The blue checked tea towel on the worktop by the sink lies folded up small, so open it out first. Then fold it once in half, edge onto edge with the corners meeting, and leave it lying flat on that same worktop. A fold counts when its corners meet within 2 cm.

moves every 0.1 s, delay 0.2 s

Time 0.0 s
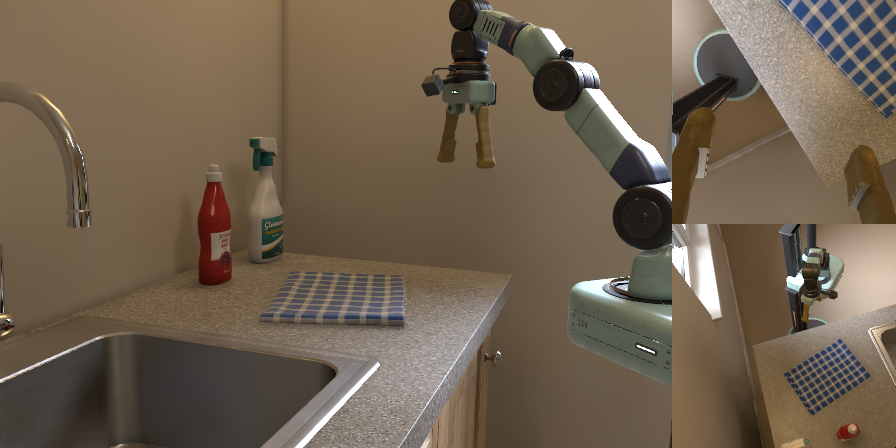C510 R550525541500600500460500592100e579494510

hold
R500502500e500503500
R500509500e500509500
R500518500e501516499
R500524500e503518497
R500527499e504517495
R500526499e503518496
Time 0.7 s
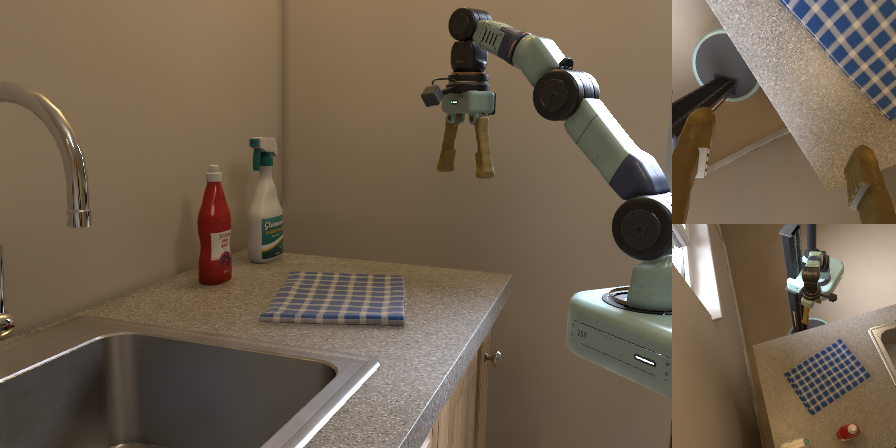C510 R550530542500600500460500592100e579497510

R500523500e501520499
R500520500e500521500
R500516500e497524503
R500510500e495524506
hold
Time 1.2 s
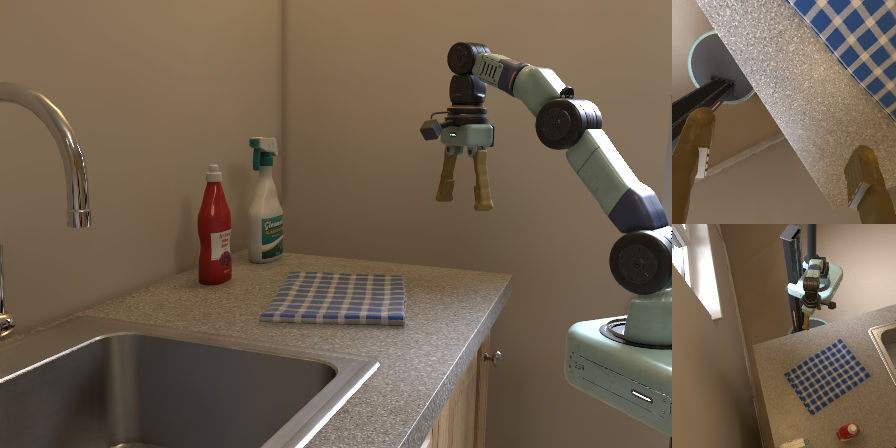C510 R550543541500600500460500592100e581507509

hold
hold
hold
R499501500500503500500
R493505503500516503500
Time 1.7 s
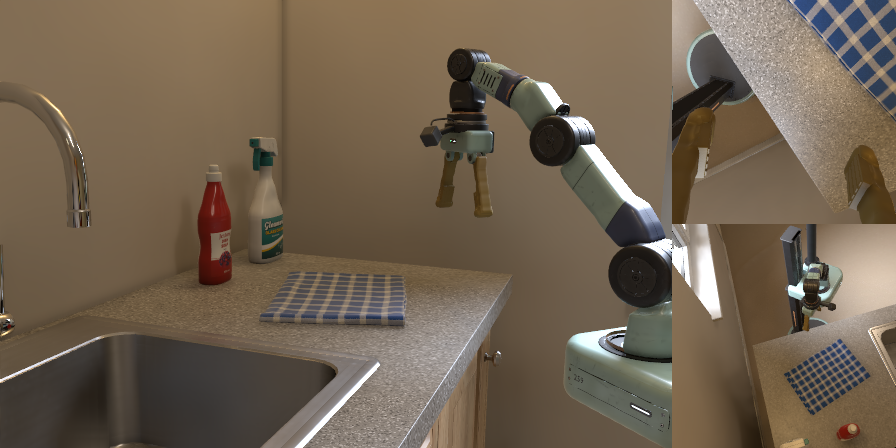C510 R550544542500600500460500592100e579513510

R486509506499530505500
R482512507499538506500
R481512508499539507500
R481512507498539507500
R482512507497539507500
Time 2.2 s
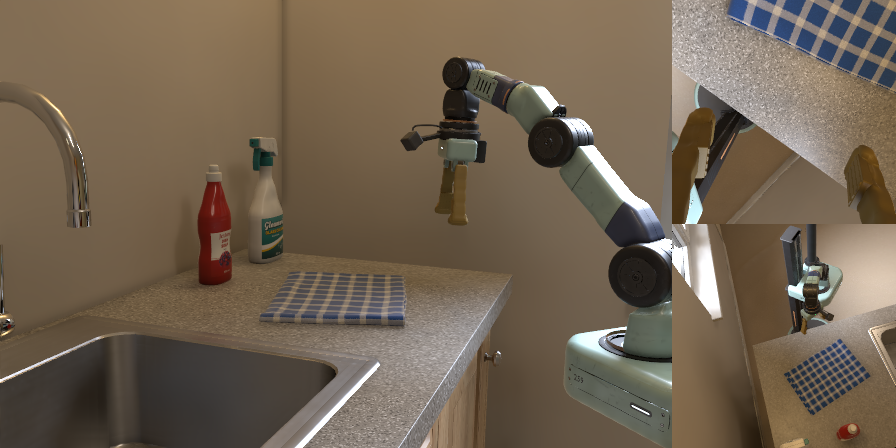C510 R544548544493600500503500600100e579514511

R481512507496539508500
R481512508495539508500
R481511508494539508500
R482511508493538508500
R482511508493538509500
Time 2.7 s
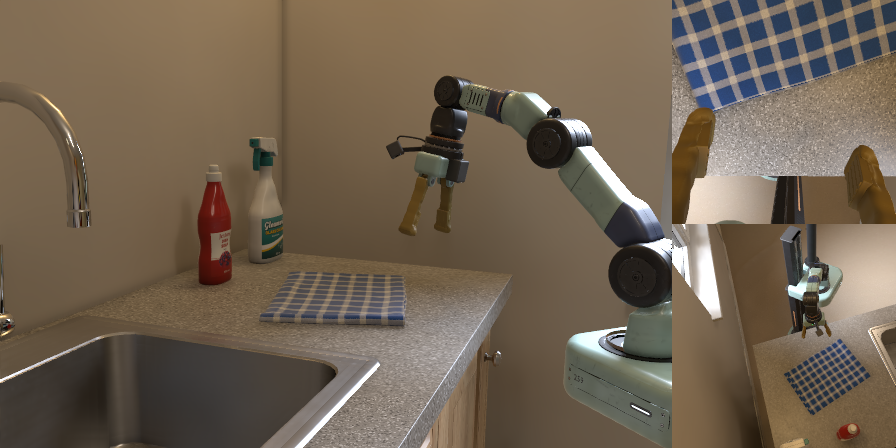C510 R535555548482598502567511574100e578514511

R482512508492538509500
R481512507490538509500
R481512507489537508500
R482511507489537509500
R482511508488537509500
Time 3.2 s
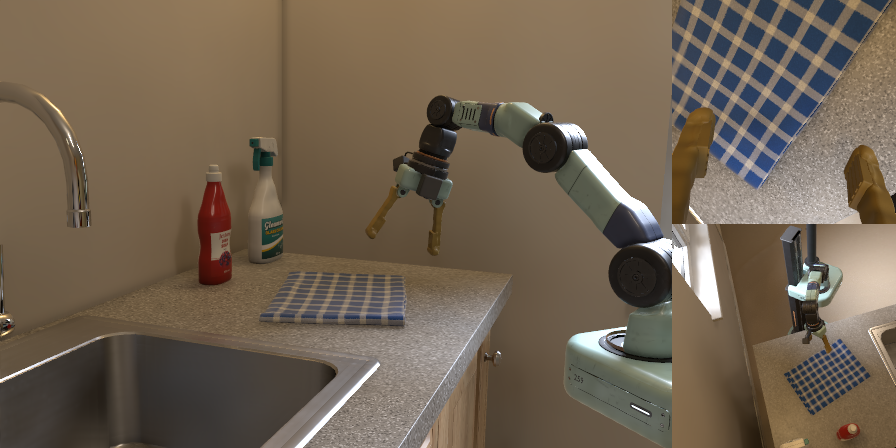C510 R525561551469595504595530512100e577516512

R482511508487537509500
R482511508486536509500
R481511507485535510500
R482512507484535510500
R482512507484535510500
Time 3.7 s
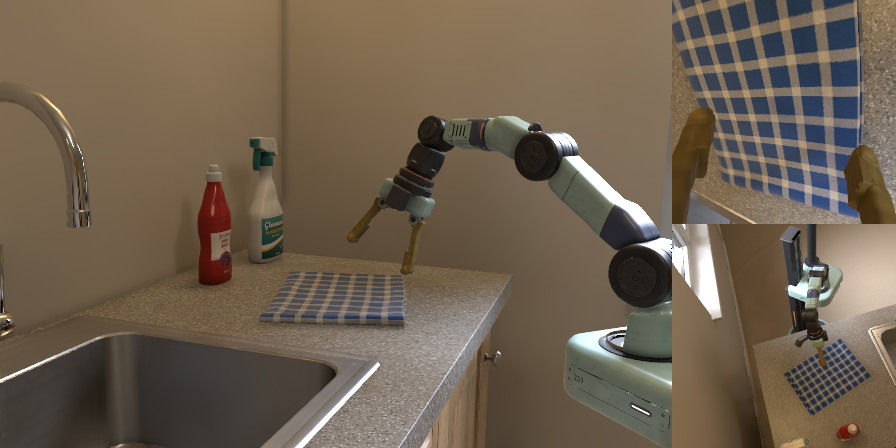C510 R515568555458591506574538445100e575519515

R482511508483535510500
R482511508482534510500
R481511508481533510500
R481511507480533510500
R483510507481531509500
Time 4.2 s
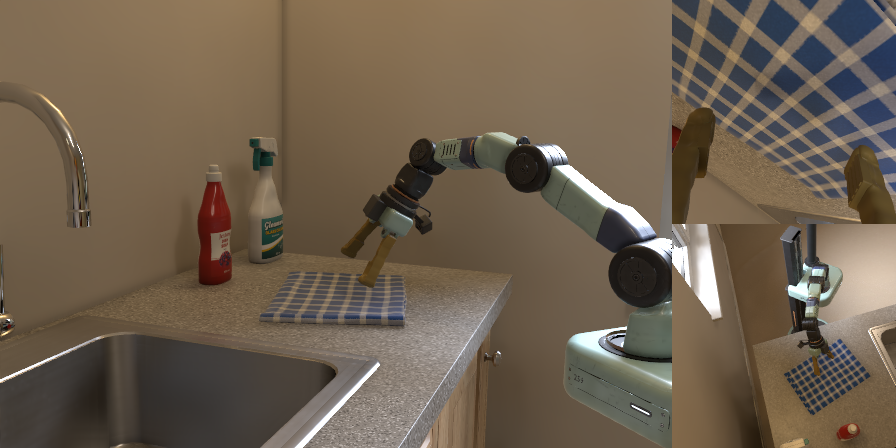C510 R506574559448585508519521404100e572524517

R490506504488519506500
R496502502496507503500
hold
hold
hold
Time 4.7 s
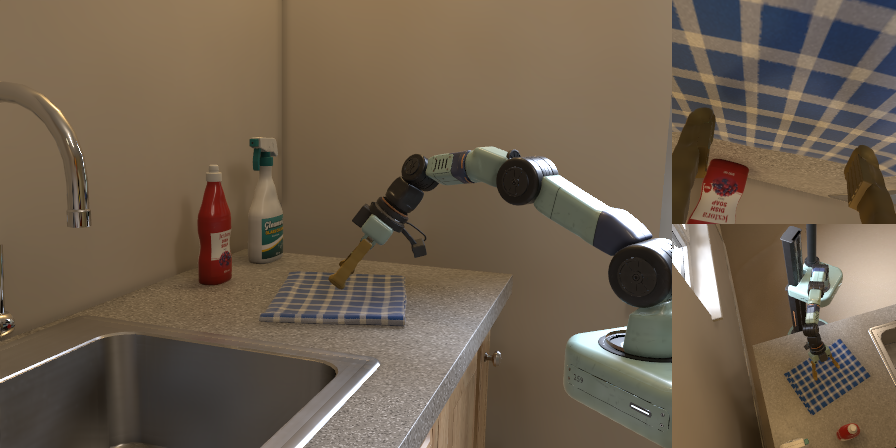C510 R500577561442581510483500401100e570528519

R500502500
R500504500
R500505500
R500506500
R500506500
R500506500
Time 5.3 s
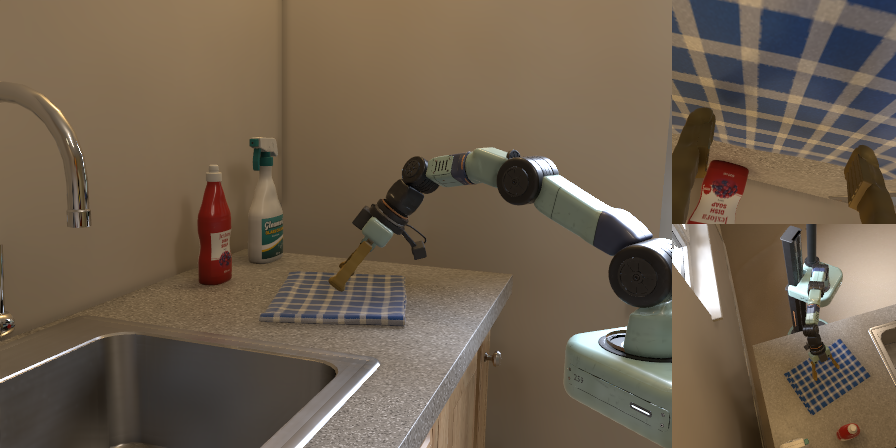C510 R500579562442581510483500401100e570529519

R500506499
R500506500
R500506500
R500506500
R500505500
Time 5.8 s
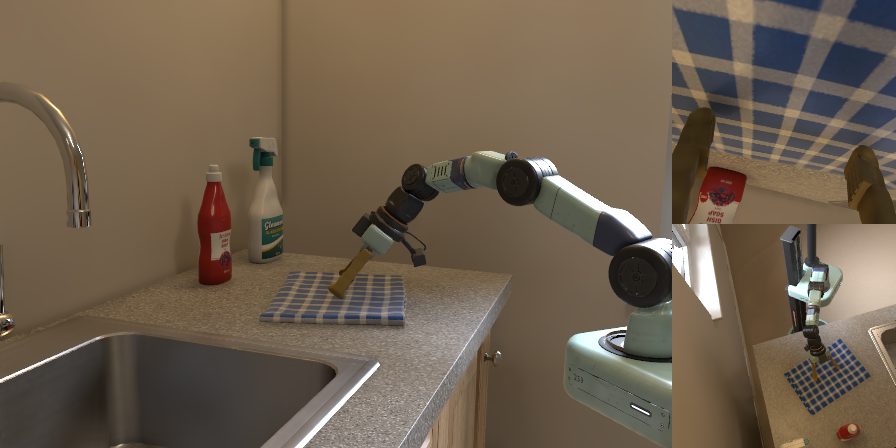C510 R500582561442581510483500401100e570529519

R500505500
R500506500
R500500500
hold
hold
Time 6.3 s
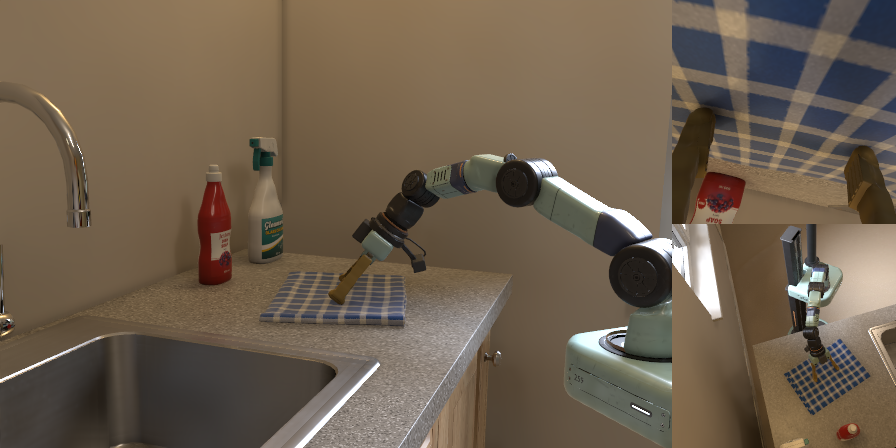C510 R500584561442581510483500401100e570529519

hold
hold
hold
R500501499500500499500
R503501497500497497500
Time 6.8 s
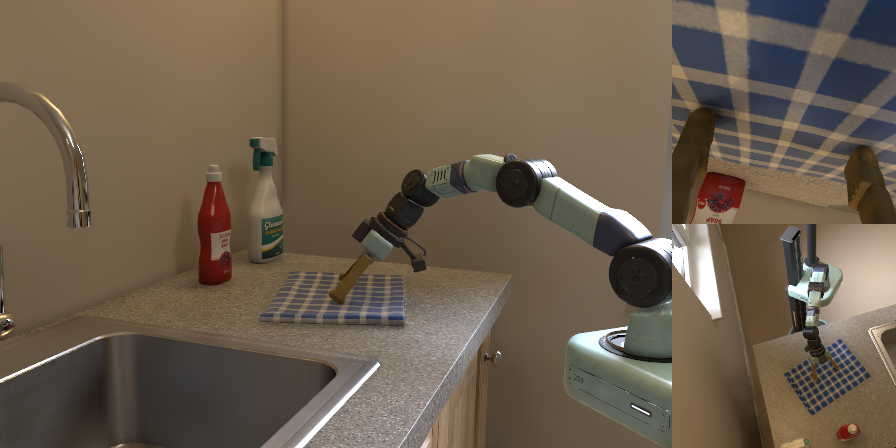C510 R500584561442581510483500401100e570529519

R506502493499494494500
R510502489499490492500
R512502485499486490500
R514502483500483490500
R515502482501482492500
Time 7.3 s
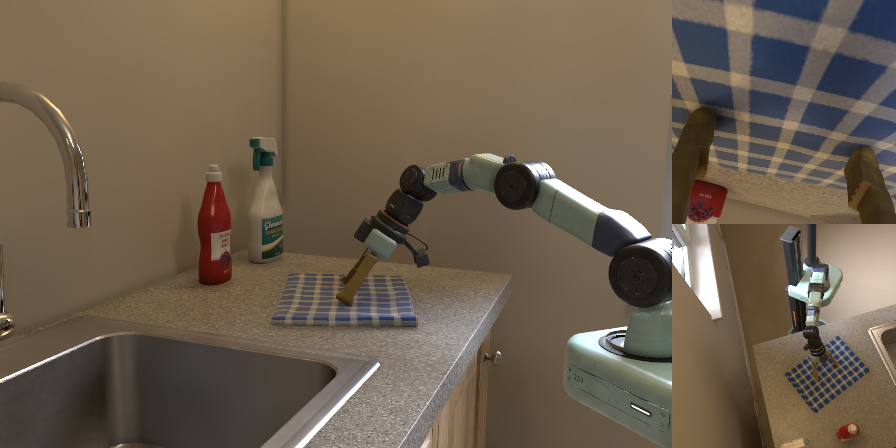C510 R503584558448586503494500400100e569530520

R514502482501481493500
R514502483501480494500
R512502484501480494500
R512502485502481493500
R511502485503481493500
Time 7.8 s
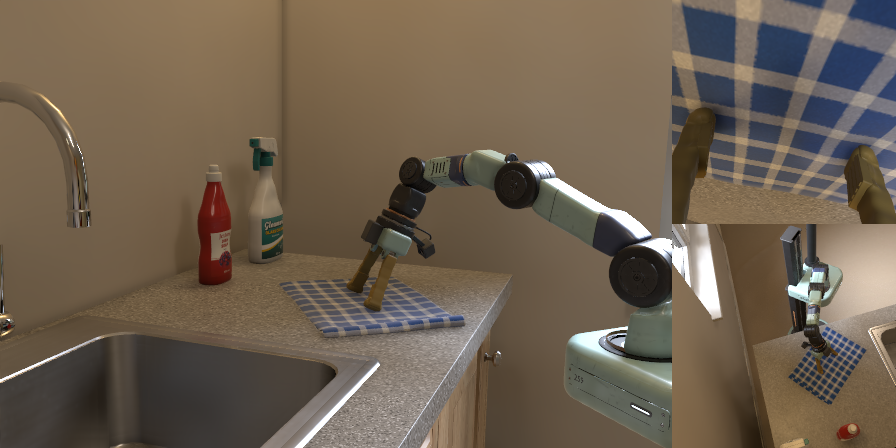C510 R510585550461592490526500404100e569530519

R511502486503481493500
R511502488504482492500
R510502490506483491500
R510503491507484491500
R509503491508484491500
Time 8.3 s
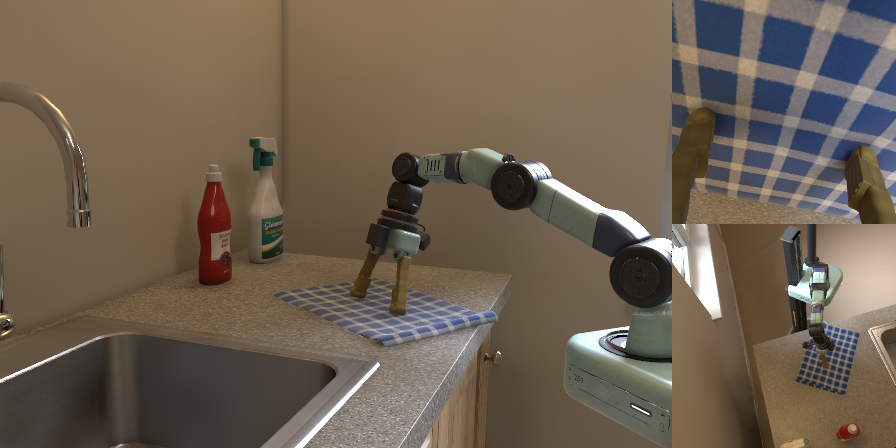C510 R516585543478596485556500417100e567530518

R509503493508484491500
R507503495508483492500
R506502495507482494500
R504502496507482495500
R501502500509483495500
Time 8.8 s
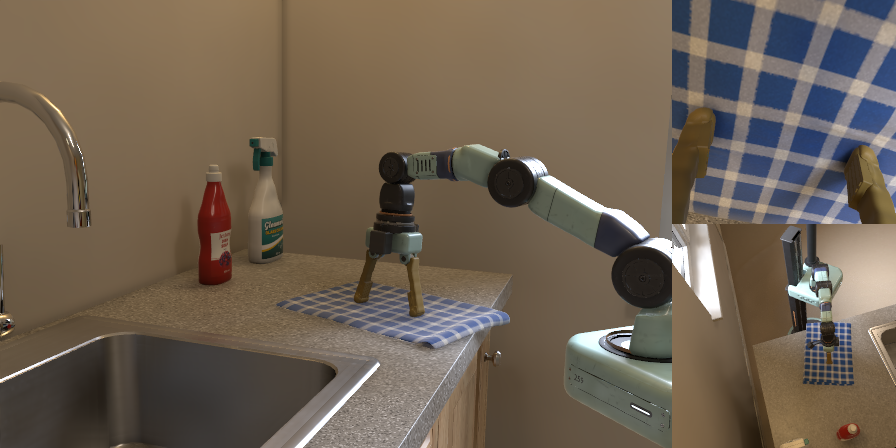C510 R520585539495600495577500436100e565528513

R496501503511485494500
R493500506513485494500
R491500508513485495500
R490500508513485496500
R488500507512484497500
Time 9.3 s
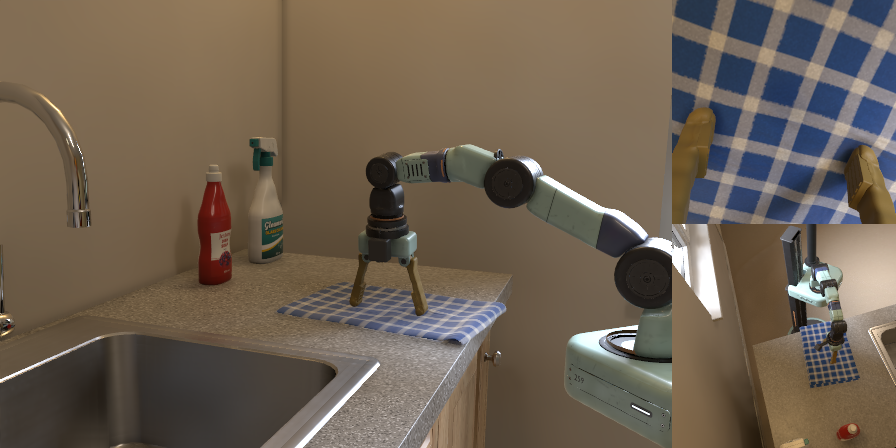C510 R520585540505599513592500460100e562528508

R486500506510483497500
R484501505509482498500
R482501505508482500500
R482500504508482500500
R481501505507481500500
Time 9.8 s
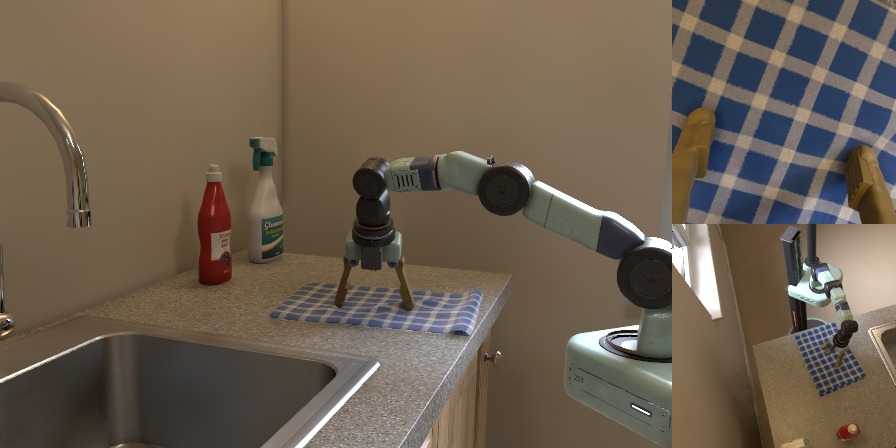C510 R514585543504595532599500489100e558530504

R480501505507481501500
R481501505505481501500
R482501506503480501500
R483501506502480501500
R484501506501480501500
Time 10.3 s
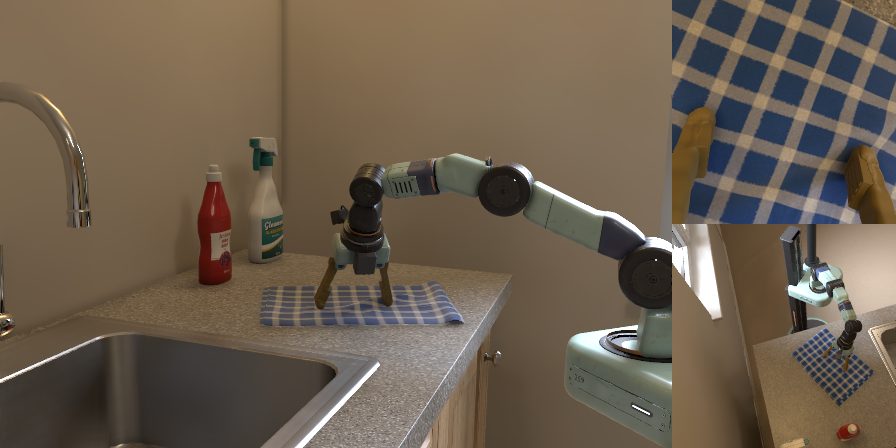C510 R506585545492591542598500518100e558530502

R488501503499480500500
R491501501498480499500
R493501499498480499500
R494501497498481499500
R496501496499481499500
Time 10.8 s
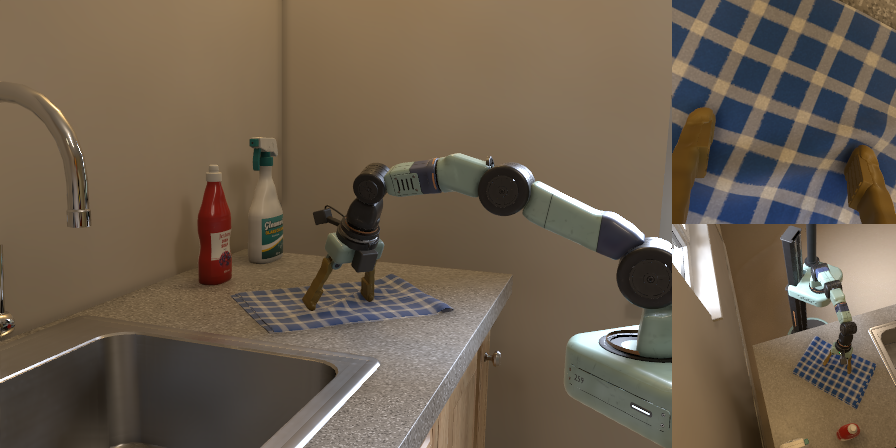C510 R499585546477591535584500555100e559530504

R496501495499480499500
R496501493499480499500
R496501492499480499500
R496501490499480499500
R496501490499482499500
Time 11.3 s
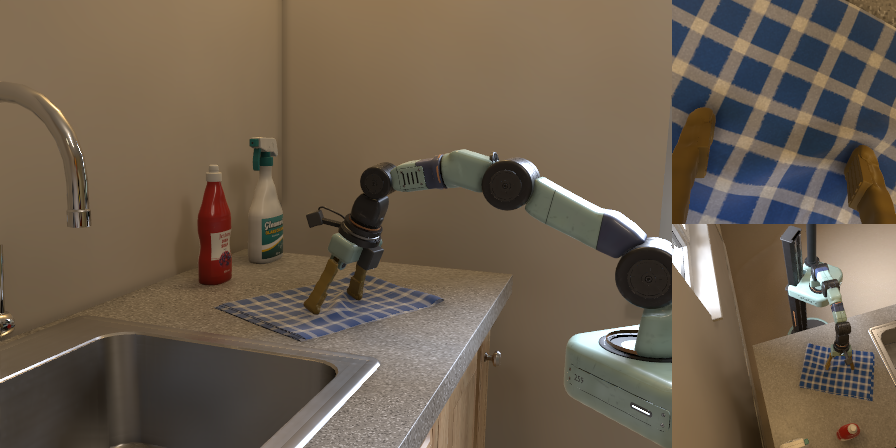C510 R497585544469592524560500580100e561528506

R497501493499489499500
hold
R500501499500499500500
R500501500
hold
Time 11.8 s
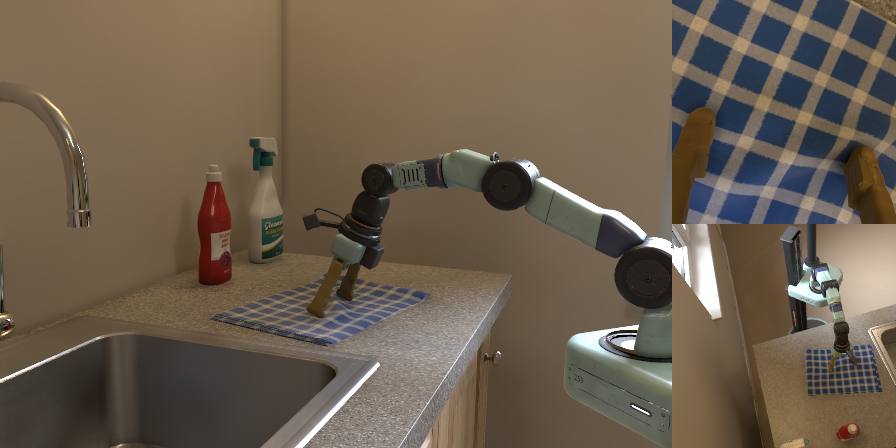C510 R496585541466593516542500591100e561529507

hold
R501491496
R500482491500500500490
R490484482502501503460
R478492474503503506460
R469499468504504508460
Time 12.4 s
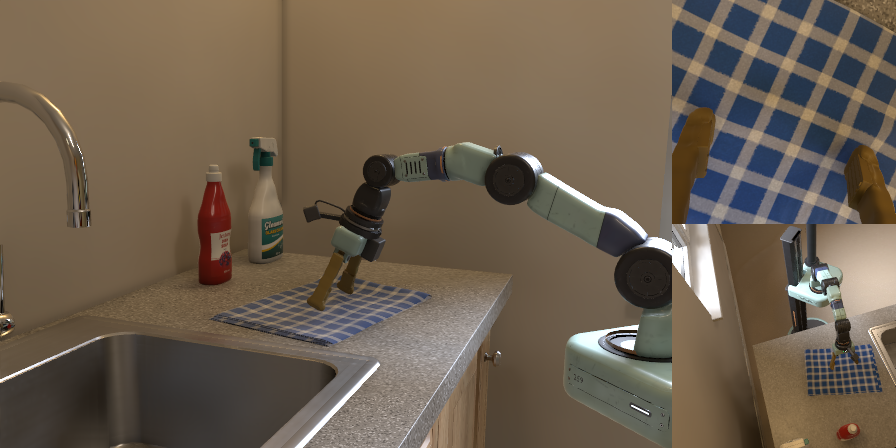C510 R496580538465592516542500591100e562526506

R466502467504504508461
R470504471503503507500
R476505477502502506500
R486509487501501504500
R495512496
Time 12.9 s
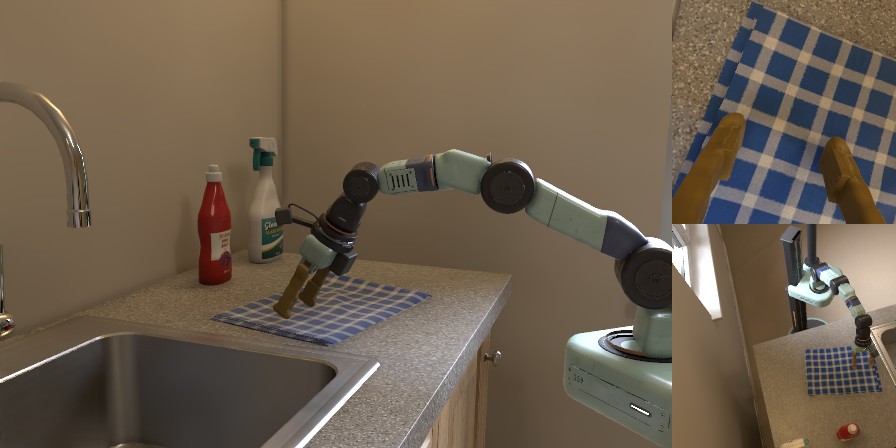C510 R481580523456586525548499588060e557528497

R500509500
hold
hold
hold
hold
R499503501500500499490
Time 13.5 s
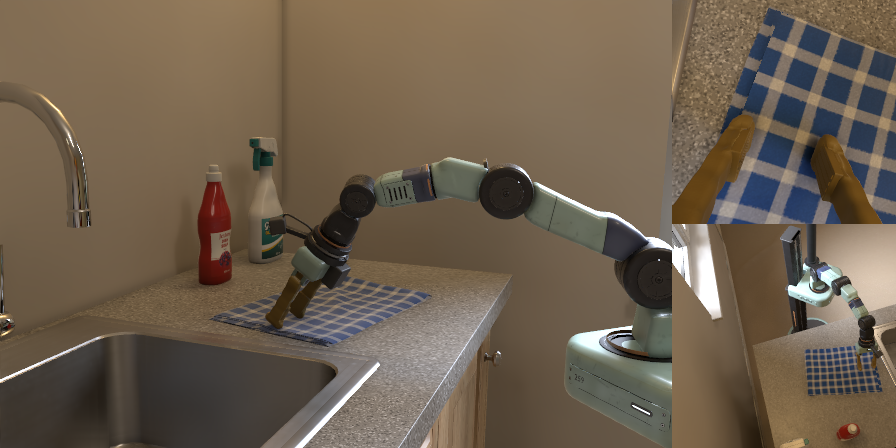C510 R478583520453585525548501588047e556530495

R499503502500500499490
R499503501501500499490
R500504501
R500504501500500499490
R500504502500500499490
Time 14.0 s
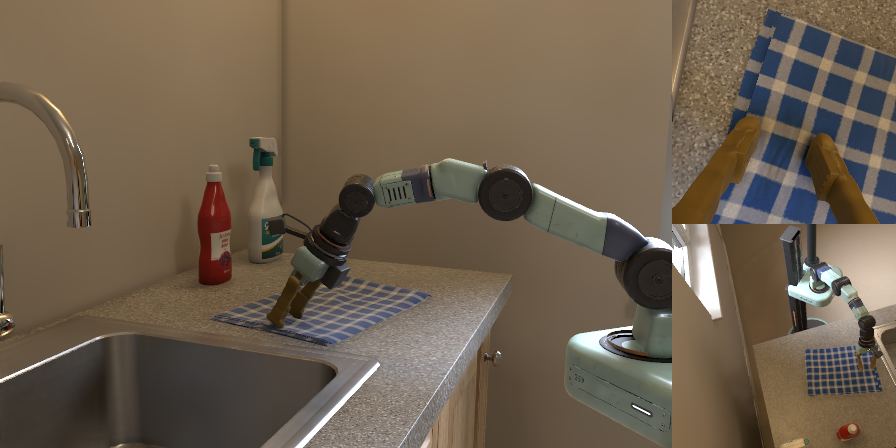C510 R478583520453585525548501588038e555530495

R500504502500500499490
R500504501500500499490
R500504501500500499490
R499503501501500500491
R500503501501500500495
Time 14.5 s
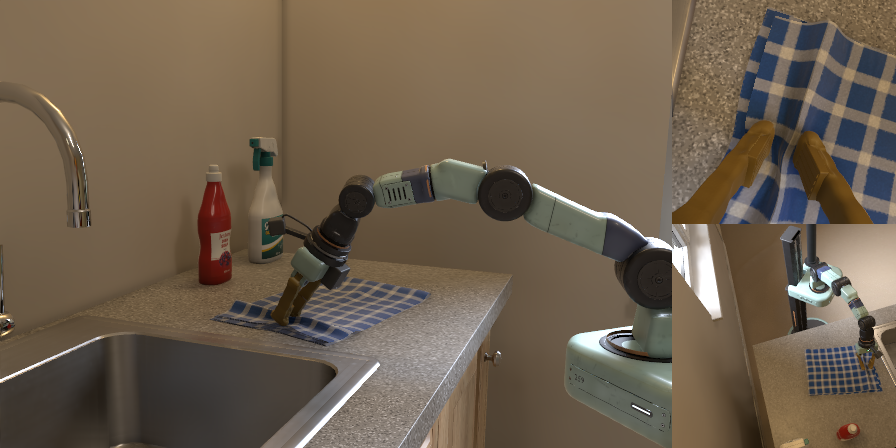C510 R478584520453585525548501588018e555530495

hold
R500503501500500499495
hold
hold
R500503500
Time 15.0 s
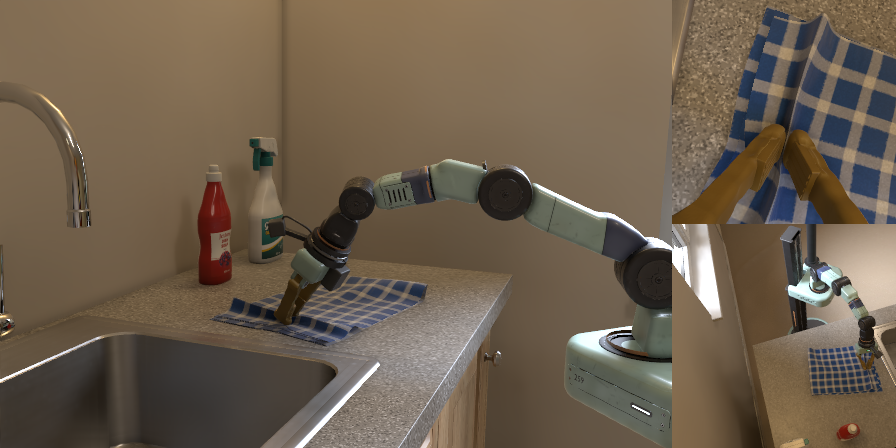C510 R478584521453585526548500588002e555530495

hold
R499503500
hold
hold
R502491504496500501500
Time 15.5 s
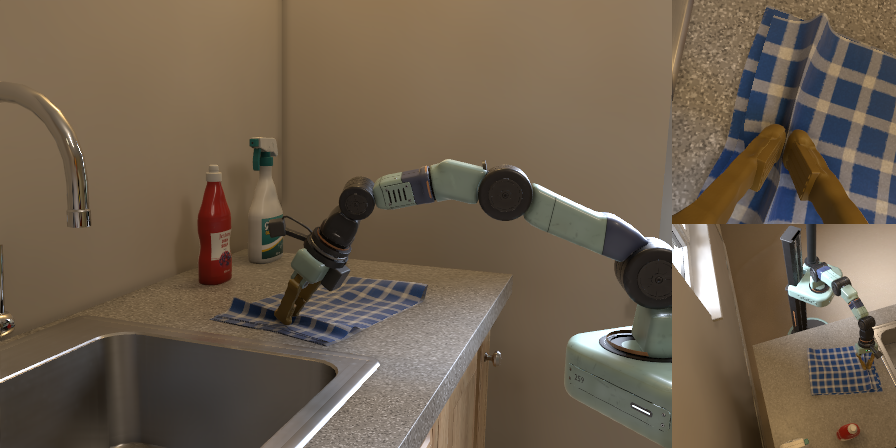C510 R478584521453585526548500588002e555530495

R504480507493500502500
R506473509492500503500
R506473508493500503500
R504482505
R501494502498500500500
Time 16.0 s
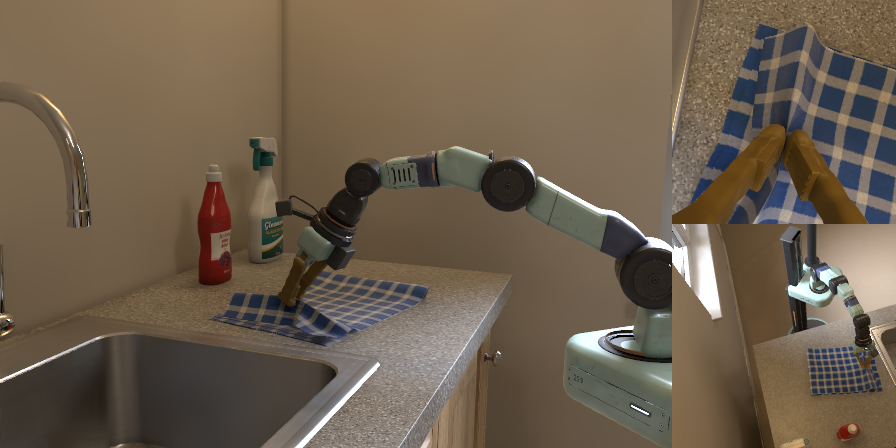C510 R480576523450585518548509587001e558527497

hold
R500501500500500500500
hold
hold
hold
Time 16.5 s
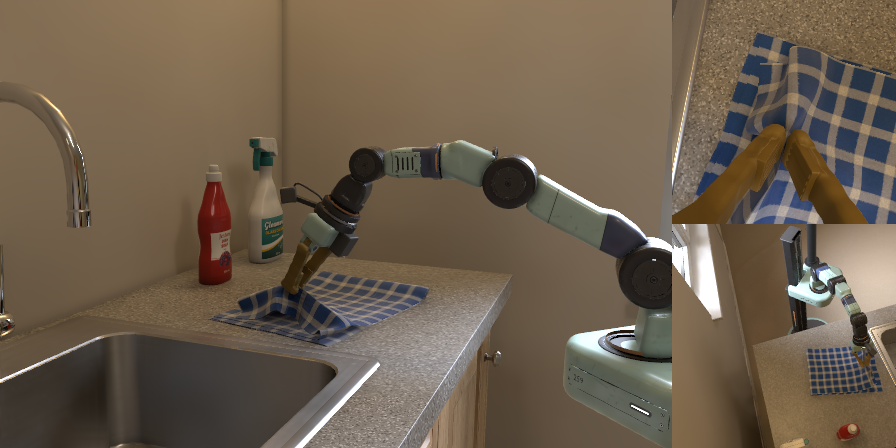C510 R481573524450585516548512587001e559527499

hold
hold
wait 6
R497506497506500497500
R495511495512500495500
R498516500510500497500
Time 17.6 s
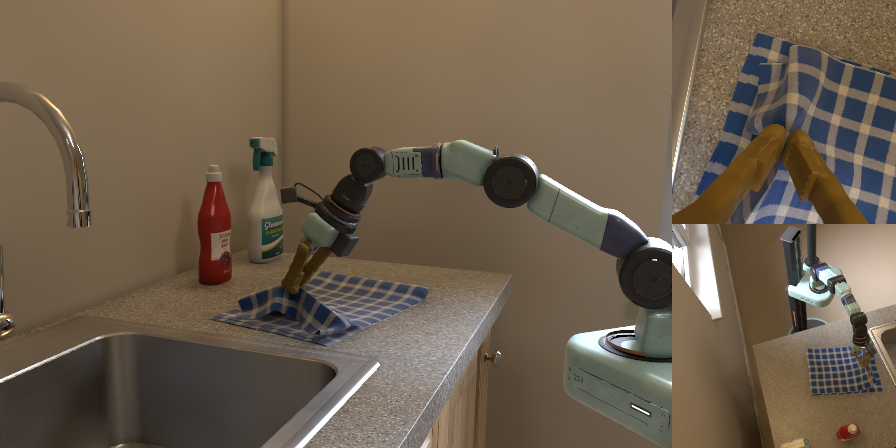C510 R481573524450585516548511587001e559526499

R503517506
R504515504
R500512498500500500540
R495508491500500500540
R493504489500500500540
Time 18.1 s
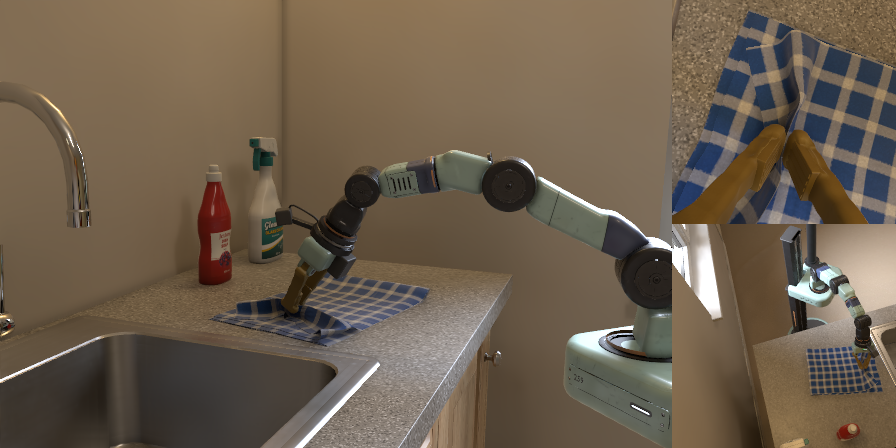C510 R481581524453585525548500588001e557527497

R495501493500500500540
R498500497500500500540
R499500500500500500529
hold
R500500500
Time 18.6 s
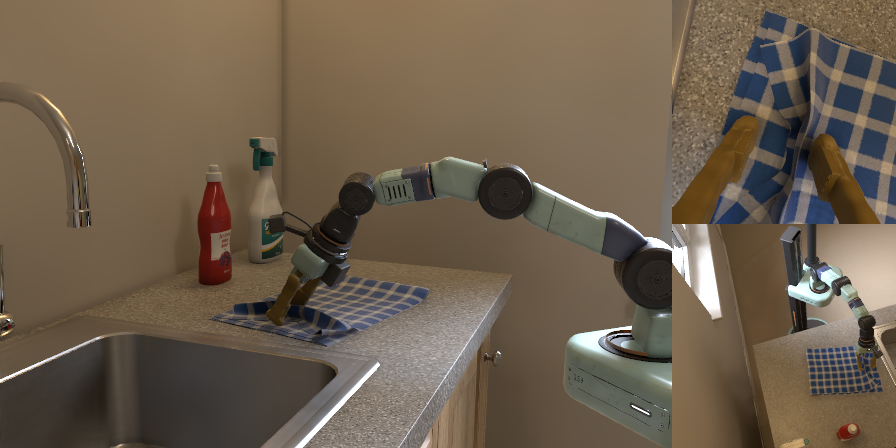C510 R478583521453585526548500588042e556530495

hold
hold
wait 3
R501500501499501499489
R503500502
R503501502499501499500
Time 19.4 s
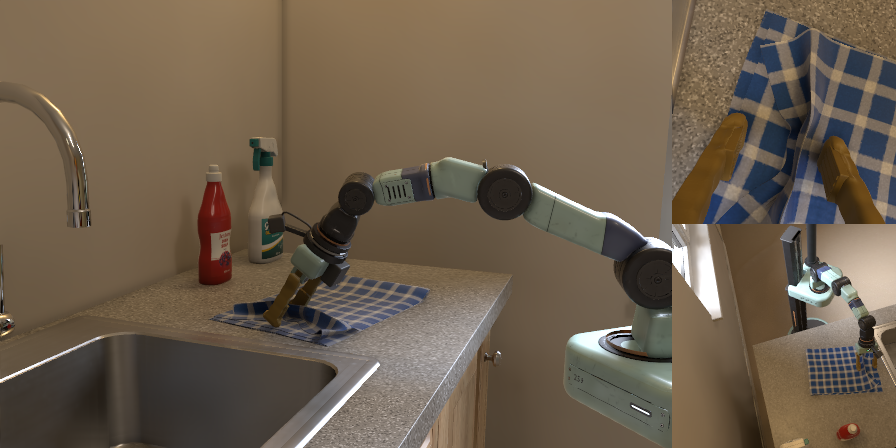C510 R478583521453585526548500588057e556530495

R503502502499501499500
R501503501
R500504500
hold
R500502500
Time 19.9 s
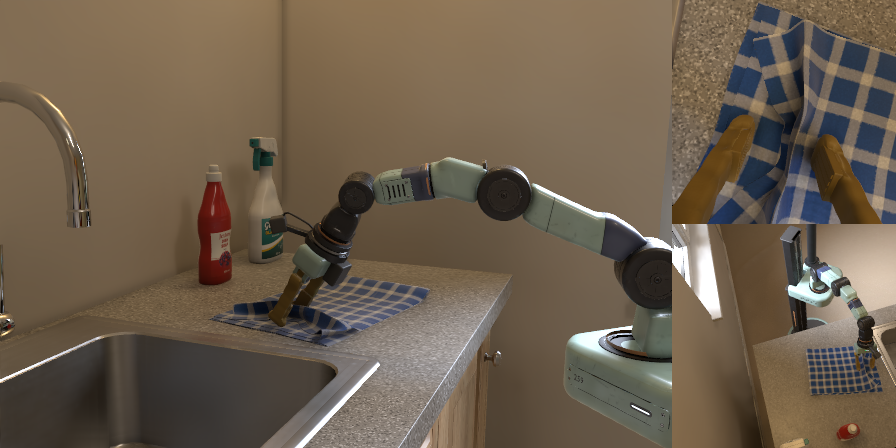C510 R479583522455586525549500587046e555530496

hold
hold
hold
R499502500500501500490
R499503500500501500490
R499503500500500499490
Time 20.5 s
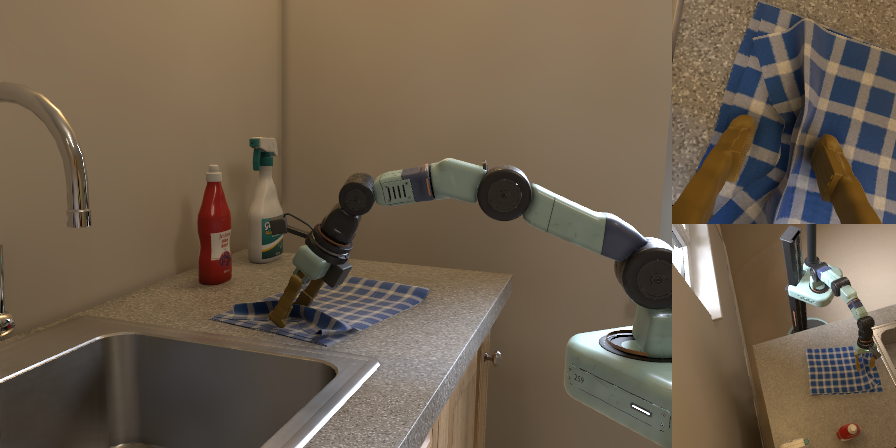C510 R480584522455586525549500587046e555530496

R500503500
R499503500
R499503501500500500490
R499503500500500500490
R500503500500500500490
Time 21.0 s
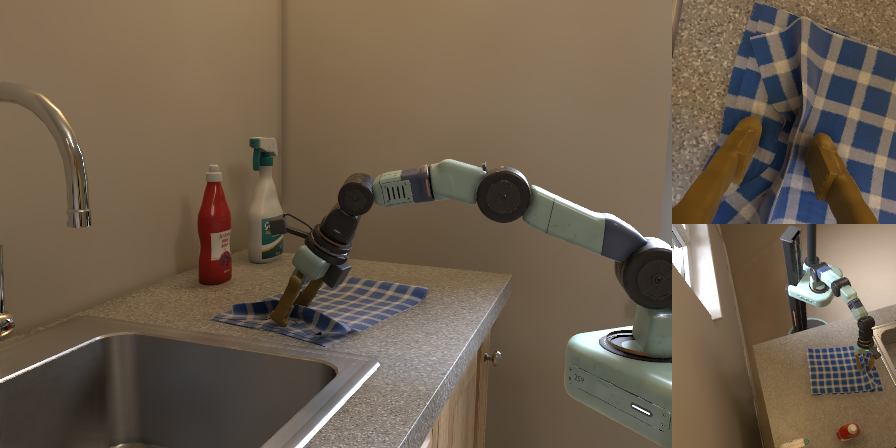C510 R479584522456586525550500587034e555531495

R499503500500500500490
R499503500500500500490
R499503499500500499491
R500503499500500499494
hold
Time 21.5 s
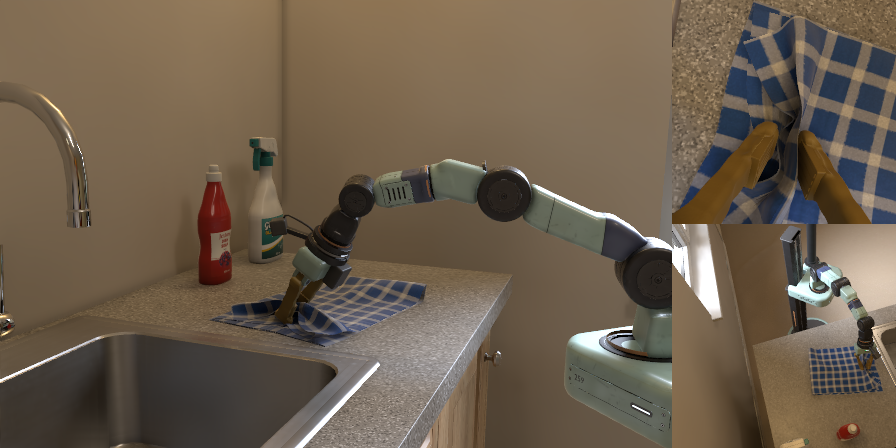C510 R480584522455586526550500587008e555531495

R499502500
hold
R500503500
hold
R499503501
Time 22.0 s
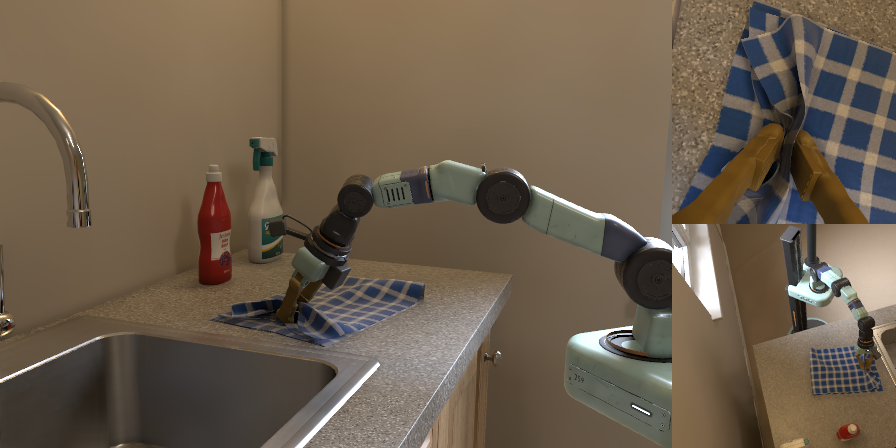C510 R479584522456586526550500587004e555531495

hold
hold
R501496503498500501500
R503488505496499502500
R504483507495499502500
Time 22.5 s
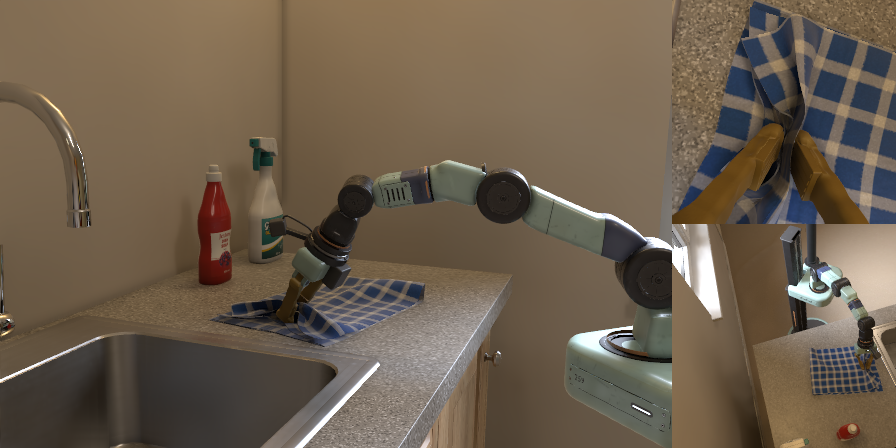C510 R479584522456586526550500587004e555531495

R505482507495499502500
R505482506495499502500
R504483505496499502500
R503490504
hold
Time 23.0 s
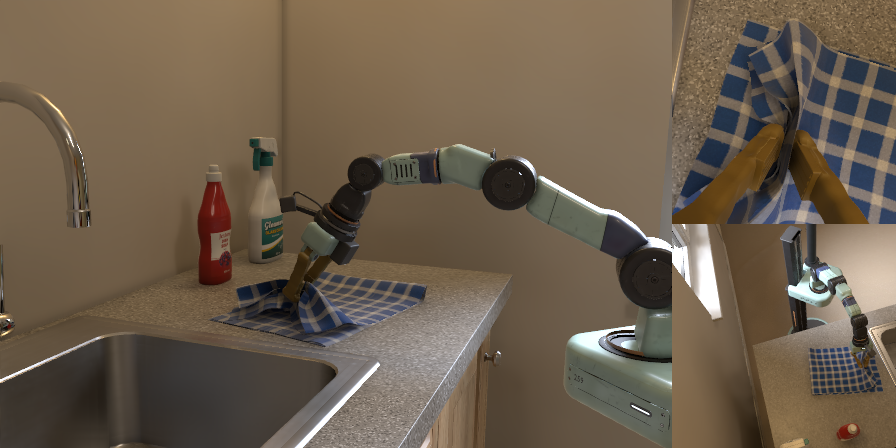C510 R482576525452586517548510587004e558527499

hold
hold
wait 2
R509482512502502502500
R517465524504503503500
R522457530505503503500
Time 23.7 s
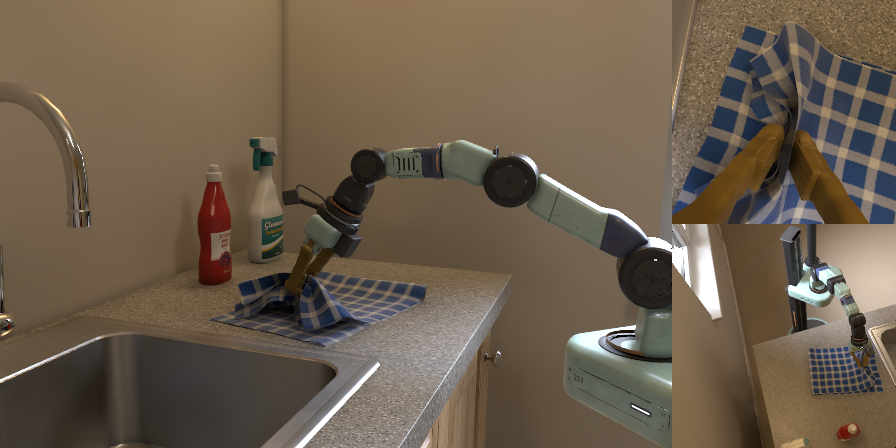C510 R482574526451586516548511587004e559526500

R522459531506503503500
R522462533507503503500
R524465535507503503500
R526469538508504502500
R528473540510504501500
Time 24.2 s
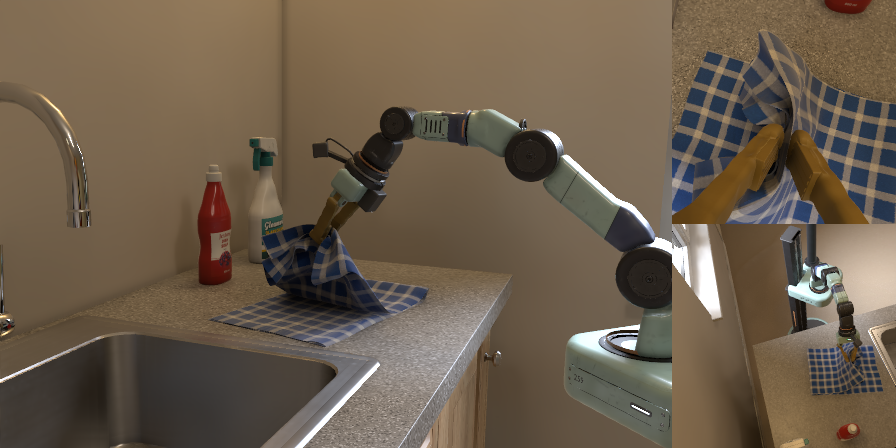C510 R492554540447581526552506585004e568517502

R529476542510504501500
R529478543510505501500
R529483544510505501500
R530489545510505500500
R531497546509506498500
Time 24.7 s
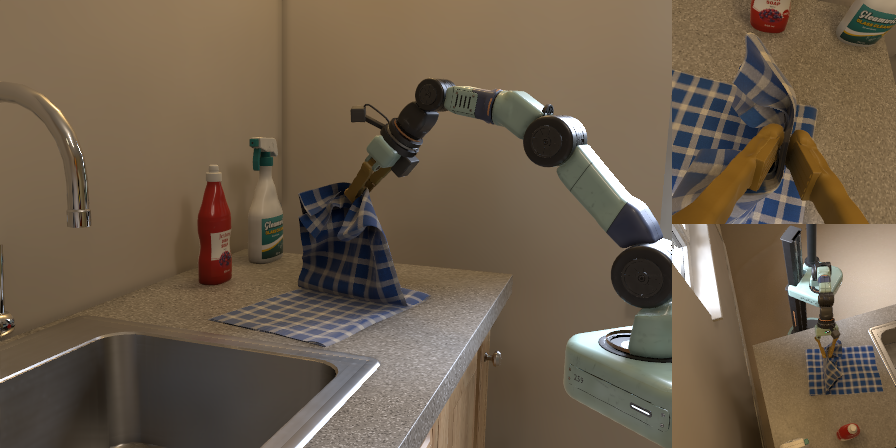C510 R507540561447574542557494582004e576513506

R531503547509507497500
R531507547509507497500
R531509546509506497500
R530514544508506497500
R529520543506506497500
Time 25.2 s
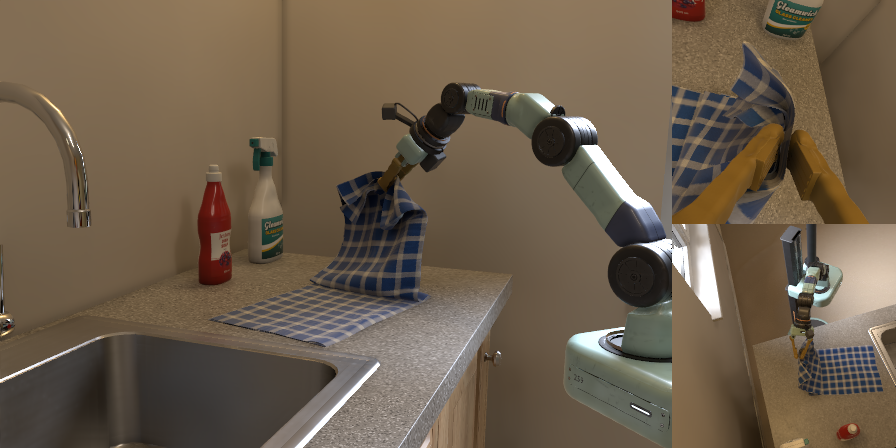C510 R521538582453568556564482575004e581514513

R527526542506506497500
R526529540506506497500
R524531537505506497500
R522531534505505498500
R519531529505504499500
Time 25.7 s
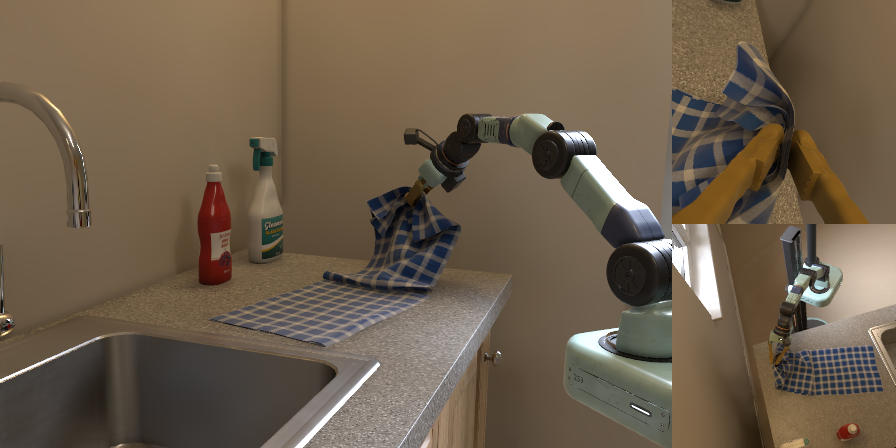C510 R536548605462563568569470566004e584520521

R517530525505504499500
R515530521505503499500
R513530520506503500500
R513530519506503500500
R512527517505503500500
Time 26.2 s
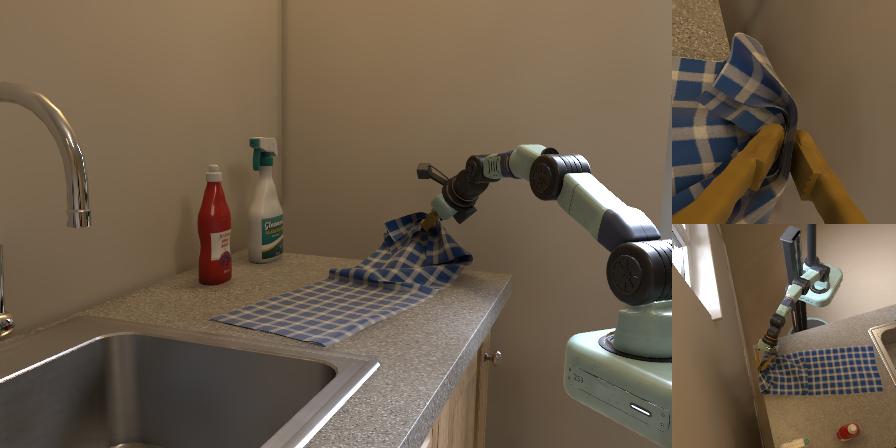C510 R548565621469557576573463557004e585529529

R508517511
R504507504
hold
hold
hold
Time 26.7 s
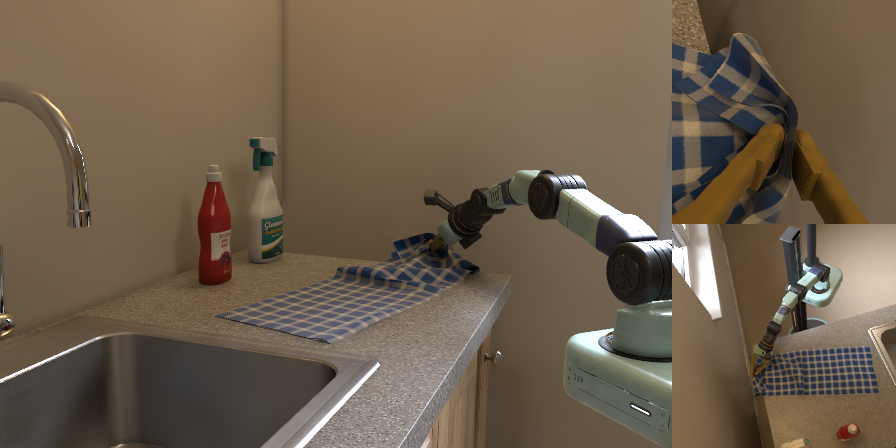C510 R552576628472552581575459552004e586536533

hold
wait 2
R502503502504492486500
R505507503507486475526
R505507502506489480500
R503504501503495491500
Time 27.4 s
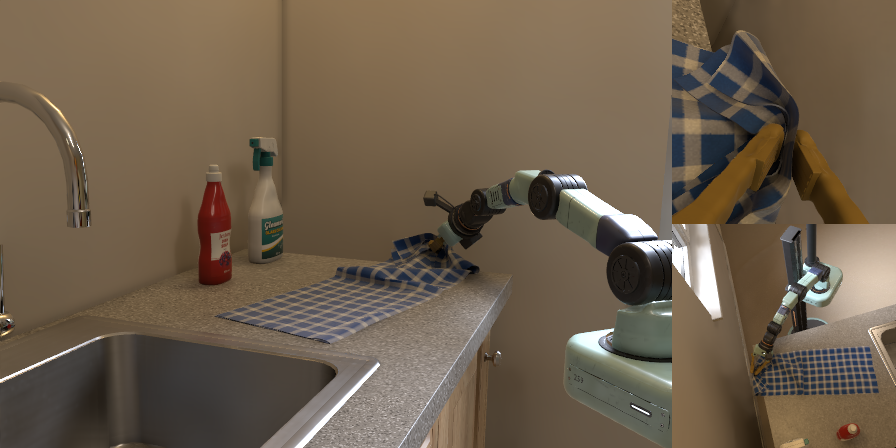C510 R553576628472552581570453554004e586537533

hold
hold
R503501501501500499500
R507501503501500497500
R515501505502499494500
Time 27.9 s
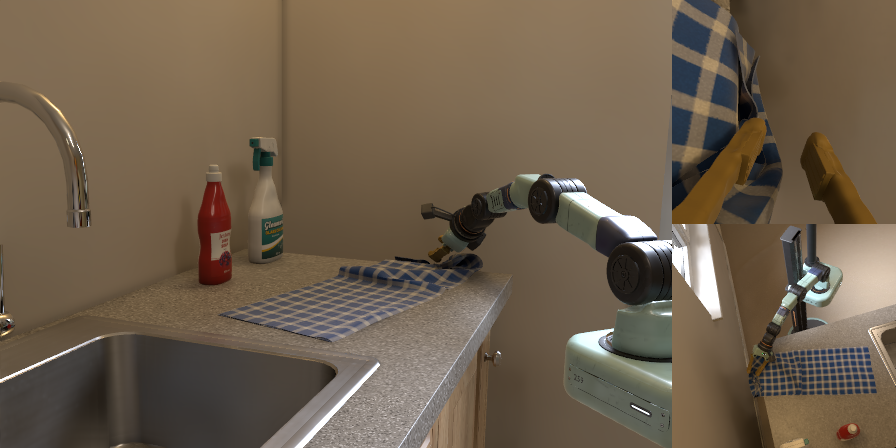C510 R554578629474553581554438558030e586538534

R521500507504499493500
R524498508504500494500
R522495506501502496500
R515482500498505501500
R506469493496506507500
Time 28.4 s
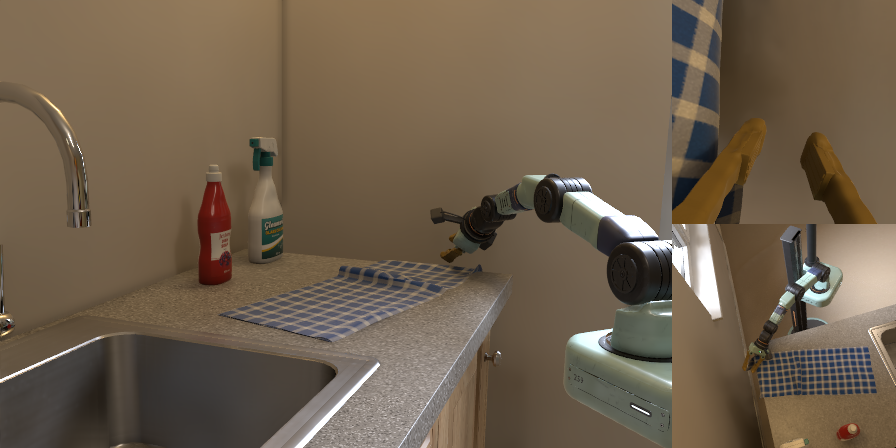C510 R562578632478551583547431555030e589538535

R497463487495506511500
R488464483494506513500
R473471479493504513500
R461478475492501513500
R455482473492500514500
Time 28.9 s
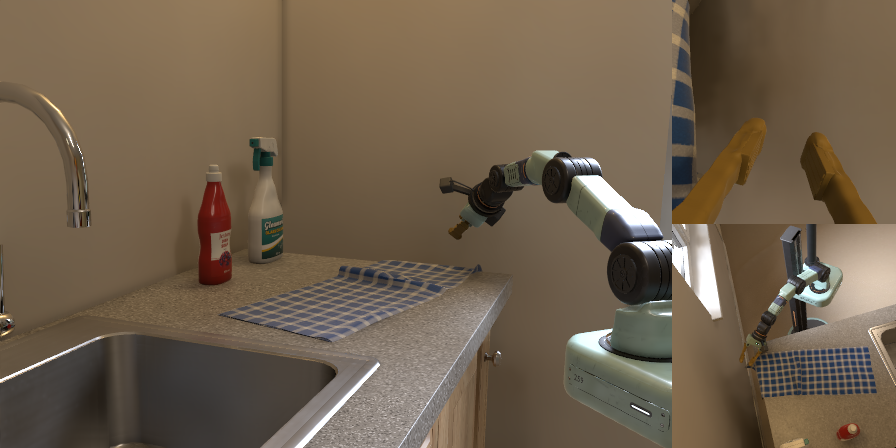C510 R565566629479554582558440554030e590528531

R453484472492500514497
R454490471491500513500
R455499469490499511497
R456509468489498509497
R457516467488498508500
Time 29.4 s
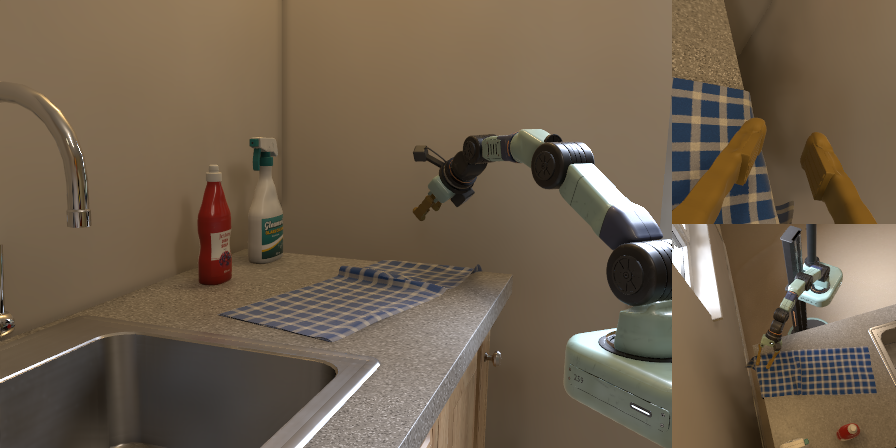C510 R542554614467559574573466560030e584523525

R457519466488498507500
R457520466488498506500
R458520466488498506500
R461518468489498506500
R474512479493499504500
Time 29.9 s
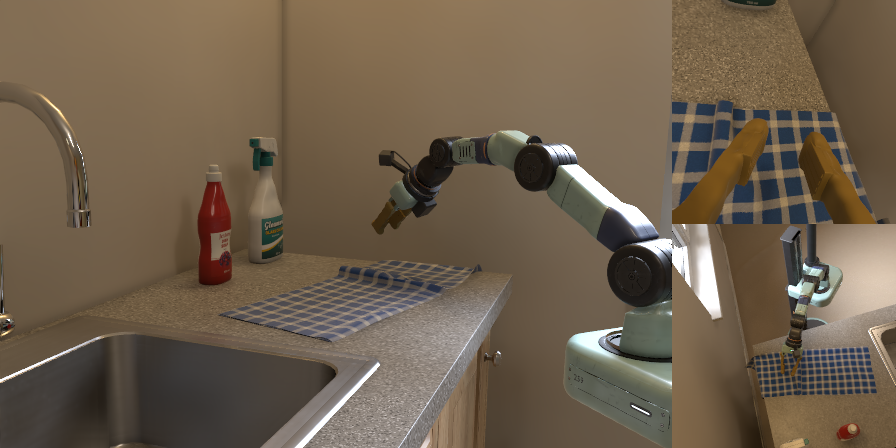C510 R520561597458567561575488565027e576524521

R489505491497499502500
hold
hold
hold
R500516507501496501507
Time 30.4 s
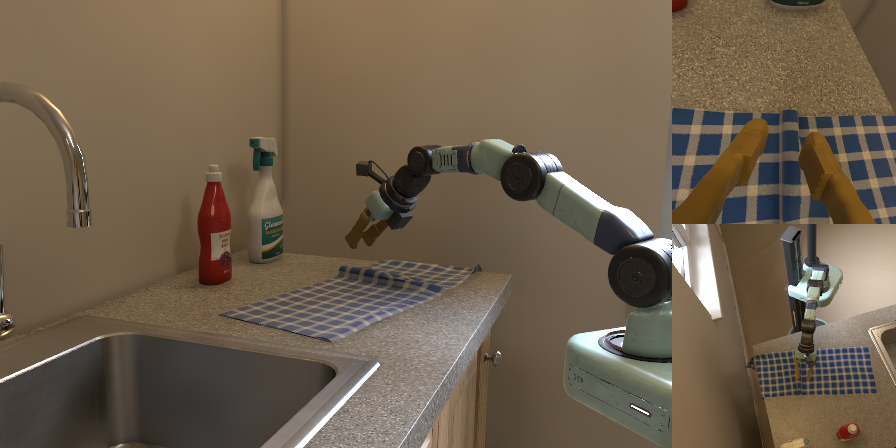C510 R509566588453571553574500567027e571527519

R500530515502492503500
R501534517502491503500
R501529514502493502500
R500521508502496502500
R500515503
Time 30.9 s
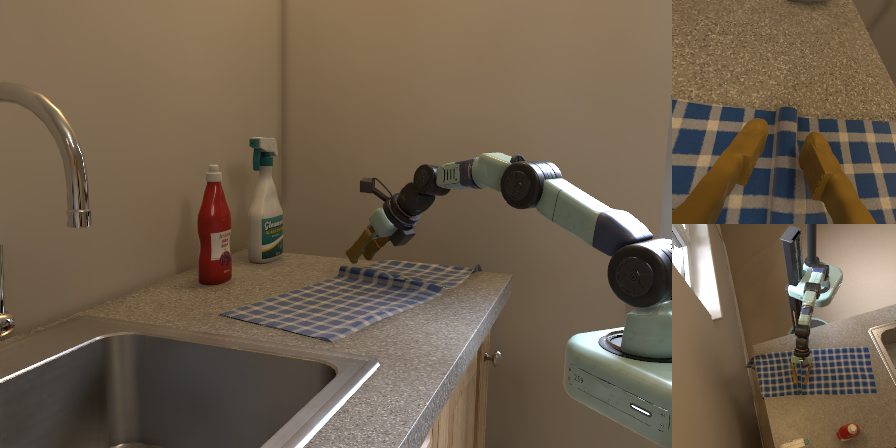C510 R509576592446568549568500573027e573531523

R501508500
hold
R500500500
hold
hold
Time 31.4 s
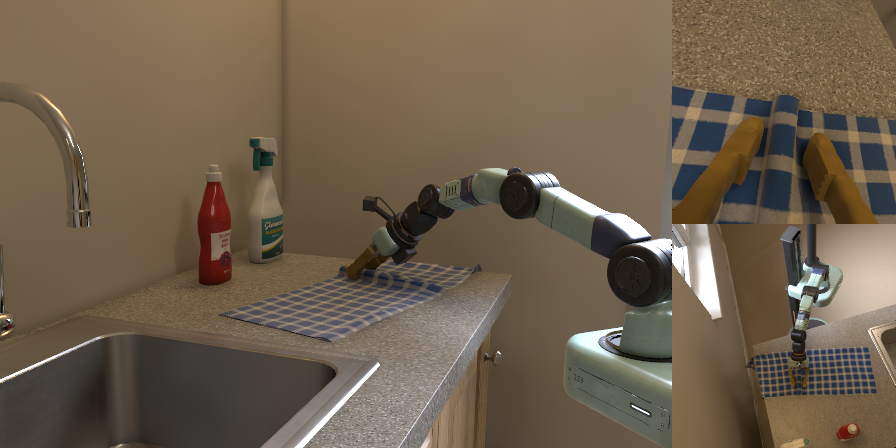C510 R510583595443567549565500576034e573535525

R499500500500500499488
R499500501500500500476
R500500500
R501500500500500500466
hold
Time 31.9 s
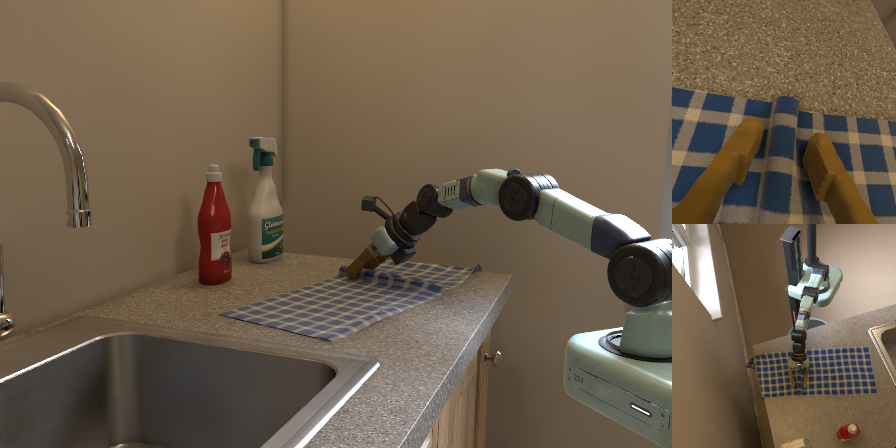C510 R509583595444567549565500576034e573536526

R499500500
R499500500
R500500500
hold
R500500500
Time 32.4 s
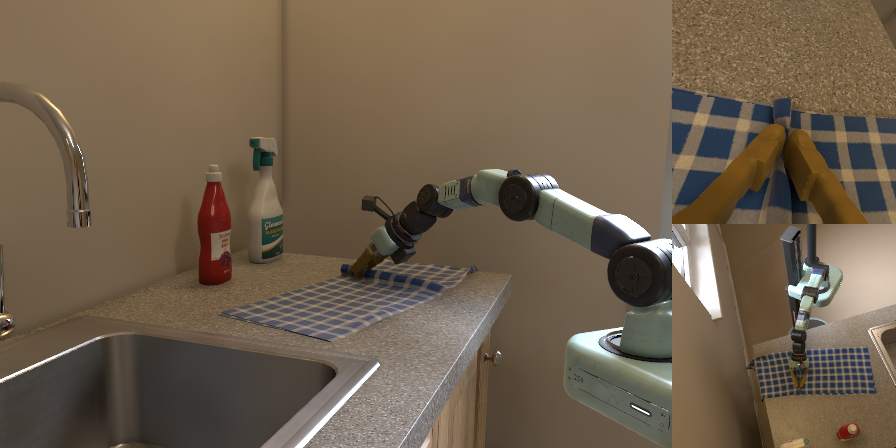C510 R509583595444567549565500576002e573536526

hold
hold
hold
R503496497500501496500
R506492494500502491500
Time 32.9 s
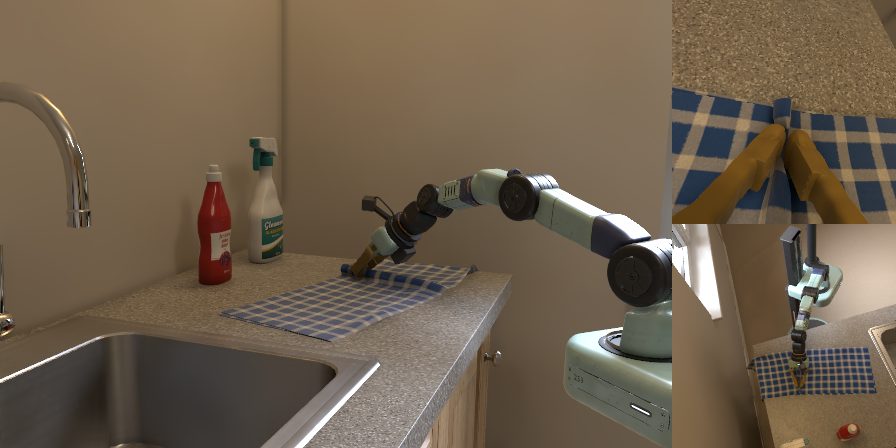C510 R509583595444567549565500576002e573536526

R507490492500503489500
R507490492500503490500
R505494495501502494500
hold
hold
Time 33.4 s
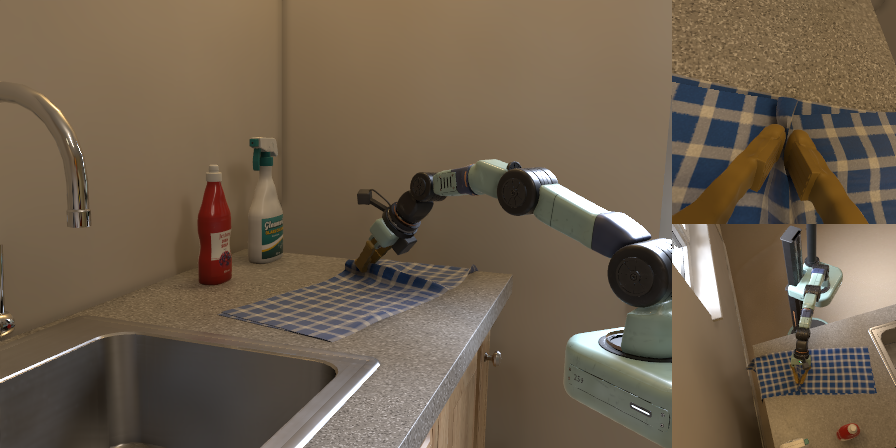C510 R512579592455573550567491573002e571533523

hold
hold
R500499500
hold
hold
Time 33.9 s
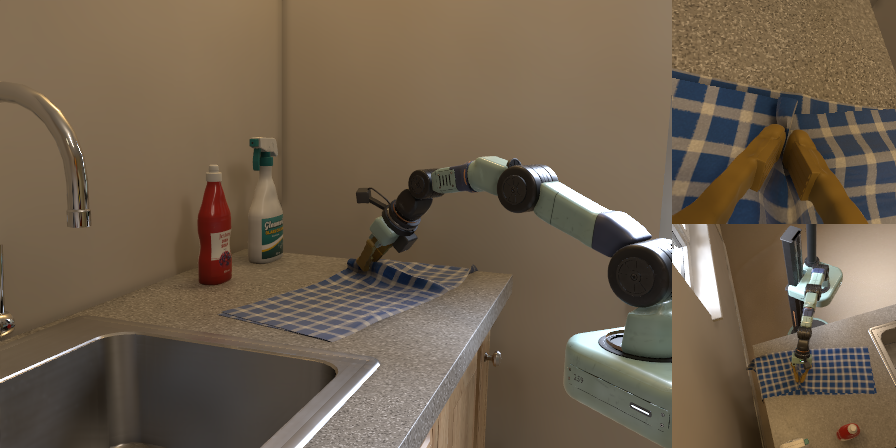C510 R512579591456574551568489573002e571532522

hold
hold
hold
hold
hold
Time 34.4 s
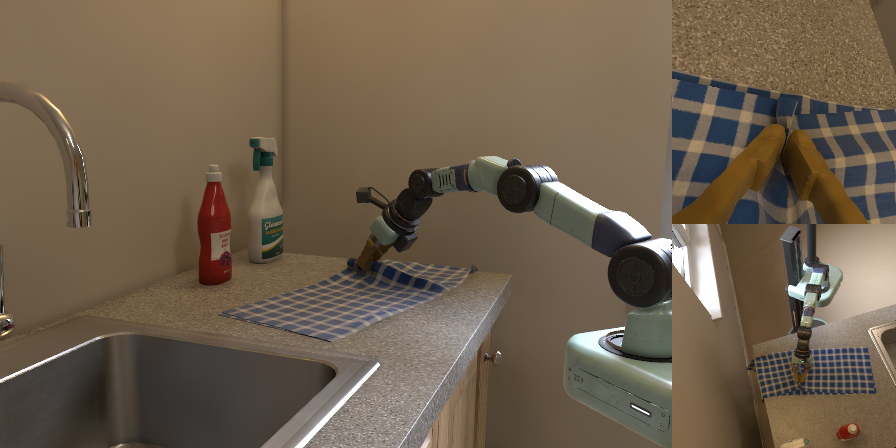C510 R512578591456574551568489573002e571532522

hold
R502497499499500499500
R510483493498500497500
R519467485497500495500
R526459480496499493500
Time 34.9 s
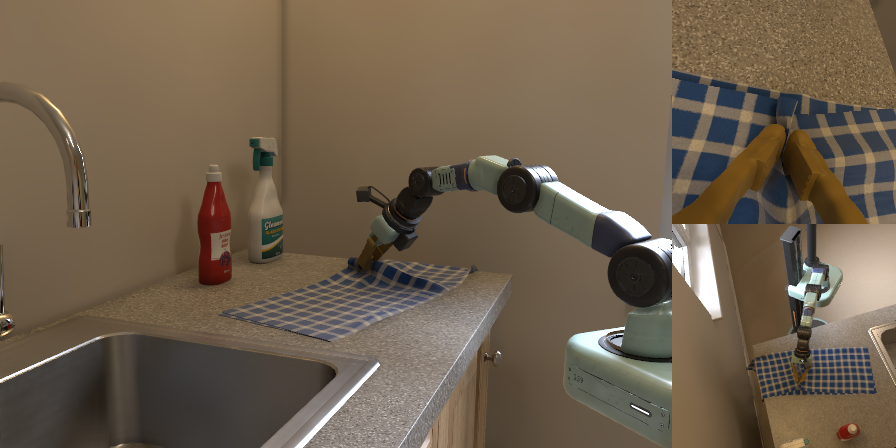C510 R513577591457575550567489573002e571532522

R529460478494499492500
R531465477493499491500
R533471475492499490500
R537478472490498489500
R541484469489498488500
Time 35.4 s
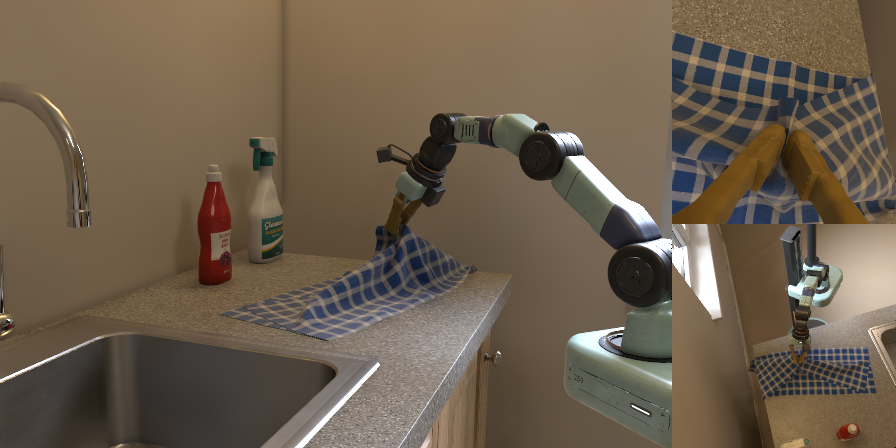C510 R527558581466584543565488575002e577519517

R543492468489498488500
R543500468489498489500
R542508467489499490500
R541514467490499490500
R539518470491498491500
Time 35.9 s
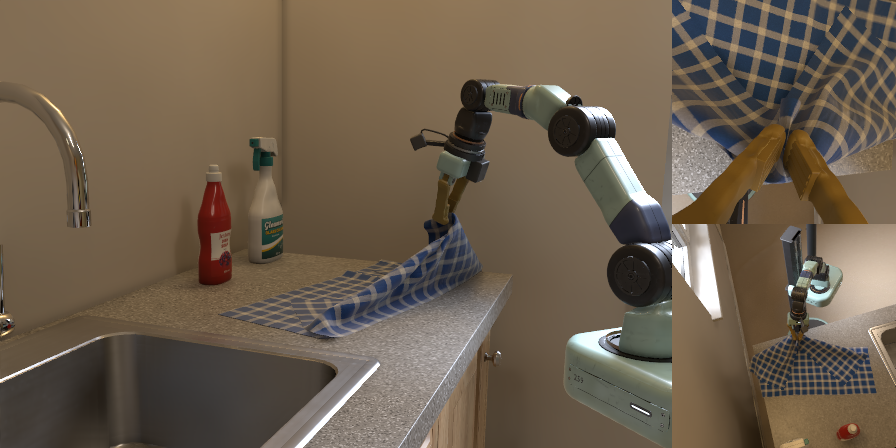C510 R548553565481595526560490579002e586510510

R535520473492498492500
R530522477493499494500
R525524480495499496500
R522525482496499497500
R521525483496500497500
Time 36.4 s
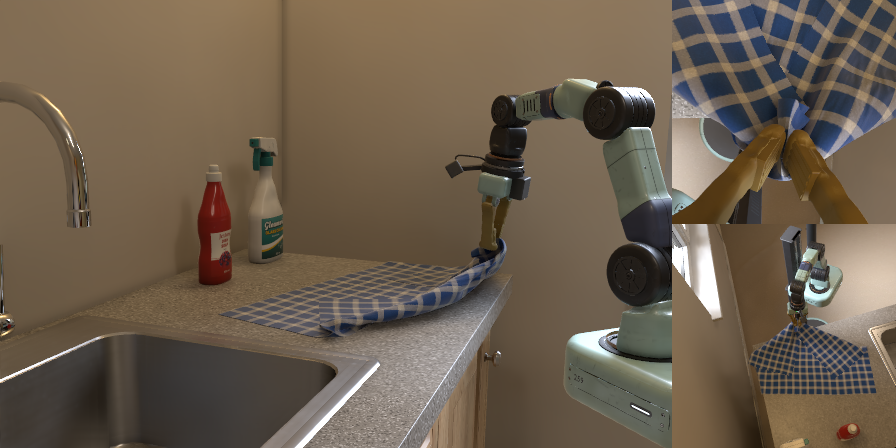C510 R565563551492599513557493582002e594503500

R520525484496500497500
R520525484496499497500
R520524484497499497500
R519522485497500497500
R512514490
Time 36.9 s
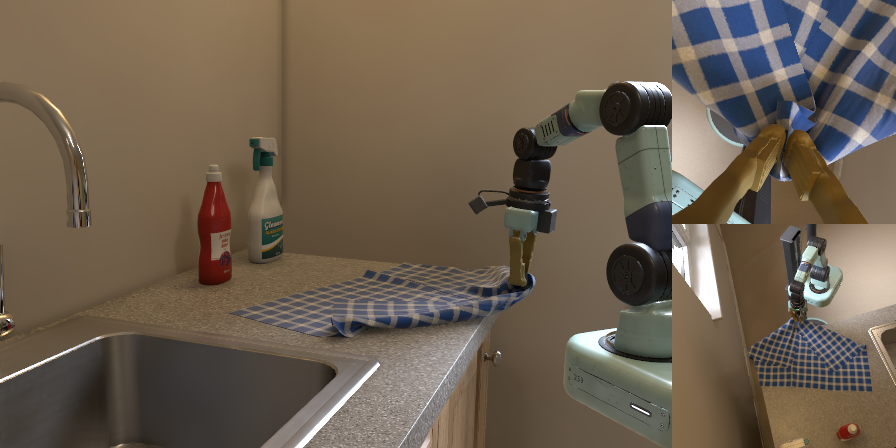C510 R576576543496600507556496583002e598501495

hold
hold
R500500501
hold
hold
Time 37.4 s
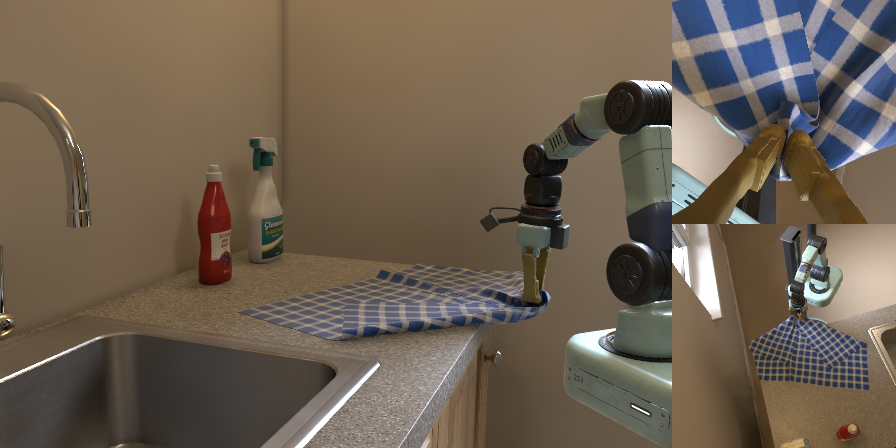C510 R580581539499600505556497583002e599501494

hold
hold
hold
hold
hold
hold
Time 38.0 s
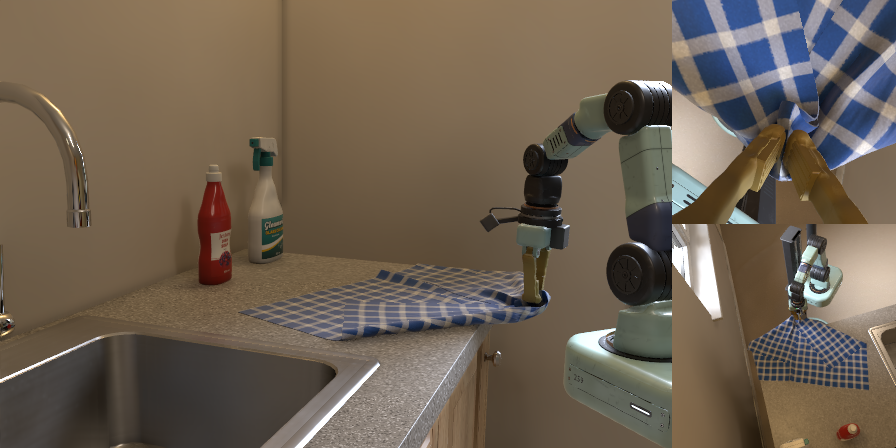C510 R580581539499600505556497583002e599501494

hold
R500500500500499500540
R500499500500499500540
R500499500500500500540
R500500500500500500540
R500500500500500500540
hold
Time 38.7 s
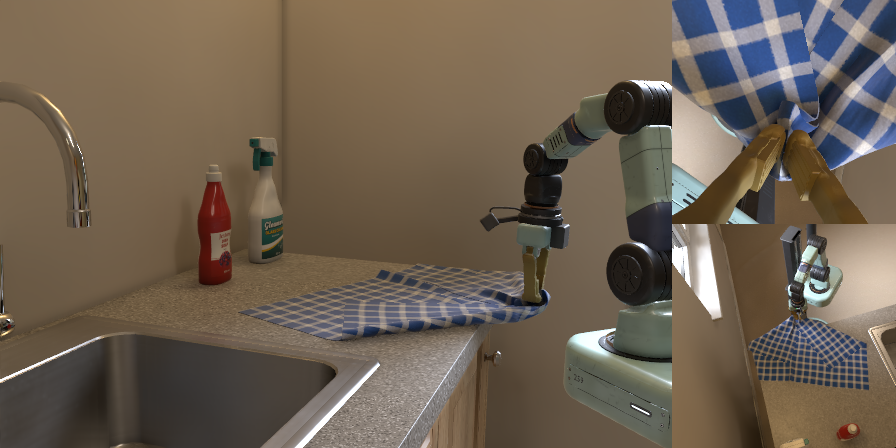C510 R580581539499600505556497583005e599501494

hold
hold
hold
hold
R500497499
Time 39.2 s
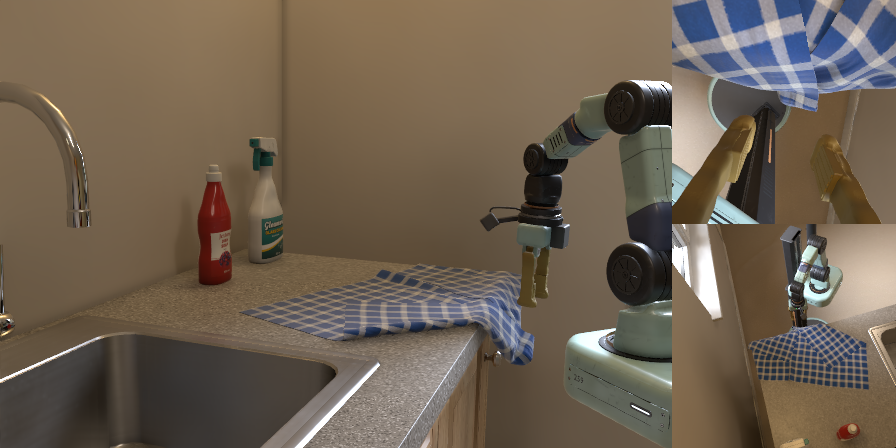C510 R580581539499600505556497583045e599501494

R501490497
R501483494500500500493
R498477494500499500500
R491475497500498500500
R475479504500494501500
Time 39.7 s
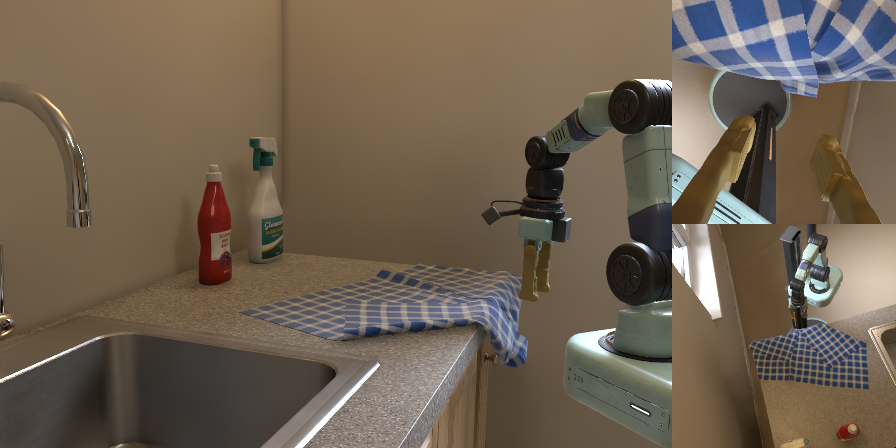C510 R581577538499600505556497583045e600501491

R459484512500490501500
R450487516500489501500
R448487516501489502500
R449488515502489503500
R449492513502489503500
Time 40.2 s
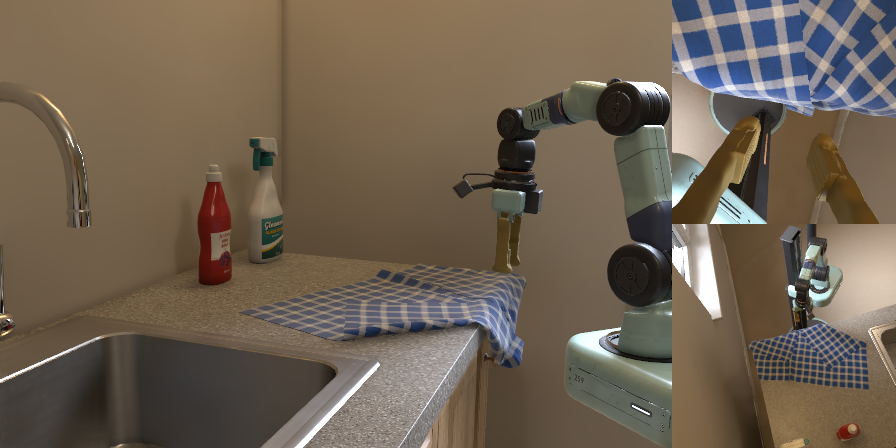C510 R566566541498600505545496589038e596502496

R448500510503489505500
R446508506505489506500
R445512504506489507500
R445513503506490507500
R445513503505490507500
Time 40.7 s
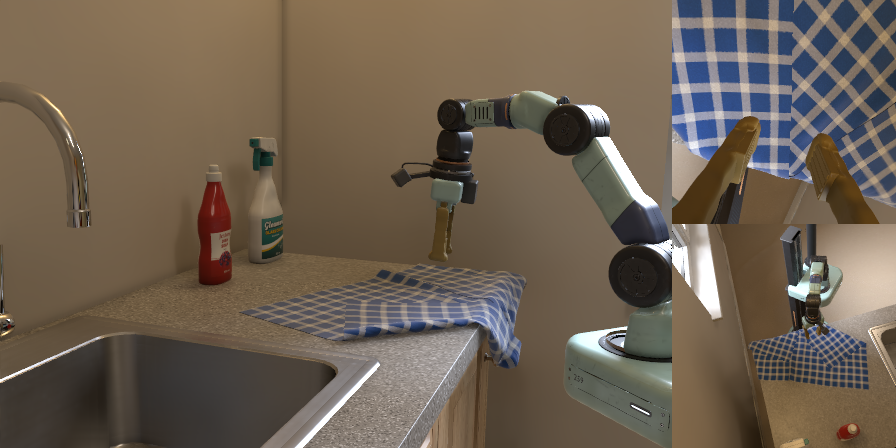C510 R540564547491599509528494596038e581510506

R450512503505490507500
R469508502
hold
R498500500
hold
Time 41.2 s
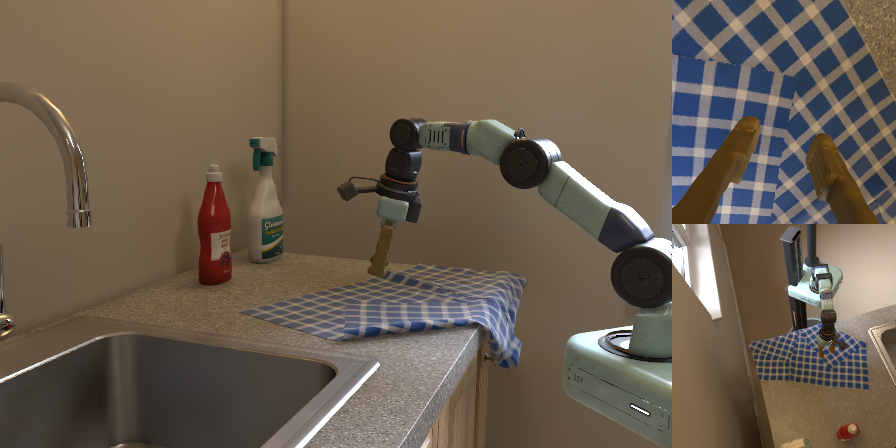C510 R515570548481597515513488598038e568522510

hold
R493509501496498504500
R485523502491495509500
R483530503490495510500
R487526502492497507500
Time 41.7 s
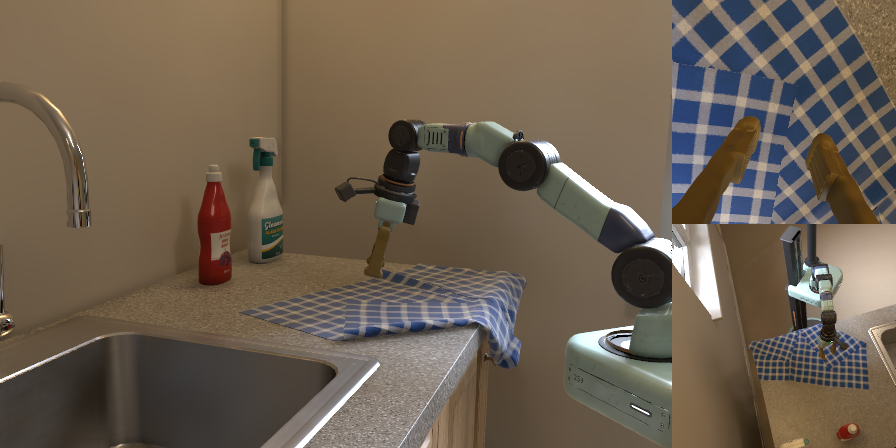C510 R514571548478597513512490599038e568522511

R492520501496498504500
R497515500
R500510499
hold
hold
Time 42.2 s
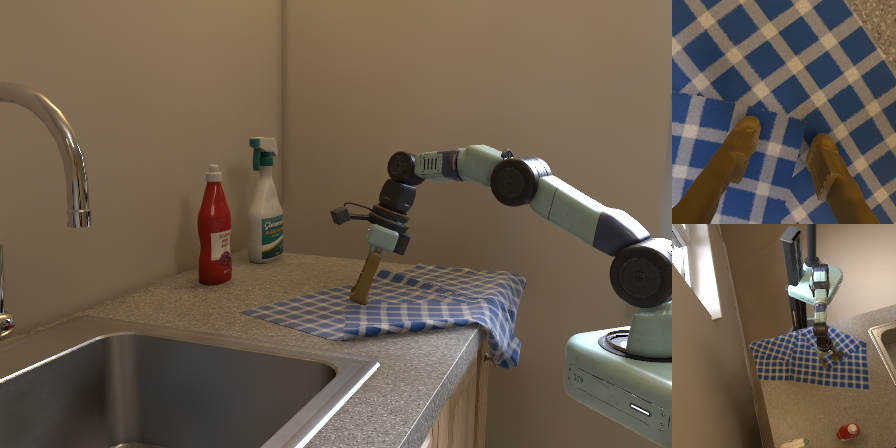C510 R508584549467594500507502600038e567528516

hold
R499502500500500500492
R498502501500500500490
R499502502499500500490
R500503504
R500503505500500499490
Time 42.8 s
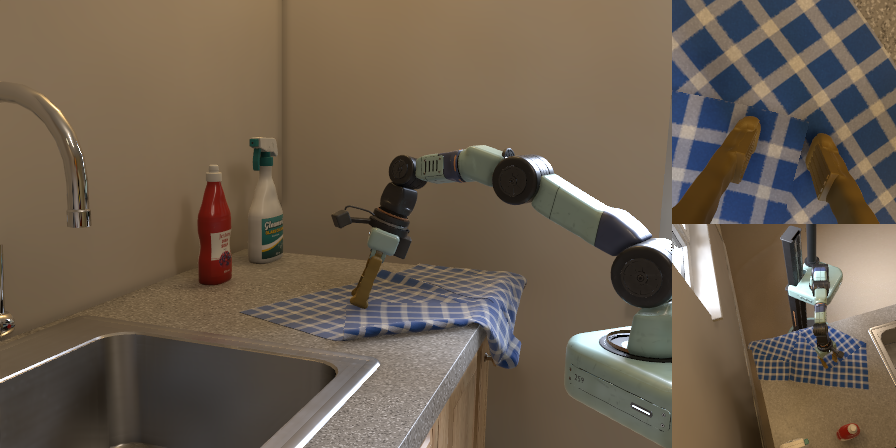C510 R508584549466594501507502600038e567528515

R500503505500500499490
R500503505500500500490
R501502505500500500491
R500502505
R499501505
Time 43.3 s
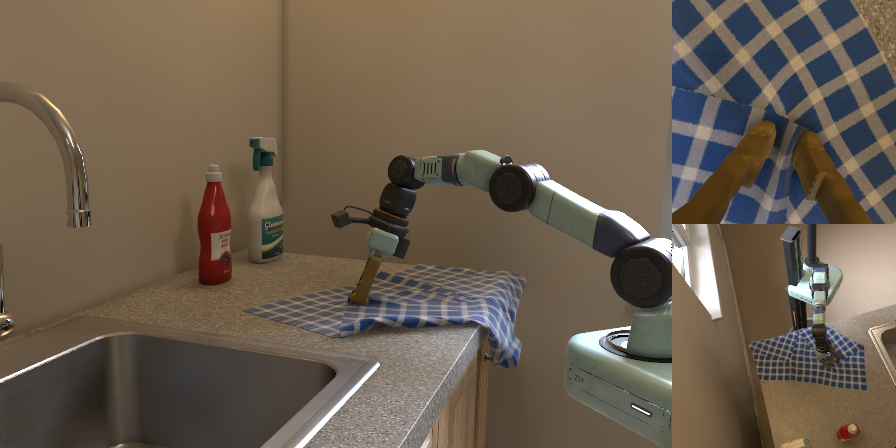C510 R508585550466594500507503600015e566531517

hold
R499501502
hold
hold
hold
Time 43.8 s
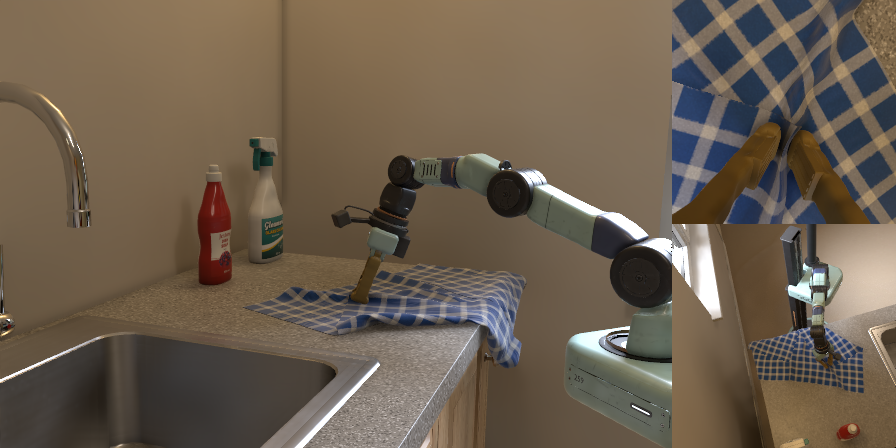C510 R508585552466594500507502600009e566533518

R499499501
R498496501
R499494500
R501493500500500500495
R501496500
R499499500
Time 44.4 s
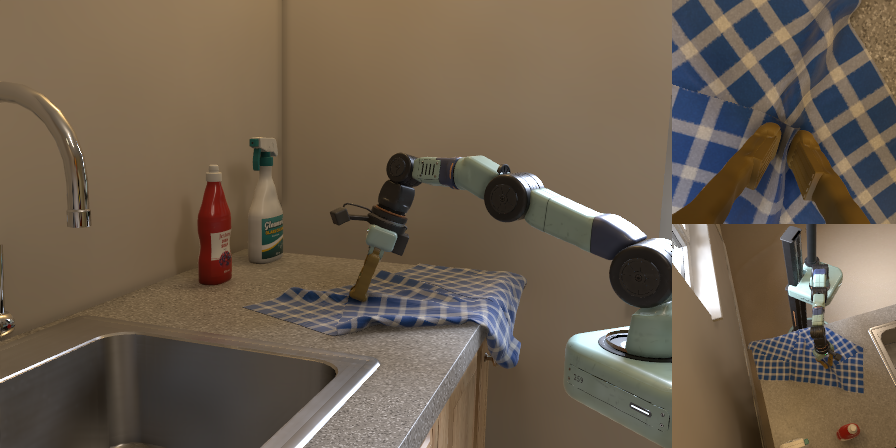C510 R508584552467594500507502600008e565535519

R499500500
R500500500
hold
R500500500
R499500500
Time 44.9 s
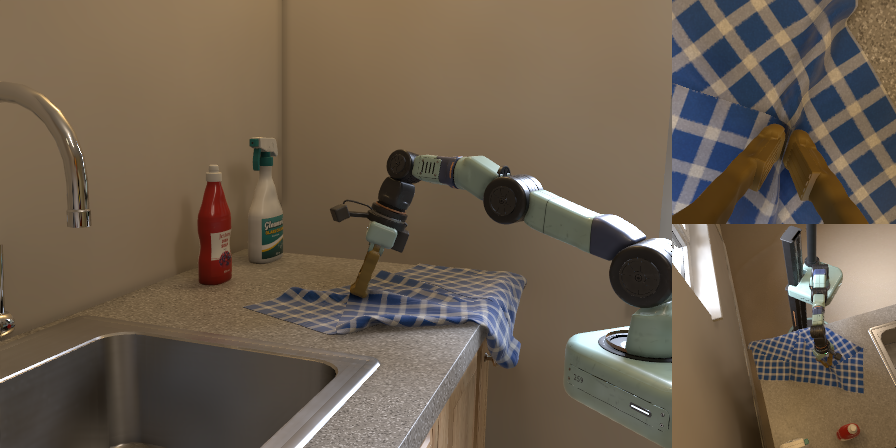C510 R508583552467594500507502600002e565535519

hold
hold
hold
R500500500500500500522
R499499500
R500499500
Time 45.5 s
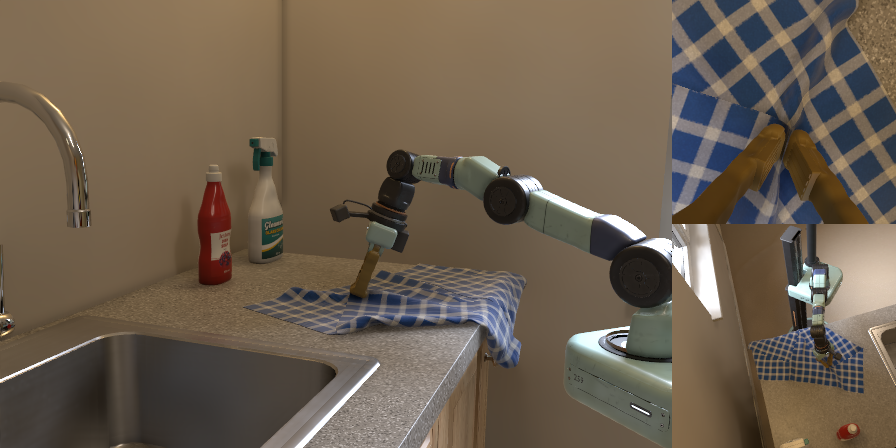C510 R508583552467594500507502600002e565536519

R502498500
R503498500
R502497500
hold
hold
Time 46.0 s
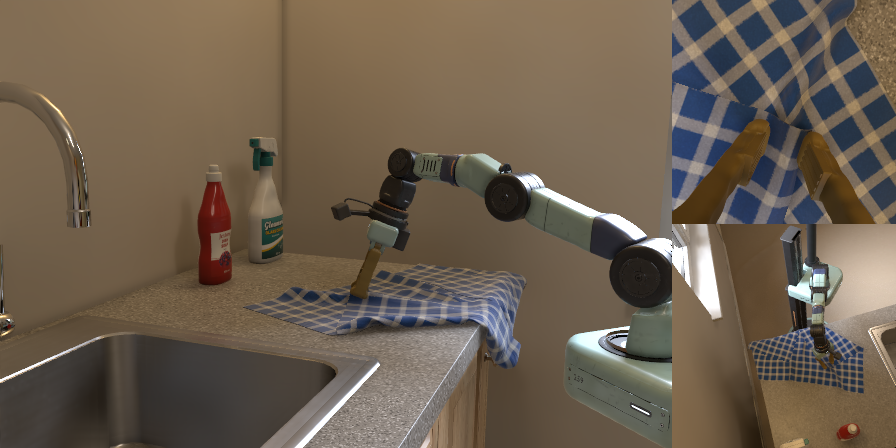C510 R508582552467594500507502600024e565535519

hold
R499499502503500503516
R500498504507499506500
R503497505509498508500
R503498505507499506500
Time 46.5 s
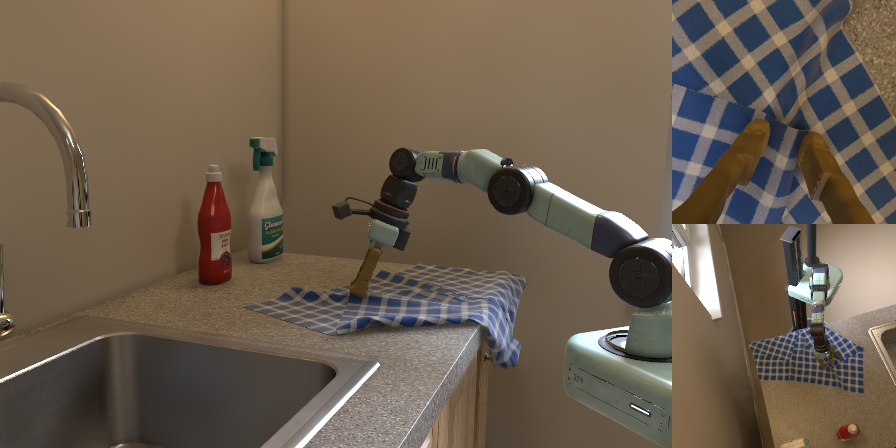C510 R508581553464593503507500600024e566532518

R502500506504500504500
R500503505
R500506504
R500508502
R500508501
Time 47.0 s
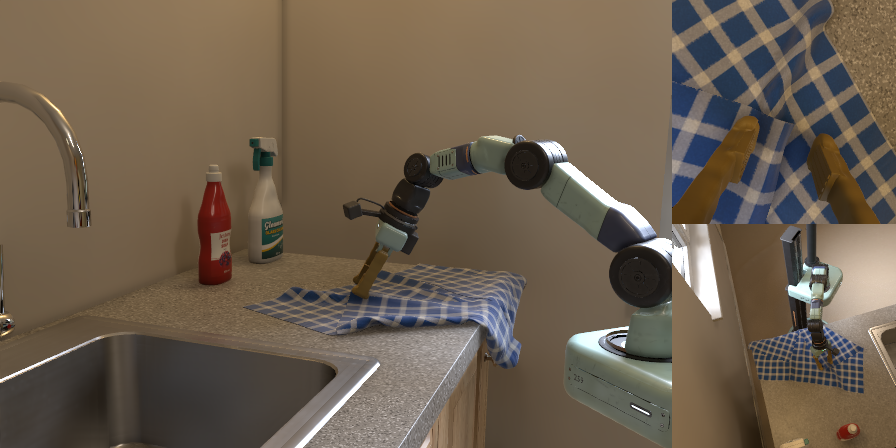C510 R509581556457590510506492599040e571522515

R500505500
R500502500
hold
R500502500
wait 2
R499498498498499498500
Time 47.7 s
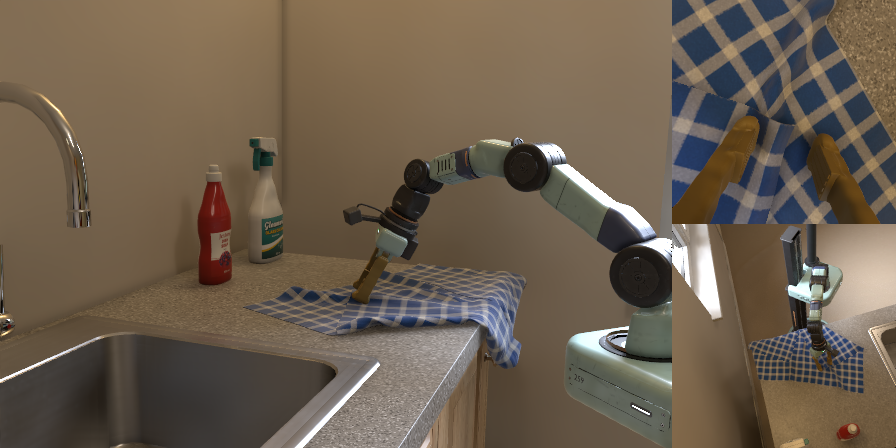C510 R509584556456589510506492599040e571523515

R498495496496498497496
R497495494495499498500
R497497492495500498484
R499499494496500499500
R500500497498500499472
R500500500
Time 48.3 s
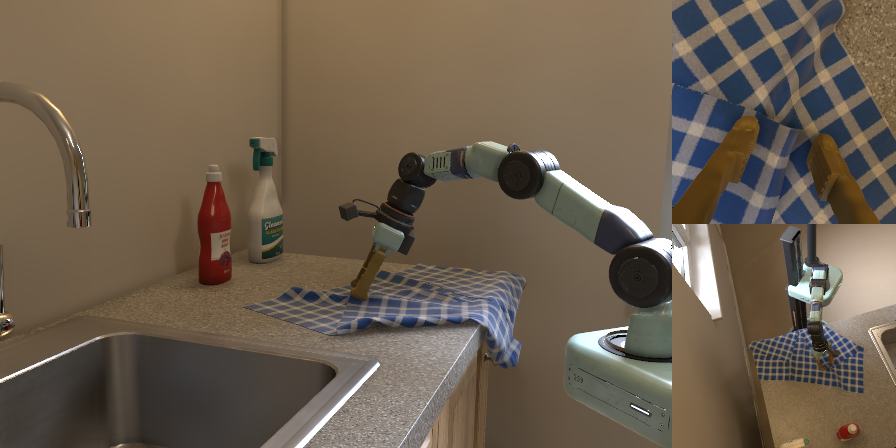C510 R508582554459591504504497600040e569526517

R499500500500500500487
R500500500
hold
hold
hold
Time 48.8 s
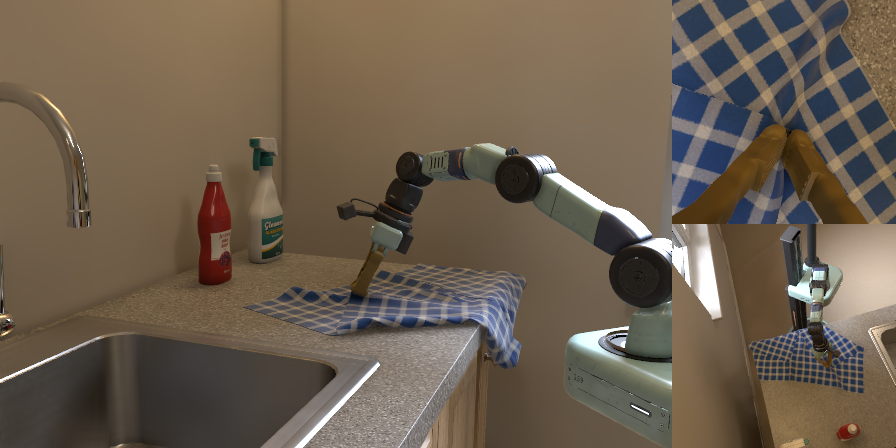C510 R508582553460592502504500600000e569527517

hold
hold
R501500500
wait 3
R499500500500500500536
R498500500
R499500500
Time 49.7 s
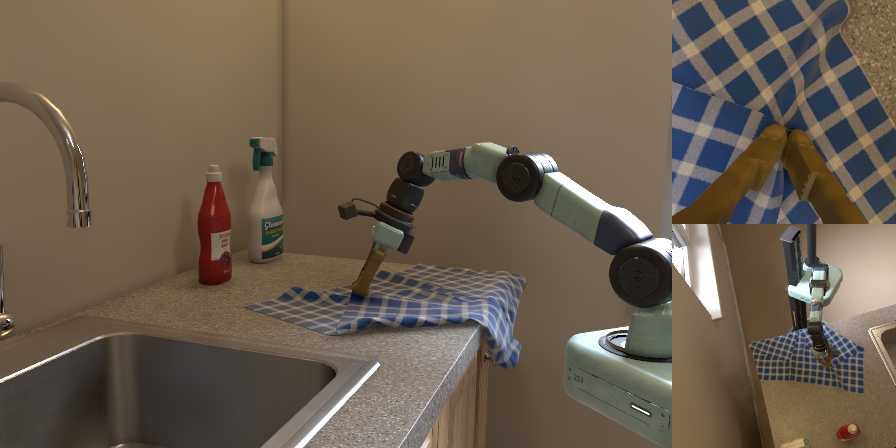C510 R508582553460592502504500600000e569527517

R501501500
R501504500
R500506500500500500495
R500505500
R500502500500500500482
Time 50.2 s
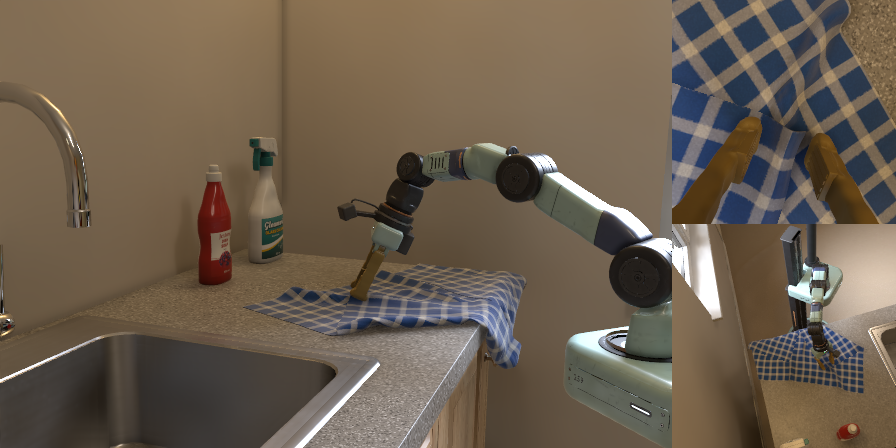C510 R508583553460592502504500600036e569527517

hold
R499499500500500500478
R500500500
hold
R500500500
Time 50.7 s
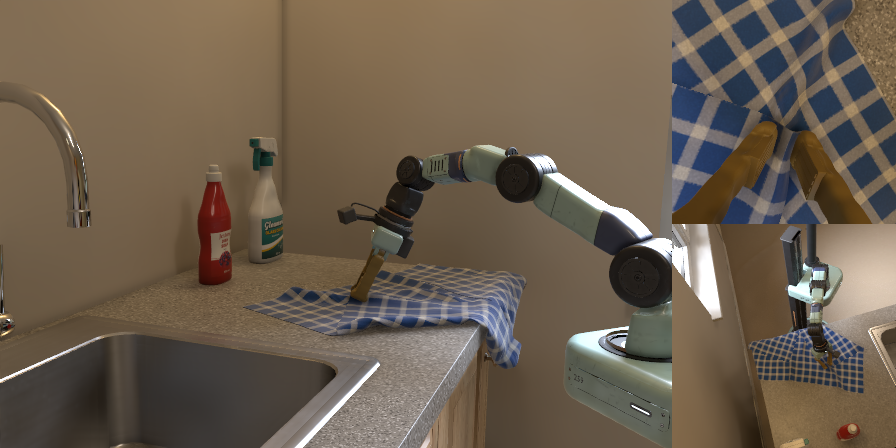C510 R508584553460592502504500600010e569527517

R499499500
R500498500
R501496500500500500495
R500497500500500500495
R499499500500500500495
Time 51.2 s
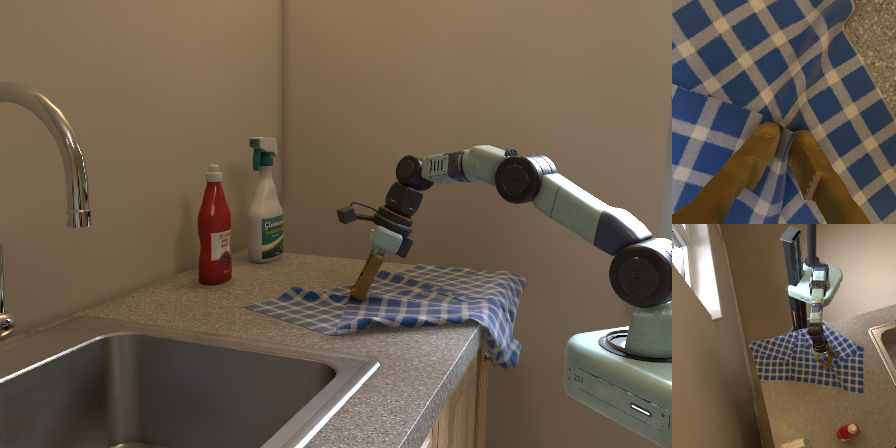C510 R508584553460592502504500600010e569528517

R500500500
R501500500500500500495
hold
R499500500
hold
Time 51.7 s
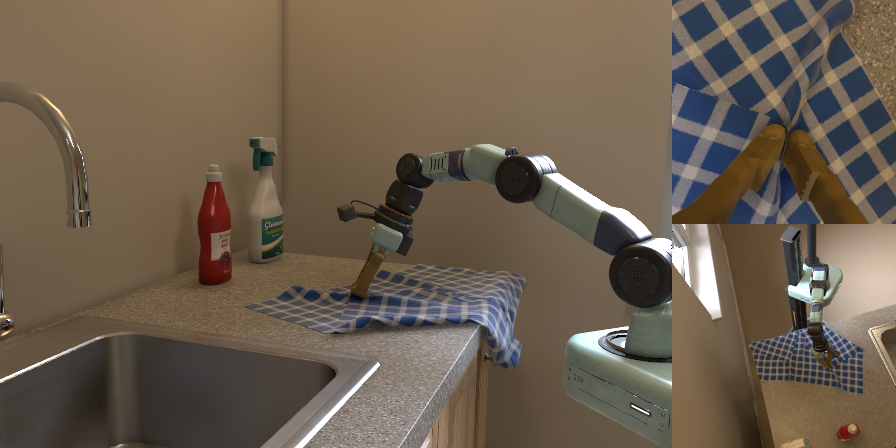C510 R508583553460592502504500600002e569527517

hold
hold
hold
R502494497
R503489495
R504487494
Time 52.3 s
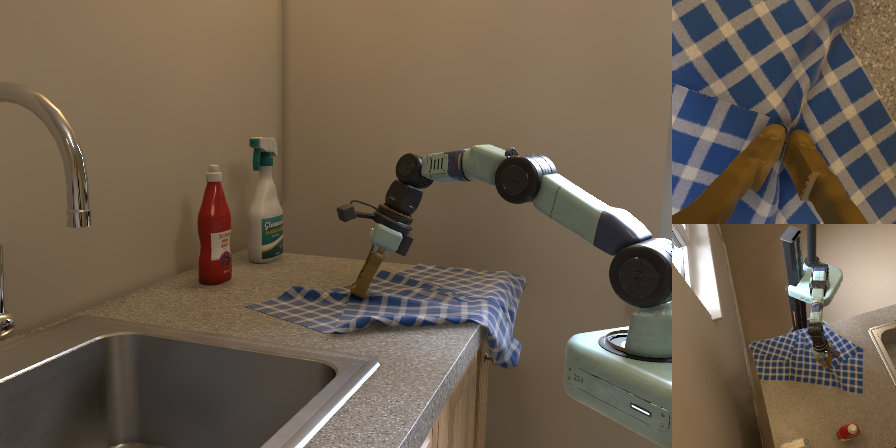C510 R508583553460592502504500600002e569528517

R504489495
R503493497
hold
hold
hold
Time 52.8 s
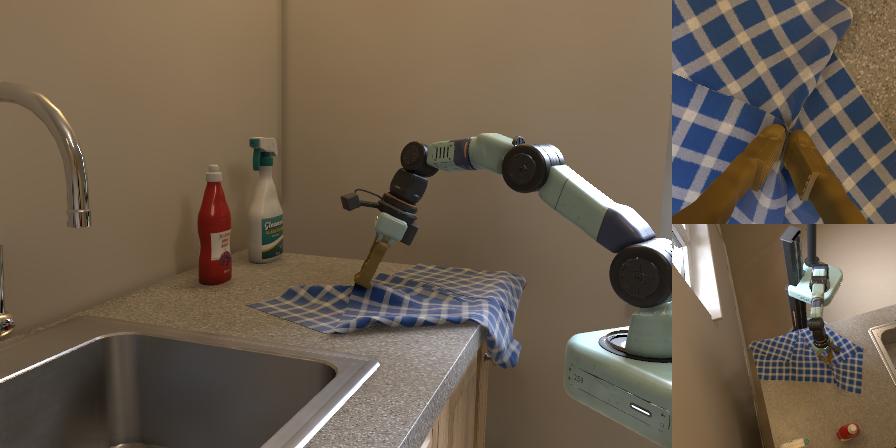C510 R510577551460592502504500600002e571523515

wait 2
R499507499
R498514499500500500540
R498513499500500500540
R499506500500500500540
R499501500500500500540
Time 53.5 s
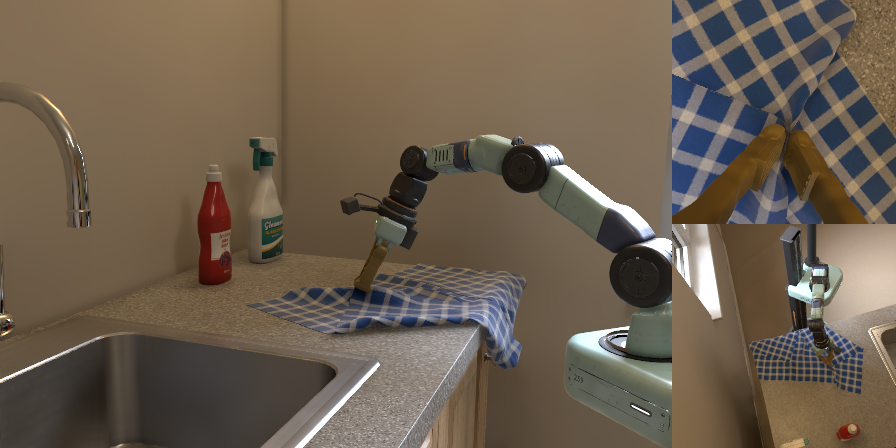C510 R509580551460592502504500600002e570524515

R500499500500500500530
R502492500
R505483500501500500540
R510476505501504499540
R517474512502509497540
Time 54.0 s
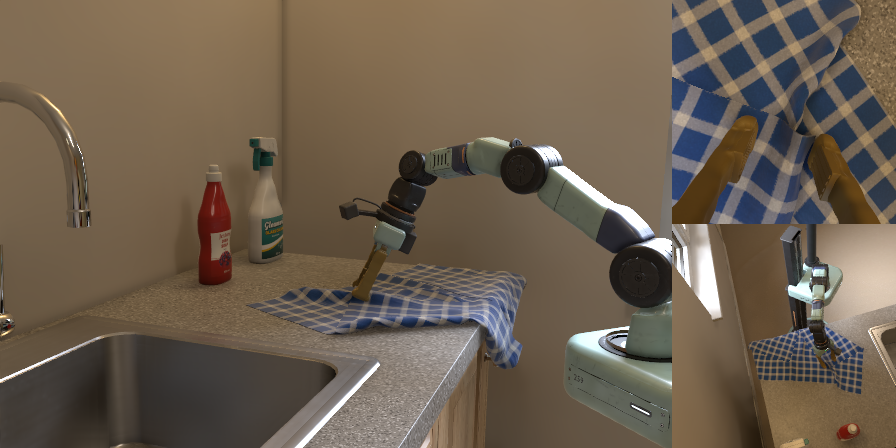C510 R509581550460592502504500600042e570524515

R526480524503518495531
R534488535504525493500
R538494540504528493500
R539499540503527494500
R539506538500524498500
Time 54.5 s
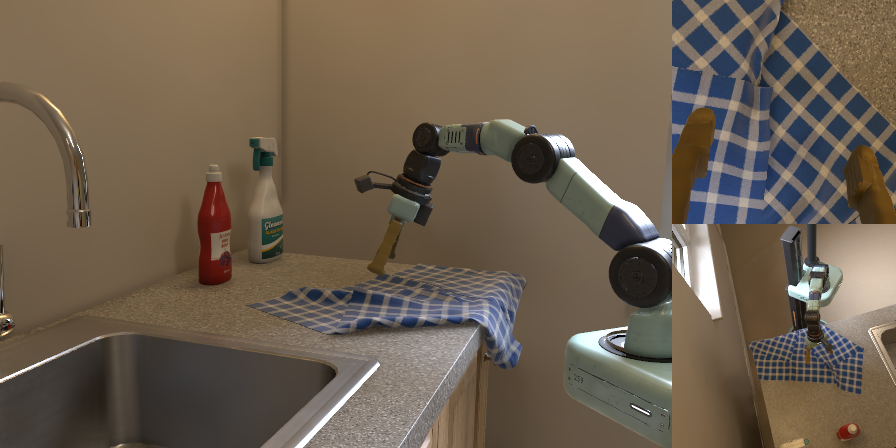C510 R520570560468594515527494596099e574520515

R539513536497521502500
R539516535495520504500
R536515532496518504500
R523510520498511503500
R509504508499505501500
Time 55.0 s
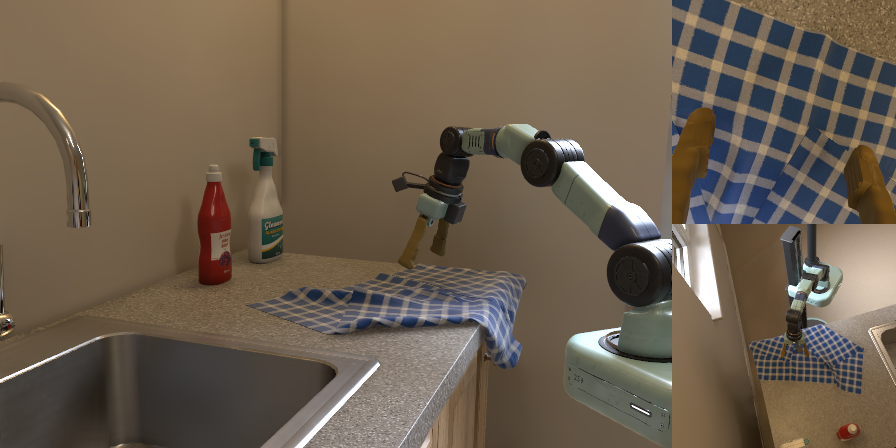C510 R540573579477595523564497577099e580523522

R501501501500501500500
hold
hold
hold
R500509500499500499500
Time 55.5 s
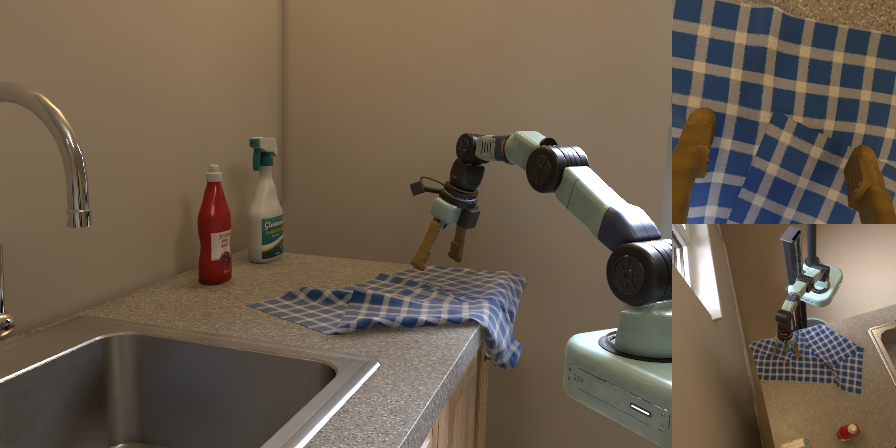C510 R546576584477594523571500570099e583525525

R500518500498500497500
R500519501
R500515501498500499500
R500513500498500499500
R500512500
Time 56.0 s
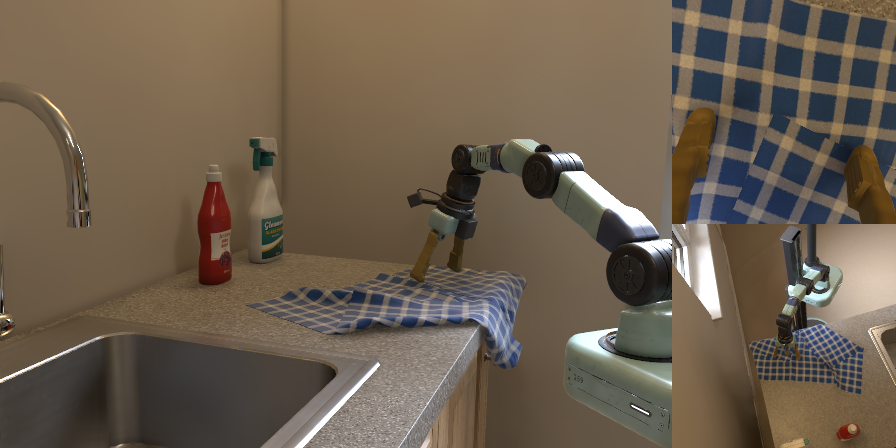C510 R546581584480595522571499570099e582527526

R500508500
hold
R500503500
hold
hold
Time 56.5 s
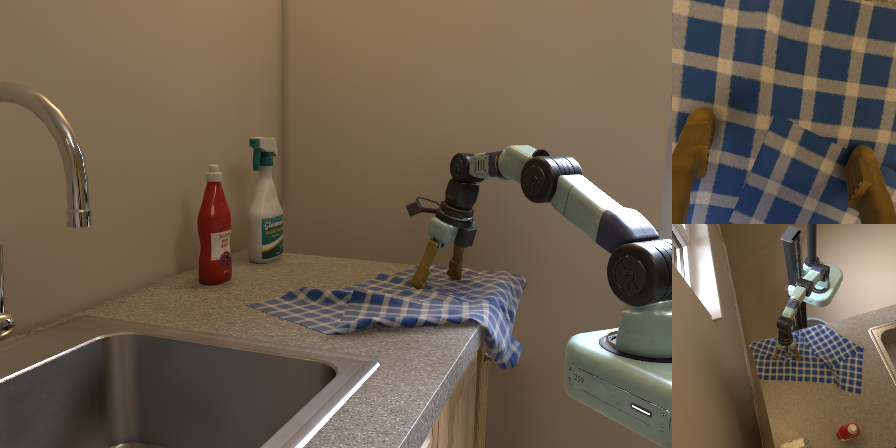C510 R546585584480596521571499570100e581529527

R490503502501498502500
R479502505503496505500
R473502506505495507500
R472502507506494507500
R472502506506493508500
R472502507506493509500
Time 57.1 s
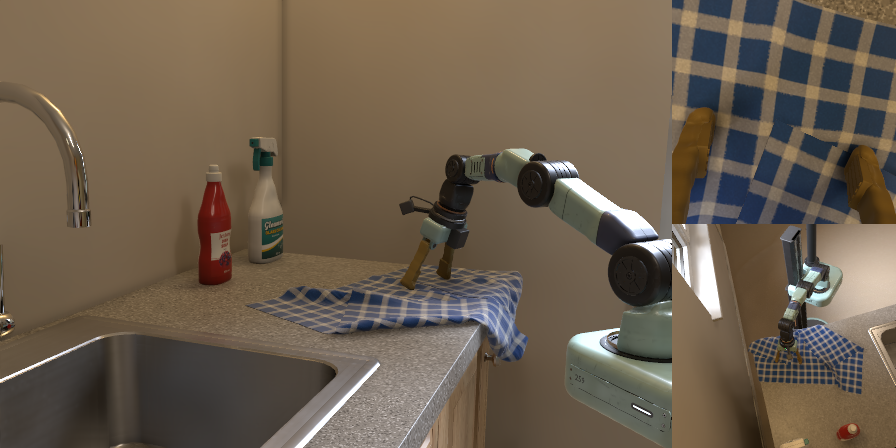C510 R540585586475594524568500573100e579531527

R472502507506493509500
R474502506506494509500
R482502505504496507500
hold
R497503501
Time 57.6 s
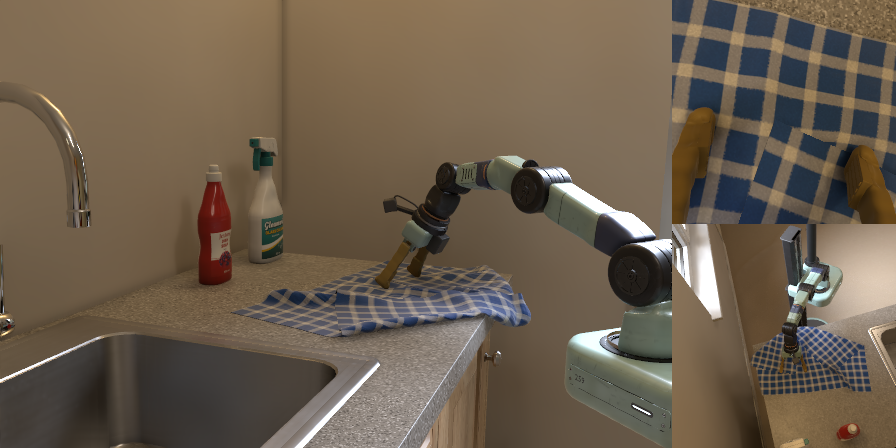C510 R527585589459586531560500580100e577533527

hold
hold
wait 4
R487504503501499504500
R475503505504498508500
R470502505506497511500
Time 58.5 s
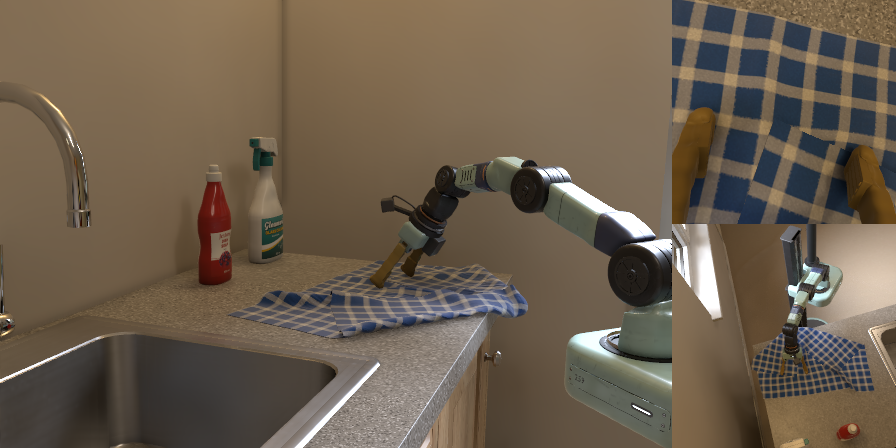C510 R525585589456584532558500581100e577533527

R473498504506497511500
R486487501503499507500
R496475495501499503490
R494472479500499499460
R485477464500498495460
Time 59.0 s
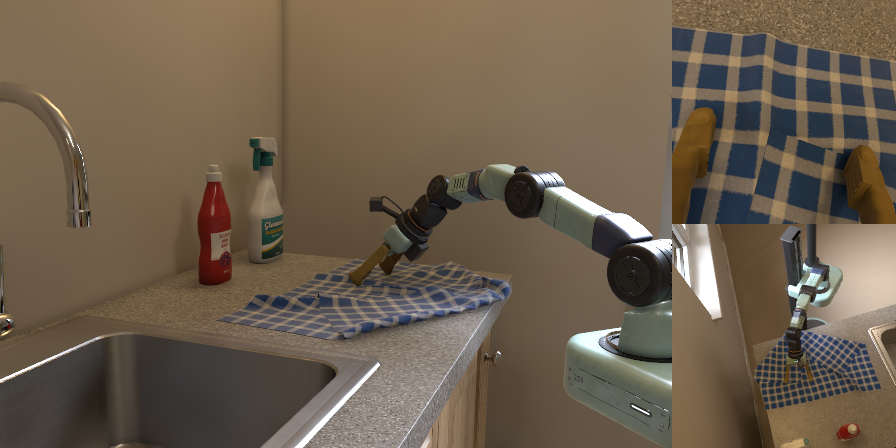C510 R515584591445575537556500583099e575534527

R477481456499498493460
R474484453499498492500
R475485452499497492460
R475487452498496493484
R475493451496496496500
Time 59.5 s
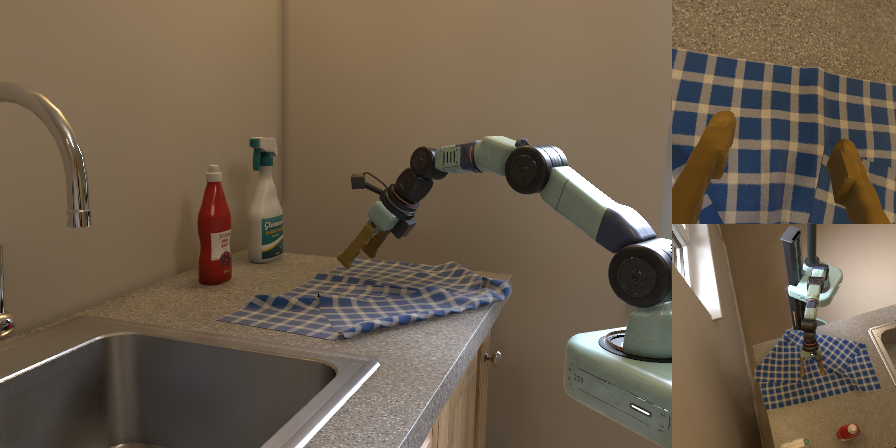C510 R506571574450579536554496584060e572524516

R475501449494496499500
R475504448494495501500
R475505448493494501500
R475504448493494501500
R476504451493495501500
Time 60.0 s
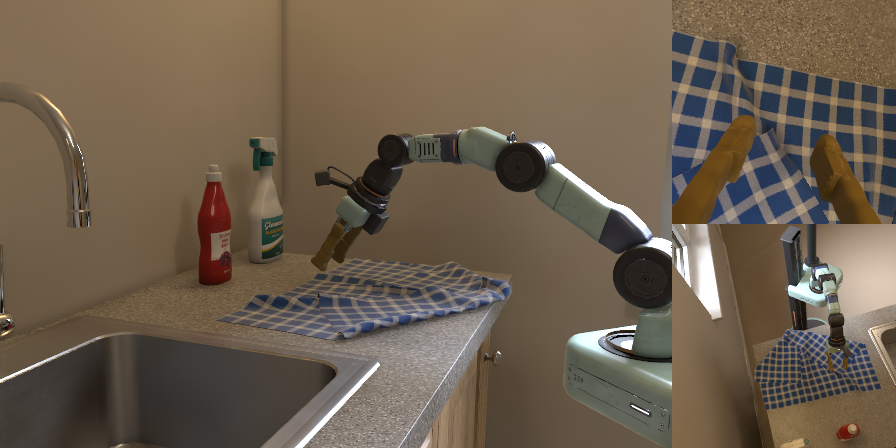C510 R493568548453584528548498588044e565522506

R485503468
R494502488
hold
hold
hold
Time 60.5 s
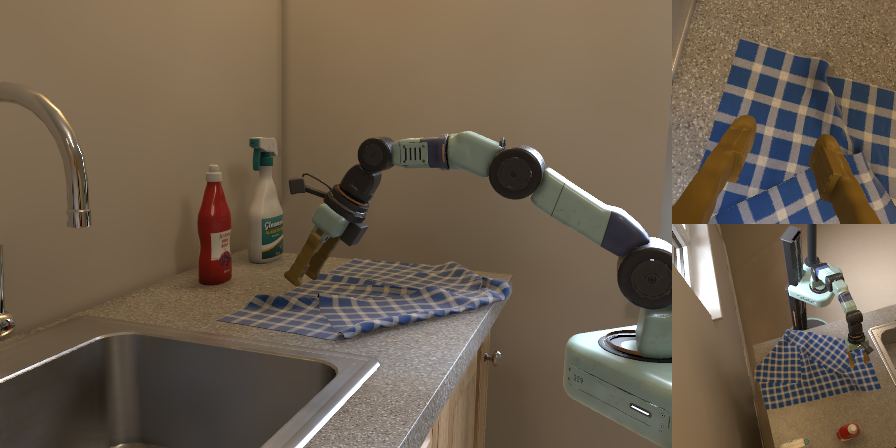C510 R484570529450585518542505591044e561524500

R499517487500500495500
R498533475501501490500
R498533479501501491500
R499524490500501495500
R500518498499500497500
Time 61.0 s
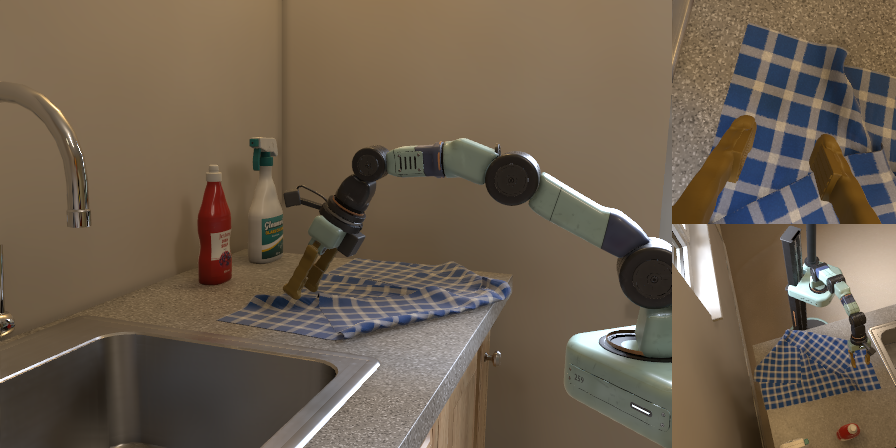C510 R484574526454587518542504591044e558527498

R500515500498500498500
R500509500
hold
hold
R490506504503501504500
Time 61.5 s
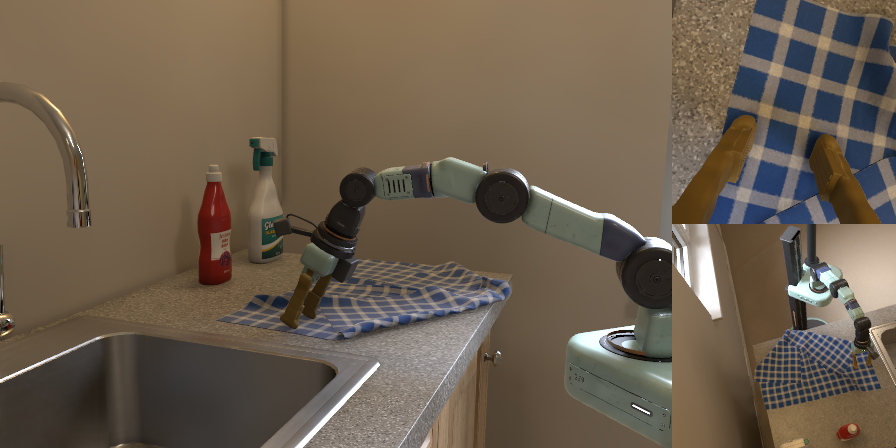C510 R484584522461590518543501590044e555532498

R480506507505503509500
R474506509506503511500
R473506508506503511500
R476506500506503509500
R481506491504503507500
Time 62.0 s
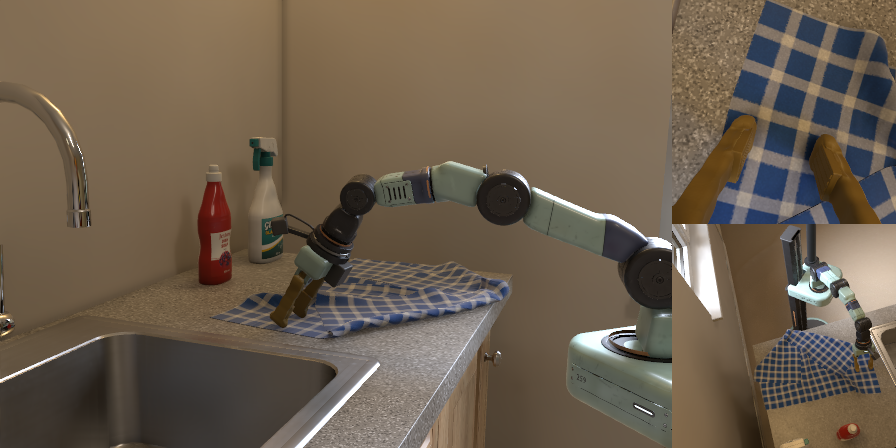C510 R480584523454586523546500589044e555533497

R487507483502503503500
R494505480
R500496484500501498500
R504485493
R507478503501497498500
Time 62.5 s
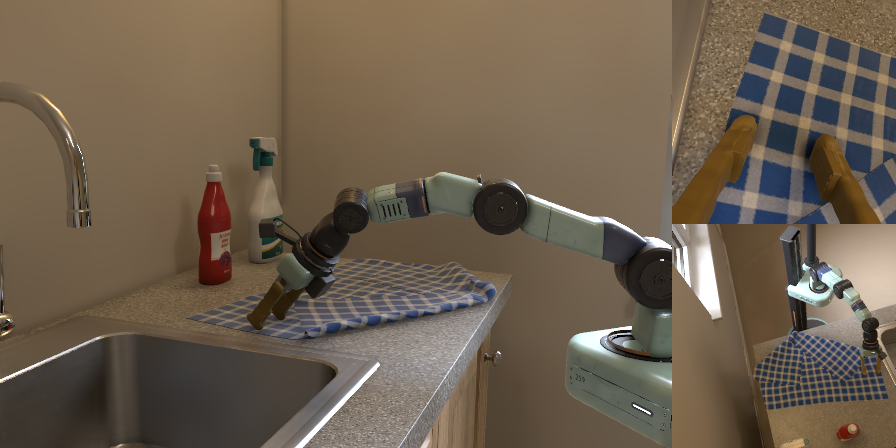C510 R471584520445577532550500586044e553534493

R512480509502493496500
R515485514504489494500
R515490516505486493500
R516493518505485492500
R516493518505485492500
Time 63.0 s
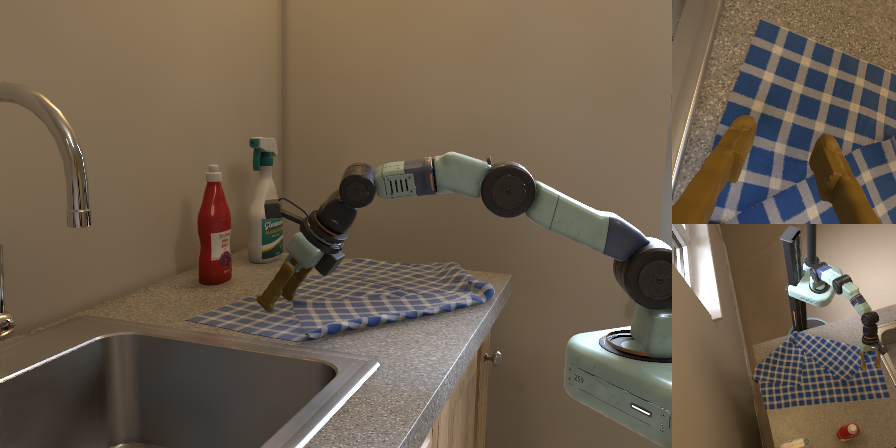C510 R475576521447580529542495590044e556528494

R516493518505485492500
R516493518506485492500
R516493518506485492500
R516494516505486492500
R510496510503491495500
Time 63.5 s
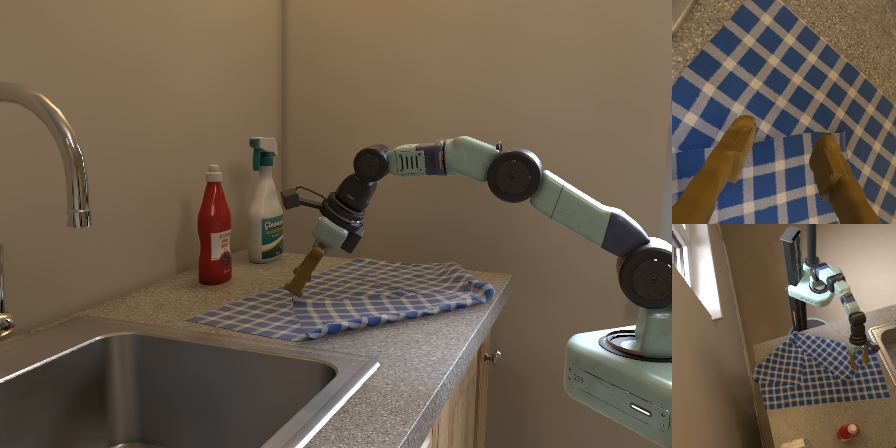C510 R484572530452585523515482597044e560524500

hold
R500500501
R500500500
hold
hold
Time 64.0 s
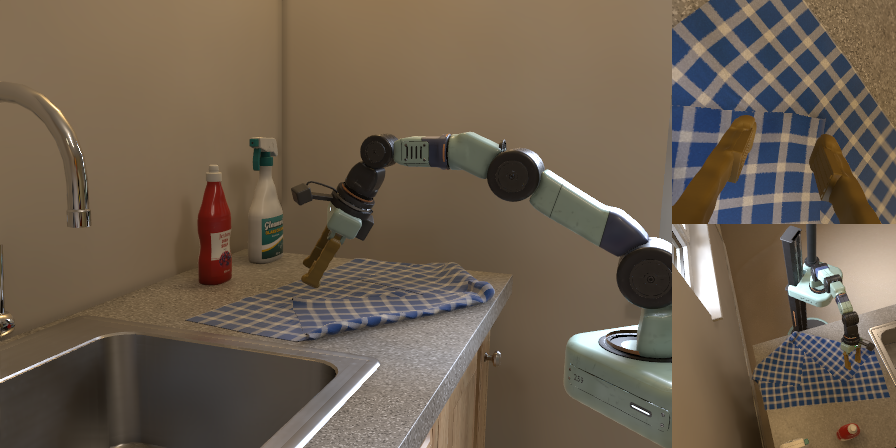C510 R488570534455587520500477597044e561525503

R496510515494497508491
R492519531488495517500
R491522540485495521500
R492520538486496520500
R494517524492498514500
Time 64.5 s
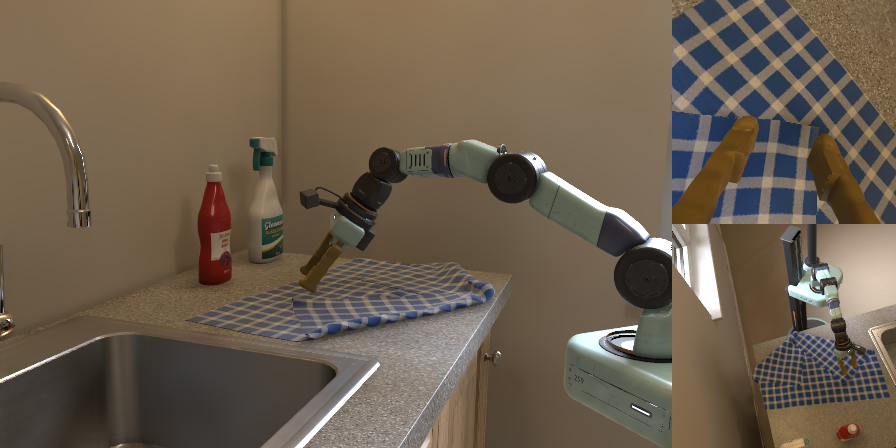C510 R486575542442581509498488599035e563526508

R496514510
R498512501
R498510500
R499507501
hold
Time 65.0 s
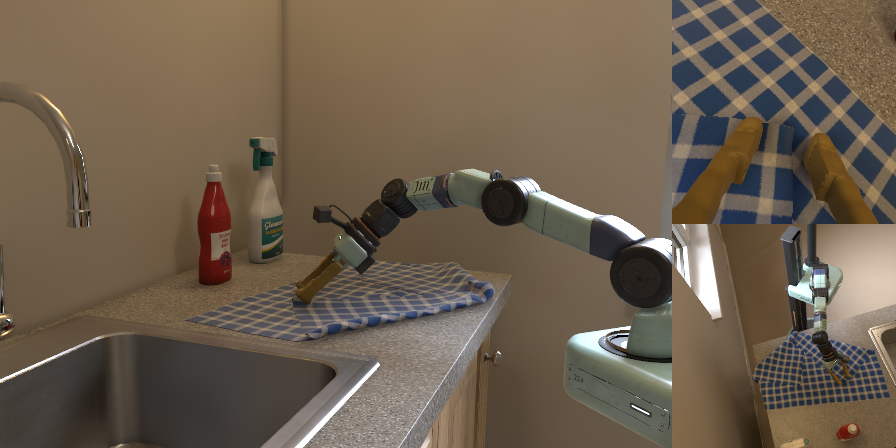C510 R484582550430571499496498600035e564536518

hold
hold
R499502500500500500493
R498502500500500500486
R499502498
R500503497500500499479
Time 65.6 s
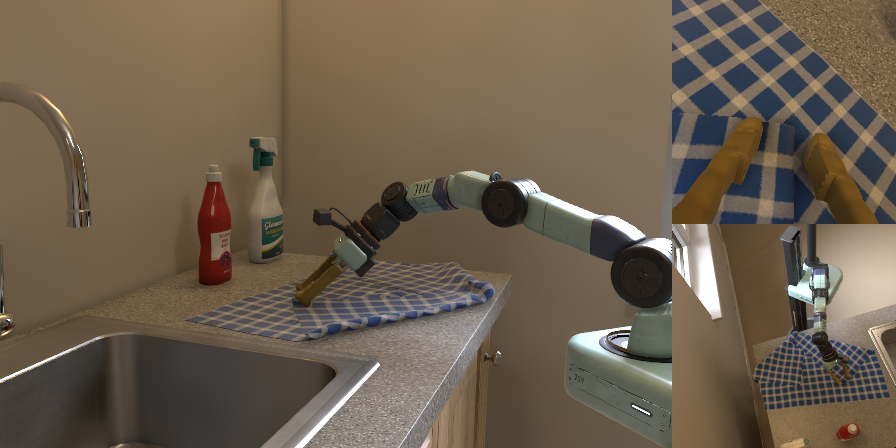C510 R484583550429571499496498600035e564537518

R499503496
R499502496500500500492
R499501496
R500501496500499500495
R500501495
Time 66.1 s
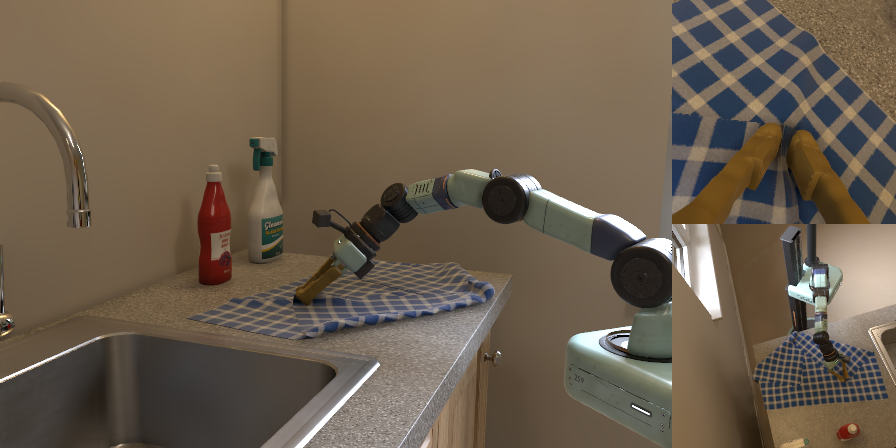C510 R484584549429571499497498600007e564535517

R500501495
R500501496
R500501496
hold
R499501499
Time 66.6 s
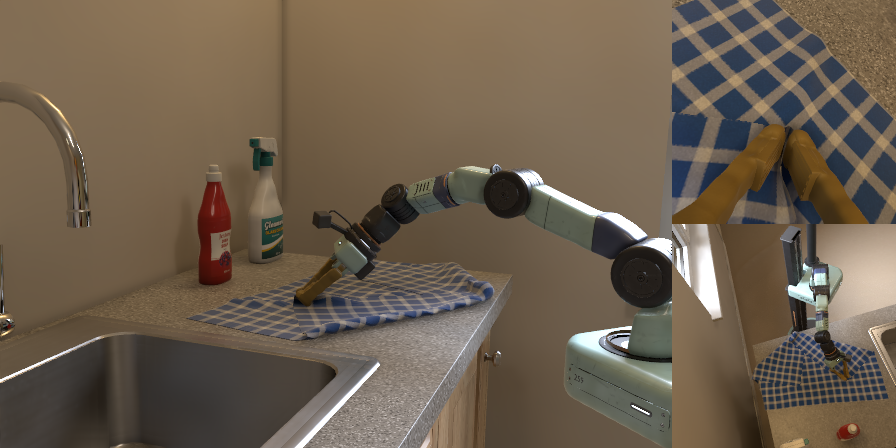C510 R484584547429571499496498600002e564533516

hold
hold
hold
hold
R501494497
R504486495
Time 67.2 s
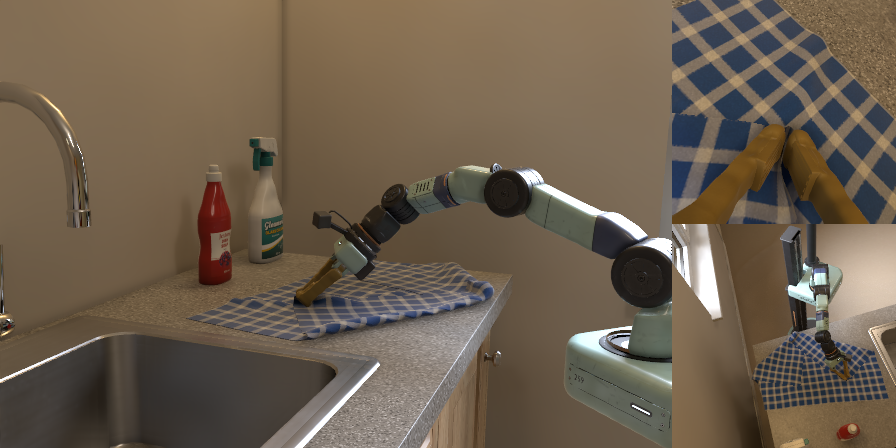C510 R484584546429571499496498600002e564533516

R506482494
R507483494
R504489496
hold
hold
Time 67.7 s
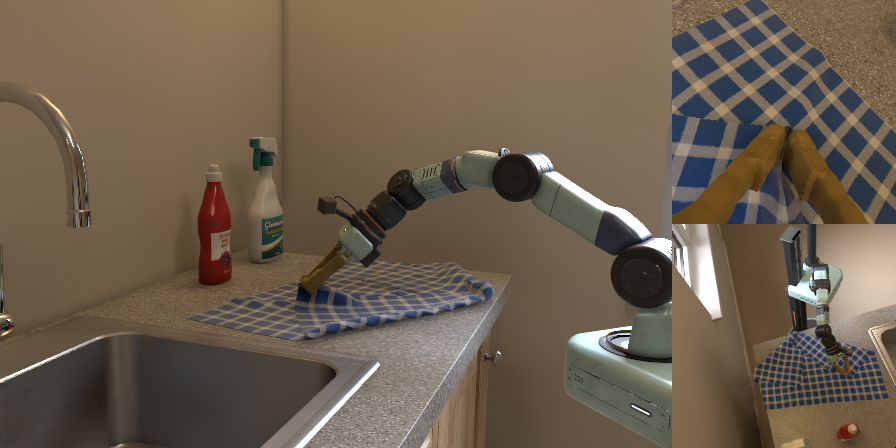C510 R486577544429571499496498600002e567526514

hold
hold
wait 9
R508483488500496497500
R516466475500491493500
R521459468500489491500
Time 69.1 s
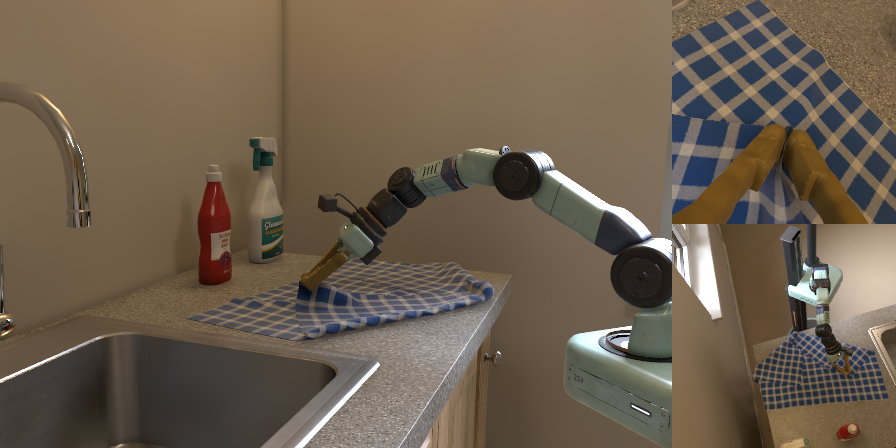C510 R486577544429571498496498600002e567526513

R522462467500488491500
R523469465500486492500
R525476462501484492500
R527483459502483492500
R528488458502482491500
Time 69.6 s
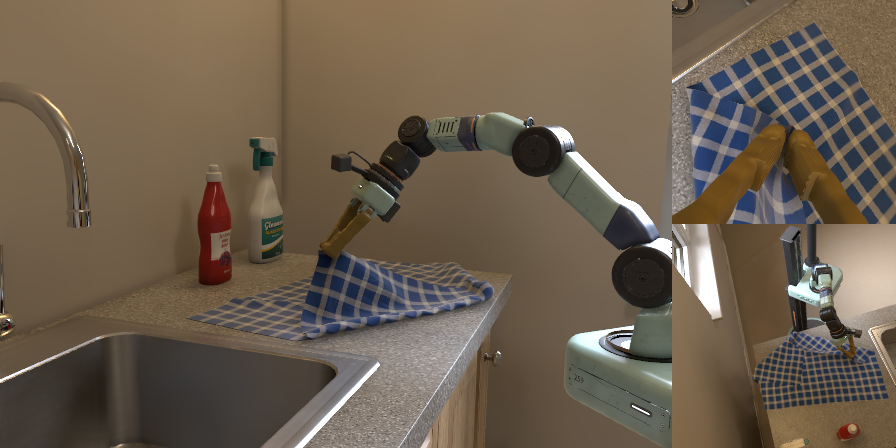C510 R496559529440579487477498597002e572516507

R529495457501482492500
R529503457501481492500
R530512456500481493500
R530519456500481494500
R528523459499481494500
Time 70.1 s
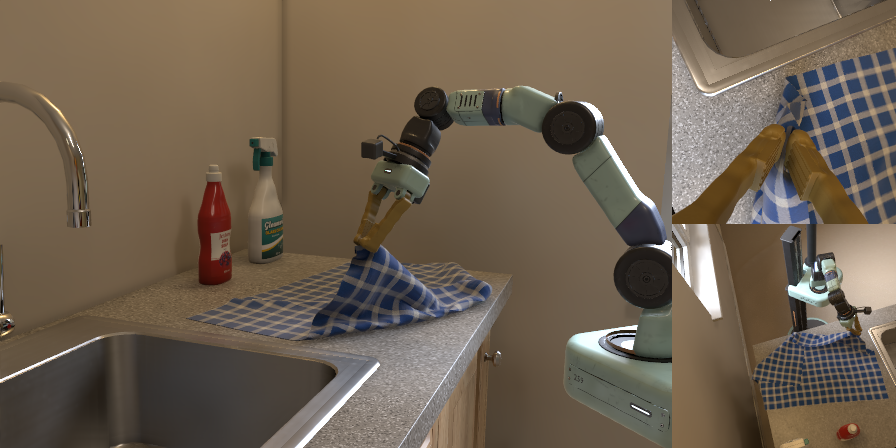C510 R508554510455586476452499588002e580507498

R525525463499482494500
R521527470498487495500
R518528475498491496500
R515529479498492496500
R514530481498492496500
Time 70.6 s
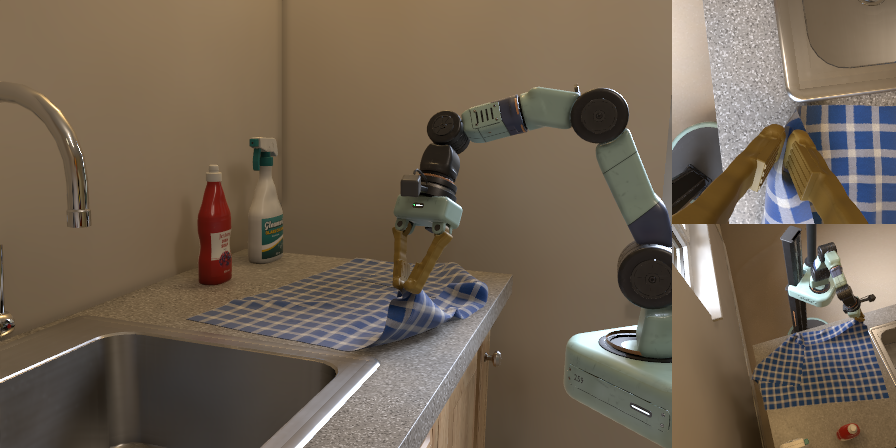C510 R523566488474590464426505567002e585504491

R513530482498493496500
R512528484498494496500
R507518490499496498500
hold
hold
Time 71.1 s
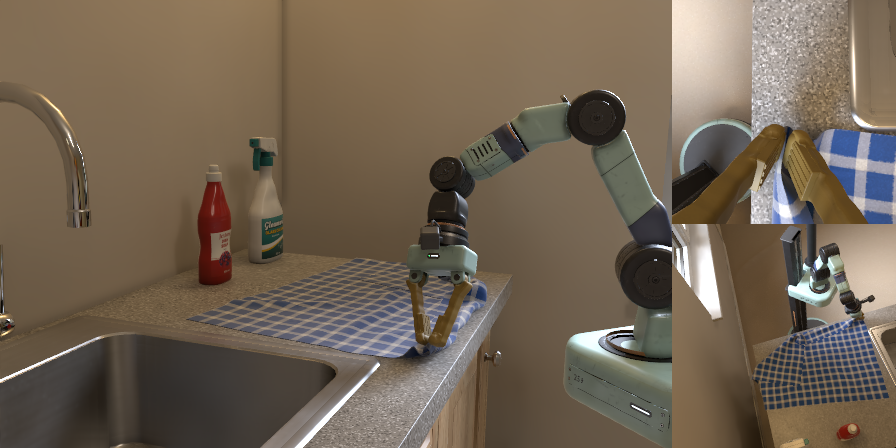C510 R530581478486590459419513557002e582505490

hold
hold
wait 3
R500501499499499492500
R500502499498498484514
R500503499497497481500
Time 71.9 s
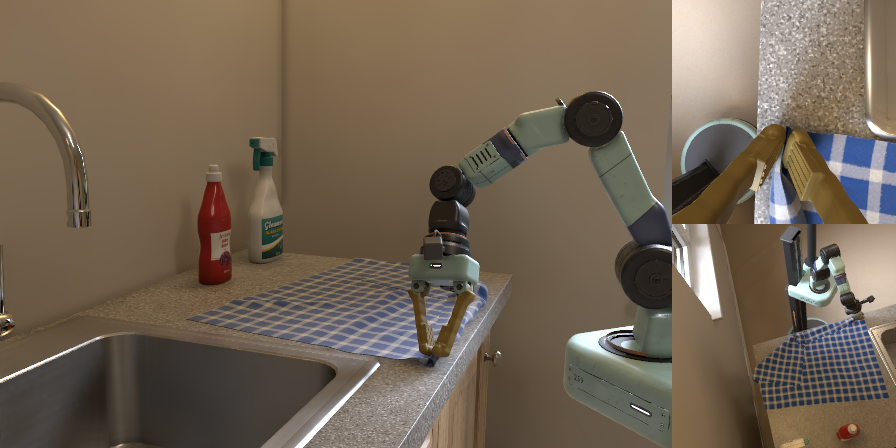C510 R531583477486590458418513555002e582505490

R500503500497498483500
R500502500498499489500
hold
R500501500
R500502499
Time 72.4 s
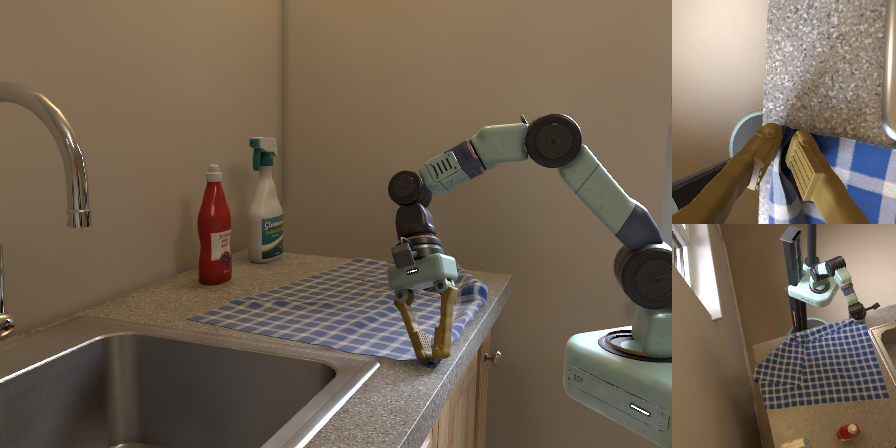C510 R531584476513588455423538551013e570512492

R504503497503499503500
R509503494506499506500
R513504491508499508500
R515503490509499508500
R516503490509499509500
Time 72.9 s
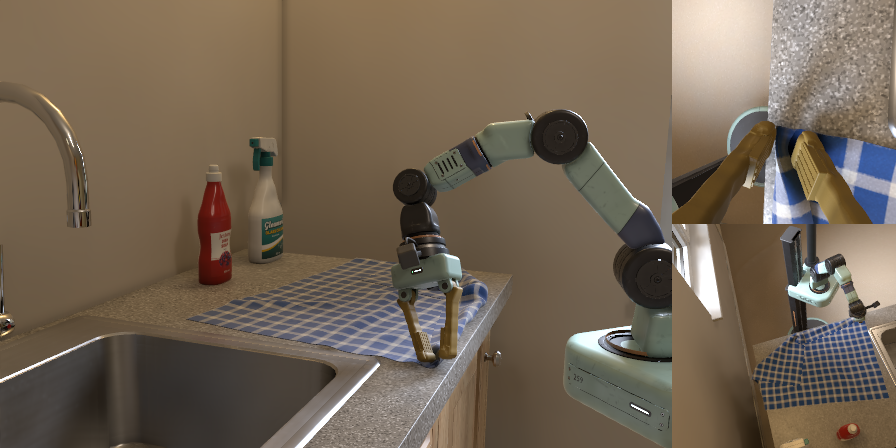C510 R533584476509590458421532552016e573510491

R516501490509500509500
R515496491509502508500
R513488492509504506500
R509477496509508504500
R506470499509511502500
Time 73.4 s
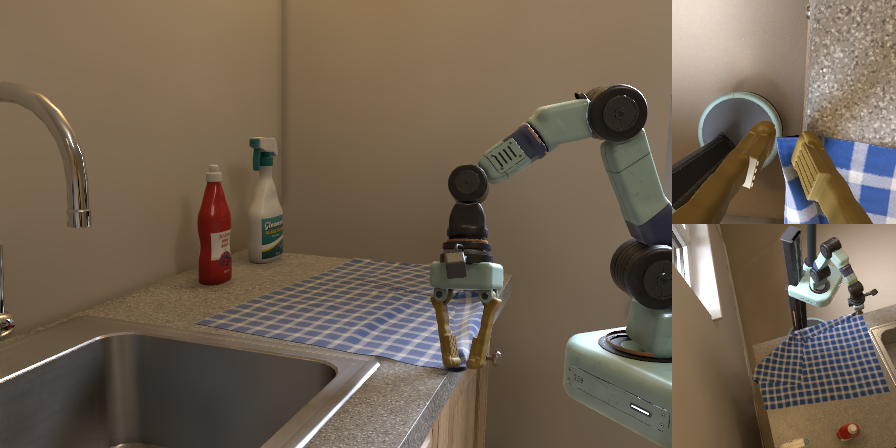C510 R540584471496596473418513556016e588502485

R503479501505508500500
R500492501502503500500
hold
hold
hold
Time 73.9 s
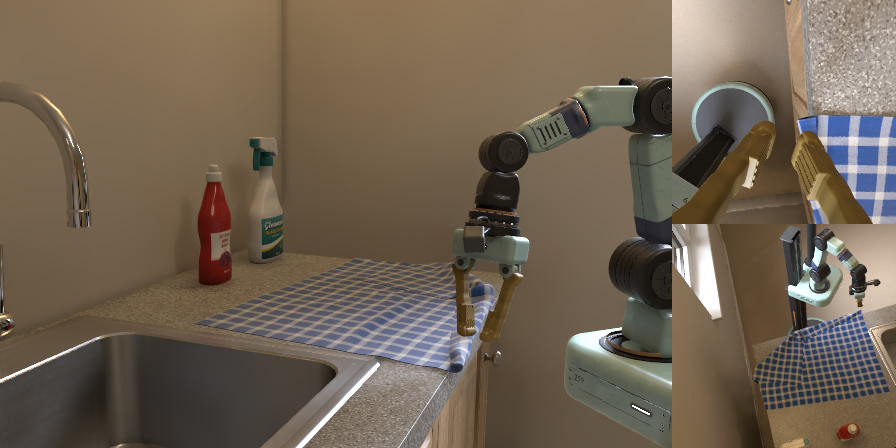C510 R543574470488598487425500567016e598500484

R493489519502511499524
R485479538504522499500
R481475548505527499500
R481476549505527500500
R484481551504527501500
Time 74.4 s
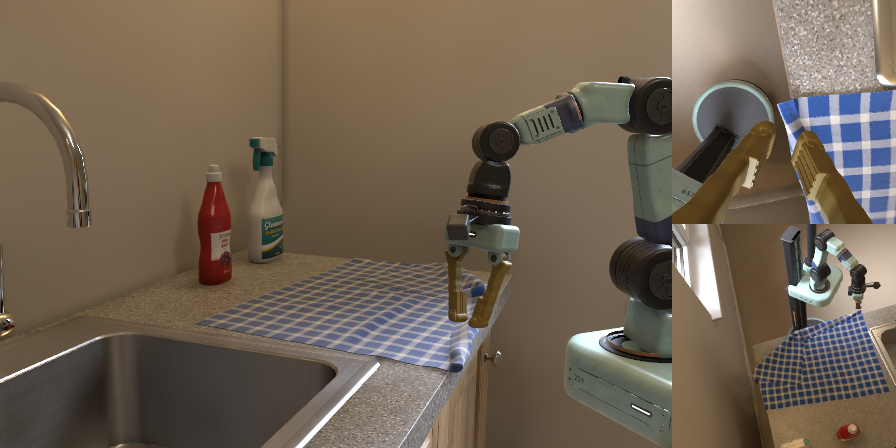C510 R540570477488599491436499577016e597500484

R487488554503526502500
R488493556502525503500
R489495557502525504500
R490496557502524504500
R490497557501524504500
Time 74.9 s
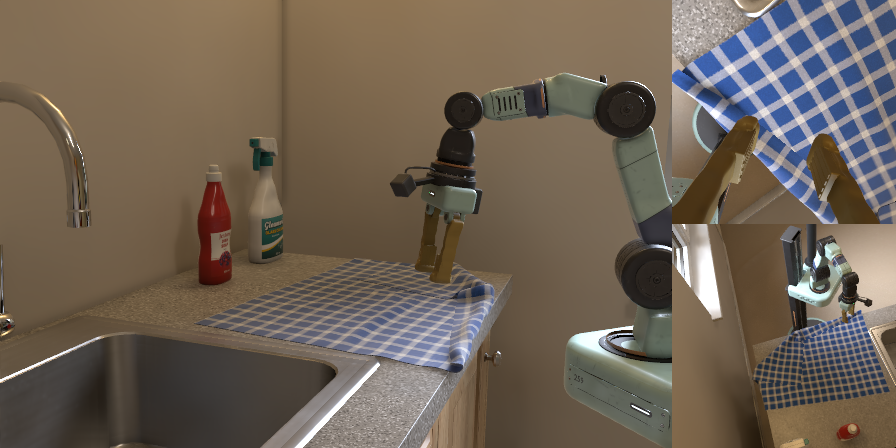C510 R533561501485599502473494596040e590502488

R490497557501524504500
R490498558502524505500
R491502557504522506500
R492507557505519508500
R493511557507517510500
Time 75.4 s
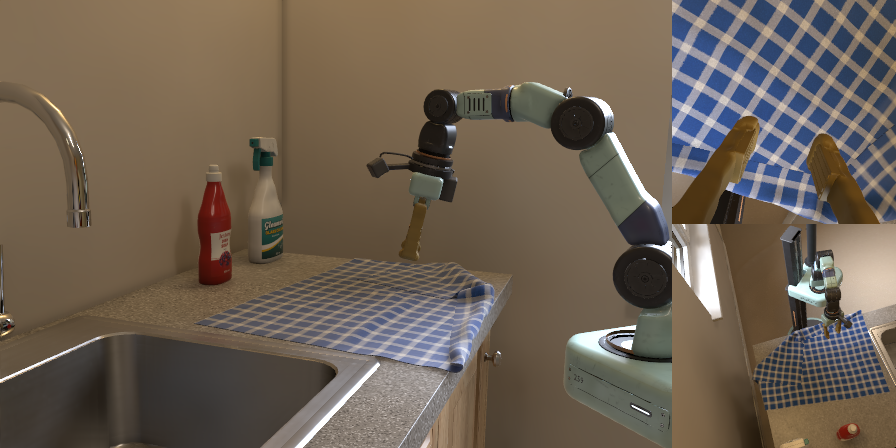C510 R527559533481598510521494598040e581507499

R493512557508516511500
R493513557508515511500
R493513557508515511500
R493513557508515511500
R494512553507514511500
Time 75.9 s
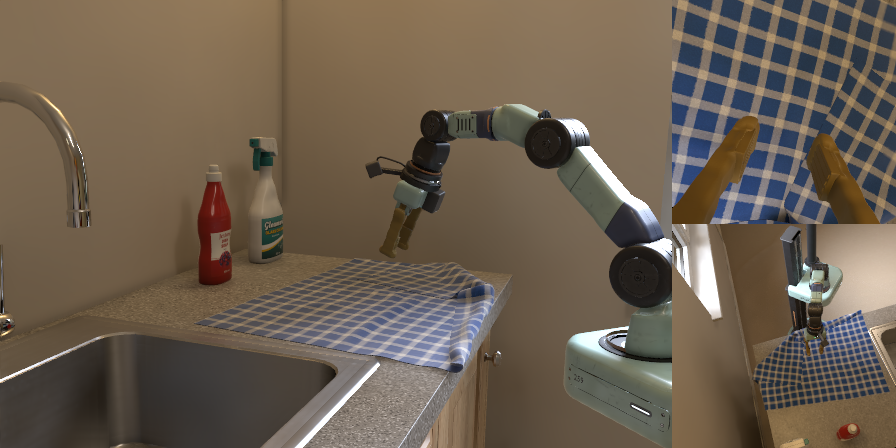C510 R523565562471592527550491586040e577515511

R497508535505509507500
R499503514503504503500
hold
R499499500
hold
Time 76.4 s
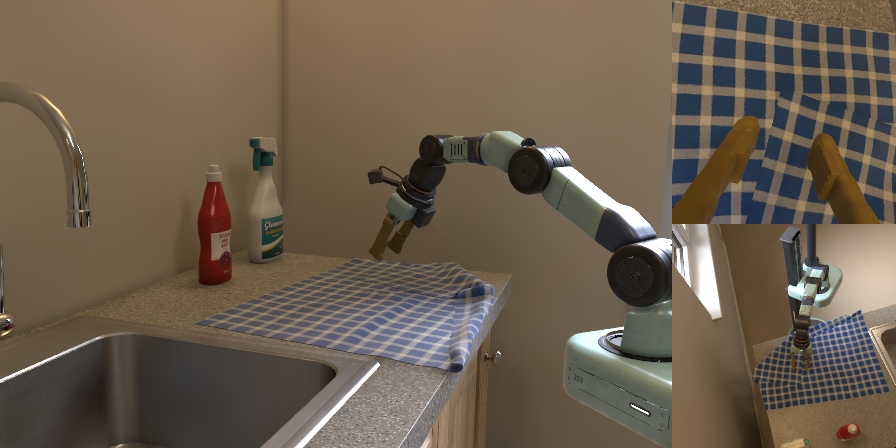C510 R521570583465585540567492574040e574524520

hold
R500500500
R495507506501500503500
R486520517504499509500
R483528523505499511500
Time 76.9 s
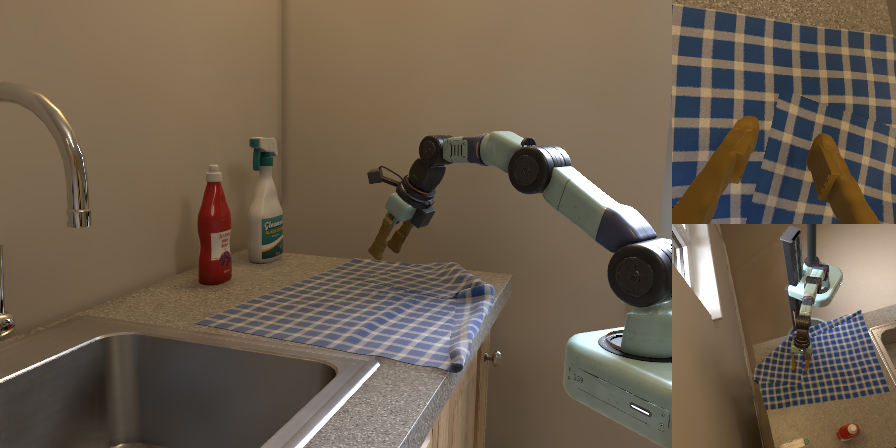C510 R521570583465584541567492574040e574524520

R486526520504500509500
R492521512502500506500
R497516504
R499511500
R500505500
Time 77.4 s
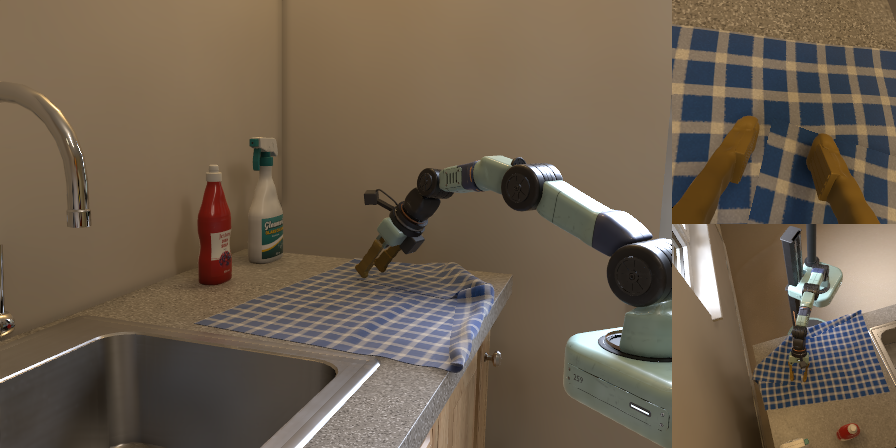C510 R515581591453576545567497574040e573532524

hold
hold
R499503501500500500492
R498503501500500500490
R499503501500500499490
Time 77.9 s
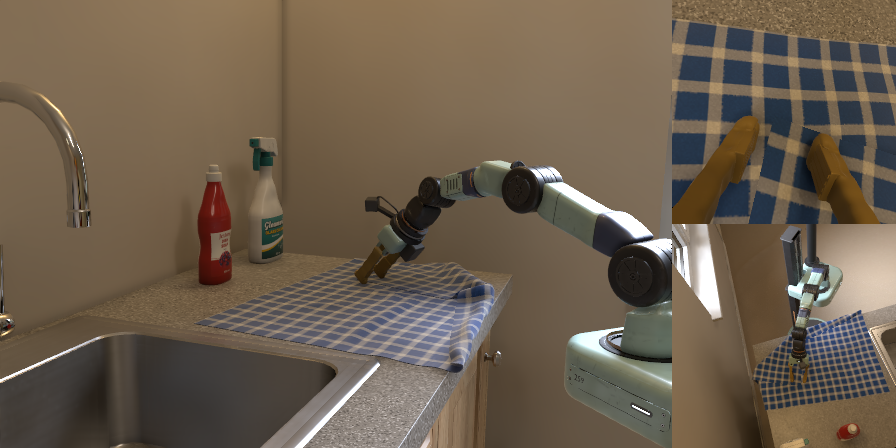C510 R515584591452575545567498574040e573532524

hold
R499503501500500499490
hold
hold
hold
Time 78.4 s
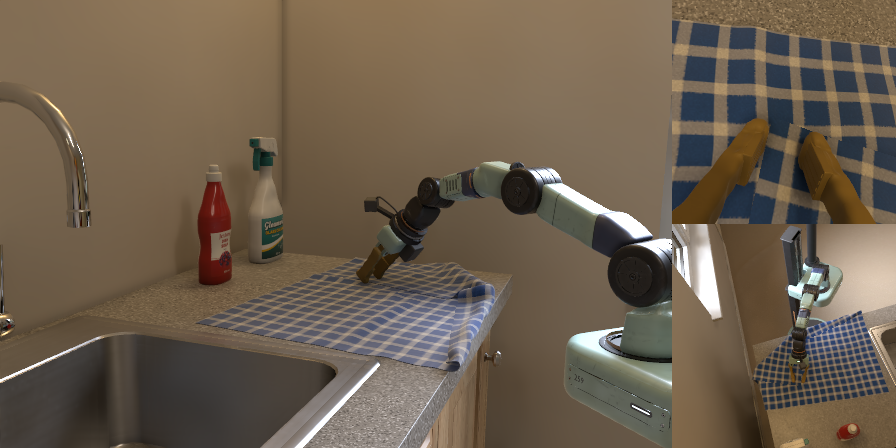C510 R514584592452575545567497574026e573533525

R500501501
R500499501500500500509
R501499501499500501500
R502499501498500502500
hold
hold
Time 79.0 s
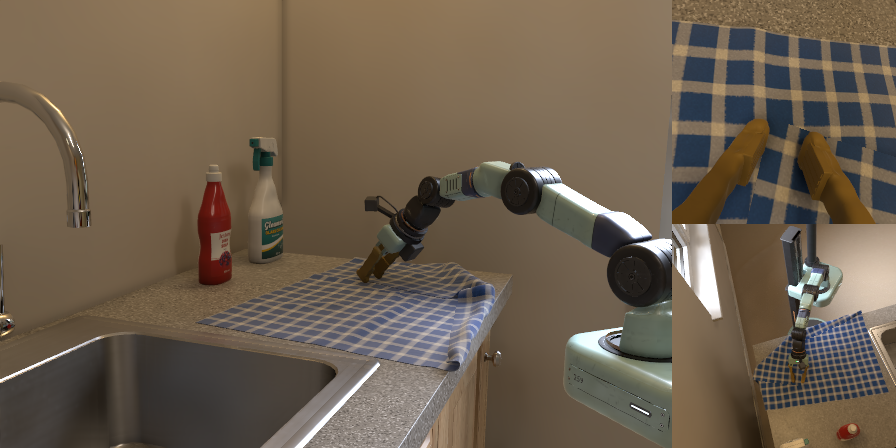C510 R515584592452575545567498574026e573533525

R500502500
R500504500
hold
hold
hold
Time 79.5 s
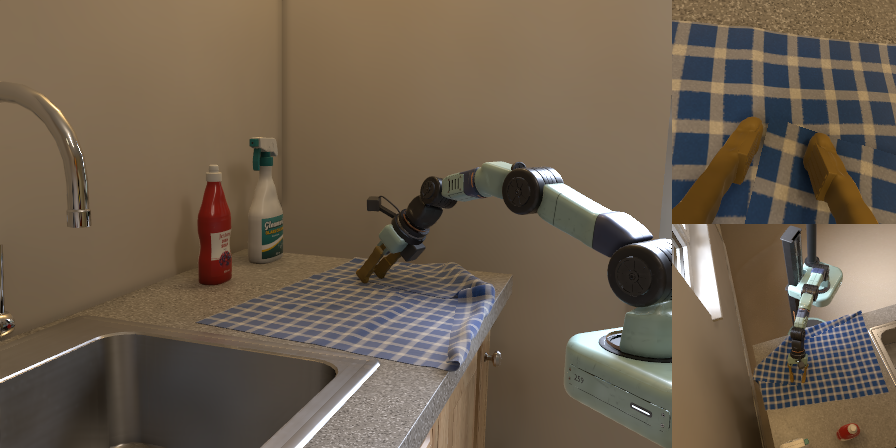C510 R515584592451575544567499574035e574533525

R500503501
R500503502499500500492
R501503503
R502504503499500500490
R502504503
R502504503
R502504503499500499490
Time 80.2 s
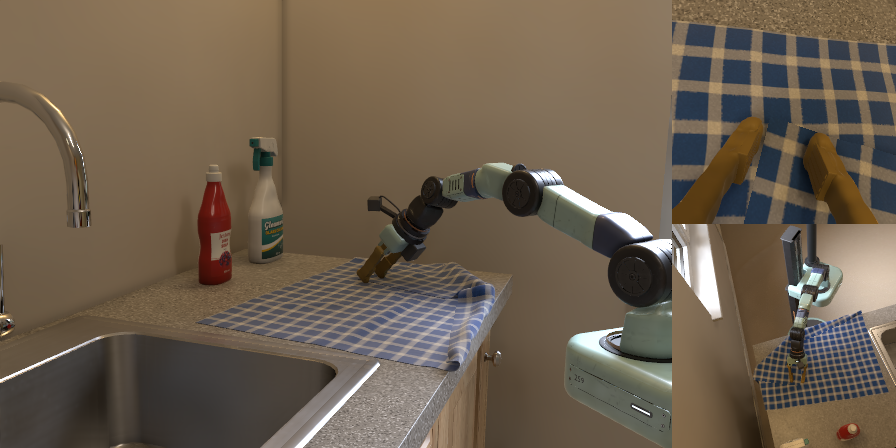C510 R515584593451575544567500575034e574534526

R502503502499500499490
R502503502499500500490
R501503503500500500493
R502502503
R502502502499500500495
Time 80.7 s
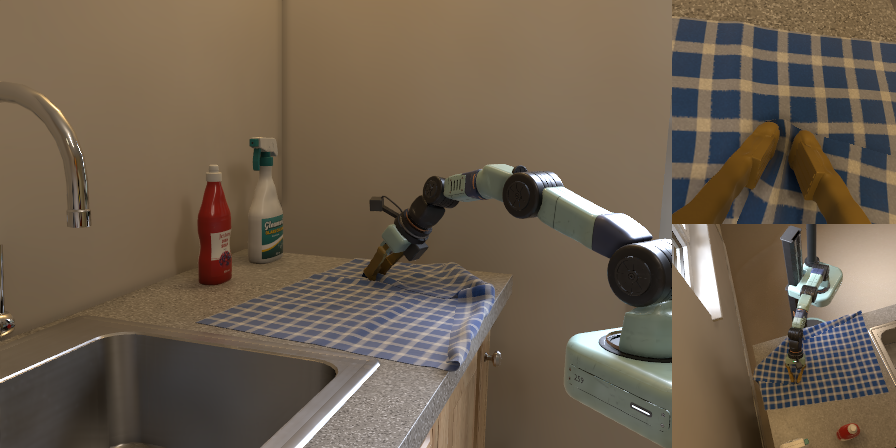C510 R517584594451575544567500575010e574535526

R502502502
R501502502
R501502501500500500500
hold
hold
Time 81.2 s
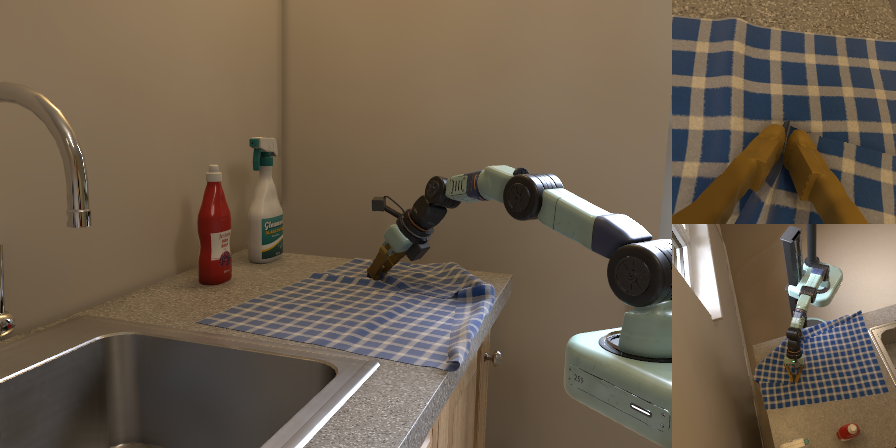C510 R518584595451575544567500575002e575536527

R499502501
hold
hold
hold
hold
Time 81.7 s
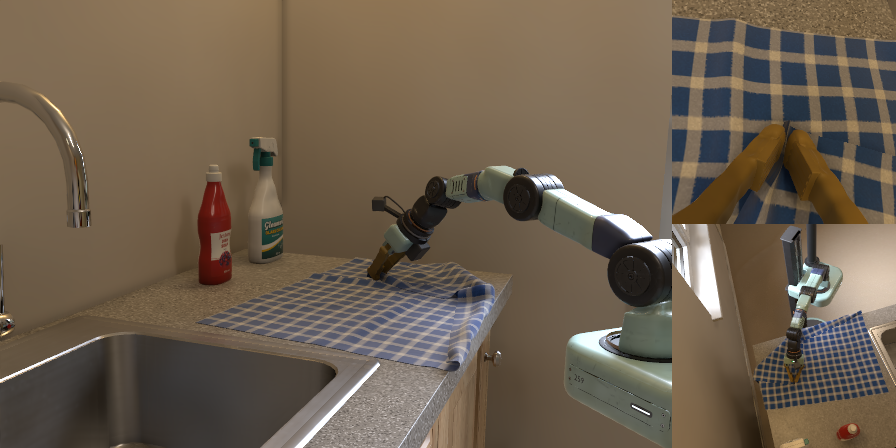C510 R518584595451575544567500574002e575536527

R504493501
R509483501
R512477501
R512478500
R507486500
R502495500
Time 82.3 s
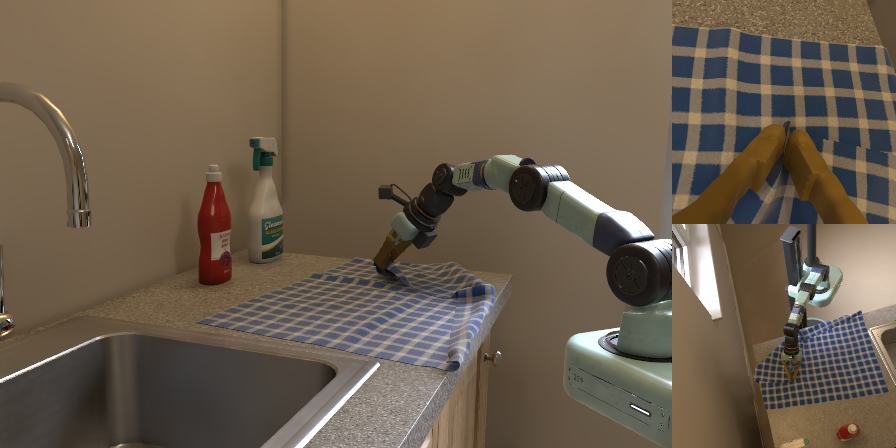C510 R521577596451575544567500574002e577532527

hold
hold
hold
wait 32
R515485502499508499500
R530470505498516498500
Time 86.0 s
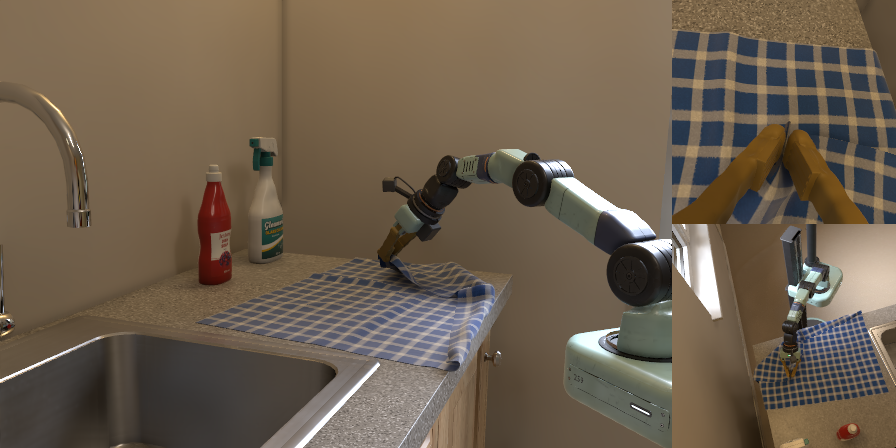C510 R522575596451575544567500575002e578530526

R539464505497519497500
R541469505497520497500
R543476506498520498500
R545482507498520499500
R547487507498520499500
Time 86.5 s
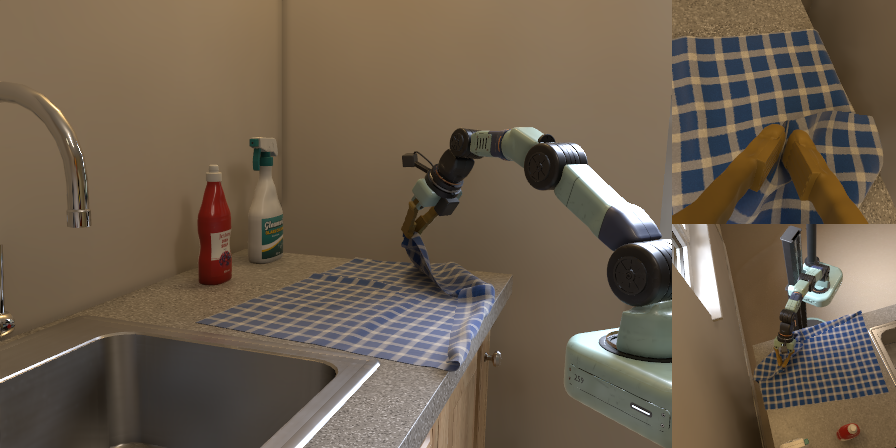C510 R537562598465578551583500556002e582523523

R548490506498521499500
R548494506498521498500
R548498506499521498500
R549504506499521499500
R550510505499520500500
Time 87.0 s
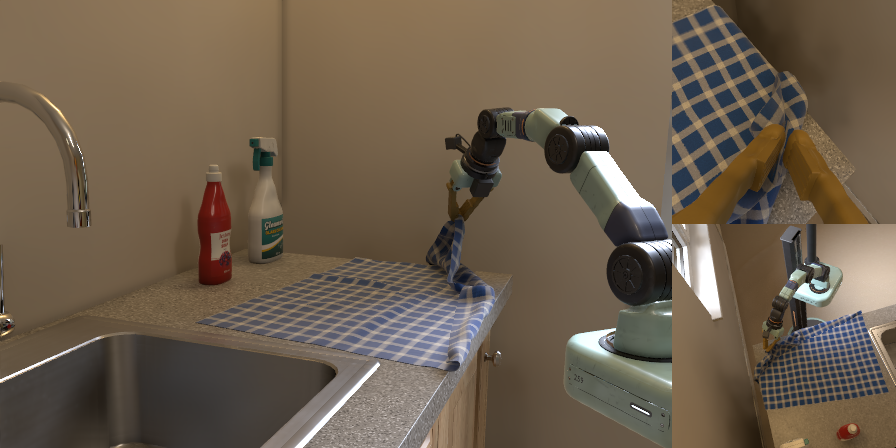C510 R561556601485581557597501524002e588517521

R550513505499520500500
R549515505499520499500
R546517505499520499500
R542520505499519499500
R537523504500516499500
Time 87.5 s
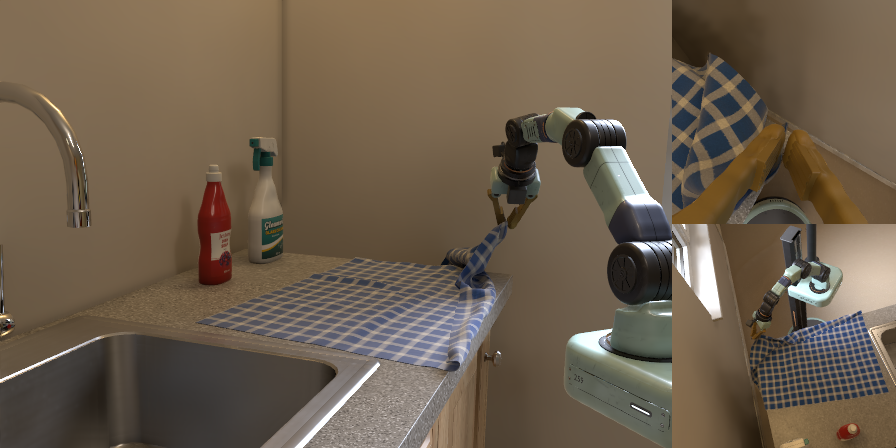C510 R586561604506582557599501489002e594515520

R533525503500513499500
R529527503500512500500
R527528503500511500500
R526528503500511500500
R524526502500510500500
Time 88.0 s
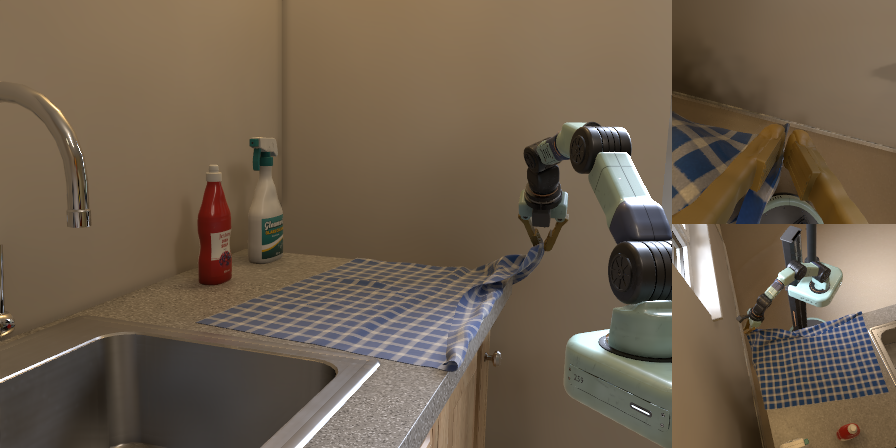C510 R603571606521582553593500464002e598518524

R515516501
R506506500500502499500
hold
hold
hold
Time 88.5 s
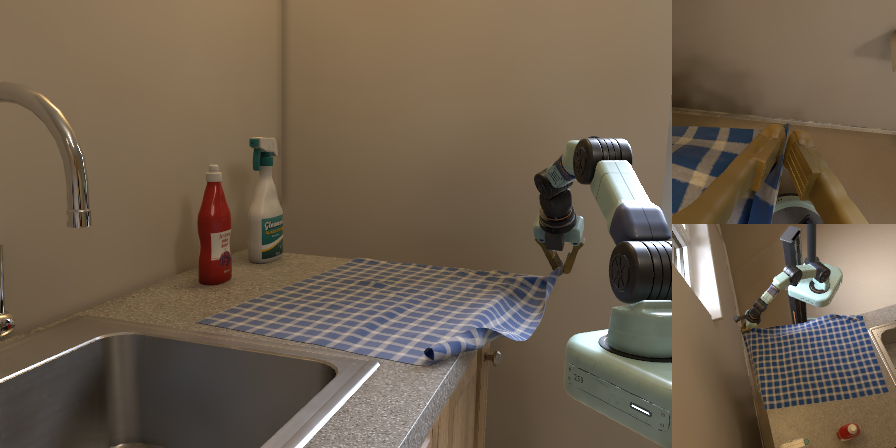C510 R614583607528582550587500451002e601522528

hold
hold
hold
hold
hold
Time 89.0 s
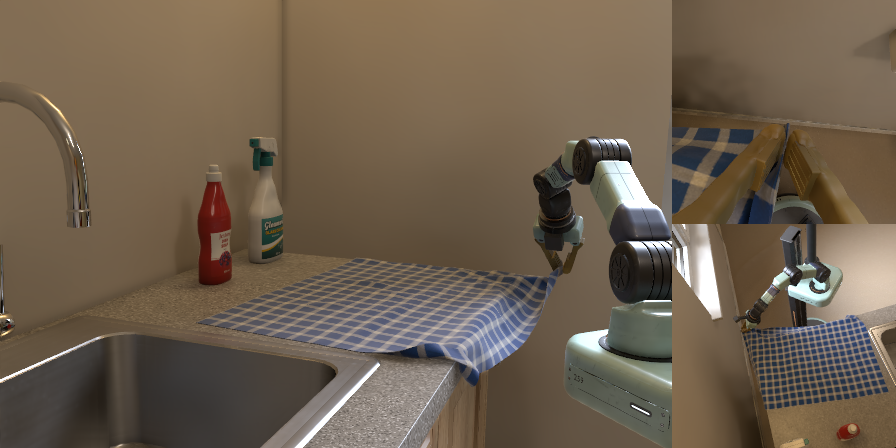C510 R614583607529582550587499450002e600522528

hold
hold
hold
hold
hold
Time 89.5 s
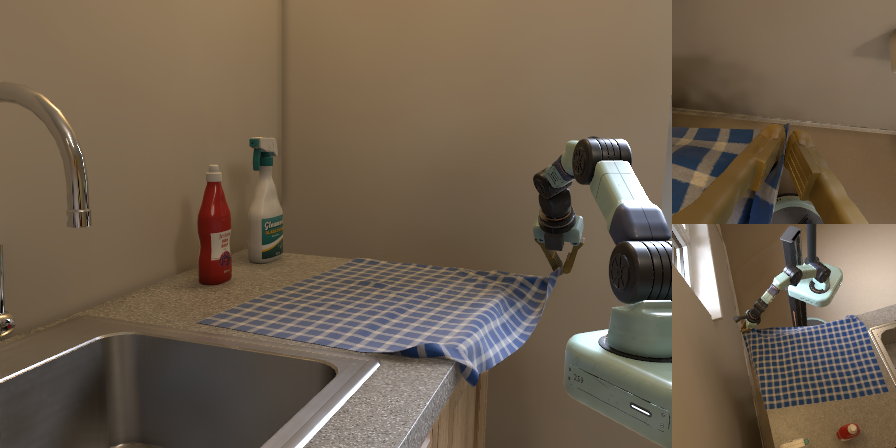C510 R614583607529582550587499450002e600522528

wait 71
R500500500500500500540
R500499500500500500540
R500499500500500500540
R500499500500500500540
R500500500500500500540
R500500500500500500540
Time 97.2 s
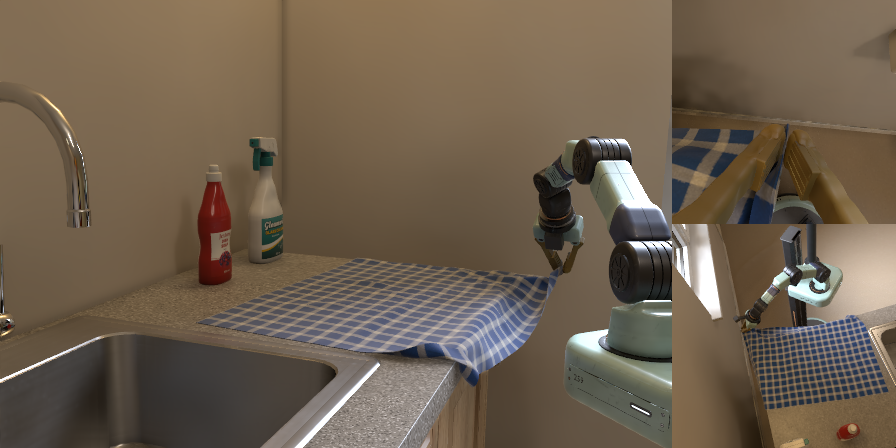C510 R614583607529582550587499450005e600522528

R500500500500500500533
hold
hold
hold
hold
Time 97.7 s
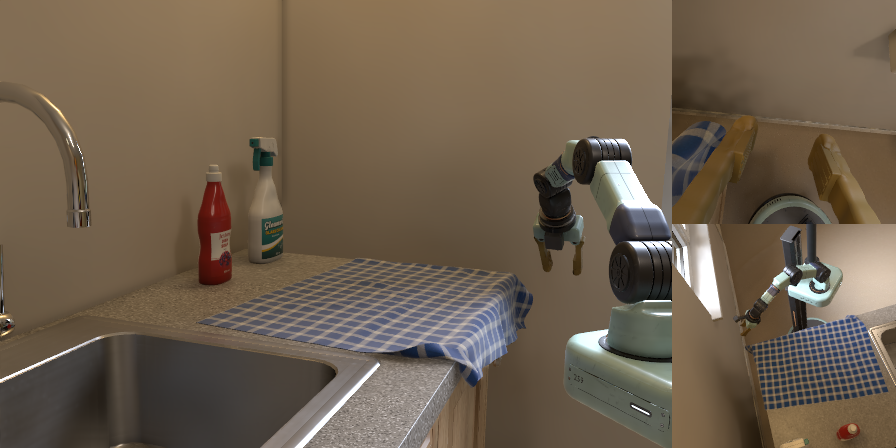C510 R614583607529582550587500450042e600522528

hold
hold
hold
R498495499500499500500
R496486498500497501500
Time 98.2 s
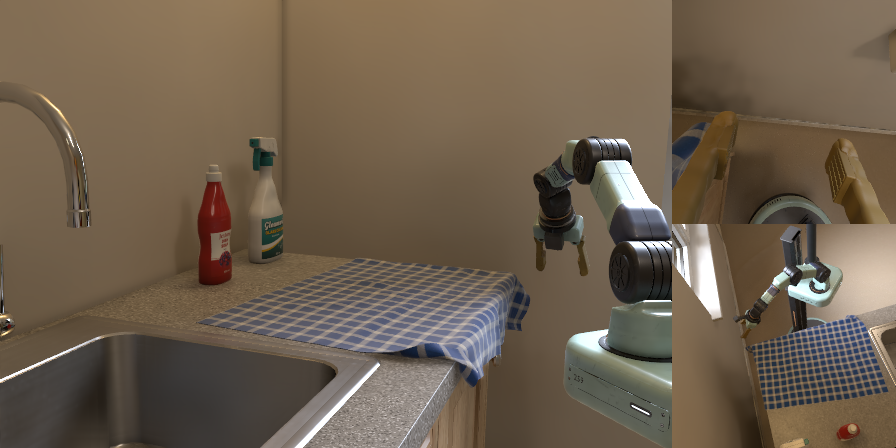C510 R614583607529582550587500450070e600522528

R492476497499494501530
R489470496499492501500
R478472495499488501500
R464479494499483500500
R452486494498479500500
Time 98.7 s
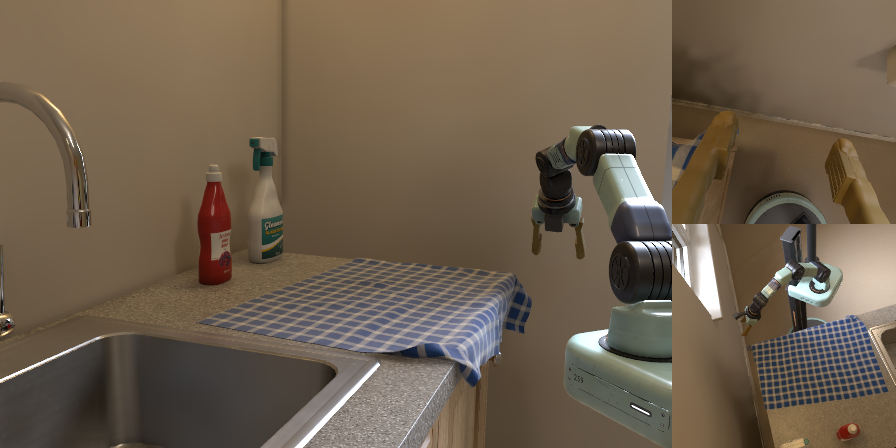C510 R610572605523583551591500459071e600518525

R447489494498478500500
R446489494498478501500
R446489494498477501500
R447492492499478501500
R447497489499479501500
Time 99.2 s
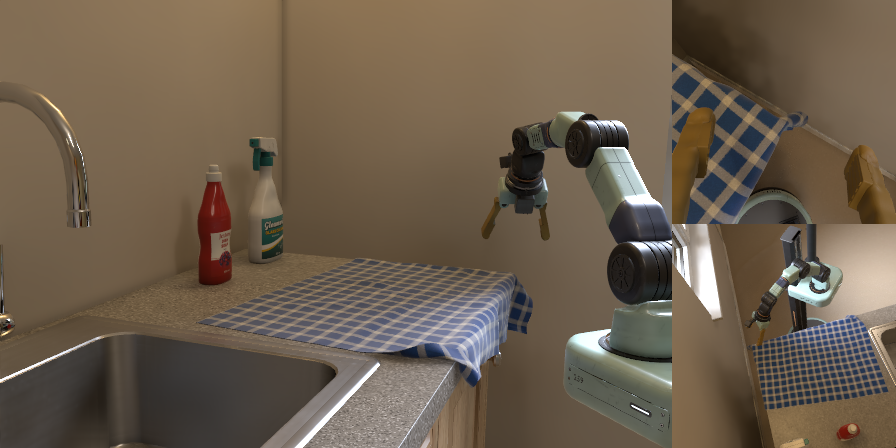C510 R585565602503584554600500495100e595515521

R447502486499480500500
R447507484499480500500
R448509483499481501500
R449510482499482501500
R449510481499482500500
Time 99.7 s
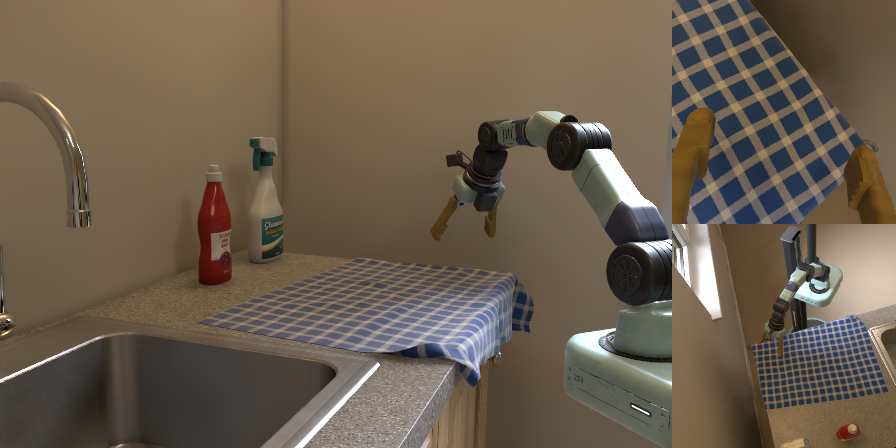C510 R557565595484585550595499531100e588516520

R449511481499481500500
R450514481499482501500
R452519481499485500500
R457522482499488500500
R464524484498491500500
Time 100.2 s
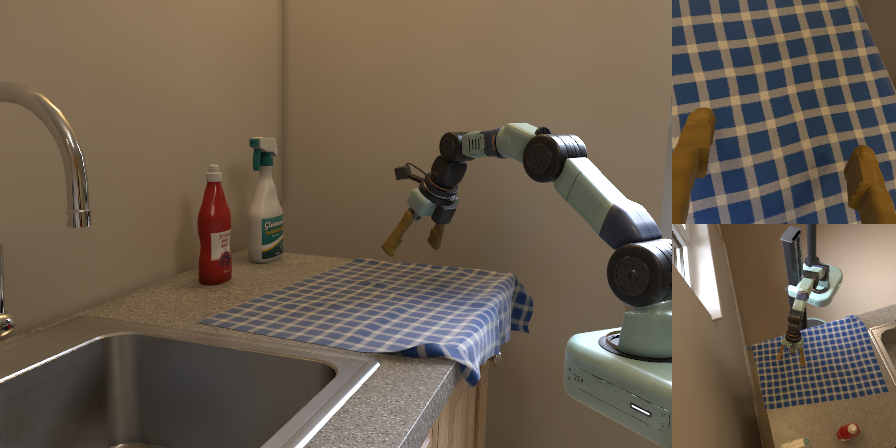C510 R531570586470586541581500559100e580520520

R476523489498494500500
R488520495498497499500
R497517499
R500516500499500499500
R501513500499500499500
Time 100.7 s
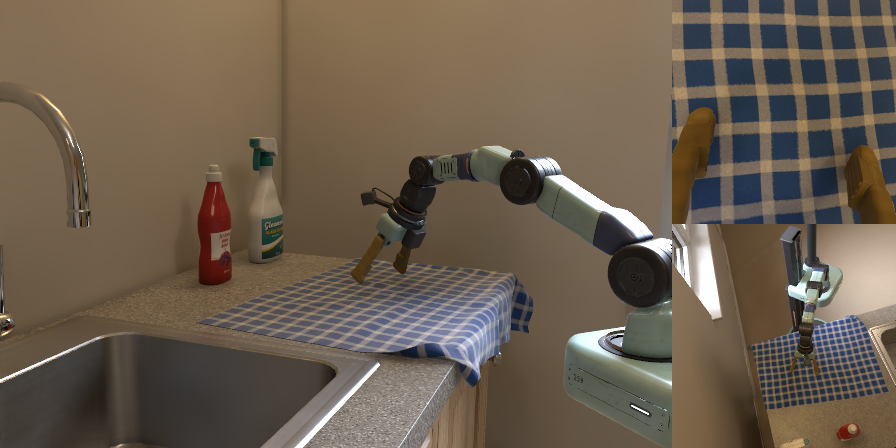C510 R518581580467588535573500568100e572529521

hold
hold
hold
R498503501500500500500
R495504503501500501500
R489503505503499503500
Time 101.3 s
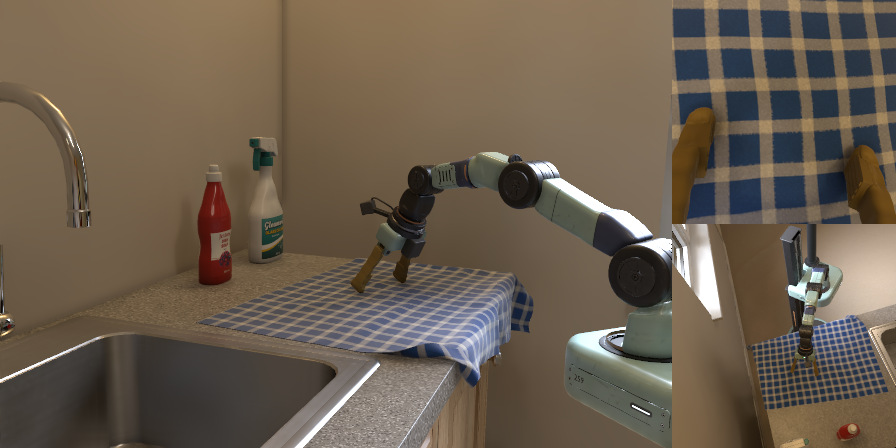C510 R518585580467588534573500568100e571530521

R482503508505498505500
R478503510506498506500
R477503510507498507500
R477503510508498508500
R477503510509497509500
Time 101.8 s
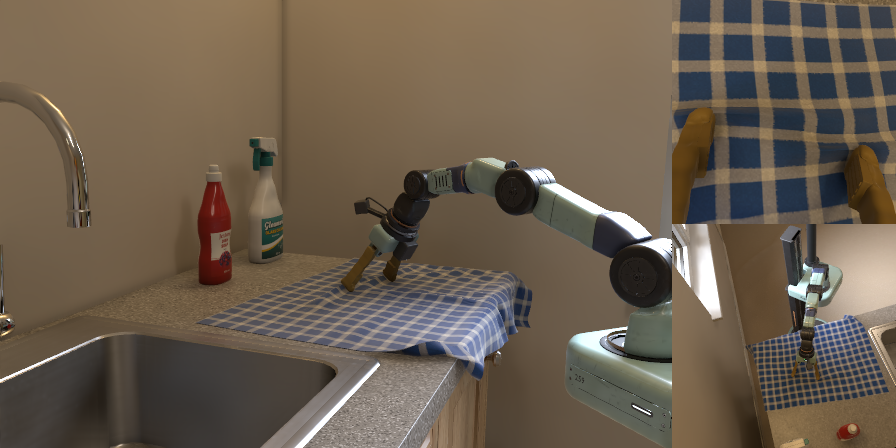C510 R514585582462584538572500570100e569533522

R477503510508497509500
R479504510507498508500
R485504507505499505500
hold
hold
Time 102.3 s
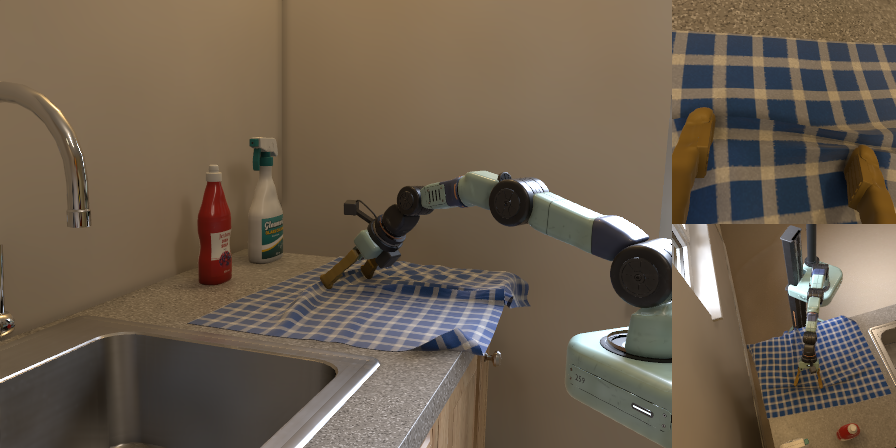C510 R502584587448570549568500573100e567538522

hold
hold
hold
hold
hold
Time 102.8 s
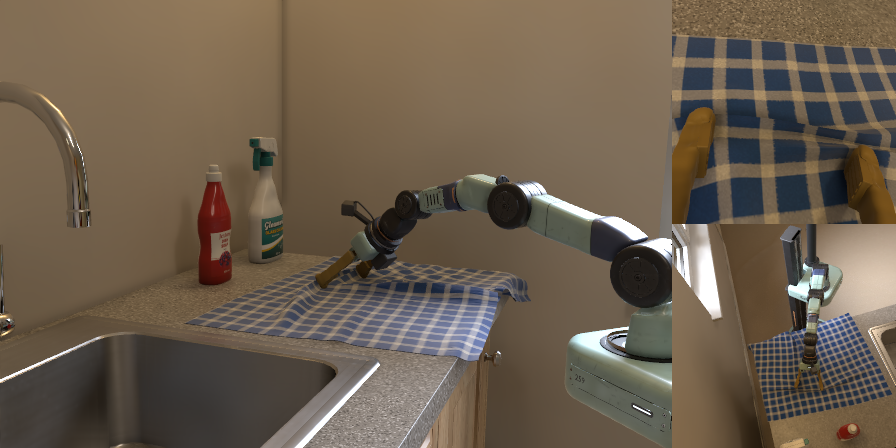C510 R501584588446568550568500573100e567538522

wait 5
R502491498499500498500
R506478495499501497490
R514471496499504497490
R525474499497507497460
R538481507494511497460
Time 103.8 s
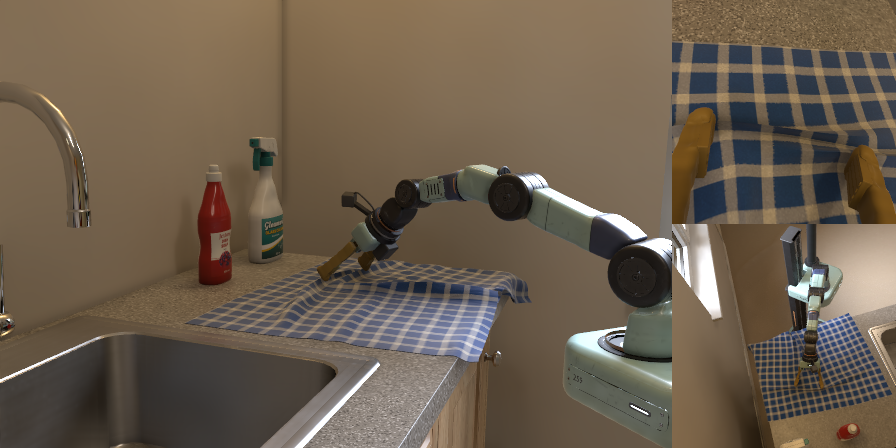C510 R502579586449570550569499572100e568535521

R549487514491514498460
R554489517490516498460
R555490517490518498471
R555492516491519498500
R556496515492520498500
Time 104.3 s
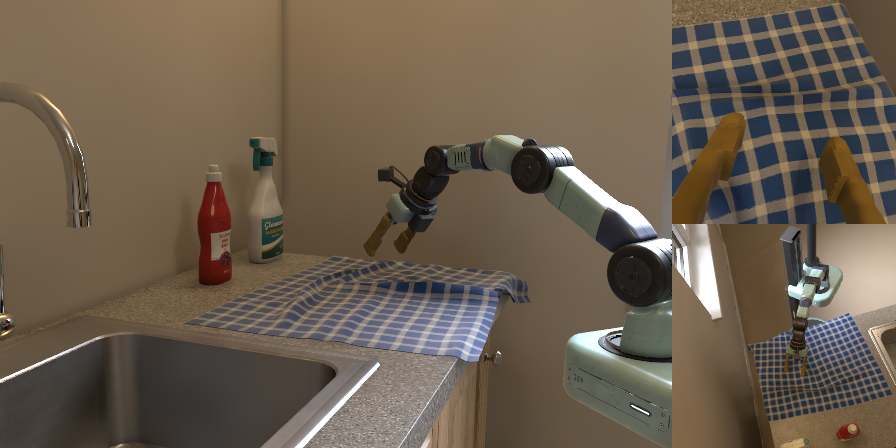C510 R524570591463578550583505555060e576524521

R556504514494522497500
R557512514495524496500
R557514514496525496500
R557515513496526496500
R555515513496526495500
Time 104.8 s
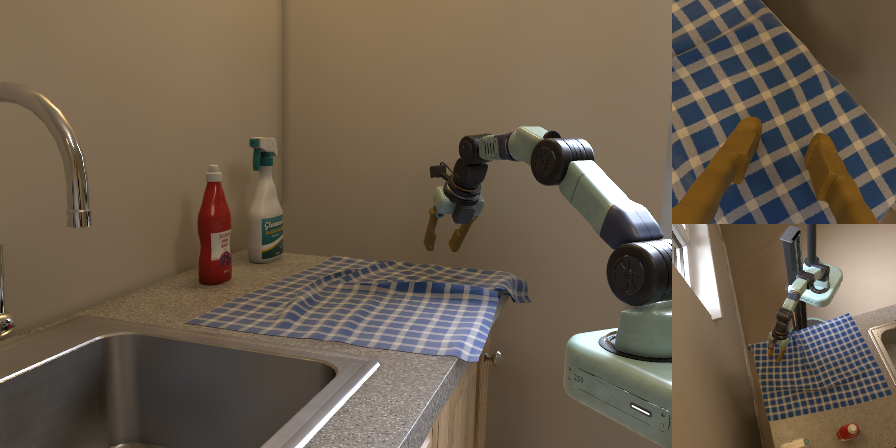C510 R553571599485585550598506519036e584522523

R552516512496524496500
R540520510496515497500
R525523506497506499500
R512522503497502500500
R504517501497501500500
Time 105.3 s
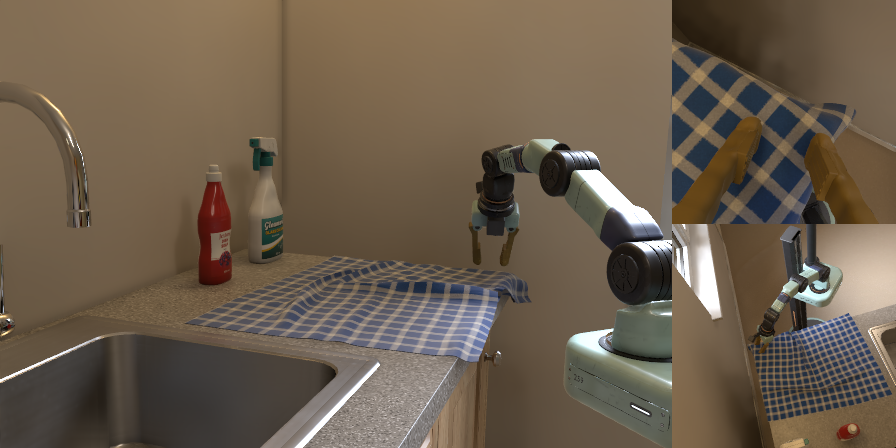C510 R578580605507589545599501484036e589527529

R500510501498500500500
hold
hold
hold
R500505500499500500500
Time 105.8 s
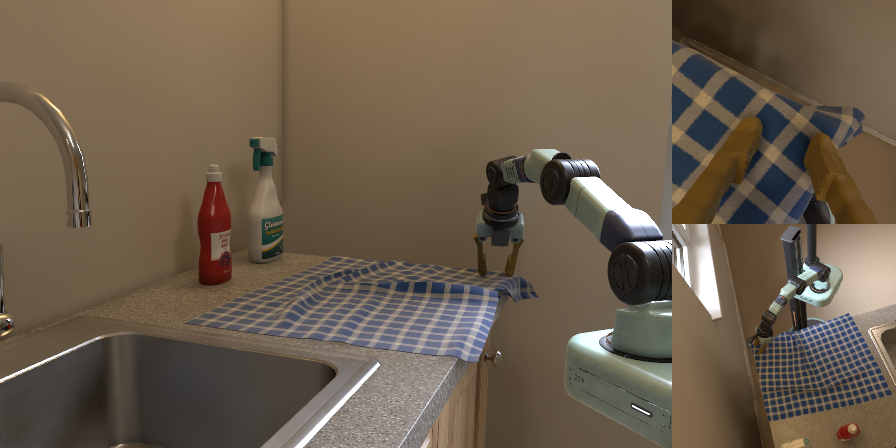C510 R580584605507590542599500483036e590530532

hold
hold
R495504499
R490503499
R481503498501500499500
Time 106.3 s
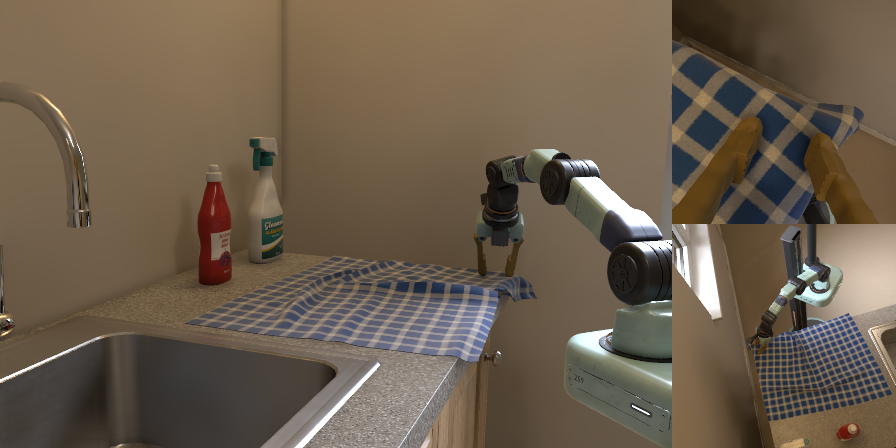C510 R580584605507590542599500483036e590530532

R473503498503500499500
R469503497504500499500
R470503497504500499500
R470503497505500499500
R470503497505500500500
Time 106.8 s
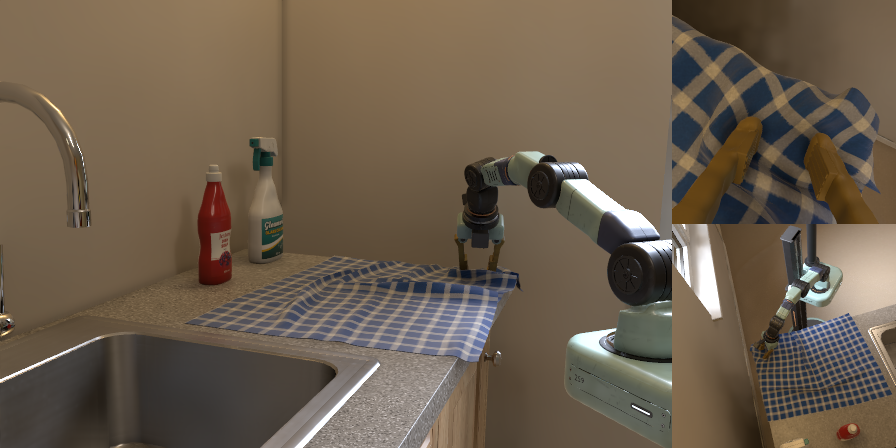C510 R569584604509588546598499483036e584531530

R471502497505500499500
R474501497505500499500
R483495499505501499500
R495489500504503499500
R508482501503506500500
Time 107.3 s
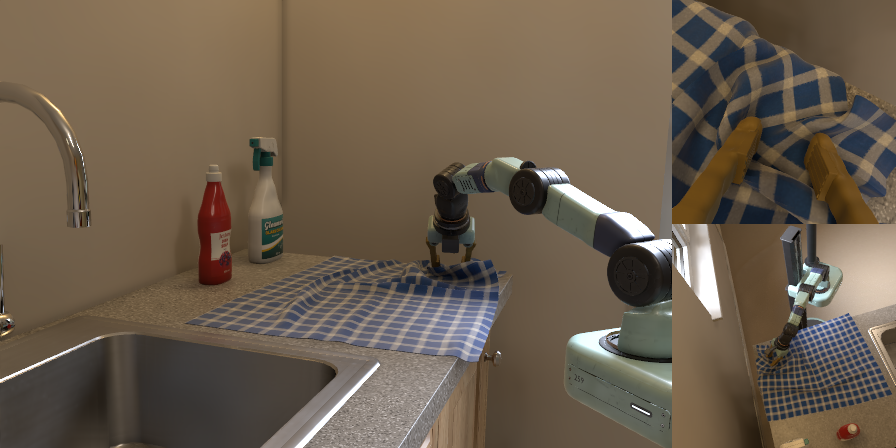C510 R555584602510583554598499482036e577533527

R518479501503508500500
R526481501502511500500
R530486501500512500500
R535493502499513500500
R536498503499513500500
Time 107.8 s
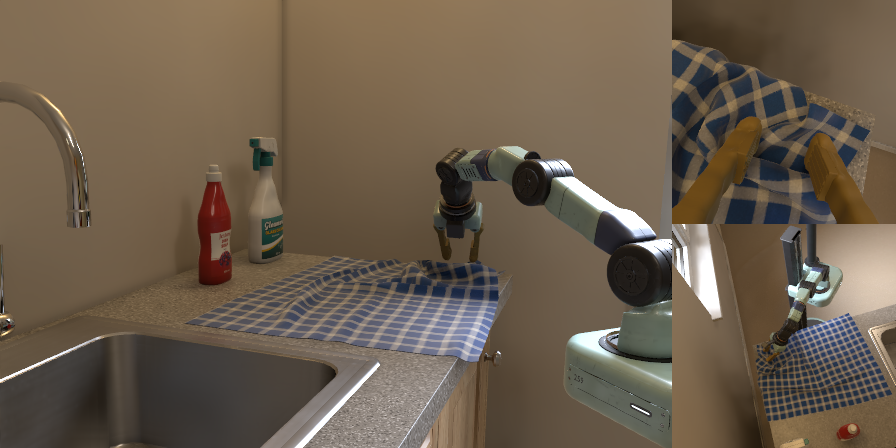C510 R563575603519581556595500469036e578530526

R524500501499509500500
R509500500
hold
hold
hold
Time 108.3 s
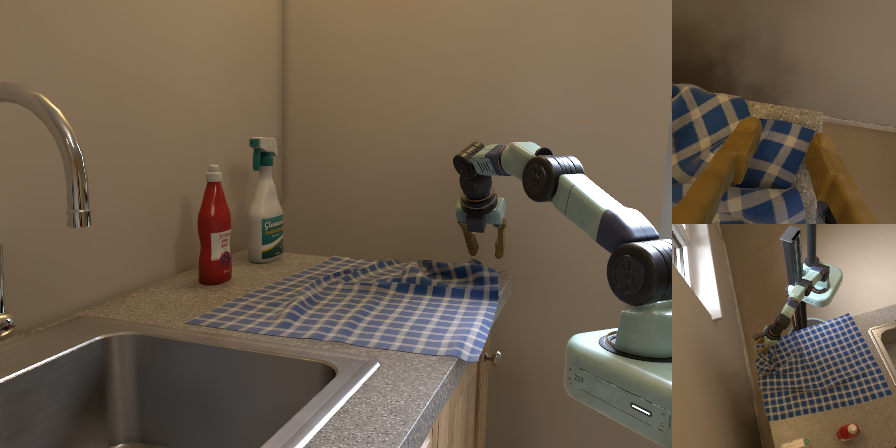C510 R574574603526582551589500455036e582529527

R509510499503510499504
R517520499506519499500
R514521500505516499500
R507516500
R503513499500501500500
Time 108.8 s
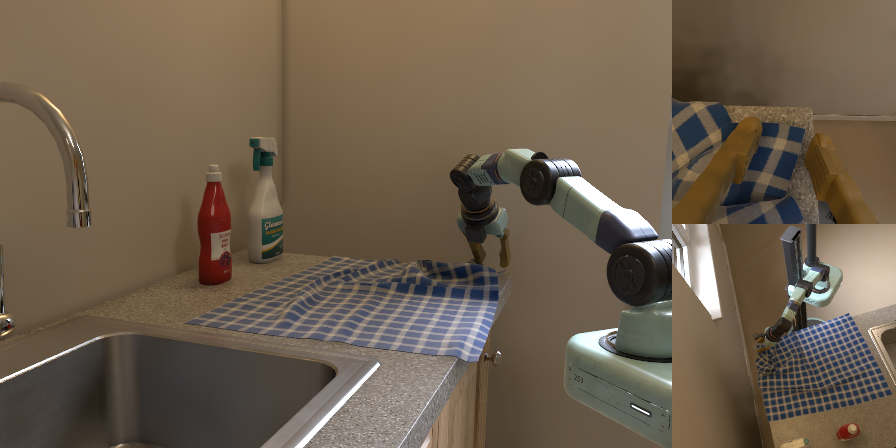C510 R578579603535579551581502441037e581530528

R501511499
hold
R499502500
hold
hold
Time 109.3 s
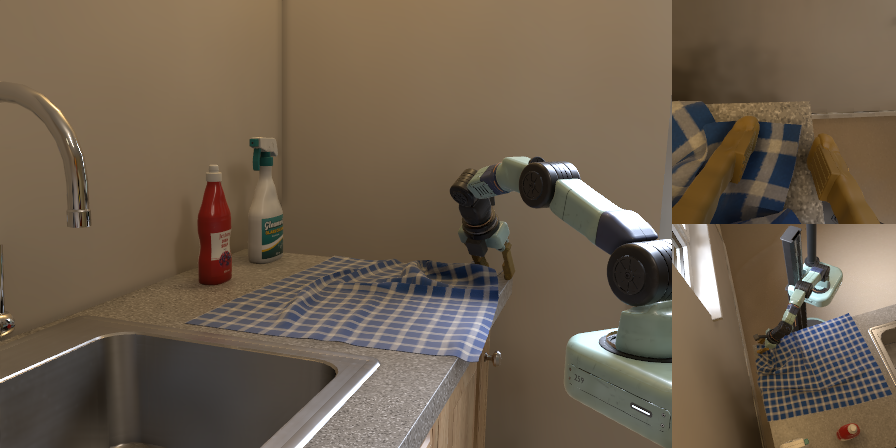C510 R580584603537578550579502439040e581531529

R500503501499500500493
R500503501499500500487
hold
R500503501499500500480
R500504501
R501503500500500500490
R501503500500500500490
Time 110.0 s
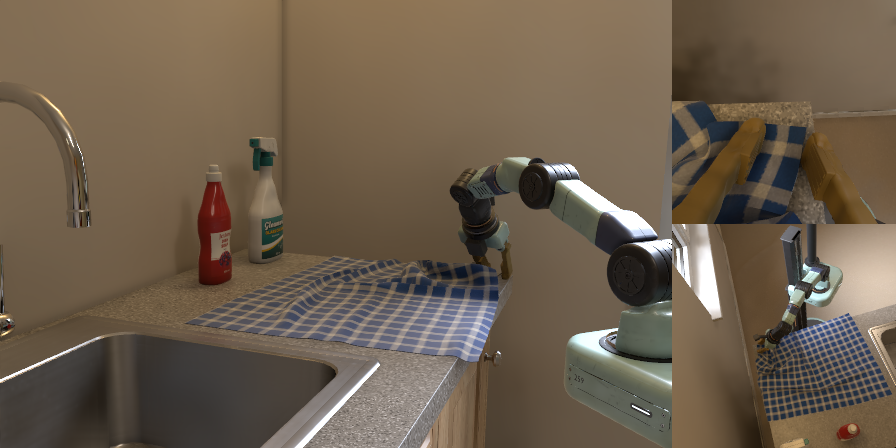C510 R580584603537579550579502439021e581532529

R500503500499500499497
R500503500
hold
hold
R500504500
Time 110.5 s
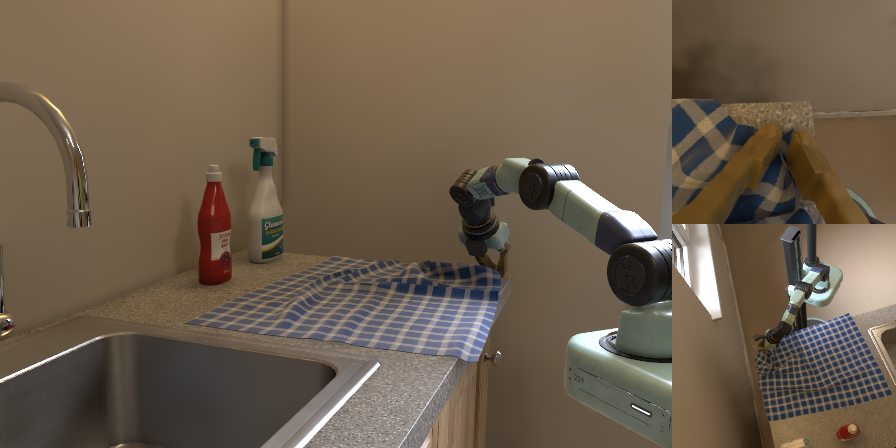C510 R580584603537578550579502439007e581532529

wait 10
R500503500499500500506
R500503501
R500503500
R500503500500499500495
R500503501500499500494
R500503501499500500494
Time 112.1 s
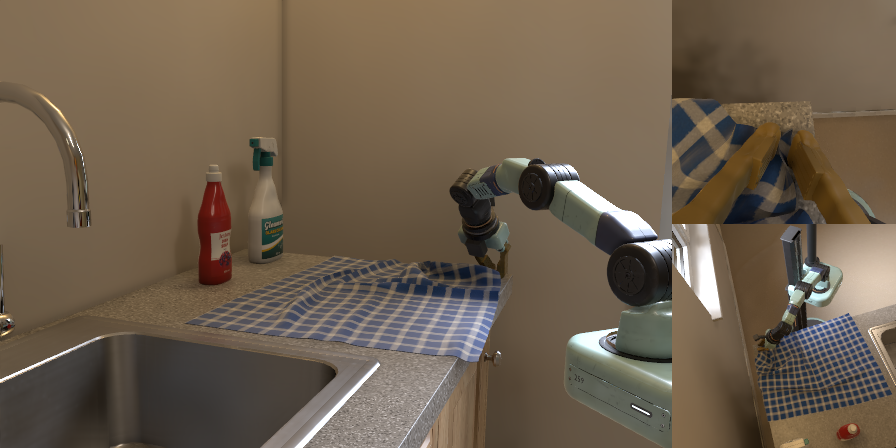C510 R580584603537578550579502438013e581532529

R499503501499500500494
hold
hold
R500503501
R500503500
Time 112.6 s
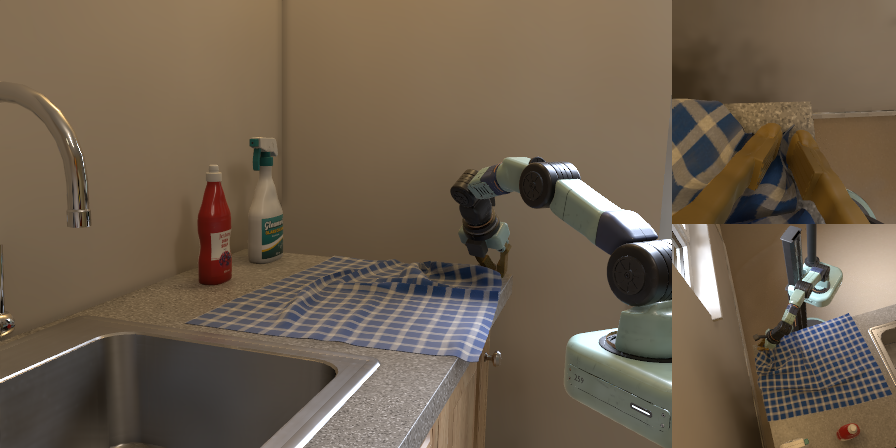C510 R580584603536578550579503439006e581531529

R499503500
hold
hold
R500502500
R500502501
R499501501
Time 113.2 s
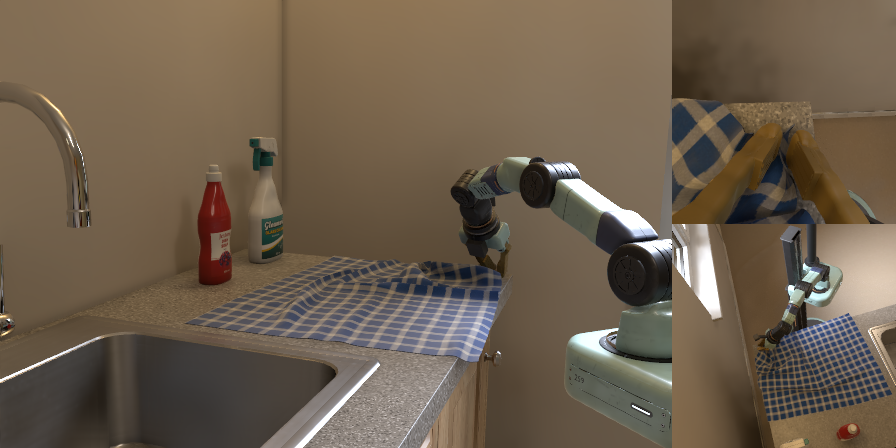C510 R580584603536578550579503439006e581531529

R499501500
hold
R500501500
hold
R499501500
hold
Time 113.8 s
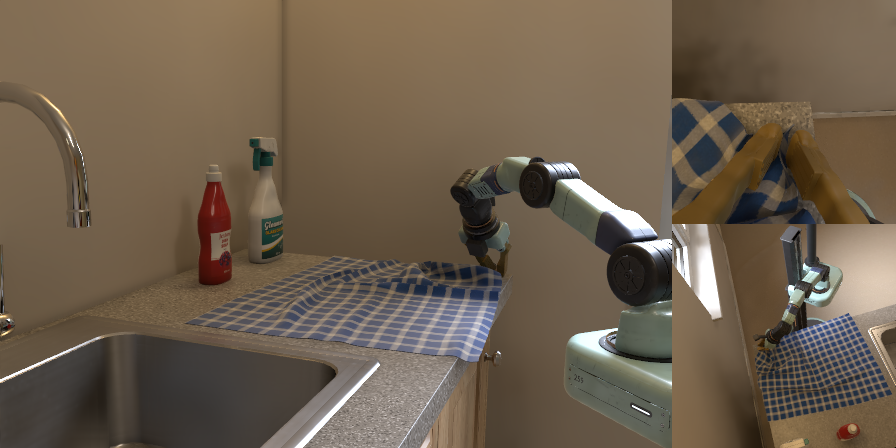C510 R580584603536579550579502439006e581531529

hold
R499496499
R498491499
R498487498498497504500
R498487497496493509495
R498488496495491513500
R497488496495491514500
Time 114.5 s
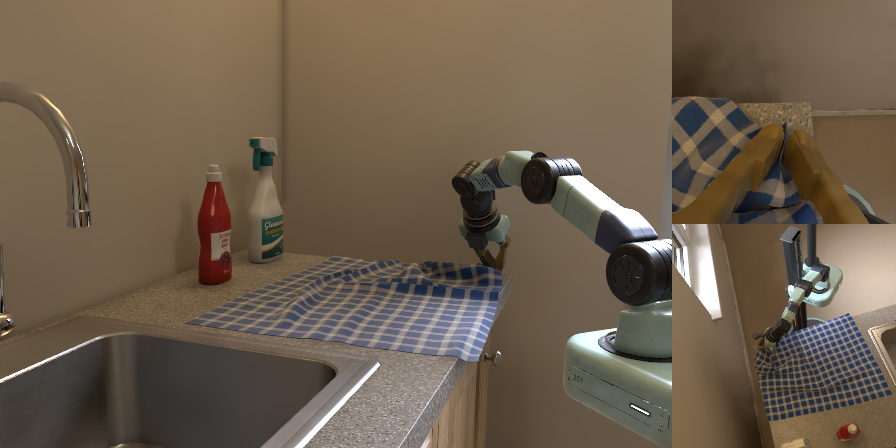C510 R579581603532581549581504441004e582529528

R497488495495491514500
R496488495495491514500
R497488495494490514500
R497488496495491513500
R498493498497494508500
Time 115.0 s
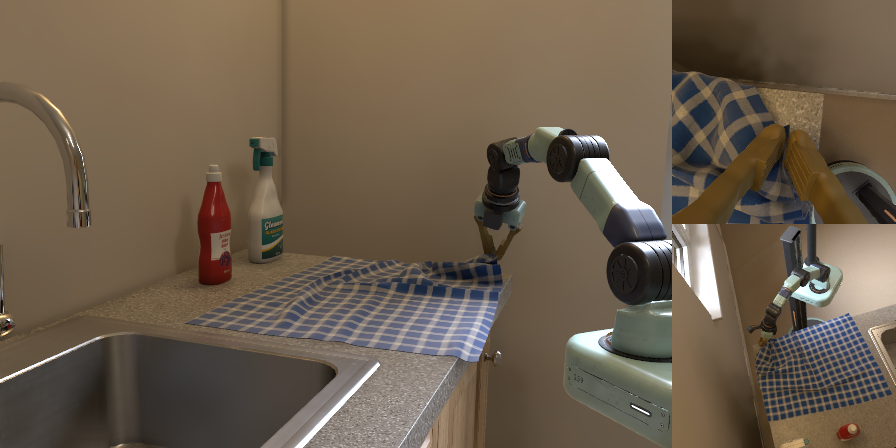C510 R577574600502590545586521454002e590521525

R499498499
hold
hold
hold
R493483487500488497500
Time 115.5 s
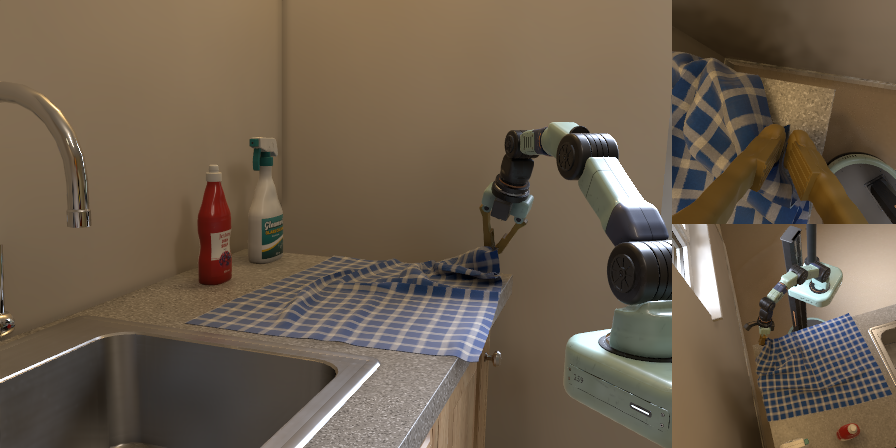C510 R577572599491591541587527460002e594520525

R485467473500475493500
R482460464500470491500
R482463462499469490500
R483467459497469490500
R484471456496469491500
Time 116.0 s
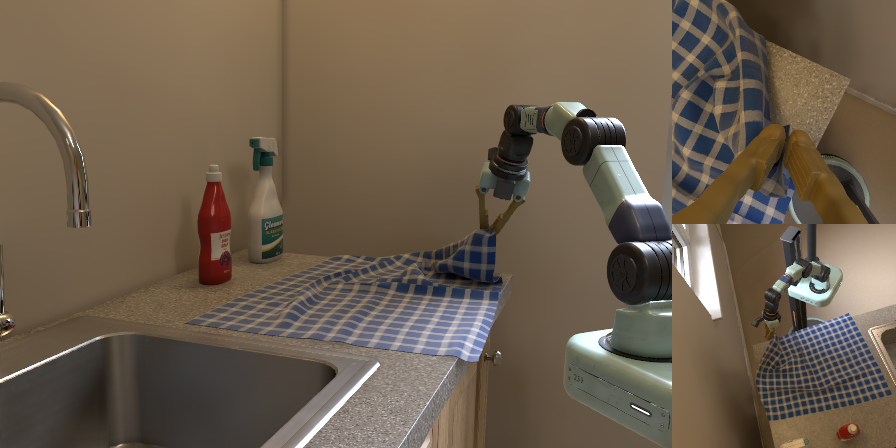C510 R572561590487591538597520485002e593514519

R485473454496469491500
R485475452495469491500
R485478451495469491500
R485483451496469492500
R486487451496468493500
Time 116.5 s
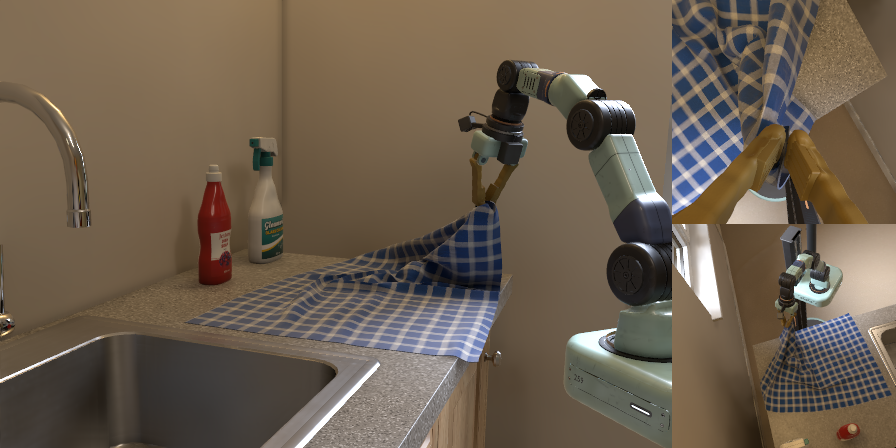C510 R563544565485596524590503543002e592507509

R487490451496468493500
R487491451496468493500
R486492452496468493500
R487495453497468494500
R488498455498468494500
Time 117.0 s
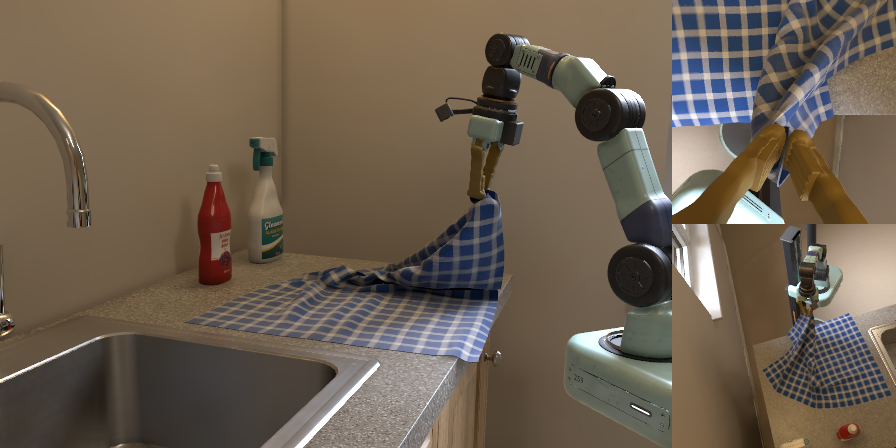C510 R556538543487598513558497581001e591504499

R489501457499468496500
R489504459499468497500
R489507460500468498500
R490509461501467499500
R491512464502467499500
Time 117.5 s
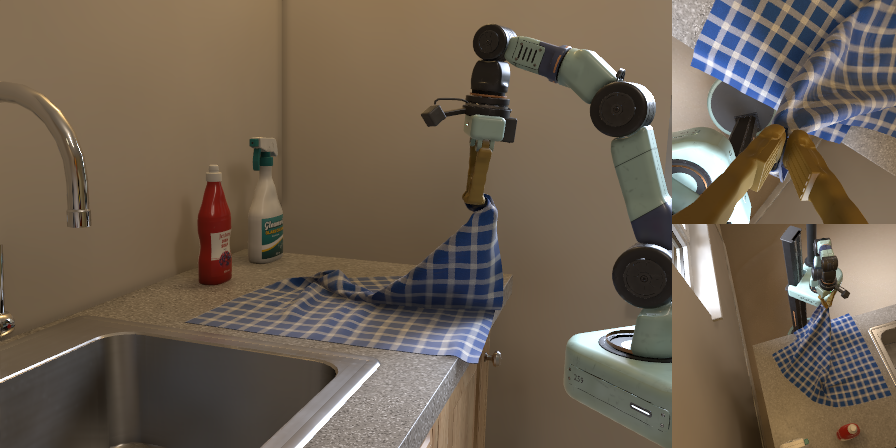C510 R549538518492600505499495600001e593502491

R493517467502468500500
R494524471504468502500
R495530475505468504500
R496533477506469504500
R497534480506470504500
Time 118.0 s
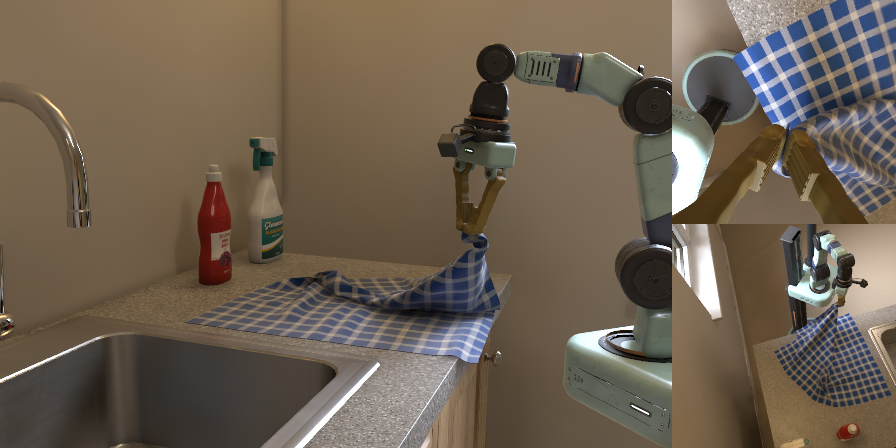C510 R545547501489599506444488582001e599500486

R498533483505476504500
R499531487504483504500
R500529490504488504500
R501529492504490504500
R501529493504490504500
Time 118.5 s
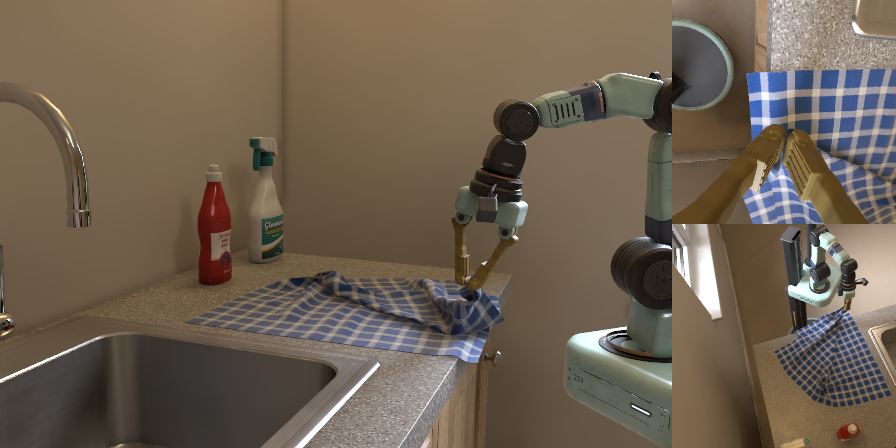C510 R544563492480597509418478553001e607500484

R500528494504490504500
R500528494504491504500
R500526494504492504500
R501517496502495502500
hold
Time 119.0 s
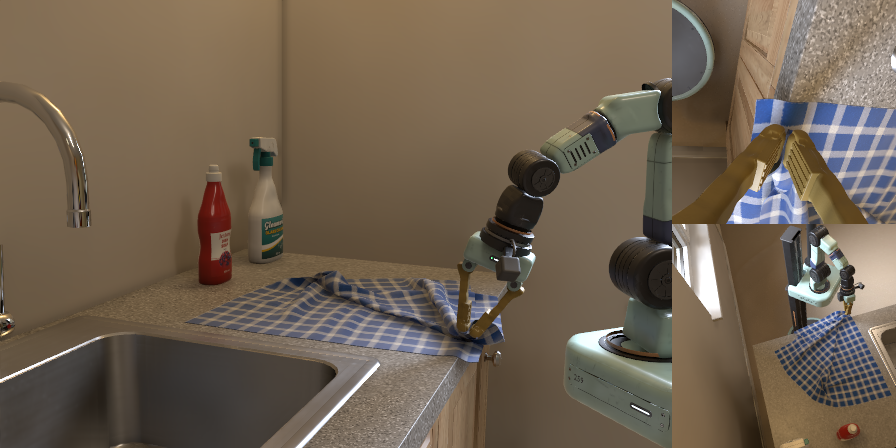C510 R544578489471595512412468535001e607500485

R500500500500500500500
hold
hold
hold
hold
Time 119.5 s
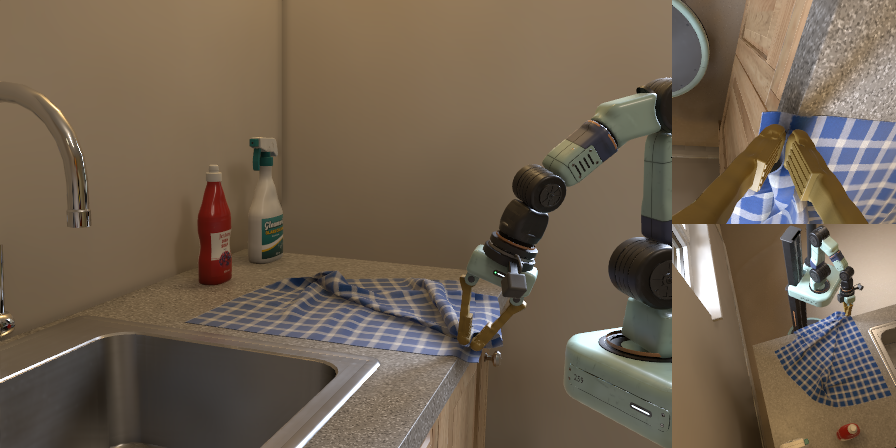C510 R544583488469594513411466530001e606500485

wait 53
R498501495
R497502490500499500530
R498502491
R499502495
R500501498499500499500
R502500498499500498500
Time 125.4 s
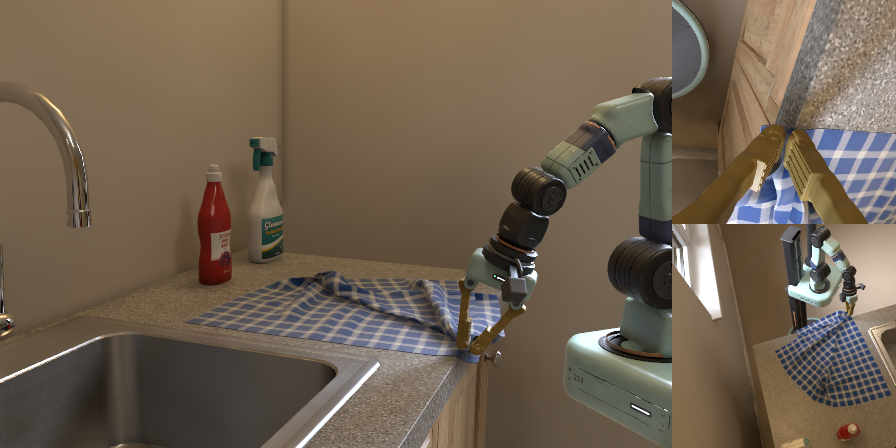C510 R544583485469594513411466530001e605500485

R505500498498500496500
R508499497497500493500
R507493497496502491500
R504486497495504491504
R498481501495509491500
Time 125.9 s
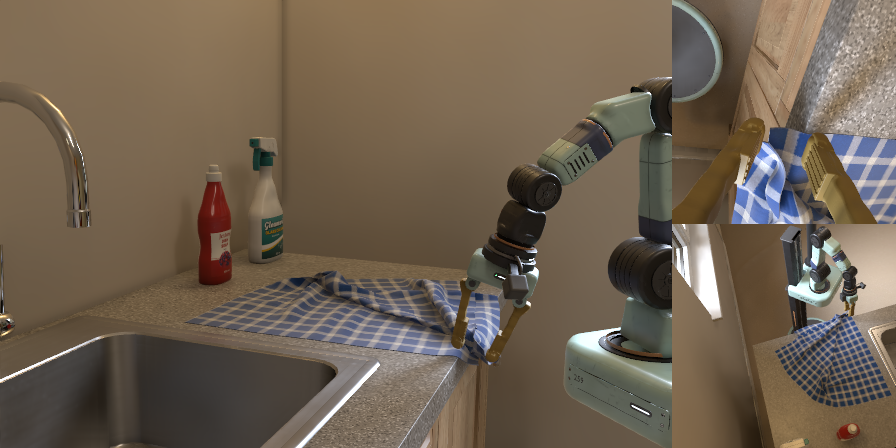C510 R546583484476597510409474531032e604500484

R491478506494515492500
R481478513494522493500
R473481519494529494500
R467494525496532496500
R463507529498533497500
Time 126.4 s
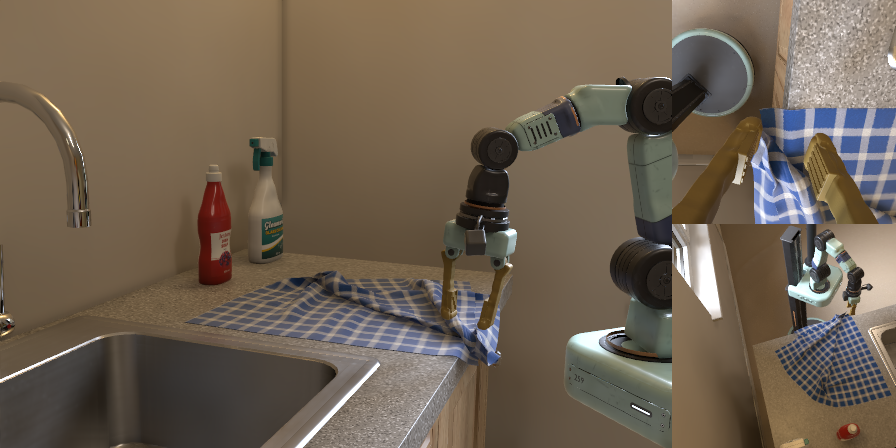C510 R541572486492600503417491556036e597500484

R462514531498533497500
R463515530499532497500
R472516523500525498500
R482516515500517500500
R490516508500510501500
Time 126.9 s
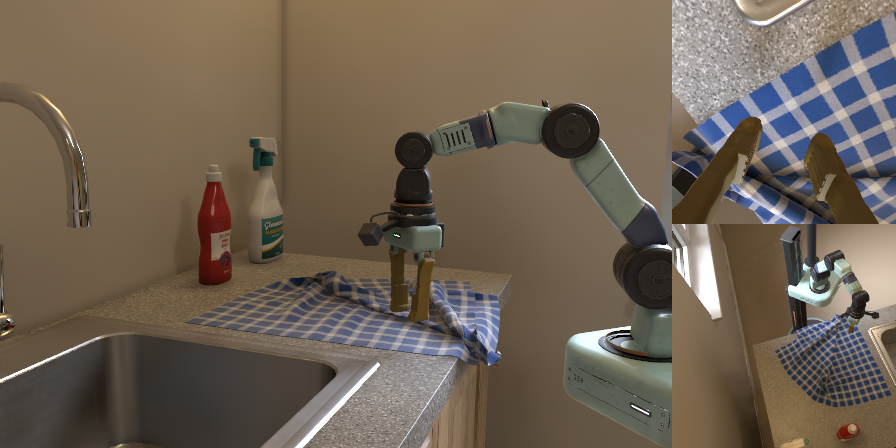C510 R523576501500600500460500592036e574509490

R494516504501507501500
R495516503501505501500
R496515502501504501500
R498509502
R499504501500501500500
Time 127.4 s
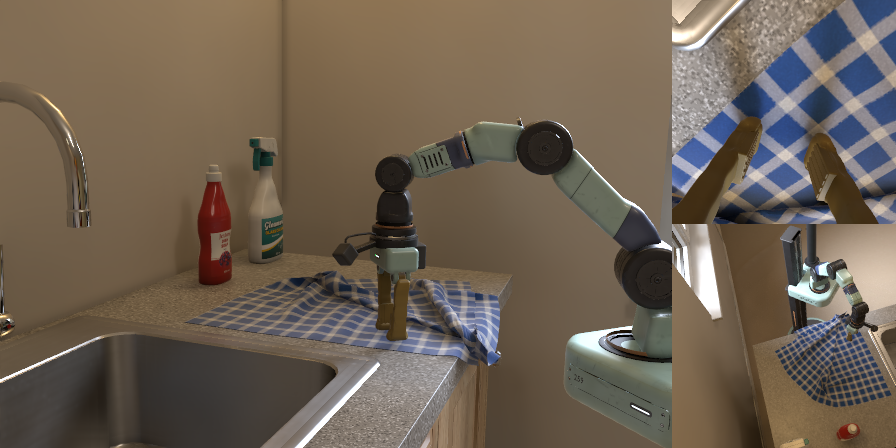C510 R519584504500600500475500597036e567514493

hold
hold
R504503499
R511502496
R519502493
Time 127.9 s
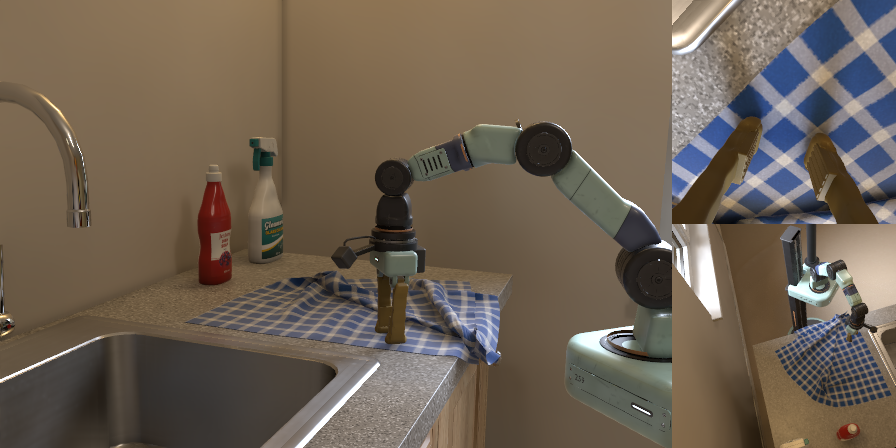C510 R519585504500600500477500597036e567515493

R524502492
R522499493
R515494495501500499500
R508485499501503499500
R504476504500507499500
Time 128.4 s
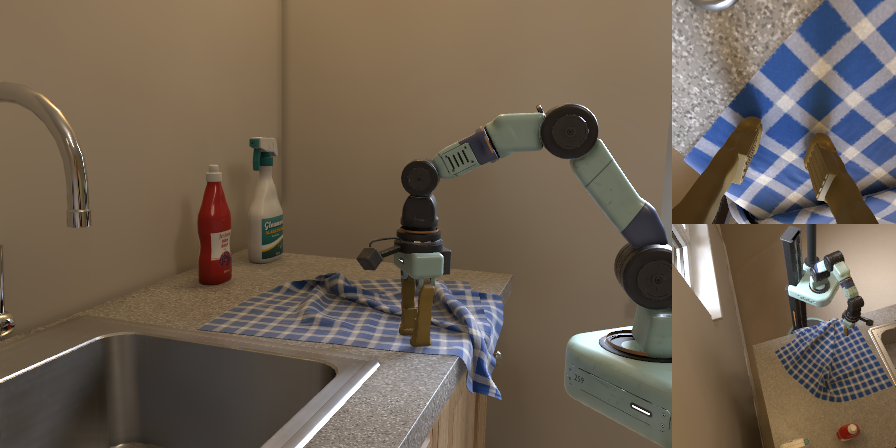C510 R528585501499600500477500597036e574509491

R502469508500511500500
R502467513500515500500
R508475526500522500500
R515486540500528500500
R520492548500531499500
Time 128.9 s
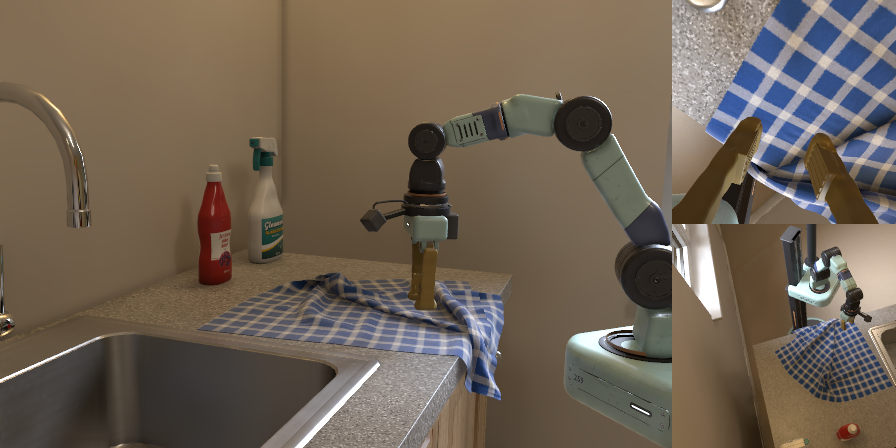C510 R530571505500600501496499600036e579506491

R521494550500532499500
R521494550500533499500
R521494551501533500500
R521496551502533500500
R520498551503533500500
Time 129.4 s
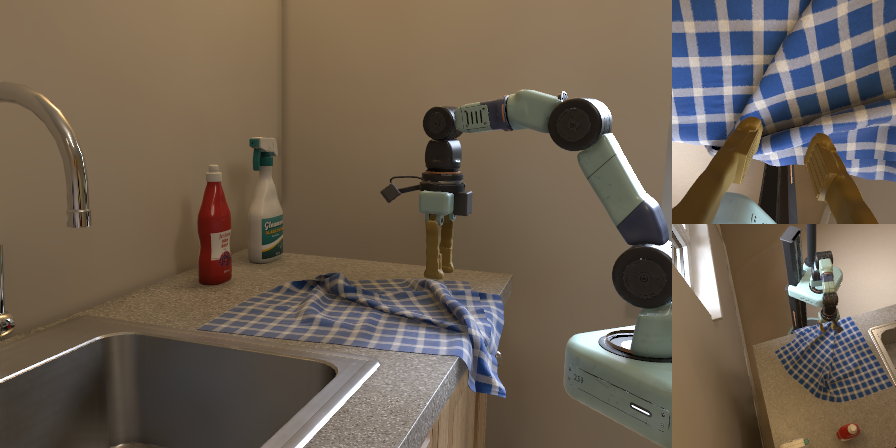C510 R539567527500600499545501589036e581507499

R519502551505533501500
R519507551507534502500
R519509551508534502500
R519509552509533502500
R518509552509533502500
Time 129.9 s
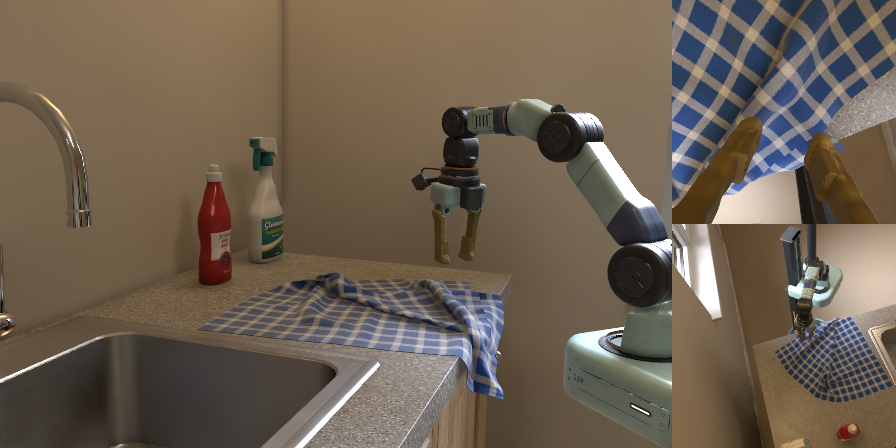C510 R550567556499600506590499543036e582512511

R518510550509533502500
R515514542508529501500
R512517533507523500500
R506512519505514500500
hold
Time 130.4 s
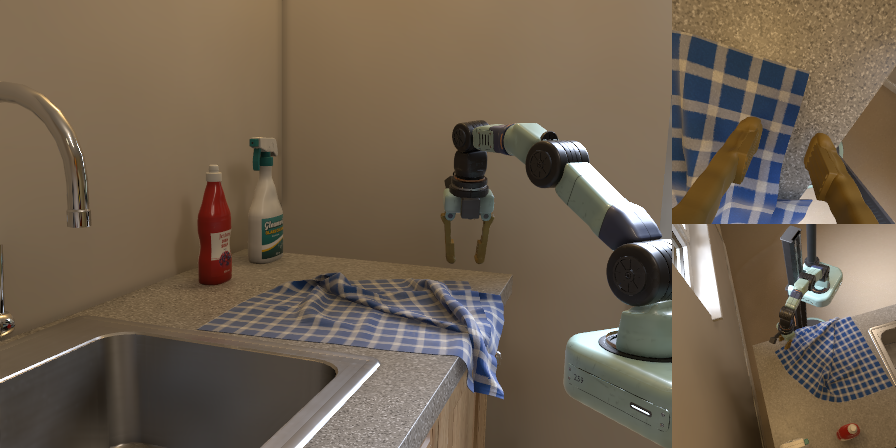C510 R559573579503598519599499489036e582523523

R500500501
hold
hold
R500504504507498499503
R499507507514496499500
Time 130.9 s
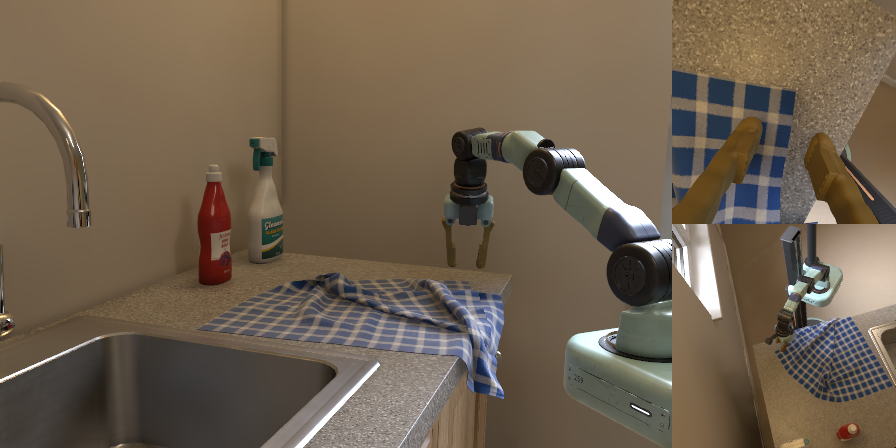C510 R560575582505598522598500481036e581526525

R499507506517495499500
R499506506517495499500
R499509506516496499500
R499513505513496499500
R499515502507497500500
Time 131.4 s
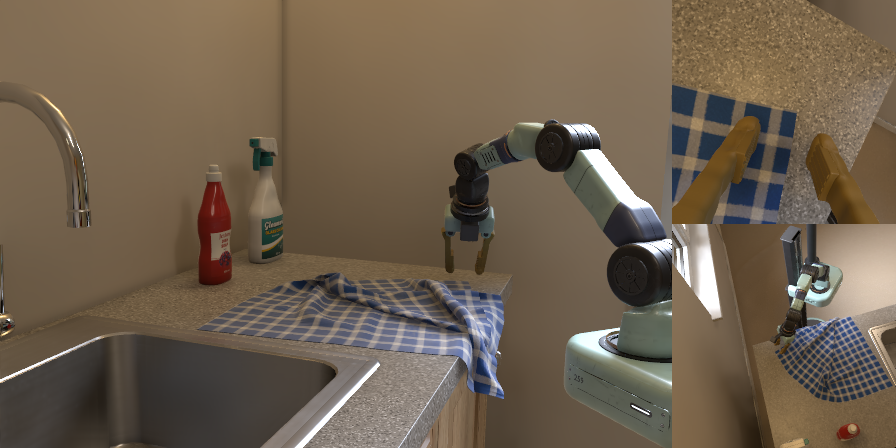C510 R560579586504589545599501488039e583516517

R499513500
R500508500
R500503500
hold
hold
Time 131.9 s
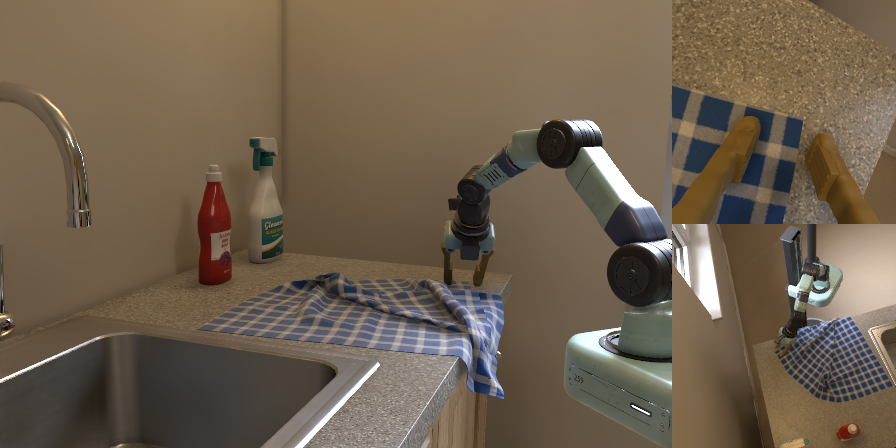C510 R560584586503585553600502491039e583514516

R500503501500500500493
R500503501500500500487
hold
R500504501499501499480
hold
R500504501499500500481
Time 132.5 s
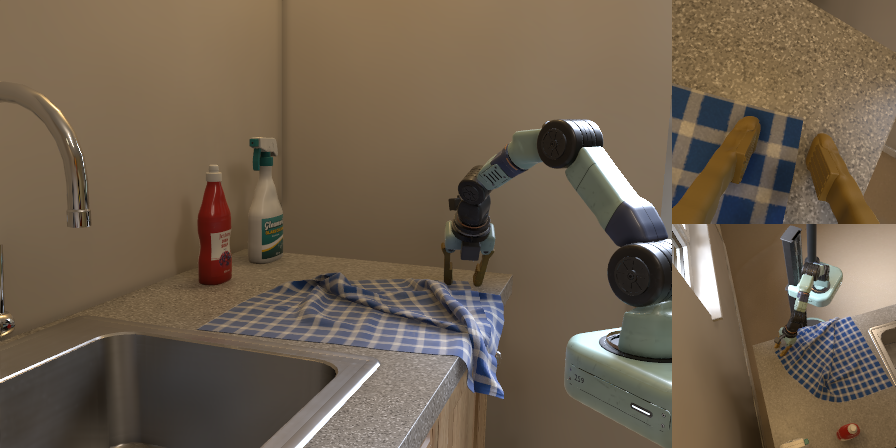C510 R560584586503584554600502491038e583514516

hold
R502503500499500499493
R501503501499500499493
R501502501500500500495
R501503500
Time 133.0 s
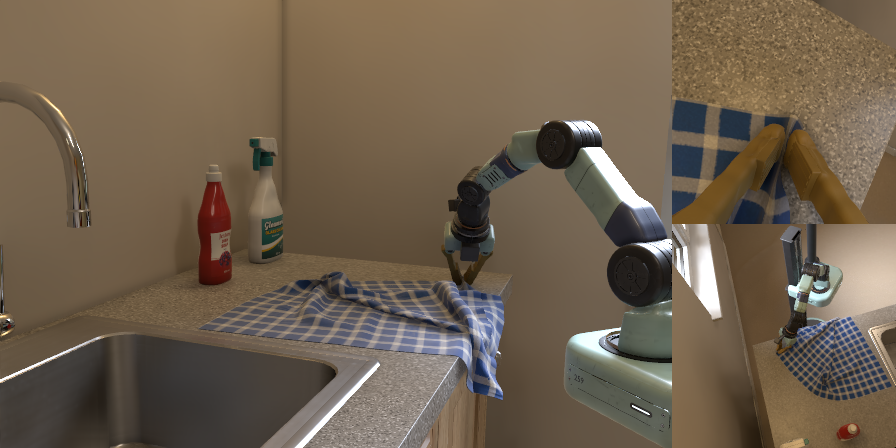C510 R560585587503585553600502491003e583515516

hold
hold
R501503501
hold
R501503500
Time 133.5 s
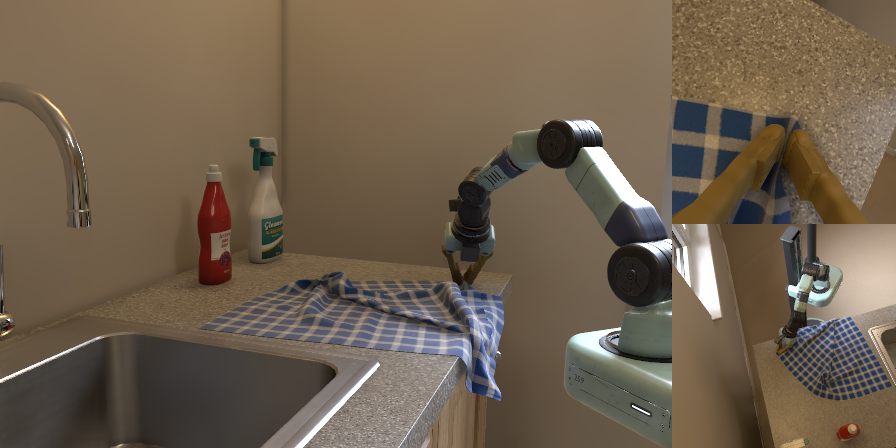C510 R560585587502584554600503491002e583514516

hold
hold
R499493498
R496483496499500500500
R492475492498498505500
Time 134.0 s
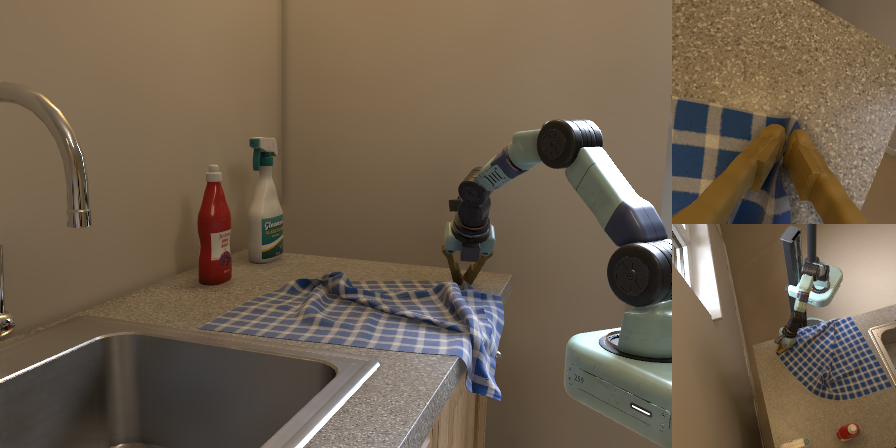C510 R560585586502584554600503491002e583514516

R488474487496496510500
R484474481493493516500
R479476476492491520500
R472481472494492515500
R467486468495493508500
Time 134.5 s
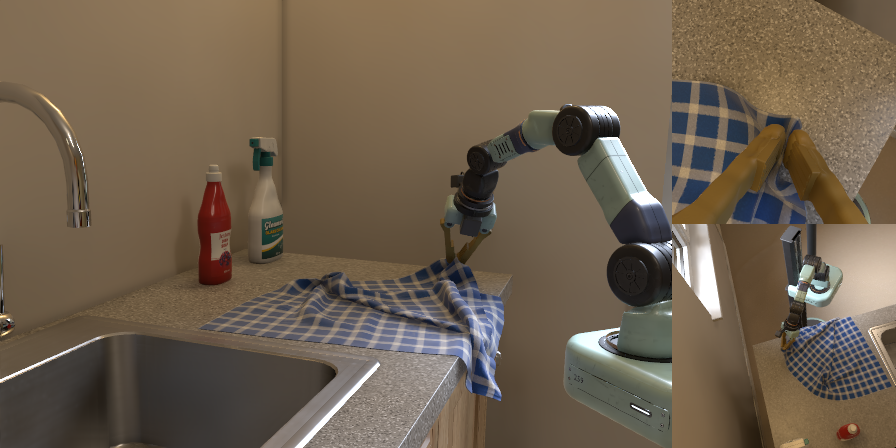C510 R554572580484587547598519498002e587509510

R464491465496493505500
R463494464496493504500
R462496465496492503500
R461498466497490503500
R460500466498489503500
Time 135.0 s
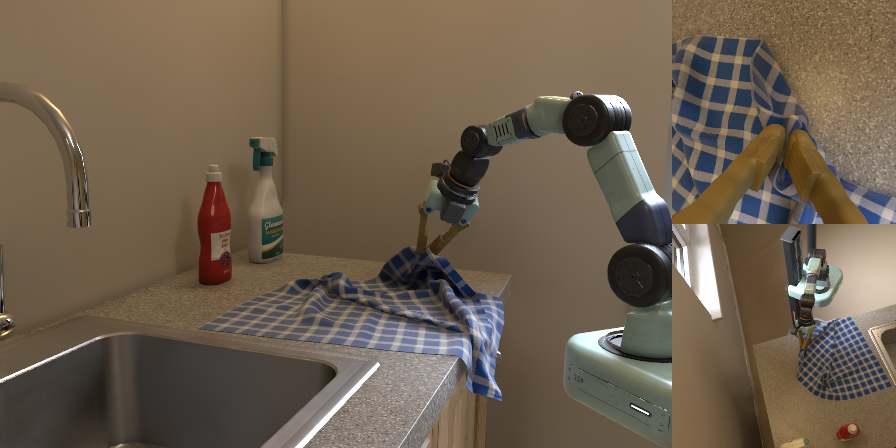C510 R536566563468587538595532507002e588506503

R460500466498489503500
R460500466498490503500
R460501467499489503500
R459503469500488502500
R459505471502486502500
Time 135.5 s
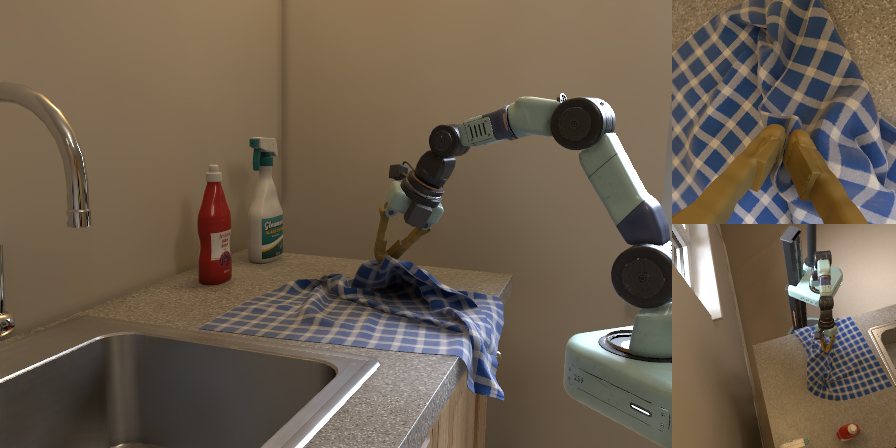C510 R516566545458586529590536523002e583507500

R460507473503485502500
R461508475504484501500
R461508476504484501500
R460508476504485502500
R460508477506484503500
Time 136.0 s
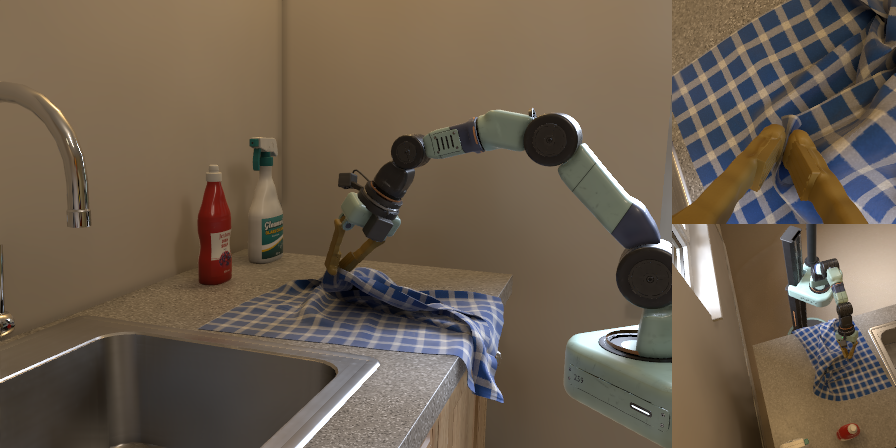C510 R495569531451584522581535547002e572512498

R460509479508483504500
R460509482511482505500
R461510485513481506500
R463510488514481507500
R465510491515483508500
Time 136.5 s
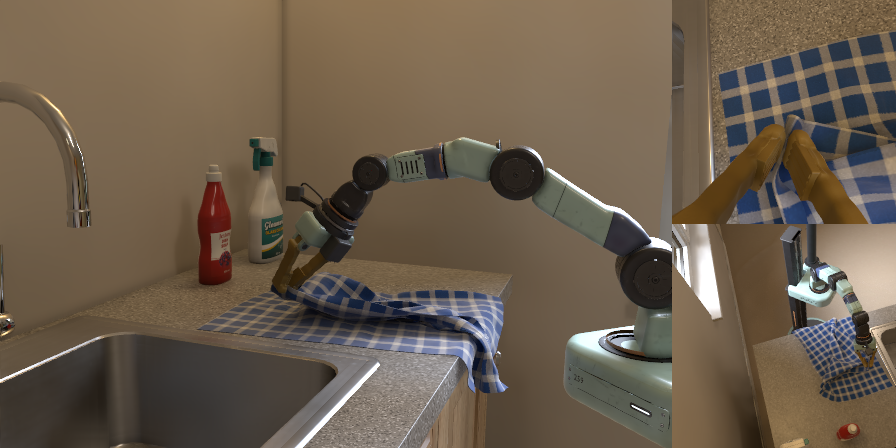C510 R475573521441579517561530573002e560523497

R469511496516485509500
R474512501516486509500
R477512504516488511500
R479512505515491511500
R487508503510495508500
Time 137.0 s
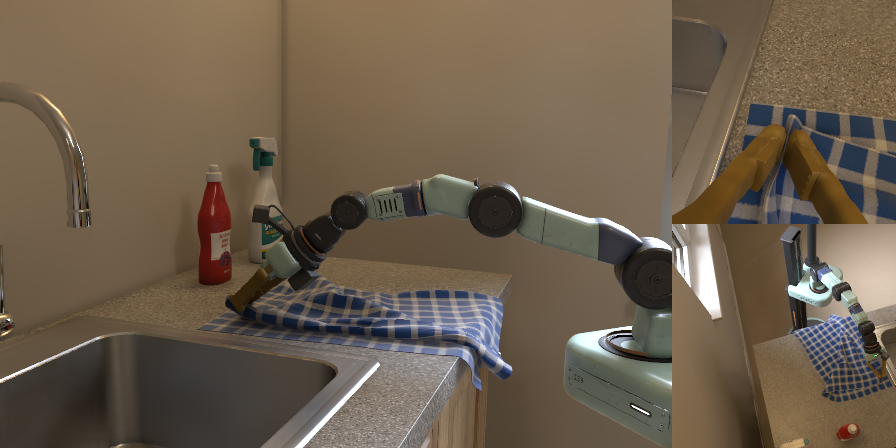C510 R460578518427566518537516592002e553536496

hold
hold
hold
hold
hold
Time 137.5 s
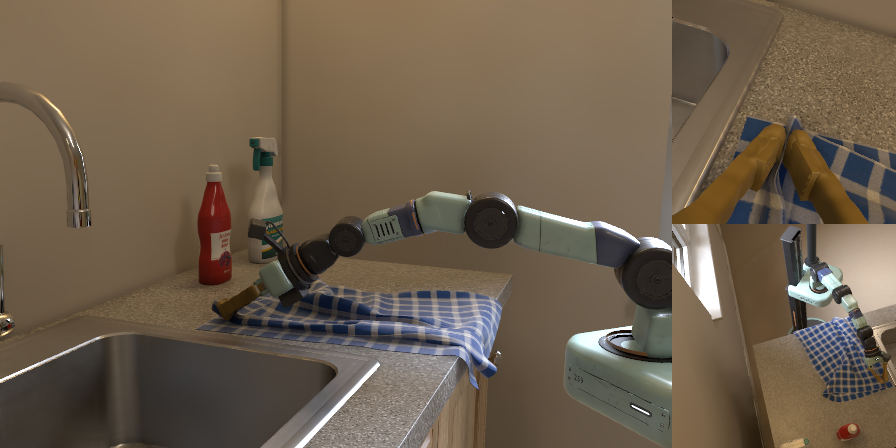C510 R455581519419555520528506596002e552540496

hold
hold
hold
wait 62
R499500500500500500522
hold
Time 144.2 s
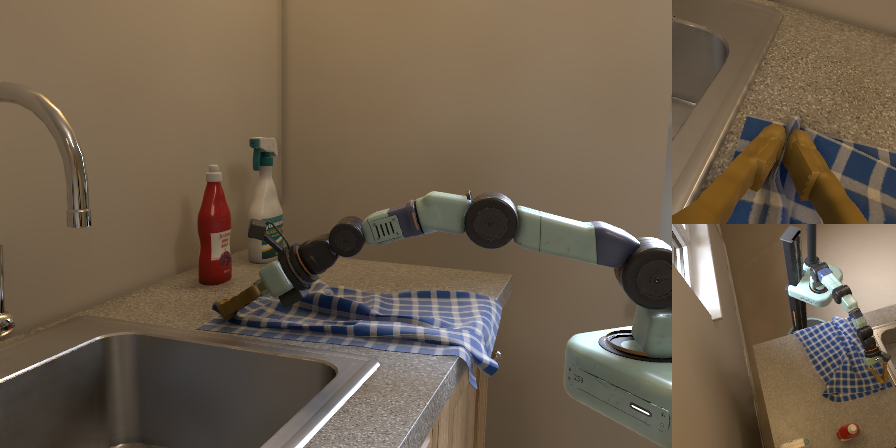C510 R455581519419555520528506596002e552540496

hold
hold
hold
hold
R500500499500499500500
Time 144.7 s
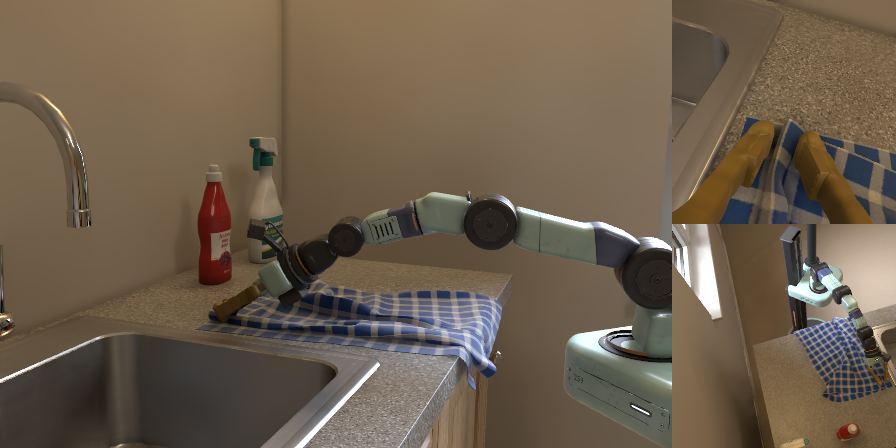C510 R455581519419555520528506596024e552540496

R499500496500498500500
R498499493500497500500
R497499489501496500500
R497500487501496500500
R497500486501496500500
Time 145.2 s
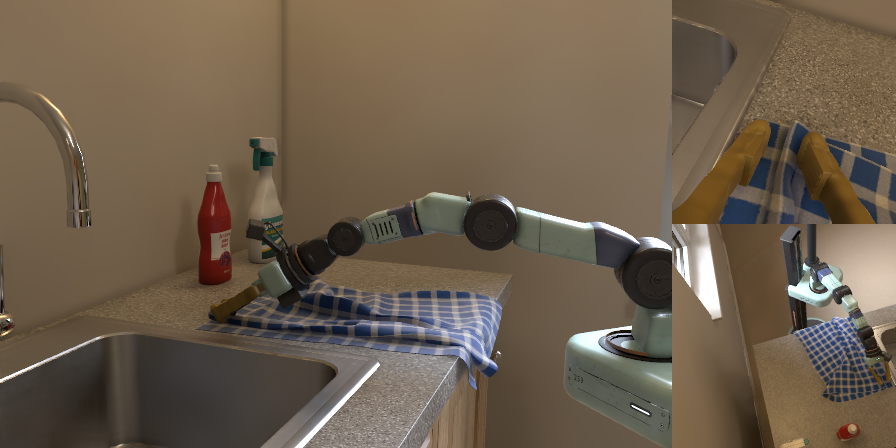C510 R454581518419555518526506596024e551541496

R498497485502496499500
R499491485502496499500
R503486488502496497500
R512481494501497494500
R519477499500499491500
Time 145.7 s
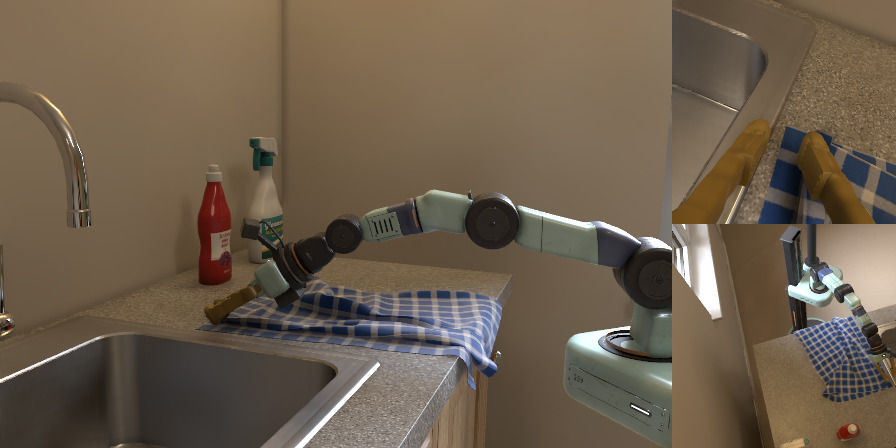C510 R453579510418556514518502598024e551540494

R525475504500500489500
R530477508500501487516
R537482513499501485500
R543488518499501483500
R548493521499501482500
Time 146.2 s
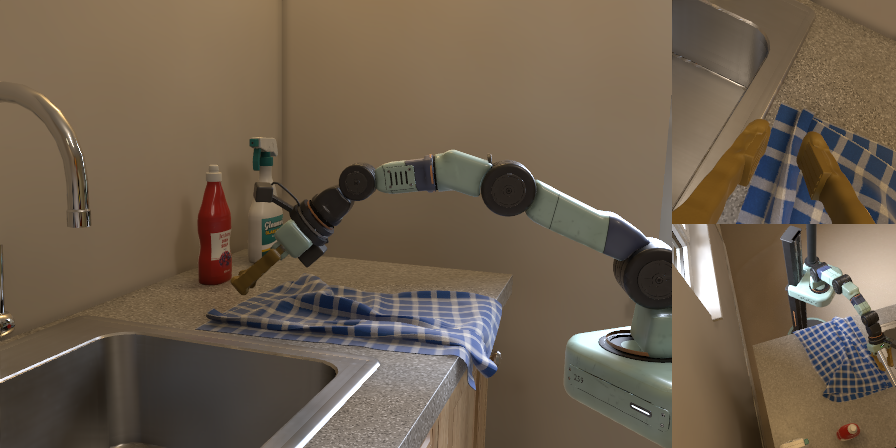C510 R465567511429570513517499599024e556528493

R551496523499501482500
R553497524498502481500
R554497524498502481500
R554497523499501480500
R553497523499501481500
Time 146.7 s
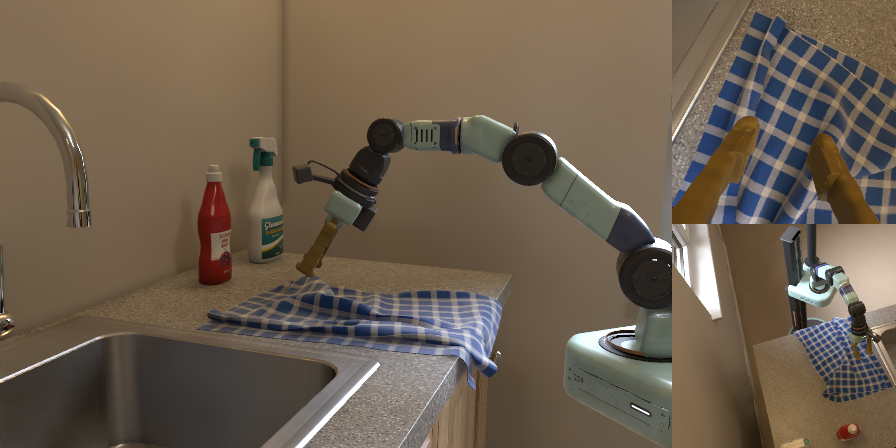C510 R490563522454588512518496598040e564519498

R553499524499501483500
R553502524498501485500
R553507524497500488500
R552510524497499491500
R551510524497499492500
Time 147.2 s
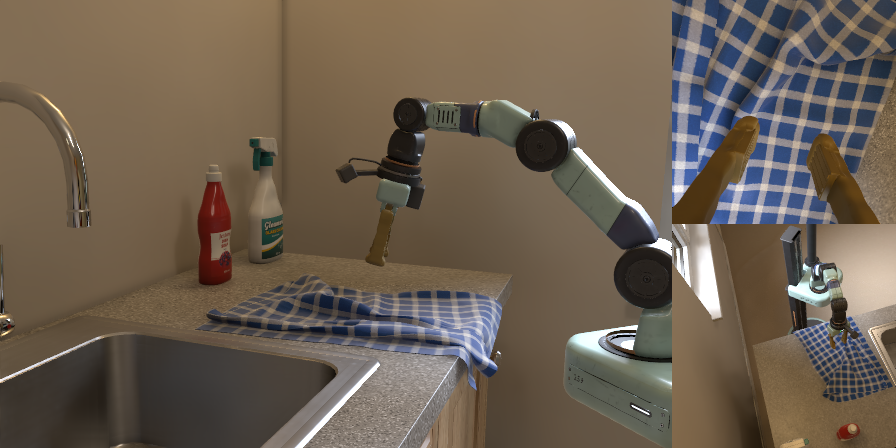C510 R517562534480598509517494598040e571514502

R551510523497499492500
R551510524497499492500
R551510524497499492500
R551510524497499491500
R544509520498500492500
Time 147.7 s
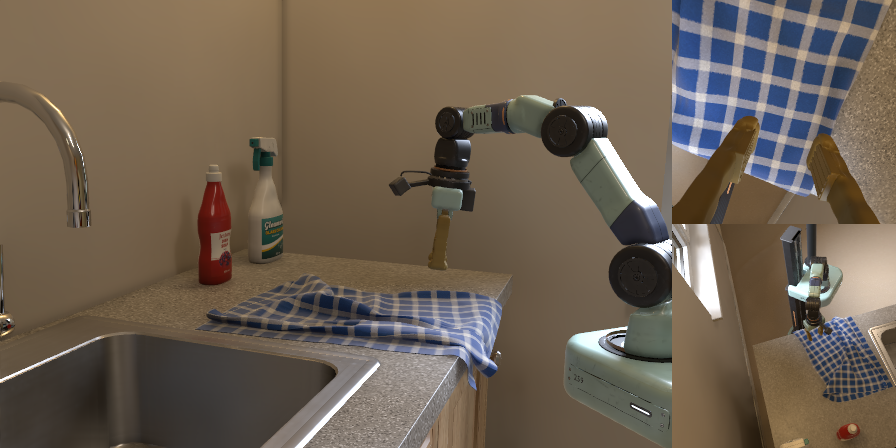C510 R544567546492600502514499599040e582510506

R525506511499500495500
R508502504
hold
hold
R483503503500500502488
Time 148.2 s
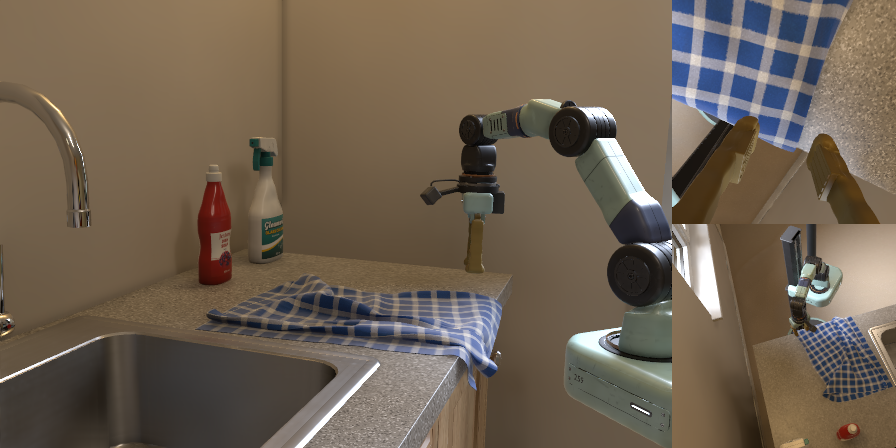C510 R558570552500600499513501599040e586510510

R465505506501500505500
R456507507501500506500
R456507508501501506500
R458507507501501507500
R460507507502500509500
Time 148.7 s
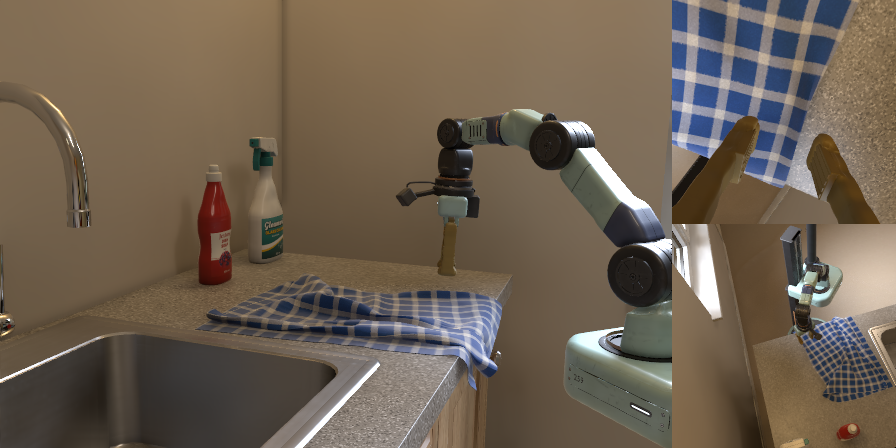C510 R544572554495600500513500599038e580515514

R463508507502500511500
R466509506502500512500
R468510506502500513500
R471509506502500513500
R481506504
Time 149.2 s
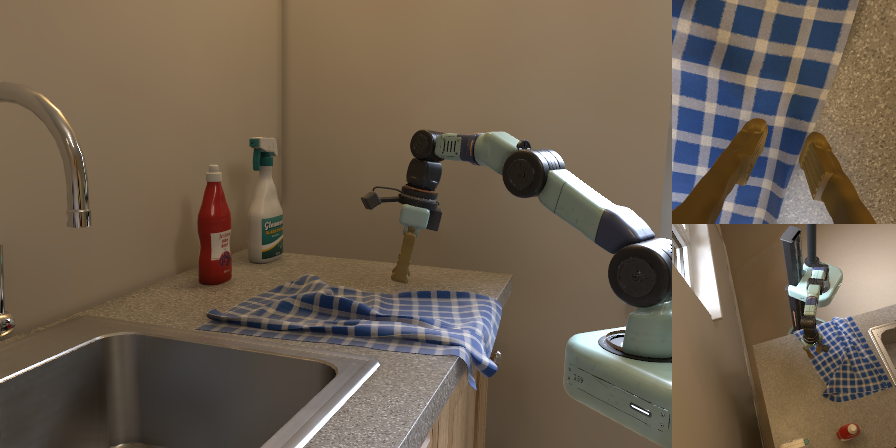C510 R525577558479598503513500599028e572526519

hold
R498500501
R500499501500500501500
hold
hold
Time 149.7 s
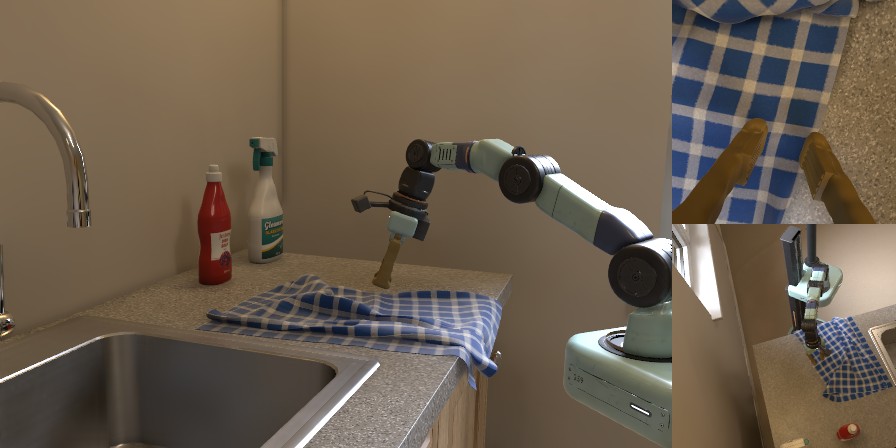C510 R519579559470595504514500599028e571528519

R500507500
R500513499500500499500
R501514499
R501512500
R500507500
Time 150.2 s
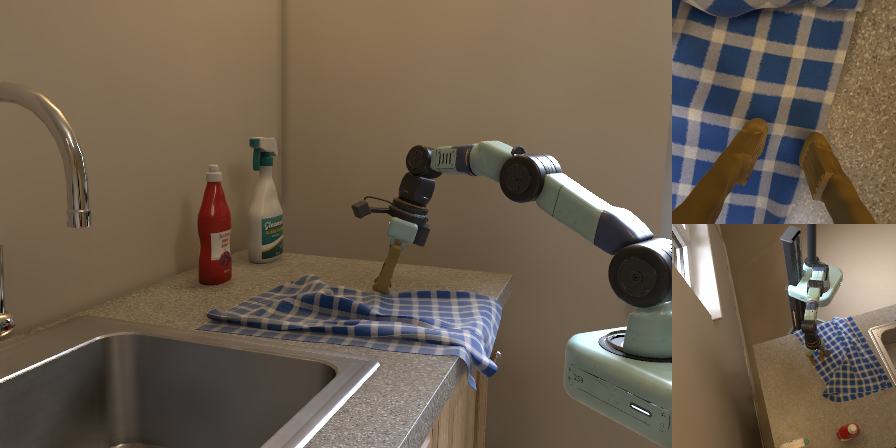C510 R519582559471595504513500599028e571527519

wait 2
R499501500500500500490
R499501500500500500490
R499502500500500500490
R500502500
R500502501500500500491
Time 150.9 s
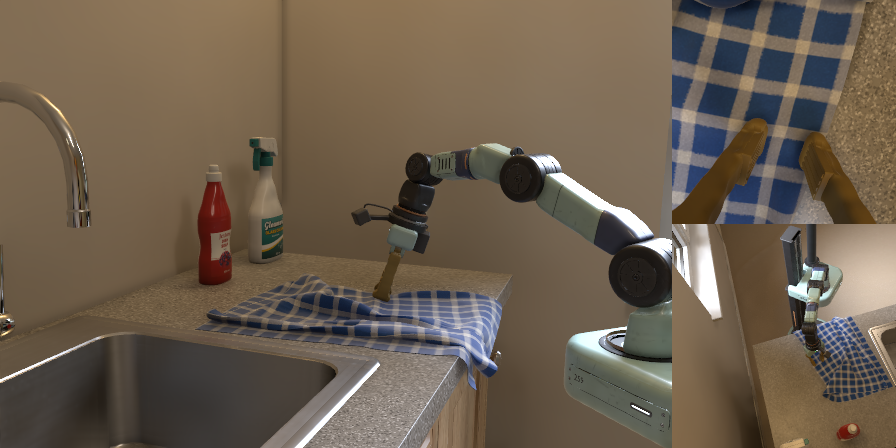C510 R519585559470595504514500599028e571527519

R499502501500500500491
R499501501500500500495
R500502500
hold
R499502500
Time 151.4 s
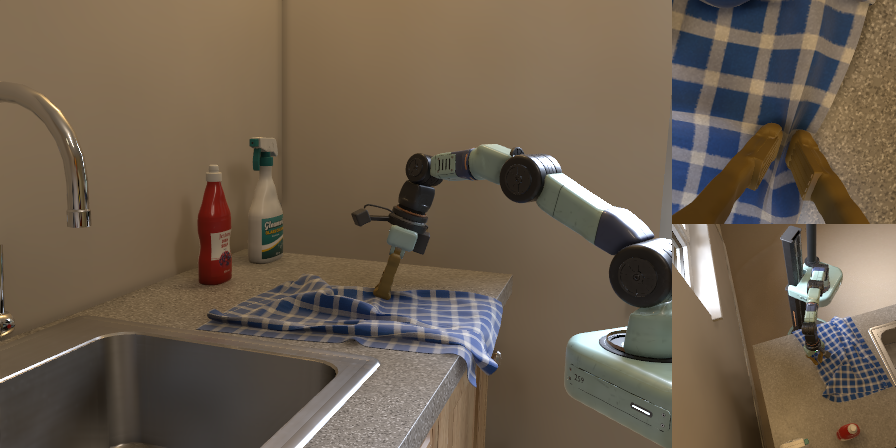C510 R519585559470595504513500599006e571528519

hold
R500503500
hold
hold
R500500500
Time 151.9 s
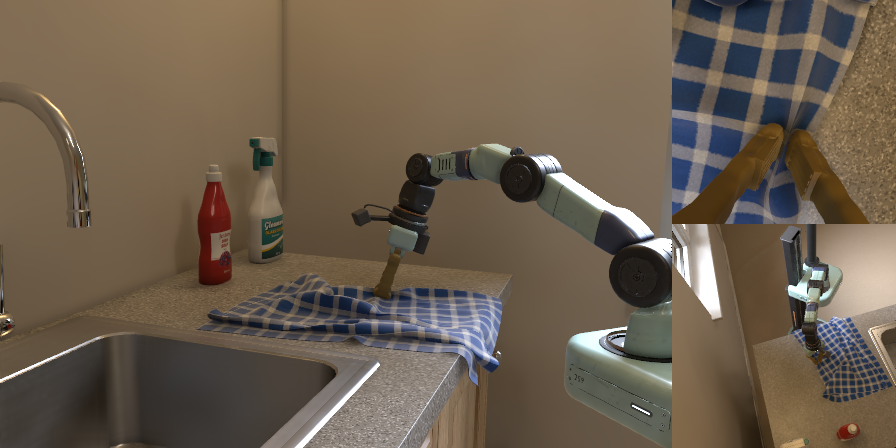C510 R519585559470595504513500599005e571527519

R500498501
R500494502
R501491504
R502486507
R503484508
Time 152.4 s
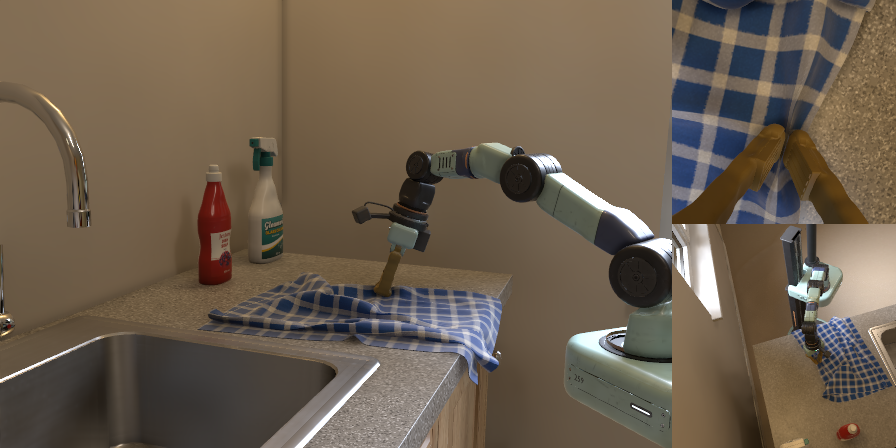C510 R519584559471595504513500599002e571528519

R503489505
hold
hold
hold
hold
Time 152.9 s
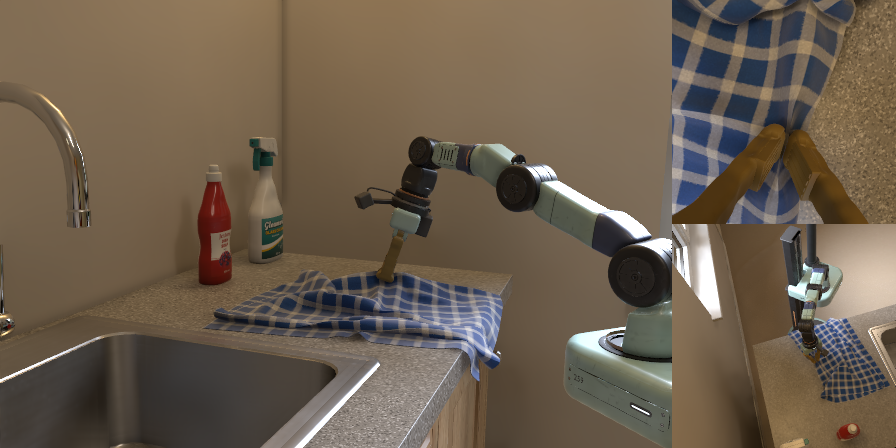C510 R520578561470595504513500599002e571531522

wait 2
R503505502501500503500
R507510503501500506500
R510511503501500507500
R509510503501501506506
R507508503501501505500
R504505502
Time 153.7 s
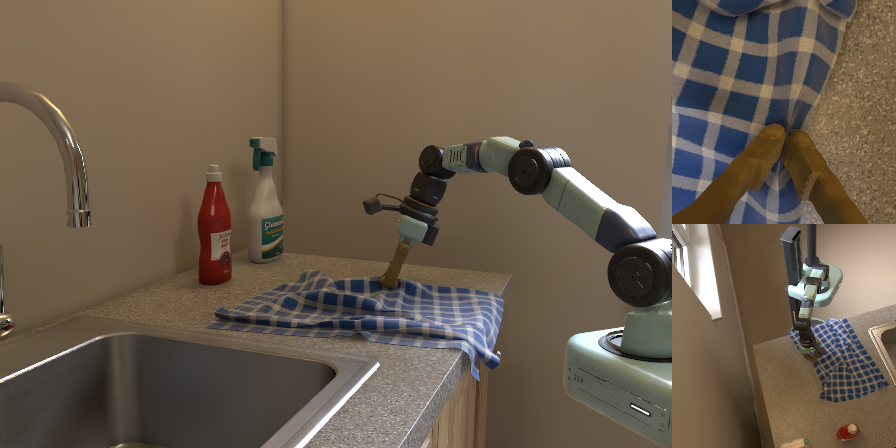C510 R522581562464593505513500599002e575524520

R502502501
R501501501500500500500
hold
R500500502
R500500505
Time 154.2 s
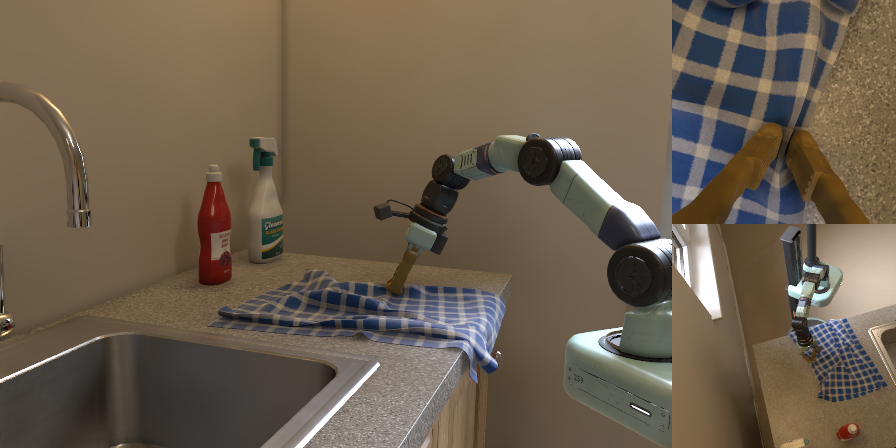C510 R524584563460591506514500599007e578521519

R501501507
R501500509
R501500509
R501500509
R501500509500500500495
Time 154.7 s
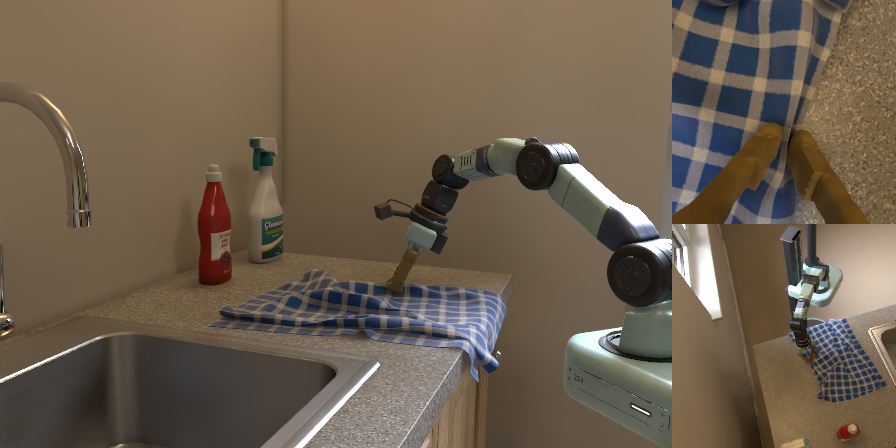C510 R525584566460591506514500599007e577524521

R501500509
R501500508
R501500505
hold
R500500501
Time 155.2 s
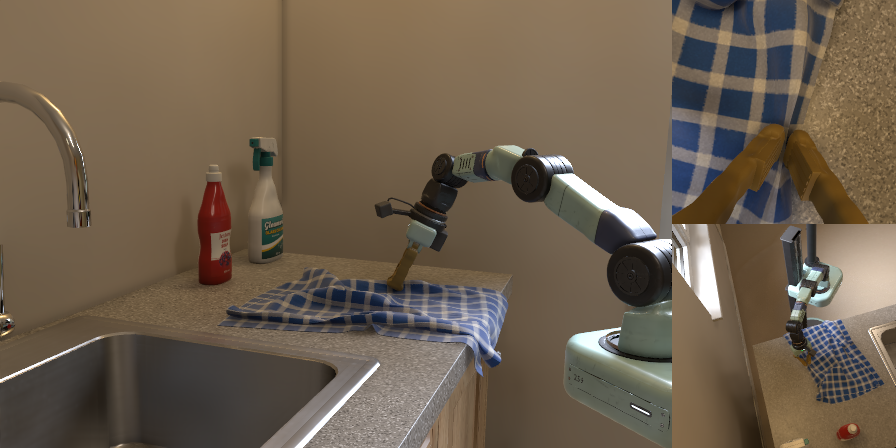C510 R525584571460591506514500599002e577529525

hold
hold
hold
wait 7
R503493501500500501500
R506485500
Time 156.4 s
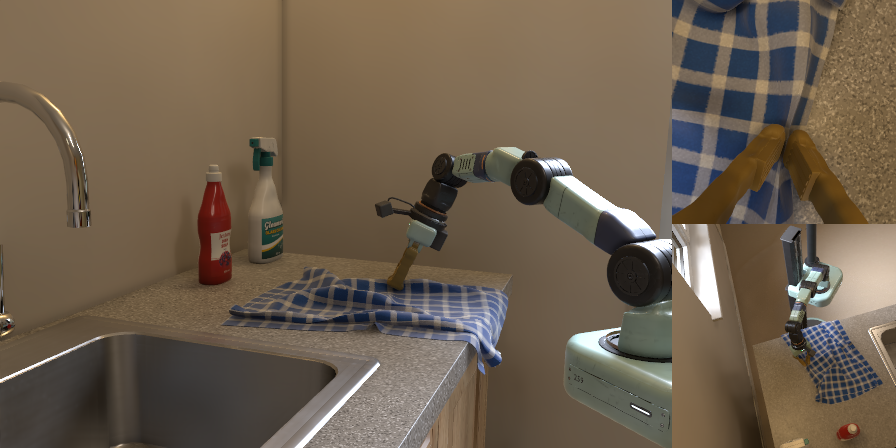C510 R525584571460591506514500599002e577529525

R508481499500499501500
R507483499500499501500
R504490500
R502496500
hold
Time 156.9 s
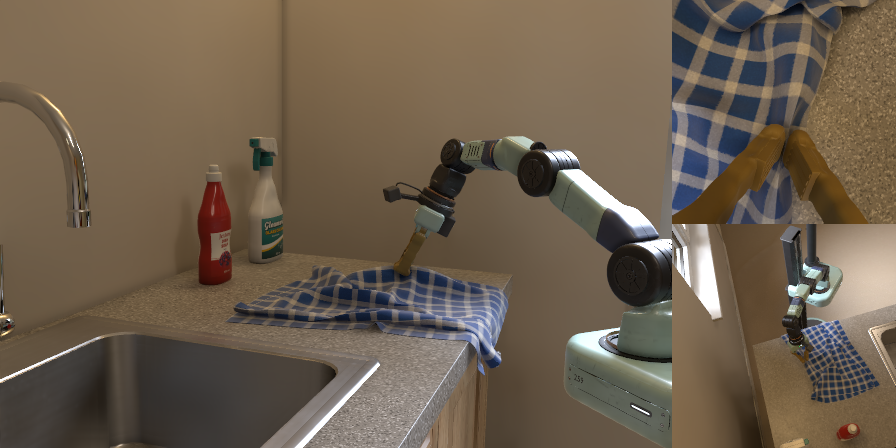C510 R528576571458591506513500599002e579526524

R500500500
hold
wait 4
R510497496499504494500
R519495492498508487500
R524499489497510484500
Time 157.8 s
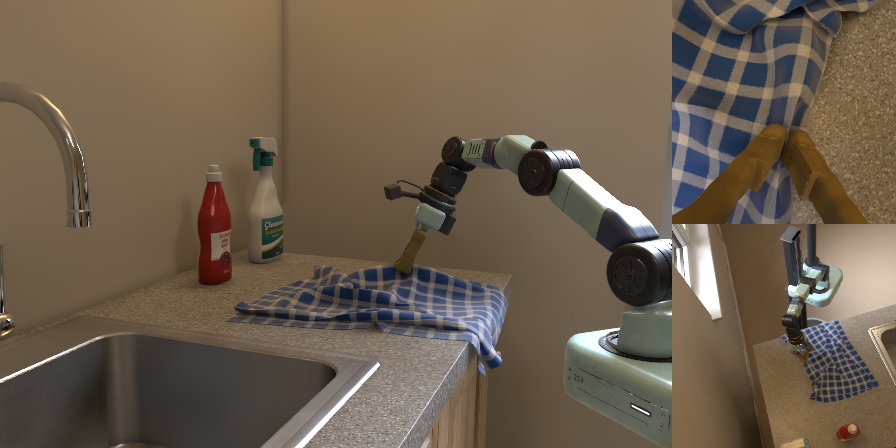C510 R529576571459591506514500599002e579526524

R524505488496509483500
R524508488495508483500
R523508489495507484500
R515506493497505490500
hold
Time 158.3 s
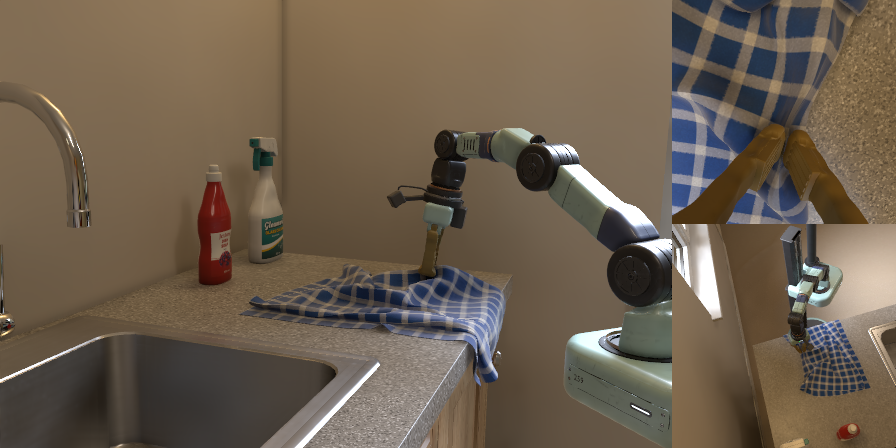C510 R540577566484599505528500596002e578524522

hold
hold
hold
hold
hold
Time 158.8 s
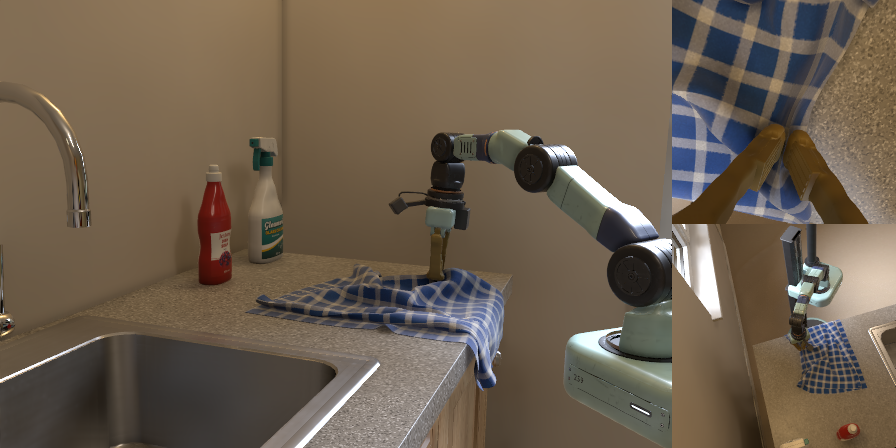C510 R543578564493600503532500595002e577524521

hold
hold
hold
hold
hold
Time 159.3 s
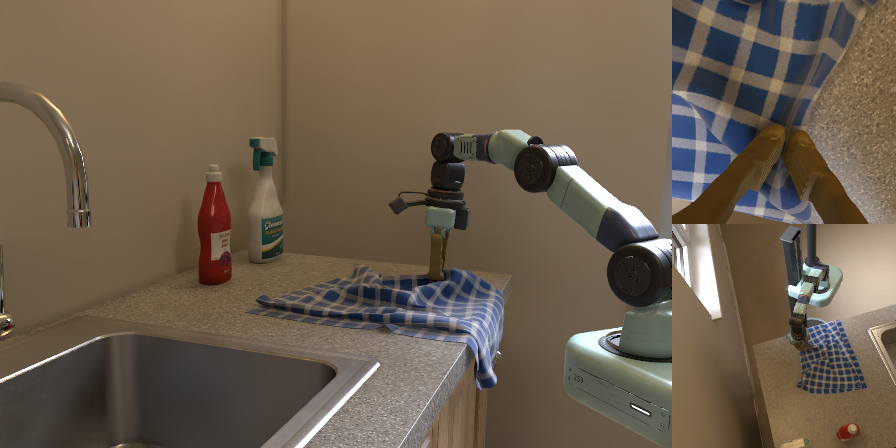C510 R543578564493600503532500595002e577524521

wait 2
R500500501
R501499508501501503500
R502498516502502507500
R502497521503503510500
R501496521504502510500
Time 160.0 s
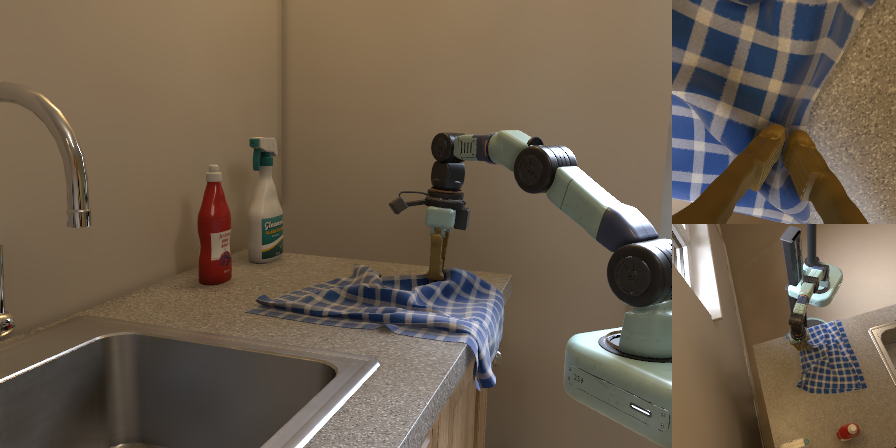C510 R543578565492600503532500595002e577524522

R501496521504502509500
R501497520504502509500
R501498513503502506500
R500499505
hold
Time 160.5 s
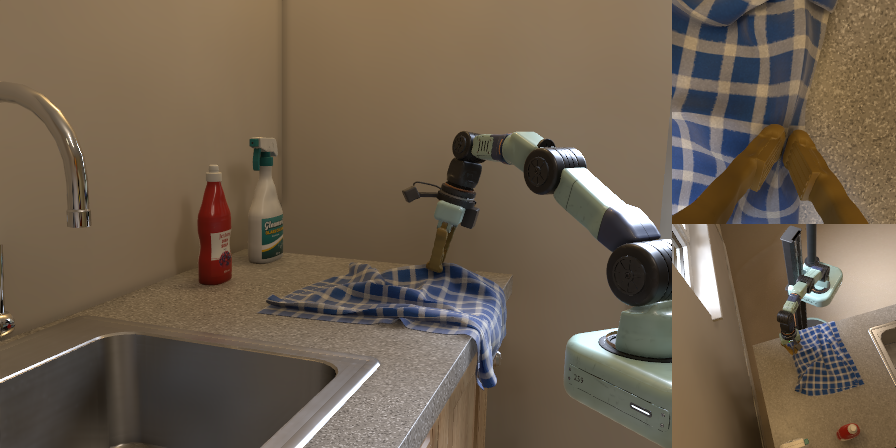C510 R544577576475596509536500593002e582525526

hold
hold
hold
hold
hold
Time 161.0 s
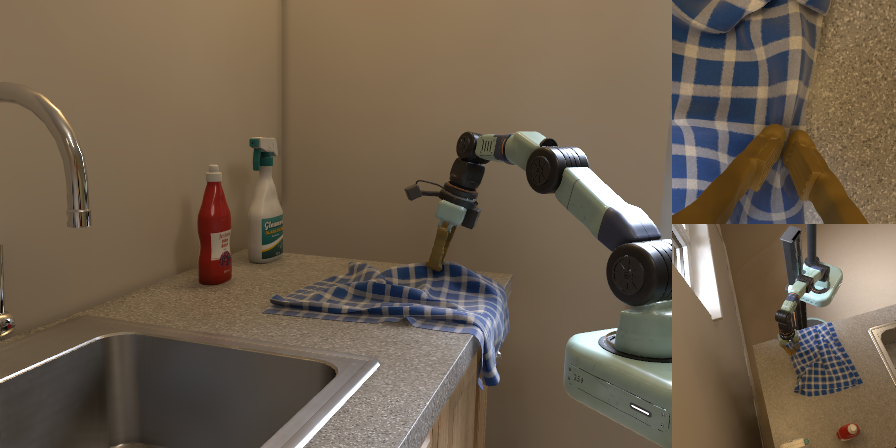C510 R544576577473596511537500593002e583525526

hold
hold
hold
hold
hold
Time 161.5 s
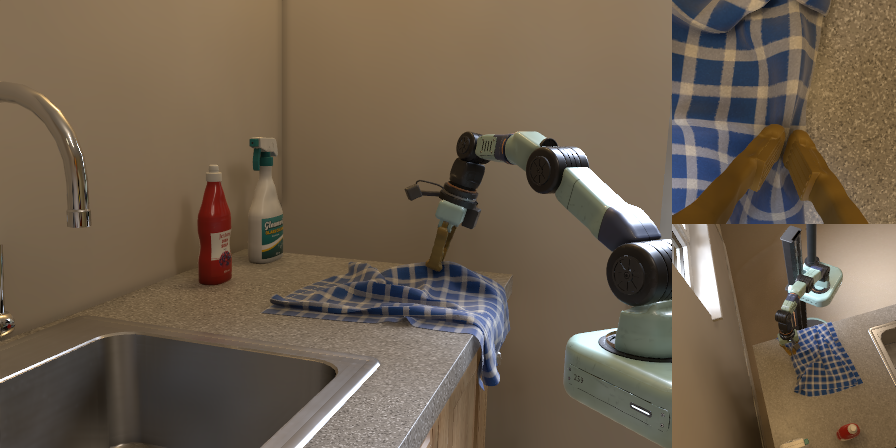C510 R544576577473596511537500593002e583525526

hold
hold
hold
R489502504505500500500
R478504508510500499500
R472504510513500499500
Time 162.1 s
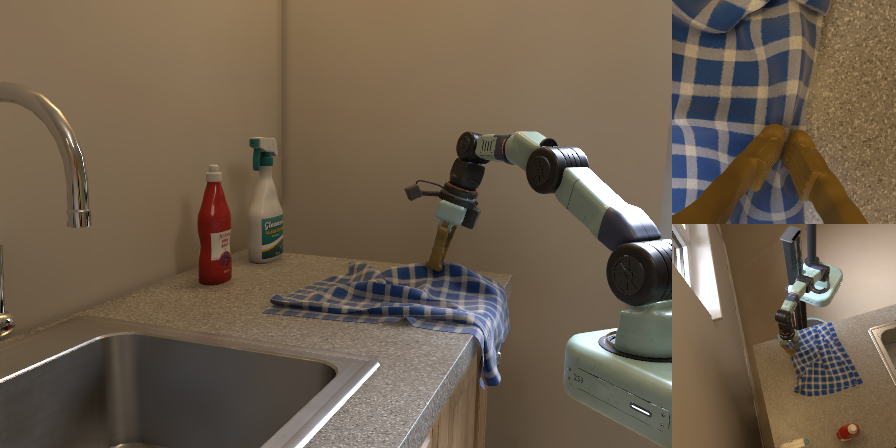C510 R544576577473596511537500593002e583525526

R471504511514500500500
R472504510513500501500
R472504510512500503500
R472504511511499506500
R471505511510498507500
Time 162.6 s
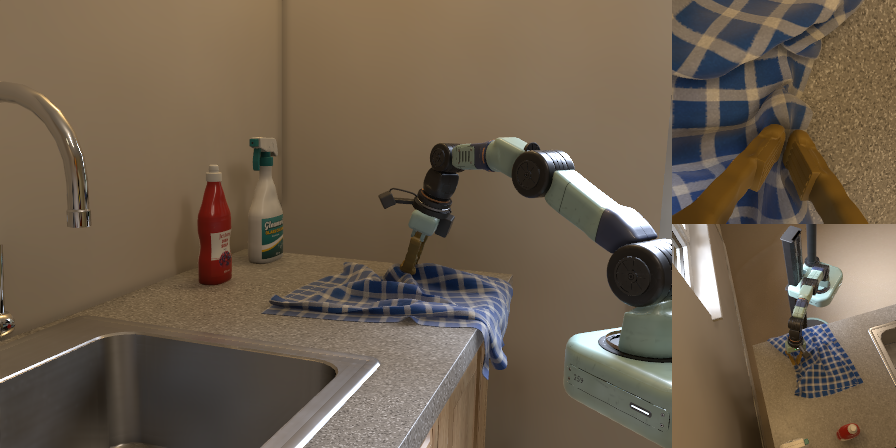C510 R531579582474592530537480591002e576527523

R471505510509497508500
R473505509508497508500
R483503506505499506500
hold
hold
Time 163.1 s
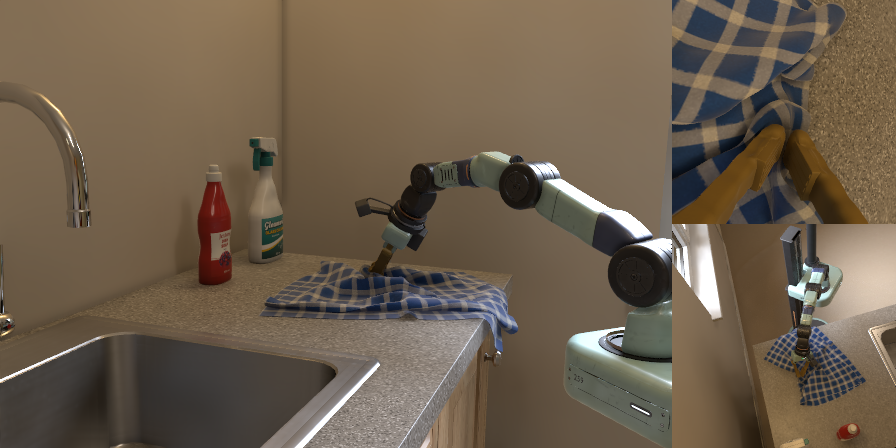C510 R517581587463582544537469588002e571531522

hold
hold
hold
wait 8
R500500500501500500530
hold
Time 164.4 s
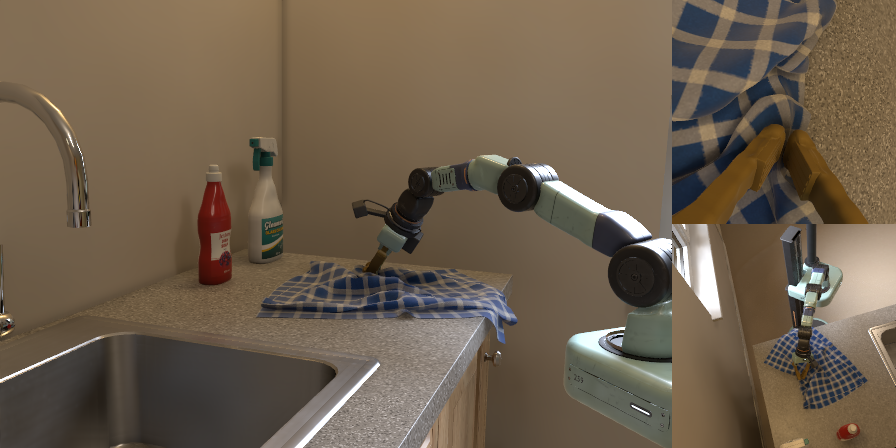C510 R515582588461580545538469587002e571531522

hold
hold
R500500501
hold
hold
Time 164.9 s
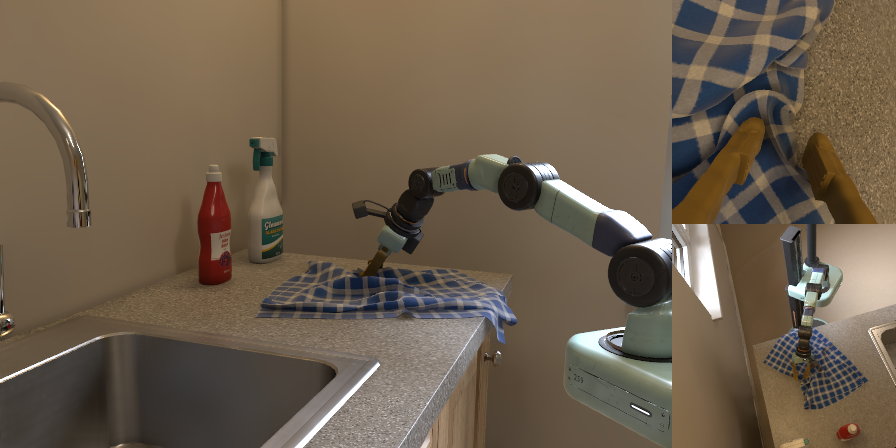C510 R515582588461580546538468587032e571531522

hold
R501496499499501500500
R503488497498503502500
R505480494497506503538
R508474489495509503500
R513473479490514502500
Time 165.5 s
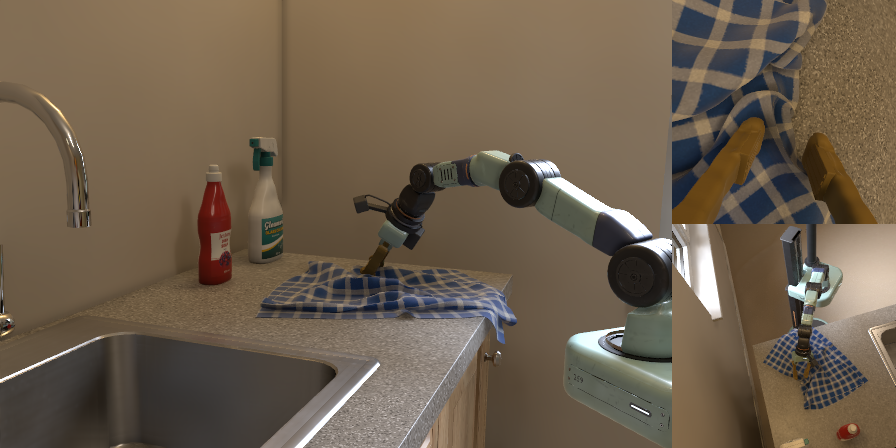C510 R516578587461580546541470586032e572530522

R518476465482520500500
R521480455477523498500
R522482451475524497500
R522487449476525496500
R522495448480526495500
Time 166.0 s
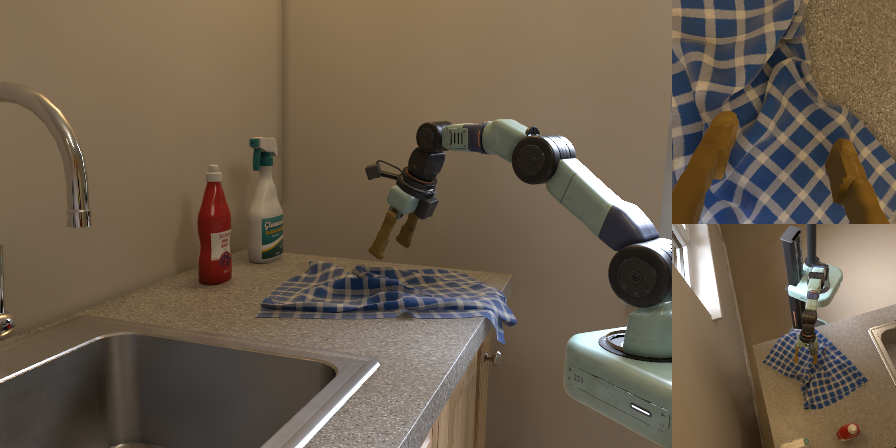C510 R524566571473590533567492574070e574520516

R523503447483526494500
R523506447485527493500
R523508446485527493500
R523509446485527492500
R518507458488522494500
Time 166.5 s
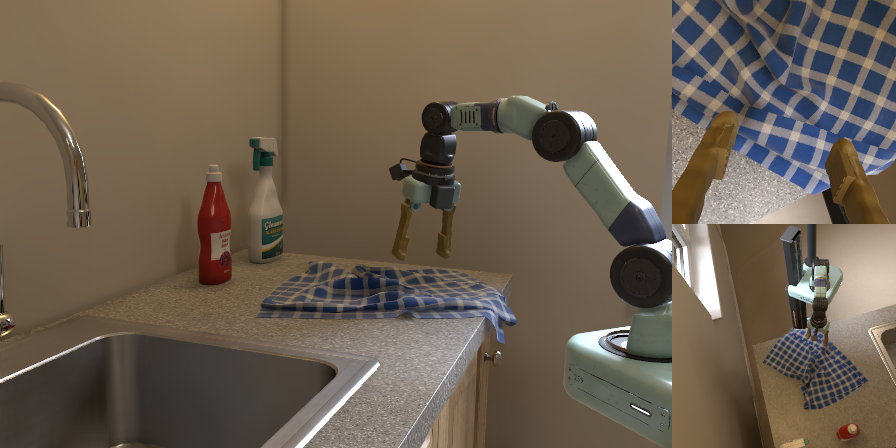C510 R535565545492599512593503535070e578511506

R509503479
R502501494
R500501499499500499500
hold
R500500500
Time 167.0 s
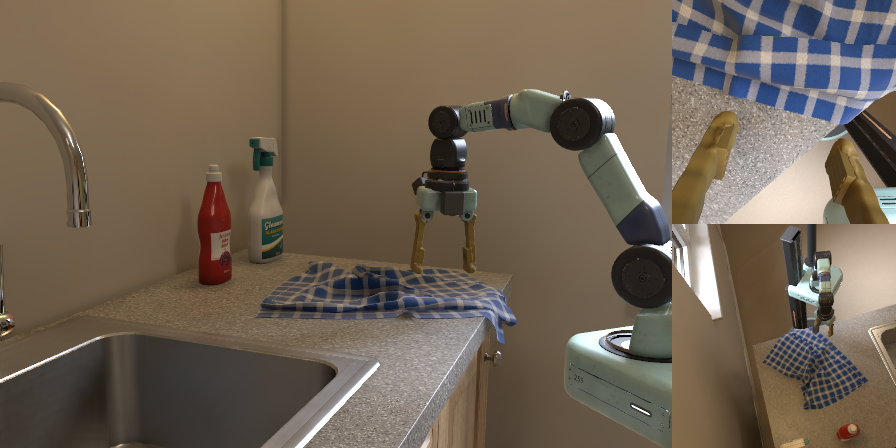C510 R541567531500600501599500512070e582507500

hold
R500503501
R503519502
R505535504499501500500
R505538504
R504532503
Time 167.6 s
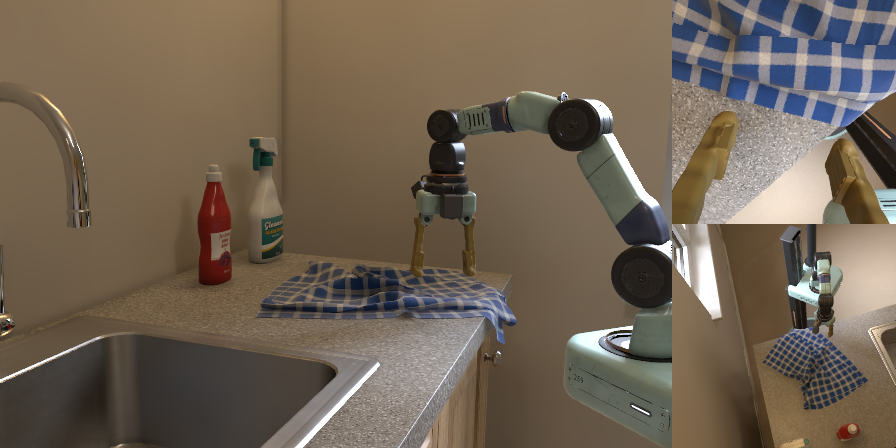C510 R542570531500600500599500512070e582507501

R502524501
R501517500
R500509500
R500504500
hold
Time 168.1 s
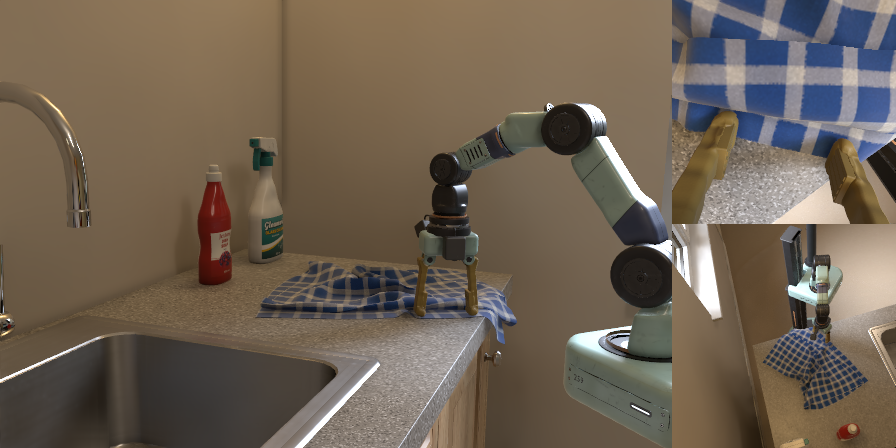C510 R543585532500600499599500511070e580509503

hold
R496503489500506500500
R493502478500512500500
R492501472500514500500
R491501471499514500500
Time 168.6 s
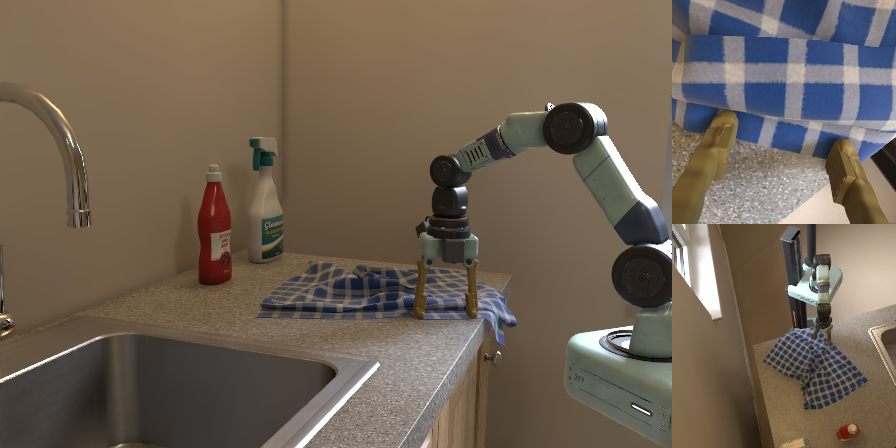C510 R543585530500600500600500505070e580508502

R490501471499514500500
R490501472499513500500
R489501473499511501500
R489501473499510501500
R488501472499511500500
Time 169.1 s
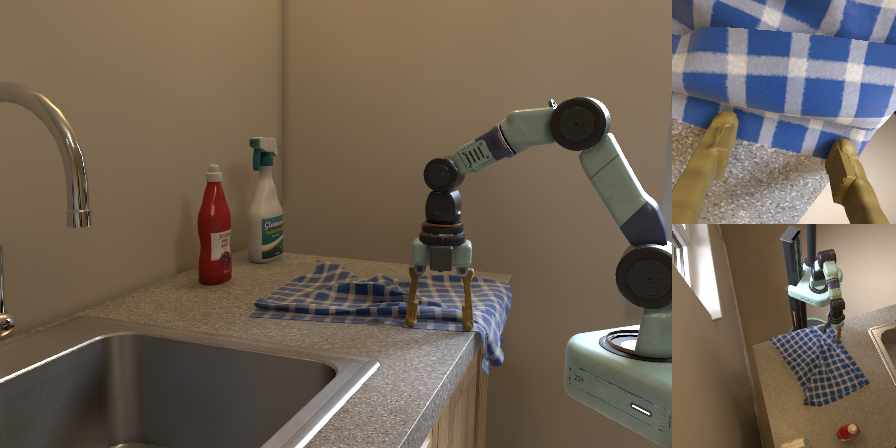C510 R538585516500600501598500481070e580507496

R488501472499511500500
R488501472499509501500
R489501472499506501500
R489501472499505500500
R489501472499505500500
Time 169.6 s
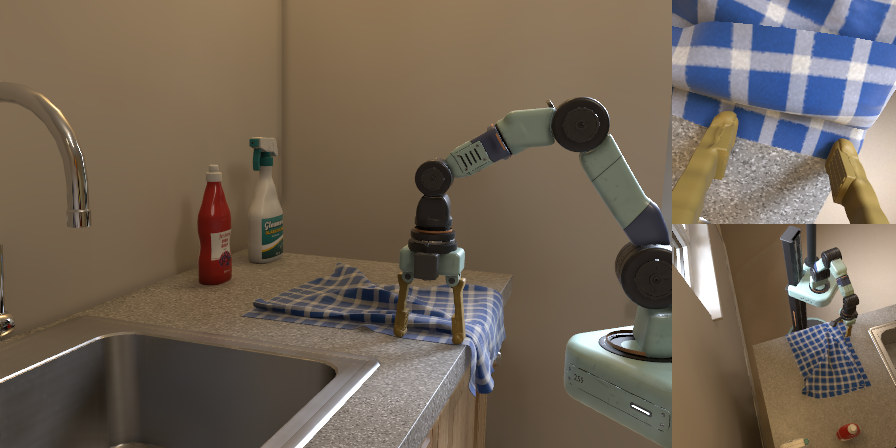C510 R532585502500600500594500465070e578507491

R488501473499505501500
R489501474499505501500
R493501483
hold
hold
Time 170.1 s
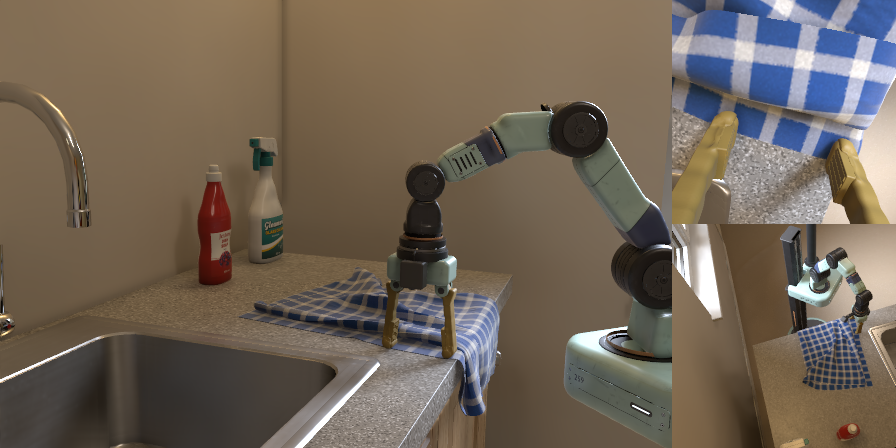C510 R527585489500600500590500457070e575508486

R499501499
hold
hold
hold
hold
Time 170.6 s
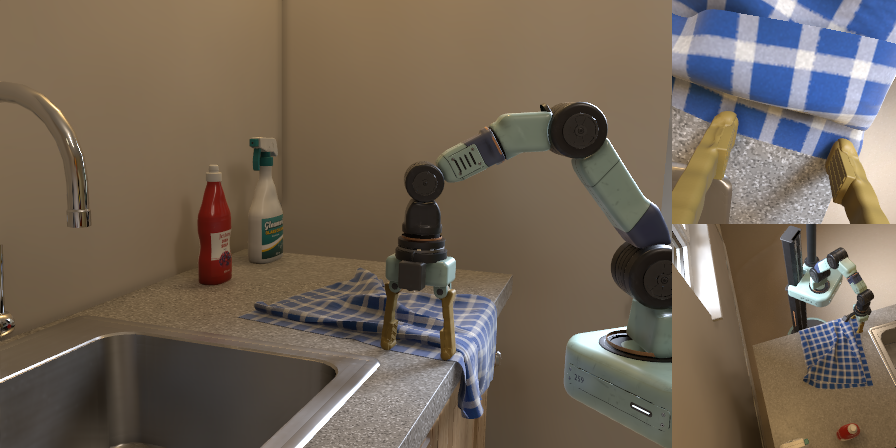C510 R527585488500600500590500457070e574508486

hold
hold
hold
hold
hold
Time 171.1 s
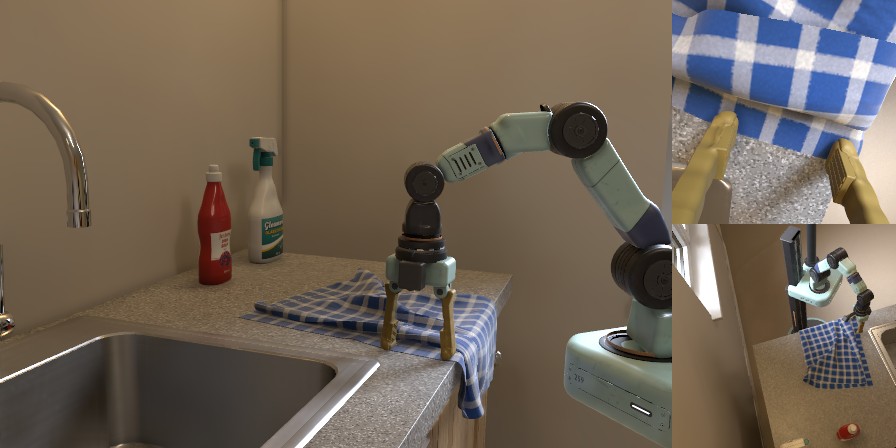C510 R527585488500600499590500457070e574508486

hold
hold
hold
R503488500
R507475504501501501490
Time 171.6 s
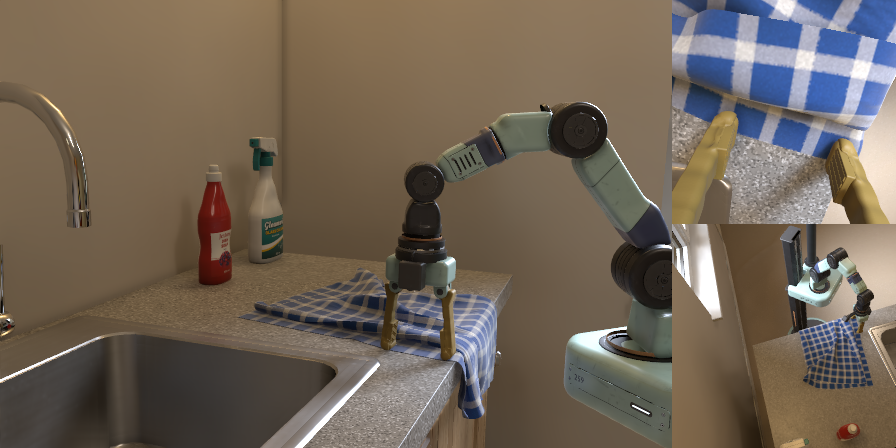C510 R527585488500600499590500457070e574508486

R504472517502502503460
R499476531503503505460
R493480544503503507460
R489482551504504509460
R488483554505504509467
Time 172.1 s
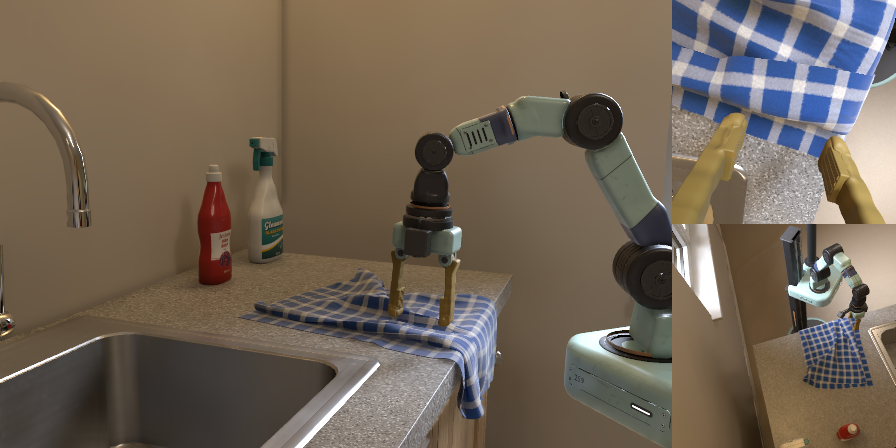C510 R528574497494600502589506454046e580506487

R488483554506504509500
R489484555506505509500
R489487556507506509500
R490492557508507509500
R492497558509508510500
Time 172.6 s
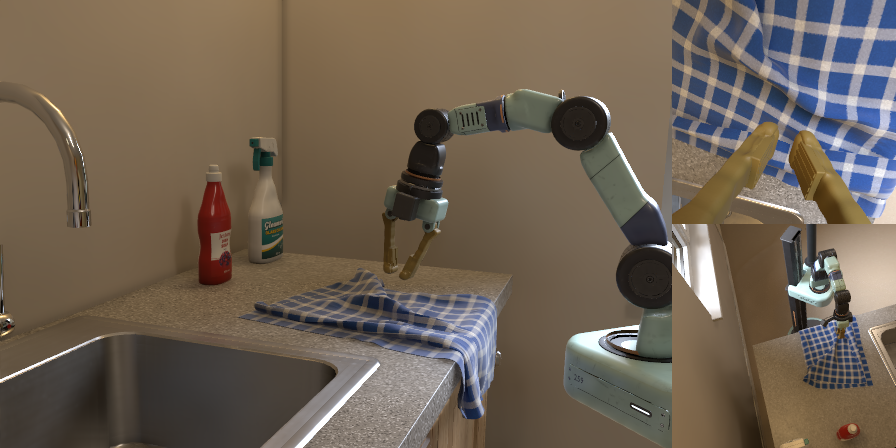C510 R522566525479597510582523449000e580506495

R493499559509509510500
R493500558509509509500
R493501557509509509500
R493504555510509510500
R493509552510508510500
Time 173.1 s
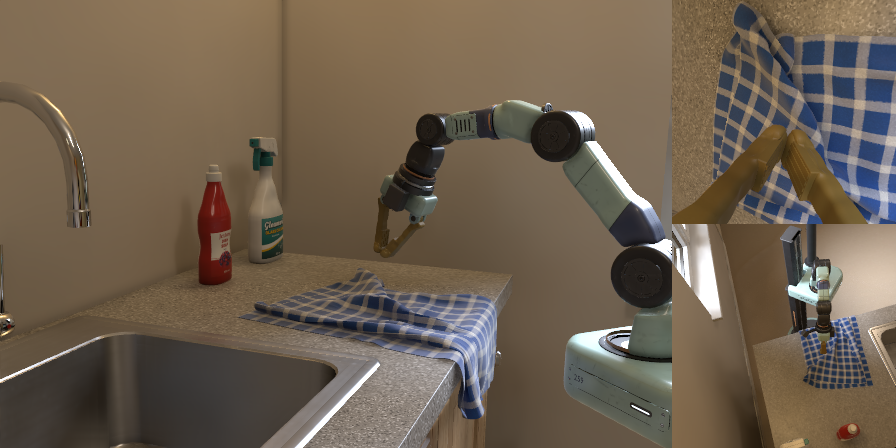C510 R518565554467590527569543442000e577511505

R492513548510507510500
R492515546510506510500
R492515542510506509500
R495509527507504506500
R498503511
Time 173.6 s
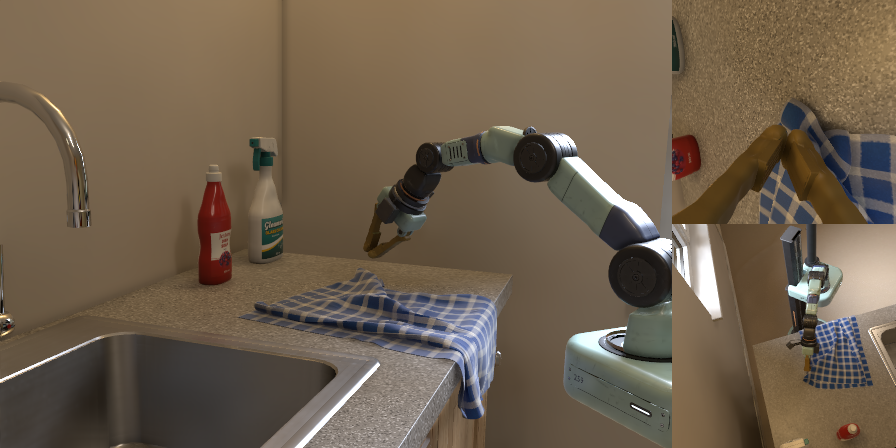C510 R515571580457578545553563443000e575519515

hold
hold
hold
R497498497493511507540
R495496494486522515540
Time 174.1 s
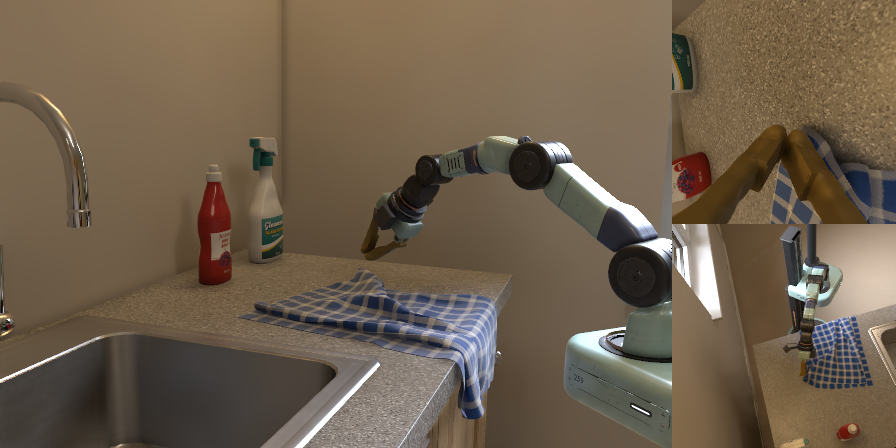C510 R514572585455574550549567444000e574523518

R494494492483528519540
R495495492483528519540
R495496494483527518540
R496498496483527519521
R497501499483527519500
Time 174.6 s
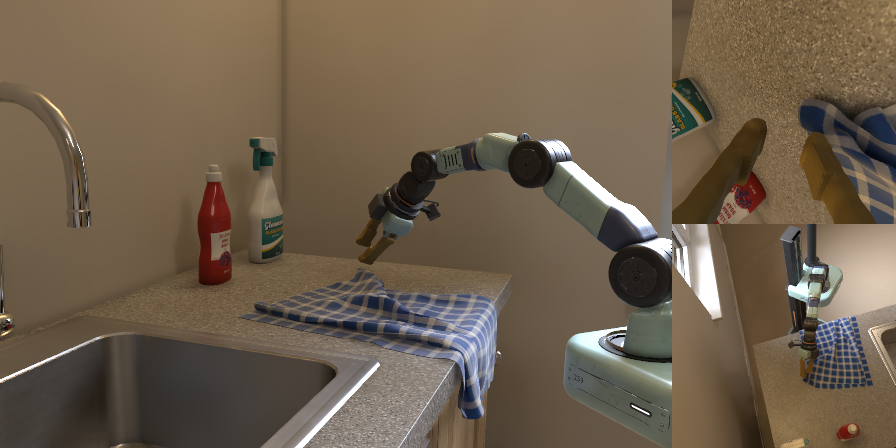C510 R511570582455574550503557418042e573522516

R498503500482527519500
R499504501482528518500
R499505501483526517500
R499509500490517511500
R499513500496507505500
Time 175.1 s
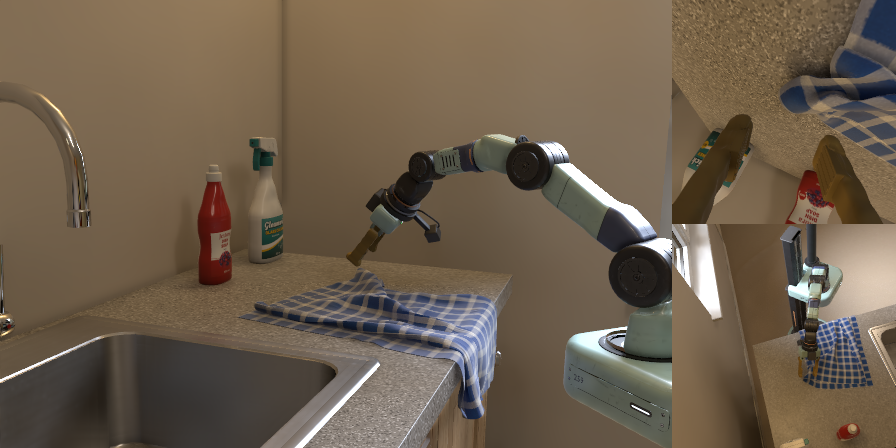C510 R510571581455575549447521418050e572523516

R499516500
R500517500
R500517500
R500516500
R499510499
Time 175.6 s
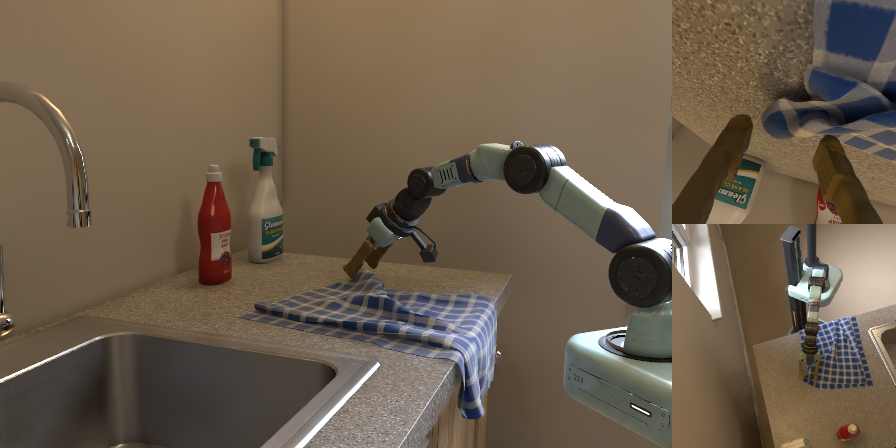C510 R510578581454575549437512423050e572524517

hold
hold
hold
R501500500500500500488
R501500500500500500475
hold
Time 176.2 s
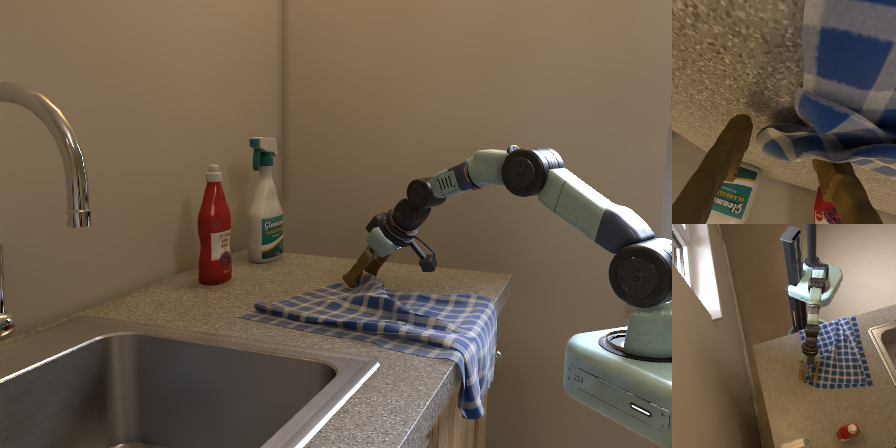C510 R510582581454575548437512423050e571525517

R500499500500500500462
hold
R500500500500500500490
R500500500500500500494
R500500500500500500494
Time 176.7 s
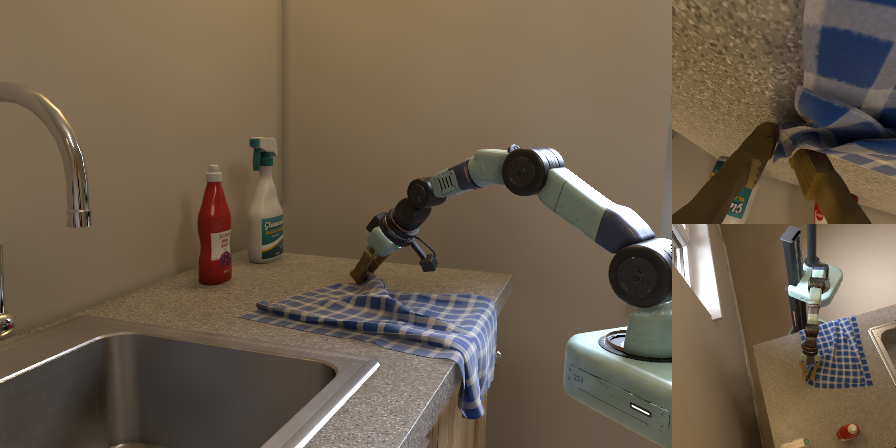C510 R510582581454575548437512423012e571525517

R500500500500500500494
R500500500500500500493
R500500500500500500492
hold
hold
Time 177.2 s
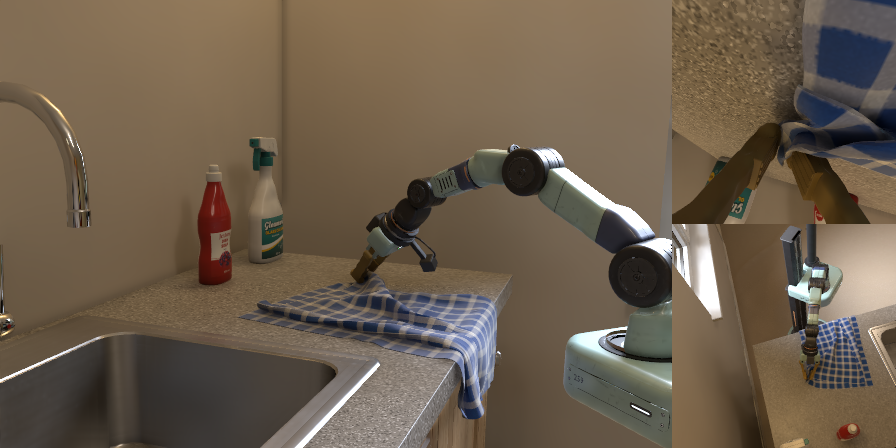C510 R510582581454575548437512423008e571525517

hold
R499500500
hold
R500500500
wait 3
R495494505502498500500
R491488510505495500500
R486490514509494501500
R483494516512493501500
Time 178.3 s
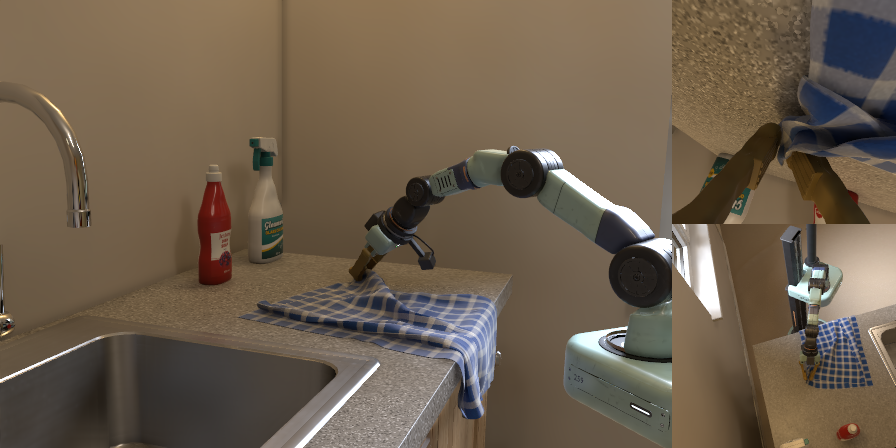C510 R509581582454574549438512422008e571526518

R482499516513493502500
R482502515513493502500
R483506513513493502500
R485507510511494501500
R491505506507496501500
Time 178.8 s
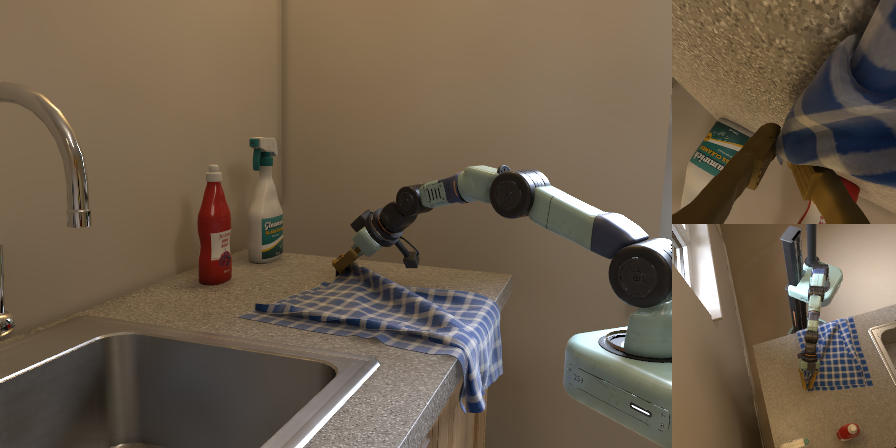C510 R500579590445562557448529419007e568534521

R497502502503499501495
hold
hold
hold
hold
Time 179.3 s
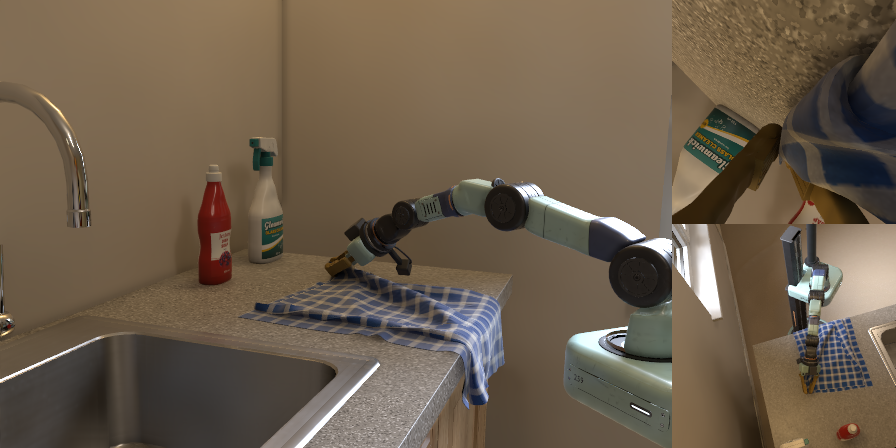C510 R497581592442556560452535420005e566539522

hold
hold
hold
hold
hold
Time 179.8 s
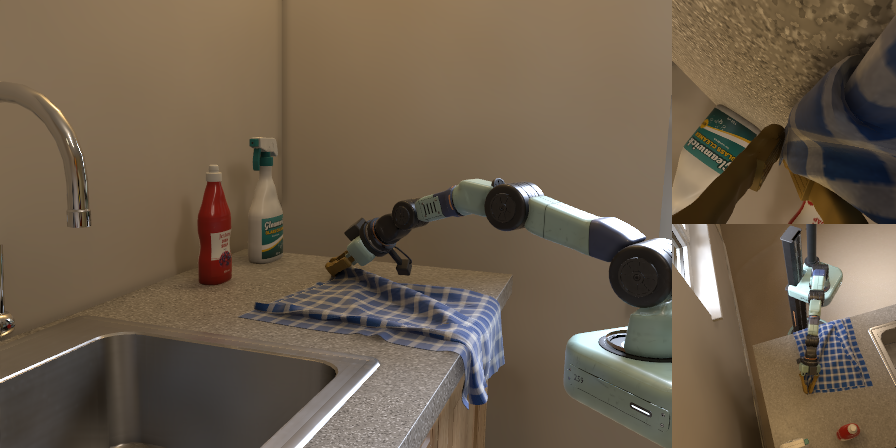C510 R497581592442556559452535420002e566539522

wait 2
R493498497500499502500
R486497493501499505500
R484497492501499506500
R485498492501499505500
R486499492500499505500
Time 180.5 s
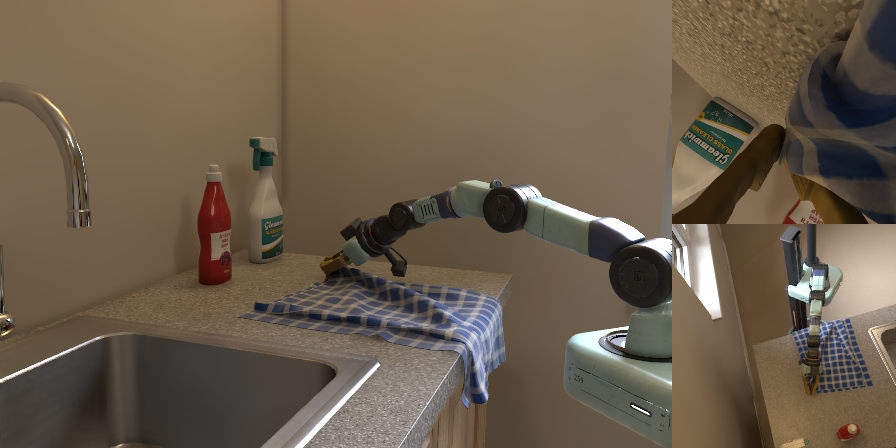C510 R493580591439553559451534420002e566539521

R488499493499499505500
R492499495
hold
hold
hold
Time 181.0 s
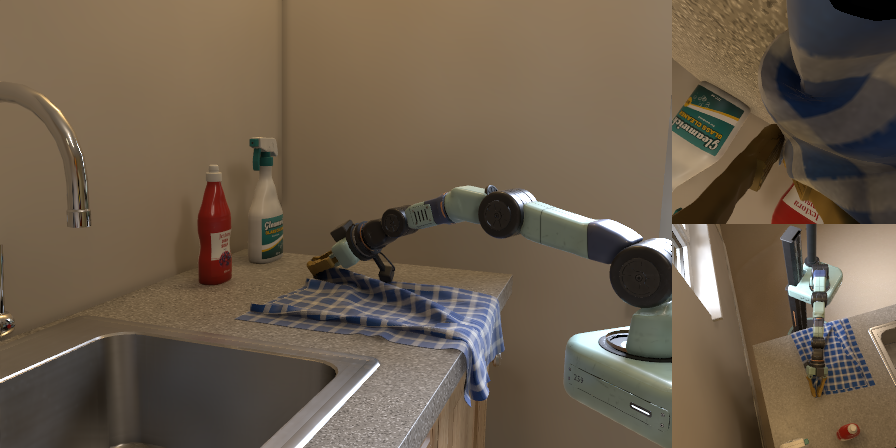C510 R488579588435549558450530419002e564541520

hold
hold
hold
hold
R502502501
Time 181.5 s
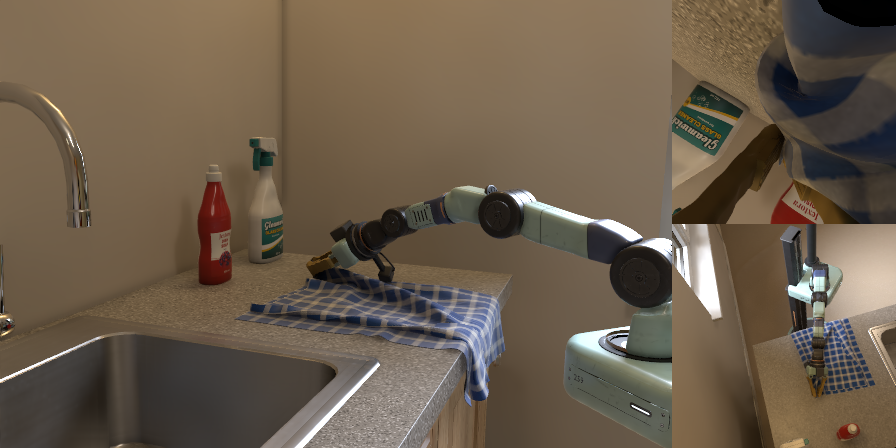C510 R488579587435549558450530419002e563541520

R503503503500501500532
R504504503499501499500
R503503503
R502502502
R502501501500501500500
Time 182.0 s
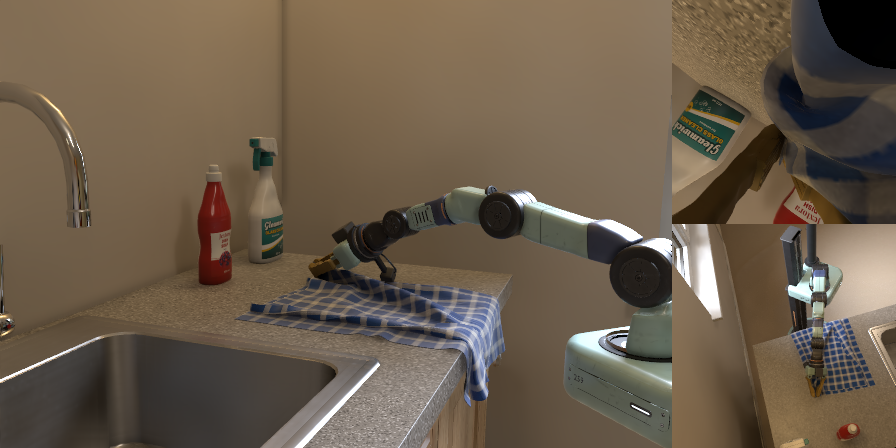C510 R489580588436550558449530419002e564541520

hold
R501500500
R501498500500500499500
R502494499500499498500
R505486495499498496500
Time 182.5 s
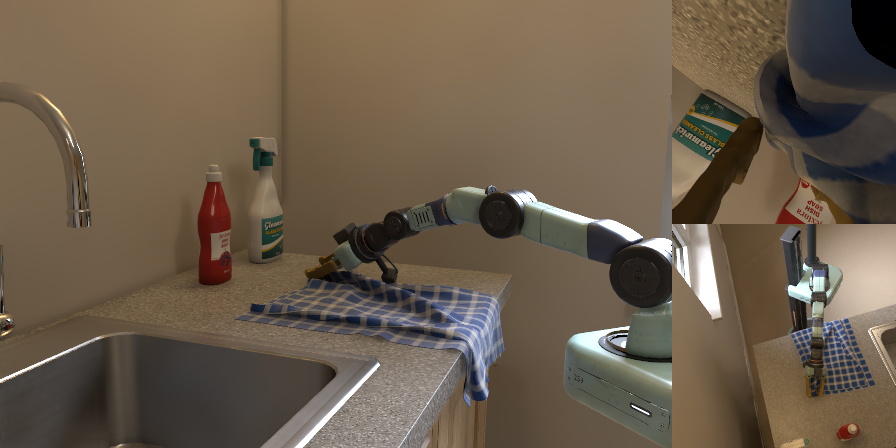C510 R489581589436550559449529419034e564541520

R507478491498497493500
R509475485499494489500
R509475479501490486500
R510478468503483481500
R511481458506476475500
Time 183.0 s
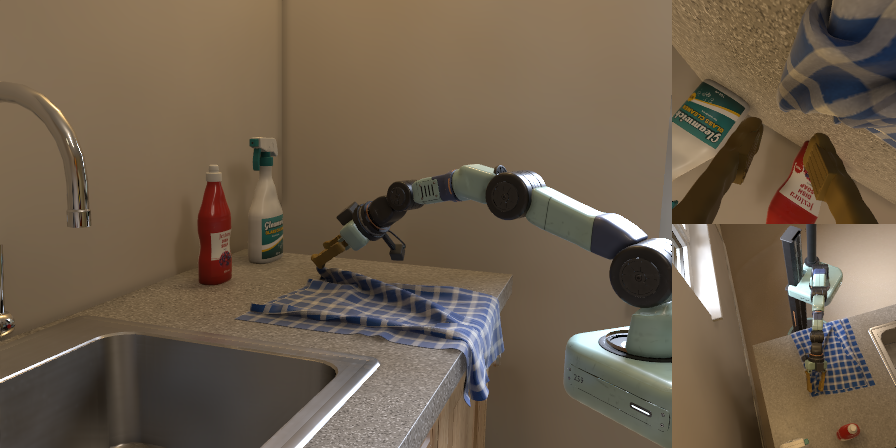C510 R493571584439558554458535416034e566534519

R512482453507472472500
R512483452507471472466
R511486451506469475500
R510491450505467477500
R508495448505466479500
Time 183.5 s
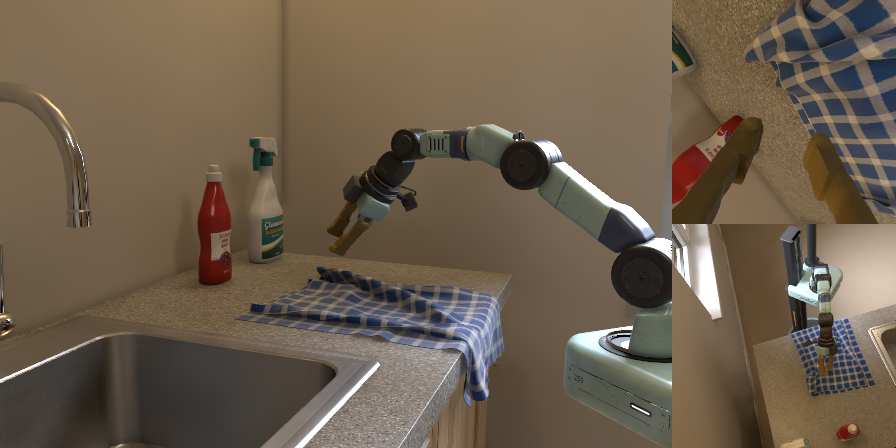C510 R498561562450578537517551415034e569522511

R507497447504465480500
R507498446504464480500
R507498450503466482500
R505499468501478488500
R502501487500491495500
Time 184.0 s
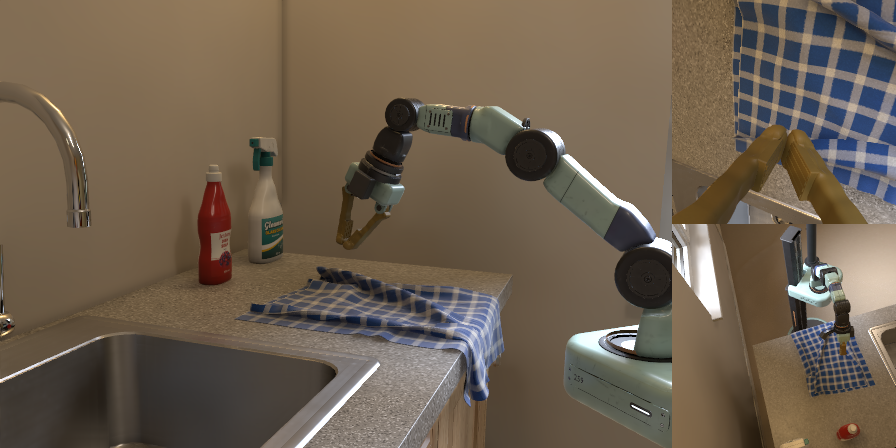C510 R503558535464592518577540450000e568518503

hold
hold
hold
R511504510503486495540
R523509521506472491540
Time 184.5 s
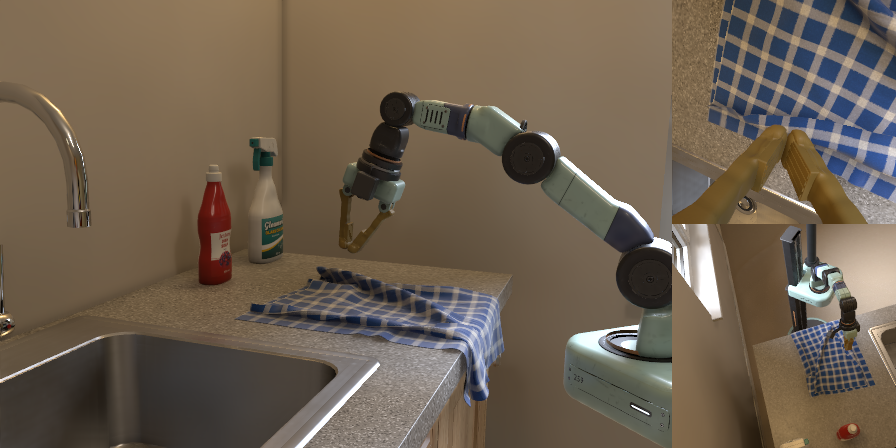C510 R503558530469594514586534461000e566519501

R529511526507466488540
R529512526508466488540
R527515524507465487540
R526519522506465487539
R524524521505466486500
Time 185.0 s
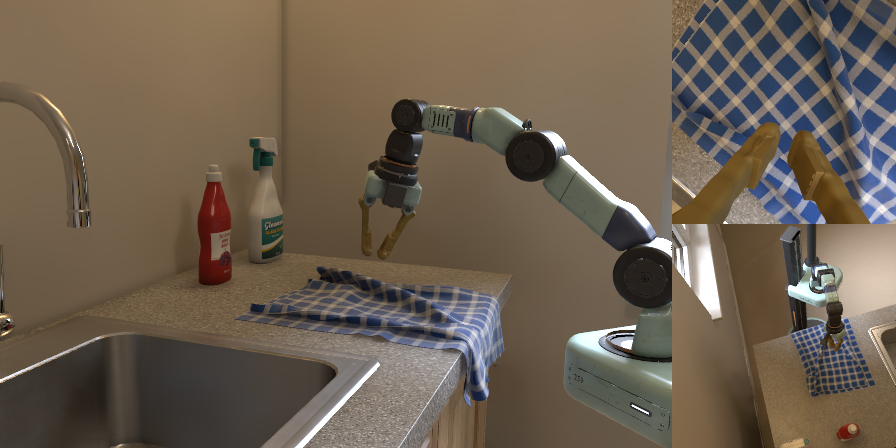C510 R514562539477597511597522505009e569518506

R522526518503468486500
R514525511500480490500
R507522504498492494500
R503520500497499496500
R501518499497500497500
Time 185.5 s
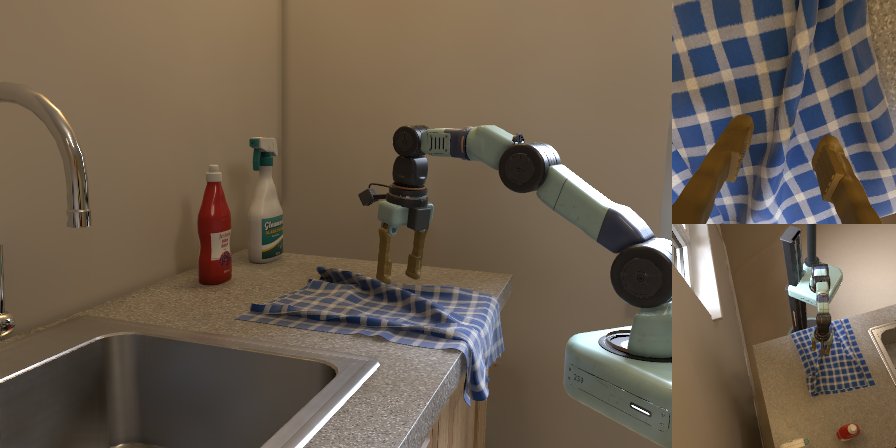C510 R525576549494600508582500557048e569523512

R500511499
hold
hold
hold
hold
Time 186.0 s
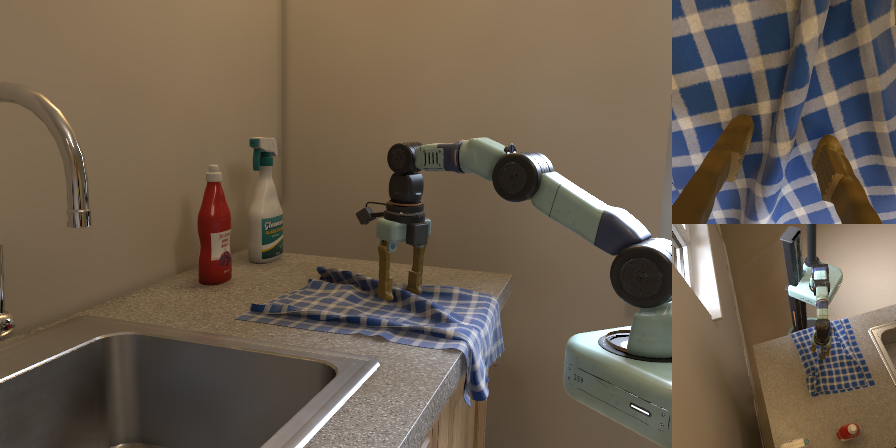C510 R526582549498600504582500558048e567526514

R500500501499500500482
R500500501499500500464
hold
R500500500500500500460
R500500500500500500460
R500500500500500500476
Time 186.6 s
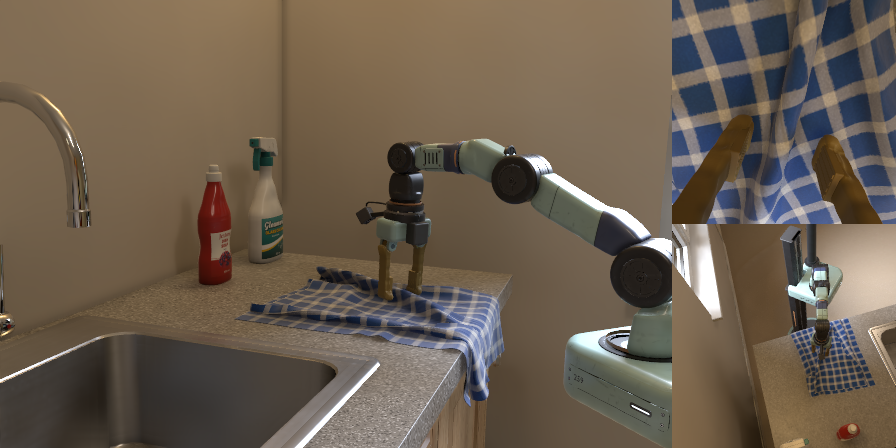C510 R526582549497600504582500558045e567527515

hold
hold
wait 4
R501492508503496503500
R502485515506493505500
R503481518507491506500
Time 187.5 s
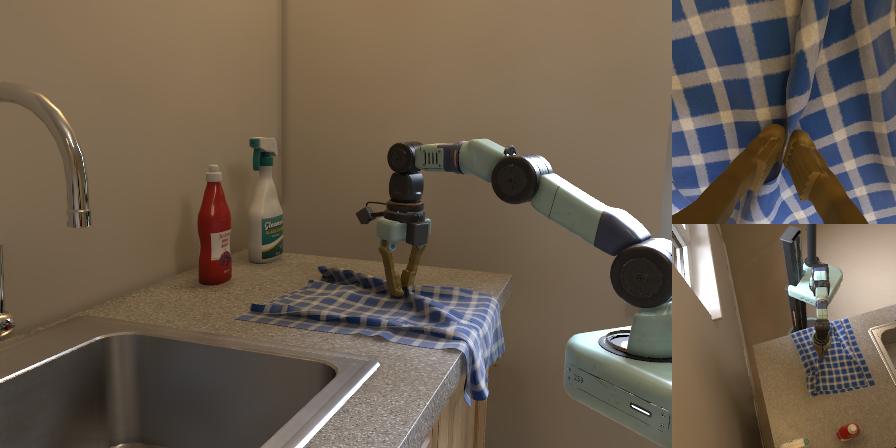C510 R526582549497600504582500558002e567527515

R504482518507490506500
R504485521508490505500
R505488523509489503500
R506489525509489502500
R506490524508490502500
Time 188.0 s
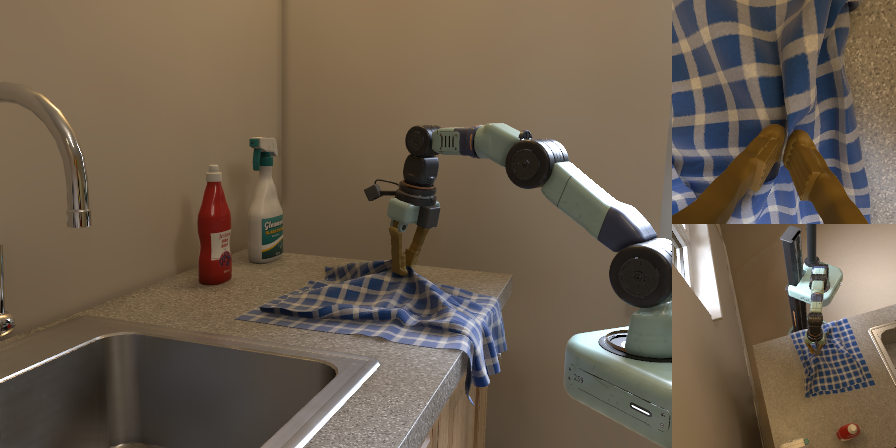C510 R528573558486598514571500570002e572521515

R504493515506494502500
R501497506503497501500
hold
hold
hold
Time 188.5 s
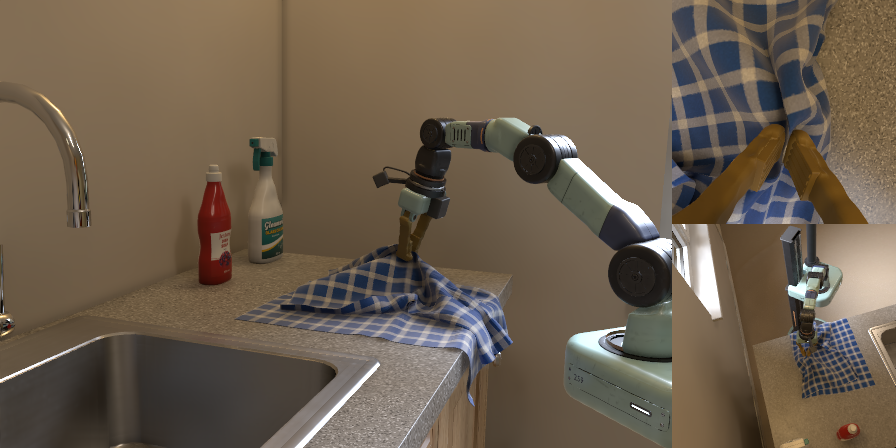C510 R530569567480595522561494579002e575520516

hold
hold
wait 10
R505501508502497499500
R510502517504493499500
R513504522505492498500
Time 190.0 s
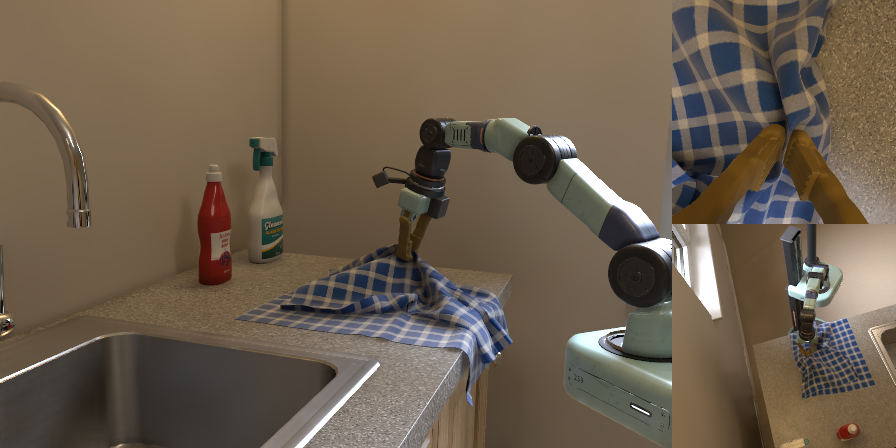C510 R530569567480595522561494579002e575520516

R513505521506492498500
R511507518506493498500
R509510515505495498500
R509511515504496498500
R509511514504496499500
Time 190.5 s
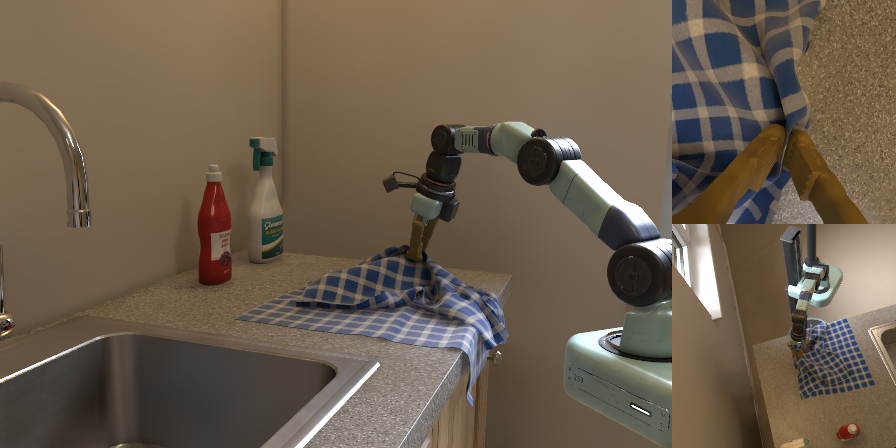C510 R536572576480594528550485586002e578521519

R506507509503497499500
hold
R500500500
hold
hold
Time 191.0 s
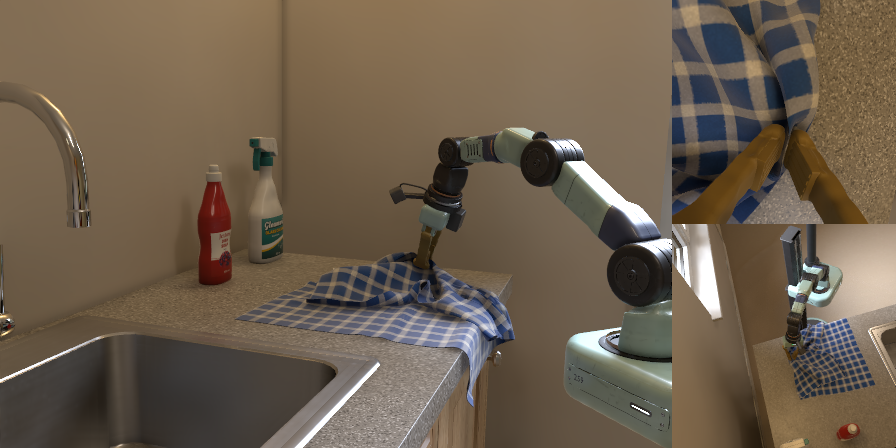C510 R539576582480593531544480587002e579522521

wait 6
R498500512503500502500
R496500523507501504500
R495501528509501506500
R495501528510501506500
R496503525509502505500
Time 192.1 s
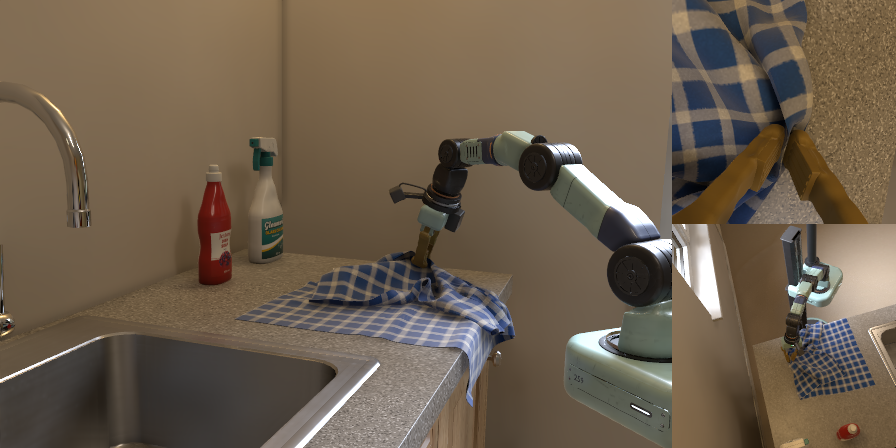C510 R538576586478591535545477586002e579524523

R498505522508502504500
R499506520507502504500
R499506519507502504500
R499504512
R499501504502501501500
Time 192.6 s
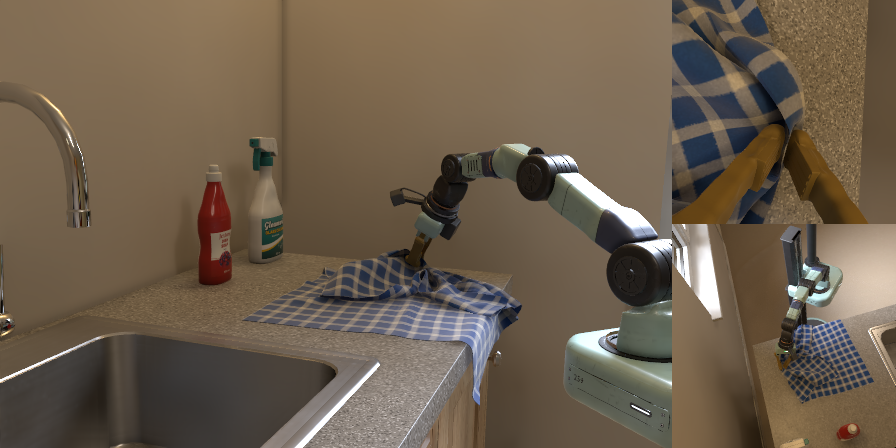C510 R537578599472583549550469581002e579528526

hold
R500500500
hold
hold
hold
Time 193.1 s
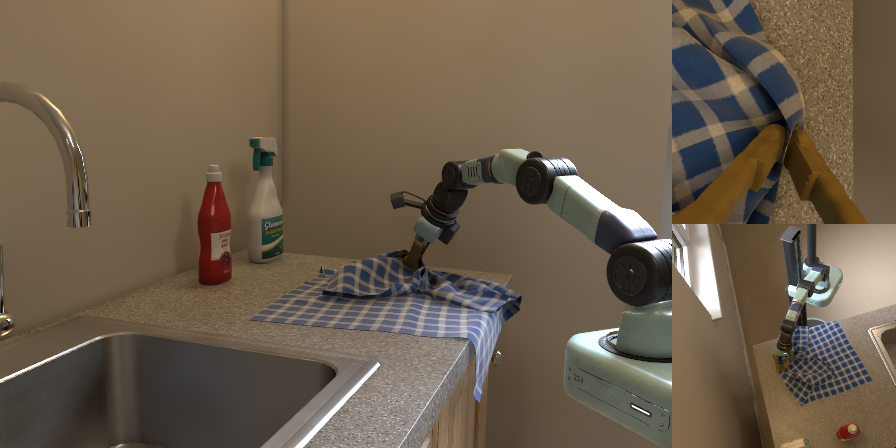C510 R536579602471580552552467579002e579529527

hold
hold
hold
hold
hold
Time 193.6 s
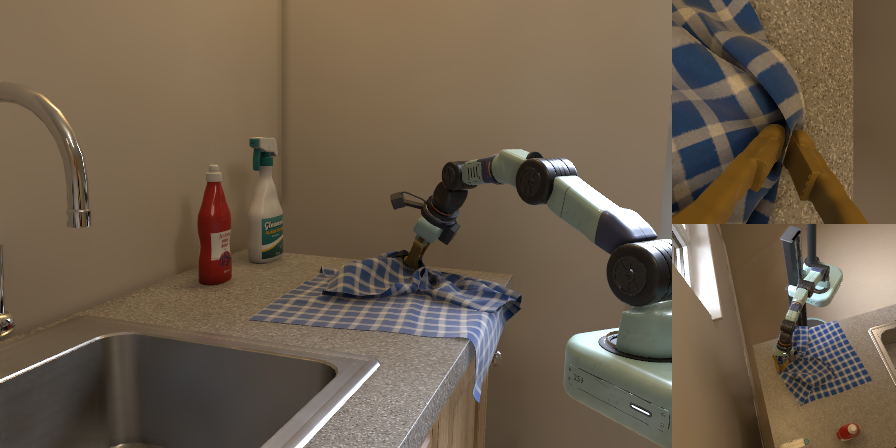C510 R537579602471580552552467579002e579529527

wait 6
R500502500500500500534
R500505500
hold
hold
R500498500
R501493499
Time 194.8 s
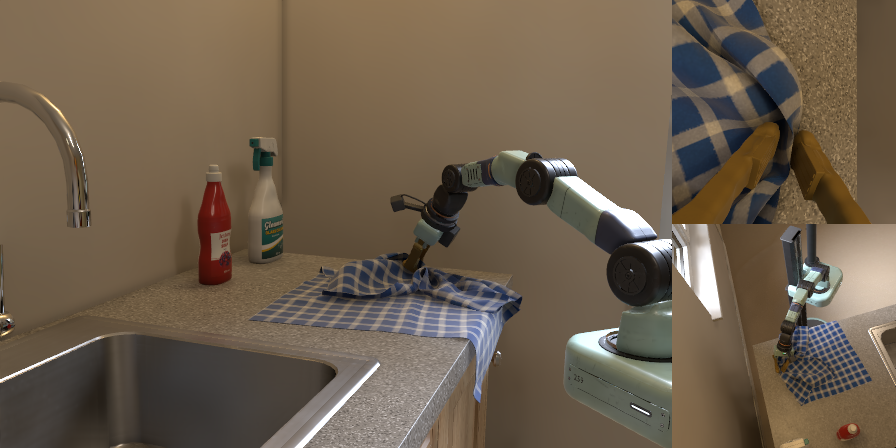C510 R537581602471580552552467579021e579530527

R502483497
R504474494
R503469487498501500500
R501468479495503500500
R497468468491505501500
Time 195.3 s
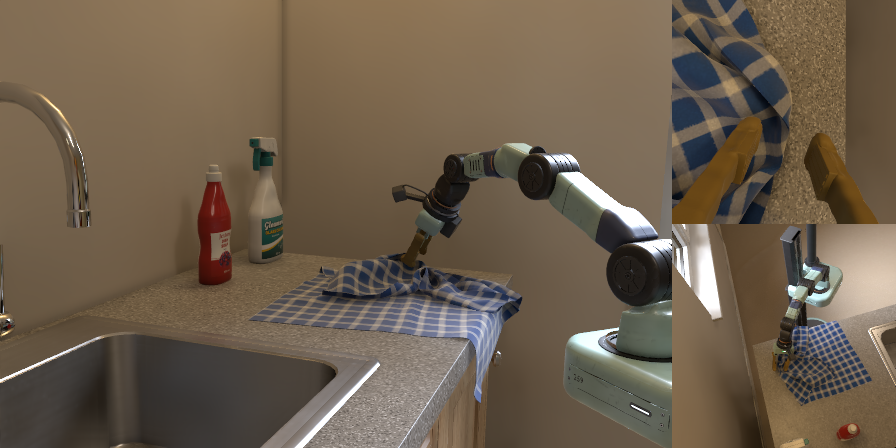C510 R537574601471580552552467579036e580527525

R495470458488507503500
R492477452486508502500
R490487450484509501500
R486499448482509499500
R485508450481509498500
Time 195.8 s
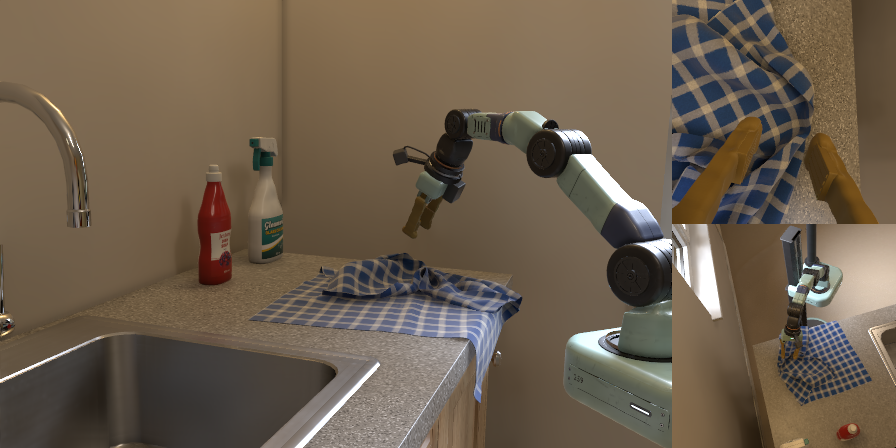C510 R536559583473587542560481578036e580518517

R490508467487506498500
R497505486
hold
R500501500
hold
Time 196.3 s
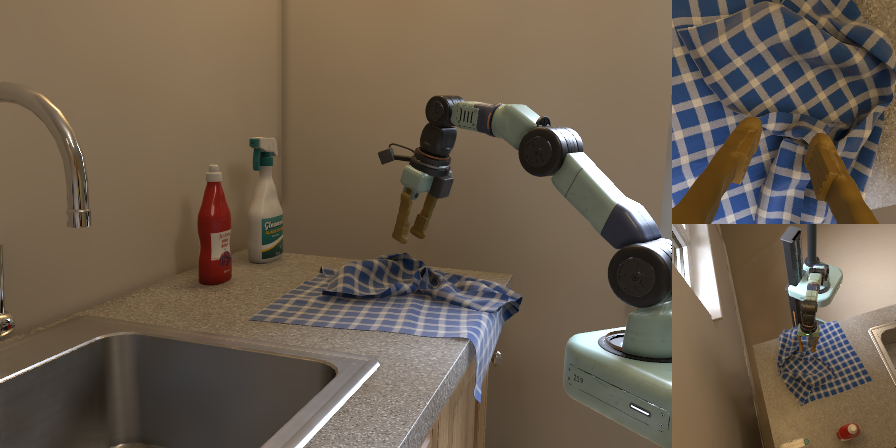C510 R531560564479595524569497572036e576517514

hold
R497504499503485497504
R495509498506470493500
R493511497507464491500
R493511497507464491500
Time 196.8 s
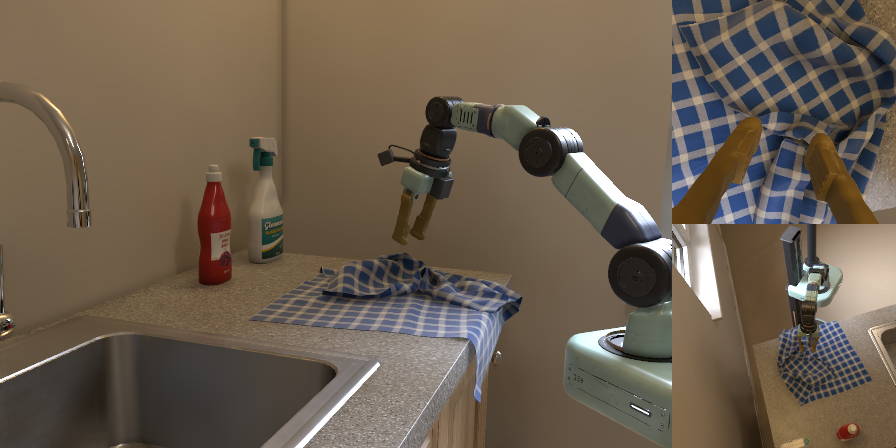C510 R530560564478595524564495577036e576517514

R494510497507464491500
R496511498507463491500
R498511498506463491500
R499512498505463490500
R500512498504463490500
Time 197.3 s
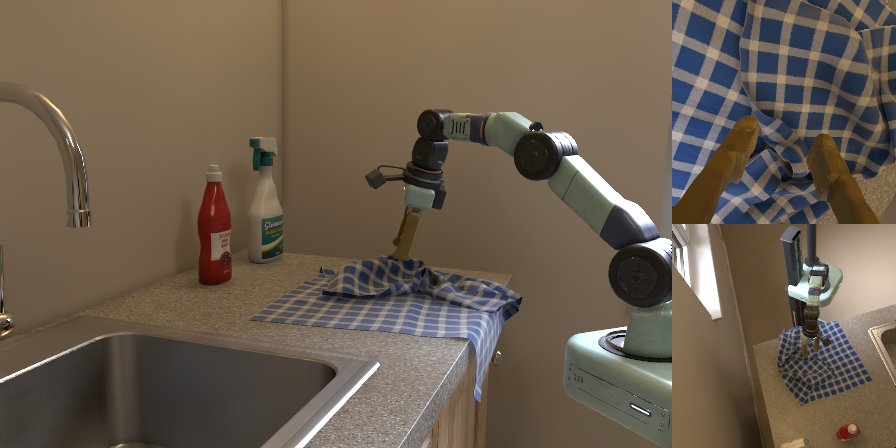C510 R527566563479595522501478598040e575519514

R500511499504466490500
R500506499503478494500
R500502500
hold
hold
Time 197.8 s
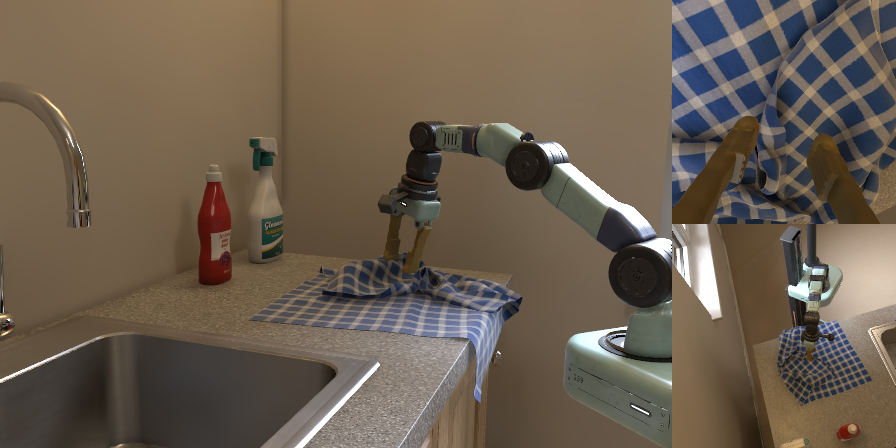C510 R527572562483597517444476579040e572523516

hold
R501511500500489496496
R503522501501480494500
R502523501502484496500
R501517500502494500500
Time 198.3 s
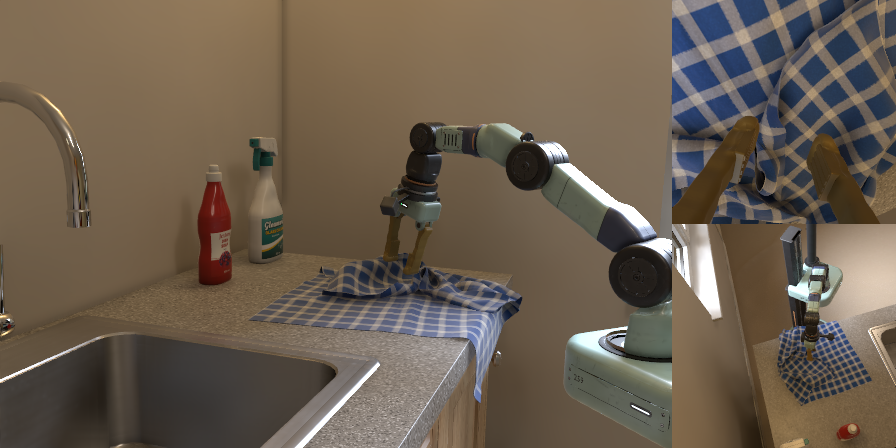C510 R527573562484597516438477575040e572523516

R500513500503499502500
R501511500503500503500
R500507500
hold
R500500500
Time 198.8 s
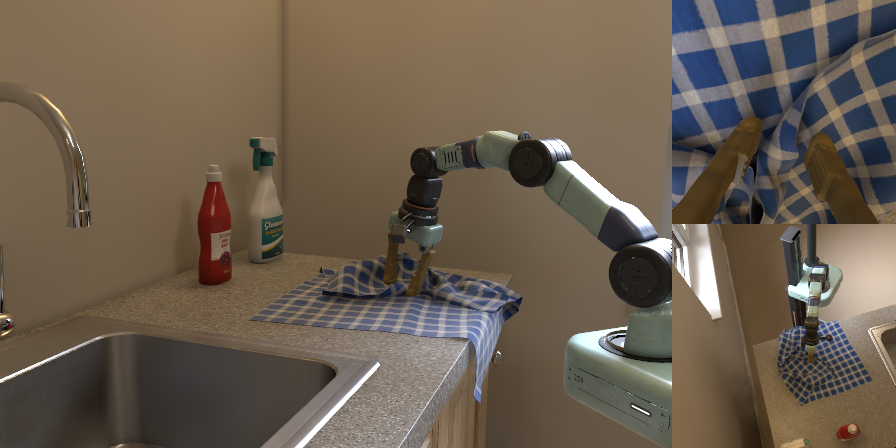C510 R528583562483597518428475564036e573521515

hold
hold
R499500499500500500488
R499500499500500500476
hold
R501500501500500500464
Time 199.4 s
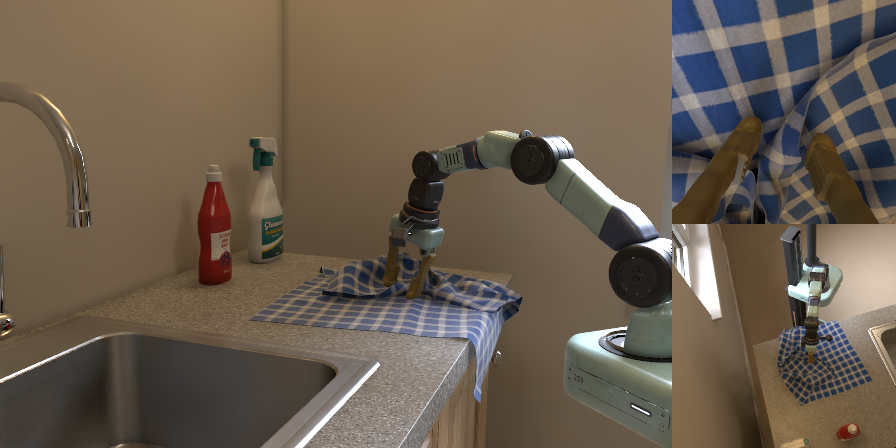C510 R528583562482597518428474565036e574520515

R500501500
hold
hold
R501500501
R500500500
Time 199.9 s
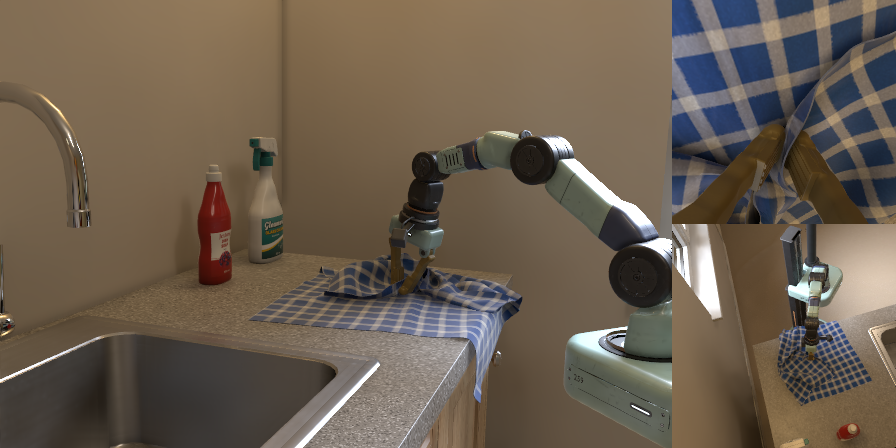C510 R528583562482597518428474565002e574520515

hold
hold
hold
R498492494498507501500
R496485489496514502500
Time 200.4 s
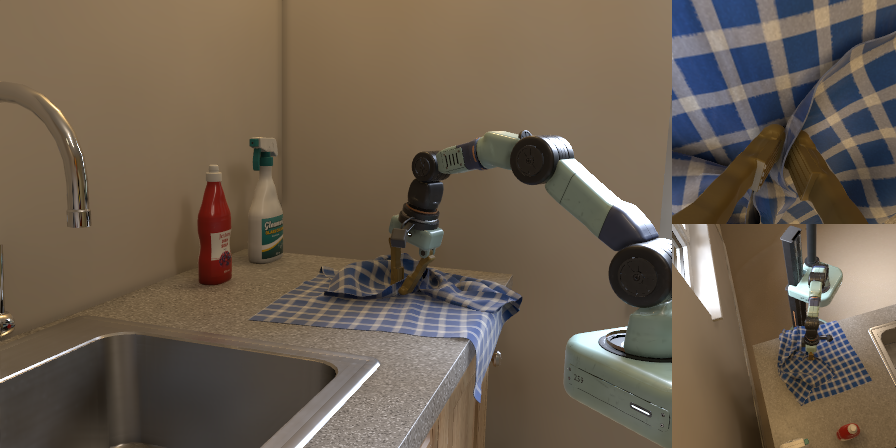C510 R528584562482597518428474565002e574520515

R494484485495518503500
R492487484495518503500
R490491483495518504500
R490494483495518504500
R490496482495518504500
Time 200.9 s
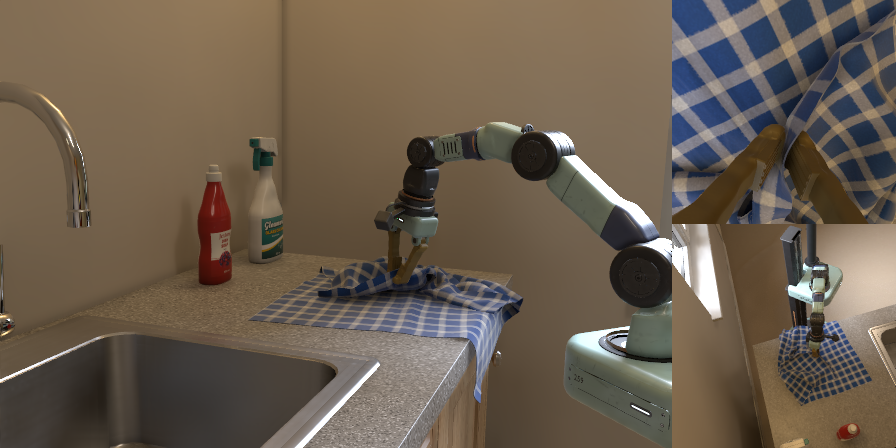C510 R525577556482597517449476582002e573519512

R489496481496518504500
R488498480498517505500
R487499479501516506500
R486501478504515507500
R485502478507515507500
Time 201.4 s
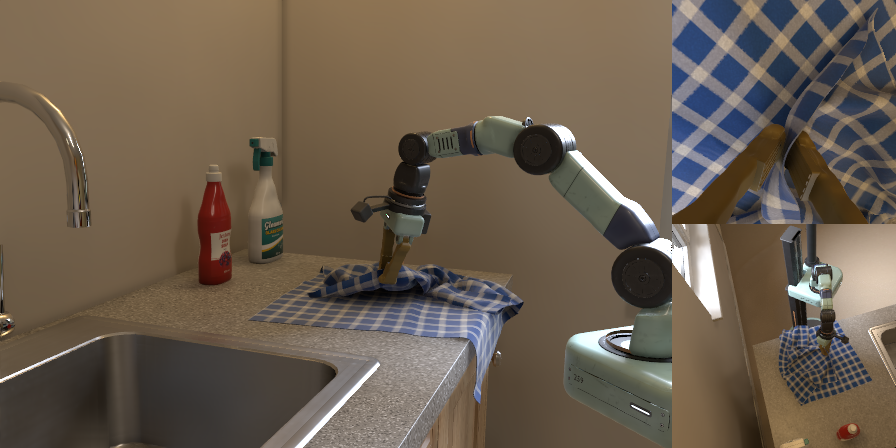C510 R519575546480596518479478595002e572516507

R485503477509515508500
R484504477509514508500
R485504478510512506500
R487505479512510504500
R488506480514507502500
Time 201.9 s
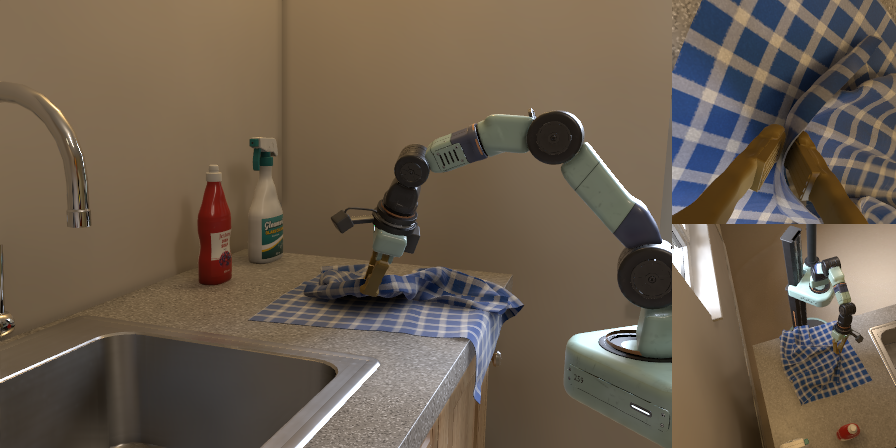C510 R511577534475589537507463593002e572511496

R489507481516506501500
R489506481516506501500
R490505482515505501500
R493503489509503500500
R498501497504501500500
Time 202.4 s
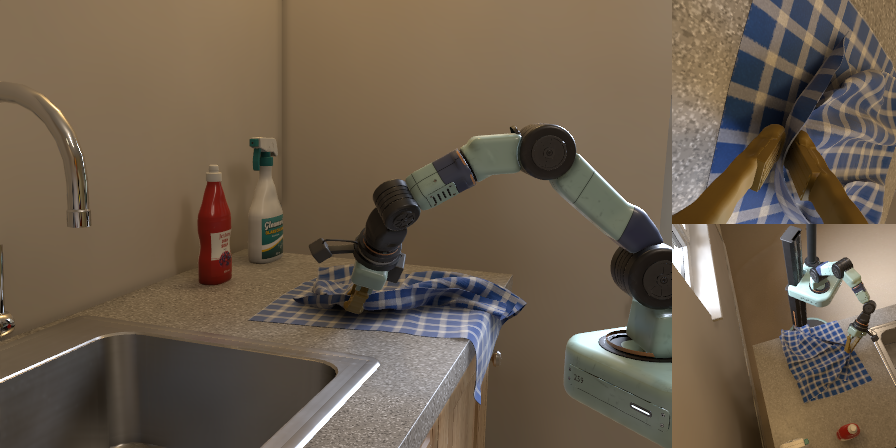C510 R505580524479575563519440578002e565515486

hold
hold
R500500500
hold
hold
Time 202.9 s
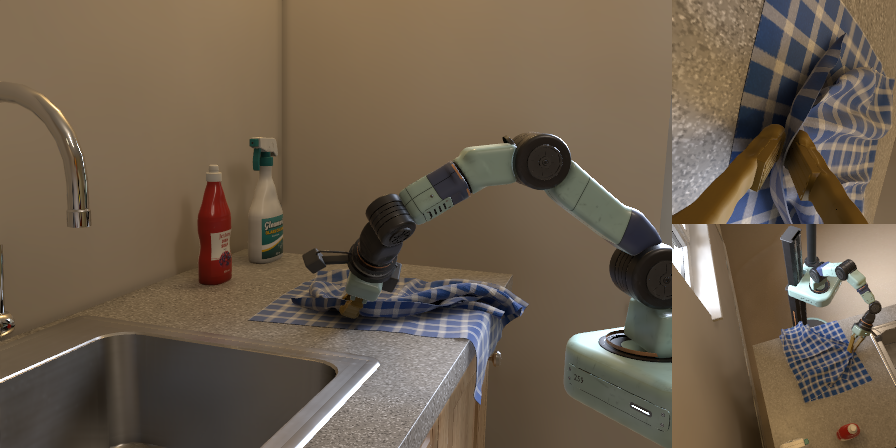C510 R504580522480571567520436574002e562518483

hold
R500500500
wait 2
R499502496500500500512
R498503493
R498502495500501500500
hold
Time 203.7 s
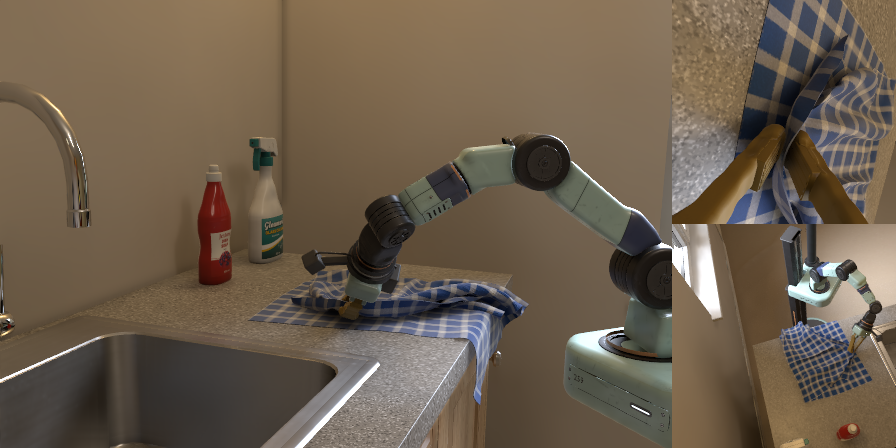C510 R504581521480571567520436574002e562519483

R499500500
R499500499
R498500493
R497500488
R495500484
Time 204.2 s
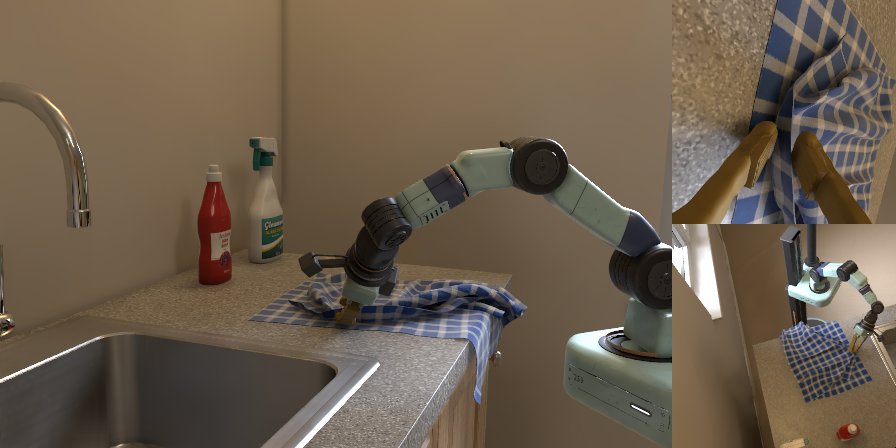C510 R503581520481571568521436574014e561520482

R495499483499500500520
R494493485494499502500
R494487490488498503500
R493479498482496505500
R490476507479493506500
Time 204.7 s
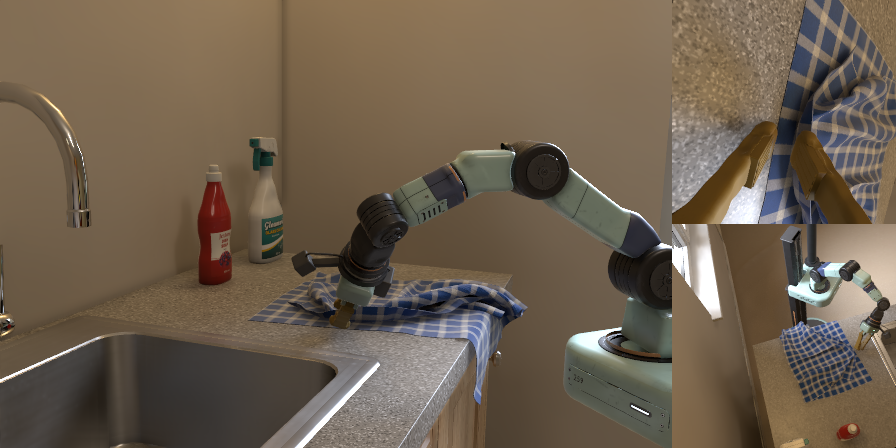C510 R500579512479574563521440577014e561521479

R482478522480488507500
R475484535483484508500
R473488542488481508500
R474492541493481508500
R479500537503482506500
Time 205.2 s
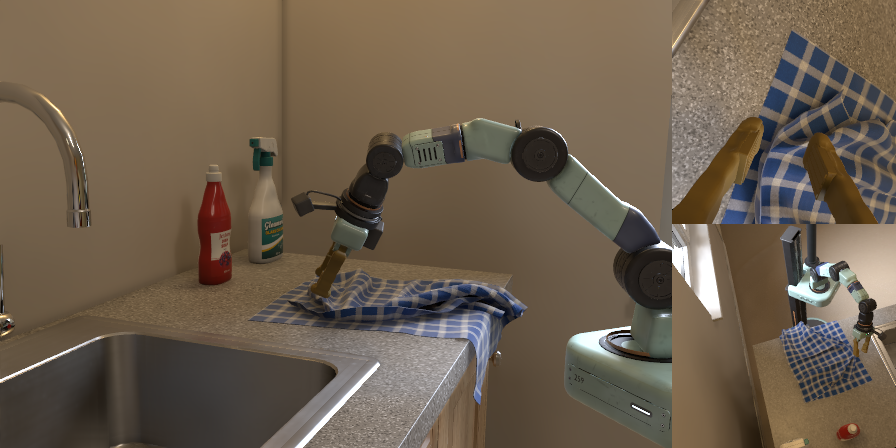C510 R492569521461587530509472595034e565516491

R484507531511485504500
R490507519510491502500
R496504507
hold
hold
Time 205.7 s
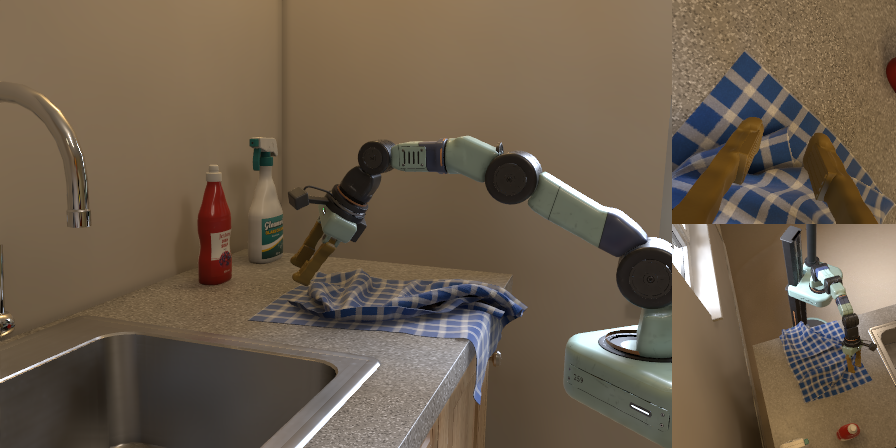C510 R483570537448582523488466593034e561526503

hold
hold
R499502502492512505503
R498504505484525511500
R497505506481531513500
R497505506482531512500
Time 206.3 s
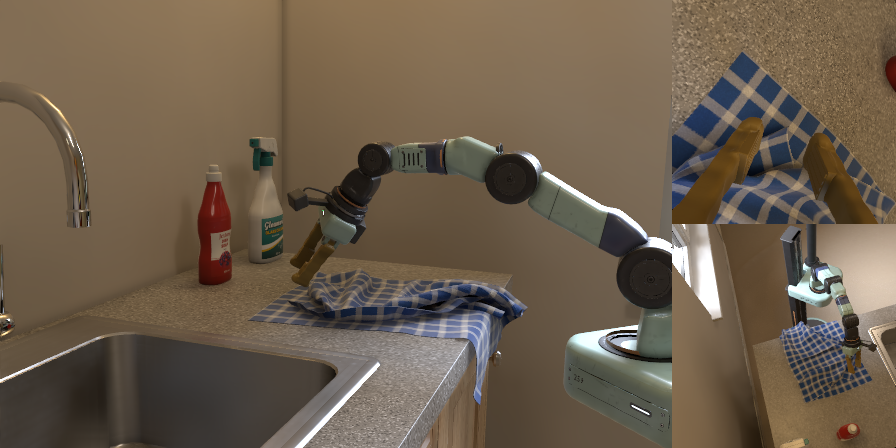C510 R483570537448582524494469595034e561525503

R498507506489533511500
R498510505496535510500
R498511503501537509500
R498511503503536508500
R498511504503528506500
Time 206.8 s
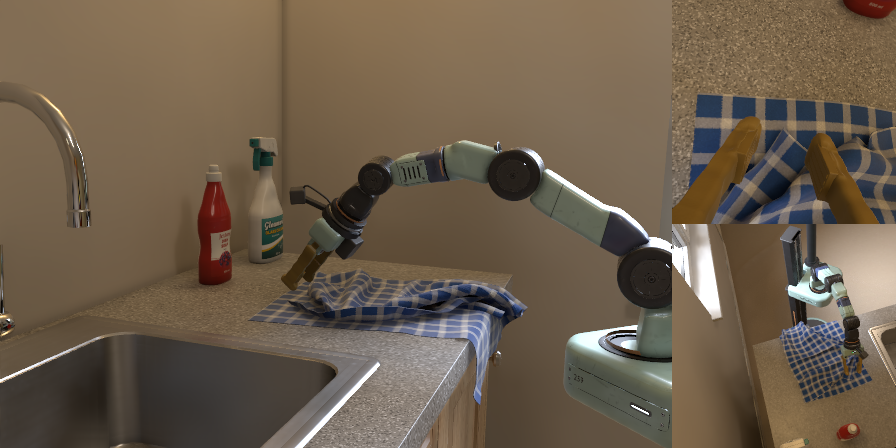C510 R482574540447577536553496585037e561524501

R499513503502518504500
R500514502501509502500
R501514500
R501509500
hold
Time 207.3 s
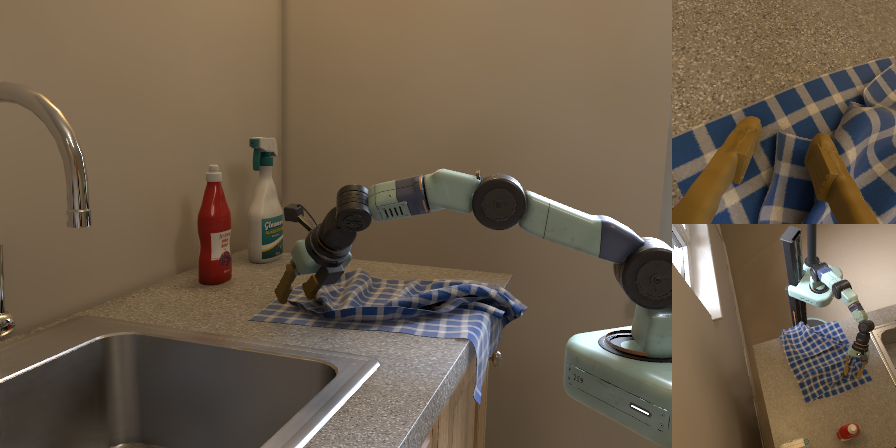C510 R481581541461571559583499555037e554534495

hold
R500500500
hold
R500500501
R501500502
R502500502500500500490
R504500502
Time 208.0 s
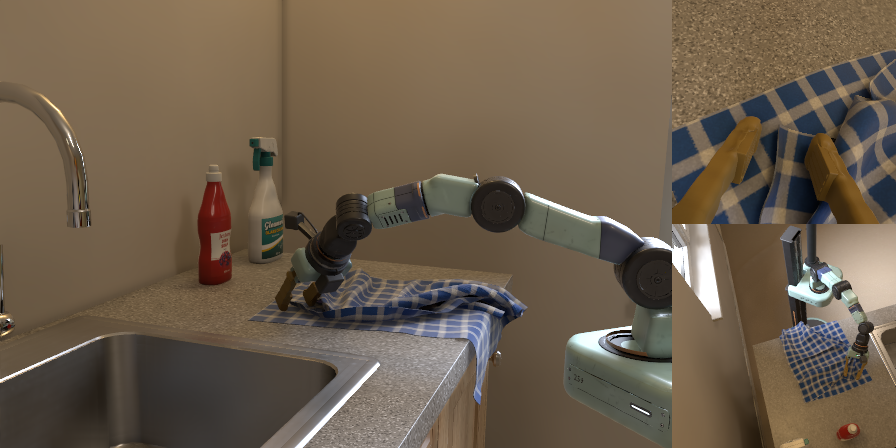C510 R481583541461571559583499555037e554534495

R504500502500500500481
R504500503
R504500503500500500491
R505500503
R504500502500500500490
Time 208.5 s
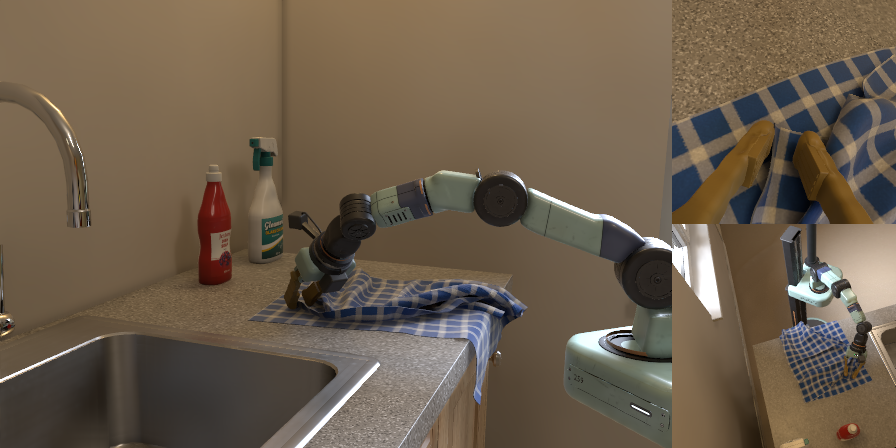C510 R483583543461571559583499555018e555532496

R503500503
hold
R501500500
hold
R500500500
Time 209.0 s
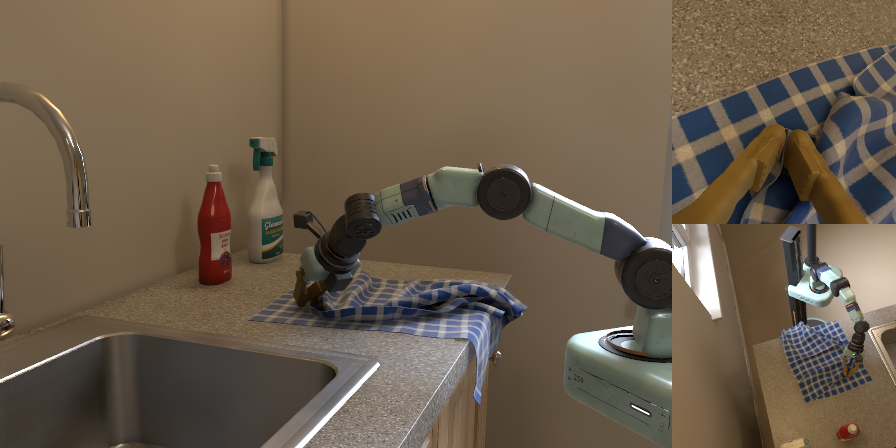C510 R485583544461570559583500555001e556530497

hold
hold
hold
hold
R498496498494496502500
R496492497489492505500
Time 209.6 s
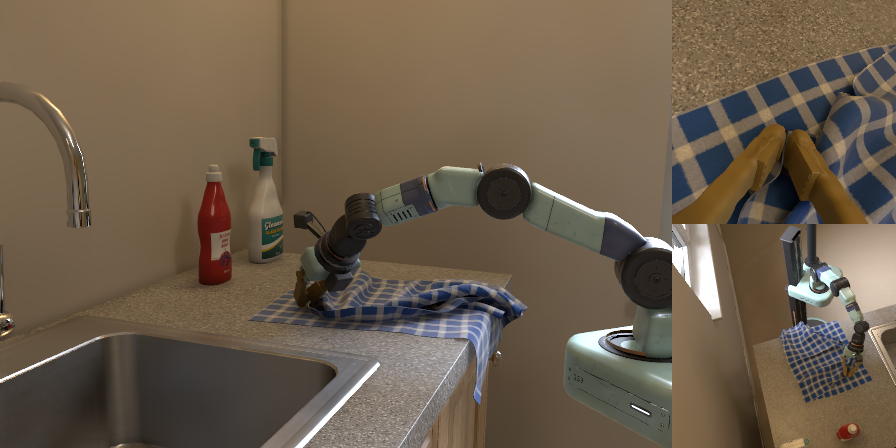C510 R485583544461570559583499555001e556530497

R496490497487490506500
R496490496487490506500
R495489496487489506500
R495490496488490506500
R497493497492493504500
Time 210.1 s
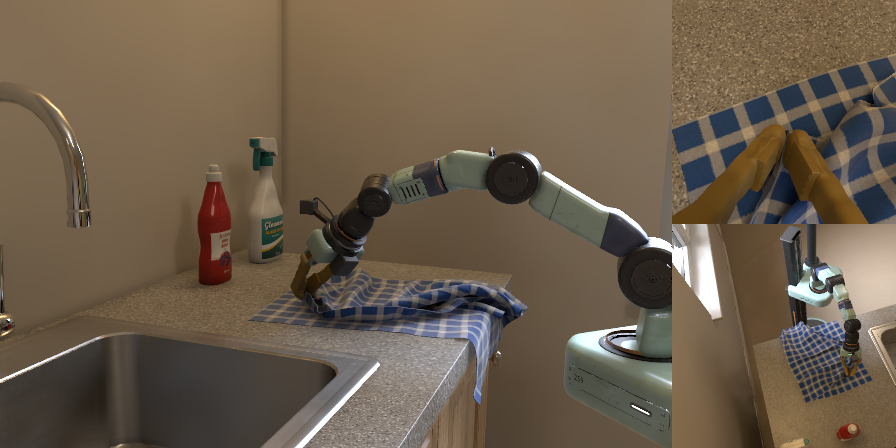C510 R483579542449576541575516564001e560525501

hold
hold
hold
hold
R500500500
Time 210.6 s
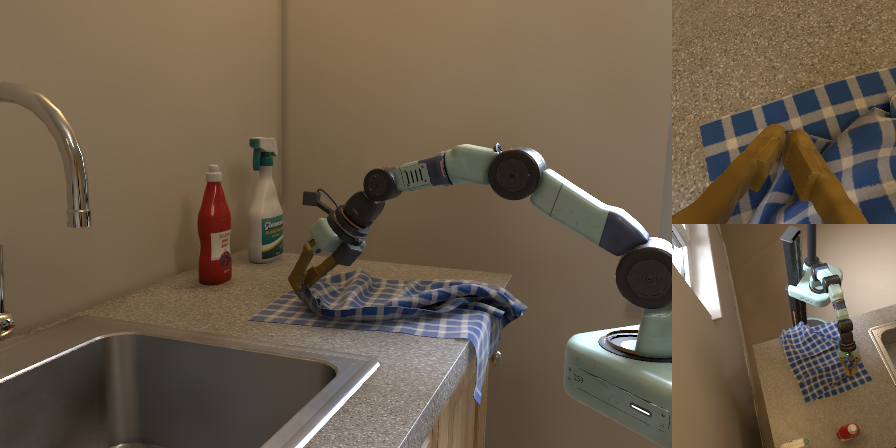C510 R482576541442577527567528569001e562524504

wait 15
R497500497506498497500
R493500494511496493500
R491500493514495492500
R492501493514494492500
R492500493514494492500
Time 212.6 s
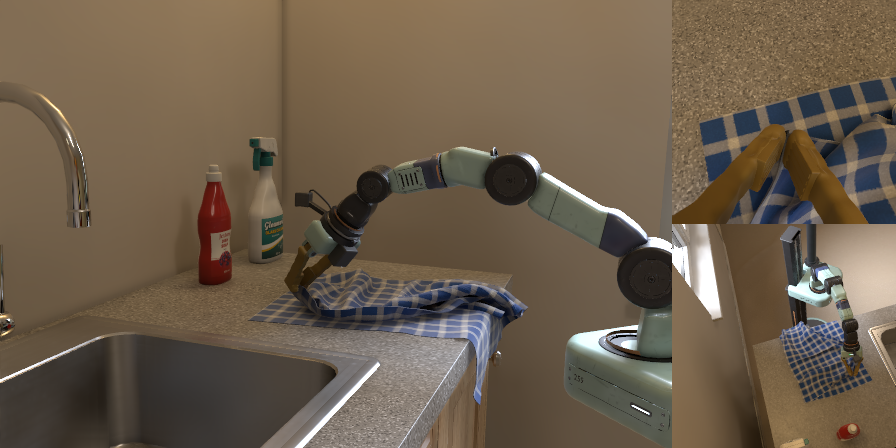C510 R480577540445577532566516573001e560526502

R492499493515495492500
R492499493515495492500
R492500493514494493500
R491502492512492494500
R491504491511490495500
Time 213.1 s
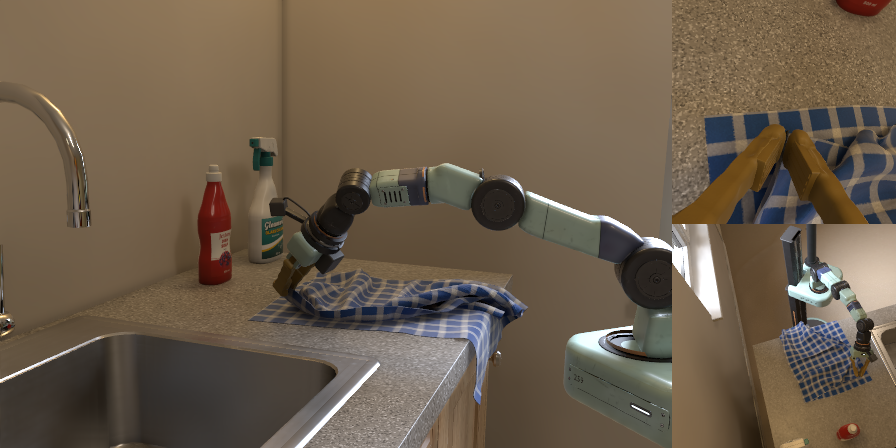C510 R476576536452575546559489580001e554534497

R491506490510487497500
R490507489508485498500
R490507488507484498500
R491507488507485499500
R495505492504491499500
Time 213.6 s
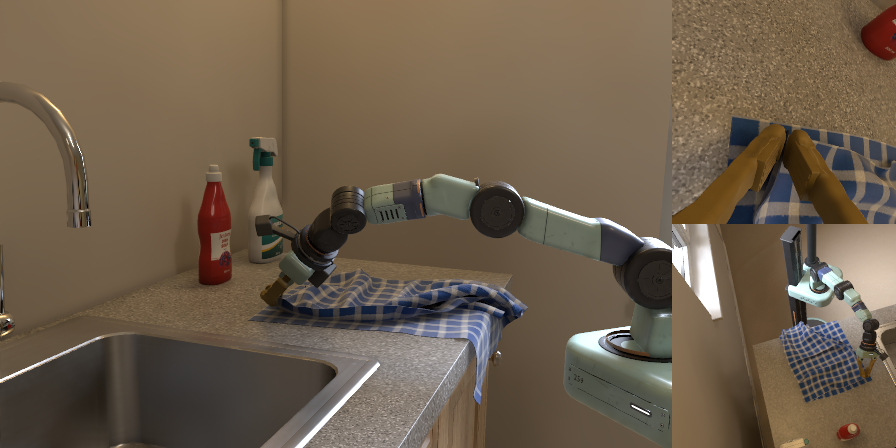C510 R471579531447569550539467586001e553536493

R498502497
R500500500500499500500
hold
R500500500
hold
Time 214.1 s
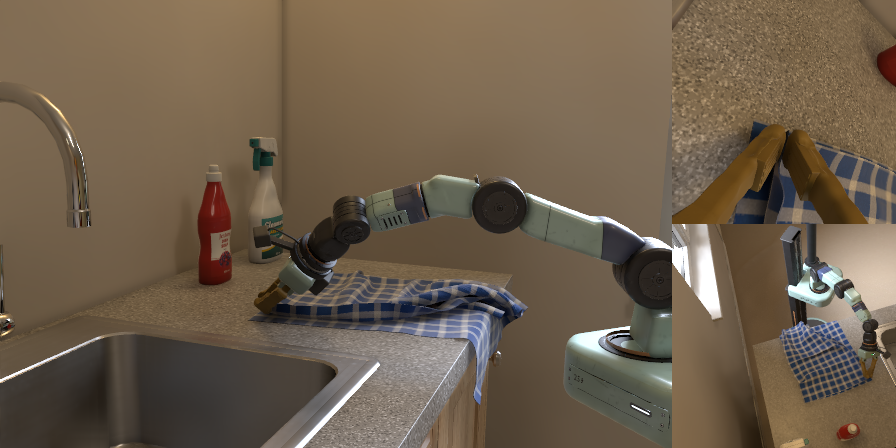C510 R469581528442567547528462588001e553534493

hold
hold
R500500500500501500512
R500501499
hold
hold
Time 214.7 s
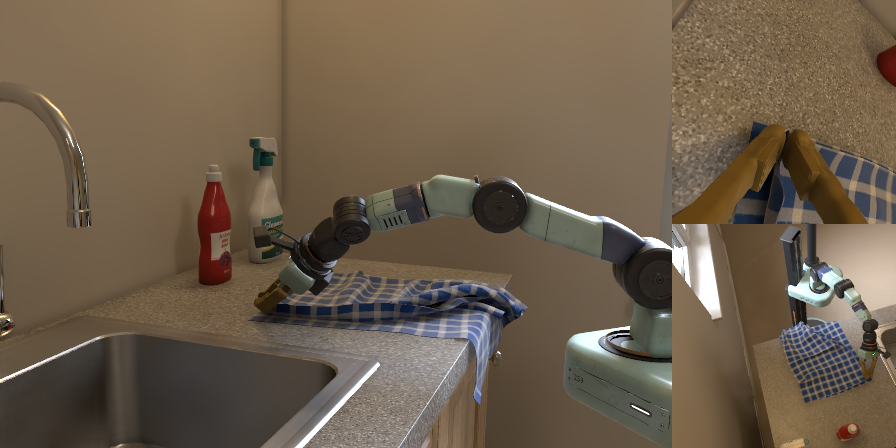C510 R469581528442567547529463588001e553534493

hold
R500499500
R499499496499499500500
R498500492
R497500487499498500500
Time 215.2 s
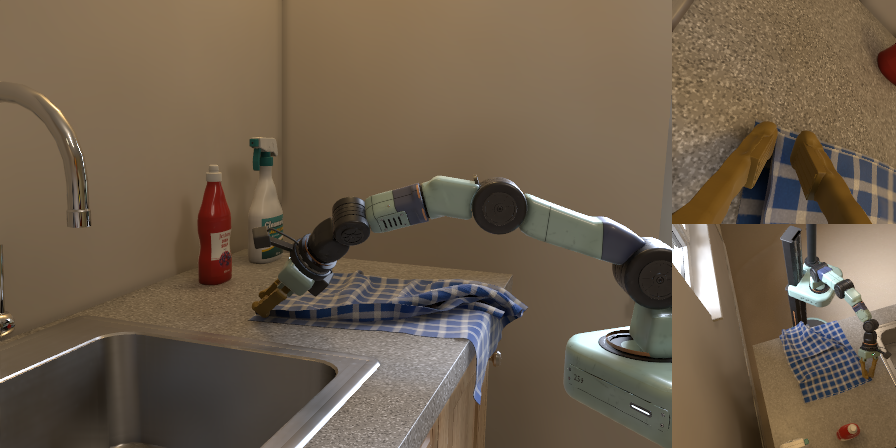C510 R469581528442567547529463588014e553534492

R496500485498498501500
R497497484496498501500
R500492486495499501500
R505483489492500500500
R511476492489500500500
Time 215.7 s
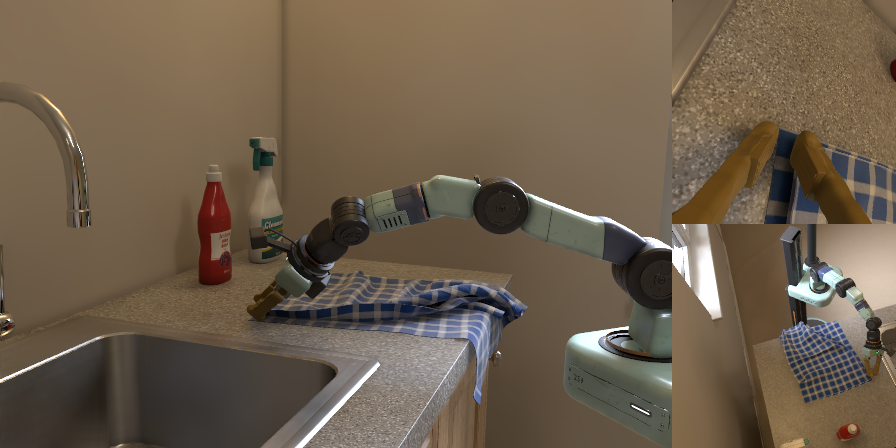C510 R468581522440568543527466590014e553534490

R522473496485501496500
R532474497483502492500
R540476497480502488500
R542479497480502487500
R528486498486501491500
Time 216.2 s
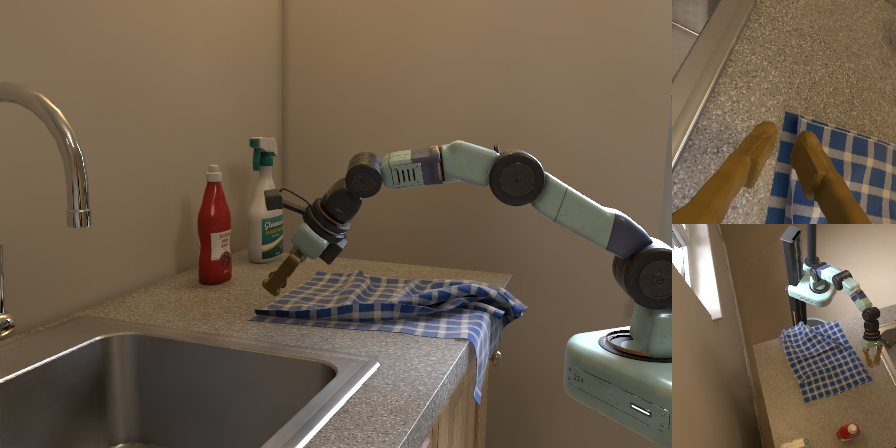C510 R476569518444578528527485595014e559523492

hold
R502501500
hold
hold
R522500503501491490530
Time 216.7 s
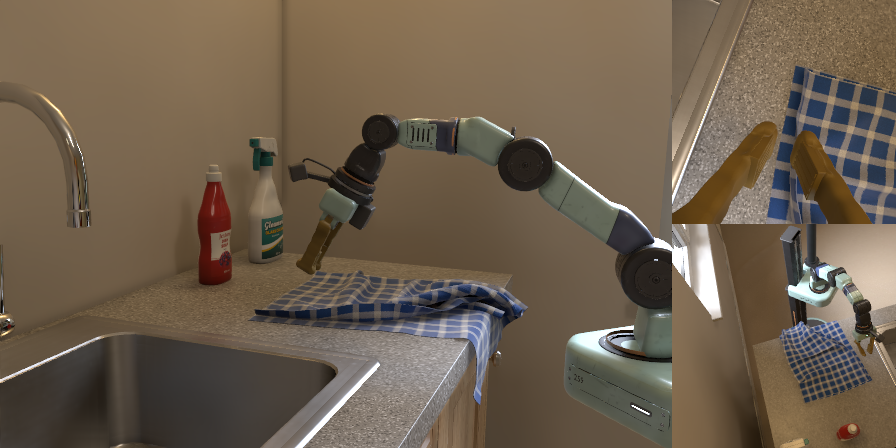C510 R487563517455588513528500596014e562520496

R544501505502483481500
R554500506502479477500
R554500506502480477500
R550503508501482481500
R547506509499484486500
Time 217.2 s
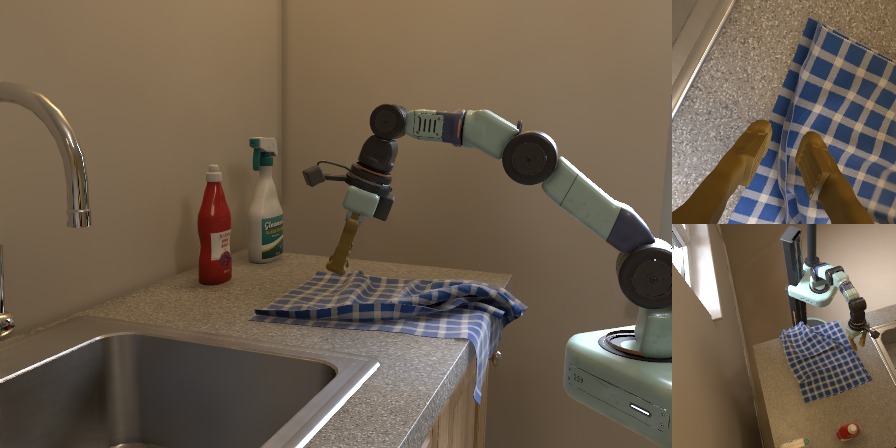C510 R501563518472596508508494600032e565518498

R545507510498485490500
R544508511499485491500
R543508512499486492500
R540507511499487492500
R526505507499491494500
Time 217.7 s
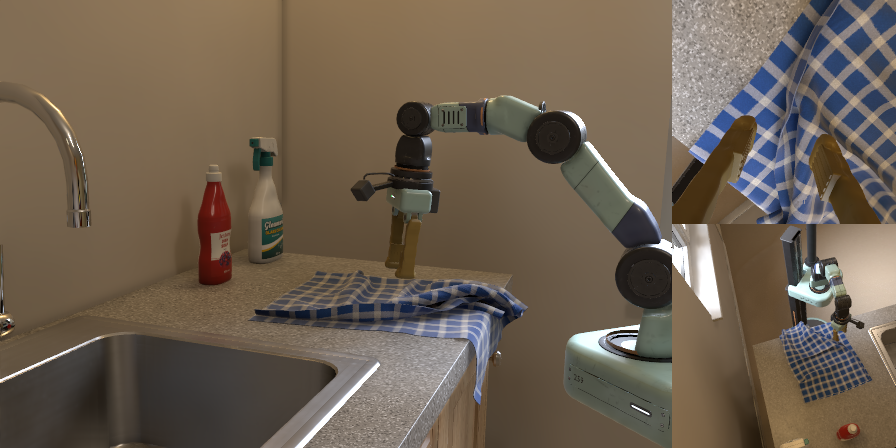C510 R525566523493600502477497597044e575510499

hold
hold
hold
hold
R506504500510498504484
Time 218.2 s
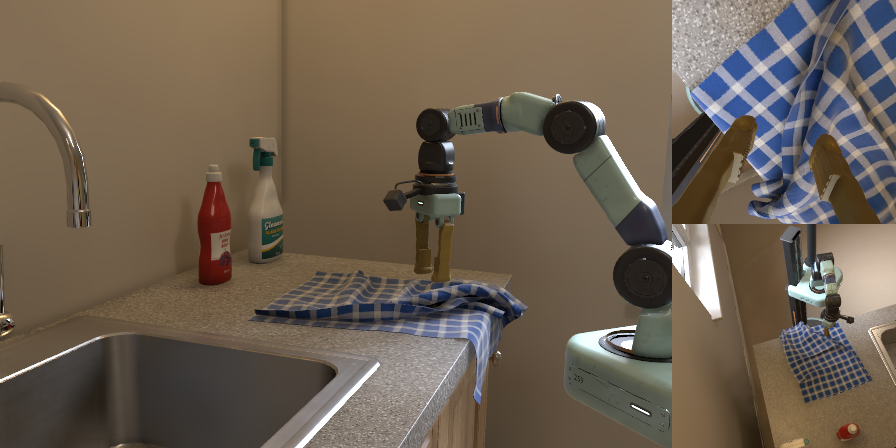C510 R536568526500600500465500594044e579508499

R511508500520495509500
R513510498524494511500
R511512500520495509500
R506516503515496506500
R500518506509497504500
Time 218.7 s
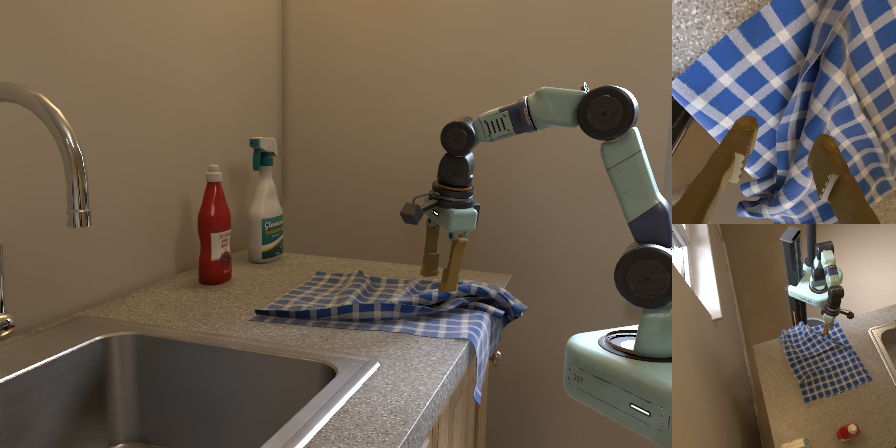C510 R540570526490597522461475589034e590502491

R497519507504499502500
R497519507502500501500
R497517506502500501500
R498510504
hold
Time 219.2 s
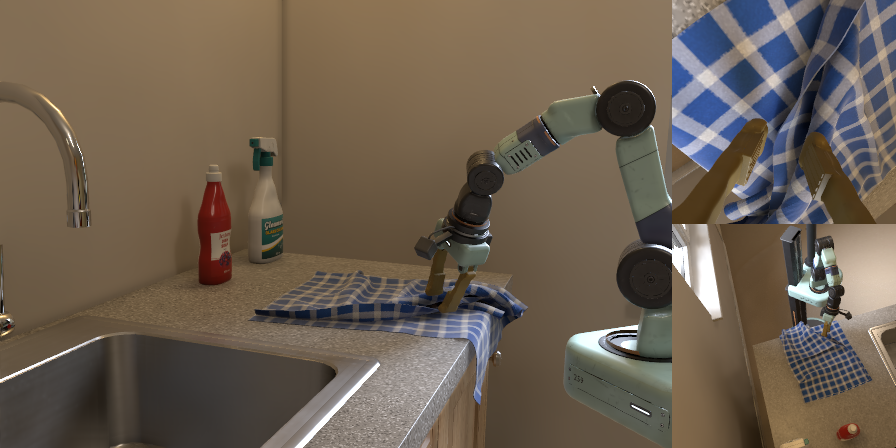C510 R540580529482591537460459582028e592502489

hold
hold
R499499500
R498499502500500500491
R498499503
R499498504500500500482
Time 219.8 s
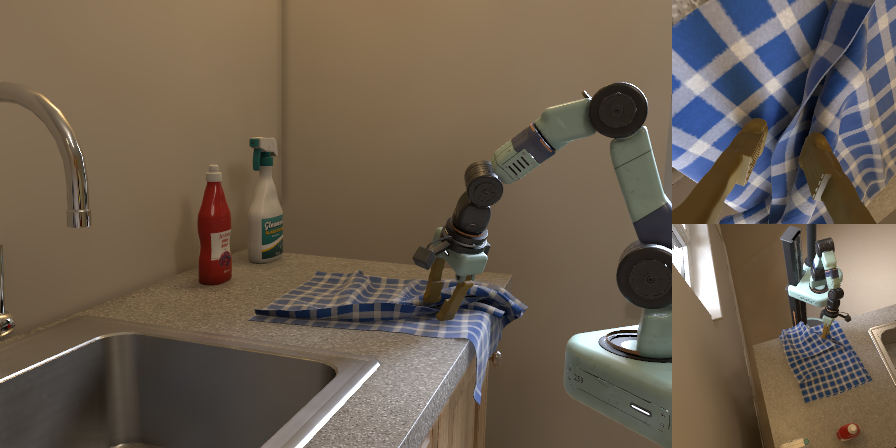C510 R540582530481591538460458581028e591502490

R498497504
R497497504500500500480
R498498504
R500499503
R500500502
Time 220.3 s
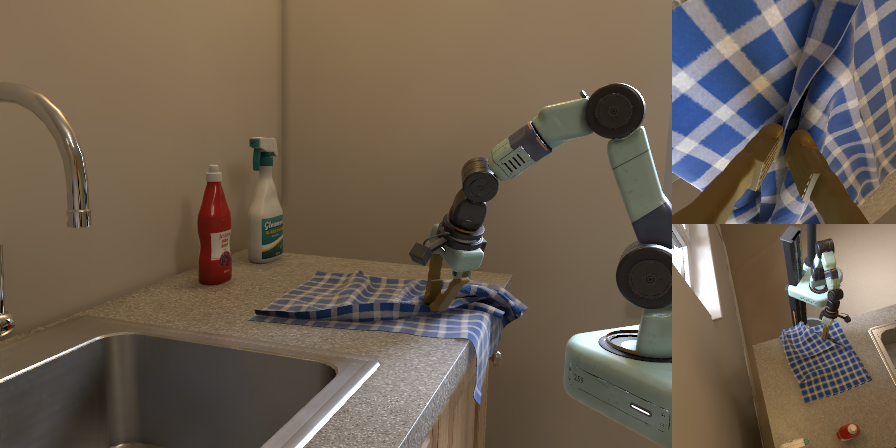C510 R538581532481591538460458582000e590502491

R499500500
R499500500
R501500500
hold
hold
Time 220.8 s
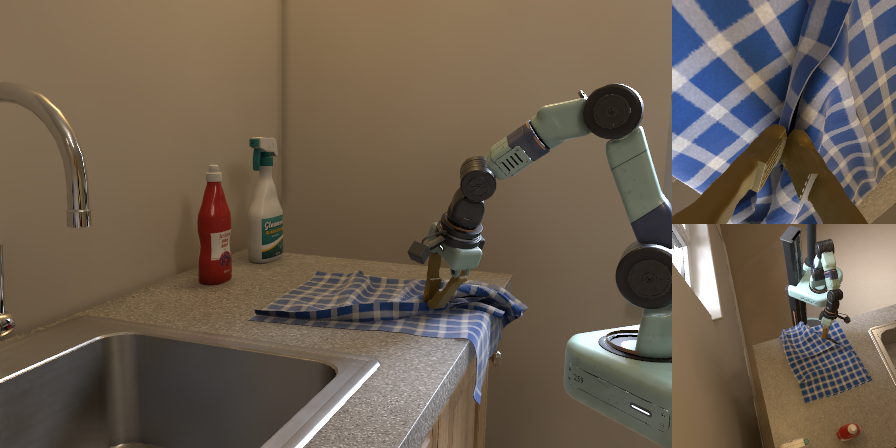C510 R538581532481591538460458582000e589502491

hold
R498500501500500500516
R498499501
R499499502
R500499502
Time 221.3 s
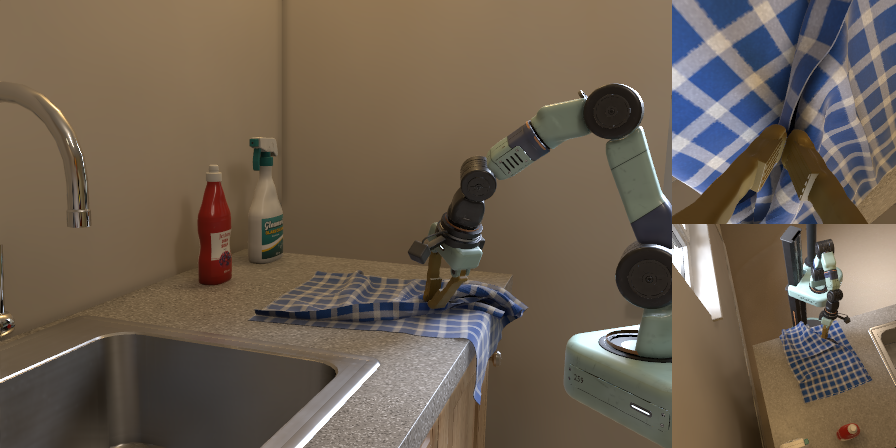C510 R538581533481591538460458582000e589502491

R500502501
R499505500
R499507500
R500507500500500500492
R501505500500500500492
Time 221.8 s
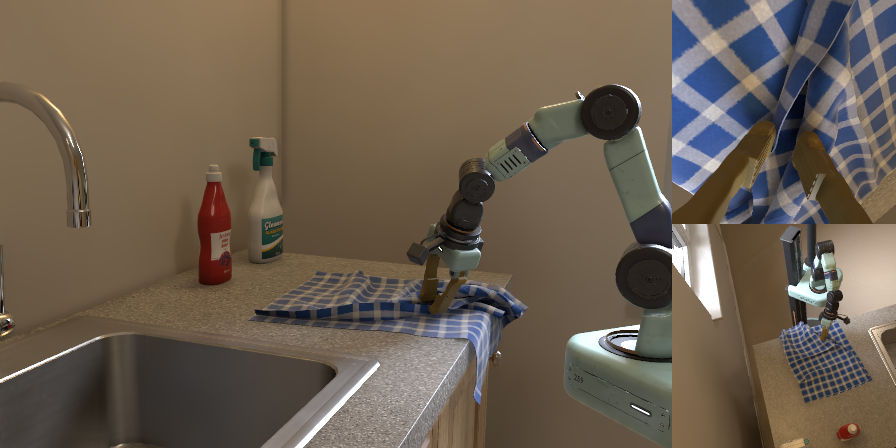C510 R538582533481591538460458581016e589503491

R500501500500500500492
hold
R500500501
R500500500501500500495
hold
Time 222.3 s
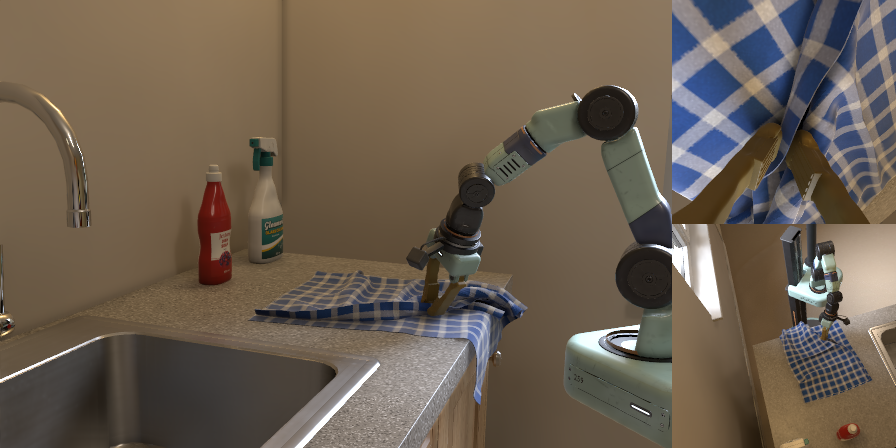C510 R538583533481591538460458582007e588503492

R499500500500500500500
hold
hold
hold
hold
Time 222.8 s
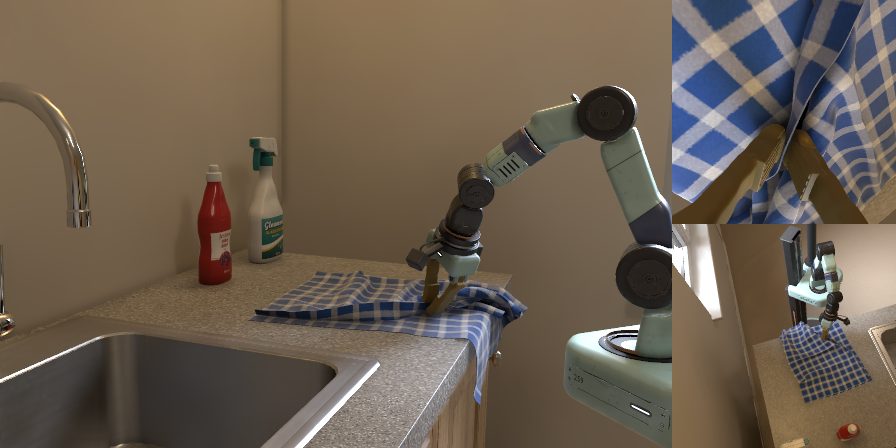C510 R538583533481590538460457581002e588503492

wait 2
R502494491501507500500
R504489482503514501500
R504487478504516501500
R504490479504517501500
R502495481505517501500
R500499482506517500500
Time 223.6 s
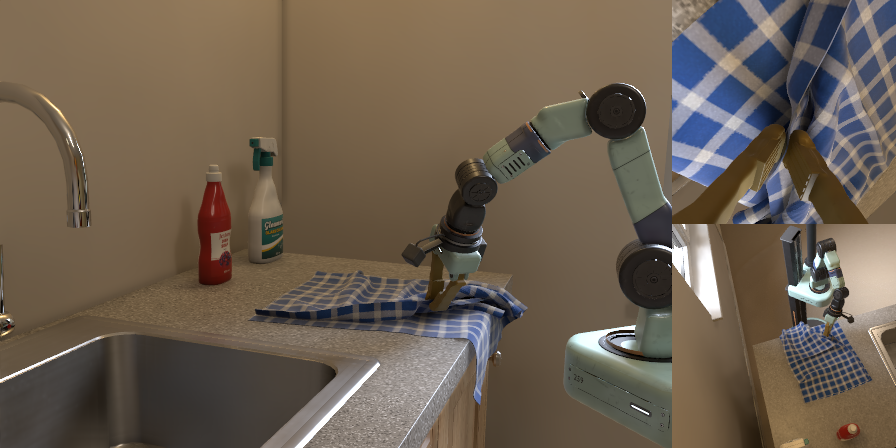C510 R539580527486589544474454585002e589502489

R499501482506517500500
R498502481506517501500
R498504481507517500500
R497506481508517499500
R496508482508516499500
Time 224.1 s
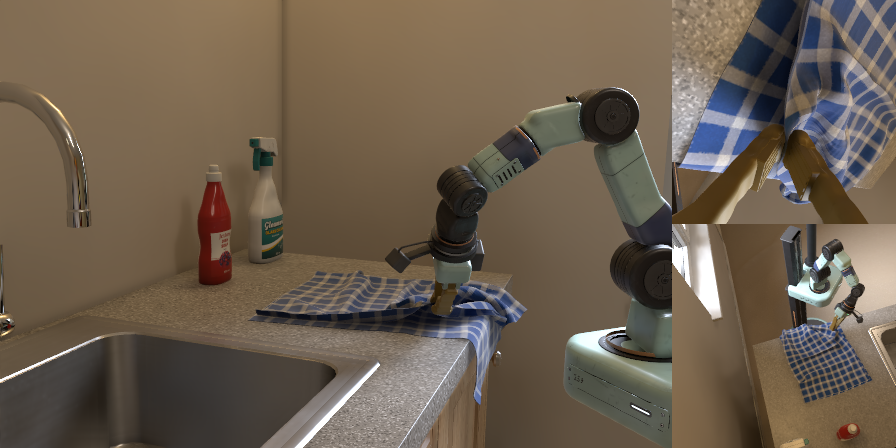C510 R539578517501583556501444583002e583504484

R496508483508515499500
R498505489505509499500
hold
R500500500
hold
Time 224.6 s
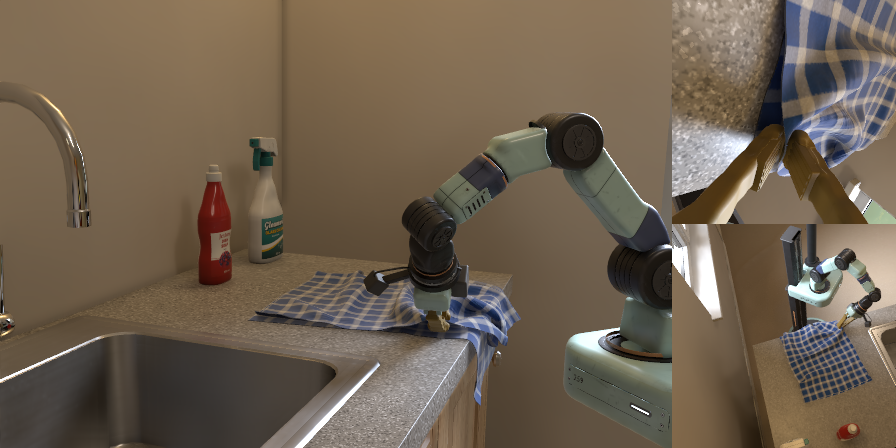C510 R537582509518574564519433572002e570512478

hold
hold
hold
hold
hold
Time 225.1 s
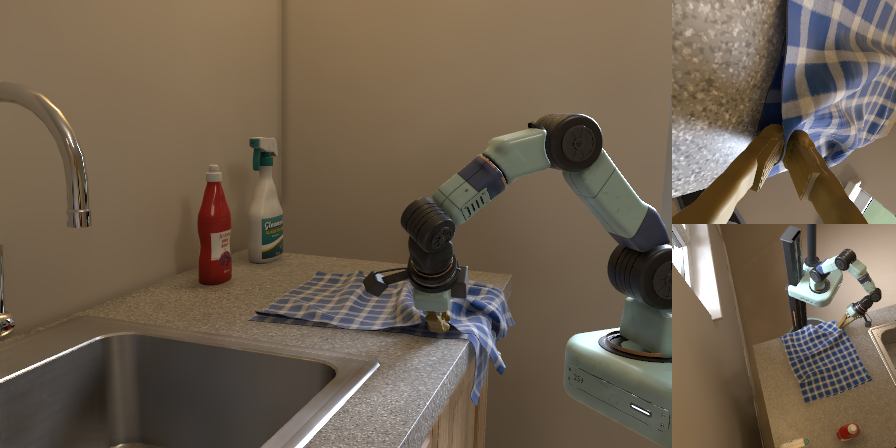C510 R537582509518574564520433572002e570512478

hold
hold
hold
hold
hold
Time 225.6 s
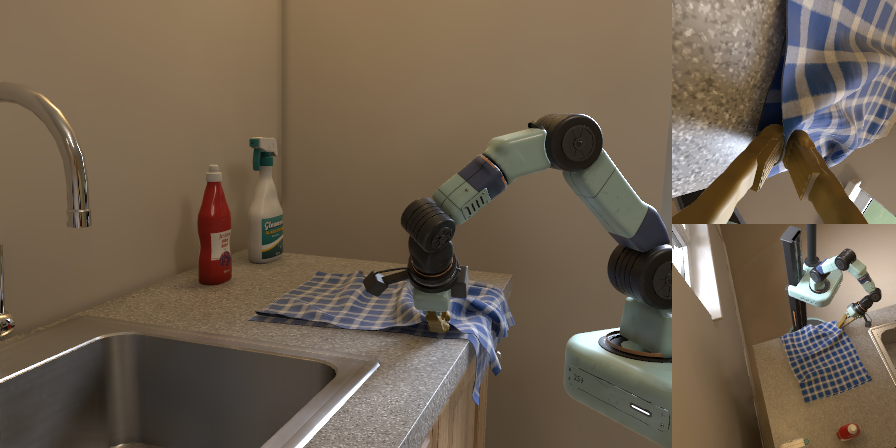C510 R537582509518574564520433572002e570512478

hold
hold
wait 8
R498501501500501501512
R496502501
R497501501
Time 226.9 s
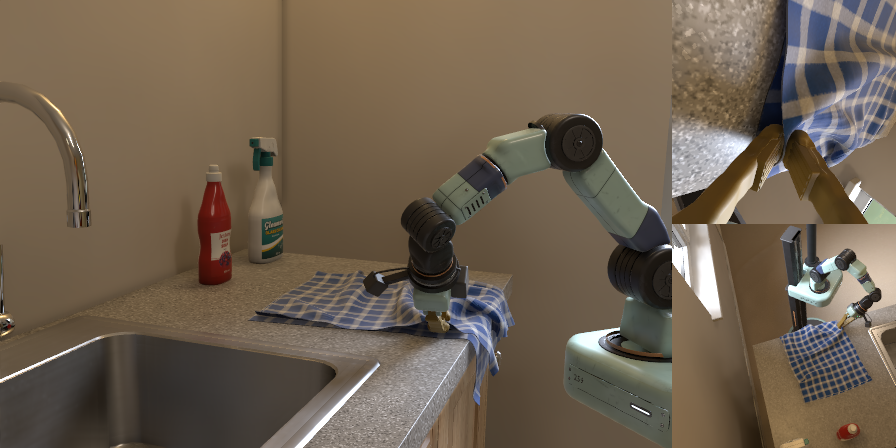C510 R537582509518574564520433572002e570512478

hold
R499499498
R499499495
R496499488
R493498481
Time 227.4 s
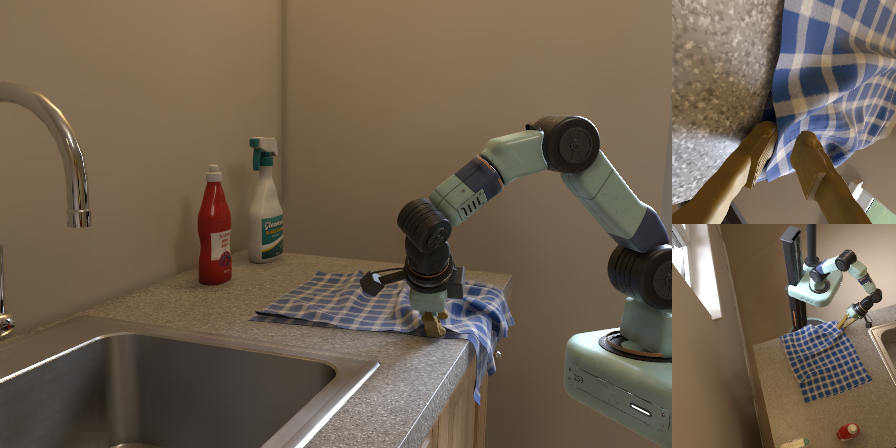C510 R536582508518575564521433572014e569513478

R488493481496499502500
R484487485492498504500
R478478492486498508500
R473472498481497511486
R465475506480496514500
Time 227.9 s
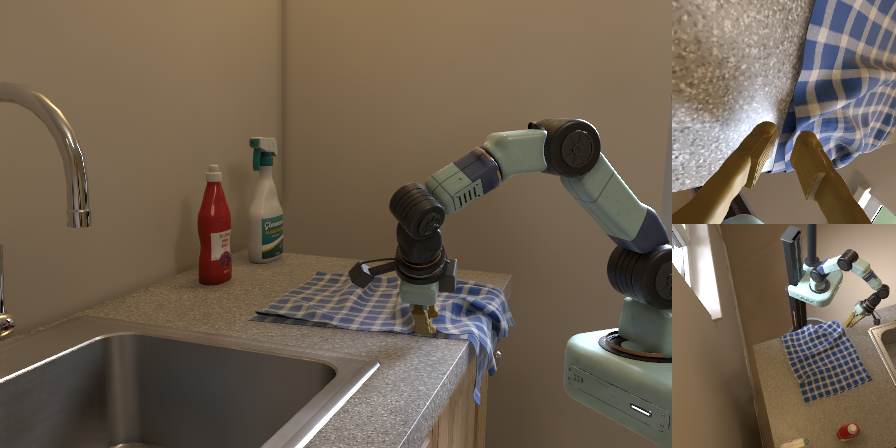C510 R530578500514580559522440577014e568513476

R458482513481496517500
R452488519482496519500
R450490522483496521500
R449491524483497522500
R452491523485497520500
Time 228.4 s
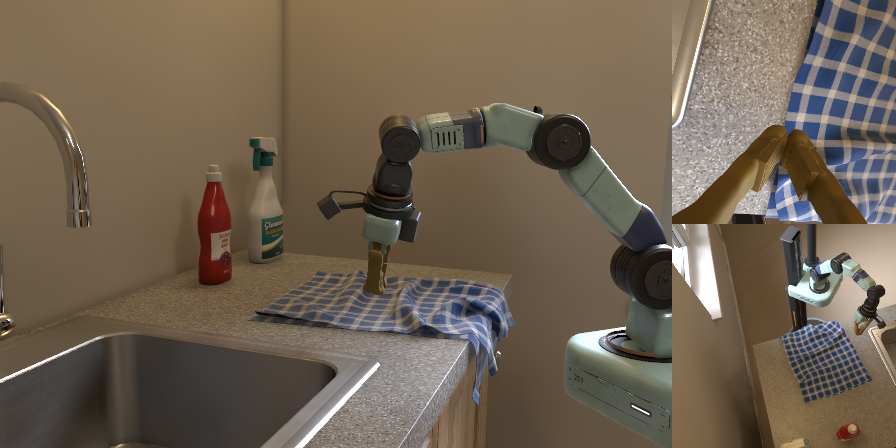C510 R510567505486595527528477593000e569512485

R468494515491498513500
R487498506497499506500
hold
R500500500500500501500
hold
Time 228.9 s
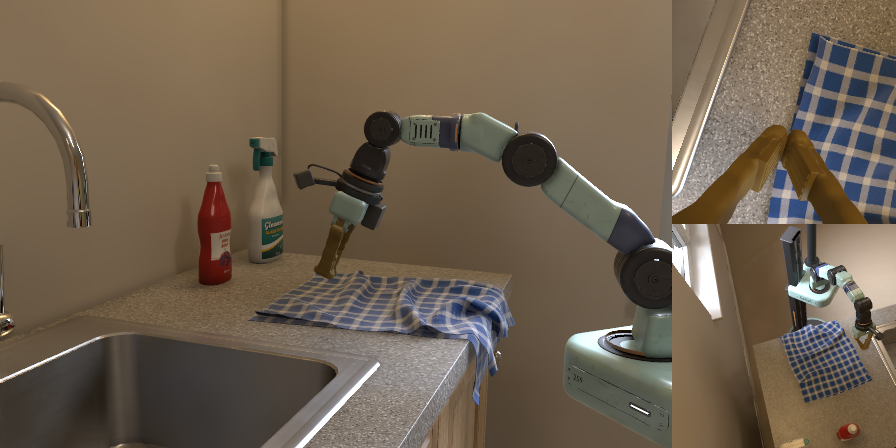C510 R494565513464593509527501596000e564519495

hold
R496502502493515503500
R492502504487530506500
R490503506484537508500
R489503507484537508500
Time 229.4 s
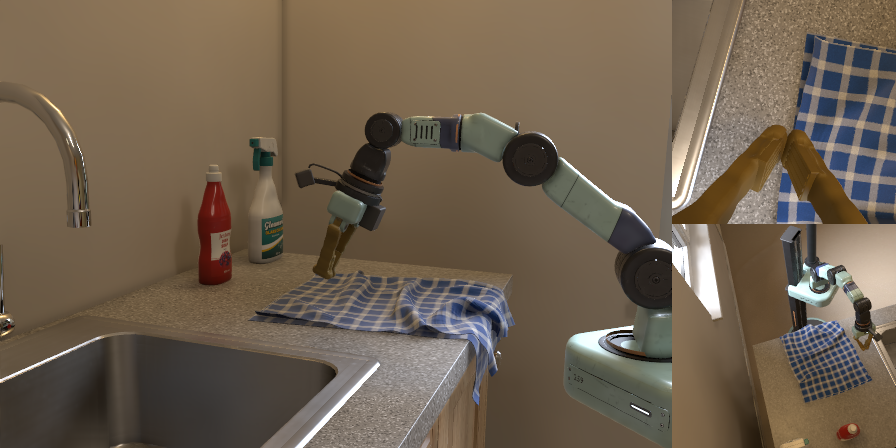C510 R493565513462592509540508591000e564518495

R489503507484537508500
R489503506483537508500
R490503506483537508500
R489503507484537508500
R489503507484537508500
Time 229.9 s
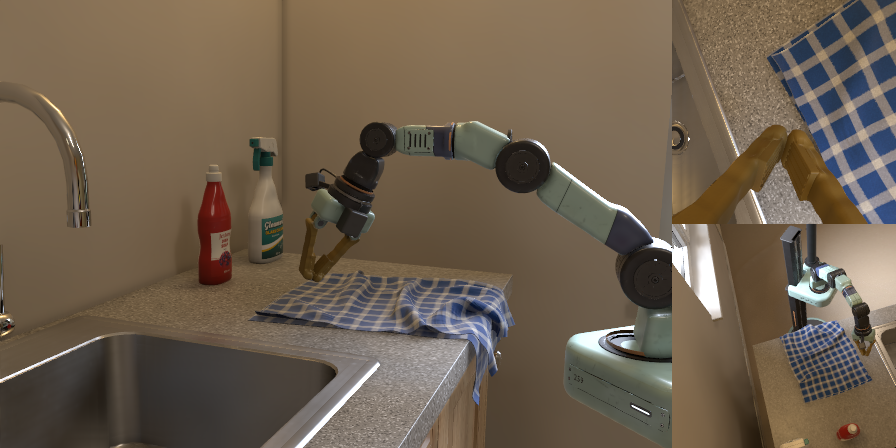C510 R487567517456589509583537540000e562521497

R489503506483536508500
R489504506481534509500
R488505507478533510500
R487506508476532511500
R487506509476531511500
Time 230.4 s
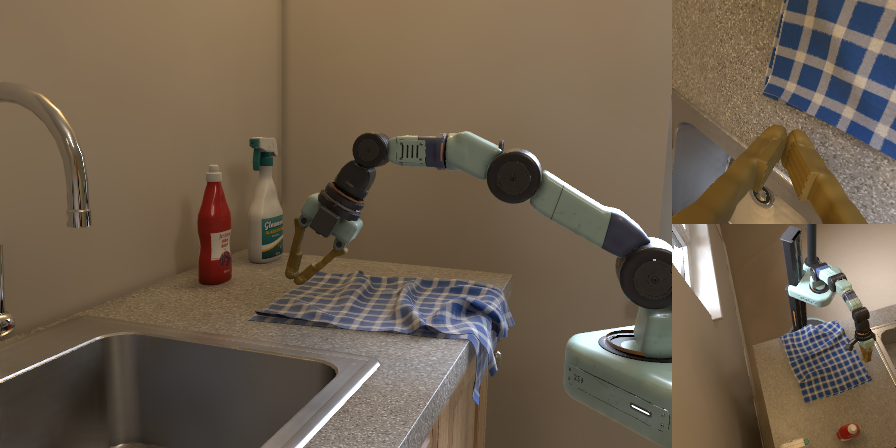C510 R482569520450586512580551470000e559525498

R487506508476531511500
R487506508476531511500
R487506508476531511500
R487506508476532511500
R487506508476532511500
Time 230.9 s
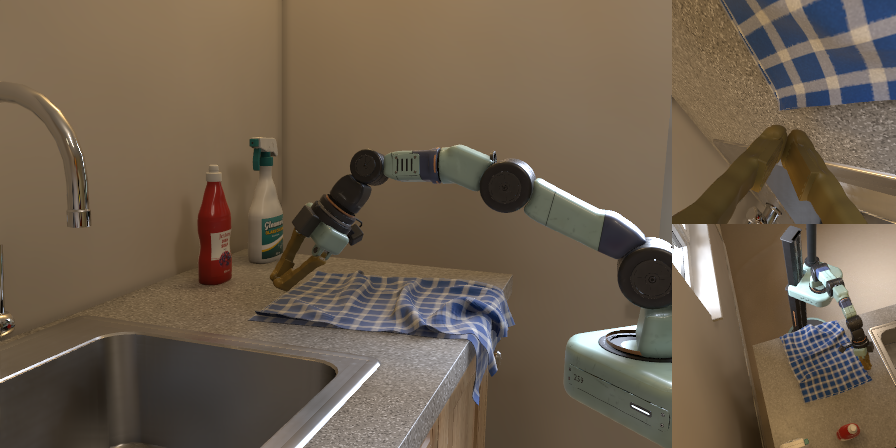C510 R475572524439579507537536414000e558528502

R487506508477530510500
R490509506483523508500
R493511503489514505500
R495514501495506502500
R497515500499502500500
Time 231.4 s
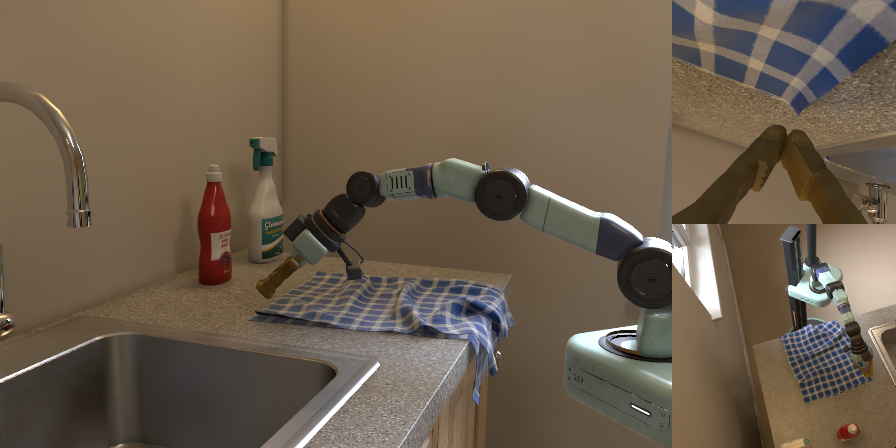C510 R469576528431571512486503401000e557531503

R497516499
R498515499500500499500
R499510499
hold
hold
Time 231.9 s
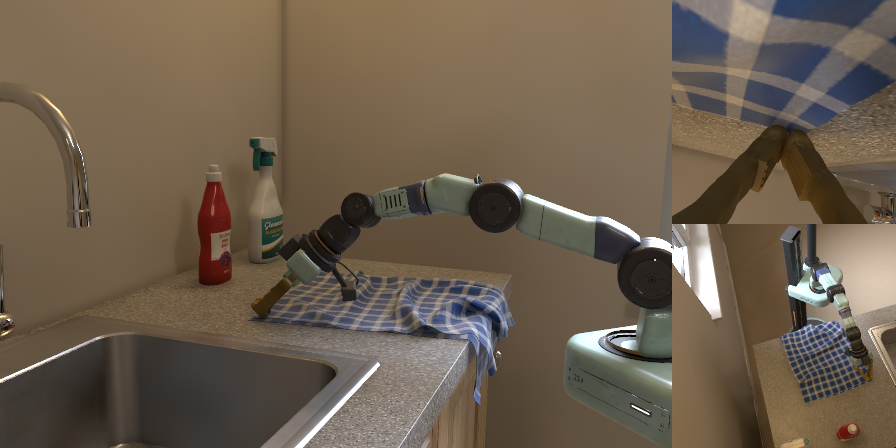C510 R467584528432572512483500402000e555536503

hold
R500492500
R501482500500500501540
R506477506500501501540
R513480513500503499540
R520483525500505497540
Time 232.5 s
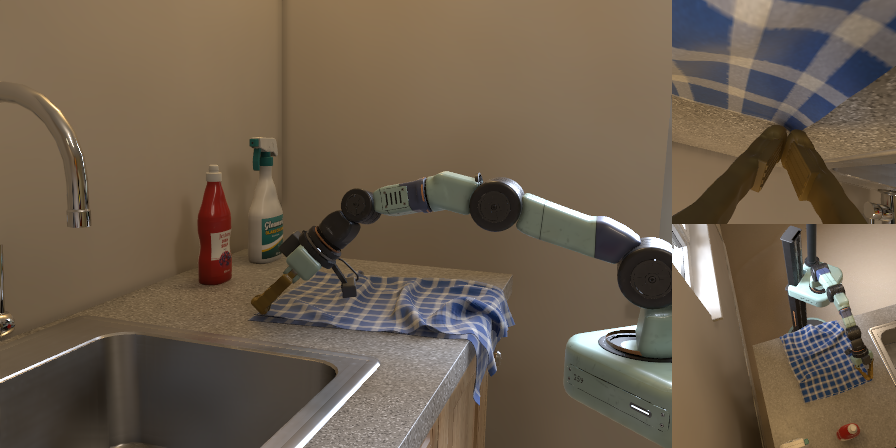C510 R467581528431571512483500402000e556535503

R526486535499507496540
R530487540499509496540
R531488541499509496540
R528494543500510498526
R524500545501510500500
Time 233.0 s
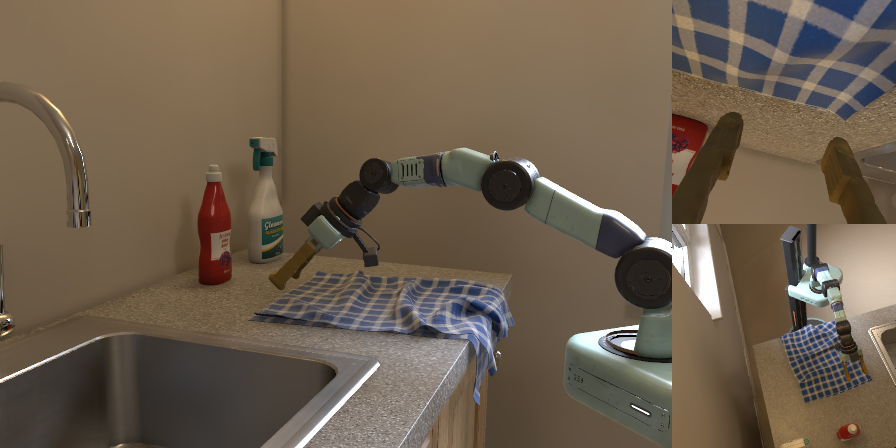C510 R478572542436574518473500404074e561528507

R521505547502510502500
R520508548502510504500
R520509549503510505500
R518508546503510504500
R511505529502507503500
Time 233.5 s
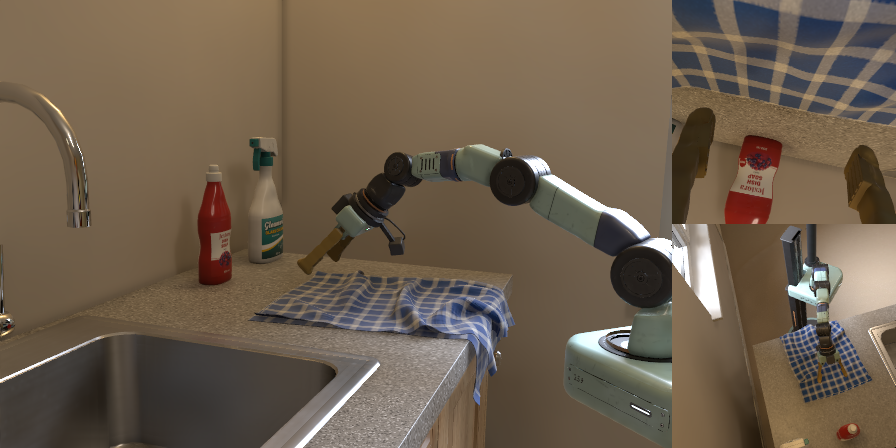C510 R491572565438573529457500410100e566528515

R504502511
hold
hold
hold
R499507500500500499500
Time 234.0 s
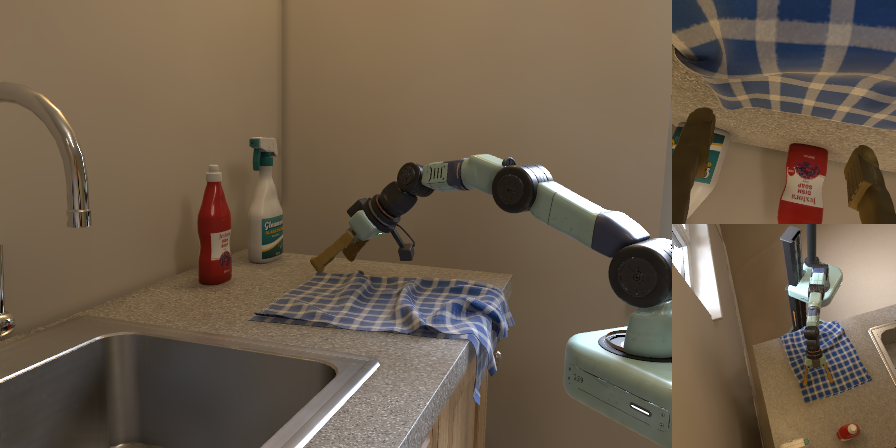C510 R496574578438570536449500414100e568532520

R499514500
R498518499499500499500
R498517499499500498500
R499517499
R499516500500500499500
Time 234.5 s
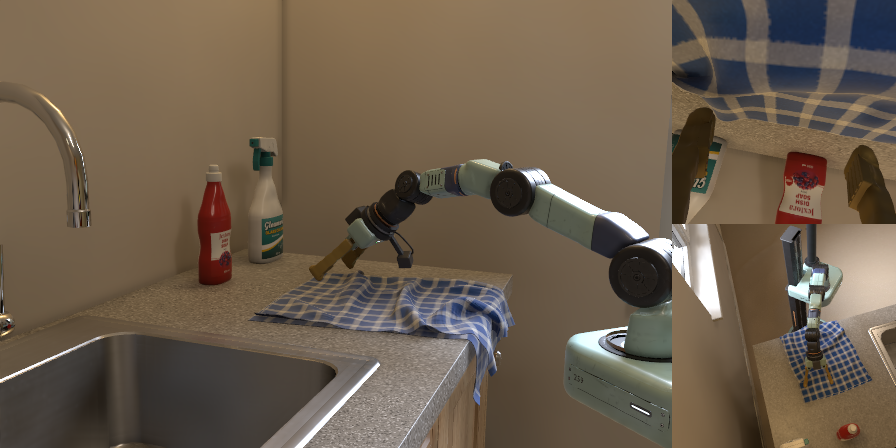C510 R496578577439570536449500414100e568533520

R500510500
R500503500
hold
hold
R494502503501500502500
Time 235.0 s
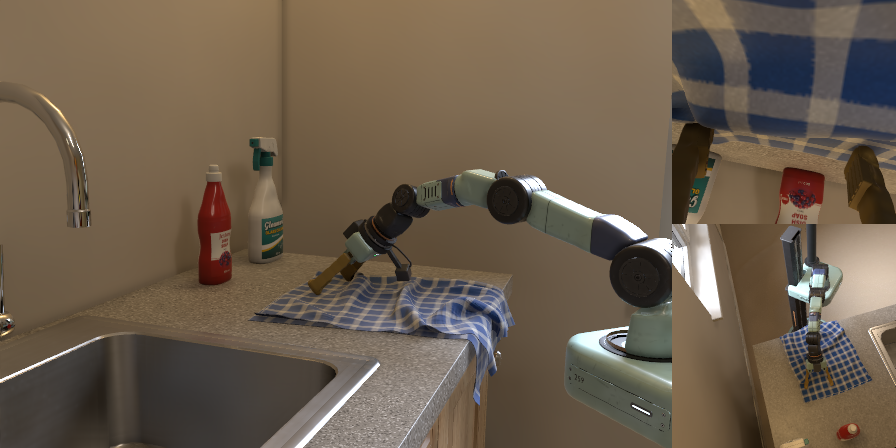C510 R495584577440571536449500414100e567536521

R488503505503499505500
R484503506505499507500
R482502507506500509500
R481503507506500510500
R483503507506500510500
R490503504504500507500
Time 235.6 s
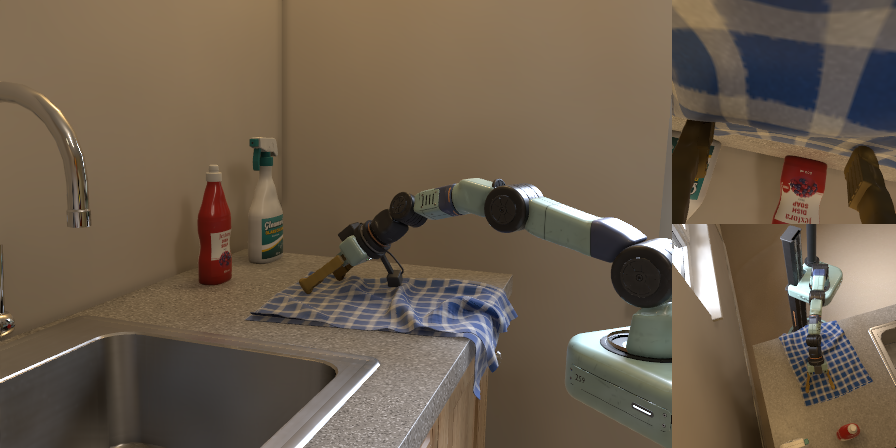C510 R490584579433563539449500414100e565540521

R495504502
hold
hold
R498504501500500499500
hold
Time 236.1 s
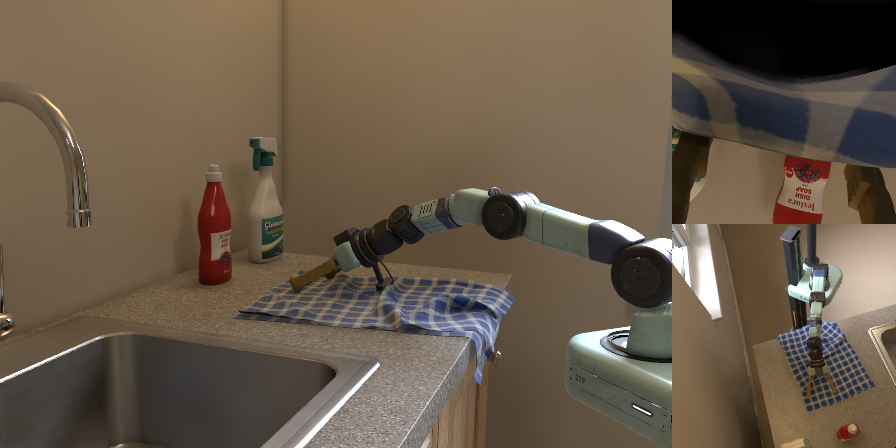C510 R486584581427553543449500414100e565542521

hold
hold
hold
hold
hold
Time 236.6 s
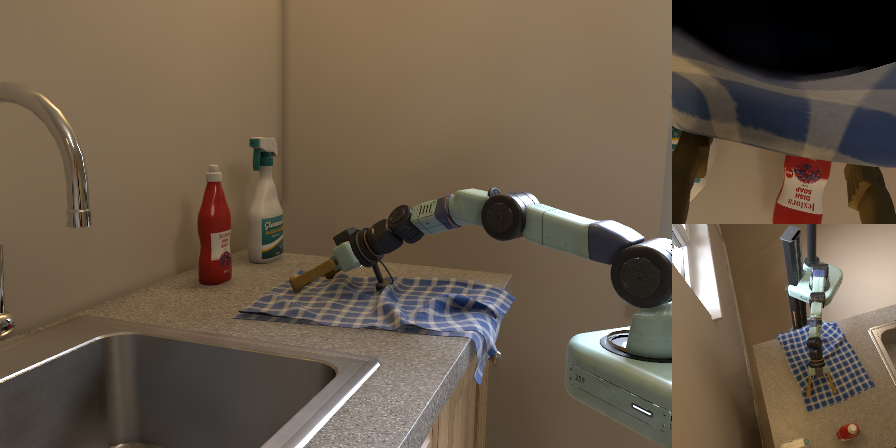C510 R486584581427553543449500414100e565542521

hold
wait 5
R501495500499500498500
R504487499499501497500
R507481499499501497500
R510482497497500496500
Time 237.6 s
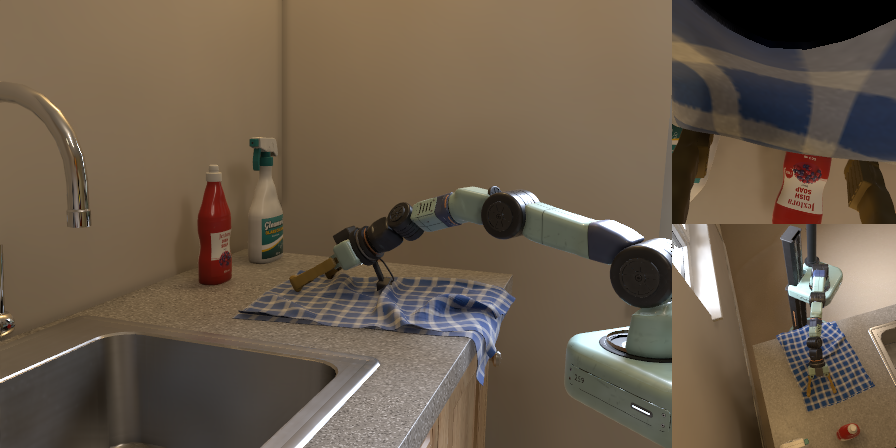C510 R486582581428555542449500414100e565542521

R516487497496500493500
R520495498495500491500
R515504499496500493500
R507511499497500496500
R503514499498500497500
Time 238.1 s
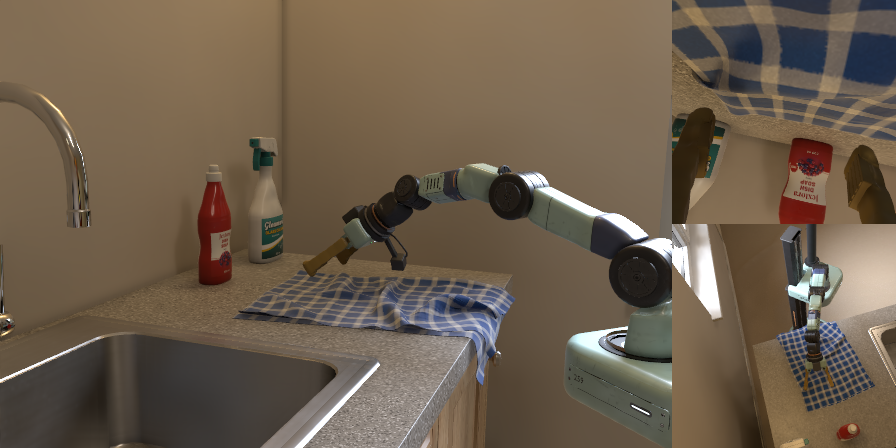C510 R493576580434564540449500414100e567534520

R502515499499500497500
R502515499499500498500
R501513499499500498500
R501508500
hold
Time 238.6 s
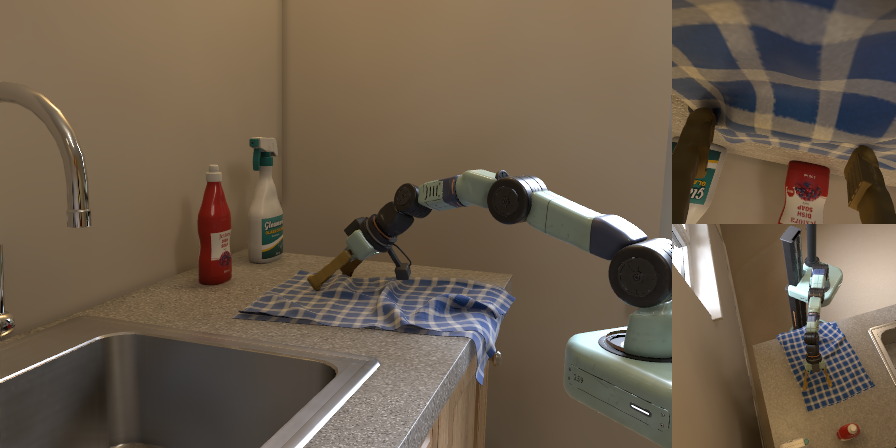C510 R495583579438569537449500414100e567536521

R500503500
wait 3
R500492499500500500500
R500481497500500500490
R497475493501499501460
R493477486501498501460
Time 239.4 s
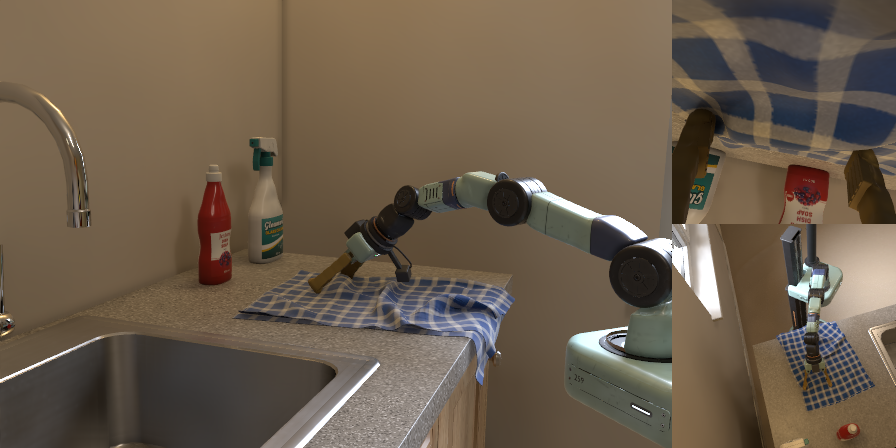C510 R495583579438570537449500414100e567536521

R485484472500494500460
R477490460499491499500
R472493454499490498460
R472494453499490498468
R473495454499490499500
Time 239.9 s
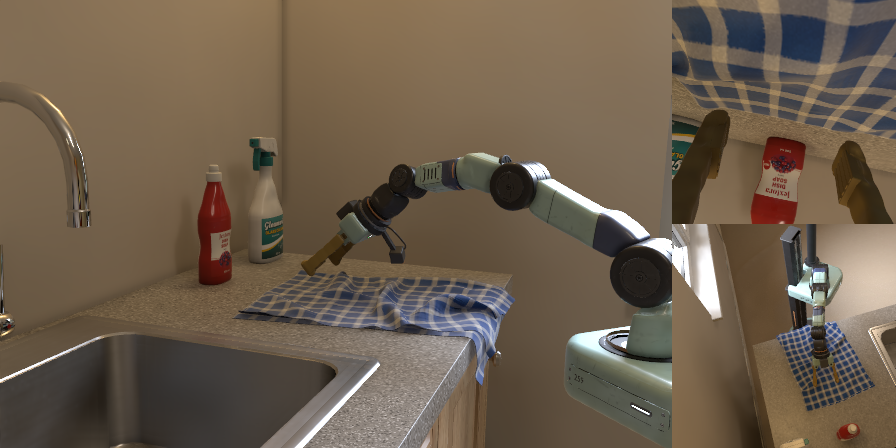C510 R491574571436569534454500411081e566530516

R474498455499490501500
R474501458500491502500
R475504460500491503500
R476505461500491503500
R478505464501492503500
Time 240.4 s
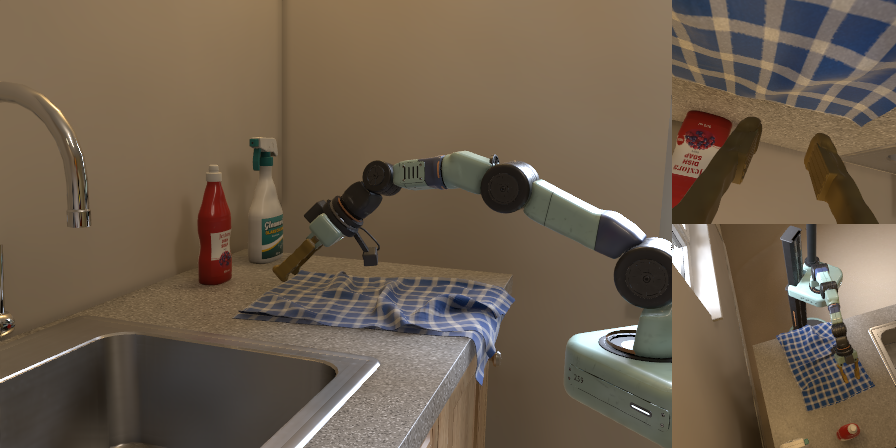C510 R475572545432570521471500404036e560530508

R485502477500495502500
hold
hold
hold
hold
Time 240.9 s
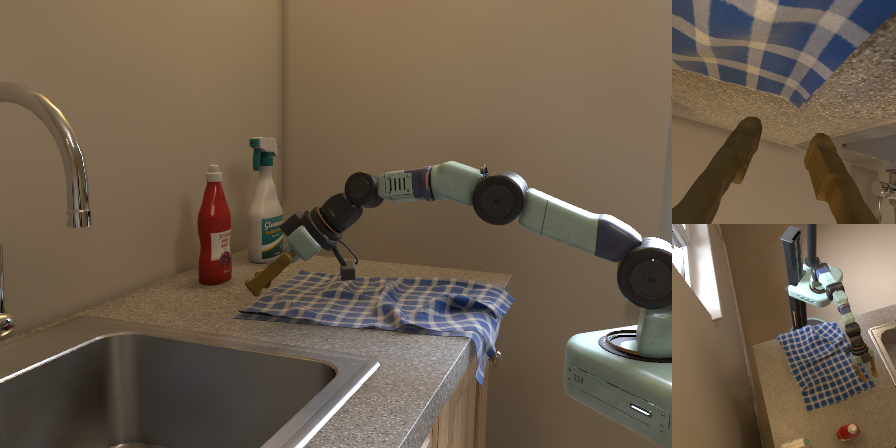C510 R466573530428568514481500402036e556533503

R516504508499498495540
R532507517498497489540
R536509520498497488540
R530511517499498489540
R519515510499499491540
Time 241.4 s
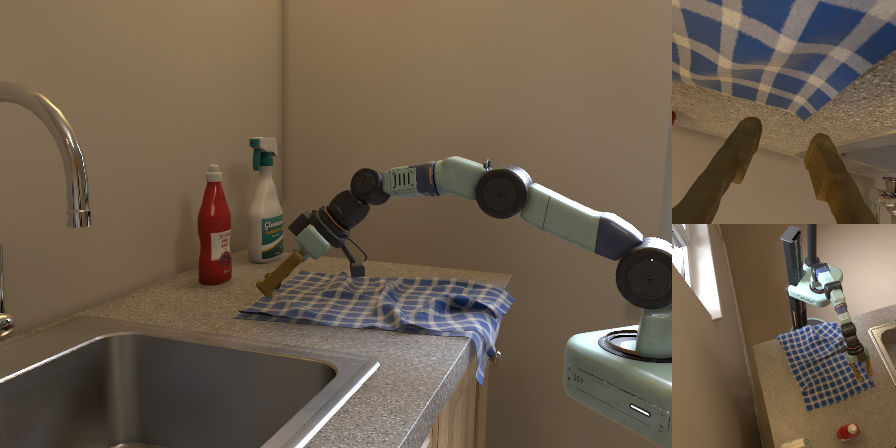C510 R473575534432573511483500401036e559530505

R509517505499500494529
R505519503499500495500
R504517503500500496500
R503510502
R502504500500500499500
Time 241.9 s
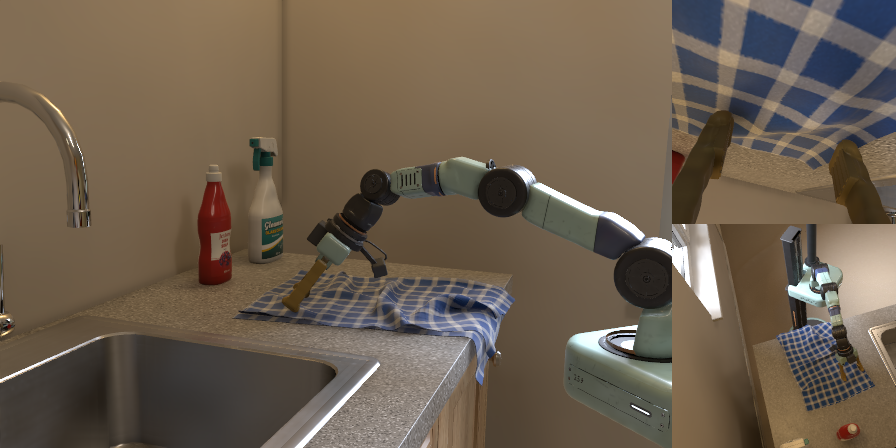C510 R482582539443581508485500401076e560532509

hold
hold
hold
hold
hold
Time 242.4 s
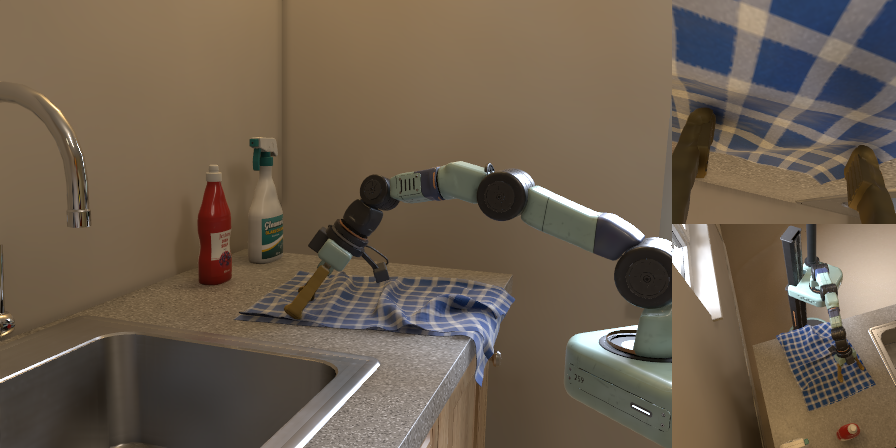C510 R483585539444582508485500401100e560533509

hold
R490502504501502503500
R481501507502504508500
R476501509503505512500
R474501510503505513500
R474501510504505514500
R474501510504505515500
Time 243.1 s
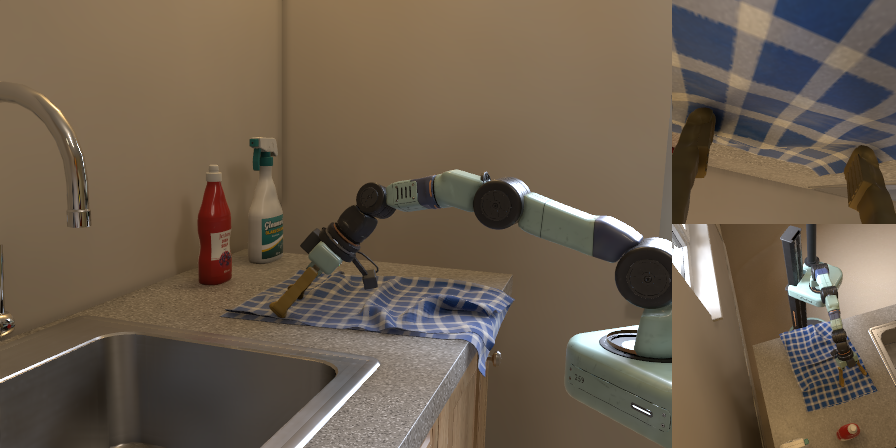C510 R476584542435575513480500402100e558536510

R475501510505505516500
R477501510505505515500
R485502507503504510500
hold
R497503501
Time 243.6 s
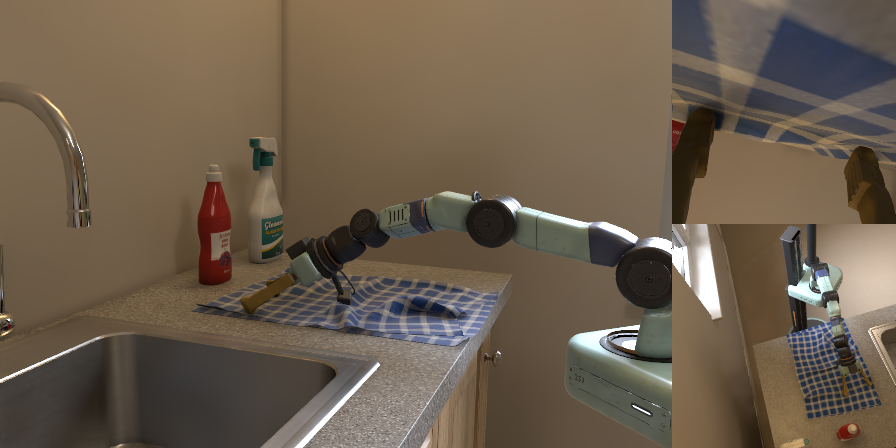C510 R464584547420555523472500404100e556543510

R498503500501500500500
hold
hold
hold
R503491499500500498500
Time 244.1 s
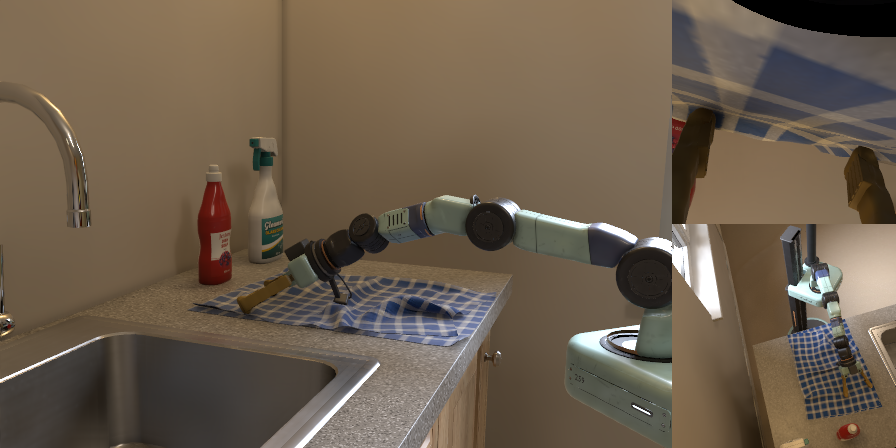C510 R464584547419553525471500404100e556544509

R508480498500499495490
R516473497503496490460
R527474496507492484500
R538476495512488476500
R546478495516484470500
R551481496516482468460
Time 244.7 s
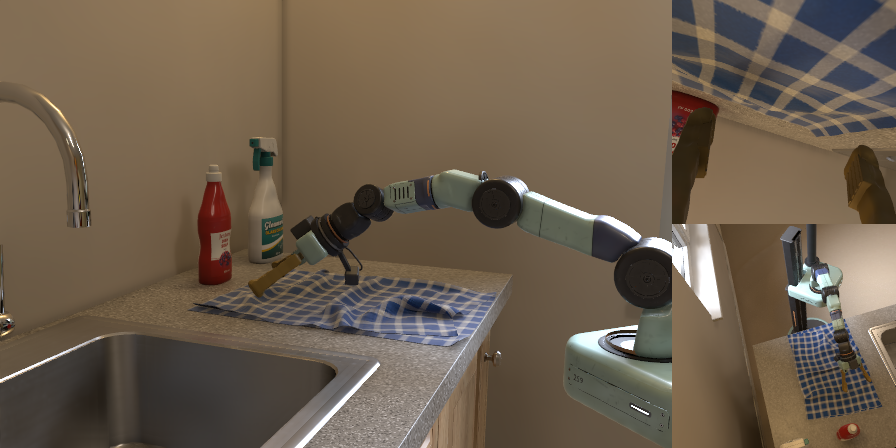C510 R470574546425563522477508403100e559534508

R554484498514480469475
R557491500509476472500
R559498502504473474500
R560502503501472475500
R560503503500472476500
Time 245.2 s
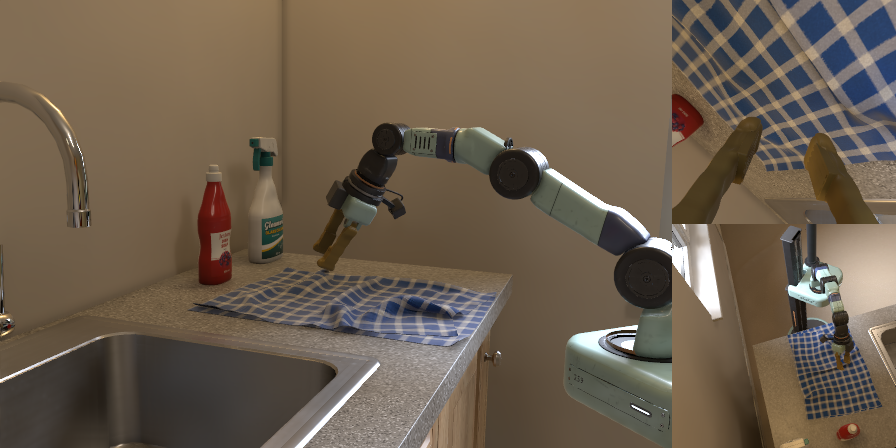C510 R496565545457588521522533408036e564524507

R558504502500473478500
R557505502499474481500
R554506502499476486500
R551507502498478491500
R548508501497480493500
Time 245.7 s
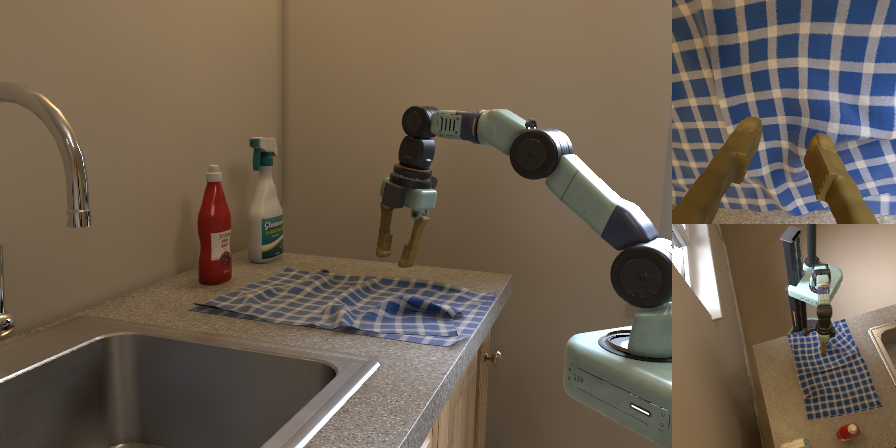C510 R526566546486599509572516432036e573517509

R548508501497480494500
R547508501498480494500
R544508501498481494500
R528505501498487495500
R511502500
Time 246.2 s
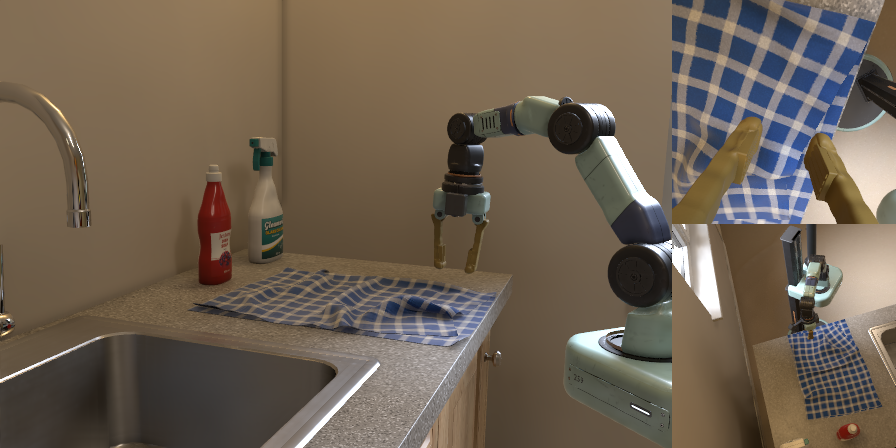C510 R551570547496600502593504463036e586508506

R501501500500499499500
hold
hold
R502520500499498498500
R503537501499497497500
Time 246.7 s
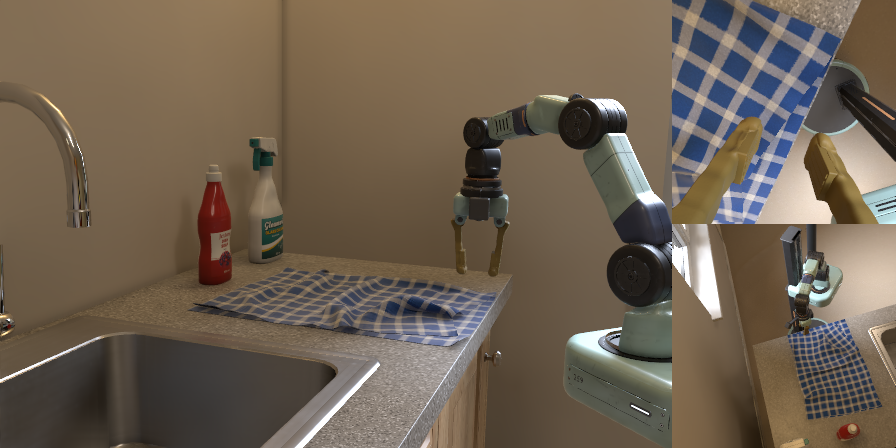C510 R558571547500600501596500473036e588507506

R502536501
R501523501
R501511500500500500500
hold
hold
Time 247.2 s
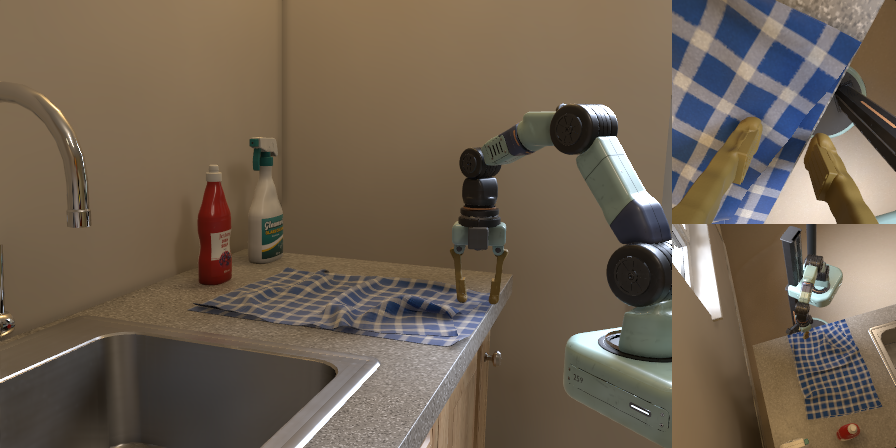C510 R559584548503600499597497476036e586509509

hold
R499501501
R498501501500500500491
R496501501
R494501501500500500483
R494501502
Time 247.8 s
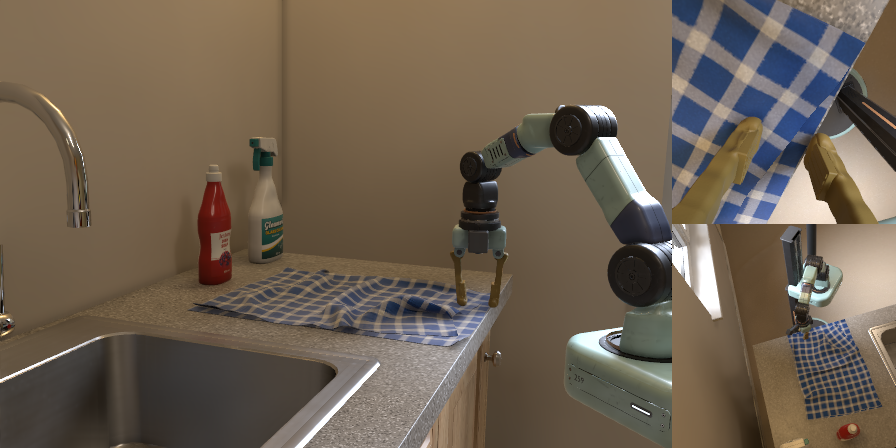C510 R559585548502600499597498476035e586509509

R495500502500500500491
R496500501
R495500501500500500495
R496500501
R497500501
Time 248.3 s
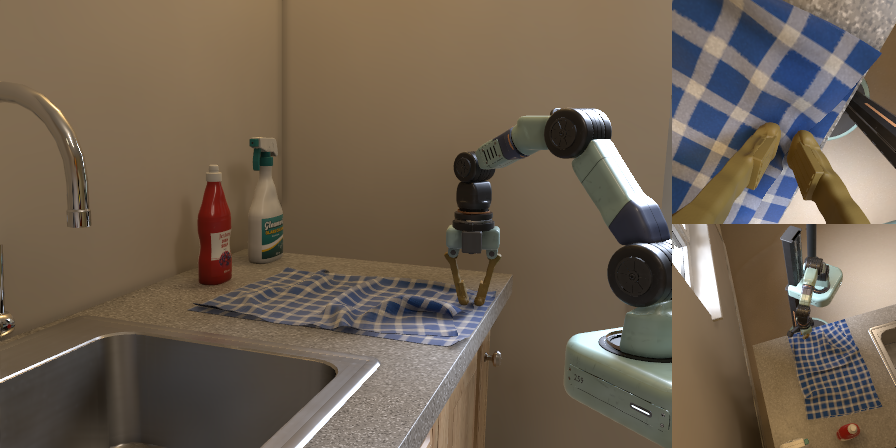C510 R557585549502600499597498476009e584510510

hold
R499500500
hold
R500500501
hold
hold
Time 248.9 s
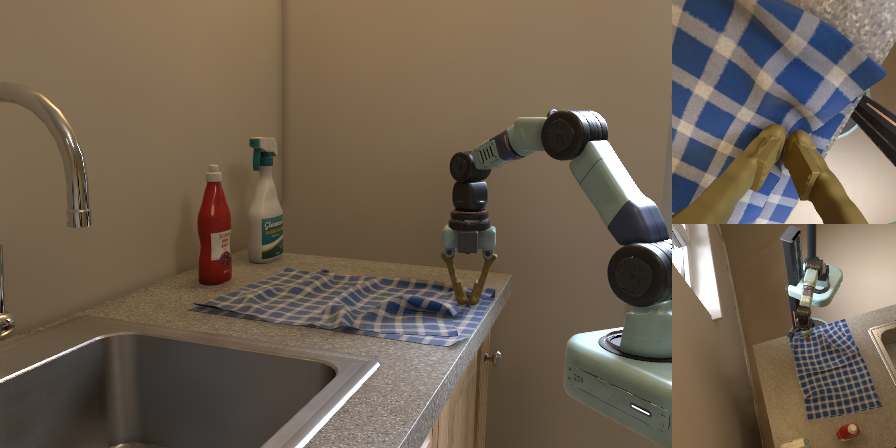C510 R555585549502600499597498476002e583511511

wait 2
R504494504500501501500
R508489509500503501500
R511487513501505501500
R511489515501505501500
R511492518500505501500
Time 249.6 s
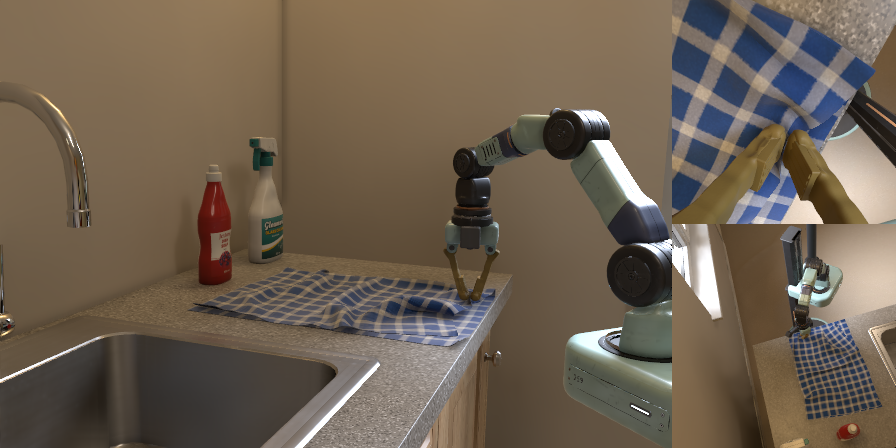C510 R556584550502600499597498475002e585511511

R512494520500505500500
R512494521500505500500
R512494520500504500500
R508497513
R503499505501501499500
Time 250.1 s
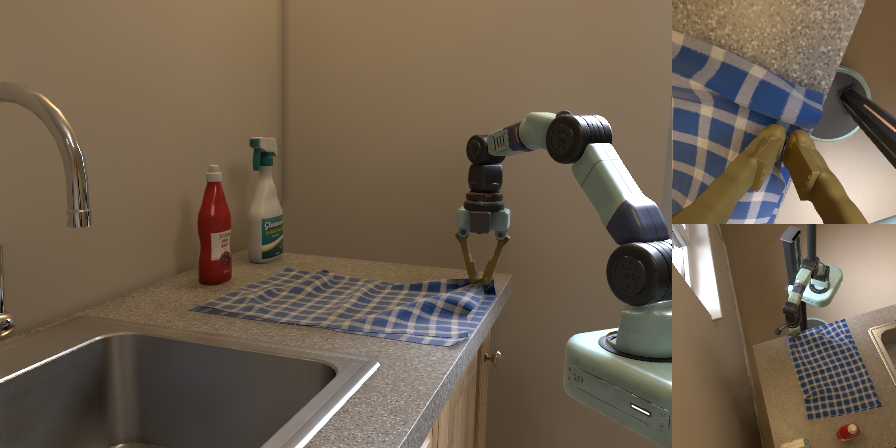C510 R563578560500600499594500465002e587513516

hold
hold
hold
hold
hold
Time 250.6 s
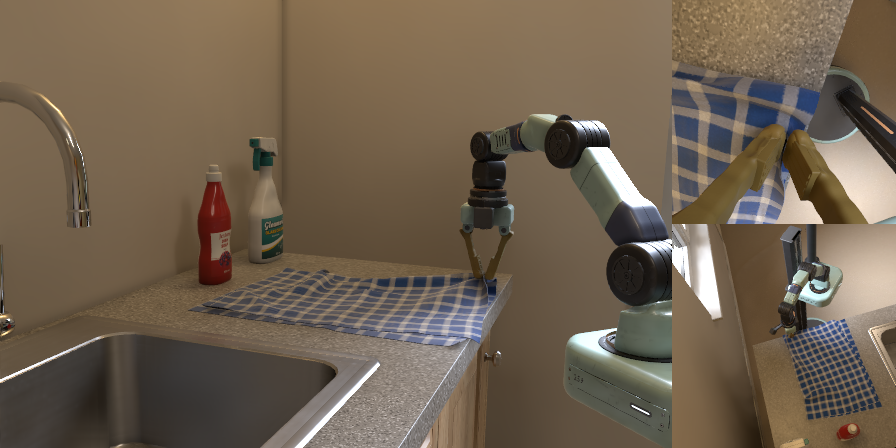C510 R565577564500600500593500463002e587515518

hold
R498503496503500507500
R496506492505500514500
R497506489506500517500
R497505489507500517500
R497506490507500517500
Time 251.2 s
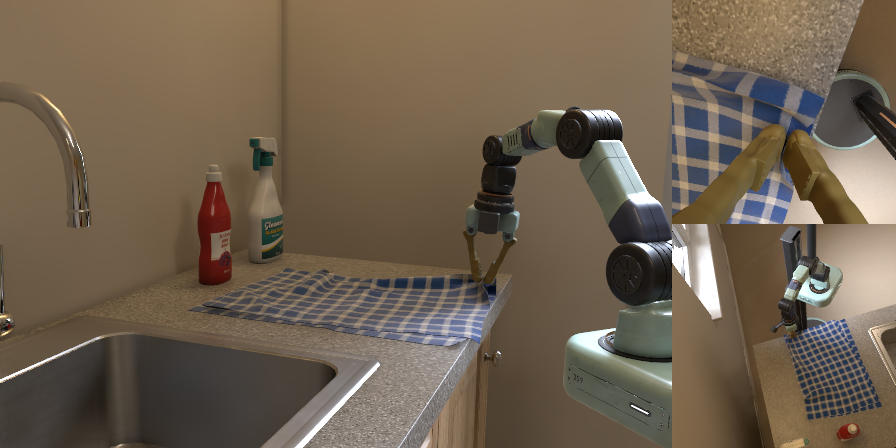C510 R564579561488599505592513464002e590511514

R498507491506500517500
R498508491506500517500
R499507492506500515515
R500504495504500509500
R500501498501500504500
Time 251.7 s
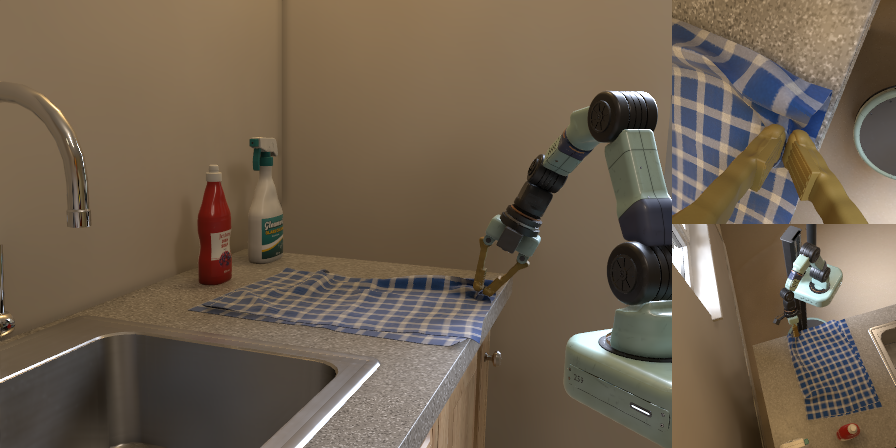C510 R563583557458589517583545467002e598504505

hold
hold
hold
R500500499
R505500497
R509500496500500499500
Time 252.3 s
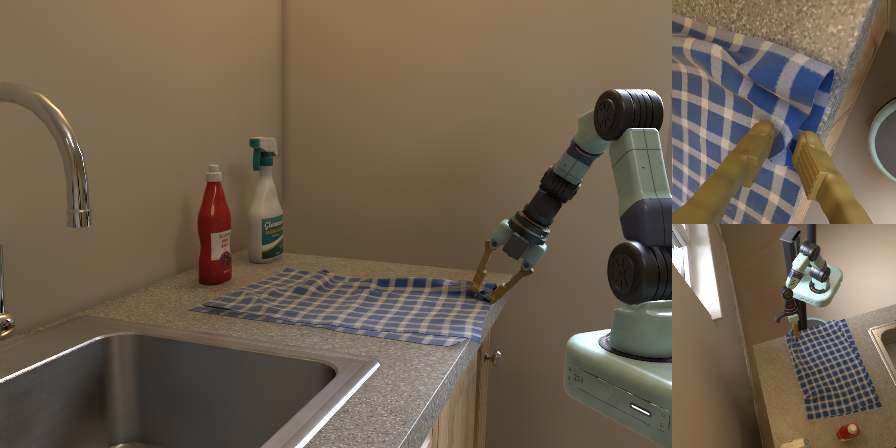C510 R563583556453586519580550468017e599504503

R511497495499500497500
R509492494497500493500
R502482494495500488500
R493474495493500484523
R479472496491505481500
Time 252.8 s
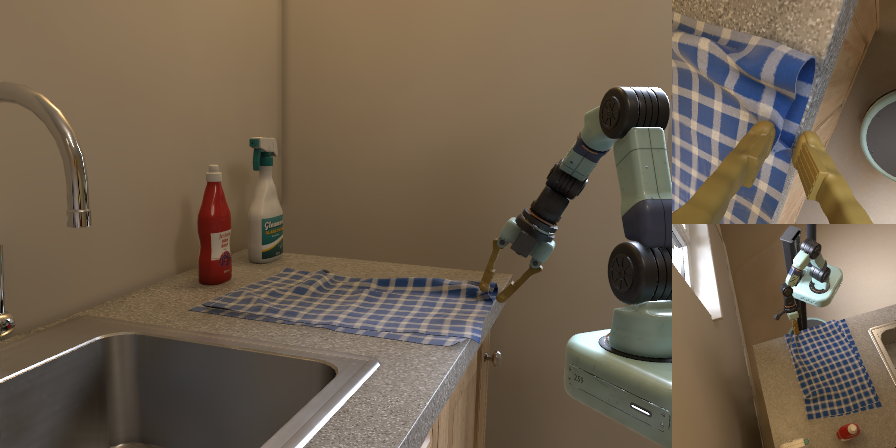C510 R567582553457589517582546467017e600503501

R468474497490510481527
R465479497492511483500
R468484496493510486500
R469486495494510490500
R462490493497514498500
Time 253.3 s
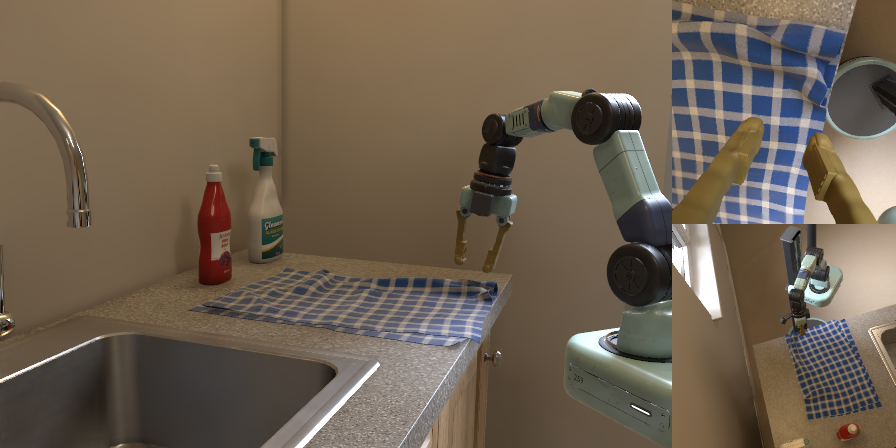C510 R556568551488599506588513453043e590506505

R452494491500519507500
R446496489502521512500
R445496489503522514500
R445496489503522514500
R445497489503522514500
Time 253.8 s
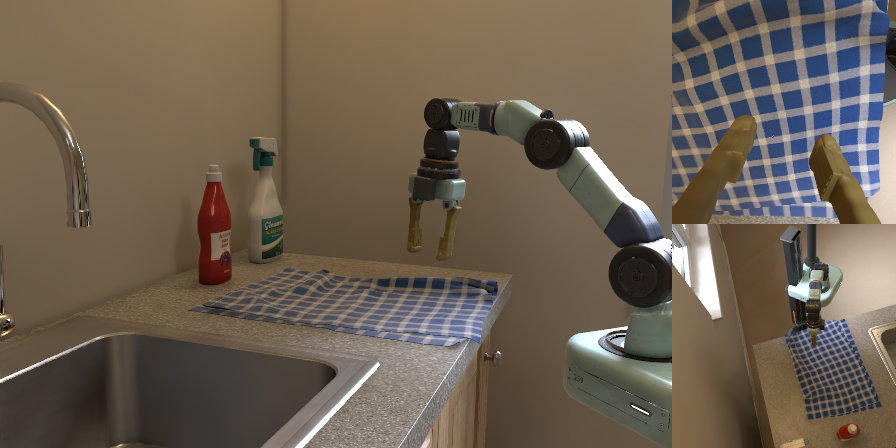C510 R535563548491599505571510430044e576515510

R446500489500520515500
R448504490497518517500
R452508491494517519500
R454511490491516520500
R454512490490515521500
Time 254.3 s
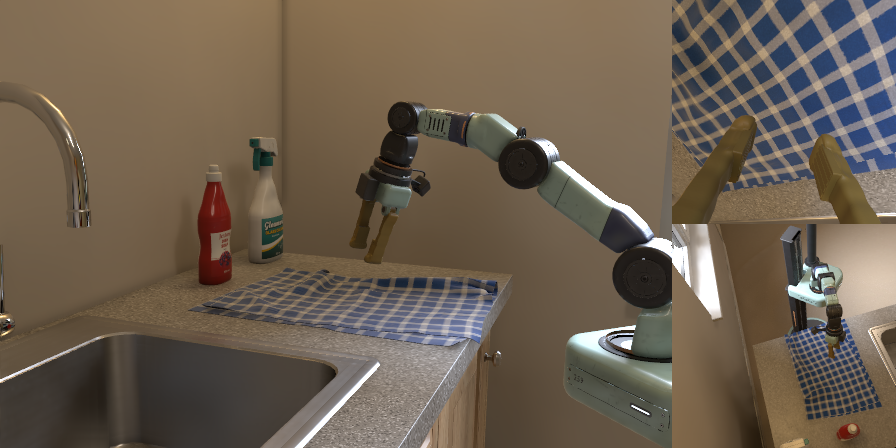C510 R508563542471595515536525410044e566522508

R454512491490515521500
R455512491490515521500
R455512491489515521500
R456512491489515521500
R458511491490514520500
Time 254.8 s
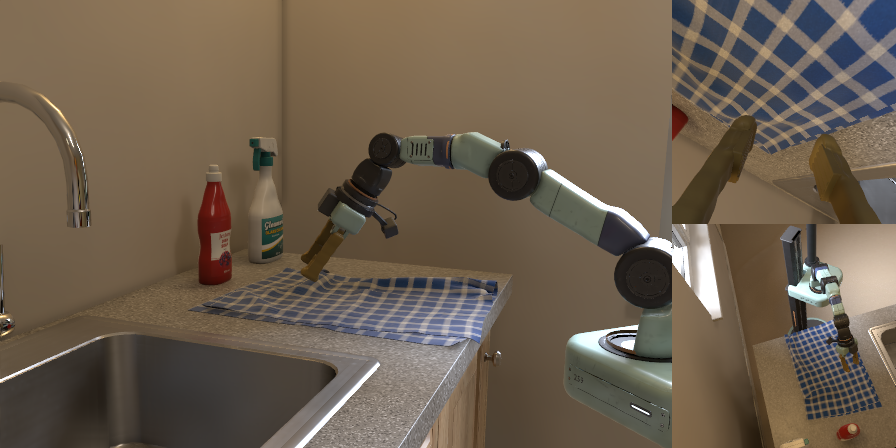C510 R485569537444582513501516401044e563525506

R472507494494509513500
R488503498498504506500
R497500500
hold
hold
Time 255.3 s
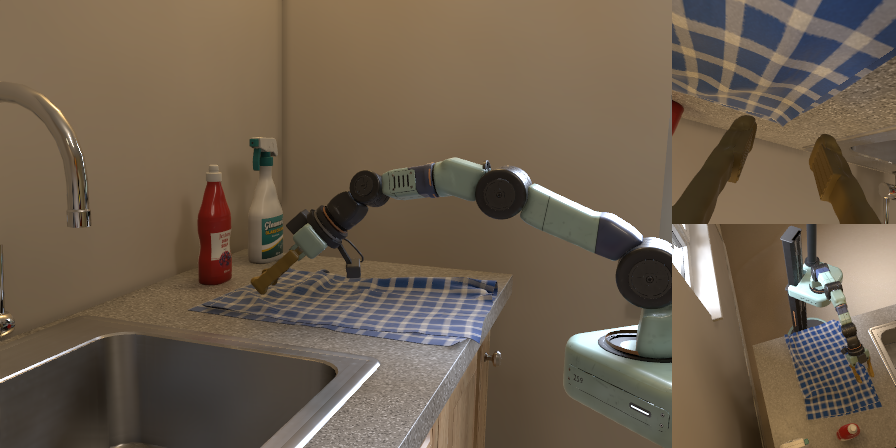C510 R469573534428568515479500402044e558531504

hold
hold
hold
R499501501
hold
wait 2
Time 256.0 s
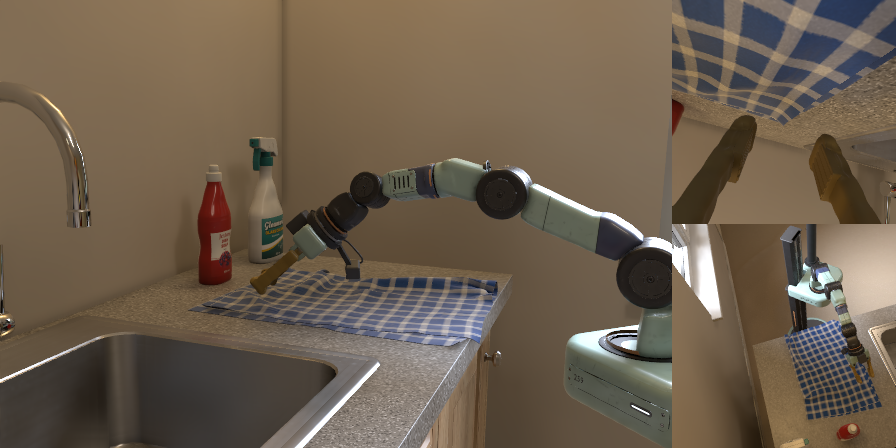C510 R468573534427567516479500402044e558532504

R495507494501499507487
R492514491502498512500
R495516493502500511500
R497513497502501507500
R498510499501501504500
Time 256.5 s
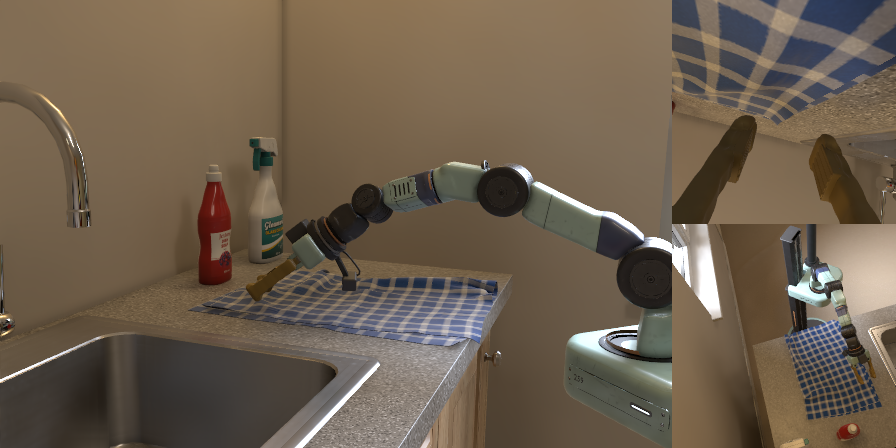C510 R466576532422560515481499402044e558530504

R499509499
R500508499
R500506499
R500504499
hold
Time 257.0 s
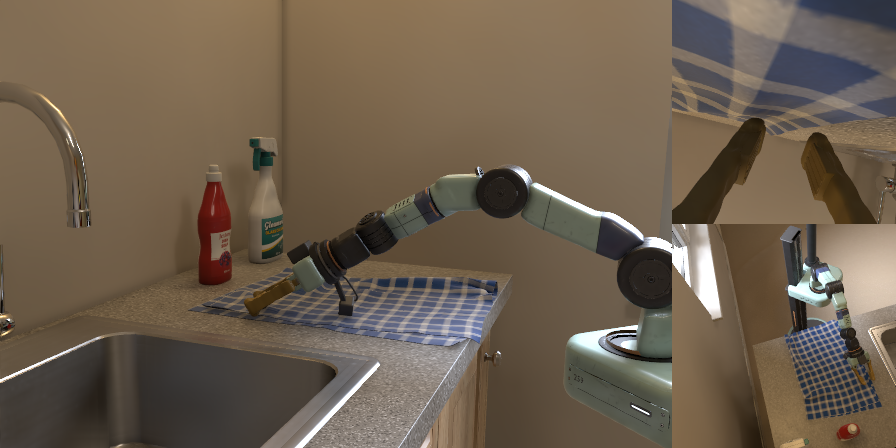C510 R465582531418554517480500402031e558531503

hold
hold
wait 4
R500500499
hold
hold
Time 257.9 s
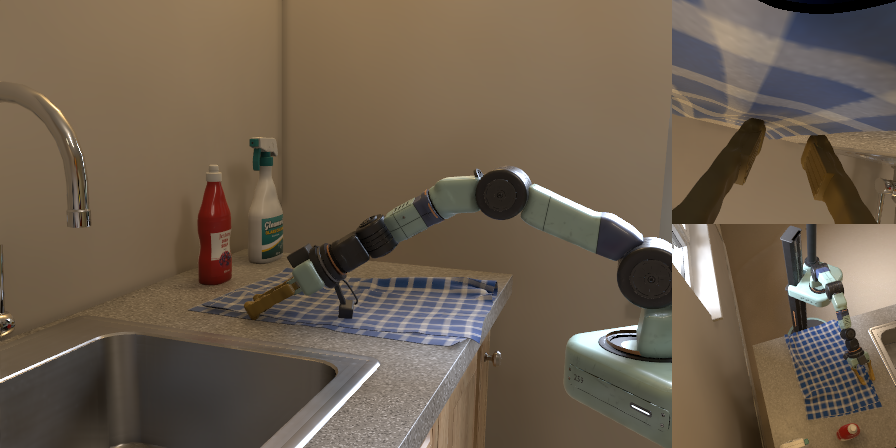C510 R465583531418554517480500402031e557531503

hold
R500501500
hold
hold
R500501500
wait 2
R501501500
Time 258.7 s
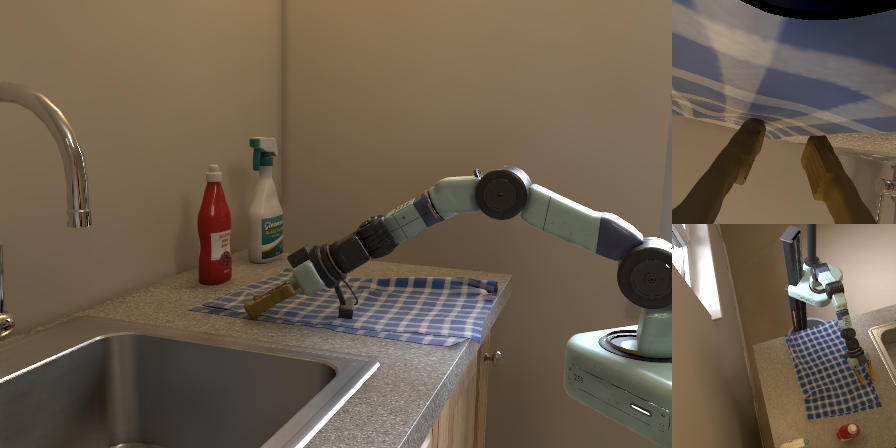C510 R465583531418554517480500402031e557531503

R501501501500500500493
R501501502
R500501503500500500490
R501501504
R501501504500500500490
R500501503500500500493
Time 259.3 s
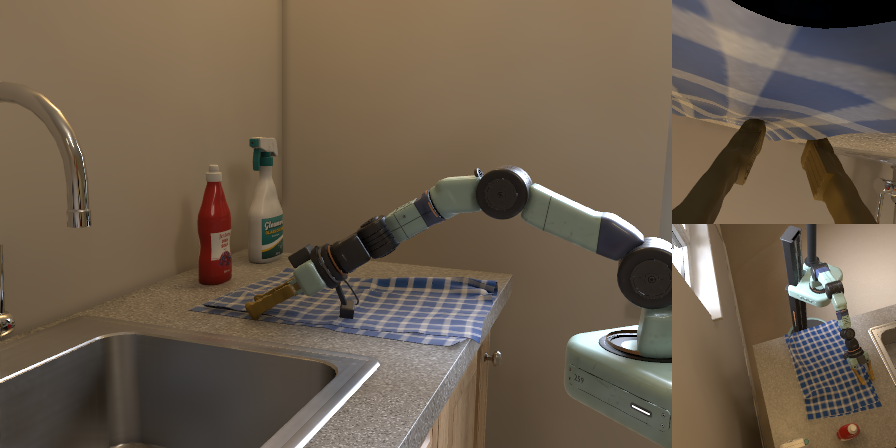C510 R466583531418554517480500402030e558531503

R500501504500500500490
hold
R501500503500500500497
R501500503
R500500503500500500495
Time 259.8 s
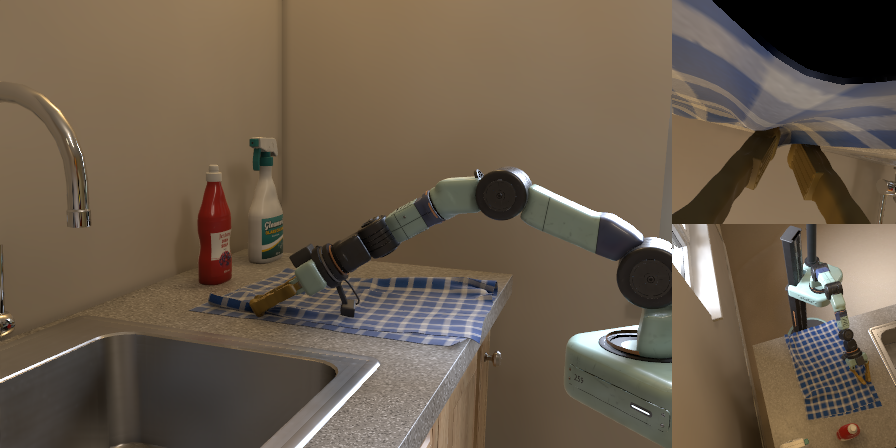C510 R466583533417554517480500402009e558532504

R500500502
R501500502
R500500501
R499500501
hold
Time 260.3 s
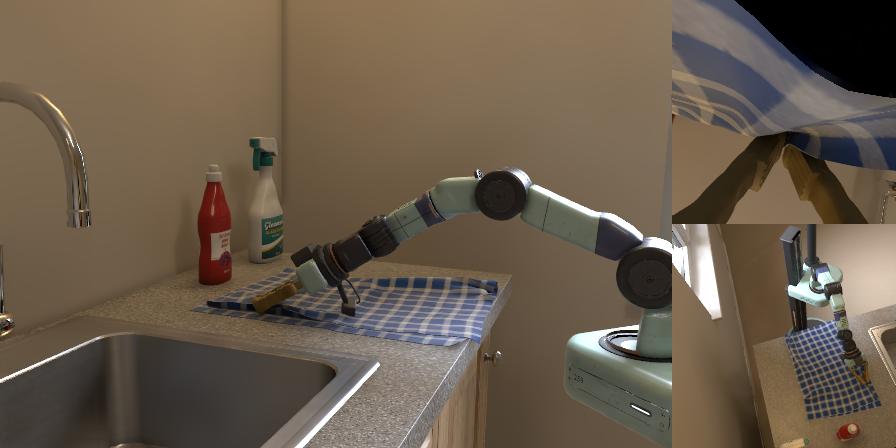C510 R467583534418554517480500402001e558532505

R500500500
hold
hold
hold
hold
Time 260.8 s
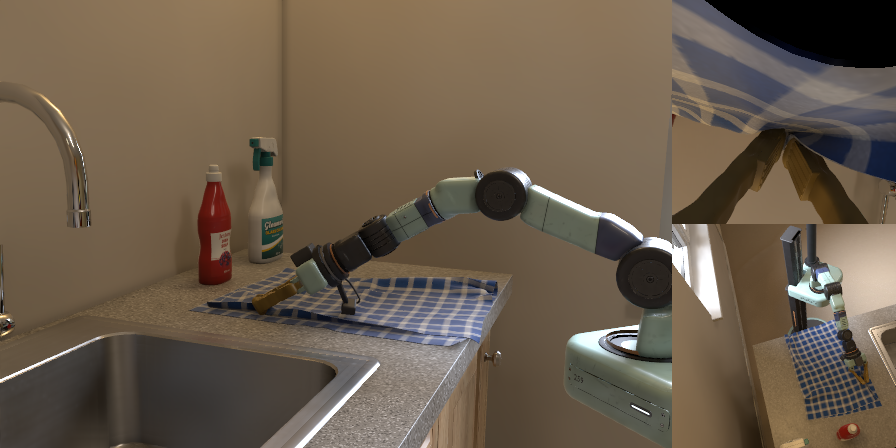C510 R466583534418554517480500402001e558532505

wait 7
R498498500
R495497500
R491497501
R487498502
R485500502499500500500
R487500502
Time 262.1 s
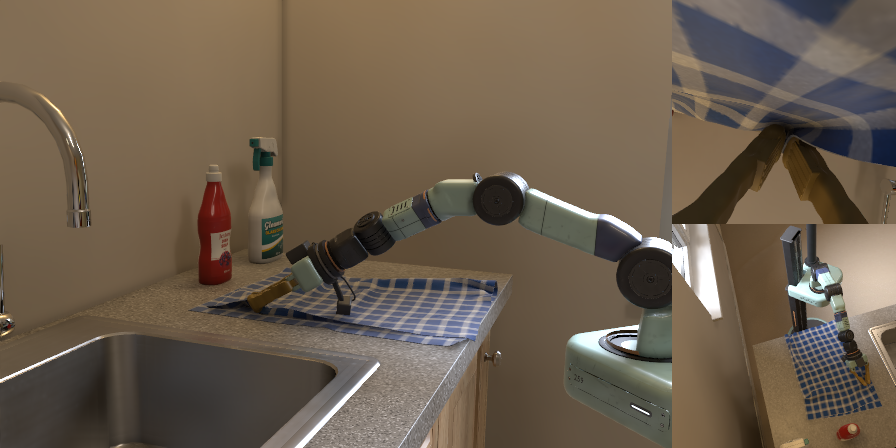C510 R464582535418554517480500402001e557534505

R492500502
hold
hold
hold
hold
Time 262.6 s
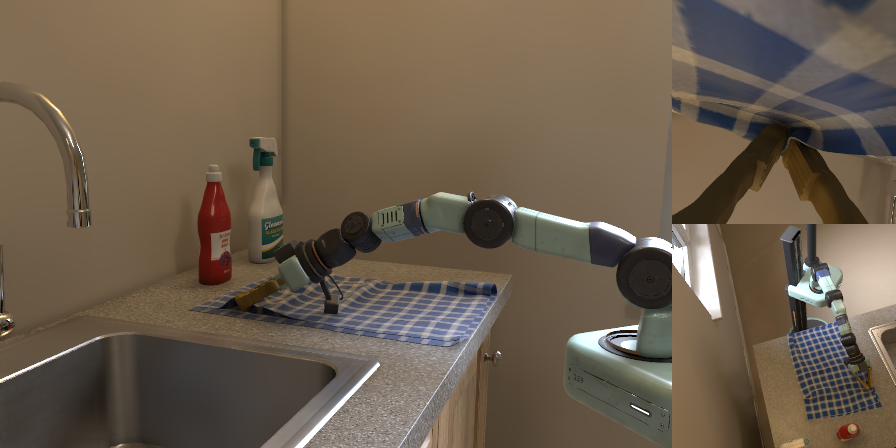C510 R460582535418554516480499402001e554542506

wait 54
R500500500501500500512
hold
hold
hold
hold
hold
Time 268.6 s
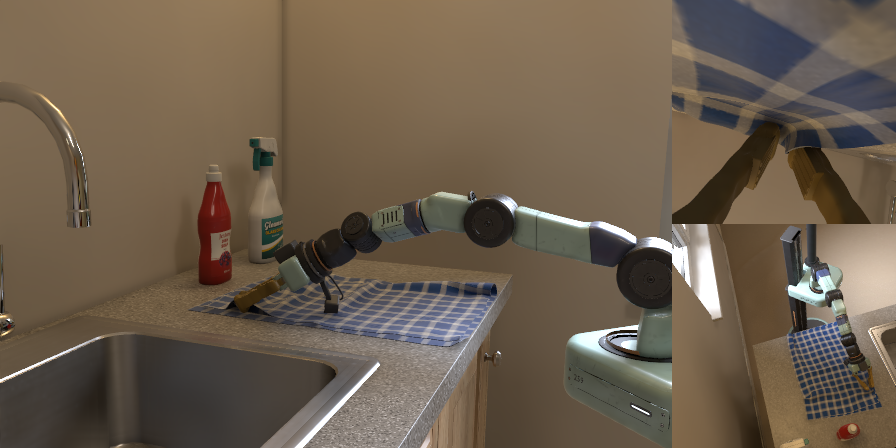C510 R460582535418554517480500402014e554542506

R500500498500500500526
R499500493500499500500
R498500489500499501500
R497500489500498501500
R496500489501497502500
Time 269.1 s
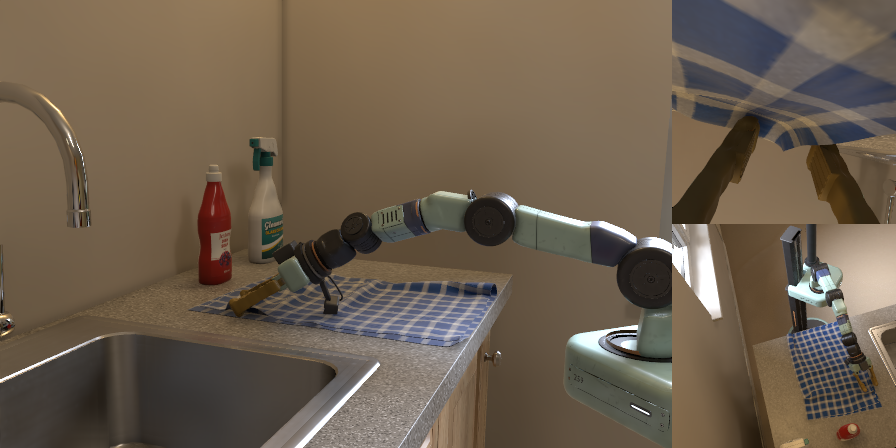C510 R459582533417554516481500402040e554541505

R494500490501498505500
R493500494501499507500
R492501498501499506500
R492501501501499506500
R492500502501500506500
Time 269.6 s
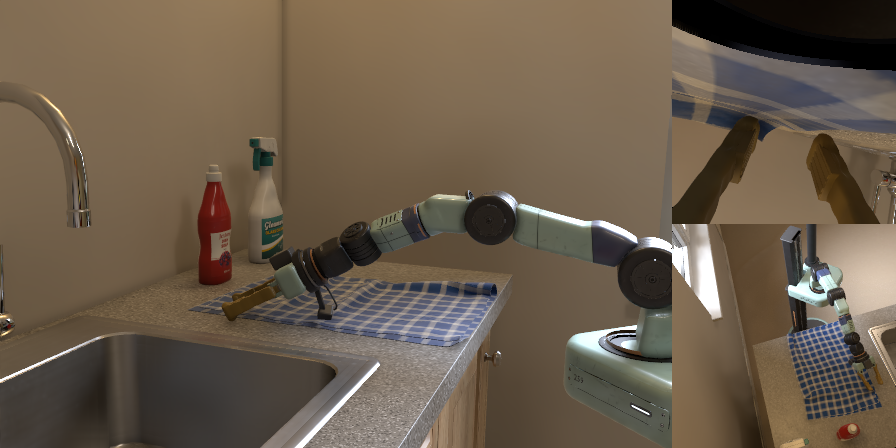C510 R457583529413547514484500401040e554540503

R493498502501500505500
R495496501
R499492501500500499500
R504488500499500495500
R508484498498500492500
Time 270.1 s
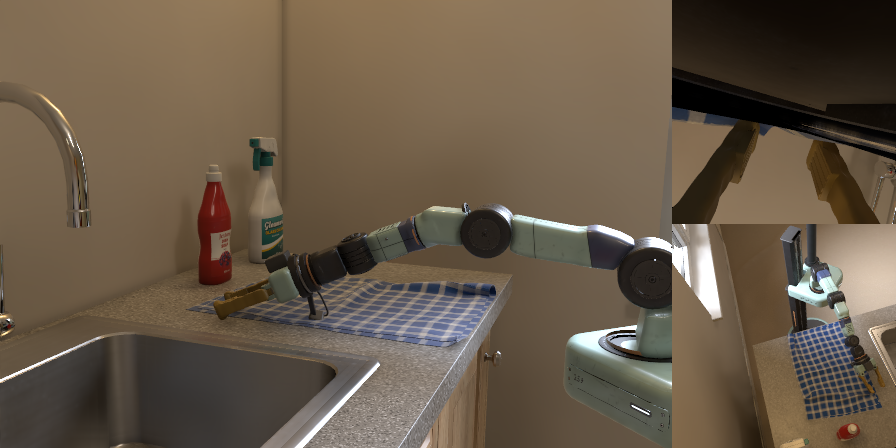C510 R453582530410541514484501401040e553545504

R510481498498500490500
R509485500499500492500
R506493502500501496500
hold
hold
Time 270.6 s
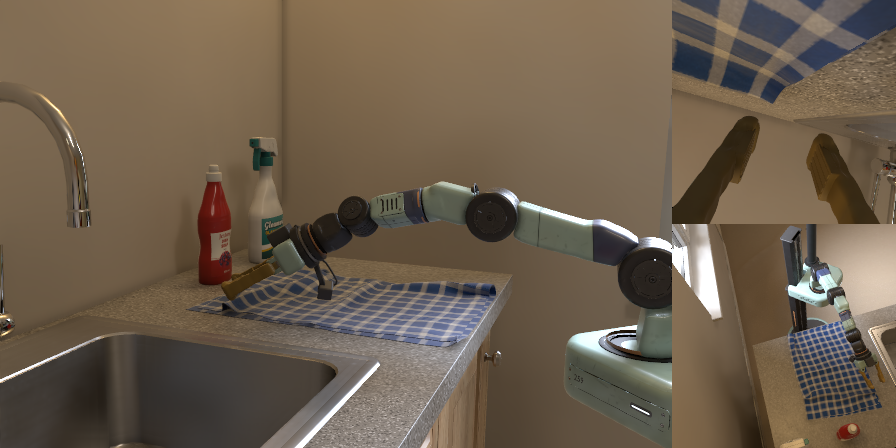C510 R457574529416552513485500401040e554539503

hold
R518497495510492490540
R537492491521484480500
R547489490526481475500
R547490490526481475540
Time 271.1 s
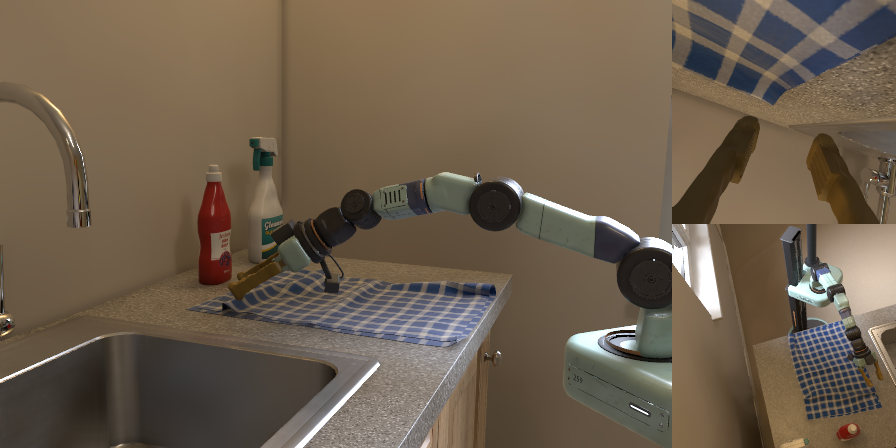C510 R462573528420559513492511401040e555535503

R544492492524479476539
R541495495522475477500
R538499498518471479500
R536502500515467480500
R534503501513466481500
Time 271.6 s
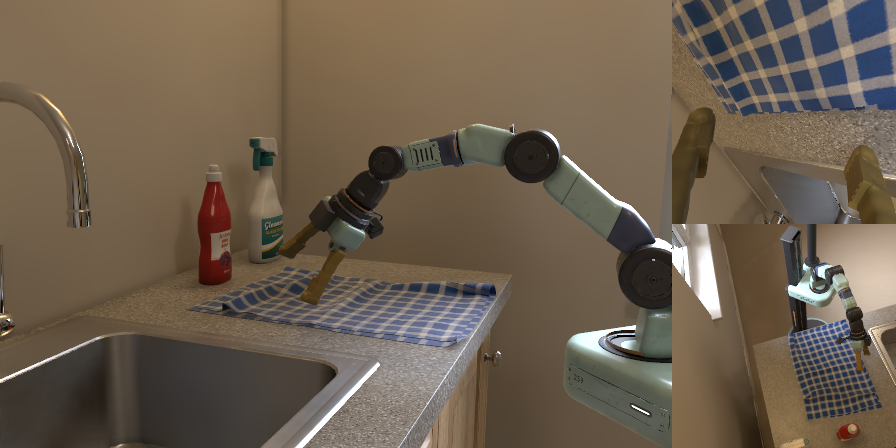C510 R484569524443581517541545421100e565518498

R533503502513465482500
R533503501513465482500
R533503501513465482500
R531504502512465483500
R528505502510464484500
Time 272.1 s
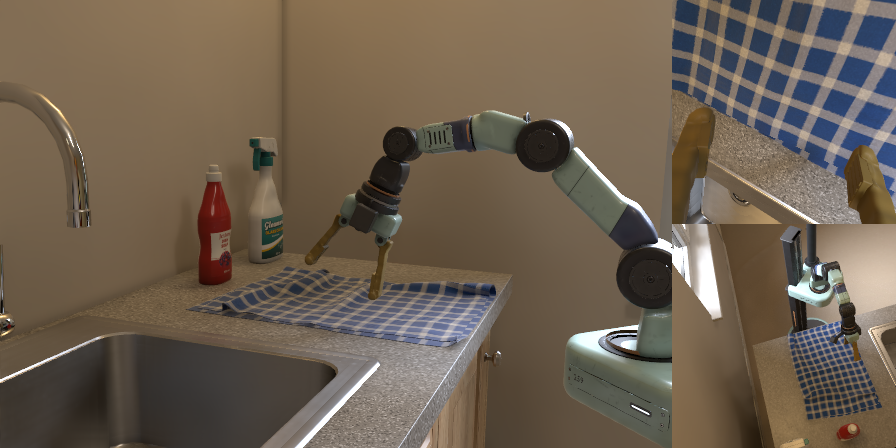C510 R500570525461592509586539467100e570514499

R522507501507462486500
R517509499504461488500
R514510499502461490500
R513510499502461490500
R513510500502461490500
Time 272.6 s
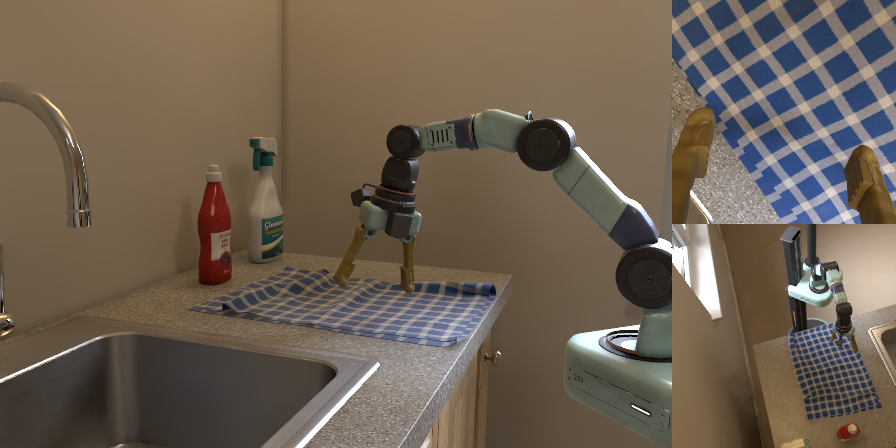C510 R514573525482598504590515540100e571514500

R513510500502462491500
R512510500501465492500
R511511500501470492500
R506513500501482495500
R502515500
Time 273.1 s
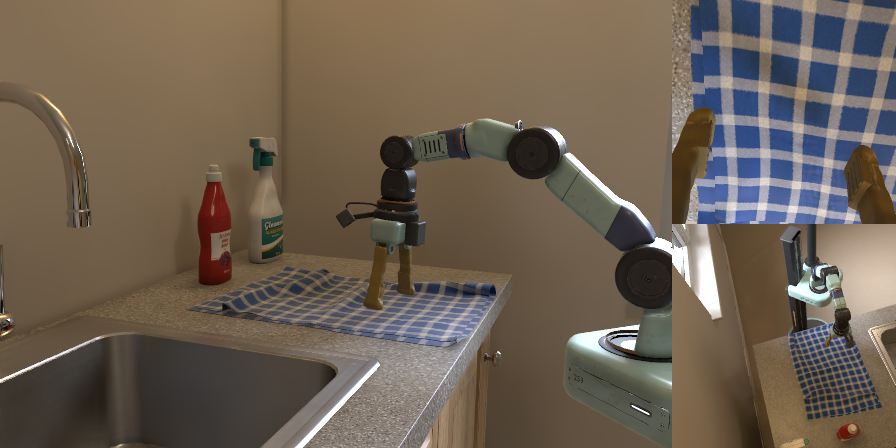C510 R520578525497600500547502588100e568517502

R500516500
R500515500
R500510500
hold
hold
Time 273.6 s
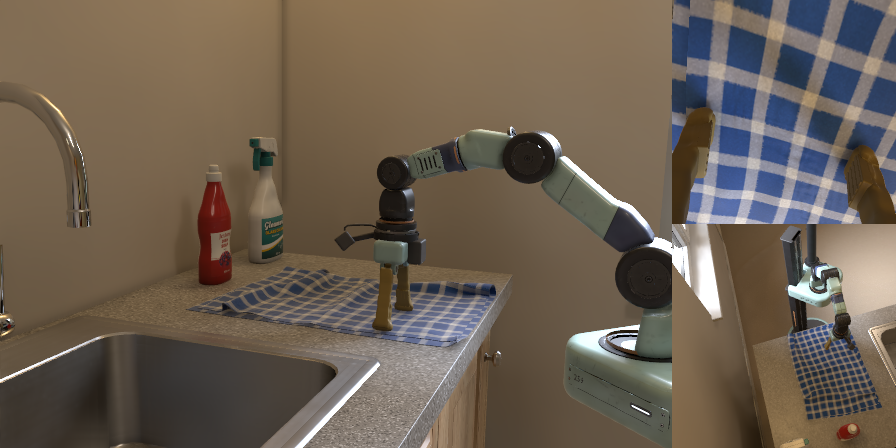C510 R521586525500600500537500593100e567518503

R510502496500499499500
R521501492500498499500
R528501490501498499500
R529501489501498499500
R528502489500498499500
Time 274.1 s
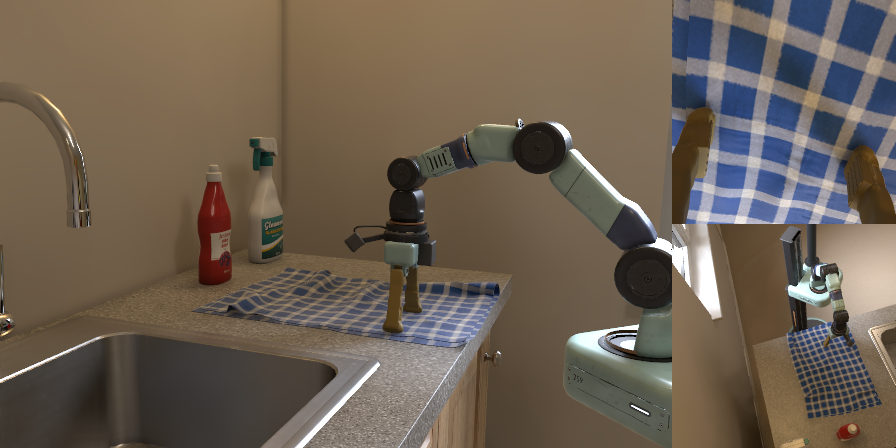C510 R527586523500600500535500593100e570515501

R527502489500498499500
R527502489500498499500
R527502489500498499500
R528501489500498498500
R526502490500498498500
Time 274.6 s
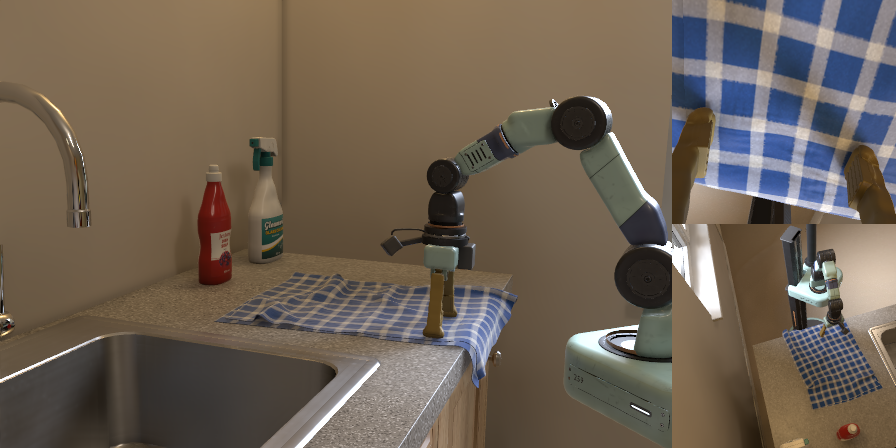C510 R539586518499600500533500594100e581506496

R517502494
R507502497
hold
hold
hold
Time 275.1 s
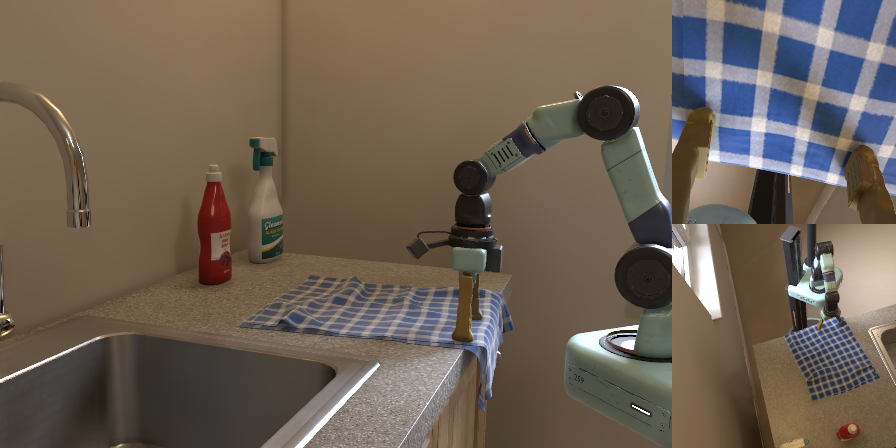C510 R549586514500600500530500595100e588503493

hold
hold
hold
R500502500501500500500
hold
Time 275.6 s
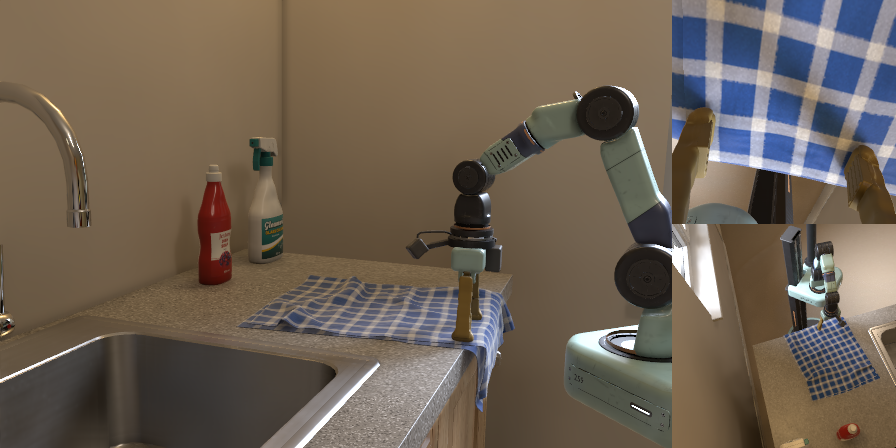C510 R549586514500600500530500595100e588503493

hold
hold
hold
hold
hold
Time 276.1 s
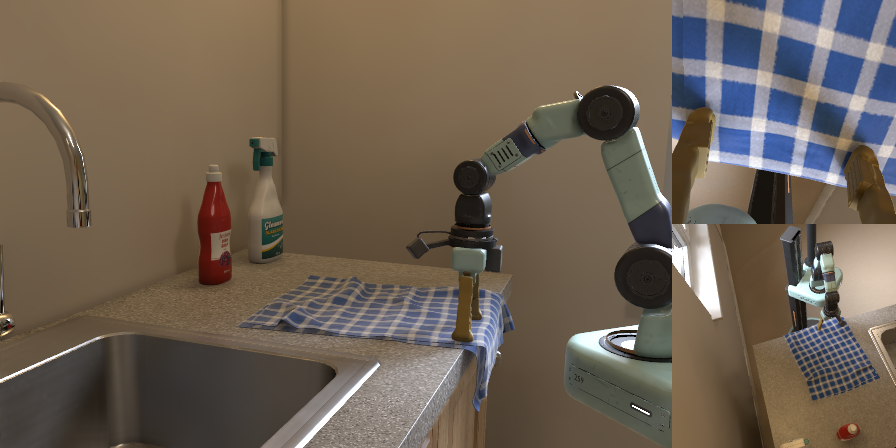C510 R549586514500600500530500595100e588503493

hold
hold
hold
hold
hold
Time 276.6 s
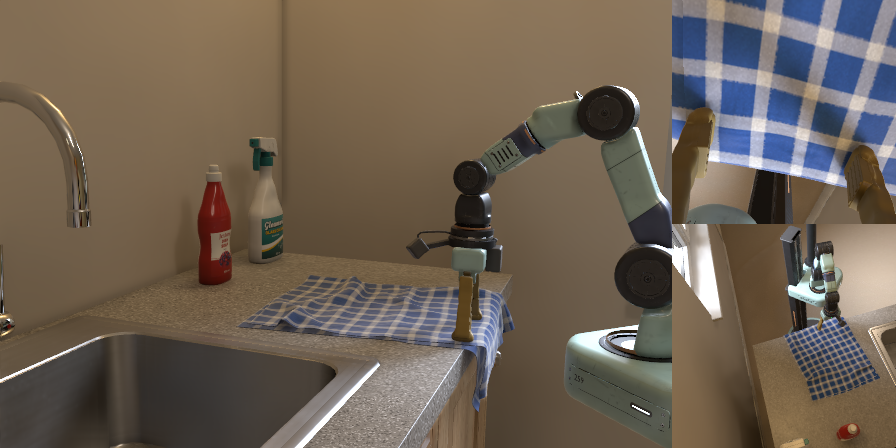C510 R549586514500600500530500595100e588503493

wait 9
R503489498
R504477496501498499490
R492475499506487500475
R477480503511474501500
R465483505514467501500
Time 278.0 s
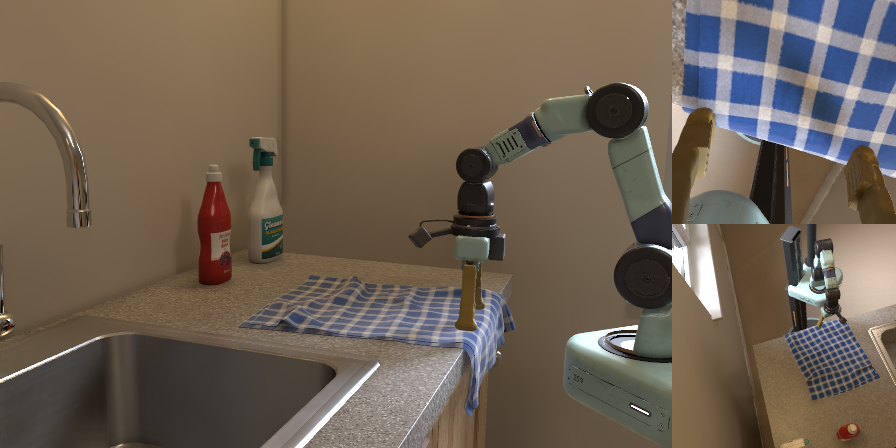C510 R549580513500600501527499596100e591502491

R461484506515465500500
R461486507516465500500
R462488507517466499500
R462492508519467496500
R461497509521468494500
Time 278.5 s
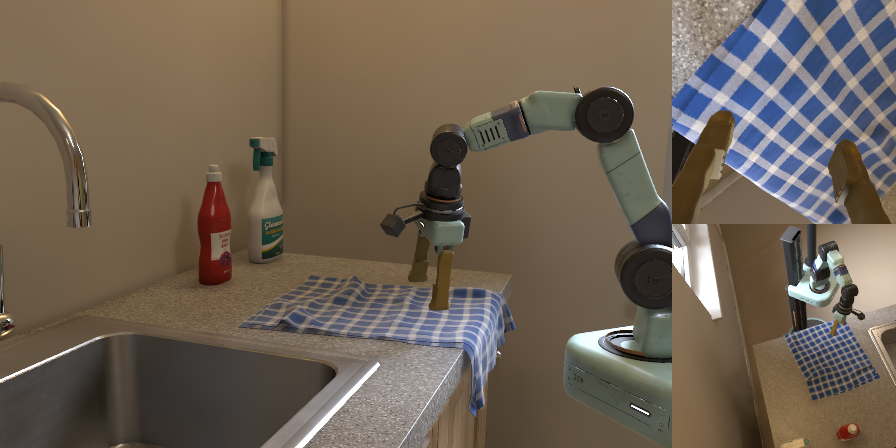C510 R532572516492596525469474591075e585503489

R460499509522469493500
R460499509522469493500
R460499509522469492500
R461500508522470491500
R462505506522472488500
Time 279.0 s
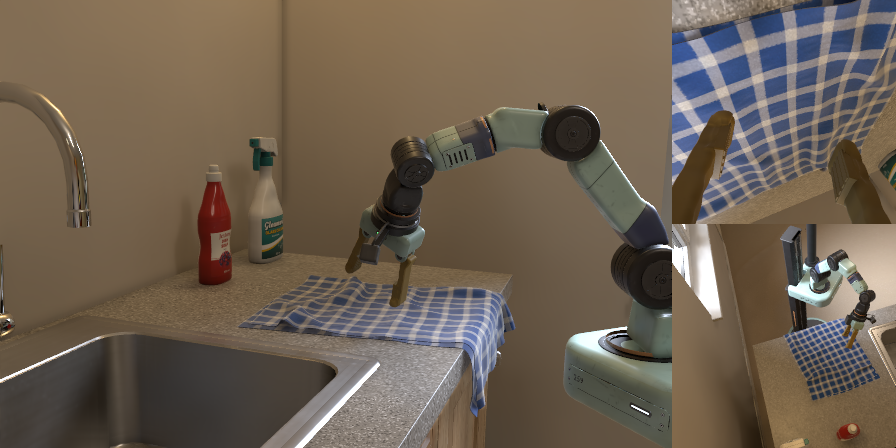C510 R511570521482583552423455546075e573509487

R464509505524475484500
R465511504525476482500
R464512503525476482500
R464512503525477482500
R467511503523478483500
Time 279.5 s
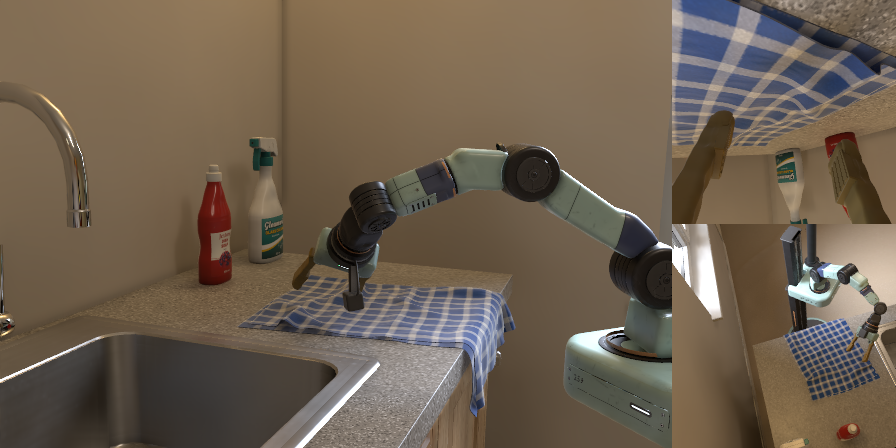C510 R492574524473564572404474487075e559522483

R479507502515486489500
R491502501
hold
hold
hold
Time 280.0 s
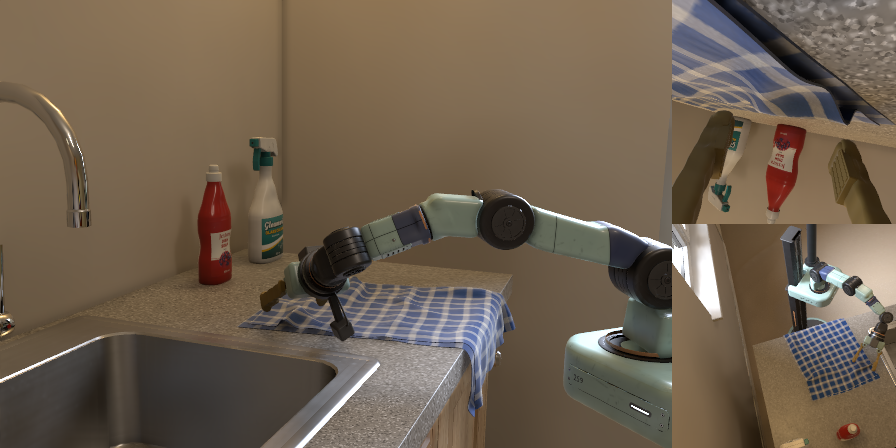C510 R481577524466550580408500461075e551537481

hold
hold
R500500501
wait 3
R499507500
R498513499
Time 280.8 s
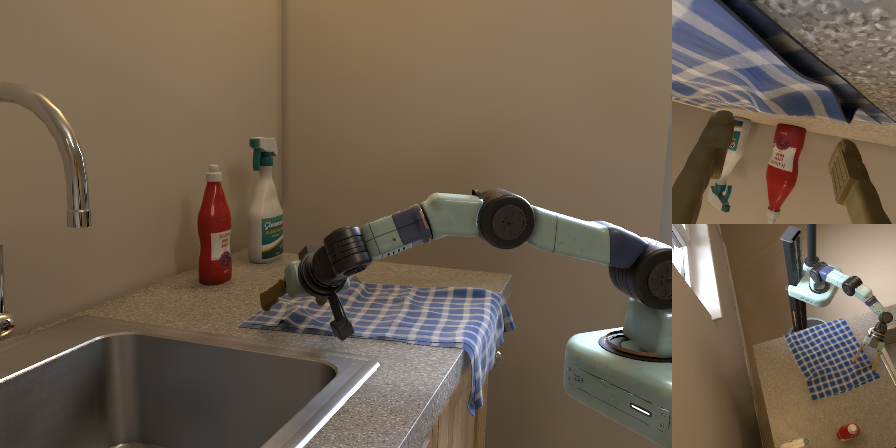C510 R481577525465550580408499461075e551537481

R497514499
R498511499
R499509500
R500507500
hold
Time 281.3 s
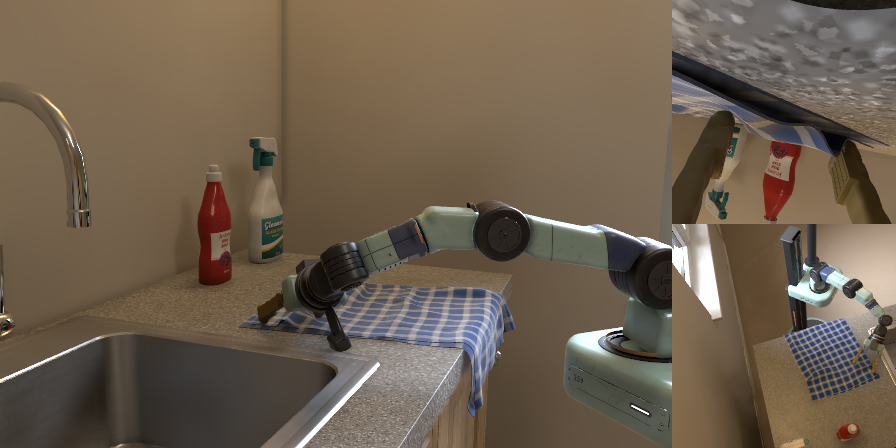C510 R480583524465550580408499461075e550541481

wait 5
R499503501499500500505
R498503500
R497503500499500500510
R497503499
R497503499499500500505
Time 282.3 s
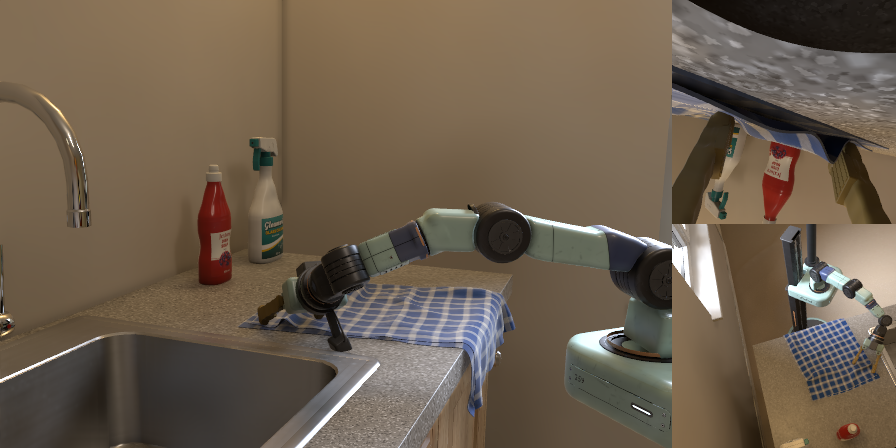C510 R480583524465549580408499460075e550542481

R496503499
R497503499
hold
R497503500
hold
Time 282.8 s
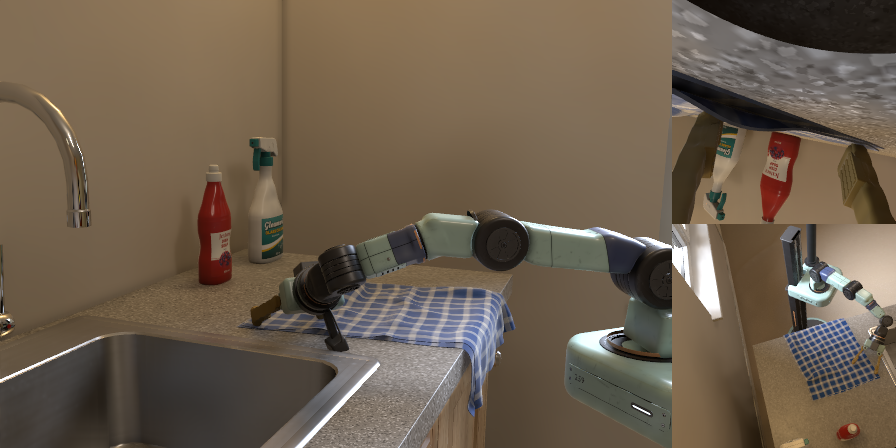C510 R479583524465550580408499460090e549544481

hold
hold
hold
R500495500
R502488501498499499510
R505486504493493496500
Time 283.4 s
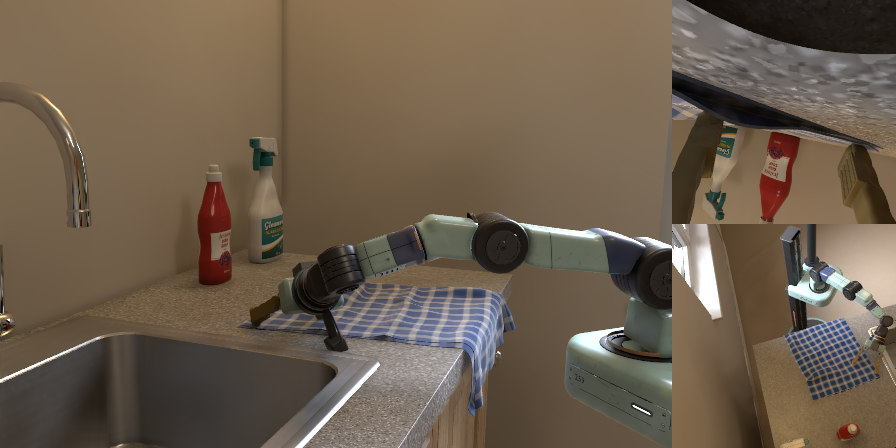C510 R479583524465550579408499460090e549545481

R510488507486486492500
R513492509483482489500
R512495509483480487500
R508500509485479487500
R506503509487477487500
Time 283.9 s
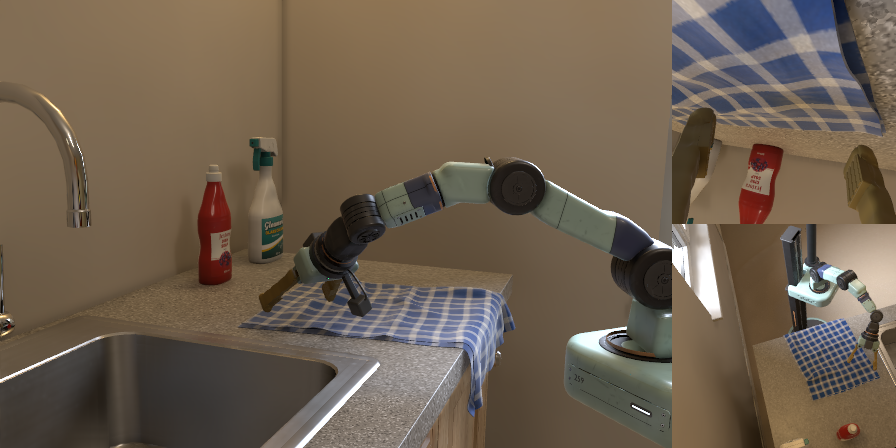C510 R483578527458568560418501442100e556527486

R505506509488477487500
R504507508489478487500
R502509504492485491500
R501512501496493496500
R501514499
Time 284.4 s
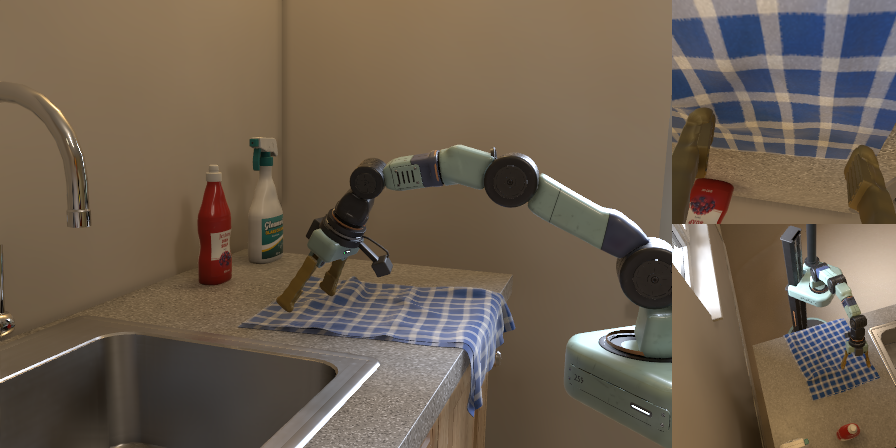C510 R486580531460588526446500416100e559526499

R501513499500500499500
R500508500
hold
R500502500
hold
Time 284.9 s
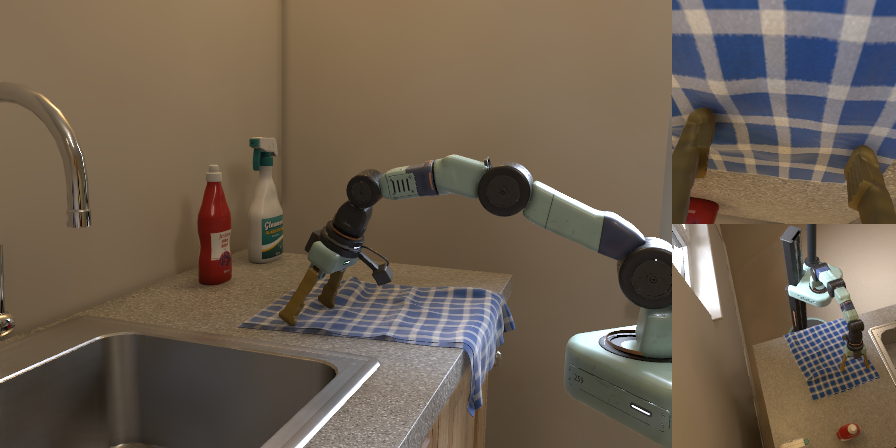C510 R487585531461589523449500414100e557530501

hold
R490501506503501504500
R481501512506502508500
R475501515507503511500
R474501515508503513500
R474501514509503513500
R474501514510503514500
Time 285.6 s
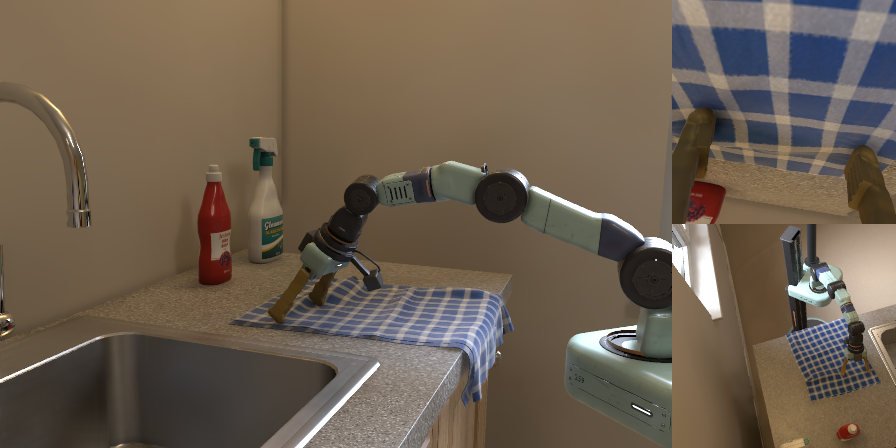C510 R481585535453584529447500415100e556533501

R474501514511503515500
R474502514511503515500
R476502513511503515500
R478502511511502514500
R485503505507501509500
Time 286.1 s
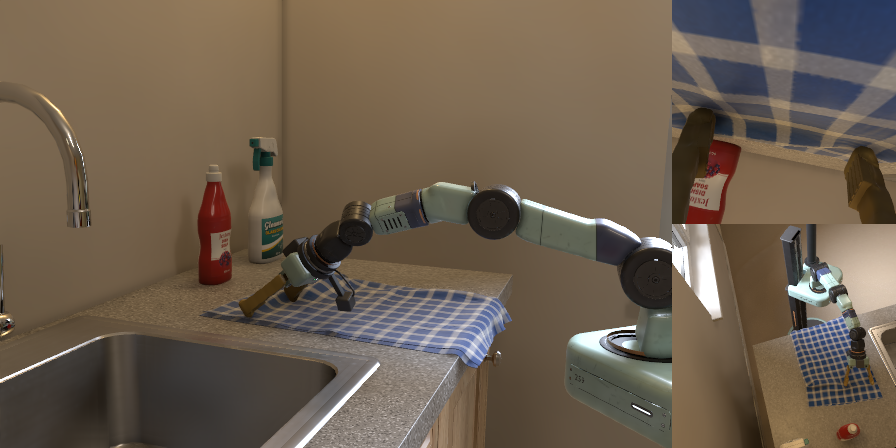C510 R470584541438566544442500418100e553539500

R493504502503500504500
hold
hold
hold
R500496500
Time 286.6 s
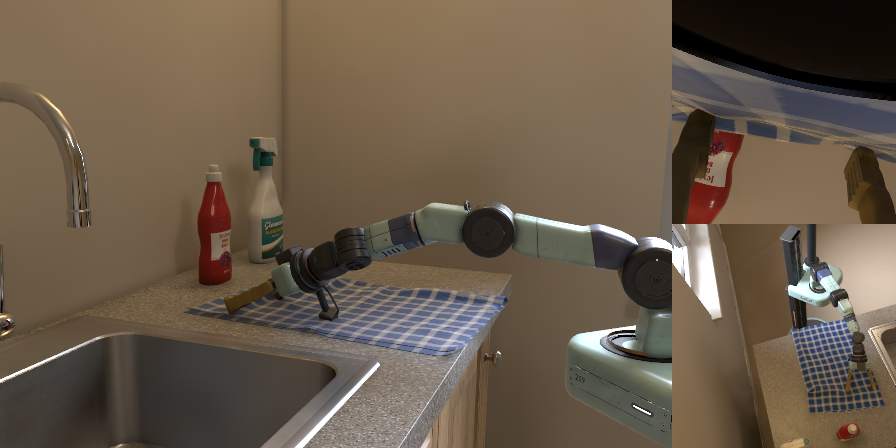C510 R463583545430549552440500420100e552544500

R504487501500501499490
R515480513497504496490
R526479525495506493460
R531483534494507493460
R530489539496507494460
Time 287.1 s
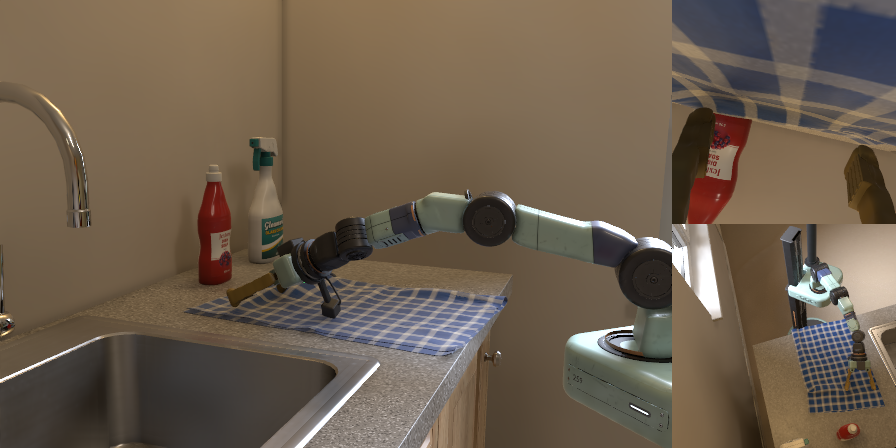C510 R465579547432551553438500421100e553539500

R528496542498507497463
R527501544500506500500
R526503546502506501500
R525502543502506501500
R515501527501504501500
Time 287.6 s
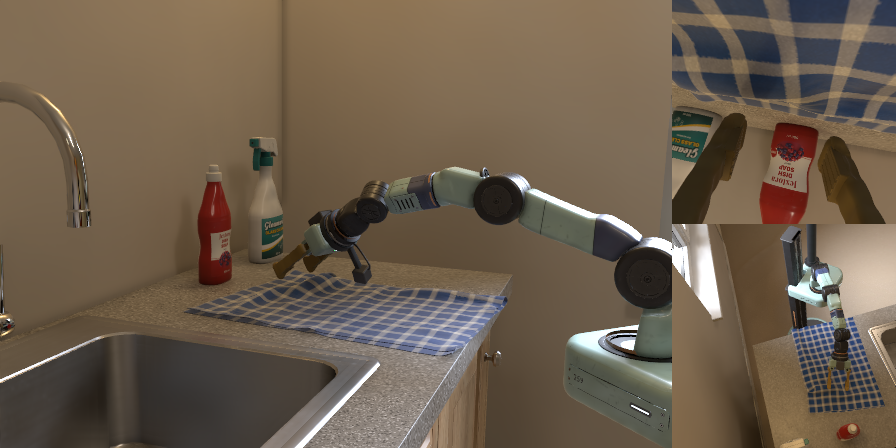C510 R481574567443559556430500429050e559534509

R505501510
R500500501
hold
hold
hold
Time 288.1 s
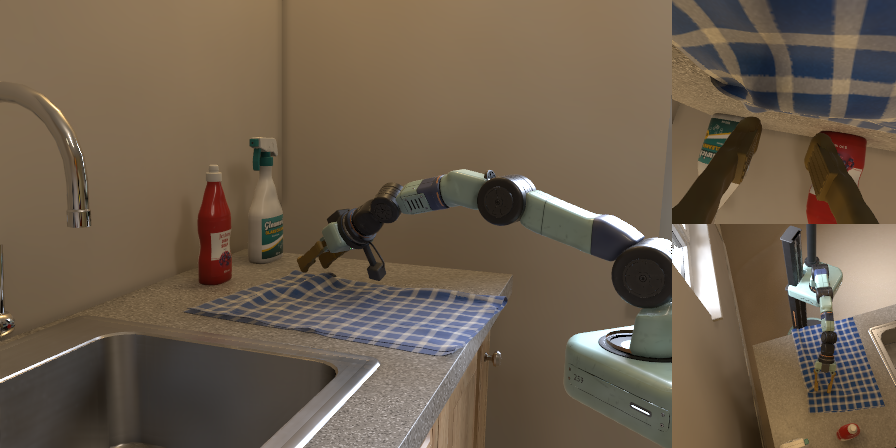C510 R487575579445558560426500433036e561535514

R495504505504500503480
R491508508507499506500
R491511506506498506500
R495511503503498504500
R499511501
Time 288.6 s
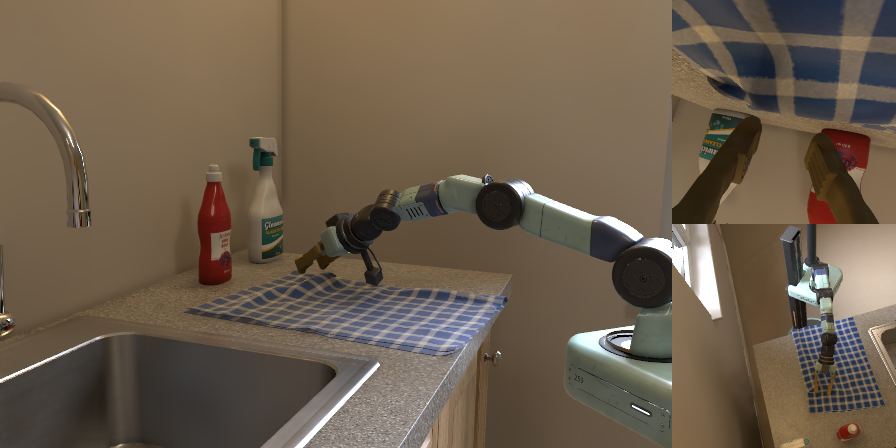C510 R486577581443552563426501432033e561537514

R501510500
R501510499
R501510499
hold
R501502500
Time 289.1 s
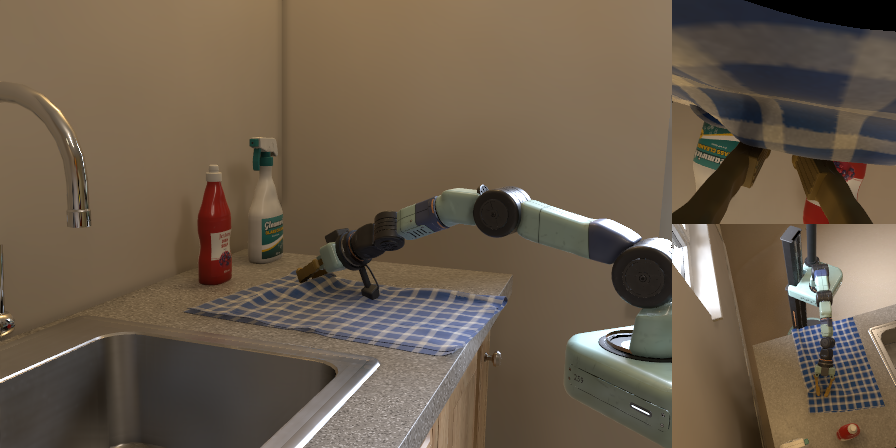C510 R485582581440548563427500431016e560540515

hold
hold
hold
R496502501501500501500
R492503501502499502500
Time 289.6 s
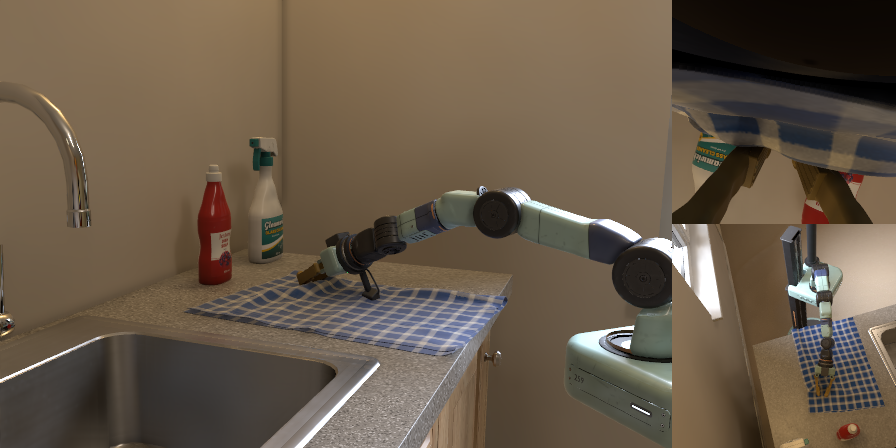C510 R485583581440548563428500431016e560540515

R490503501503499502500
R489503502503499502500
R489503502503499502500
R489503501502499502500
hold
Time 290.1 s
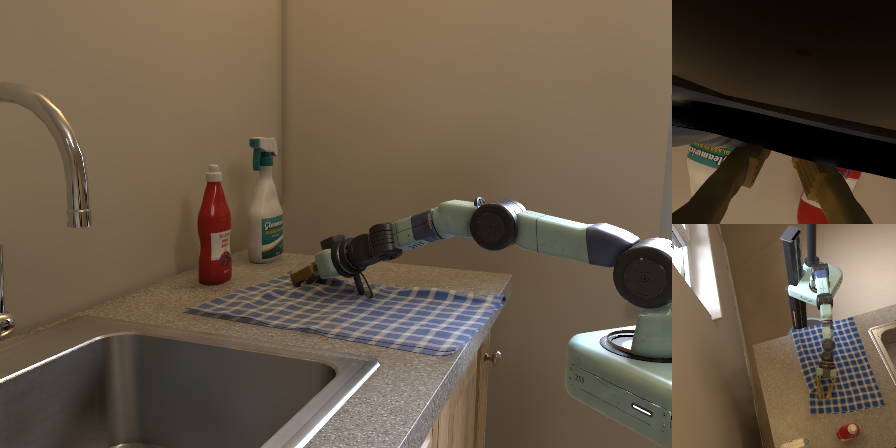C510 R482583581437544565428500430016e559545515

hold
R498503500500500500500
hold
hold
hold
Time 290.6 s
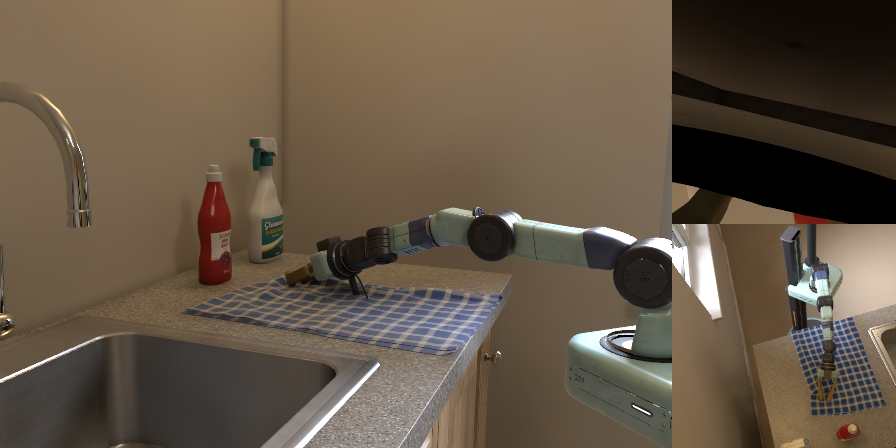C510 R479583582436541565429500430016e558549515

R500498500499500498500
R501493499497500496514
R506488497494500495500
R513487495493500494500
R520487495492501493500
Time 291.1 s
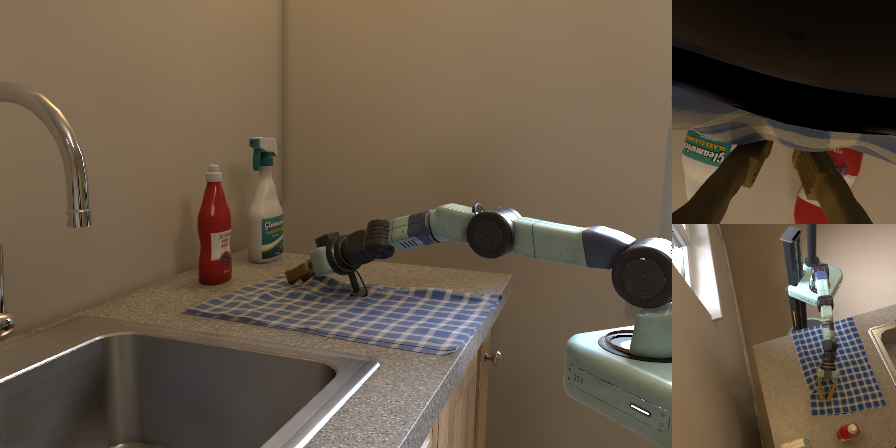C510 R480582581437545564429501430016e558548515

R522488495493502492500
R514493497495502495500
R505498499498501498500
R501500500
hold
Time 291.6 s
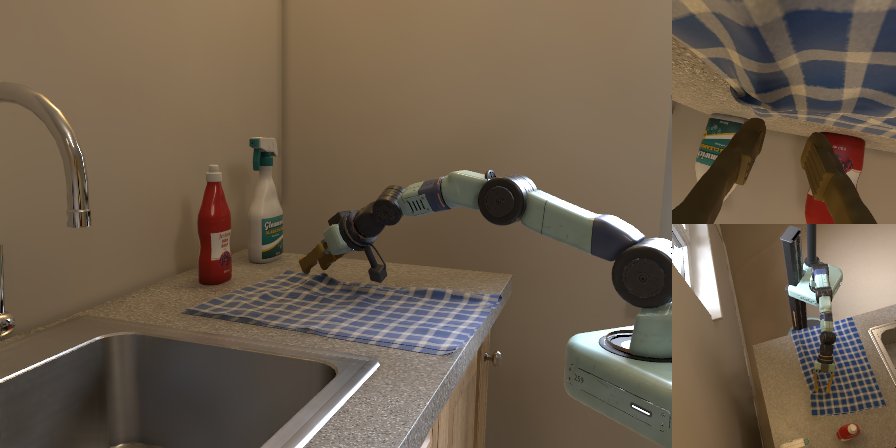C510 R488576579444557559427500431030e562535515

hold
hold
R492504504504500504486
R485509507508499508500
R486511504507498507500
R492511501504499504500
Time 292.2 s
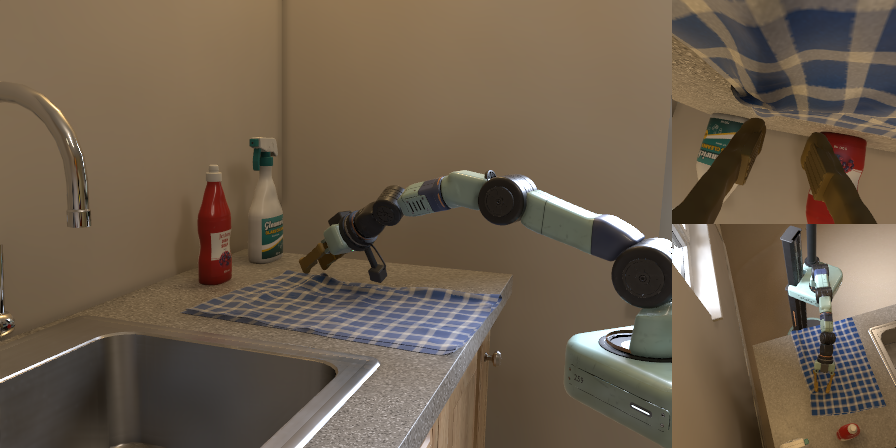C510 R487576580443555561427500431030e561536515

R498511500
R500510499501500501500
R500508499
R500506500
R498503500500499501500
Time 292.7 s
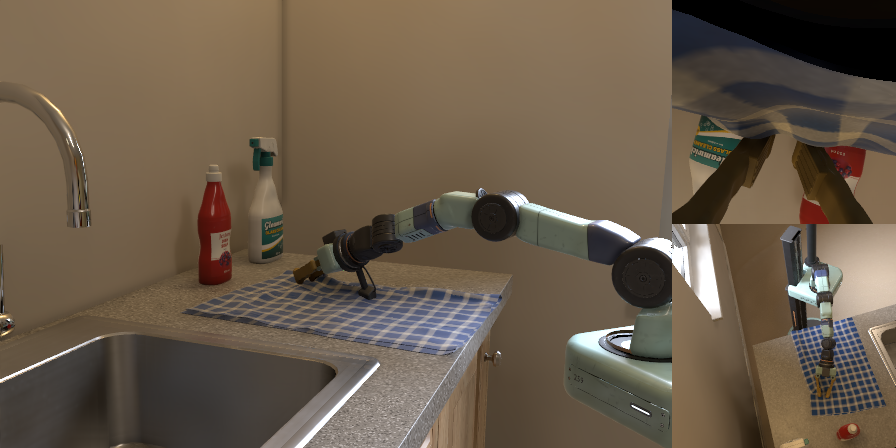C510 R483582581439546564428500431016e560541515

R496502501501499502500
R492502502502500502500
R489502502503500502500
R490502502502499502500
R494502502
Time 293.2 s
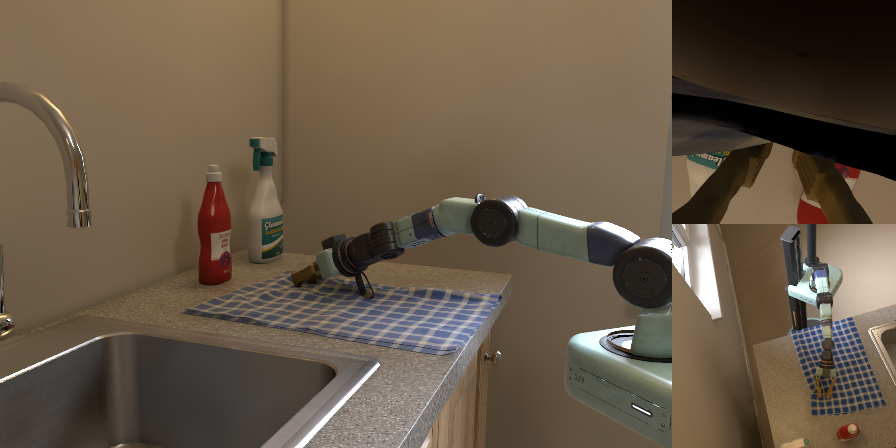C510 R482583581437544564429500430016e559544515

R497499501500500500500
R500494499499500498524
R504487495496500496500
R510482491493501493500
R517480485490501490500
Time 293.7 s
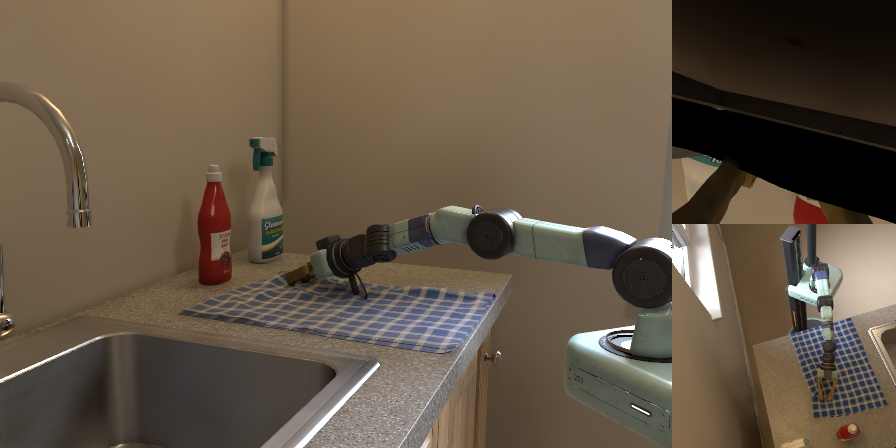C510 R479582581436542564429500430016e558547515

R520480480488500488500
R522479478487500487500
R520480479487500488500
R513488486491500492500
hold
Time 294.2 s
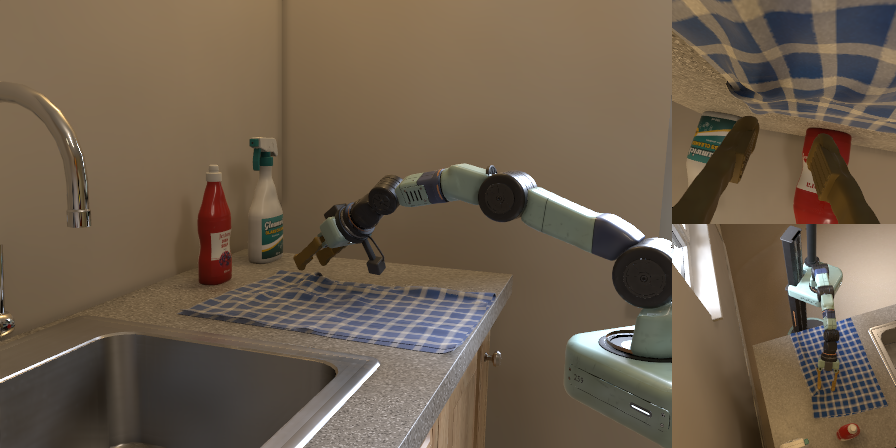C510 R488572574446563556428500430040e562533512

hold
R501500501
hold
hold
R500500500
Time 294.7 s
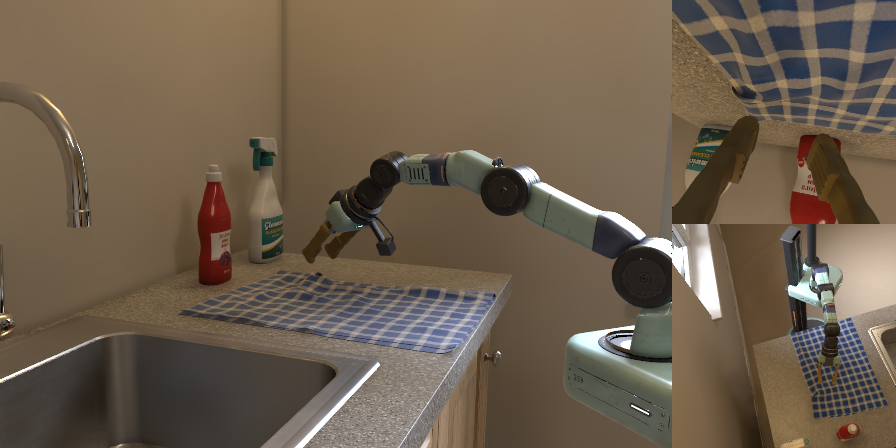C510 R491569570451571550429500430040e562531512

R506494492499500499540
R518483479497500496540
R528473469495499495540
R532471465494499494540
R531472465493499493533
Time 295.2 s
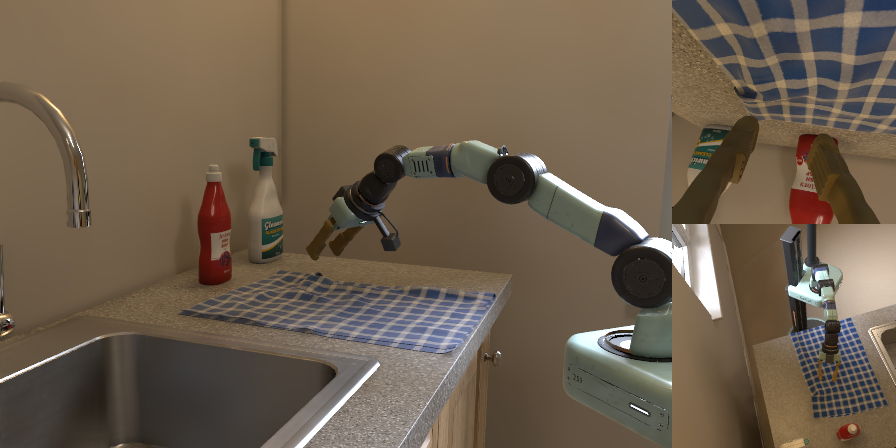C510 R493567568451572550428500430040e565524509

R530475466493500493500
R530477467493500493500
R531480468493499493500
R531482468492499492500
R531483469492499492500
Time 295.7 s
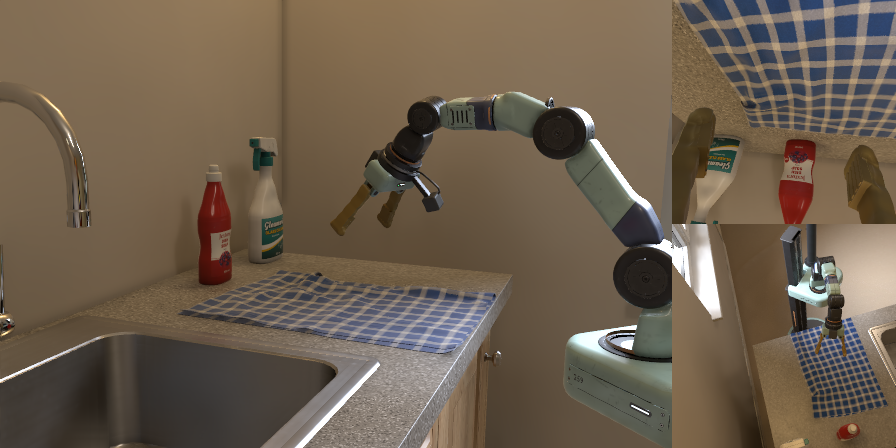C510 R510552549460582541429500429100e578509499

R530484469492499492500
R531485470492499492500
R525488476494499493500
R513494488
hold
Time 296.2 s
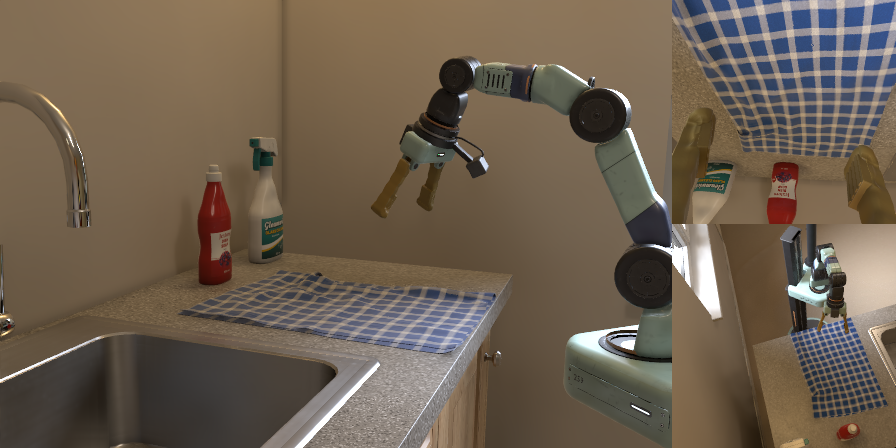C510 R526542533470591529431500428100e587503493

R499501500
hold
hold
hold
hold
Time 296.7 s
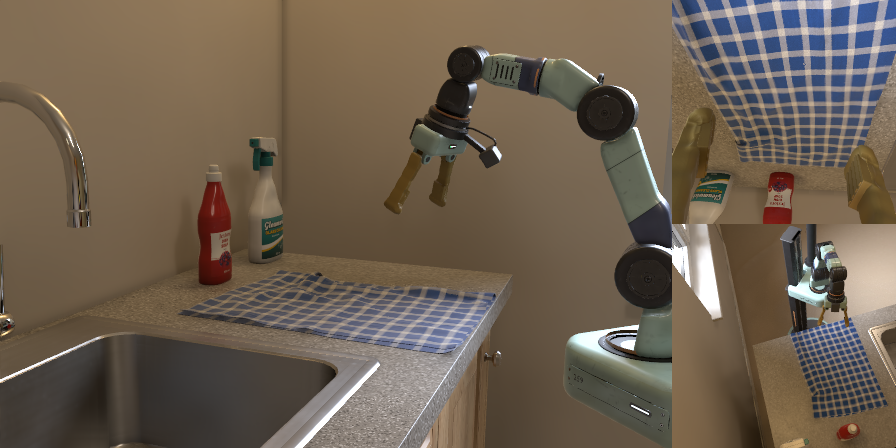C510 R529541530473593526431500428100e588503492

hold
hold
hold
hold
hold
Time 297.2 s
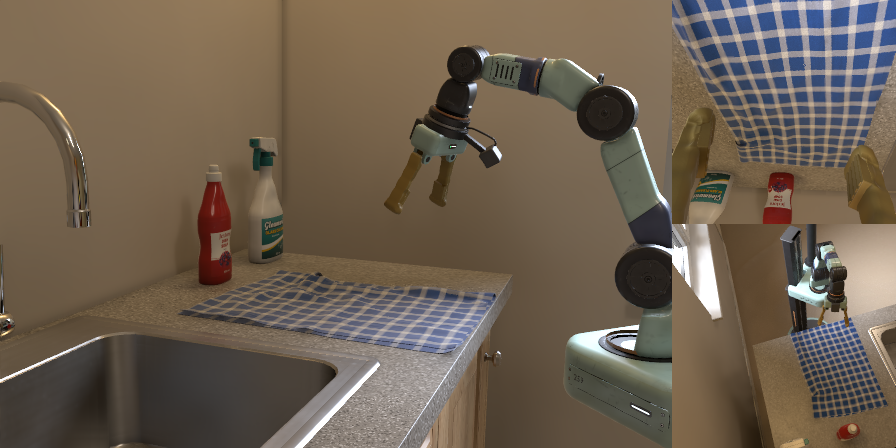C510 R529541530473593526431500428100e588503492

hold
hold
hold
hold
hold
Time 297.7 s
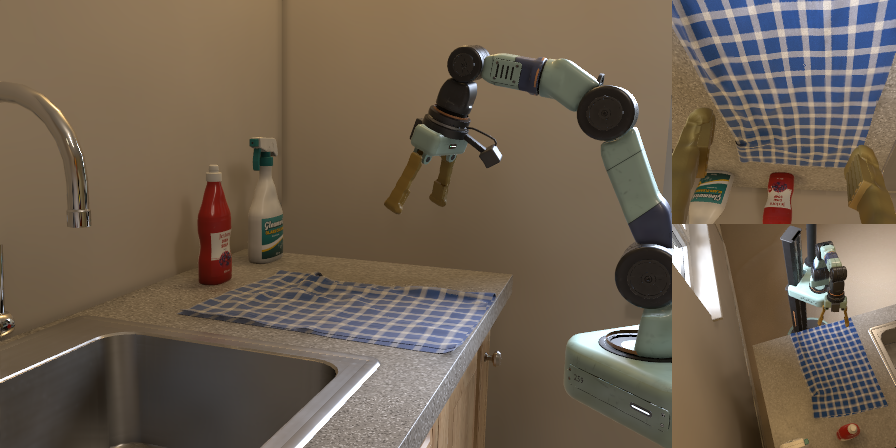C510 R529541530473593526431500428100e588503492

done
